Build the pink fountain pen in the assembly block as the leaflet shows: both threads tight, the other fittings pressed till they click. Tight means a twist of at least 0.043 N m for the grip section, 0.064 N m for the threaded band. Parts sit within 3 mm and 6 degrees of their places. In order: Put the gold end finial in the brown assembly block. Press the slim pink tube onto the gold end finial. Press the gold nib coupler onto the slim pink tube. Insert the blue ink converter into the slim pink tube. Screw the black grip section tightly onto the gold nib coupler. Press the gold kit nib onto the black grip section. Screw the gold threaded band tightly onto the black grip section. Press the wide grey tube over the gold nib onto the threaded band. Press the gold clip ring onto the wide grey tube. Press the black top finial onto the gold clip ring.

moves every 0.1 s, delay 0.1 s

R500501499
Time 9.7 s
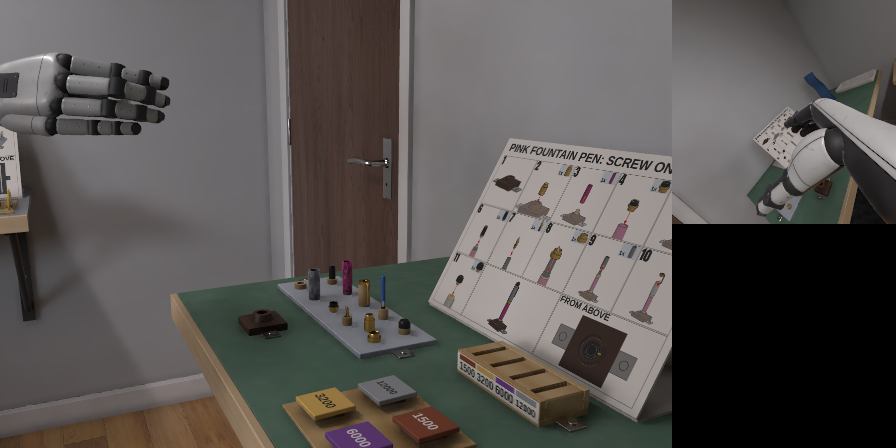C512 R422499498578525558562481424136t521485675i530648677m506649678r482650673l460647646e376456393

Ri499500500m500497500
Ri497500500m500473498r500485502l500497502
R501505500i494500500m501437479r501441491l502469509
Ri493500499m502423446r502416458l509424494
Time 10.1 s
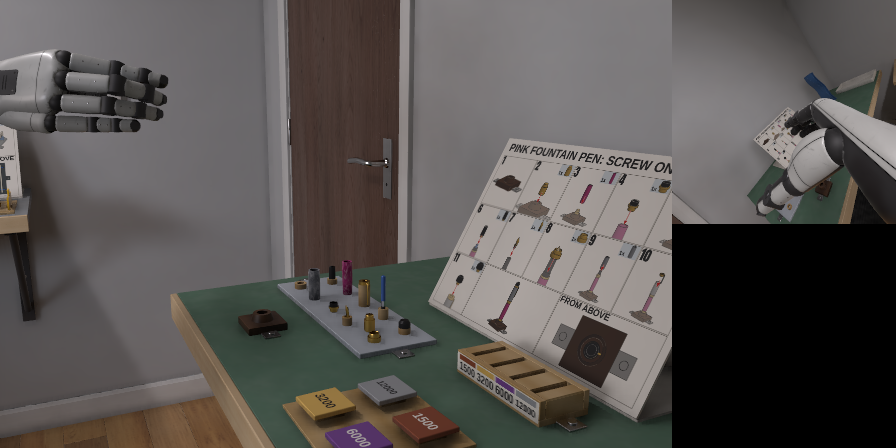C512 R422499497578525558562481424134t521485675i528648677m506632677r482640674l460645647e376456392

Rm503444439r503429424l510413455
Rm502477456r501467433l506445433
Rm501495483r501493470l502484451
Rm500498491l501501481
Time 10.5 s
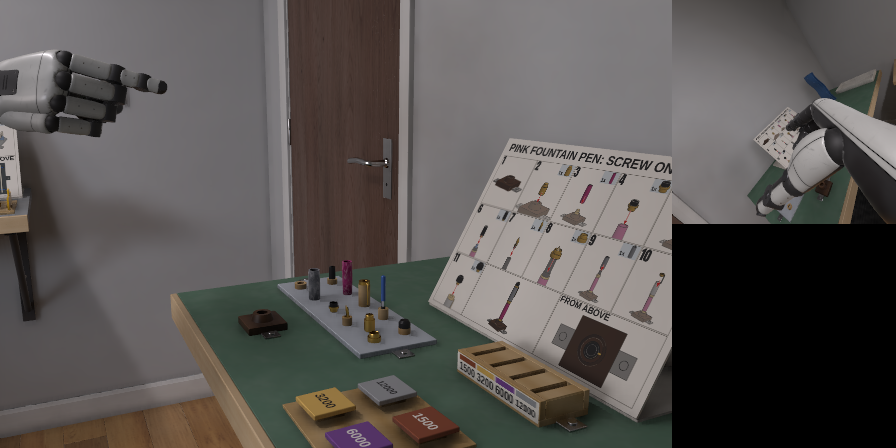C512 R422499498578525557562481424097t521484675i522643678m509562612r485556597l469554592e376456392

Ri500501500m500500493r501501496l501501493
R502504499t500506501i500496500m500500495
R504504498499499500500t500511501i500490500l500501496
R508506497498499501500t500513501i500488500r500500499
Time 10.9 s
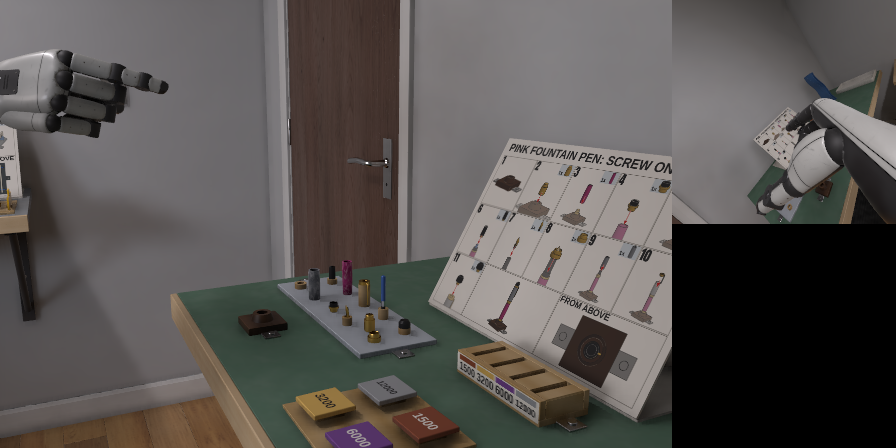C512 R423498497577526558563480425088t522490676i522638678m509562606r486557594l470555585e376456391

R513510496497498502500t500513500i500489499
R519515495494497502500t499513500i499488500
R524519493492495503500t499513500i499488500
R528521492490494504500t500513500i500487500
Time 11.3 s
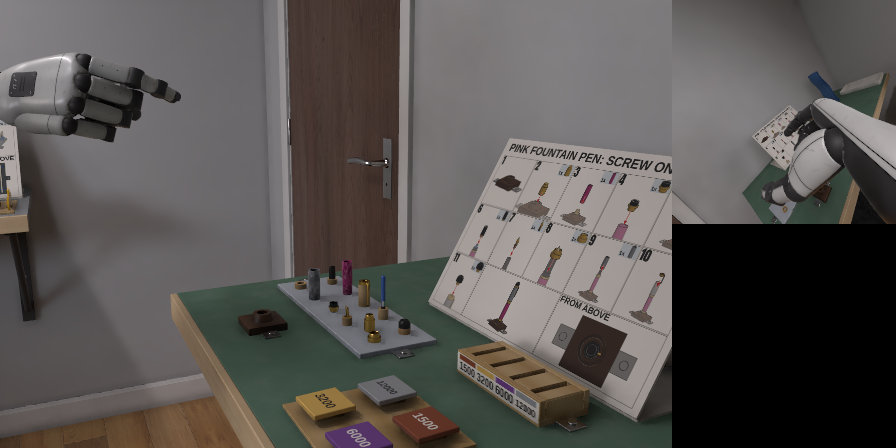C512 R431503496574533559567477429064t521507677i521622678m509562606r486557594l469555585e377456386

R530523491487493505500t500512500i500488494
R531524492485492506500t500510499i500488487
R531524491484491507500t501509494i502488480
R531524491483491507500t501510486i502489485
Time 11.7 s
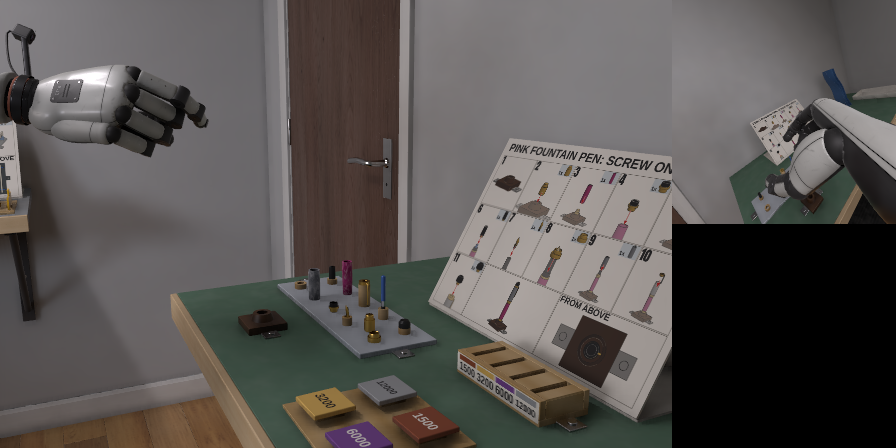C512 R444512493563551559577470444041t521521675i522604665m509562606r486557594l469555585e376457375

R531524492482491507500t501509484i502490492
R531524493480491508500t499503491i501490498
R531524493480491508500t501505491i501494500
R531524493479491508500t502510494i501495500
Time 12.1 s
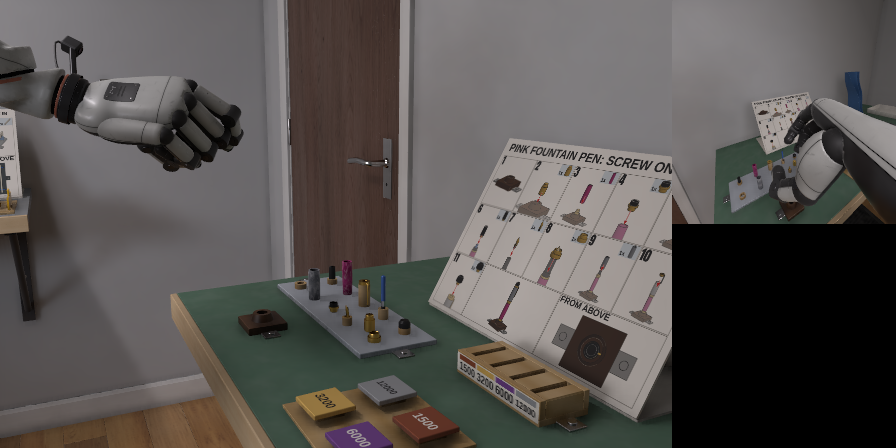C512 R455521490550570551586467462027t522529661i524593657m509562605r486557594l469555585e371459371

R531524493479491507500t502511495i500496500
R532524494479492507500t501509498
R532525495479493507500
R532526495478493507500
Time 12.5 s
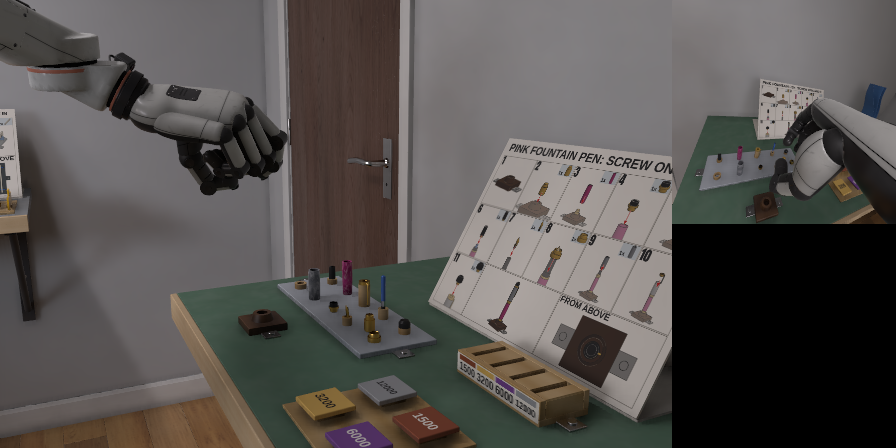C512 R469532486532590528595470487013t524541655i525590657m509562605r486557594l469555585e369457380

R531526495479493506500
R531527495479494506500
R531527496479495505500
R530527496480496504500
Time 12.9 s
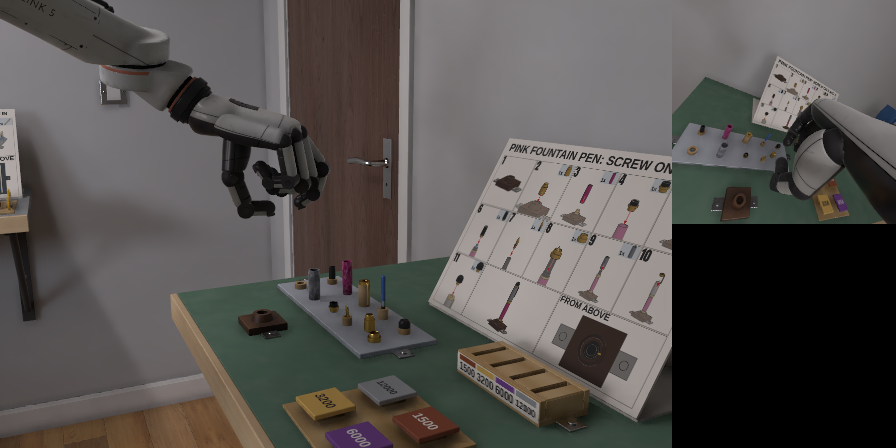C512 R482542482520598501598480504012t524542654i525590657m509562605r486557594l469555585e378456396

R530528496481496504500
R528528496483497503500
R527527496485498502500t500498500i500497499
R524524496488498501500t501506497i502490495m500500497r500500497l501501497
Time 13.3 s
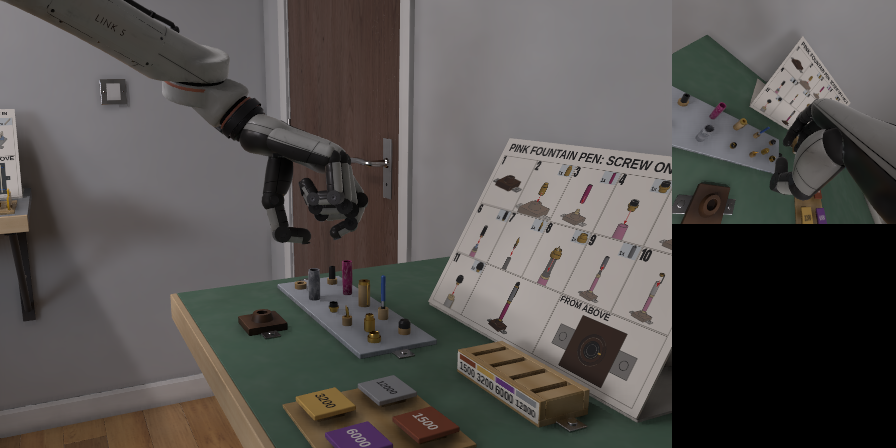C512 R494552479514596476598489513012t524542655i525589657m509562605r486557594l469555585e390459410

R522523496489498501500t500501500i500499500m500500501r501500500l501500500
R519521496491499501500t500502500i500498500m500500501r501500500
R517521497493499500500t500500502i499505502r500500502
R515519497494499500500
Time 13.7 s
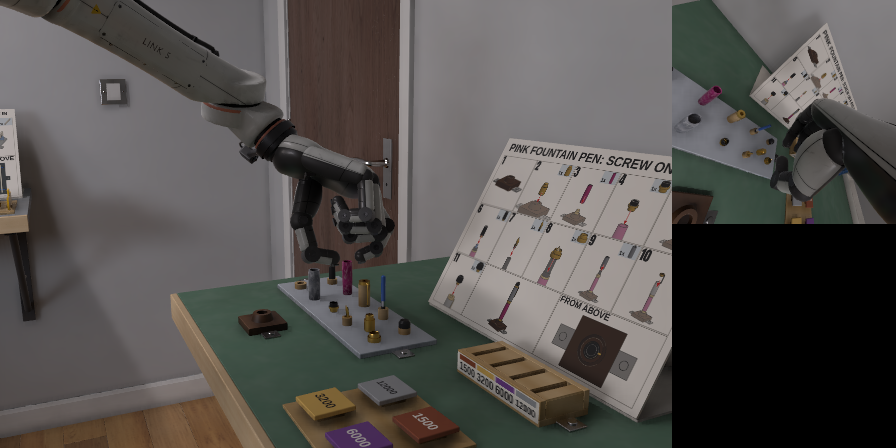C512 R502559477512592464598493516008t524544654i525586656m509561605r487557593l470555584e397462417

R513517497495499500500
R510516498496499500500
R506517498
R503516499499500499500
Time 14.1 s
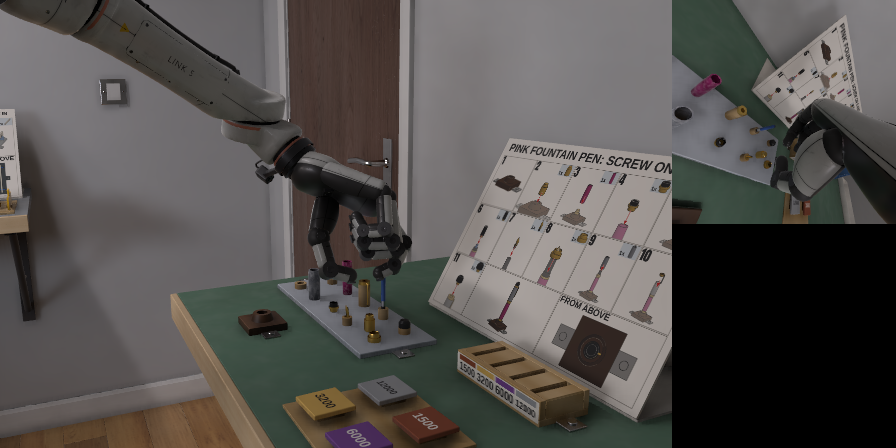C512 R507564476512590457598496518009t525545655i525589656m509562605r486557594l470555585e403465423

R501515499
R500514500
R499513500
R499512500
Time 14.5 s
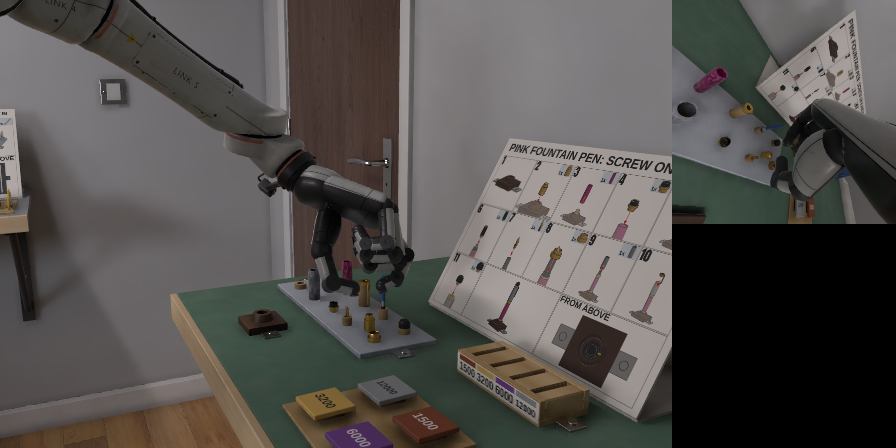C512 R507569476512589457598495518009t525545655i525589656m509562605r486557594l470555585e405467424

R500510499
R500509499
R500508499
R500507499
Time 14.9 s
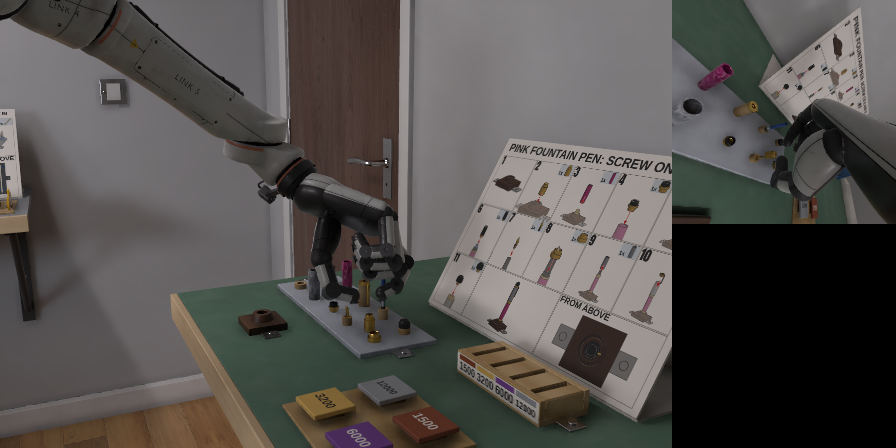C512 R507571476512589457598495518009t525545655i525589656m509562605r486557594l470555585e405467425

R500506499
hold
R499505500
hold
hold
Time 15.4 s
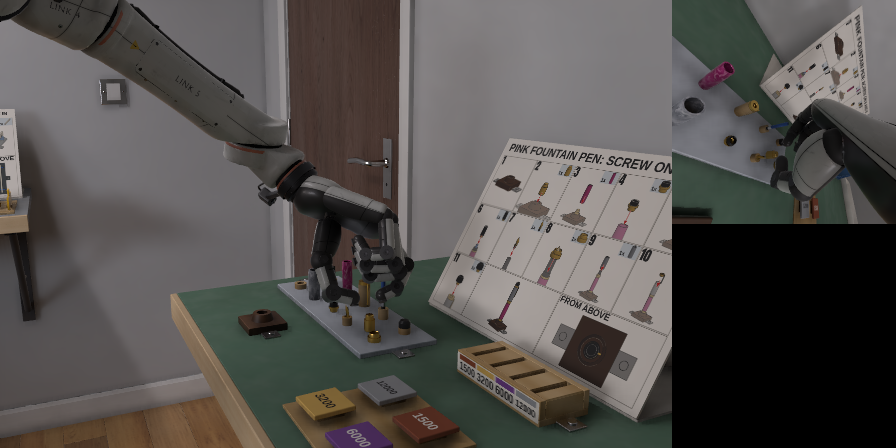C512 R507572476512589457598495518009t525545655i525589656m509562605r486557594l470555585e406467425

R500505499
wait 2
R500506499
R500508499
R500508499
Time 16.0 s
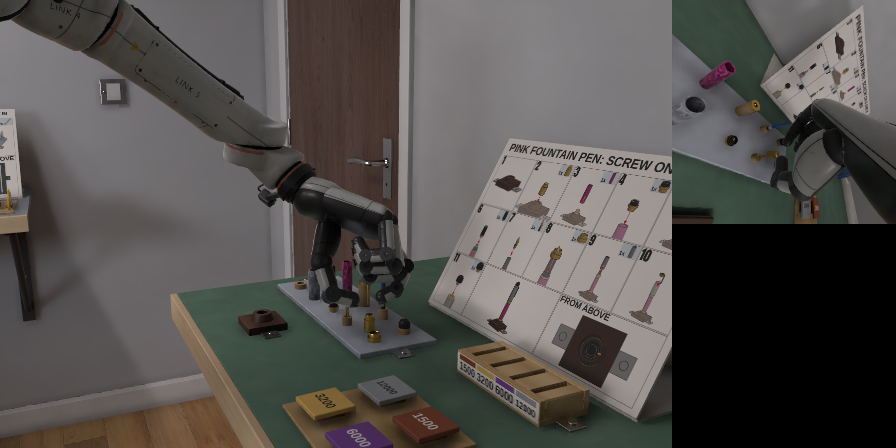C512 R507573475512589457598495518009t525545655i525589656m509562605r486557594l470555585e406467425

hold
hold
R501509498
R502514498t500504499i500498500
R502515498t500506499i501495500
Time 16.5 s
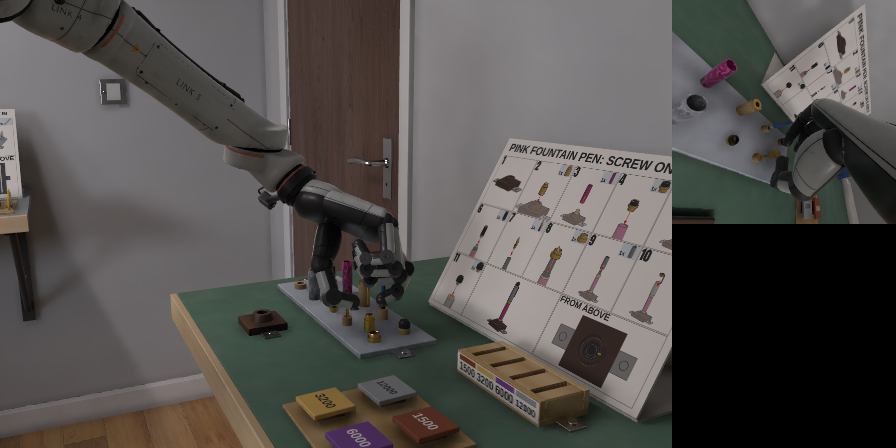C512 R508574475513589457598495518009t525545655i525589656m509562605r486557594l470555585e406468426

R501512499t500506500
R500509499i501495500
Ri500495500
Rt500496500i500495500
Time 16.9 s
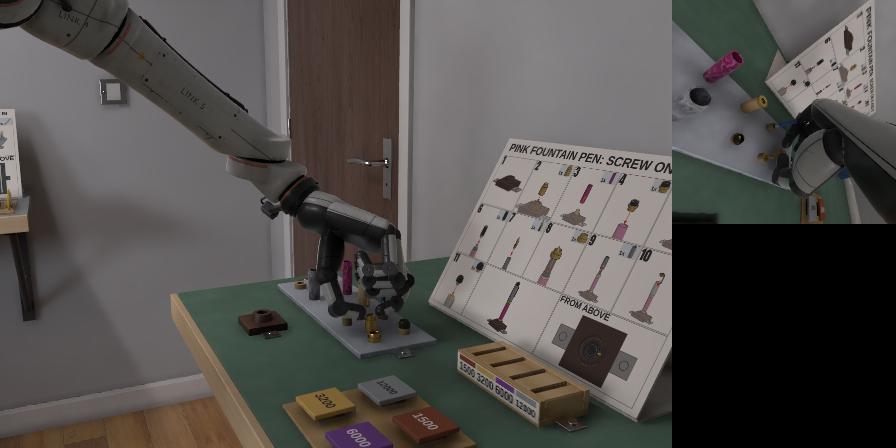C512 R508578475512589457598495518000t525551655i526583657m509561605r486557594l470555585e407469427

Ri500495500
Rt500501499i500499499
Rt500507498i500496498m500500497r500500497l500500498
Rt500503500i500498500m500501500r499500500l500500499
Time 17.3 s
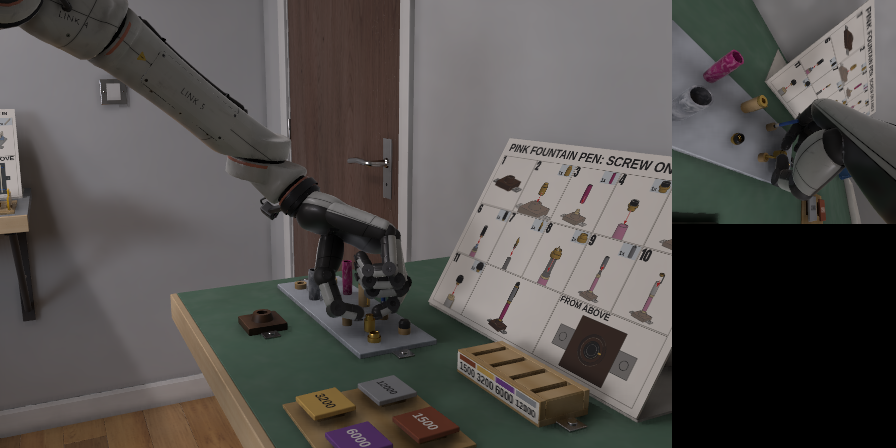C512 R508578475512589457598495518001t525548654i526579657m509561605r486557594l470555585e407469427

Ri500498500
Rt501504498i501496498m500500499r500500498l500500499
Rm500500495r500500496l501500496
hold
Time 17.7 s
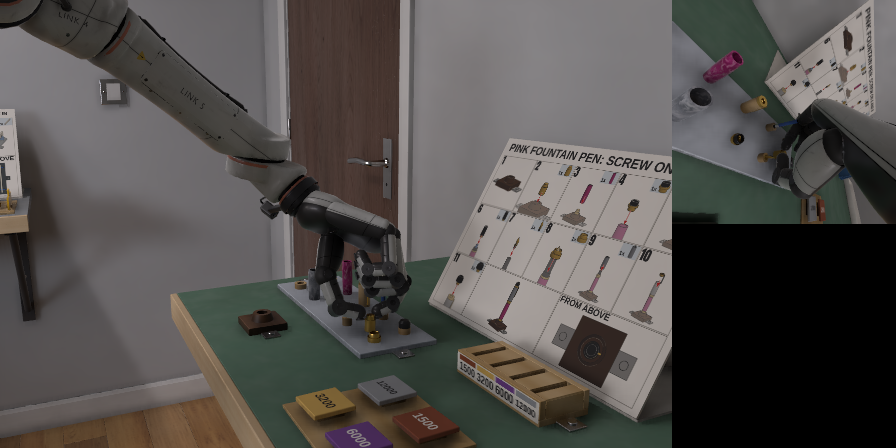C512 R508577475513589457598495518000t524550655i526579656m509562604r486557592l470556583e407469427

Rt500505498i500496498m500500496r500501496l501501497
Rt501506497m500500496r500501497l500501497
Rt501507497i501495498m500500496r500501497
Ri501494498m500500496r500501497l500501497
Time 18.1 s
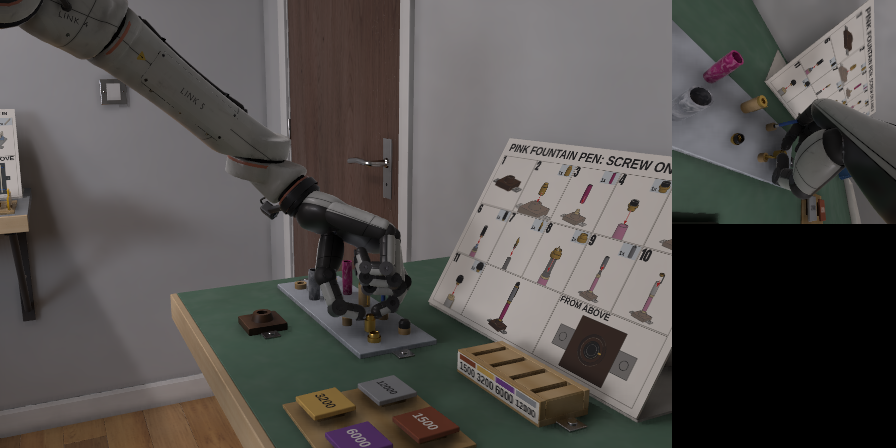C512 R508577475513589457598495518000t524550655i526579656m509562597r486557587l470557578e407469427

R499500500
R498490500t501508497i501493497m500501497r500501497l500501498
R491478502t501508497i501492496m500501497r500501497l500501498
R480471505t501509496m500501497r500501497l500501498
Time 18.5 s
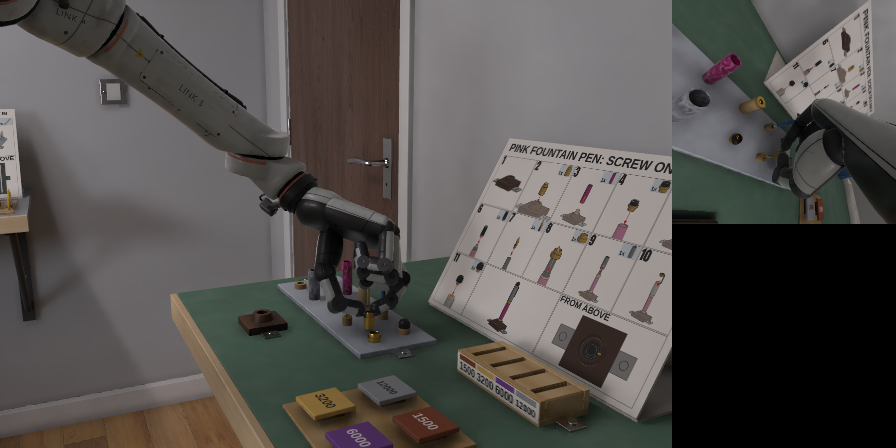C512 R508575475513589457598495518000t524551654i526578657m509562594r486558585l469558576e406468426

R466475509t501510496i502491495m500501497r500501497l501501498
R453486512
R448499513r499502498l500501498
R453509511
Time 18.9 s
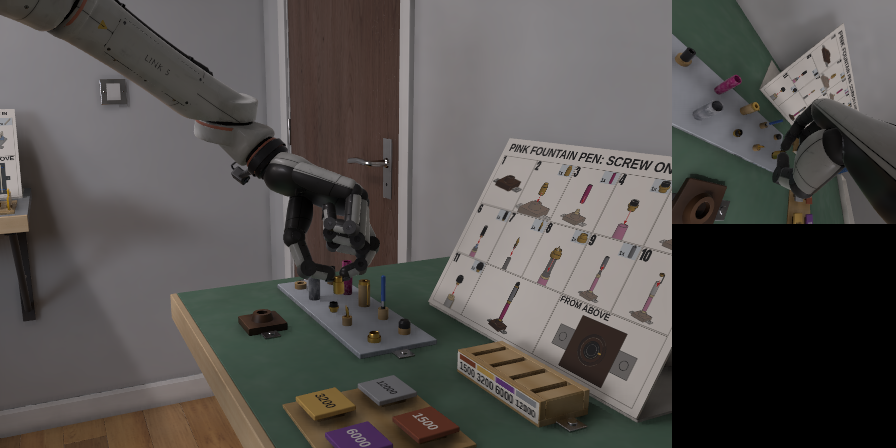C512 R491563480514589457598494518000t524551655i526578657m509564590r486559581l469559573e395462420

R459514510
R467515508
R474515507
R479515505
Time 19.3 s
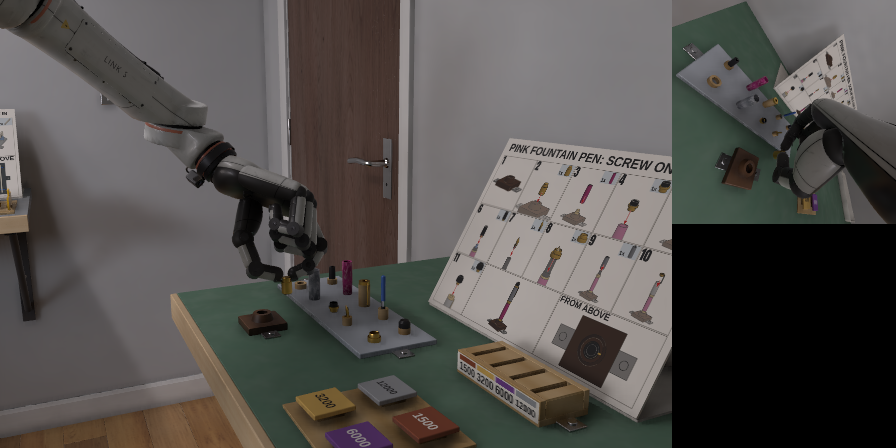C512 R475566484514589457598494518000t524551655i526578657m509564590r485561580l469560572e391462421

R484514503
R489513502
R494512501
R497511500
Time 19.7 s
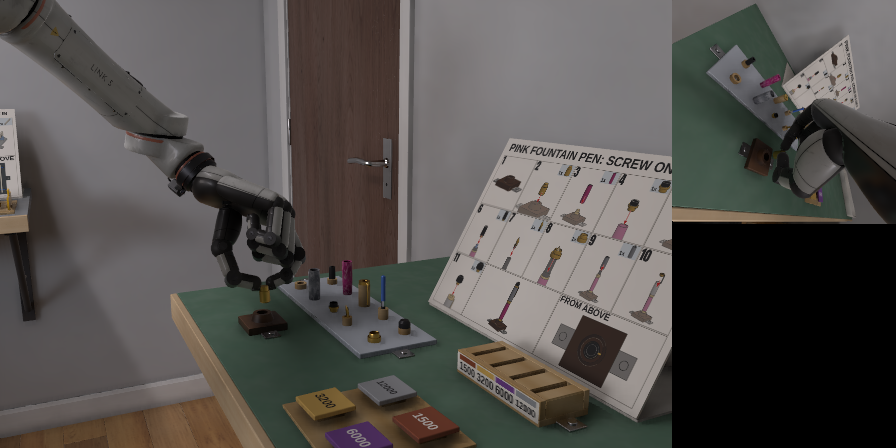C512 R469570485513589457598494518000t524551655i526578657m509564590r485561580l469560572e390462422

R499510500
hold
hold
hold
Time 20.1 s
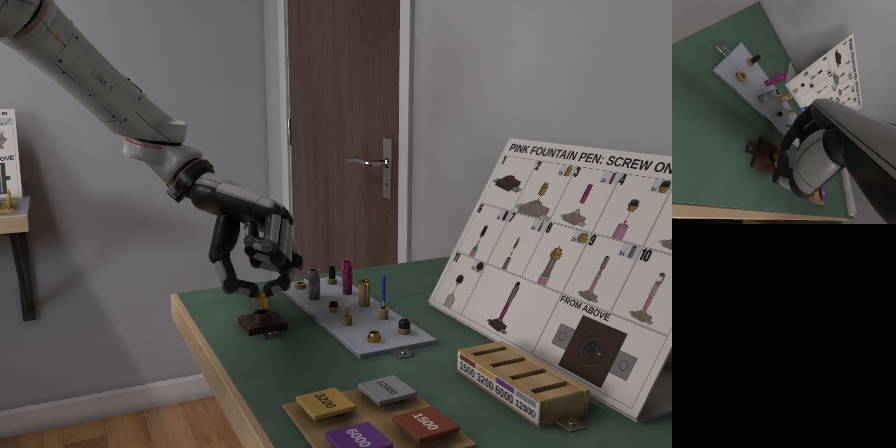C512 R469572486513589456598495518000t524551655i526578657m509564590r485561580l469560572e390462423

R500505499
hold
R500507500
R500508501501500501500
R499510500
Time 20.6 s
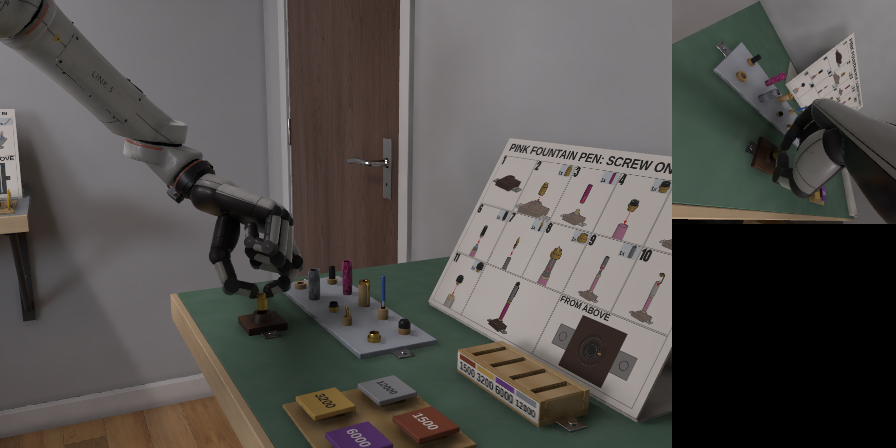C512 R469573486512589457598495518000t524551655i526578657m509564590r485561580l469560572e390462423

R500510499
R500508499
hold
hold
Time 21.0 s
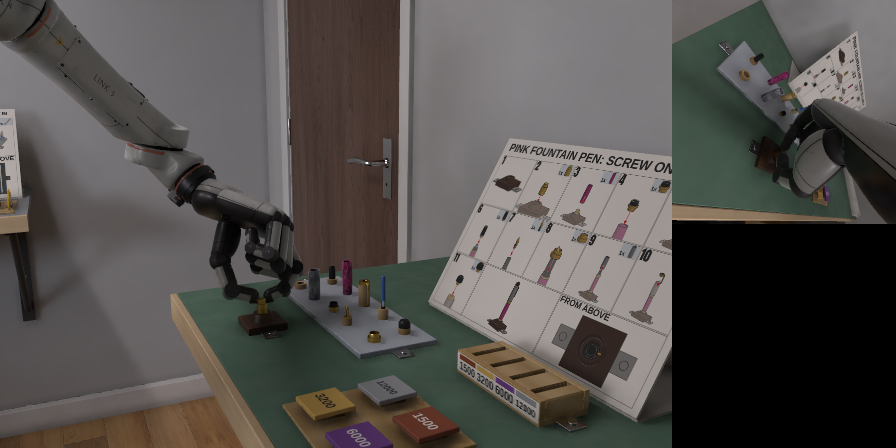C512 R468574486512590457598496518000t524551655i526578657m509564590r485561580l469560572e391463424

R500507500
R500510500
R500510499
R500508499
hold
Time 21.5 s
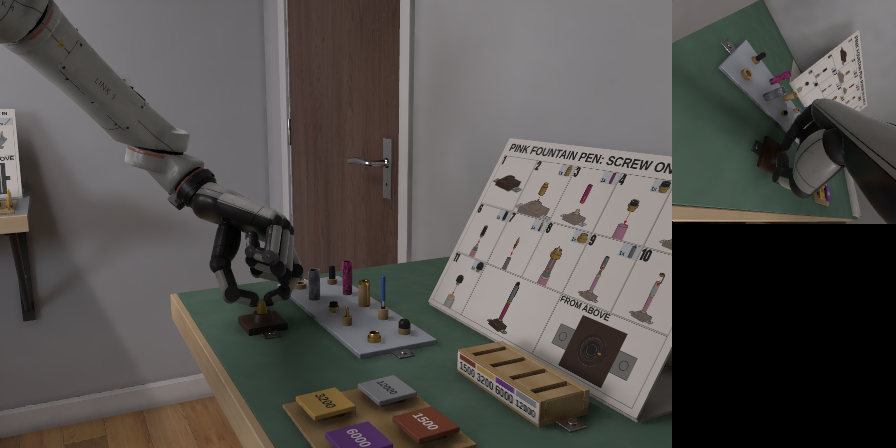C512 R468576486512590457598496518000t524551655i526578657m509564590r485561580l469560572e391463425

R500506500
hold
hold
R499505499t502508497i501493497m500500499r500500499
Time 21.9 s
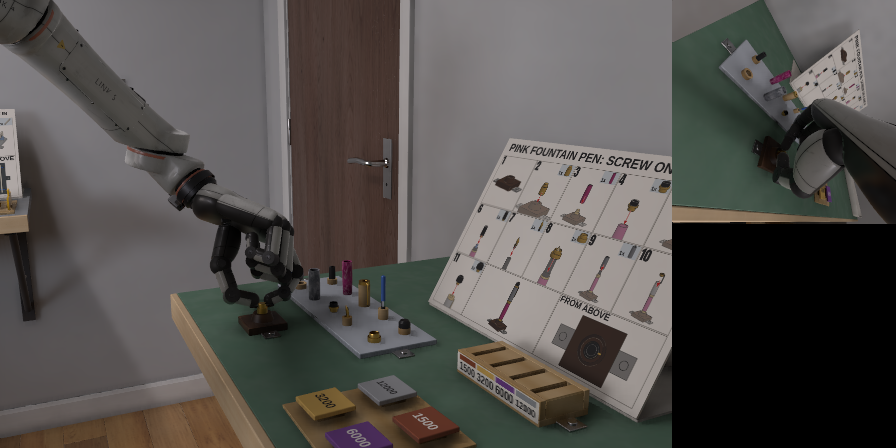C512 R469576486512590457598495518000t524552655i526578657m509564590r485561580l469560572e391463425

R499504499t500503499i500498499
Rt500499500i500501500m500500501r500500501
R501502500t500498500i500501500m500500501r500500501
R502495502500498500500t500497500i500502500
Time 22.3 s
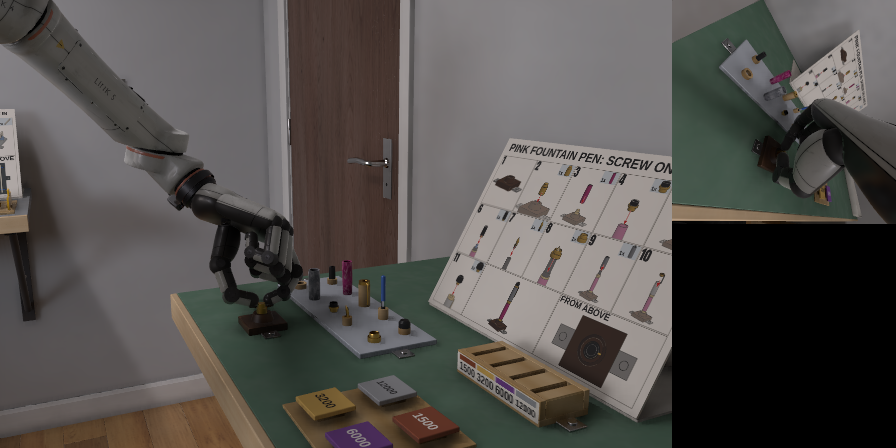C512 R468576486512590457598496518000t524552655i526579657m509564589r486561580l469560572e391463425

R506487505500495499500t500498500i500503500m500499504r500499502l500499502
R517483516500487499500t500494500i499508500m500499508l502496504
R529484527499478500500i499508500m500498510r500497509l501498506
R536489533499471500500m500500508r500499506l501497505
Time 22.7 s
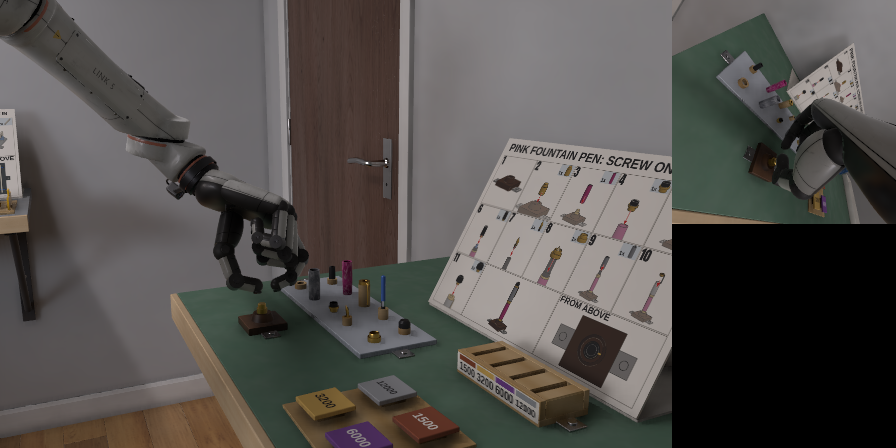C512 R474569491518589459595495532006t524547655i526585657m509563596r486559583l469557575e391462422

R537494534500468499500m500500507r500499504l501499507
R534497531501470499500m500500503r500500503l501499506
R530500528501474499500m499500503l500501504
R525502523502479499500r500500503l500500502
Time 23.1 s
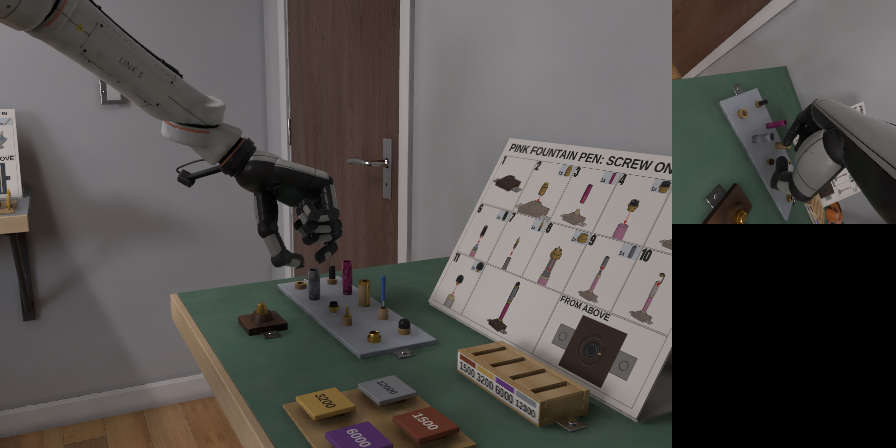C512 R490564506534588468572497569010t524544655i525589657m509562604r486558590l470555583e396463423

R522504520502484498500r500500503
R518505515502489499500m500500501l501500501
R514507512502492499500r500499502
R511507508502494499500
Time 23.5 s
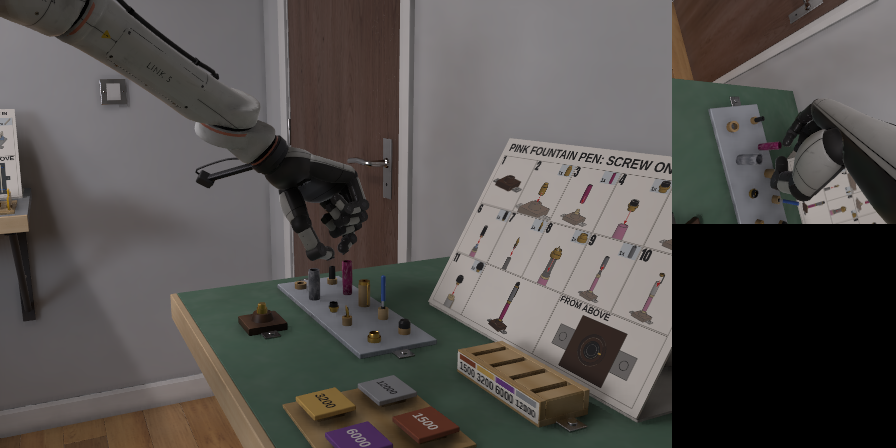C512 R499564514541588476556497583010t524544655i525589657m508562605r486558593l469555584e400465425

R507510506
R504510503501499500500
R501510500
R500507499
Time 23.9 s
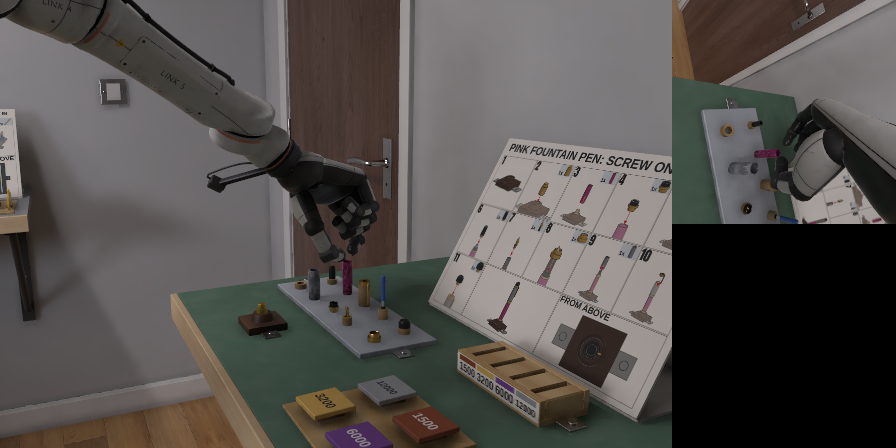C512 R502566517542588479552495585010t524544655i525589657m509562605r486557594l470556585e403467427

hold
R499505499
hold
hold
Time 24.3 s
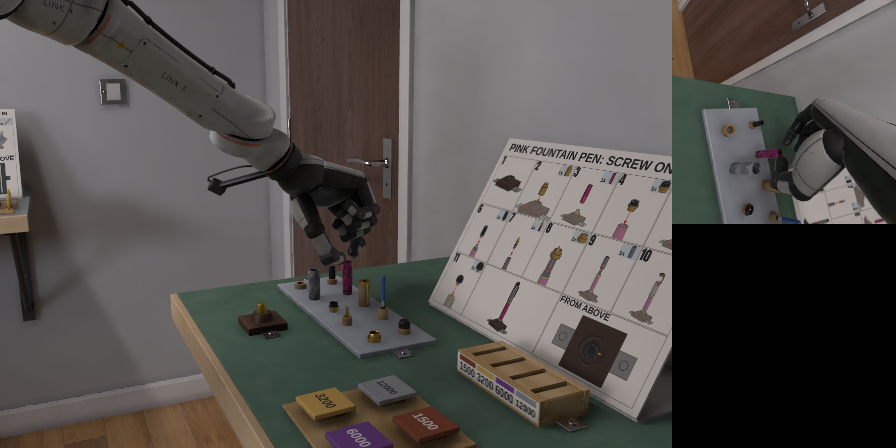C512 R502567517542588480552495585010t524544655i525589657m509562605r486557594l470556585e403467427

hold
R500510499
R500515499t500503499i500496499
R500516499t500505499i500494499
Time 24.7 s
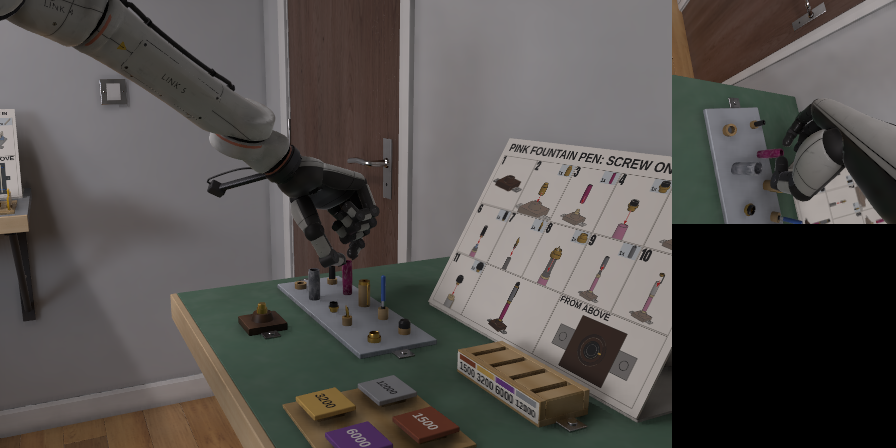C512 R502570517542588479552495585010t524544655i525588657m509562605r486557594l470556585e404468427

R500512499t500505500
R500509499i500495500
Rt500502500i500495500
R500505499t500499499i500499499
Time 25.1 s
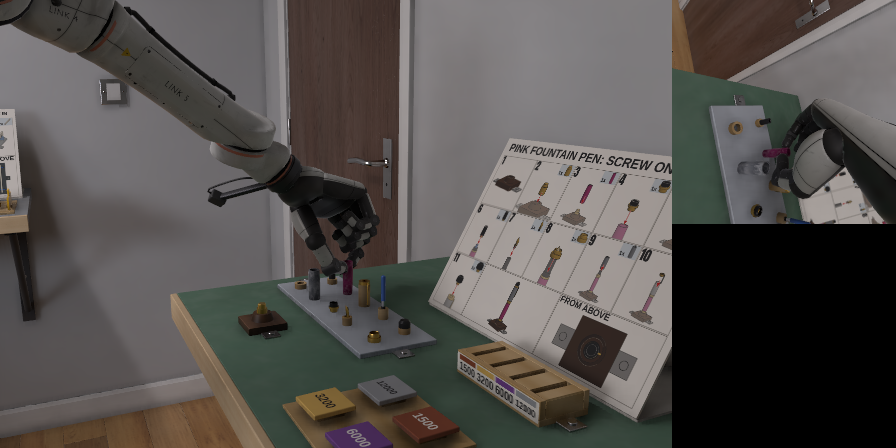C512 R502572517542588480552495585002t524549655i525583657m509562605r486557594l470556585e404468428

Rt501501498i501498498m500500498r500501498l500500498
Rt501504497i501496497m500500495r500500496l501500496
Rt501505498r500500496
R500503500t500506498i500495498m500500495r500500496l501501496
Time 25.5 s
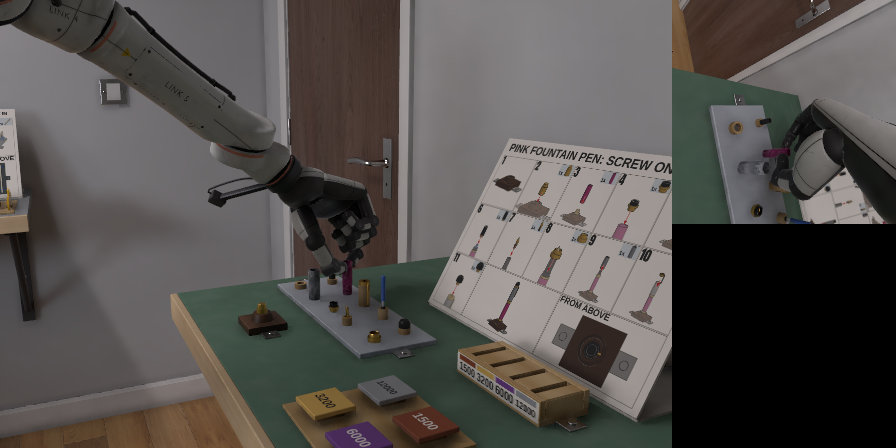C512 R502572517542588480552495585002t525549653i526582656m509562601r486557590l470556581e404468428

R500496500m500500496r500500496l501501496
R498486498m500500496r500500496
R492476491i501494498m500500496r500501496l500501497
R483472483t501506498m500500496r500501496l500501497
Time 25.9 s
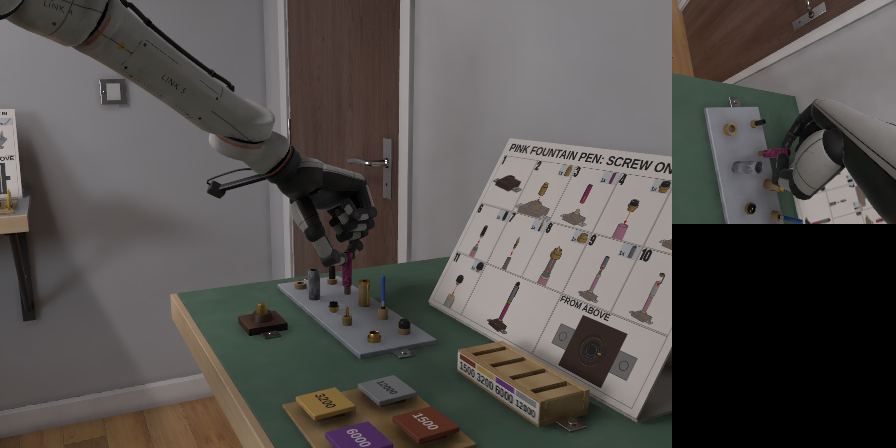C512 R502566517543588480552495585001t524549654i526582656m509562597r486557586l470557578e403467427

R472476473m500500496r499501496l500501497
R464484464m500500496r499501496l500501497
R462493462
R464501464m500501497r500502498l500501498
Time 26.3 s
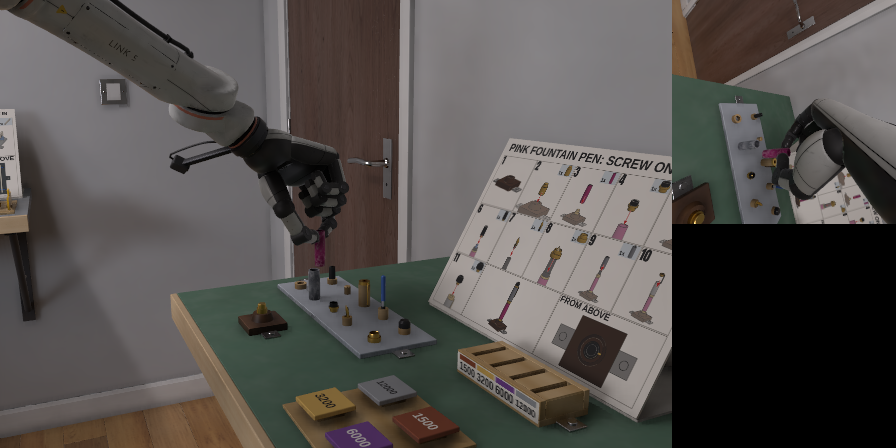C512 R489555504543588481551493586001t524549654i526581656m509562591r486558581l469558574e392459413

R467507468
R472510473
R477513477m500501499r499502499
R481514481
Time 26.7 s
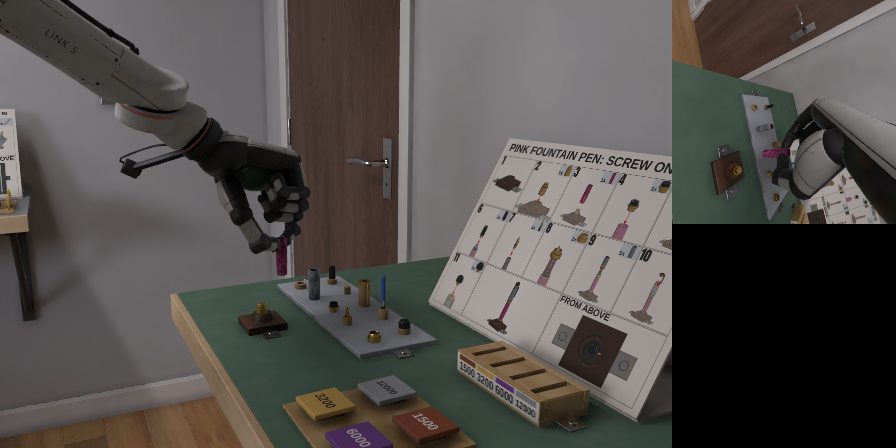C512 R475556490543588481551493586002t524549654i526581656m509563589r486560580l469559572e379456397

R486516486
R490516490
R494516494
R496514497
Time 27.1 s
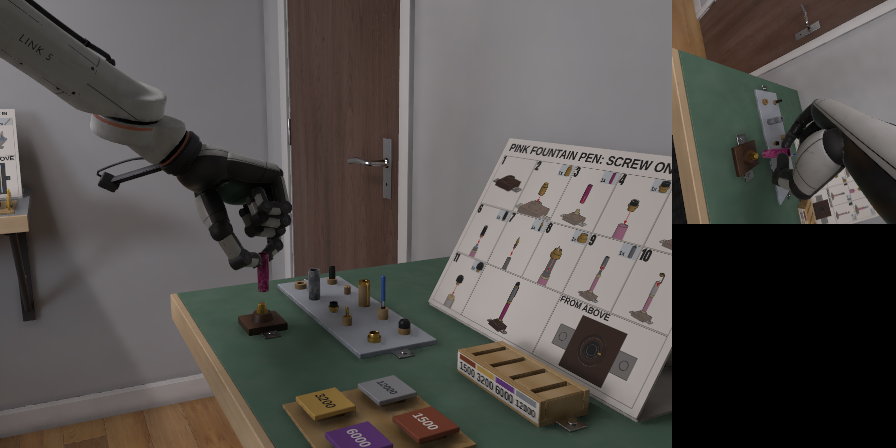C512 R470560486543588480552494585002t524549654i526581656m509564589r485561579l469559572e377456394

R498512498
R500510499
R500508499
R500507500
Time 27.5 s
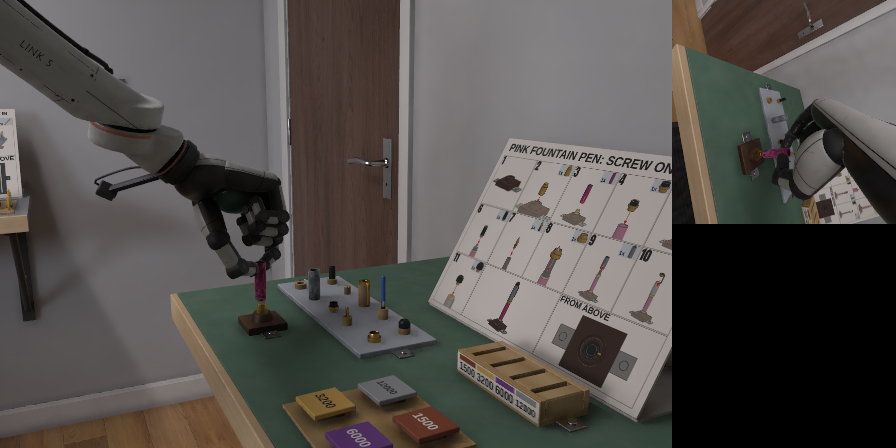C512 R469563486542588480552495585002t524549654i526581656m509564589r485561579l469559572e377456395

hold
hold
R500504499
hold
R500505499
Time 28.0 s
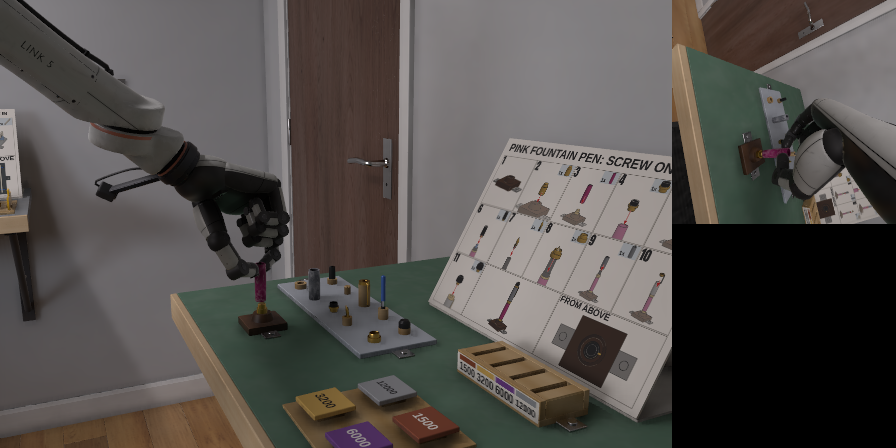C512 R469563486542588480552495585002t524549654i526581656m509564589r485561579l469559572e377456395

R500506500500500499500
R500508500499500497500
R500509500
R500509500
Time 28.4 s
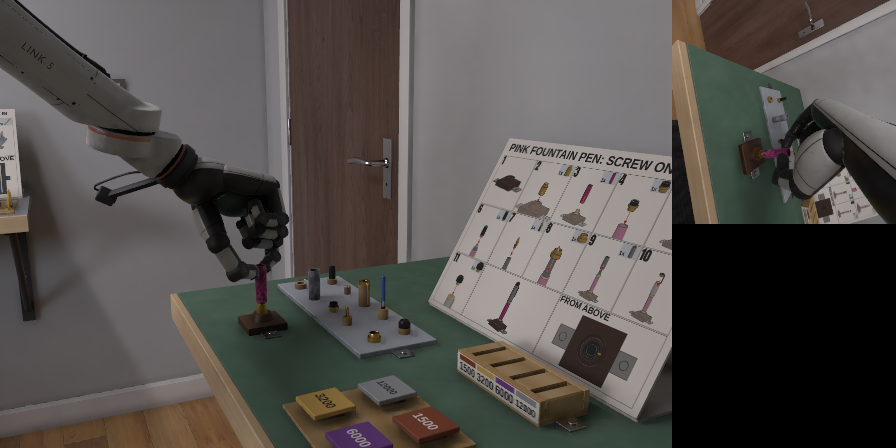C512 R470564486545587479552494585002t524549654i526581656m509564589r485561579l469559572e378456395

R500509500
R500510500
R500510500
R499509500
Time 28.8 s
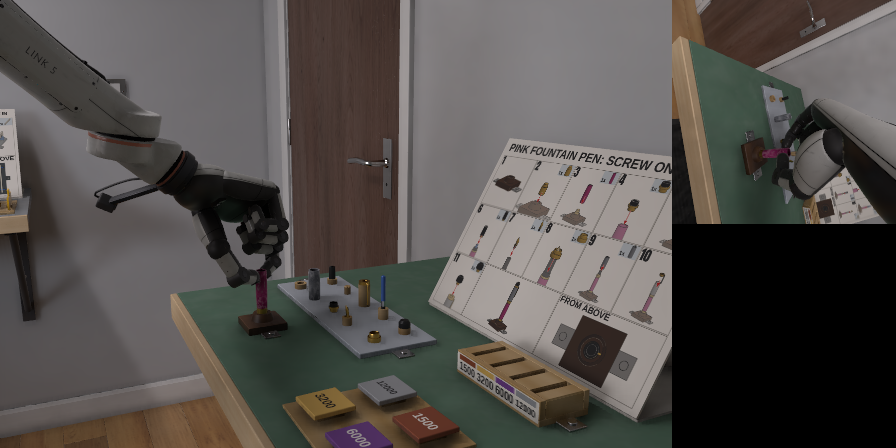C512 R470566486545587479552494585002t524550654i526581656m509564589r485561579l469559572e378456396

R499509499
hold
hold
R500506499t502504499i501495498
R500504499t500501500i500498500
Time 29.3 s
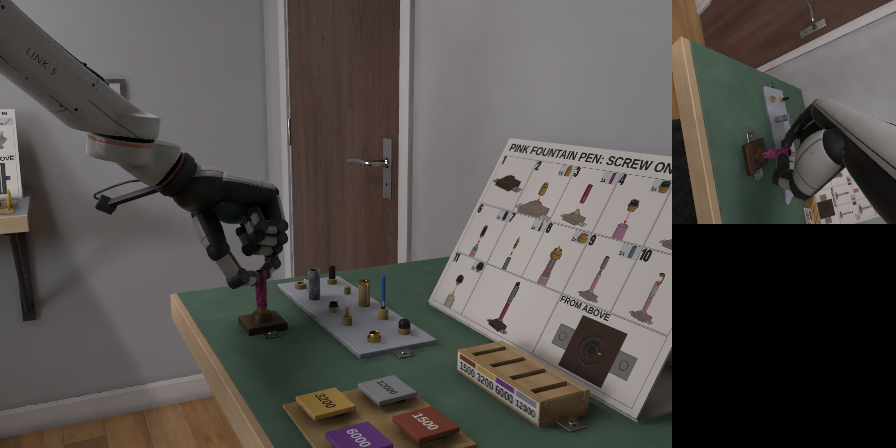C512 R469566486545587479552494585002t524550653i526581656m509564589r485561579l469559572e379456397

Rt500499500i500501500
R501503499t500499500
R501496499500499500500t500498499i500502499
R502488500501499501500t500501500i500499500
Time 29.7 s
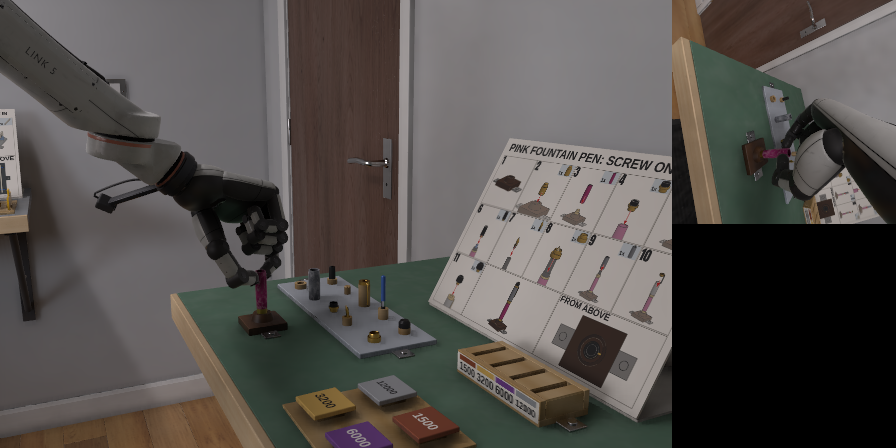C512 R470566486545587479552494585004t524548654i526582656m509564589r485561579l469559572e378456396

R508487502502497503500t500498500i500502500
R516491505502495504500t500499500i499504500m500499504r500499502l500499502
R519497506502494504500t500499500m500499508r501495505l501496504
R516503505502495504500m500500510r500497508l500499506
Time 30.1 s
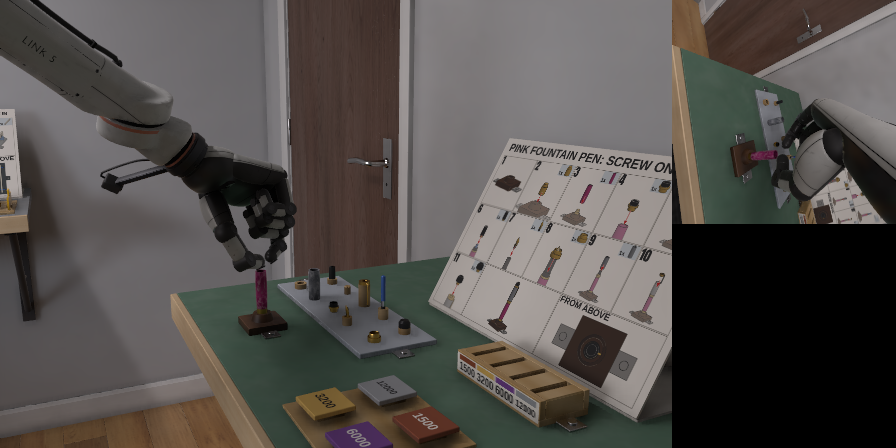C512 R474559488542589483547494588007t524547654i525586656m509563591r485560581l469559573e378456396

R515506504502495504500i500501501m500500509r500499505l501499504
R513506503503495504500t501500501m500500504r500500504l500501505
R513507503503495504500m500500503r500500503l501498506
R513507503502495503500m500500503
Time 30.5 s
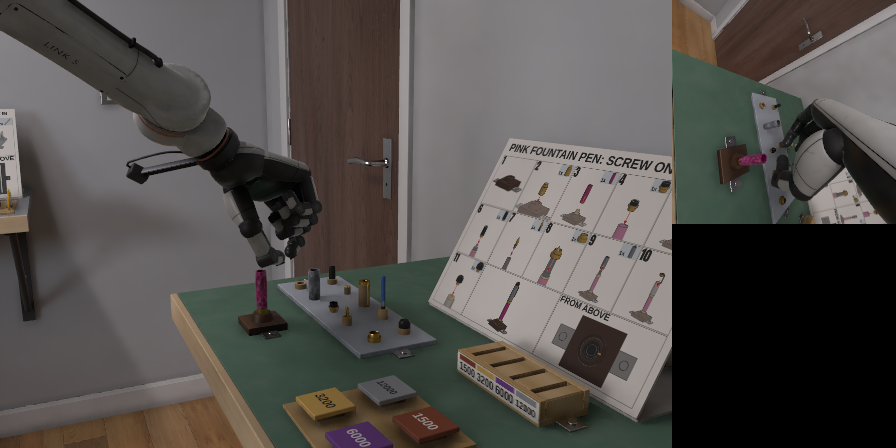C512 R479560490538592488541495591007t524547654i525588657m509563600r486557587l469557579e381456398

R512509503501495504500r500500503l501499504
R512509503502495504500m500500503r500500503
R513510504502495505500r500500503
R515511505502494505500m500499502r500500503
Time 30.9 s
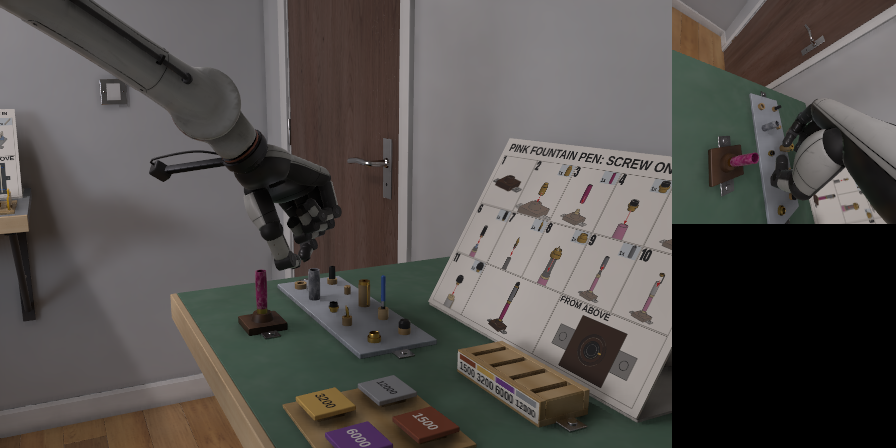C512 R485561491533594493534495594007t525546655i525588657m509563603r486557591l469555585e387457402

R516512506502493505500
R517513506502493505500r500500501
R516514506502495505500
R514515505502496504500
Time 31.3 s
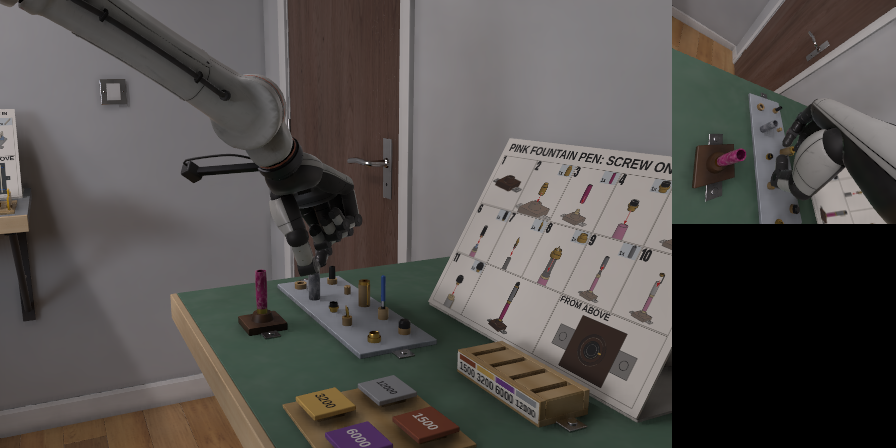C512 R492565495525597499524495597007t525546655i525588657m509562605r486557594l470555585e399460409

R509514503501497502500
R506512501501498501500
R502511500
R500510500
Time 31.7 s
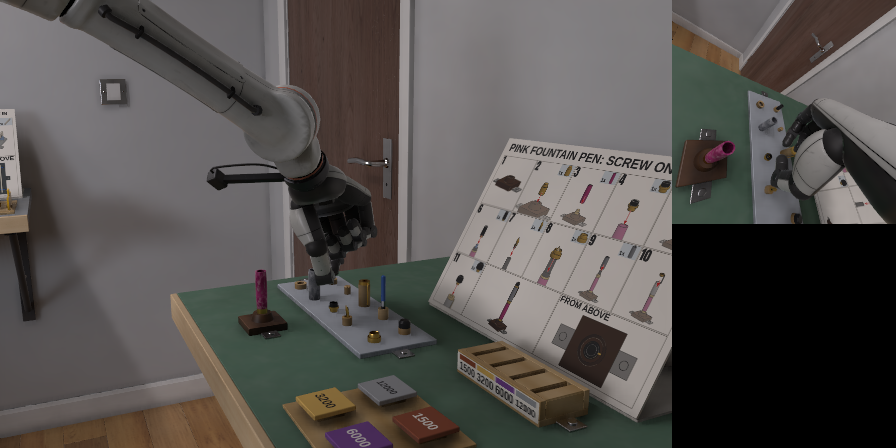C512 R496569496521598501520495598007t525546655i525588657m509562605r486557594l470555585e403462411

hold
R500506499
hold
hold
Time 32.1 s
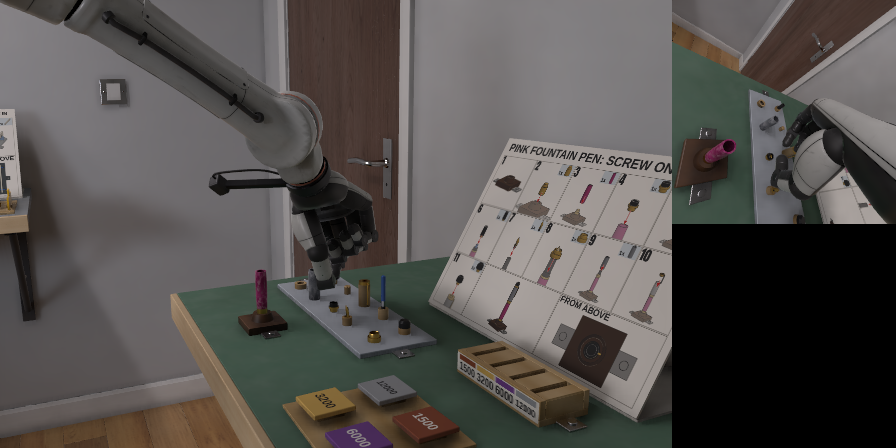C512 R496570496521598501521494598007t525546655i525588657m509562605r486557594l470555585e404462411

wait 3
R499504500
hold
R500504500
R500504500
hold
hold
R500509500
R500516500
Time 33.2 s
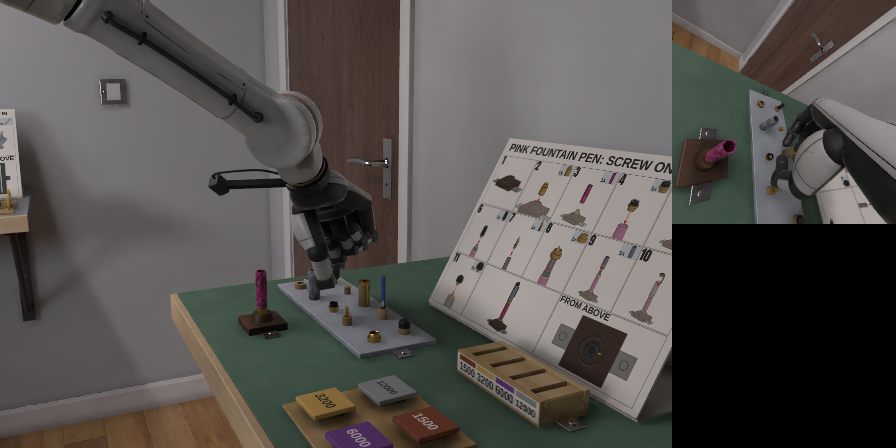C512 R496570496522598501521494598007t525546655i525588657m509562605r486557594l470555585e404462411

R499520500
R499520500t500501500i500498500
R500518500t500505500i501495500
R500515500i501494500
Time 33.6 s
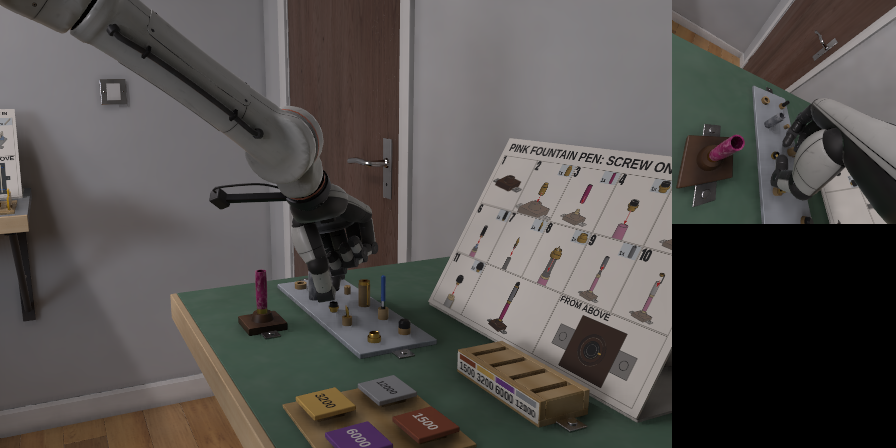C512 R496576497521598501521494598007t525547655i525587657m509562605r486557594l470555585e406463413

R499510500i500494500
Rt499503500i500494500
Ri500494500
Rt500503500i501494500
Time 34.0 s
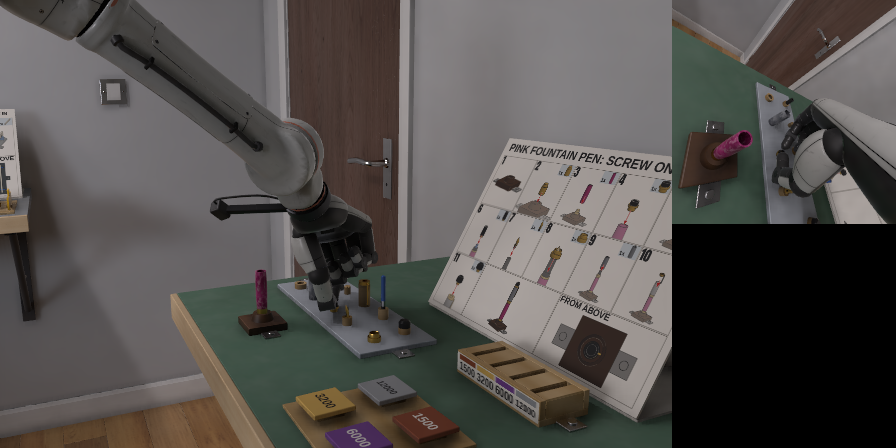C512 R495579497522598501521494598000t524552655i526580657m509561605r486557594l470555585e407464414

Rt501500499i501498498
Rt501503497i501496496m500500498r500500497l501500497
Rt501506496i501495495m500499495r500500496l501501496
R498497499500499500500i501495497r500500496
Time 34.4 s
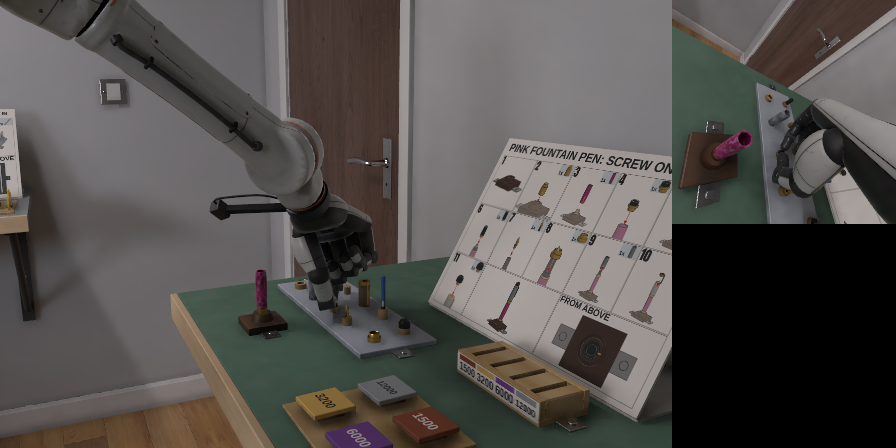C512 R495579497522598501521494598000t525551655i526578657m509561604r486557592l470556583e407464414

R495486497500498500500m500500495r500500496l501501496
R485476493500495500500i501494498m500500495r500500496
R474471489500490500500r500500496l501501497
R468472487500488500500m500500496r500501496l500501497
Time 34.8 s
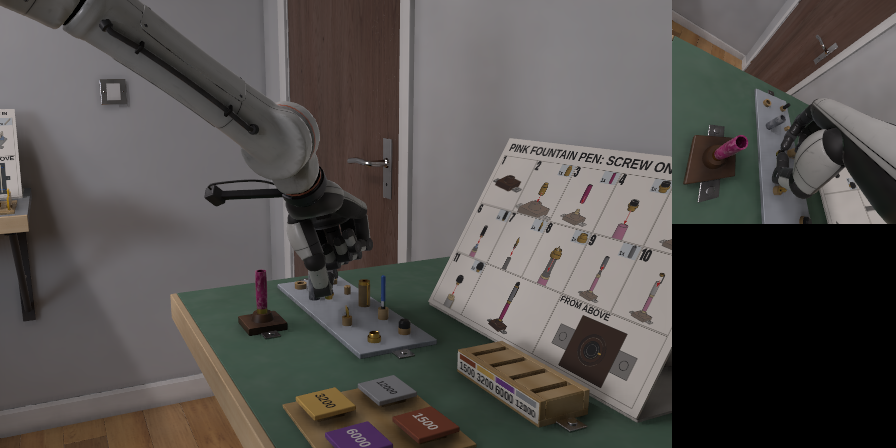C512 R491570495522598503515494599000t525551655i526578657m509561597r486557587l470557579e399460408

R467478486499489501500m500500496r500501496l500501497
R470485487499490502500
R473489489499492502500m500501496r499501496l500501497
R478494491499494501500
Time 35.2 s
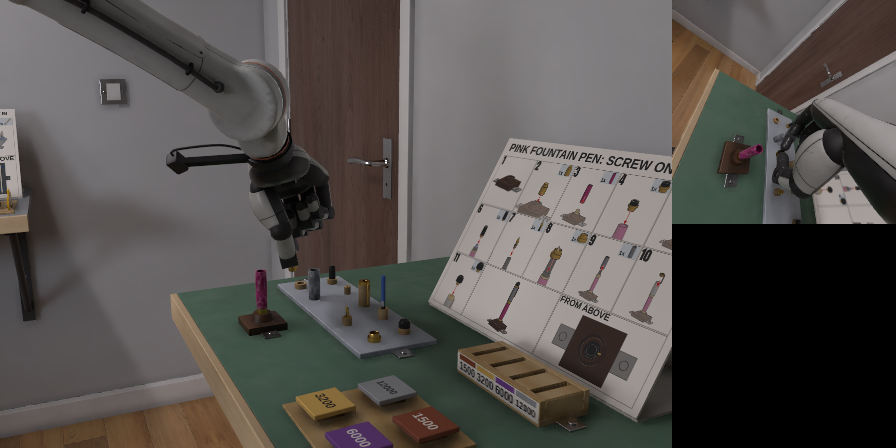C512 R479560491522597506500494600000t525551655i526578657m509561593r486558583l470558576e390457402

R482497493499496501500
R486501494499497502500m500502498r500502499l500501498
R489504495
R494507497500499501500
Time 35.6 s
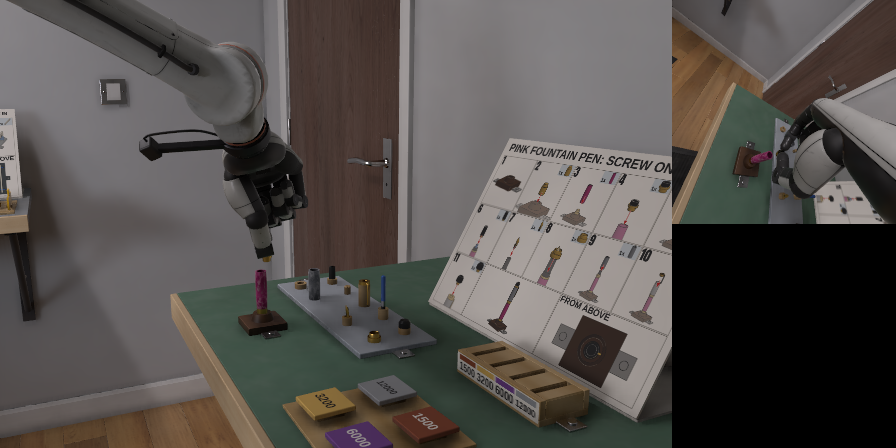C512 R470556487521598507493494600000t525551655i526578657m509563589r486559580l469559573e383456398

R497509499t501507497r499502499
R500509499
R500507499
hold
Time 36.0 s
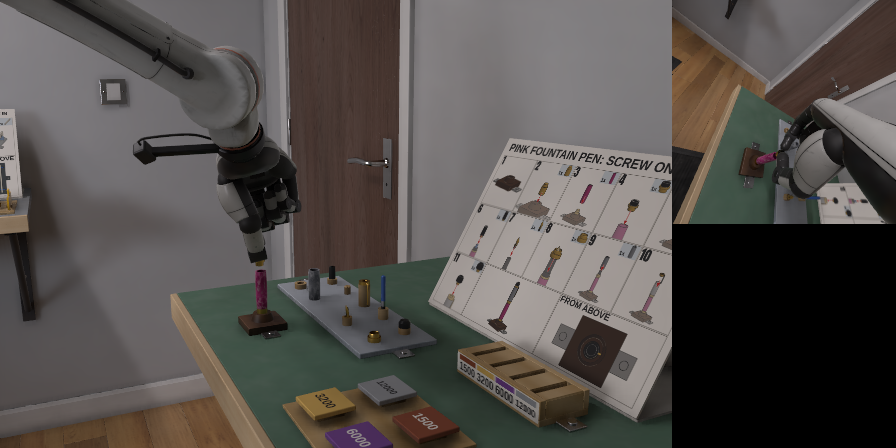C512 R468557487520598507492494600000t525551655i526578657m509564589r485561579l469560572e384456398

R500505500
R500505500
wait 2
R500506500
R500508500
R500509499
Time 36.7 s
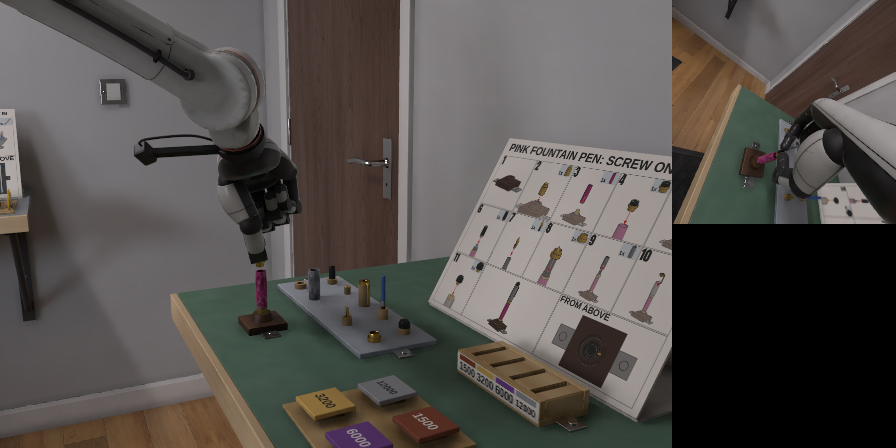C512 R468558487520598507492494600000t525551655i526579658m509564589r485561579l469560572e384456398

R500509499
R500509500
R499509500
R499509500
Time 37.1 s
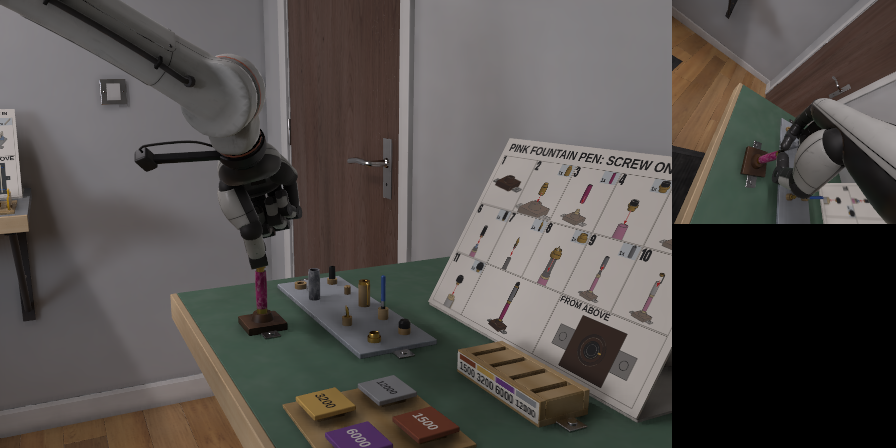C512 R469560487520598507492494600000t525551655i526579658m509564589r485561579l469560572e385456398

R500509499
R500508499
hold
hold
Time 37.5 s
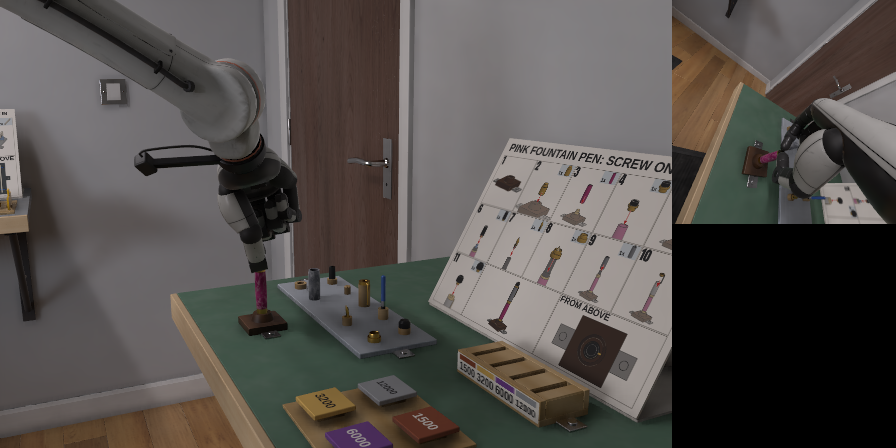C512 R468561487520598507492494600000t525551655i526579657m509564589r485561579l469560572e385456399

R500506500t501505498i501495497
R500505500t500502499i500498499
R500504499t500499500i500501500
R501503499
R504496500500499499500t500498500i500502500
R509490500500498498500t500498500i499504500m500499505r500498503l501498503
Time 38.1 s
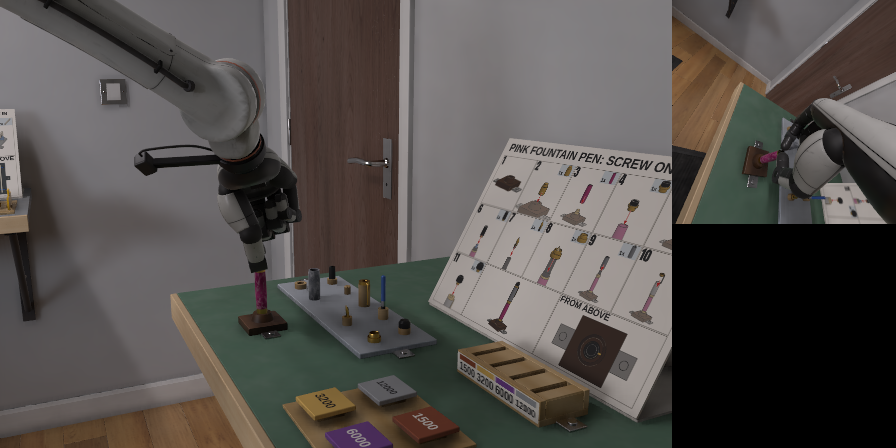C512 R468560487520598507492494600000t525551655i526579657m509564589r485561579l469560572e385456398

R524490501501497496500t500498500i499505500m500499508r500499505l500498505
R541495502501495494500t500499500m500499508r500497510l501497508
R551501502501492491500t500501500i500502499l500499505
R552507501502491490500t500501500i500500499m499500503r500500505l500500504
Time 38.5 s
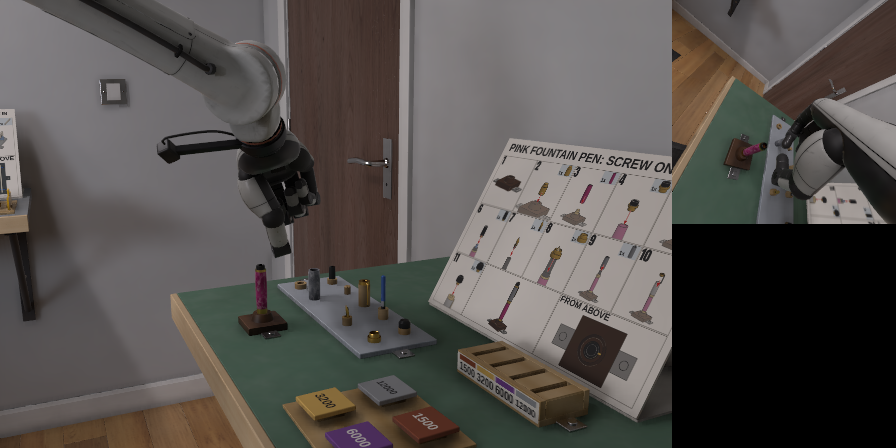C512 R479555488526596509487494599004t525549655i525584657m509563596r485559585l469557577e390457401

R549510500502492490500m499500503r500500503l501500502
R541512500502494491500m500500503r500500503l501500502
R534511501502495492500m500500503l501500502
R529511501502496494500m500500503r500499502l500500502
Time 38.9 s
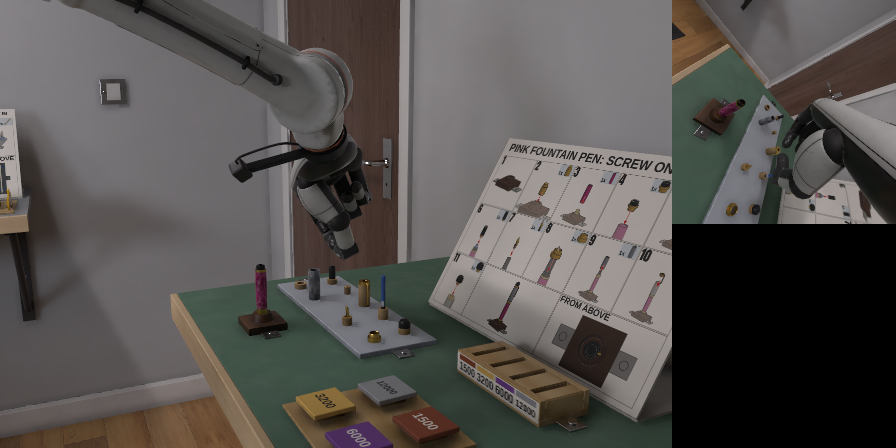C512 R501556488537592515474495596003t525549655i525585657m509562600r486558591l469557581e404461406

R522511501501497496500m500500503r500499502
R518511500501498497500m500500503l501499501
R513511500m500500503l501499501
R508511500501500498500l501499501
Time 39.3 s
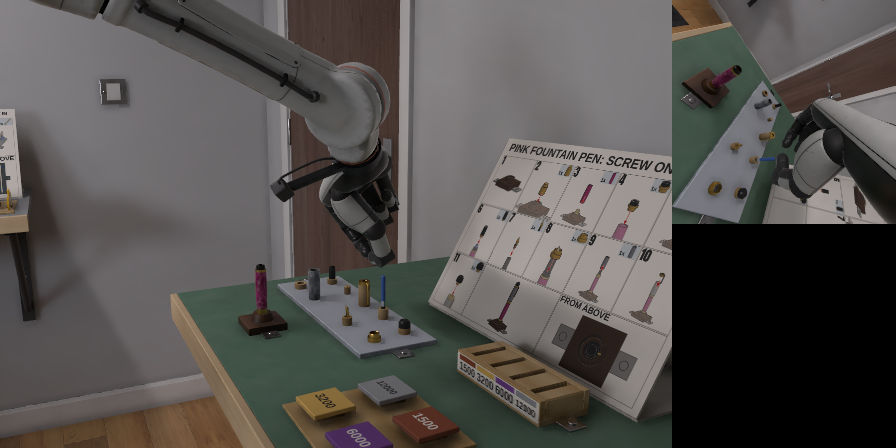C512 R513559489541589519468495595003t525549655i525585657m509562604r486557594l469556584e413465409

R503511500
R500509499
R499507500
R499506500
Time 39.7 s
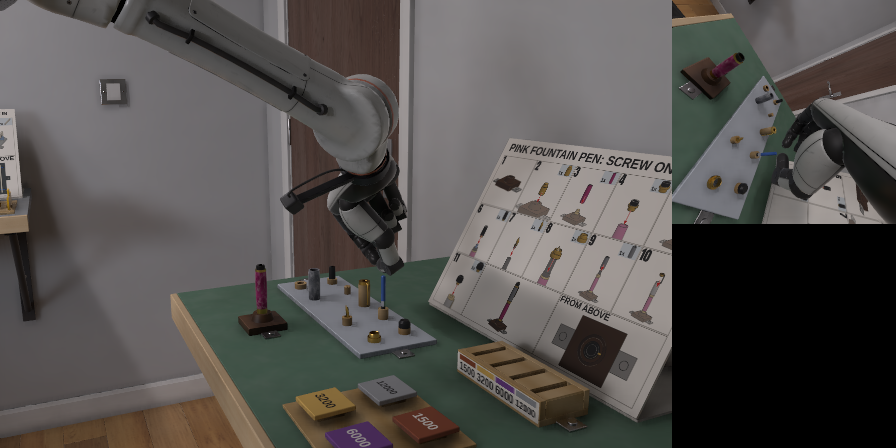C512 R514562489543588519468495595003t525549655i525585657m509562605r486557594l470556584e414466409

hold
hold
hold
R500509500
R500513500t499502500i500497500
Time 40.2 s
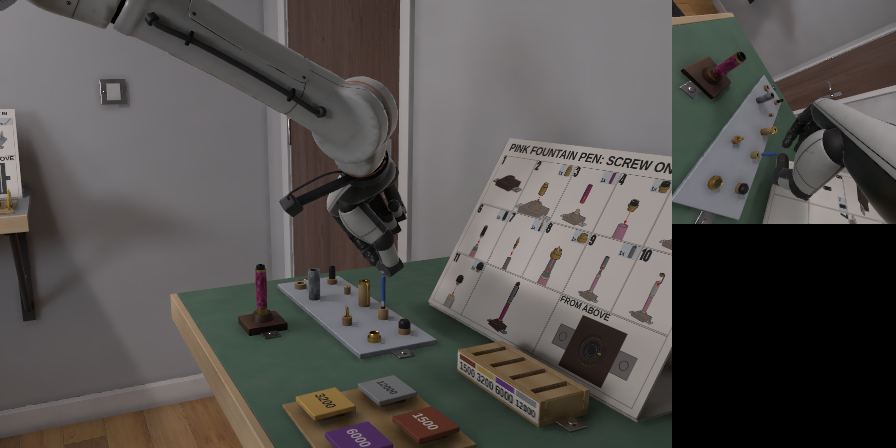C512 R514562489543588519468495595003t525549655i525585657m509562605r486557594l470556584e414466409

R499515500t500505500i501495500
R499512499
R499509499t500504500i500495500
R500507499t500503500i500495500
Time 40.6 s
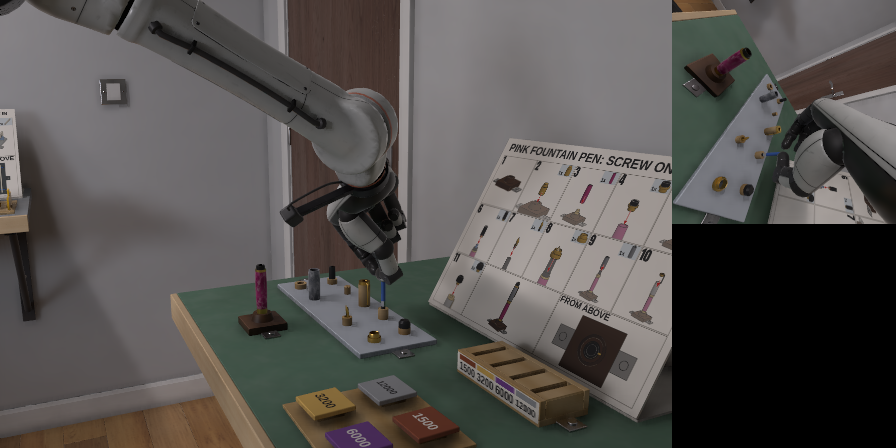C512 R514566489543588519468495595000t525553655i526581657m509562605r486557594l470556584e415467410

Rt500503500i500495500
Rt500503500i501495500
Rt500500499i500499499
Rt500502498i500497498m500500499r500500498l500500499
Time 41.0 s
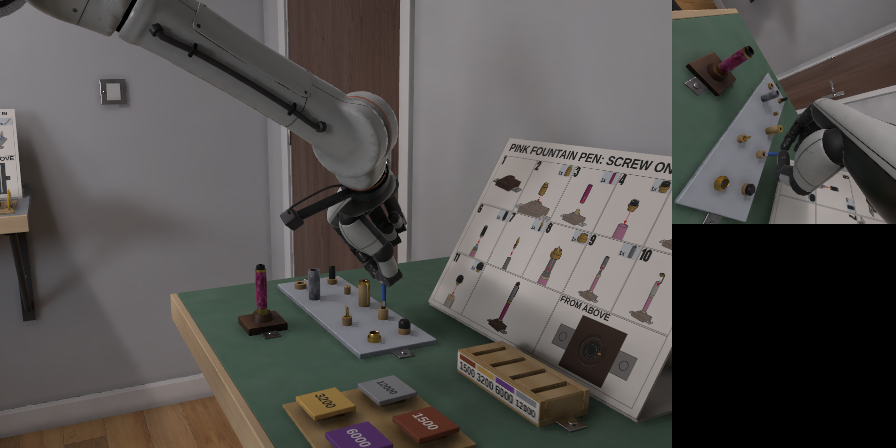C512 R514566489543588519468495595000t524556655i526577658m509562605r486557594l470556584e416467410

Rt501504497i501495496m500500496r500500496l501500496
Rt501506497i501494497m500500495r500500496l501501496
Rm500500495r500500496l501501496
Rm500500495r500500496l501501496
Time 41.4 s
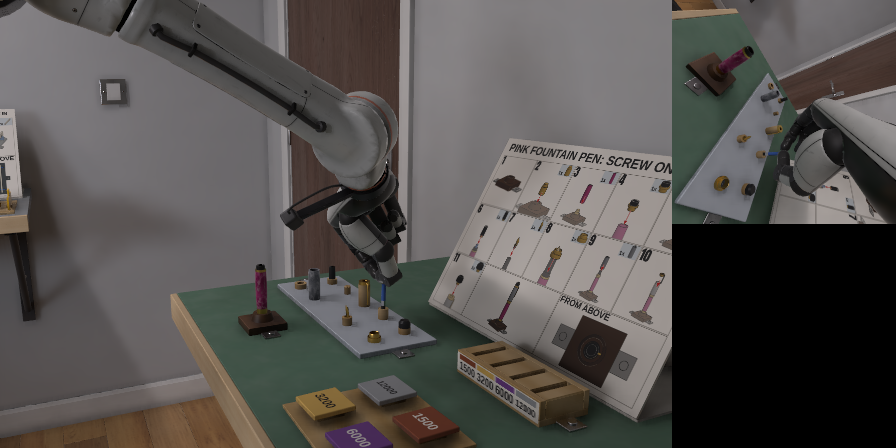C512 R514566489543588519468495595000t524555655i526577657m509562601r486557590l470556581e416467410

Rm500500496r500501496
Rm500500496r500501496l500501497
Rm500500496r500501496l500501497
R499503500
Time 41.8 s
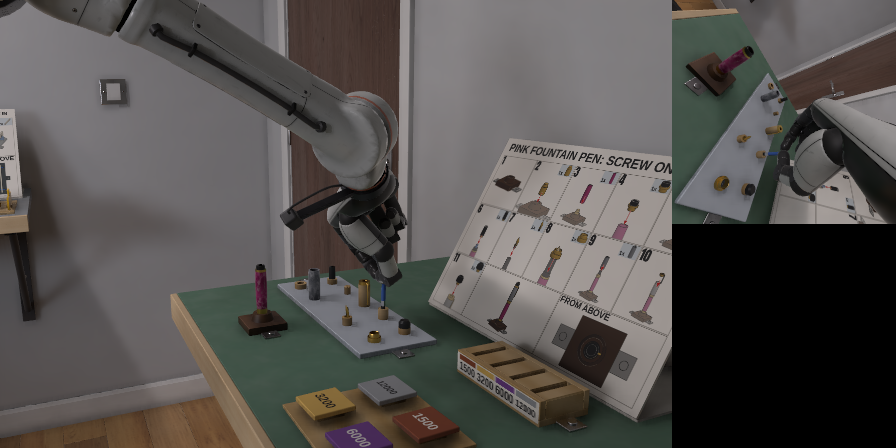C512 R514566489543588519468495595000t524555655i526577657m509562595r486557585l470557577e416467410

R499496500m500500496r500501496l500501497
R498487500
R490480499m500501497r500501497l500501498
R479475498m500502498r499502498
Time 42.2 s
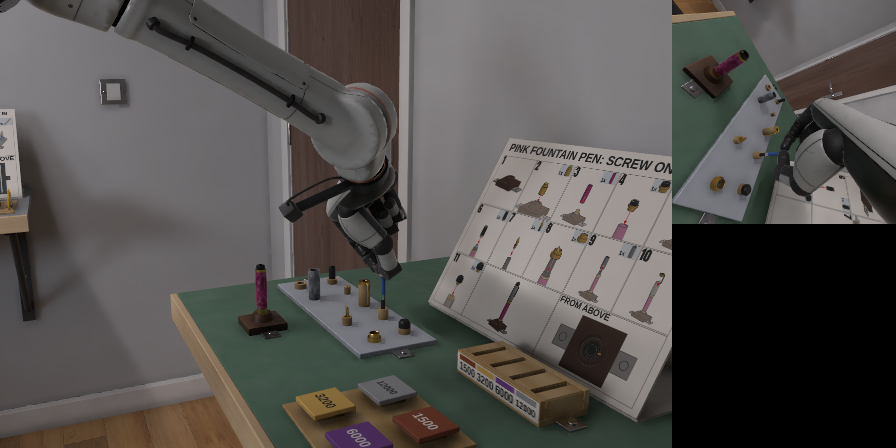C512 R514563489543588519468495595000t524555655i526577657m510562591r486558582l469559573e414466409

R464475498
R453476497
R450481497499501501500r500502499
R453485497499501501500
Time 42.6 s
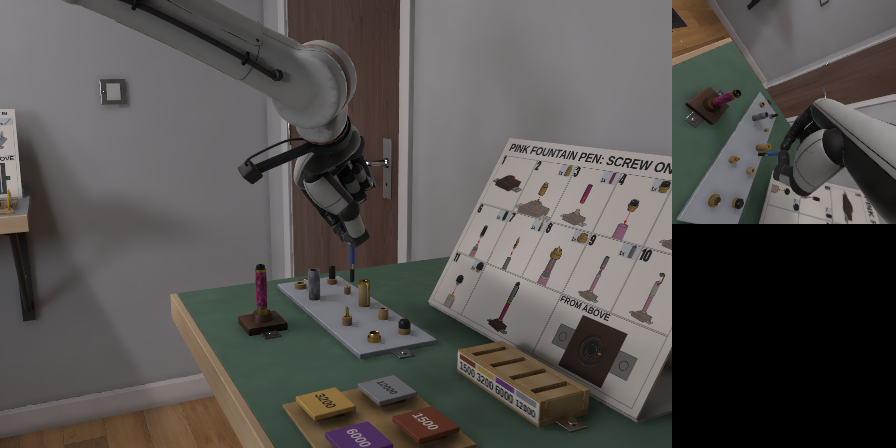C512 R500550488543588520469494595000t524555655i526577657m510564589r486560580l469559572e399459404

R458490497
R463493498500500501500
R468497498
R474499498
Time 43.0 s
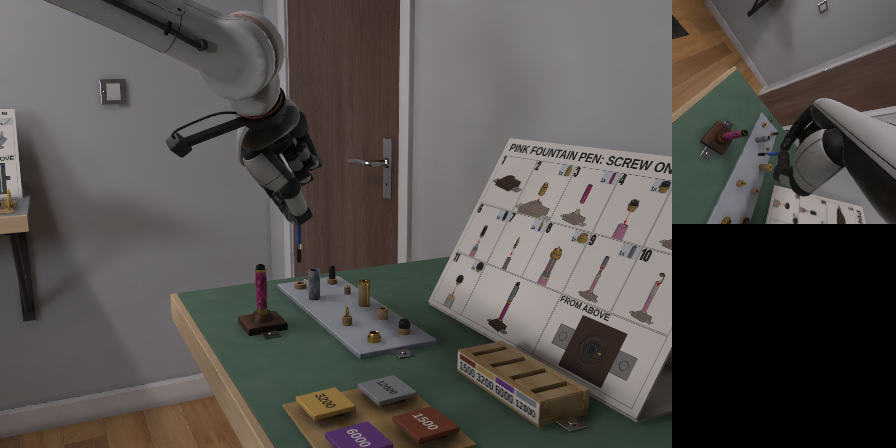C512 R479542487544588519470495595000t524555655i526577657m510564589r486561579l469559572e379456395

R479501499
R483503499
R487505499
R491507499
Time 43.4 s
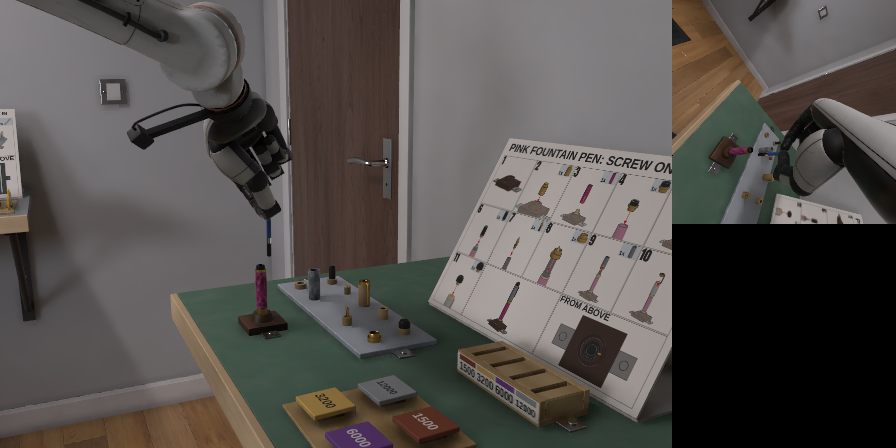C512 R471541487544588519470495595000t524555655i526577657m510564589r486561579l469559572e374456392

R496508499
R499509500
R500508500
hold
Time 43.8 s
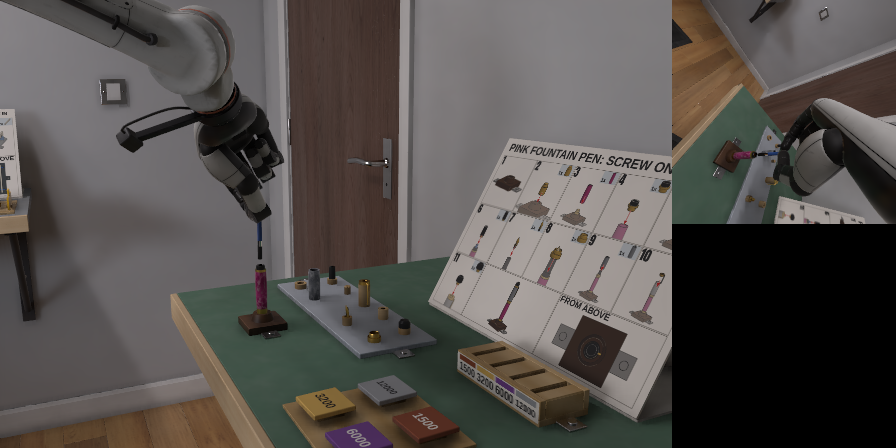C512 R469543487543588519470495595000t524555655i526577657m510564589r486561579l469559572e373456391

hold
R499507499500501499500
R498510499
R498511500500500499500
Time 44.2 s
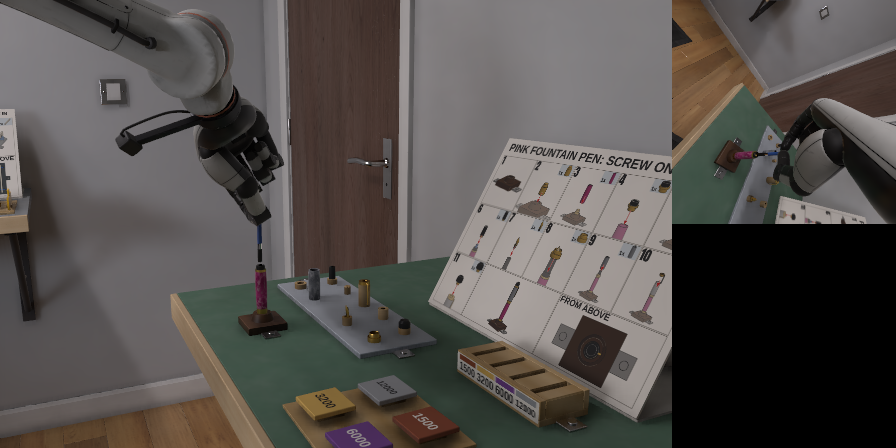C512 R468544487544588518470495595000t524555655i526577657m510564589r486561579l469559572e373456391

R500511500
R500515499
R500520499
R500524500
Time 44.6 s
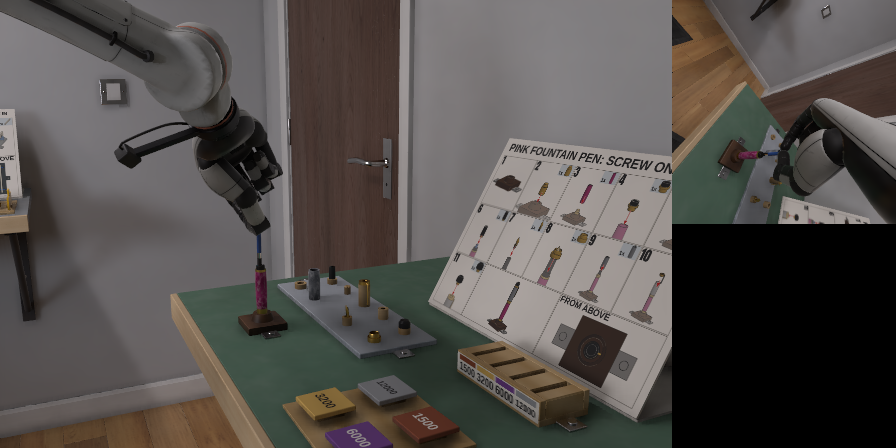C512 R468548487544588518470495595000t524555655i526577657m510564589r486561579l469559572e374456391

R500526500
R500525499
R500522499
R499518499
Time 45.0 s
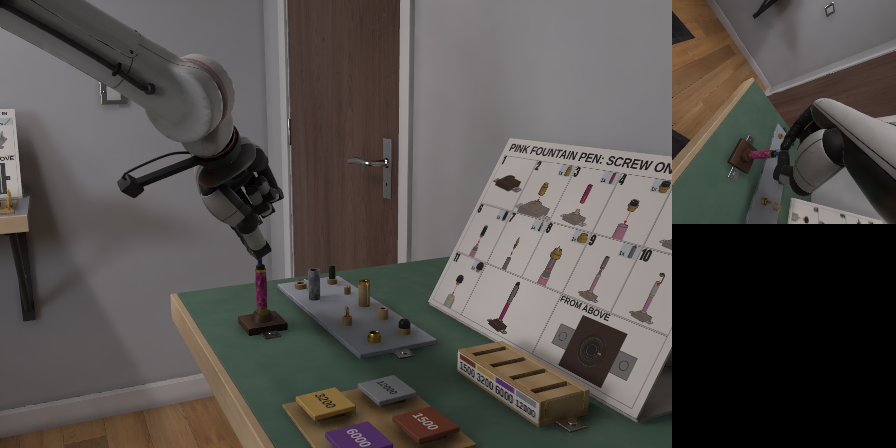C512 R468557487544588518470495595000t524555655i526577657m510564589r486561579l469559572e377456394

R499513500
hold
hold
hold
hold
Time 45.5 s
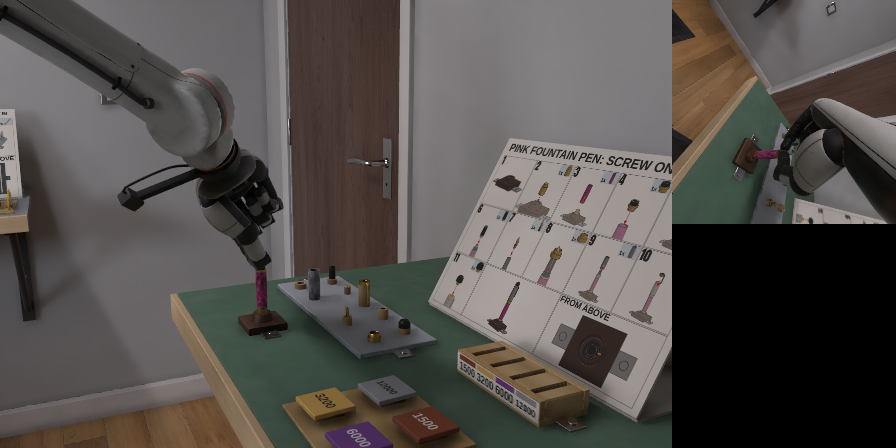C512 R468559487544588518470495595000t524555654i526577657m510564589r486561579l469559572e378456394

Rt501504498i501495497
Rt500501499i500498499
Rt500499500i500501500
Rt500499500i500502500
Rt500498500i500503500
Rt500497500i499503500
Rt500494500i499506500m500498507r500498506l501498505
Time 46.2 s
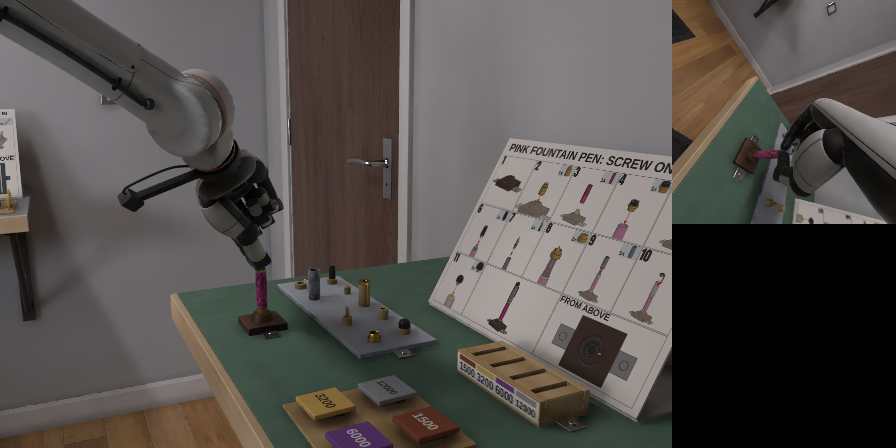C512 R468560487544588518470495595000t524554654i526579657m510564589r486561579l469559572e378456394

Rt500496500m499499508r500498505l500498504
Rm499500508r500497510l501497508
Rm500497506r500499506
Rm500498506r500500505l500500504
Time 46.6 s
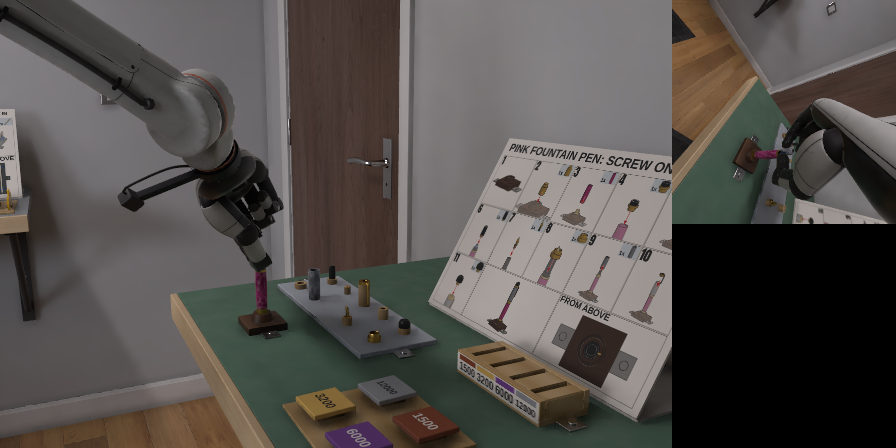C512 R468559487544588518470495595003t524549654i525585657m509562599r486558589l470556580e378456394

R500504500m500499505r500500503l500500502
R500502500m500502505r500500503l500500503
R501497502500501500500m500501503
R504491506500503502500t500498500i500502499m500501502r500499502l501500502
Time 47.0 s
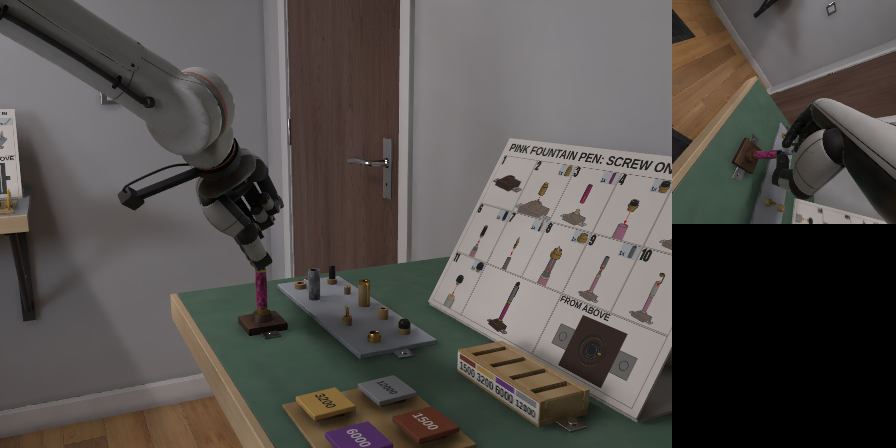C512 R468559487544588518470495595003t524549654i525585657m509561604r486558592l469556583e378456394

R512492519499507505500
R520498533498511508500
R524506541498516511500
R526509544500520513500
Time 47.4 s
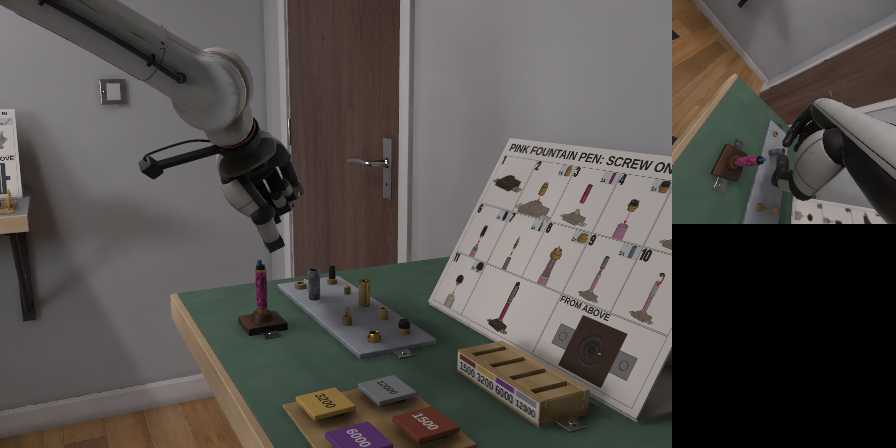C512 R476555499535593508487496599006t524547654i525587656m509562605r486557594l470556584e388457402

R527512545501522514500
R527515545502524514500
R525516541504522513500
R522516536505518510500
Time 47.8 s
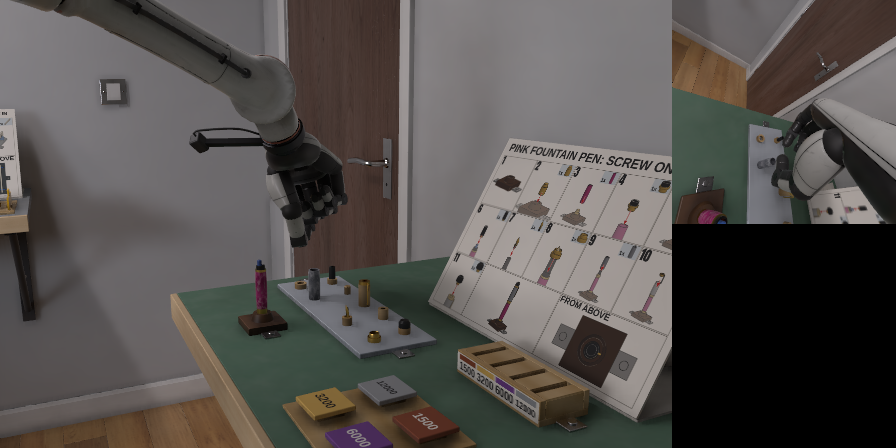C512 R486560518514599500523496597006t524547654i525587656m509562605r486557594l470556584e403464418

R518515529505514507500
R514515525504511505500
R512513520504508503500
R509513516503506502500
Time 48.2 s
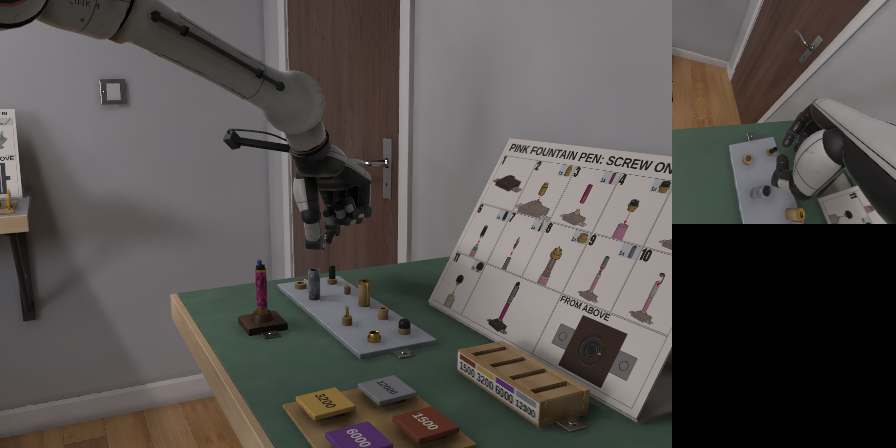C512 R492564528505600503539496592006t524547654i525587656m509562605r486557594l470556584e410469425

R506512510502504501500
R504512507502502501500
R503510504
R501510500
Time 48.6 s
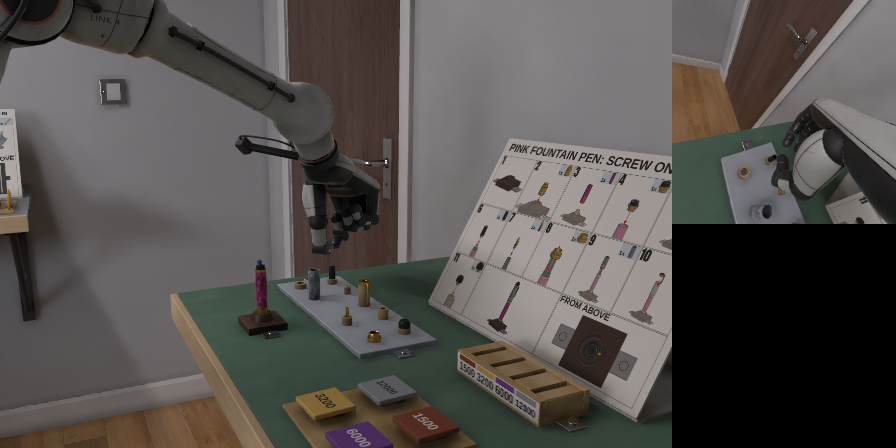C512 R495568533502600505543495590006t524547654i525587656m509562605r486557594l470556584e413473429

R500508499
hold
hold
R500511499500501500500
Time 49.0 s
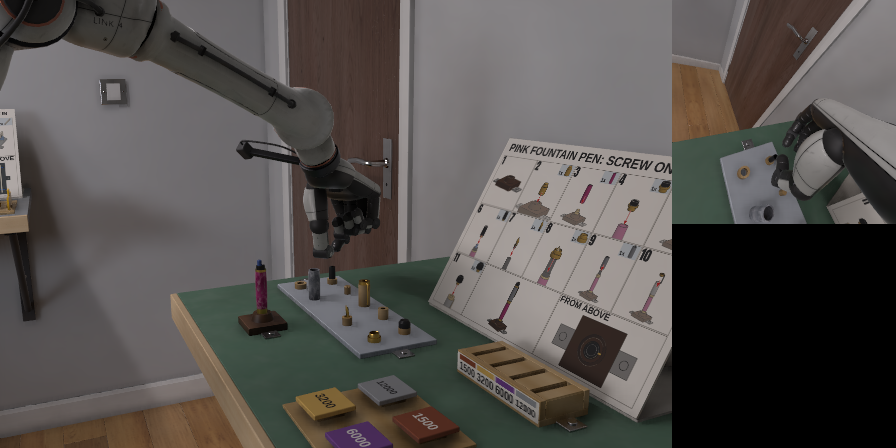C512 R495569533502600505543494590006t524547654i525587656m509562605r486557594l470556584e414473430

R500518499
R499522499
R499520499t500503500i500498500
R500518499t500506500i500496500
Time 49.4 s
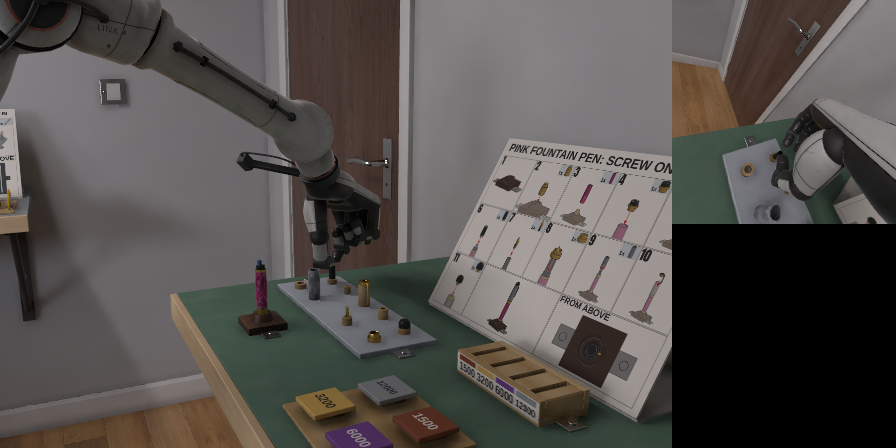C512 R495575533502600505544494590005t524548654i525586656m509562605r486557594l470556584e415475431

R500514499i500496500
R500509499i500495500
Rt500502500i500495500
Rt500498500i500499500
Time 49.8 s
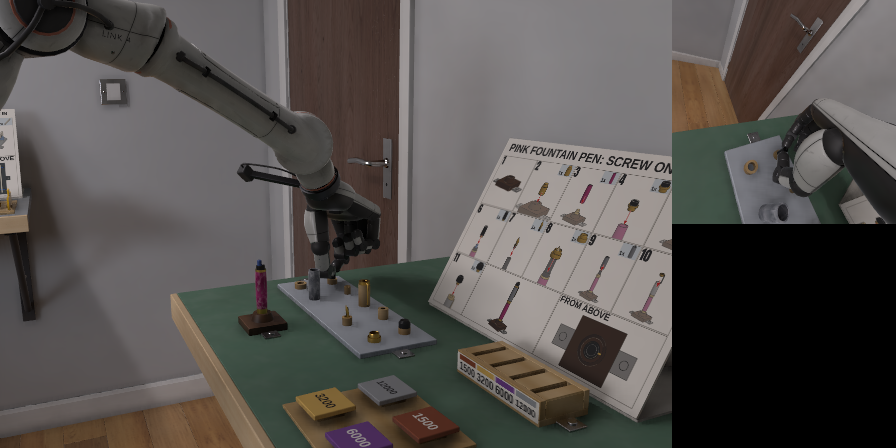C512 R495578533502600505544494590000t524552655i526582657m509562605r486557594l470556584e416475432

Rt501502498i501498498m500500498r500500498l500500499
Rt501506496i501494496m500499495r500500496l501500496
R499505500t501509496i501492496r500500496
R499503499t501507497m500500495r500500496l501501496
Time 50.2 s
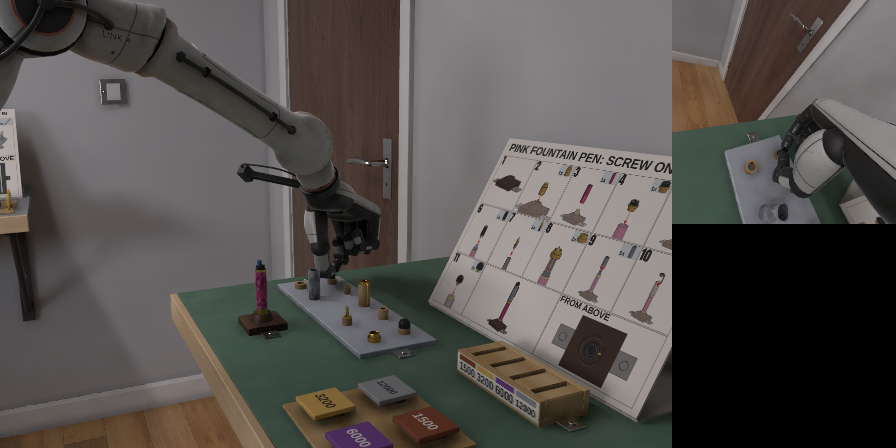C512 R495578533502600505544494590000t524553653i526581656m509561602r486557591l470556582e416475432

R499494498t501508497i501493497m500500495r500500496l501501496
R498484495i501492497r500500496
R491474483500499500500m500500496r500501496l500501497
R483469470500498500500t501508497m500500496r500501496l500501497
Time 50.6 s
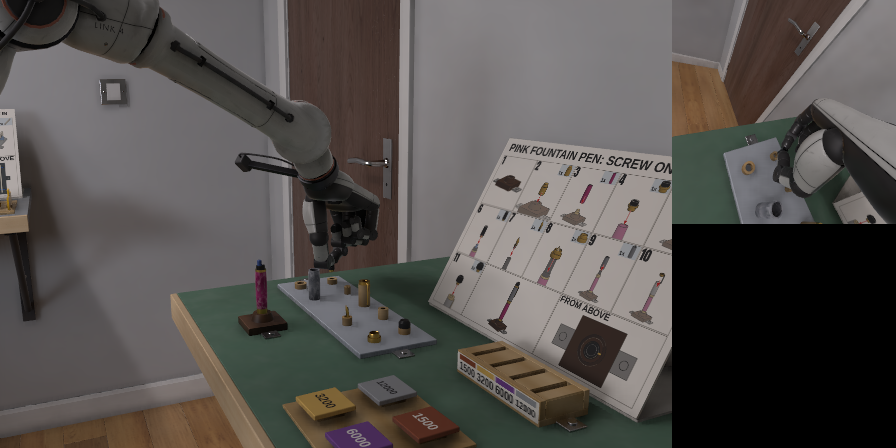C512 R493571530502600505544494590000t524553654i526580656m509561596r486557586l470557577e412471428

R478469460500497500500
R475476454499496501500m500501496r499501496l500501497
R474482451499496501500
R475487455499496501500
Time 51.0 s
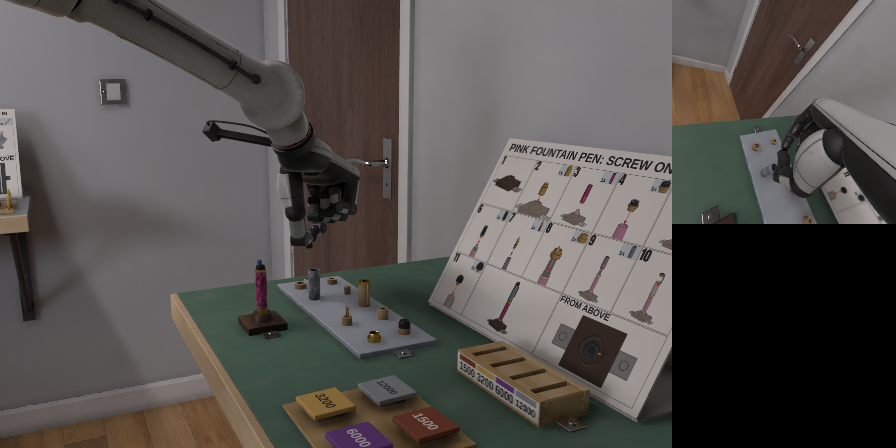C512 R485558514503600507540493591000t524553654i526580656m509562592r486558582l470558574e402463416

R476492458m500502498r500502499l500501499
R479496463498497502500
R483499468
R486500474498498501500r499502499
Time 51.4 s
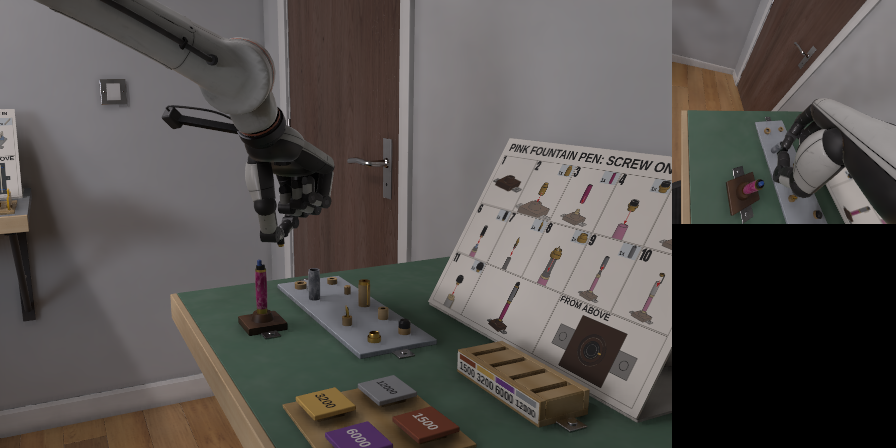C512 R475553497503600507536493593000t524553654i526580656m509564589r486560580l469559573e389457403

R488502479
R490504483499499501500
R493507487
R495508491
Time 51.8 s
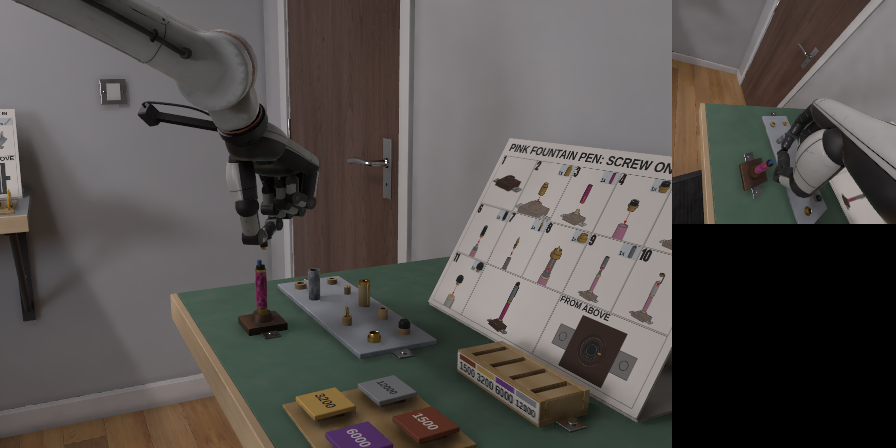C512 R470552488503600506535493593000t524553654i526580656m509564589r485561580l469560573e381456396

R497509495
R499509498
R500508499
R500507499
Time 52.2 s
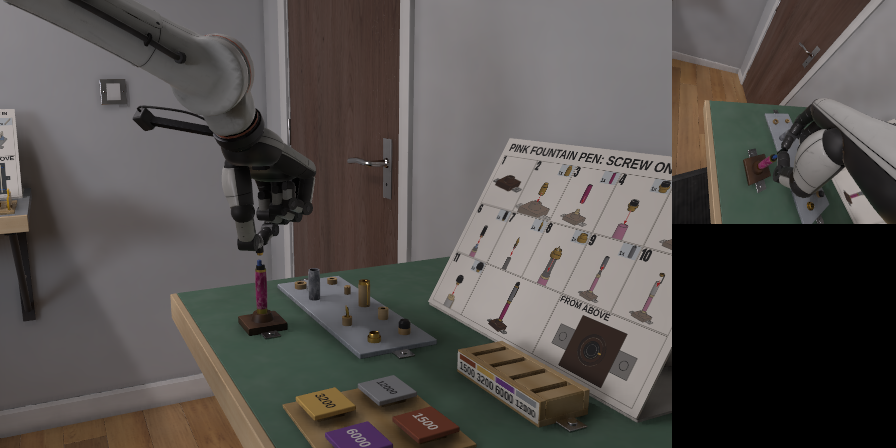C512 R469554486502600506535494594000t524553654i526580656m509564589r485561580l469560573e381456396

hold
hold
hold
R500505500501500501500
R500507499502500502500
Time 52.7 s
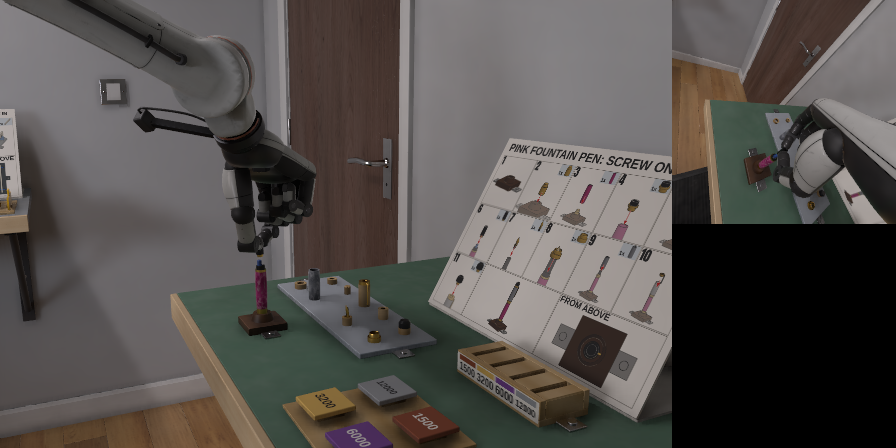C512 R469554486502600506535494594000t524553654i526580656m509564589r485561580l469560573e381456396

R500508499502500502500
R500509499
R500509499
R501510499
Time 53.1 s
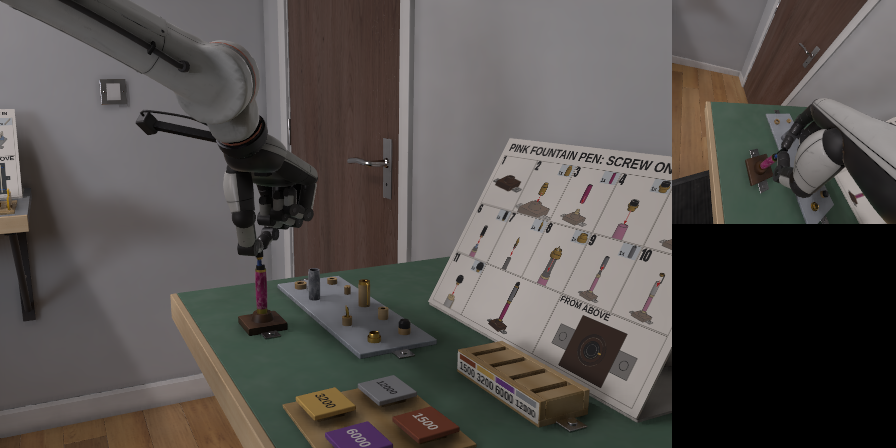C512 R469555486500600508535493593000t524553654i526580656m509564589r485561580l469560573e382456397

R501510500
R500509500
R499508500
hold
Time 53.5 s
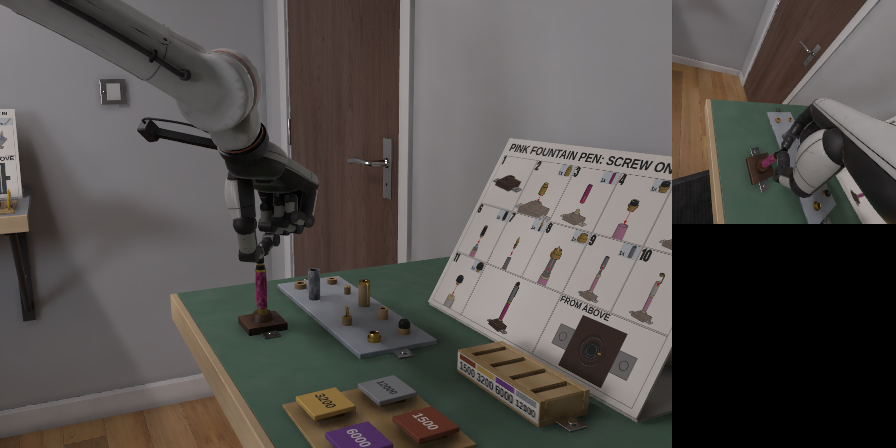C512 R469557486500600508535493593000t524553654i526580656m509564589r485561580l469560573e383456397

hold
R500507499500509500500
R499508499500518500500
R498509499499521500500
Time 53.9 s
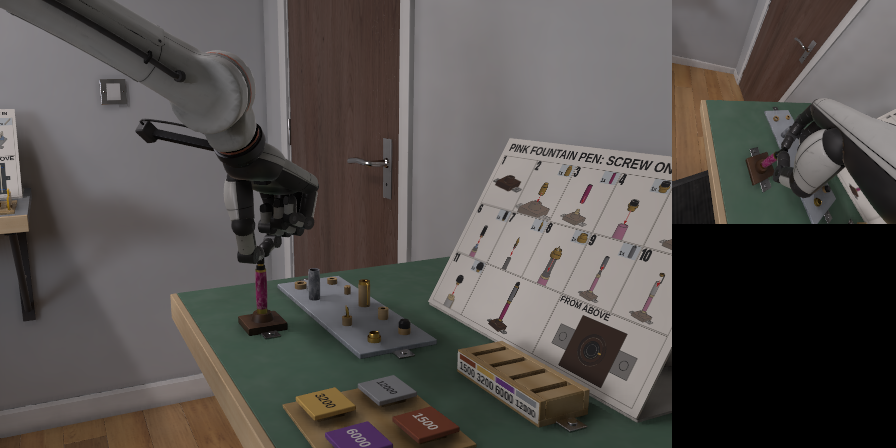C512 R469558486500600508543493590000t524553653i526580656m509564589r485561580l469560573e382456397

R498508500499518499500
R499507500499514499500
R499508500499513499500
R499508499499513499500
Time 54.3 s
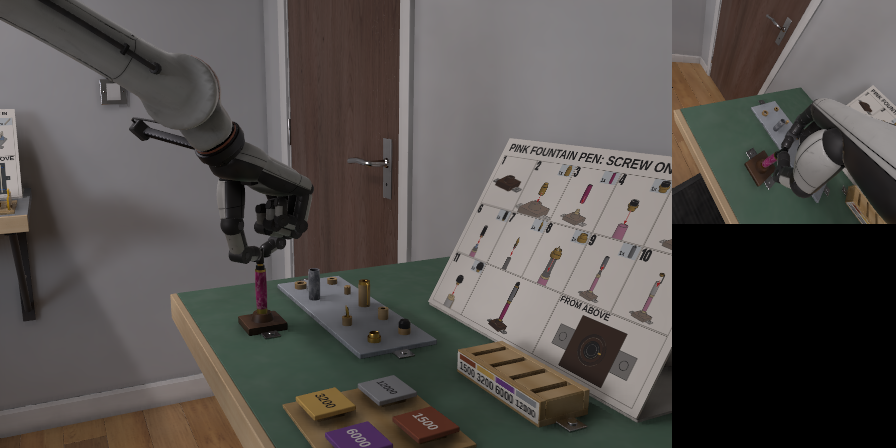C512 R469558486502600506565494576000t524553653i526580656m509564589r485561580l469560573e377456394

R498508500500513500500
R498508500500513500500
R498508499499514500500
R499508499498515500500
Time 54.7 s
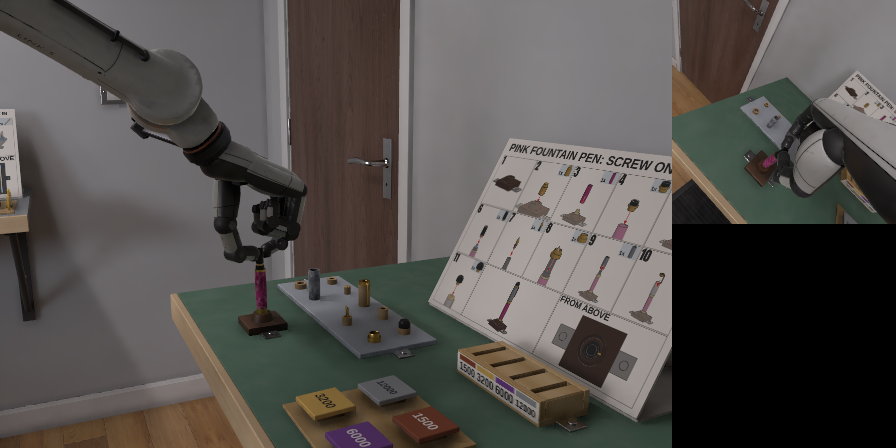C512 R468558486503600506579494562000t524553653i526580656m509564589r485561580l469560573e375456392

R499508500498516499500
R499508500499517499500
R500508499499517500500
R500508499499517500500
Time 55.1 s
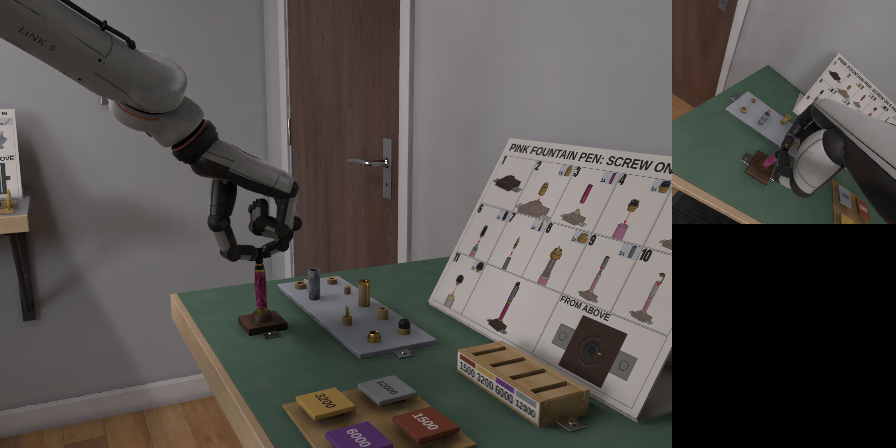C512 R468558486505600504591494540000t524553653i526580656m509564589r485561580l469560573e376456393

R499508500499518500500t503508497
R499508500498524500500
R500508500498535500500
R499508501498542500500
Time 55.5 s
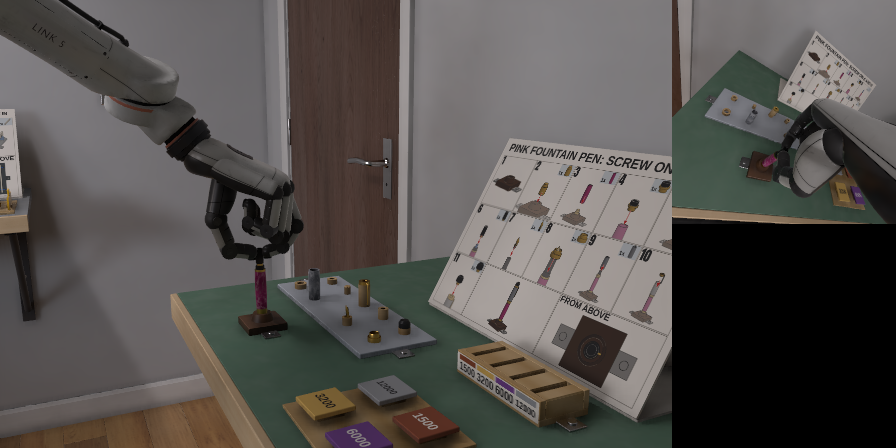C512 R468558485505600502600495508000t525553653i526580656m509564589r485561580l469560573e379456397

R499508501498545500500
R499508501498546500500
R499508501499548501500
R500508501499549501500
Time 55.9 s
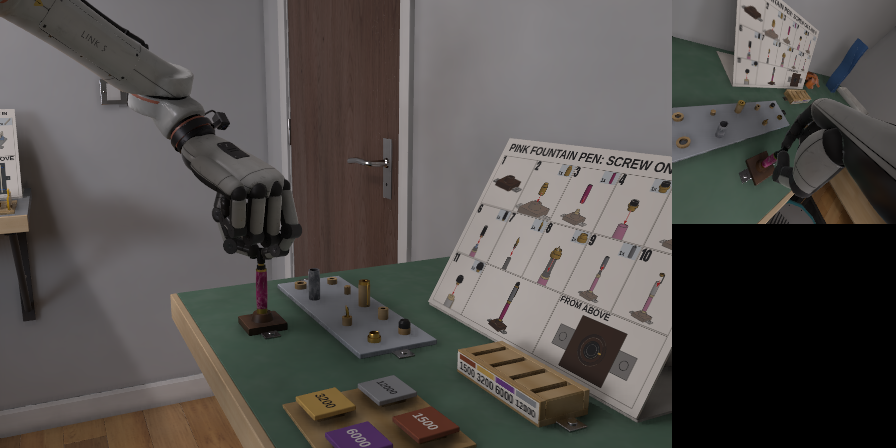C512 R467558486505600498582495443000t525553654i526580656m509564589r485561580l469560573e387459414

R500509501498551501500
R500509501498551501500
R500509501499550501500
R501509501500552502500
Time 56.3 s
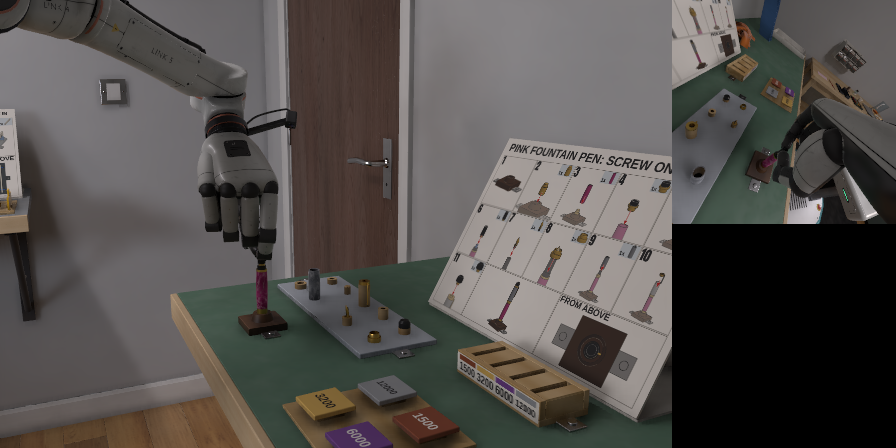C512 R467558486502600495520494402000t525553654i526580656m509564589r485561580l469560573e400469434

R501509501500546502500
R501509500500538502500
R500508500500523501500t501504499i501496499
R501506499500508501500t500499500i500500501
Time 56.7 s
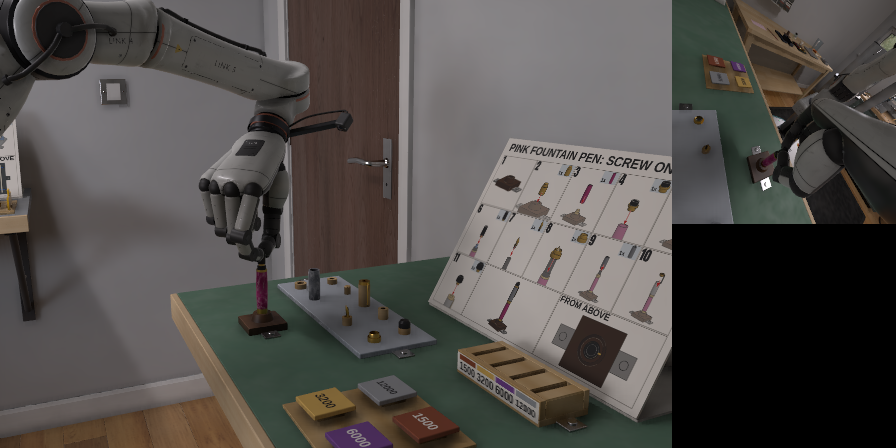C512 R467558487498600495459495409000t525553653i526580656m509564589r485561580l469560573e413481442

R500505499500492501500i500501500
R499505498500479501500t500498500i500502500
R498505498500467501500t500498500i499502499
R499503498500455500500i500502500
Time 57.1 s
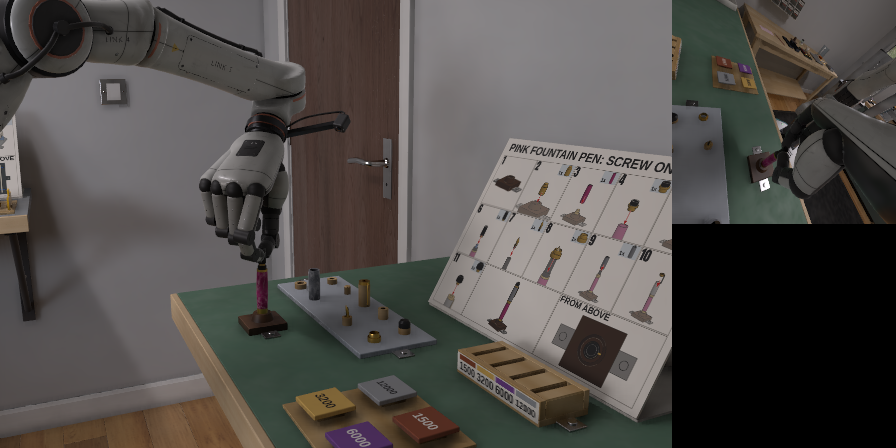C512 R467558487498600494476494403001t525551654i526582656m509564589r485561580l469560573e413480442

R499502498500448499500
R499501498500447499500i500501500m500499505r500498503l501498503
R499502498500448499500t500499501m500499508r501496505l500498503
R499502498501450499500i500501501m500499508r500497509l501497508
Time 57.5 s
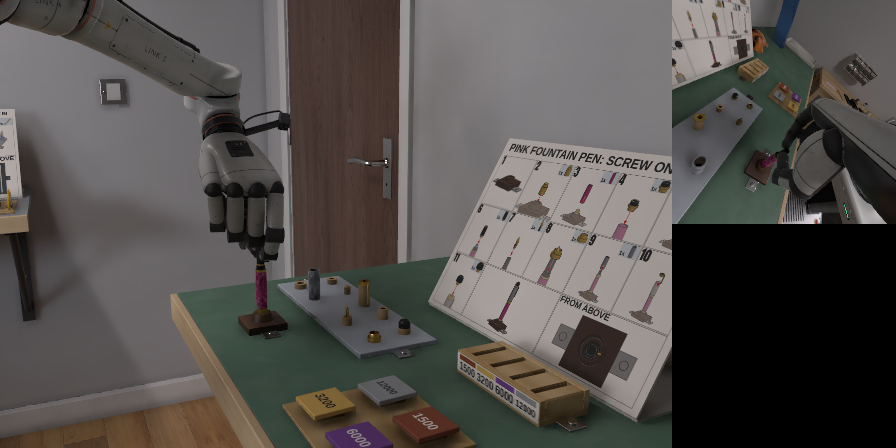C512 R467558486501600494550494413002t525550654i526584656m509563592r486559581l469558574e399468432

R500502498501450499500t500499501i500501501m499500509r500499506l500499505
R500502499501452499500m499500503r500500504l501499504
R500503499501455499500m500500503r500500503l501500502
R500503498502456499500m500500503r500500503l501500502
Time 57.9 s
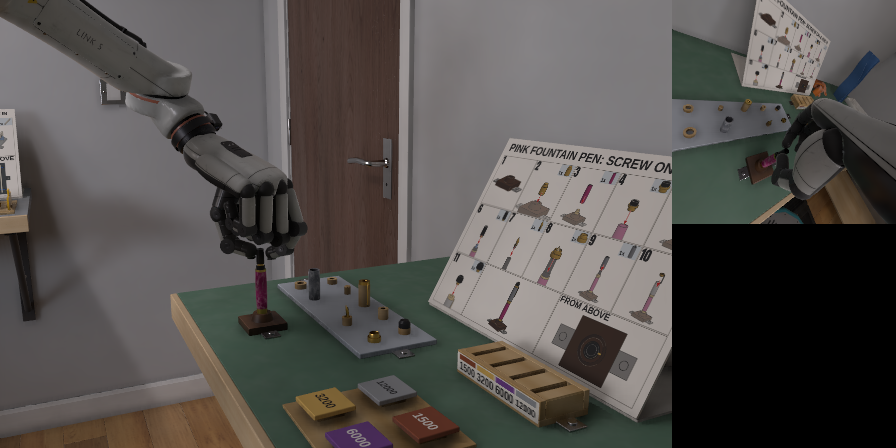C512 R468558486504600497595495470004t525549655i526585657m509563600r486557589l469556580e386458412

R500503498502458500500r500500503l500500502
R500503498502465500500m500500503r500500503l500500503
R501503499502474499500m500500502
R501503499502480499500m500499502
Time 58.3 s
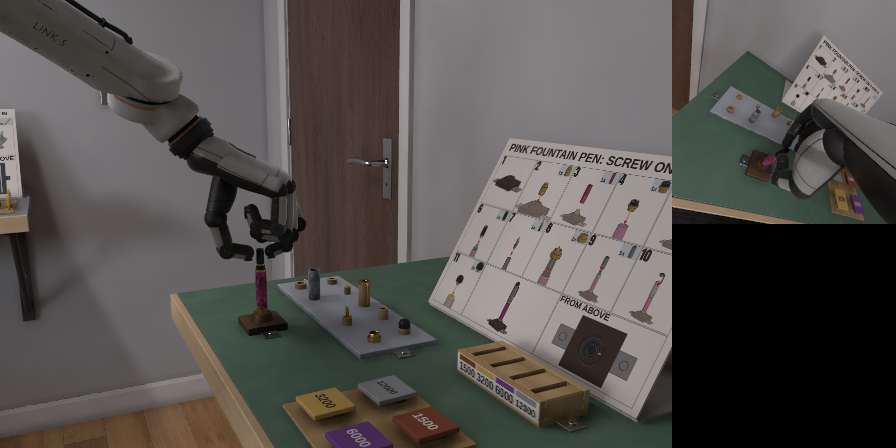C512 R468558485504600500596496527004t525549655i526585657m509562604r486557593l469556583e379456396

R501503499501482500500r500500501l501499501
R501503499501482500500
R501504499501482500500
R501504499501484500500
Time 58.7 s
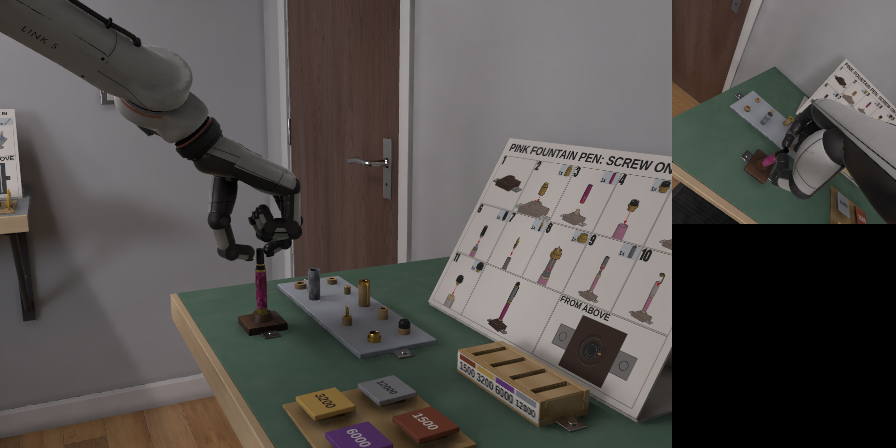C512 R468558486504600502585496553003t525549655i526585657m509561605r486557594l470555585e376456393

R502504500501485500500
R502504500501486500500
R501504499501486501500
R500504499501485501500
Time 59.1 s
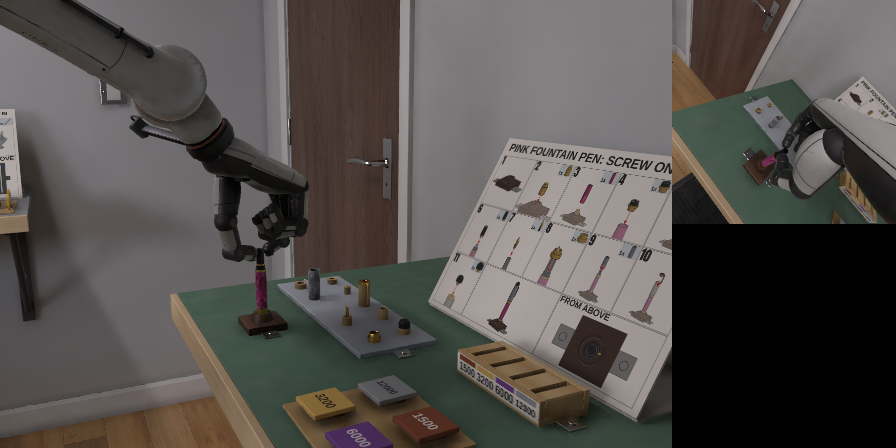C512 R468557486503600503568495573003t525549655i526585657m509561605r486557594l470555585e376456393

R501504500501485501500
R501504500501485501500t500503500i500496500
R501505500501483500500t500505500i500495500
R501505500501480500500i500495500
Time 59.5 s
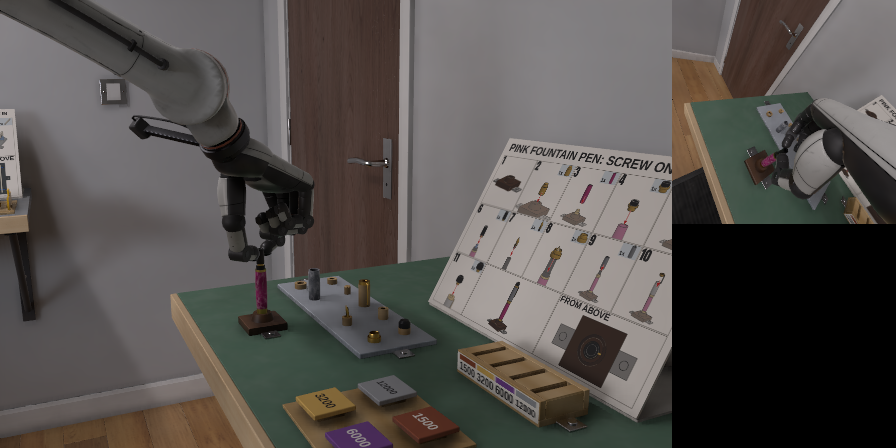C512 R469557486503600504548495587000t525551655i526582657m509561605r486557594l470555585e379456395

R501505501501483501500t500504500i501494500
R501504501501491501500t500501499i501497498m500500499r500500499l500500499
Rt500505497i501494496m500500496r500500496l500500497
Rt501509495i501491494m500500495l501500496
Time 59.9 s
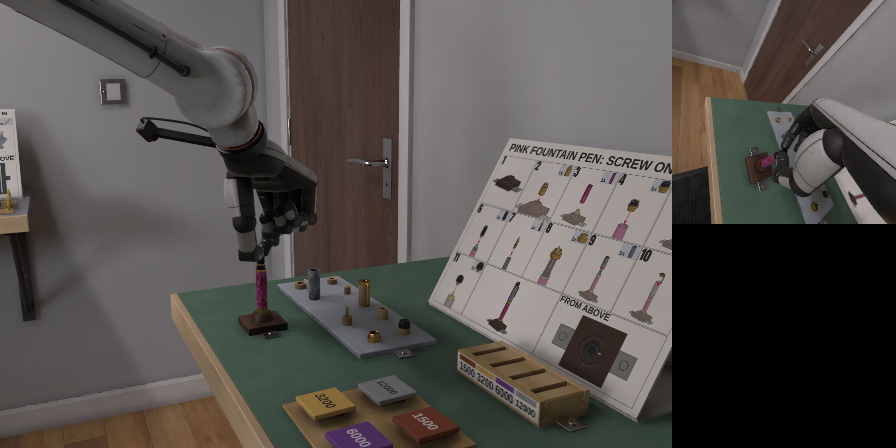C512 R469557487502600506534494594000t524552655i526580657m509561604r486557593l470555584e383456397

Ri501492495m500500495r500500496l501501496
Ri502491496m500500495r500500496l501501496
R500505499500501500500m500500496r500500496l501501496
R499507499500509500500t501509496m500500496r500501496
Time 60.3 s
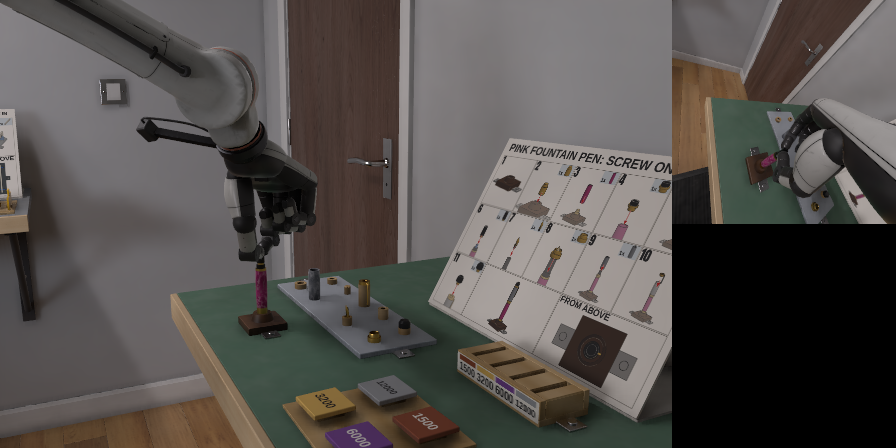C512 R469557487501600506534494594000t524553654i526580656m509562598r486557588l470556579e383456397

R499509499500517500500m500500496r500501496l500501497
R499509499499520500500
R499509499499518500500m500500496r499501496l500501497
R498508499500515499500
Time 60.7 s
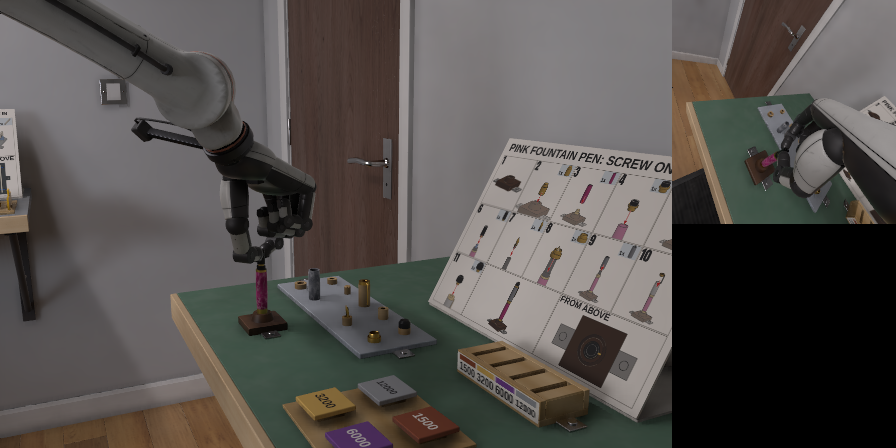C512 R469558486502600505558495581000t524553654i527580656m509562593r486558583l470557575e378456395

R498508499500514499500t502508497m500501497r499501497l500501497
R499508499499514500500
R499508499499514500500m500502498r500502498l500501499
R498509500499514500500
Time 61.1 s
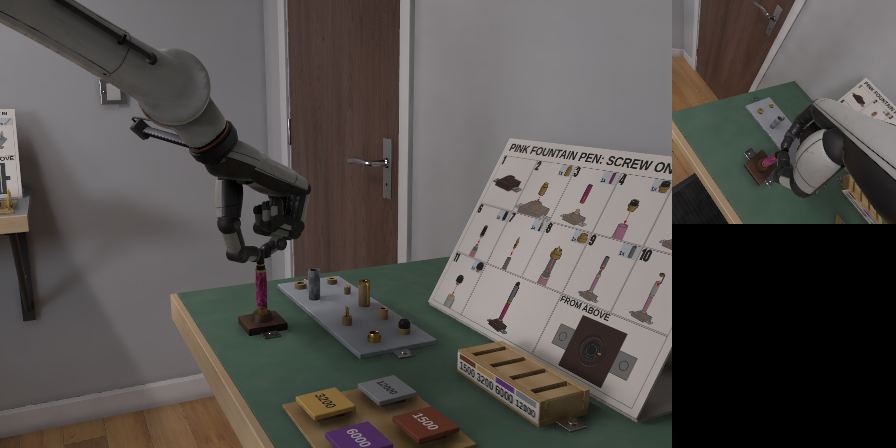C512 R469558486503600504572495569000t524553654i527579656m509563590r486558580l469558573e377456393

R498509499499515499500
R499508499499516499500
R499508499499517500500
R500509499499518500500
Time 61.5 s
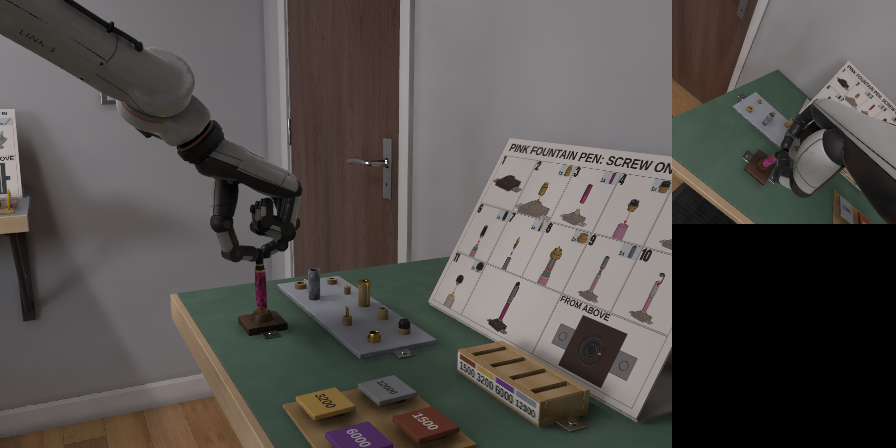C512 R468558486504600503588495548000t524553654i527579656m509564589r486560580l469559572e376456393

R500509499499519500500
R500508499499519500500
R499508499499521499500t503509496r499502499
R499509500499531499500
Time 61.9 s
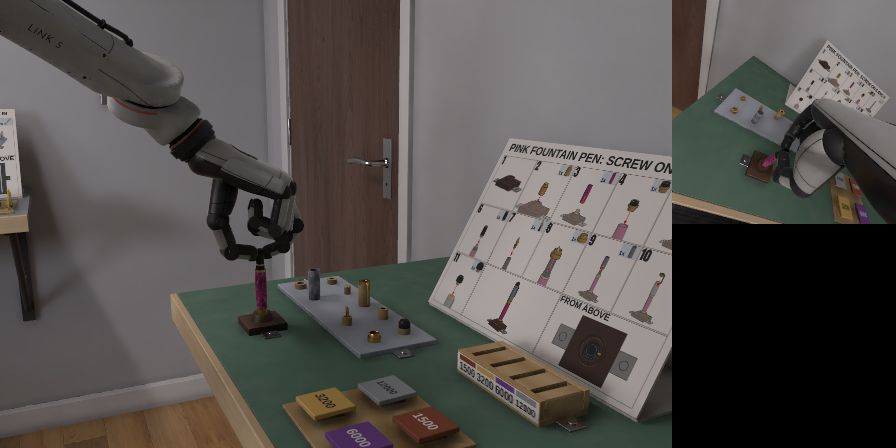C512 R468558485505600502598495520000t524553654i527579656m509564589r486560579l469559572e378456396

R499509500499540500500
R499508501498544500500
R499508501498545500500
R499509501498547501500
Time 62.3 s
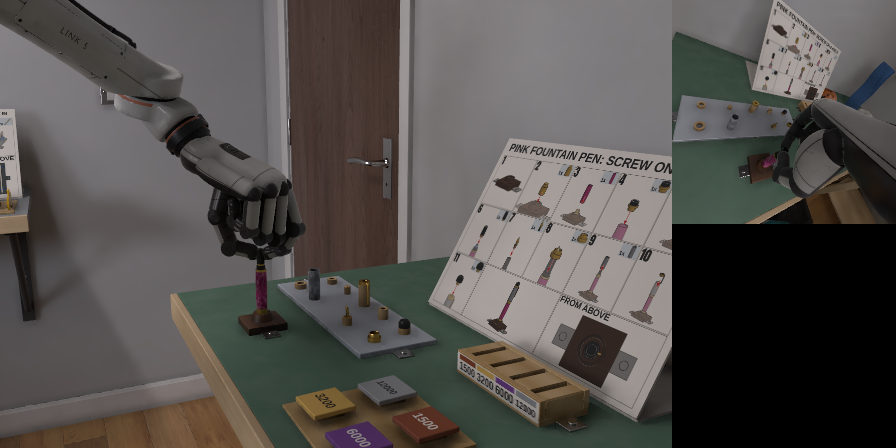C512 R468558486506600499590494457000t525553654i527579656m509564589r485561579l469559572e386458412

R499509500498548501500
R499509501498551501500
R499509501499552501500
R500509501499552502500
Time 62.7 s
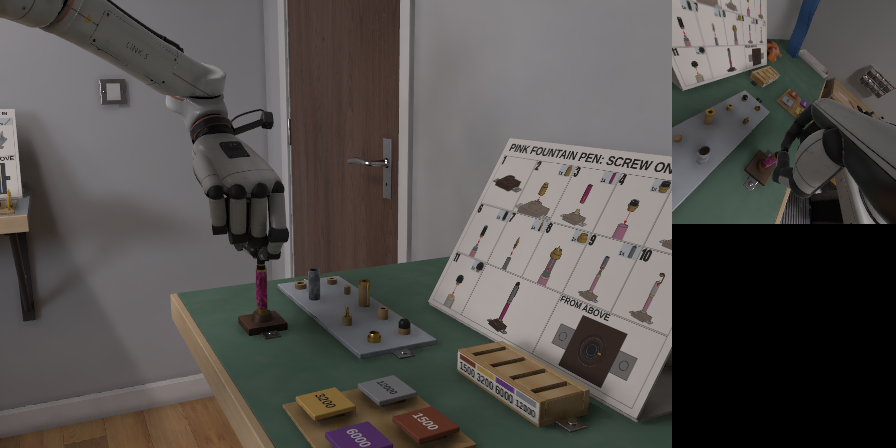C512 R467558486503600496537495407000t525553654i527579656m509564589r485561579l469559572e398468432

R501509501499553502500
R501509501499550502500
R500509501500541502500
R500509500500527501500t501505498i500495498
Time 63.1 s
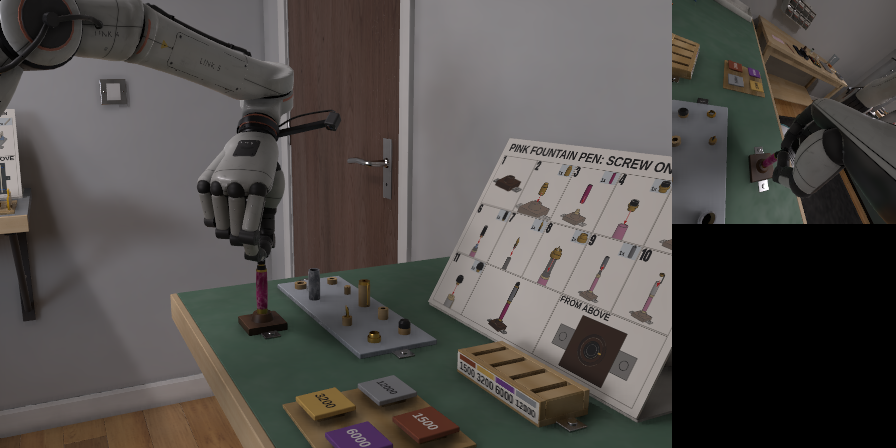C512 R467558487499600494467494406000t525553653i527579656m509564589r485561579l469559572e413481442

R500507499500512501500t500501500i500499500
R500506499500497501500t500499500i500501500l500500501
R499506499500483501500t500498500i500501500l500500501
R498505499500471501500t500498500i500502500l501500500
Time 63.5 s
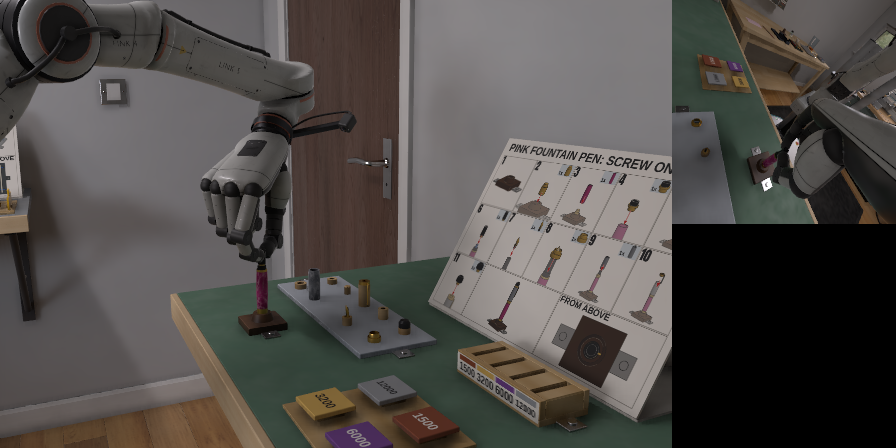C512 R467558487498600494463494407000t524552654i526581656m509564589r485561579l468559573e414482443

R499504498500459500500t500498500i500502500l501500500
R499502498500450500500
R499501498500447500500i500502500m500499503r500499502l500499502
R499501498501448499500m500499508r500500505l500500504
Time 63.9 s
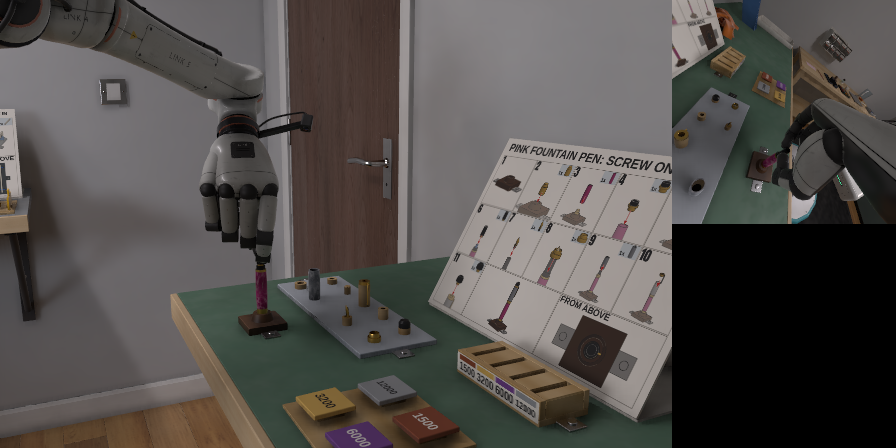C512 R467559486500600494527494404003t524549654i526583656m509564589r485561579l468559573e403473437

R499502498501449499500t500499501i499502500m500497510r500499506l501498507
R499502498501450499500m500498510r501495506l501499504
R499502499501452499500m500500508r501497507l502497505
R500502498501453499500r500500505l501498504
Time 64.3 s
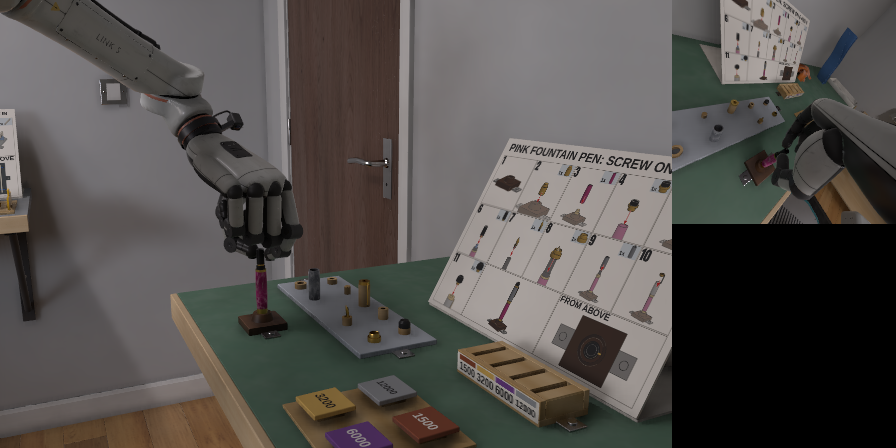C512 R468558486504600497590495457004t524548654i525585656m509561602r486557588l469557579e387459413

R500503498501456499500m500501503r500501505l501498504
R500504498501457500500l500500503
R500504498502462500500m500500501
R501503499502472499500r500499502
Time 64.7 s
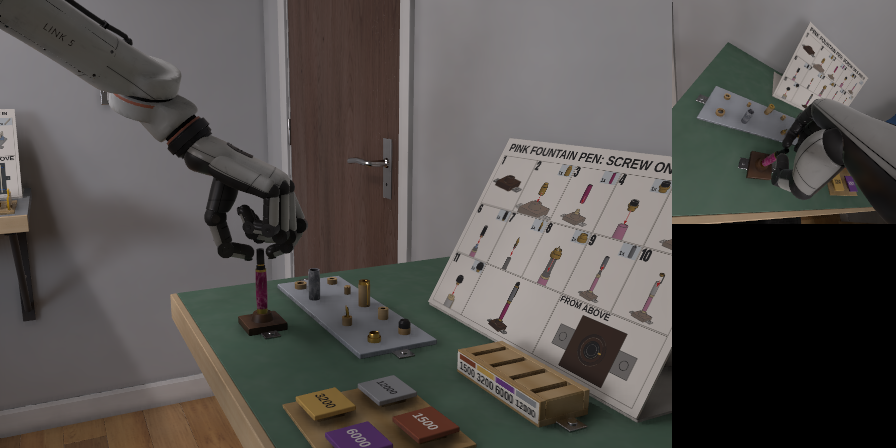C512 R468558485504600499599496513004t524548655i525585656m509562604r486558592l469555584e381456400

R500503499502479499500
R500504499501481500500
R501504499501482500500
R501504499501482500500
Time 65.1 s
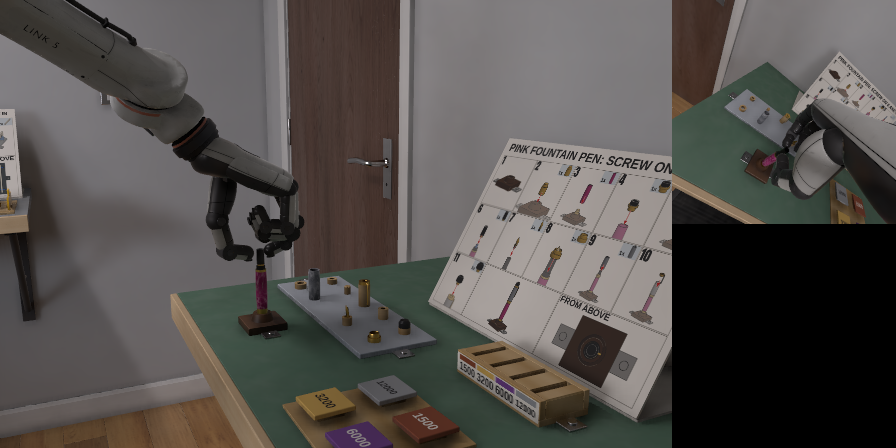C512 R468558486504600501589496545004t524548655i525585656m509562605r486557594l469556584e377456393

R501503499501483500500
R502503499501484500500
R502504499501486500500
R501505499501486501500
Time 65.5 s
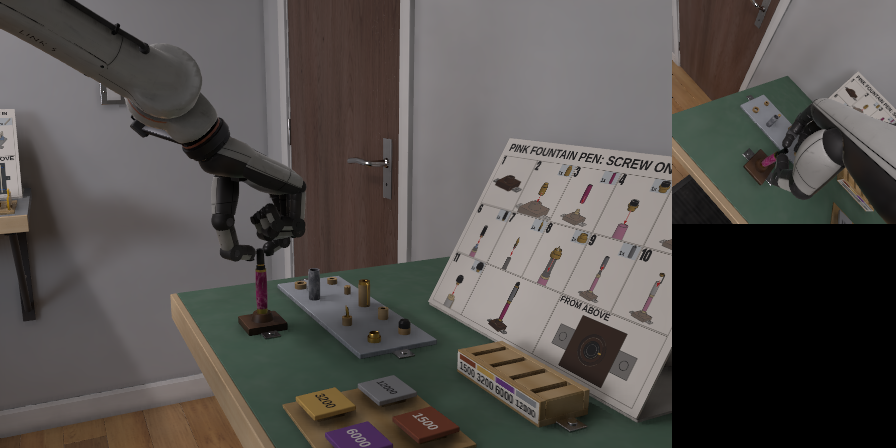C512 R469557486504600503573495568004t524548655i525585656m509562605r486557594l469556584e376456393

R501505500501485501500
R501504500501485501500
R501504500501486500500t500502500i500498500
R500505500501484500500t500505500i500495500
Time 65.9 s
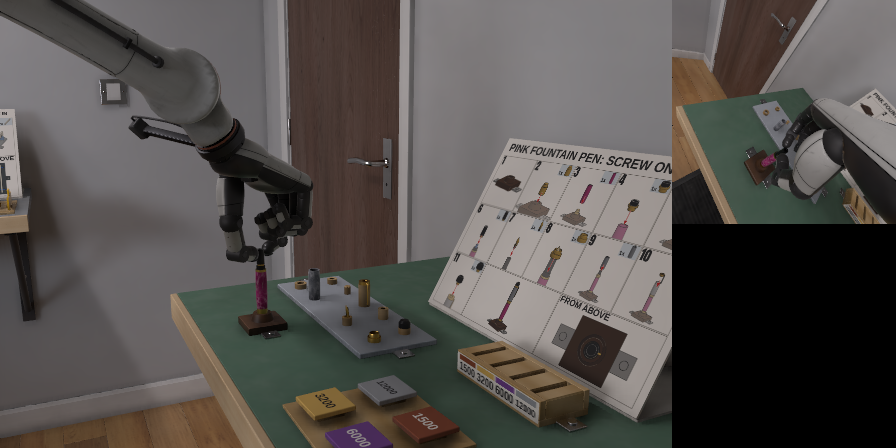C512 R469557486503600504558495581004t524548655i525585656m509562605r486557594l469556584e377456394

R500505500500481501500
R501505501501481501500t500504500i501495500
R501504501501488501500t500499500i500499500l501500500
Rt501502498i501496498m499500498r500500498l501500499
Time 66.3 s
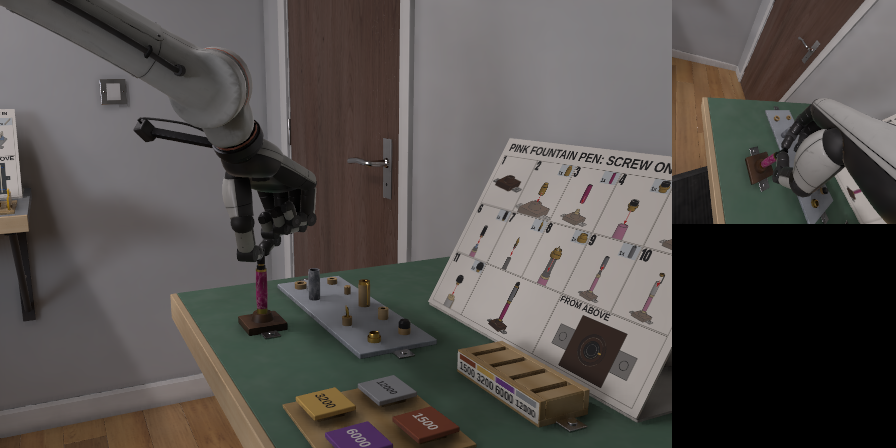C512 R469557487502600505535494593000t524552655i526581657m509562605r486557594l469556584e382456397

Rt501506496i501493495m500500495r500500496l501501496
Rt501509495i501491495r500500496
R500505499t501508496i501493496m500500495r500500496l501501496
Rt501509497i502492497m500500496r500500496l501501497
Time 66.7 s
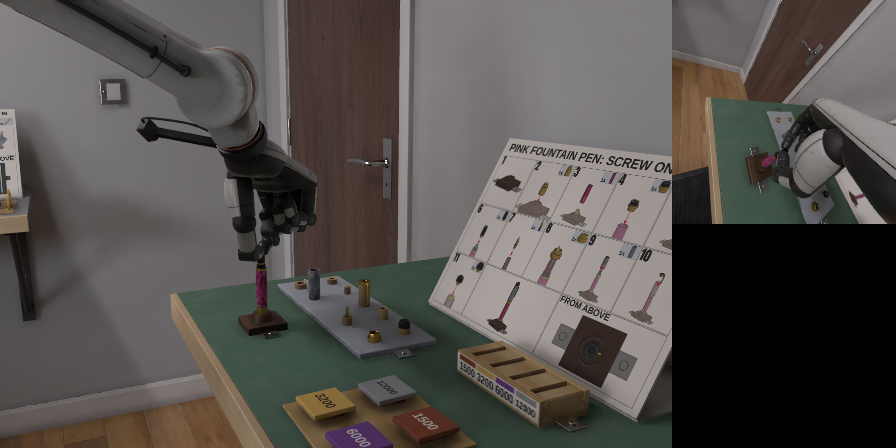C512 R469557487501600505534494594000t525553653i526580656m509562600r486557590l470557580e383456397

R500506499m500500496r500500496l501501497
Ri501492497m500500496r500501496l500501497
Ri501492496m500500496r500501496l500500497
R500505499m500500496r499501496l500501497
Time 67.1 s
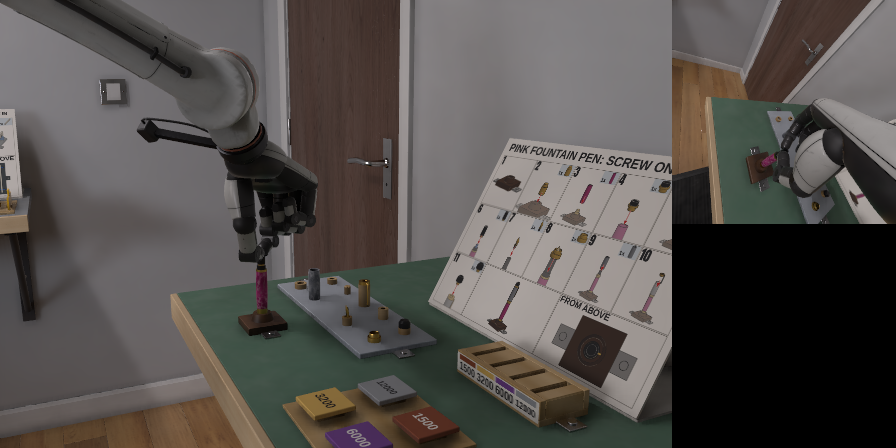C512 R469557486501600505534494594000t524553654i526580656m509562594r486558585l470558576e383456397

Rm500501496r499501496l500501497
hold
Rm500502498r500502498l500501498
R499506499500506500500
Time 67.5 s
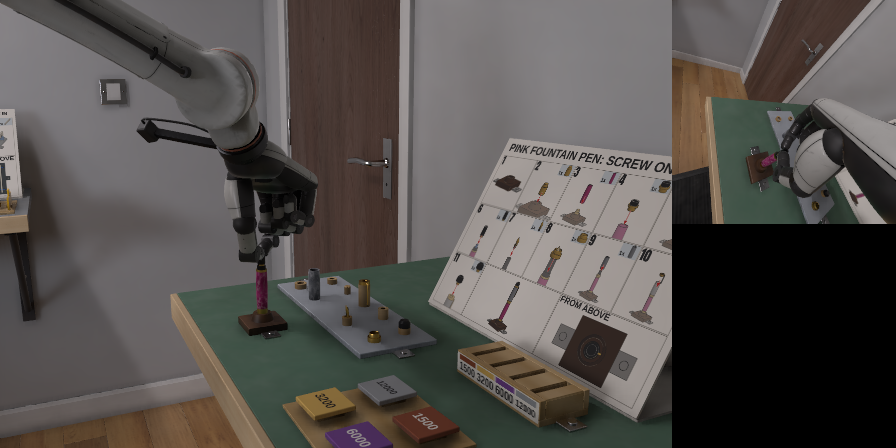C512 R469558486501600506534494594000t524553654i526580656m509563590r486558581l469559573e383456397

R499509499500515500500
R499510499500520500500m500500499r499502499
R499510499499518500500
R498510499499516499500
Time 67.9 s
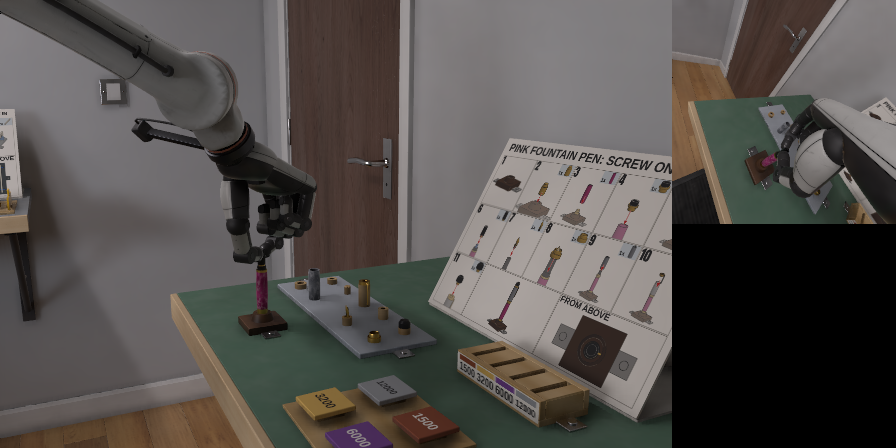C512 R469558486502600505556495582000t524553653i526580656m509564589r485561580l469559572e379456395

R498509499500514499500
R498509500500514500500
R499509500499514500500
R499509499499514499500
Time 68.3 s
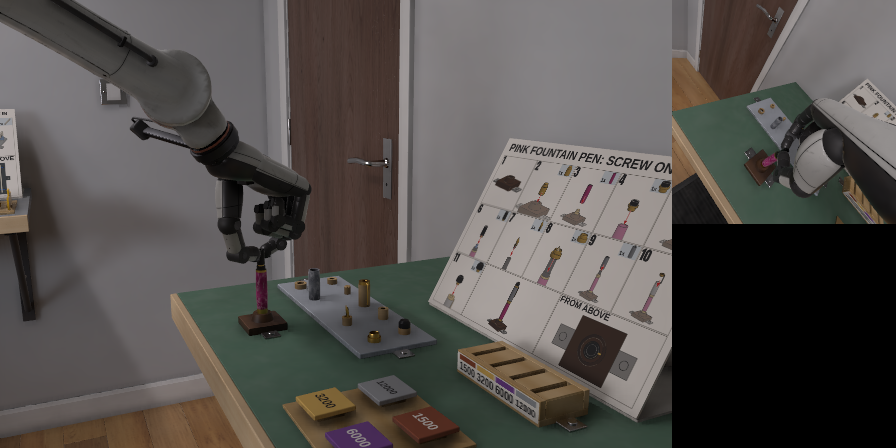C512 R469558486503600505571495570000t524553653i526580656m509564589r485561580l469560572e377456393

R499510499499514499500
R498510499499515500500
R499510499499517500500
R499510499499518500500
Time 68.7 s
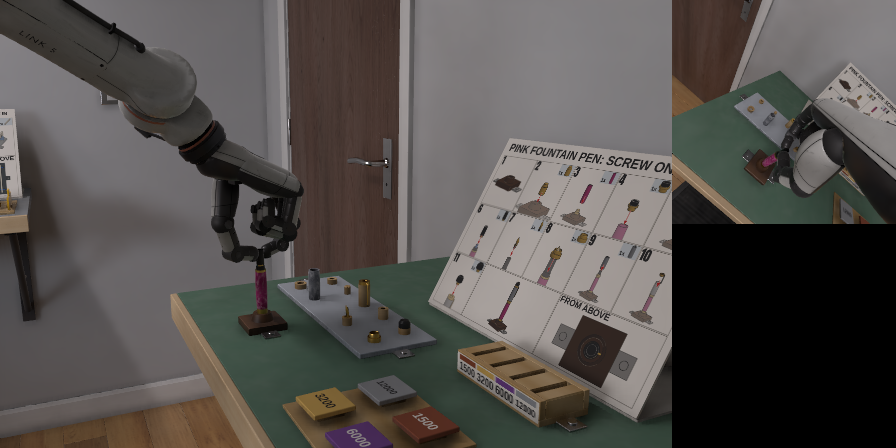C512 R468558485504600503587495550000t524553653i526580656m509564589r485561580l469560572e376456393

R499510499499519500500
R500510499499519500500
R500510499499520500500
R499510499499527500500
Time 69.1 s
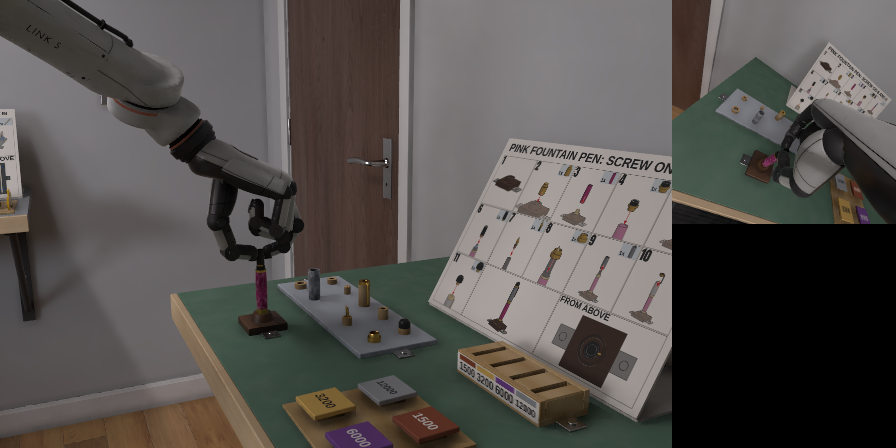C512 R468558485505600502596495527000t524553653i526580656m509564589r485561580l469560572e377456394

R499510500498537500500
R499510500498544500500
R499510501498545500500
R499510501498547500500
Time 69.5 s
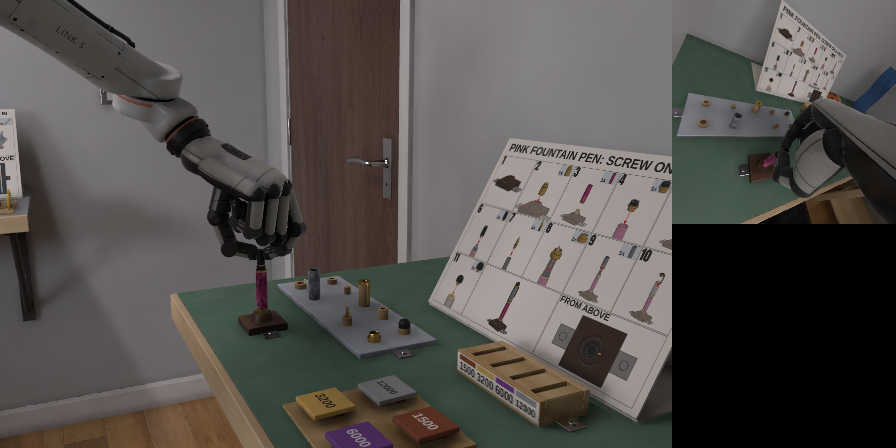C512 R468558485505600500596495471000t524553653i526580656m509564589r485561580l469559572e383457405

R499510501498549501500
R499510500498549501500
R499510500498551501500t503508497
R499510501499552502500
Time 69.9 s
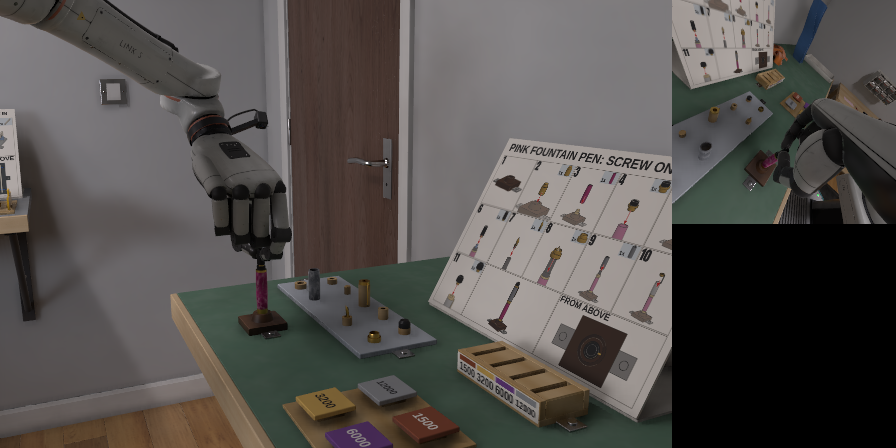C512 R467558486504600496551495414000t524553653i526580656m509564589r485561580l469559572e394464426

R500510501499552502500
R501510501499551502500
R501511501499542502500
R501510500500532502500t502506498i501494498
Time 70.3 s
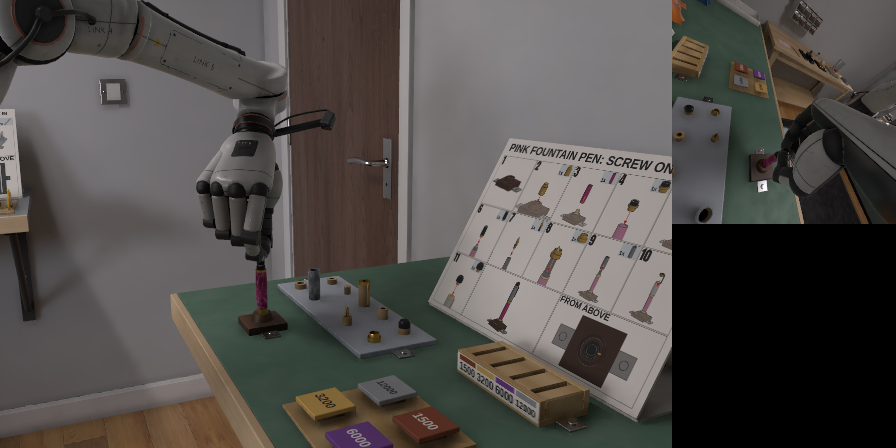C512 R467558487499600494472494404000t525553653i526580656m509564589r485561580l469559572e412480442

R499508499500517501500t500502499i500498499
R499507499500502501500t500499500i500501500
R499507500500487501500t500499500
R499506499500474501500t500498500i500502500
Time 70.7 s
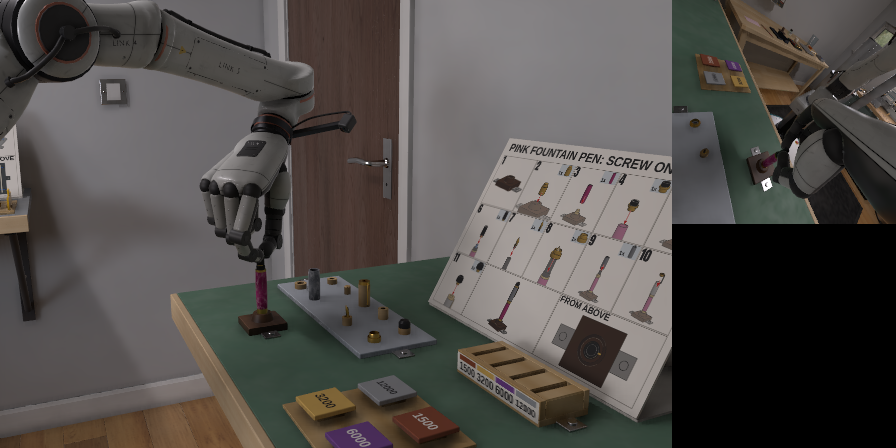C512 R467559487498600495461494408000t525552653i526581656m509564589r485561580l469559572e414482442

R498504498500462500500t500498500i500502500
R498503498500452500500
R499502498500448500500i500501500m500500501r500500501l500500501
R499501498500447500500t500499501i499501501m500499507r500500504l500500504
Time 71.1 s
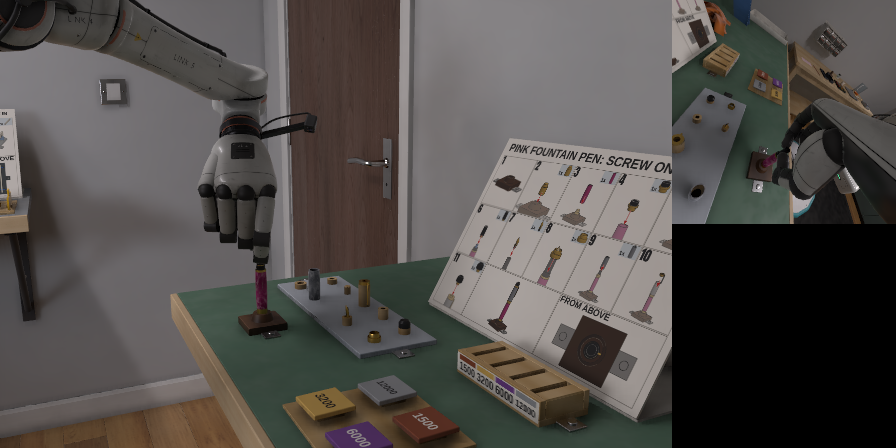C512 R467559486500600494531494405002t525550653i526583656m509564589r485561580l469559573e401470434

R499501498501448499500t500499501i499501501m500497510r500499506l501497507
R500502498501449499500t500499501m500498511r500498504l501498504
R500502498501452499500i500501500m500500504r501496506l501497507
R500503498501453499500m500500503r500498506
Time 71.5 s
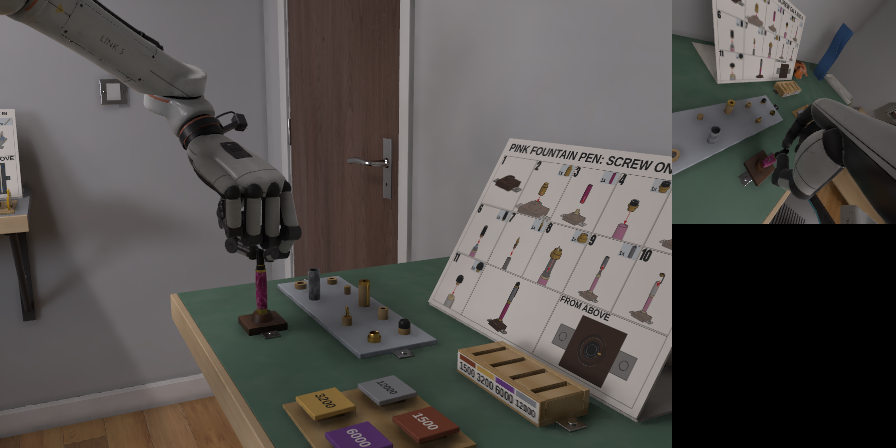C512 R468558485504600496588495452003t524549654i525584657m509561600r486558586l469557579e388459415

R500503498501454499500m500500503r500499507l501499505
R500503499501456500500r500500503
R500503499502460500500m499500503r500500503l501500501
R500503499502470499500m499501503r500500501
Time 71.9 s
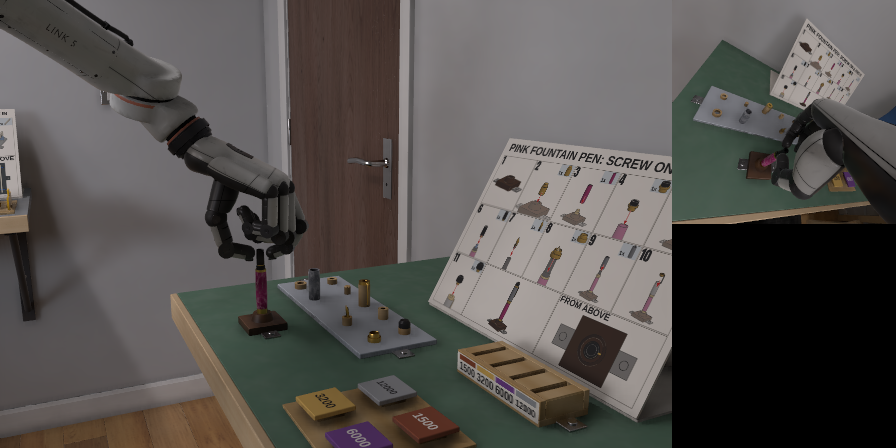C512 R468558485504600499599496516003t524549654i526585657m509561603r486557593l470556584e379456398

R500503499502478499500l500500501
R500504499502481500500
R501504499501482500500
R501504499501482500500
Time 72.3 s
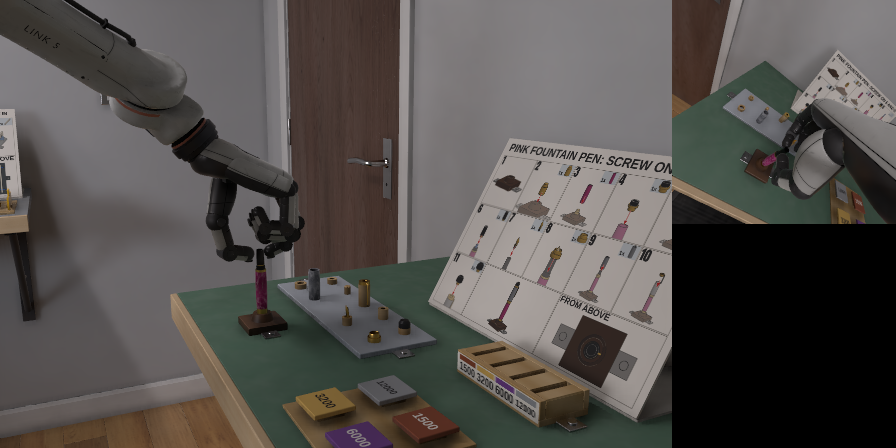C512 R468558485504600501590495543004t524549654i526585657m508562605r486557594l469556585e377456394

R501504499501483500500
R502504499501485500500
R501504499501485501500
R501504500501485501500
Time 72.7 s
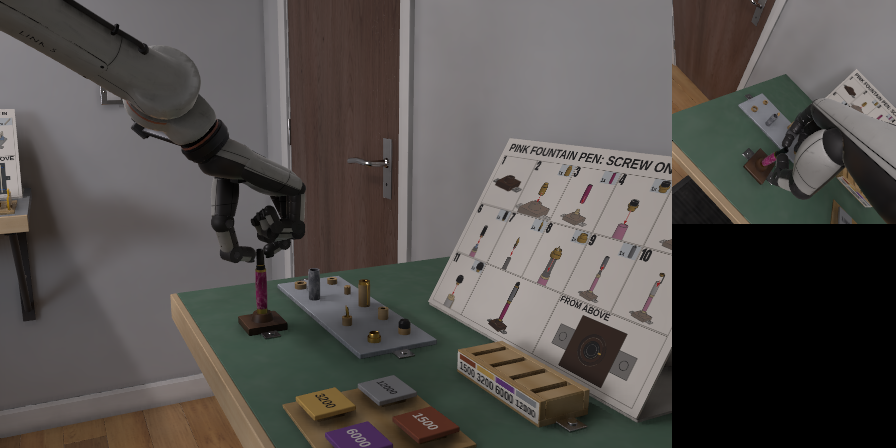C512 R468558485504600503575496566004t524549654i526585657m508562605r486557594l469556585e376456393

R501504500501486500500
R501504500501486500500
R501504500501486501500
R501505500501484501500t500505500i500495500
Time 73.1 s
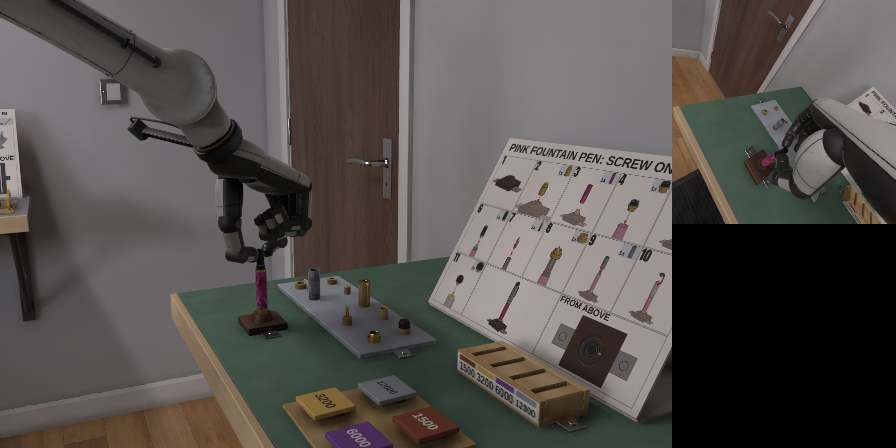C512 R469558486503600504558495581004t524549654i526585657m508562605r486557594l469556585e378456394

R501505500501482501500
R501505500501480501500i500495500
R501504500501485500500t500499500i500499499
Rt501502498i501496497m500500498r500500499l501500498
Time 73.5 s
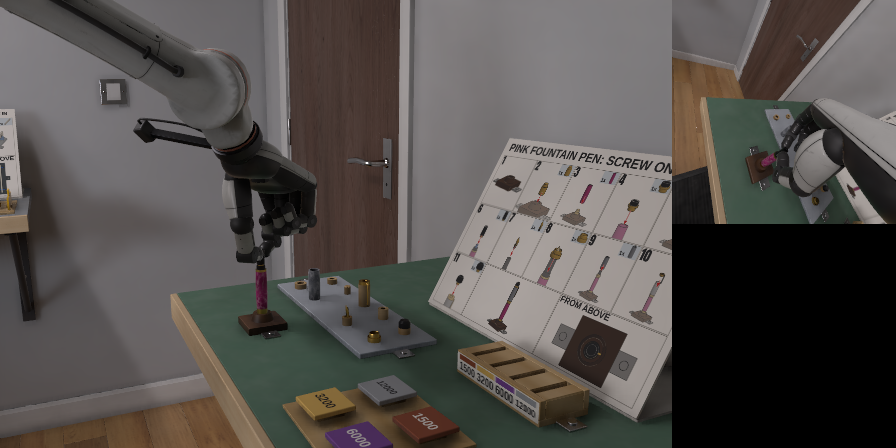C512 R469558486502600505537494593000t525552655i526582657m509562605r486557594l469556585e381456396

Rt501506497i502492496m500500495r500500496l501501496
R500505500t501509496i502491496
Rm500500495r500500496l501501496
Rt501509496i501492496m500500496r500500496l501501497
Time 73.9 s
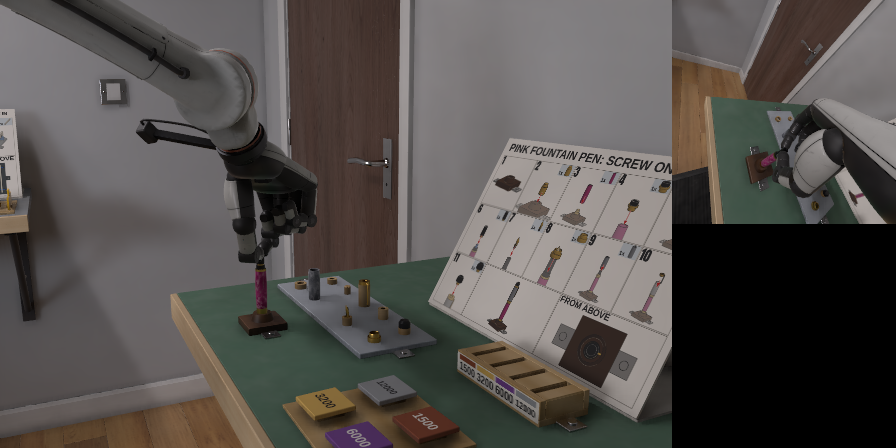C512 R469558486502600506534494594000t525553654i527580656m509562600r486557589l470557581e383456397

Rm500500496r500500496l501501497
R500505499500503500500m500500496r500501496l500501497
R499508499500511500500m500500496r500501496l500500497
R498510499499518501500m500500496r500501496l500501497
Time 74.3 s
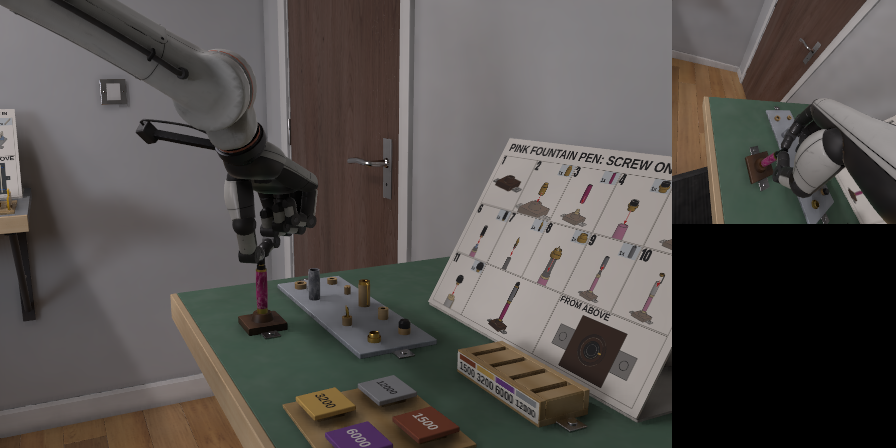C512 R469558486502600506538494592000t525553654i527580656m509562595r486558585l470558577e382456397

R498510499499519500500m501500496r499501496l500501497
R499509499500517499500
R498509498500515499500i501492497m500501497r499502498l500501498
R498509499499514500500
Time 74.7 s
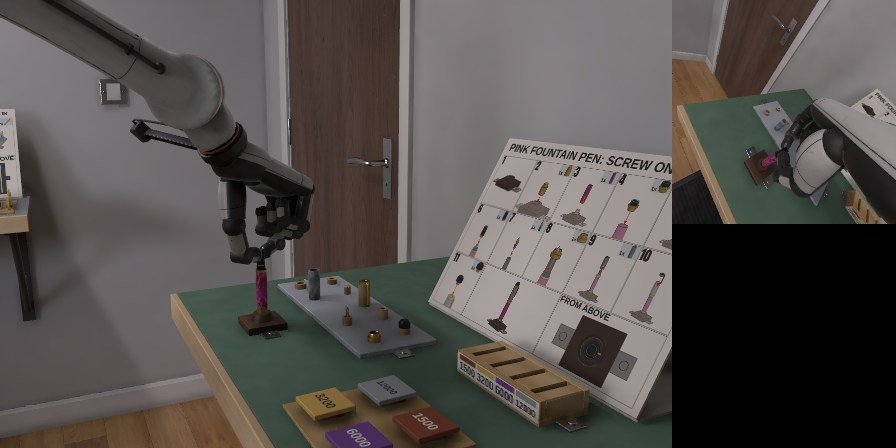C512 R469558486503600505562494578000t524553653i527580655m510562591r486559581l469559574e378456394

R498509499499513500500
R499509499499514500500m500501499r500502499
R499509499499514500500
R499509499499514499500
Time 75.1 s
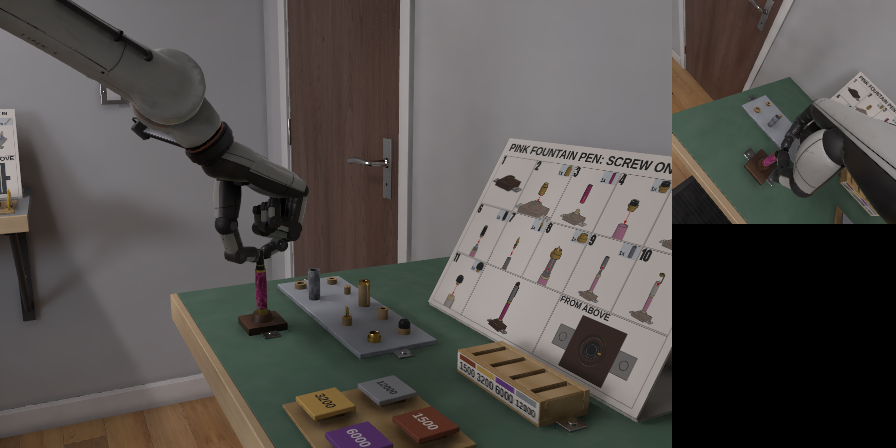C512 R469559486503600504577495564000t524553653i526580656m509564589r486561580l469560573e376456393

R499509499499516499500
R499509499499518500500
R499509499499518500500
R499509499499518500500
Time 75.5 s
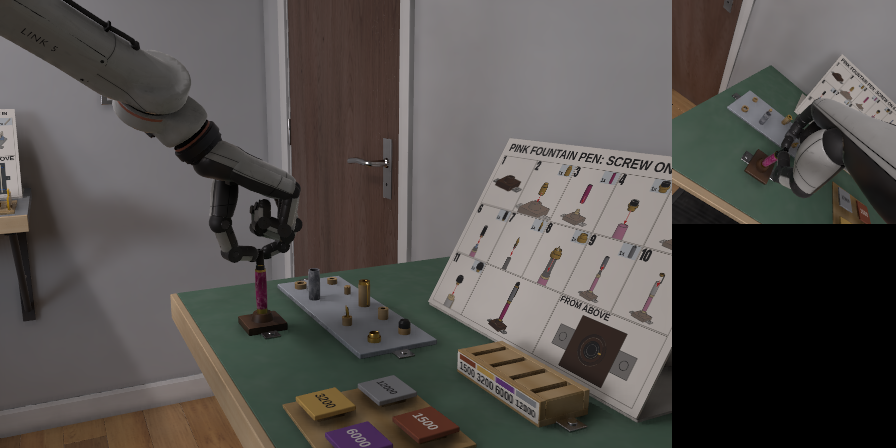C512 R468559485504600503590495543000t524553653i526580656m509564589r486561580l469560572e376456393

R499509499499518500500
R500509499499523499500
R499509499498533500500
R499509500498541500500
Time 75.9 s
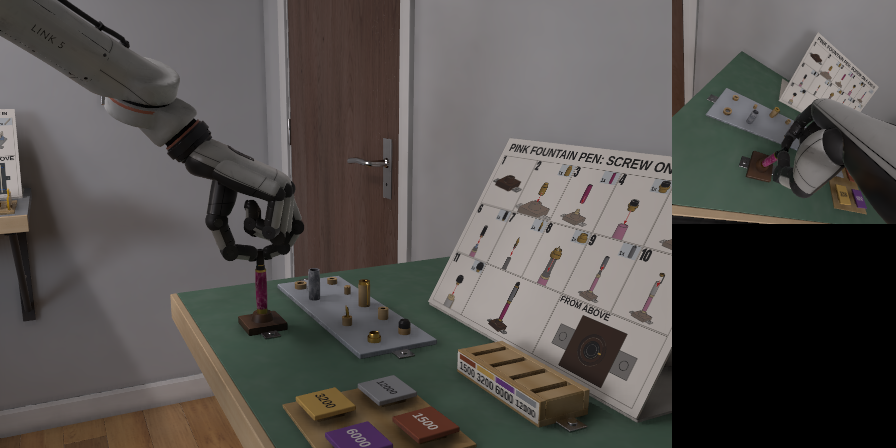C512 R468559485505600502599495511000t524553653i526580656m509564589r486561580l469560572e378456396

R499509501498544500500
R499509500498545500500
R499509500498547501500
R499509501498548501500
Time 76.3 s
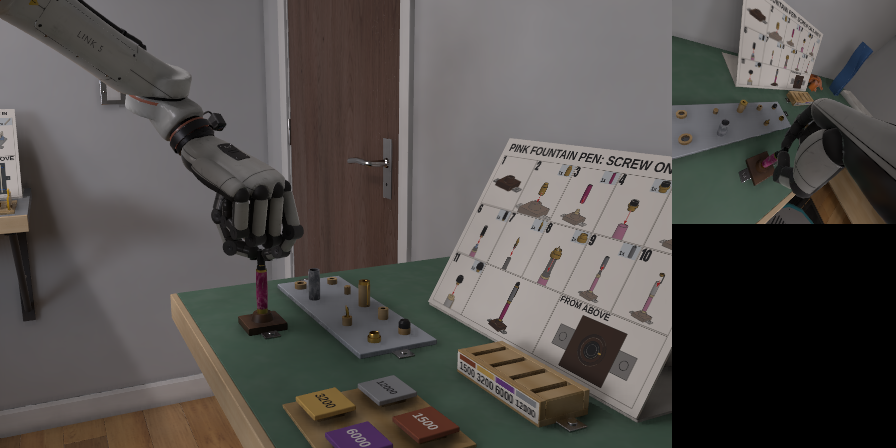C512 R468559485505600498585495447000t524553653i526580656m509564589r486561580l469560572e387459413

R499510501498550501500
R499510501498551501500
R500510501499552501500
R501510501499552502500
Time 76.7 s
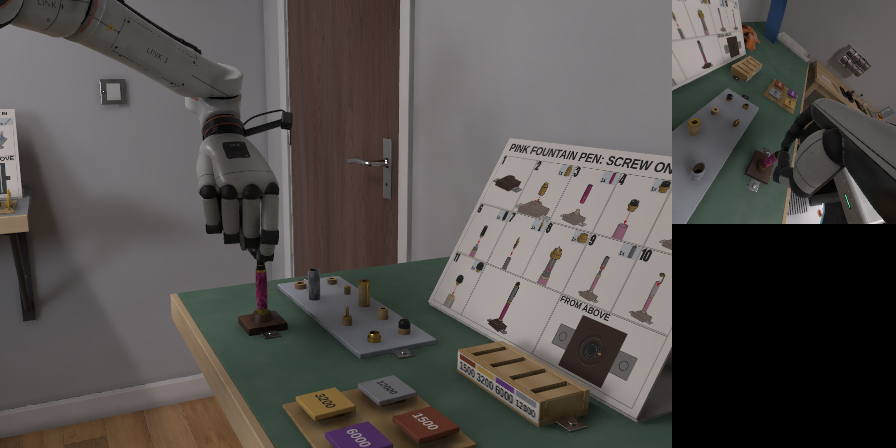C512 R467559486502600495515495401000t524553653i526580656m509564589r486561580l469560572e403472437

R500510500500545502500
R501510500500536502500t502508497
R500509500500522502500t501504499i500496499
R500507499t500499500i500499500
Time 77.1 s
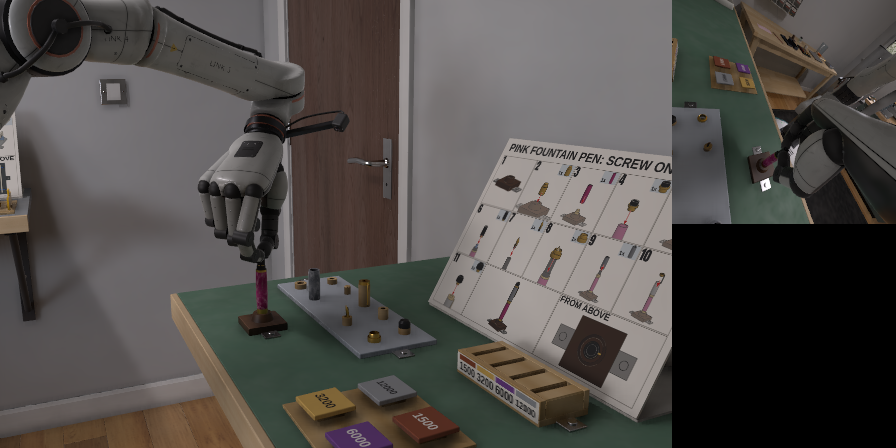C512 R467559487498600495462494408000t524553653i526580656m509564589r486561580l469560572e414481442

R499506499500492501500i500501500
R500507498500480501500t500498500i500502500
R499506498500467500500t500498500i500503500
R499503498500456500500
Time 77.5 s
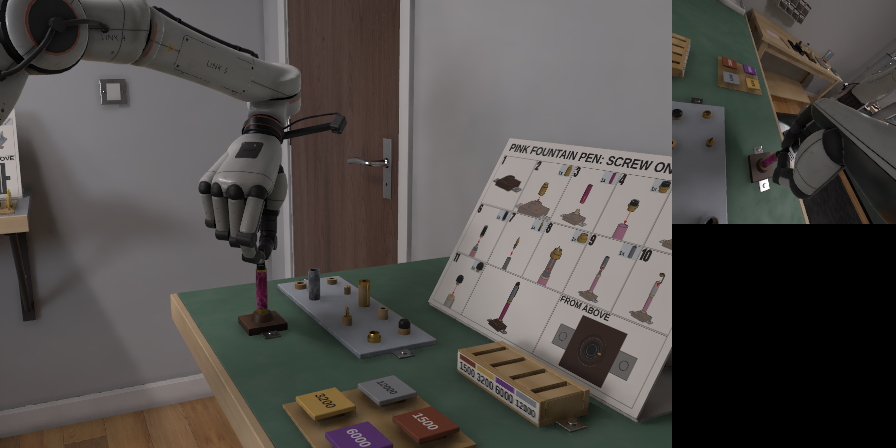C512 R467559486498600494481494402001t524551653i526582656m509564589r486561580l469560572e412480442

R498501498500450500500
R499501498500448499500i499501500m500499505r500499502l500499502
R500502498500449499500t500499501m500499508r500500505l501497507
R500501498501449499500m500499508r500498506l500498505
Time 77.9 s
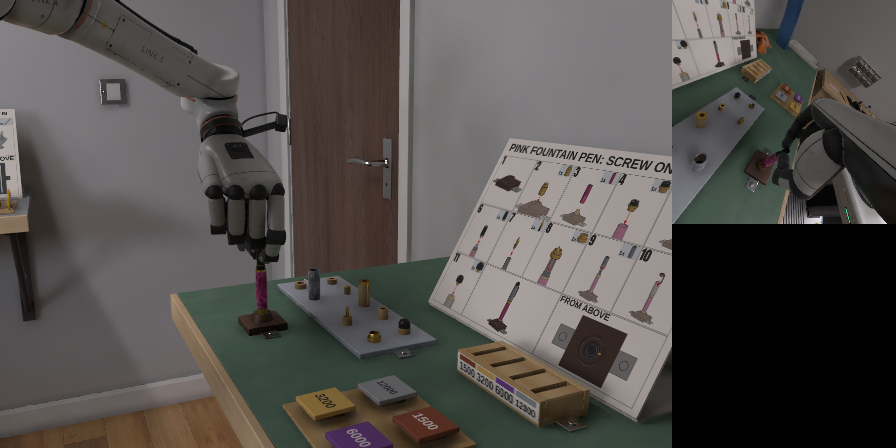C512 R467559486501600495553495415003t524550653i526584656m509563591r486561581l469559574e398467431

R499502498501451499500i500501500r500495506l501498507
R499502498501453499500m500500503r500496506l501499506
R500503498501454499500m500500503r500499507
R500503498501455499500m500500503
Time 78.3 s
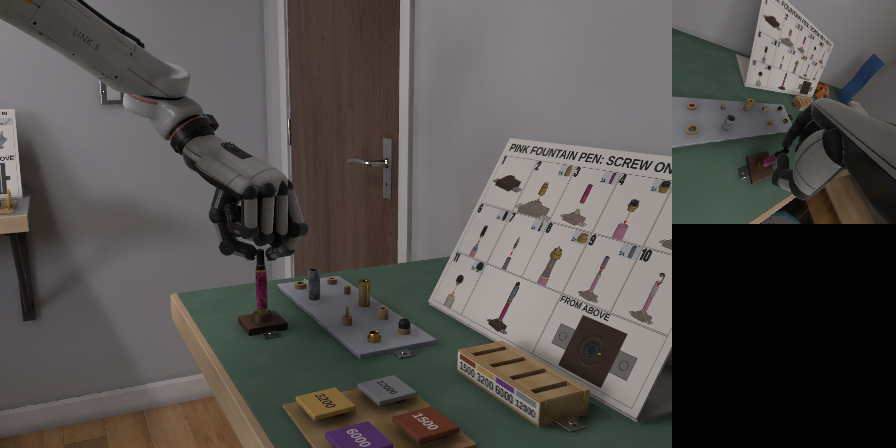C512 R468558485504600497598495482004t524549654i525585656m509562598r486556590l470556583e384457406

R500504498502457500500m500500503r500500503l501500501
R500504498502466500500m500500503r500500501
R501503499502477499500m500500503r500500501
R501503499502482499500m500500503l500500501
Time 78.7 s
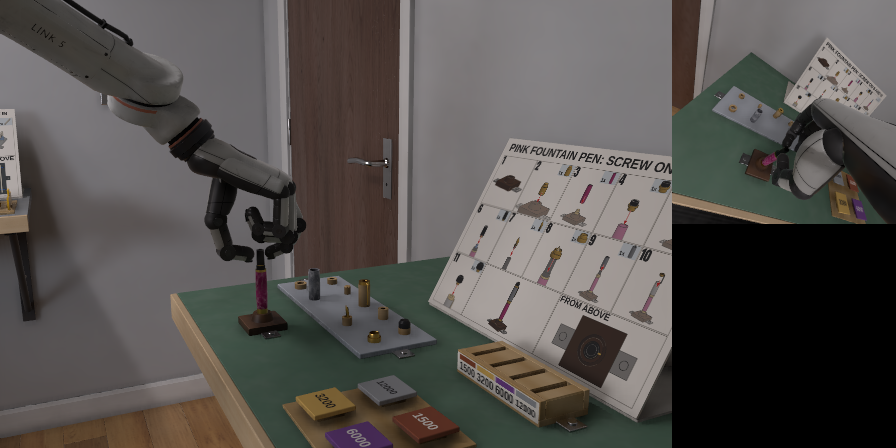C512 R468558486504600501594496533004t524549654i525585656m509562602r486557593l470556584e377456395

R501504499501482500500m500500503
R501504499501482500500
R501504499501483500500
R501503499501484500500
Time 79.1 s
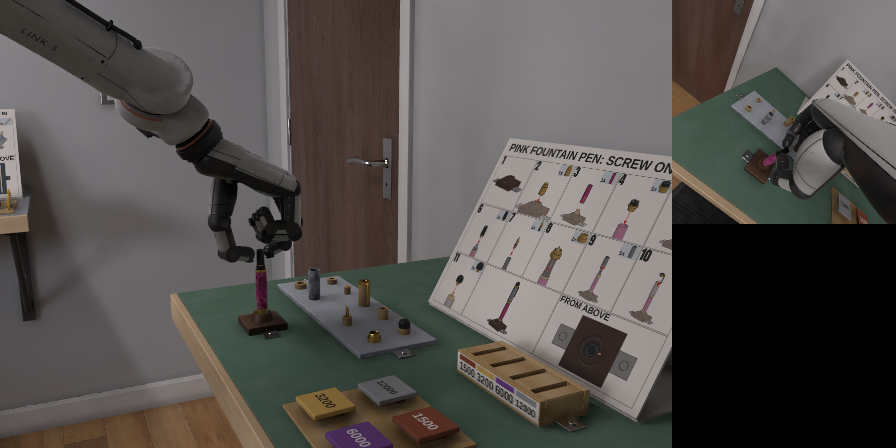C512 R468558486504600502584495554004t524549654i525585656m509562605r486557594l470556585e376456393

R502504499501485500500
R502504499501486500500
R501504499501486501500
R501504500501485501500
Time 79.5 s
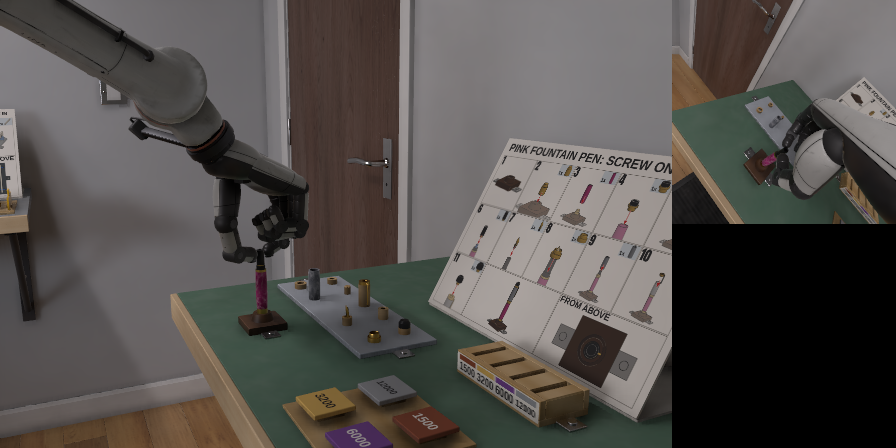C512 R469558486504600504567495574004t524549654i525585656m509562605r486557594l470556585e376456393

R501505500500485501500
R501505500500484501500t500504500i500496500
R501505500501482501500
R501505500501480500500t500504500i500496500
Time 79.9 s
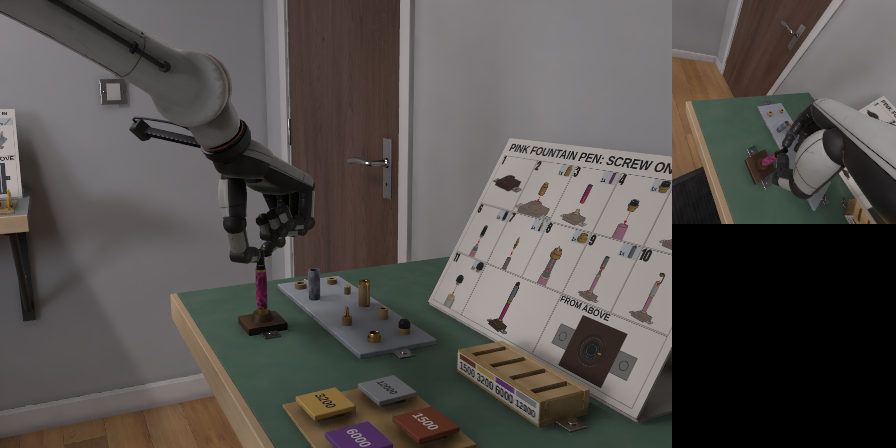C512 R469558486502600504550495586001t524551654i525584656m509562605r486557594l470556585e379456395

R501504500501485500500t500499500i500499500
R500505500501493501500t501502499i501497499m500500499r500500499l500500499
Rt501505497i501494497m500500496r500500496l501500496
Rt502509496i502491495m500500495
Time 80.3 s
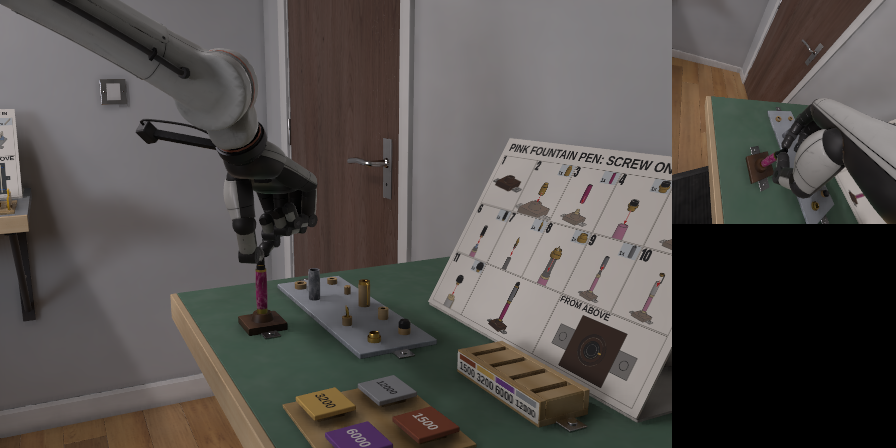C512 R469558486502600506534494594000t524552654i526581656m509562603r486557593l470556584e383456397

Rm500500495r500500496l501501496
Rt501509497m500500495r500500496l501501496
Rt501508497i501492497m500500496r500500496
R500506499500506500500m500500496r500501496l500501497
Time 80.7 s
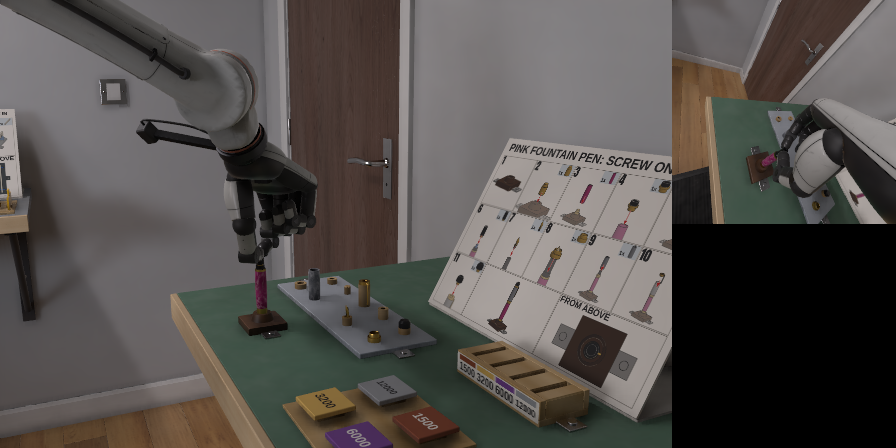C512 R469558486501600506534494594000t524553654i526580656m509562597r486557587l470557578e383456397

R499508499500515500500m500500496r500501496l500501497
R498510499499520500500
R499509499499518500500m500500496r499501496l500501497
R499509499500515499500
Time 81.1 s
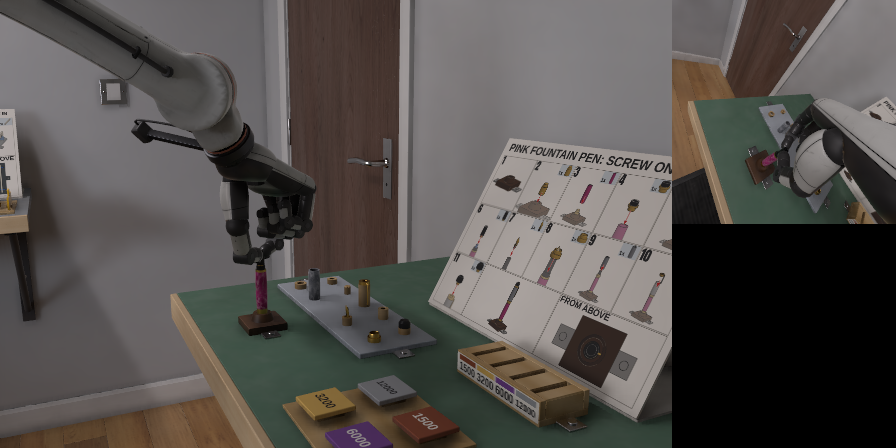C512 R469559486502600505556495582000t524553653i526580656m509562592r486558583l470558575e379456395

R498509499500515499500m500501497r499501497l500501497
R498509499499514500500m500502498r500502498
R498509499499513500500
R499509499499514499500
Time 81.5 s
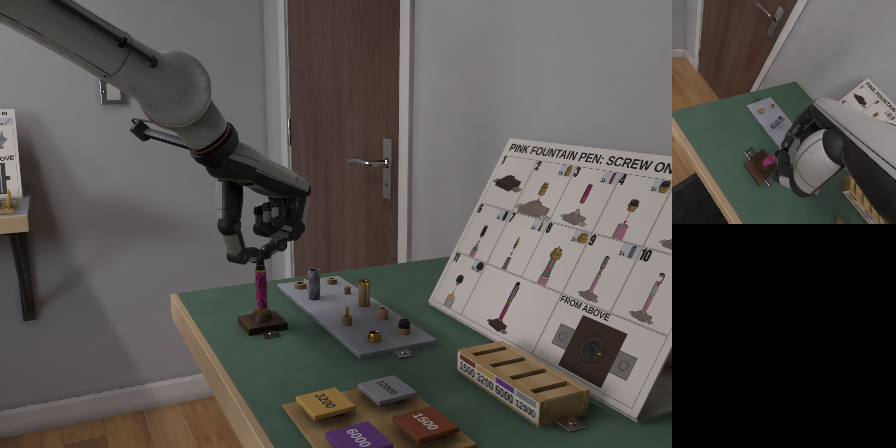C512 R469559486503600504573495568000t524553653i526580656m509564589r486560580l469559572e376456393

R499509499499514499500r499502499
R499509499499515500500
R499509499499517500500
R499509499499518500500
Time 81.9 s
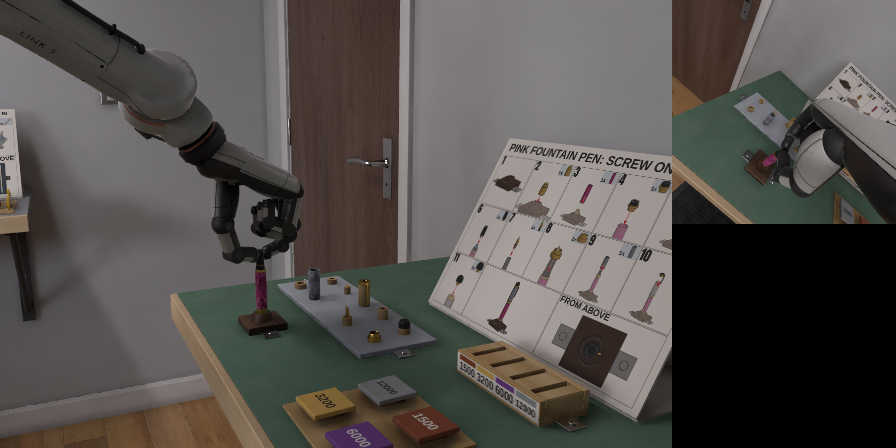C512 R469559486504600504585495552000t524553653i526580656m509564589r485561579l469559572e376456393

R499509499499518500500
R499509499499518500500
R499509499499519499500
R499509499499528500500
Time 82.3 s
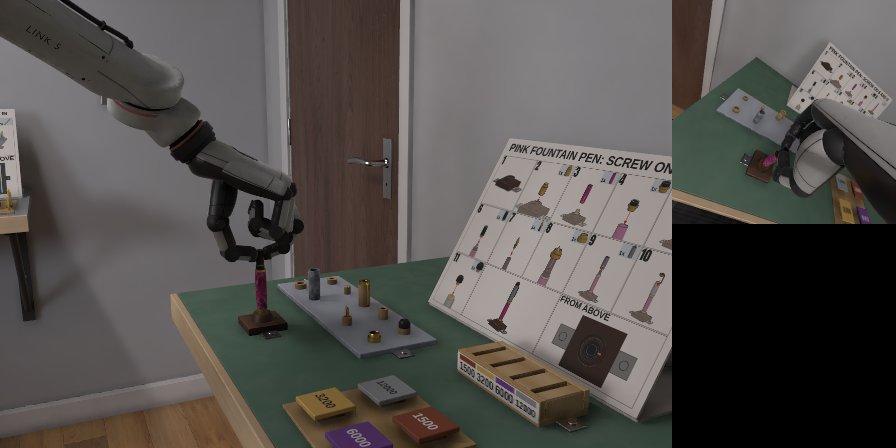C512 R468559485505600503596495527000t524553653i526580656m509564589r485561579l469559572e377456394

R499509500498539500500
R500509500498544500500
R499509501498546500500
R499509500498546500500
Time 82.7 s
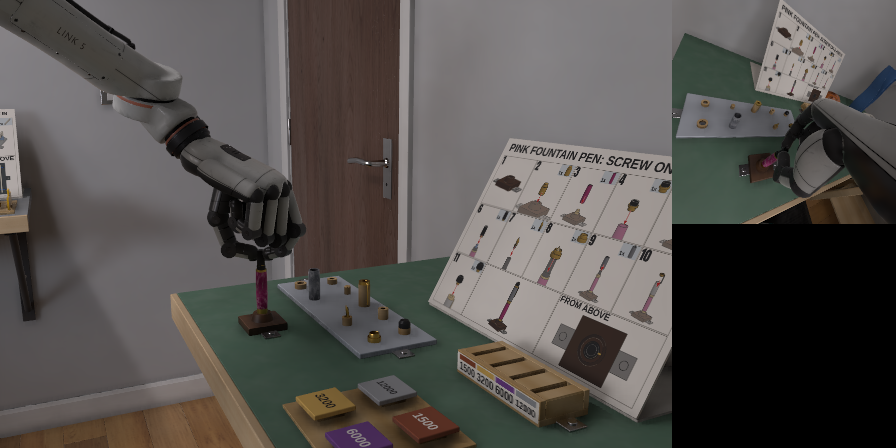C512 R468559485505600499592495462000t524553653i526580656m509564589r485561579l469559572e386458410

R499509501498547501500
R499509501498549501500
R500510501498551501500
R500510501499552502500
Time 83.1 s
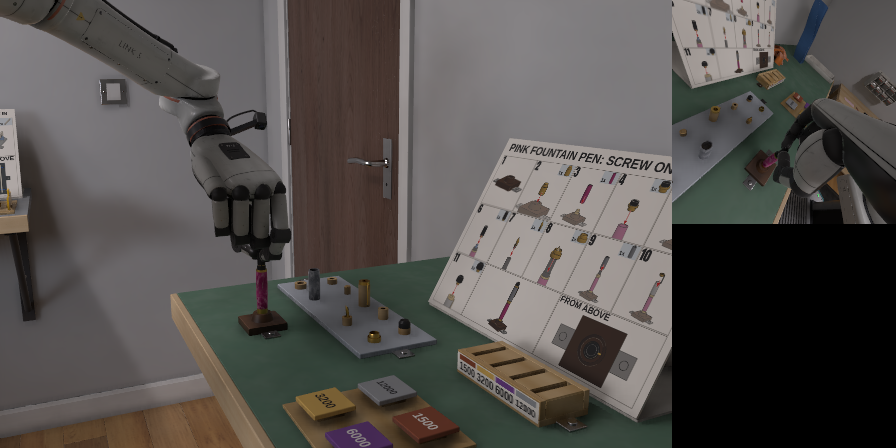C512 R467559486504600496543495410000t524553653i526580656m509564589r485561579l469559572e397467431

R500510500499552502500
R500510500499549502500
R500510501499539502500
R500509500500528502500t502505498i501495498
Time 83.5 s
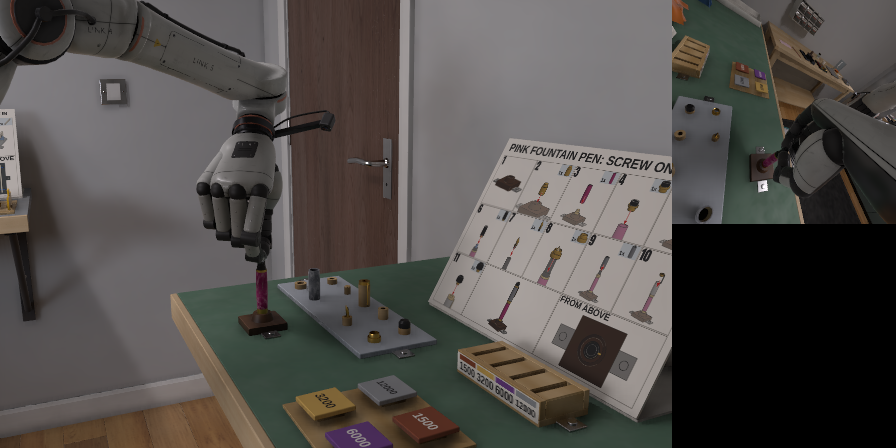C512 R467559487499600494474494404000t524553653i526580656m509564589r485561579l469559572e411479442

R500508499t500501500i500499500
R500506499500499501500t500499500i500501500l500500501
R499506499500485501500t500498500i500501500l500500501
R499505498500472500500t500498500i500502500l501500500
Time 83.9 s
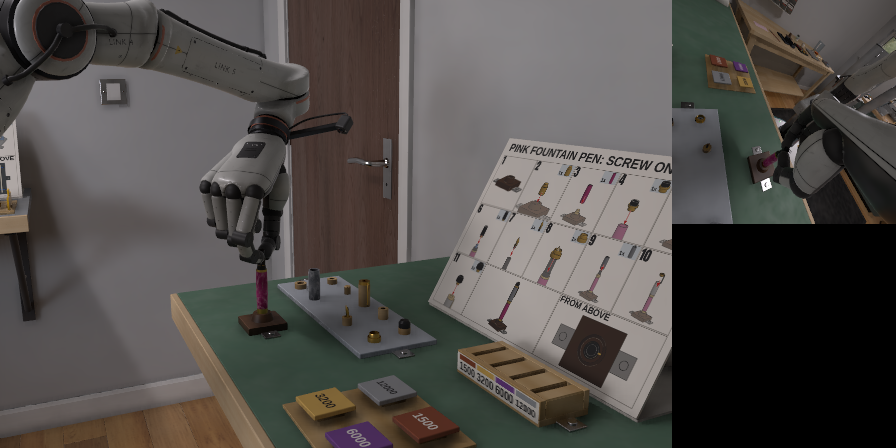C512 R467559487498600494473494404000t524552653i526582656m509564589r485561579l468559573e412480442

R499503498500460500500l501500500
R499502498500452500500t500499500
R499502498500449500500
R499501498500448499500i499501500m500498507r501497504l501497504
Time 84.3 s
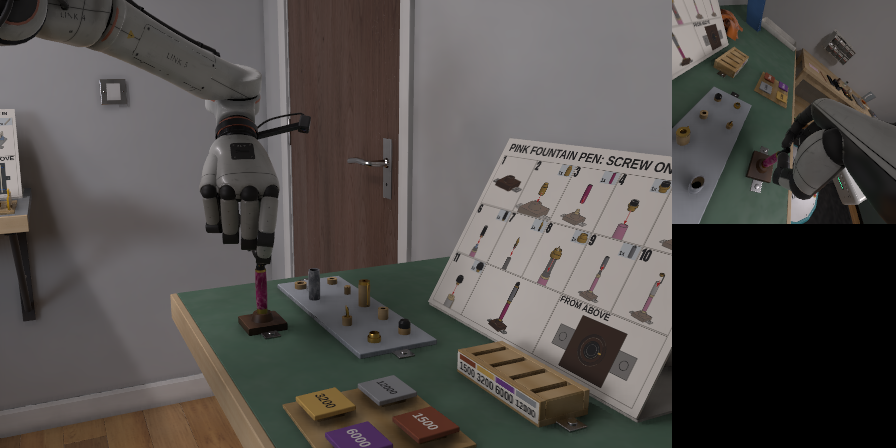C512 R468559486500600494539494408002t524550653i526583656m509564589r485561579l469559572e399469433

R499501498501451499500t500499501m500499508r501496506l500498504
R499502498501452499500t500498501m499499508r500499507l501498508
R500503498501452499500i500501500m499501506r500499505l501499505
R500502498501453499500m499501505l501500503
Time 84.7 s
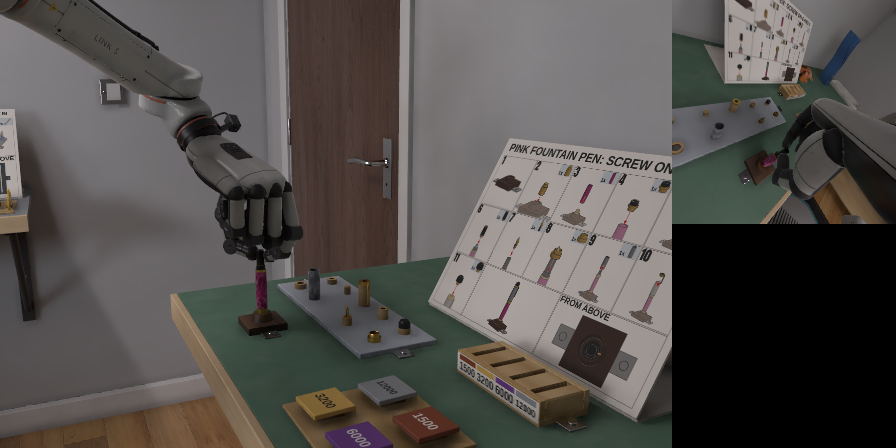C512 R468559485503600496587495451003t524549654i525584656m509562597r486558586l469556579e389460418

R500503498501454499500m500500503r500500503l501500502
R500503498502456500500m500500503r500500503l500500502
R500503498502464500500m500500503r500500503l500500502
R501502498502473499500m500500503r500500503l500500502
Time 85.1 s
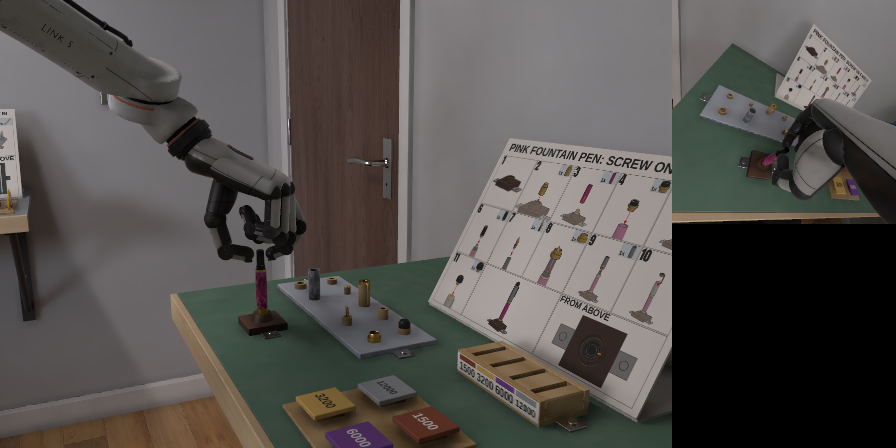C512 R468558485504600500598496522005t524548654i525585656m509562602r486558590l469556582e379456396

R501504499502480499500m500500503r500500503l501500502
R501504499502482500500
R501504499501482500500l501499501
R501503499501483500500m500500501
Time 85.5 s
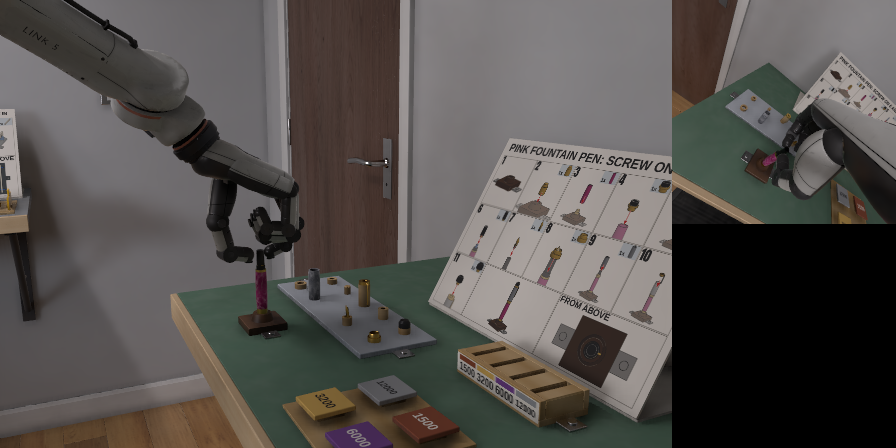C512 R468558486504600502588495547004t524548654i525585656m509562605r486558593l470556584e376456393

R501504499501484500500
R502504499501485500500
R502504499501486500500
R501504500501486501500
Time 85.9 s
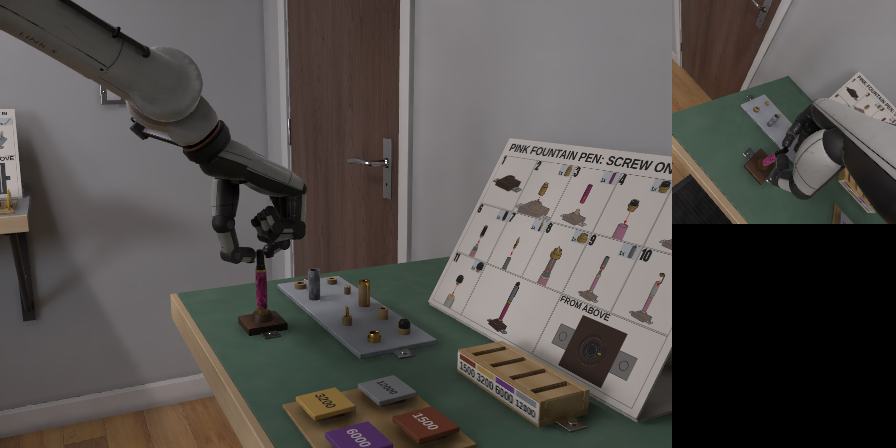C512 R468558486504600503573495568004t524548654i525585656m509562605r486558593l470555584e376456393

R501504500500485501500
R501504500500485500500
R501505500501485500500t501502500i500498500
R501505500501483501500t500505500i500495500
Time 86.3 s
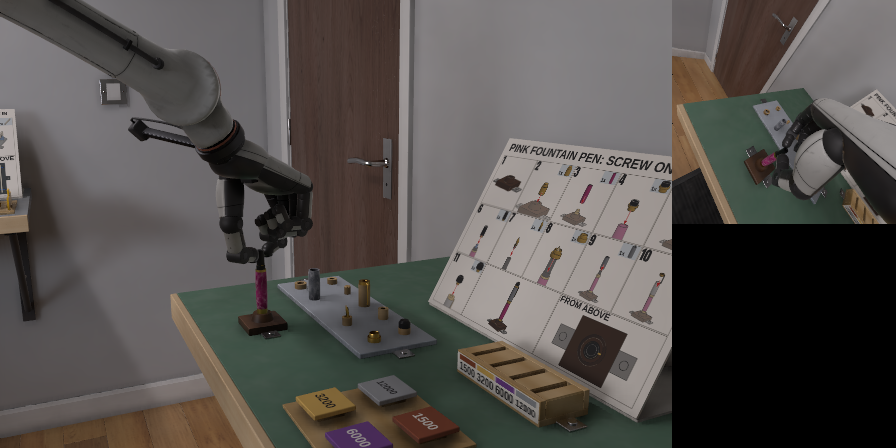C512 R469558486503600504558495582004t524548654i525585656m509562605r486558593l470555584e377456394

R501505500501480501500
R501504500501482501500t500504500i500495500
Rt500499500i500499499
R500505500501498501500t501502498i501496497m500500498r500500498l500501498
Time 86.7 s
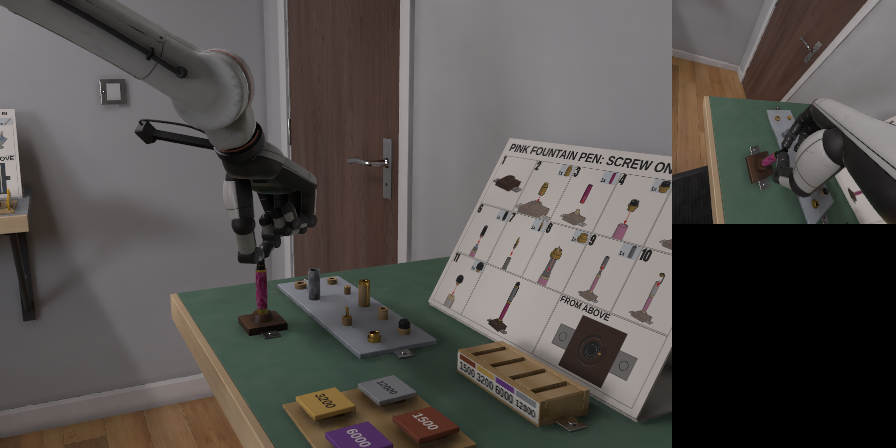C512 R469558486502600505535494594000t524552655i525582657m509562605r486558593l470555584e382456397

Rt501506496i501493495m500499495r500500496l501500496
Rt502509496i502492496r500500496l501501496
Rt501508497i501492497m500500495r500500496l501501496
Rm500500495r500500496l501501496
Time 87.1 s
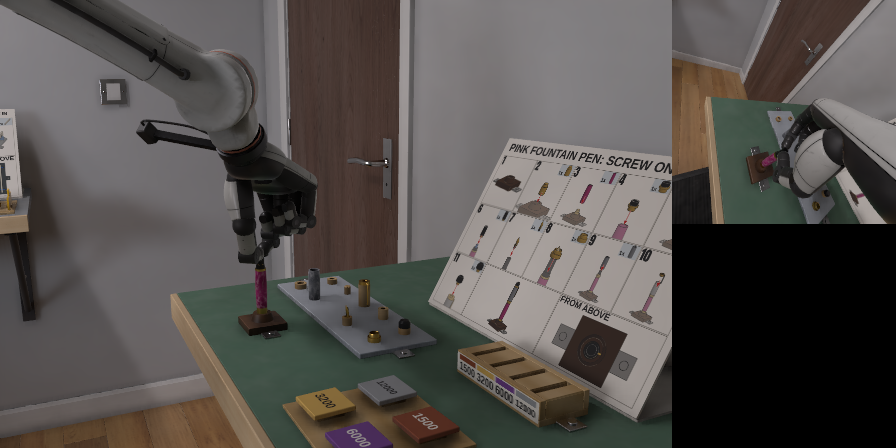C512 R469558486501600506534494594000t524553653i526580655m509561601r486557589l470556581e383456397

Rt501508497i501492497r500501496
R500506499500506500500m500500496r500501496l500501497
R499508499499515500500m500500496r499501496l500501497
R498509499499520500500
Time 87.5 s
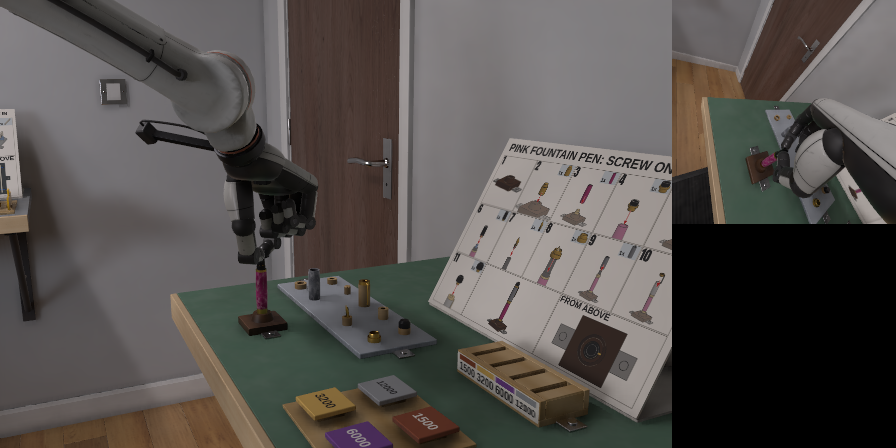C512 R469558486501600506541494591000t524553654i526580656m509562595r486558585l470557576e382456397

R498509499500519500500m500500496r499501496l500501497
R498509499500516499500
R499508499499514499500m500501497r500502498l500501498
R499508499499514500500
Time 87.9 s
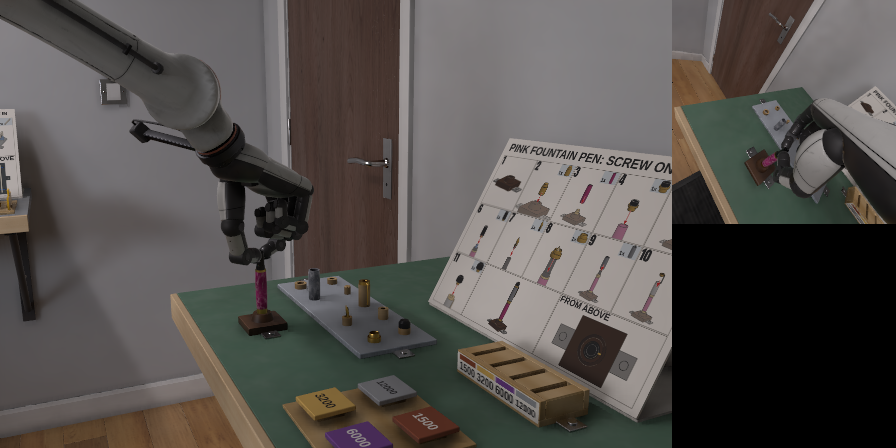C512 R469559486503600505564495577000t524553653i526580656m509562591r486559580l469559573e378456394

R498508499499514500500m500502499r500502499
R498508499499514499500
R499509499499514499500
R499509499499514500500
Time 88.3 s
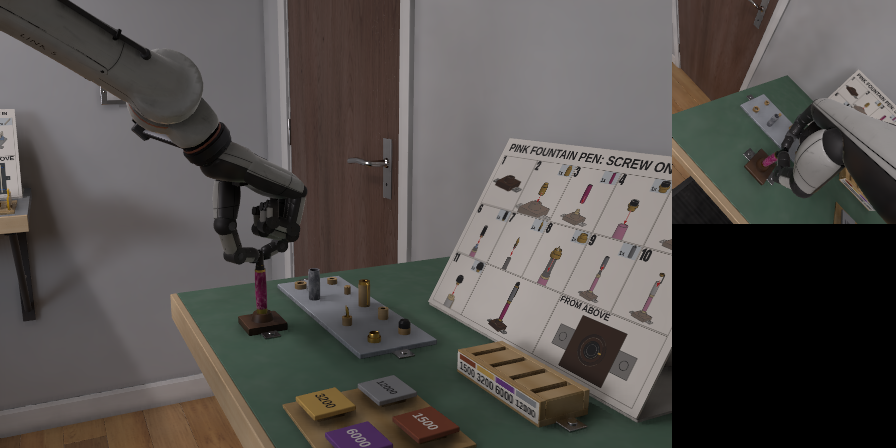C512 R468559486504600504579495562000t524553653i526580656m509564589r486561580l469559572e376456393

R499509499499516500500
R499509499499519500500
R499509499499521500500
R500508499499521499500
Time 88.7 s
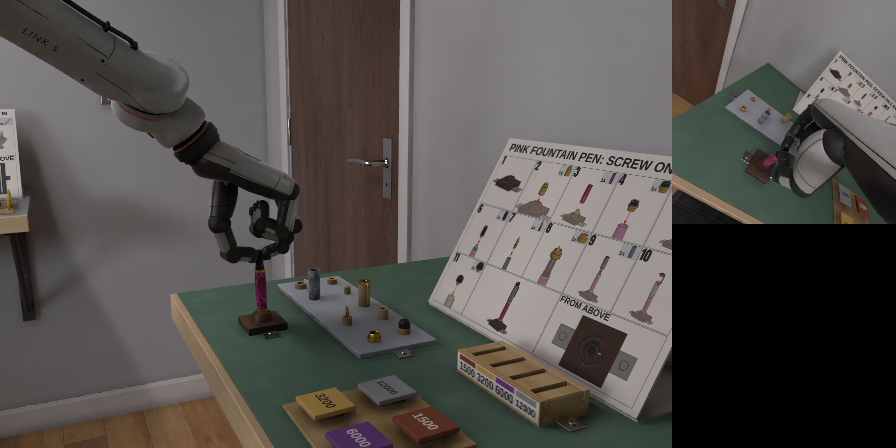C512 R468559486504600503592495539000t524553653i526580656m509564589r486561580l469559572e376456393

R500508499499521499500
R499509499499524500500
R499509500499532500500
R499509500498540500500
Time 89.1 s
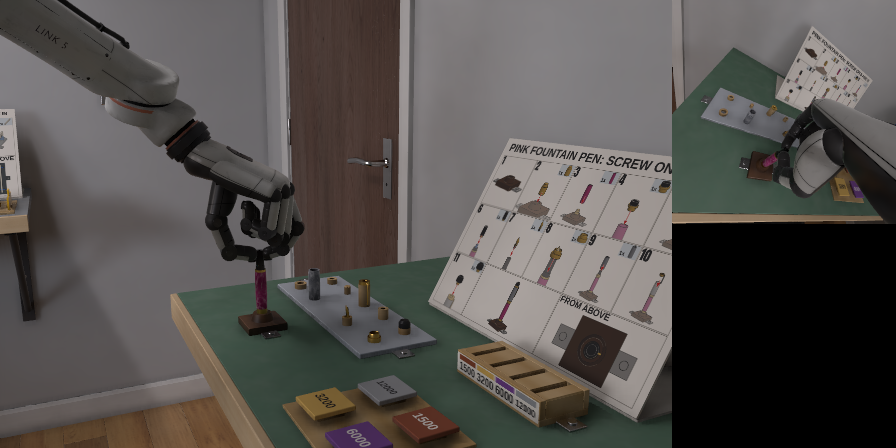C512 R468559485505600502600495504000t524553653i526580656m509564589r486561580l469559572e379456398

R499509500498545500500
R499509501498547501500
R499509501498548501500
R499509501498549501500
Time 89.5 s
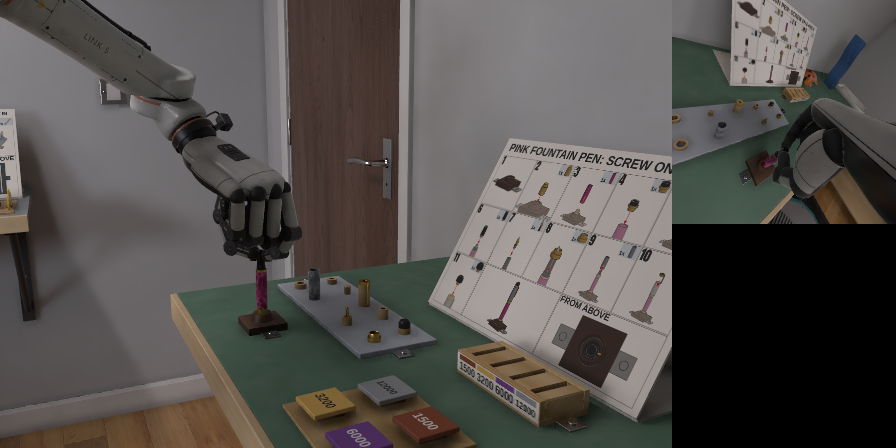C512 R468559485505600498580495440000t524553653i526580656m509564589r486561580l469559572e388459415

R499509501498550501500
R500509501499551502500
R500510501499552502500
R500510500499547502500
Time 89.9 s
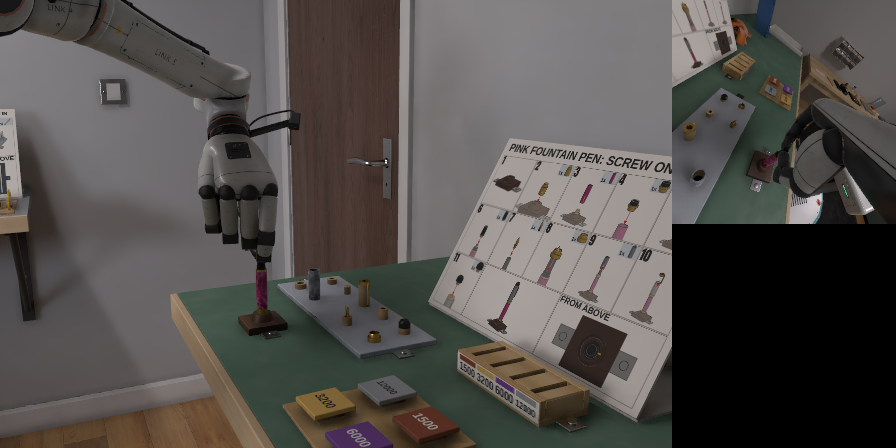C512 R467559486501600495506495400000t524553653i526580656m509564589r486561580l469559572e405474438

R500509500499538502500t502508497i501493497
R501508500500525501500t501504499i500497499
R500507499500509501500t500499500i500499500
R499506499500492501500i500501500
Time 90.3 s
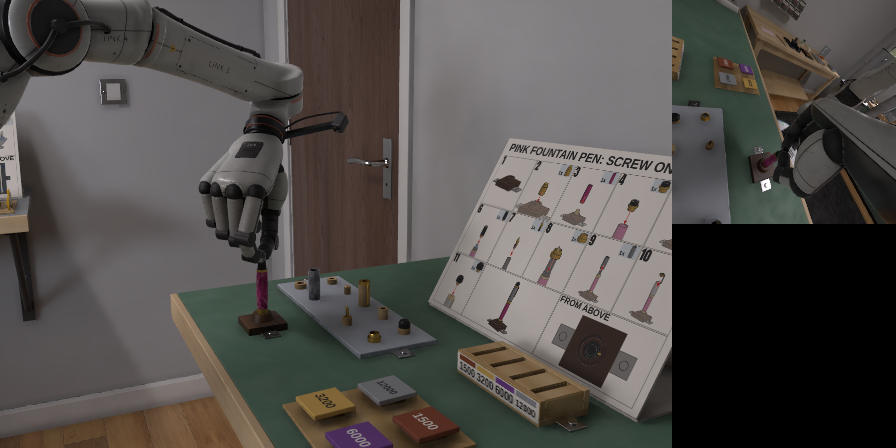C512 R467559487499600494470494405000t524553653i526580656m509564589r486561580l469559572e412480442

R499506499500478501500t500498500i500502500
R498506498500465501500t500498500i500502500
R499503497500455500500
R499502498500450500500i500501500
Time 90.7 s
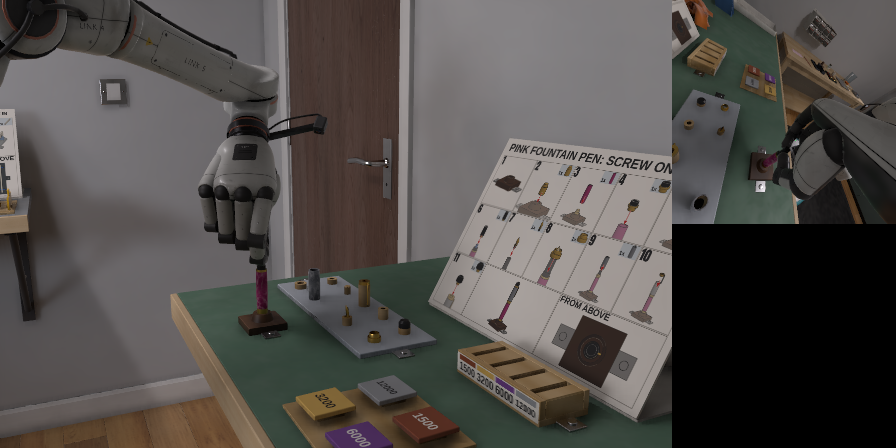C512 R467559486500600494518494402002t524550654i526582656m509564589r486561580l469559572e403472437

R499501499500449499500m500499503r500499502l500499502
R499502498501450499500t501499501i500502501m500499508l500498505
R499501498501450499500m500497510r500497509l500498504
R500502498501452499500m500499510r500498506l501498507
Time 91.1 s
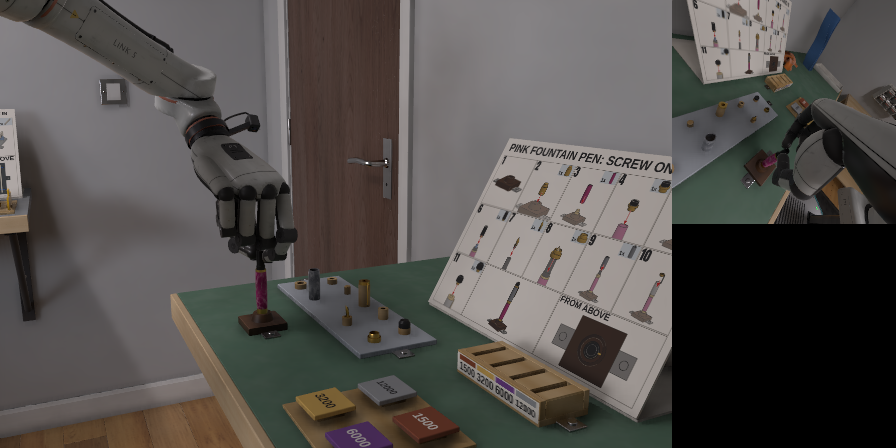C512 R468559485503600496575495434003t524549654i526584656m509562595r486560582l469558575e393463424

R500502498501453499500i499501500m500500508l501500505
R500503498501455500500m500500503r500500503l501500504
R500503498501458499500m499501503l501500502
R500503498502467499500r500500503l500500502
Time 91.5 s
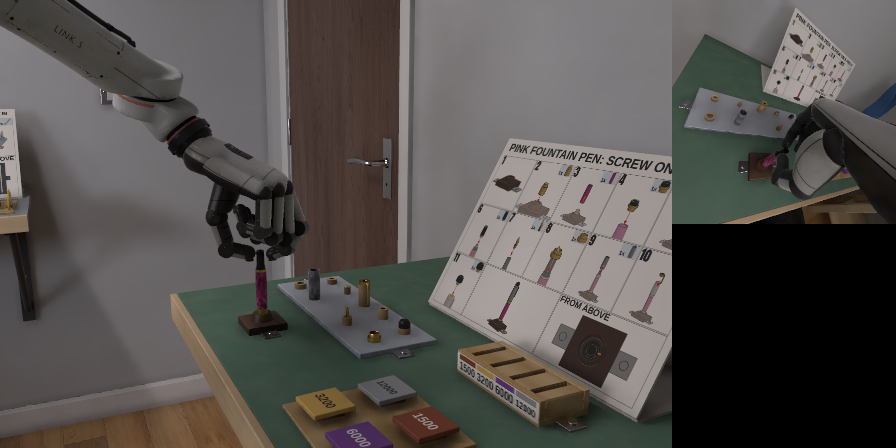C512 R468558485504600498600496498004t524549654i525585657m509561603r486558589l469557581e383457404

R500503499502474500500r500500503l500500502
R500504499501478500500m500500501r500500503l500499502
R500504499501479500500r500500503
R501504499501479500500l501499501
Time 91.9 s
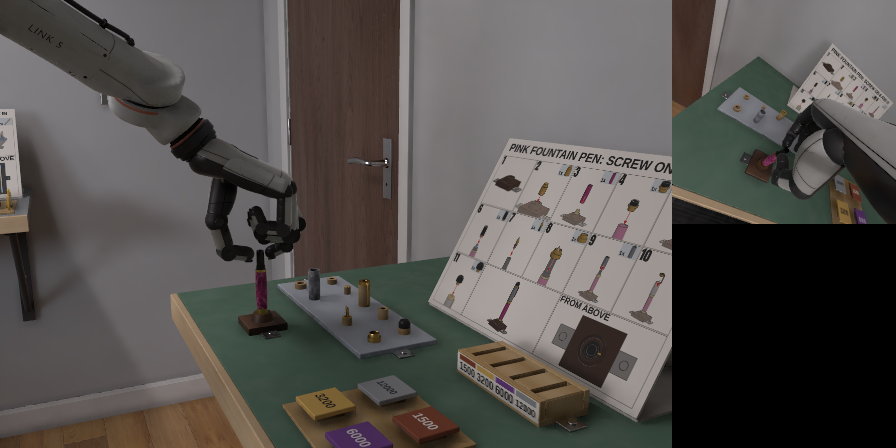C512 R468558486504600501591496541004t524549654i525586657m509562605r486557593l469556584e377456394

R502504499501482500500
R501504498502484500500
R501504499501485500500
R501504499501486500500
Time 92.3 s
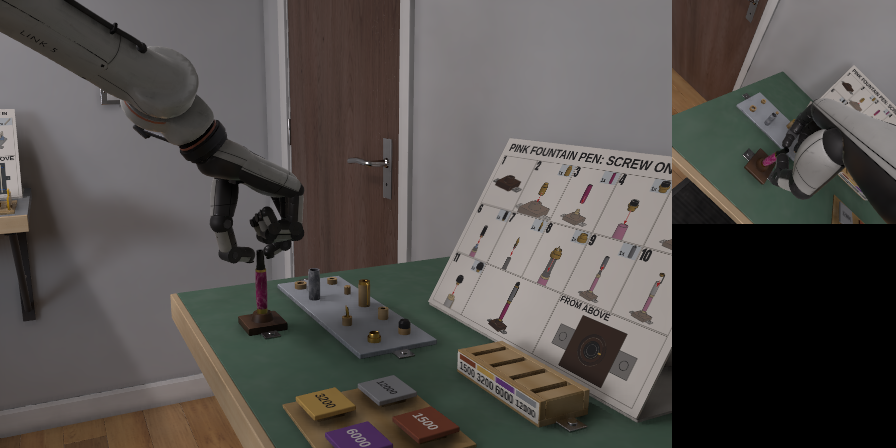C512 R468558486504600503578495563004t524549654i525586657m509562605r486558594l470555585e376456393

R501504500501486500500
R501504499501486500500
R501505499501486501500
R501505500500486501500t500501500i500498500
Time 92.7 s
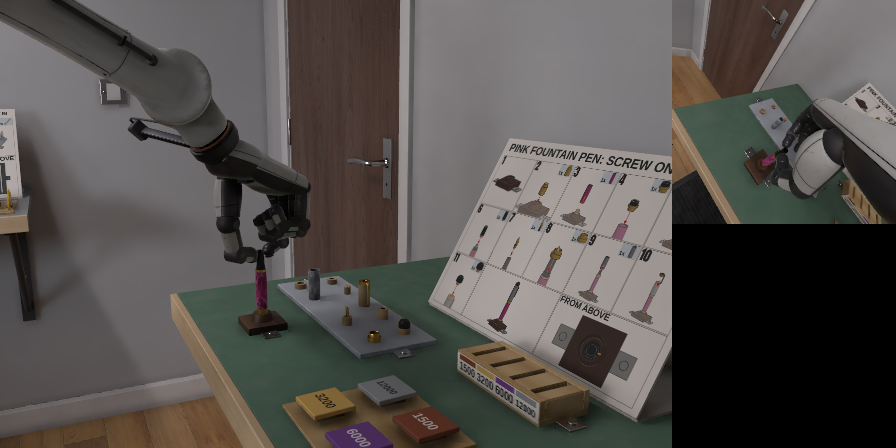C512 R468558486503600504563495578004t524549654i525586657m509562605r486558594l470555585e377456394

R501505500500484501500t500505500i501495500
R501505500501481501500
R501505500501480501500i501494499
R501505500501486500500t500499500i500499499
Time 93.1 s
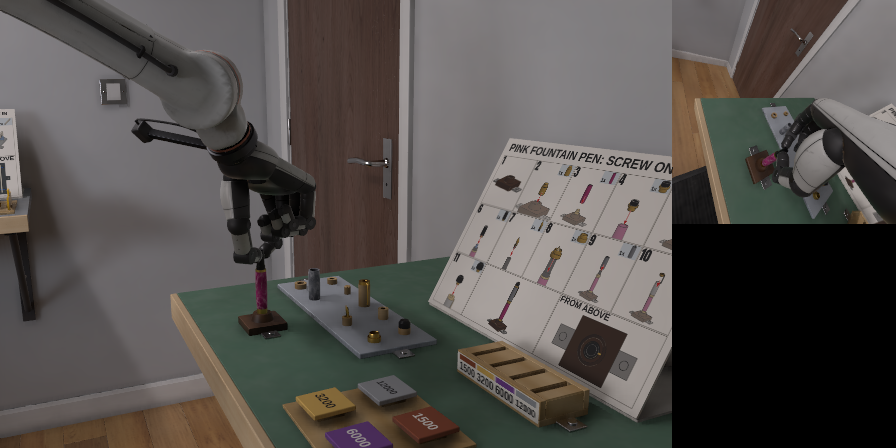C512 R469558486502600505542495591000t525552655i526582657m509562605r486558594l470555585e380456396

R500505499t500502498i500496497m500500498r500500498l500500498
Rt501506496i501493496m500500495r500500496l501500496
Rt501509496i501491496r500500496
Rm500500495r500500496l501501496
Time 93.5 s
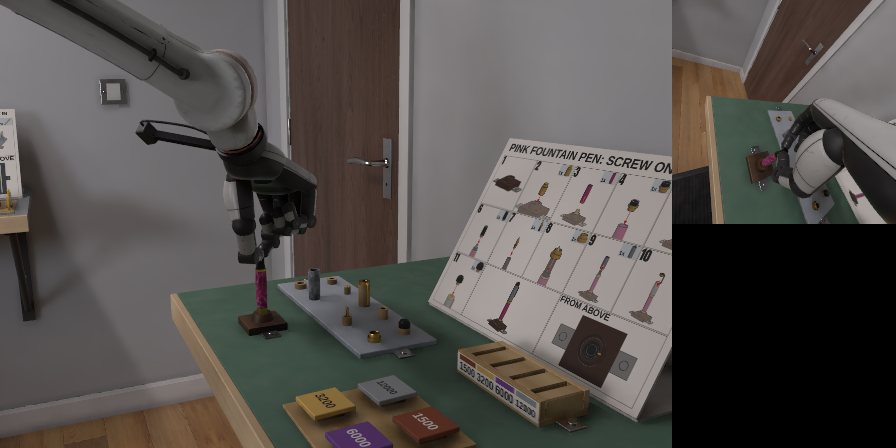C512 R469558486502600505534494594000t525553654i526580656m509562601r486557590l470555581e383456397

Rm500500496r500500496l501501496
Rt501509496m500500496r500500496
R500504501m500500496r500501496l500501497
Rm500500496r499501496l500501497
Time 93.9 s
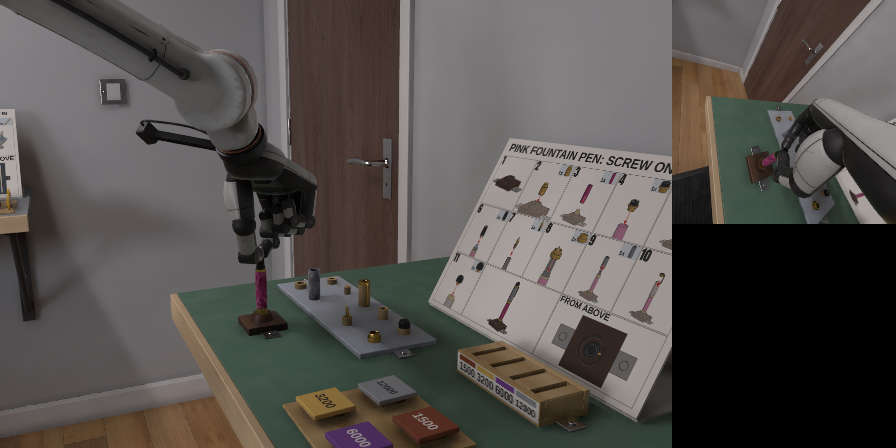C512 R469558486501600506534494594000t524553654i526580656m509562596r486557586l470557577e383456397

Rm500500496r499501496l500501497
Rm500500496r499501496l500501497
hold
R500505499500503500500m500501497r500502498l500501498
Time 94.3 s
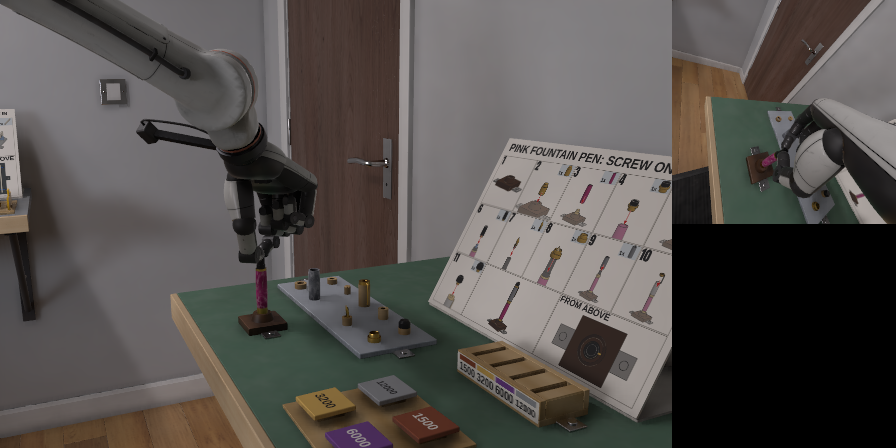C512 R469558486502600505534494594000t524553654i526580656m509562591r486558581l469558574e383456397

R499507499500510500500
R499509499500517500500
R499509499500520500500m500501499r499502499
R498508499500518500500
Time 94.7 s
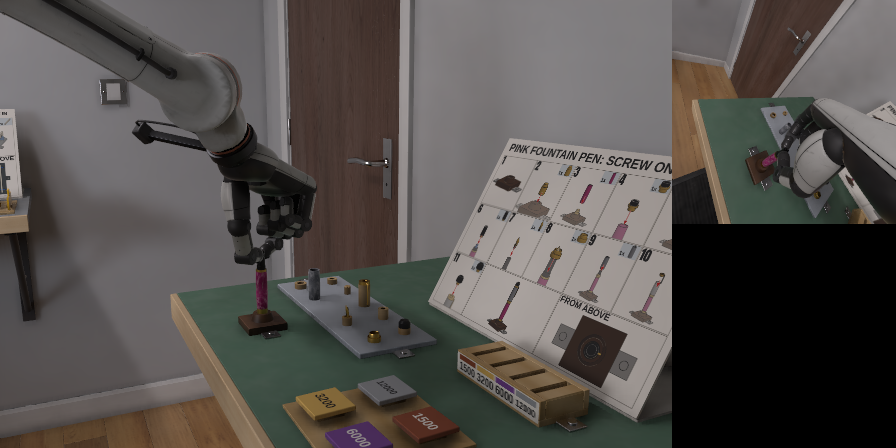C512 R469559486502600505554495584000t524553653i526580656m509563589r486560580l469559572e379456395

R498508499499515500500
R499508499499514499500
R499508499499514499500
R498508499499514500500
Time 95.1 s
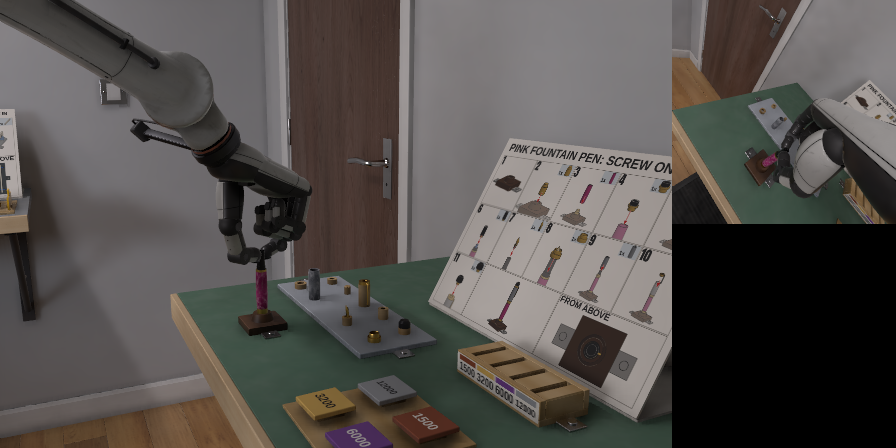C512 R469559486503600504570495571000t524553653i526580656m509564589r485561580l469559572e377456394

R499508499499513500500
R499508499499514499500
R499508499499515499500
R499509499499517500500
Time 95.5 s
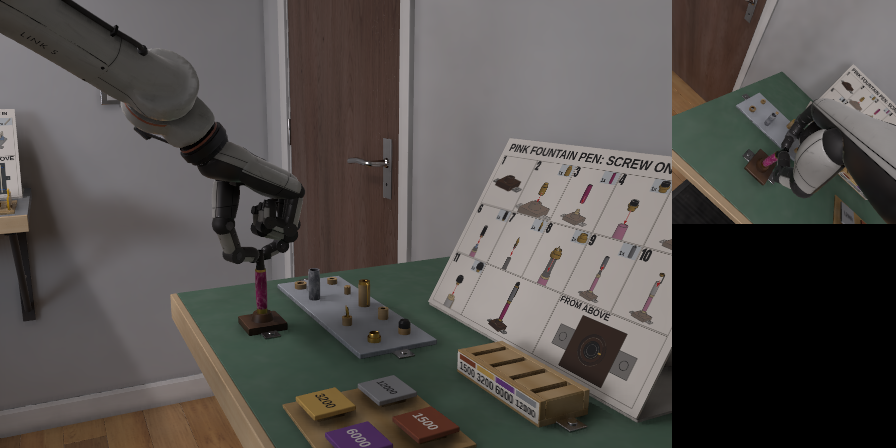C512 R468559486504600503583495555000t524553653i526580656m509564589r485561580l469559572e376456393

R500509499499519500500
R500508499499521500500
R499508499499521499500
R499508499499521499500
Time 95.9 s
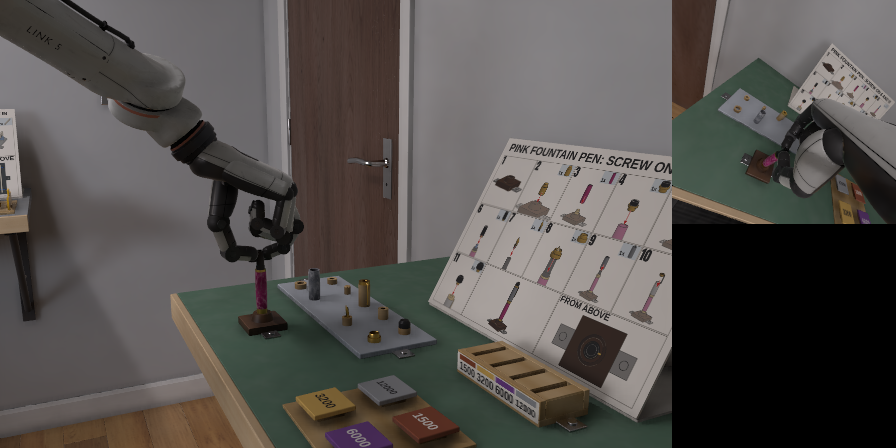C512 R468559486505600502597495525000t524553653i526580656m509564589r485561580l469559572e378456395

R500508499499527500500
R500508500499536500500
R499508501498542500500
R499509501498546500500
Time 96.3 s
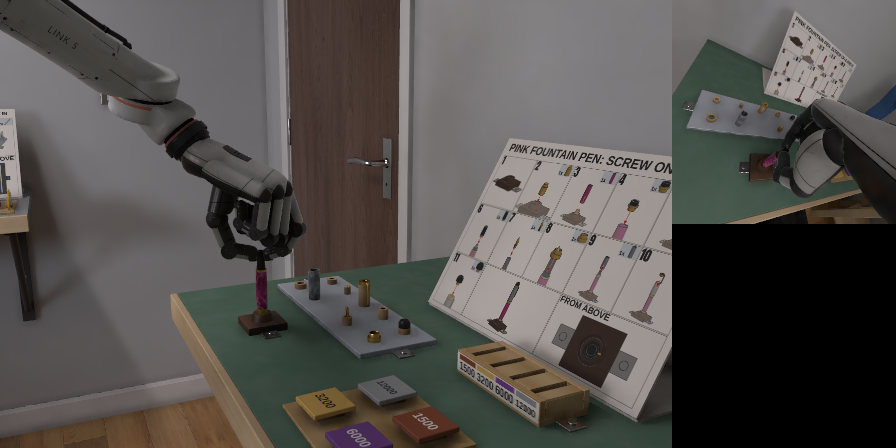C512 R468559485505600501598495483000t524553653i526580656m509564589r485561580l469559572e382456402

R499509500498547501500
R499509500498548501500
R499509501498550501500
R499509501499551501500
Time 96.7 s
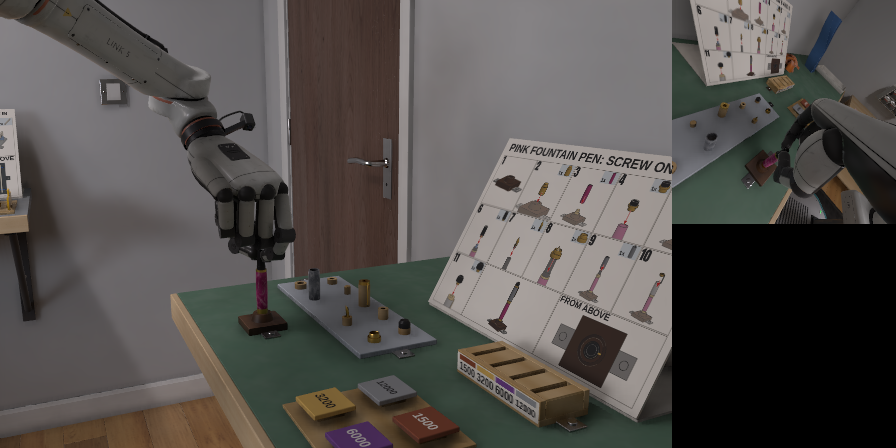C512 R467559486504600496555495417000t523553653i526580656m509564589r485561580l469559572e395465428

R500509501499552502500t503508497
R500509501499550502500
R500509501499542502500
R500508500500531502500t502505498i501495498
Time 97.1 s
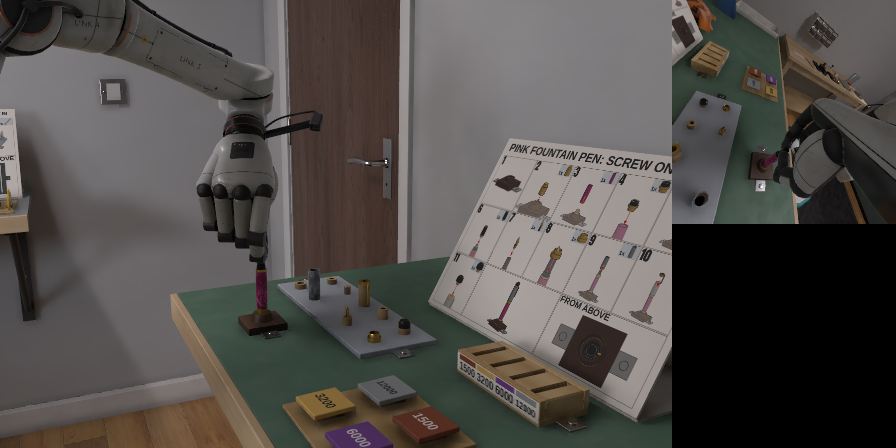C512 R467559487500600494487494401000t524553653i526580656m509564589r485561580l469559572e409477441

R501507499t500501500i500499500
R500506498500502501500t500499500i500501500
Rt500499500i500501500
Rt501498500i500502500
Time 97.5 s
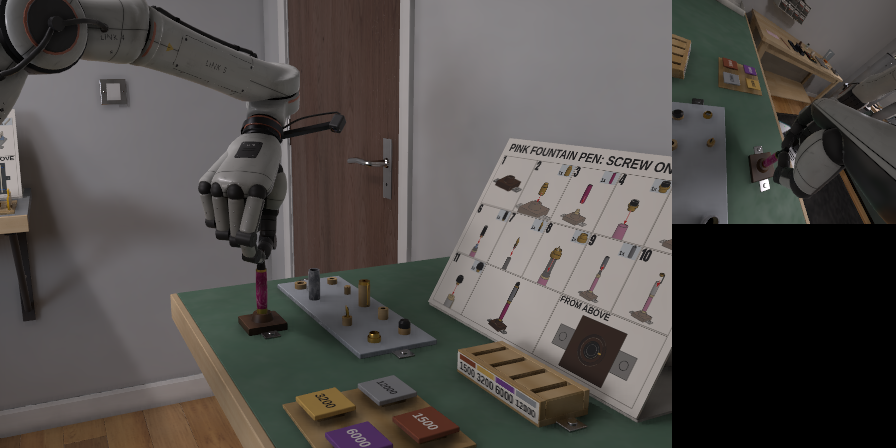C512 R467559487499600494475494403000t523552653i526581656m509564589r485561580l469559572e411479442

hold
Rt500498500
Ri500501500
R500504500500502500500i500501500m500499505r500498503l501498503
R500504500500503500500t500499501i499502500m500499508r501496505l500499505
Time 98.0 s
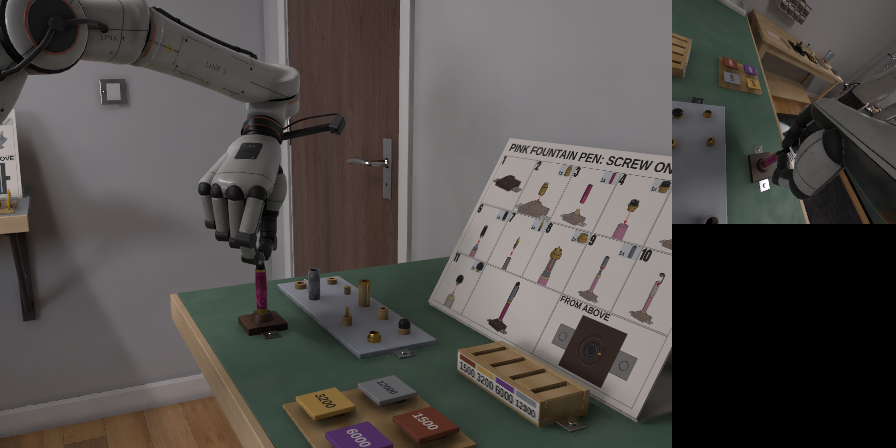C512 R467559487498600494475494403003t524550653i526583656m509564589r485561580l469559572e412480442

Rm500501510r500497509l501496506
Rm500500509r500500506l501498507
Rm500501505r500500504l501500505
Rt501500500m500500503r500500503l500501504
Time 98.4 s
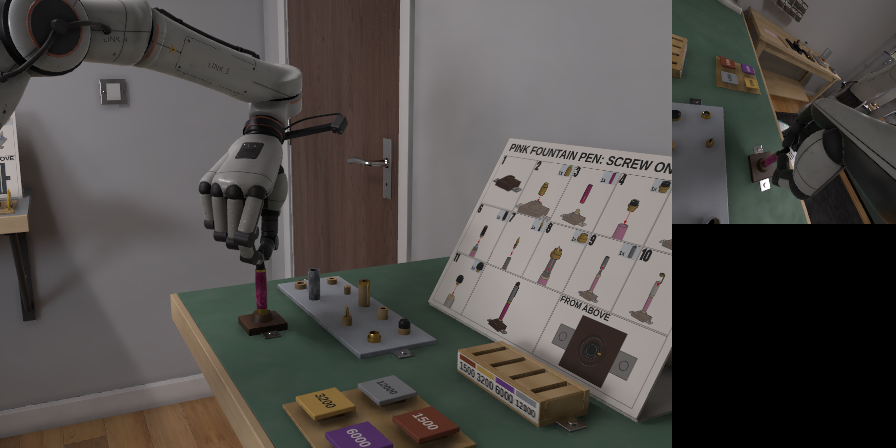C512 R467559487498600494473494404004t524549654i525585656m509563600r486558588l469555580e412480442

R499504499500496500500m500500503r500500503l501500503
R499504499500483500500r500500503
R499504499500468500500r500500503
R499502498500456500500m499499502l500500501
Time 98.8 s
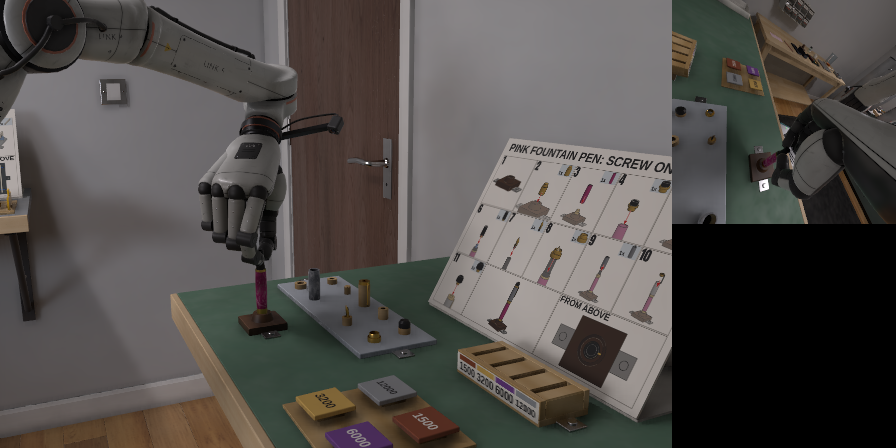C512 R467559487499600494491494401004t525549654i525585656m509563603r486558592l470556584e407476440

R499502497500450500500
R499501498501447499500
R500501498501449499500m500500501
R500501498501451499500
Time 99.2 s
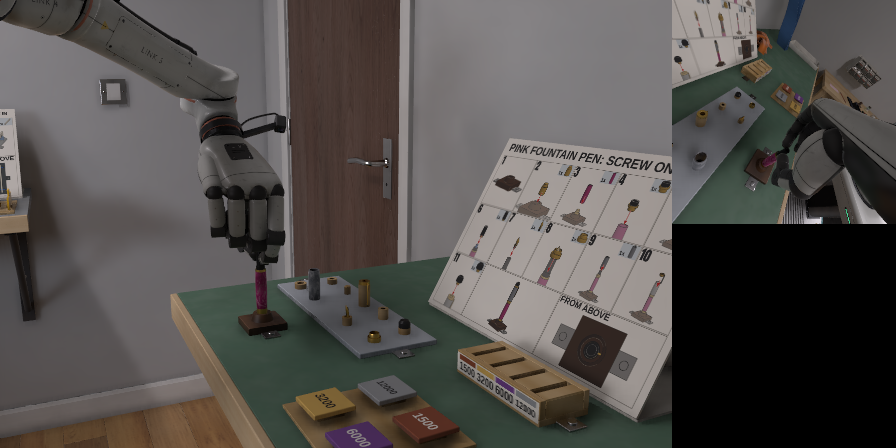C512 R467559486502600495561495421004t525549654i525585656m509562605r486558593l469556585e393463424

R500502498501452499500
R500502498501453499500
R500503498501454499500
R500503498502457499500
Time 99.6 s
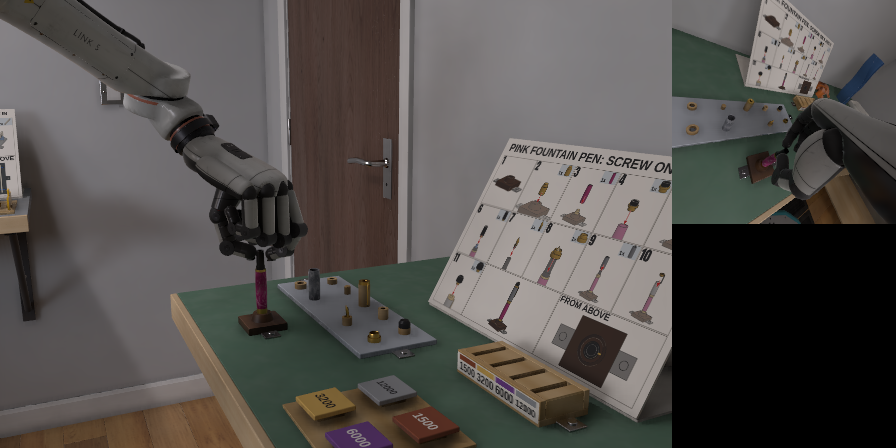C512 R468558485504600497598495481004t525549654i525585656m509562605r486558593l469556585e383457404

R501503498502465499500
R501503499502475500500
R501504499501479500500
R501504499501480500500
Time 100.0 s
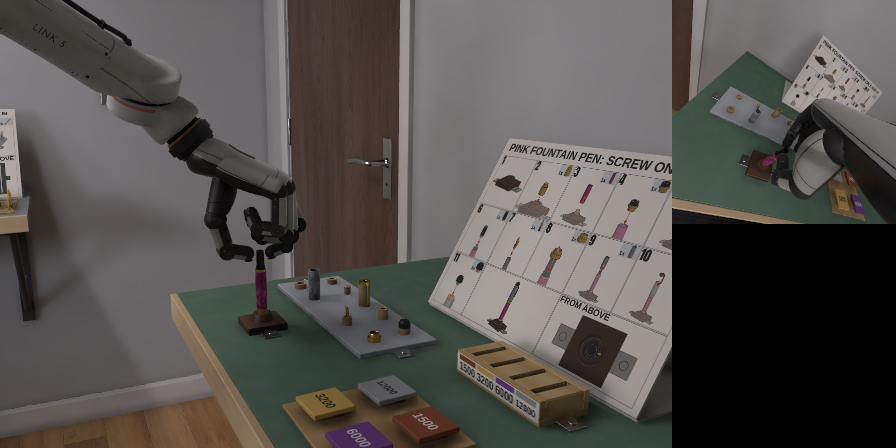C512 R468558486504600500596496526004t525549654i525585656m509562605r486558593l469556585e378456396

R501504499502480500500
R501503499502481500500
R501503499501484500500
R502504499501486500500
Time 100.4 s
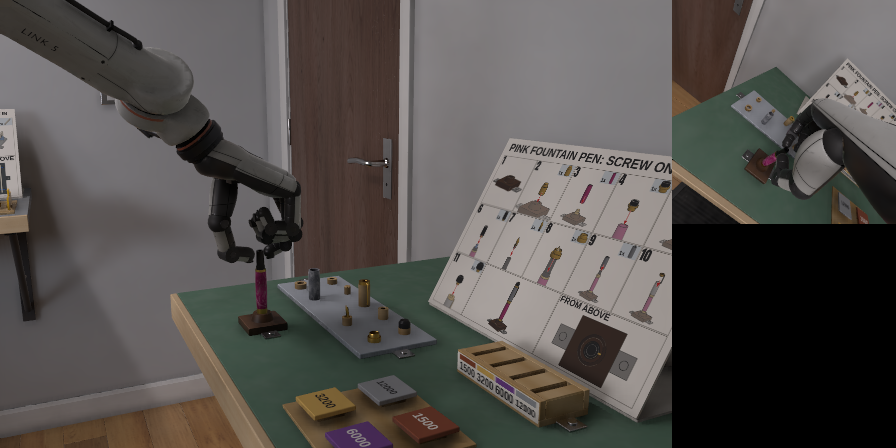C512 R468558486504600502584496554004t525549654i525585656m509562605r486558593l469556585e376456393

R502504499501486500500
R501504499501485500500
R501504500501485500500
R501505500501486501500
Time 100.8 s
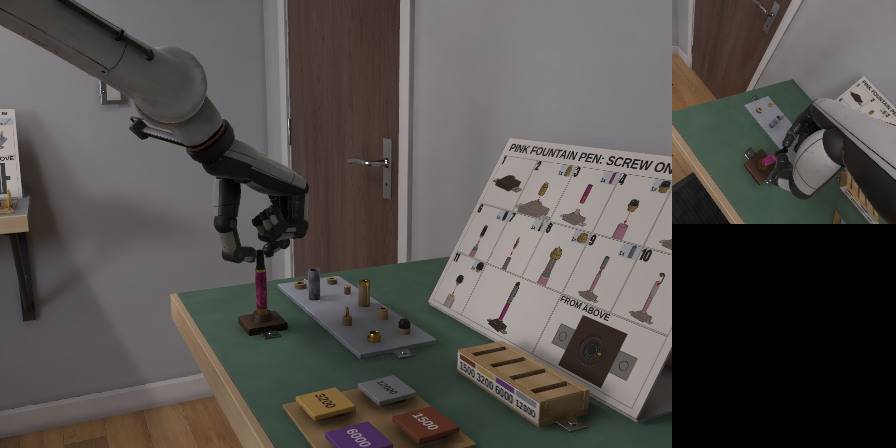C512 R468558486504600503570495571004t525549654i525585656m509562605r486558593l469556585e376456393

R501505500500486501500t500502500i500498500
R501505500500483501500t500504500i501495500
R501505500501481501500t500504500
R501505500501481501500t500504500i501495500
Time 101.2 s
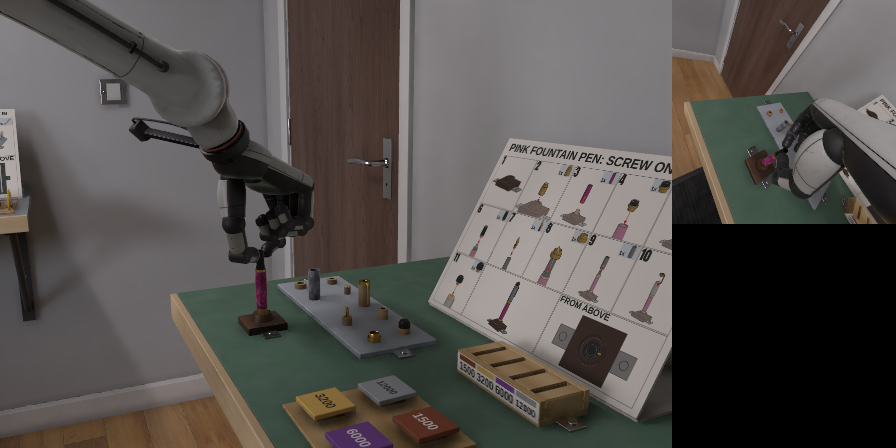C512 R469558486503600504551496586001t525550654i525584657m509562605r486558593l469556585e379456395

R500504500501487501500t500499500i500499500
Rt500503498i500496497m500500497r500500498l501500498
R500505500t501506496i501493495m500499495r500500496l501501496
Rt501509496i501492496r500500496
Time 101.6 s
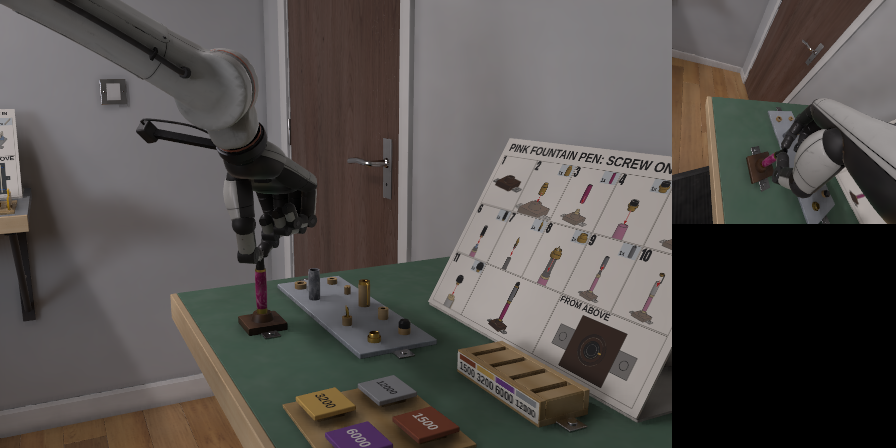C512 R469558486501600505534495594000t524552654i526581656m509562604r486558592l470556584e383456397

Ri501492497m500500495r500500496l501501496
Rm500500495r500500496l501501497
R500505499500501500500t501508497r500501496l501501497
R500507499500508500500m500500496r500501496l500501497
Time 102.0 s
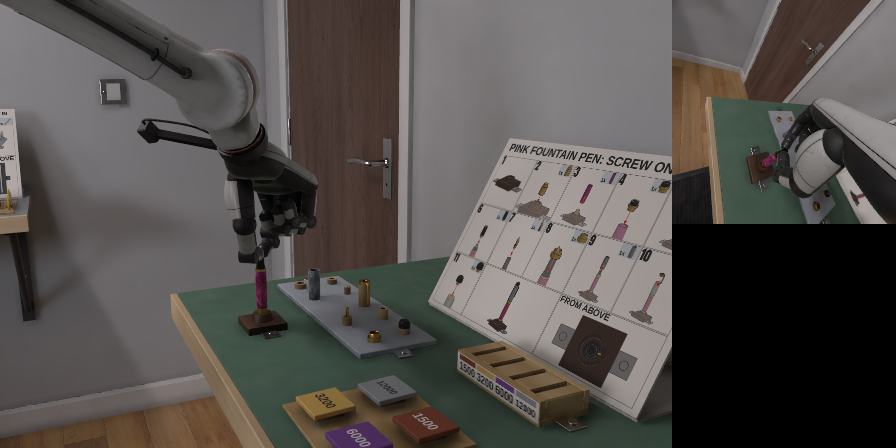C512 R469558486501600505534495594000t524553654i526580656m509561598r486558588l470557579e383456397

R499509499500517500500m500500496r500501496l500501497
R498510499500520499500
R498510499500518499500m500501496r499501496l500501497
R499509499499515499500
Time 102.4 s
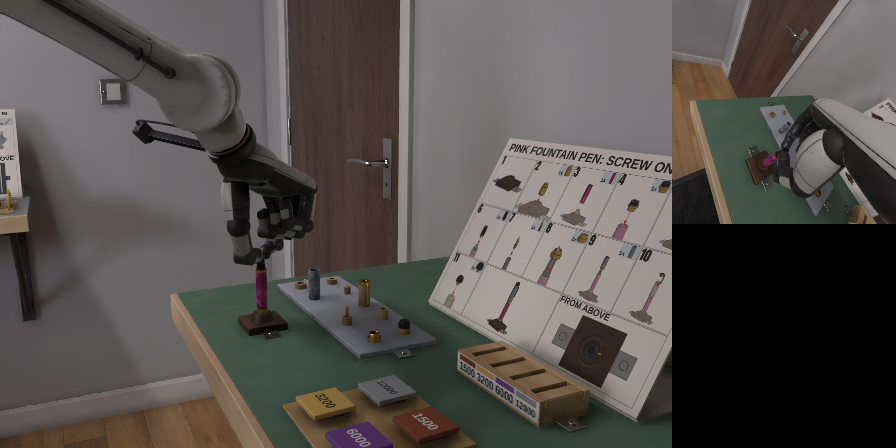C512 R469559486502600505553495585000t524553653i526580656m509561593r486559583l470558576e379456395

R499509499499514500500
R498509499499514500500m500502498r500502498l500500498
R498509499499514500500
R498509500499514499500
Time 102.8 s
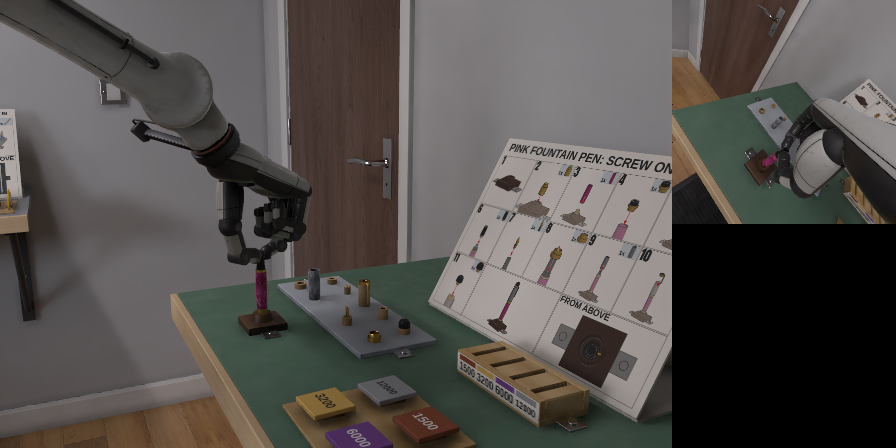C512 R469559486503600504570495571000t523553653i526580655m509563590r486559580l469559573e377456393

R499509499499514499500
R499509499499515500500
R499509499499517500500
R499509499499519500500
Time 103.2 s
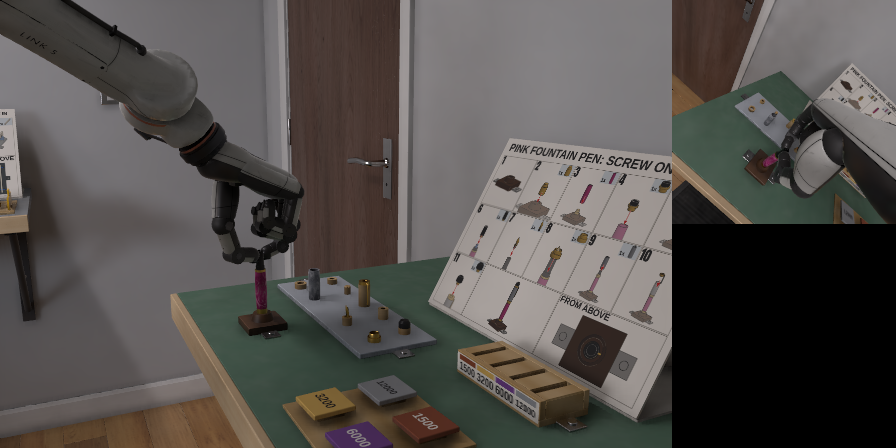C512 R468559486504600503586495551000t523553653i526579655m509564589r486561579l469559572e376456393

R499509499499520500500
R500509499499520499500t504508497
R500509499499520499500
R499509499499527500500
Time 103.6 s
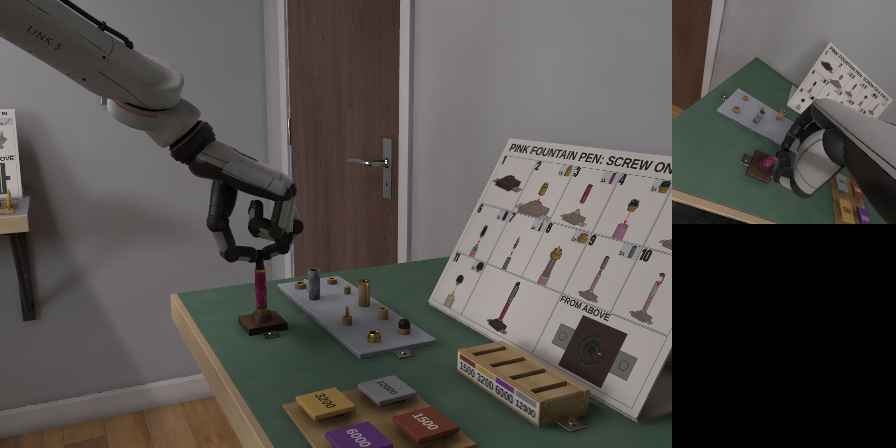C512 R468559486505600502597494524000t523553653i526579655m509564589r486561579l469559572e378456396

R499509500499537500500
R499509500498543500500
R499509501498546501500
R498510501498546501500
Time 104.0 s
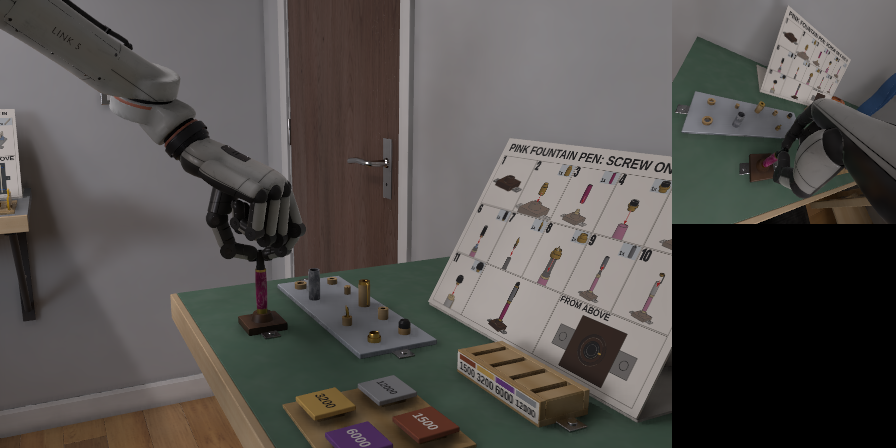C512 R468559485505600500595495468000t524553653i526579655m509564589r486561579l469559572e386458411

R498510501498541501500
R499509500498534501500t503507497i501494497
R500508499498519501500t501503499i500497499
R500506499t500499500i500501500
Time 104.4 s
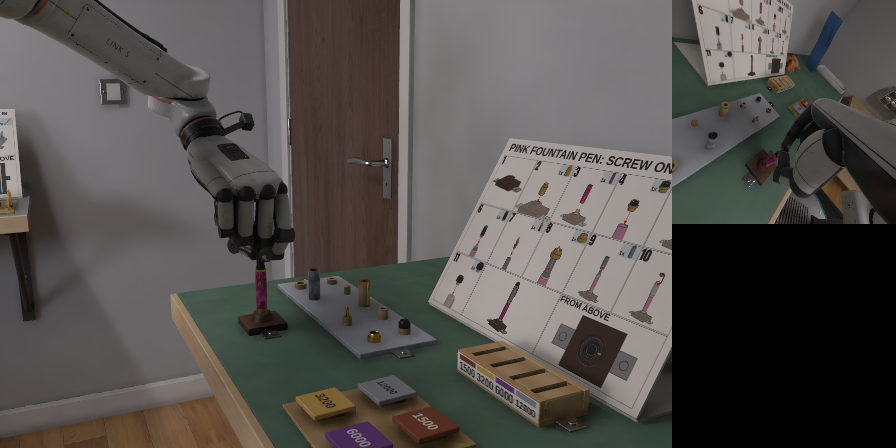C512 R467559486504600496564495423000t524553653i526580655m509564589r486561579l469559572e393464425

R499505499499500501500
Rt500498500i500502500
Rt500498500i500502500
hold
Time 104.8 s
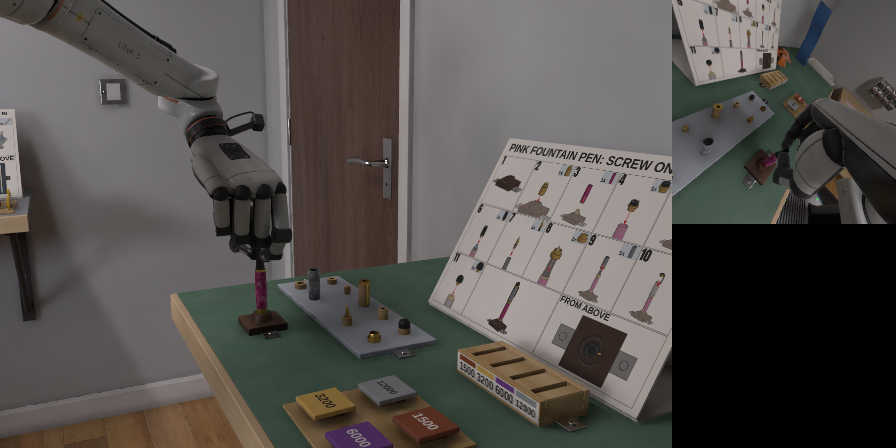C512 R467559486503600495563494422001t524551653i526582656m509564589r486561579l469559572e394464426

R500505499500499500500
R500505499500489500500i500501500m500499505r500499502l500499502
R500504499500477500500t501499501i500502501m500498510r500497509l501497507
R500502498501466500500m500497511r500499507l501498505
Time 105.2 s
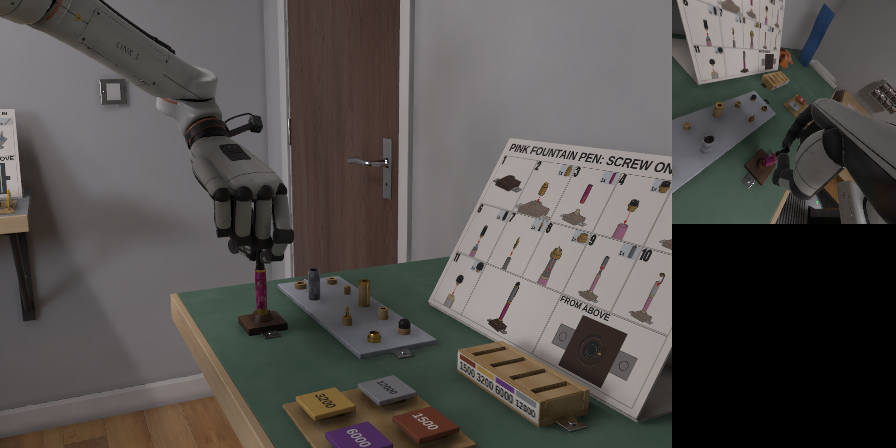C512 R467559486503600495571494430003t523549653i526583656m509563592r486560580l468558573e391462421

R501501497501457500500m500499510r500499504l501498508
R501500497501454500500i499500500m500500506r500500503
R500499498501454500500i499500500l501499506
R500499499502457499500m500501502r500500503l501500503
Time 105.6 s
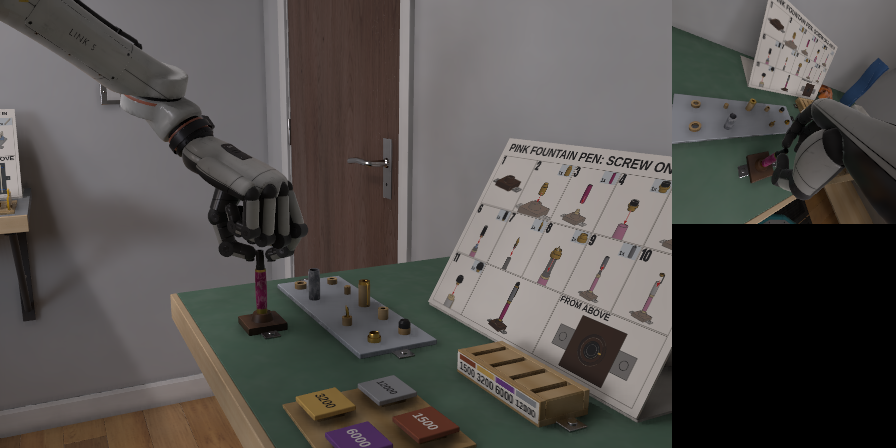C512 R468558485504600498599496486003t524549654i525585656m509561603r486558588l469555582e382456402

R500500499502466499500r500500503
R501501499502476500500r500500503
R501502499502479500500l500500501
R501502499501480500500r500499502
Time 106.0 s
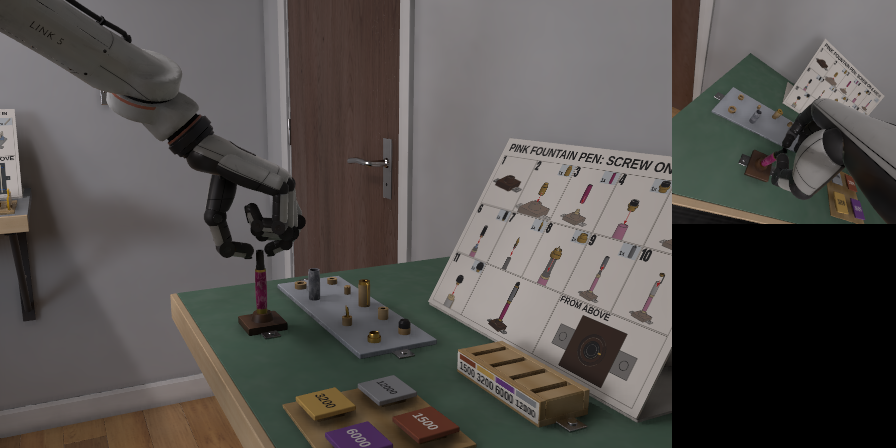C512 R468557485504600500596496529004t524549654i525585657m509562605r486558591l470556584e377456395

R501502499501481500500
R501502500501482500500
R501503500501483500500r500500501
R501504499501485500500
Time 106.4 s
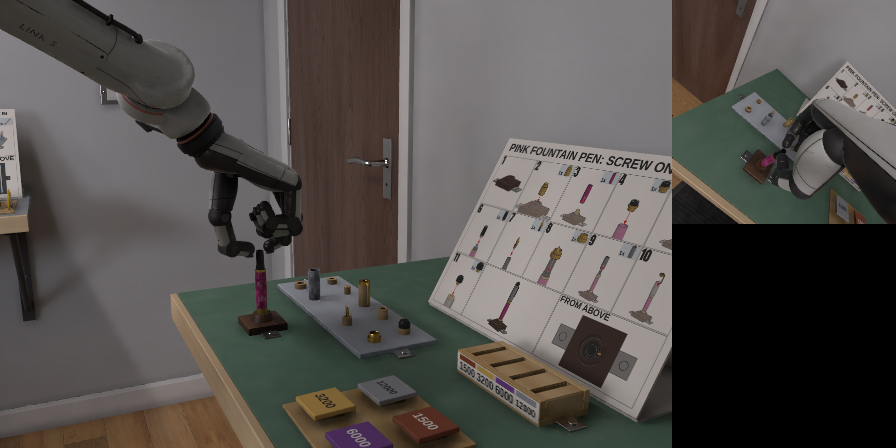C512 R468556486504600502581496559004t524549654i525585657m509562605r486557593l469555585e375456392

R501504499501486500500
R501504500501485500500
R501504500501484501500
R501505500501485501500
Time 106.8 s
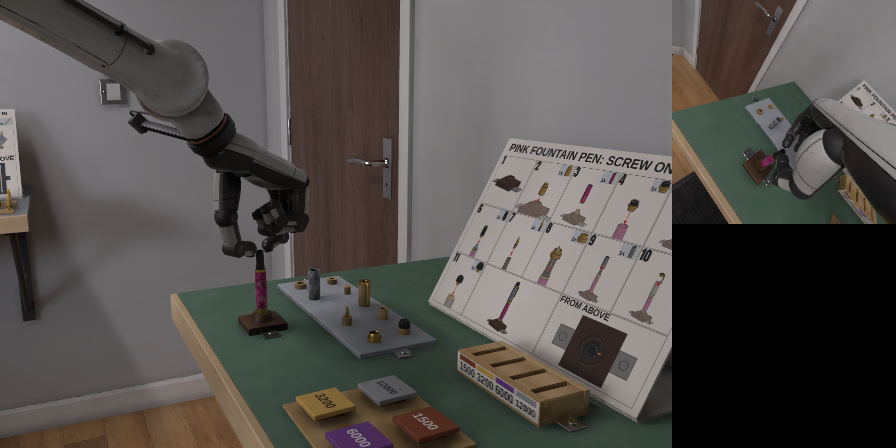C512 R469556486504600503568495573004t524549654i525585657m509562605r486557594l470555585e376456393

R501505500501484500500t500505500i501495500
R501505500501481501500
R501505500501479501500i501495500
R501504501501485501500t500503500i500495500
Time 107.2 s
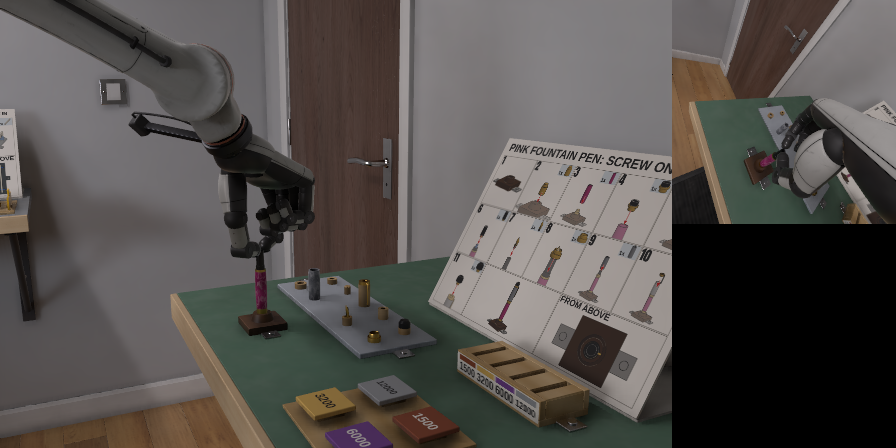C512 R469556486502600504547495588000t524552654i526581657m509562605r486557594l470555585e379456395

Rt500502499i500496498r500500499l501500499
Rm500500498r500500498l501500498
R500506499t501504498i501496498m500500497r500500497l501501497
R500506499500500500500r500500497
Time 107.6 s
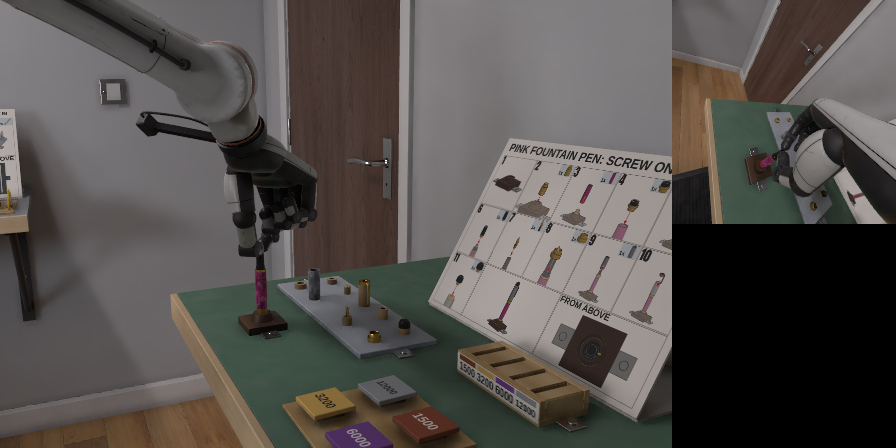C512 R469556486501600505535495594000t524553654i526579656m509562604r486557592l470555584e382456397

Rt501505498i501496499m500500497r500500497l500501498
Ri501495498l500500498
Rt501506497m500500497r499501498l500500498
R500507500
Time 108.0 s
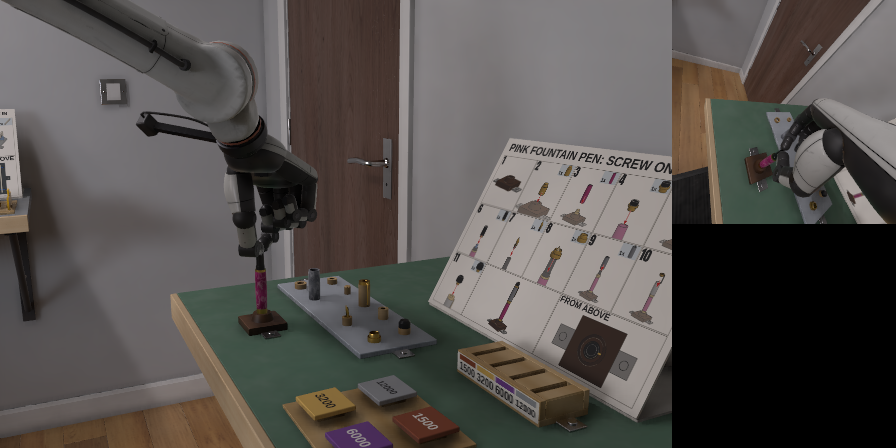C512 R469556486501600505534494594000t525553655i527578656m509562600r486557589l470556581e382456397

R500508500t501507497i501494497m500500498r500501498l500500498
R499509499
R499509499t501508496i501493496m500500498r500500498
hold
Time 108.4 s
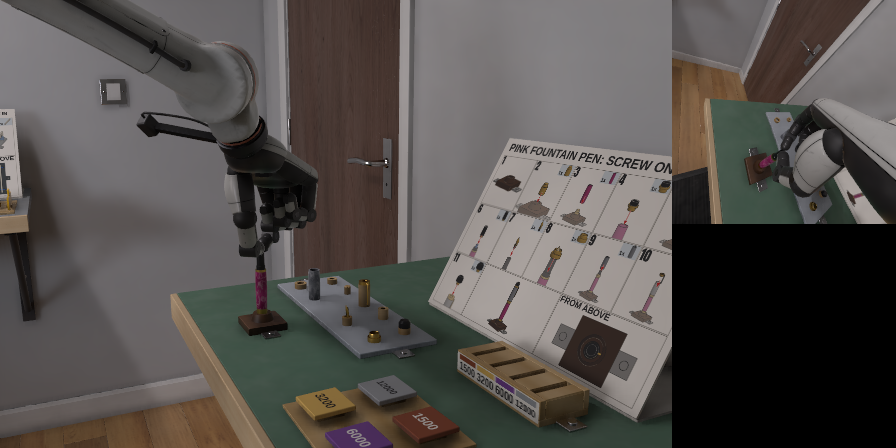C512 R469556486501600506534494594000t525553654i527579656m509562598r486558587l469556579e382456397

Rt501510496i501491496l501501499
hold
Rt502511495i502490496m500500499r500501498l501501499
hold
R499510499
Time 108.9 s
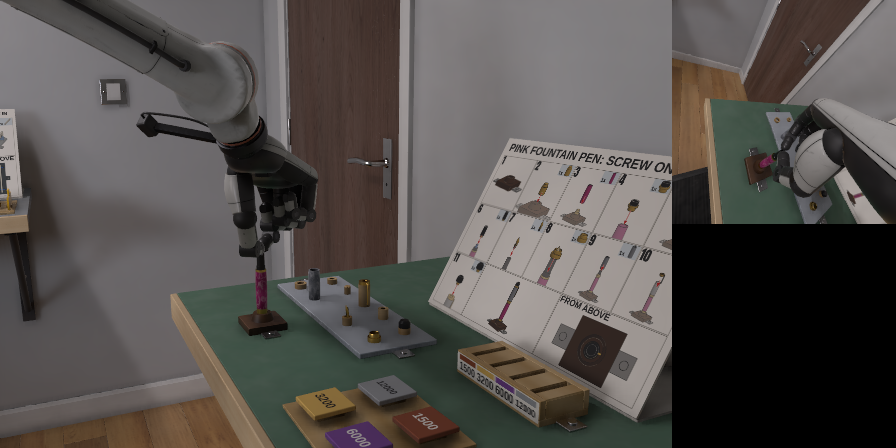C512 R469556486501600506535494594000t524553654i526579656m510562596r486559585l470557577e382456397

Rt502513494i502489494m500500498r500501499l500500499
hold
Ri502488494r500501498l500500499
Rt502514493i502487493m500500499l501500499
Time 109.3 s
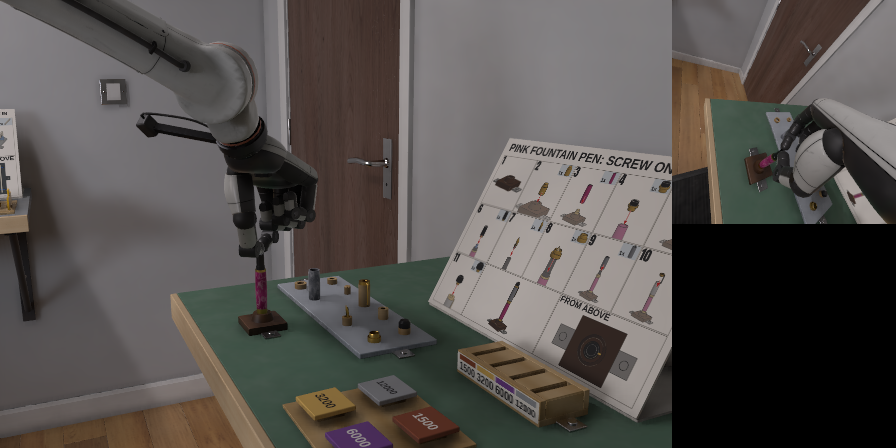C512 R469556486501600506535494594000t525553654i527579656m510562594r486559584l469558576e382456397

hold
Rt502515493i502486493m500501498r499500499l500501499
Rt502516492r499500499l500501499
R499511499
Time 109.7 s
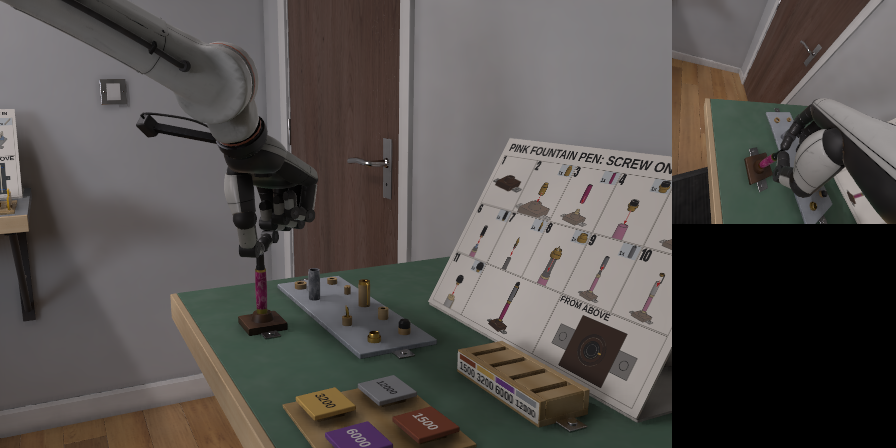C512 R469556486501600506535494594000t524553654i527579656m510563593r486560583l469558575e382456397

Rt503517492i502485492m500500499r500501498l501500499
hold
Rt503518491i502483491m500500498l500500499
hold
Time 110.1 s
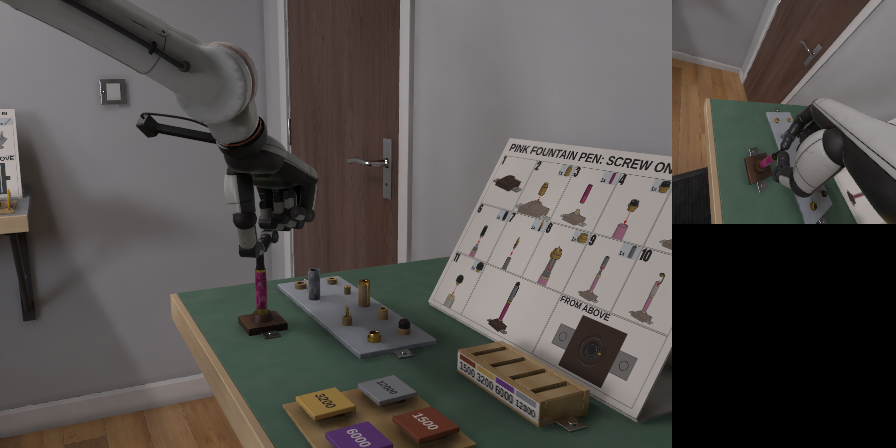C512 R469556486501600506535494594000t524554654i527579656m510563592r486560581l469558574e382456397

Rt503519490i502482490r500501499l500501499
hold
hold
Rt505520490m500501499r500500499
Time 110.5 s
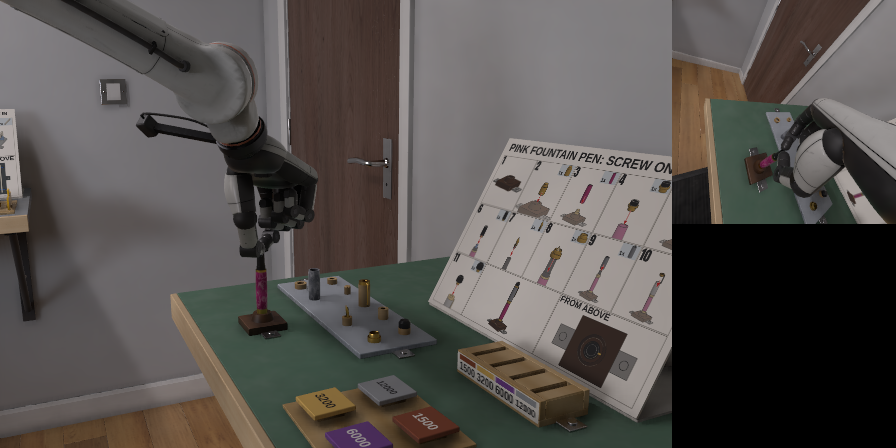C512 R469556486501600506535494594000t524554654i526579656m510563590r486561580l469559573e382456397

hold
hold
R499513499
R499515499500501500500
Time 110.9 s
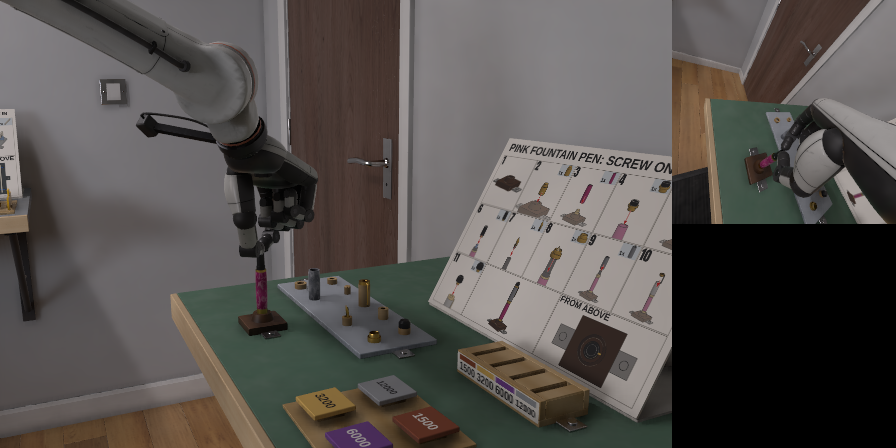C512 R469556486502600506535494594000t524554654i526579656m510564589r486561580l469559573e382456397

R499516499500509500500
R498518498499518501500t503519490i504481489l500500499
R497518498499519501500
R498517498499517500500
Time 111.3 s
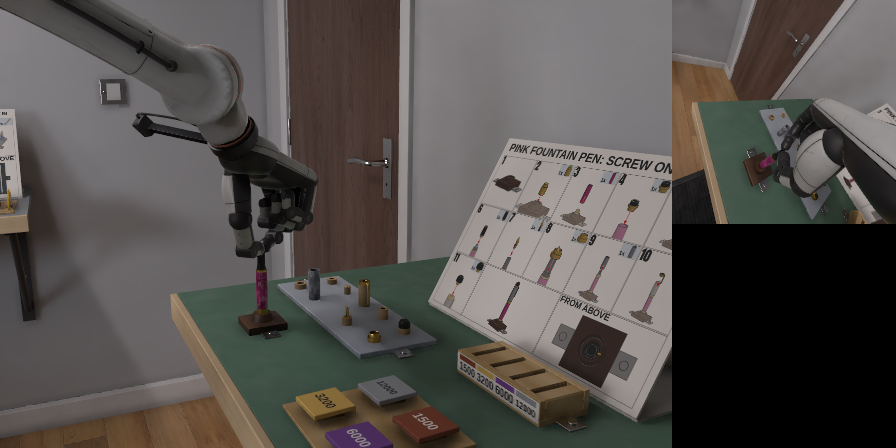C512 R469556486502600506550494586000t523553654i526579656m510564589r486561580l468559572e380456396

R498517499498515500500
R497517499498515500500
R497517499499515500500
R497517498499514500500
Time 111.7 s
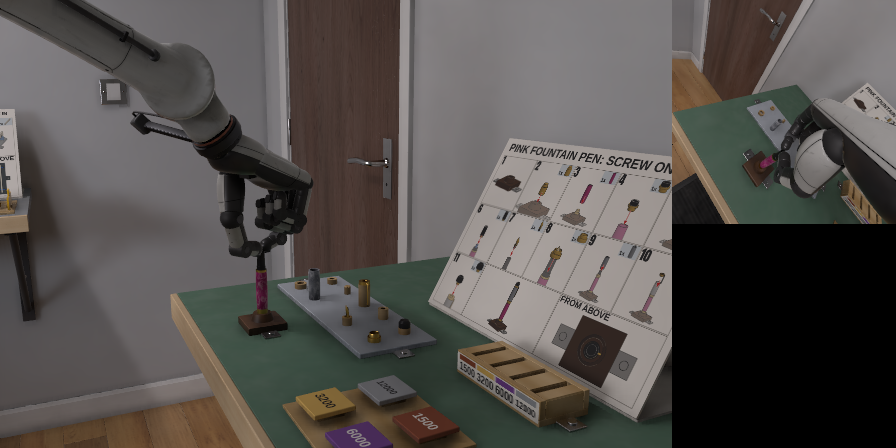C512 R469556486503600505571494570000t522553653i526578656m510564589r486561580l468559572e376456393

R498517498499514500500
R498517498499515500500
R498517498498515500500
R498517498498516500500
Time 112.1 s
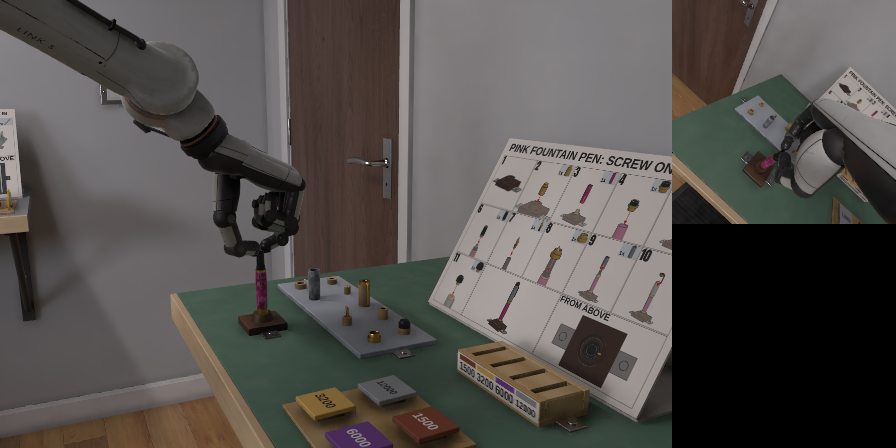C512 R469556486504600504584494553000t521553653i526578656m510564589r486561580l468559572e375456392

R498517498498516500500
R499517498498516500500
R499518498498521501500
R498518499499530501500
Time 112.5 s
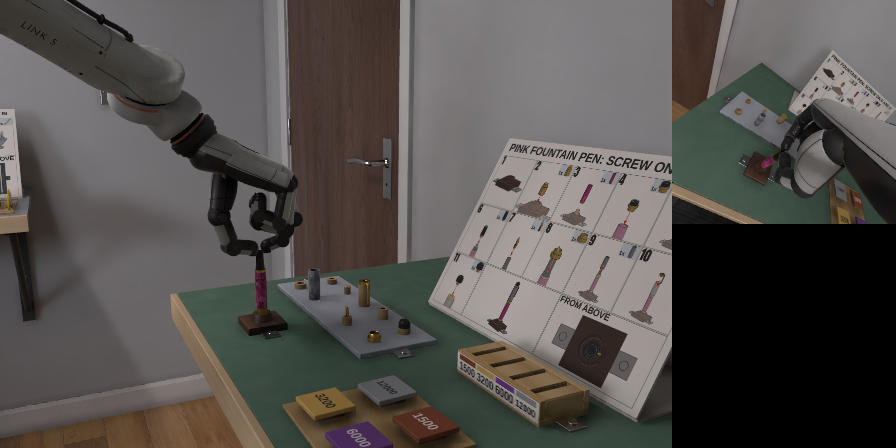C512 R469556486505600503594494534000t521553653i526578656m510564589r486561580l468559572e376456393

R498517499499538500500
R498517499498543500500
R498517500497544501500
R498517500497545501500
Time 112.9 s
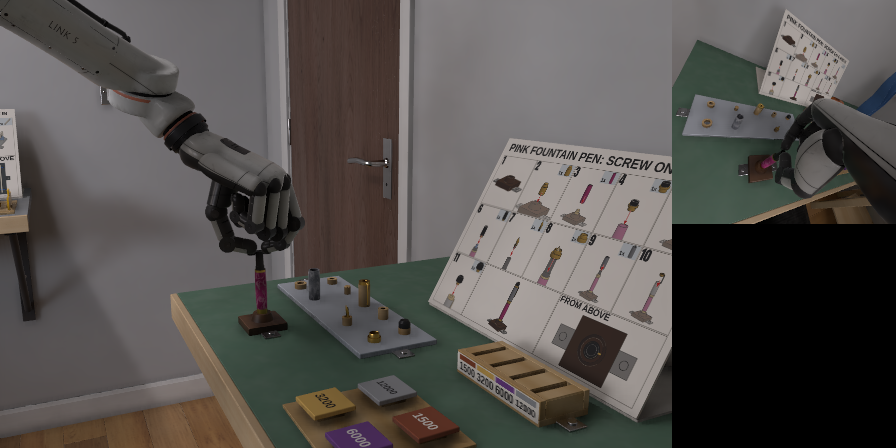C512 R468556485505600500595495469000t520553653i527578655m510564589r486561580l468559572e384457407

R499517500497546501500
R499517501498547501500
R499517501498544502500
R499517501498536502500
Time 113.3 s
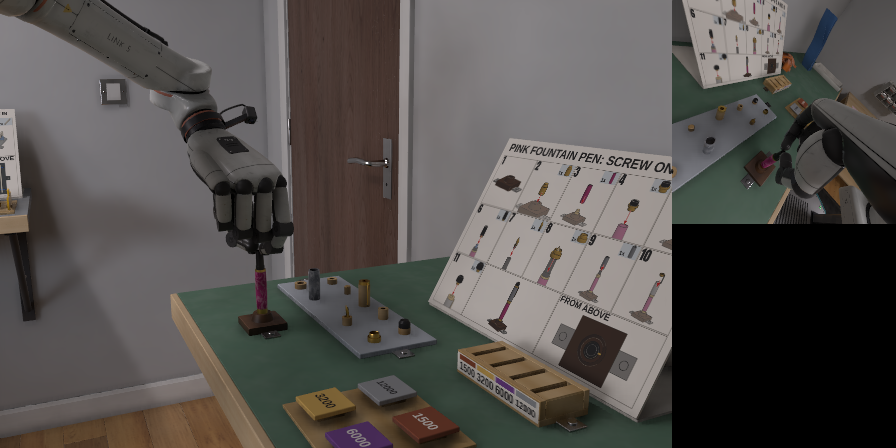C512 R467556486504600497561495421000t520553653i527578655m510564589r486561580l468559572e392462422

R499517500498526502500
R499517499498514501500
hold
hold
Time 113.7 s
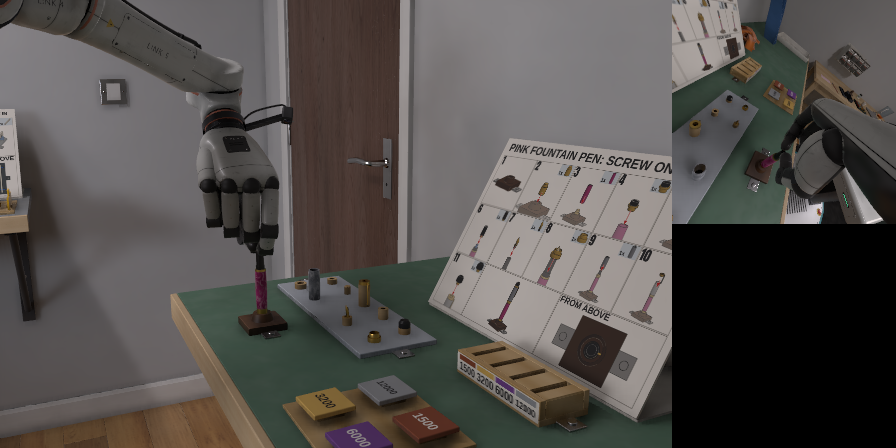C512 R467556486503600495533495406000t520553653i527578655m510564589r486561580l468559572e399469433

hold
hold
hold
R499513499
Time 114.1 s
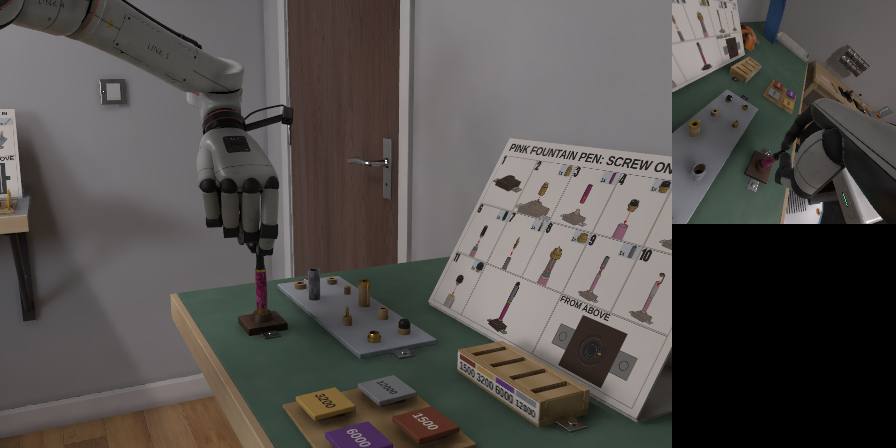C512 R467557486502600495534495406000t521553653i527578655m510564589r486561580l468559572e399469433

R499510499
R500507499
R500505499t504515493i502486493
R501505499t501505498i501495498
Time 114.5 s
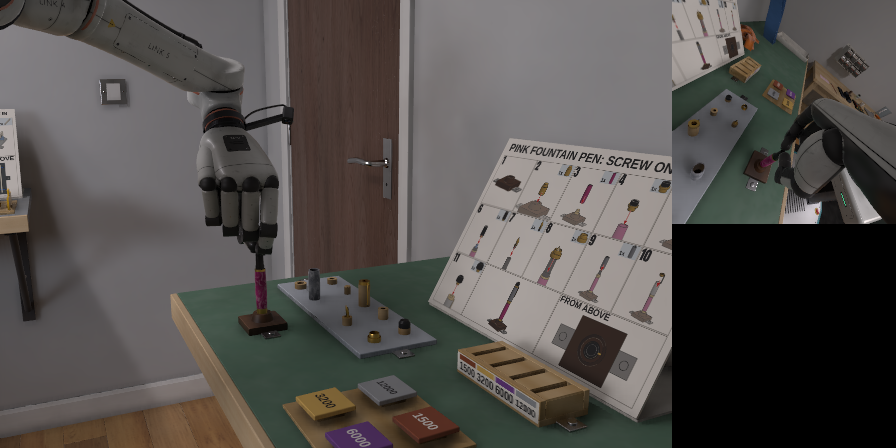C512 R467556486502600495534494406000t521553654i526578656m510564589r486561580l468559572e399469433

Rt499499499i500501499
Rt500498499
Rt500498500i500503500
R500505499t500497500i500503500
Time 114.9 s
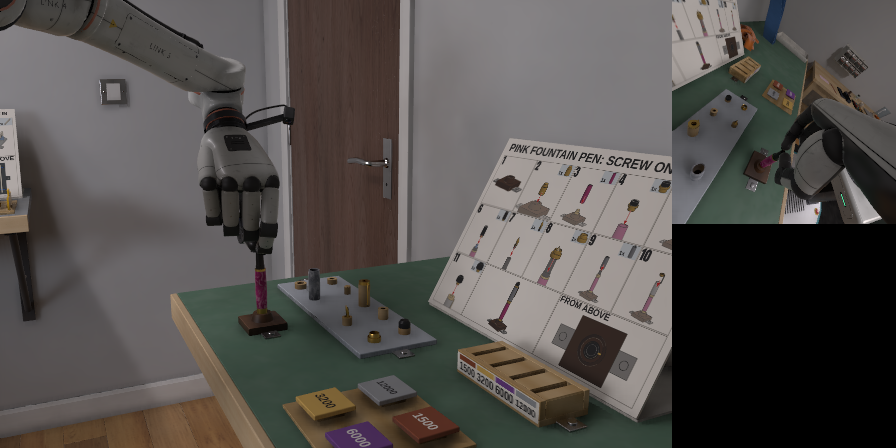C512 R467556486501600494533494406000t521552653i526579655m510564589r486561580l468559572e399469433

Rt500497500i500504500
Ri499504500m500499502r500499502l500499502
Rt502499501i499504501m500499508r500498506
Rt502499501m499497511r500498505l501497507
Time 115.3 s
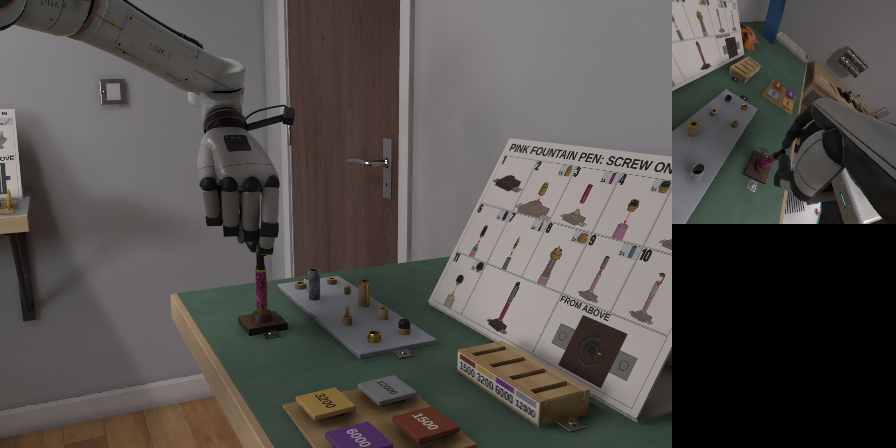C512 R467556486502600494533494406004t521549653i526584655m510564590r486560581l468559573e399469433

Rt503499501m499498511r500498509l501499504
Rm499500503l502498507
Rm500500503r500499507l501499506
Rm500500503r500500503
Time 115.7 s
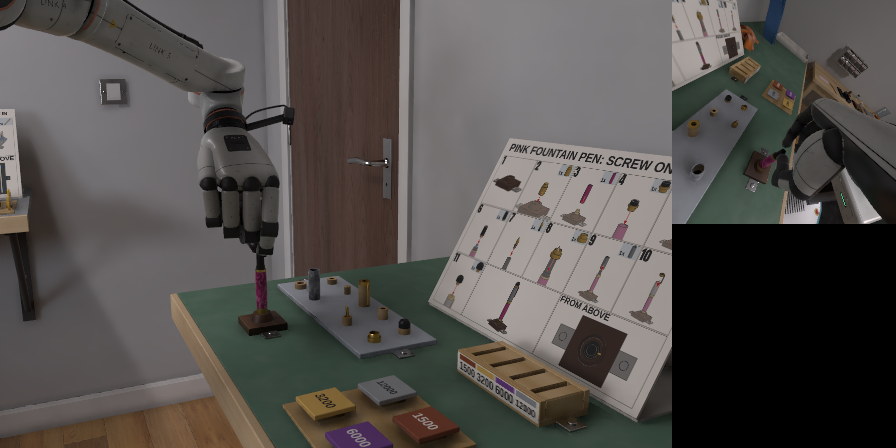C512 R467556486502600494533494406005t524547654i525586656m509562601r486557591l470556581e399469433

Rm500500503r500500503
R500504499500499500500m500501503l501500501
R500502499500492500500
R499500499500484500500
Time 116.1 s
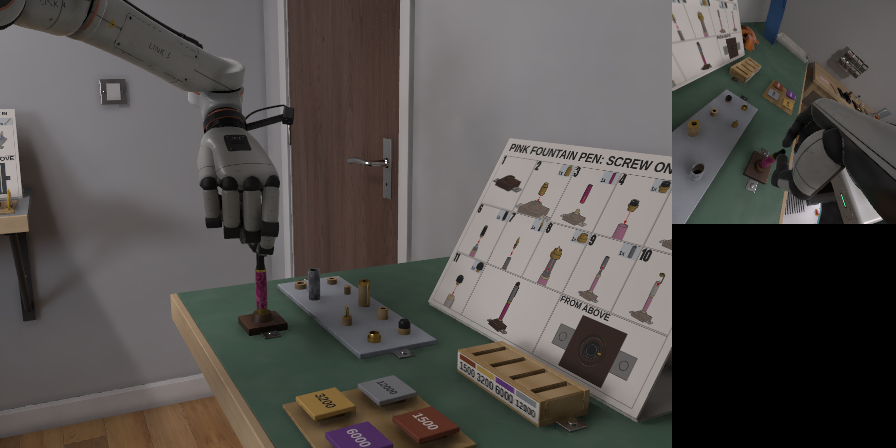C512 R467556486502600494538494408005t524547654i525586656m509562605r486557594l470556584e398468432

R499497499500477500500l500500501
R501495499500473500500
R505493499500479500500
R511494498498487501500t500502500i500498500
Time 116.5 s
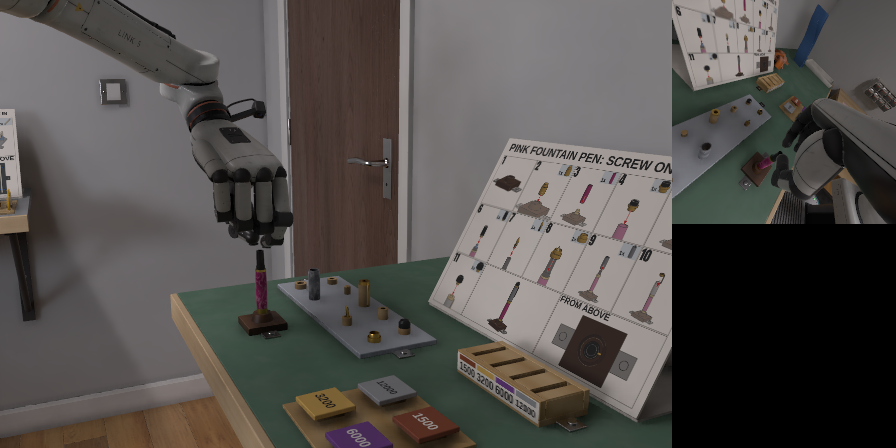C512 R468552486503600495567494426005t524547654i525586656m509562605r486557594l470556585e392463423

R524498497495483503500t500504499i500497499m500500499r500500499l500500499
R536501497492474504500t500501500i500499500m500500501l501500500
R540507496489467503500t501504498i501496498m500500499r500500498l500500499
R539513497487462502500t500499501i500500501m500500501r499500500l500500501
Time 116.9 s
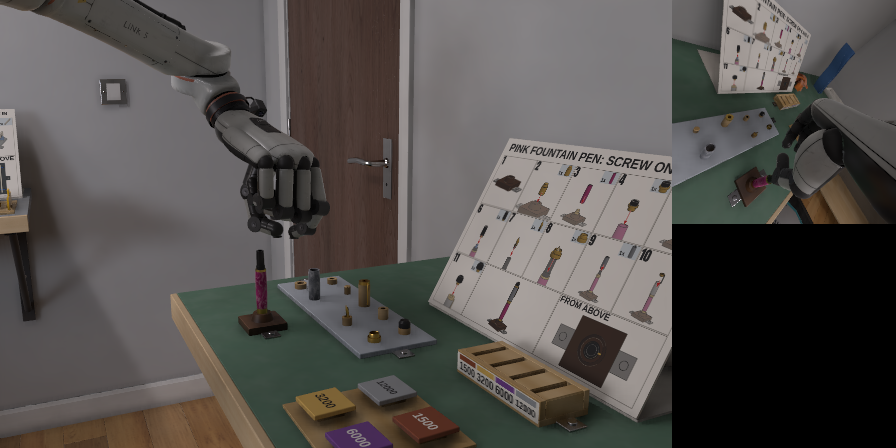C512 R479550484500599486586492450002t524550654i525584656m509562605r486557593l470556584e394463422

R533518498487463500500r500500501
R528521497489466498500
R522524497491469496500l501500500
R516525498492473496500
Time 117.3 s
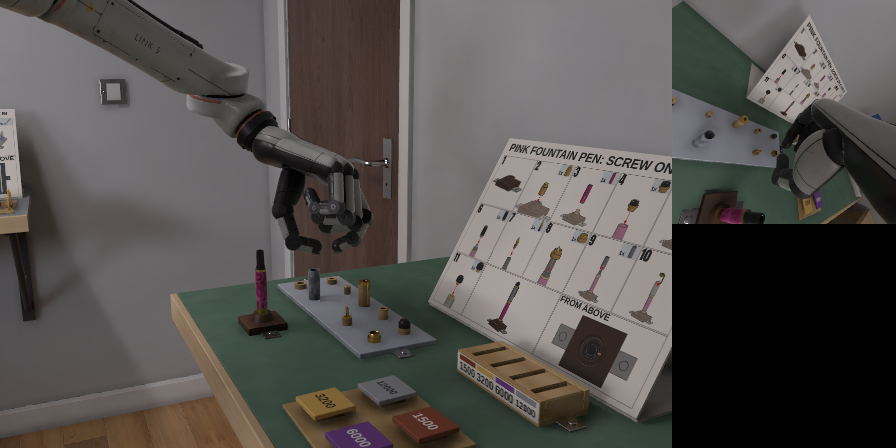C512 R495557482513594468599489509002t524549655i526584657m509562605r486557594l470556585e396462419

R510526499494478496500
R507527499496481496500
R504525499497485497500
R502523499498489497500
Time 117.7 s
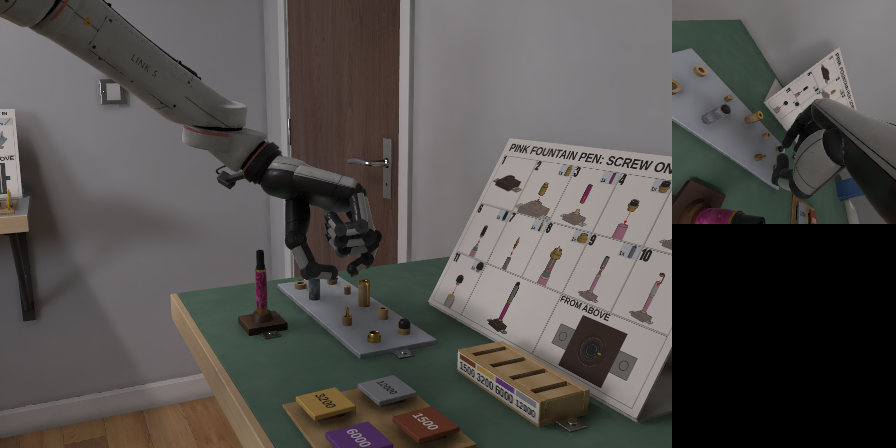C512 R499565482526590465593487535002t524549655i526584657m509562605r486557594l470556585e396462418

R501520499499492498500
R500517499500495499500
R499513499500498499500
R499510500
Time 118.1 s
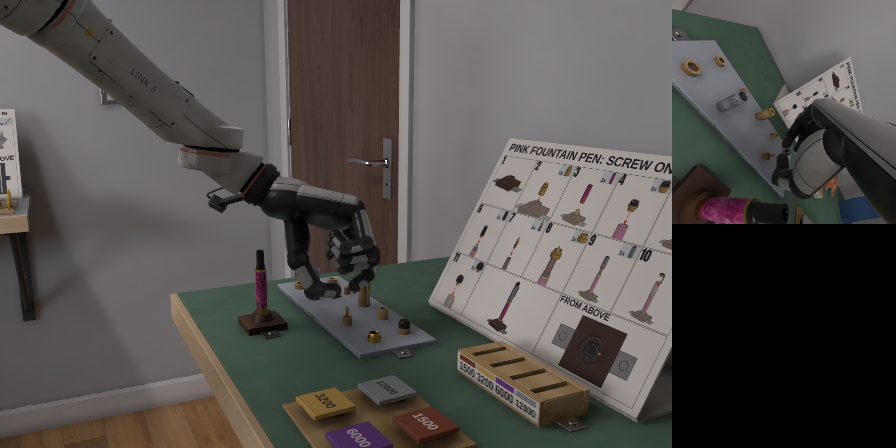C512 R500571482532589466588486545002t524549655i526584657m509562605r486557594l470556585e397462418

R500508500
hold
hold
hold
R500511499
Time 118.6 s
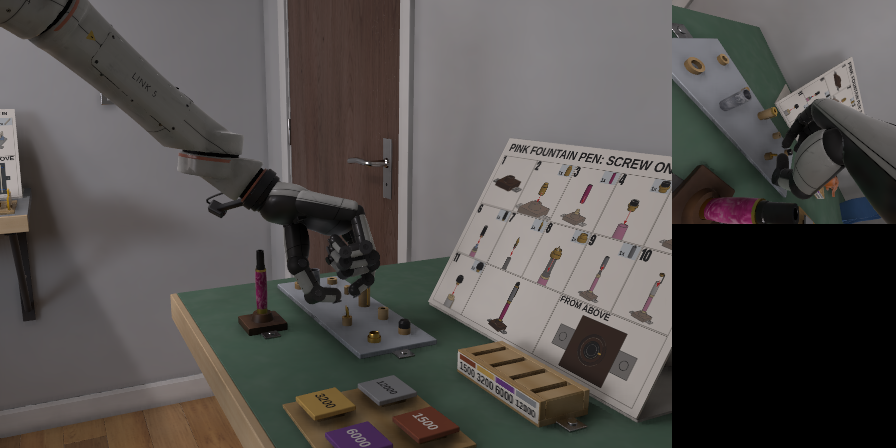C512 R500572482532588466588486545002t524549655i526584657m509562605r486557594l470556585e397462418

R500517499500500501500t500503500i500497500
R500519499t500505500i501495500
R500515500t500505500i501494500
R500511500t500504500i501494500
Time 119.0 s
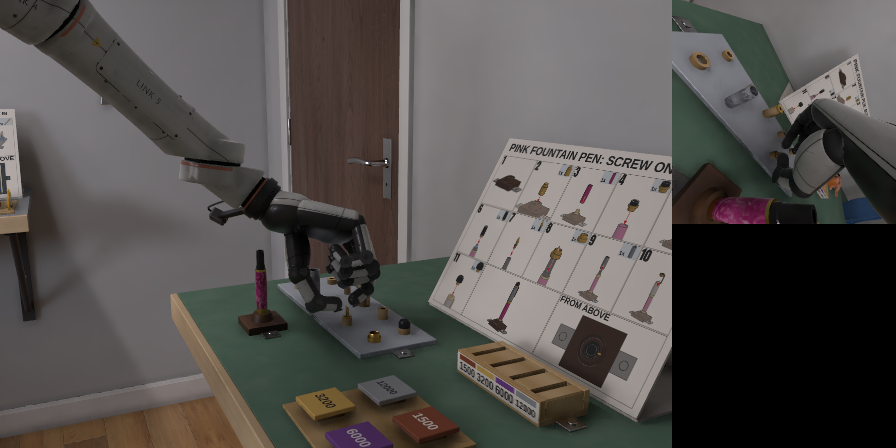C512 R500577482531589466588487545000t524553655i526581657m509562605r486557594l470556585e399463420

Rt500504500i500494500
hold
Rt500500498i500498498r500500499l500500499
Rt501502497i501497496m500500497r500500496l500500497
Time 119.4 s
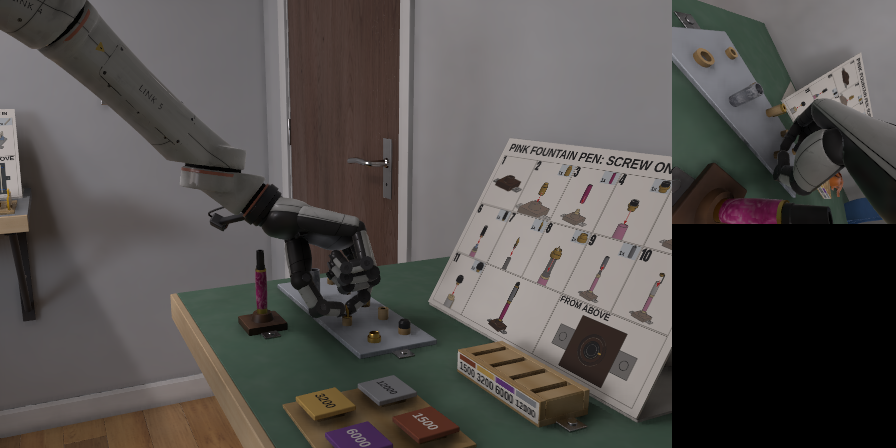C512 R500578482531589466588487545000t524555656i526577658m509561605r486557594l470556585e399463421

Rt501504497i501495496m500499495l501500496
R500503499i501496498r500500496l501501496
R499495499m500500495r500500496l501501496
R498484499t501505498i501496498m500500495r499500496l501501496
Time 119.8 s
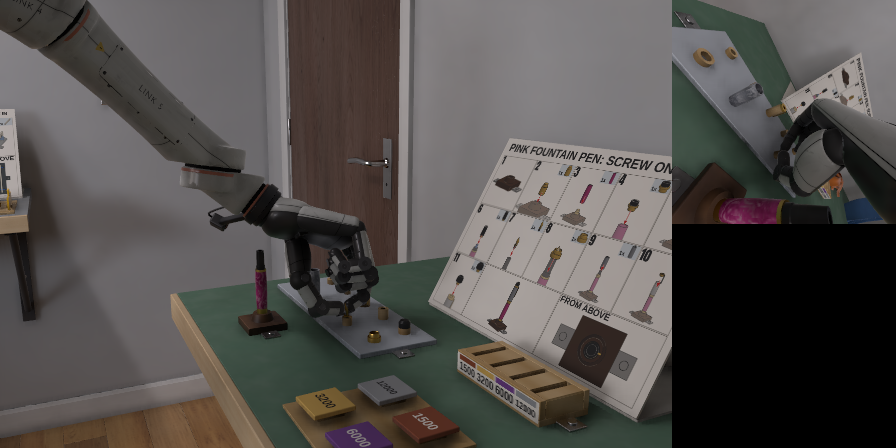C512 R500577482531589466588487545000t525555654i527576656m509561601r486557589l470556581e399463420

R492469501r499500496
R484459502i500495498m500500496r500501496l500501497
R473459503m500500496r500501496l500500497
R466467503500501500500m500500496r500501496l500501497
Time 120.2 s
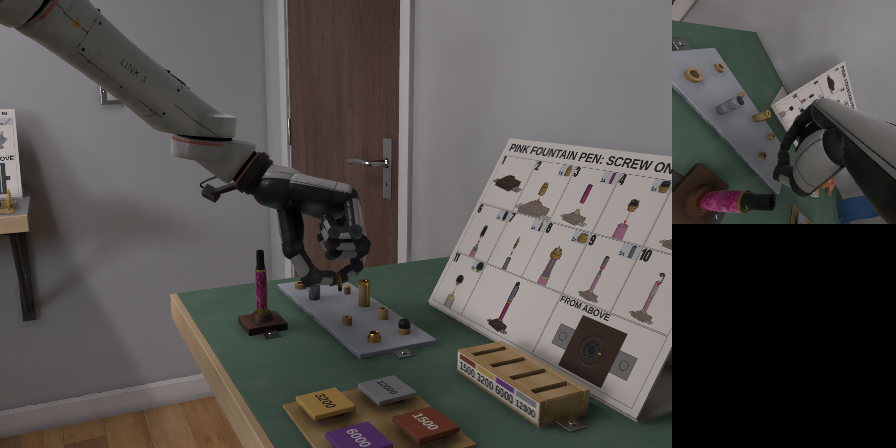C512 R497563482532589466588486545000t525555654i527576656m509561596r486557585l470557577e393460414

R463475504t501506498m500501496r499501497l500501497
R464484504
R468492503m500502498r500502498l500501498
R472497503
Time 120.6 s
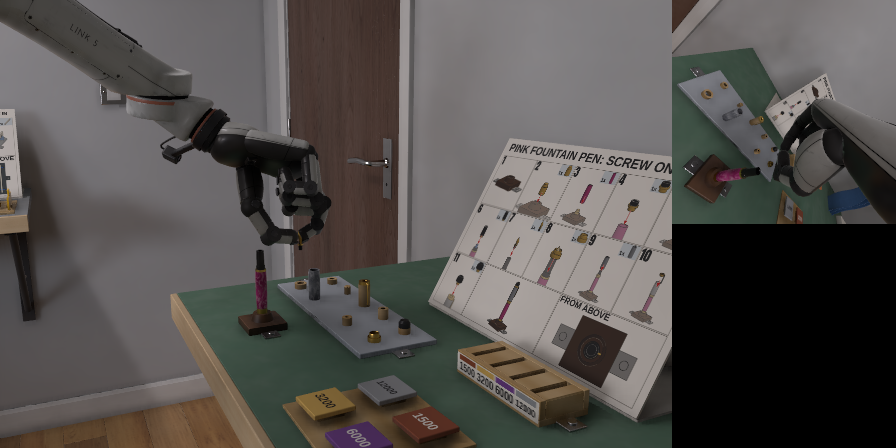C512 R482550484532589467588485545000t524555654i526576657m509562591r486558581l469558573e384457405

R477501503
R481503502m500501499r499502499
R486507501
R491509501
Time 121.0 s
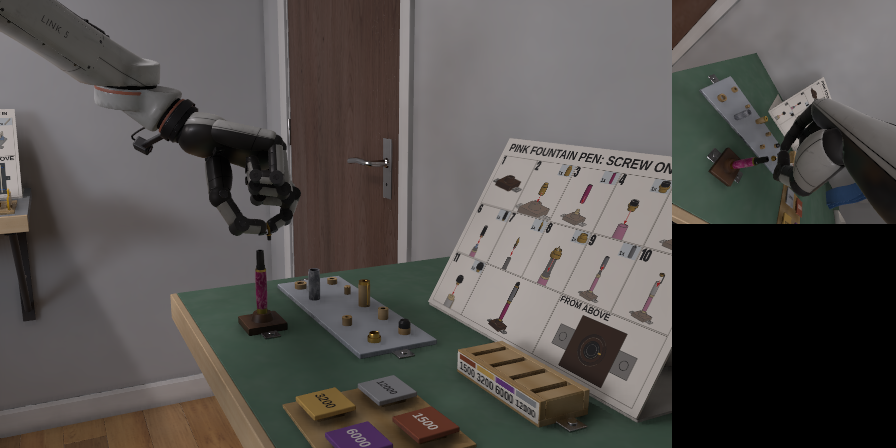C512 R471548486532589466588485545000t524555655i526576657m510563590r486560580l469559572e381456402

R495510500
R498509500
R500508499
R500507499
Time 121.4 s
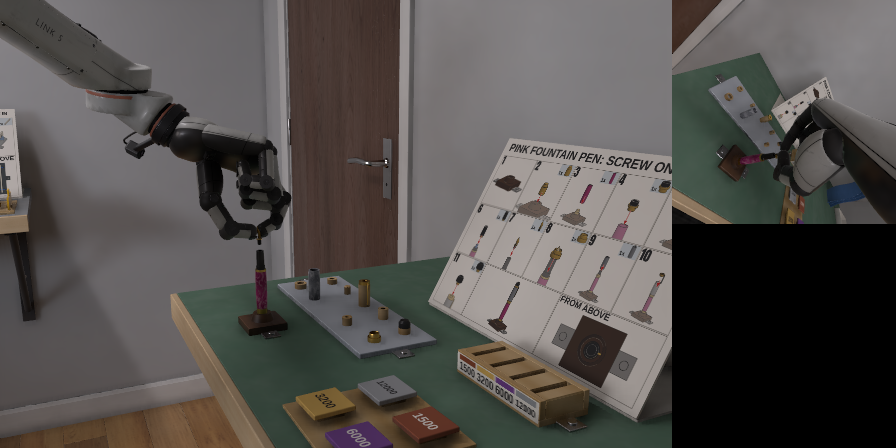C512 R469550486531589466588486545000t524555655i526576657m510564589r485561579l469559572e380456402

hold
hold
hold
R500504499500492500500
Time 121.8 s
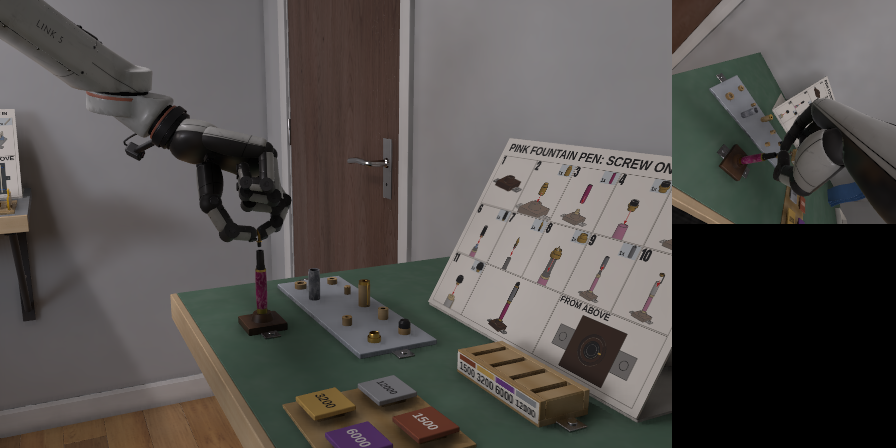C512 R469550486531589466588486545000t524555655i526576657m510564589r485561579l469559572e380456402

R500505499500484500500
R499504498500481500500
R498504498500481500500
R498504498501482500500
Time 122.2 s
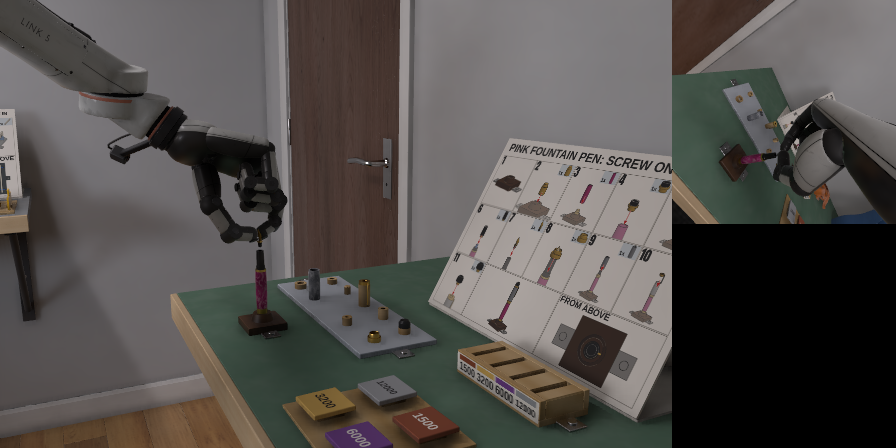C512 R469550486538588473576487563000t524555655i526576657m510564589r485561579l469559572e378456396

R499505498501482500500
R500505498501481501500
R499505498501482501500
R499504498501484500500
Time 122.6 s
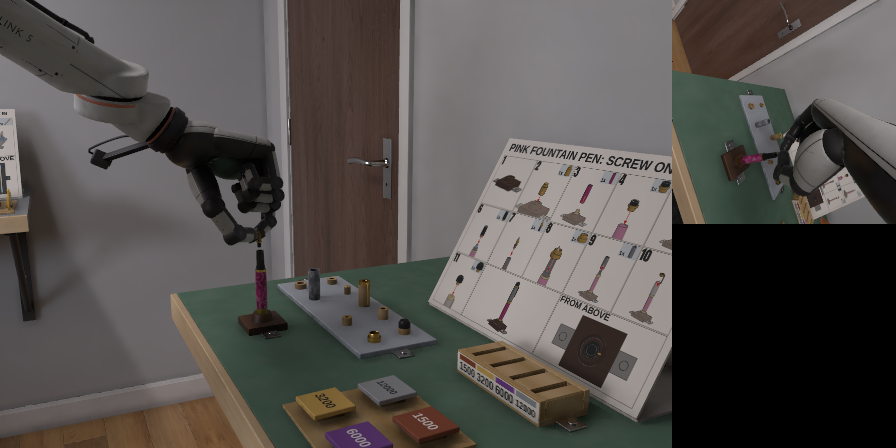C512 R469550486544589484556487582000t524555655i526576657m510564589r485561579l469559572e373456388

R499505499501486500500
R501504499501488501500
hold
R501504499501498500500
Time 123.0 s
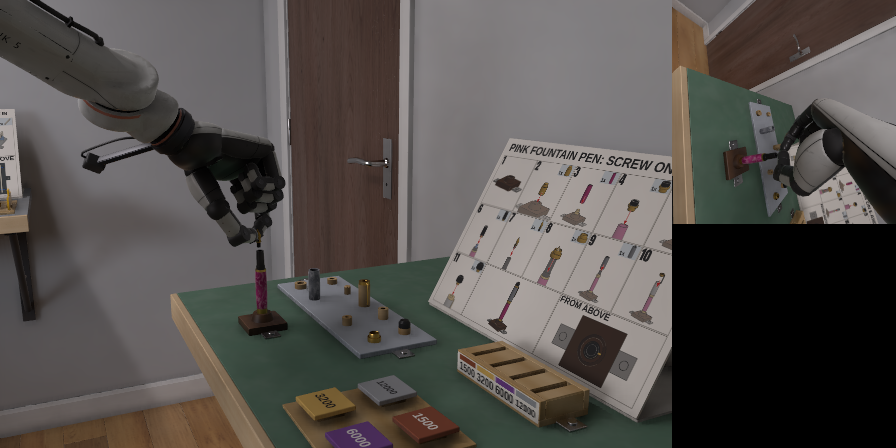C512 R469550486546589494539486591000t524555655i526576657m510564589r485561579l469559572e370456385

hold
hold
R501506500498501502500
R502507501496501503500
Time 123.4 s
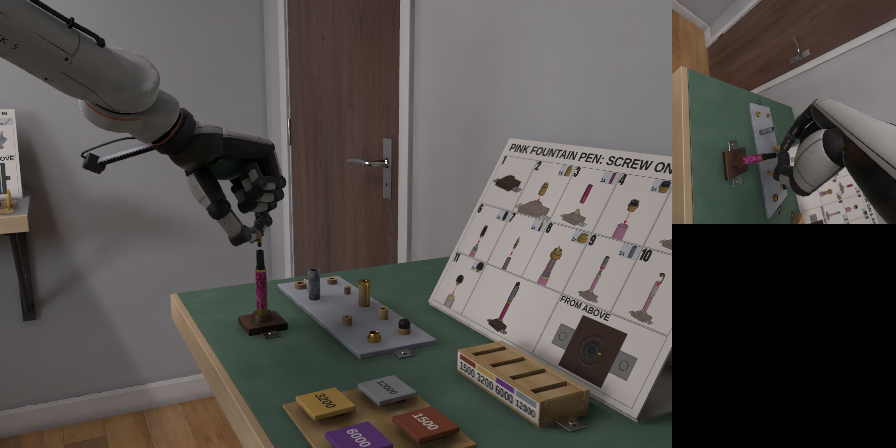C512 R469550486546589494538486591000t524555655i526576657m510564589r485561579l469559572e370456385

R501509501497500503500
R500510500
R500508500
hold
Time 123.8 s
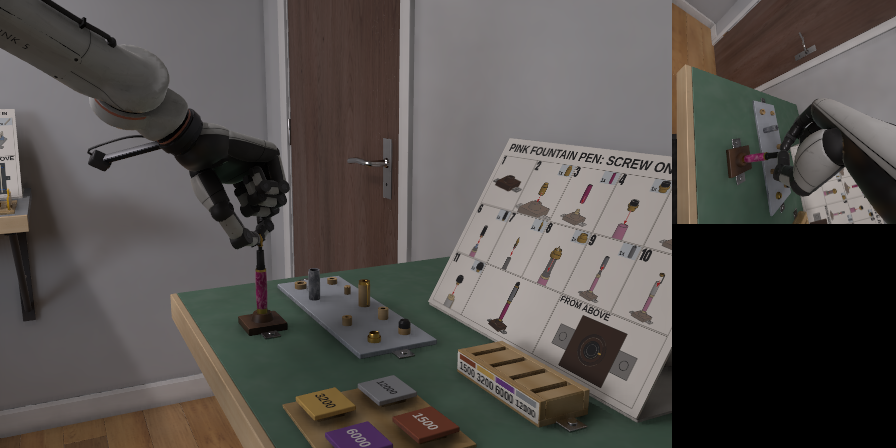C512 R469552487543590491539491592000t524555655i526576657m510564589r485561579l469559572e372456387

hold
hold
R500507499
R500509499
R500510500
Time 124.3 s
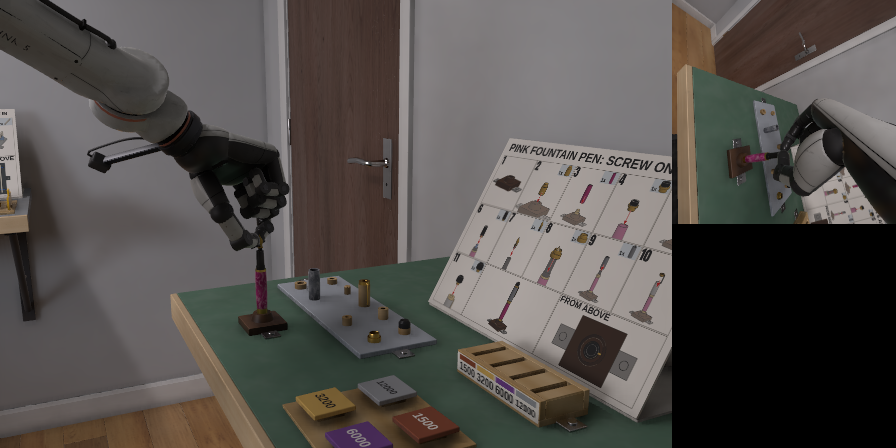C512 R469553487543590491539491592000t524555655i526576657m510564589r485561579l469559572e372456388

R500509500
hold
hold
hold
R500506499t500503499i500497499
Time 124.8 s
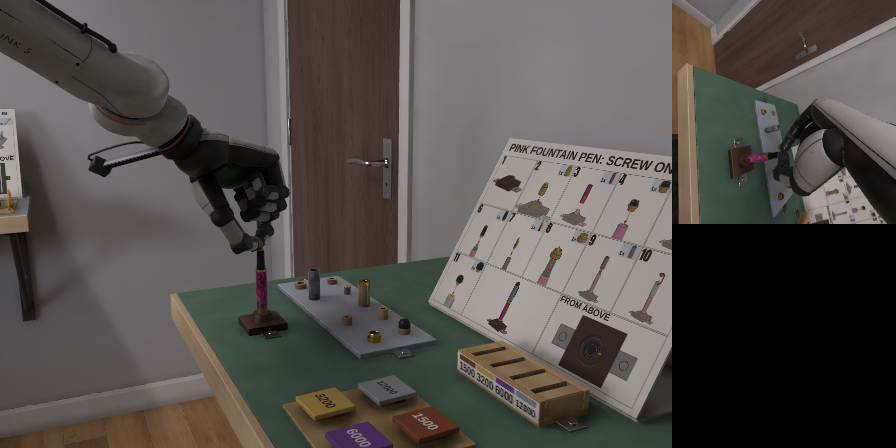C512 R469554487543590491539491592000t524555654i526576657m510564589r485561579l469559572e372456388

R500505499t500501500i500499500
Rt500499500i500501500
R500503499t500498500i500502500
R500496499t501497500i500503500
R502489499t500497500i499503500
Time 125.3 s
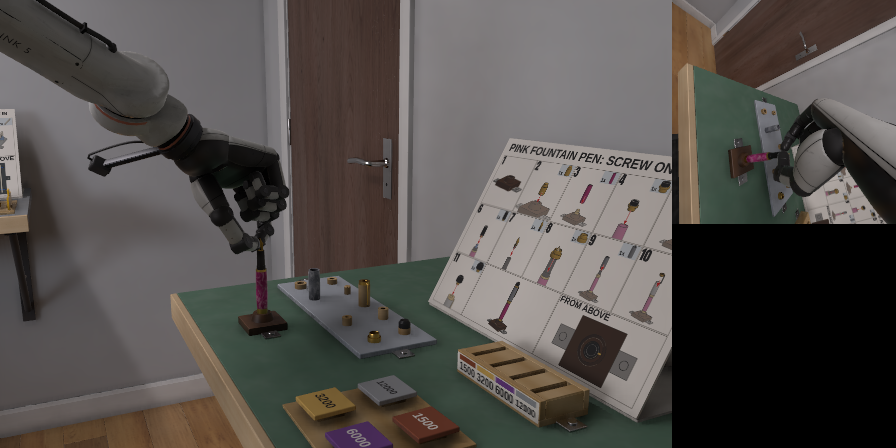C512 R469554487543590491539491592000t524554655i526577657m510564589r485561579l469559572e372456388

R508489497501500501500t500496500i499506500m500498506r500498505l501498505
R514494493501500503500t500499500i500503500m500499508l500498504
R521503489501500505500t500495500i499507500m499499508r500497510l501497508
R525509487502501505500t500495500m499500506r500499506l500499505
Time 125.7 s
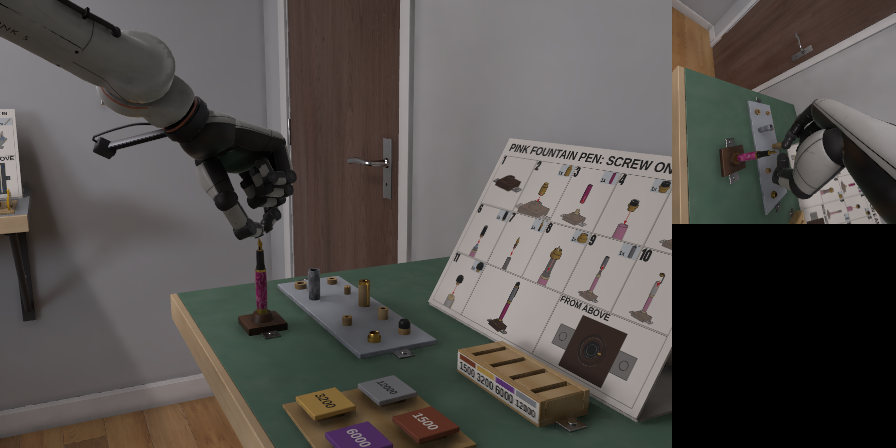C512 R473548485540591492539491592001t524550655i526583657m510562595r486559584l469557576e372456388

R528513486502501506500m499501505r500500505
R529515486503500508500m500501505r500500503l501500502
R529518486503500509500i500501499m500500503r500499504l501499503
R533521484504501510500m500500503r500500503l501499503
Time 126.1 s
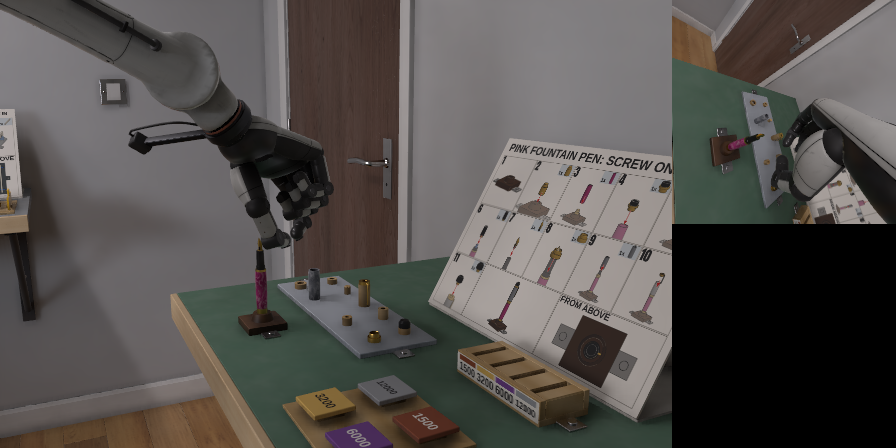C512 R484552479529596495541492591009t524545655i525588657m509563602r486558591l469556581e379456395

R538525481505501512500m500500502r500499502l501500503
R537526482504500511500m500500502
R532524484503500509500m500499502
R526522487503500508500
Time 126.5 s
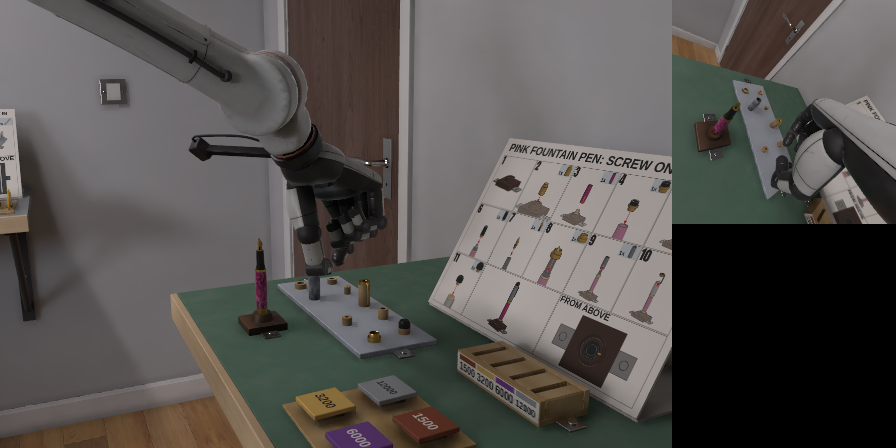C512 R497559473514599501542493590009t524545655i525589656m509562604r486557594l470555584e393458400

R522520489503501506500
R517518492502501503500
R513516493501500502500
R509514495
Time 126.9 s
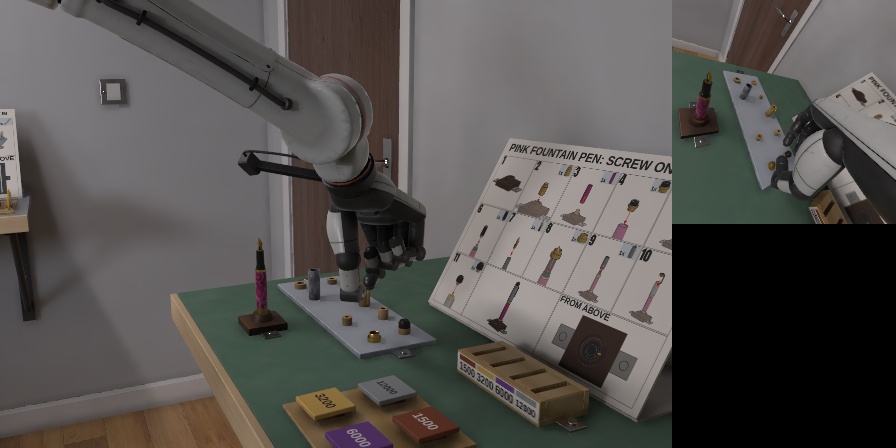C512 R507567468504600505543494590009t524545655i525589656m509562605r486557594l470555585e408462403

R506513497500500501500
R502512498
R500510499
R500507500
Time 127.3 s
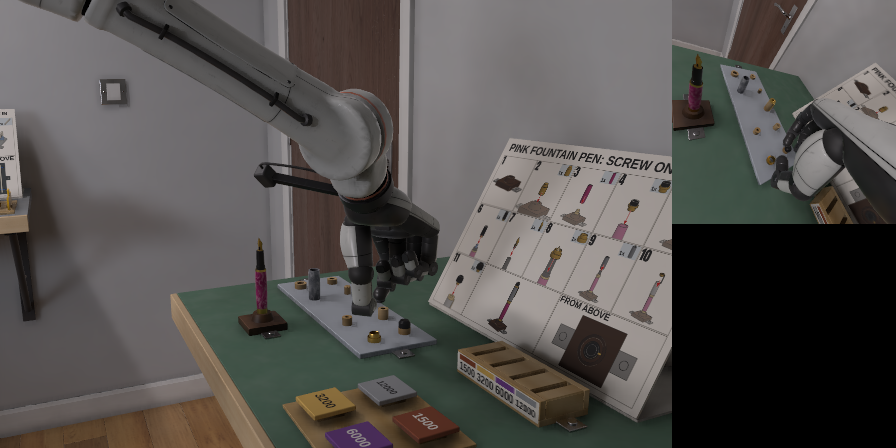C512 R510570467502600505543494590009t524545655i525589656m509562605r486557594l470555585e411463404

R500506500
hold
R499505499
hold
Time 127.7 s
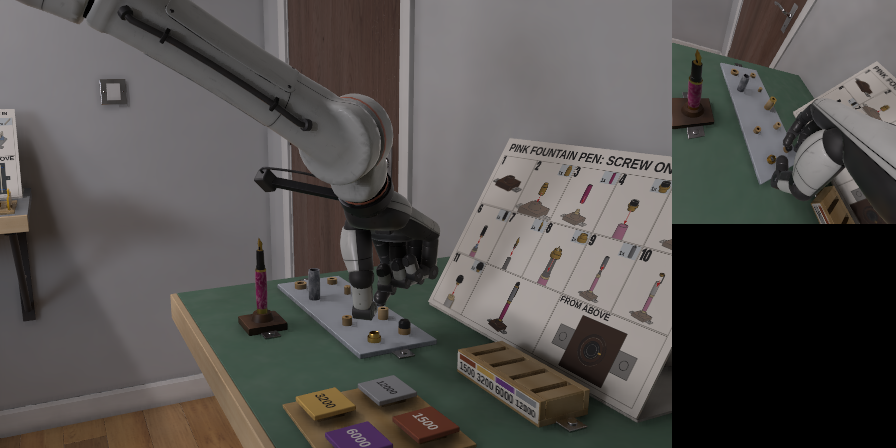C512 R510571467502600505543494590009t524545655i525589656m509562605r486557594l470555585e411464404

hold
R500511500
R499518500500501500500
R499521500
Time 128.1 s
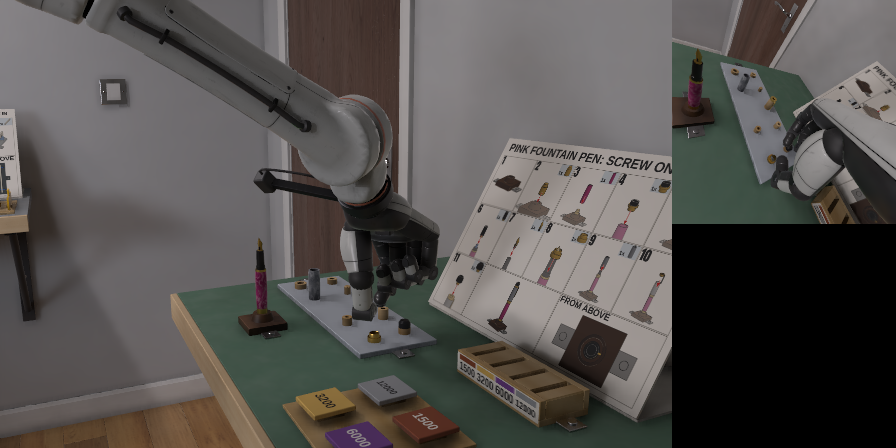C512 R510572466503600505543494590009t524545655i525589656m509561605r486557594l470555585e411464404

R499520500t500503500i500498500
R499517500t500505500i500495500
R500513500
R500509499t500503500i500495500
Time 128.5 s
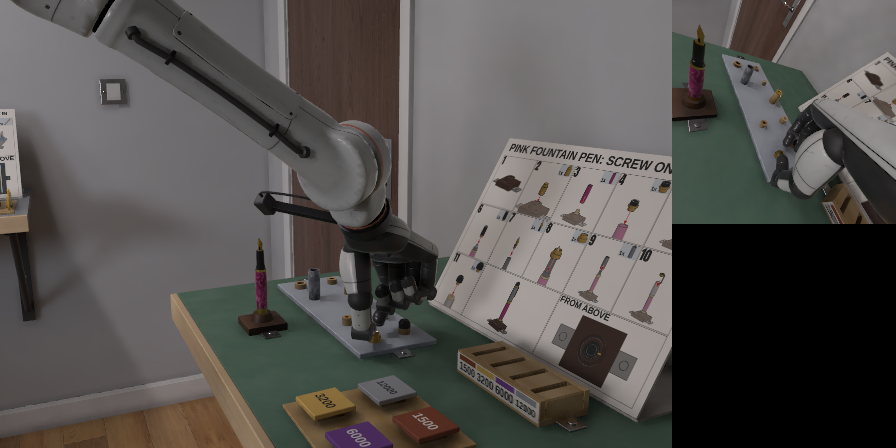C512 R509579467502600505544495590006t524548655i525587657m509561605r486557594l470555585e414465405

R499507499t500502500i500495500
Rt500502500i501495500
Rt500503500i501495500
Rt500504500i501495500
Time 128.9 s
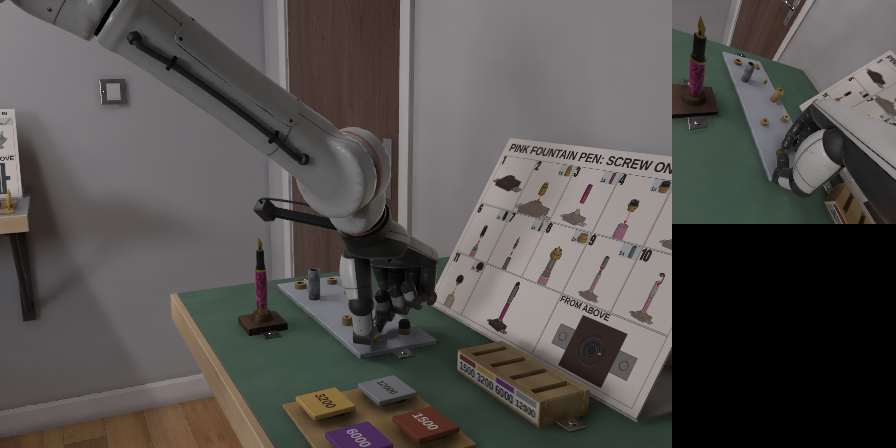C512 R509580466502600505544494590000t524551655i526581657m509561605r486557594l470555585e414465405

R500505500t500500499i500498499
Rt501503497i501496497m500500498r500500498l500500498
Rm500500496r500501496l500500497
Rt501505498i501495498m500500496r500500496l500500496
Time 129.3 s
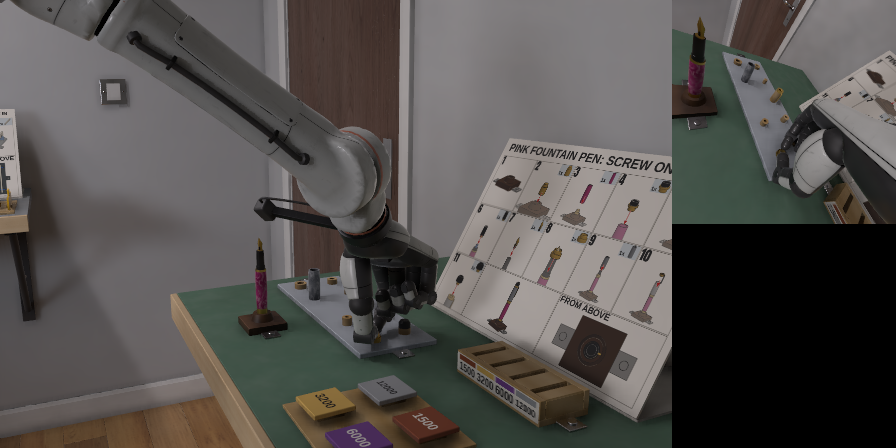C512 R510580467502600505544494590000t524551655i526580657m509561605r486557593l470555584e414465405

Rt500506498m500500496r500501496l501501497
Rt500507498m500500496r500501496l501501497
Rt501507497i501494497m500500496l501501497
Rt501508497m500500496r500501497l500501497
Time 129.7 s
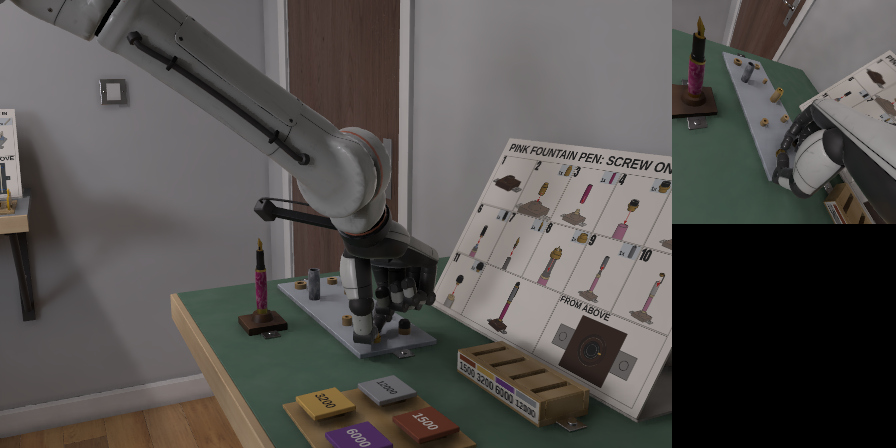C512 R510580467502600505544494590000t524551655i527580657m509562599r486558588l470556580e414465405

R499503500i501493496m500501497r500501497l500501497
R498495500t502509496i501492496m500501497r500501497
R495485502500499499500
R486472506499498497500t502510495i501491495m500501497r499501497l500501498
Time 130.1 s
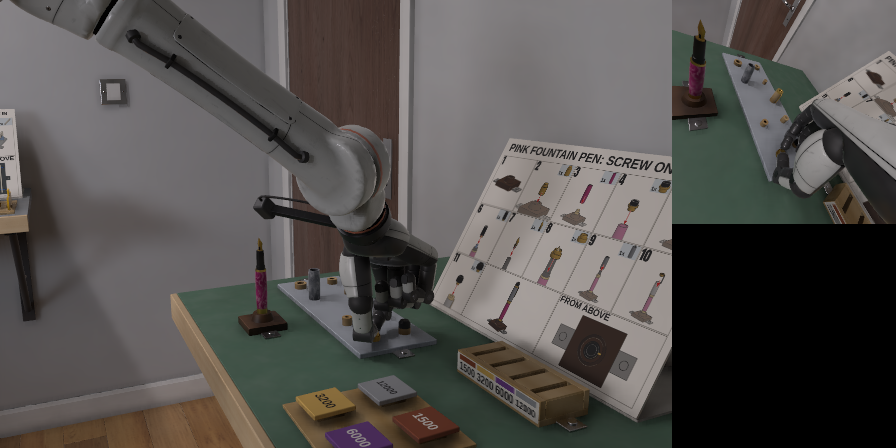C512 R509579467502600505544494590000t524551655i526580657m509562595r486559584l469558576e413465405

R475465511498498496500
R466463516497497495500t501511495i501490495m500501497r499501497l500501498
R459466519497497494500
R457471520497497494500i502490495m500500498r500502498l500501498
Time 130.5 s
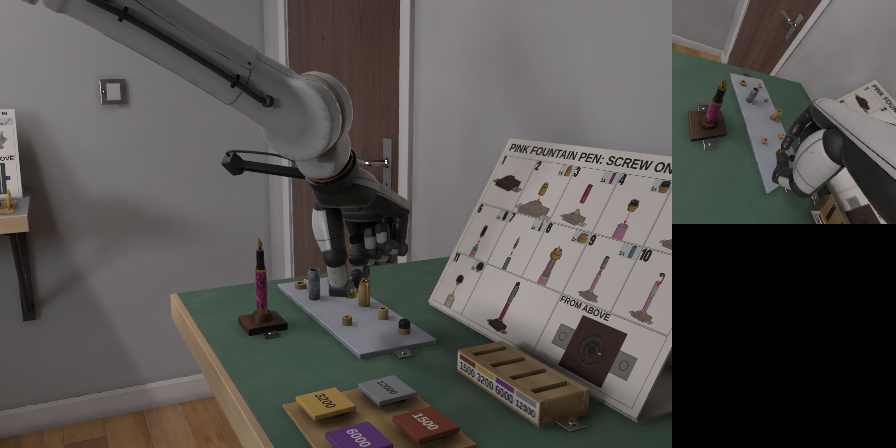C512 R497561472510599502540494592000t525551655i526580657m509564591r485560581l469559574e393458400

R459477519497497495500
R463481517498497496500
R468486515499497497500
R472490513499498498500
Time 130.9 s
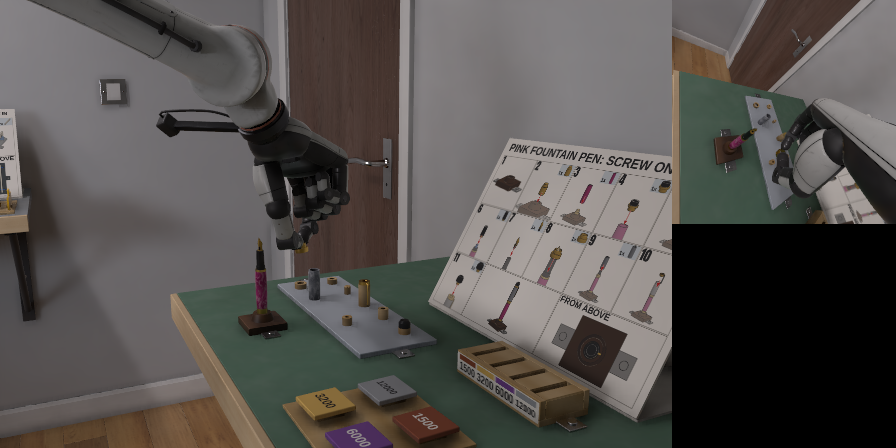C512 R481549480518598499536494593000t525551655i526580657m509564590r486561580l468560572e378456394

R476494511499499499500
R480496509499499499500
R484499507
R488502506500499500500
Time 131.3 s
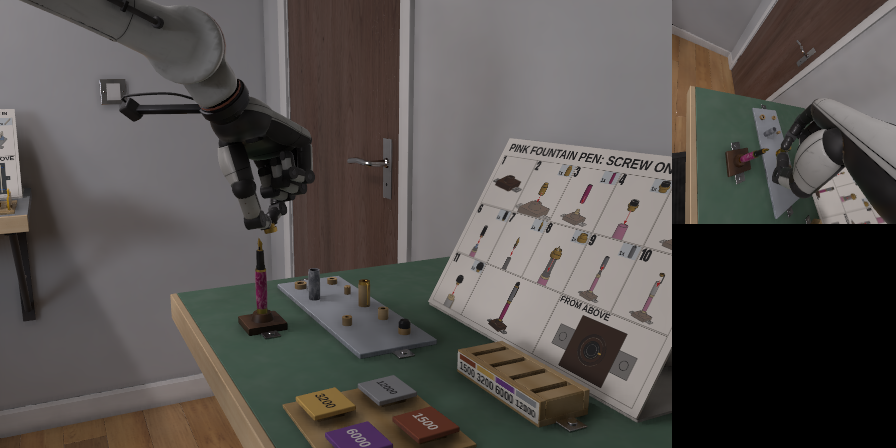C512 R471544485521598498534494594000t525551655i526580657m509564590r486561580l468560572e373456391

R491506504
R495508502
R499508500
R500507500
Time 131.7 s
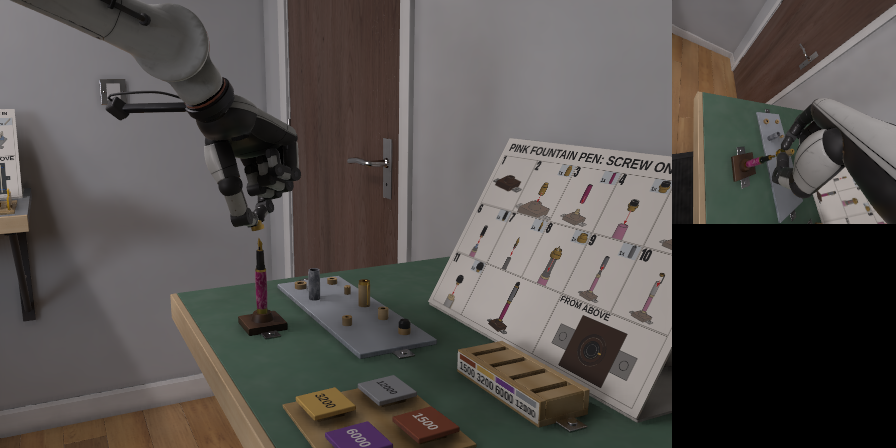C512 R468545487521598498534495594000t525551655i526580657m509564590r486561580l468560572e373456390

R500507499
hold
hold
R500504500
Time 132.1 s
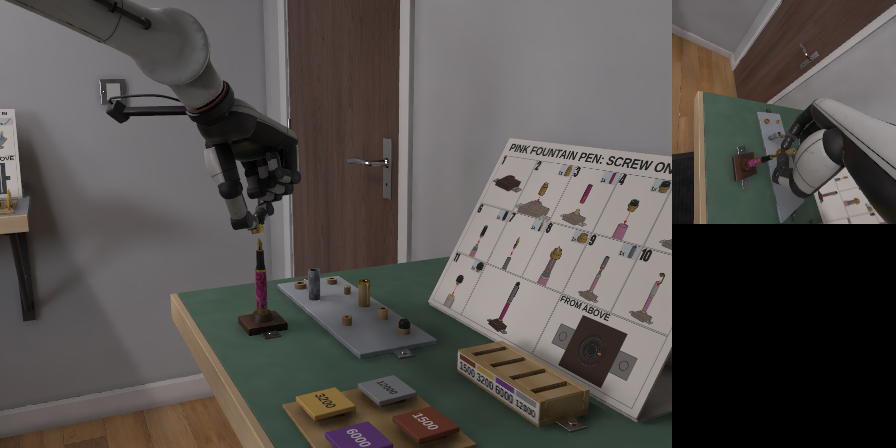C512 R468545487521598498534495594000t525551655i526580657m509564590r486561580l468560572e373456390

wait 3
R500506500
R501508500501500501500
R502510499
R502510499
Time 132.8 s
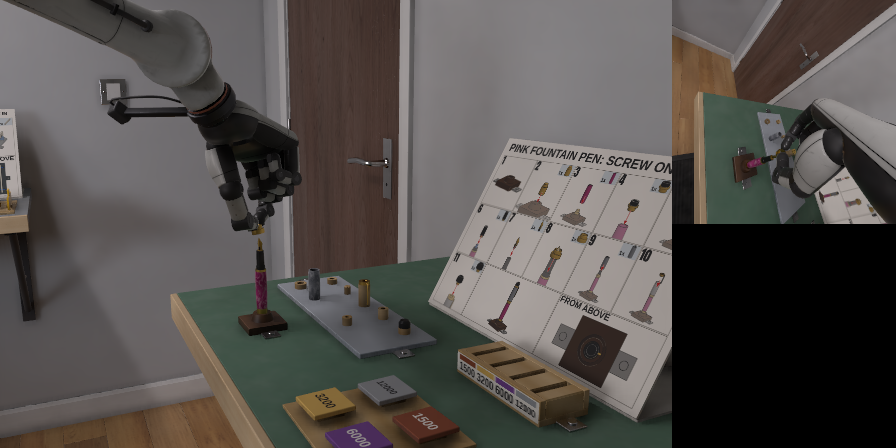C512 R468546487520598499534494594000t525551655i526580657m509564590r486561580l468560572e373456391

R500510500
R500510499
R500511499
R499511500
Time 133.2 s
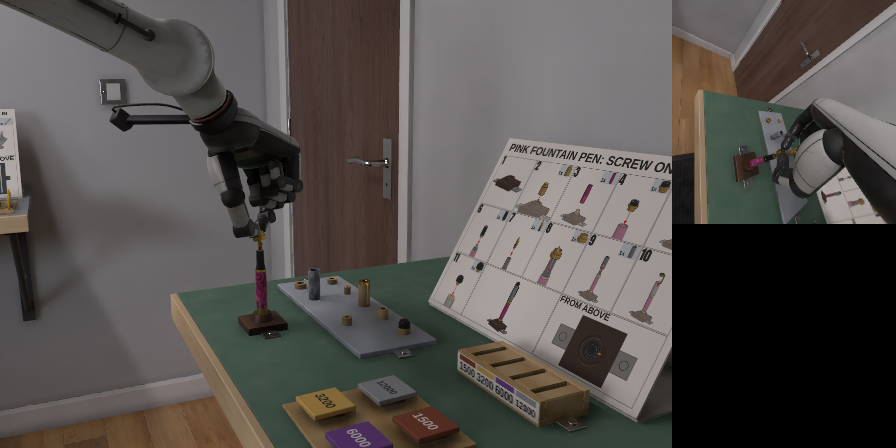C512 R469549486520598499534494594000t525551655i526580657m509564590r486561580l468560572e374456391

R499510500
R499509500
R499509500
R500509500
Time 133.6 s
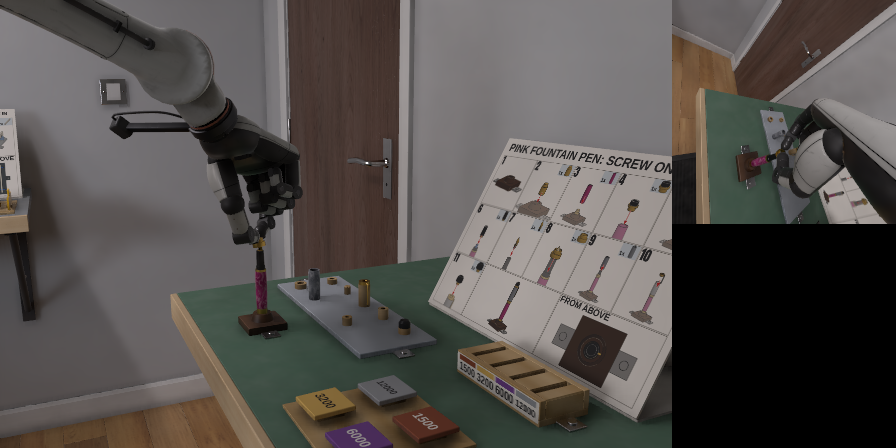C512 R468551487520598499534494594000t525551655i526580657m509564590r486561580l468560572e375456392

R501509499
R501508499
R502508499
R502508499
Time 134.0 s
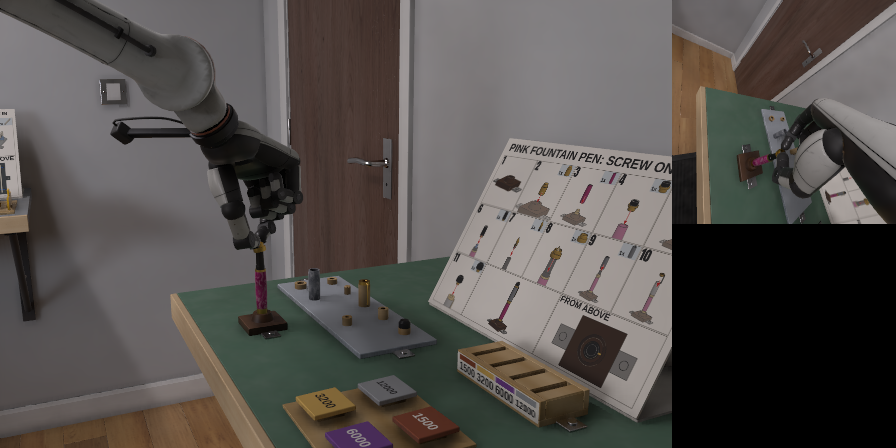C512 R469553487520598499534494594000t525551655i526580657m509564590r486561580l468560572e375456392

R501509499
R500508500
R499507500
hold
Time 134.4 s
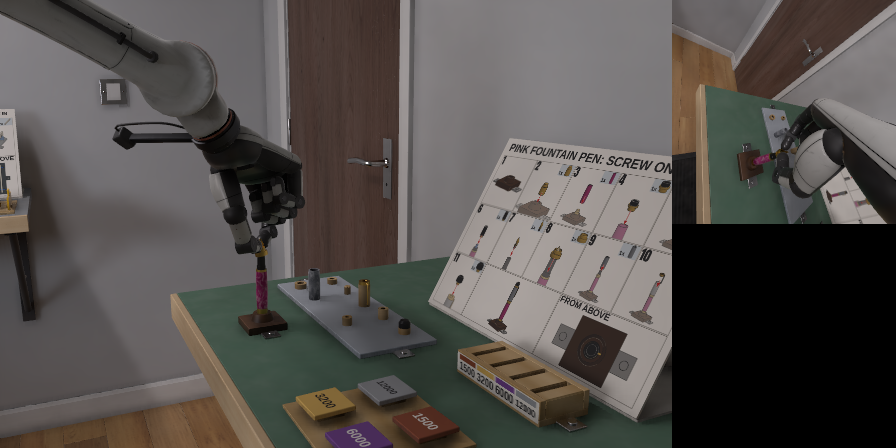C512 R469554487520598499534494594000t525551655i526580657m509564590r486561580l468560572e376456393

hold
hold
R501506499501500504500
R501508499502500507500
R502510499504500510500
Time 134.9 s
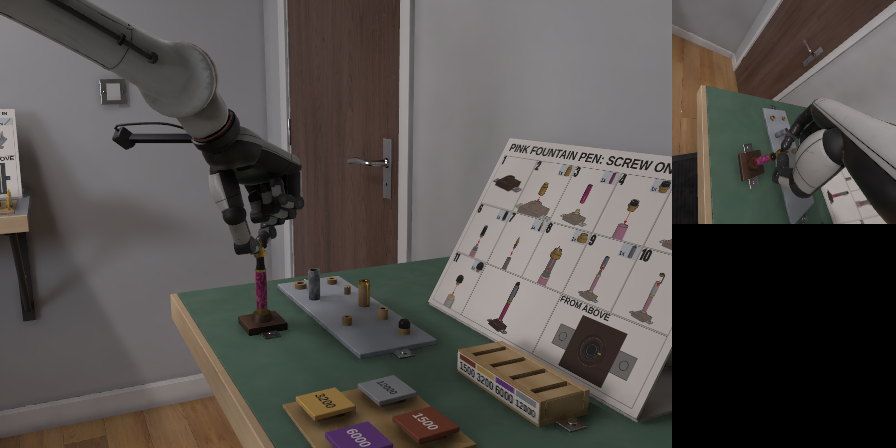C512 R469555486518598499534494594000t525551655i526580657m509564590r486561580l468560572e377456393

R502510499504500511500
R502510499503500509500
R500510499503500507500
R500510499
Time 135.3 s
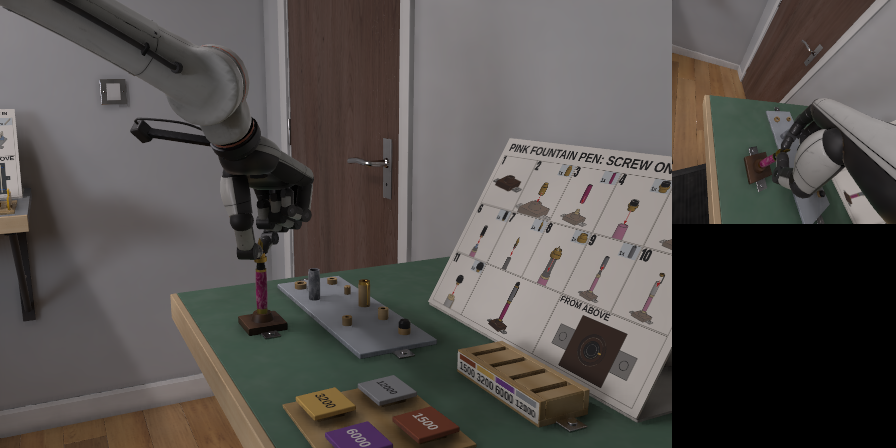C512 R469557487503600505534494594000t524551655i526580657m509564590r486561580l468560572e382456397

R500510500
R500510500
R500509499
hold
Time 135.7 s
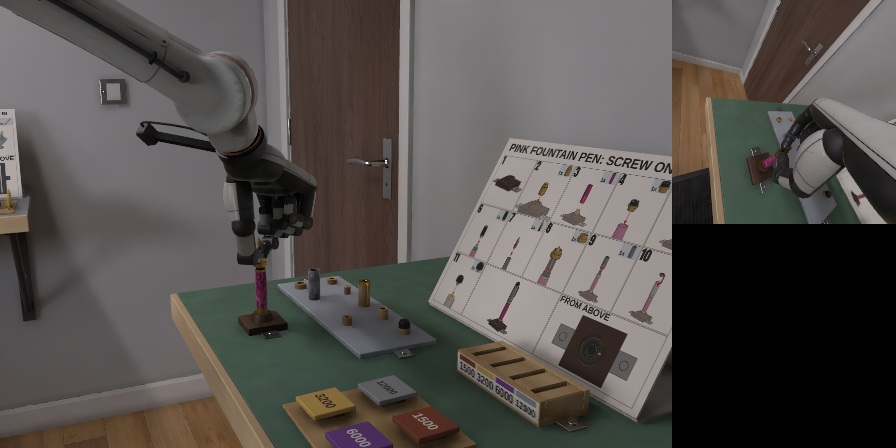C512 R469559487501600506534494594000t524551655i526580657m509564590r486561580l468560572e383456397

hold
hold
R499508499500509500500
R499509499500518500500
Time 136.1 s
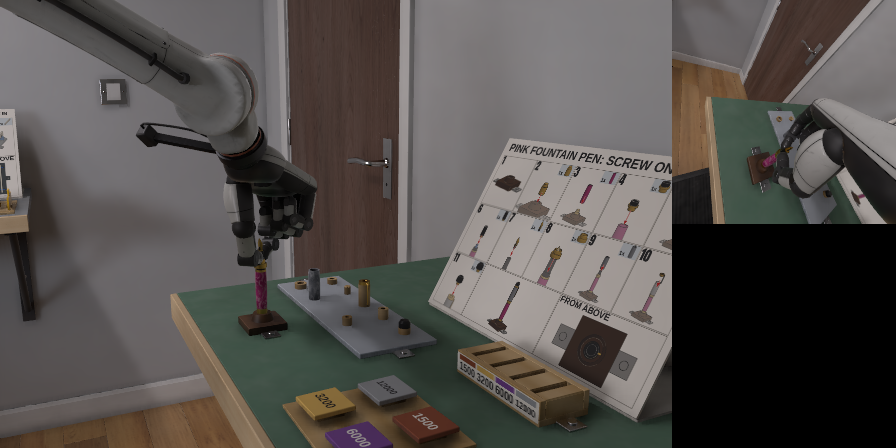C512 R469559487501600506539494592000t524551655i526580657m509564590r486561580l468560572e382456397

R499509499499520500500
R499509499499518500500
R498508499500515499500
R498508499500513499500
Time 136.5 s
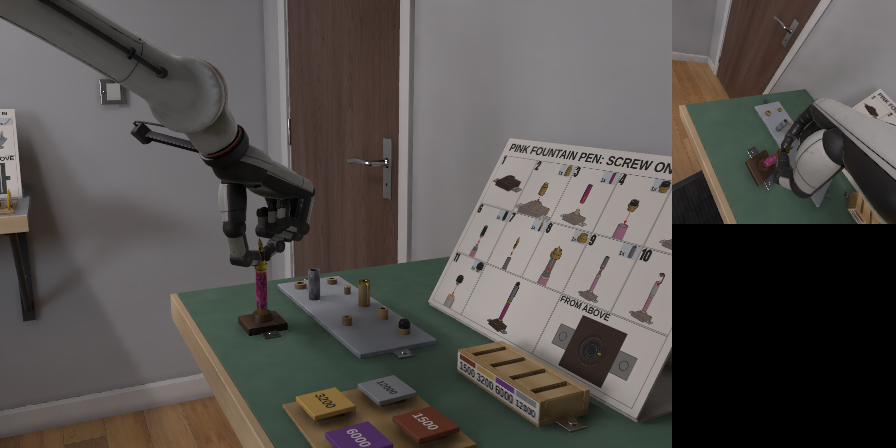C512 R469559486502600506562494578000t523551655i526580657m509564590r486561580l468560572e378456394

R499509500499513499500
R499508500499513499500
R499508500499513500500
R499509499500514500500
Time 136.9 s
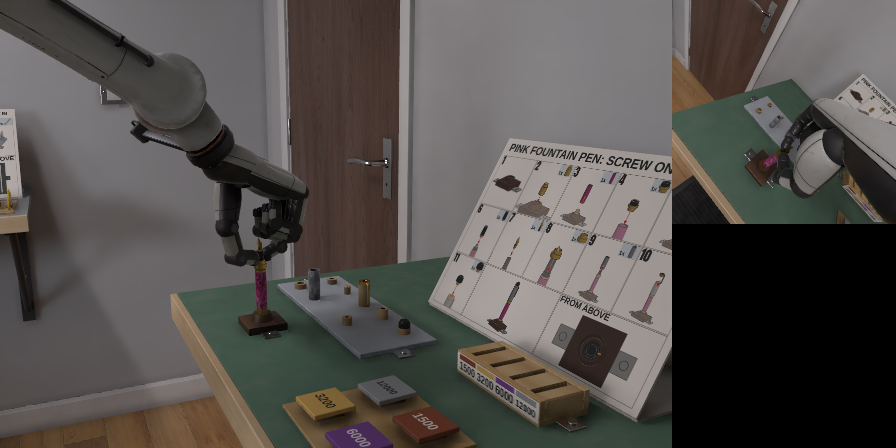C512 R469559486503600505577494564000t523551655i526580657m509564590r486561580l468560572e376456393

R499509499500514500500
R498509499499516500500
R499509500499518499500
R499509500499519499500
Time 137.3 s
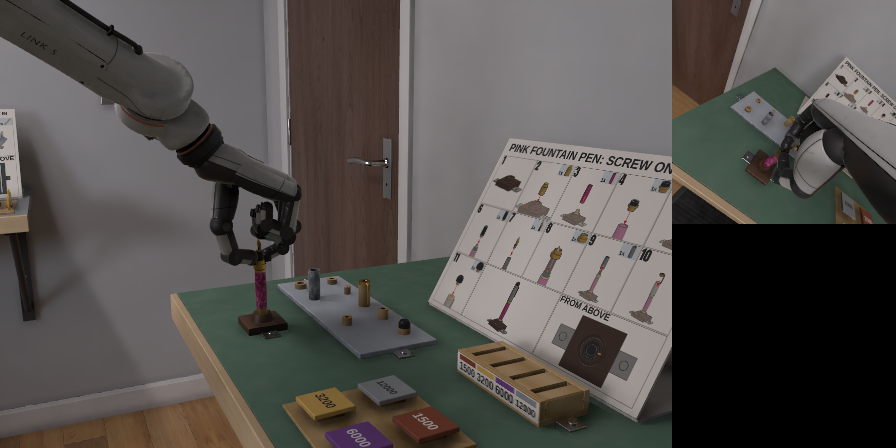C512 R468559486504600504588494547000t523551655i526580657m509564590r486561580l468560572e376456393

R499509500499519500500
R500509500499519500500
R500509500499523500500
R499509500499533500500
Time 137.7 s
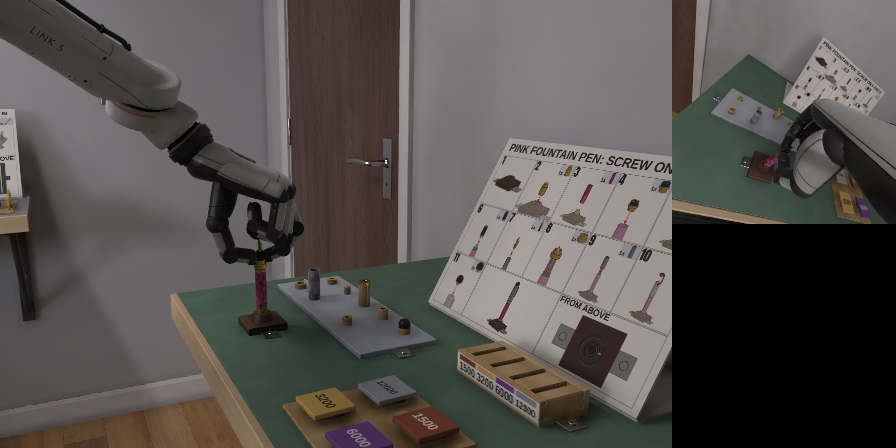C512 R468559486505600503598494519000t523551655i526580657m509564590r486561580l468560572e378456396

R499509500499541500500
R499509501498545500500
R499509501498546500500
R499509501498547501500
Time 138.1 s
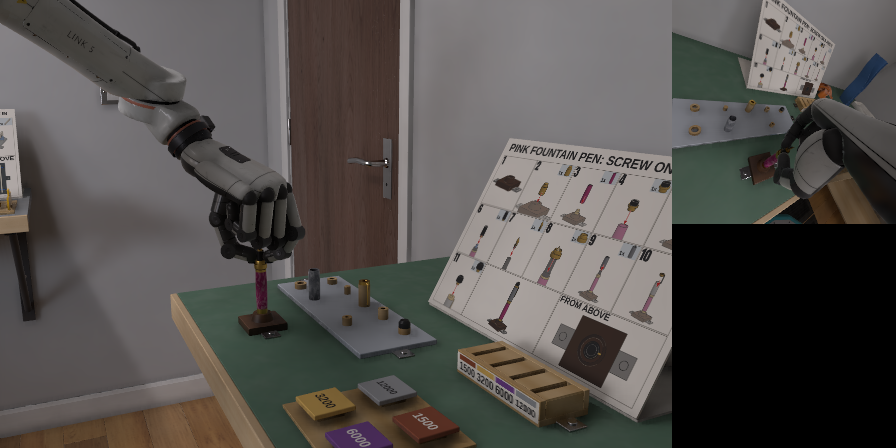C512 R468559486506600499591494459000t523551655i526580657m509564590r486561580l468560572e385458409

R499509501499551501500
R500509501499552501500
R500509501499552501500
R500509501499551502500
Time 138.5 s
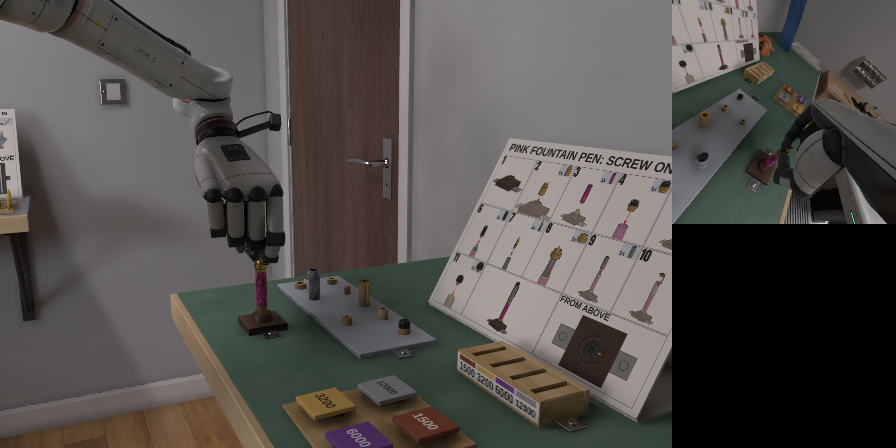C512 R468559486504600496538495407000t523551655i526580657m509564590r486561580l468560572e397466430

R500509500499553502500
R501509500500549501500
R501509501500540501500
R500508500500526502500t502506498i501494498
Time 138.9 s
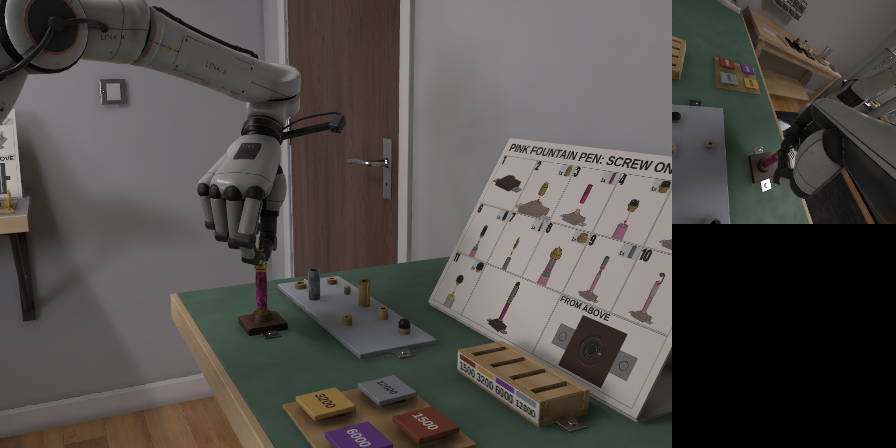C512 R467559487499600495460495409000t523551655i526580657m509564590r486561580l468560572e414481442

R501505499t500501500i500499500
R500504499500495501500t500499500i500501500
R500505499501481500500t500498500i500502500
R499505498500469499500t500497500i499503500
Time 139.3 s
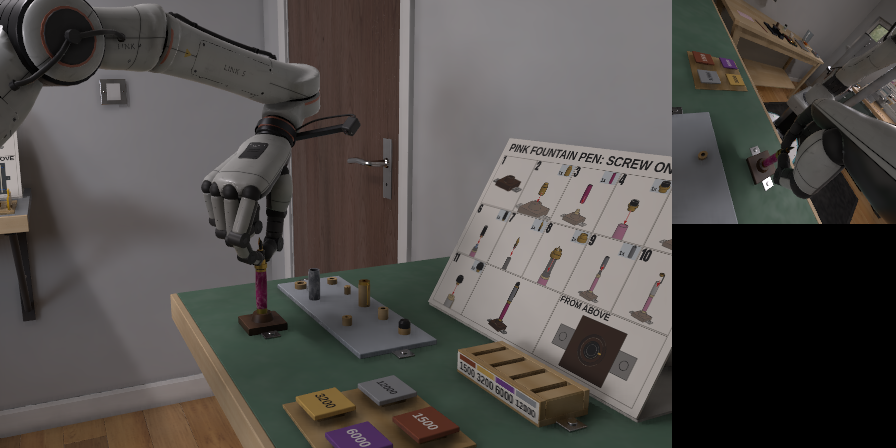C512 R467559487497600495458494409000t522550655i526580657m509564590r486561580l468560572e416483443

R499504498500457499500t500497500i499503500
R499503499500449499500t501495500i499506500m500499505r500499502l500499502
R499503499500448499500t502495500i500504500m500499508r500497508l501497507
R499503499500449499500t502496500m500500508r500498506l501498505
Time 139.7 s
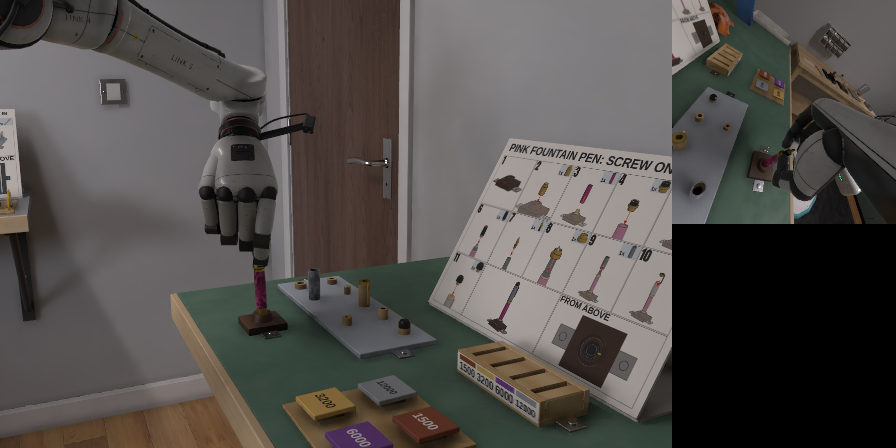C512 R467560486500600495522495403006t523547654i525586657m509563592r486561581l468559573e404473437

R500503498500449498500m500500509r500498509l501498507
R500503498500450498500t501500500m500499507r500499507l500500504
R500503499500451499500t500502500l500500502
R500503499501453499500t500503500m500500503l501500502
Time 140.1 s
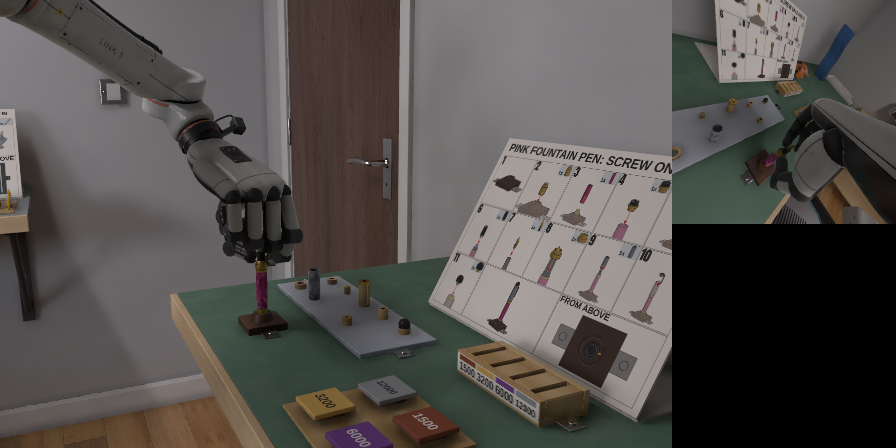C512 R468560486504600496584495446009t525544654i525587657m509562603r486558592l469557581e390461420

R500503499502454499500r500500501
R500503499502455499500
R500503499501461499500l500499502
R500502499502472499500
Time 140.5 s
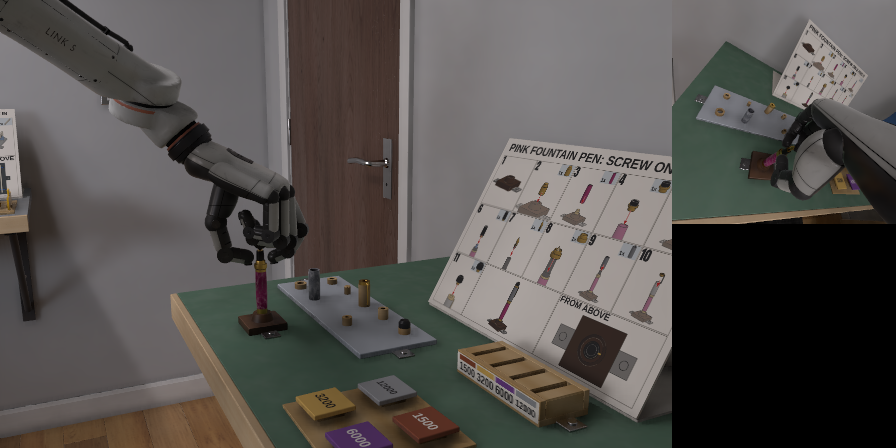C512 R468560486505600499599495511007t525546654i525587657m509562605r486558593l469556583e381456401

R500503499502479499500l501499501
R501504499501481500500l501500501
R501504499501482500500
R501503499501482500500
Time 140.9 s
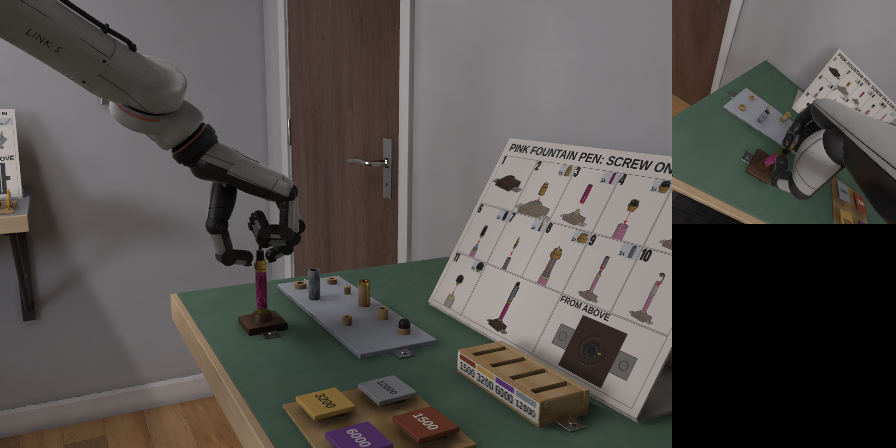C512 R468560486505600501590495543006t525547654i525587657m509562605r486558593l470556584e377456394

R501503499501483500500
R501503500501485500500
R501504500501486500500
R501504500501487500500
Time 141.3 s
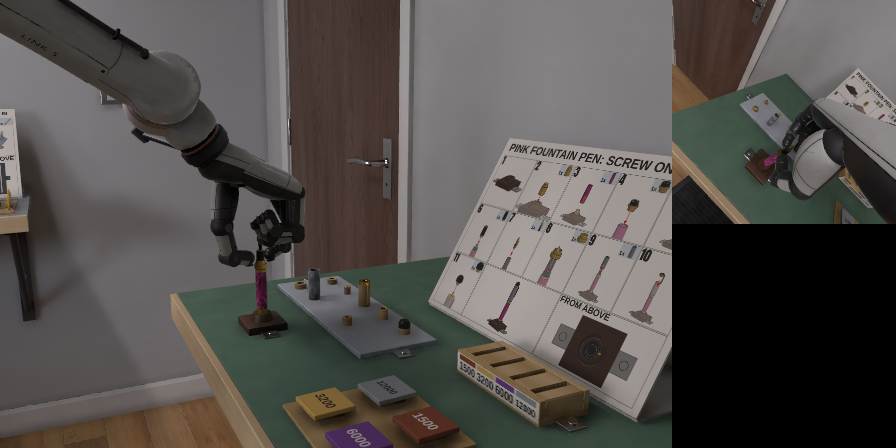C512 R468559486504600503575495566006t525547654i525587657m509562605r486558593l470556585e376456393

R501504499501487500500
R501504499501486500500
R501504500501486500500
R501504501501486501500t500503500i500496499
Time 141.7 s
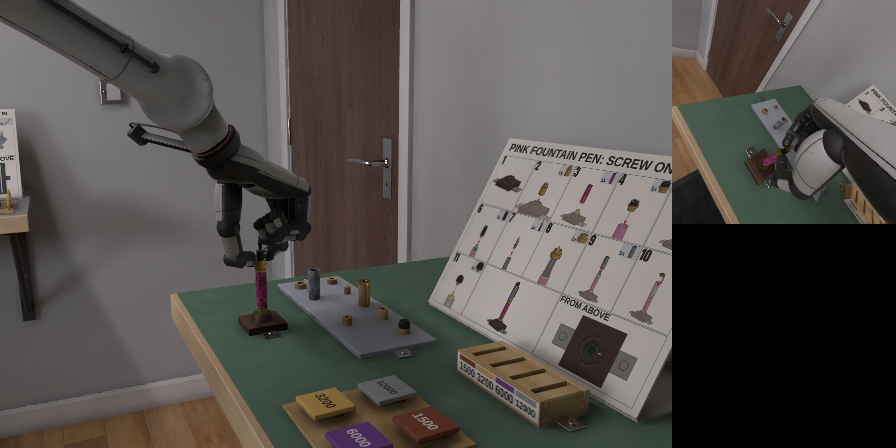C512 R469559486504600504562494578006t525547654i525587657m509562605r486558593l470556585e377456394

R500505500500483501500t499505500i500494499
R500506499500480501500
R501505500501482500500t500503500i501495500
Rt500503500i500495500
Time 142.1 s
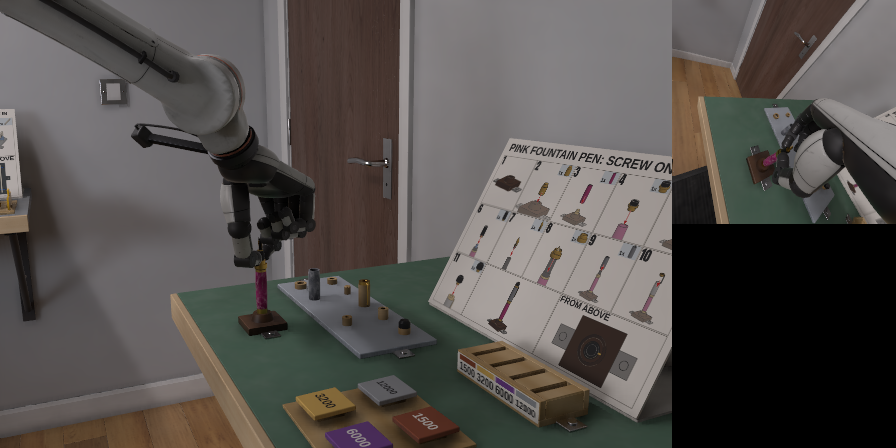C512 R469559487503600505536494593000t524551655i526582657m509562605r486558593l470556585e382456397

R500504500500498501500t500500499i500498499l500500499
Rt501504497i501496497m500500496r500500497l500500497
Rt502508495i502493495r500500496l501500496
Rm500500495r500500496l501501496
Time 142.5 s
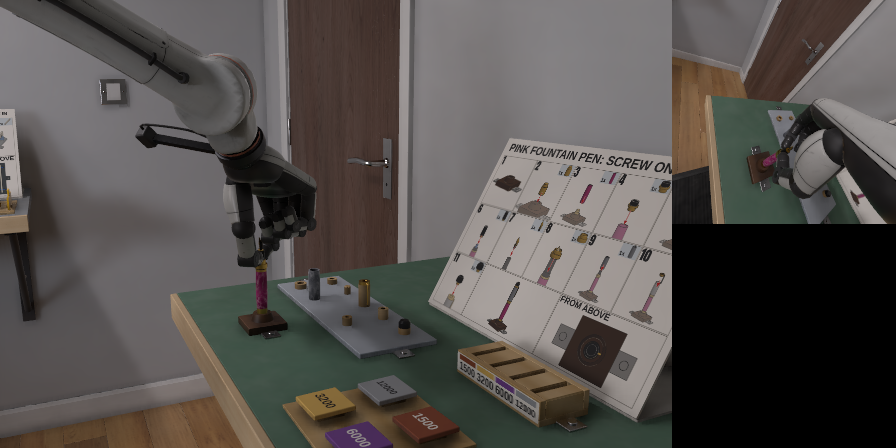C512 R469559487502600505534494594000t524551654i526580656m509562602r486557591l470556582e383456397

Rt501510496i501491496m500500495r500500496l501501496
R500506499501503500500t500506498i500495498r500500496l501501496
R500508499500511500500t500504499i500496499m500500496r500501496
R499510499500518500500i501496498m500500496r500501496l500501497
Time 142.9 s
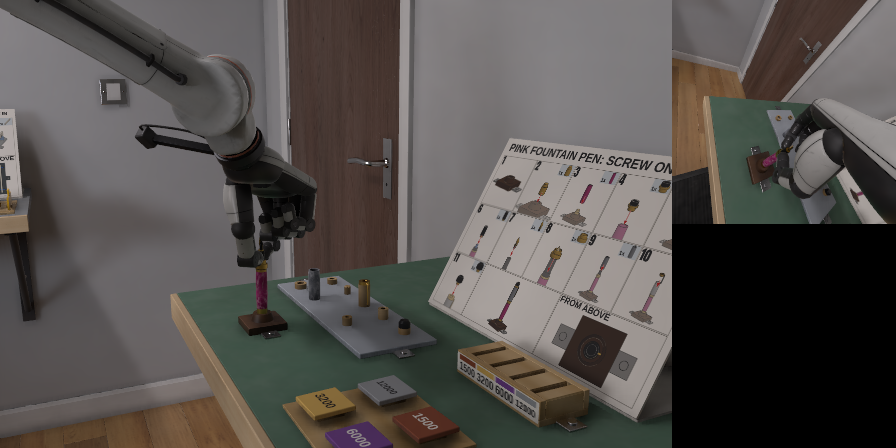C512 R469559486502600506541494591000t524551654i526580656m509562597r486558586l470557577e382456397

R498511499500520500500t501505498i501495498m500500496r500501496l500501497
R498510499500517500500t501506497i501494497m500500496r499501496l500501497
R499510499499514499500t502507497i501493497m500501496r499501497l500501497
R499510499499513499500t502508497i501492497r499502498
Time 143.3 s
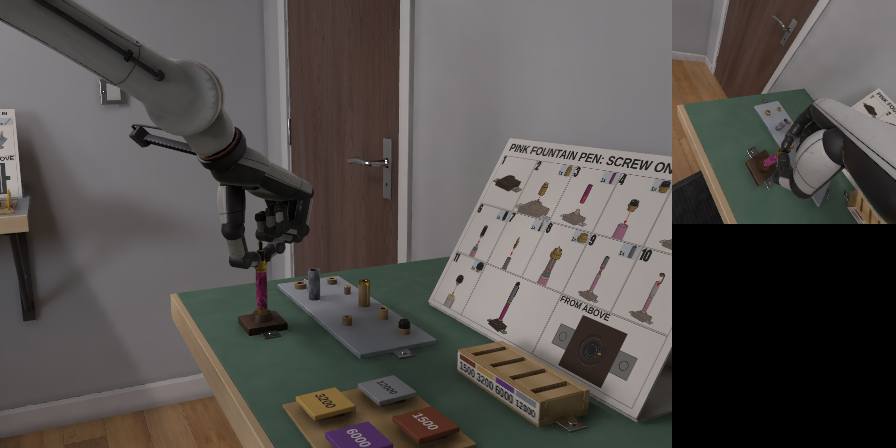C512 R469560486503600505563494577000t524551654i526580656m509562591r486559581l469558574e378456394

R499509500500513500500t502510497m500502498r500502498
R499509499500513500500l500501499
R498510499499513500500i502491496r500502499
R498510499499513500500t502509497m500500499
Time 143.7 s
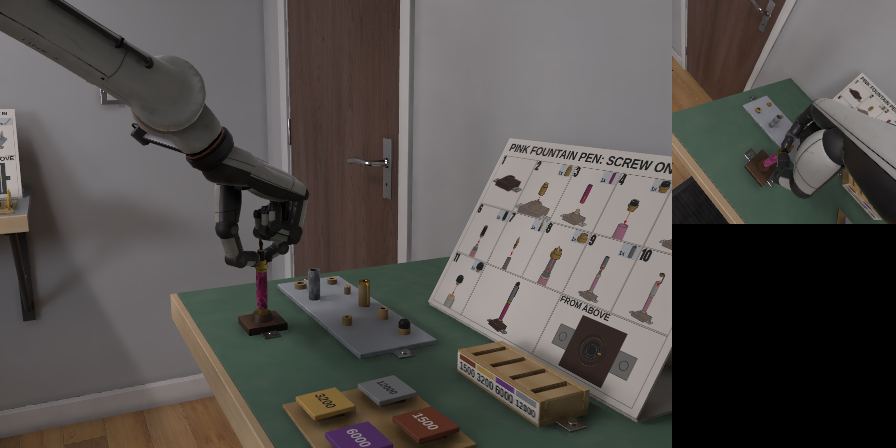C512 R469560486504600505576494565000t524552654i526580656m509564589r486560580l469559572e377456393

R499510499499513500500
R499510499499515500500
R499510499499519500500
R499510499499521500500
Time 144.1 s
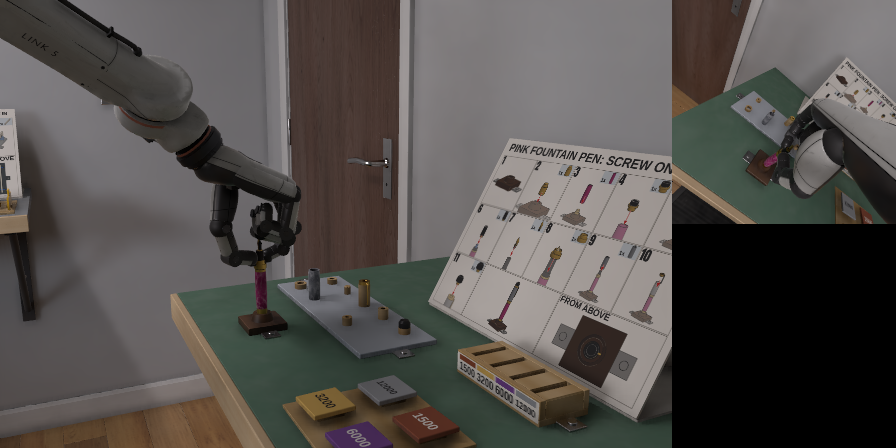C512 R468560486505600504588494547000t524551654i527580656m509564589r486561579l469560572e377456393

R500510499499521500500
R500510499499521499500
R500510499499524500500
R499510499499532500500
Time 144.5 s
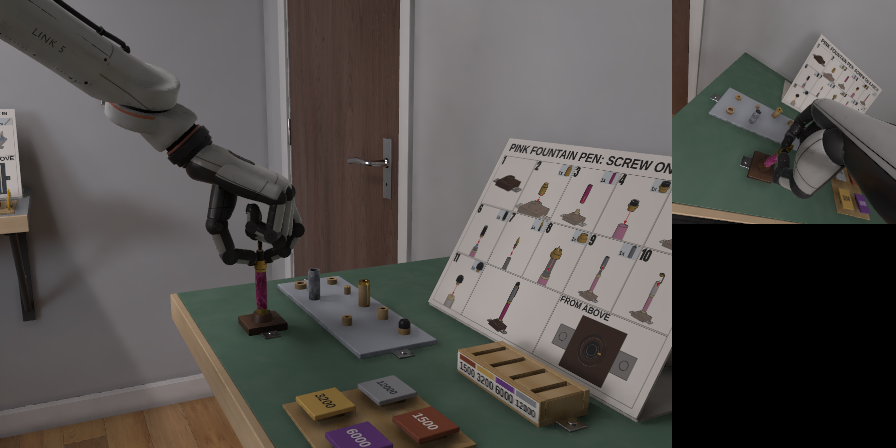C512 R468560486506600502598494516000t524551654i527580656m509564589r486561579l469560572e379456396

R499510500499540500500
R499510500499544500500
R499510500498546501500
R499510501498547501500
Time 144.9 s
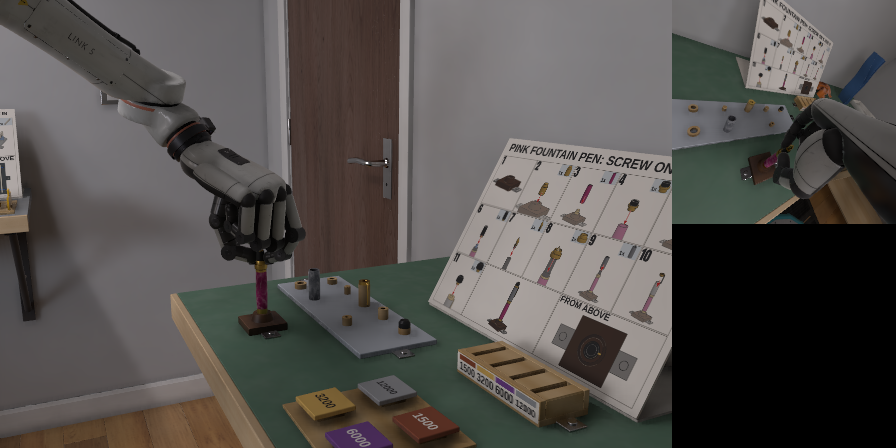C512 R468560485506600500590494457000t523551654i527580656m509564589r486561579l469560572e385458410

R499510501499549501500
R500510500499552502500
R500510500499553502500
R500510501499552502500
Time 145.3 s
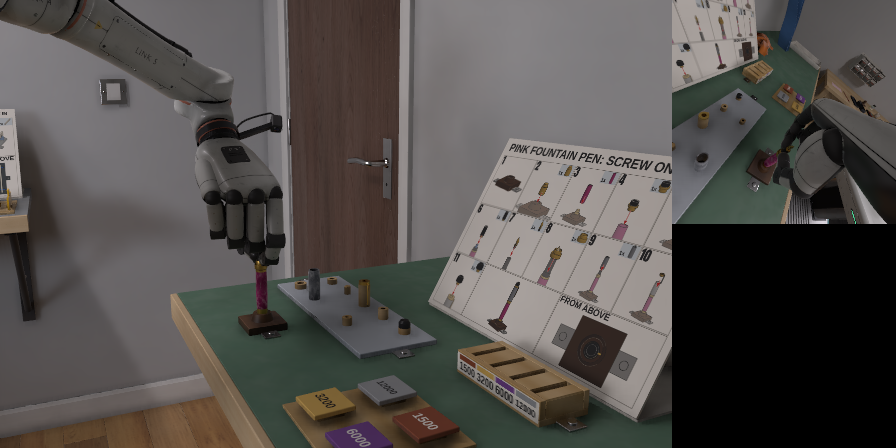C512 R467560486503600496526495404000t524551654i527580656m509564589r486561579l469560572e401470434

R500510501499545502500
R500510500500536502500t503507497i501493497
R500507499500519501500t501503499i500497499
R500504499500504501500t500499500i500501500
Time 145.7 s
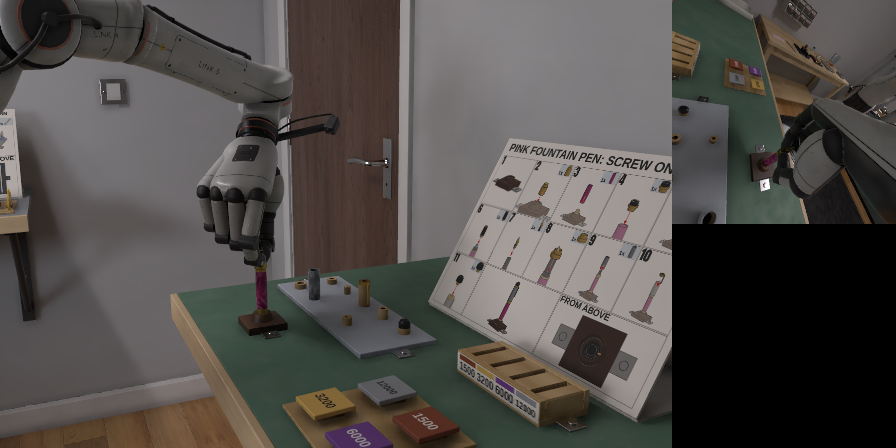C512 R467560487500600495476495403000t524551654i526580656m509564589r486561579l469560572e411479442

R499503499500488501500
R499504499500474501500t499498500i500502500
R499503498500461500500t500497500i500503500
R500503498500452499500t500496500i500504500
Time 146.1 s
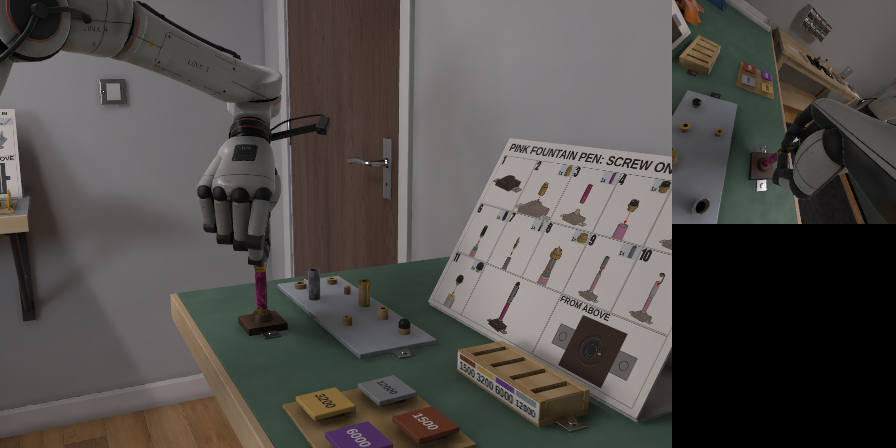C512 R467560486500600495502495400002t524550654i526582656m509564589r486561579l469560572e408476440

R500503498500449499500m500499502r500499501l500499501
R500503498500448499500i499502500m500499508r500497504l501498505
R500502498500449499500i499501500m500497511r500495506l501497507
R499503499501452499500m499498511r500498509l502496506
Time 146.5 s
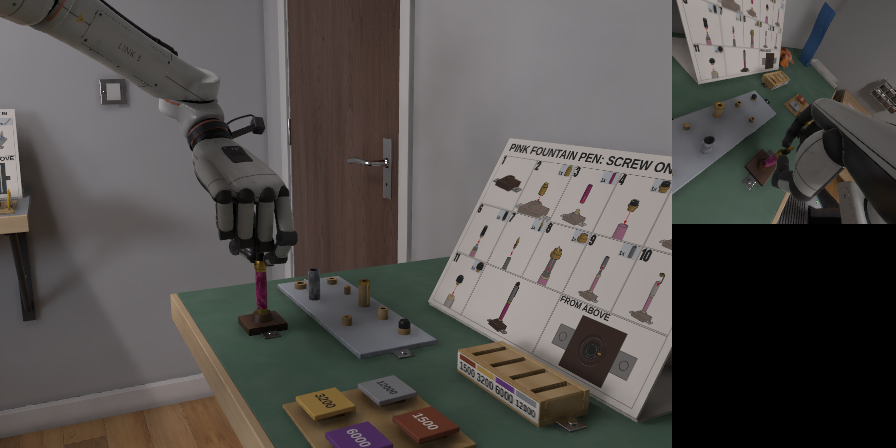C512 R468560485503600496577495437007t524546654i526586656m509562596r486558583l469558576e391461421

R500503499501453499500m499500508r500499506l501498506
R500503498501455499500m500500503r500500504l501499506
R500503499501457499500t501501500m500501503r500500503l500501504
R500503499502463499500r500500503l500500502
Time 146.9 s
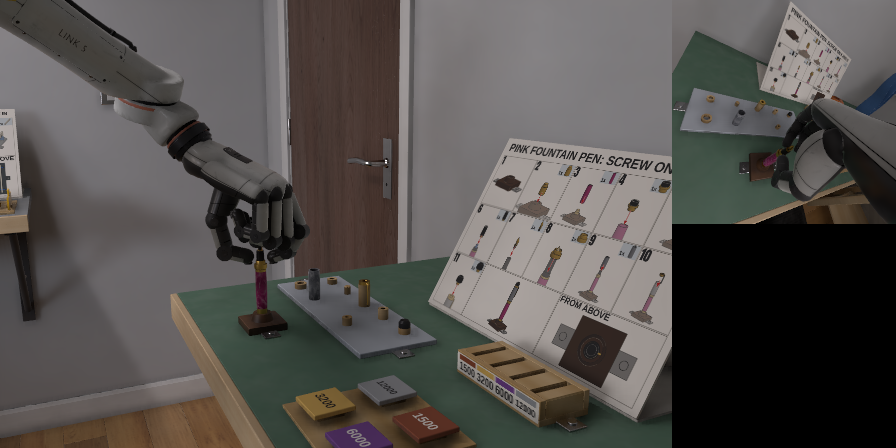C512 R468560486505600498600495492007t524546654i525586656m509561603r486557590l470555583e384457406

R501503499502472499500m500500502r500500503
R501504498502478499500l501500501
R501504499501480500500m500500501
R501503499501480500500r500500501
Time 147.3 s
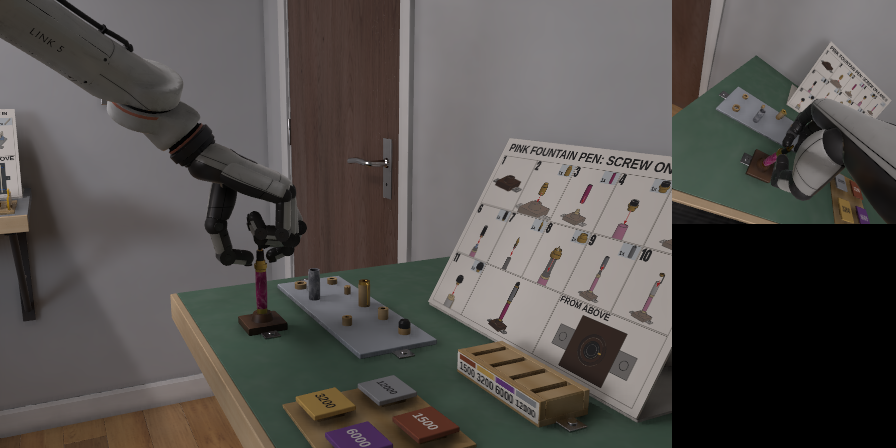C512 R468560486505600501592495538006t524547654i525586656m509561605r486557593l470556585e377456394

R501504499501481500500
R501503499501483500500
R501503500501486500500
R501504500501487500500
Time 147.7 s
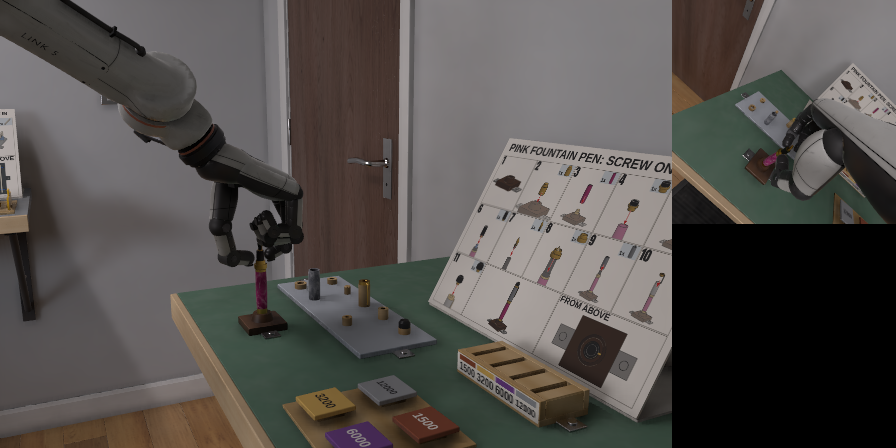C512 R468559486504600503580495560006t524547654i525586656m509562605r486557594l470556585e376456393

R501505499501486500500
R501504499501486500500
R501504499501487500500
R501504500501487501500
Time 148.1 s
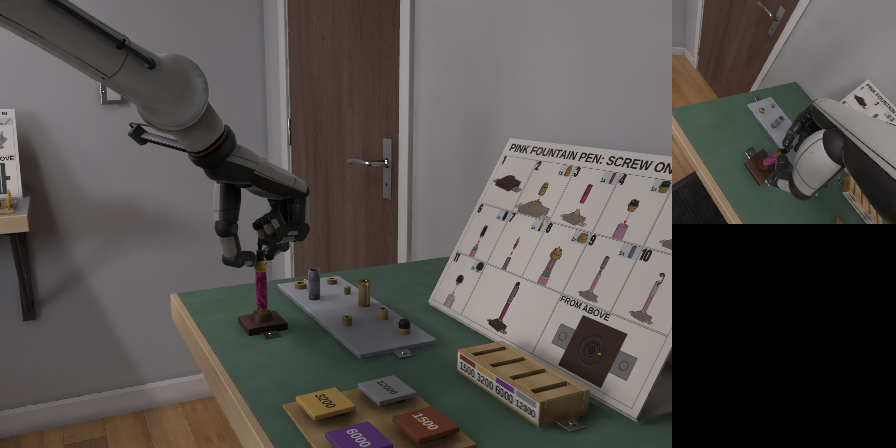C512 R469559486504600504565494576006t524547654i525586656m509562605r486557594l470556585e377456394

R501505500500486501500t500502500i500498500
R501505500500483501500t500504500i500495500
R500505500501481501500t500504500
R501504500501481500500t500504500i500495500
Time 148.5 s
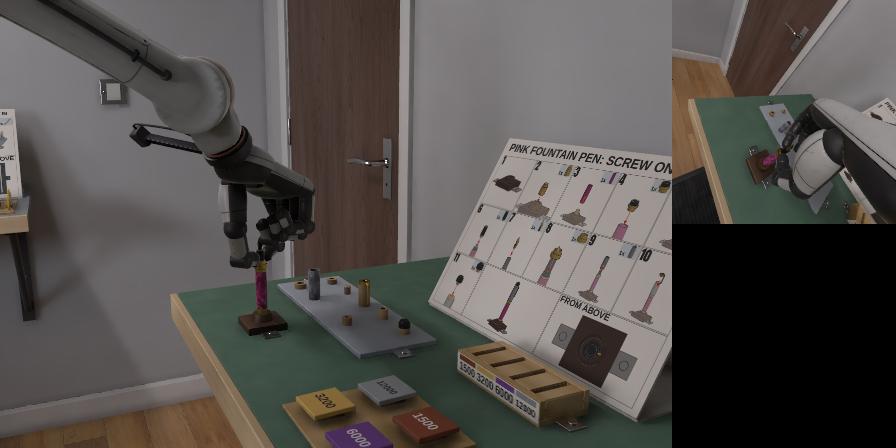C512 R469559486503600505547495588002t525549654i525584657m509562605r486557594l470556585e380456395

R500505500500488500500i501495500
Rt500498500i500498500
Rt500501499i500497498m500500499r500500499l500500499
Rt501505497i501495496m500500496r500500496l500500496
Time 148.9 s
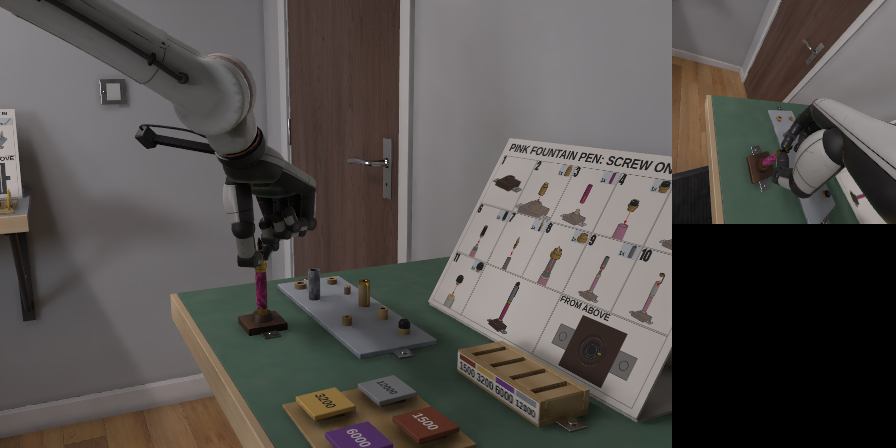C512 R469559487502600505534494594000t524550654i526580657m509562605r486557594l470556585e383456397

Rt501509496i501493496m500499495l501500496
Rm500500495r500500496l501501496
R500505499501502500500t501510496i501492496m500500495r500500496l501501496
R500507499500509500500m500500496r500500496
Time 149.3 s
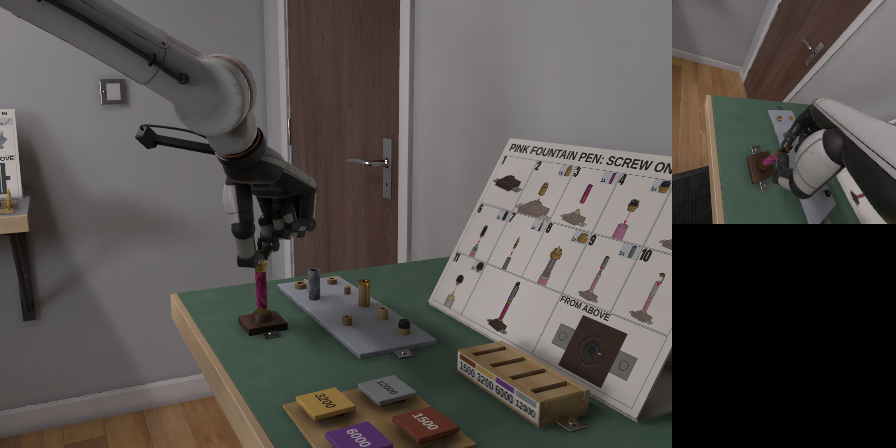C512 R469559487502600506535494594000t524551654i526580656m509561600r486557589l470556580e383456397

R499510499500517500500m500500496r500501496l500501497
R499511499500520500500m500500496r500501496l500501497
R499511499500517500500
R499511500500514500500t502509497m500500496r499501496l500501497
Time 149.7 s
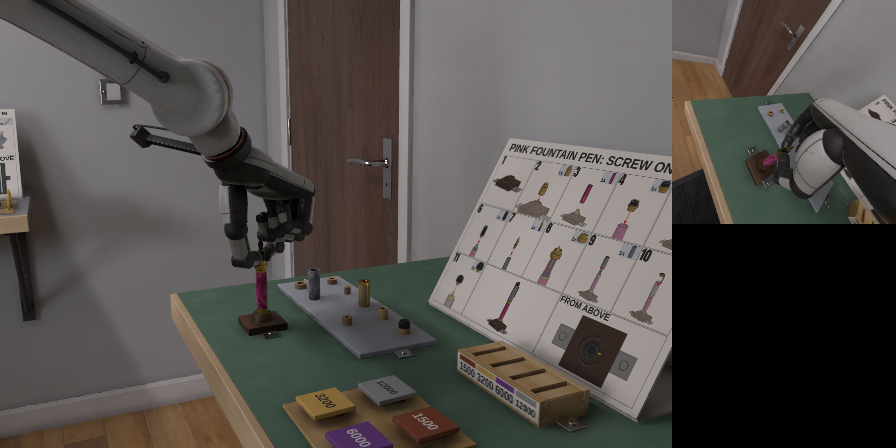C512 R469560486503600506556494583000t524551653i526580656m509562594r486558584l470558576e379456395

R498511499499514500500
R498511499499513500500m500501497r499501497l500501497
R498510500500513500500m500502498r500502498l500501498
R498510499499513500500
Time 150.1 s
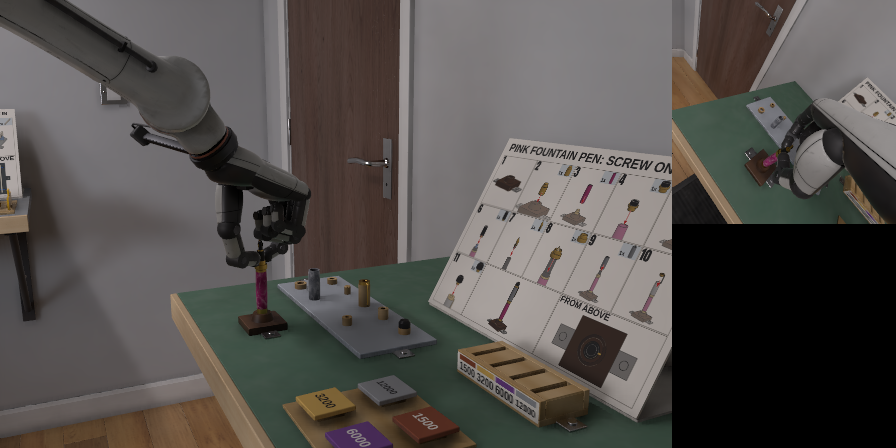C512 R469560486504600505571494570000t524551653i526580655m509562590r486558580l469559573e377456394

R499510499499513500500
R499511499499513500500i501492497m500501499r499502499
R499511499499515500500
R499511499499518500500
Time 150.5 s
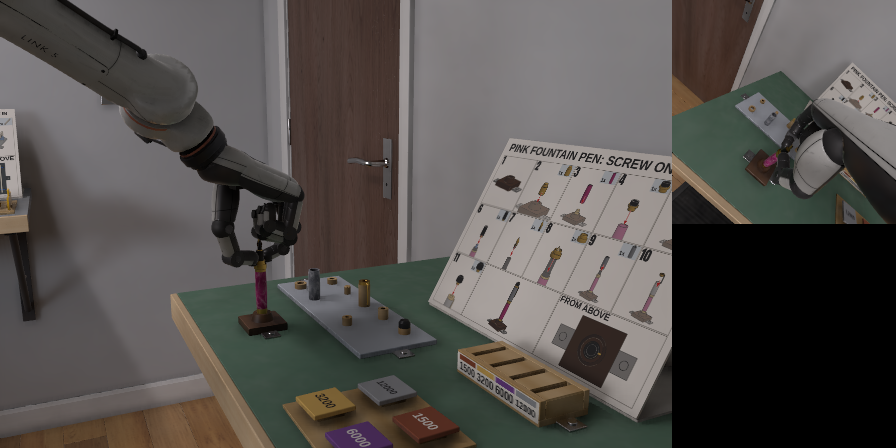C512 R469560486504600504584494554000t524551654i526580655m509564589r486561579l469559572e376456393

R499511499499519500500
R499511499499519499500
R499510499499520499500
R500510499499521500500
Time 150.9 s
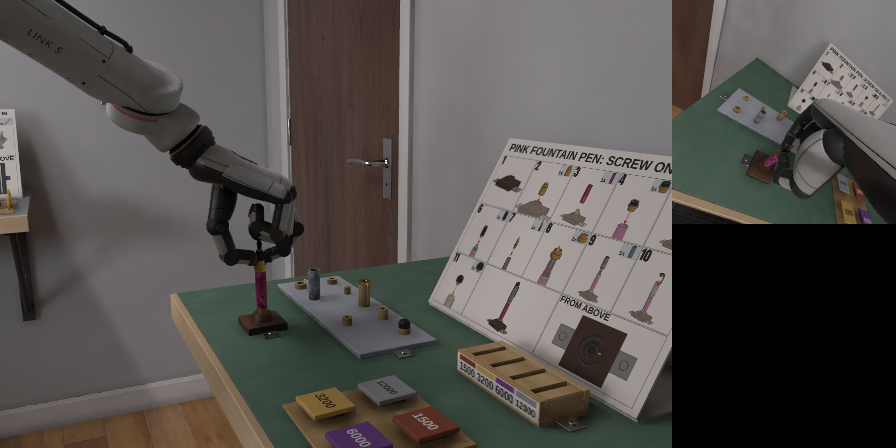C512 R468560486506600503597494524000t524551654i526580656m509564589r485561579l469560572e378456396

R500511499499529501500
R499511499499538500500
R498511500499542500500
R499511500498545501500
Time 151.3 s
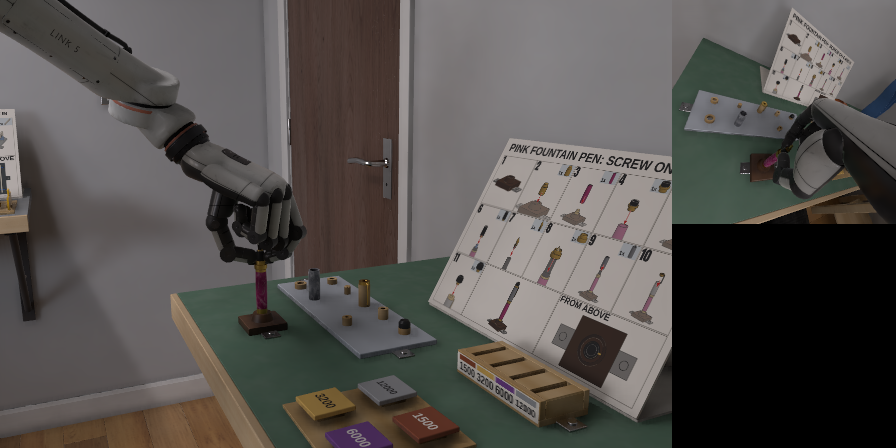C512 R468560486506600501596494473000t524551654i526580656m509564589r485561579l469560572e384457407

R499511500498547501500
R499511501498549501500
R499511501499550501500t503510496
R499511501499551502500
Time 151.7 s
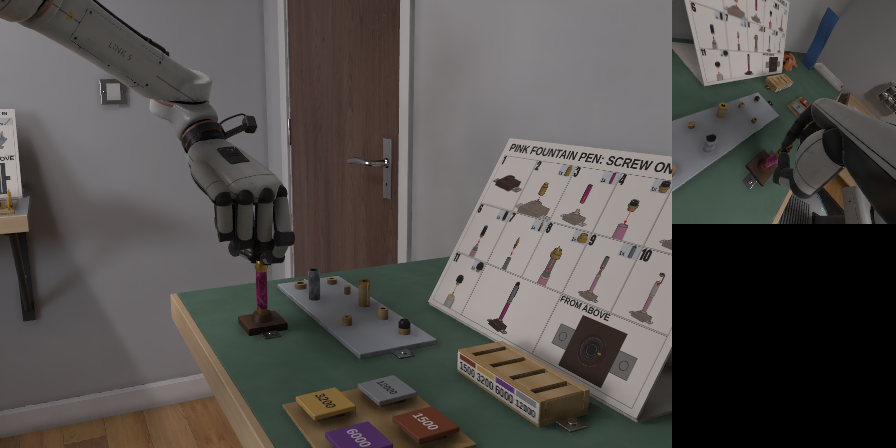C512 R468560486505600497554495416000t524551654i526580656m509564589r485561579l469560572e395465428

R499511501499553502500t502509496i502491496
R500511501499547502500
R500511500500538502500t501509497
R500508500500524502500t501504499i500496499
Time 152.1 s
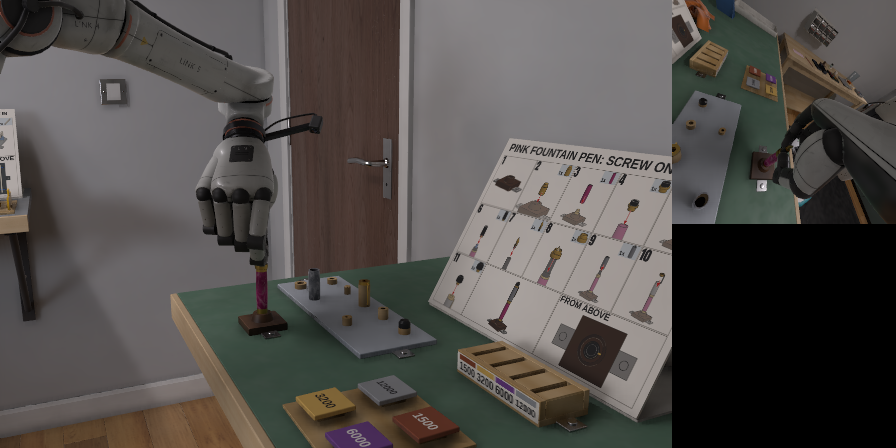C512 R467560487501600495487495401000t524551654i527580655m509564589r485561579l469560572e408477440

R500505499t500500501i499500500
R500504499500493501500t500499500i499501500
R500504499500479501500t501498500i500502500
R499504498500465500500t501497500i500503500
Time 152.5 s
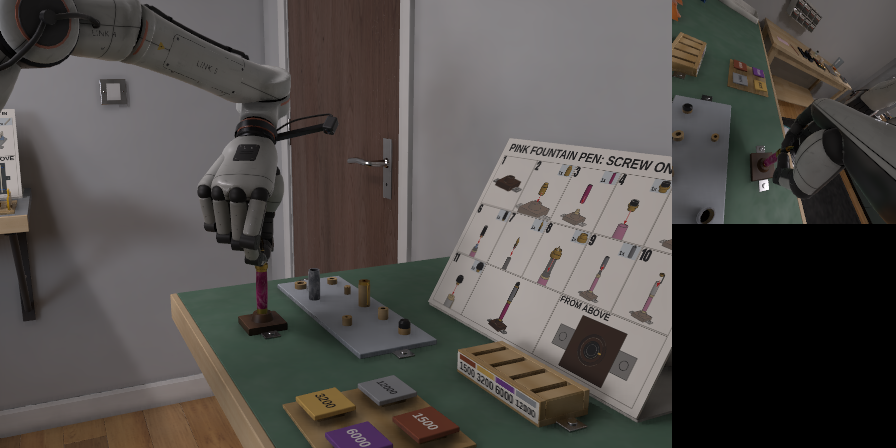C512 R467560486499600495494495400002t524550654i526581656m509564589r485561579l469560572e408476440

R499503498500454499500t500497500i499503500
R499503498500449499500t500497500i500502500
R500503499500448499500i500502500m500499502r500499501l500499501
R500503499500450499500i500502500m500499508r500498506l501498505
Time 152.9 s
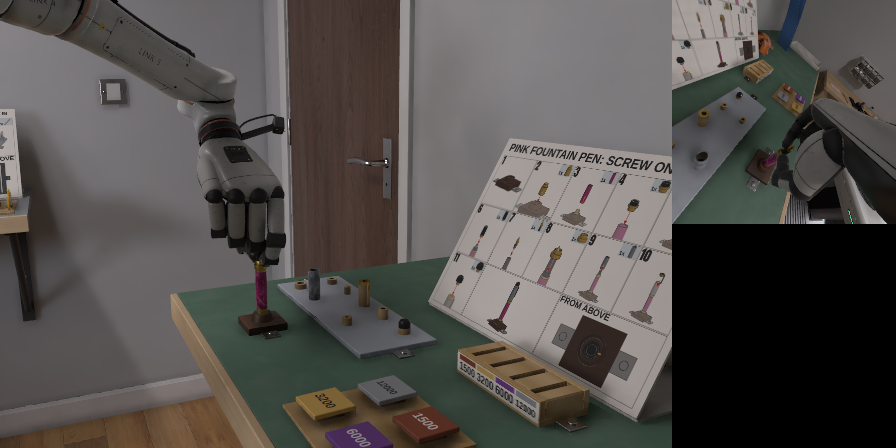C512 R468560486503600495562495422006t524547654i526584656m509564589r485561579l468559572e394464426

R499503499500452499500t500500501m500497511r500498505l501498504
R500503498501453499500i499501501m500498511r500498509l501498508
R500503498501454499500m499500508r500499506l500499505
R500503498501455499500m500500503r500500505l500500504
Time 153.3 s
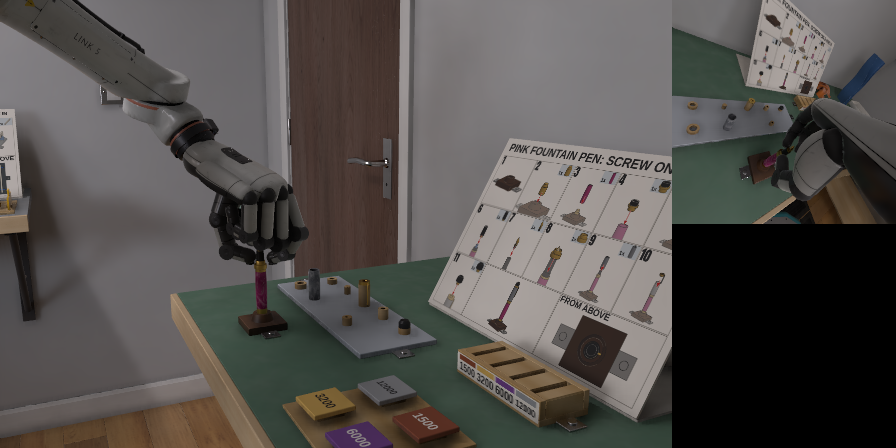C512 R468560486505600498596495473006t524547655i525586656m509561601r486558587l469557579e386458411

R500503499502460499500m500500503r500500503l501500502
R500503499502470499500r500500503l501500502
R501503499501478500500m500501502l501500502
R501504499501480500500r500499502l501499502
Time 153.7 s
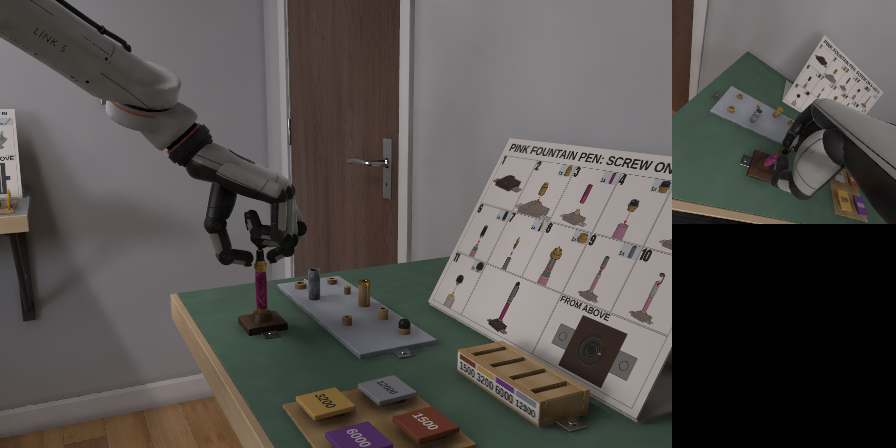C512 R468560486505600500595495530006t524547655i525587657m509561604r486558592l469556583e378456396

R501503499502481500500
R500504499501481500500r500499501
R501503499501483500500
R501504499501485500500
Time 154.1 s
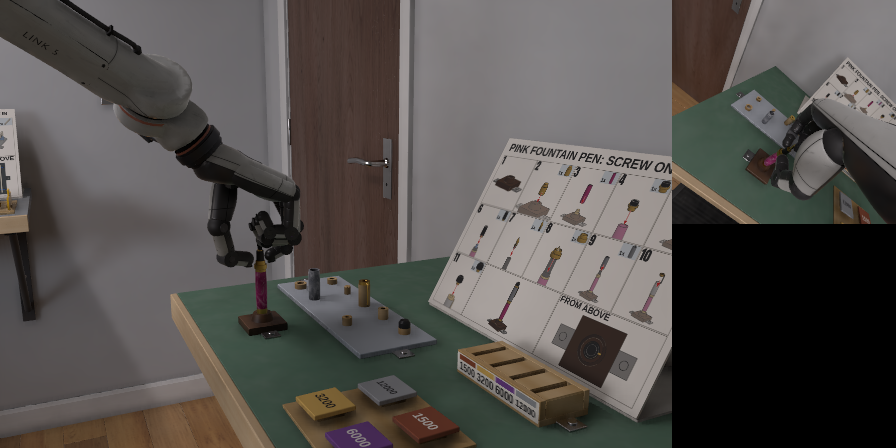C512 R468560486505600502585495553006t524547655i525587657m509562605r486557593l470555584e377456393

R501504499501486500500
R501504500501487500500
R501504500501487500500
R501505499500486500500
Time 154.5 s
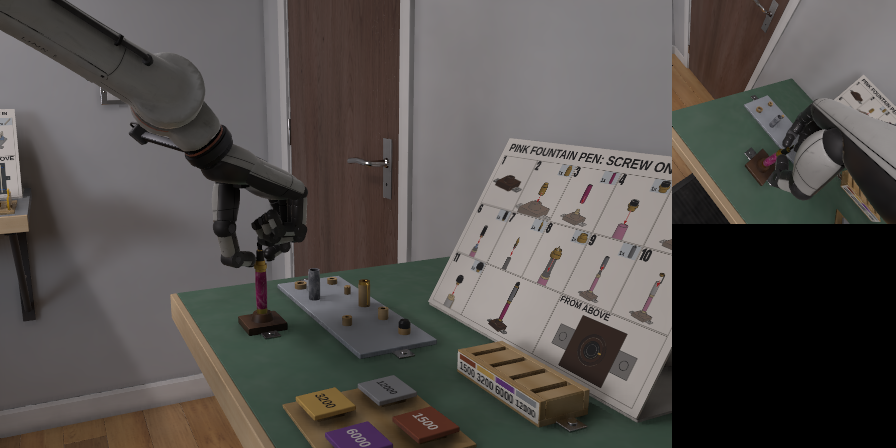C512 R468560486504600504571494570006t524547655i525587657m509562605r486557594l470555584e376456393

R501504499500486501500
R500504500501487501500t500502500i500498500
R500505500501485501500t500505500i500495500
R500506500500482501500i501495500
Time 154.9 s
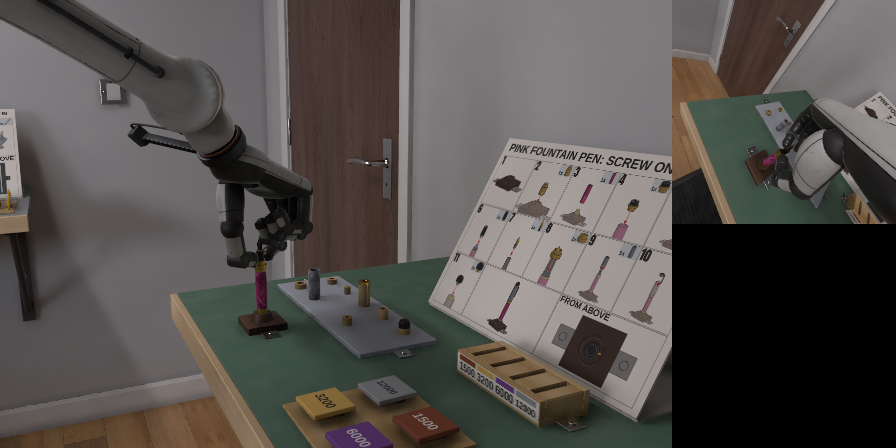C512 R468559486503600505555494583005t524548655i525586657m509562605r486557594l470555584e378456394

R501505500501480500500t500504500i501494500
R501504500501487500500t500503500i501494500
R501504500501495501500t500499499i500498499
Rt501503497i501496497m500500498r500500498l500500498
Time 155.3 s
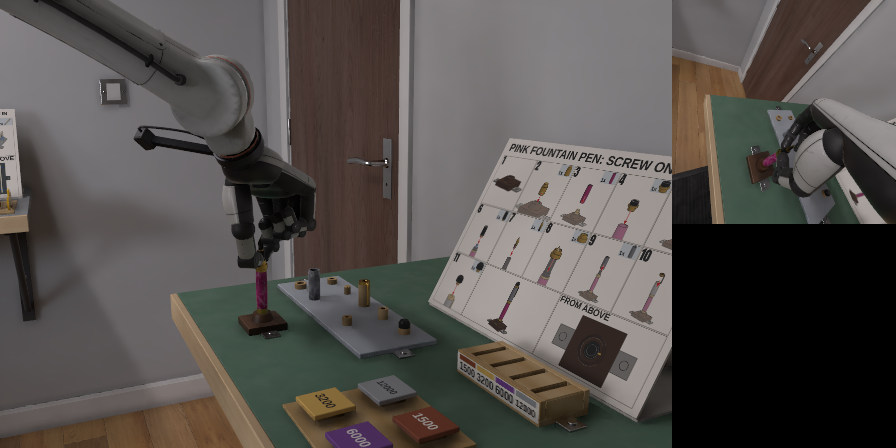C512 R469559487503600506534494594000t524551656i526580658m509562605r486557594l470555584e382456397

Rt501507496i501493495m500499495r500500496l501500496
Rt501509496i501492496r500500496
R500505500500501500500t501510496i501491496m500500495r500500496l501501496
R499507499500508500500m500500495r500500496l501501496
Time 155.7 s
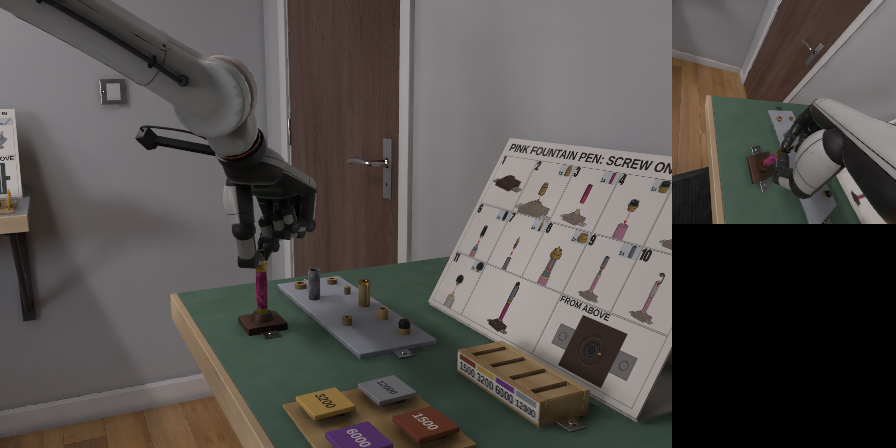C512 R469560487502600506535494594000t524551654i526580657m509561600r486557589l470556580e383456398

R499509499500516500500t501508497i501493497r500501496
R499511499499519500500m500500496r500501496l500501497
R499511499499518500500t502509496i502492496m500500496r500501496l500501497
R498511499500515500500t502510496i502491496m500500496r500501496l500501497
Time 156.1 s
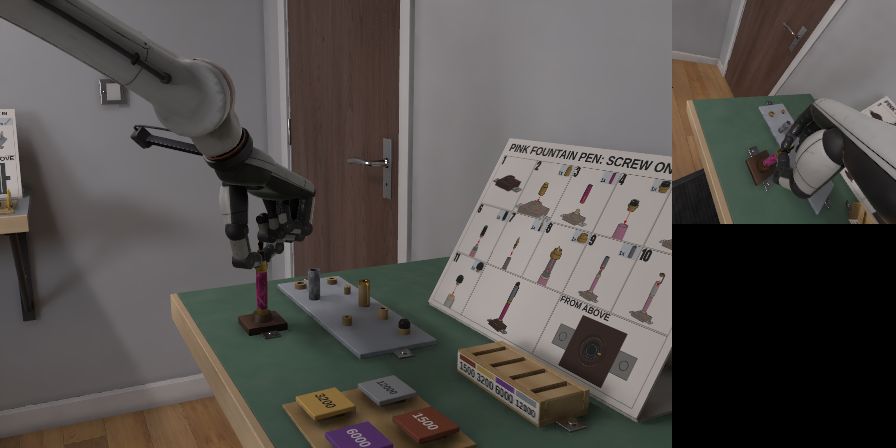C512 R469560486503600505555494583000t524551654i526580656m510562595r486557585l470557576e380456396

R498511499500513499500m500501496r500501496l500501497
R499510499499513499500r500501497
R498510499499513500500m500502498r499502498l500501498
R498511499499512500500
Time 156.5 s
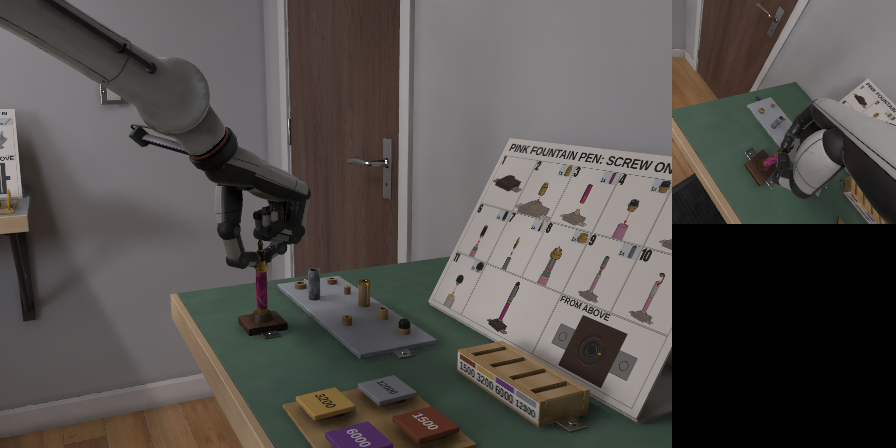C512 R469560486504600505571494570000t524551654i526580656m510563590r486558580l469558573e377456394

R499511499499512500500
R499511499499513500500r500502499l500501500
R499511499499515500500
R499511498499518500500
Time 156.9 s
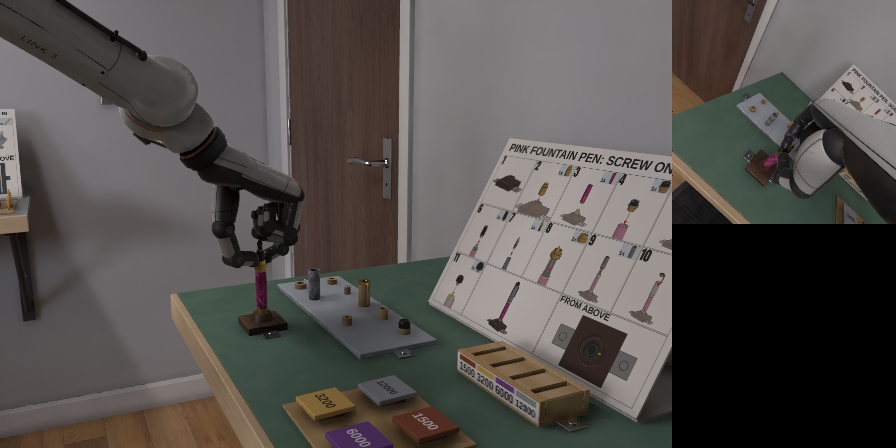C512 R469560486505600504583494555000t523551654i527580656m510564590r486560579l469559572e376456393

R499511499499519500500
R499510499499519500500
R500510499499520500500
R500511499499521500500
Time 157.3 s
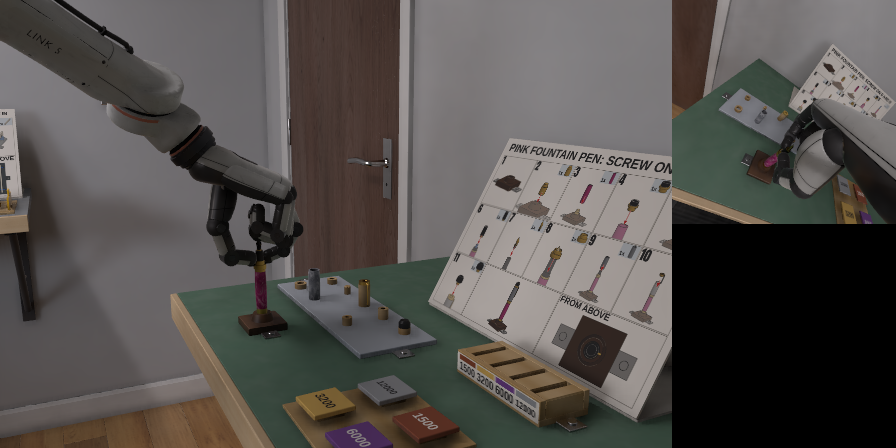C512 R468560486506600503596494526000t523551654i527580656m510564590r486561579l469560572e378456396

R499511499499529500500
R499510499499538500500
R499510500499543500500
R499511500498546501500
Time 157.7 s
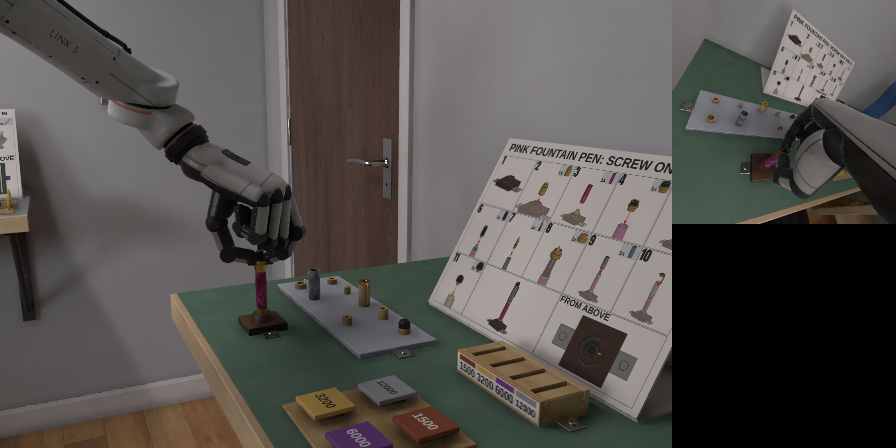C512 R468560486506600501596494474000t523551654i527580657m510564590r486561579l469560572e384457407

R499511500498548501500
R499511500498549501500
R499511500499552502500
R500511501499553502500
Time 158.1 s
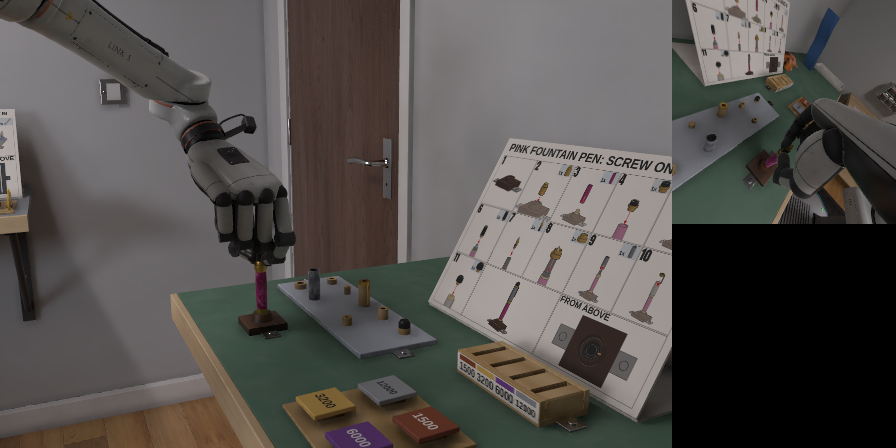C512 R468560486505600497560495421000t523551654i527580657m510564590r486561579l469560572e392463423

R500511501499551502500
R500511501499544502500
R500510500499531502500t502507497i501493497
R499507499500515502500t500502499i500498499
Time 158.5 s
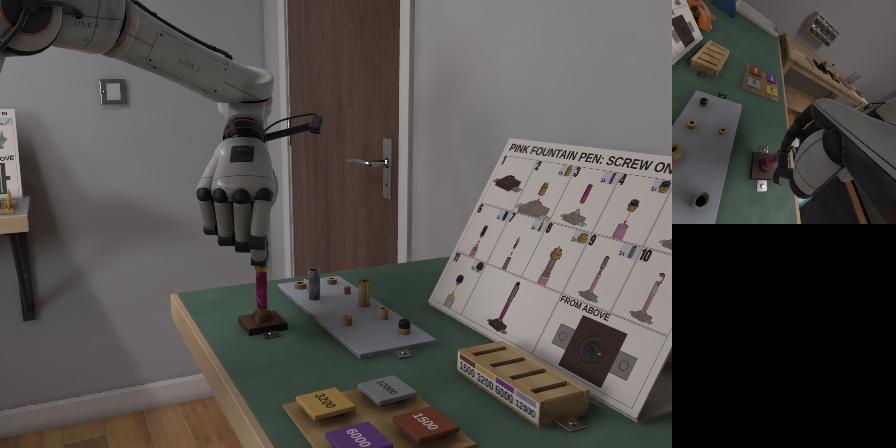C512 R467560486501600495496495400000t523551654i527580656m510564590r486561579l469560572e406475439

R500504499500500501500t500499500i500501500
R500504499500485501500t500499500i500502500
R500504499500473500500t500498500i500503500
R499504498500461500500t500497500i500503500
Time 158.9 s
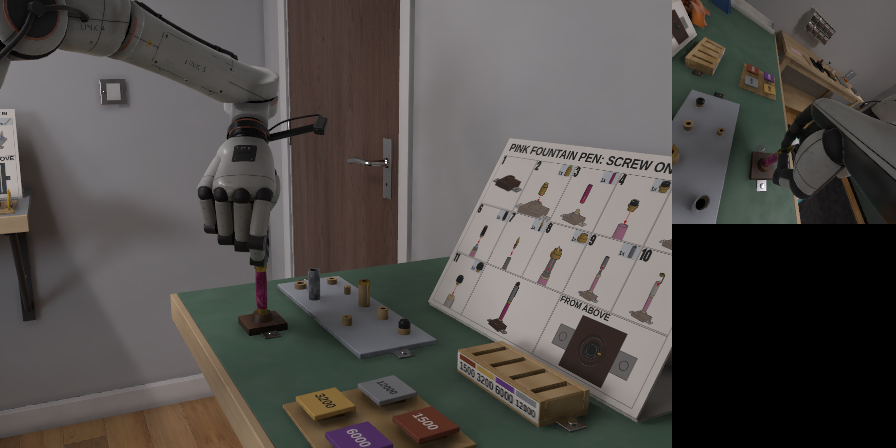C512 R467560486500600495509495401002t523550654i526582656m510564590r486561579l469560572e405474438

R499503498500452500500t500496500i500503500
R500503498500449499500t500496500
R500503499500450499500i499502500m500500502r500499501l500499501
R499503499500450499500t501500500i499502500m500499508r500498506l501498505
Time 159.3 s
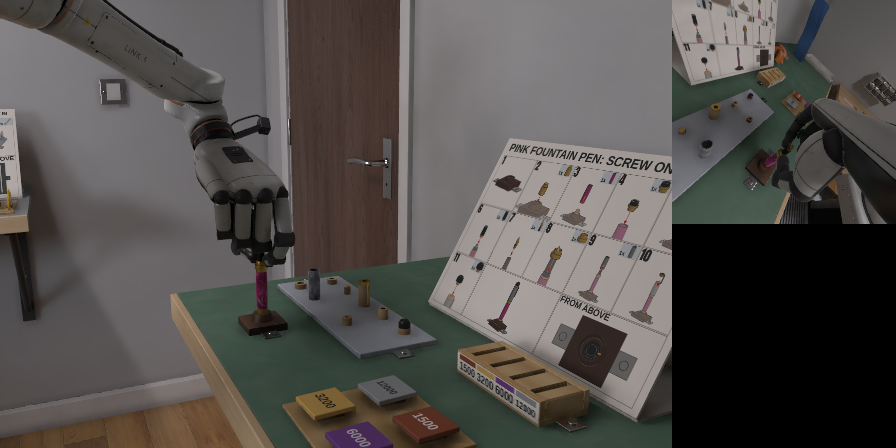C512 R468560486503600496574495433007t523546654i526585656m510564590r486561579l468560572e392462422

R499503498501451499500t501501501m500497510r500498505l501497507
R500503498502453499500m499498511r500498509l502496506
R500503498502455499500m499500508r500500506l501498506
R501503499501459499500m500500503r500500505l501499506
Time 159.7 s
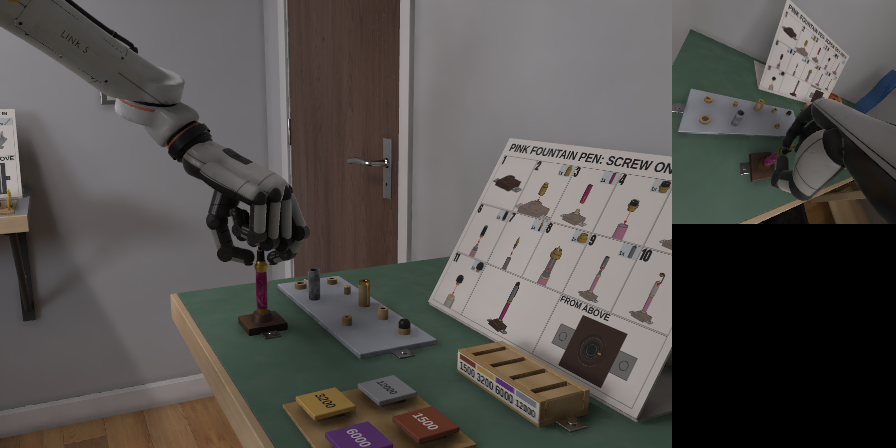C512 R468560486505600499600495498006t524547655i525587656m509561603r486558589l470555580e382456402

R501503499501468499500m500501503r500500503
R500503499502477499500r500500503
R500504498502481500500r500499502
R501504499501482500500r500499502
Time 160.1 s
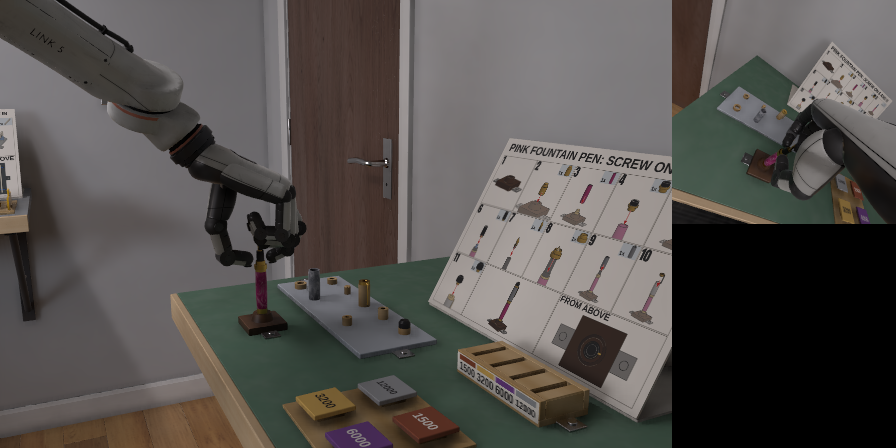C512 R468560486505600501594495535006t524547655i525587656m509562605r486558592l470555584e378456396

R501504499501482500500
R501503499501483500500
R502503499501485500500
R501504499501486500500
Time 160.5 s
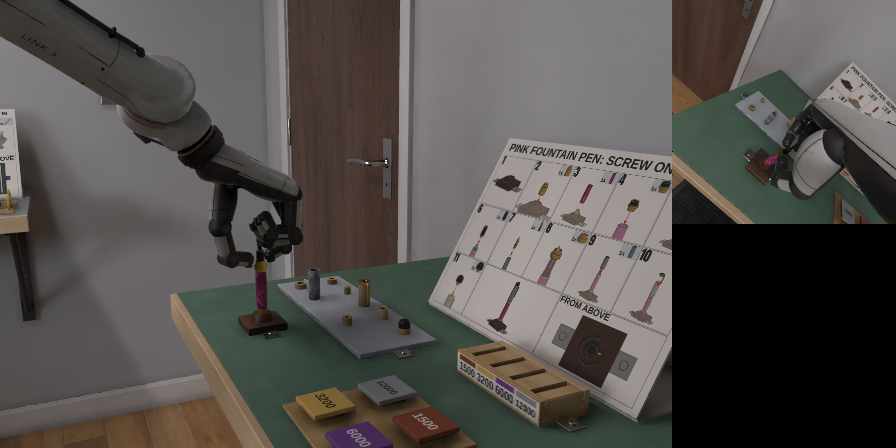C512 R468560486504600503580495560006t524547655i525587656m509562605r486557594l470555585e376456393

R501504499501486500500
R501504499501487500500
R501505500501487500500
R501505500500486501500
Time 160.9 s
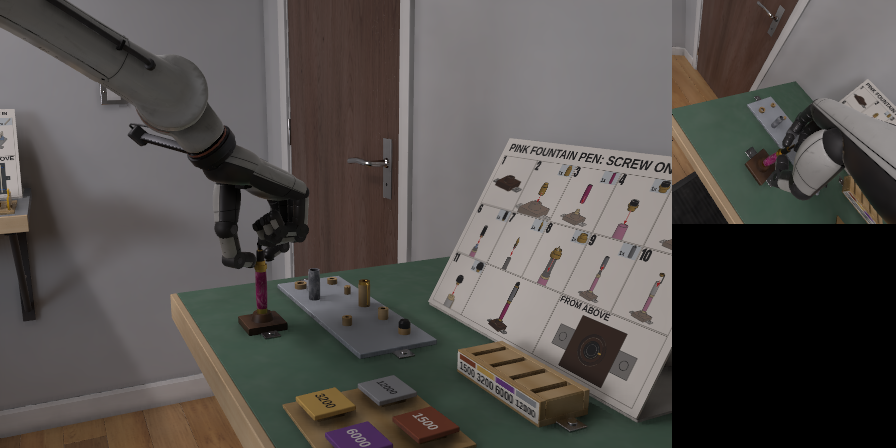C512 R468560486504600504565494575006t524547655i525587656m509562605r486557594l470555585e377456394

R501504500500486501500t500501500i500499500
R501504500501485500500t500505500i500495500
R500505500501482501500
R500505500501481501500t500504500i500495500
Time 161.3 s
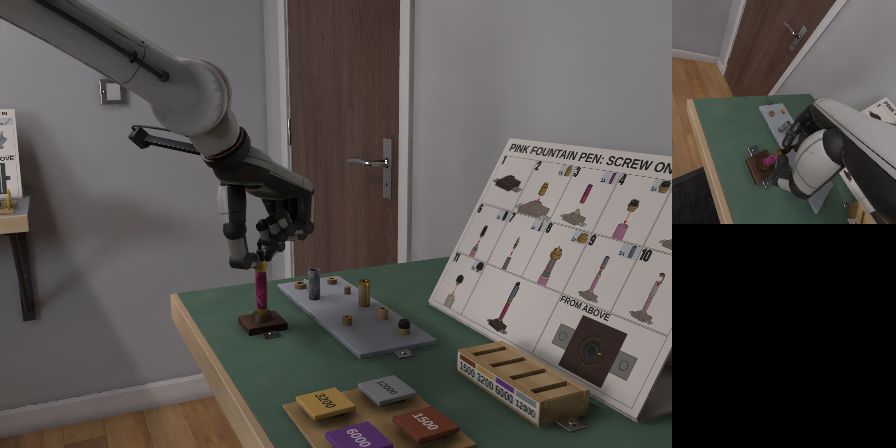C512 R469560486503600505549494587003t524549655i525584657m509562605r486557594l470555585e379456395

R501504500501487500500t500503500i500495500
R501504500500495500500t500498500i501495500
R500505500500499501500t500501498i500498498
Rt501505496i501495496m500500496r500500496l500501497
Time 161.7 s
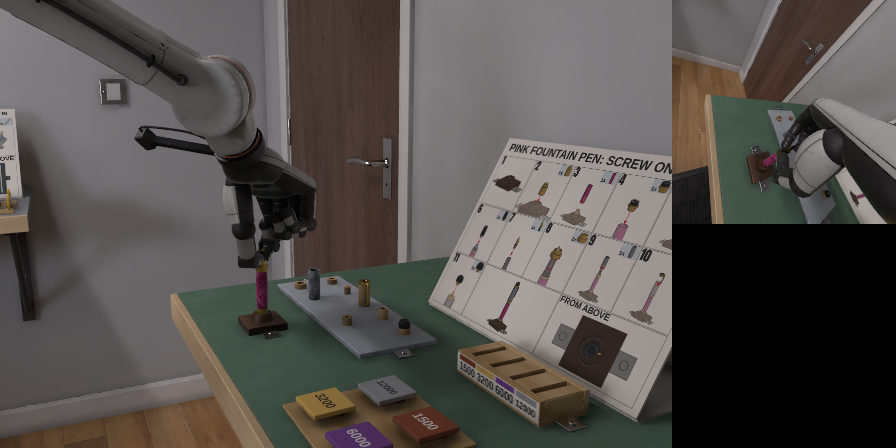C512 R469560487502600506534494594000t524550655i526580657m509562605r486557594l470555585e383456398

Rt501510495i501493495l501500496
Rm500500495r500500496l501501496
Rt501507498i501494498m500500495r500500496l501501496
R500507499500507500500t501504499i501497499r500500496
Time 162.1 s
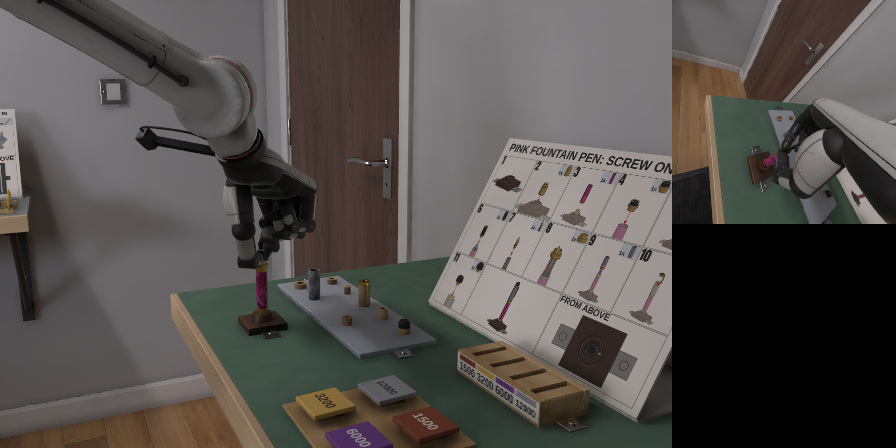C512 R469560487502600506534494594000t524551654i526580656m509562600r486557589l470556580e383456398

R499509499500516500500m500500496r500501496l501501497
R498511499500520500500t501505498i501496498m500500496r499501496l500501497
R499510499500518500500t501506498i500495498m500500496r499501496l500501497
R499510499499514500500t501507498i500494498m500500496r499501496l500501497
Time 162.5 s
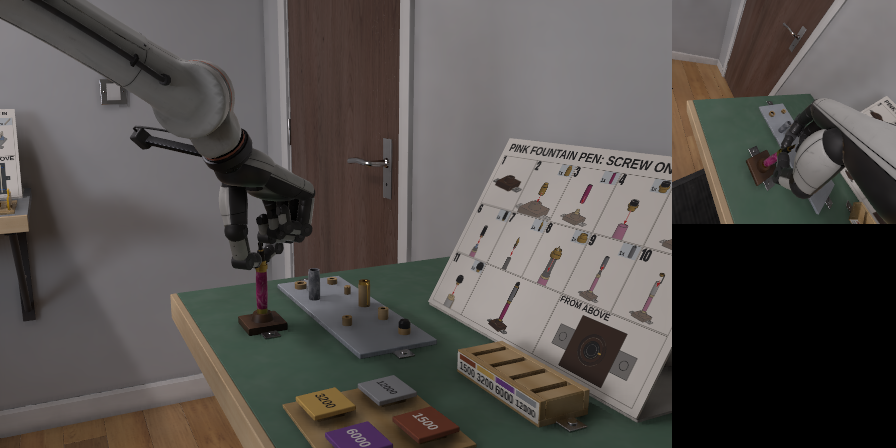C512 R469560486503600506557494582000t524552654i526581656m509562594r486558583l470558576e379456395

R499510499499513499500i501493497m500500496r500501497l500501497
R499510499499513499500t502508497i501492497m500501496r500502498
R498510499500513500500t502509497i501491496r500502498l500501498
R498510499500513500500m500502498
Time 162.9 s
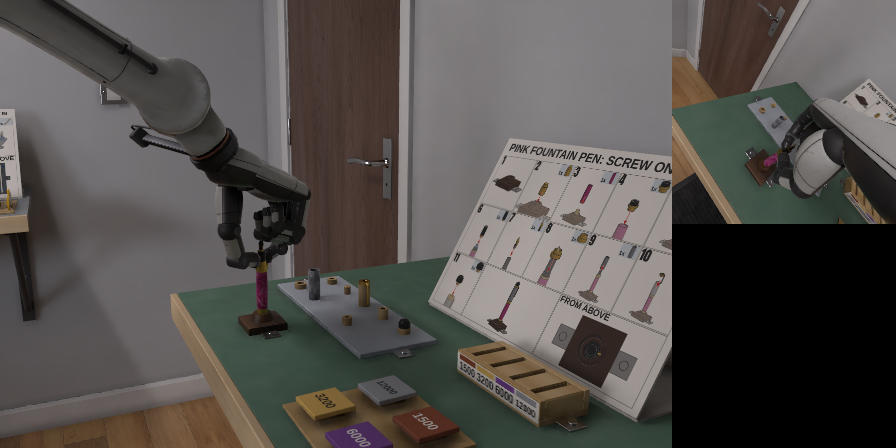C512 R469560486504600505572494569000t524552654i526581656m509563589r486560580l469559573e377456394

R499510499499513500500r499502499
R499510499499513500500
R499511499499515500500
R499511499499517500500
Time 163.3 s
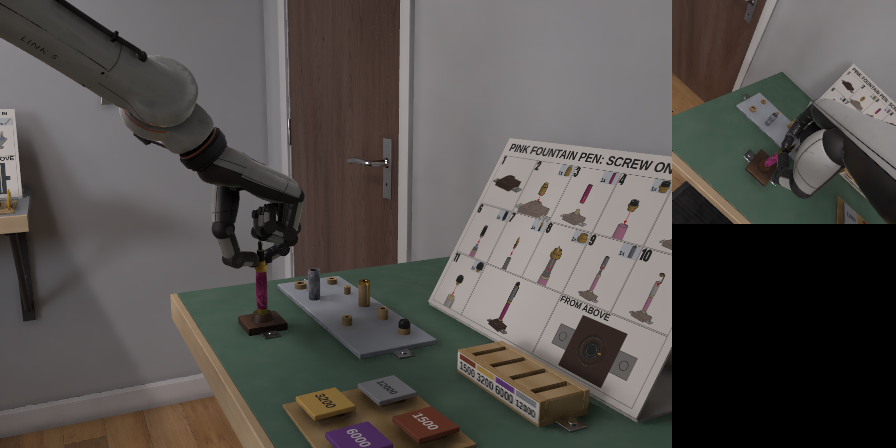C512 R468560486504600504585494552000t524552654i526581656m509564588r485561579l469560572e377456393

R499510499499518500500
R500510498499518500500
R500510499499518500500
R500510499499520500500
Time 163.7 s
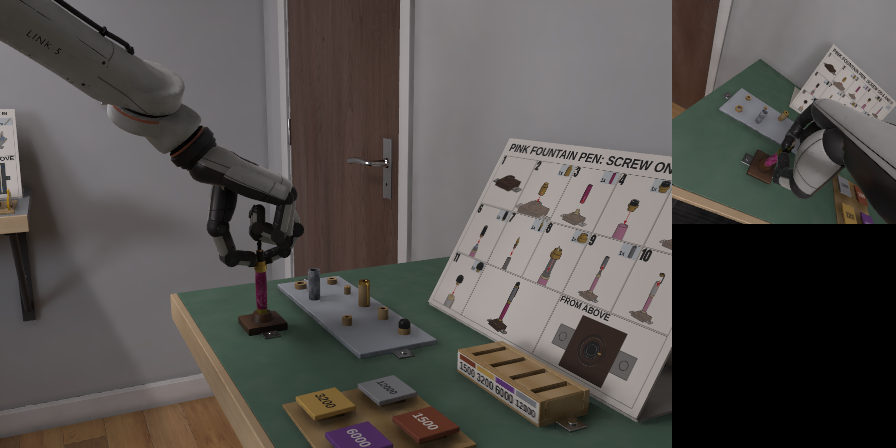C512 R468560486505600503595494531000t524552654i526581656m509565588r485561579l469560572e377456395

R499510499499530500500
R499510499499540500500
R499510500498544500500
R499510500498546500500
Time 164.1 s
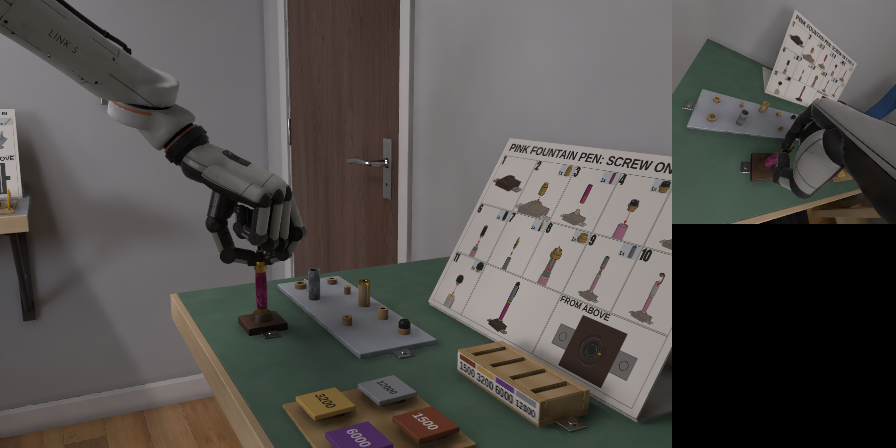C512 R468560486506600500597494475000t524552654i526581656m509565588r485561579l469560572e384457407

R499510501498547501500
R499510501499548501500
R500511500499551501500
R500511500499551502500
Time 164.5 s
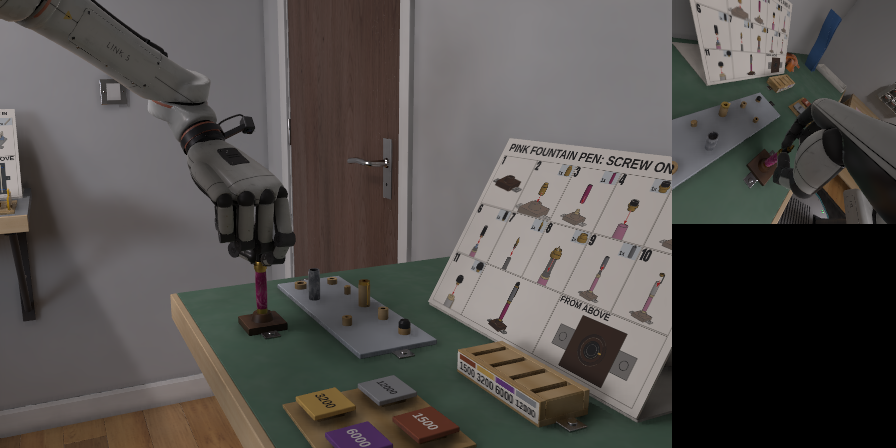C512 R468560486505600497555495417000t524552654i526581656m509565588r485561579l469560572e395465427

R500511501499549502500
R500511501499541502500
R500509500499527502500t501505498i501494498
R500506499t500501500i500499500
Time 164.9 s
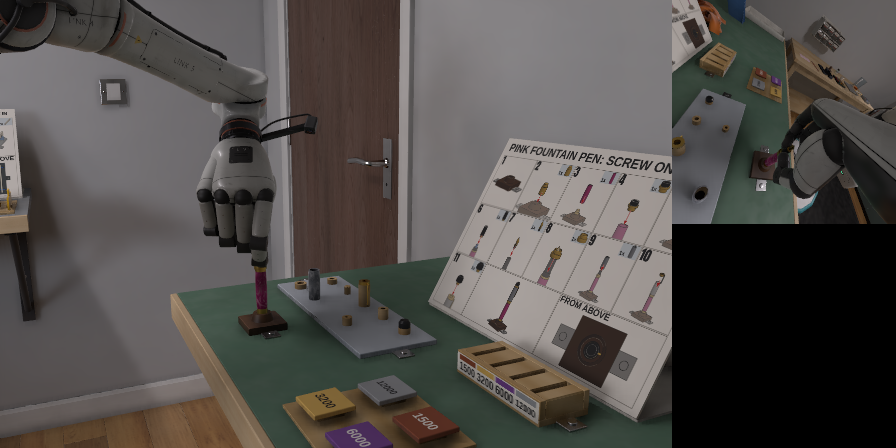C512 R467560486501600495499495400000t524552654i526581656m509565588r485561579l469560572e406475440

R499504499500497501500t500499500i500501500
R499504498500483501500t500498500i500502500
R500504498500470500500t500497500i500503500
R500503498500458500500t500497500i499503500
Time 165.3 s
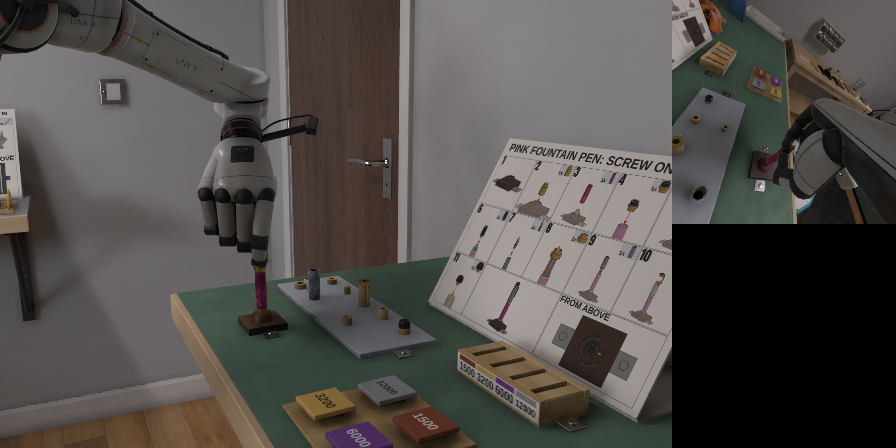C512 R467560486501600495514495401002t523550654i526582656m509565588r485561579l469560572e405474438

R499503498500452500500t500496500
R499503499500449499500
R500503499500450499500i500501500m500500501r500500501l500500501
R500503498501452499500
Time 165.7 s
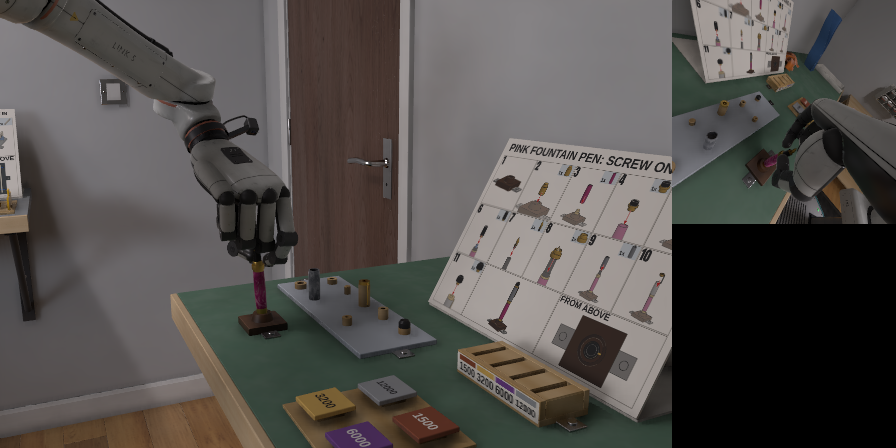C512 R468560486504600496582495442007t523546654i525585656m509565589r485561580l469560572e390461419

R500503498501455499500t500500501i500501500m500498505r500499502l500499502
R500503499501456499500t501501501i500501500m500499508r500497508l501497507
R500503499502456499500m500499508r500499506l501498504
R500503498502462499500m500500509r500499503l501498507
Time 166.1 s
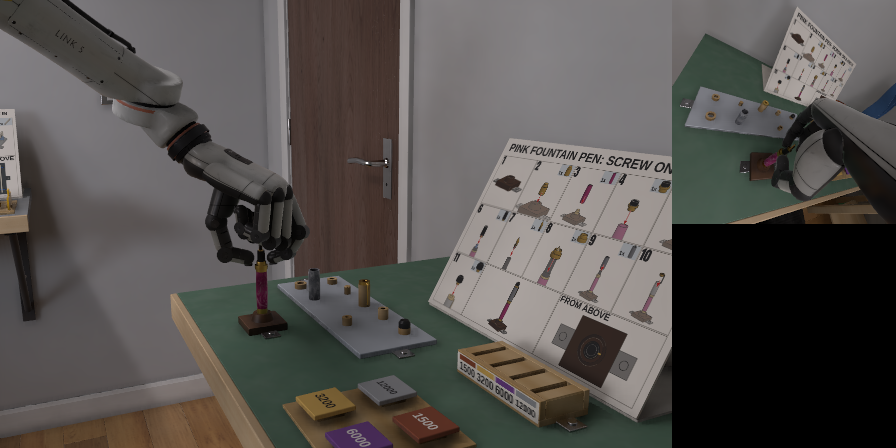C512 R468560486505600499600495507007t524547655i525586656m509563596r486559586l469557578e381456400

R500503498502473499500m500499507r500497505l501499506
R501503499501480500500m500498505r500497505
R501503500501482500500m500500503r500499506
R501504500501482500500m500500502r500500503l501500501
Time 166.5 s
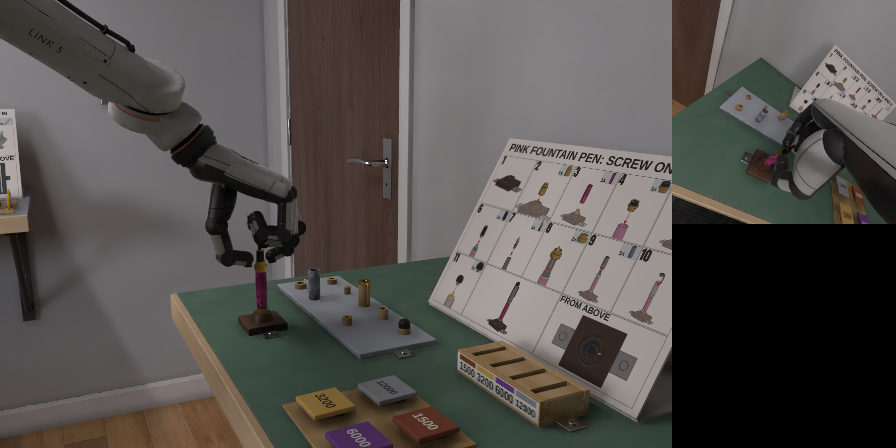C512 R468560486505600501592495538006t524547655i525586656m509561603r486556591l469556584e378456395

R501504499501483500500r500501502
R501504499501484500500
R501504499501486500500m499500501
R501504499501487500500
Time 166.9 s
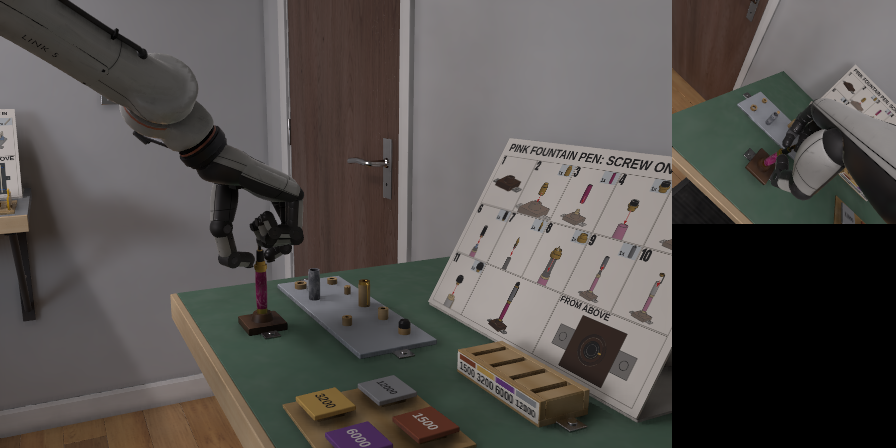C512 R468560486504600503580495560006t524547655i525586656m509562605r486557593l470556584e377456393

R501504499501486500500
R501504499501486500500
R501504500501486500500
R501504500501487501500
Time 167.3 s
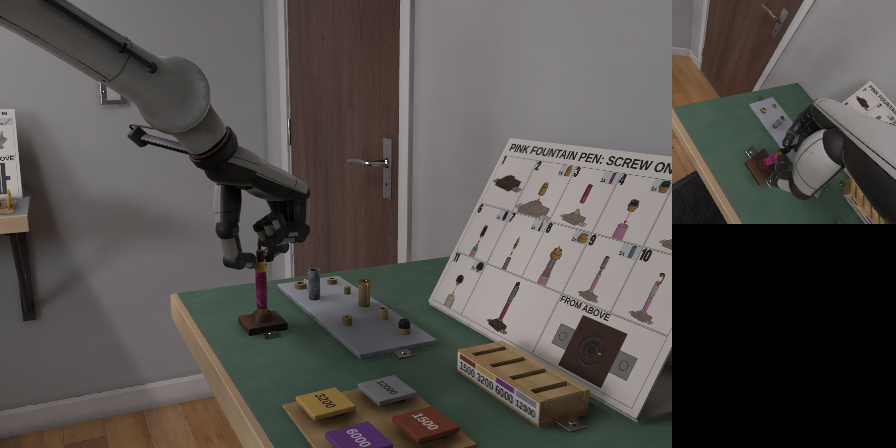C512 R469560486504600504565494576006t524547655i525586656m508561605r486557594l470556584e377456394

R501504500500486501500t500503500i500497500
R500505500500484501500t500505500i500496500
R500505500501481500500i500496500
R501504501501483500500t500504500i500495500
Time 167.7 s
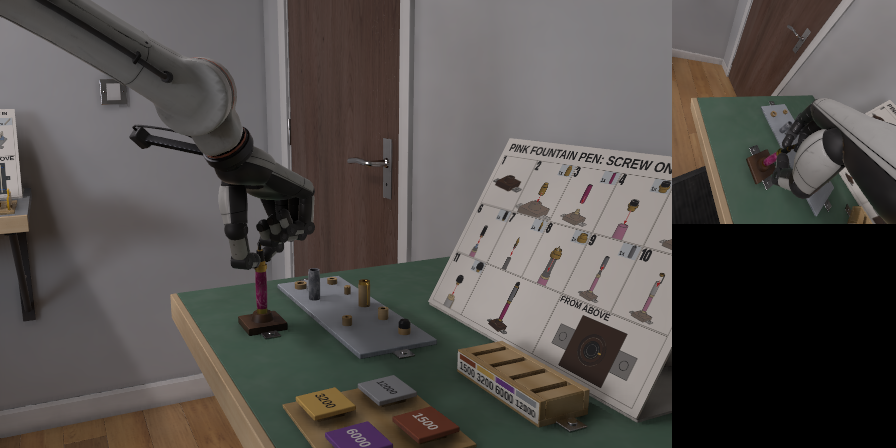C512 R469560486503600505542494591000t524551655i526584657m508561605r486557594l470556584e381456396

R501505500501491501500t500503500i500495500
Rt500498500i501495500
Rt500501498i500497498m500501500
R499505500500500500500t501505496i501495496m500500496r500500496l500500497
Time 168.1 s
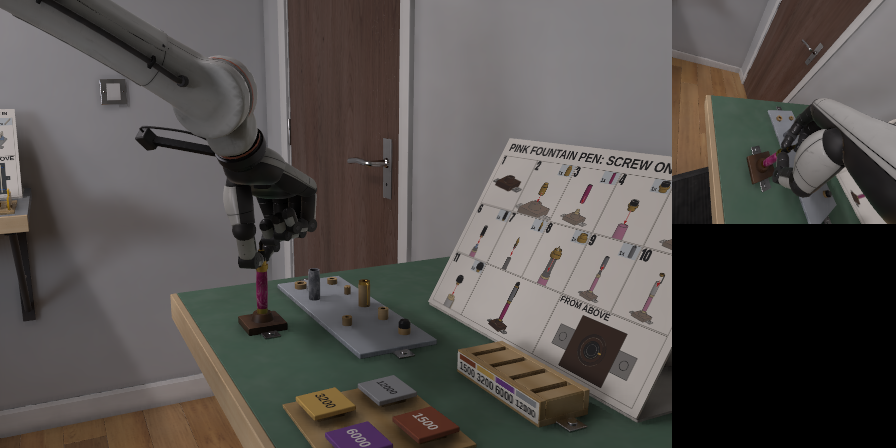C512 R469560487502600506534493594000t524551655i526580657m509561605r486557594l470556584e383456398

Rt501510495i501493495m500500495l501500496
Rr500500496l501501496
Rm500500495r500500496l501501496
R500506499500506500500t501506498i501495498m500500496r500501496
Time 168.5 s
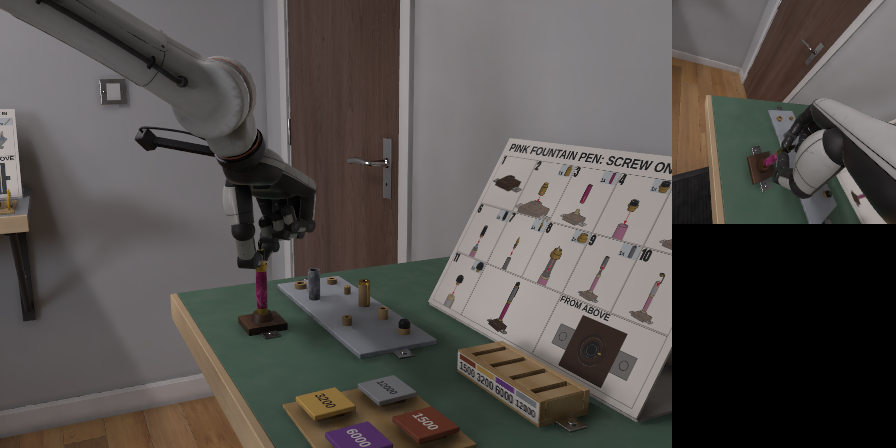C512 R469560487502600506534494594000t524552654i526581656m509561600r486557589l470556580e383456397

R500509499500515500500t501504499i501497499m500500496r500501496l501501497
R499511499500520500500t501505498i501496498m500500496r500501496l500501497
R499511499500519500500t501506498i500495498m500500496r500501496l500501497
R499510499499515500500t501507498i500494498m500500496r500501496l500501497
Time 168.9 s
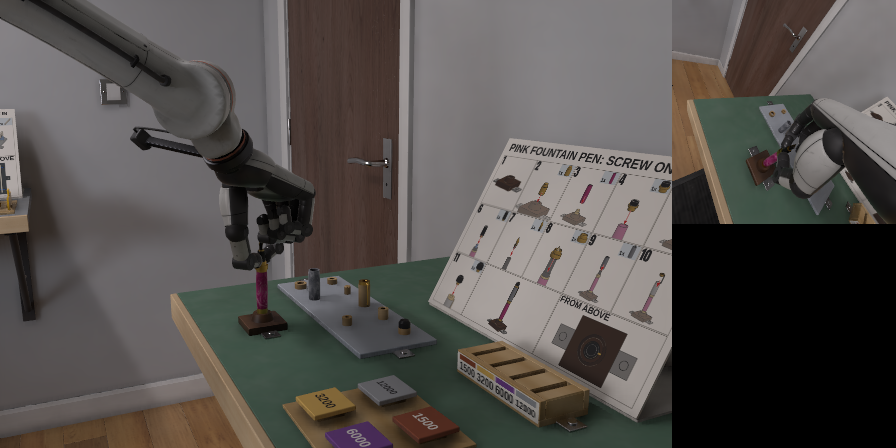C512 R469560486503600506554494584000t524552654i526581656m509562595r486558584l470558576e380456396

R498510499499513500500t502508497i501493497m500501496l500501497
R498510499499513500500t502509497i501492497r499502498
R499510500500513500500m500502498r499502498
R499510500500513500500
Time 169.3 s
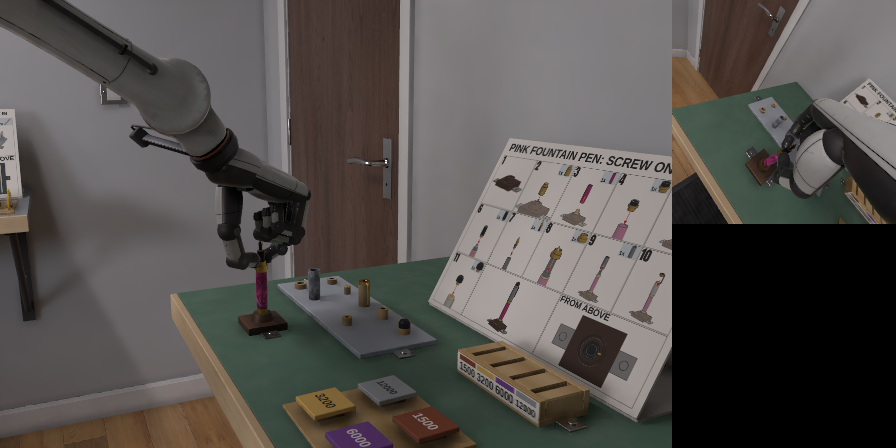C512 R469560486504600505570494571000t524552654i526581656m509563590r486559581l469559573e377456394

R499510499499513500500m500501499r500502499
R499510499499513500500
R499510498499514500500
R499511498499516500500
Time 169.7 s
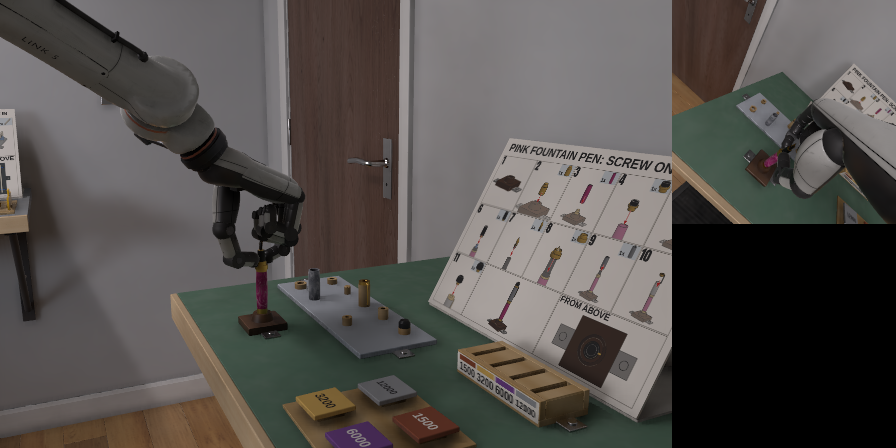C512 R469560486504600504583494555000t523552654i526581656m509564589r486561580l469559573e377456393

R499511499499518500500
R499510499499520500500
R499510499499520500500
R500510499499520500500
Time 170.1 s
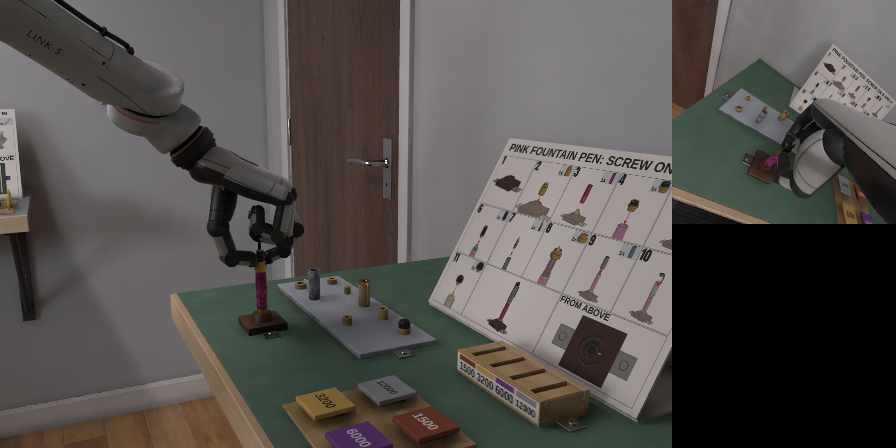C512 R468560486505600503596494527000t523552654i526581656m509564589r486561580l469559573e378456396

R500510499499527500500
R499510499499536500500
R499510500498542500500
R499510500498546501500
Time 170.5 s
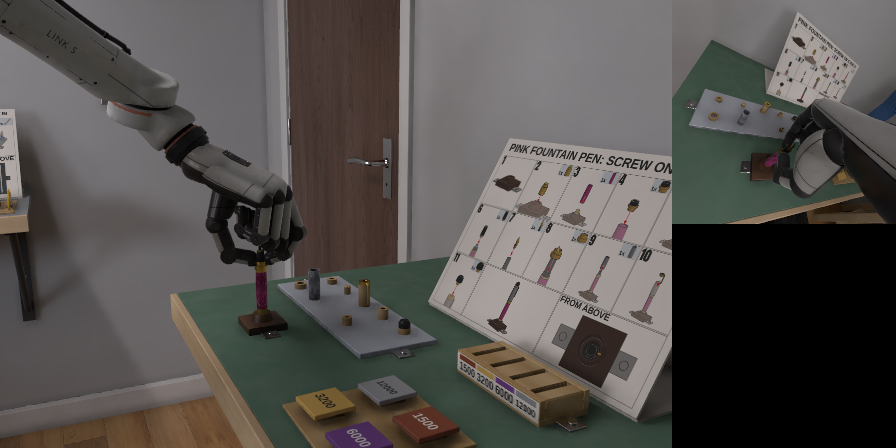C512 R468560486506600501599494485000t523552654i526581656m509564589r486561580l469559573e382456402

R499510500498546501500
R499510501499548501500t504509496
R499510501499549501500
R500510500498546502500
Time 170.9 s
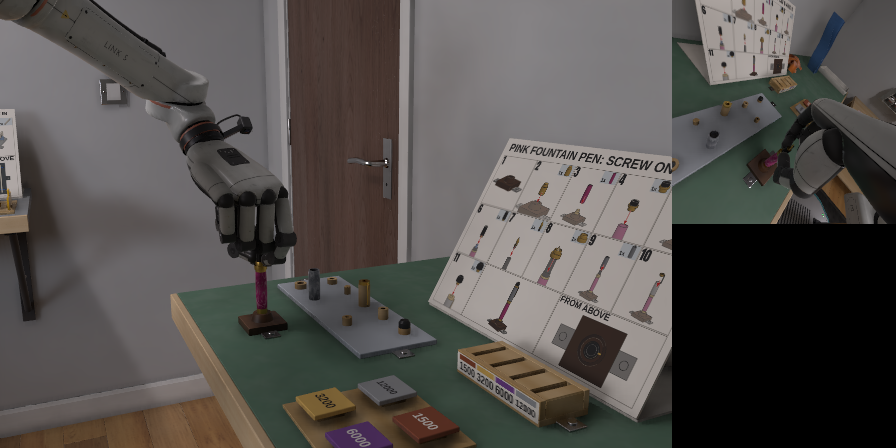C512 R468560486505600497558495419000t524552654i526581656m509564589r486561580l469559573e394464427

R500510500499539502500
R499509500499525502500t501505498i501496498
R500505499499510501500t500500501i500499500
R500503499t500499500i500501500
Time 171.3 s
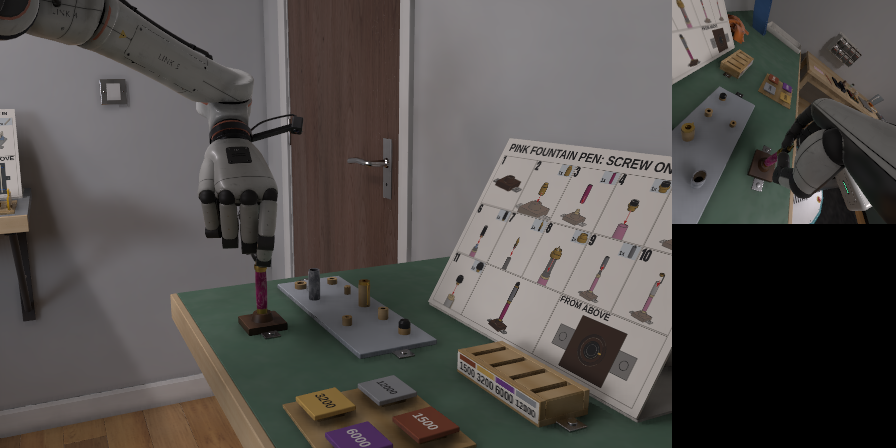C512 R467560486502600495523494403000t524552654i526581656m509564589r486561580l469559573e402471436

R500504499500499501500t500498500i500502500
Rt500497500i500503500
Rt500497500i499503500
R499504499i499503500m500499505r500498503l501498503
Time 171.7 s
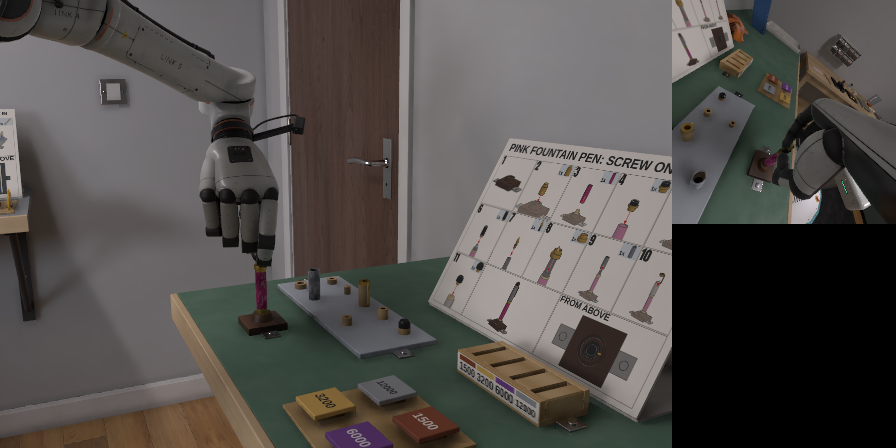C512 R467560486501600495523495403004t524549654i526584656m509564589r486561580l469559573e402471436

Rt500498500m500499508r500496505l501496504
R500504499500493500500m500499508r500497509l501498507
R500505499500481500500m500499505r500499508l500499505
R500504498500468500500m500500503r500500506
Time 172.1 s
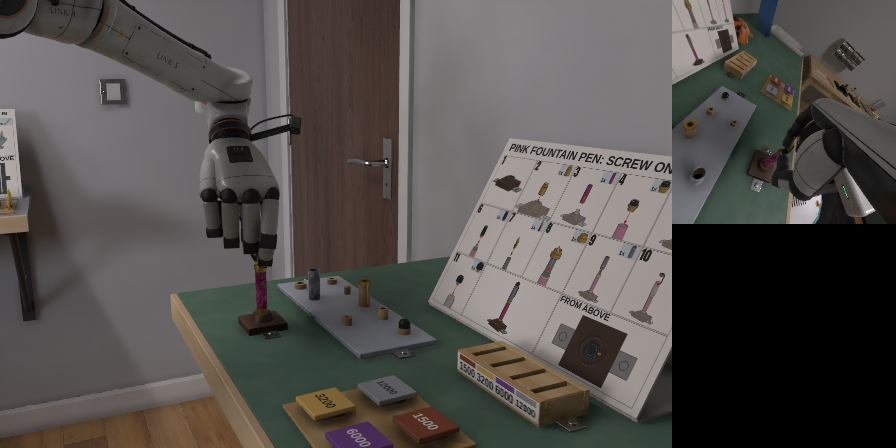C512 R467560486501600495531495405006t524547654i525586656m509562597r486558587l470556578e401470435

R500503498500458499500m500500503l500500502
R500503498500452499500m500500503r500500503l501500502
R499503499501451499500m500500503r500500503l501500502
R500503499501452499500m500500503l501500502
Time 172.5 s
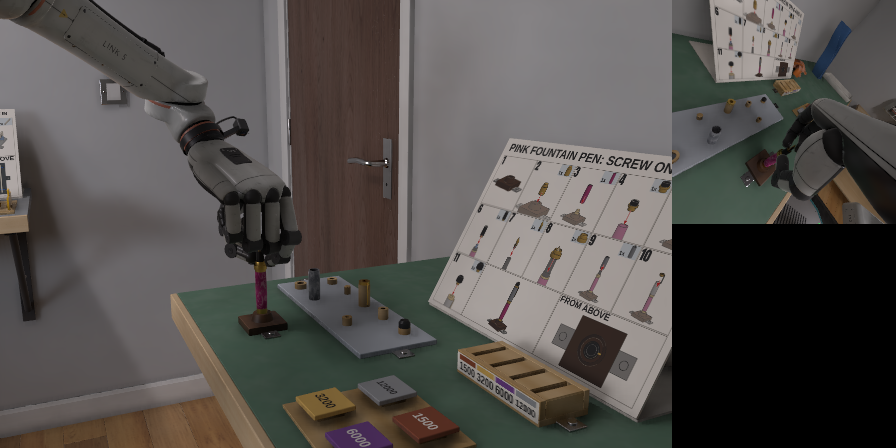C512 R468560486504600497587494451006t524547654i525586656m509562601r486558593l470556582e388460416

R500503498501454499500m500500503l500500502
R500503498501456500500m500500503l500500502
R500503499502461499500m500500503
R500503499502472499500
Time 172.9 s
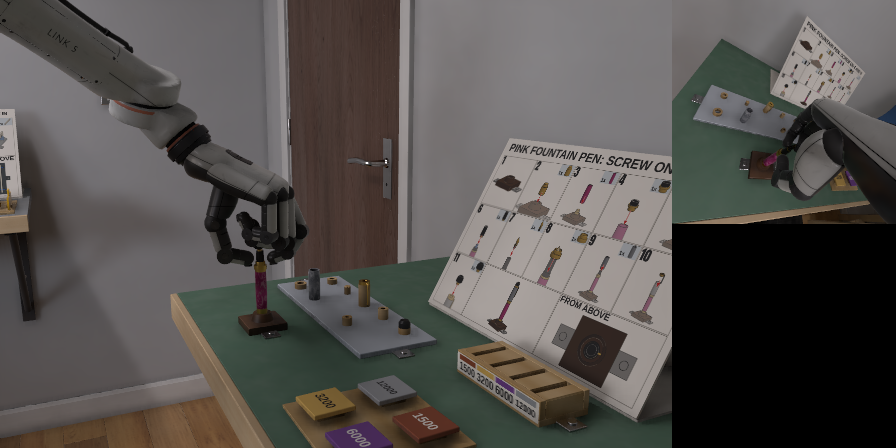C512 R468560486505600500599495514006t524547654i525586656m509561604r486558594l469556584e380456398

R500504499501478500500
R501504499501480500500
R501503499501481500500
R501504499501481500500
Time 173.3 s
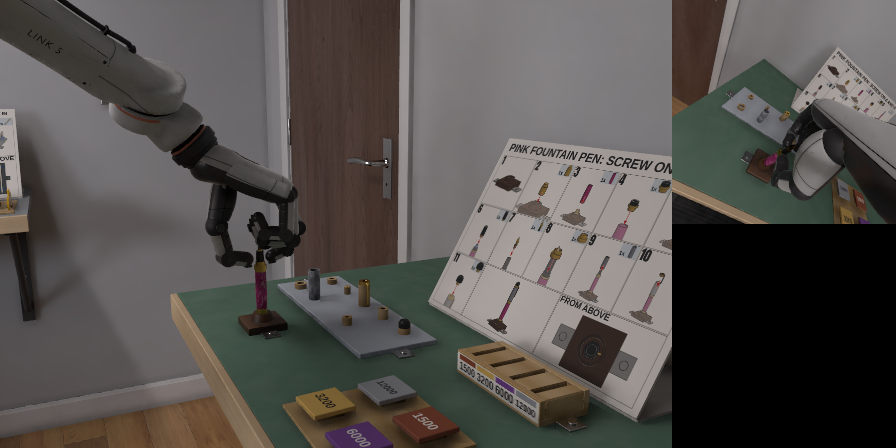C512 R468560486505600501589495544006t524547654i525586656m509561605r486558594l469556584e377456394

R502503500502483500500
R502503500502485500500
R501504499501486500500
R501504499500487500500
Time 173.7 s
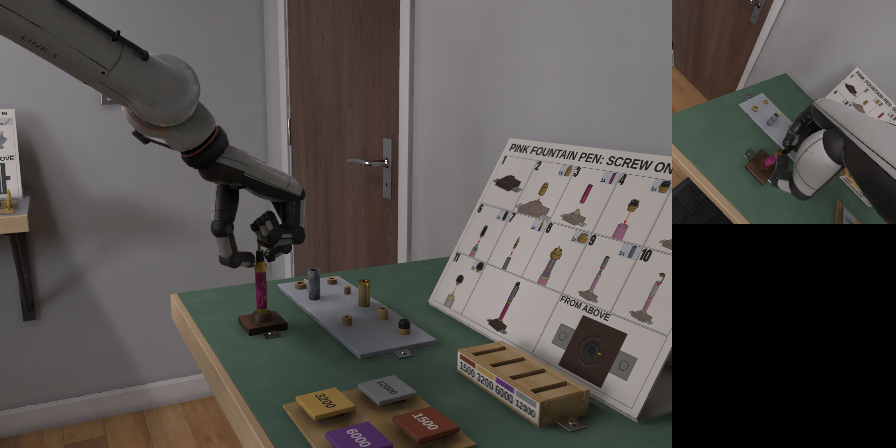C512 R468560486504600503576495565006t524547654i525586656m509561605r486558594l469556584e376456393

R501504499501487500500
R501504500501486500500
R501504500501487500500
R500504500500486501500t500502500i500498500
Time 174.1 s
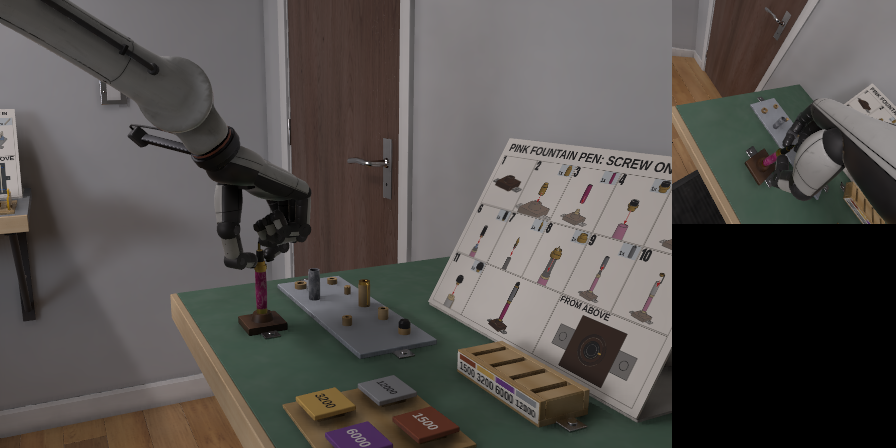C512 R469560486504600504561494579006t524547654i525586656m509561605r486558594l469556584e378456394

R500505500500484501500t500505500i500496500
R501506500501482501500
R501505500501482500500i500495500
R501505500501488500500t500503500i500495500
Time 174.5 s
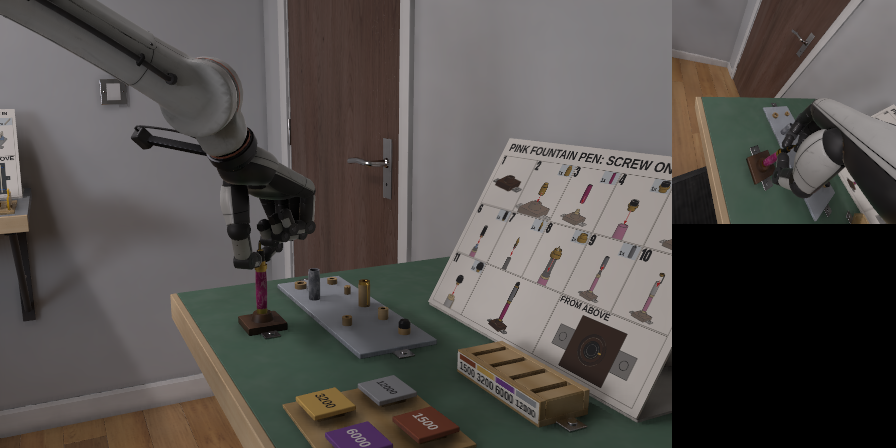C512 R469560486503600505541494591000t524551654i525583656m509561605r486558594l469556584e381456396

R500504500500495501500
R500505499500499501500t500500499i500499499
Rt501503497i501496497m500500497r500500497l501500498
Rt502507496i502493495m500499495r500500496l501501496
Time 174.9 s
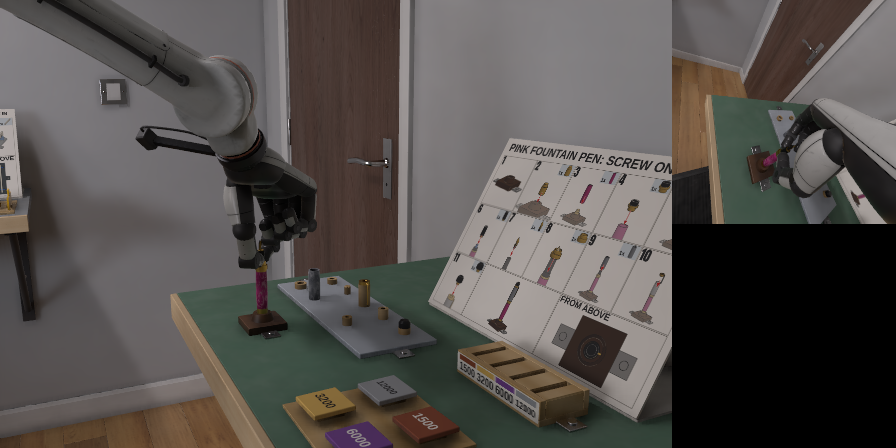C512 R469560486502600506534494594000t524551654i526581656m509561605r486558593l470556584e383456398

R499505500t502508497i502492496r500500496
Rt501509496i501492496m500500495r500500496l501501496
Rm500500495r500500496l501501497
R500505500i501491496r500500496l500501497
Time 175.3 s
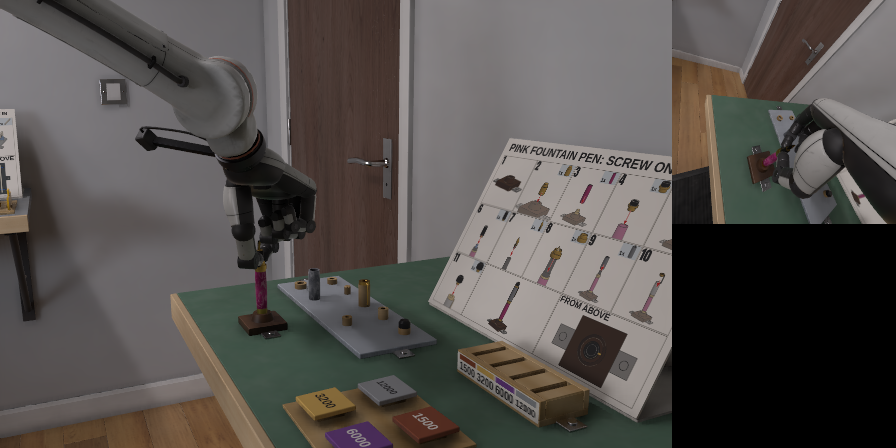C512 R469560487502600506534494594000t524552654i526581656m509561599r486558588l470557579e383456398

R500507500m500500496r499501496l500501497
R500509500m500500496r499501496l500501497
R500512499
R500514499m500501497r500501496l500501497
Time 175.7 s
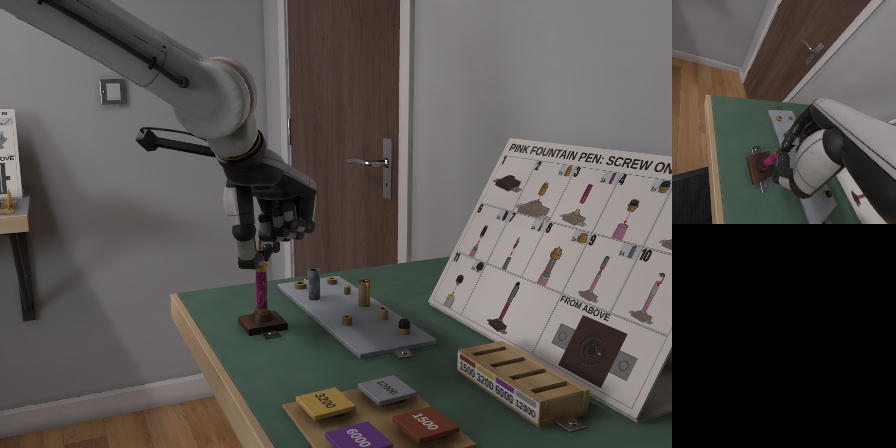C512 R469560487502600506534493594000t524552653i526581656m509561593r486558583l469559575e383456398

R499516499
R499517499t502509498m500502498r500502497
R498518499
Rm500502498r499502499l500500499
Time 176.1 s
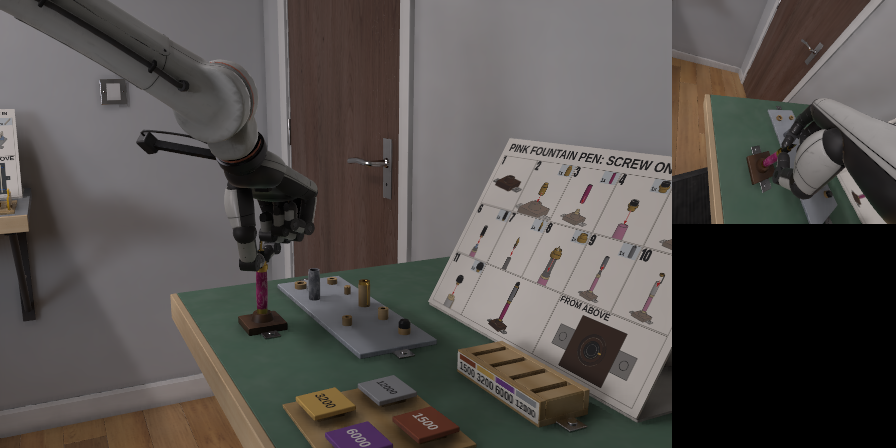C512 R469561487502600507535493594000t524552652i526580655m509563590r486560580l469559573e384456398

R498517498t501506499i501494499m500501499
Rt501503500i501497500m500500502r500500502l501499501
Rm500499505r500499504l501498504
Rm500499506r500498505l501498505
R498517499499503501500t500503501r500499504
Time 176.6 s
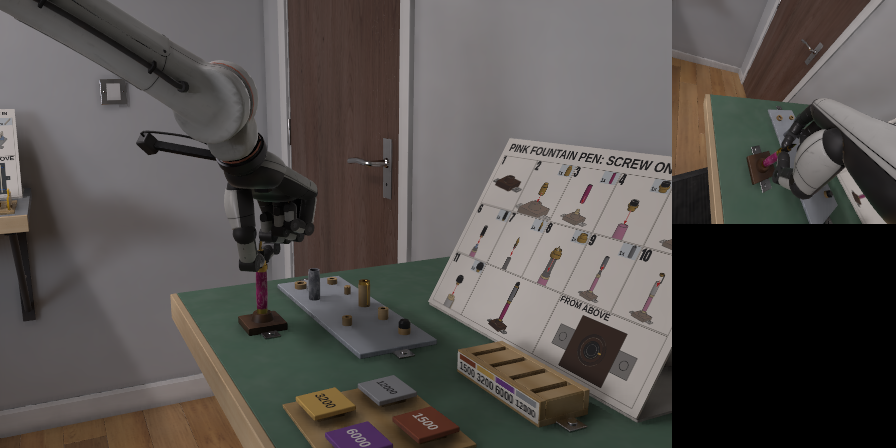C512 R469561487502600507535493594000t524552652i527580654m509563592r486560582l469558574e384456398

R498519498499512501500
R498520498499519500500l501500500
R498520498499518500500i500497501m500500499r500500498l501501499
R497520498499514500500m500500498r500501498l501501498
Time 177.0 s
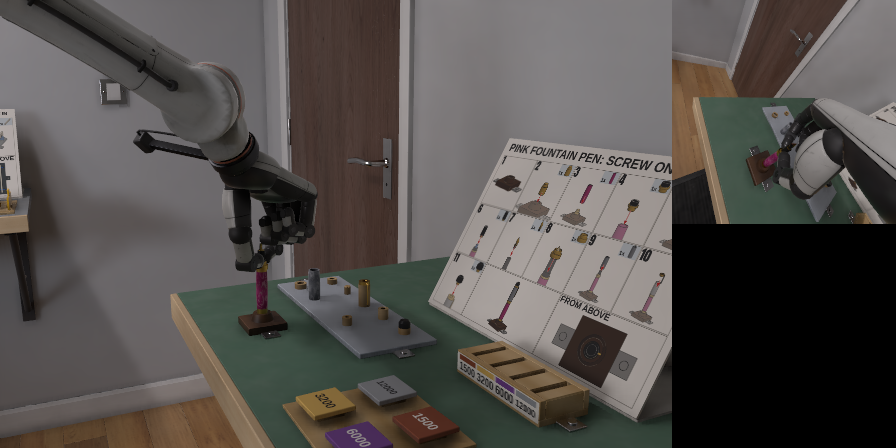C512 R469561487503600506549493587000t524552652i527581654m509563596r486559585l469557577e381456396

R497520498499512500500t501502502i499497501
R497520498499511500500
R497520498498511500500t501501502i500498502m500500501l500500501
R497520499498512501500r500499501l500499501
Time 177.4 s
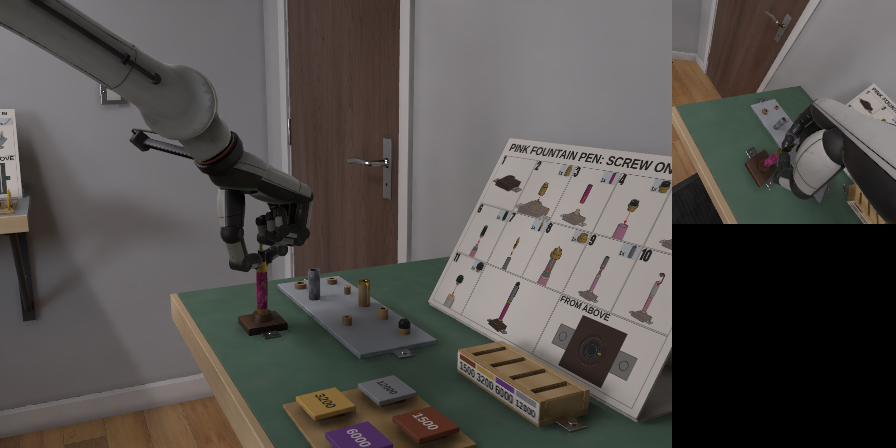C512 R469561486504600506567493574000t523552652i526581654m509563594r486560584l470558575e378456394

R498520499499512501500m500500502r500499502l501499502
R498520498499512500500
R497520497498513500500m500500502
R498520497498514501500r500500501l500500501
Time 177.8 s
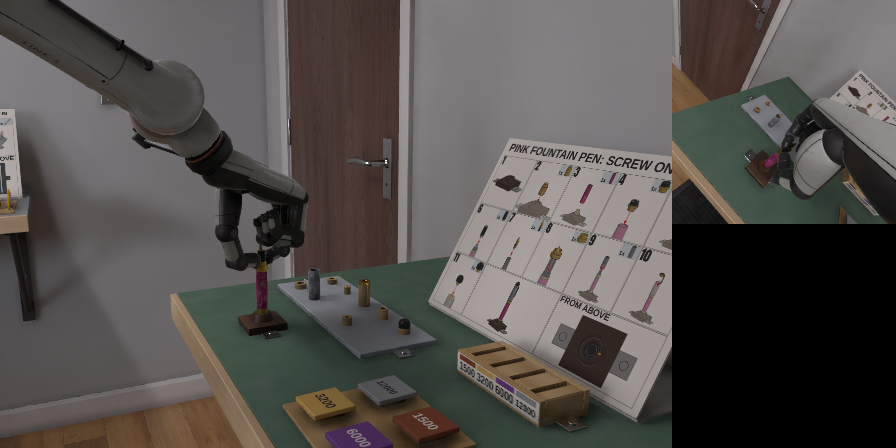C512 R469561487505600505579493561000t523552652i527581654m509563596r486559585l470557577e377456394

R499520497499515501500
R499520497499515500500
R499520497498514500500m500499501
R499520497498514501500
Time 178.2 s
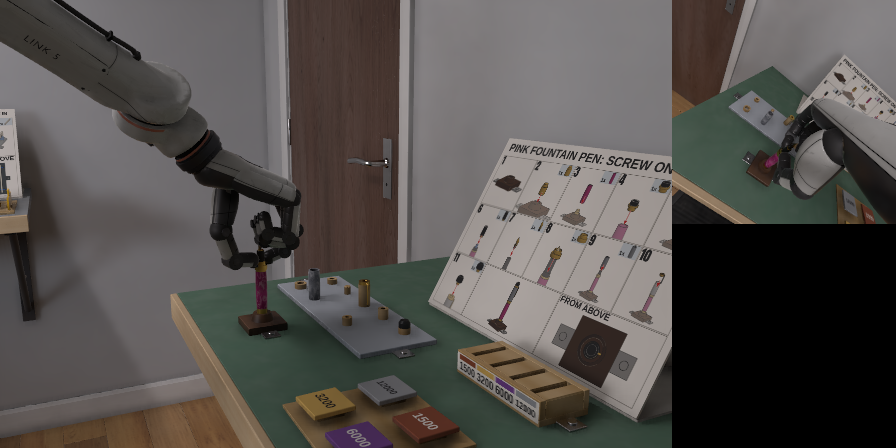C512 R469561486506600505589493545000t523552652i527581654m509563597r486559586l469557578e377456394

R499520497498519501500
R498520497498531501500
R498520498499540501500
R498520499498545500500
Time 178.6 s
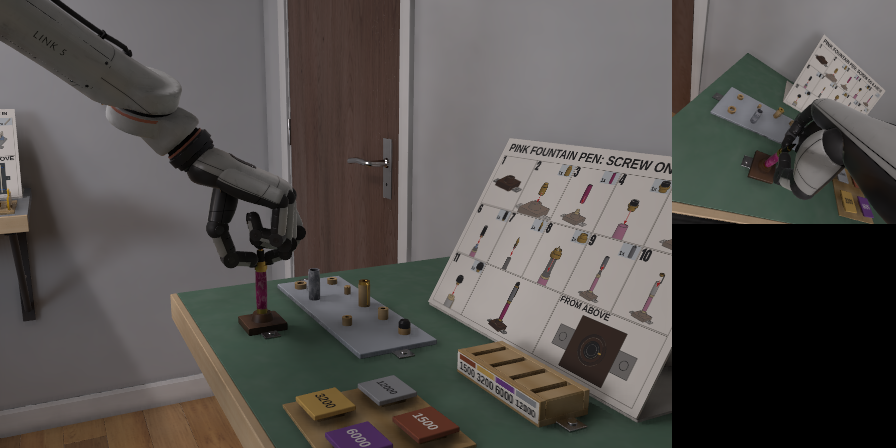C512 R469561486506600503600494507000t522552652i527580654m509562598r486559586l469557578e381456401

R498520499498545501500
R498520499498537501500
R498520499497529501500
R498520499497516502500
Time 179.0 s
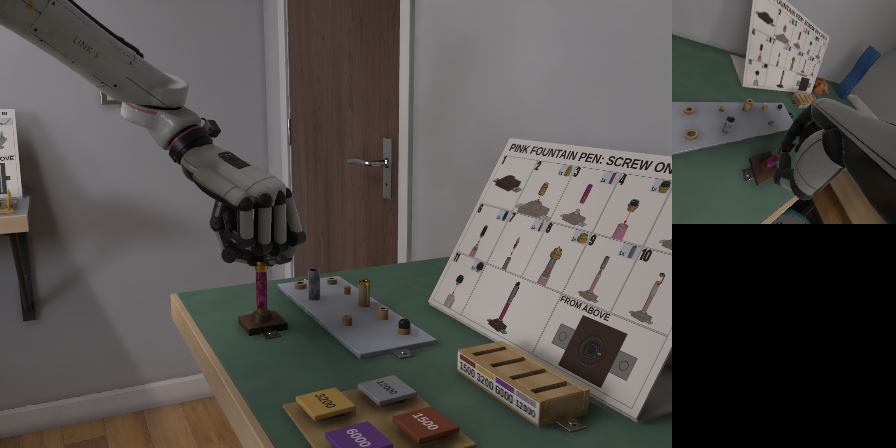C512 R468561486507600500589494455000t522552652i527580654m509562598r486559586l469557578e387459414

R499520499498506502500
R499520498
hold
hold
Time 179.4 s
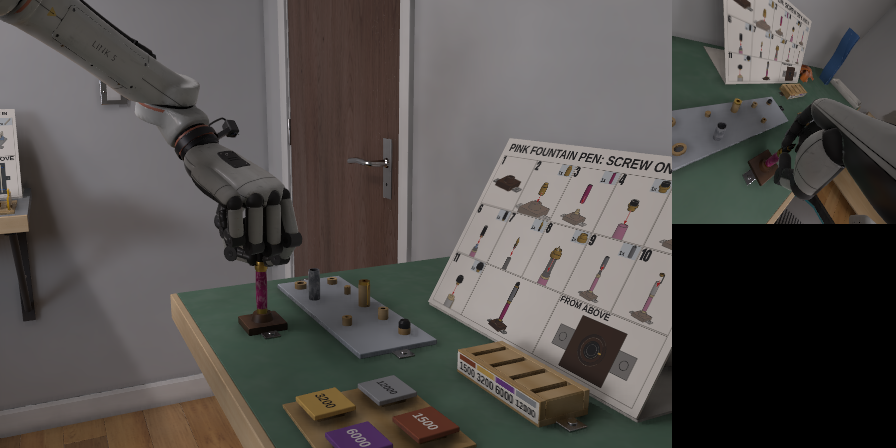C512 R468561486506600498581494442000t522552652i527581654m509562598r486559586l469557578e390461419

R499516498
R499512497
R499508498
R499505498t502501501
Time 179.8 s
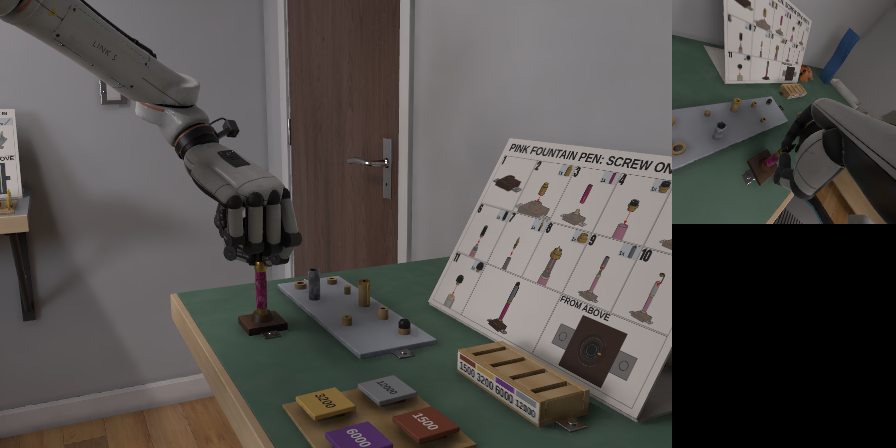C512 R468561486505600497581494442000t522551652i527580655m509562598r486559586l469557578e389461418

R500505499t501500500i500500499
Rt500499499i500501499
Rt499498499i500502499
Ri500502500
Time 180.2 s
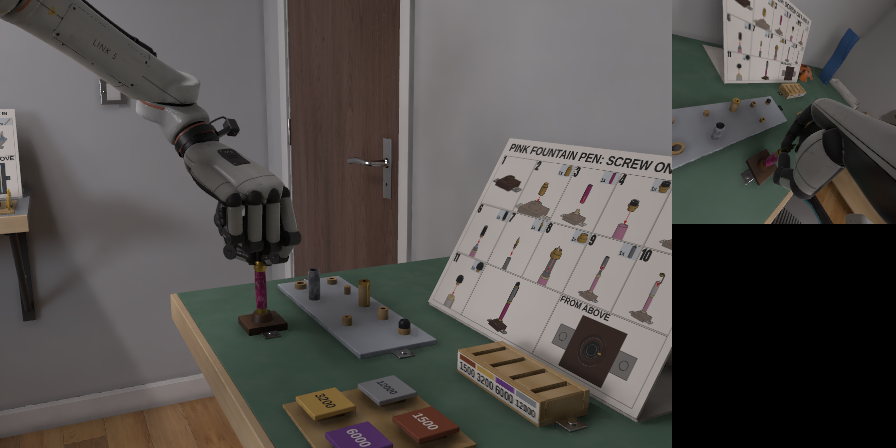C512 R468561486505600497581494442000t523551653i527581655m509562598r486559586l469557578e389461418

Rt500497500i500503500
Rt500497500
Rt500497500
hold
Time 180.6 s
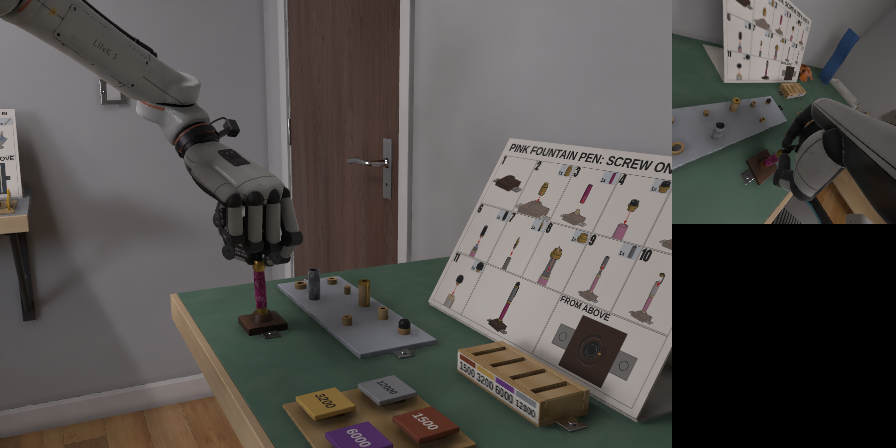C512 R468561486505600497581494442003t522549652i527584655m509562598r486559586l469557578e389461418

hold
Rt500498501
hold
hold
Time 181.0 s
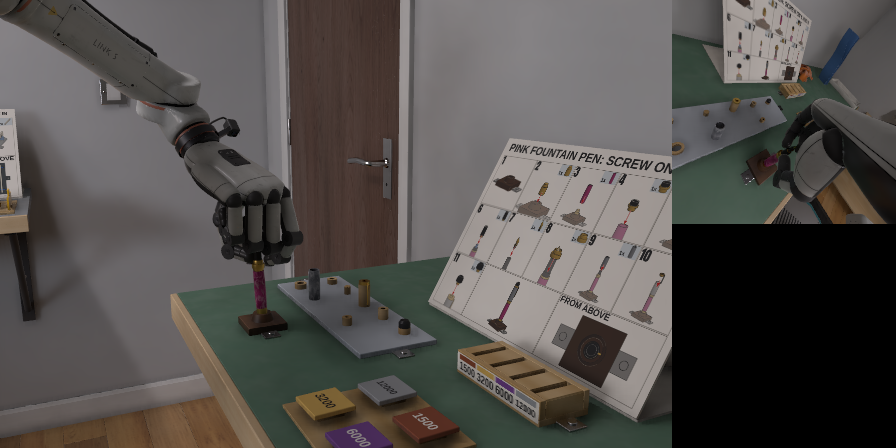C512 R468561486505600497581494442004t522547652i527584655m509562598r486559586l469557578e389461418

hold
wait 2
R499508500500492500500t500499502
R499511500500484500500
R499510499500482500500
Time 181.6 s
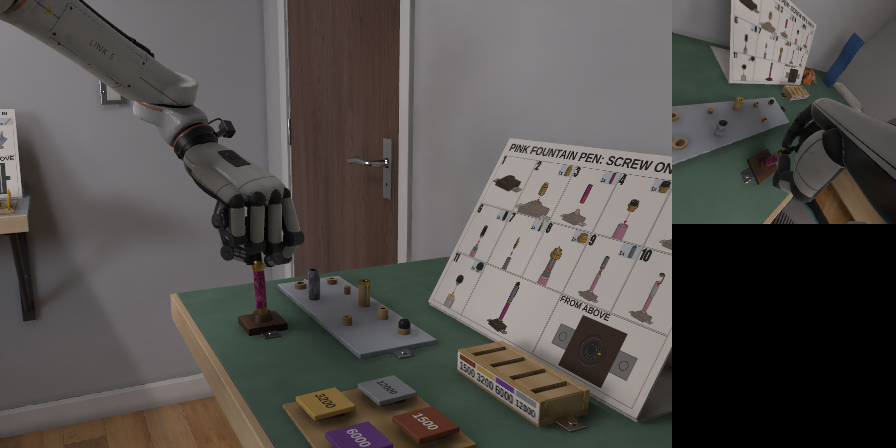C512 R468561486505600497588494452003t522549651i527584655m509562598r486559586l469557578e388459416

R499508498500482500500
R499508498500482500500
R499508498500483500500
R499508499501489500500t500496504
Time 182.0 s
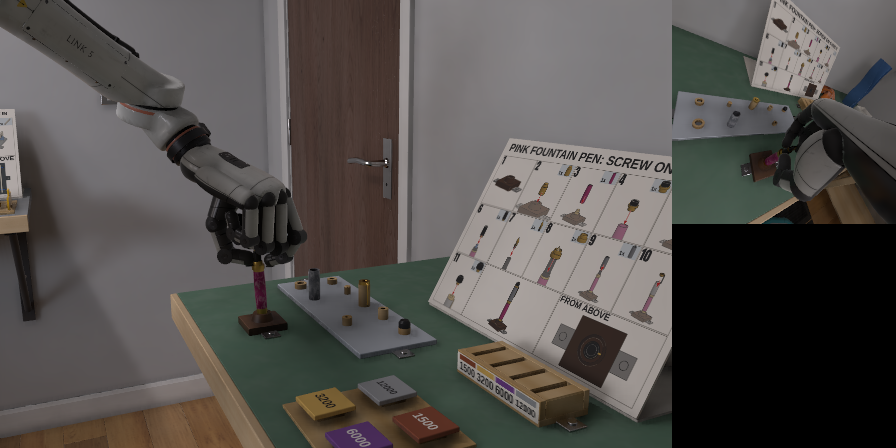C512 R468561486505600498597494477002t522549651i527584655m509562598r486559586l469557578e384457408

hold
R500508499
Rt499495504
R500509499500501500500
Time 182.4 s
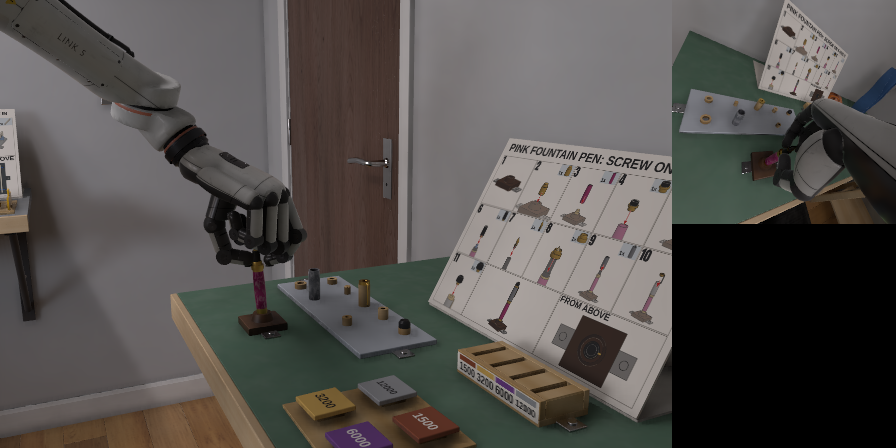C512 R467561486506600500598494480002t522549652i527584655m509562598r486559586l469557578e384457406

R500509499500508500500
R499509500499515500500t500494504
R499509500499518500500
R498510501500519500500t500494504
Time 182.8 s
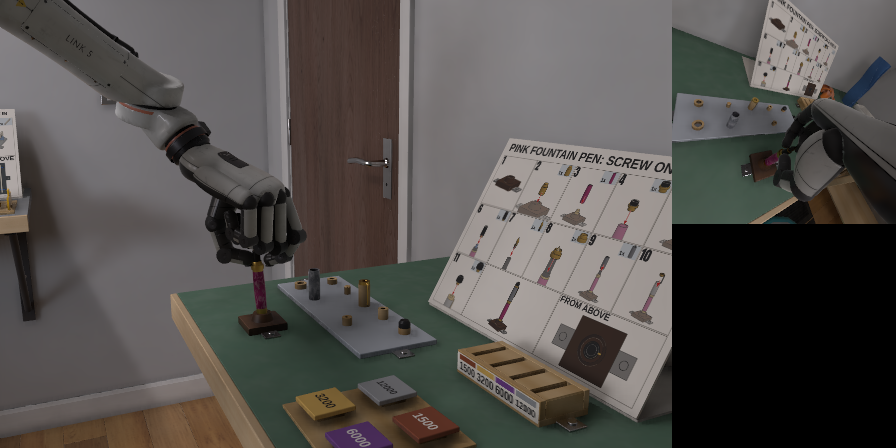C512 R467561486506600499594494466003t522548652i527584655m509562598r486559586l469557578e385458409

R499510501500519500500
R499510501499517501500
R499510500499511501500
hold
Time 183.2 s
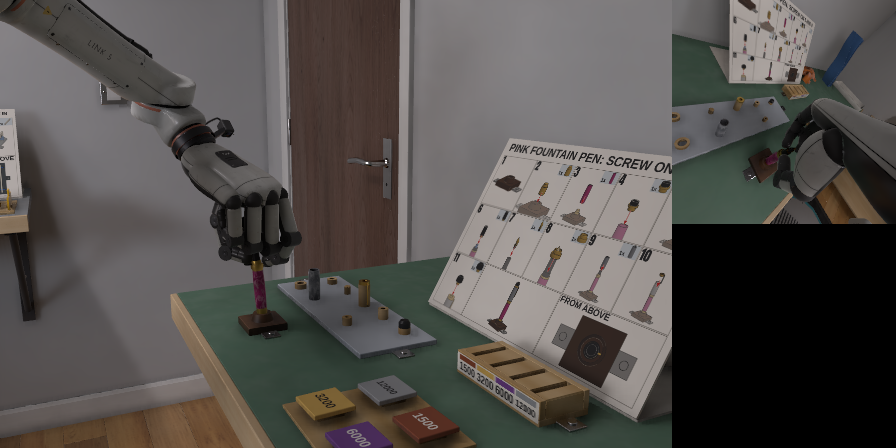C512 R467561487505600498582495444004t522547652i527584655m509562598r486559586l469557578e389460417

hold
hold
hold
hold
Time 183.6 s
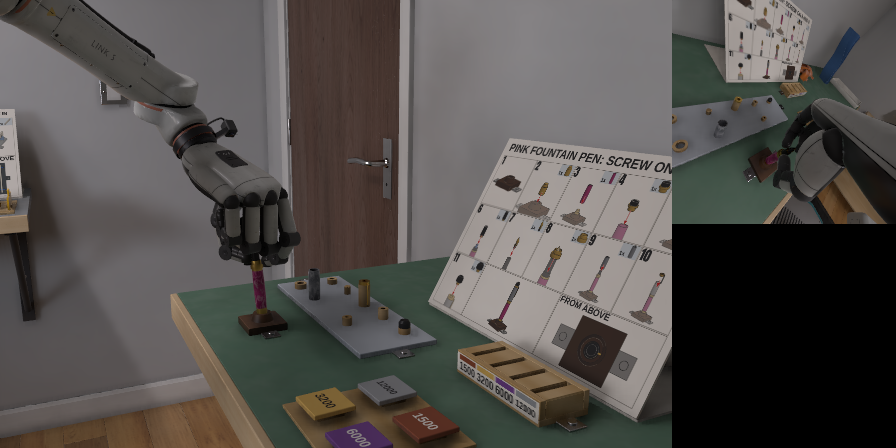C512 R467561486505600498581495442004t522547652i527584655m509562598r486559586l469557578e389461419

R500510498499492500500
R499510498499485500500t501496503
R499510498500482500500
R499510498500481500500
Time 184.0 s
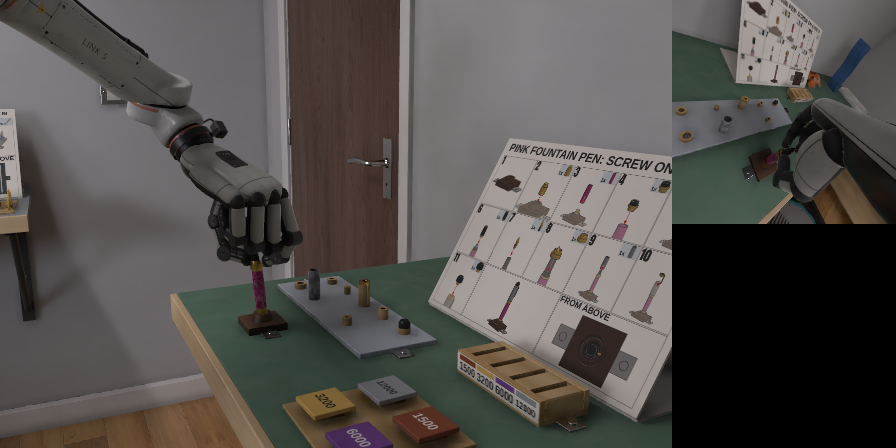C512 R467561486505600498591495458004t522547652i527584655m509562598r486559586l469557578e387459414

R499509497500482499500t500497503
R499506498500483499500t500502499i500501500
R499504499500489500500t500504498
hold
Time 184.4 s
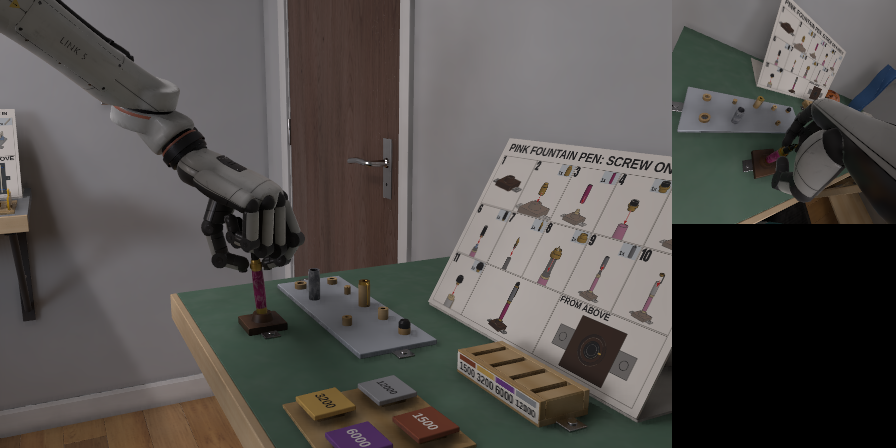C512 R466563486506600498598494479007t523545654i527585655m509562598r486559586l469557578e384457408

hold
Rt500501499
Rt500499499i499502500m500500501r500500501l500500501
R502504499t501497500i499503501m500500504r500500503l500500502
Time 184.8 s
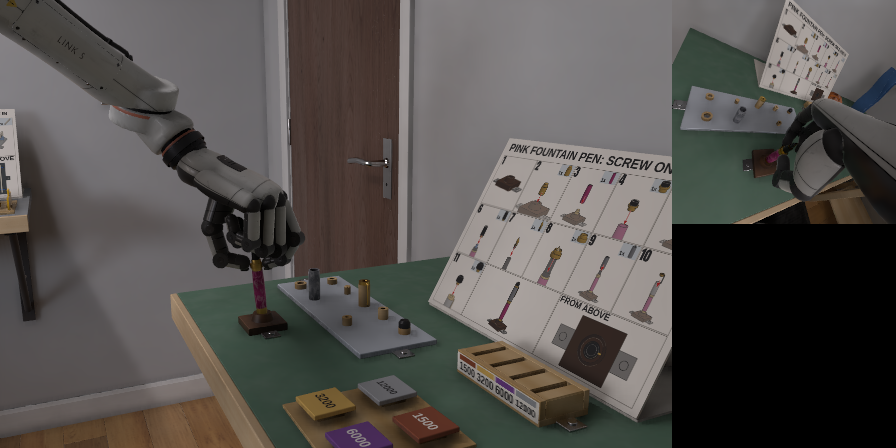C512 R466563486506600499598494480005t523547653i526586655m509562598r486559586l469557578e384457407

R503504499t501496501i498504501m500500506l500500502
R504504499r500500503l500500502
R504504498m499500503r500500503l501500502
Rt501500501m499500502l501500502
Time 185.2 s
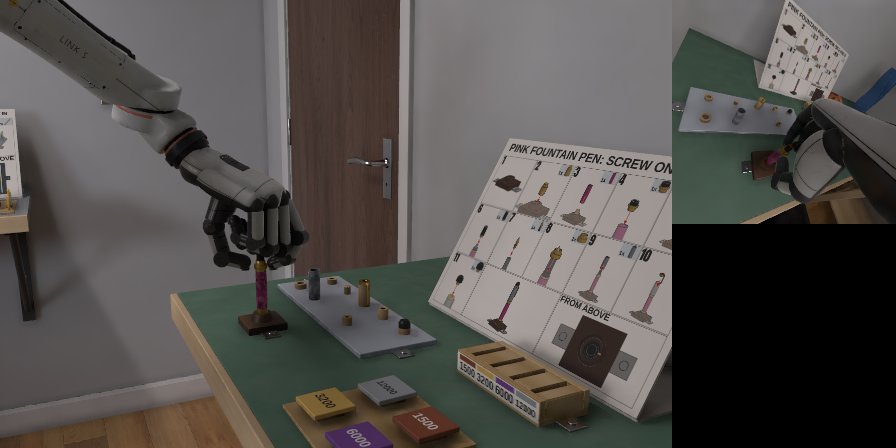C512 R468562486505600499598494480011t523543654i525590656m509561604r486559590l469557581e384457407

Rr500499502l501500502
R500505500i500500501r500499502l500499502
hold
R500504500t500502500i500498500r500499502l501499502
R500500499i500498499r500499501l501500501
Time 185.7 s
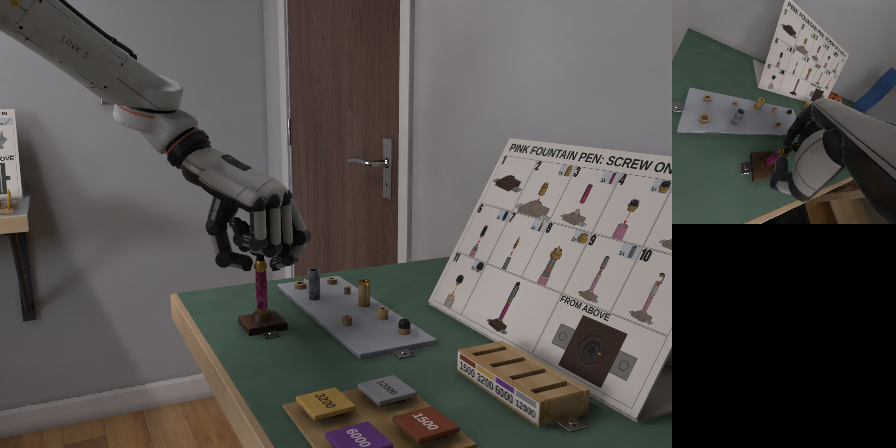C512 R468562486506600499598494480011t524544655i525590657m509561605r486558593l469556584e384457407

R500496499501501500500t501504499i501495498m500501498r500500498l501500498
R500497500t500499500i500499500m500501501r499500500l501500500
R500502500500502500500t500503499i500496499m500500499r500500498l500500499
R500505500500509500500t500500501i500500501m500500502r500500501l500500501
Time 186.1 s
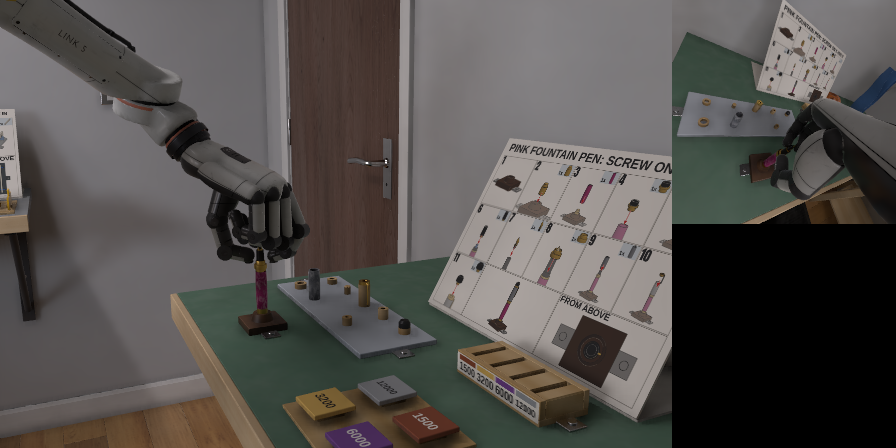C512 R468559486506600500598494479008t525546654i525588656m509562604r486557593l470556584e384457406

R499505500500519500500t500502499i500497499m500500501
R499505500500531500500t500499501i500500501l500500501
R499505500499538500500
R500506501499534501500
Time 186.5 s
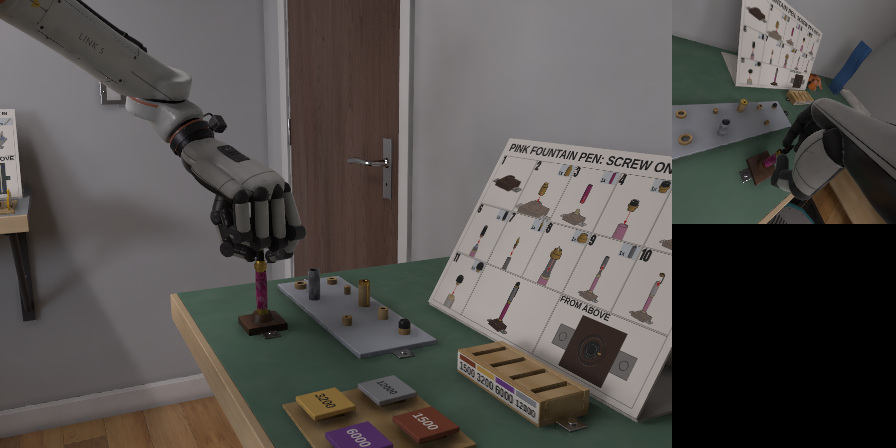C512 R468559485505600498580494441006t525547655i525587657m509561605r486557593l470556584e389460418

R500506501499526501500t500502500i500497500
R500506500499514501500t500505500i501494500
hold
R500506499t500504500i501494500
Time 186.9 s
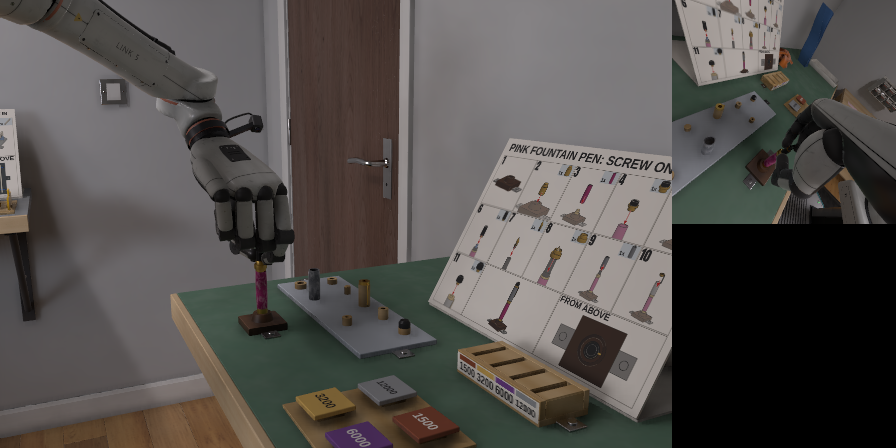C512 R468560486504600496564494423002t525550655i526583657m509562605r486557593l470556584e393464425

R500505499500500500500t500503500i500494500
Rt500498499i500499499
Rt500502498i500497497m500500499r500500499l501500499
Rt501506496i501494495m500500495r500500496l501500496
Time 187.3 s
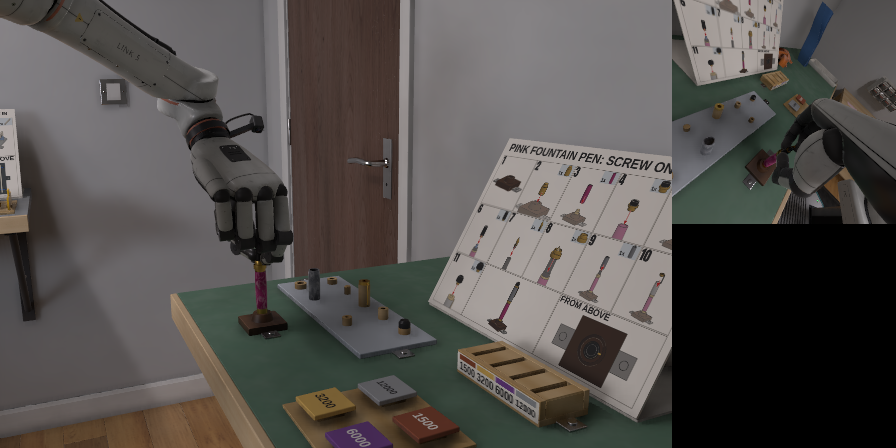C512 R468560486504600496564494423000t524550655i526580657m509562605r486557593l470556584e394464426

Rt501509496i501492496
Rm500500495r500500496l501501496
Rt501507498i501494498m500500496r500500496l501501496
Rt500504499i500496499m500500496r500500496
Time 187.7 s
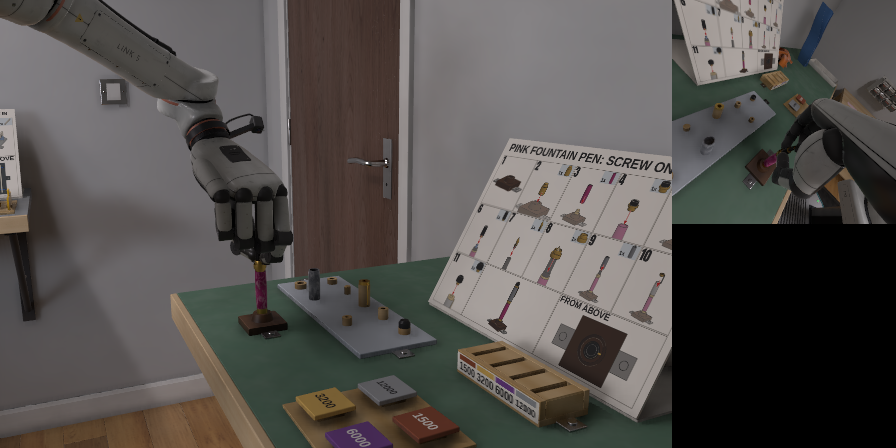C512 R468560486504600496564494423000t525551654i526580656m509562599r486557589l470556580e394464426

Rm500500496r500501496l500501497
R500505499t500504498i501496498m500500496r499501496l500501497
R500508499m500500496r499501496l500501497
R500512499m500500496r499501496l500501497
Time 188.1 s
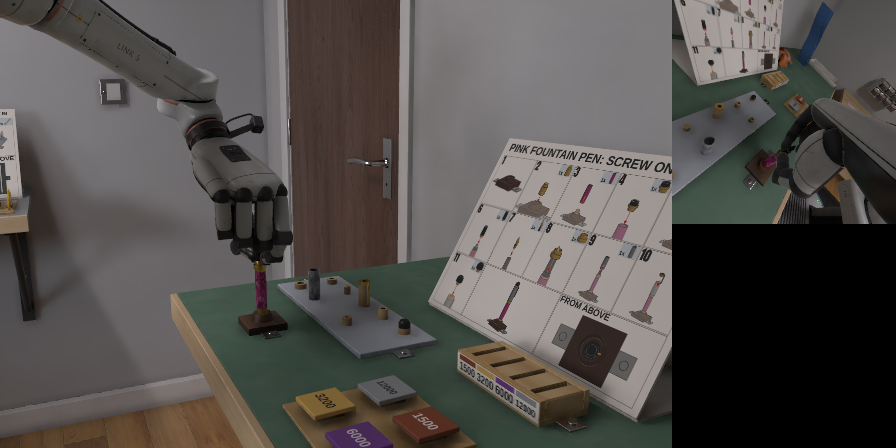C512 R468560486504600496564494423000t524551654i526580657m509562593r486558583l470558575e394464426

R499514499m500501497
R499515499500498500500t501506498i501495498m500501497r500502498l500501498
R499516499500489500500t501507498i501494498m500502498
R499517498499479501500i501492497r500502499
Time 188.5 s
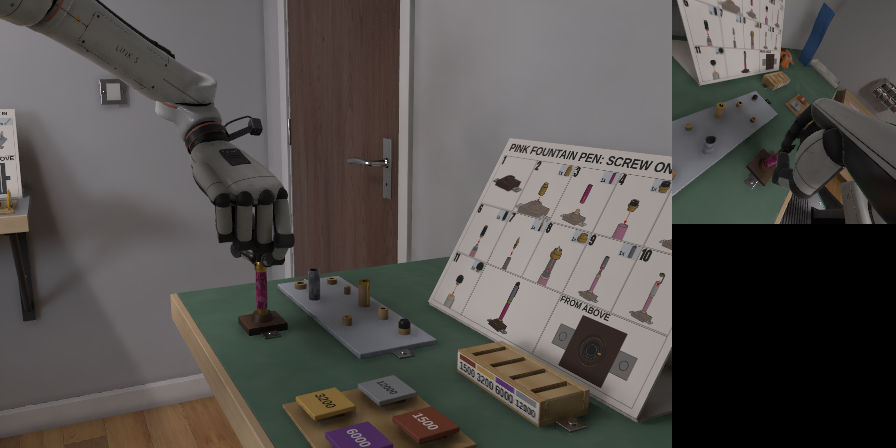C512 R468561486505600496566494425000t524551653i526580655m509563590r486559580l469559573e393464425

R499517497499468501500t501508498i501491497r499502499
R499517497499459500500t500509498i501490497
R499517497499455500500t500509498
R499517497499454500500
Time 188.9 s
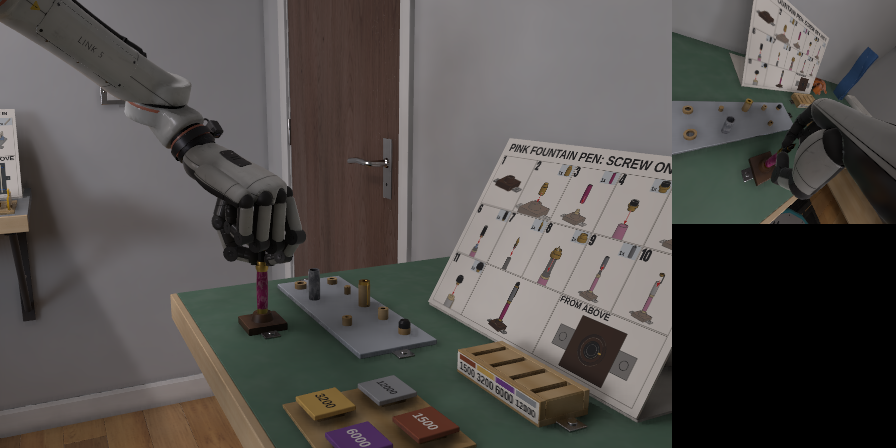C512 R468561486506600498594494467000t526551653i526581655m509564589r485561580l469559572e387459413

R499517497500456501500
R498517496500459501500
R499517496500468500500
R499517496500478500500
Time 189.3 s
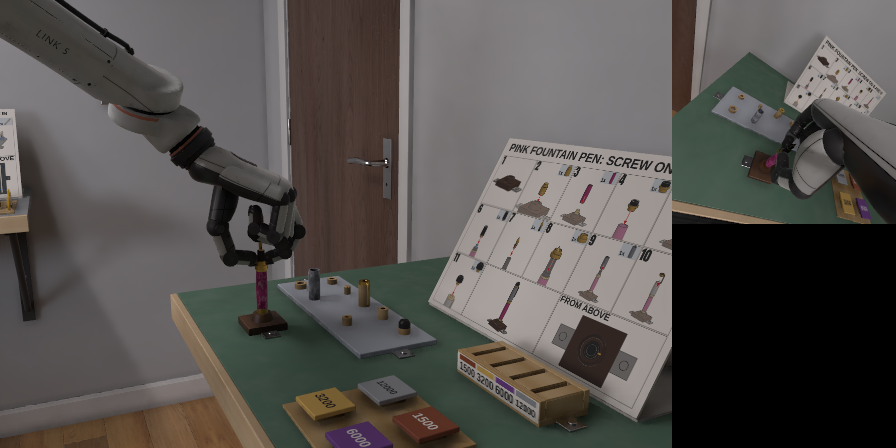C512 R469561486506600502594494533000t525551653i526581655m509564589r485561580l469559572e378456396

R499517497500484500500
R499517497500486500500
R500517497500486501500
R500517496500487501500
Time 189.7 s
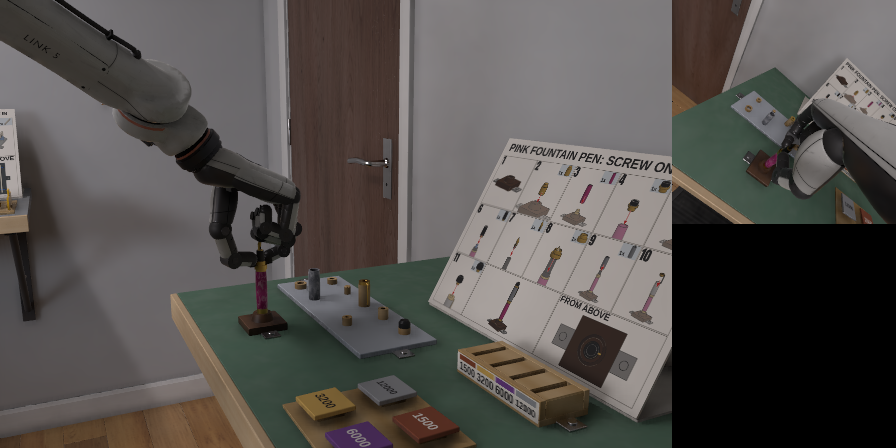C512 R469561487505600504584493554000t525551653i526581655m509564589r485561580l469559572e377456394

R500517496499487501500
R499517497499487501500
R500517498499487501500
R500517497499488501500
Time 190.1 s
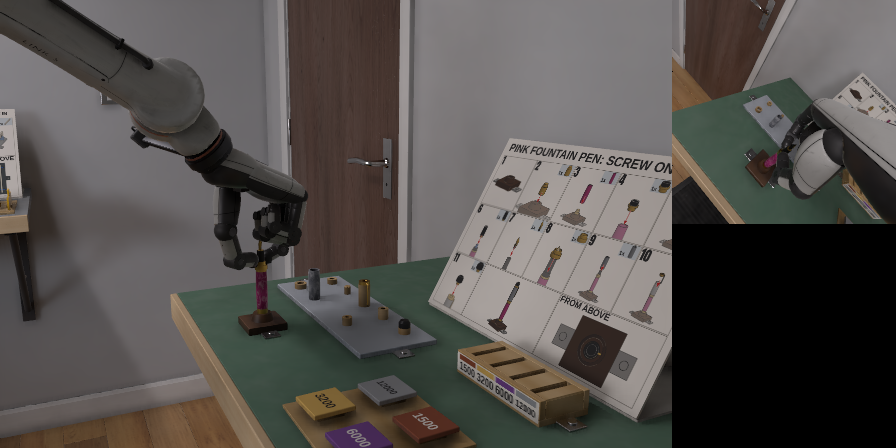C512 R469561487505600504573494568000t525551653i526580656m509564589r485561580l469559572e377456394

R499517498500488501500
R499517498500487501500
R499517498499487501500
R499517499499486501500
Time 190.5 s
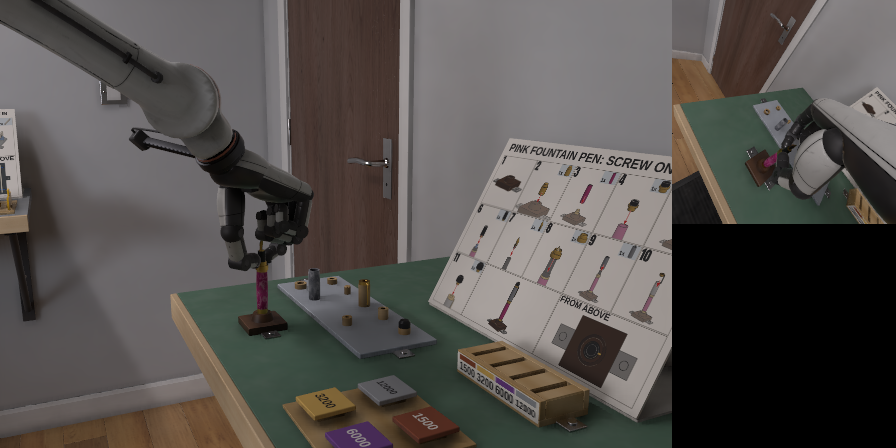C512 R469561487504600505557494582000t525551653i526580655m509564589r485561580l469559572e379456395

R499517499499483500500
R499517499500480500500
R499513499500485501500
R499509498
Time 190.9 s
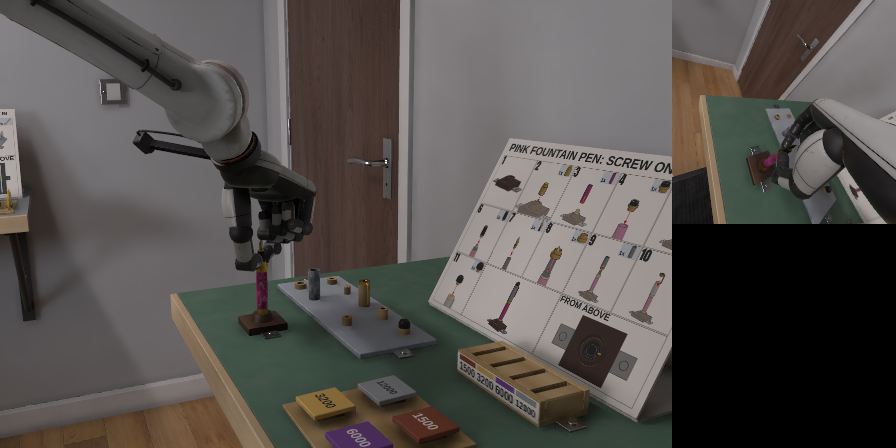C512 R469560487502600506536493593000t525551653i526580656m509564589r485561580l469559572e383456398

R499505498
R500502499500499500500
R500502500
R500503500t500507496i501493496
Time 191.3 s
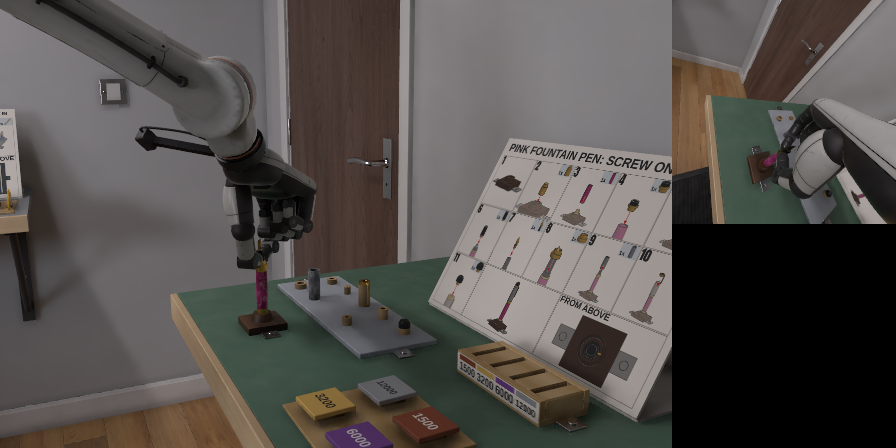C512 R469559487502600506534493594000t525551655i526579657m509564589r485561580l469559572e383456397

Rt501504498i501496498r500501499
hold
Ri501497498
Rt500502499i500499499r500499500
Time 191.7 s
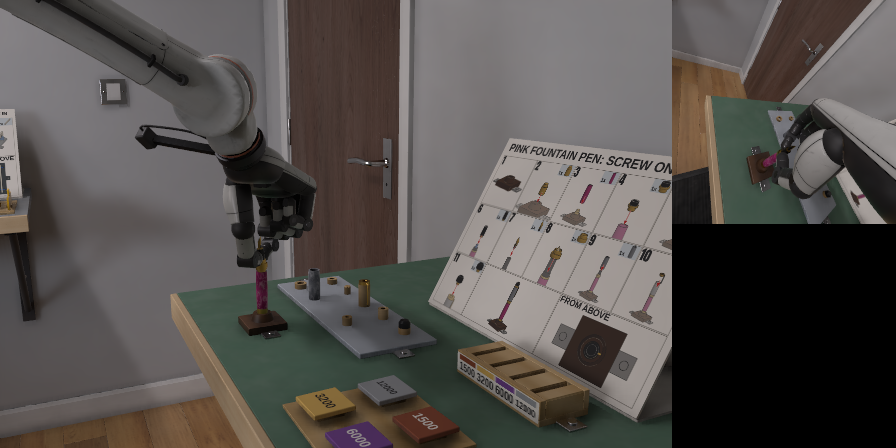C512 R469559487502600506534493594000t525550655i526579657m509564589r486561579l469559572e383456397

Rt499500500i499500500
Rt500499500i500501500
Rt500498500i500502500
R500505499500507500500t500497500i500503500
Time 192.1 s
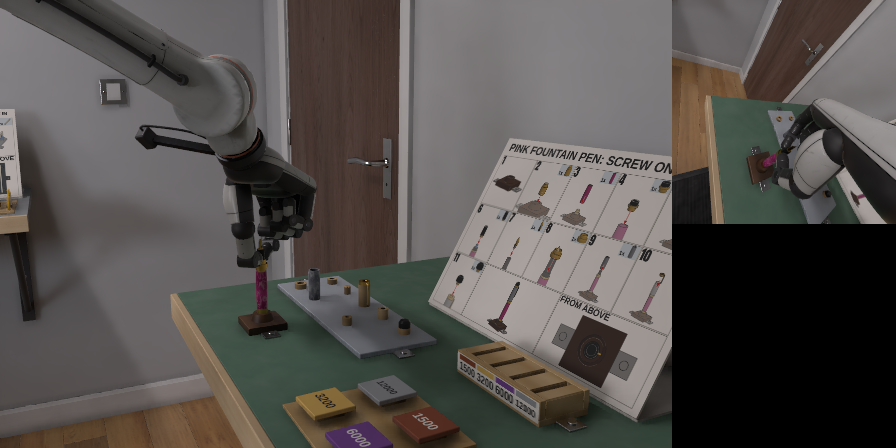C512 R469559487502600506534493594002t525550655i526581657m509564589r486560580l469559572e383456397

R499505499500516500500t500495500i499505500m500500501r500500501l500500501
R499505499500519500500t500497500i499505500m500499507r500499502l500499502
R500504499500518500500t500499500m500497511r500498509l501497508
R499504500499516500500i500502500m500498511r500497507l501498505
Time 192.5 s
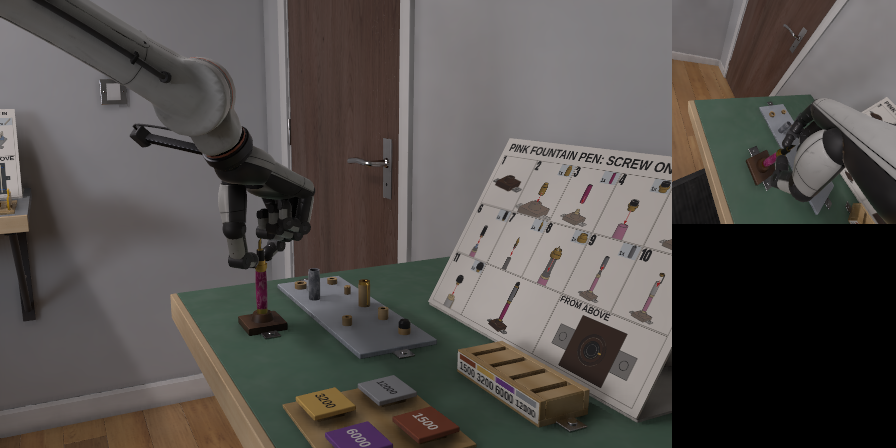C512 R469560486502600506554494584008t525545655i525586657m509563593r486560581l468559574e380456395

R499504500499514499500m500500503r500496506l501498508
R500505499500513499500m500500503r500498504l501499506
R500505499500513499500m500500503r500500503
R499504500500514499500m500499505r500500503
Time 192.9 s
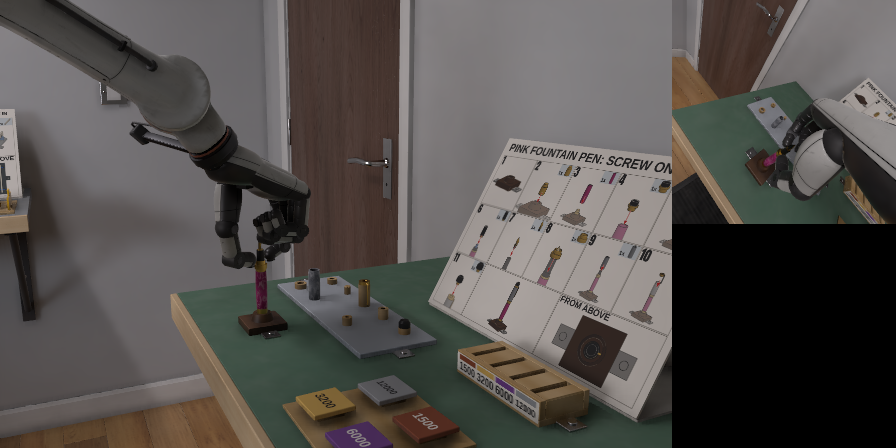C512 R469560486503600505571494570007t524546655i525587657m509561601r486556590l469556583e377456394

R499504500500514499500m500500503r500501502
R499505500499514500500m500501502r500501502
R500505500499516500500r500501502
R500505499499518500500
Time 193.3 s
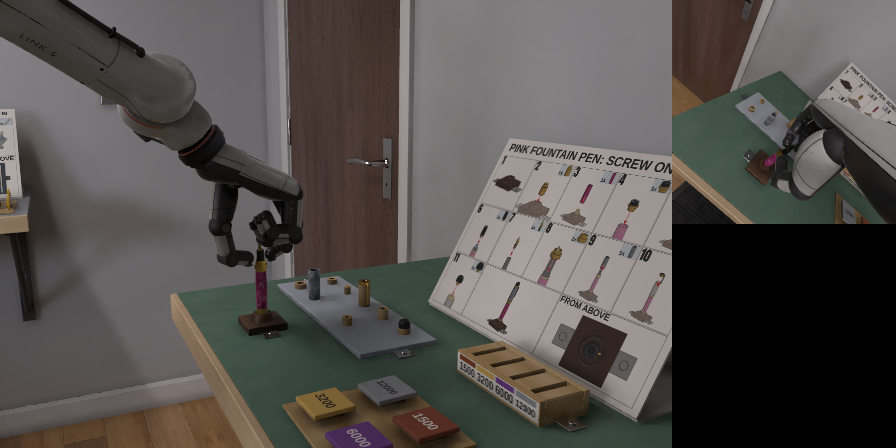C512 R468560486504600503586495550007t524546655i525587657m509562605r486557593l470556584e376456393

R500505499500519499500
R500505500500520499500
R500504500499520500500
R500505500499524500500
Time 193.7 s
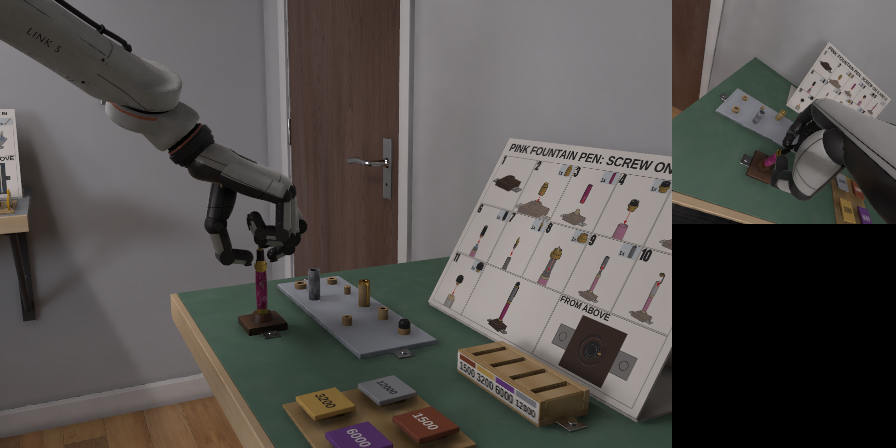C512 R468559486506600503596494526008t524546655i525587657m509562605r486557594l470556584e377456395

R499506500499533500500
R499506500499541500500
R499506500499546501500
R498506501499547501500
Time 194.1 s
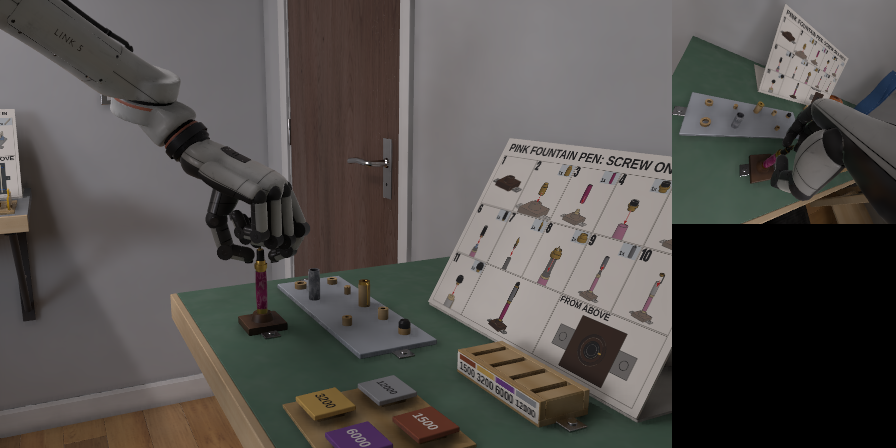C512 R468559485506600500596494474008t524546655i525587657m509562605r486557594l470556584e383457405

R498506501499547501500
R498507501499548502500
R499507500499550502500
R499507501499551502500
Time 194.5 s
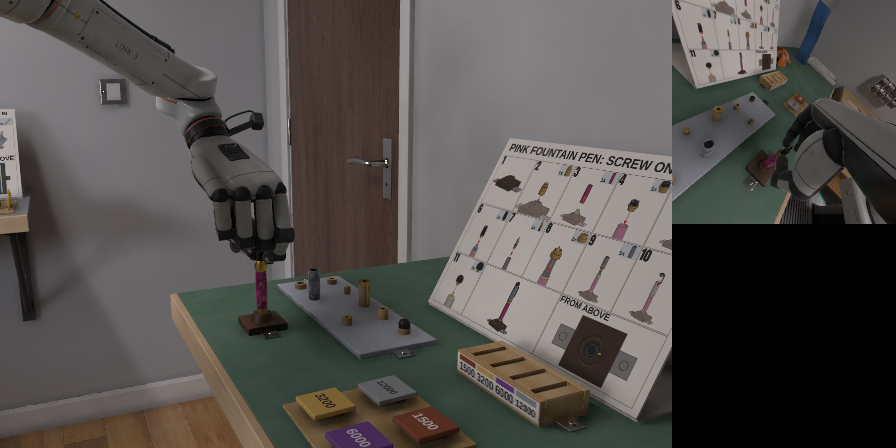C512 R468559486505600496546495411008t524546655i525587657m509562605r486557594l470556584e397466430

R499508501499552502500
R500508501500554503500
R500507501501550503500
R500507501501540502500
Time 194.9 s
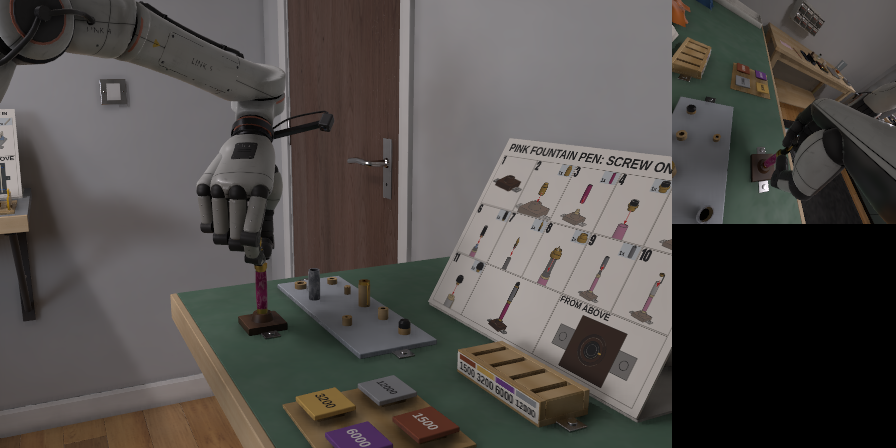C512 R468559486501600494479495402008t524546655i525587657m509562605r486557594l470556584e408477440

R499507500501529502500t500504500i500495500
R499506500501514502500t500505500
Ri501495500
R499505500501500501500t500503500i501494500
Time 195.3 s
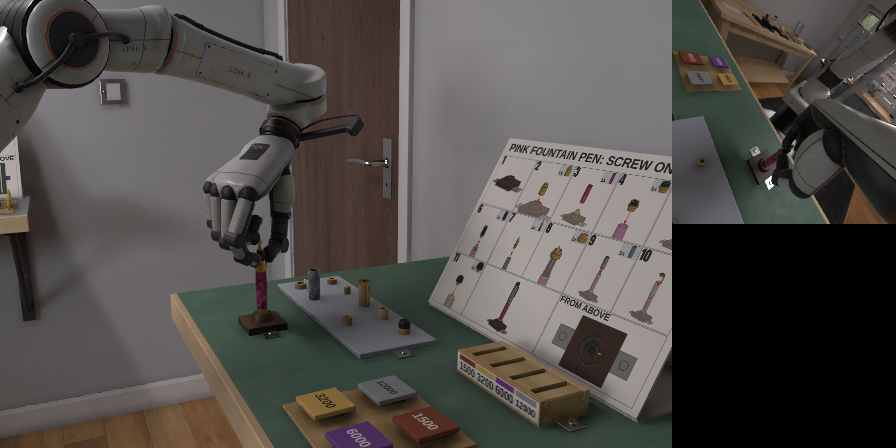C512 R467560487498600495447494416001t525550655i525583657m509562605r486557594l470556584e417483443

Rt500503500
Rt500498500i500499500
Rt500502498i500497497m499500499r500500499l500500499
Rt501506497i501494496m500500496r500500496l501500496
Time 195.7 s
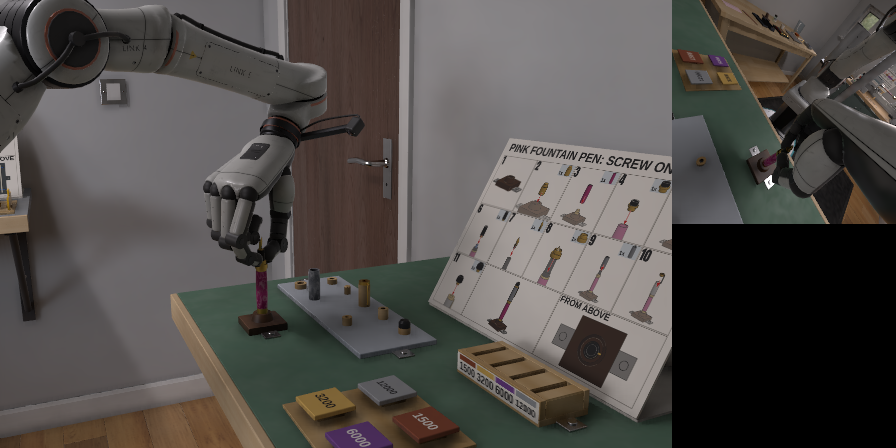C512 R467560487497600495447495416000t524550655i526580657m509562605r486557594l470556584e417483442

Rt501509495i501492495m500499495
Rt501509496m500500495r500500496l501501496
Rt501510496i502491496m500500495r500500496l501501496
Rt501507497i501493497m500500496r500500496
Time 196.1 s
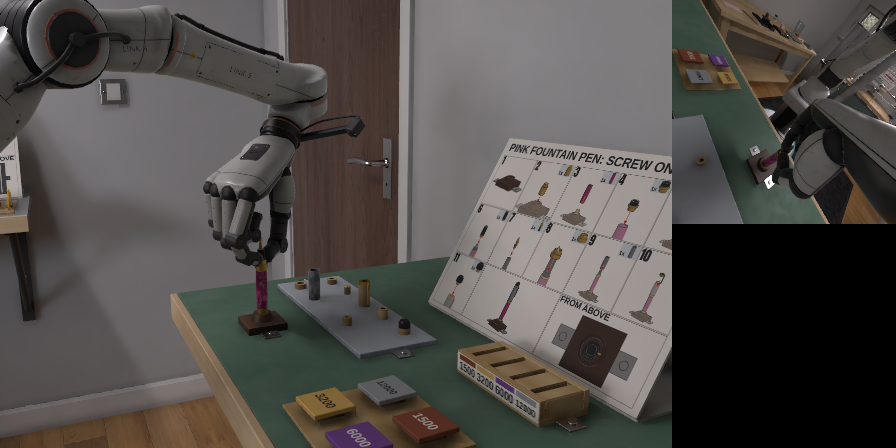C512 R467560487497600495447495416000t524551654i526580656m509562599r486557588l470556579e417483442

Rt501504499i501496499m500500496r500501496l500501497
Rm500500496r500501496l500501497
Rm500500496r500501496l500501497
Rm500500496r499501496l500501497
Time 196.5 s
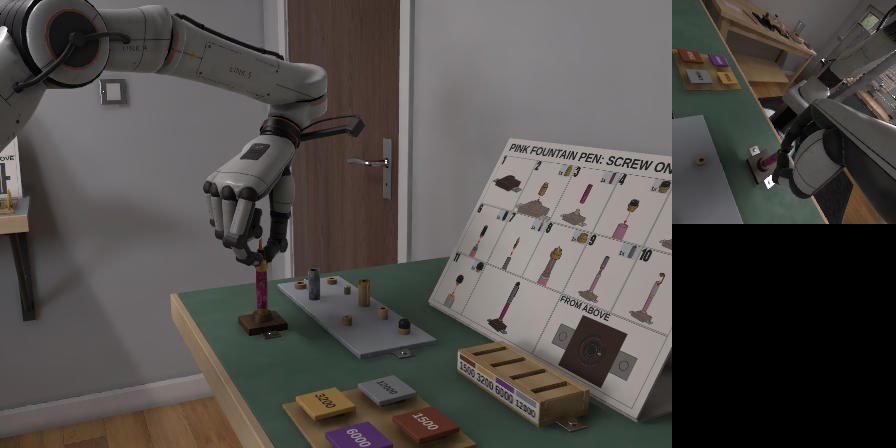C512 R467560487497600496447495416000t525551655i526580657m509562593r486557583l470558575e417483442

R500507499
R500508499m500501497r499502498l500501498
R499509499t501505498i501495498m500502498l500501499
R499509499500496500500t501506497i501494497r500502499
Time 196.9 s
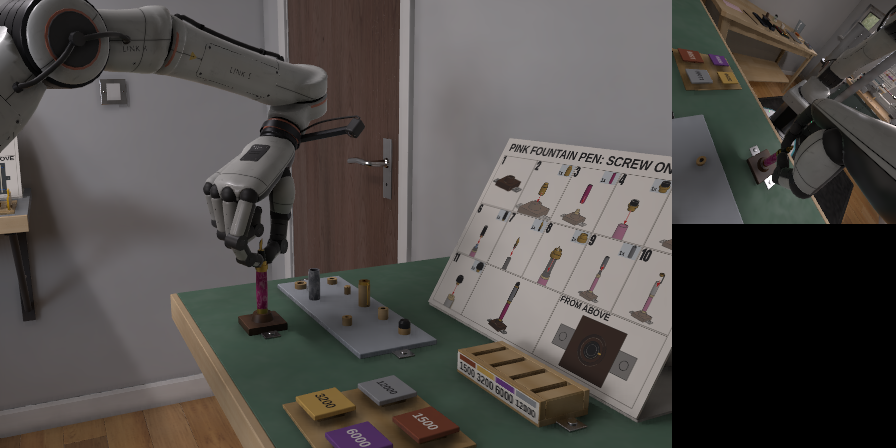C512 R467560487497600496447495416000t525551654i526580657m509563590r486559580l469559573e417483442

R500509499500485500500t501507497i501493497r500502499
R500509499500473500500t501509497
R499509499499462500500t501510496i501492496
R499509499499454500500
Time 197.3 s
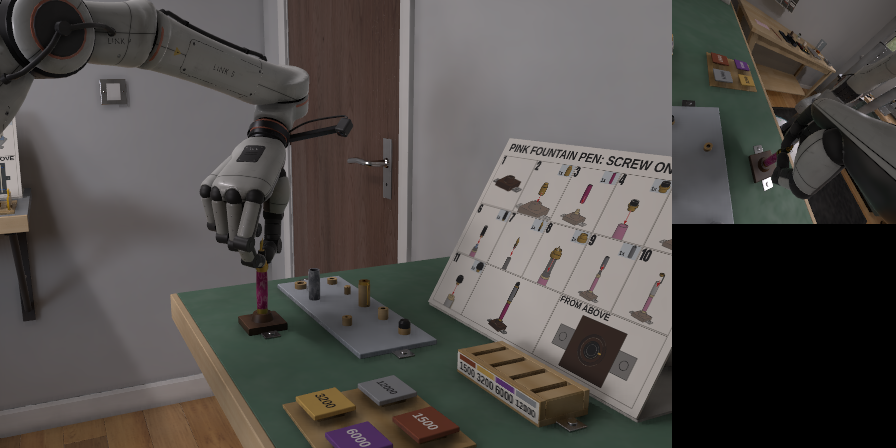C512 R467560487498600495473495404000t525551654i526580656m509564589r486561580l469559572e413481442

R499509498499452500500
R499508498499451499500t501509497
R498508499500451499500
R499508498500452499500
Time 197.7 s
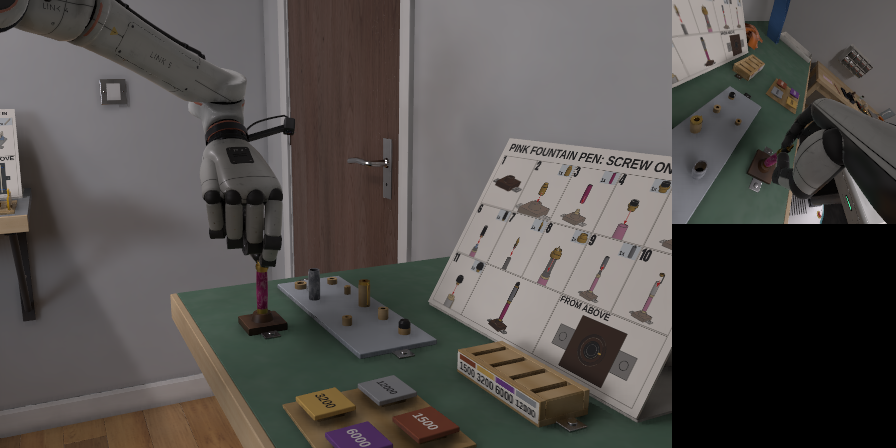C512 R468561486502600495543495410000t525551653i526580656m509564589r486561580l469559572e400469434

R499508498500451499500
R499508498500451499500
R499508498500453499500
R500509497500453500500
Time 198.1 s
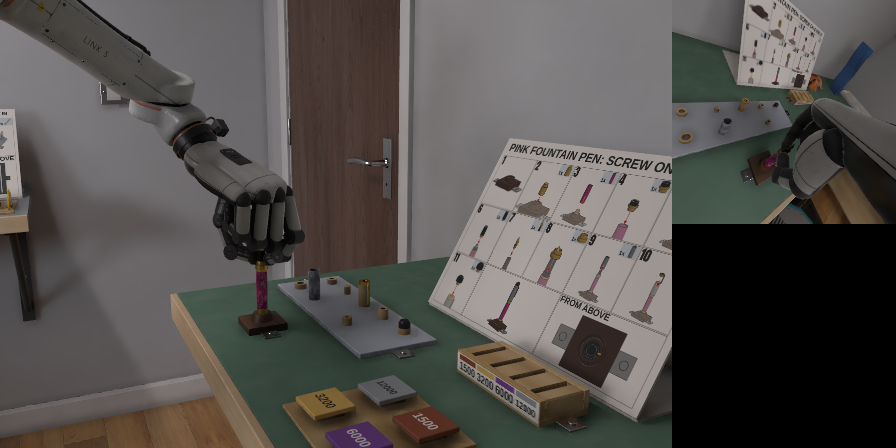C512 R468560486505600498596494471000t525551654i526580656m509564589r486561580l469559572e385458410

R500509498501455500500
R499509498501458500500
R499509498501468499500
R500509498501479499500
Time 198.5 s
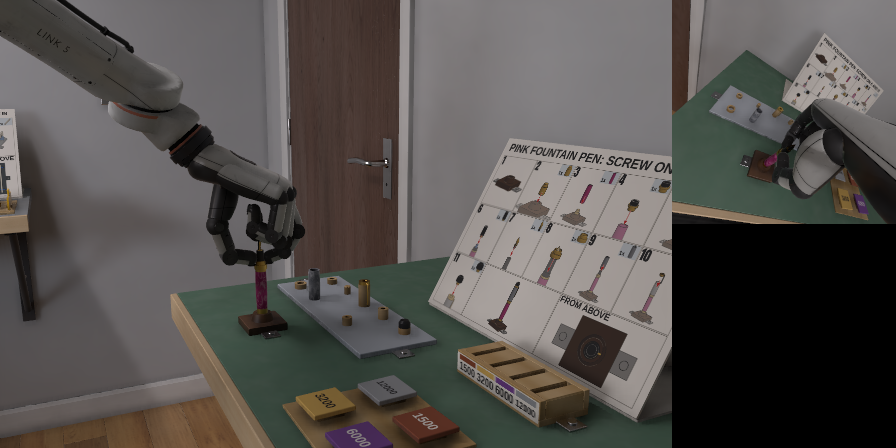C512 R469560486505600501595495531000t525551654i526580656m509564589r486561580l469559572e378456396

R500509498501484500500
R500509498501485500500
R500509498501485500500
R500509498500485501500
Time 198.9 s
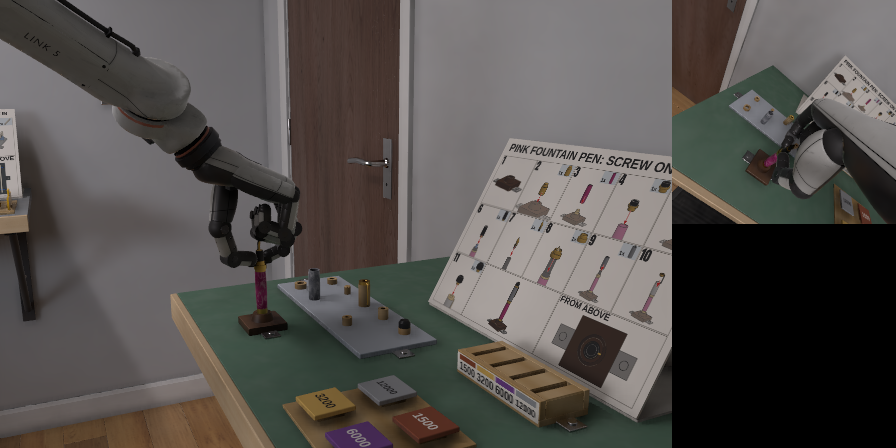C512 R468560486505600503585494552000t525551654i526580656m509564589r486561580l469559572e377456394

R501509499500485501500
R501509499500486500500
R500509498500487500500
R500509498501487500500
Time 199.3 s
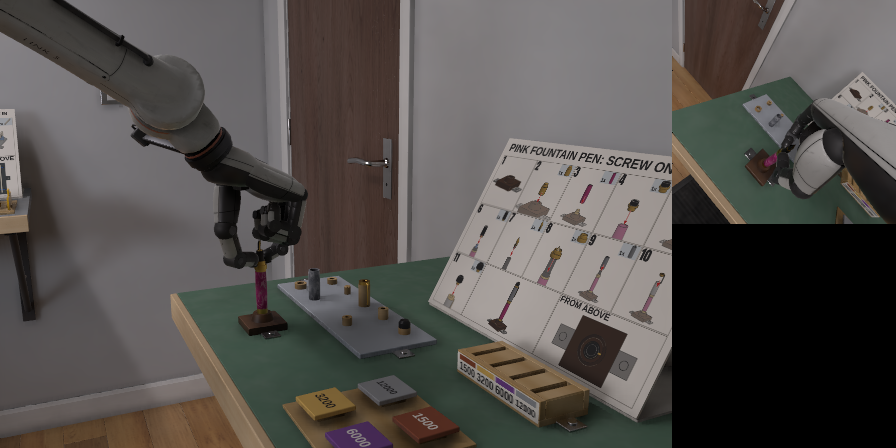C512 R469560486504600503573494568000t525551654i526580656m509564589r486561580l469559572e377456394

R500509499501487501500
R500509499500487501500
R500509500500487500500
R500509500500485500500
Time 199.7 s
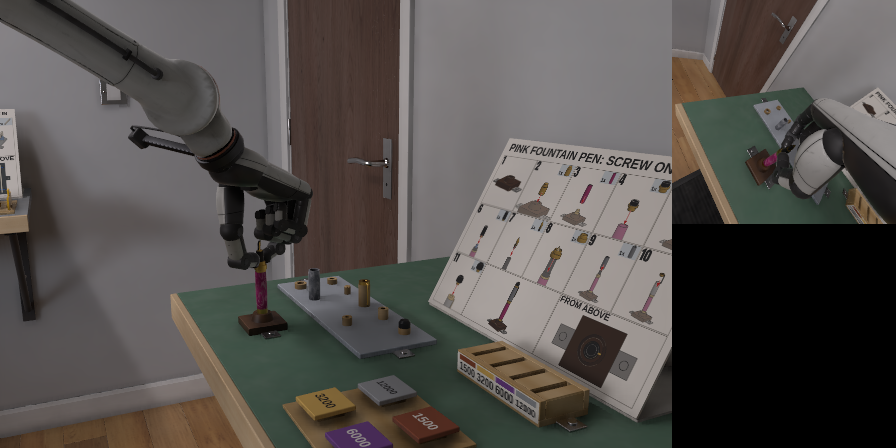C512 R469560486504600505557494582000t525551654i526580656m509564589r486561580l469559572e379456395

R500509499500481501500
R500508500500480501500
R501507500501487501500
R501505499
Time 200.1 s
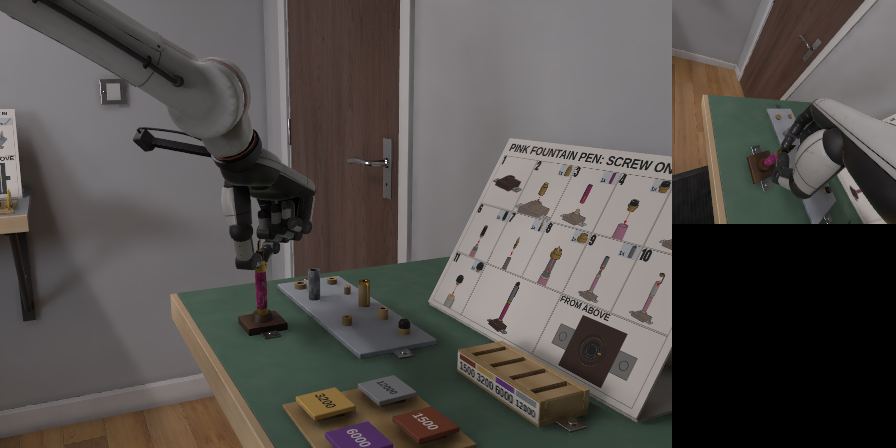C512 R469560487503600505536494593000t525551654i526580656m509564589r486561580l469559572e382456397

R500503499
R499502500500500500500
Rt501506497i501494498m500500499
R500504500t501504498i501496499
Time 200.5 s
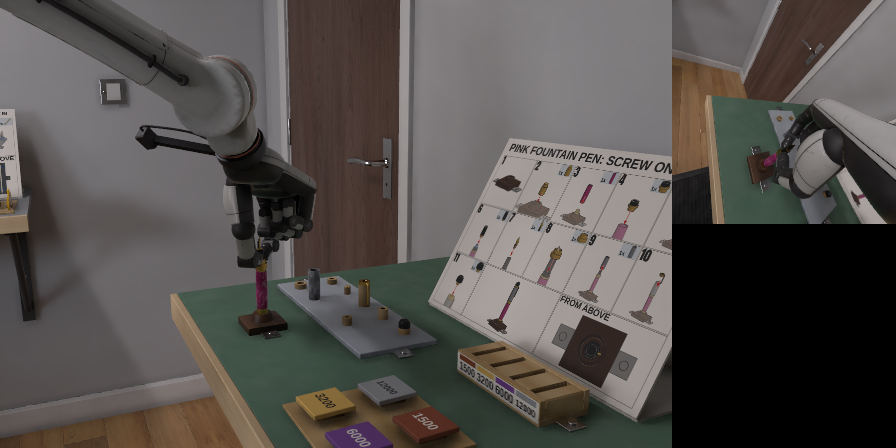C512 R469559487502600506534494594000t525551654i526580656m509564589r486561580l469559572e383456397

hold
hold
Rm500500501
hold
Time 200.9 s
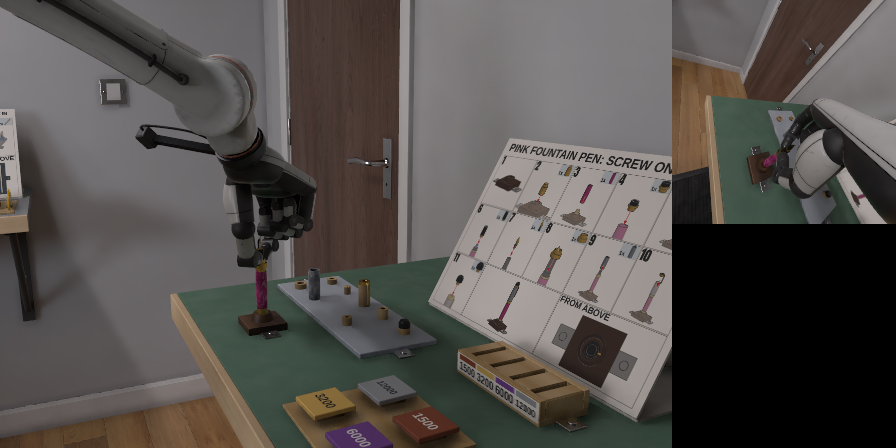C512 R469559487502600506534494594000t525551654i526580657m509564588r486561580l469559572e383456397

hold
Rt500502499i500498499
Rt500501500i500499500m500500499
Rt500499500i500501500
R500504499500501500500t500498500i500502500
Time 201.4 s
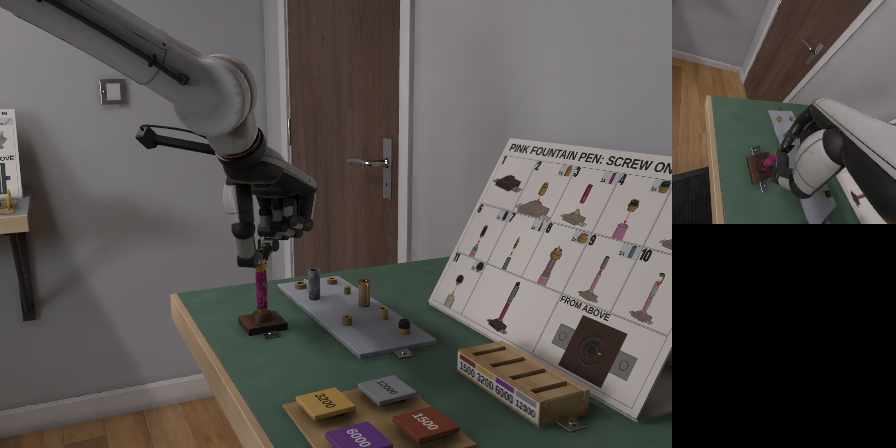C512 R469559487502600506534494594000t525551654i526581657m509564589r486561580l469559572e383456397

R500504499500509500500t500497500i500503500
R499505499500517500500t500497500i500503500
R499505499500519500500t500497500i499505500m500499506r500498503l500499502
R499504499500517499500m500499508r500495505l501497507
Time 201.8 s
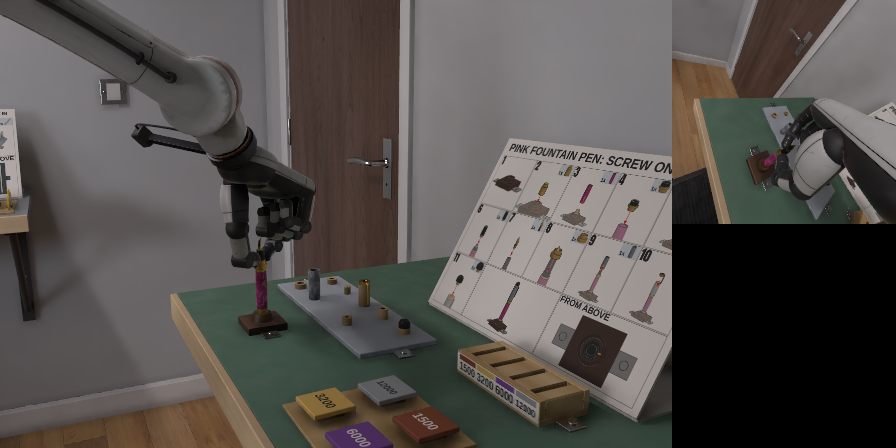C512 R469559486502600505549494587005t525548654i526584657m509564588r486561580l469559573e381456396

R499504500500515499500m500501510r500498509l500498505
R500504500500514499500m500500509r500499506l501498507
R500505500500514500500m500500503r500500504l501499506
R500504500500514499500m499500503r500500503
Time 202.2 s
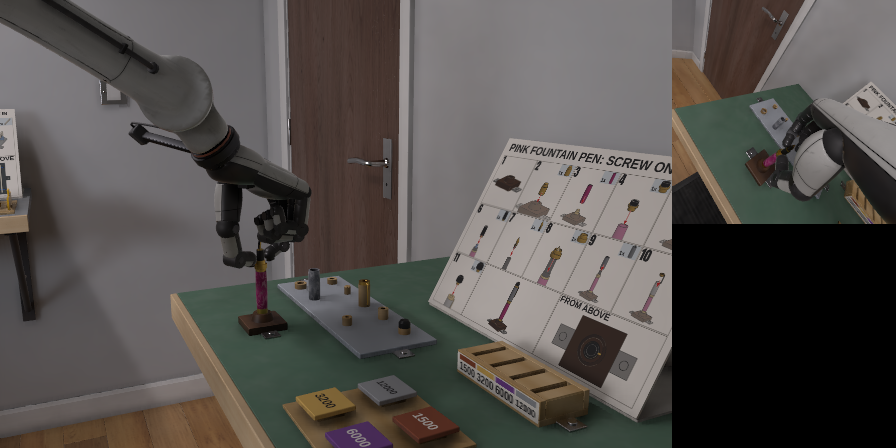C512 R469560486503600505568494573008t524546654i525587657m509563601r486557588l469556580e377456394

R499504499499513499500m499500503r500500503
R499505499499513500500r500500503l501500502
R500505499499514500500i500500499r500500503
R500505500500517500500m500499502
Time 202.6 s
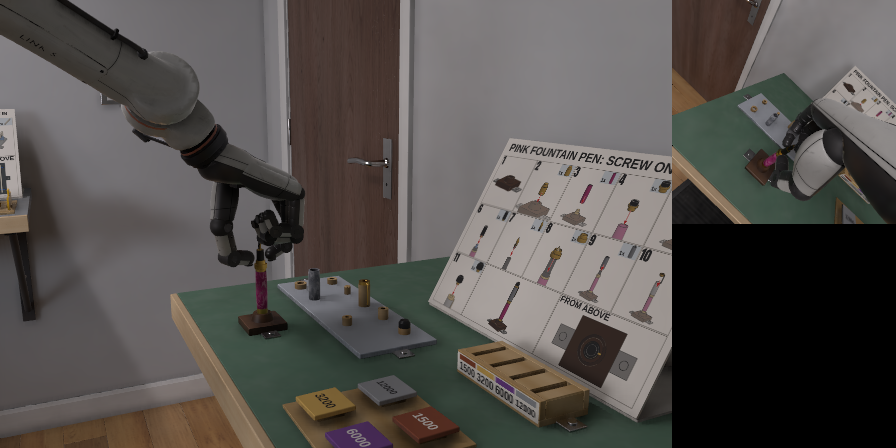C512 R468560486504600504582495557008t524546654i525588657m508563603r486557592l470556584e376456393

R500505500500519499500
R500505500499519499500
R500504500499519500500m500500501
R500504500499520500500
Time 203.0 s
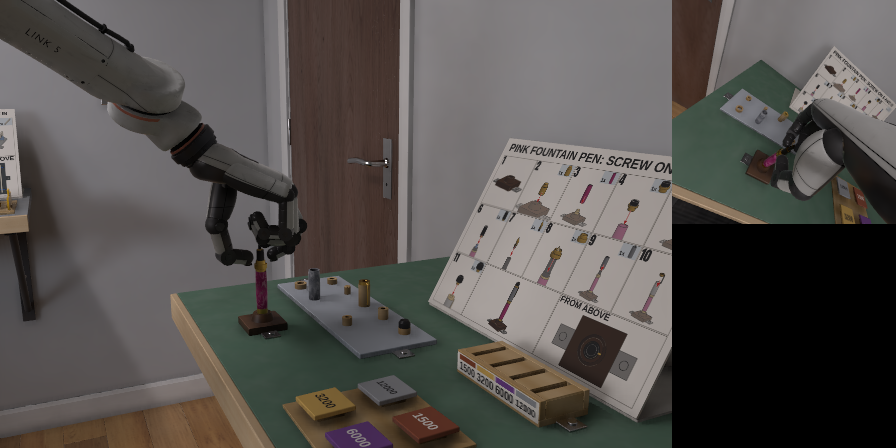C512 R468559486505600503594494532007t525546654i525588656m509562605r486557593l470556585e377456394

R499506499499526500500
R499506500499535500500
R499506500499542500500
R499505501499546500500
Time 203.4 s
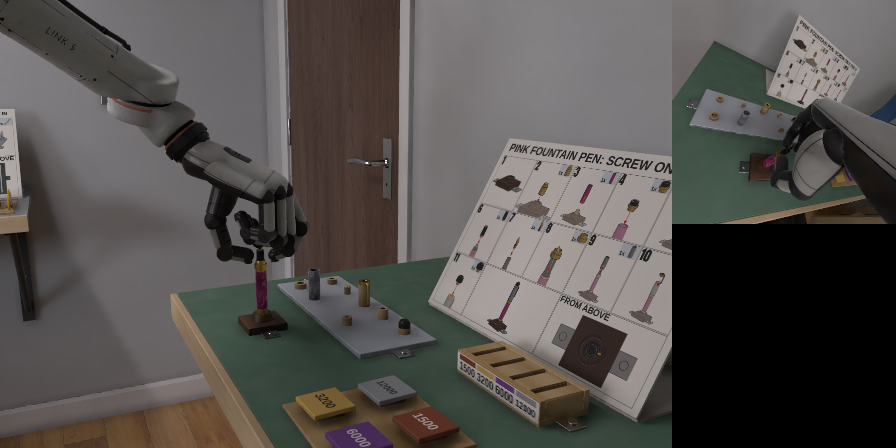C512 R468559486506600500598494479007t525546654i525588656m509561605r486557593l470556585e383457405

R498506501499547501500
R498507501499548501500
R499507500499549502500
R499507501499550502500
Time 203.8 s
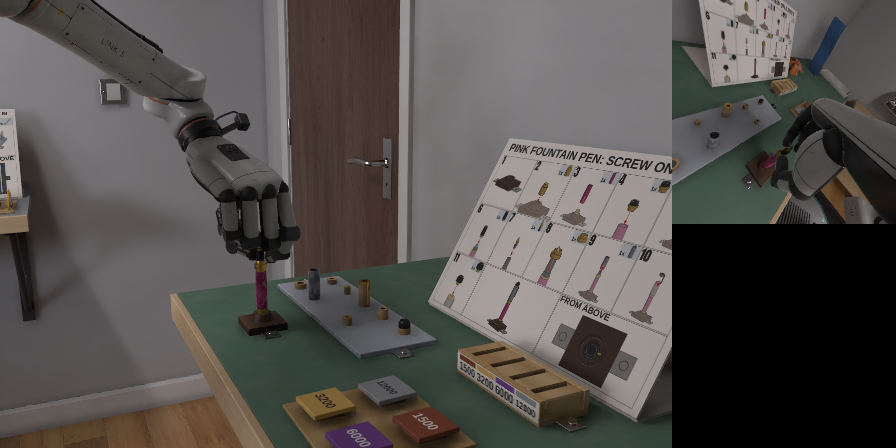C512 R468559486506600497566494425007t525546654i525588656m509561605r486557593l470556585e391461421

R499507501499551502500
R499507501499552502500
R499508501500553503500
R500508501501549502500
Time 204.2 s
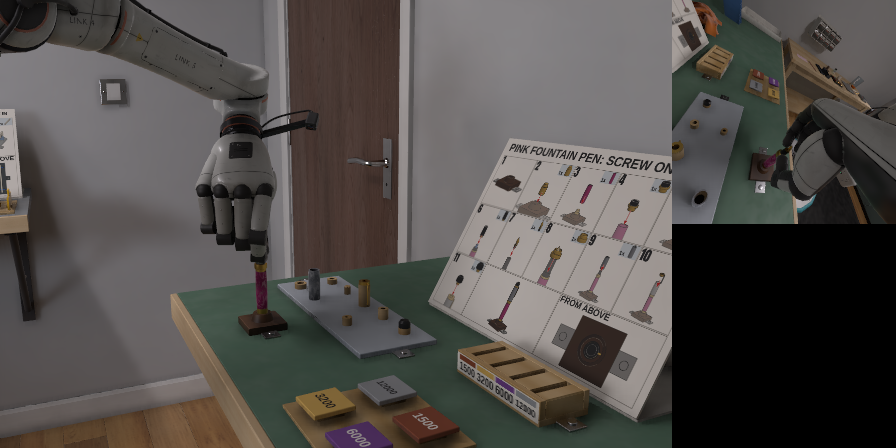C512 R467559486502600494494494400007t525546654i525588656m509561605r486557593l470556585e405474438

R500507500501538502500
R500506500501526502500t500505500i500495500
R499506500501512502500
hold
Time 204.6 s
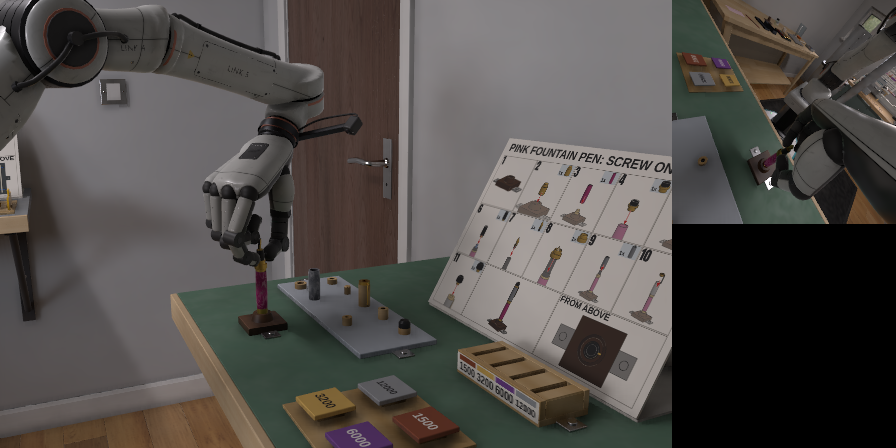C512 R467560487498600494446494416002t525550654i525585657m509561605r486557593l470556585e417483443

Rt500503500i501495500
Ri501495500
Rt500502500i501495500
Rt500500499i500498498l500500499
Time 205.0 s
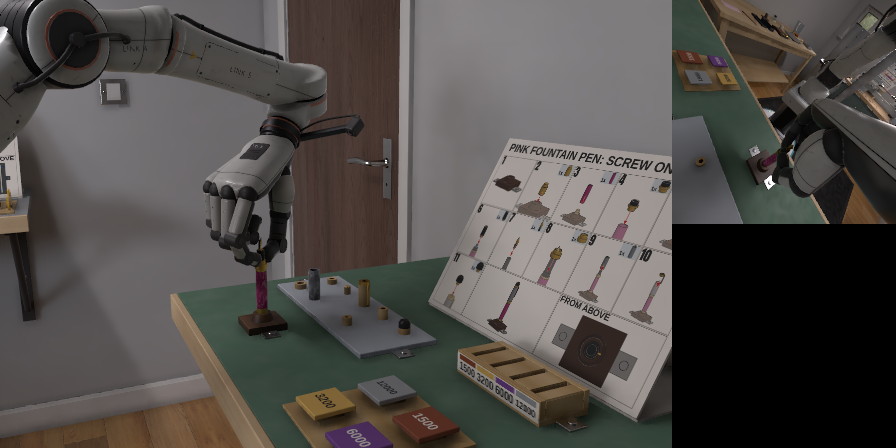C512 R467559487497600495446494416000t525551655i526581657m509562605r486557593l470556585e417483443

Rt500504497i500495496m500500497r500501497l500500497
Rt501508496i501493495m500499495r500500496l501500496
Rt501508496i501493496r500500496
Rt501509496i501492496m500500495r500500496l501501496
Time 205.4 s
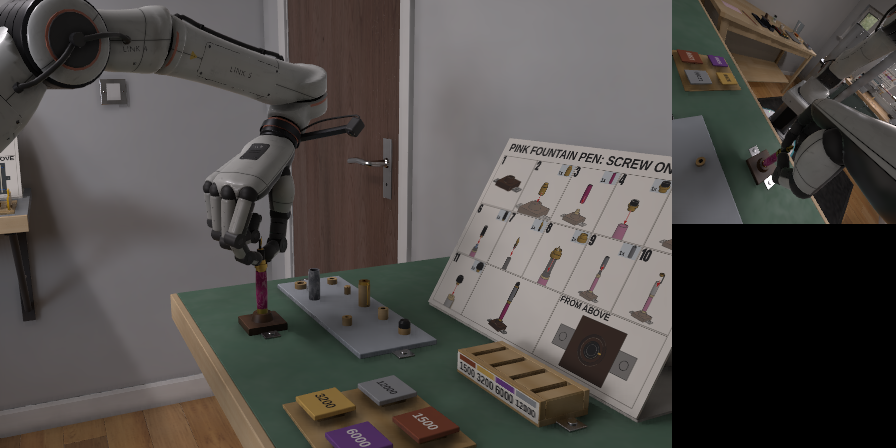C512 R467560487497600495446494416000t524551654i526580656m509561601r486557590l470556581e417483443

Rm500500495r500500496
Rr500500496l501501497
Rm500500496r500501496l500501497
Rm500500496r499501496l500501497
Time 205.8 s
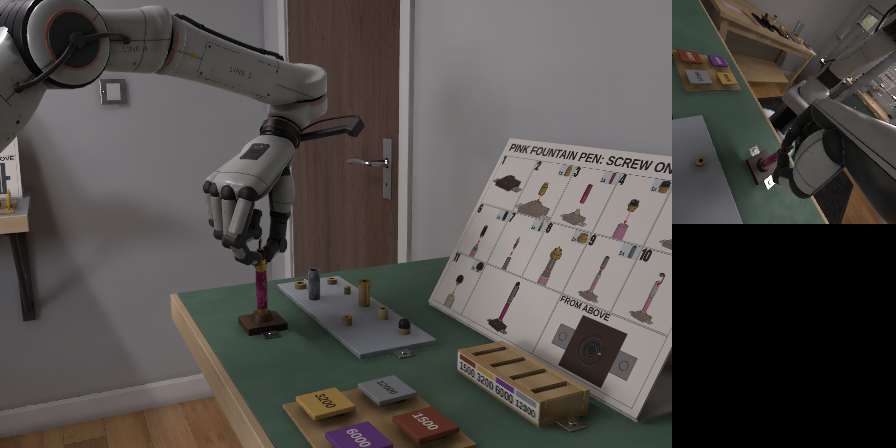C512 R467560487497600495446494416000t524551654i526580656m509561596r486557585l470557577e417483443

R500505499
R500507499m500501496r499501497l500501497
R500508499
R500508499
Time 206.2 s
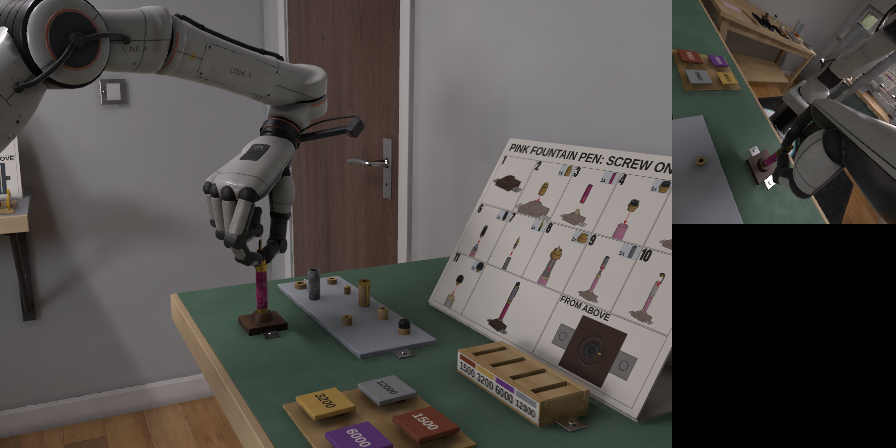C512 R467560487497600495446494416000t524552654i526581656m509562591r486558581l469559574e417483443

R500508499500494500500m500502498r500502498l500501498
R499509499500483500500
R499509499500471500500
R499508499500459500500
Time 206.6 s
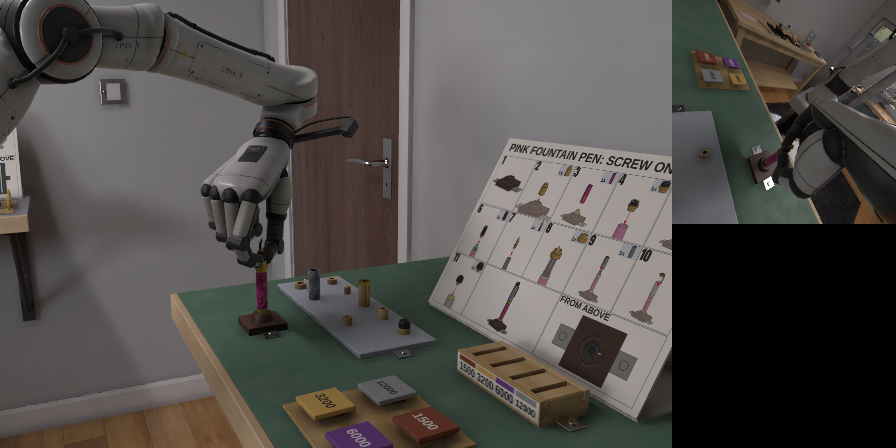C512 R467560486498600495468495406000t524552653i526581655m509564589r486560580l469560572e413480442

R499508499499452500500
R499508499499451499500
R499508498500452499500
R499508498500452500500
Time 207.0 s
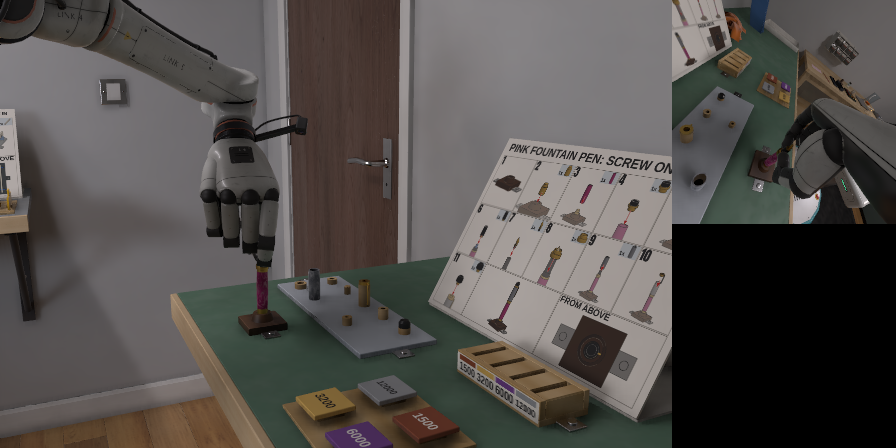C512 R468560486502600495530495405000t524552653i526581655m509564589r486560579l469560572e402472436

R499508498499452499500
R499508498500451499500
R499508498500451499500
R500508498500453499500
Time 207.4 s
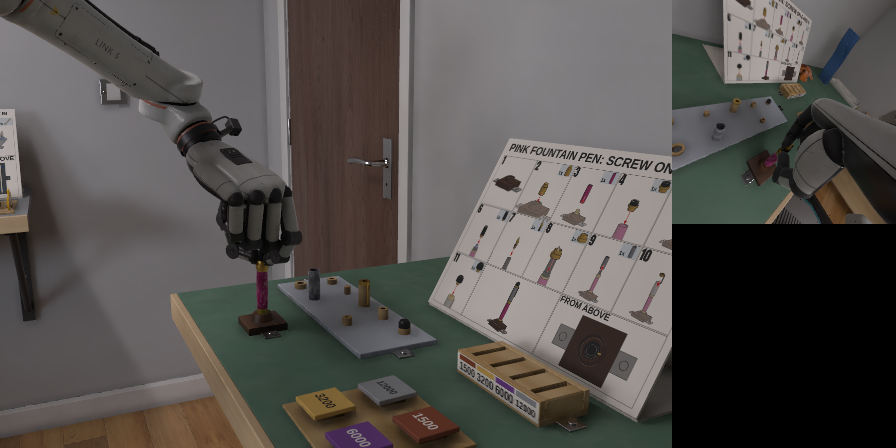C512 R468560486504600497586495449000t524552653i526581656m509564589r486560579l469560572e390461419

R499508498500454500500
R499509498501455500500
R500509498501459500500
R499508498501470500500
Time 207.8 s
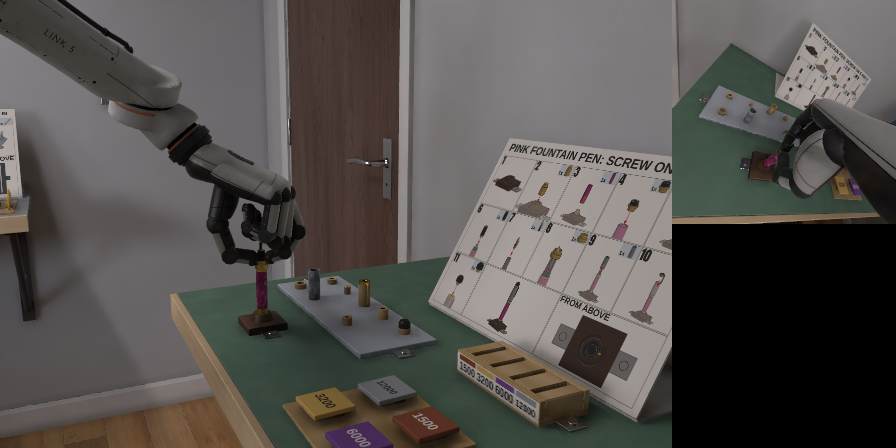C512 R469560486505600500597495522000t525552653i526581655m509564589r486560579l469560572e379456397

R500509498502480500500
R500509498502484500500
R500509498501484500500
R500509499500484500500
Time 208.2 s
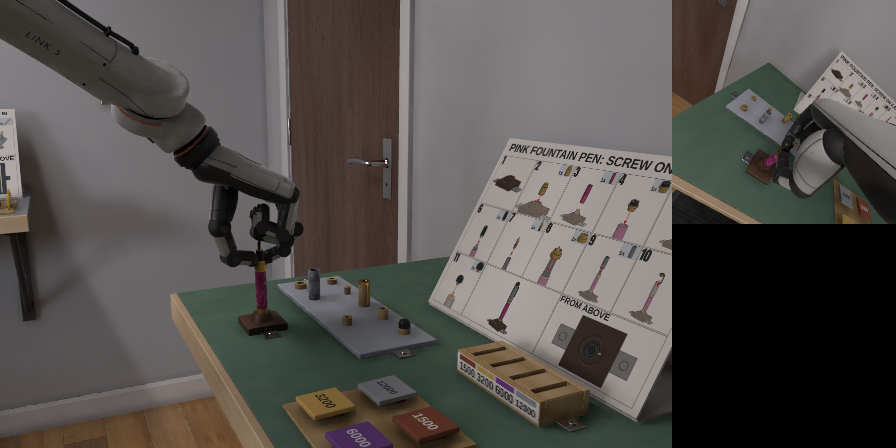C512 R468560486505600503589495546000t525552653i526581656m509564589r486560579l469560572e377456394

R500509499500485500500
R501509499500486500500
R501509498501487500500
R500509498501486500500
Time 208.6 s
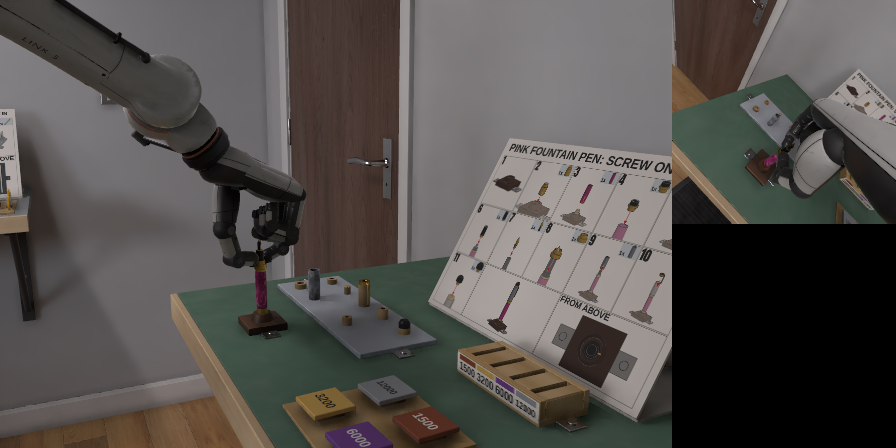C512 R469560486505600503576494565000t525552653i526581656m509564589r486560579l469560572e377456394

R500509499500487500500
R500509499500487501500
R500508499500487501500
R500508500500486501500
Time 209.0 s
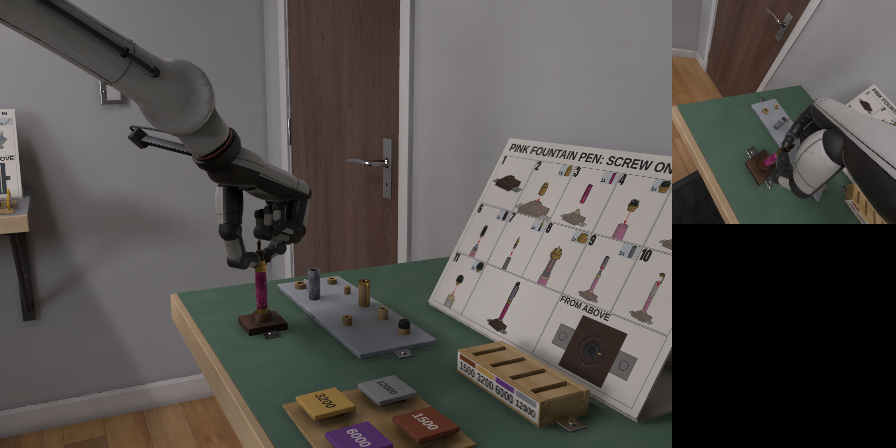C512 R469560486504600505560494580000t525552654i526581656m509564589r486560579l469560572e378456395

R500509500500484501500
R500509499500480501500
R500508500501482500500
R500506500501490500500
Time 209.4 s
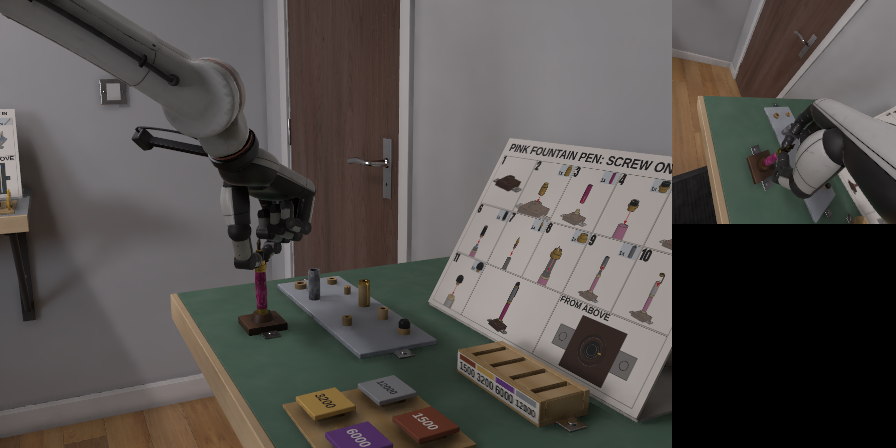C512 R469560487503600506537494593000t525552654i526581656m509564589r486560579l469560572e382456397

R500504499
R500502500
R500502500
hold
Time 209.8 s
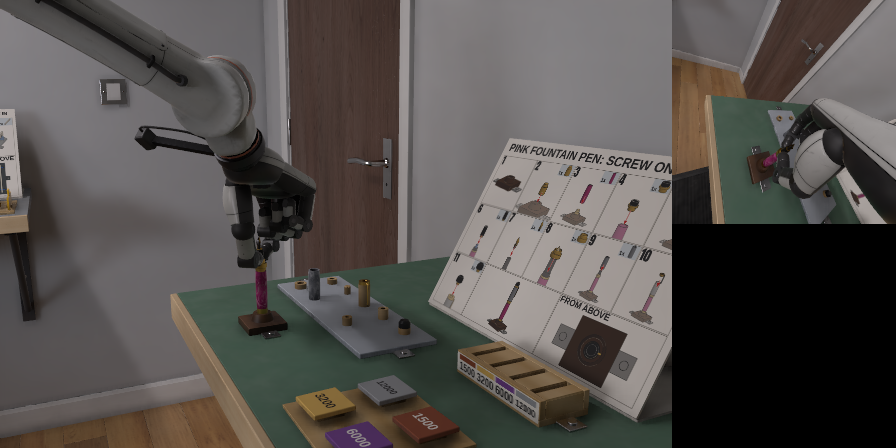C512 R469559487502600506535494594000t524552654i526581656m509564589r486560579l469560572e383456397

R500504499
hold
Rt502509496i501492497r500501500
R500505500
Rt501506497i501495498
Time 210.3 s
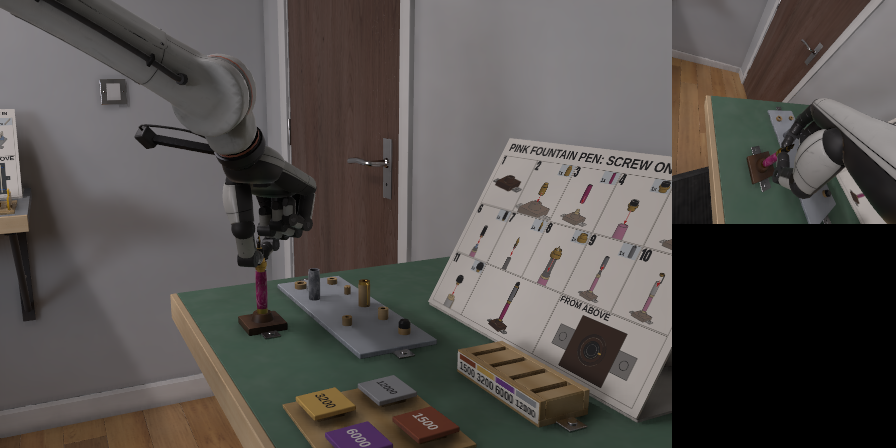C512 R469559487502600506535494594000t524552654i526580656m509564589r486561579l469560572e383456397

Rt500501499i500499499r500499500
Rt500499500i500501500
Rt500498500i500502500
R500504500500503500500t500497500i500503500
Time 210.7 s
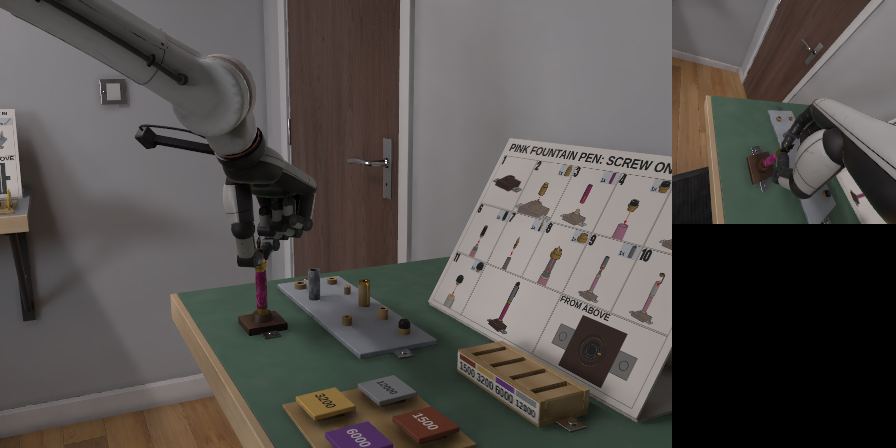C512 R469559487502600506535494594001t524550654i526582656m509564589r486560580l469560572e383456397

R500504499500511500500t500497500i500503500
R499505499500518500500t500497500i499504500m500499503r500500502l500499502
R499505499500519500500m500499508r500499502
R499504499500516500500m500499508r500498508l501497507
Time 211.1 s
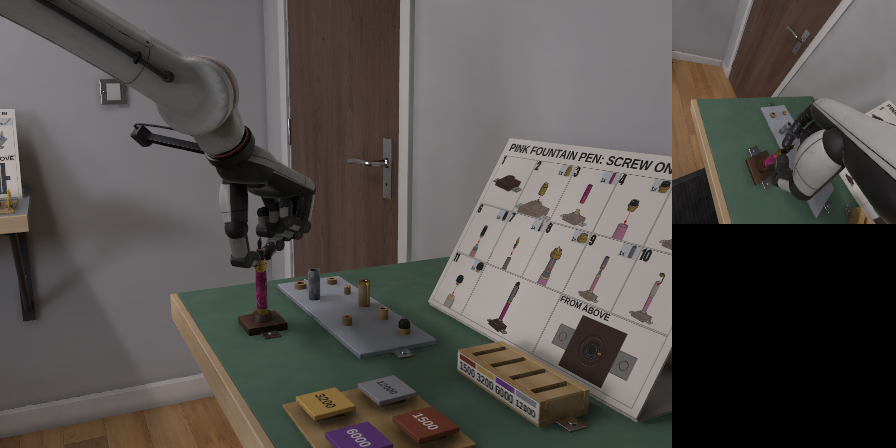C512 R469559486502600505551494586006t524547654i525585656m509563590r486560581l468559573e380456396

R500503500500515499500i500501500m500500509r500498506l501498504
R499504500500514499500m500502505l501498508
R499505500499513499500m500500503r500500503
R500505499499513499500m500500503r500500503l501499506
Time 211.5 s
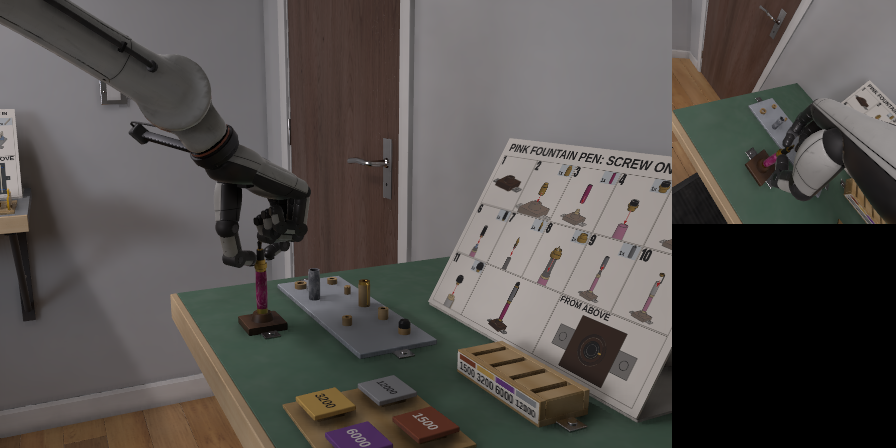C512 R468559486503600505569494572008t524547654i525587657m509564600r486557587l469556580e377456394

R500505499500514500500r500500503
R499504500500514500500m500500503r500500503
R499505500499515500500m500500502r500500503
R500505500499517500500m500499502
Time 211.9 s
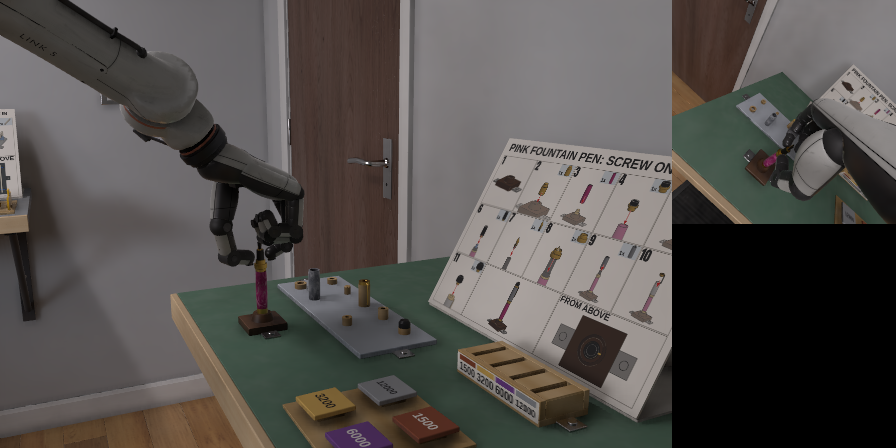C512 R468559486504600504583494556007t524547654i525587657m509563603r486557591l470555585e376456393

R500505499500519499500m500499502r499500502
R500504499500519499500
R500505500499519500500r500500501
R500505500499521500500
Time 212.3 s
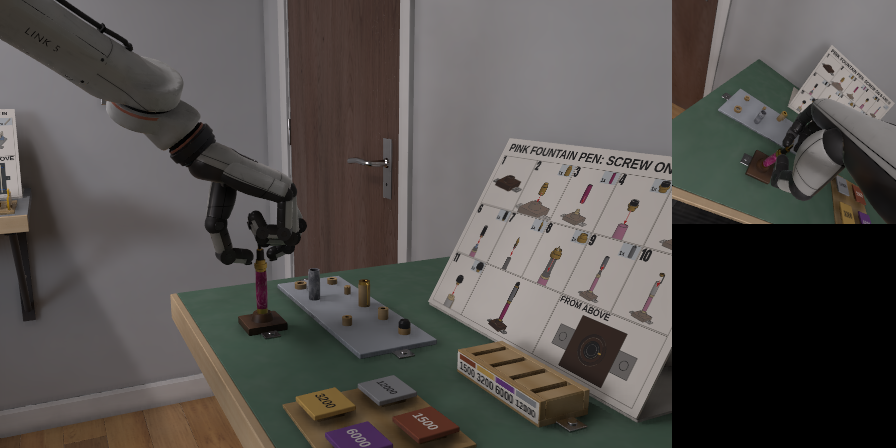C512 R468559486505600503595494530007t524547654i525587657m509562605r486557594l470555585e377456394

R499506500499529500500
R499505500500538500500
R499506500499543500500
R499506500499545501500
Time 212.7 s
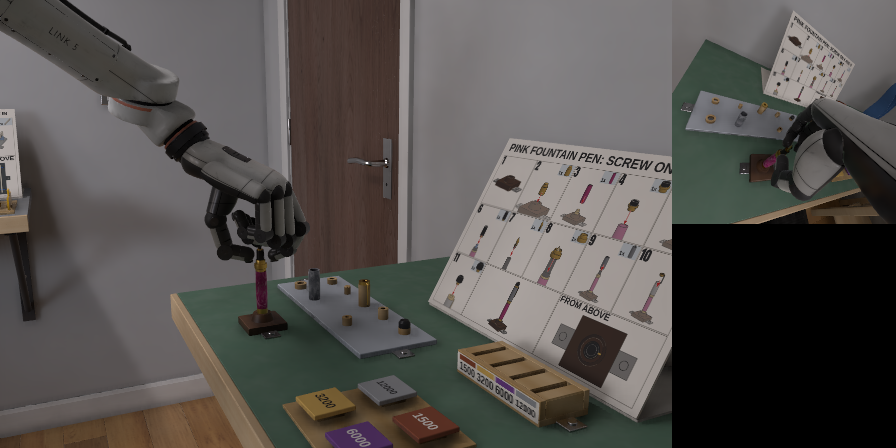C512 R468559485506600500596494473007t524547654i525587657m509562605r486557594l470555585e384457407

R498506501499546501500
R498507501499548501500
R498507501499550502500
R499507501499551503500
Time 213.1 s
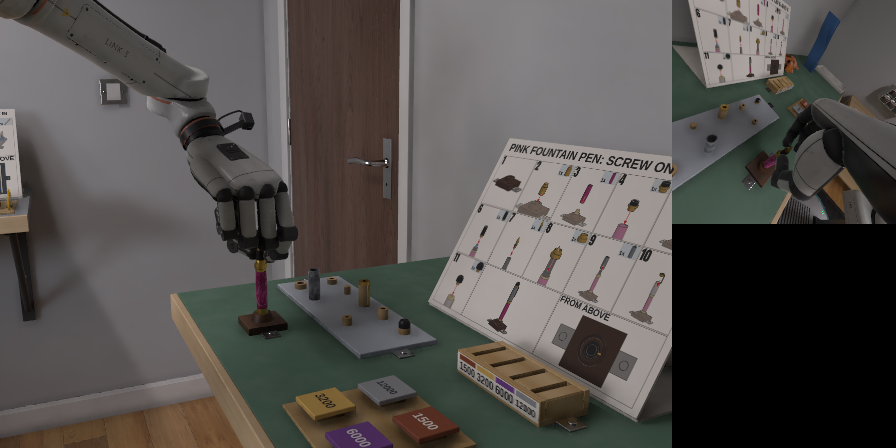C512 R468559486506600497562494422007t524547654i525587657m509562605r486557594l470555585e391462422

R499507501499551503500
R499508501500553502500
R499508501500553502500
R500507501501545503500
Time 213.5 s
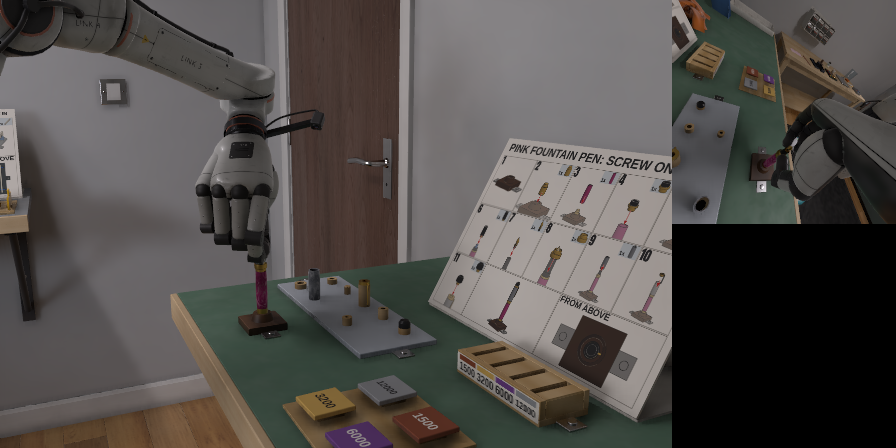C512 R467559486502600494488495401007t524547654i525587657m509562605r486557594l470555585e406475439

R500507501501535503500t500501501i500498500
R500506500501522502500t500504500i500495500
hold
Rt500504500i501495500
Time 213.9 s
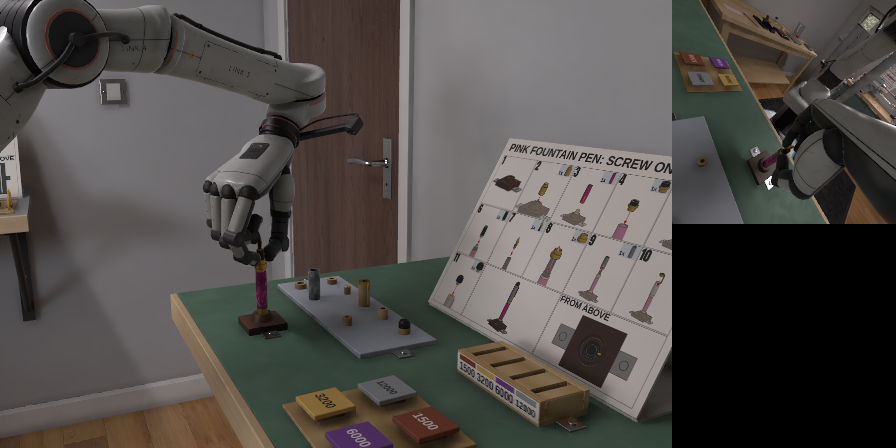C512 R468559487498600495446494416003t524549654i525584657m509562605r486557594l470555585e417483443

Rt500503500i501495500
R499505499i501495500
Rt500499499i500499499
Rt500503498i500496497m500500498r500500498l500501498
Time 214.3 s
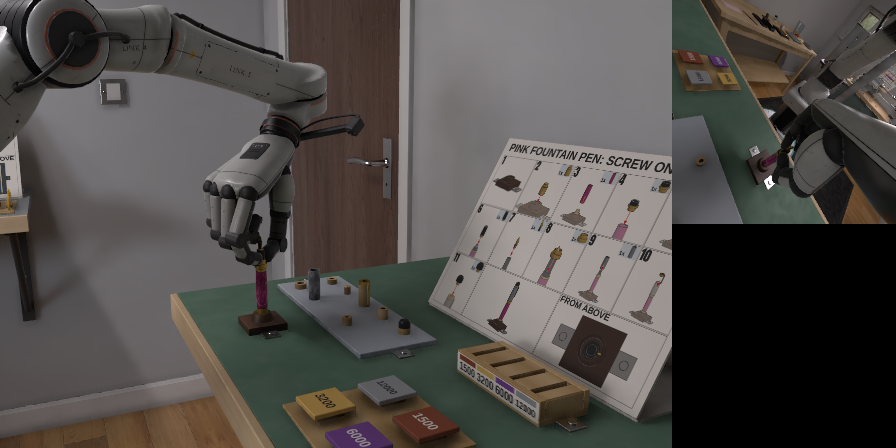C512 R467559487497600495447494416000t524551655i526580657m509562605r486557594l470555585e417483442

Rt501507497i501493496m500499495r500500496l501500496
Rt501509496i501492496r500500496l501501496
Rm500500495r500500496l501501496
Rt501506498i501495498m500500495r500500496l501501496
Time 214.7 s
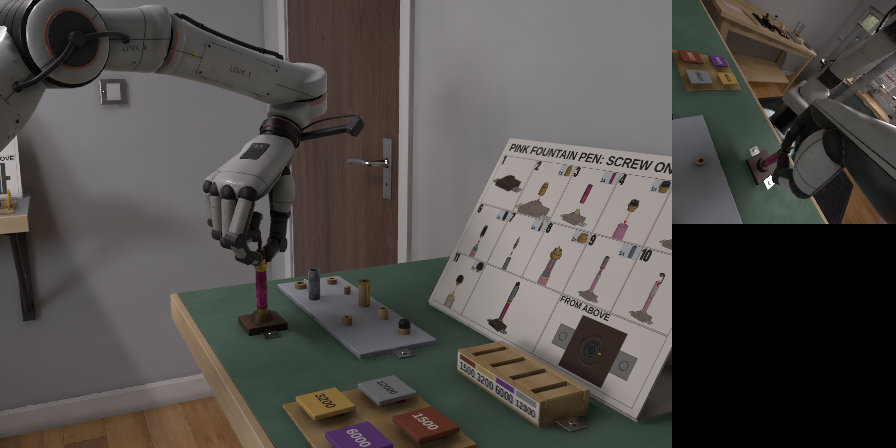C512 R467559487497600495447494416000t524551654i526580656m509561601r486557590l470556581e417483442

Rt501504499i501496499r500500496
Rm500500496r499501496l500501497
Rm500500496r499501496l500501497
Rm500500496r499501496l500501497
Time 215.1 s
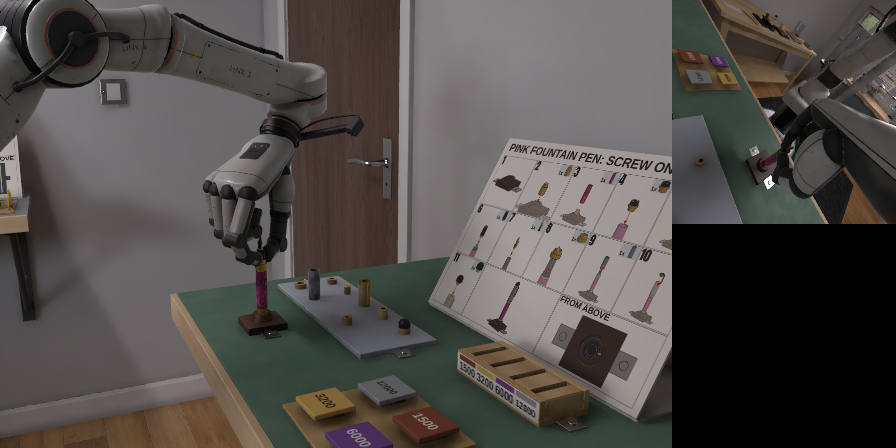C512 R467559487497600495447494416000t525551654i526580657m509561594r486558584l470558576e417483442

R500506500i500496498m500501496r500501496l500501497
R500508500
R500509499t501505498m500502498r500502498l500501498
R500509499t501506497i501494497m500502498
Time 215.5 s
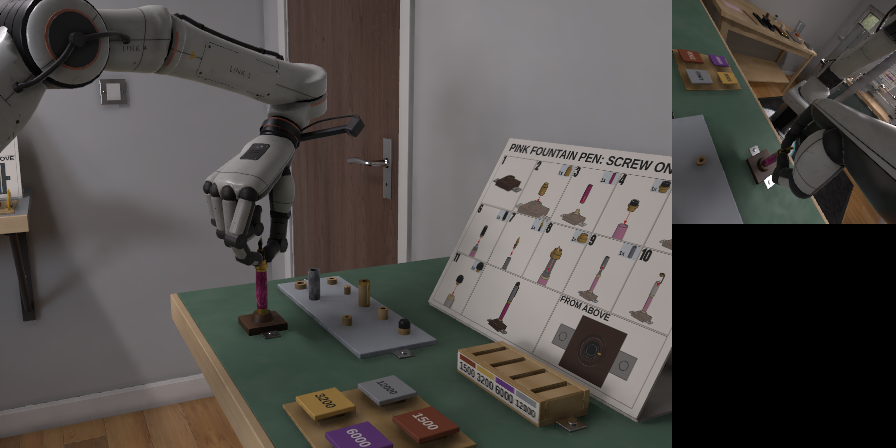C512 R467560487497600495447495416000t525551654i526580656m509562590r486559581l469559573e417483443

R500509499500491500500t501507497r499502499
R499509499500479500500t501508497i502492497
R498509499500467500500t501509496i502492496
R499509499499457500500t501510496i502491496r500501499
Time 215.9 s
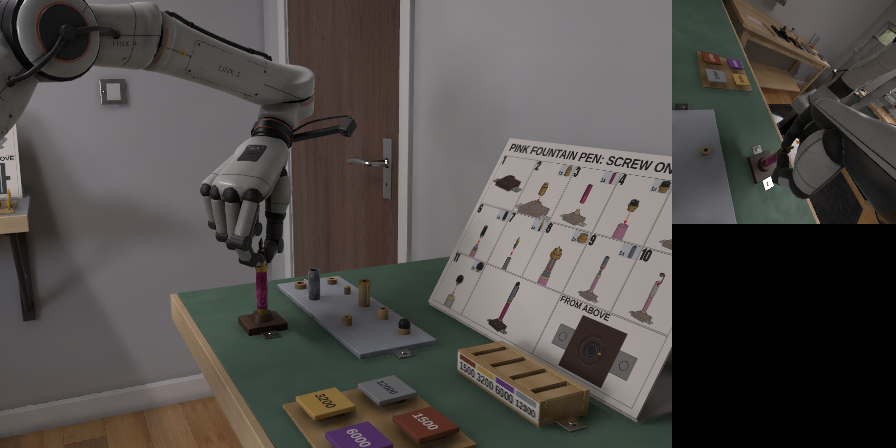C512 R467560487498600495473495404000t525551654i527580656m509564589r485560580l469559572e412479442

R499509498499452500500i501491496
R499508498499451499500
R499508498500451499500
R499508499500451499500
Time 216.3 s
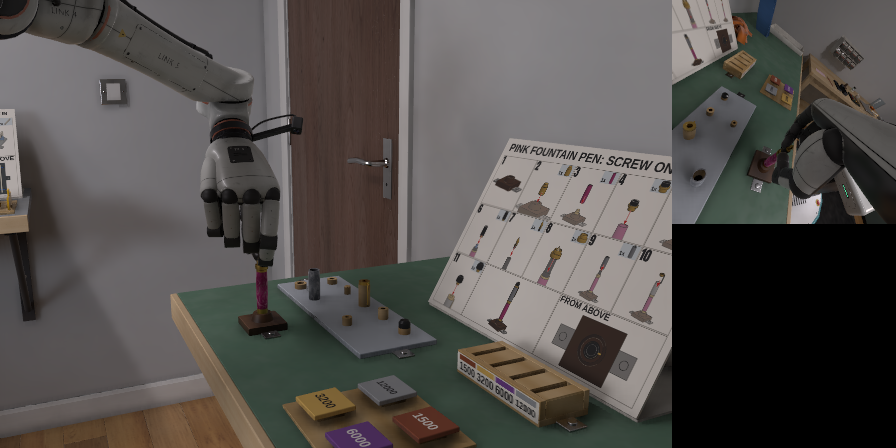C512 R468560486502600495544495410000t525551654i526580656m509564589r486561579l469559572e398467431

R499508498500452499500
R499509498500452499500
R499509498500452499500
R499509498500453500500
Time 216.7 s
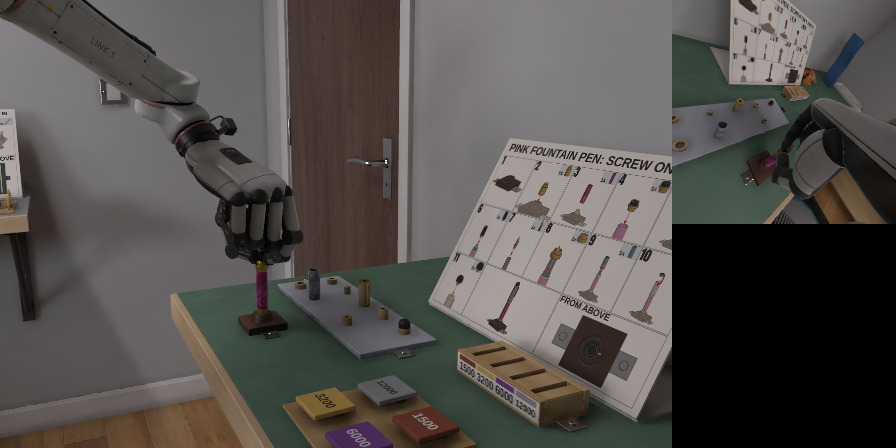C512 R468560486505600498592494462000t525551654i526580656m509564589r486561579l469559572e387458412

R499509498500454500500
R500509498501455499500
R500509498501462499500
R499509498501473500500
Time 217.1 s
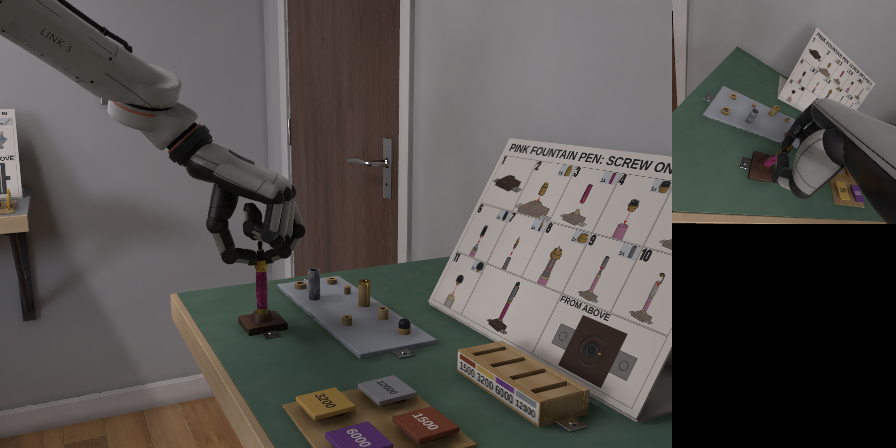C512 R469560486506600500598494520000t525551654i526580656m509564589r486561579l469559572e380456399

R499509498501482500500
R500509498501485500500
R500509498501485500500
R500509498501484500500
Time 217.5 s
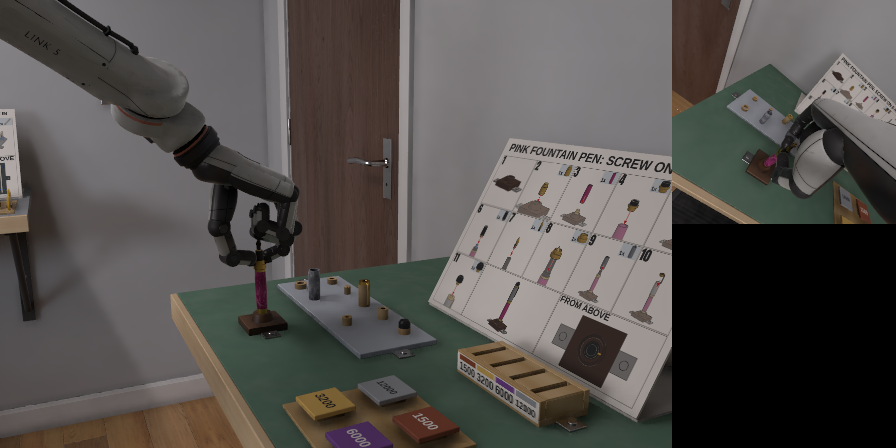C512 R468560486505600502588494547000t525551654i526580656m509564589r486561579l469559572e377456394

R501509498500485500500
R501509498500486501500
R501509499500486501500
R500509499500487500500
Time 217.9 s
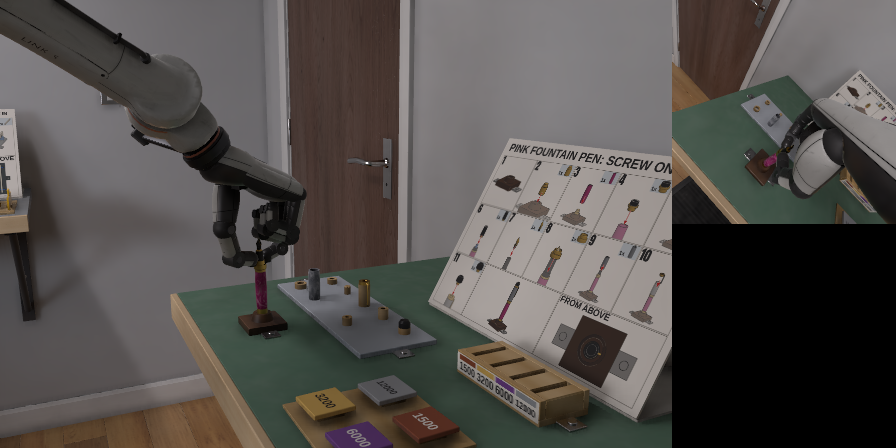C512 R469560486504600504573494568000t525551654i526580656m509564589r486561579l469559572e377456394

R500509499500487500500
R500509499500487501500
R500509499501487501500
R500509499501486501500
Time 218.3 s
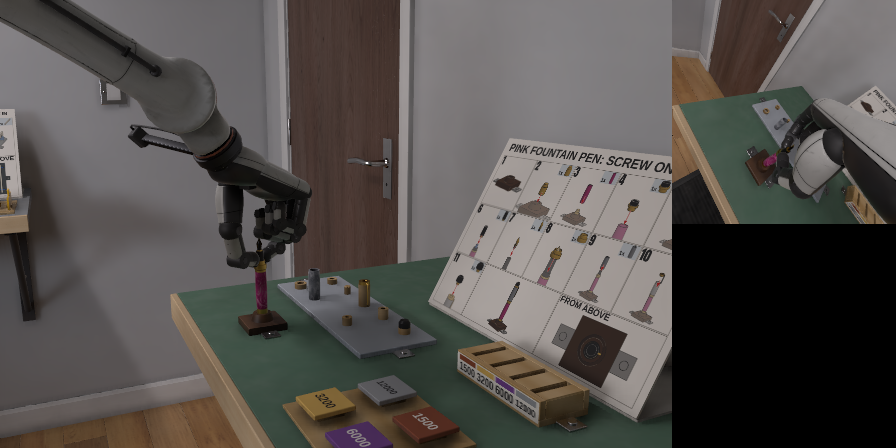C512 R469560486504600505559494581000t525551654i526580656m509564589r486561579l469559572e378456395

R500509499500482501500
R501509500500479500500
R501508500500484500500
R500506500500493501500
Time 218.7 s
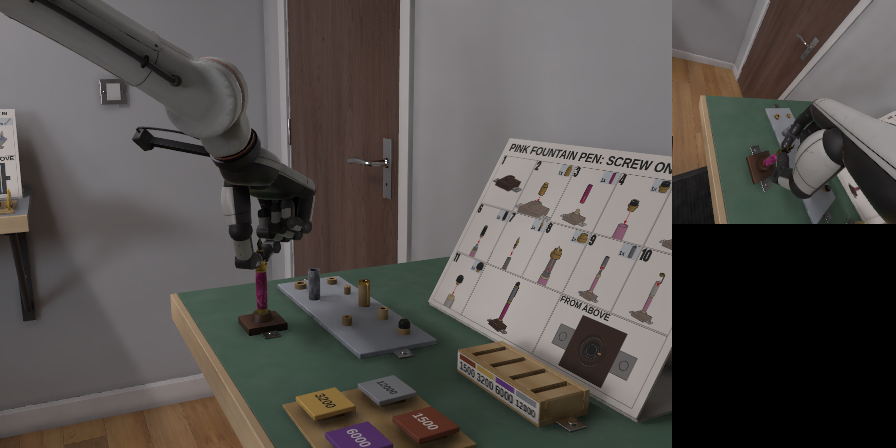C512 R469560487503600505536494593000t525551654i526580656m509564589r486561579l469559572e383456397

R500504499
R500502499
Rt500508497i501492497
Rt500505498i501495498
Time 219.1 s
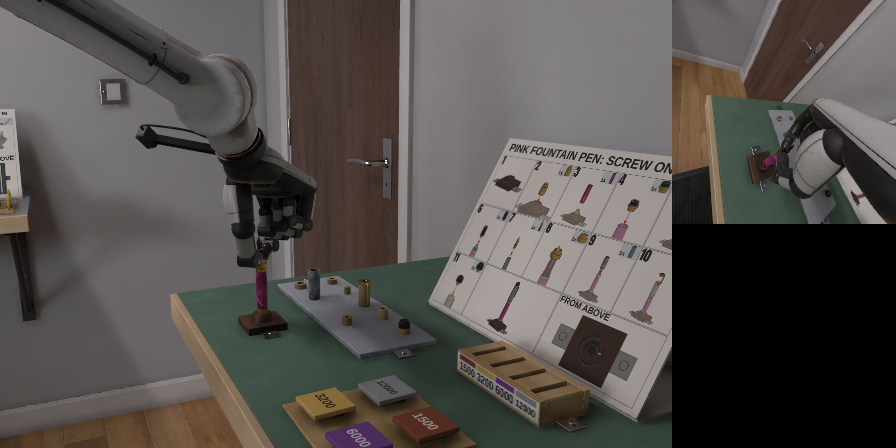C512 R469559487502600505534494594000t525551654i526580656m509564589r486561579l469559572e383456397

Rt500504498i501496498
hold
hold
hold
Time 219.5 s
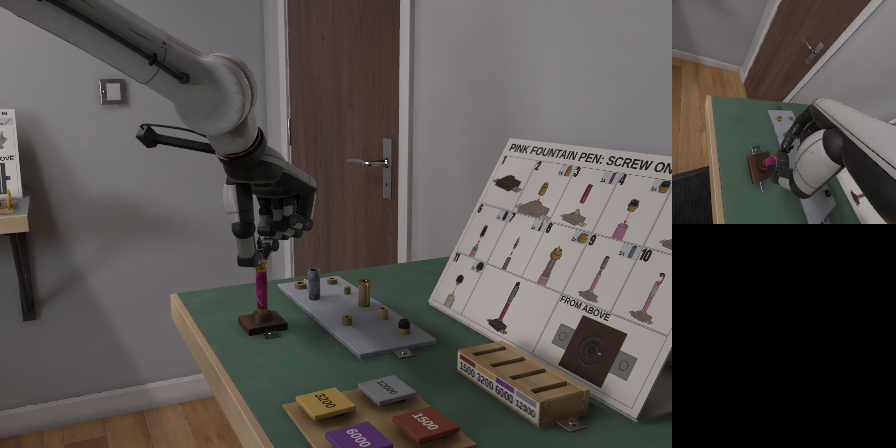C512 R469559487502600506534494594000t524551654i526580657m509564589r486561579l469559572e383456397

Rt500502499i500498499
R500504500t500499500i500501500
hold
R499504499500501500500t500498500i500502500
R499505499500509500500t500497500i500502500
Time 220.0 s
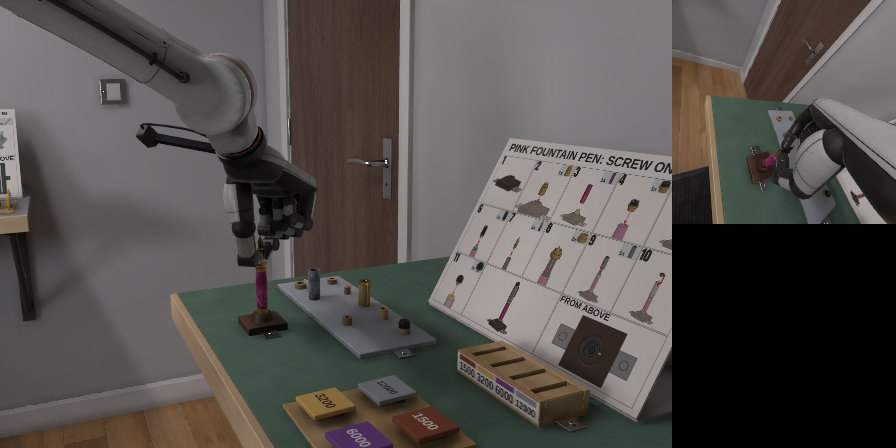C512 R469559487502600505534494594001t524550654i526581657m509564589r486561579l469559572e383456397

R499505499500517500500t500496500i499504500
R499505499500520500500i499505500m500498507r500499502l500499502
R500504500500518499500t500499500m500497510r500497509l501497508
R500504500500515499500m499498512r500498507l501498505
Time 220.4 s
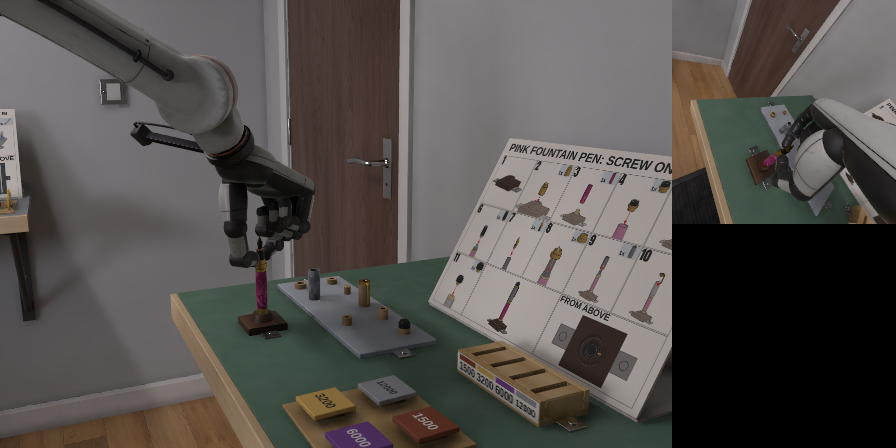C512 R468559486502600505553495585007t524546654i525585657m509563590r486561580l469559572e379456395

R500504499500514499500i500501500m499500509r500499504l501498508
R499505499500514499500m499502505r500498505l501499506
R499504500500513499500m500500503
R500504500500513499500m500500502r500498504
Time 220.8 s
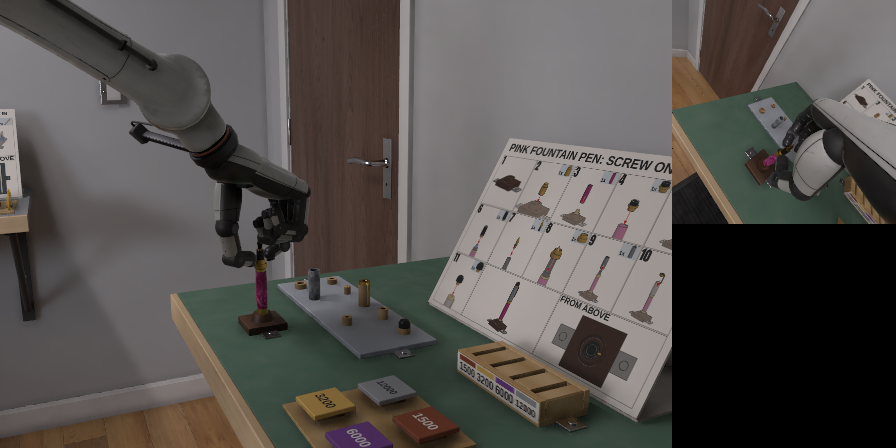C512 R468559486503600505570494571007t524546654i525588657m509562603r486558588l469556582e377456393

R500505500499514500500m500500502r500500503
R499505499499515500500l500500501
R499505499500517500500r500501502
R500505500500519499500
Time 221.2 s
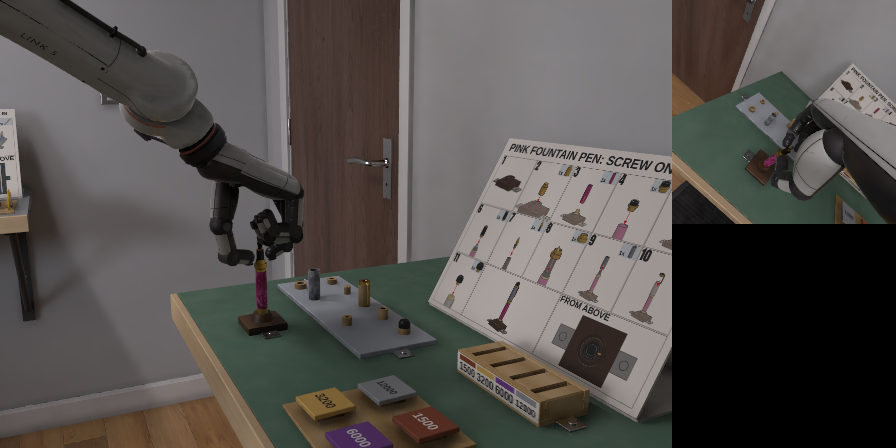C512 R468559486504600504586495551007t524546654i525588657m509562605r486556593l470556585e376456393

R500505500499519499500
R500505500499519500500
R500505499499520500500
R500505499499526500500
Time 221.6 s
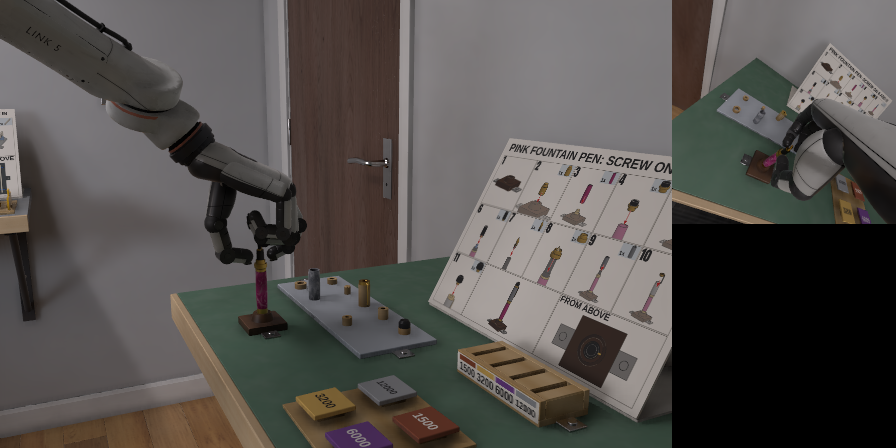C512 R468559486505600503597494524007t524546654i525588657m509562605r486557594l469556585e378456396

R499505500499536500500
R499506501499542500500
R499506501499546500500
R499506501499547501500
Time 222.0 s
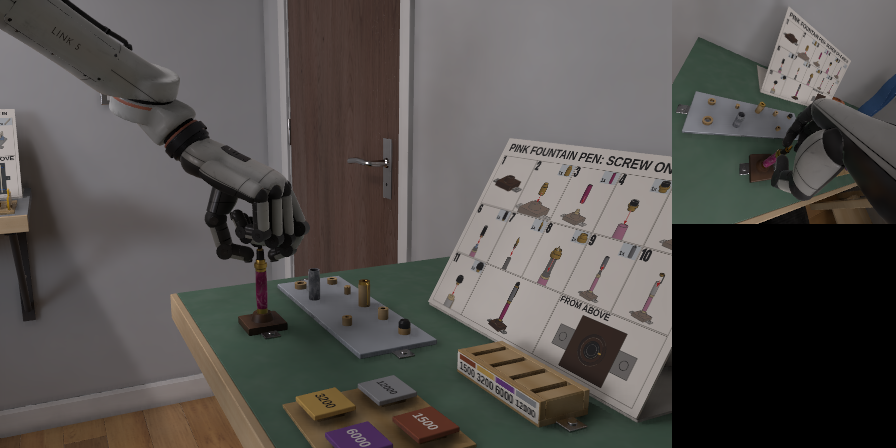C512 R468559486506600500597494477007t524546654i525588657m509562605r486557594l469556585e383457406

R498507501499548502500
R498507501499550502500
R499507500499550502500
R499507501499552502500
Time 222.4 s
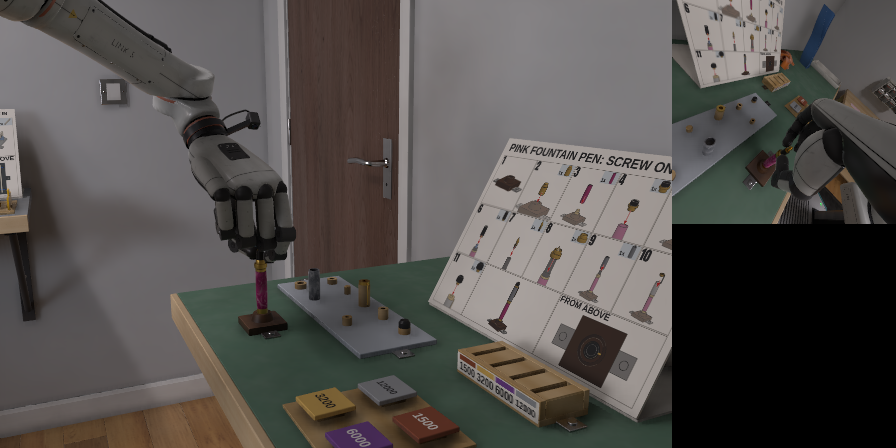C512 R468559486505600497550495413007t524546654i525588657m509562605r486557594l469556585e397467431

R499508501499553502500
R499508501500553503500
R500507501501548502500
R501507501501537502500
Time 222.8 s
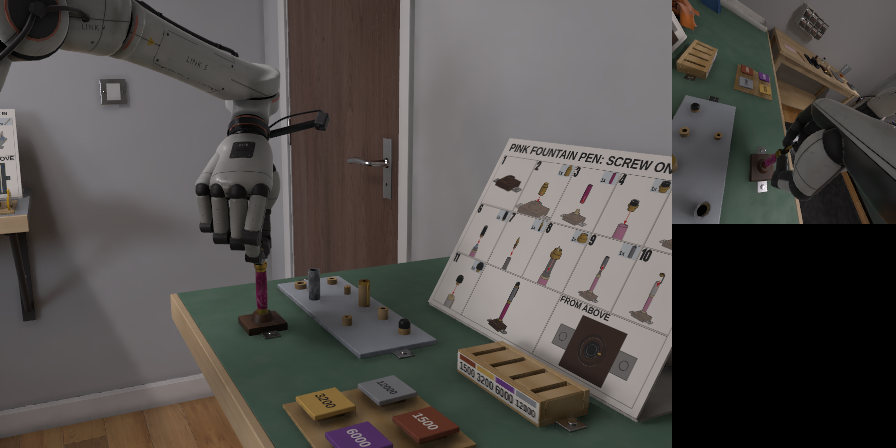C512 R467559486501600494482494402007t524546654i525588657m509562605r486557594l469556585e409478441

R500507500501523502500t500505500i500494500
R499506499501510502500
hold
Rt500503500i501494499
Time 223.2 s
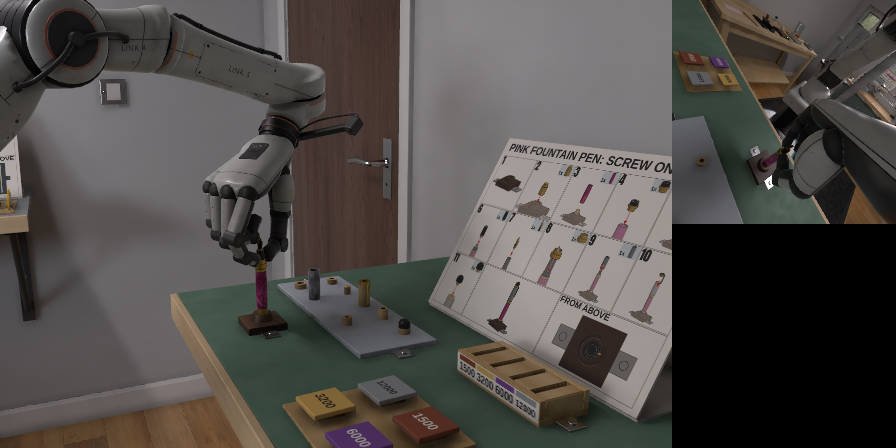C512 R467559487498600495446494416001t524551654i525583657m509562605r486557594l469556585e417483442

Ri501494499
Rt500498500i500499499
Rt501502498i501497498m500500499r500500498l501500498
Rt501506496i501494496m500500495r500500496l501501496
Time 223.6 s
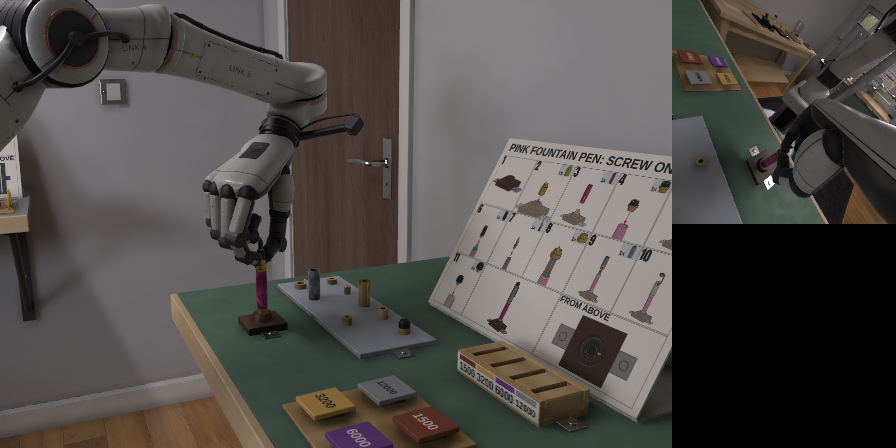C512 R467559487497600495446494416000t524551655i526581657m509562605r486557594l469556585e417483442

Rt501509496i501492496r500500496
Rm500500495r500500496l501501496
Rt502509496i502491496m500500496r500500496l501501496
Rt501508497i501492497m500500496r500500496
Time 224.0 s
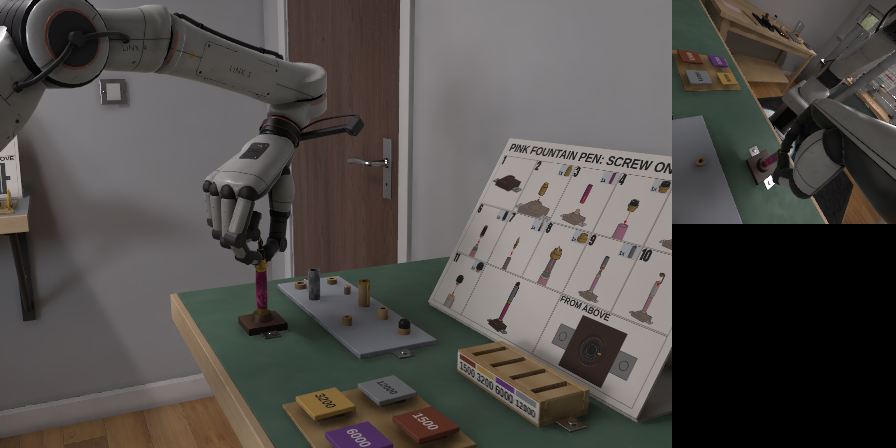C512 R467559487497600495447494416000t524551654i526580656m509562599r486557589l470557580e417483442

Rt501505498i501495498m500500496r500501496l500501497
Rt500504499i500496499m500500496r500501496l500501497
Rt501504498m500500496r500501496l500501497
R500506499m500500496r499501497l500501497
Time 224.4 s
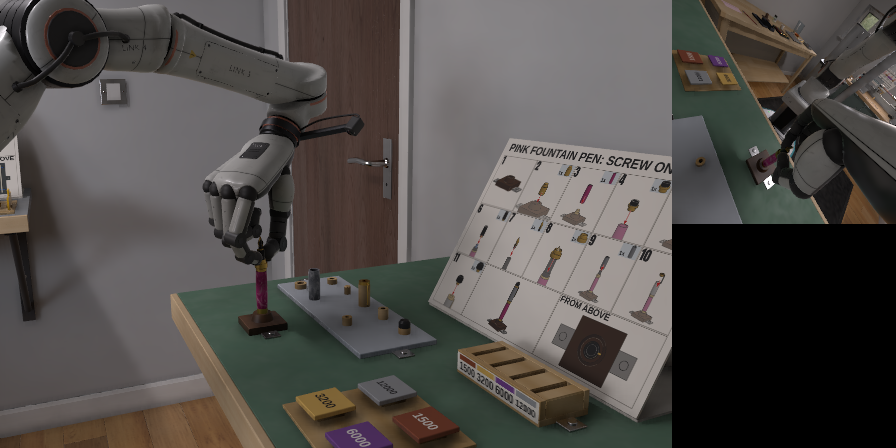C512 R467559487497600495447494416000t524551654i526580657m509562594r486558584l470558576e417483442

R500507499m500501497r499501498l500501497
R500508500t501505498i501496498m500501497r499502498
R500509500t501506498i501495498m500502498
R500509499500493500500t501507497i501494497r500502499
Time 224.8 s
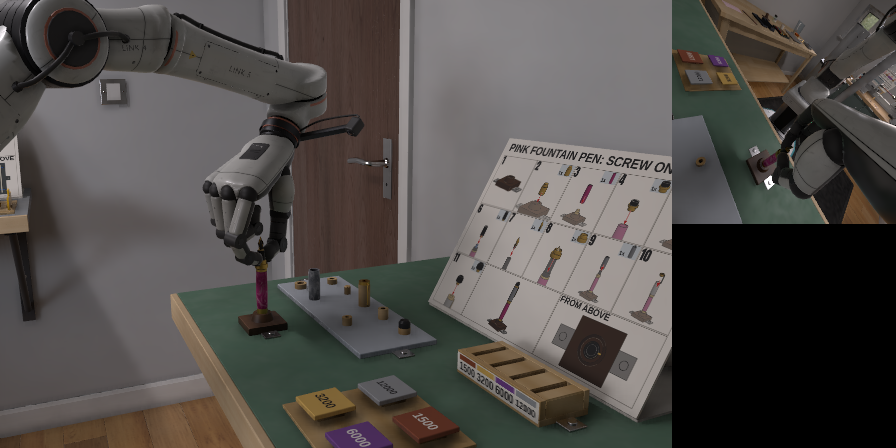C512 R467560487497600495446495416000t524551654i526580657m509563590r486559580l469559573e417483443

R499510499500482500500t501508497i501493497r500502499
R499509499500469500500t501509497
R499509498499458500500t501510496i501492496
R499509498499453500500
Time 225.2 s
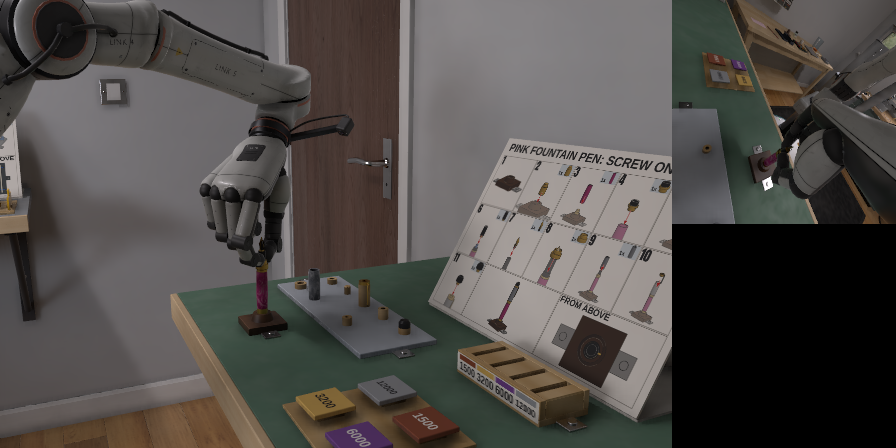C512 R468560486499600495478495403000t525551654i526580656m509564589r486561580l469559572e409477441

R499509499499452500500
R499508499500451500500t501509497
R498508498500451499500
R499508498500452499500
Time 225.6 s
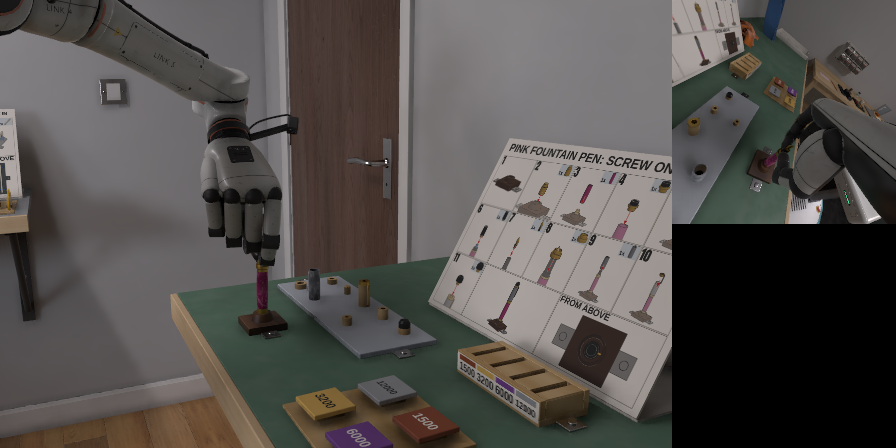C512 R468560486502600496549495413000t525551653i526580656m509564589r486561580l469559572e395465428

R499508498500452499500
R499508498500451499500
R499509498500453499500
R500509498500454500500
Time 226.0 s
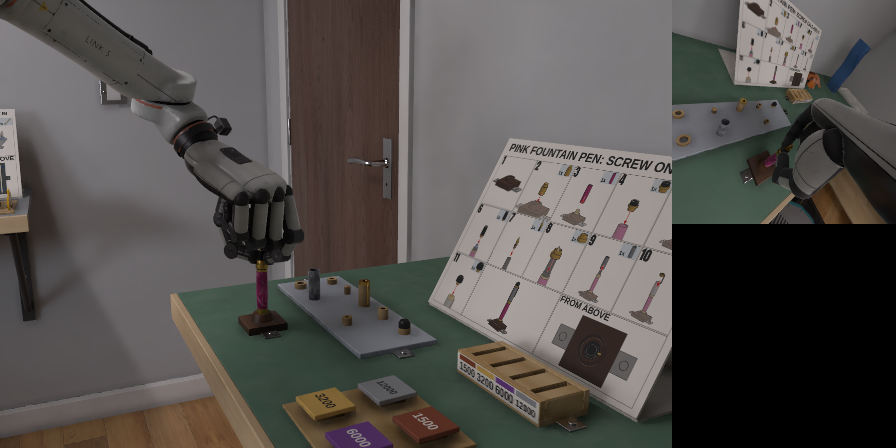C512 R468560486505600498591495459000t525551654i526580656m509564589r486561580l469559572e387459413

R499509498501455500500
R499509498501460499500
R499509498501472499500
R500509498501480500500
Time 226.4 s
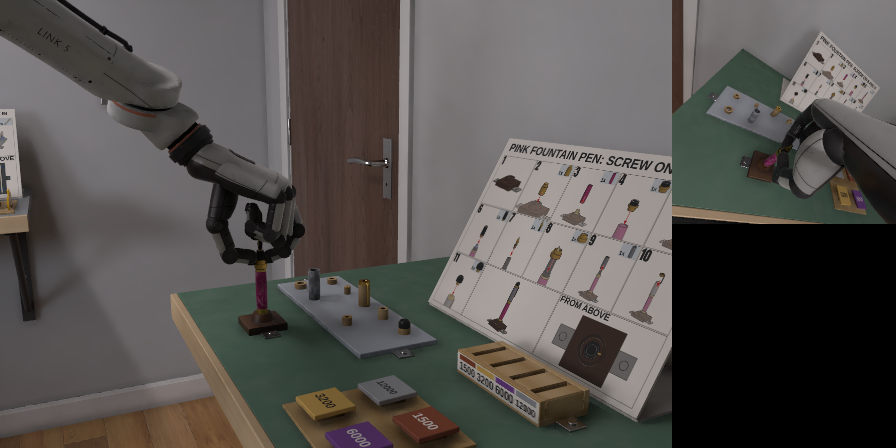C512 R468560486505600501597495524000t525551654i526580656m509564589r486561580l469559572e379456397

R500509498501484500500
R500509498501485500500
R500509499501484501500
R501509498500484501500
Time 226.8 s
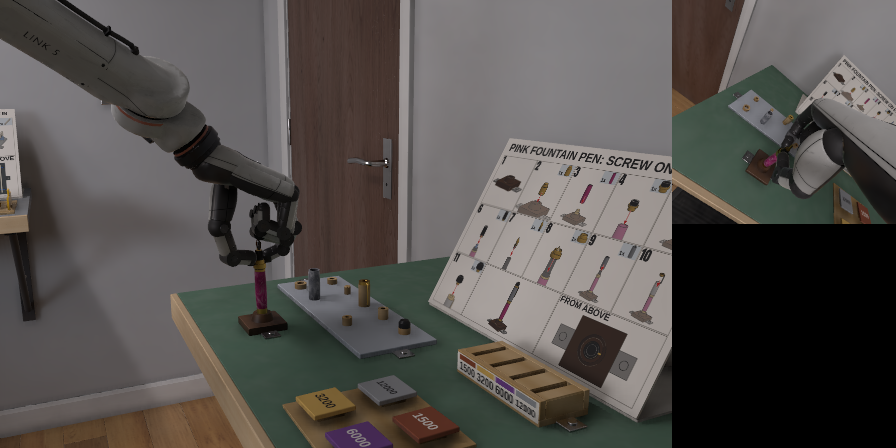C512 R468560486505600503587494549000t525551654i526580656m509564589r486561580l469559572e377456394

R501509498500486500500
R500509499501487500500
R500509499500487500500
R501509499500487500500
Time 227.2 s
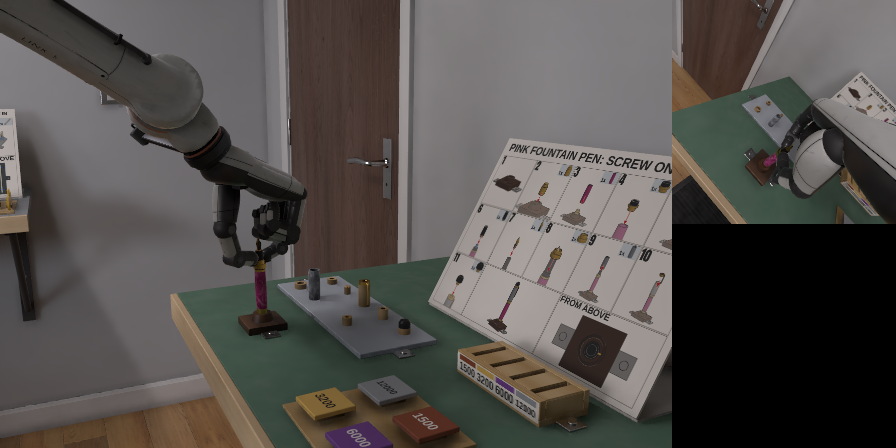C512 R468560486504600504574494567000t525551654i526580656m509564589r486561580l469559572e377456393

R500509499500486501500
R500509499500486501500
R500509500501486501500
R500509500500484501500
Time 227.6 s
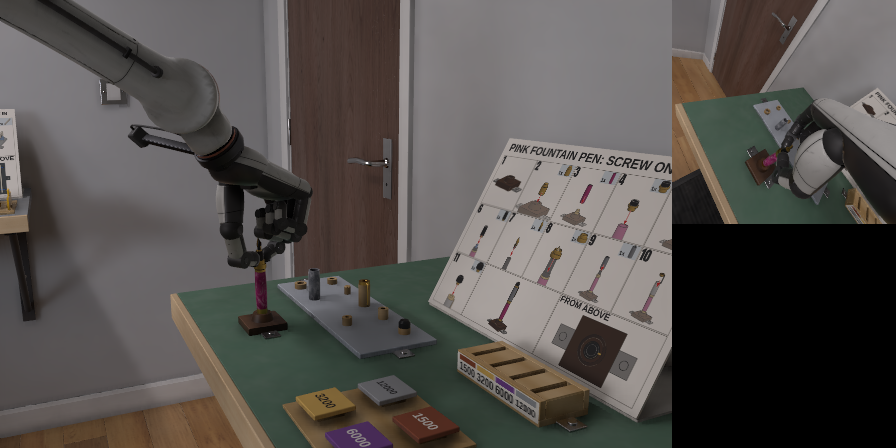C512 R469560486503600505556494582000t525551654i526580656m509564589r486561580l469559572e379456395

R500509499500480500500
R500508500501483500500
R500506500501492501500
R501504499
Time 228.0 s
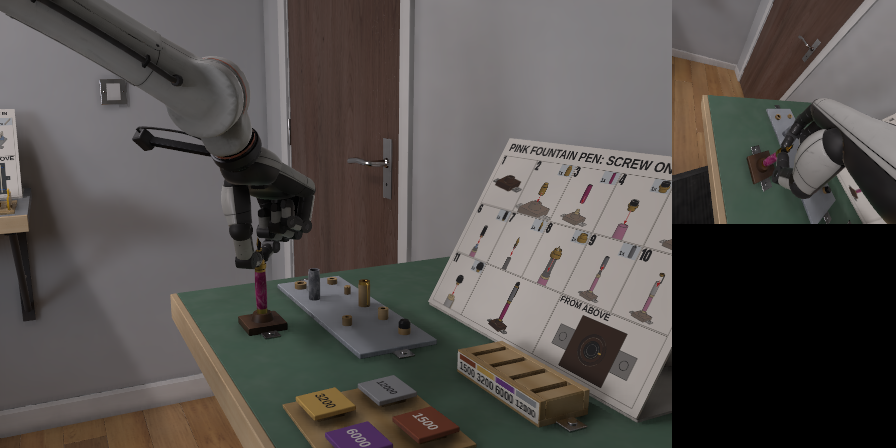C512 R469560487503600506536494593000t525551654i526580656m509564589r486561580l469559572e382456397

R500503499
R500502500500500500500i501493498
Rt500505497i500496499
Ri500497499
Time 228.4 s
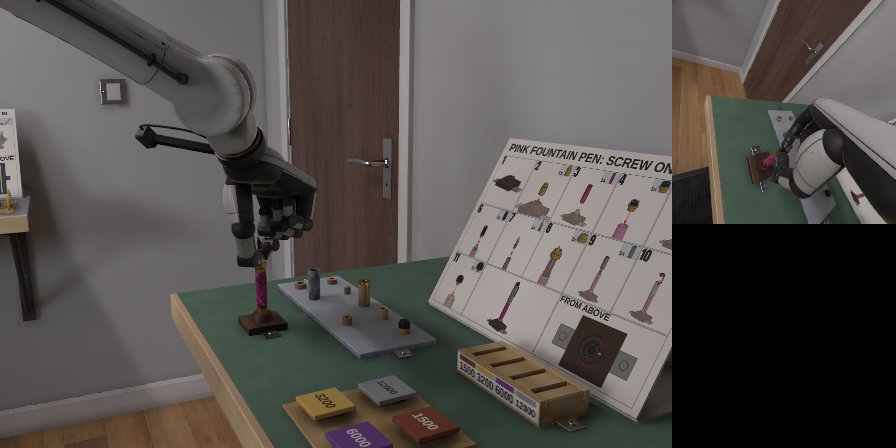C512 R469559487502600506535494594000t525551654i526580656m509564589r486561580l469559572e383456397

Rt500504498
hold
hold
hold
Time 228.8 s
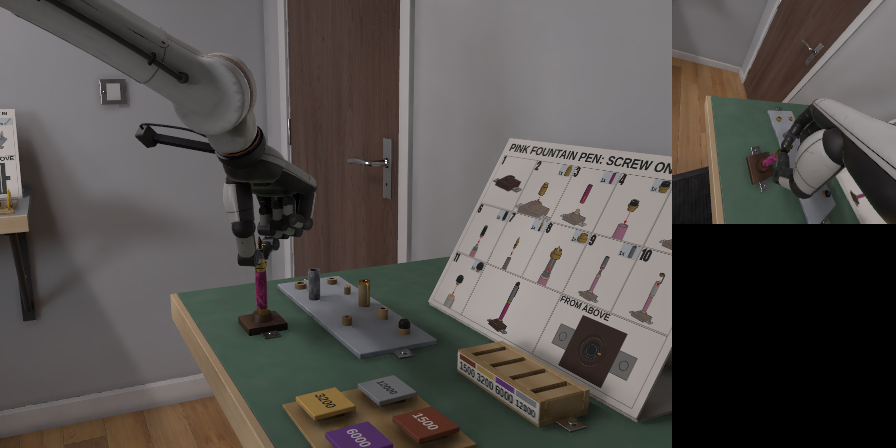C512 R469559487502600506534494594000t524551654i526580657m509564589r486561580l469559572e383456397

Rt500502499i500498499
Rt501500500i500499500
Rt500499500i500501500
R500505499500501500500t500498500i500502500
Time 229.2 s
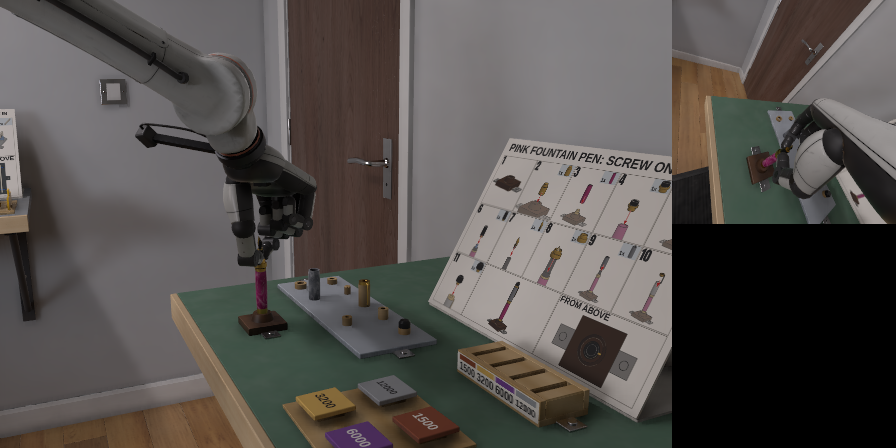C512 R469559487502600506534494594000t524551654i526580657m509564589r486561580l469559572e383456397

R499505499500508500500t500497500i500503500
R499505499500517500500t500497500i500503500
R499504499500520500500t500497500i499505500m500498506r500497504l501498504
R500503500500518500500m500499508r500495505l500498504
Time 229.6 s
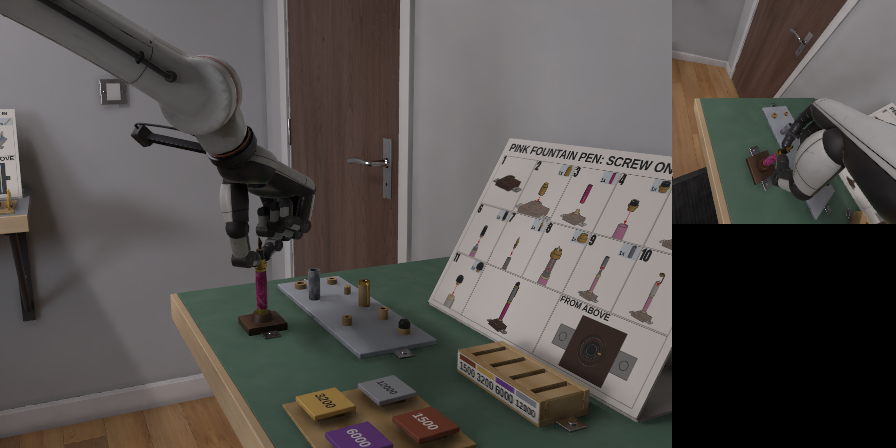C512 R469559486502600505550494587005t524548654i526584657m509564589r486561580l469559572e380456396

R500504500500515499500m500499508r500498508l501497508
R499505500500514499500m500500509r500499505
R499505499500514499500m500500503r500500504l500500505
R500504499500514499500m500500503r500500503l500500502
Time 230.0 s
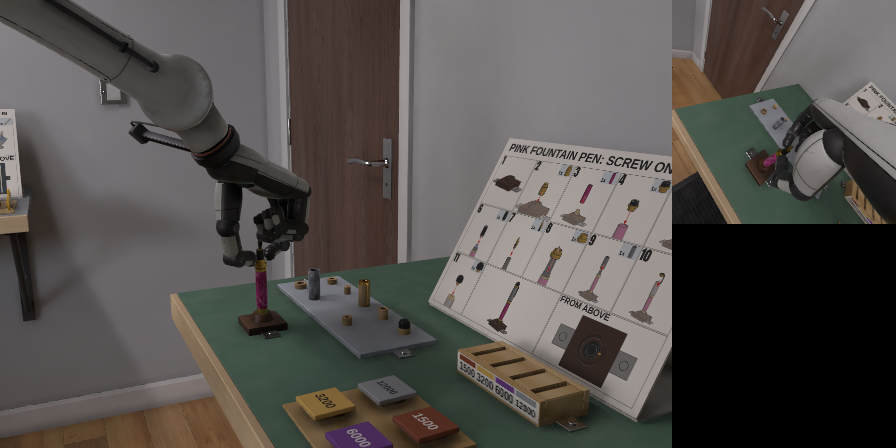C512 R469559486503600505570494571008t524546654i525588657m509562601r486557588l469556581e377456393

R499504500500513500500m500500503r500500503l500500503
R499505500499513500500r500500503
R500505499499515499500m500500503r500500503l501500502
R500505500499517499500m500500502r500500503
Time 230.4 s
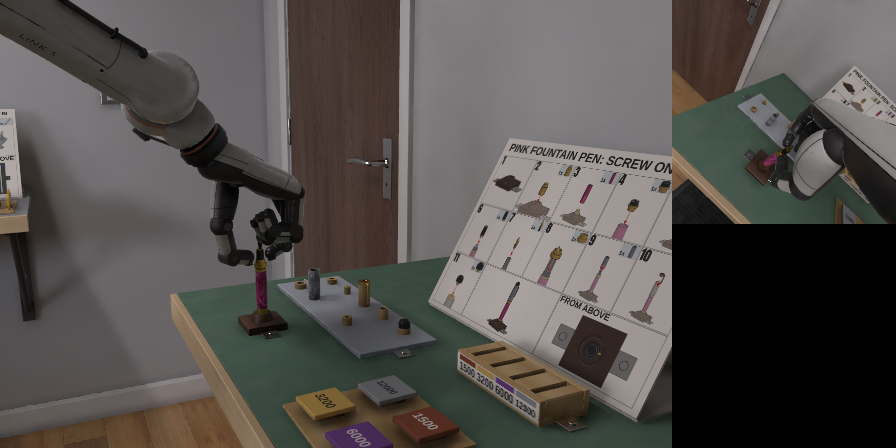C512 R468559486504600504584494554008t524546654i525588657m509562604r486557592l469556584e376456393

R499505500499518500500r500500502
R500505500500519500500
R500504499500520499500
R500504499499520499500
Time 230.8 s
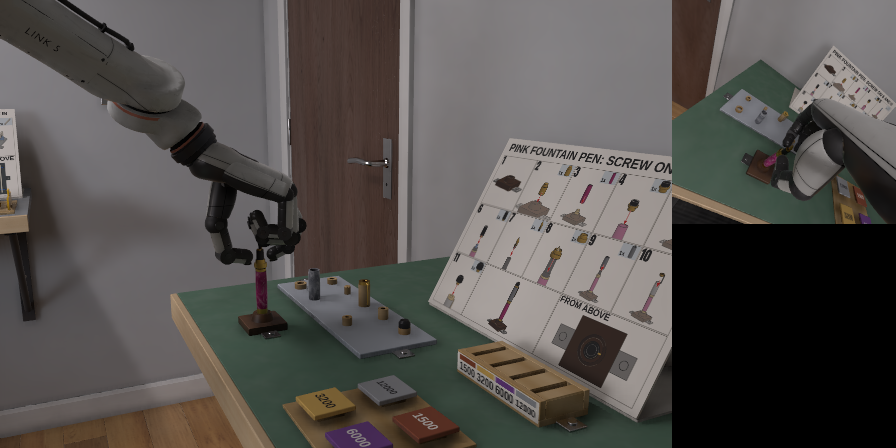C512 R468559486505600503596494528008t524546654i525588657m509562605r486557594l470556584e377456395

R500505500499527500500
R500506500499536500500
R499506500499542500500
R498506501499546501500
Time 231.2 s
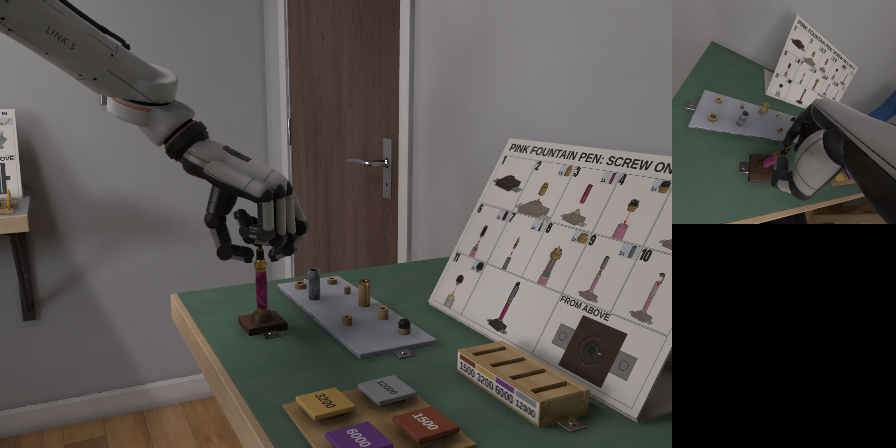C512 R468559485506600500597494477008t524546654i525588657m509562605r486557594l470556584e383457406

R499506501499547501500
R499506501499547501500
R499507500499549502500
R499507500499551502500
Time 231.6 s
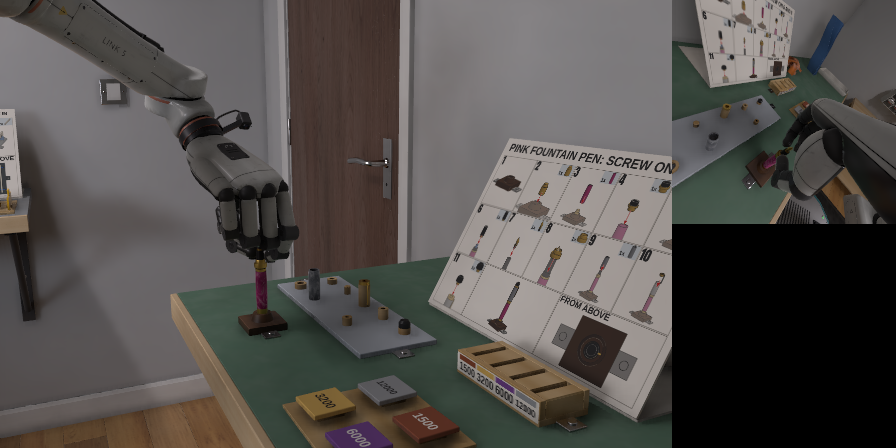C512 R468558486506600498565494425008t524546654i525588657m509562605r486557594l470556584e391462421

R499507501499552502500
R499507501499552502500
R500508501500553503500
R500508501501547502500
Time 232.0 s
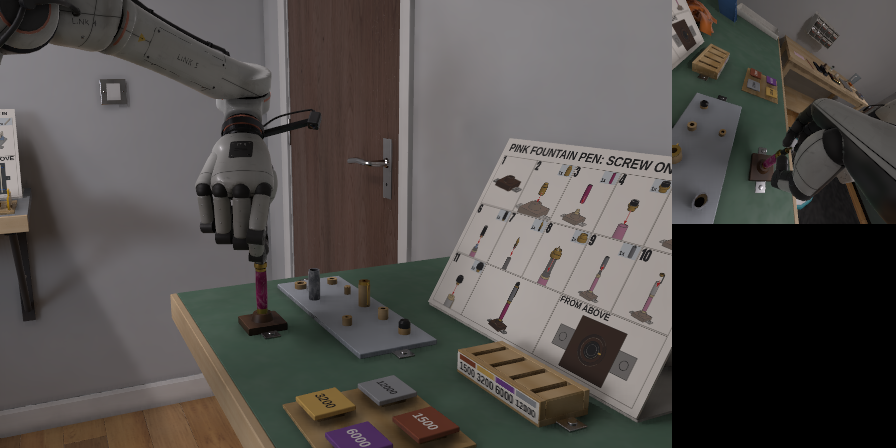C512 R467559486501600494482494402008t524546654i525588657m509562605r486557594l470556584e409478441

R500507501501537502500i500498499
R499506500501525502500t501505500i501494499
hold
R499505500501502501500t500504500i500495500
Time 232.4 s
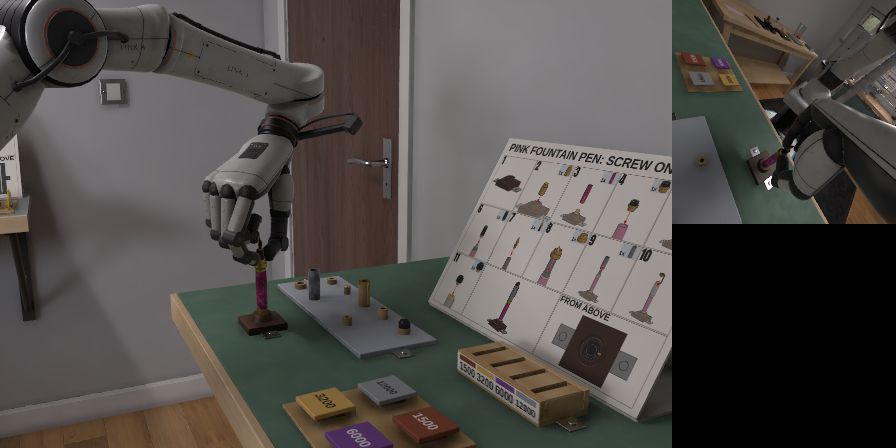C512 R467559487498600495447494416002t525550654i526583656m509562605r486557594l470556584e417483442

Rt500503500i501495500
hold
Rt500499500i500499500
R500505499t500502498i500497498m500500498r500500498l500500499
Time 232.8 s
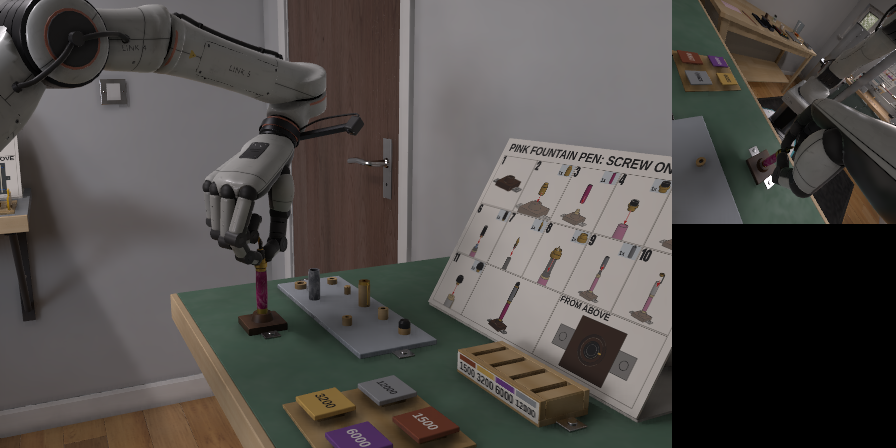C512 R467559487497600495446495416000t525551655i526580657m509562605r486557594l470556584e417483442

Rt501506496i501494496m500499495r500500496l500500496
Rt501509495i501492495r500500496l501500496
Rt501508496m500500495r500500496l501501496
Rt501510496i502491496m500500495r500500496l501501497
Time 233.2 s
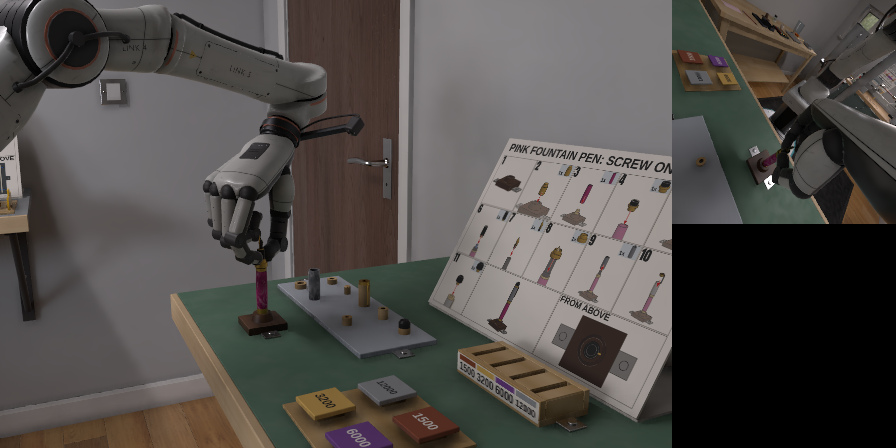C512 R467559487497600495446495416000t525551654i526580656m509561600r486557589l470556580e417483442

Rt501508497i502492497r500500496l501501497
Rt501505498i501495498m500500496r500501496l500501497
Rt500504498i500496498m500500496r500501496l500501497
Rm500500496r500501496l500501497
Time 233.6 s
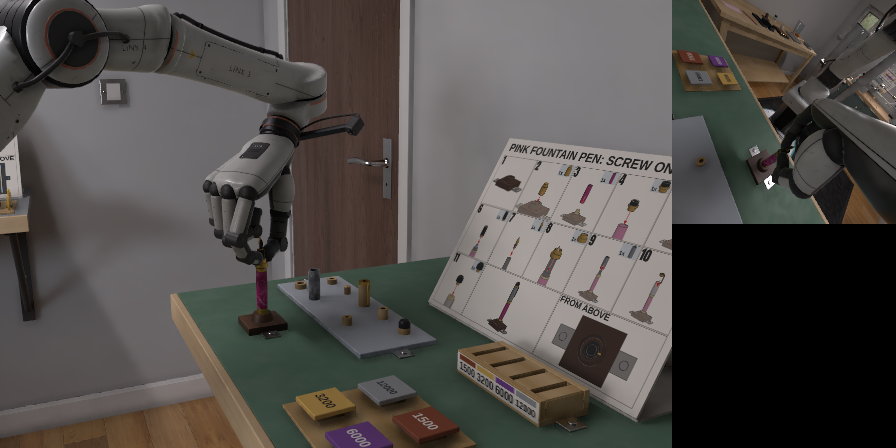C512 R467559487497600495446495416000t525551654i526580657m509561595r486557585l470558577e417483442

Rm500501496r499501496l500501497
Rr499501497
hold
R500507499m500502499r500502499l500500499
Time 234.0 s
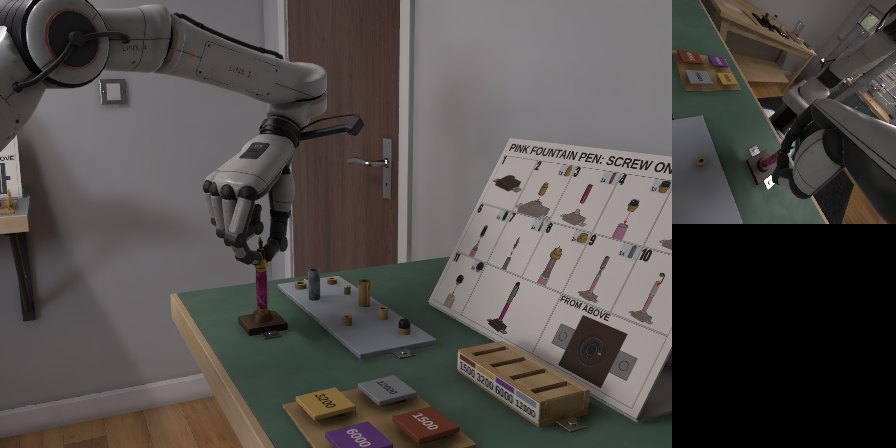C512 R467559487497600495446495416000t525551654i526580656m510562590r486558581l469559573e417483442

R500508499
R500509499r500502499
R499508500500493500500t501506498i501495498r499502499
R499509499500482500500t501507498i501494498
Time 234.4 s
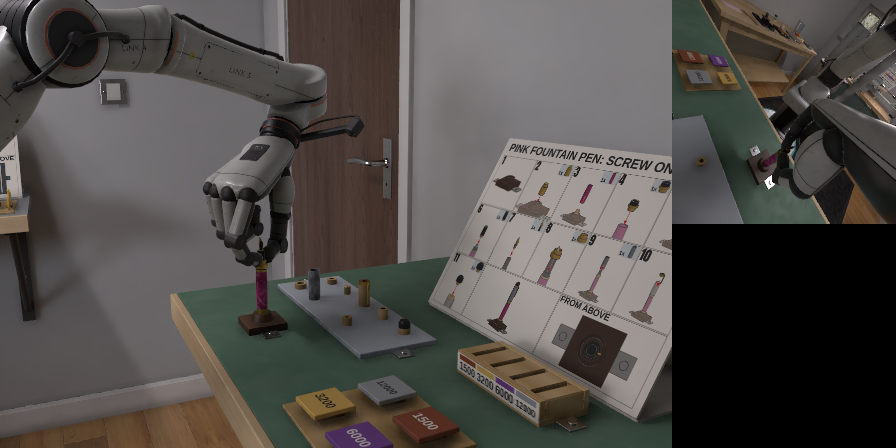C512 R467560487498600495450495414000t525551654i526580656m509564589r486560580l469559573e416483442

R499509499500469500500t501508498i501493498
R499509498500458500500t501509497i501492497
R499508499499453500500t501510497i501491497
R499509499499451500500
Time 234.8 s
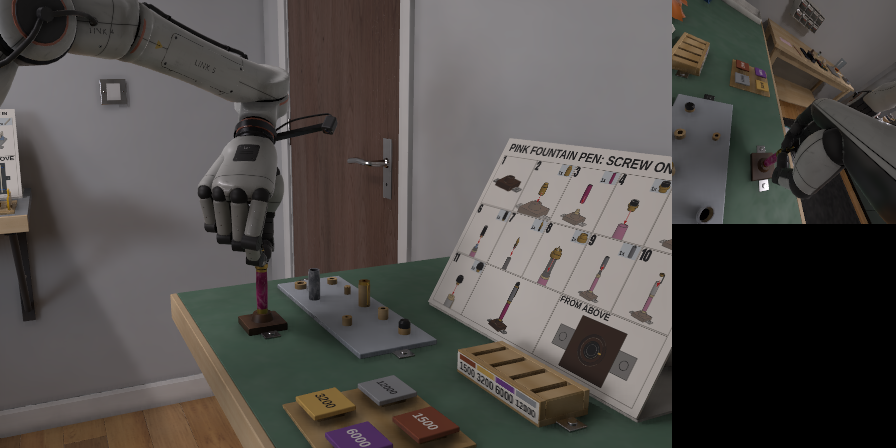C512 R467560486500600495496495400000t525551654i526580656m510564589r485561580l469559572e409477440

R499509499499452500500i502491496m500500499
R498509498499451499500
R499509498500452499500
R499509498500450499500
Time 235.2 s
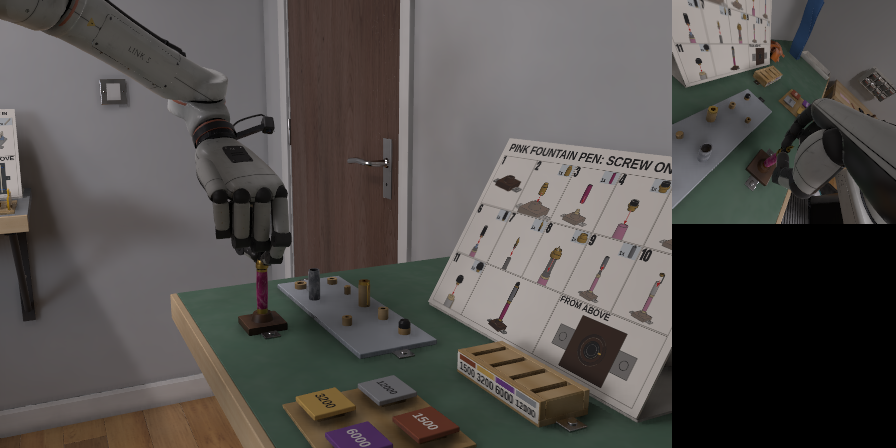C512 R468560486504600496571495429000t525551654i526580656m510564589r485561580l469559572e392463423

R499509498500452499500
R499509498500454500500
R499509498501454500500
R499509498501455499500
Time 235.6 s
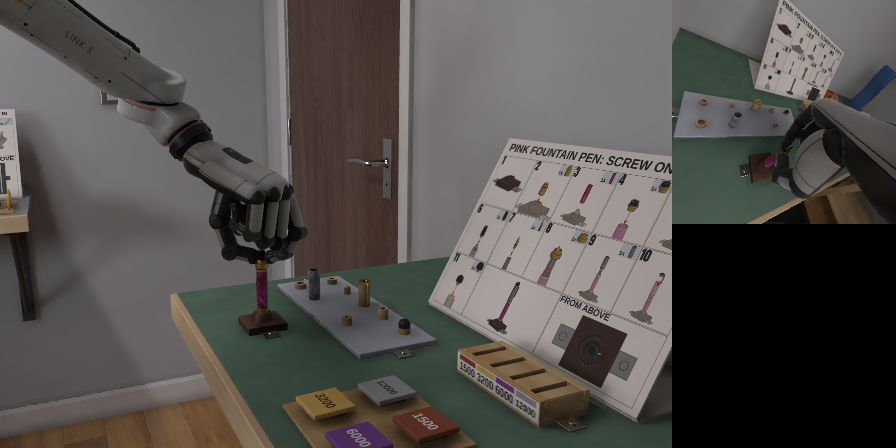C512 R468560486505600498599495485000t525551654i526580656m510564589r485561580l469559572e385457408

R499509497501460499500
R500509498501472500500
R500509498501481500500
R500509498501484500500
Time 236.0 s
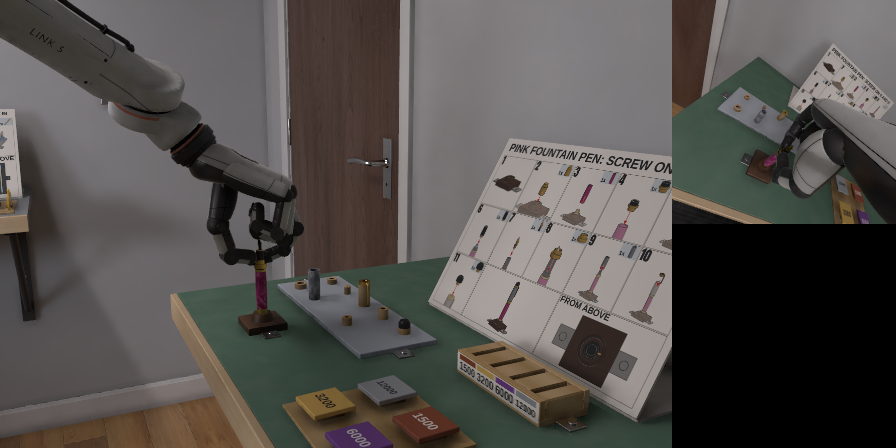C512 R468560486505600501593495536000t525551654i526580656m510564589r485561580l469559572e378456395

R500509498501485500500
R500509499501485500500
R500509499500484500500
R501509498500485500500
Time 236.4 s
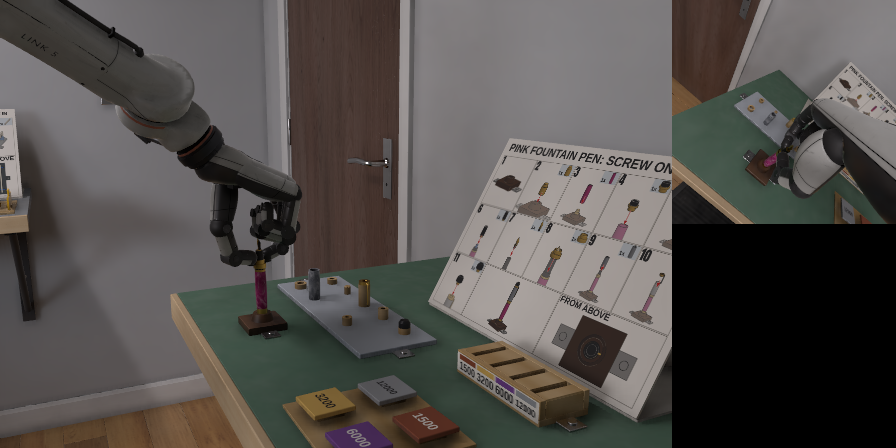C512 R468560486505600503580494559000t525551654i526580656m510564589r485561580l469559572e376456393

R501509498501486501500
R500509499501487501500
R500509499500487500500
R500509499500487500500
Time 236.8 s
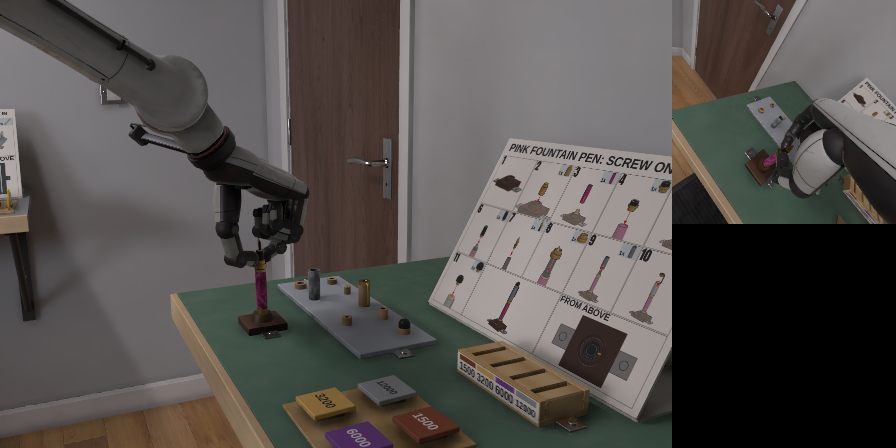C512 R469560486504600504567494574000t525551654i526580656m510564589r485561580l469559572e377456394

R500509499500487501500
R501509500500486501500
R500509500500483501500
R500509499500480501500
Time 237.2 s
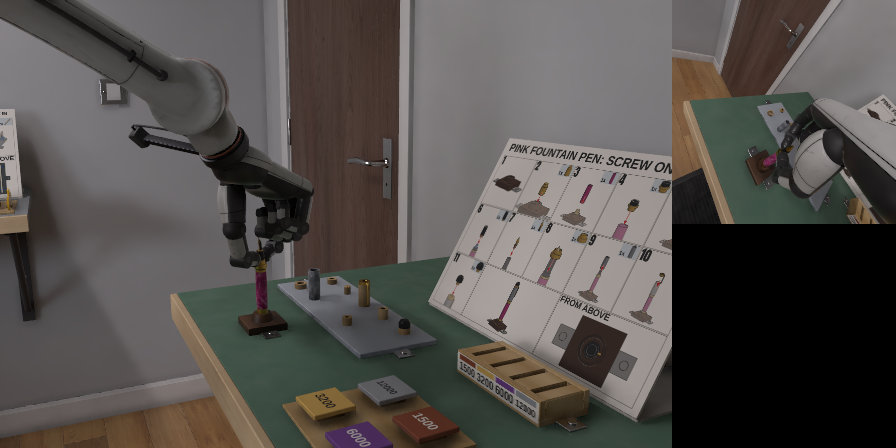C512 R469560486503600505549494587000t525551654i526580656m510564589r485561580l469559572e380456396

R500508500501483500500
R500506500501492500500
R500504499
R500503499500499501500
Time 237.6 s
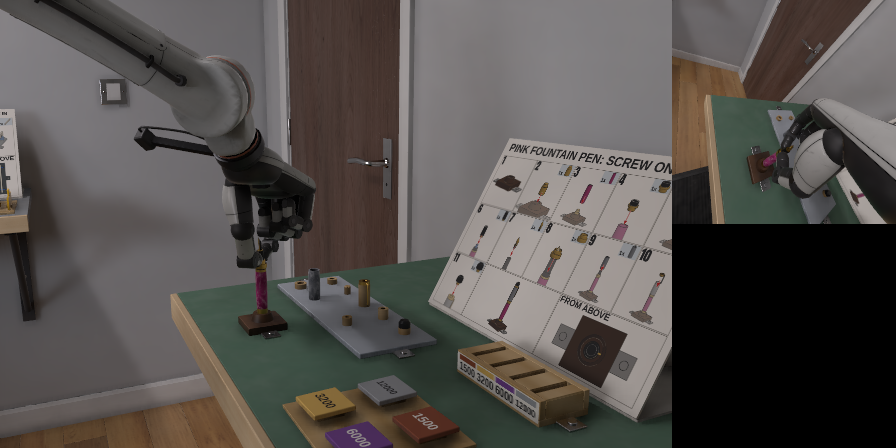C512 R469559486502600506535494594000t525551655i526580657m510564589r485561580l469559572e383456397

R500502500t501507496i501492496
Rt501505498i500495498
Rt501504498i500496498
hold
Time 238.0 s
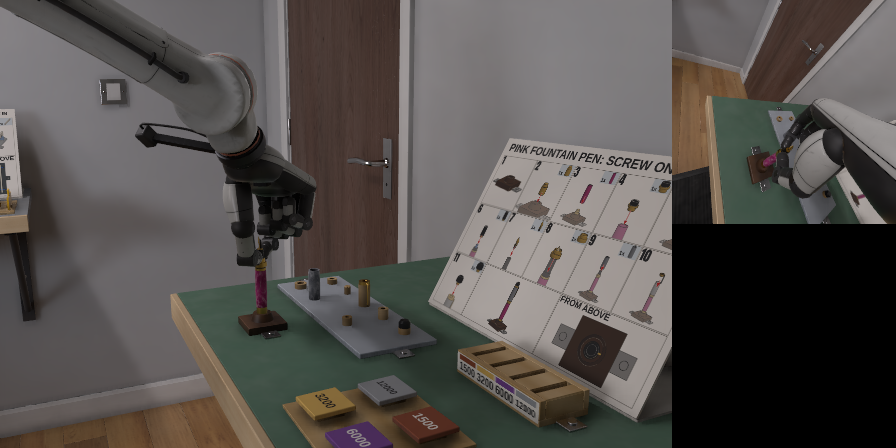C512 R469559487502600506534494594000t525551655i526580657m510564589r485561580l469559572e383456397

hold
hold
hold
R500507499500509500500
R500510499500518500500
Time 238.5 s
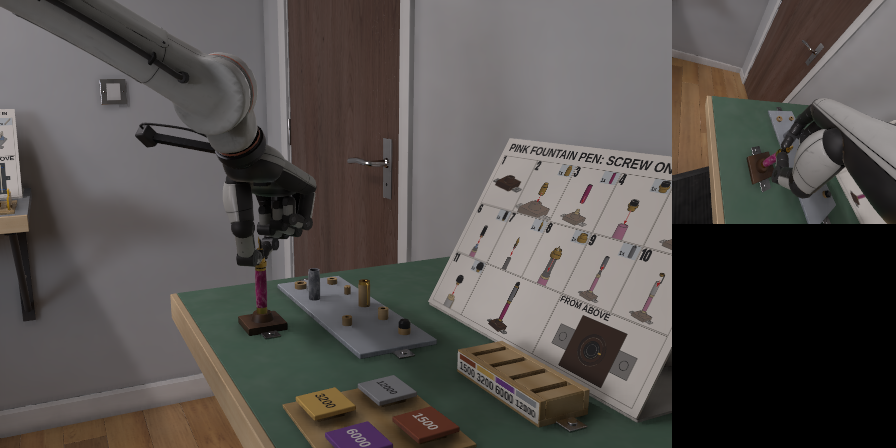C512 R469559487502600506534494594000t525551655i526580656m510564589r485561580l469559572e383456397

R499511499500521500500t500505497i501495498
R499510499500518499500t500506497i501494497
R499509499500514499500t501507497i501493497
R498509499500513500500t501509497i501492497
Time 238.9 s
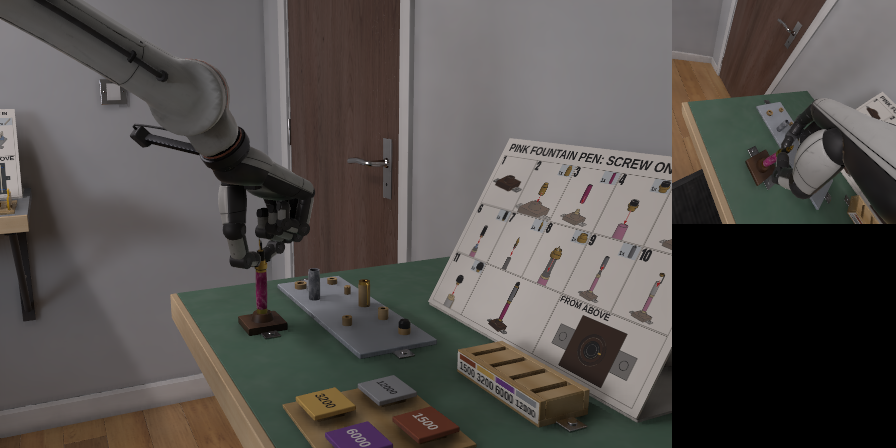C512 R469560486503600505560494580000t525551654i526580656m510564589r485561580l469559572e378456394

R498509499499513500500t502510496
R499509500499513500500i502491496
R499509500500513500500t502509496
R499509499499514500500
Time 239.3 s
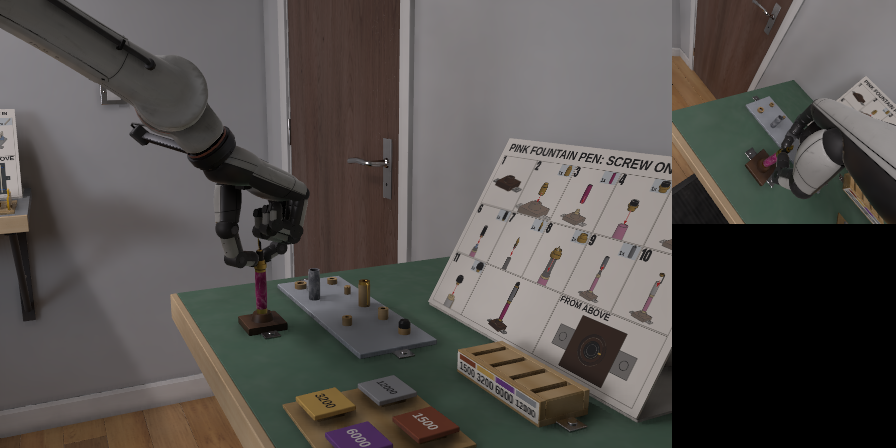C512 R469560486504600505575494566000t524551654i526580656m510564589r485561580l469559572e377456393

R499510499499514500500
R499510499499516500500
R499509498499518500500
R499509499499519499500
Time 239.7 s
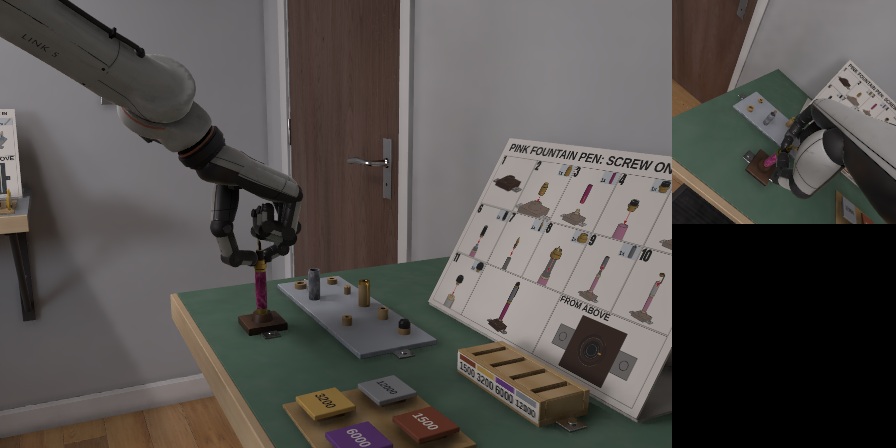C512 R468560486504600504588495547000t524551654i527580656m510564589r485561580l469559572e377456394

R500509499499519499500
R500509499499519500500
R500509500499523500500
R499509500499533500500
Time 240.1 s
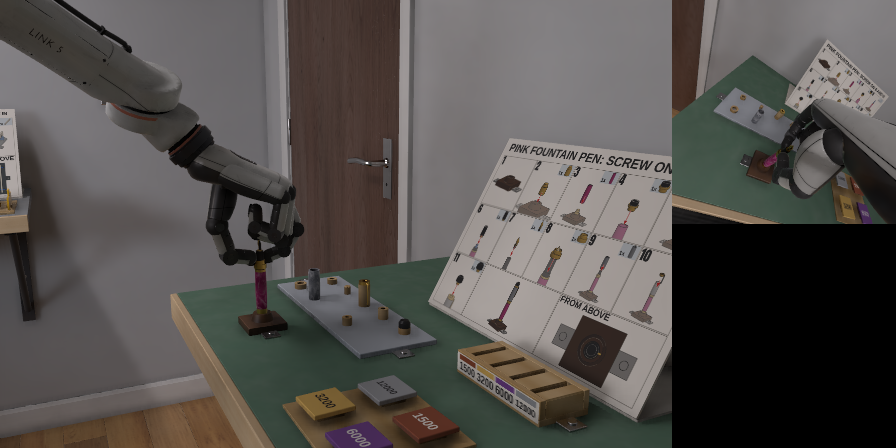C512 R468560486505600502598494520000t524551654i527580656m510564589r485561580l469559572e379456398

R499509500499541500500
R499509500499545500500
R499509500499546500500
R499509500499548501500
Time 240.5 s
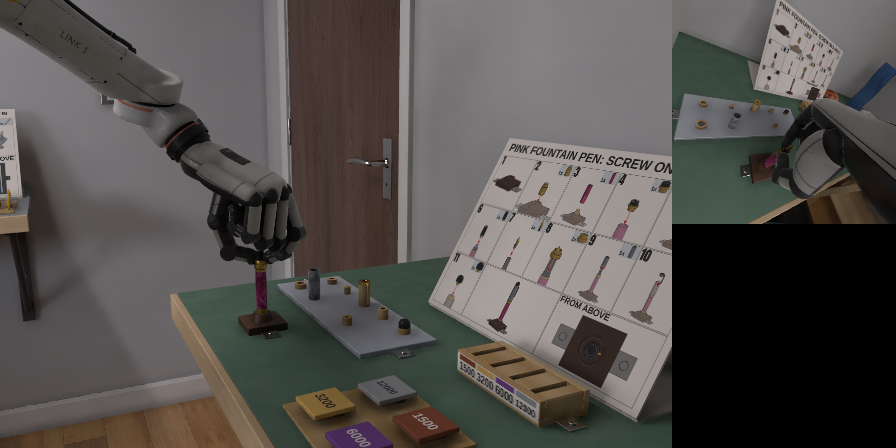C512 R468560486506600500594494467000t524551654i527580656m510564589r485561580l469559572e385458409

R499509501499551502500
R499509501498551502500
R500509501498553502500
R500510501499555502500
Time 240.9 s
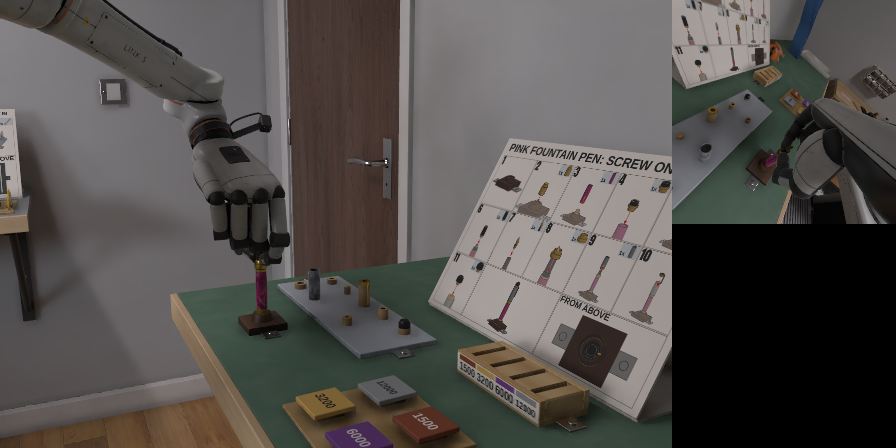C512 R467560486503600496538495408000t524551654i527580656m510564589r485561580l469559572e400470434

R500510500500554501500
R500510500500548502500
R501510500500540502500
R501508500500525502500t501505498i500496498
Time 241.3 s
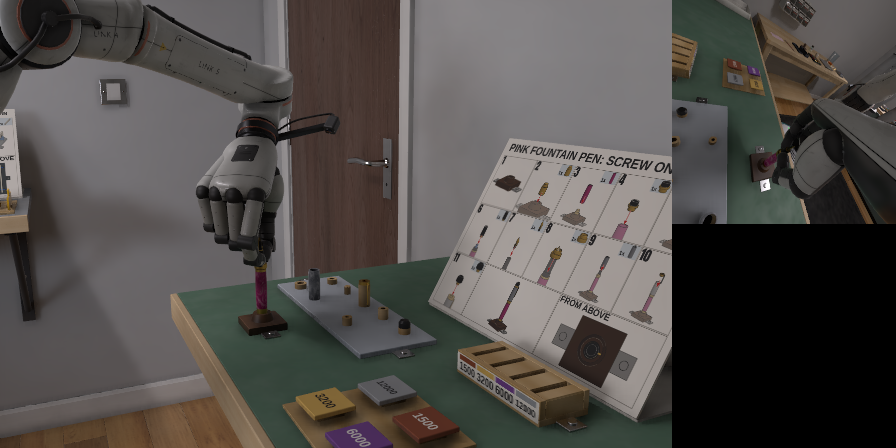C512 R467560487499600495464495407000t524551654i527580656m510564589r485561580l469559572e414482442

R500505500t500500501i500500501
R499503499501494501500t500499500i500501500
R499503499501480500500t500498500i500502500
R499504498500467500500t500497500i500503500
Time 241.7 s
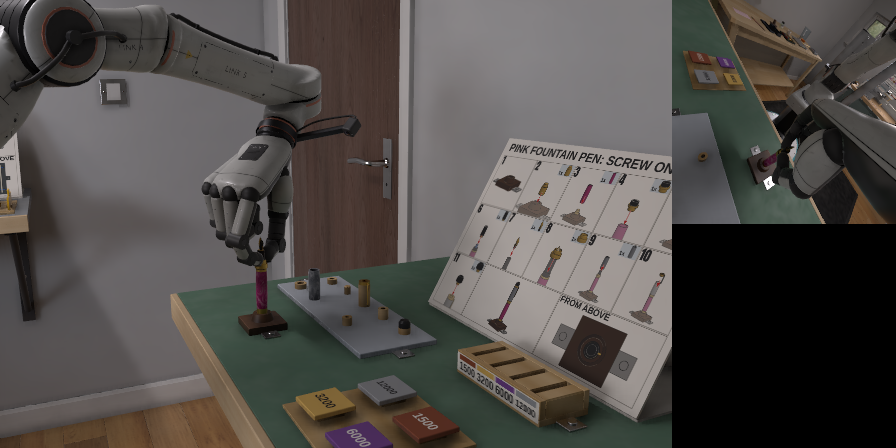C512 R467560487498600495458495409001t524550654i526581656m510564589r485561580l469559572e414481442

R499504498499455500500t500497500i500503500
R499503498500448500500t500497500i500503500m500500501r500500501l500500501
R499503499500447499500t500497500
R499503499500447499500
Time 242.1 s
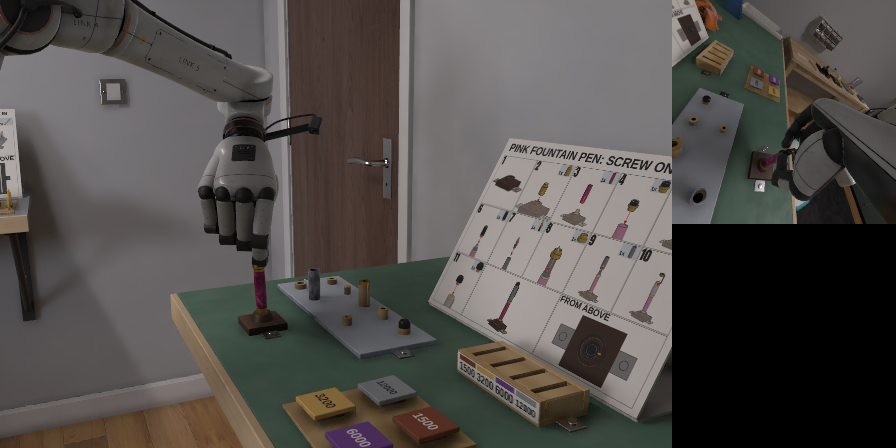C512 R467560486500600495515495401006t524547654i526584656m510564589r485561580l469559573e404473437

R500503499500448499500t500500501i499501500m500499504r500499502l501499502
R500503498500450498500i499502500m500499508r500498506l501497506
R499503498501452498500m499499508r500499506l501499505
R500503498501454499500m499500509r500500506l501499503
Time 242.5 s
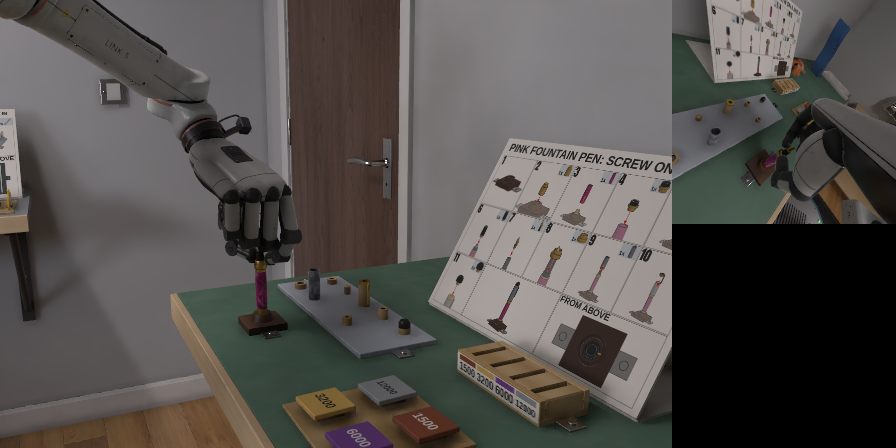C512 R468560486504600496581494442007t524546655i526586656m510563593r486560583l469558576e390461419

R501503498501455499500m500500503r500501504l502498504
R500503499501455500500m500500503r500500503l501498504
R499503499501464500500m500500503r500500503
R500503499502474499500r500499502l500500502
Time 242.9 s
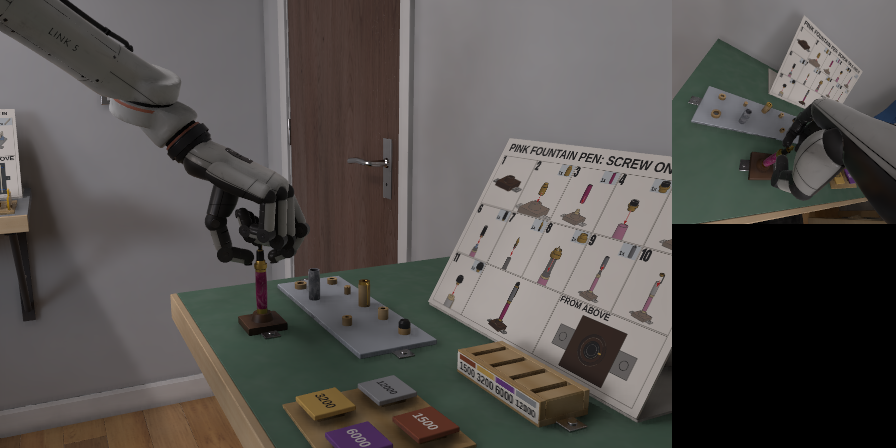C512 R468560486505600499600495507008t524546655i525587656m509563600r486560590l470555581e381456400

R500504499502480499500m500500503r500499502l501500502
R501504498501481500500m500500502
R501504499501481500500m500499502r500499501
R501504499501482500500r500499501
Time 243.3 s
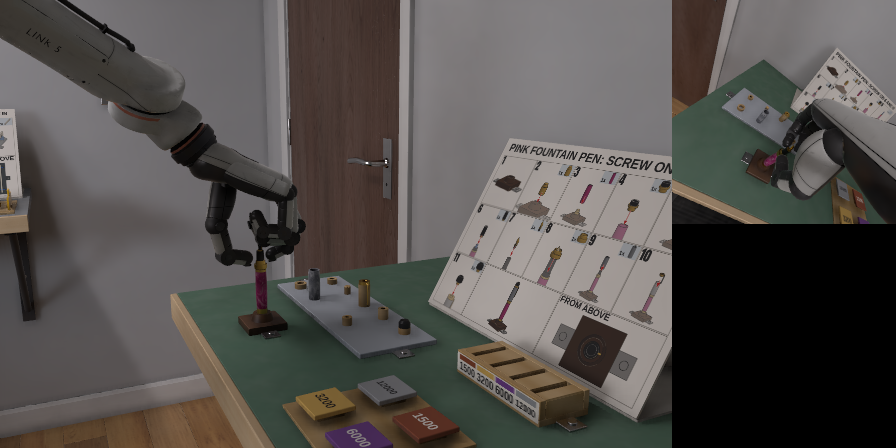C512 R468560486505600501589495544007t524546655i525587656m509562604r486559592l470555584e377456394

R501503499501484500500r500499501
R501503499501486500500r500499501
R501504499501487500500
R501505499501486500500
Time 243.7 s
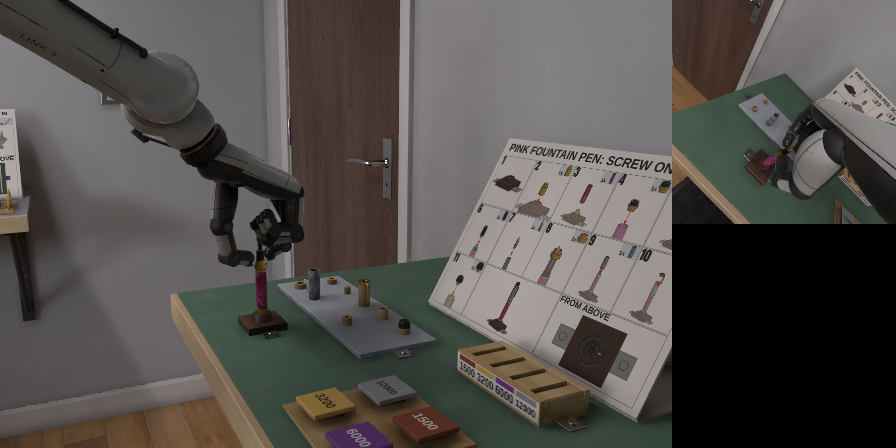C512 R468559486505600503576495564007t524546655i525587656m509561605r486557593l470555584e376456393

R501505499501486501500
R501504500501486501500
R501504500500486500500
R501504500500486500500t500505499i500496500
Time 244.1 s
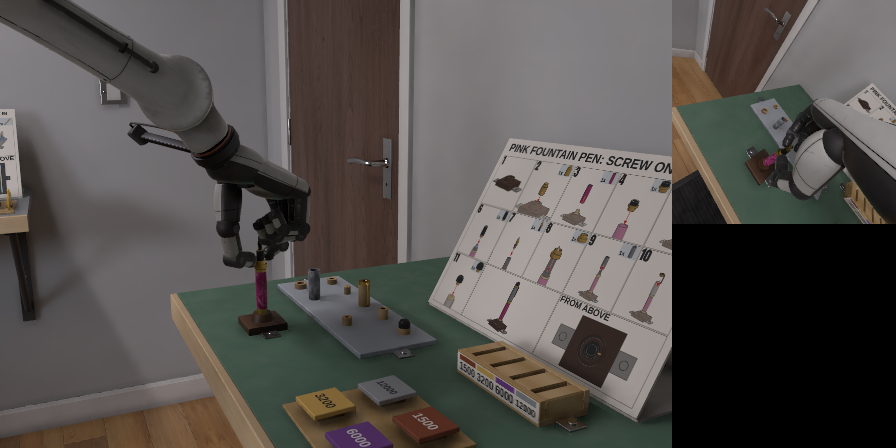C512 R469559486504600504561494579007t524546655i525587656m509561605r486557594l470555584e378456394

R500505500501483501500
R501505500501481501500t500505500i500495501
R501505500501484501500i500495500
R500505500501492501500t500502500i501495500
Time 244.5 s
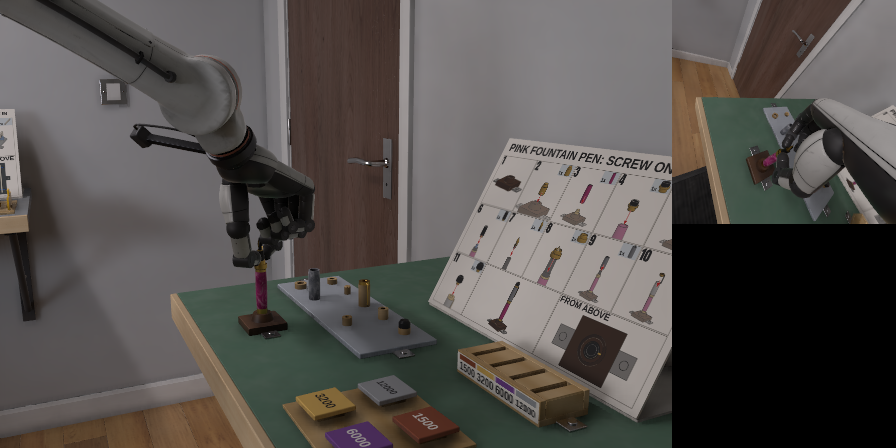C512 R469559486503600505538494592000t524551654i525583657m509561605r486557594l470555584e382456397

Rt500498500i500499499
Rt501502498i501497498m500500499r500500499l500501499
Rt501506496i501494496m500500496r500500496l500501497
R500506500500504500500t501509496i501491496m500500495l501501496
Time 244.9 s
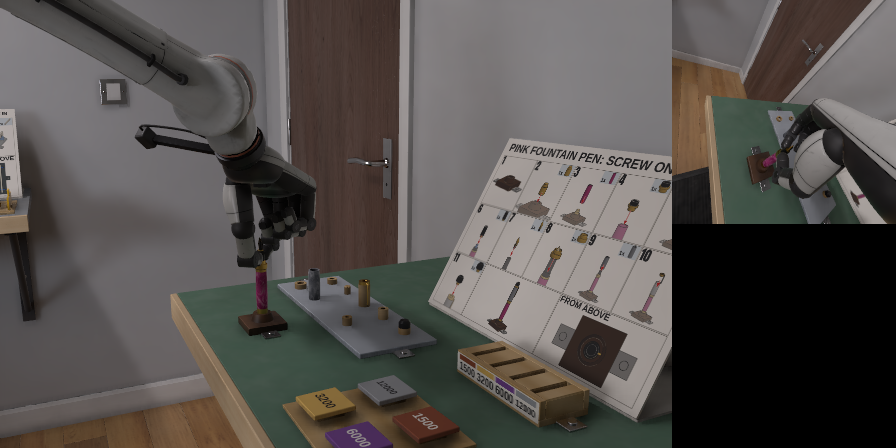C512 R469559487502600506534494594000t525551654i526581656m509561605r486557593l470555584e383456397

R500508499500513500500i501492496m500500495r500500496l501501496
R499510499499519500500t501509496i502491496m500500495r500500496l501501496
R498510499499519500500m500500496r500500496
R498510499500516500500m500500496r500501496l500501497
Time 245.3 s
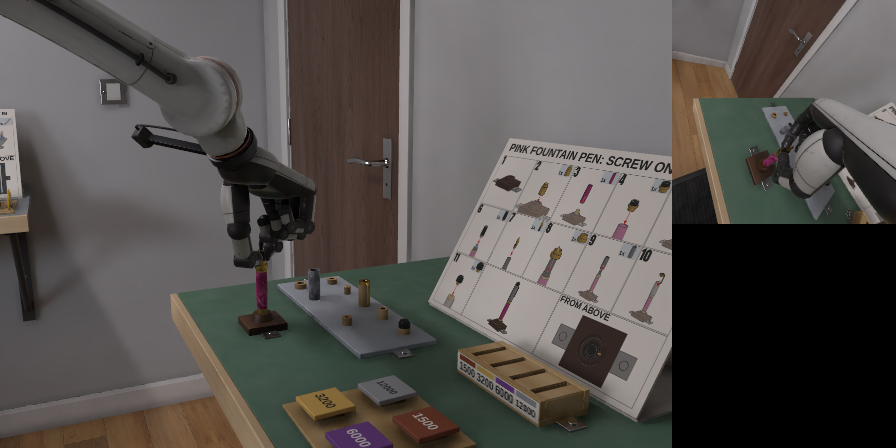C512 R469560486502600505553494585000t524551654i526581656m509562598r486557588l470557578e379456395

R499509499500514499500m500500496r500501496l500501497
R499509499500513499500
R499509500499513500500m500500496r500501496l500501497
R499509499499513500500
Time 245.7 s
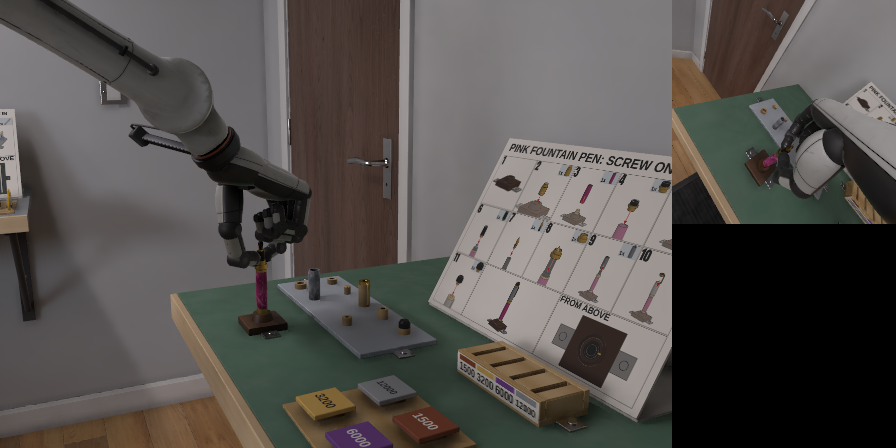C512 R469560486504600505568494573000t524552653i527581656m509562594r486558584l470558575e377456394

R499509499499513500500m500501497r499501497l500501498
R499510499499513500500
R499510499499514500500t502509497m500502498r499502499l500501499
R499510499499517500500
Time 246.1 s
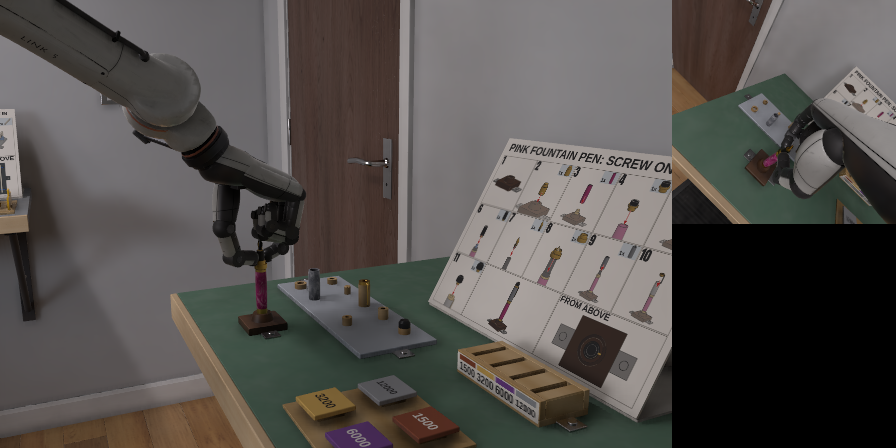C512 R469560486504600504581494558000t524552653i527581656m509562590r486559580l469559573e376456393

R499510499499519500500
R499510499499519499500
R500510499499519499500
R500510499499520500500
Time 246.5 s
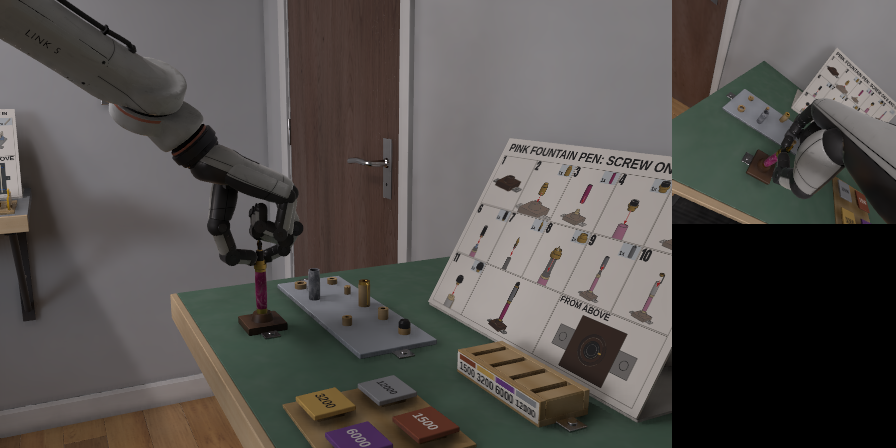C512 R468560486505600503593494535000t524552654i527581656m509564589r485560580l469560572e377456394

R500510499499527500500
R499510499499537500500
R499510500499542500500
R499509501499546500500
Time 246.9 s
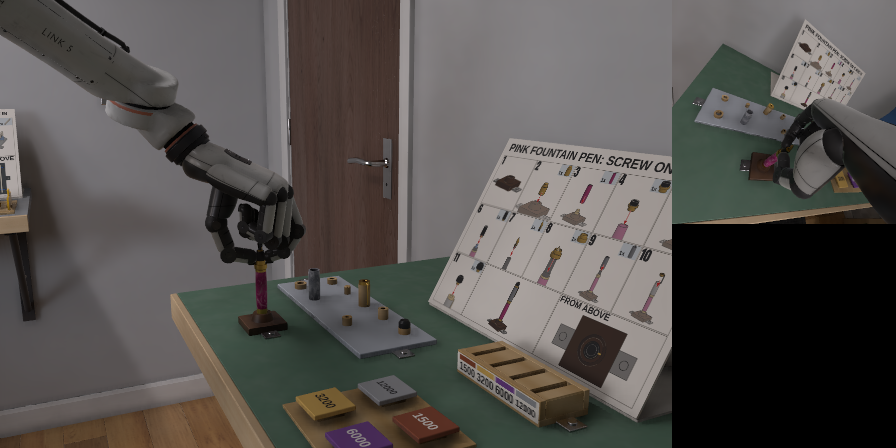C512 R468560486506600501600494494000t524552654i527581656m509564589r485560580l469560572e382456402

R499510501498547501500
R499510501498548501500t504509496r500501499
R499510500499550501500
R499510500499551502500
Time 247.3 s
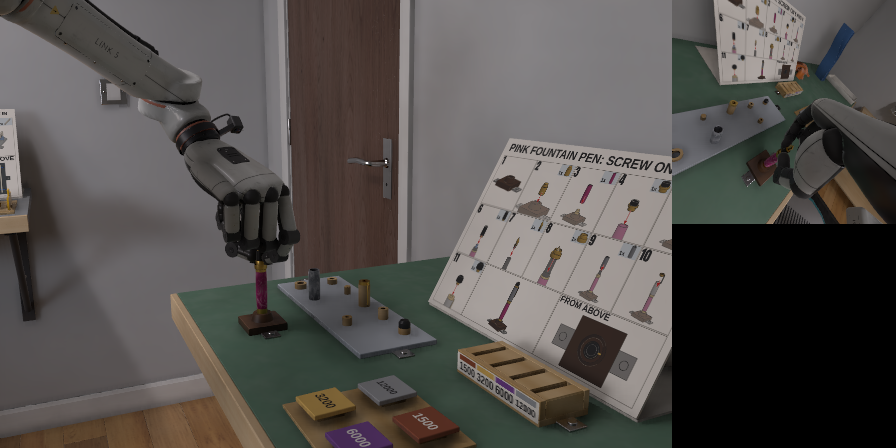C512 R468560486505600497565494424000t524551654i527580656m509564589r486561580l469560572e394464427

R500510500499551502500
R500510501499553502500
R500510501500553502500
R501510501500547502500
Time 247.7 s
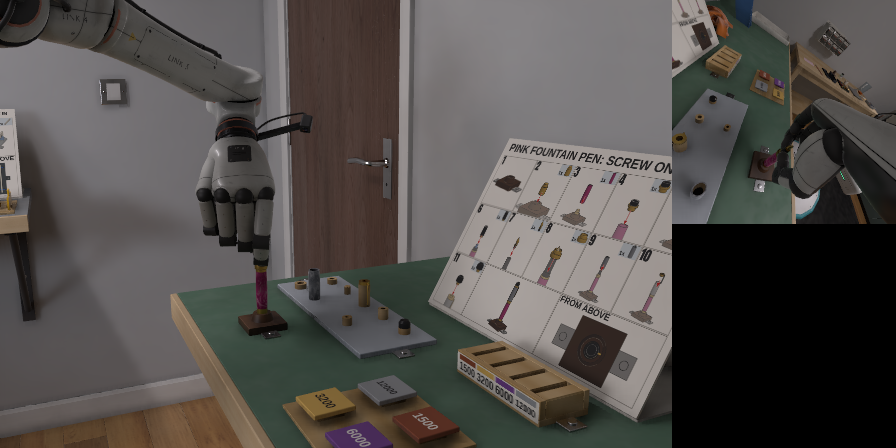C512 R467560486501600495493495400000t525551654i527580656m509564589r486561579l469560572e409477441

R501510500500538502500t502509497i501492497
R500508500500524502500t501504499i500496499
R500504499501508501500t499500500i500500501
R500503499501492501500t500499500i500501500
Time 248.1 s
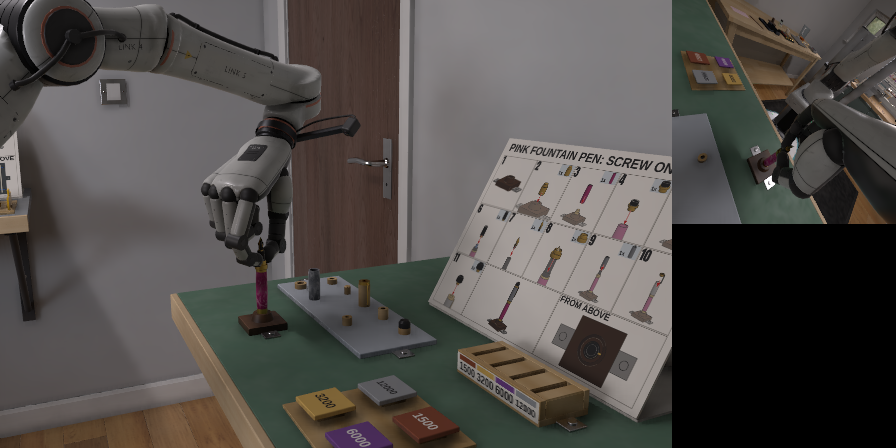C512 R467560487498600495448494415000t525551654i526580656m509564589r486561579l469560572e416483442

R499504499500479501500t500498500i500502500
R499504499500465500500t500497500i500503500
R499504498500453499500t500496500i500503500
R499503498500448499500t500497500i500503500
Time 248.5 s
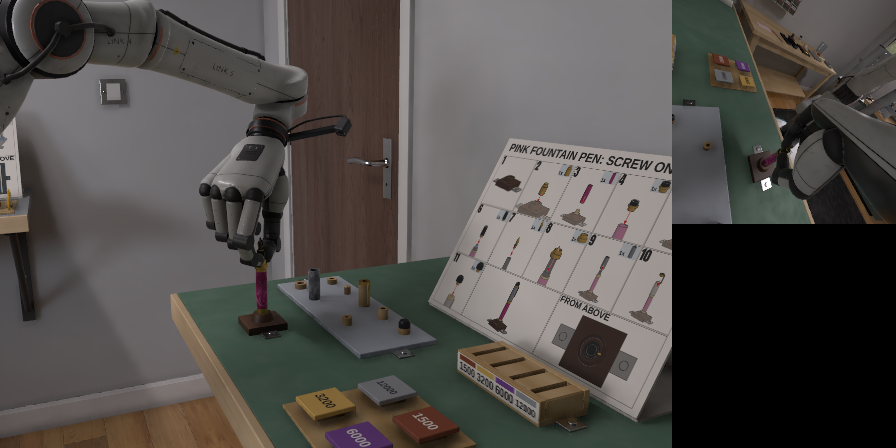C512 R467560487498600495475495403002t525549654i526582656m509564589r486561579l469560572e411479442

R500503498499447499500t500499500i499503499m500498507r500498506l501498505
R500502498499449499500i499502500m500499508r500498505l500498504
R500502499500450499500m500499508r500497510l501497508
R500502499501451499500t500500501m500500509r500500506l500499503
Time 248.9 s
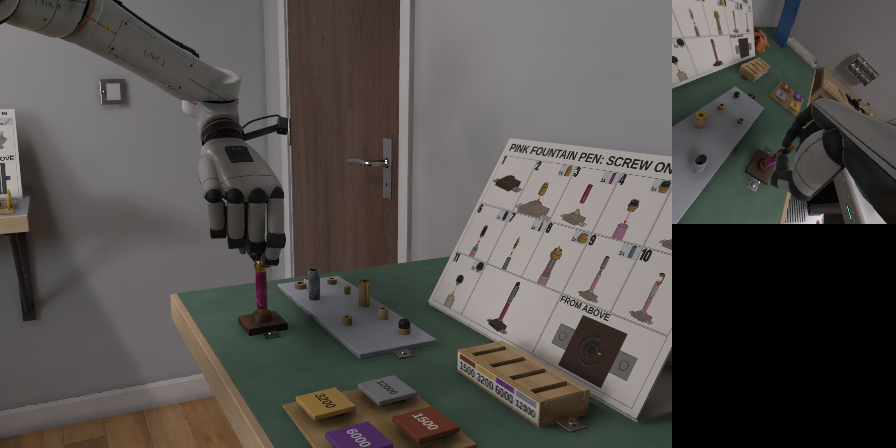C512 R468560486502600495559495419006t525547654i525586656m509562596r486559584l469558576e394464425

R499503498501452499500m500500508r500500505l502497505
R500503498501454498500m500499505r500500503l501498504
R500503498501455499500m499500503r500500503
R500504499501456499500r500499502l500500502
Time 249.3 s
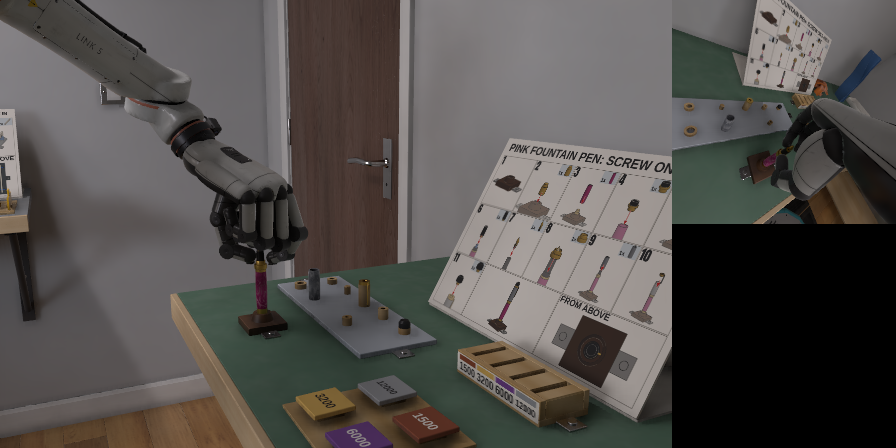C512 R468560486505600498597495478006t525547655i525586657m509562604r486558591l470554582e383457405

R501503499502463499500r500499502l500501502
R500503498502471499500m500500501
R500503499502479500500
R501504499501481500500
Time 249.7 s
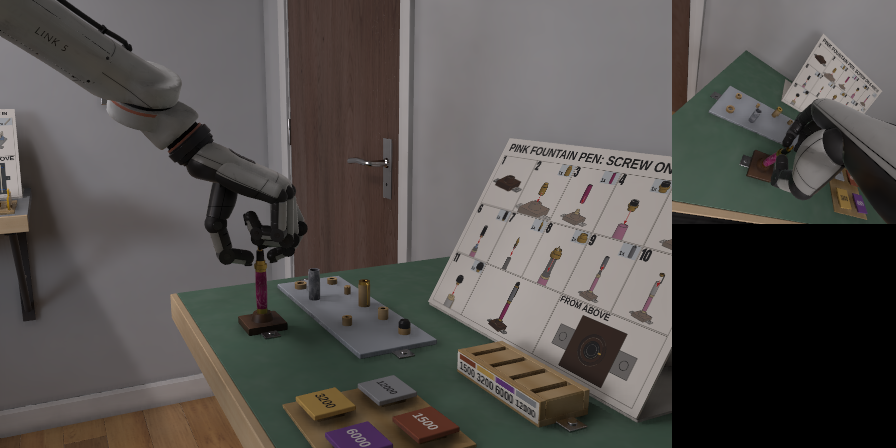C512 R468560486505600501596495529006t525547655i525587657m509561605r486557594l469555585e378456395

R501504499501481500500
R501504499501481500500
R501503499501483500500
R501503499501485500500
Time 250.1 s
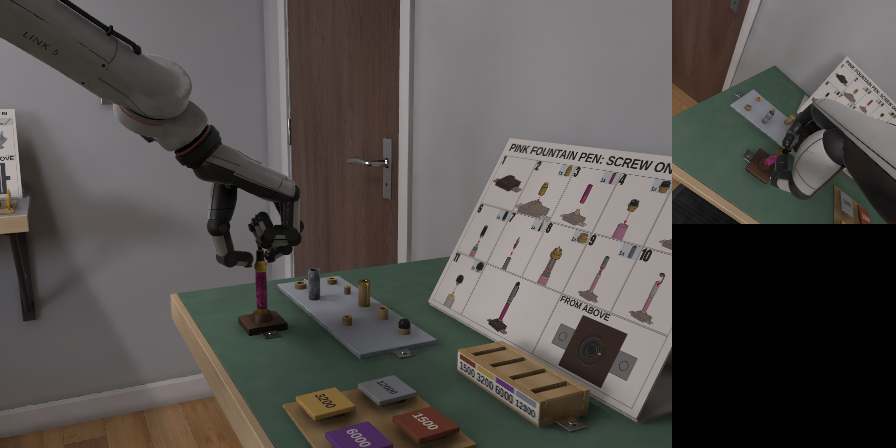C512 R468560486504600502585495552006t525547655i525587657m509561605r486557594l469555585e377456393

R501504499501486500500
R502504499501486500500
R502504500501487500500
R501504500501487500500
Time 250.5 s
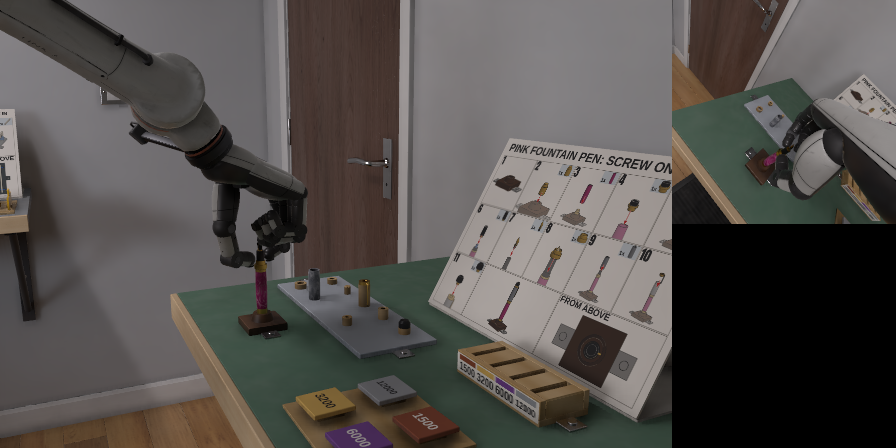C512 R469560486504600504570494571006t525547655i525587657m509561605r486557594l469555585e377456394

R500504500500486500500
R501504500500485500500t500503500i500497500
R501505500501483501500t499505500i500495500
R500506499501481501500
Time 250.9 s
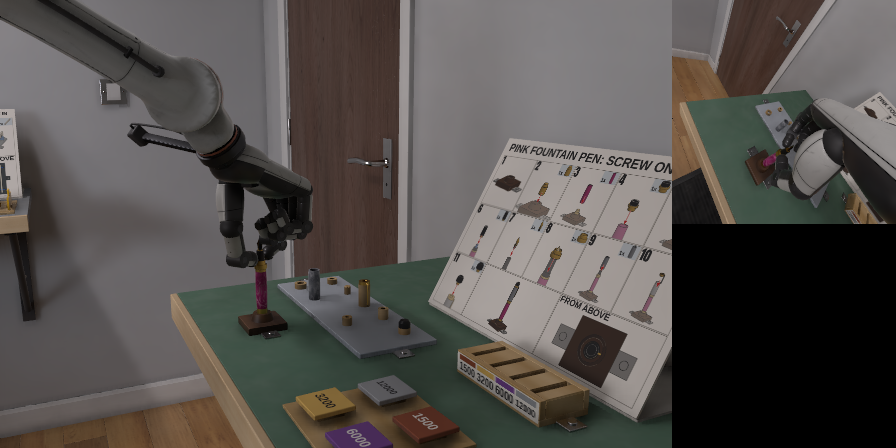C512 R469559486504600504555494583005t525547655i525586657m509561605r486557594l469555585e379456395

R500504500501483501500t500504500i501495500
R500505500500490501500t500503500i500495500
R501505500t500498500i500499500
Rt500502498i500497498m500500498r500500498l501500499
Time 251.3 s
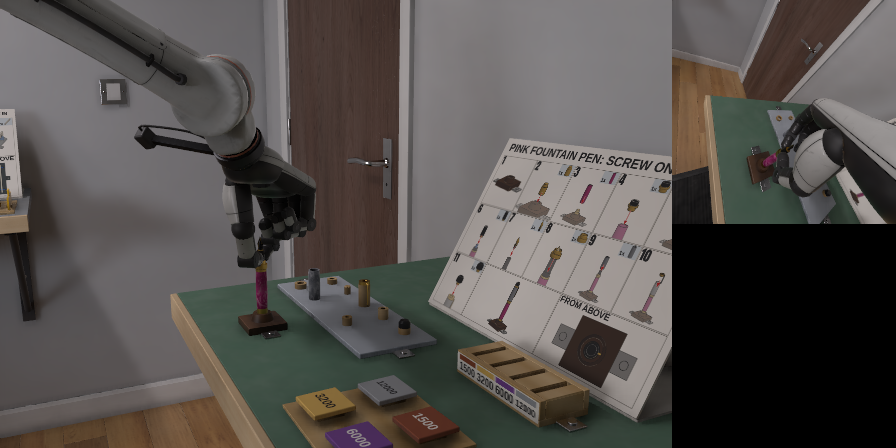C512 R469559487502600505534494594000t524552655i526581658m509561605r486557594l469555585e383456398

Rt501506496i501493496m500500495r500500496l501501496
Rt502509495i502491495r500500496
Rm500500495r500500496l501501496
R500505499500503500500t501508497i501493497m500500495r500500496l501501496
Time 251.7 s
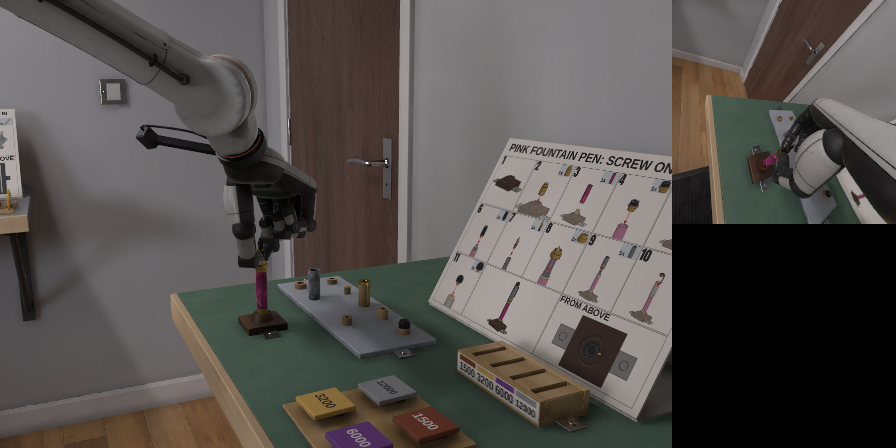C512 R469559487502600505534494594000t524551654i526580656m509561601r486557590l470556581e383456398

R500507499500511500500t500505498i500496498r500500496
R499509499500518500500m500500496r500501496l500501497
R498510499500520500500t501506498i501495498m500500496r500501496l500501497
R499510499500516499500t502507497i501494497m500500496r500501496l500501497
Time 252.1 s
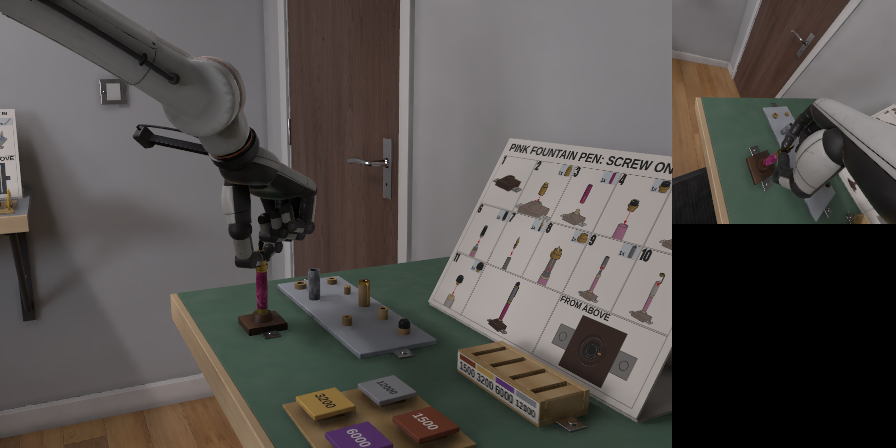C512 R469560486502600505548494588000t524552654i526581656m509562596r486557586l470557577e381456396

R499509499500514499500t502508497i501493497m500500496r500501496l500501497
R498509499500514500500t502509497i501492497m500501497r499501497l500501497
R499509500499513500500i502491496r499502498
R499509500499513500500m500502498
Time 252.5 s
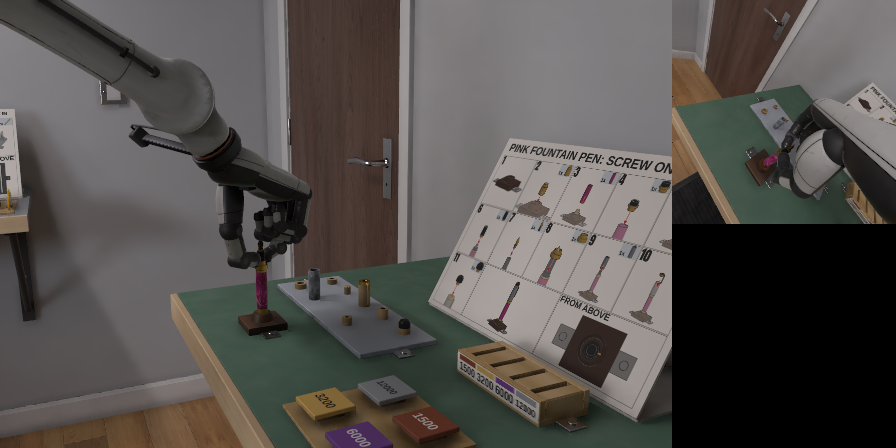C512 R469560486503600505567494574000t523552654i526581656m509562591r486558581l469559573e377456394

R499509499499513500500r500502499
R499510499499513500500r500502499
R499510499499514500500
R499510499499516500500
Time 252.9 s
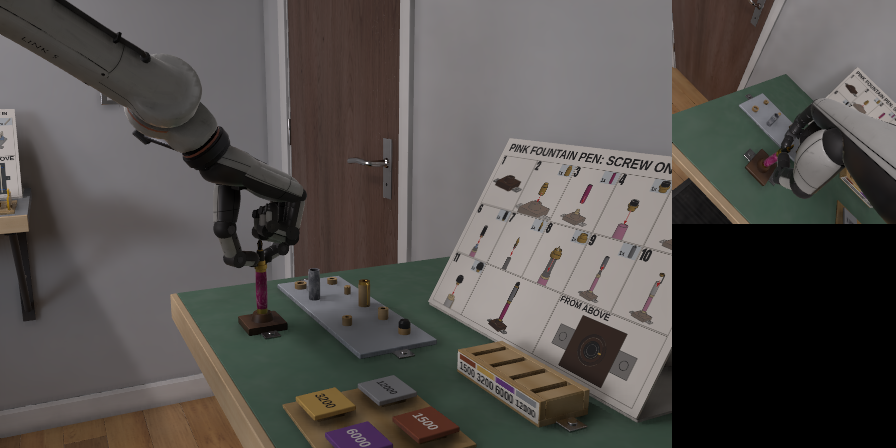C512 R469560486504600504580494559000t523552654i526581656m509564589r486560580l469559572e377456393

R499510498500518499500
R499509499499519499500
R499509499499519500500
R500509499499519500500
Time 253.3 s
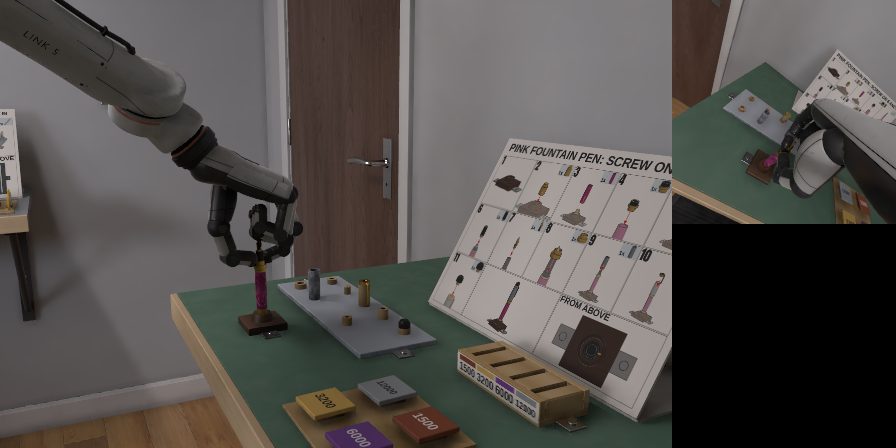C512 R468560486505600503593494537000t523552654i526581656m509564589r486561579l469559572e377456394

R500509499499525500500t503509496
R499509500499535500500
R499509500499542500500
R499509500499545500500
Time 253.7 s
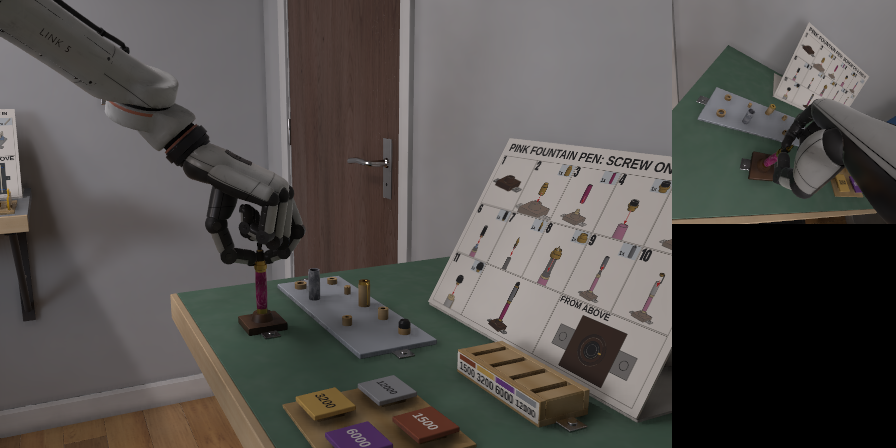C512 R468560486506600501600494498000t524552654i527581656m509564589r486561579l469559572e381456401

R499509500499547501500
R499509501498549501500
R499509501498549502500
R499510501499550502500
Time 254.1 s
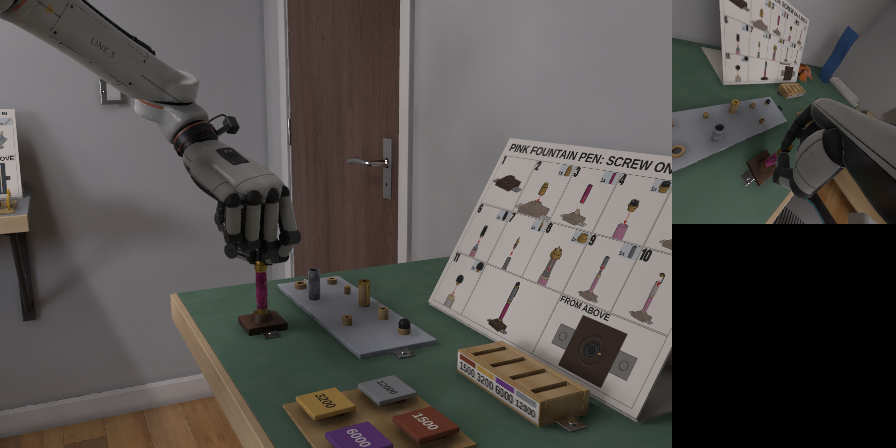C512 R468560486505600497569494428000t524552654i527581656m509564589r486561579l469559572e394464425

R500510500499551502500
R500509501499552502500
R500510501500554502500
R500510501500549502500
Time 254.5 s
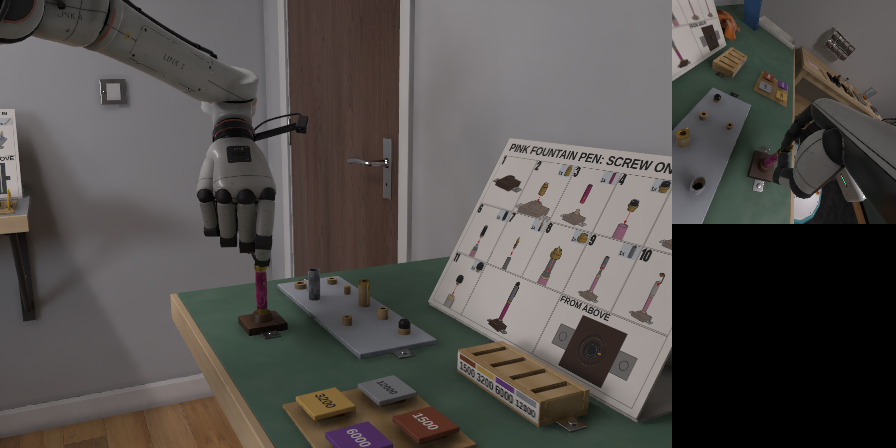C512 R467560486502600495498495400000t524552654i527580656m509564589r486561579l469559572e408477440

R501510500500540502500
R501508500500526502500t502505498i501495498
R500505499t500501500i500499500
R499504499500495501500t500499500i500501500
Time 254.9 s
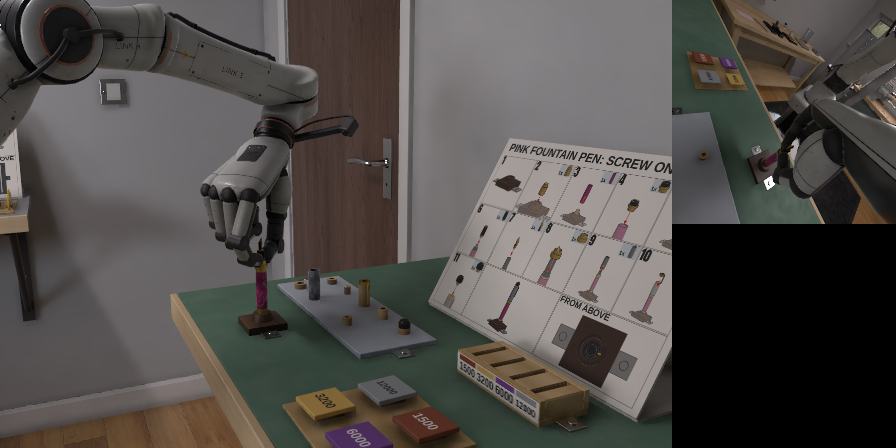C512 R467560487498600495451495413000t524552654i527580656m509564589r486561579l469559572e416483443

R499504499501481500500t500498500i500502500
R499504499500469500500t500497500i500503500
R499503498500456500500t500497500i500503500
R499503498500449500500t500497500
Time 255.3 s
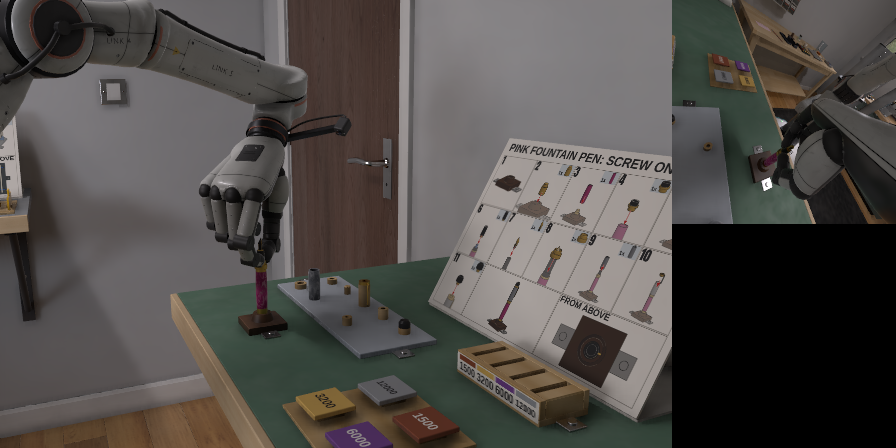C512 R467560487499600495473495404002t524550654i527582656m509564589r486561579l469559572e412480442

R499503498500448499500
R500503499500449499500i499502500m500499505r500499502l500499502
R500503499500449499500m500498510r500497509l501497508
R499503498500450499500m500498512r500499507l500499506
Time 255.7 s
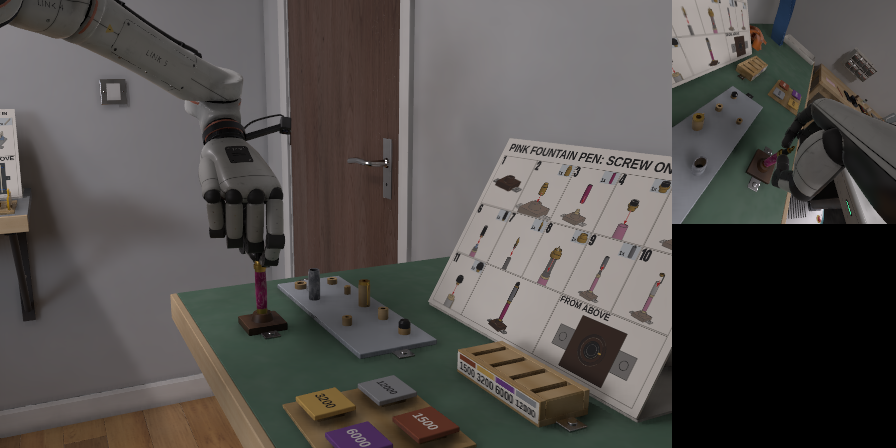C512 R468560486502600495556495418006t524547654i526585656m509563592r486560581l469558573e394464426

R499503498500452498500m500499510r500499504l500499503
R500503498501453499500m500500506r500498505l501498504
R500503499501454499500t501500501r500497505
R500503499501455499500m500501502l501498504
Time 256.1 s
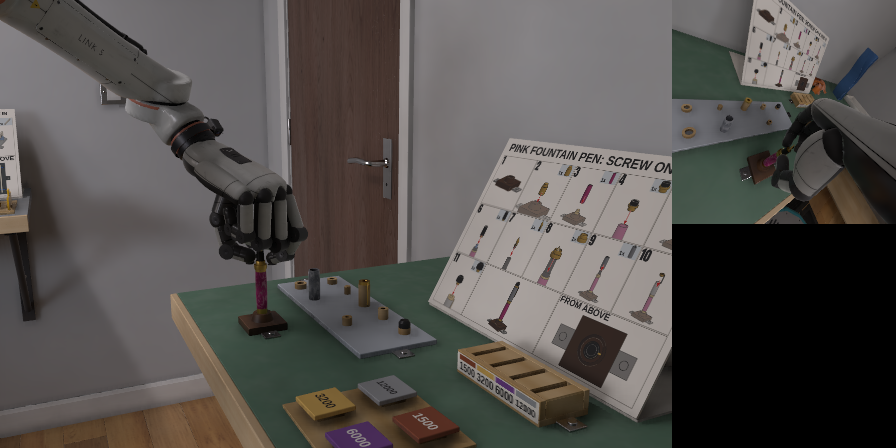C512 R468560486505600497594495467006t524547654i526586656m509561603r486558588l469556579e386458411

R500503498502461499500r500500503l501500502
R501503498502471499500l500501502
R501503499501478500500
R501504499501481500500
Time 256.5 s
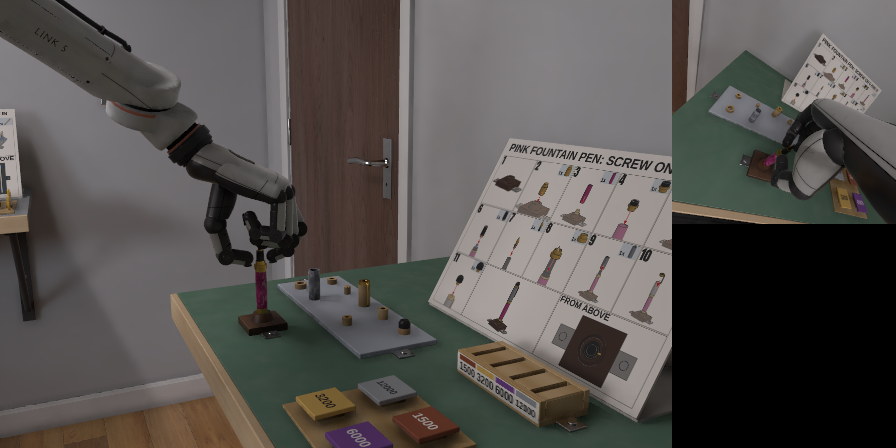C512 R468560486505600501596495528007t525547655i526586656m509562605r486557593l470555584e378456395

R501504499501481500500
R500504499501481500500
R501503499501483500500
R502504499501485500500
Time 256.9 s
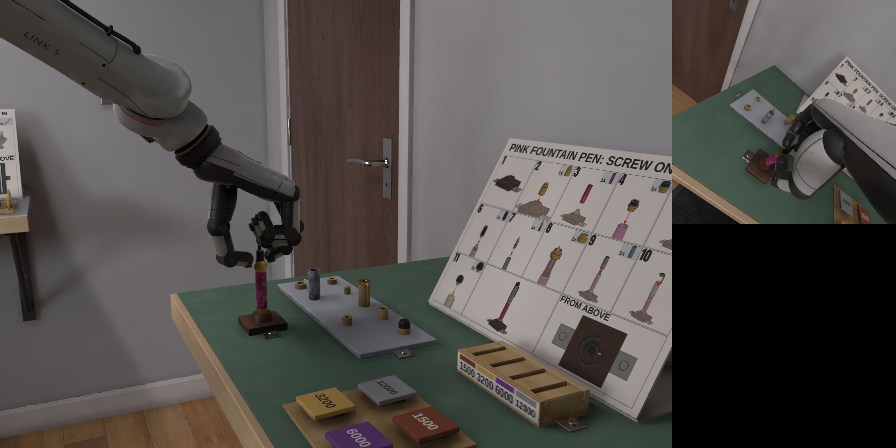C512 R468560486505600502584495554007t525547655i526586656m509562605r486557593l470555584e376456393

R501505499501486500500
R501504499501487500500
R501504499501487500500
R501504500501487501500
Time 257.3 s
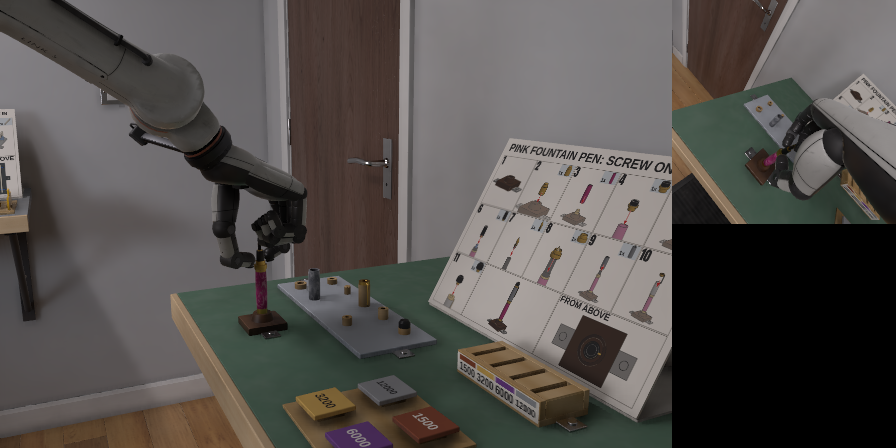C512 R468560486504600503572494569007t525547655i526586656m509562605r486557593l470555584e376456393

R501504500500487501500
R501504500500486500500t500502500i500498501
R500505500501484501500t500505500i500496501
R500506500501481501500i500495500
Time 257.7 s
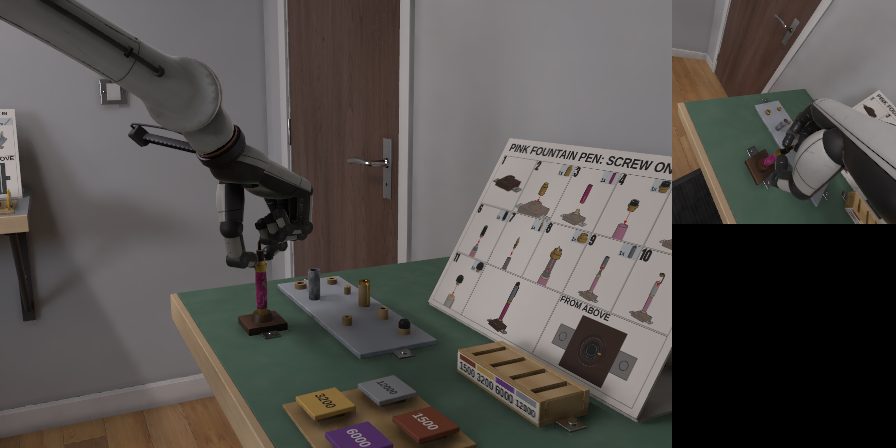C512 R469559486504600504556494583006t525547655i526586656m509562605r486557593l470555584e378456395

R501505500501481500500t499504500i500494500
R501505500501489501500t500503500i501495500
R500504500500496501500t500499499i500499499
Rt501503497i501496497m500500498r500501498l501500498
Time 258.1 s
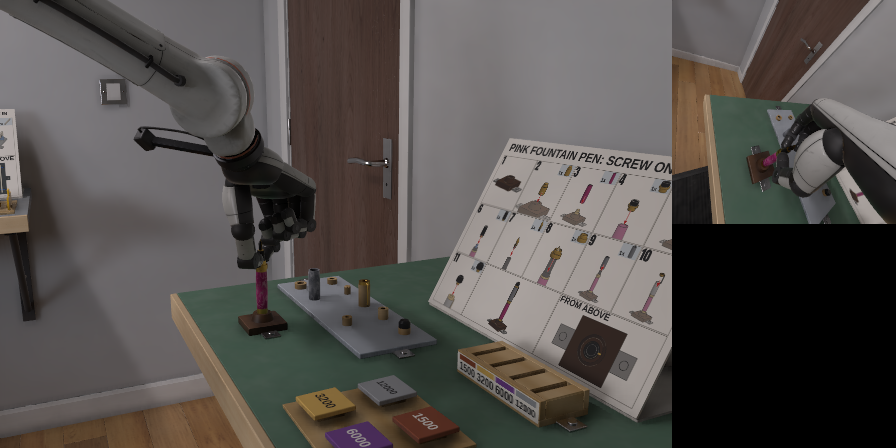C512 R469560487503600506535494593000t524551655i526581658m509562605r486557593l470555584e383456397

Rt501507495i501493495m500499495r500500496l501501496
Rt501509496i501492496r500500496
R500505499501502500500t501510496i501491496m500500495r500500496l501501496
R500507499500509500500t501508497i501493497m500500495r500500496l501501497
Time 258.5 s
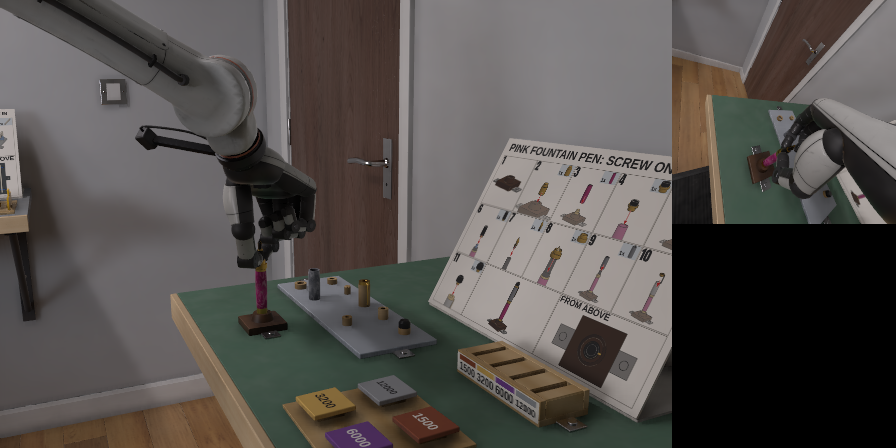C512 R469560487502600506534494594000t525551654i526580656m509561600r486557590l470556581e383456397

R500509499500517500500t501505498i501496498r500500496l501501497
R499510499500520500500m500500496r500501496l500501497
R498510499500517500500i501495498m500500496r500501496l500500497
R499509499500515500500t502507498i501494498m500500496r499501496l500501497
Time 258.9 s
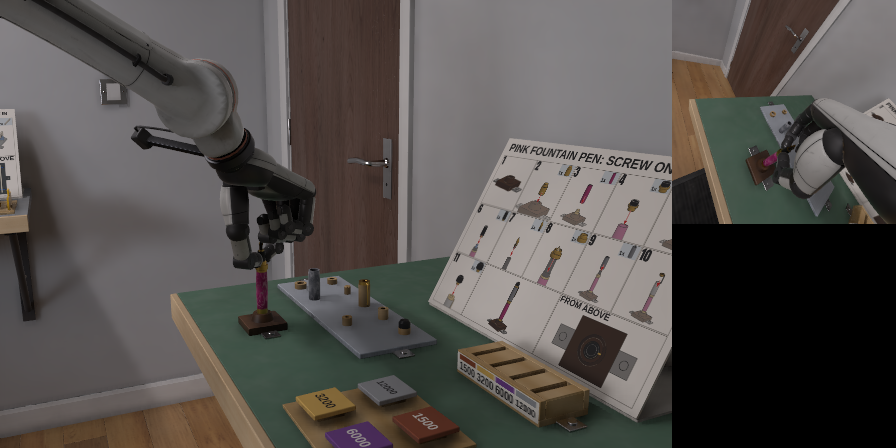C512 R469560486503600506556494583000t524551654i526581656m509562595r486558585l470558576e379456395

R499509499499513500500i501493497m500501496r499501496l500501497
R499509500499513499500t502509497i501492497m500501497
R498509500499513499500i501491496m500502498r500502498l500501498
R498509499500513500500m500501498l500501499
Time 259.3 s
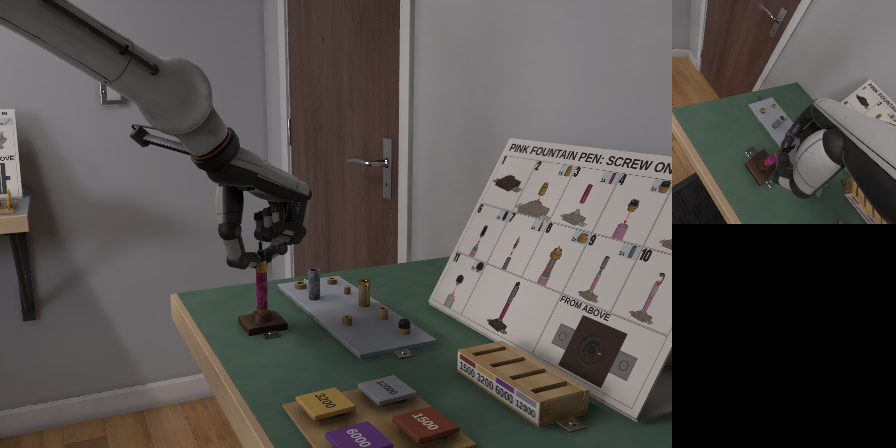C512 R469560486504600505571494570000t524551654i526581656m509563590r486558581l469559573e377456393

R499510499500513500500r500502499
R499510499499513500500r499502499
R499510499499515500500
R499510499499518500500
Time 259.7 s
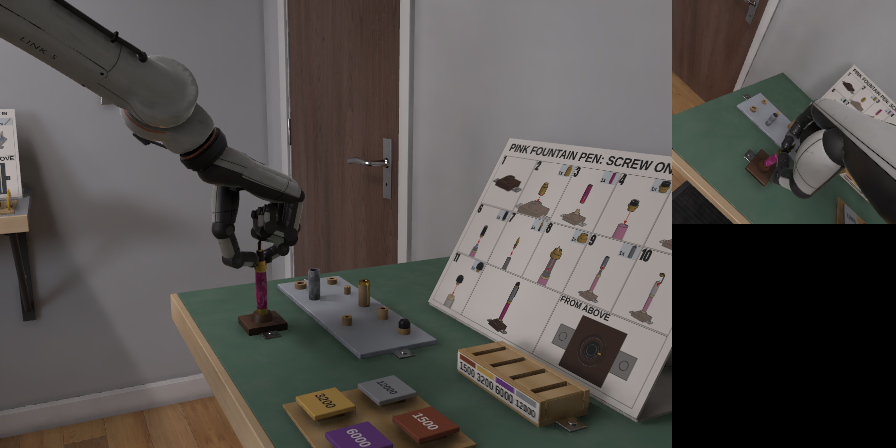C512 R468560486505600504584494554000t524551654i526580656m509564589r486561579l469560572e376456393

R499510499499520500500
R500509499499519500500
R500509499499519500500
R500509499499522500500
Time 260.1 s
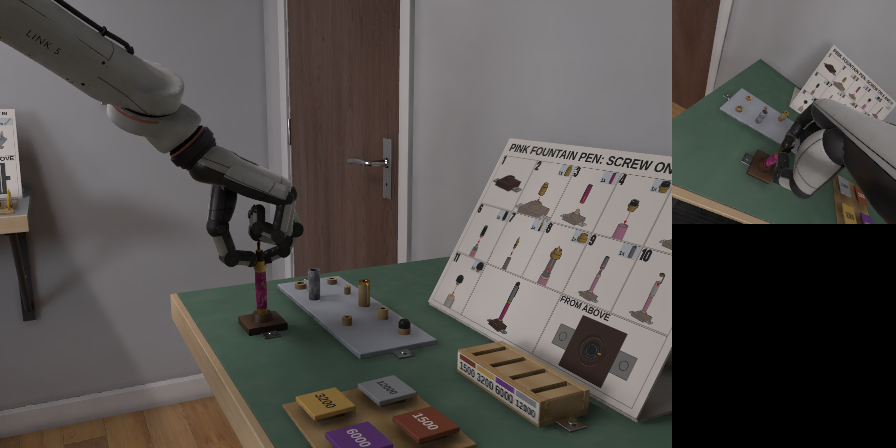C512 R468560486505600503596494528000t524551654i526580656m509564589r485561579l469560572e378456396

R499509499499532500500
R499509500499540500500
R499509500499544500500
R499510500498546500500
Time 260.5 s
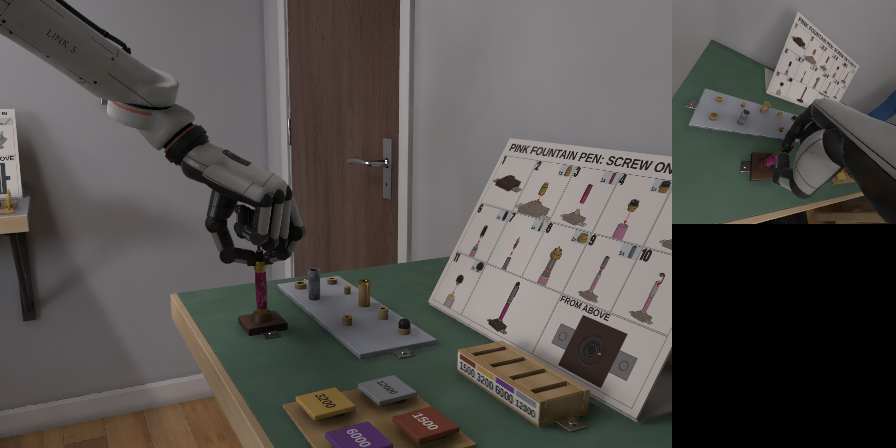C512 R468560486506600501597494477000t524551654i526580656m509564589r485561579l469560572e385458409

R499510501498547501500
R499509501499549501500
R500510501499550501500
R500510501499551502500
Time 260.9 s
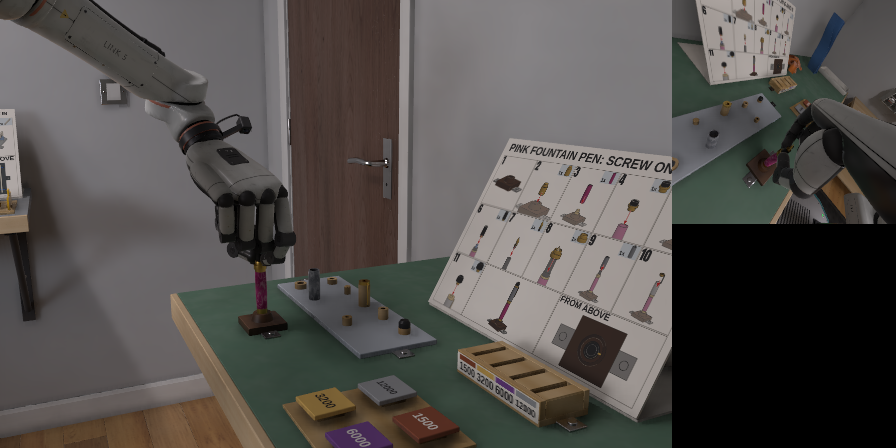C512 R467560486505600497557495418000t524551654i526580656m509564589r485561579l469560572e396466429

R500510501499551502500
R500510500499553502500
R500510500500552502500
R501510500501543502500
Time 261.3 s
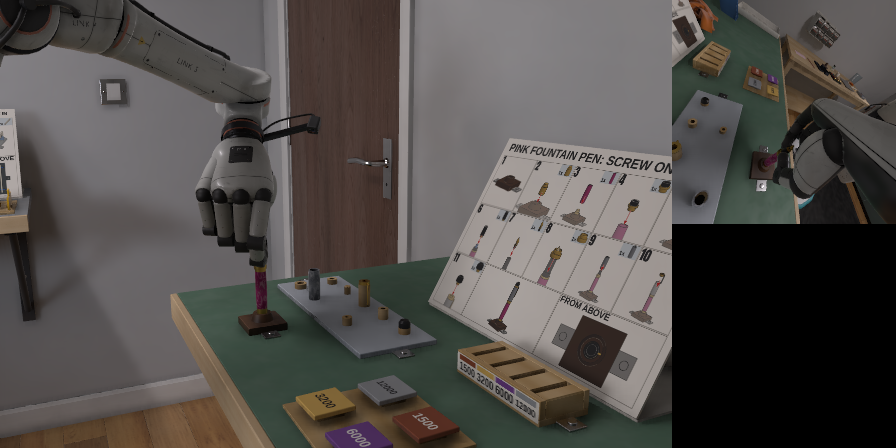C512 R467560486501600495483495402000t524551654i526580656m509564589r485561579l469560572e411479442

R501509500500532502500t502506498i501494498
R500506500500515502500t500502499i500498499
R500504499500500501500t500499500i500501500
R499504499500485501500t500498500i500502500
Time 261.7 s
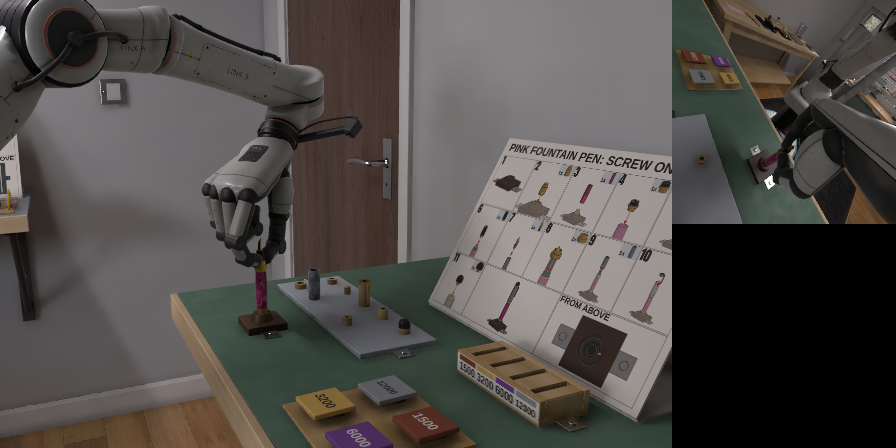C512 R467560487497600495448494415000t524551654i526580656m509564589r485561579l469560572e416483443

R499504499500472500500t500497500i500503500
R499503498500459500500t500497500i500503500
R499503498500450500500t500496500
R499503498500448499500
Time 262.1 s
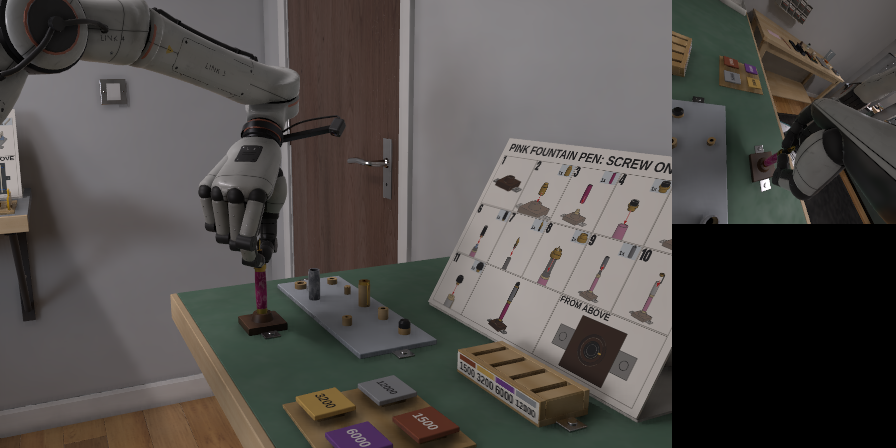C512 R467560486499600495494495400004t524548654i526584656m509564589r485561579l469560572e406475439

R500503499500448498500t500499500i499502500m500499507r500498506l501497504
R500503499500449499500t500500501m500499508r500498505l500498504
R499503498500450499500i499502501m499501510r500497510l501497508
R499503498501452499500m499500509r500499506l501499504
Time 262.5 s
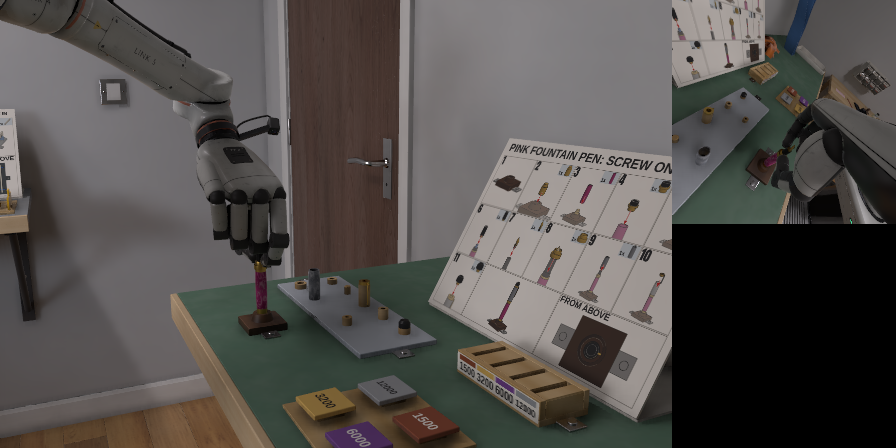C512 R468560486502600495559495419007t524546654i525586656m509563594r486559584l469557575e395465428

R500503499501453499500t501500500m500499507r500500505l501500502
R501503498501454499500m500499505r500500503l500500502
R500503498501455499500r500500503
R500503498501458499500m500500502r500500503l500500502
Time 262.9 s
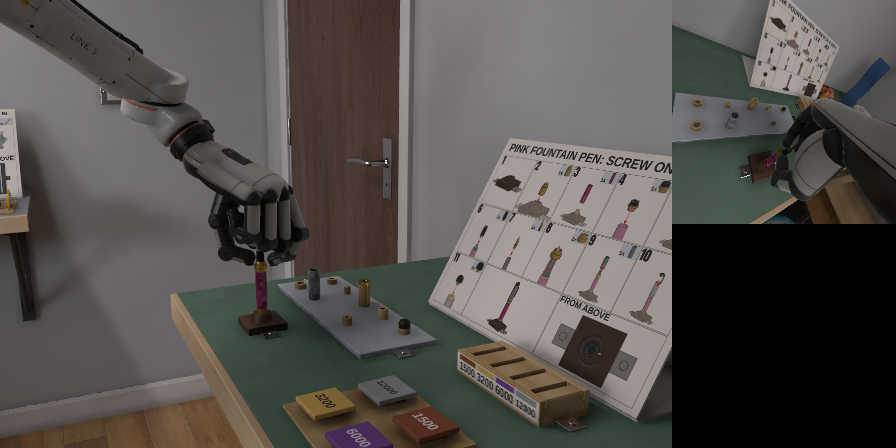C512 R468560486505600498599495486007t524546654i525587657m509562604r486558591l469556581e382456403

R500503499502467499500r500499502l501500502
R501503499502476499500l501500502
R501503499502481500500
R501504499501482500500l501499502
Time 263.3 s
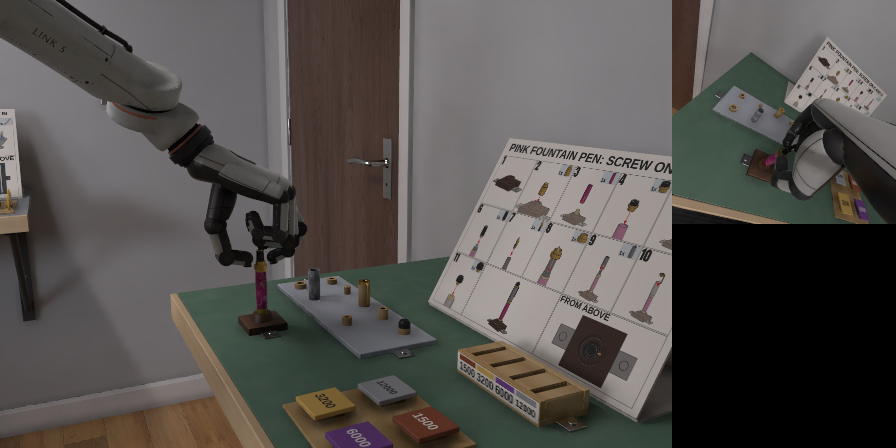C512 R468560486505600501596495529007t525546654i525587657m509561605r486557594l469556583e378456396

R500504499501481500500
R501504500501482500500
R502503499501484500500
R501504499501486500500
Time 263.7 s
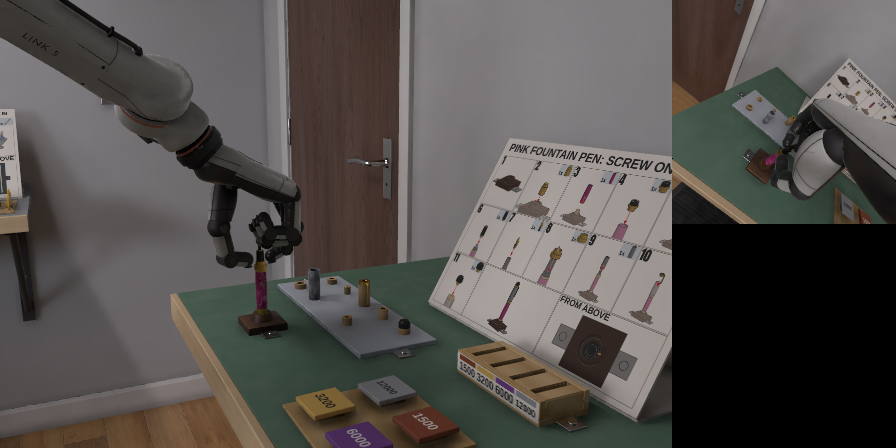C512 R468560486505600502584495554007t525546654i525587657m509561605r486557594l470555585e377456393

R501504499501487500500
R501504499501487500500
R501504500501486500500
R500504500500486500500
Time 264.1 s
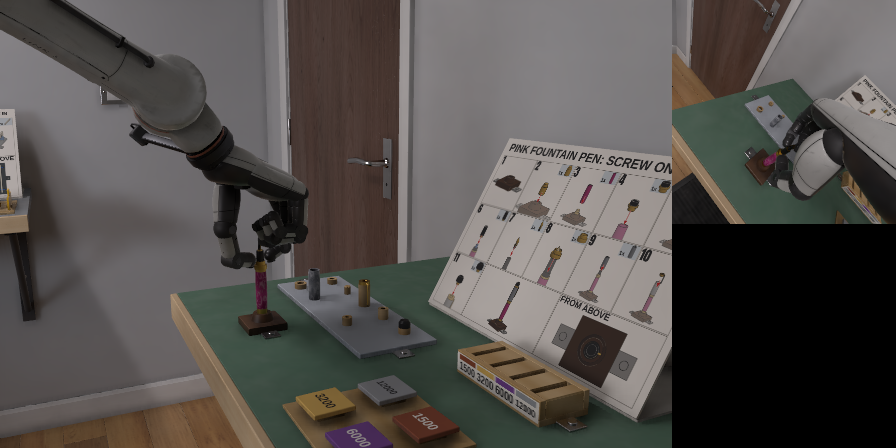C512 R469560486504600504570494571007t525546654i525587657m509561605r486557594l470555585e377456393

R500505500500487501500
R501505500501486501500t500505500i501494499
R501505500501482501500
R501505500500480501500i501495500
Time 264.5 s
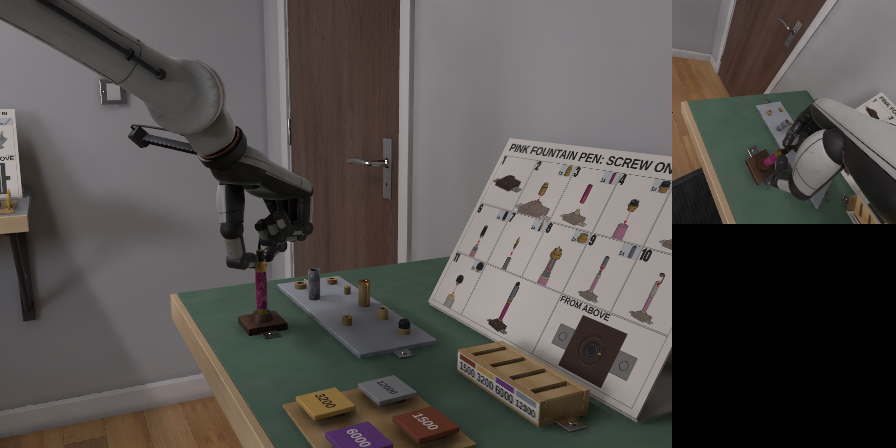C512 R469560486503600505551494586003t525549654i525584657m509561605r486557594l470555585e380456396

R501504500501484500500t500503500i501495500
R500505500i500495500
R499505499500499501500t500500499i500499499
Rt500503497i500496497m500500497r500501497l500501497
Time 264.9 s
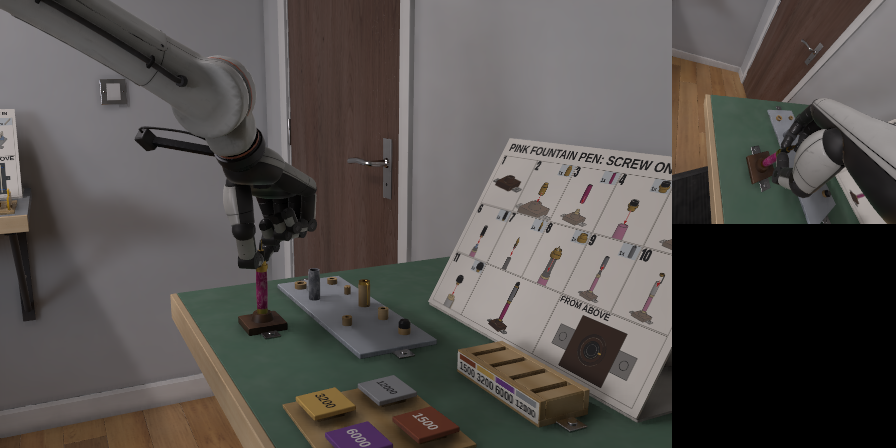C512 R469560487503600506534493594000t525551655i526580657m509562605r486557594l470555585e383456397

Rt501507496i501493495m500499495r500500496l501500496
Rt501508496r500500496l501501496
Rt501510496i501491496m500500495r500500496l501501496
R500506500500505500500t501505498i501495498m500500495r500500496l501501496
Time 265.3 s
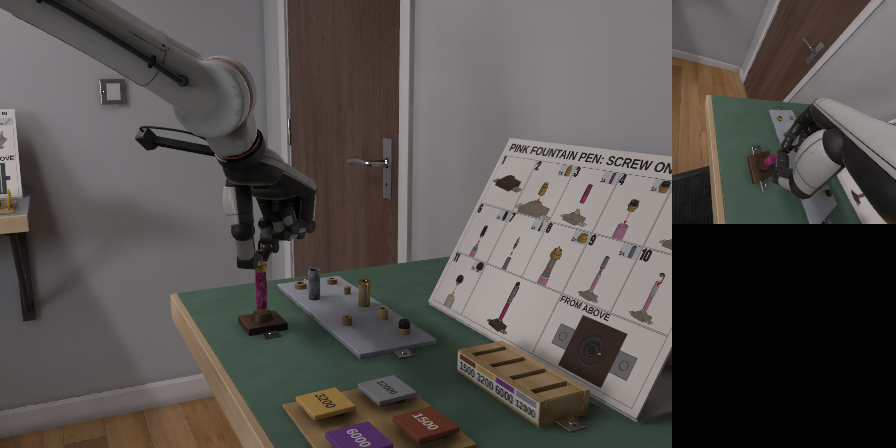C512 R469560486502600506535494594000t525551654i526580656m509561600r486557590l470556581e383456398

R500508499500513500500t501504499i501496499r500501496
R499510499500519500500i501496498m500500496r500501496l500501497
R499510499500519500500t501506498i501495498m500500496r500501496l500501497
R498510499500516500500t501507498i501494498m500500496r500501496l500501497
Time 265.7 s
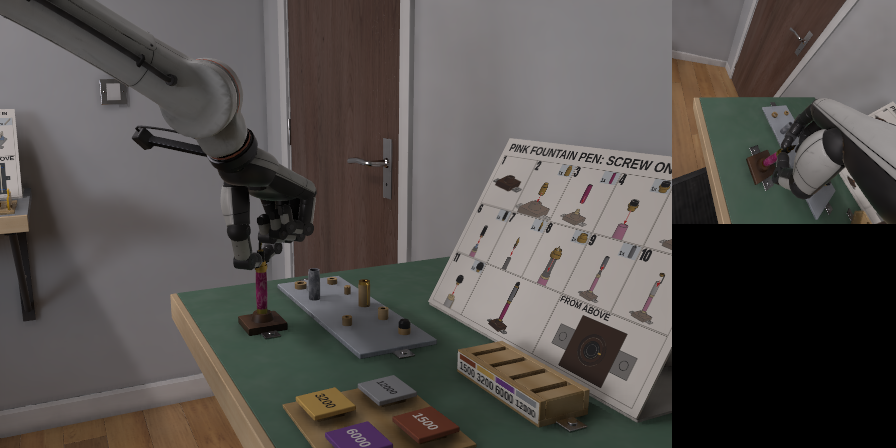C512 R469560486502600505553494584000t524551654i526580656m509561595r486558585l470557576e379456395

R499509499500513499500t502508497i501493497m500501496r500501497l500501497
R499509499499513499500t502509497i501492497r499501497
R499510499499513500500i501491496m500502498r499502498l500501498
R499510499499513500500m500502499
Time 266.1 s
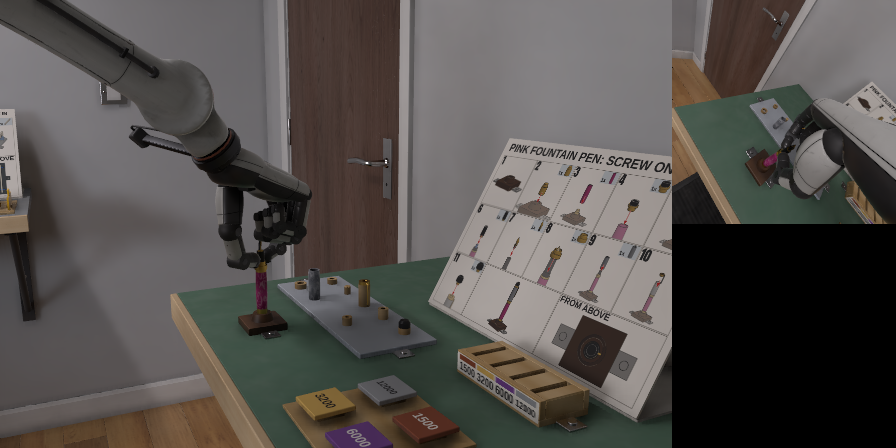C512 R469560486504600505570494572000t524551654i526580656m509562590r486558581l469559573e377456394

R499510499499513500500r500502499
R499510499500513500500r500502499
R499510499500515500500
R498510499499517500500
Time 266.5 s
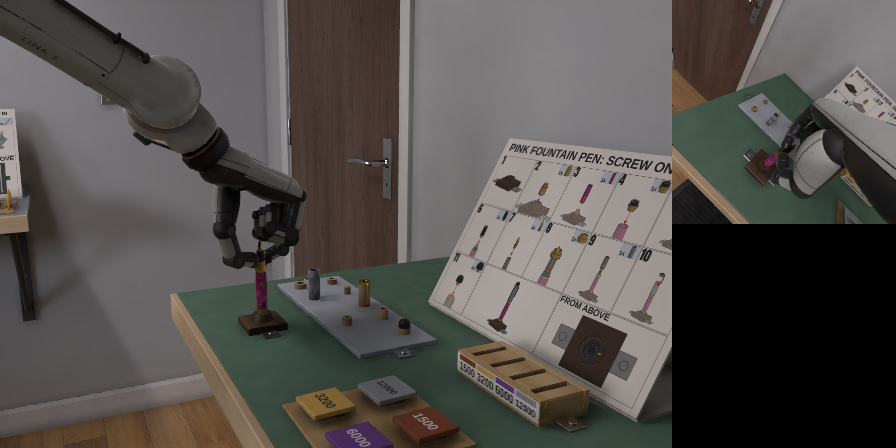C512 R469560486504600504581494559000t524551654i526580656m509564589r486560580l469559572e377456393

R499510499499519500500
R500510499499519500500
R500510499499519499500
R500510499499519499500
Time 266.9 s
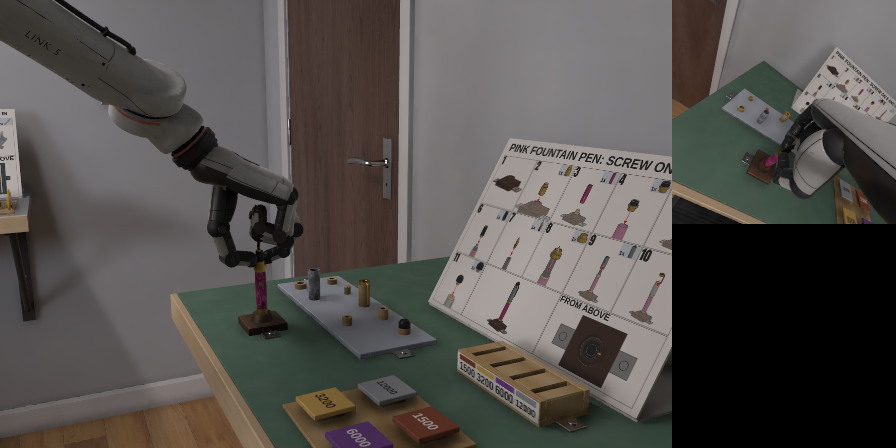C512 R468560486505600503594494535000t524551654i526580656m509564589r486561579l469559572e377456395

R499510499499527500500
R499510499499537501500
R499510500499543501500
R499510500498545500500
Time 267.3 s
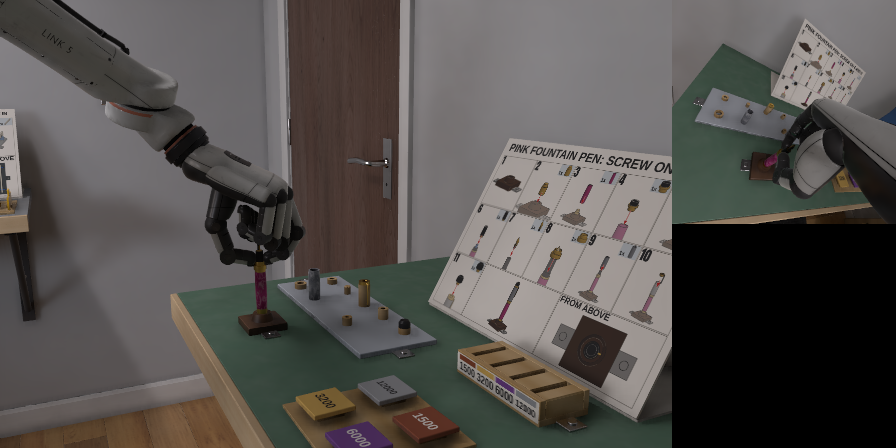C512 R468560486506600502600494494000t524551654i526580656m509564589r486561579l469559572e382456402

R499510500498547501500
R499510501499548501500
R499510501498549501500
R499510501498551502500
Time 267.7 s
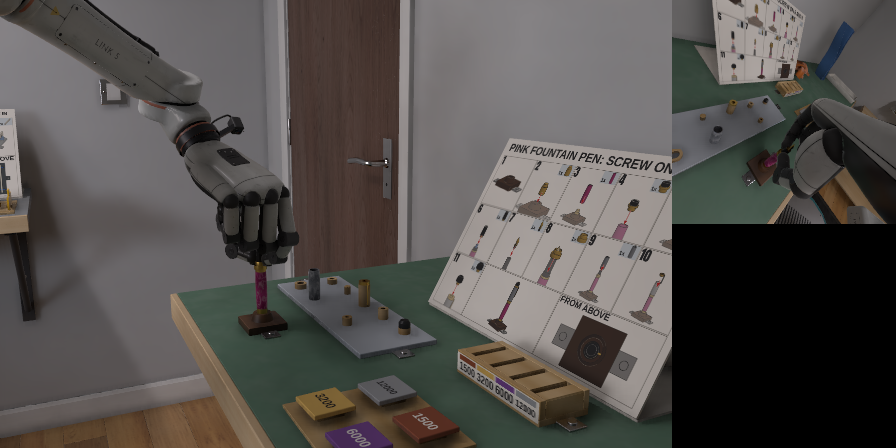C512 R468560486505600498572495431000t524551654i526580656m509564589r486561579l469559572e391462421

R500510501499551502500
R500510500500552502500
R500510500500553502500
R501510501500548502500
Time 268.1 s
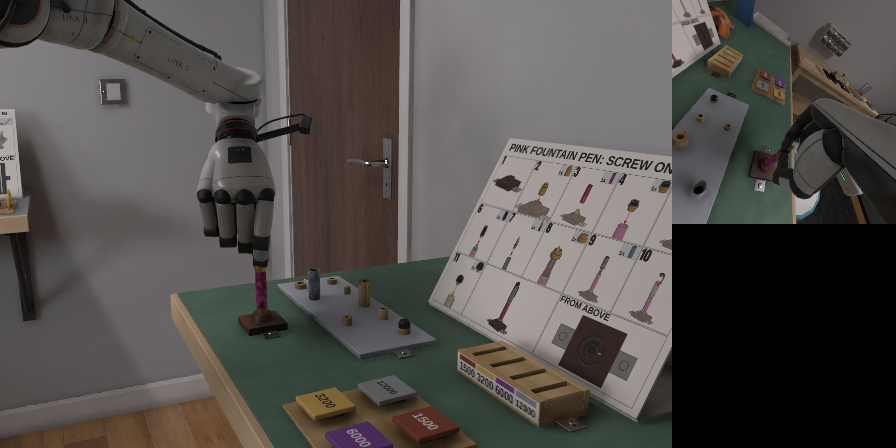C512 R467560486501600495493495400000t524551654i526580656m509564589r486561579l469559572e409478441

R501510501500539502500i501492497
R500508499500524502500t502504499i501496499
R500505499t501500500i500500501
R500504499501500501500t500499500i500501500
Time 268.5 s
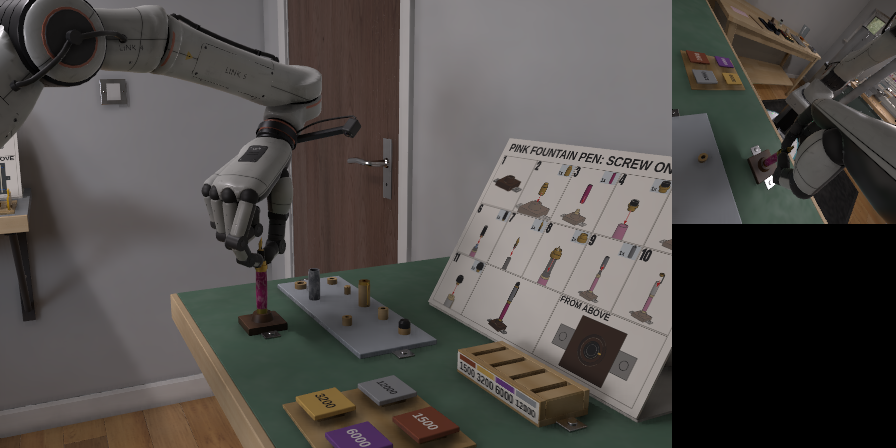C512 R467560487498600495448494415000t524551654i526580656m509564589r486561579l469559572e417483443

Rt500498500i500502500
Rt500497500i500503500
R499504500500500500500t500496500i499504500
Rt500496500
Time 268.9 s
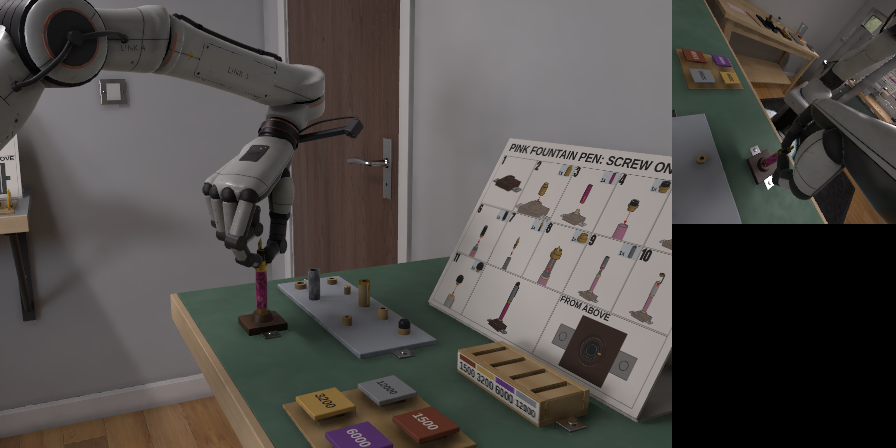C512 R467560487497600496449495414003t524549654i526582656m509564589r486561579l469559572e417483442

Rt500498500i499503500m500499502r500499502l500499502
R500505499t500500501m500499507r500500505l500499504
Rm500499508r500498505l500498504
Rm500500509r500497509l501498507
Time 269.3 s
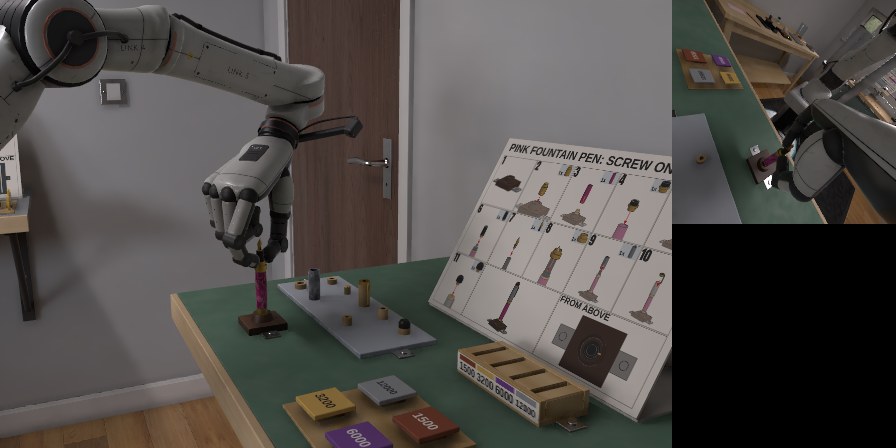C512 R467560487497600495449495414008t524546654i525586656m509563592r486560581l469558574e416483443

R500504499500497500500m499499508l500499505
R500504499500486500500m499499507r500500505l500500505
R499504499500473500500r500500503l501500502
R499504499500460500500m500500503r500500503l501500502
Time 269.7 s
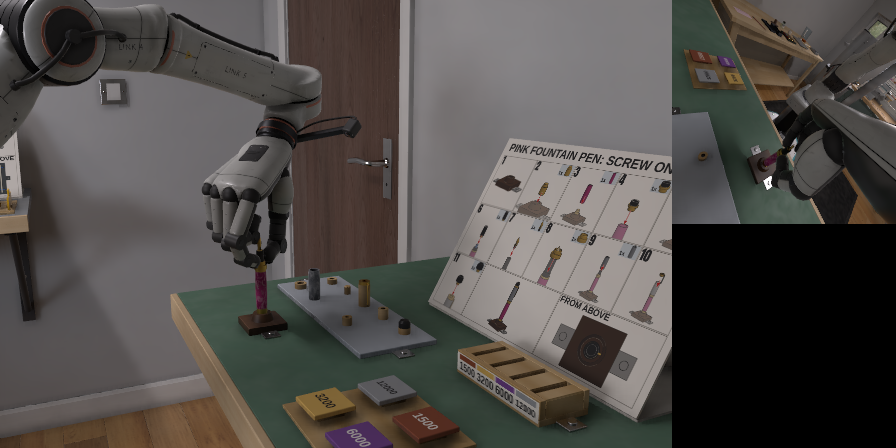C512 R467560487498600495462495408007t524546655i525587656m509561603r486558590l469557581e413480442

R499504498500451499500l501500502
R499503498500447499500r500500502l500500502
R499503498500448499500l500499502
R500503498500450498500
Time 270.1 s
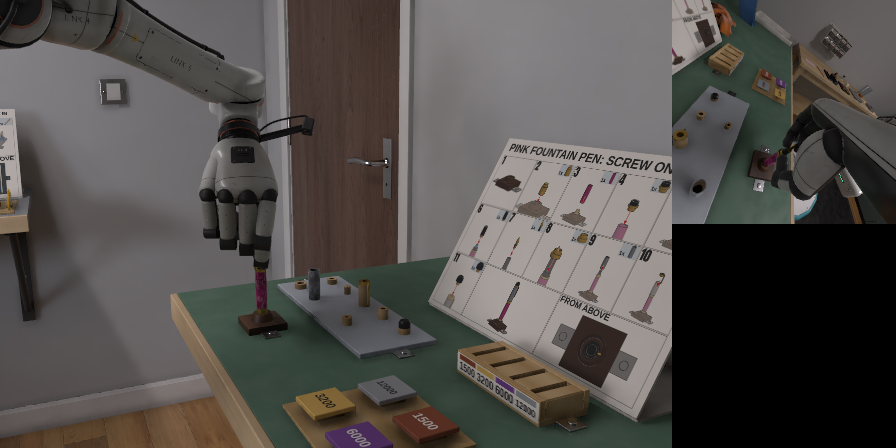C512 R467560486500600495524495403007t524546655i525587656m509561605r486557593l469557583e402471435

R499503498500450498500l501499501
R499503499500451499500
R500503499500452499500
R501503498501453499500
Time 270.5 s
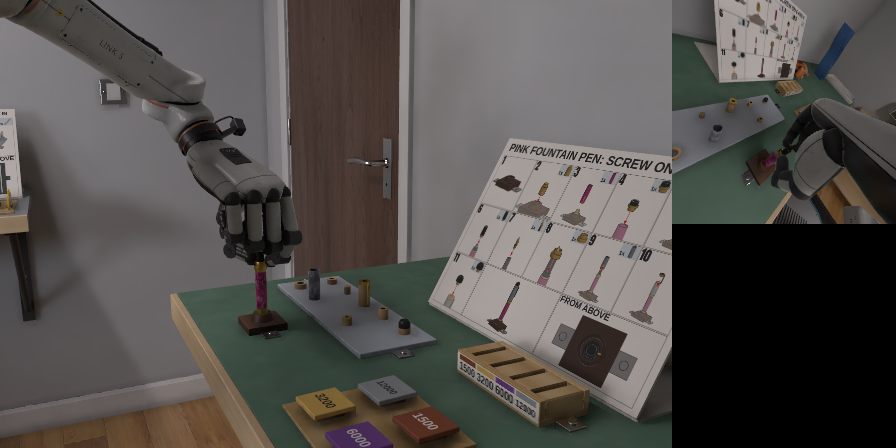C512 R468560486504600496584495445007t524546655i525587656m509561605r486557594l470555585e389460418

R500504498501455499500
R500504498501459499500
R500503499502467499500
R500503499502476500500
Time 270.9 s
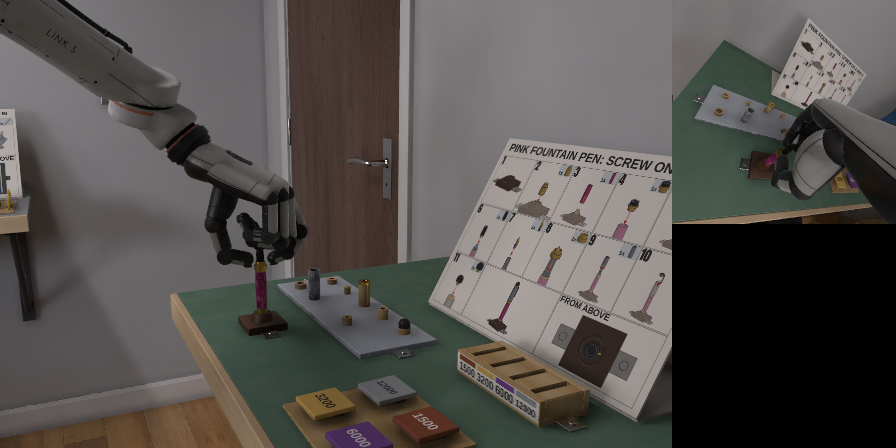C512 R468560486505600499599495510007t524546655i525587656m509561605r486557594l470555585e381456400

R500504499501481500500
R501504499501482500500
R501504499501481500500
R501504499501482500500
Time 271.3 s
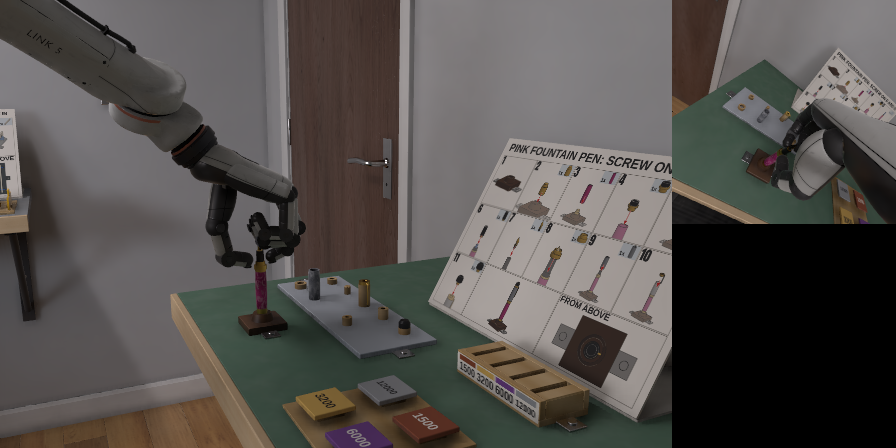C512 R468560486505600502589495545007t524546655i525587656m509561605r486557594l470555585e377456394

R501504499501485500500
R501504499501486500500
R501504499501486500500
R501504499501487500500
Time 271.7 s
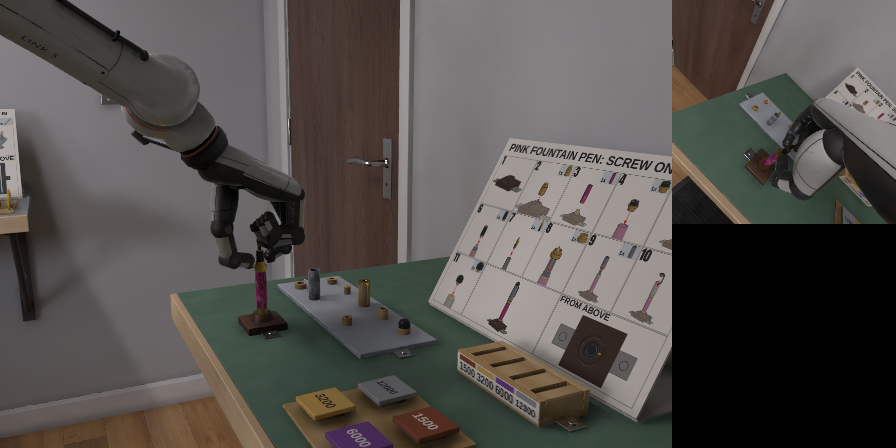C512 R468560486505600503577495563007t524546655i525587656m509561605r486557594l470555585e376456393

R501505500501487501500
R501505500501487501500
R501504500500487500500
R501504500500485500500t501505499i501495500
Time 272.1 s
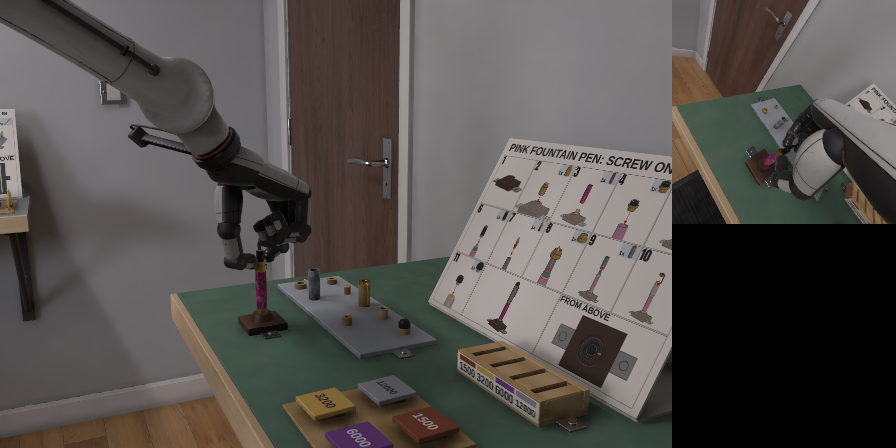C512 R469560486504600504563494578007t524546655i525587656m509561605r486557594l470555585e378456394

R500506500501482501500
R500506500501480501500t500505500i500495500
R501504500501485501500t500503500i500495500
R501505500500493501500i501495500
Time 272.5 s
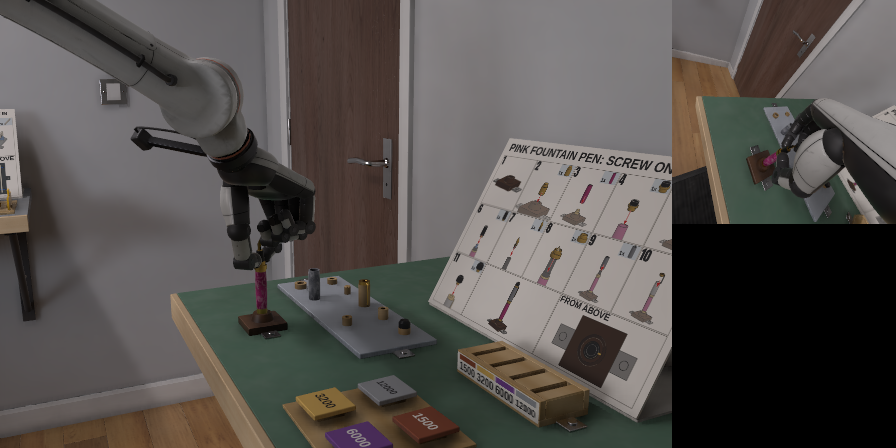C512 R469560487503600505537494593000t524551655i526582657m509561605r486557594l470555585e383456397

R500505499t500500499i500498499
Rt501503497i501496496m500501497r500500497l500501497
Rt501508496i501493495m500499495r500500496l501500496
Rt501508496m500500495r500500496l501501496
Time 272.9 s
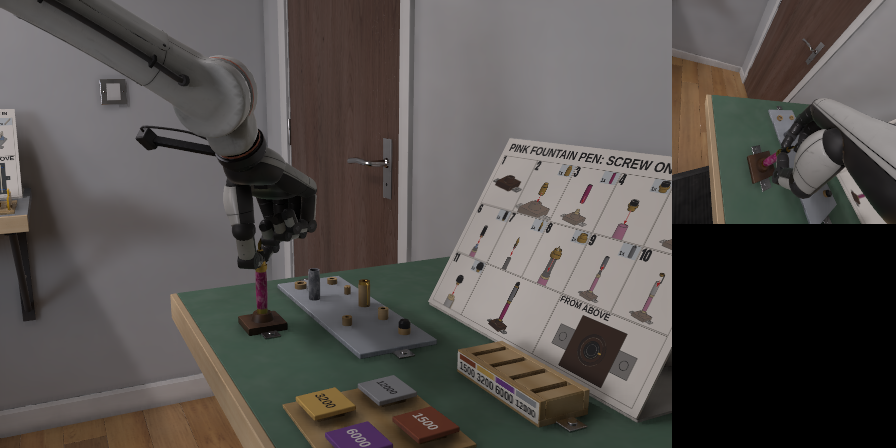C512 R469560486502600505534494594000t525551654i526580656m509562604r486557592l470556583e383456398

Rt501509496i501492496m500500495r500500496l501501496
R500506500t501506498i501494498m500500495r500500496
R500508500t500504499i500497499m500500496r500500496l500501497
R500510500i501496499m500500496r499501496l500501497
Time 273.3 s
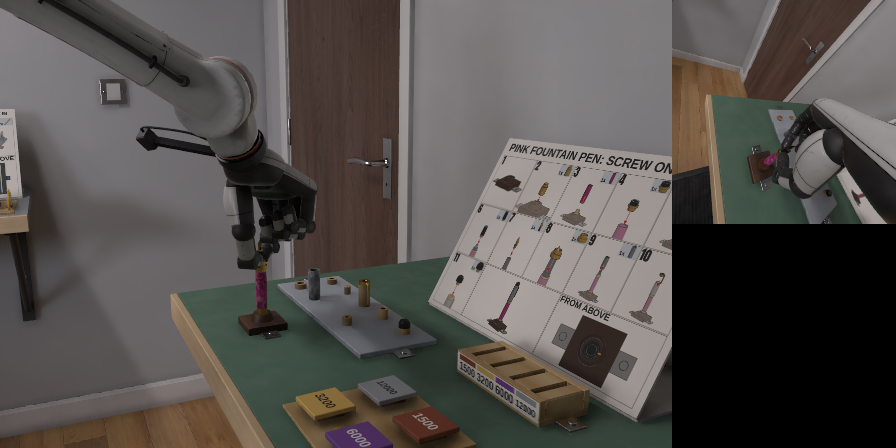C512 R469560487502600506535494594000t525551654i526580656m509562598r486557588l470557579e383456398

R499512499t501505498i501495498m500500496r499501496l500501497
R499514499t501506498i501494498m500500496r500501496l500501497
R499516499t501507497m500501496r500501496l500501497
R499518499t501508497i501492497l500501497
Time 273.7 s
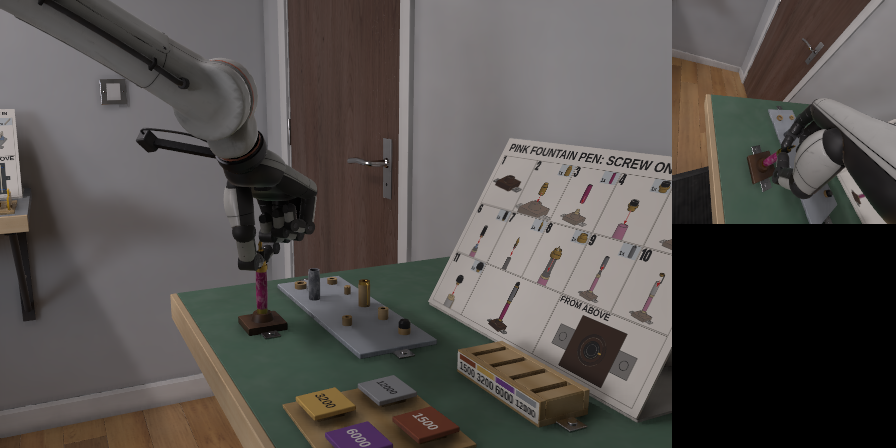C512 R469560487502600506535494594000t524551653i526580655m509562592r486558582l469558575e384456398

Rt501509497i501491497m500502498r499502498
R498518498
Rm500501499r499502499
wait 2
R498519498499509500500t501507499i501493498
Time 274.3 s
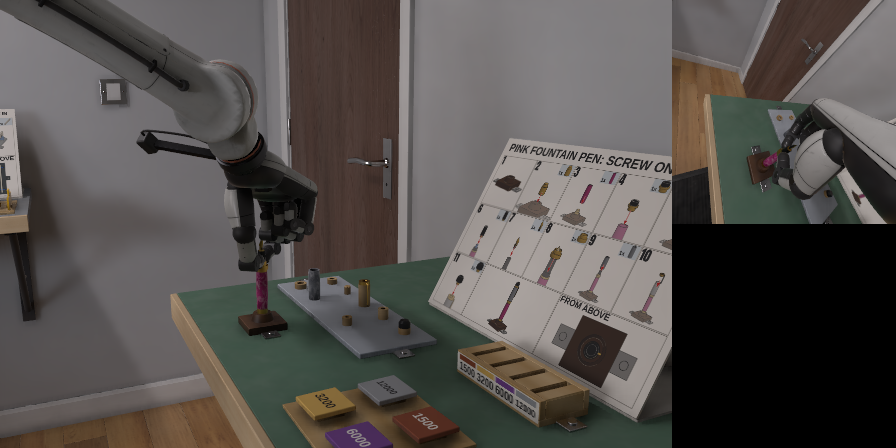C512 R469561487502600506535493594000t524551653i526580655m509564589r485561580l469559572e384456398

R498520498499518500500t501505500i501495500
R497520498499519500500t501504500i500496500
R497520498499515500500t501503501i500497501
R497520498499513500500m500500501r500500501l501499501
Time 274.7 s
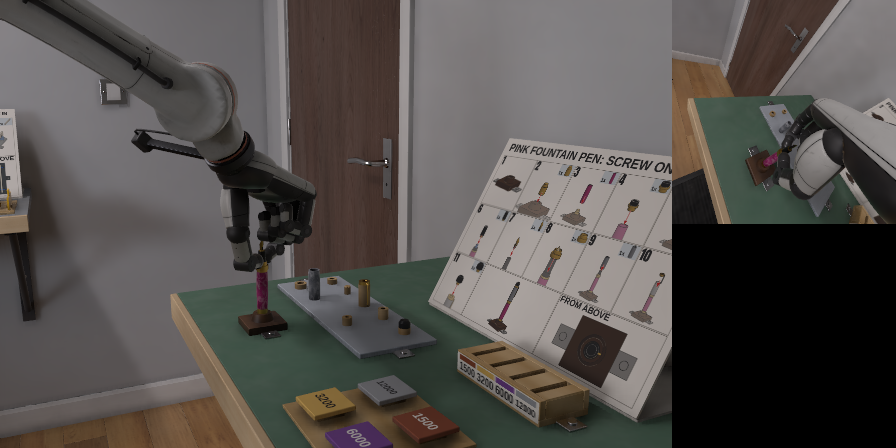C512 R469561487503600506553493585000t523551652i526580655m509564589r485561580l469559572e380456396

R497520499499512501500t501502501i500498501m500499503r500500502l501499502
R498520499499512501500m500499504r500499503l501499503
R498520498499512500500m500499504r500499503l501499503
R497520498499512500500t502502502m500500503r500499503l501499503
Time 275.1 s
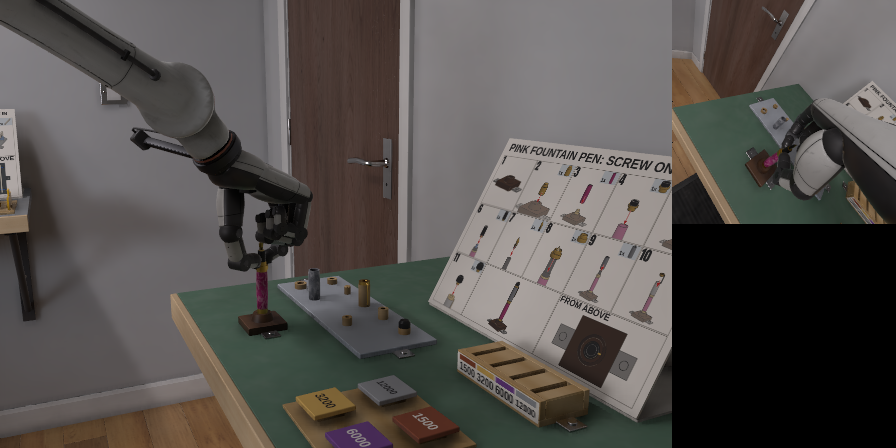C512 R469561486504600505570493571000t523550652i526580654m509563592r485560582l469558575e378456394

R497520498499512500500m500500503
R498520497499513501500r500499502
R498520497498514501500m500500502l501500501
R498520497498514501500m500500502
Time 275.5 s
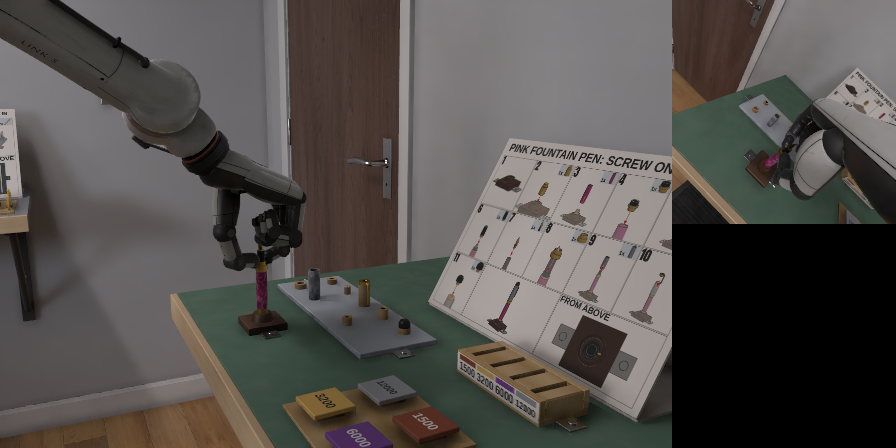C512 R469561487505600505582493557000t523551652i526581654m509563596r486559585l470557577e377456394

R499520497498514500500r500500501l501500501
R499520497499515500500
R499520497499515500500
R499520497498517501500t502501502l500500501
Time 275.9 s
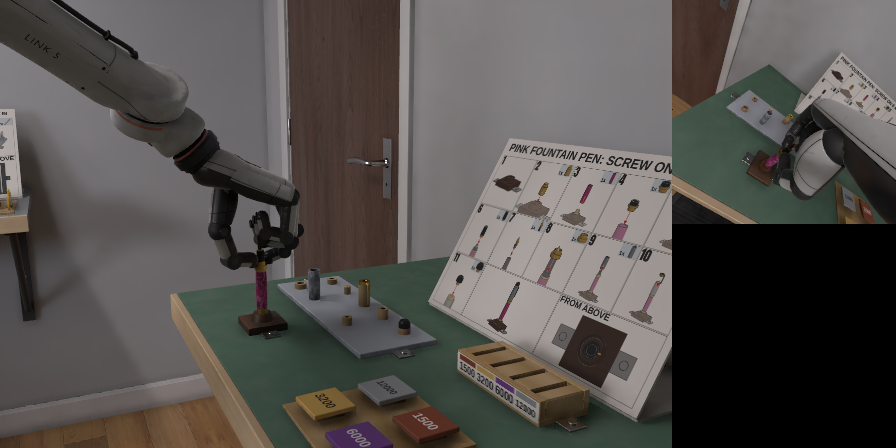C512 R469561486506600504592493539000t522551652i526581654m509562597r486559587l470557578e378456395

R499520497498528501500
R499520497498539501500
R498520498498544501500
R498519499498545501500
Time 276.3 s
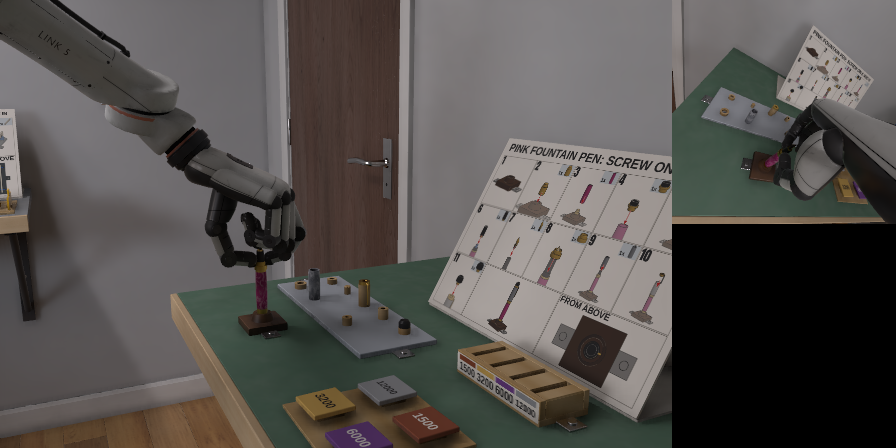C512 R469561486506600502600494502000t522550652i526580654m509562597r486559587l469557579e381456401

R498519499498540501500
R498519499497531501500
R498519498497519501500
hold
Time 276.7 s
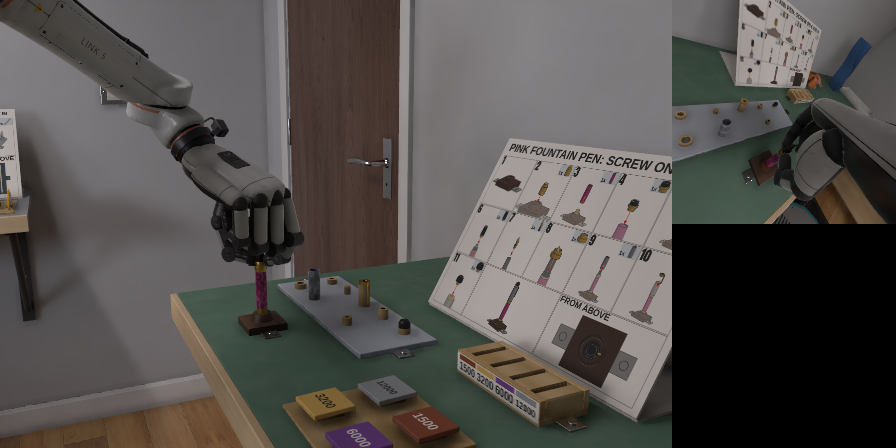C512 R468561486506600499583494445000t521550652i526580654m509562597r486559587l469557579e389460418

hold
R499519498
hold
R499516498
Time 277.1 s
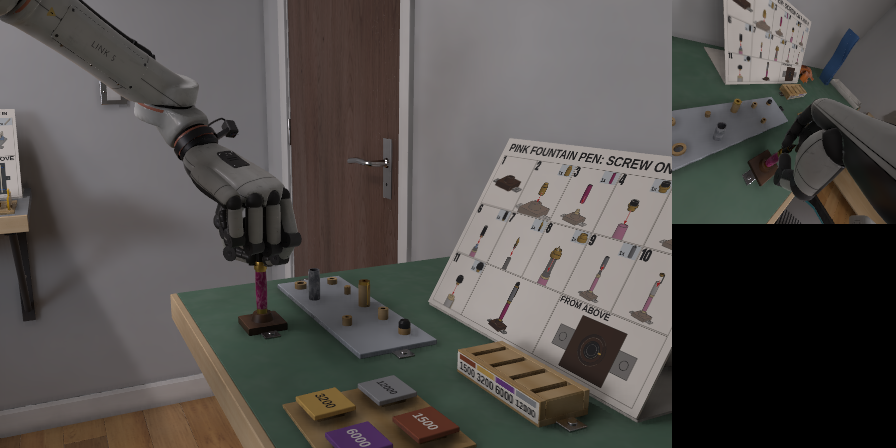C512 R468561486506600498582494442000t522550652i526580654m509562597r486559587l469557579e389461418

R499512497
R499509498
R499506498i500499501m500500501
R500505499t501501500
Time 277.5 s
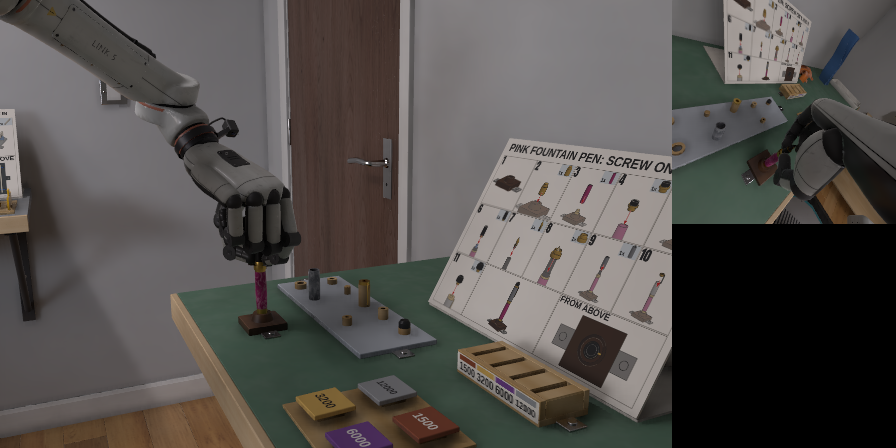C512 R468561486506600497582494442000t522550653i526580655m509562597r486559587l469557579e389461418

Rt499500499i500500499m500500499
R500506499t499498499i500501499m500500499
Rt499497499i500502499
Ri500503500
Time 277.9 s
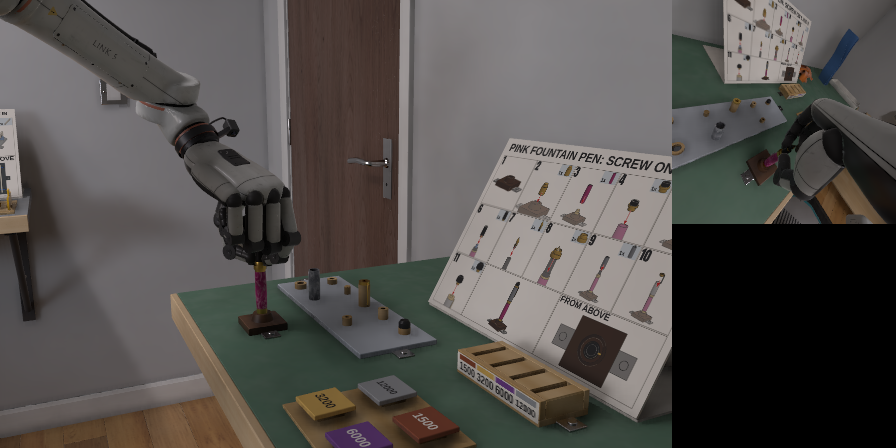C512 R468561485505600497581494442001t522549652i526581655m509562597r486559587l469557579e389461418

Rt500498500
Ri499503500m500500502r500500501l500500501
Rt501499501i499503501m500500503r500500503l500500502
Rt502499502m500499505l500500502
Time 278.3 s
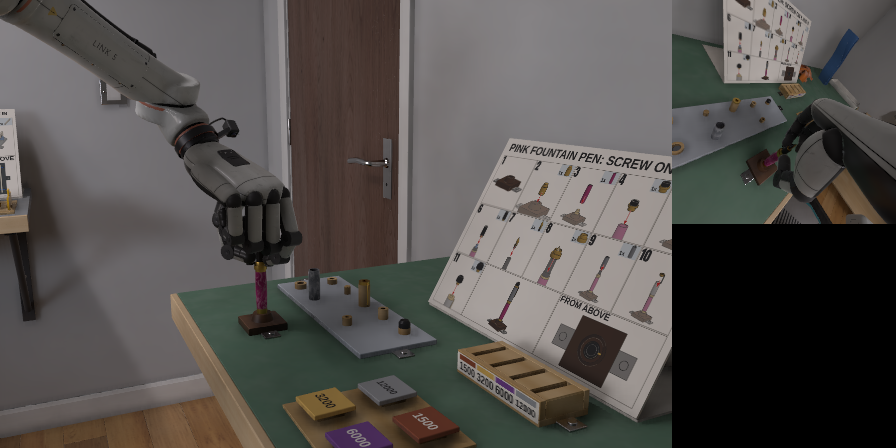C512 R468561485505600497581494442005t522547652i526584655m509562597r486559587l469557579e389461418

Ri499502502m500499505r500500503l500500502
Rm499499504r500500503l500500502
Ri500501501m499500503
Rm500501503r500499502l501500502
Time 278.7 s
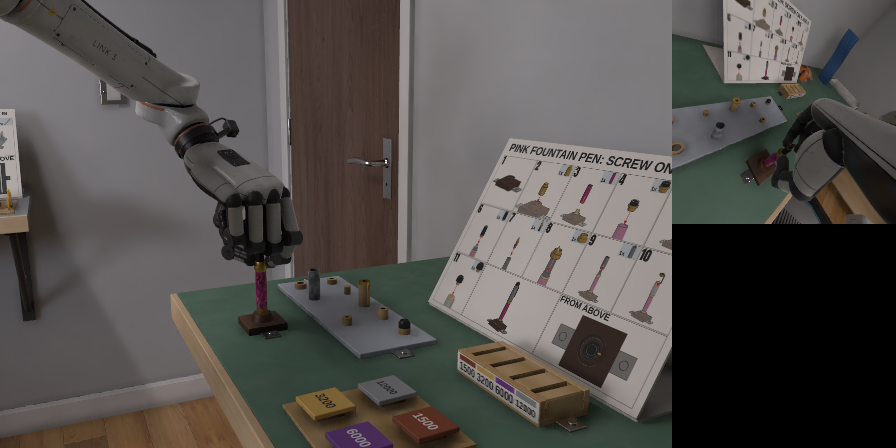C512 R468561486505600497581494442007t524546654i525587657m509561603r486558591l469557582e389461418

Rm500501502r500499502l501499501
Rl501499501
R500503500500492500500l501499501
R500500500500481500500
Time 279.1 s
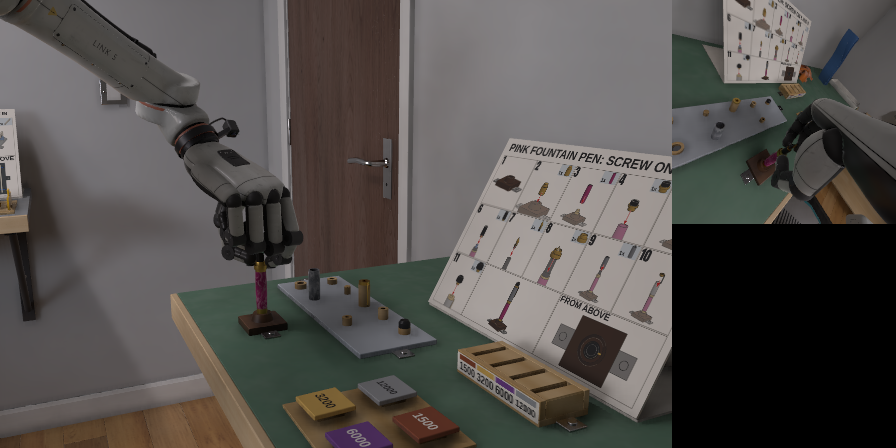C512 R468561486505600497582494443007t524546654i525588657m509562605r486557593l470556584e389460417

R500497498501470500500
R500495498501461500500
R500494498500458500500
R500494499501459500500
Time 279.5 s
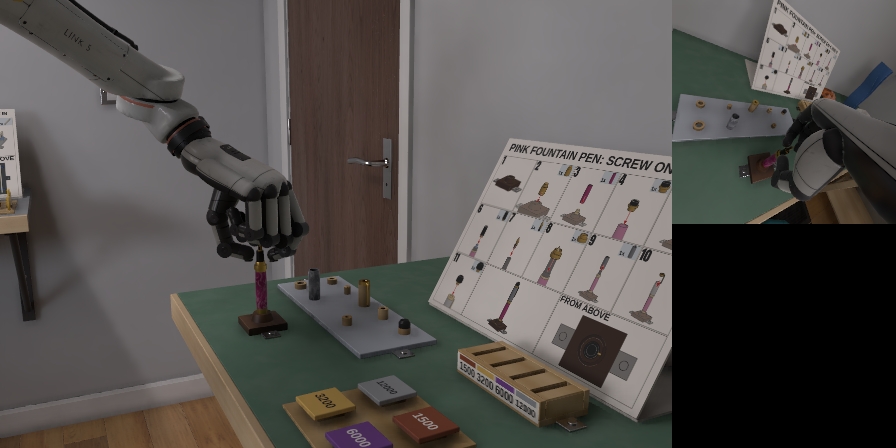C512 R468558486505600499598494481007t524546654i525588657m509562605r486557594l470556584e383457405

R500496499501466500500
R500497499501473499500
R500499499502478500500
R500499498502480500500
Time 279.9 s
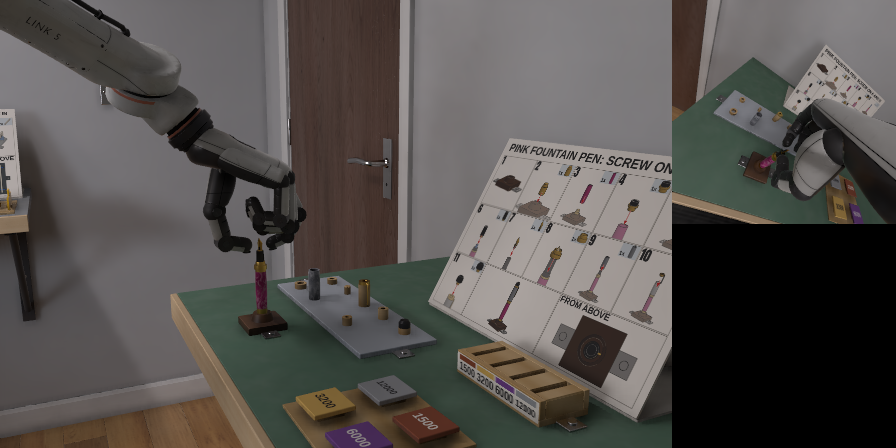C512 R468554486505600501593495537007t524546654i525588657m509562605r486557594l470556584e376456392

R501497499501483500500
R502490501500488499500
R505485506499491498500t500497501i499503500
R512482516497485497500
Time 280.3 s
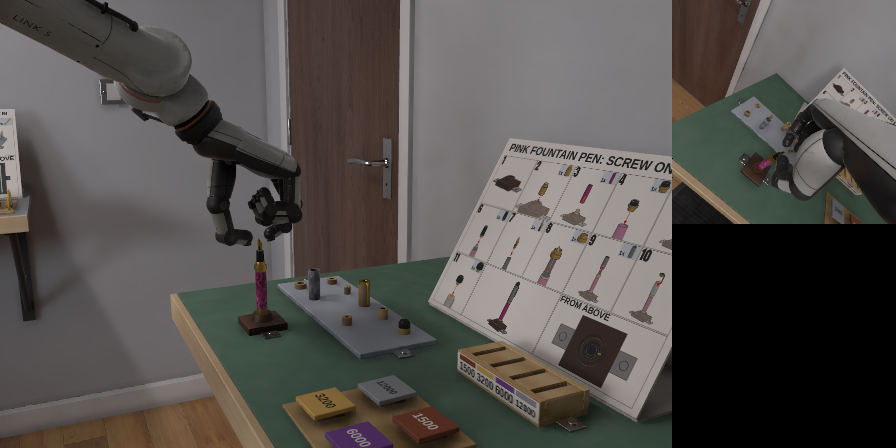C512 R468551486505600502583494556007t524546654i525588657m509562605r486557594l470556584e374456390

R517485524494478495500t501497500
R519492527494475493500
R519500527494475493500
R518508525495475492500
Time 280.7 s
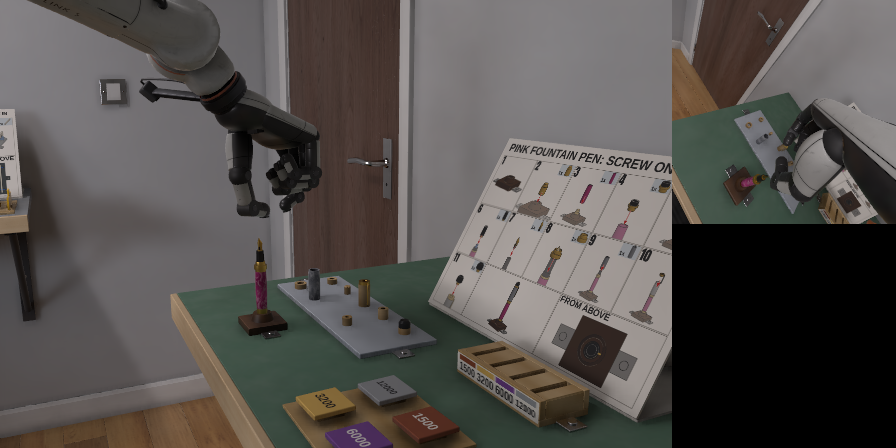C512 R476542496515599496558494581012t525543654i524590657m509562605r486557594l470556584e383456399

R515513522497475492500
R513517519499475492500
R511521517499476492500
R510524514500477492500
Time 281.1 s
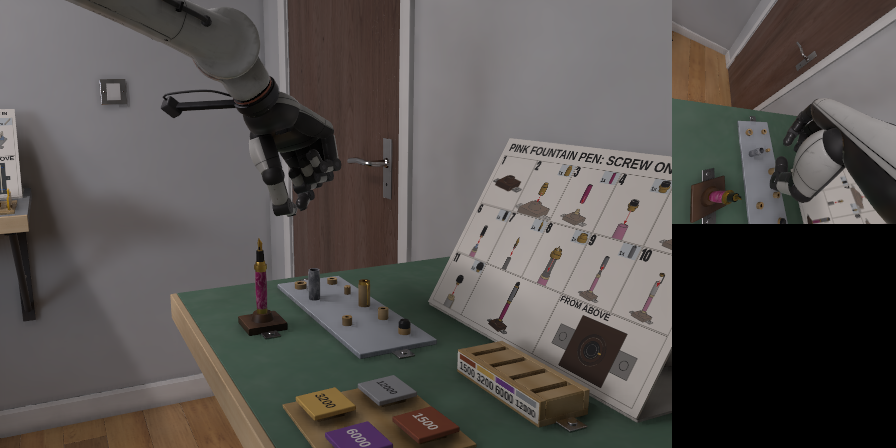C512 R483545505526597497528495596012t525543654i524591657m509562605r486557594l470556584e389458405

R507527511501479492500
R506528508501480493500
R504527505501482494500
R503525503501485495500
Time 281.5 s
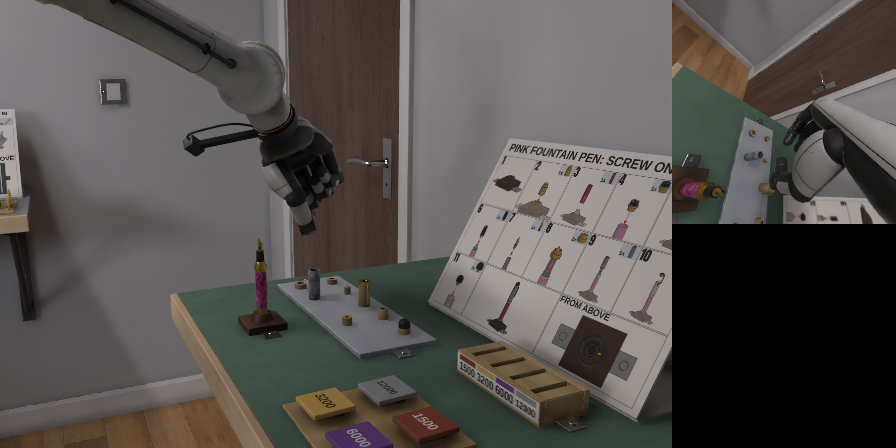C512 R487555511538592508491495599012t525543654i524591657m509562605r486557594l470556584e398460411

R501525502501488496500
R500524501502490497500
R500521500502492498500
R500518500501494498500
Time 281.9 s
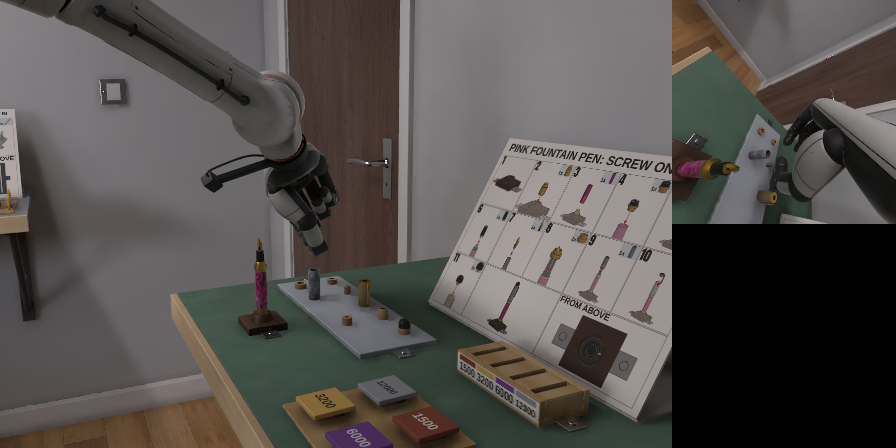C512 R488562513541590515475495597012t525543654i524591657m509562605r486557594l470556584e401462413

R500516500500496499500
R500514499500497499500
R500512499
R499510499
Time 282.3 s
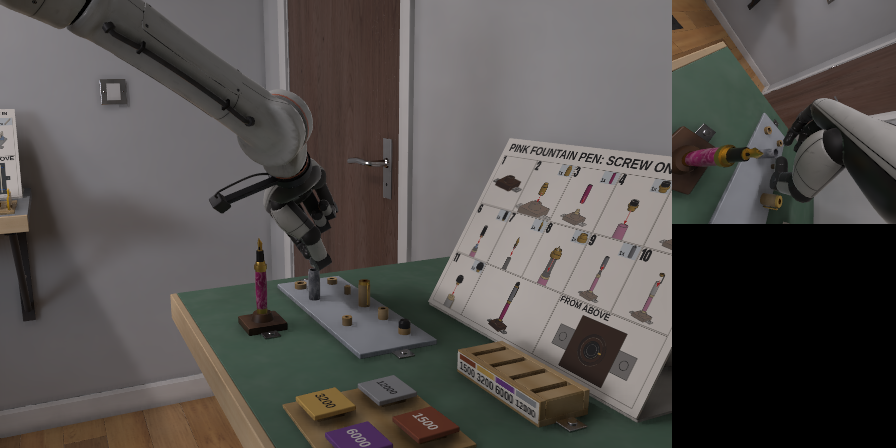C512 R488567513542589519468495595012t525543654i524591657m509562605r486557594l470556584e404463415

hold
R500505500
R500505500
hold
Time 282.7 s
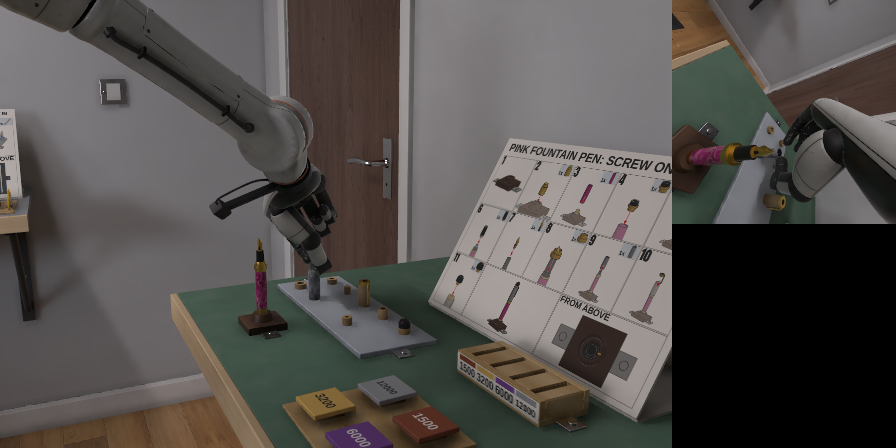C512 R488568513542589519468495595012t525543654i524591657m509562605r486557594l470556584e405463415

hold
R500509499
R500514499t500504500i501497499
R500516499501500501500t500506500i501494499
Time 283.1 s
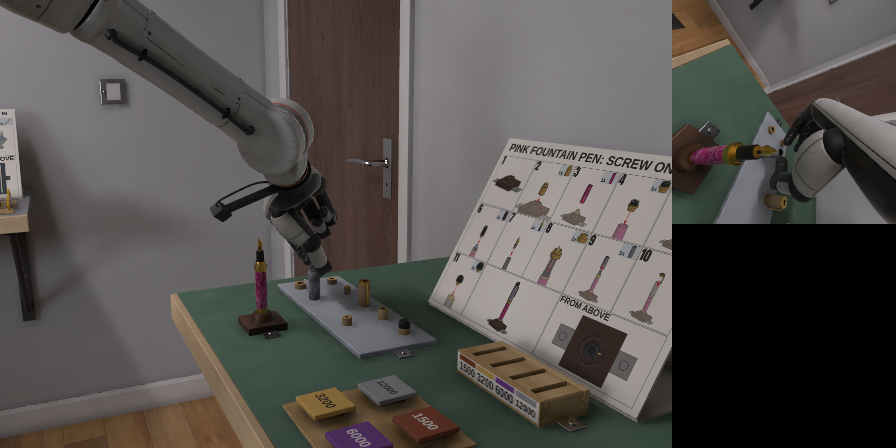C512 R488570513542589519468495595012t525543654i524591657m509562605r486557594l470556584e405464415

R499513499i501495500
R499510499500500500500i500495500
Ri500495500
Rt500497500i500499500
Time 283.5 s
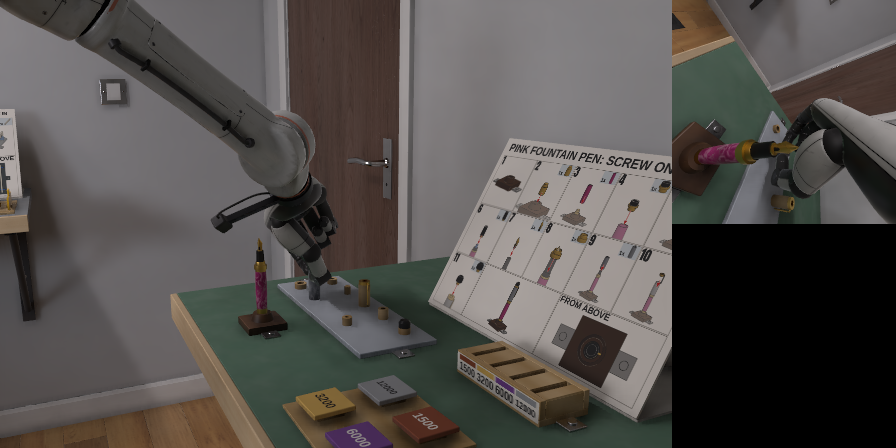C512 R488573513542589519468494594004t525548655i525585657m509562605r486557594l470556584e406464416

R500505500t500500499i500498499m500500499r500500499
Rt501503498i501496497m500500496r500500496l500500496
Rt501506498i501494497m500500495l501500496
R500503499t500505498m500500495r500500496l501501496
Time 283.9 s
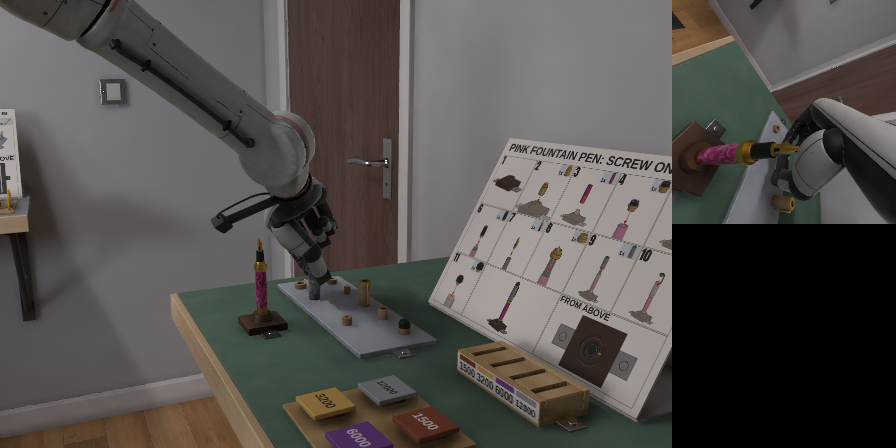C512 R488573513542589519468495594003t525548654i526583656m509562602r486557590l470556581e406464416

R499495499t500506498i501494498m500500495r500500496l501501496
R498484497m500500496r500500496
R493471490500499500500m500500496r500501496l500501497
R487462482500498500500t501506498m500500496r500501496l500501497
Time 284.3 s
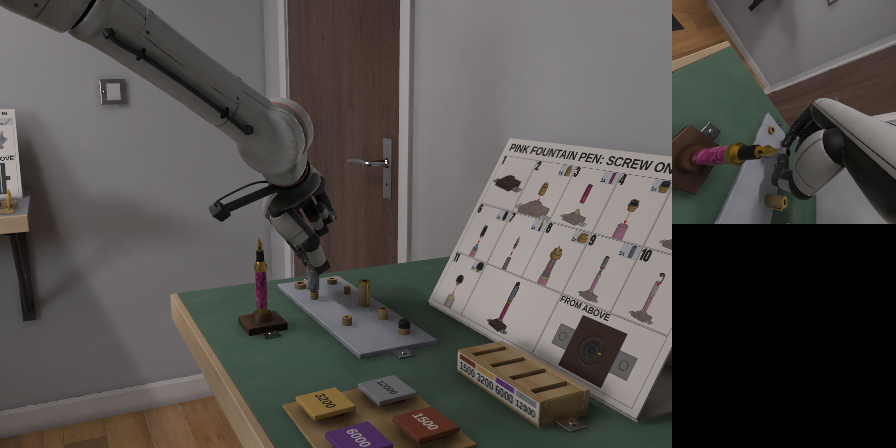C512 R488567512542589520467494594003t524548654i526582656m509562597r486557586l470557577e404463415

R482458474500497500500m500500496r500501496l500501497
R480460470499497500500m500500496r500501496l500501497
R480467470499498501500m500501496
R480472473499498501500r499502498l500501498
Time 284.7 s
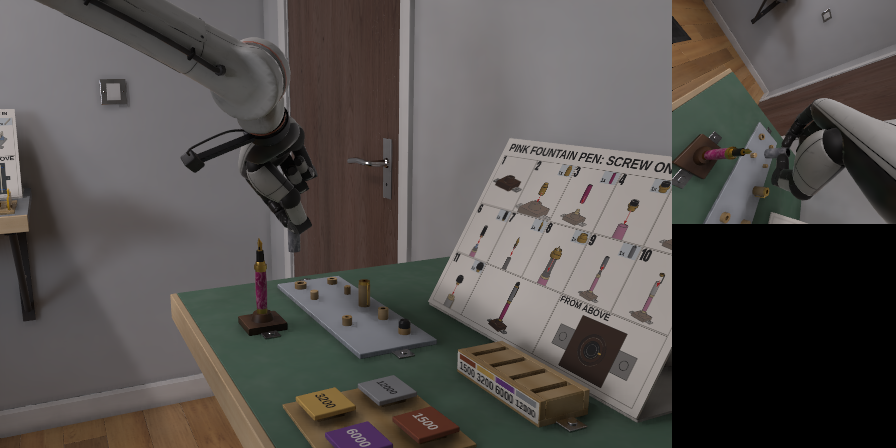C512 R478546500542588522463494593003t524548654i526582656m509562591r486559581l469559573e388457401

R483480476499498501500
R485486479m500501499r499502498
R488492481498499501500
R489497484
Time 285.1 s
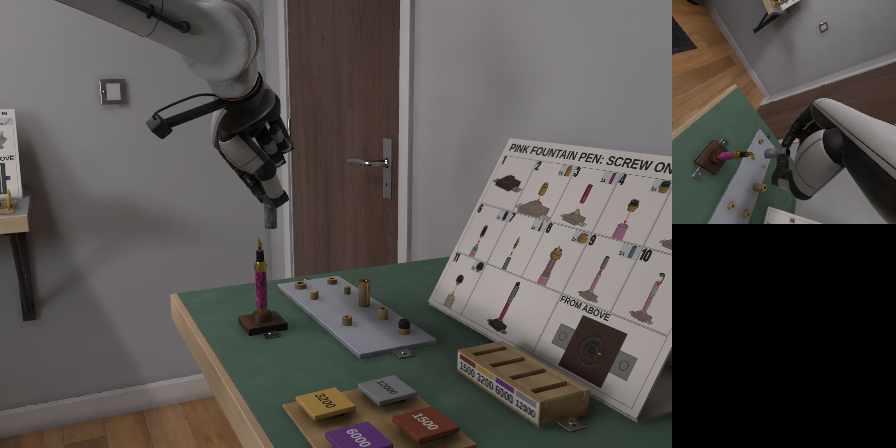C512 R472537492542588523461494592003t524548654i526582656m509563589r486560580l469559572e380456395

R492505489
R496510493
R498512496
R500510499
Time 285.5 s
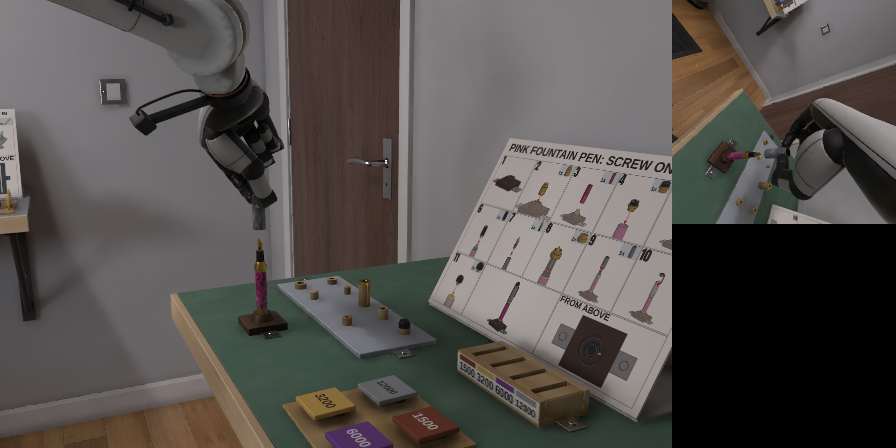C512 R469538488541588522461495592003t524548654i526582656m509564589r486560579l469559572e375456392

R500509500
hold
hold
R500505499
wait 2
R500506499501499500500
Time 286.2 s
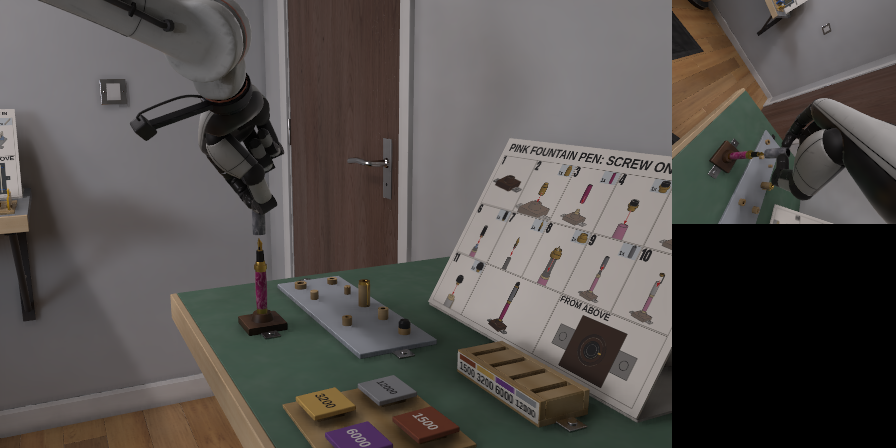C512 R469539487541589522461495592003t524548654i526582656m509564589r486560579l469559572e376456392

R500508499
R500514500501500500500
R500520500
R499523499
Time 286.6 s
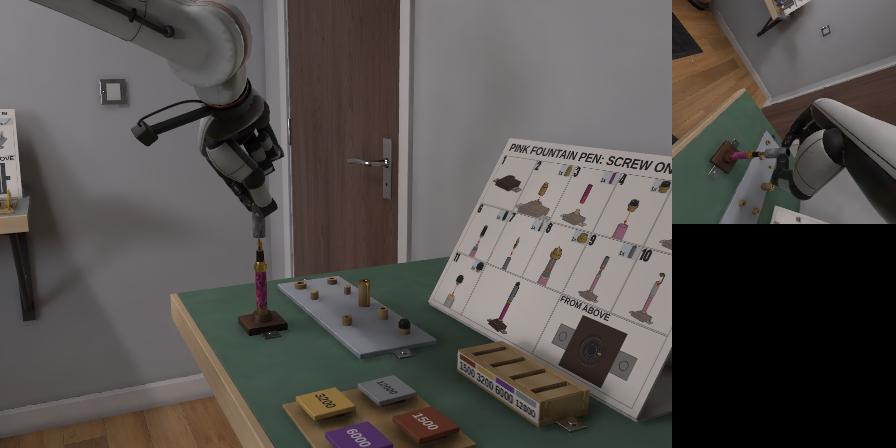C512 R469542487541588523460494592003t524548654i526582656m509564589r486560579l469559572e377456393

R499523499
R500518500
R500514500
R500511499
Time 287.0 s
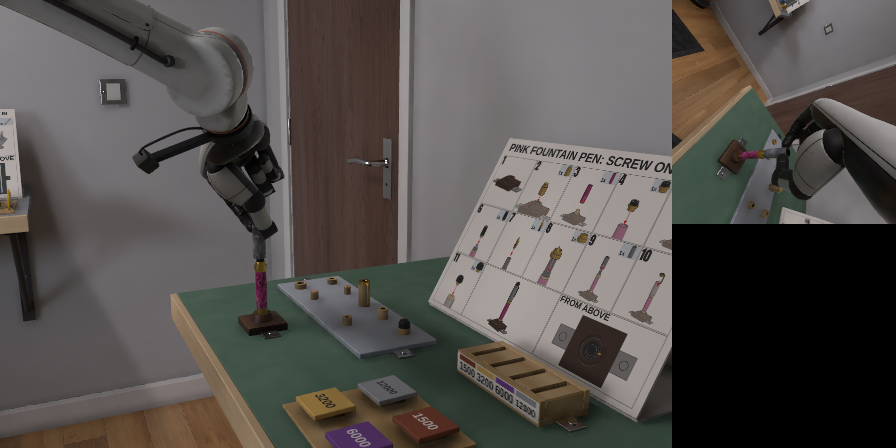C512 R469549487541588524460494592003t524548654i526582656m509564589r486560579l469559572e378456394

R500511499
R500509500
R500509500
hold
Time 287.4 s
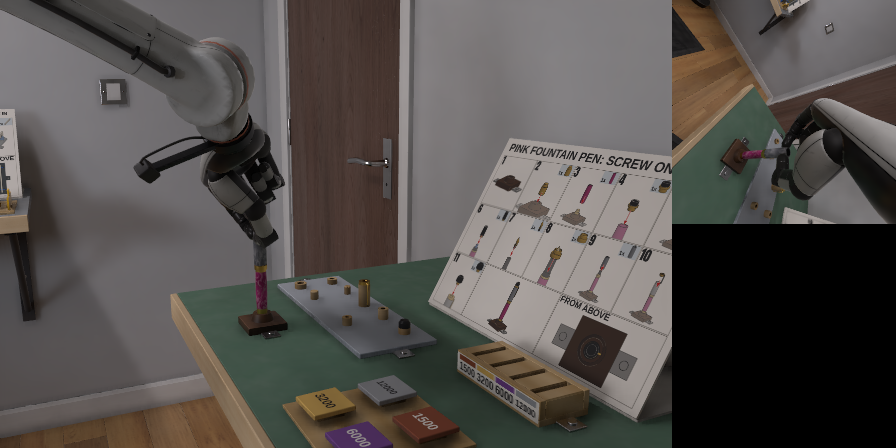C512 R469551487541588524460494592003t524548654i526582656m509564589r486560579l469559572e379456395

hold
hold
R500506500t501503499i500497499
R500504500t501500500i500499500
Rt500499500i500501500
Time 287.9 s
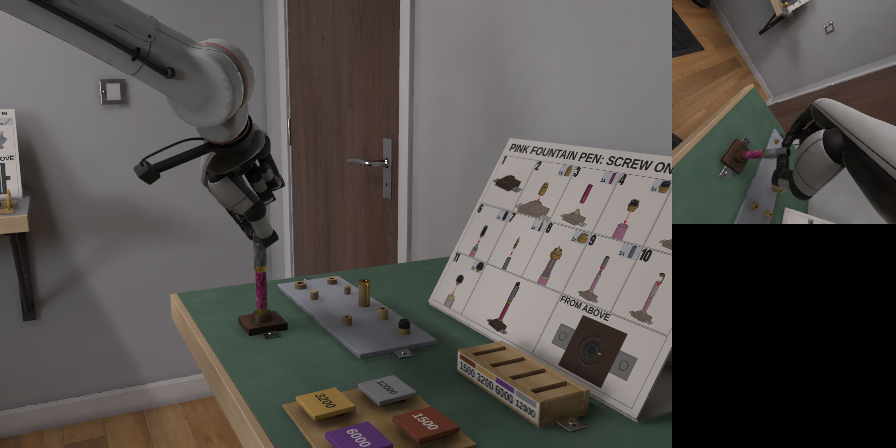C512 R469551487541588524460494592004t524548654i526582656m509564589r486560579l469559572e379456395

R500503499t500498500i500502500
R500496500500501500500t500498500i500502500
R503489501500503500500t500497500i500503500
R512492506500509500500t500497500i499505500m500499503r500499502l500499502
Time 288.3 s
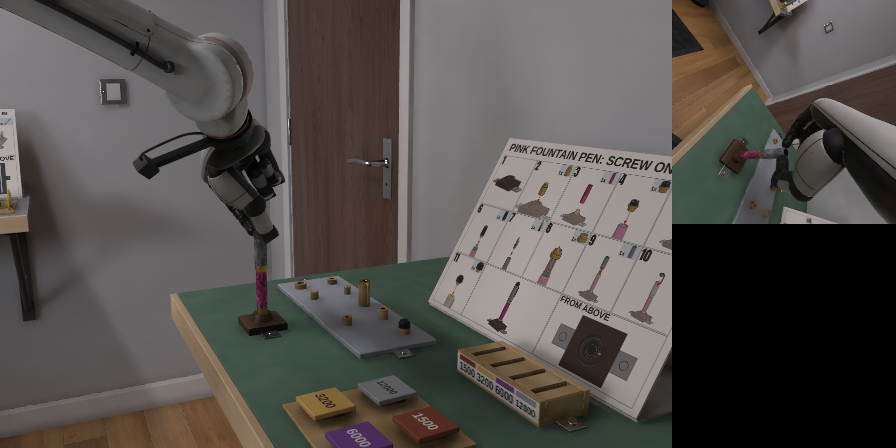C512 R469548488541588523461494592007t524546654i526585656m509564589r486560579l469559572e378456394

R522500511500515500500t500499500i499503500m500499508r500499505l500498505
R527508513500520499500t500499500i499503500m500499508r500498505
R527514513500523499500m500500509r500498509l501498507
R525515512501523499500m500500508l501500505
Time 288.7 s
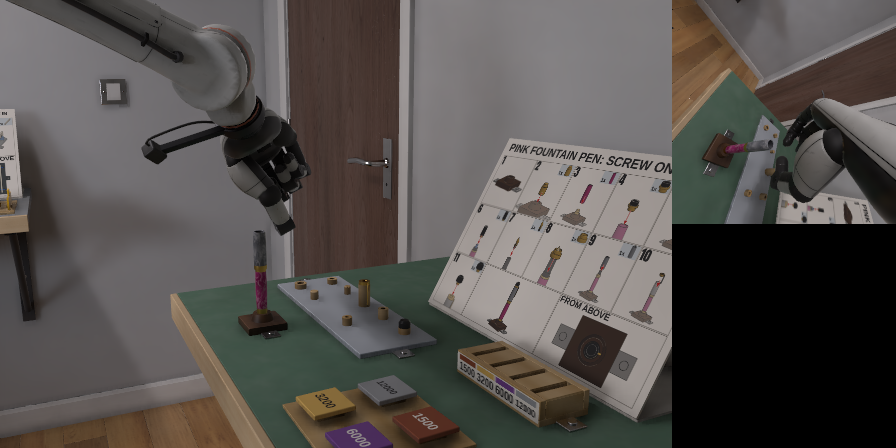C512 R479548491544589511485495599011t524544654i525589656m509562597r486559585l469557577e380456396

R519513510501519498500t500500501m500500503r500500505l500501504
R514512507500516498500m500500503r500500503l501500502
R512511507500514498500m500500503r500500503l500500502
R510510506501512498500
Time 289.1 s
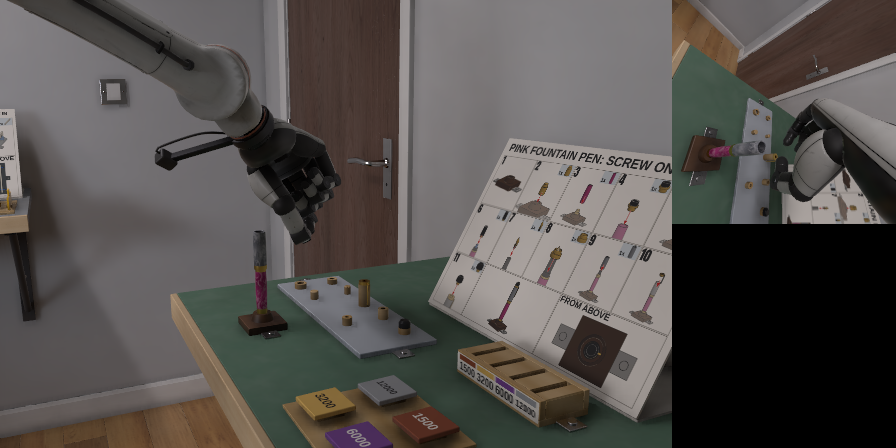C512 R488552495546589497516495599011t524543655i525590656m509562603r486557592l469557582e386457401

R509509506501511498500l500499502
R508509505500510498500l501499501
R508510505500509499500l501499501
R509510505500509499500
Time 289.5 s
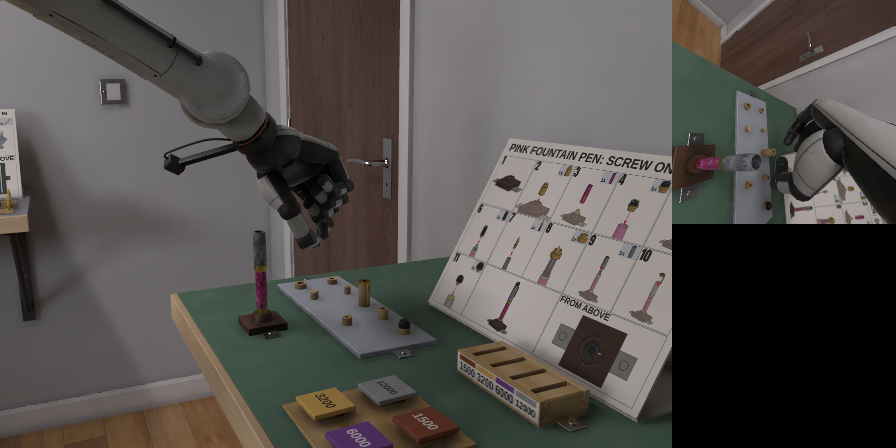C512 R492554496545589490531495595011t524543655i525590656m509562605r486557593l469556584e388457405

R509511504500510499500
R510511504500511499500
R513513506500513499500
R515515507500516499500
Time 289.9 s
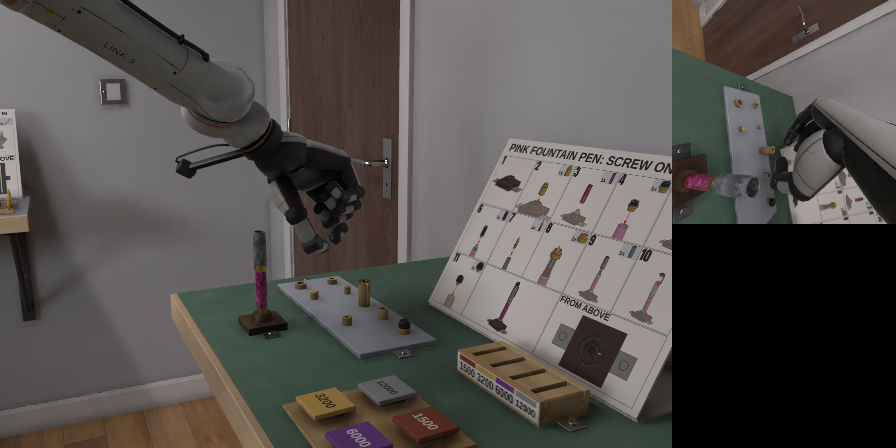C512 R496557498543589483545495589011t524543655i525590656m509562605r486557593l470556584e391458408

R518517508500517499500
R520518509500517499500
R518518508499514499500
R515517507499511499500
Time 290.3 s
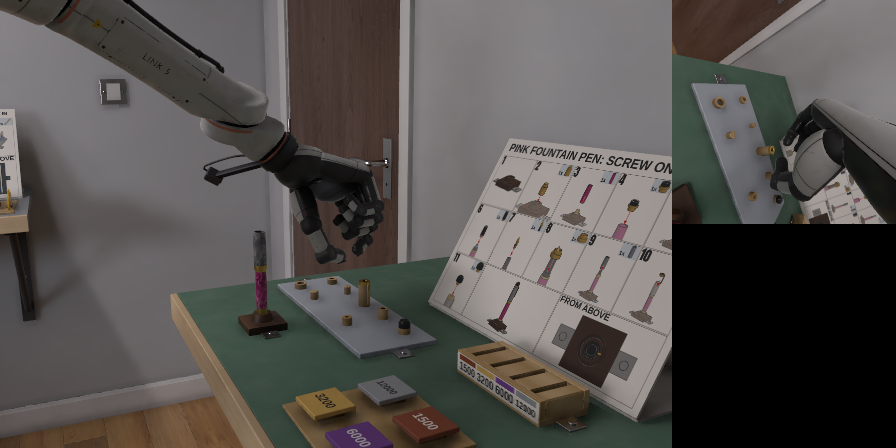C512 R504563501537589473566495575011t524543655i525590656m509562605r486557593l470556584e398462418

R511515504500508498500
R507514502500505498500
R503512500
R501510500
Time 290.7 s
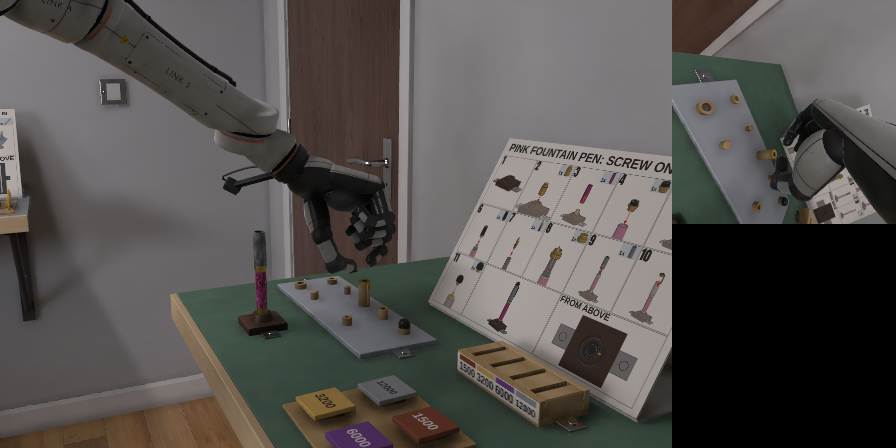C512 R508568503535588469573495568011t524543655i525590656m509562605r486557593l470556584e404467426

R499508499
hold
R500505499500500500500
hold
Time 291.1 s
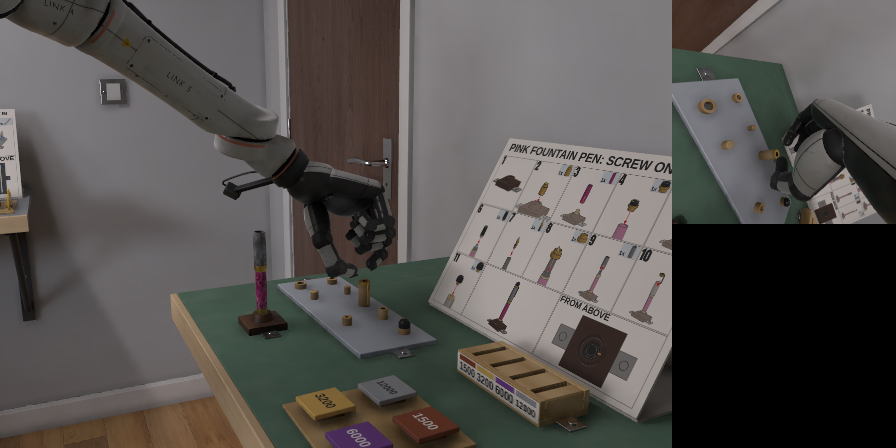C512 R508569503535588469573495568011t524543655i525590656m509562605r486557593l470556584e404467426

hold
hold
R500508500
R500512500t500503500i500497500
R500514499t500505500i500495500
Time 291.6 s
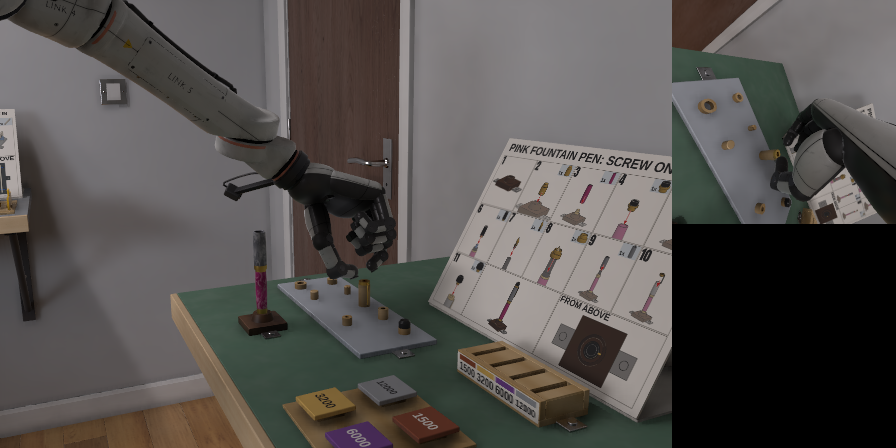C512 R508570503535588469573495568011t524544655i525590656m509562605r486557593l470556584e404467427

R499511499
R499508499t500503500i500495500
R500506499t500502500i500495500
Rt500502500i500495500
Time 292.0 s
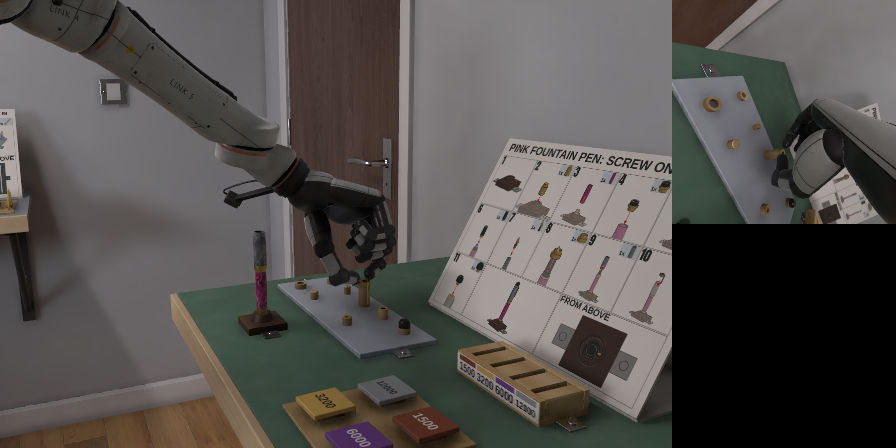C512 R508572503535588469573495568004t524548655i525585657m509562605r486557593l470556584e405468427

R500505499t500503500i500495500
Rt500499500i500495500
Rt500501499i500498499
Rt501504497i501496497m500500497r500500497l501500498
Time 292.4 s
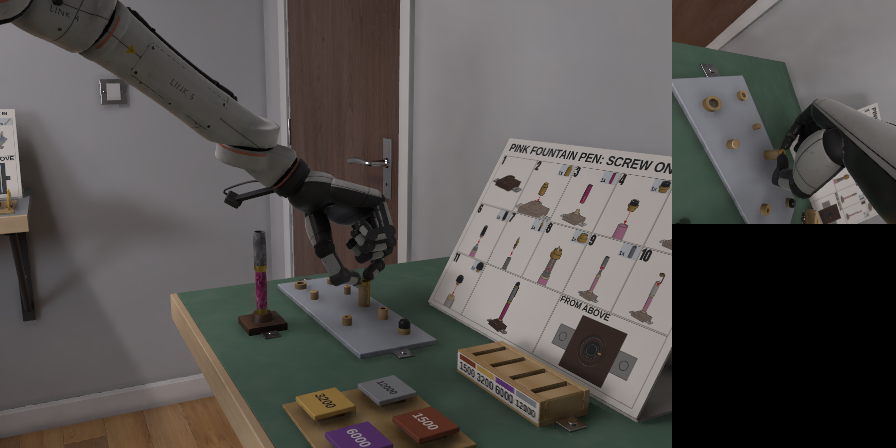C512 R508572503535588469573495568002t524548655i526581658m509562605r486557593l470556584e405468427

Rt501507496i501495496m500499495r500500496l501501496
Rt501506497r500500496
Rt501507497i501494497m500500495r500500496l501501496
Rm500500495r500500496l501501497
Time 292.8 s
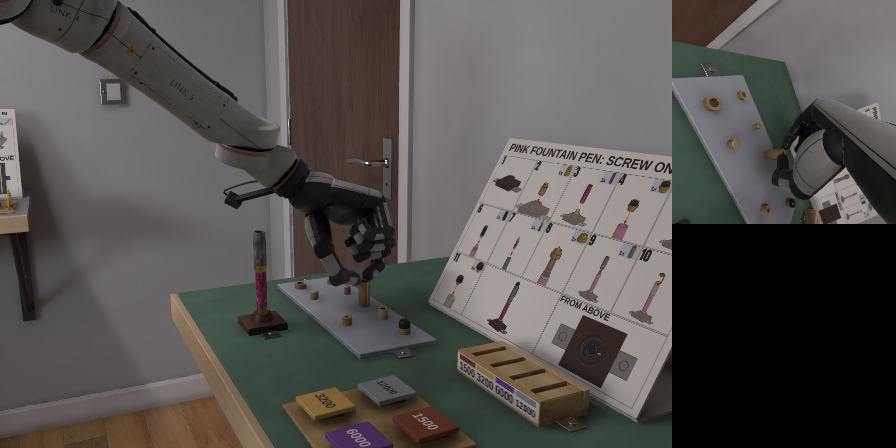C512 R508572503535588469573495568001t524549655i526581657m509561600r486557589l470557580e405468427

Rr500501496l500501497
Rm500500496r500501496l500501497
R500503500m500500496r500501496l500501497
R500495500
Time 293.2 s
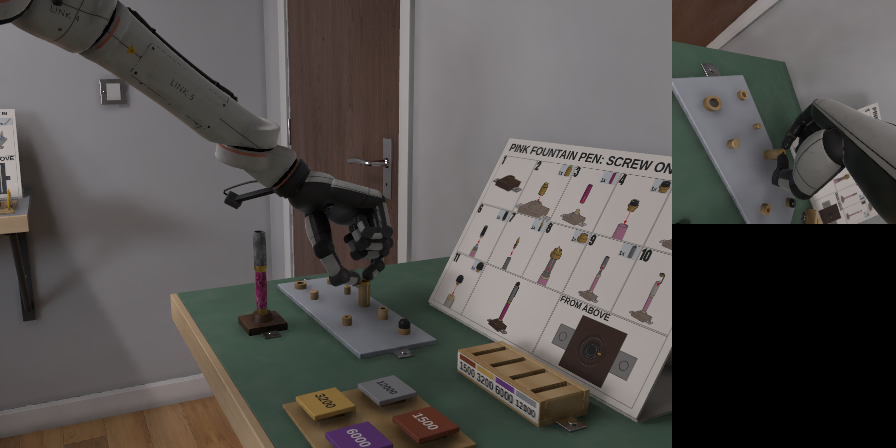C512 R508572503535588469573495568001t524549655i526581657m509562595r486558585l470558576e405468427

R499485499m500501496r500501496l500501497
R498471498
R496460498
R490451495m500502498r499502499l500500499
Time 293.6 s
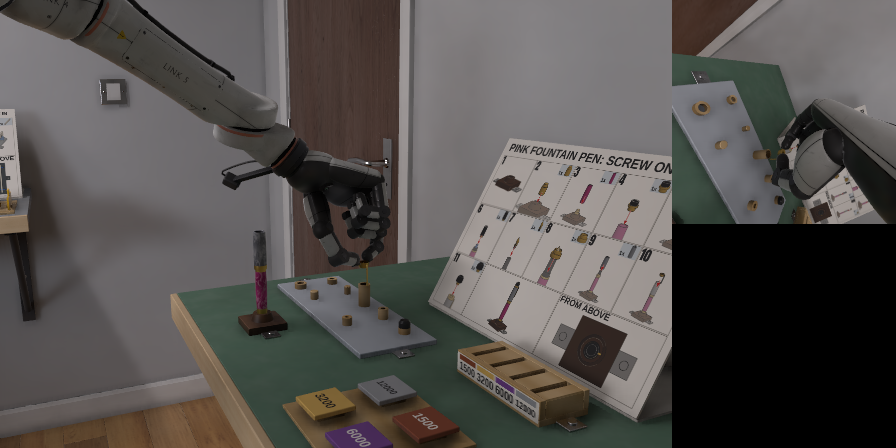C512 R507559502536588469573494568002t524549655i526581657m510563590r486559580l469559573e401465423

R482447491
R471451486
R461460482
R453475478
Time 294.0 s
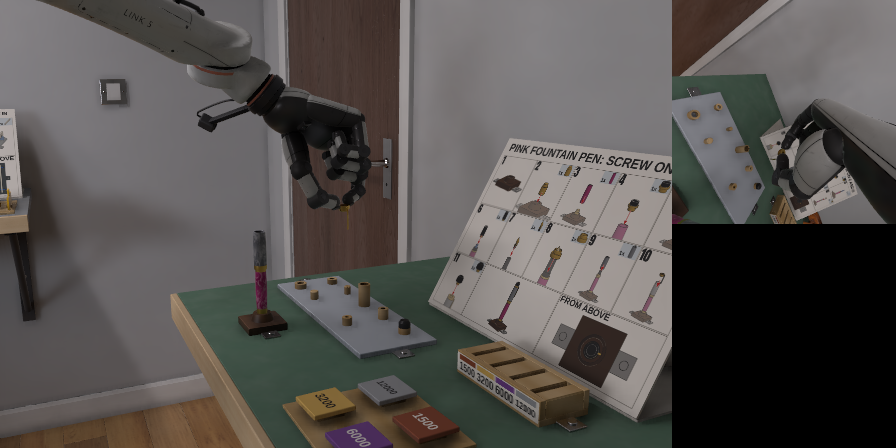C512 R495537497536588470573494568003t524549655i526581657m509564589r486560580l469559572e390459411

R450489477499501501500
R455502479
R460509481
R468515485
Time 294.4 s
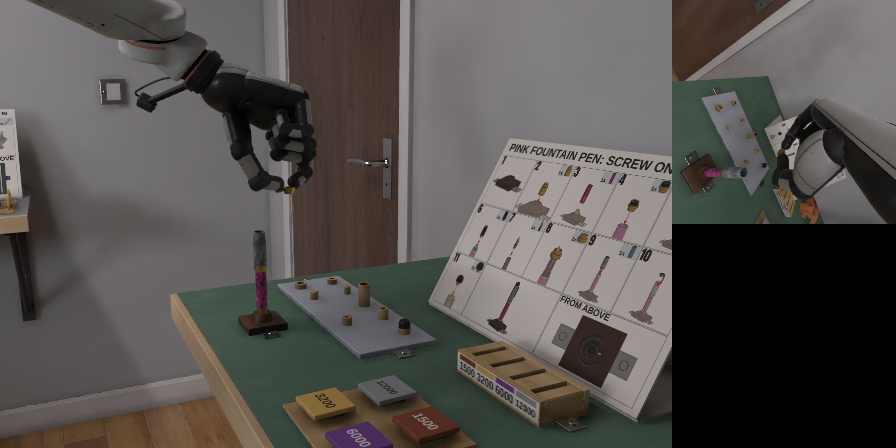C512 R476533489536588470573493568003t524549655i526581657m509564589r486560580l469559572e378456396

R476518488
R487521493
R495522497
R499521500
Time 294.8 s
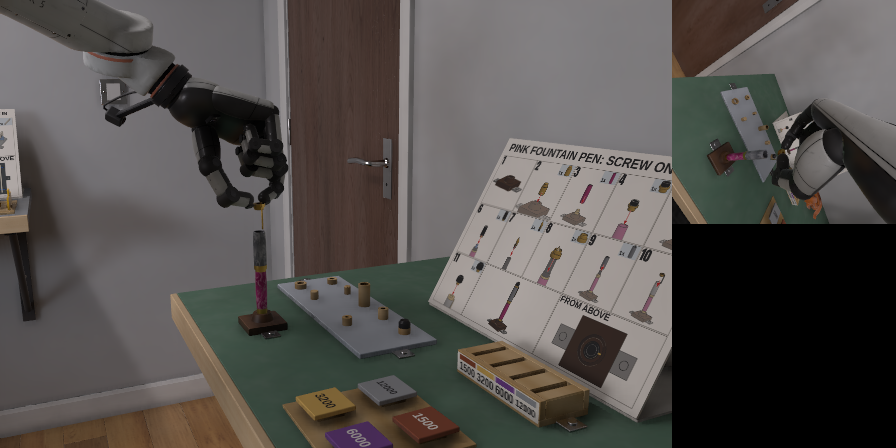C512 R469539485536588469573494568003t524549655i526581657m509564589r486560580l469559572e376456393

R500518500
R500514499
R500511499
R500508500
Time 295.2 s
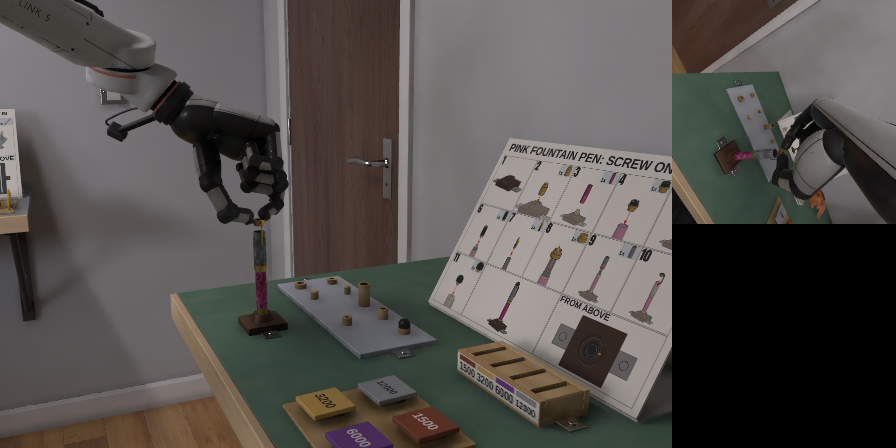C512 R469544485535588468574495568003t524549655i526581657m509564589r486560580l469559572e377456394

R500507500
hold
hold
hold
R499506501
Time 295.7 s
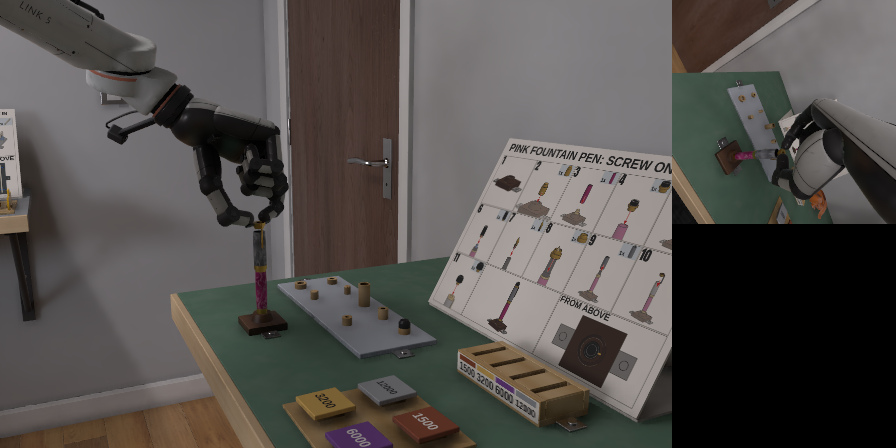C512 R469544486535588468574495568003t524549655i526581657m509564589r486560580l469559572e377456394

R499507502501500500500
R499508501
R500509499
R500509499
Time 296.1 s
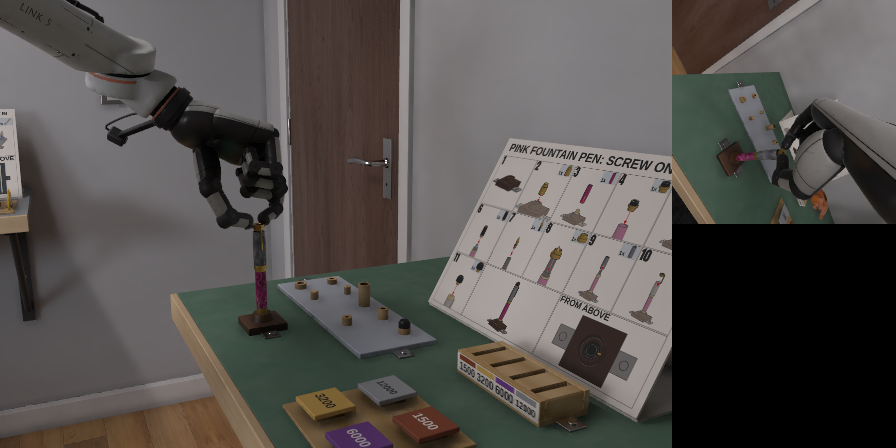C512 R469546486535588469574494568003t524549655i526581657m509564589r486560580l469559572e377456395

R500508500
R500508500
R500509499
hold
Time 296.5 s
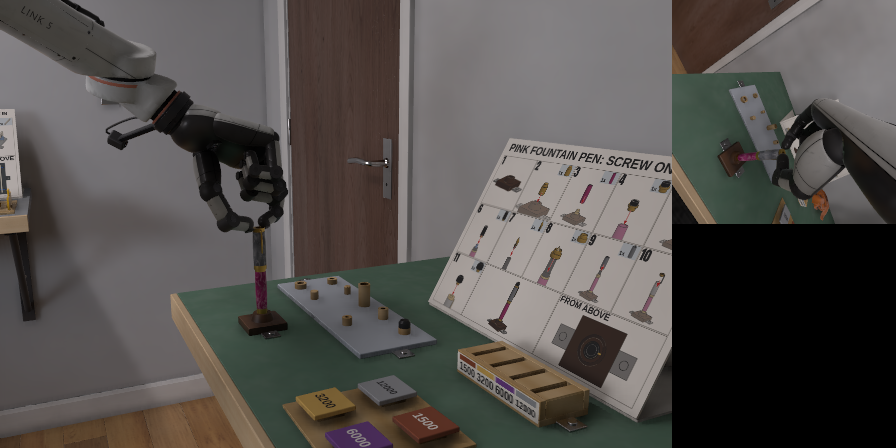C512 R469547486535588469574494568003t524549654i526581657m509564589r486560580l469559572e377456395

R500508499
R500508499500500500500
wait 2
R500506499t501505499i501495498r500501499
R500505499t500502499i500498499r500500499
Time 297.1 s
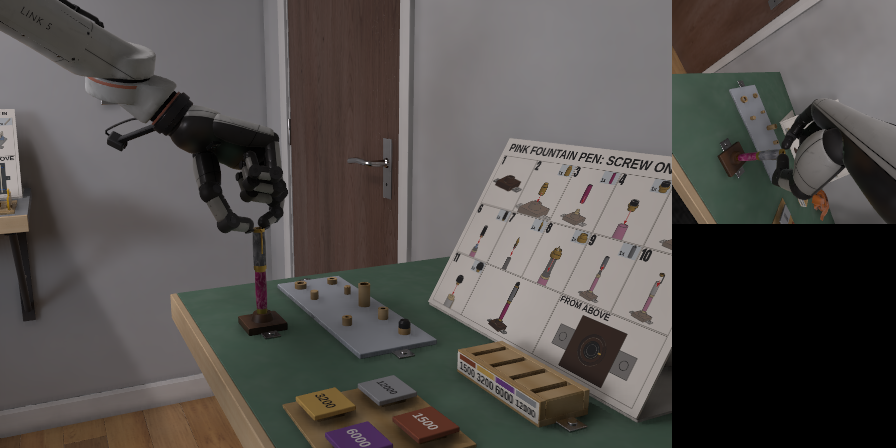C512 R469547486535588469573494568003t524549654i526581657m509564589r486561580l469559572e377456395

R500504499t500499500i500501500r500499500
R501503499t500498500i500502500r500499500
R502495499500499500500t500497500i500503500
R506489498500497500500t500495500i499507500m500499505r500499502l501498503
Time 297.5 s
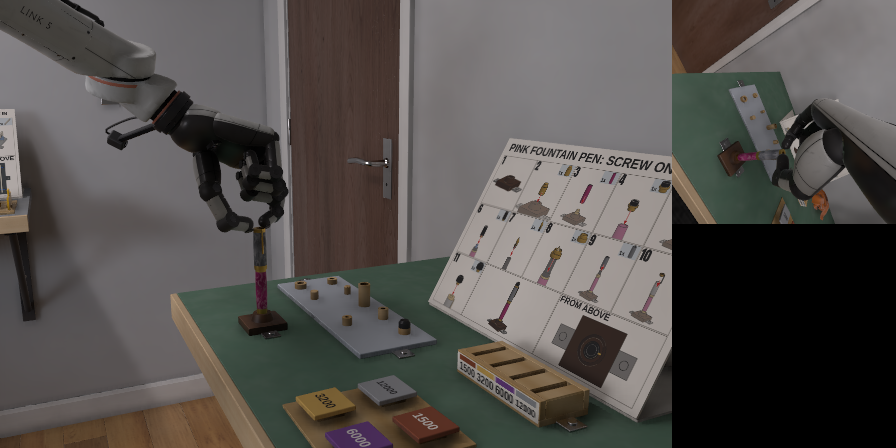C512 R469546486535588469573494568005t524548655i526582657m509564589r486560580l469559572e377456395

R519492495500494500500i499507500m500497510r500498509l500498505
R531503491500491500500t501500500i500502500m500497510l501496506
R539514489500487500500t501500500i500501500m499499510r500499505l501498507
R541522488500484500500m499500507r500500503l501500505
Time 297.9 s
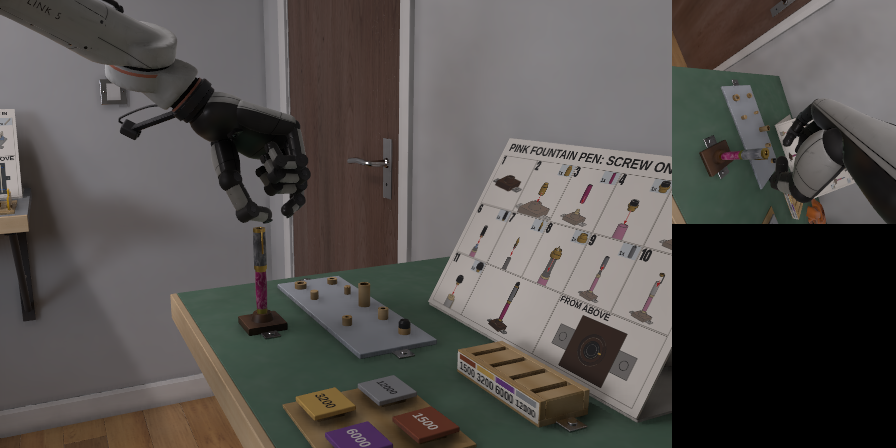C512 R478543484538588473565495575009t524544654i525588657m509561599r486558588l469556578e377456394

R536524489501485500500m500500503r500500503l501500505
R527520492502488499500m500501503
R521517493501490499500r500500503
R518516494501491499500r500500503l500500501
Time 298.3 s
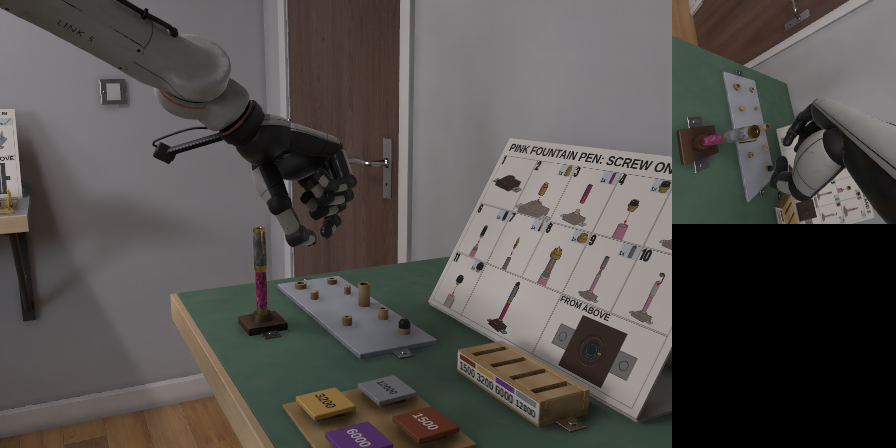C512 R494551480543589482547495588010t525544654i525589657m509562605r486558591l470555584e382456398

R517515495501492499500m500500501
R515515495501493500500
R514514495500494500500
R514515495500493500500
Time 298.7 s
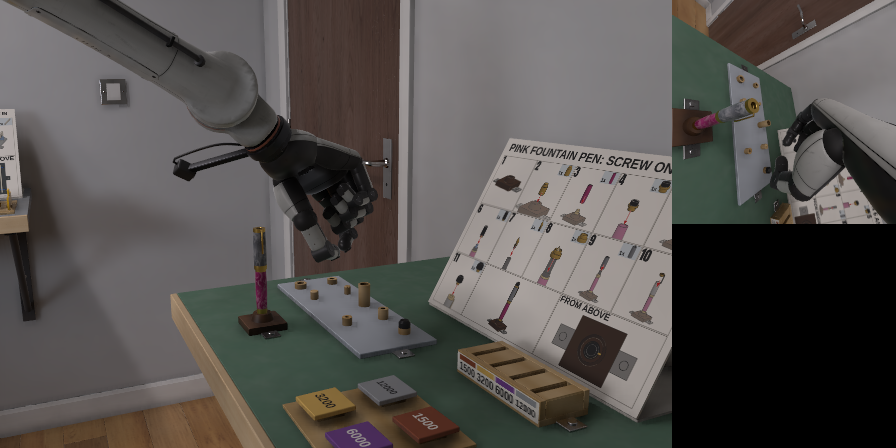C512 R501556478545589487537495593010t525544654i525589657m509562606r486558594l469555584e387457400

R514516495500493500500
R515517495500493500500
R516518495500492500500
R519520495501491500500
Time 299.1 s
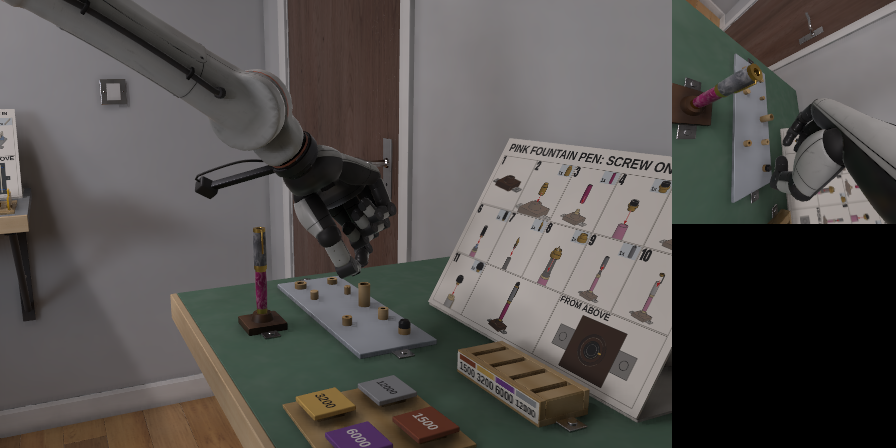C512 R507561477546589492526496596010t525544654i525589657m509562606r486558594l469555584e394458403

R521522495501491500500
R521522494500491499500
R519522494500492499500
R516520495501494500500
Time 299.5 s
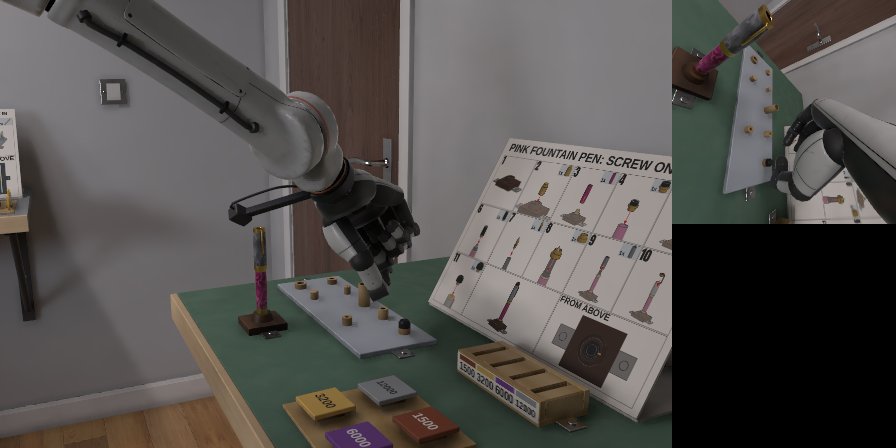C512 R515568475546589497514495599010t525544654i525589657m509562606r486558594l469555584e402460405

R513517496501496500500
R508515497500498500500
R505513498500499500500
R502511499
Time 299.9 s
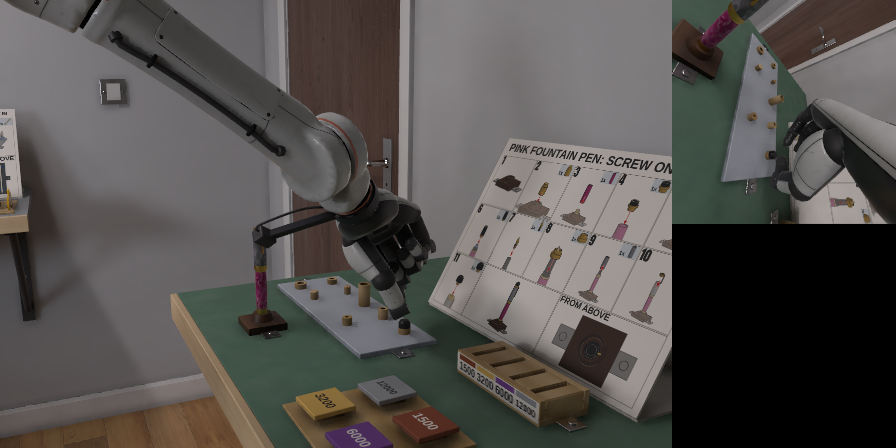C512 R520573474546589500509495599010t525544654i525589657m509562606r486558594l469555584e410464407

R500509500
R499508500
hold
hold
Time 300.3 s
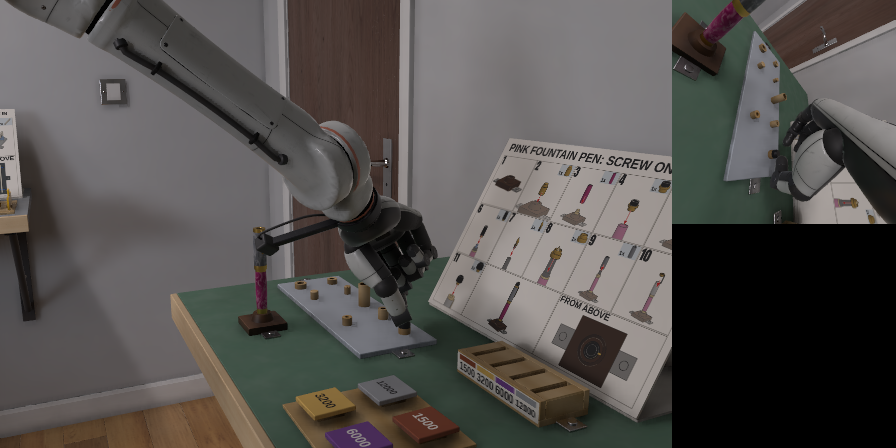C512 R521575474546589501509495599010t525544654i525589657m509562606r486558594l469555584e411464407

hold
R499509499
R499514499t500503500i500497500
R500515500t500505500i501495500
R500512500i501495500
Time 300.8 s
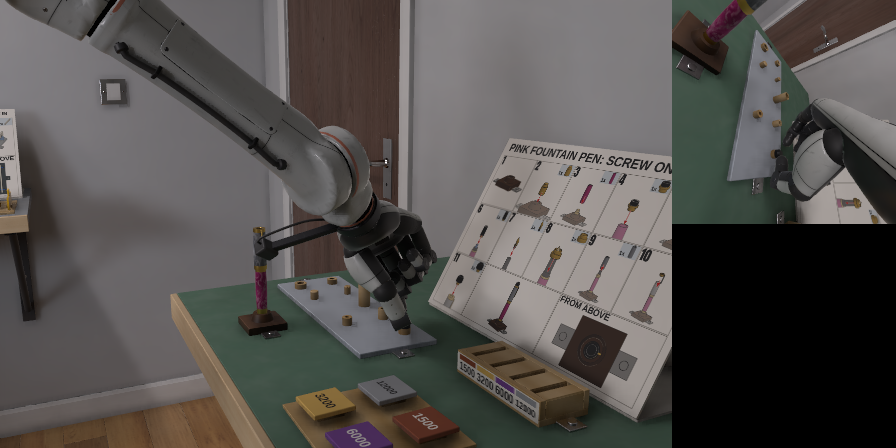C512 R521577474546589501509495599010t525545654i525589657m509562606r486558594l469555584e412465407

Rt500503500i501494499
R499506499t500502500i500494499
Rt500502500i500495500
Rt500499500i499500500
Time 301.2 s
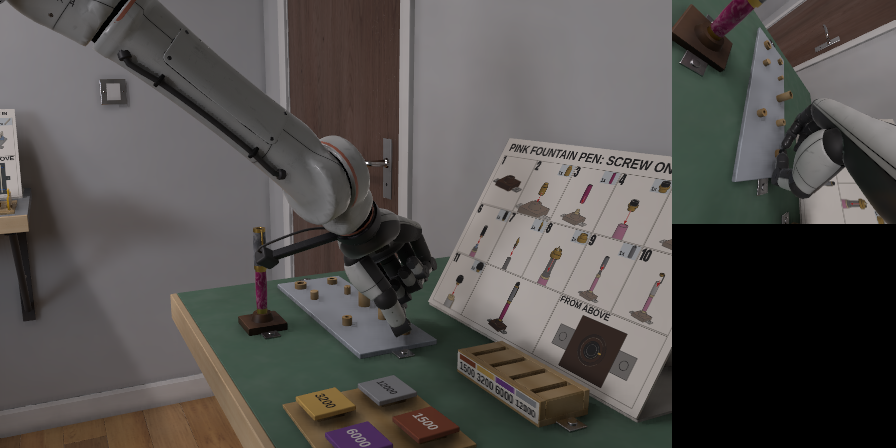C512 R521579474546589501509495599001t525549655i526582656m509562606r486558594l469555584e413465408

R500505500t500501499i500498499m500500499r500500499
Rt500503498i501496497m500500496r500500496l501501497
Rt500504498m500499495l501501496
Rt500506498i501494498m500500495r500500496
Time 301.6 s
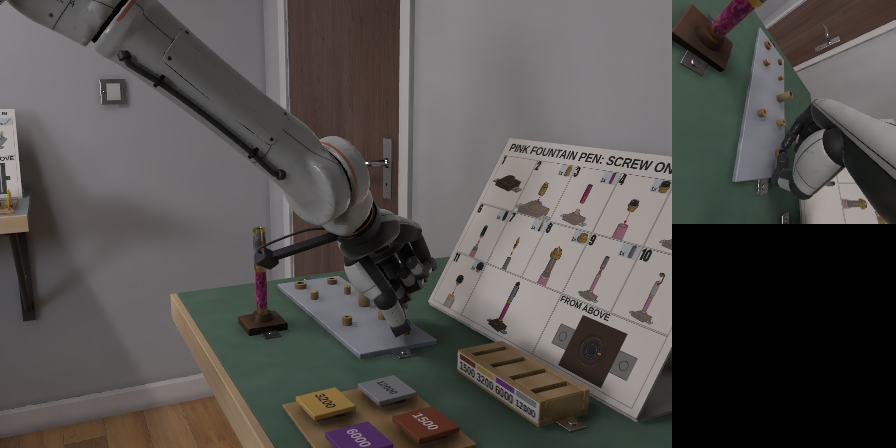C512 R521579474546589501509495599002t525549654i526581656m509562603r486558591l470556583e413465408

Ri501494498m500500495r500500496l501501496
Rm500500495r500500496
Rm500500496r500501496l501501497
Rm500500496r500501496l500501497
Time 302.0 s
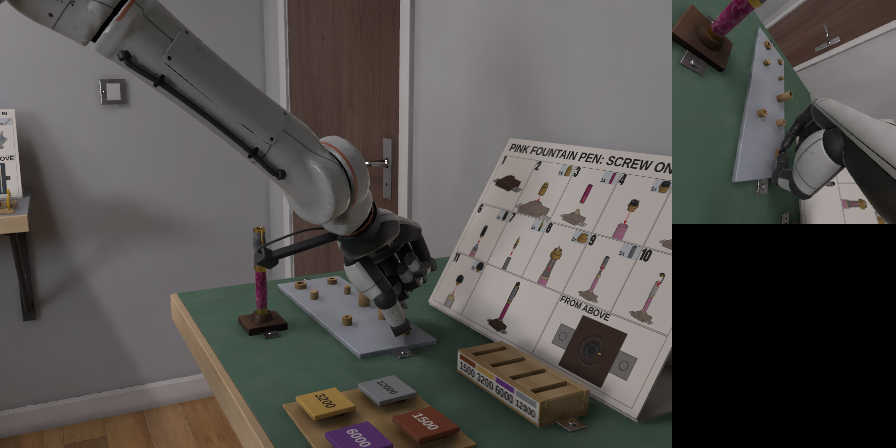C512 R521579474546589501509494599001t525549655i526581657m509562597r486558587l470557578e413465408

Rm500500496r500501496l500501497
R500503500t501506497m500500496r499501496l500501497
R497495500m500501496r499501497l500501497
R493483501
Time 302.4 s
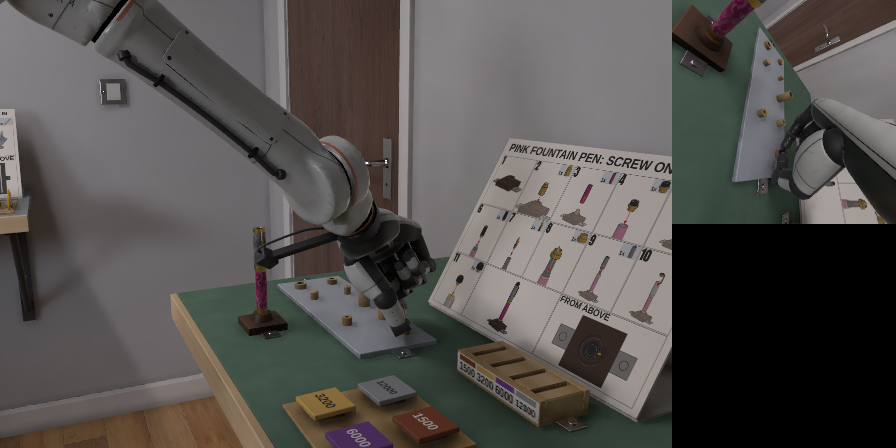C512 R521578474546589501509495599001t525549655i526581657m509562592r486559582l470558574e412465407

R480471504500499499500m500502498r500502498
R466465508499498500500
R455462510499498500500
R452465511500498501500
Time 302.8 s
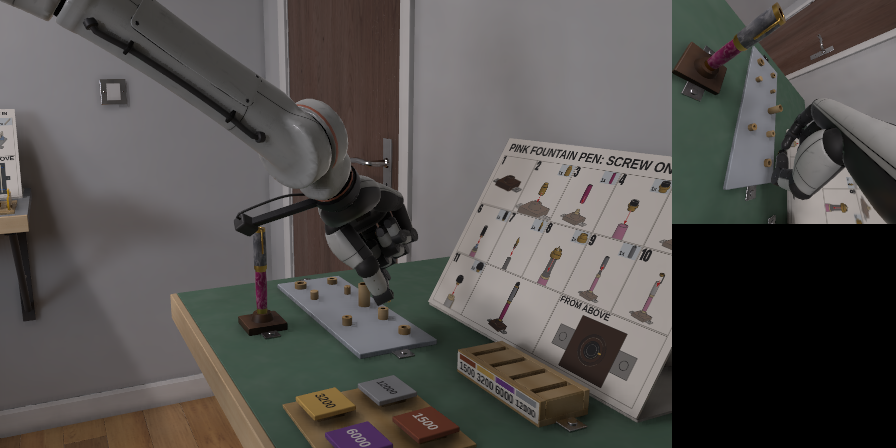C512 R512566476547588501507495600002t525549655i526581657m509564589r486560580l469559573e402460404

R450468512500498501500
R451471512500498501500
R455476510500498501500
R459481509500498502500
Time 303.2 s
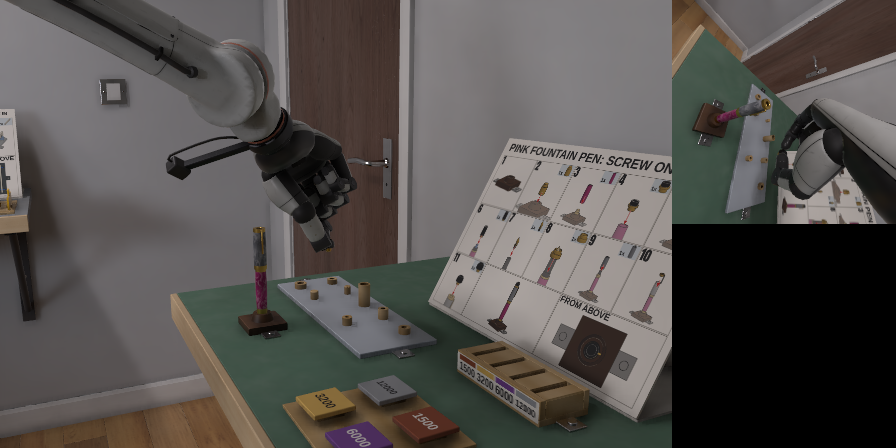C512 R489548482548588503504494600002t525549655i526581657m509564589r486561580l469559573e378456394

R465487508499498502500
R469491508
R475495507500499501500
R480500505
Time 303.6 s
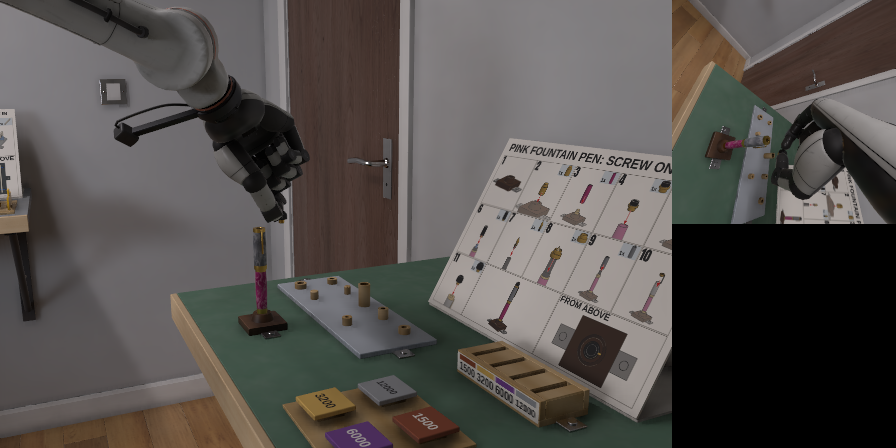C512 R474540485547588503502495600002t525549655i526581657m509564589r486561580l469559573e369456387

R485506503
R490510502
R495511501
R498510500
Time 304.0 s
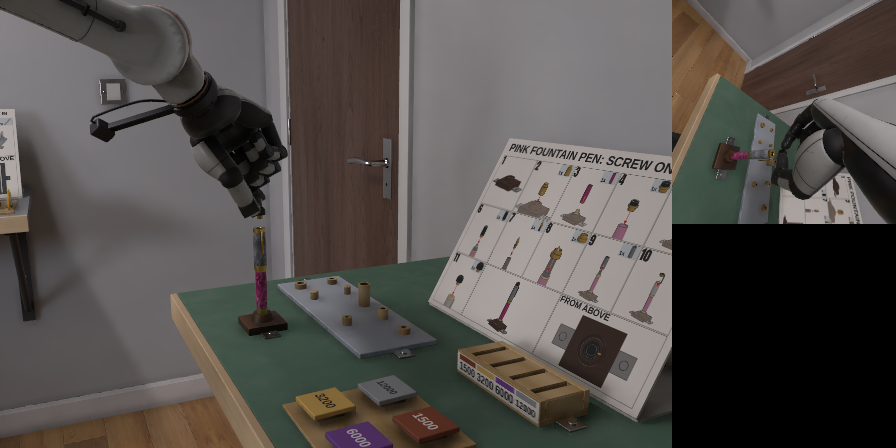C512 R469540487547588504502495600002t525549655i526581657m509564589r486561580l469559573e368456386

R500509500
hold
hold
hold
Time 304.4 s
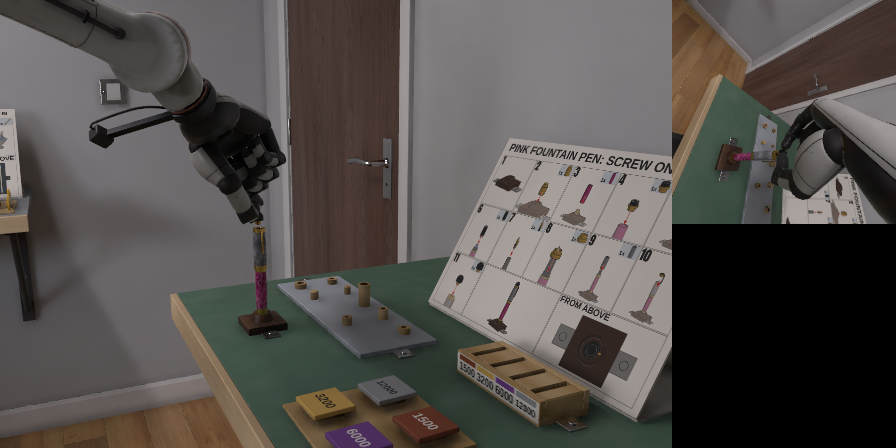C512 R468542487546589504502495600002t525549655i526581657m509564589r486561580l469559573e368456386

R501506499501499500500
R501508499502499500500
R501510499
R500510499
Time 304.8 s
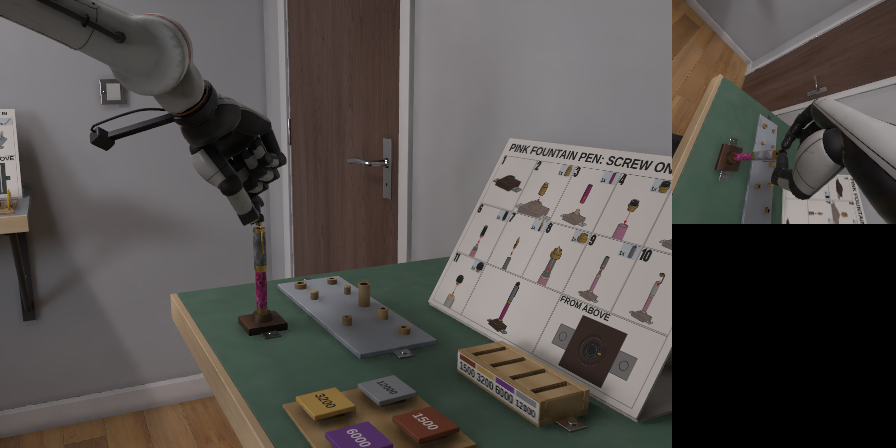C512 R468543487546588506501493600002t525549655i526581657m509564589r486561580l469559573e368456386

R500510500
R500509500
R500509500
R500509499
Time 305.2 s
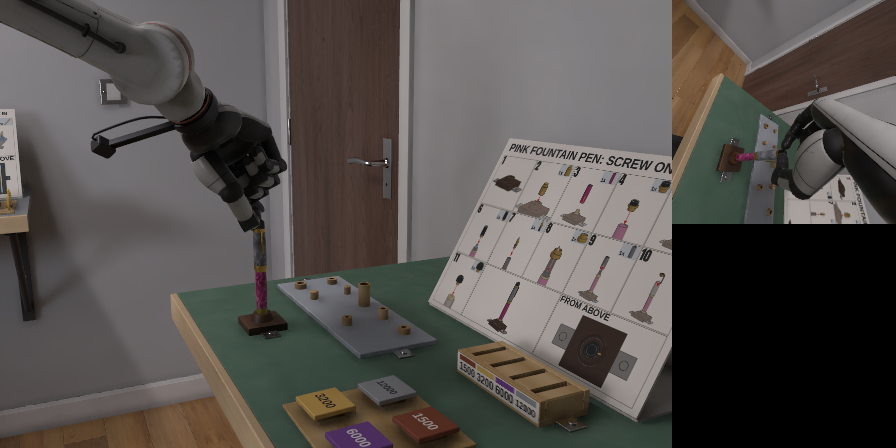C512 R468545487546588506501493600002t525549655i526581657m509564589r486561580l469559573e369456387

R500509499
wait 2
R500506500t500503499i500497498
R500505500t501500500i500499500
Rt500499500i500501500
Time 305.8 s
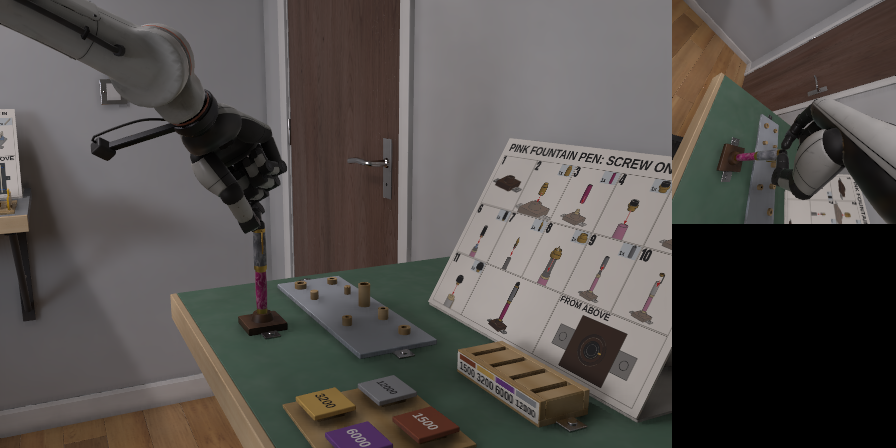C512 R468545487546588506501493600002t525549654i526581657m509564589r486561580l469559573e369456387

R500503499t500498500i500502500
R500496499t500497500i500503500
R500486499t500499500i500503500m500499503r500499502l500499502
R502476494500501501500t500494500i499507500m500499508l500499504
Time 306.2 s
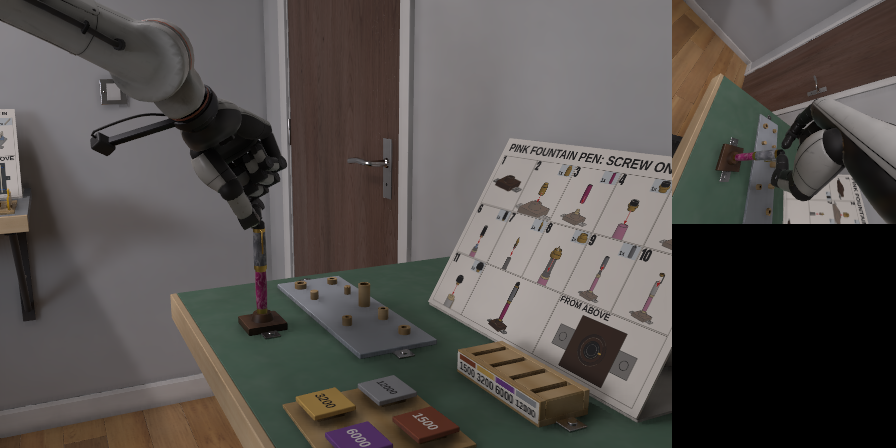C512 R468543487546588506501493600006t525546654i526583657m509564589r486561580l469559573e368456386

R505470489t500494500i499508499m500499508r500497509l500498504
R508470483499500502500t500496500m500500509r500498506l501498508
R510473478499500502500m500500508
R510480478499501502500m500499507r500500503l501499506
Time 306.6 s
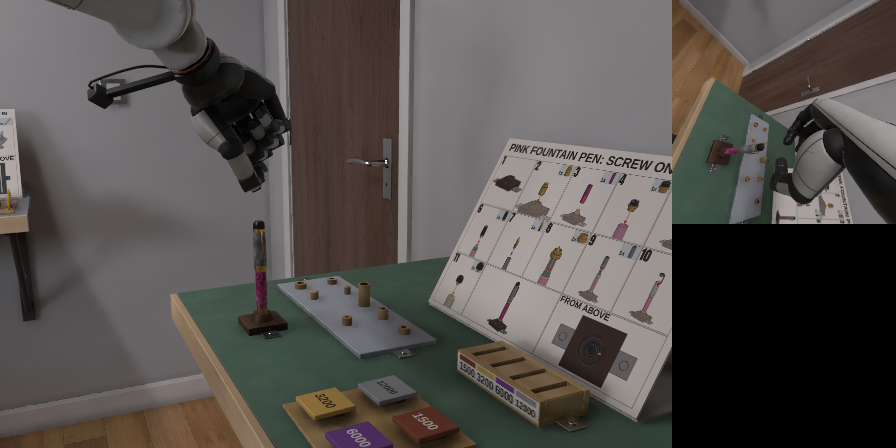C512 R471528481545589506501493600014t525541654i525591656m509563600r486558588l469556580e365457384

R509484480499501502500
R508490482r500500503
R507494485r500500503l500500501
R506497488499501501500r500500503
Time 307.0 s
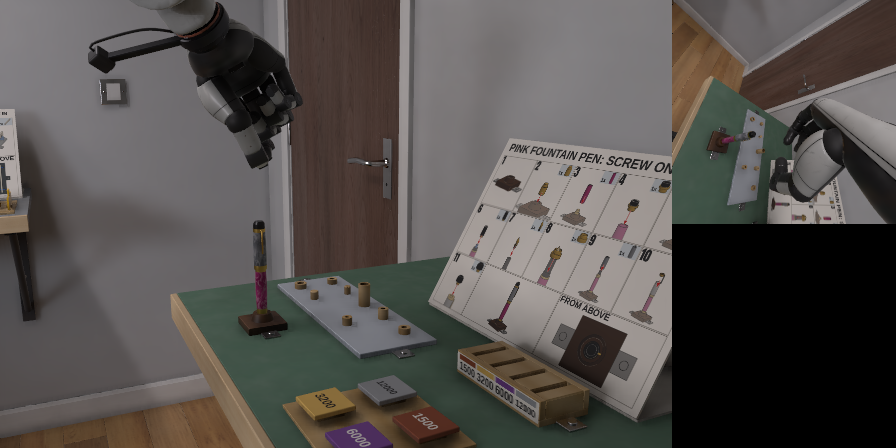C512 R474520473543590505502494600014t525542654i525592656m509561605r486557591l470556584e362457384

R504501491r500500503
R503505493
R502507496499500500500
R501507498
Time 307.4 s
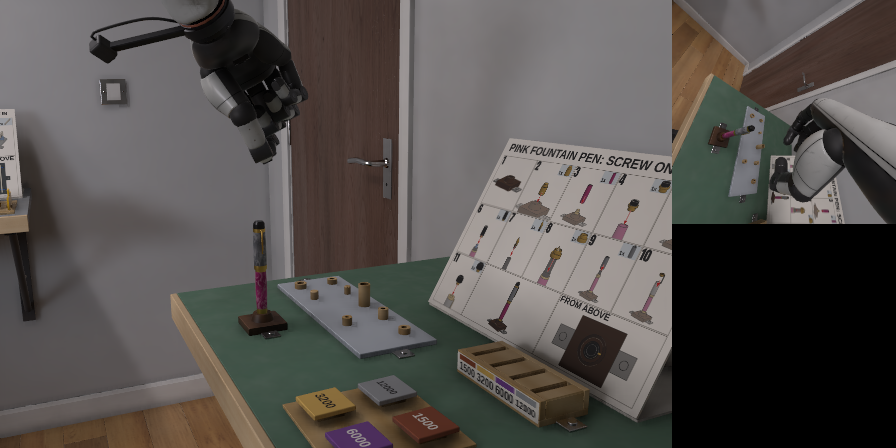C512 R476519469542590504502494600014t525542654i525592656m509561605r486557594l469556584e361457385

hold
hold
hold
hold
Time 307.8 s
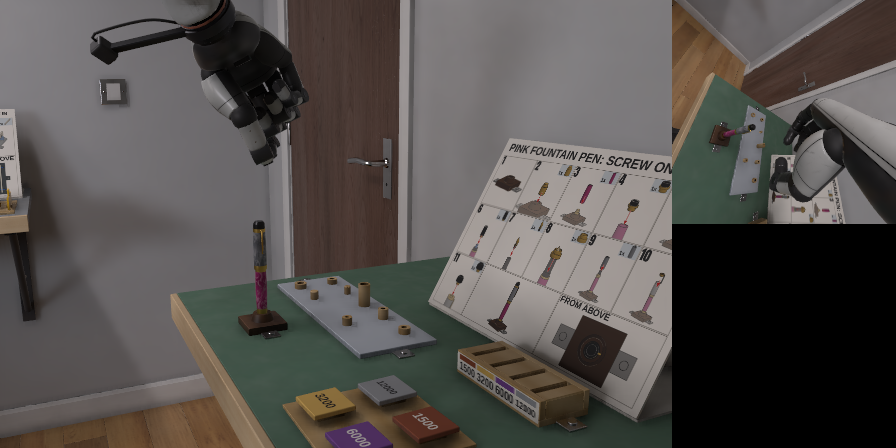C512 R476519469542591504502495600014t525542654i525592656m509561605r486557594l469556584e362457385

hold
hold
hold
hold
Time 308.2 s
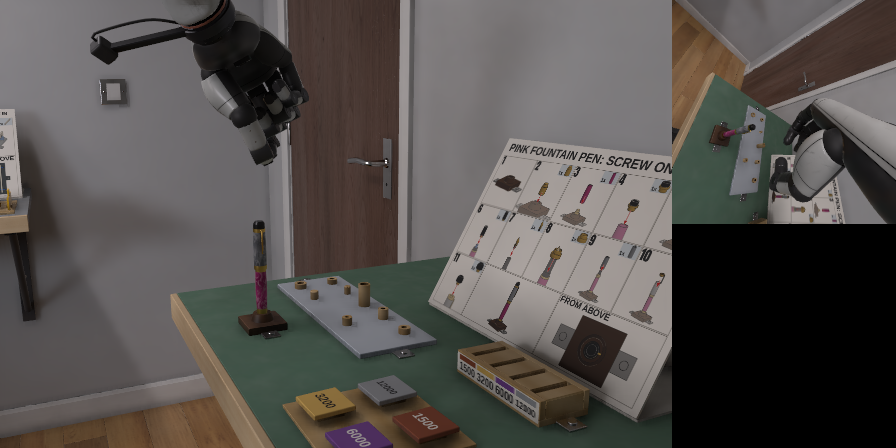C512 R476519469542590504502495600014t525542654i525592656m509561605r486557594l469556584e362457385

done
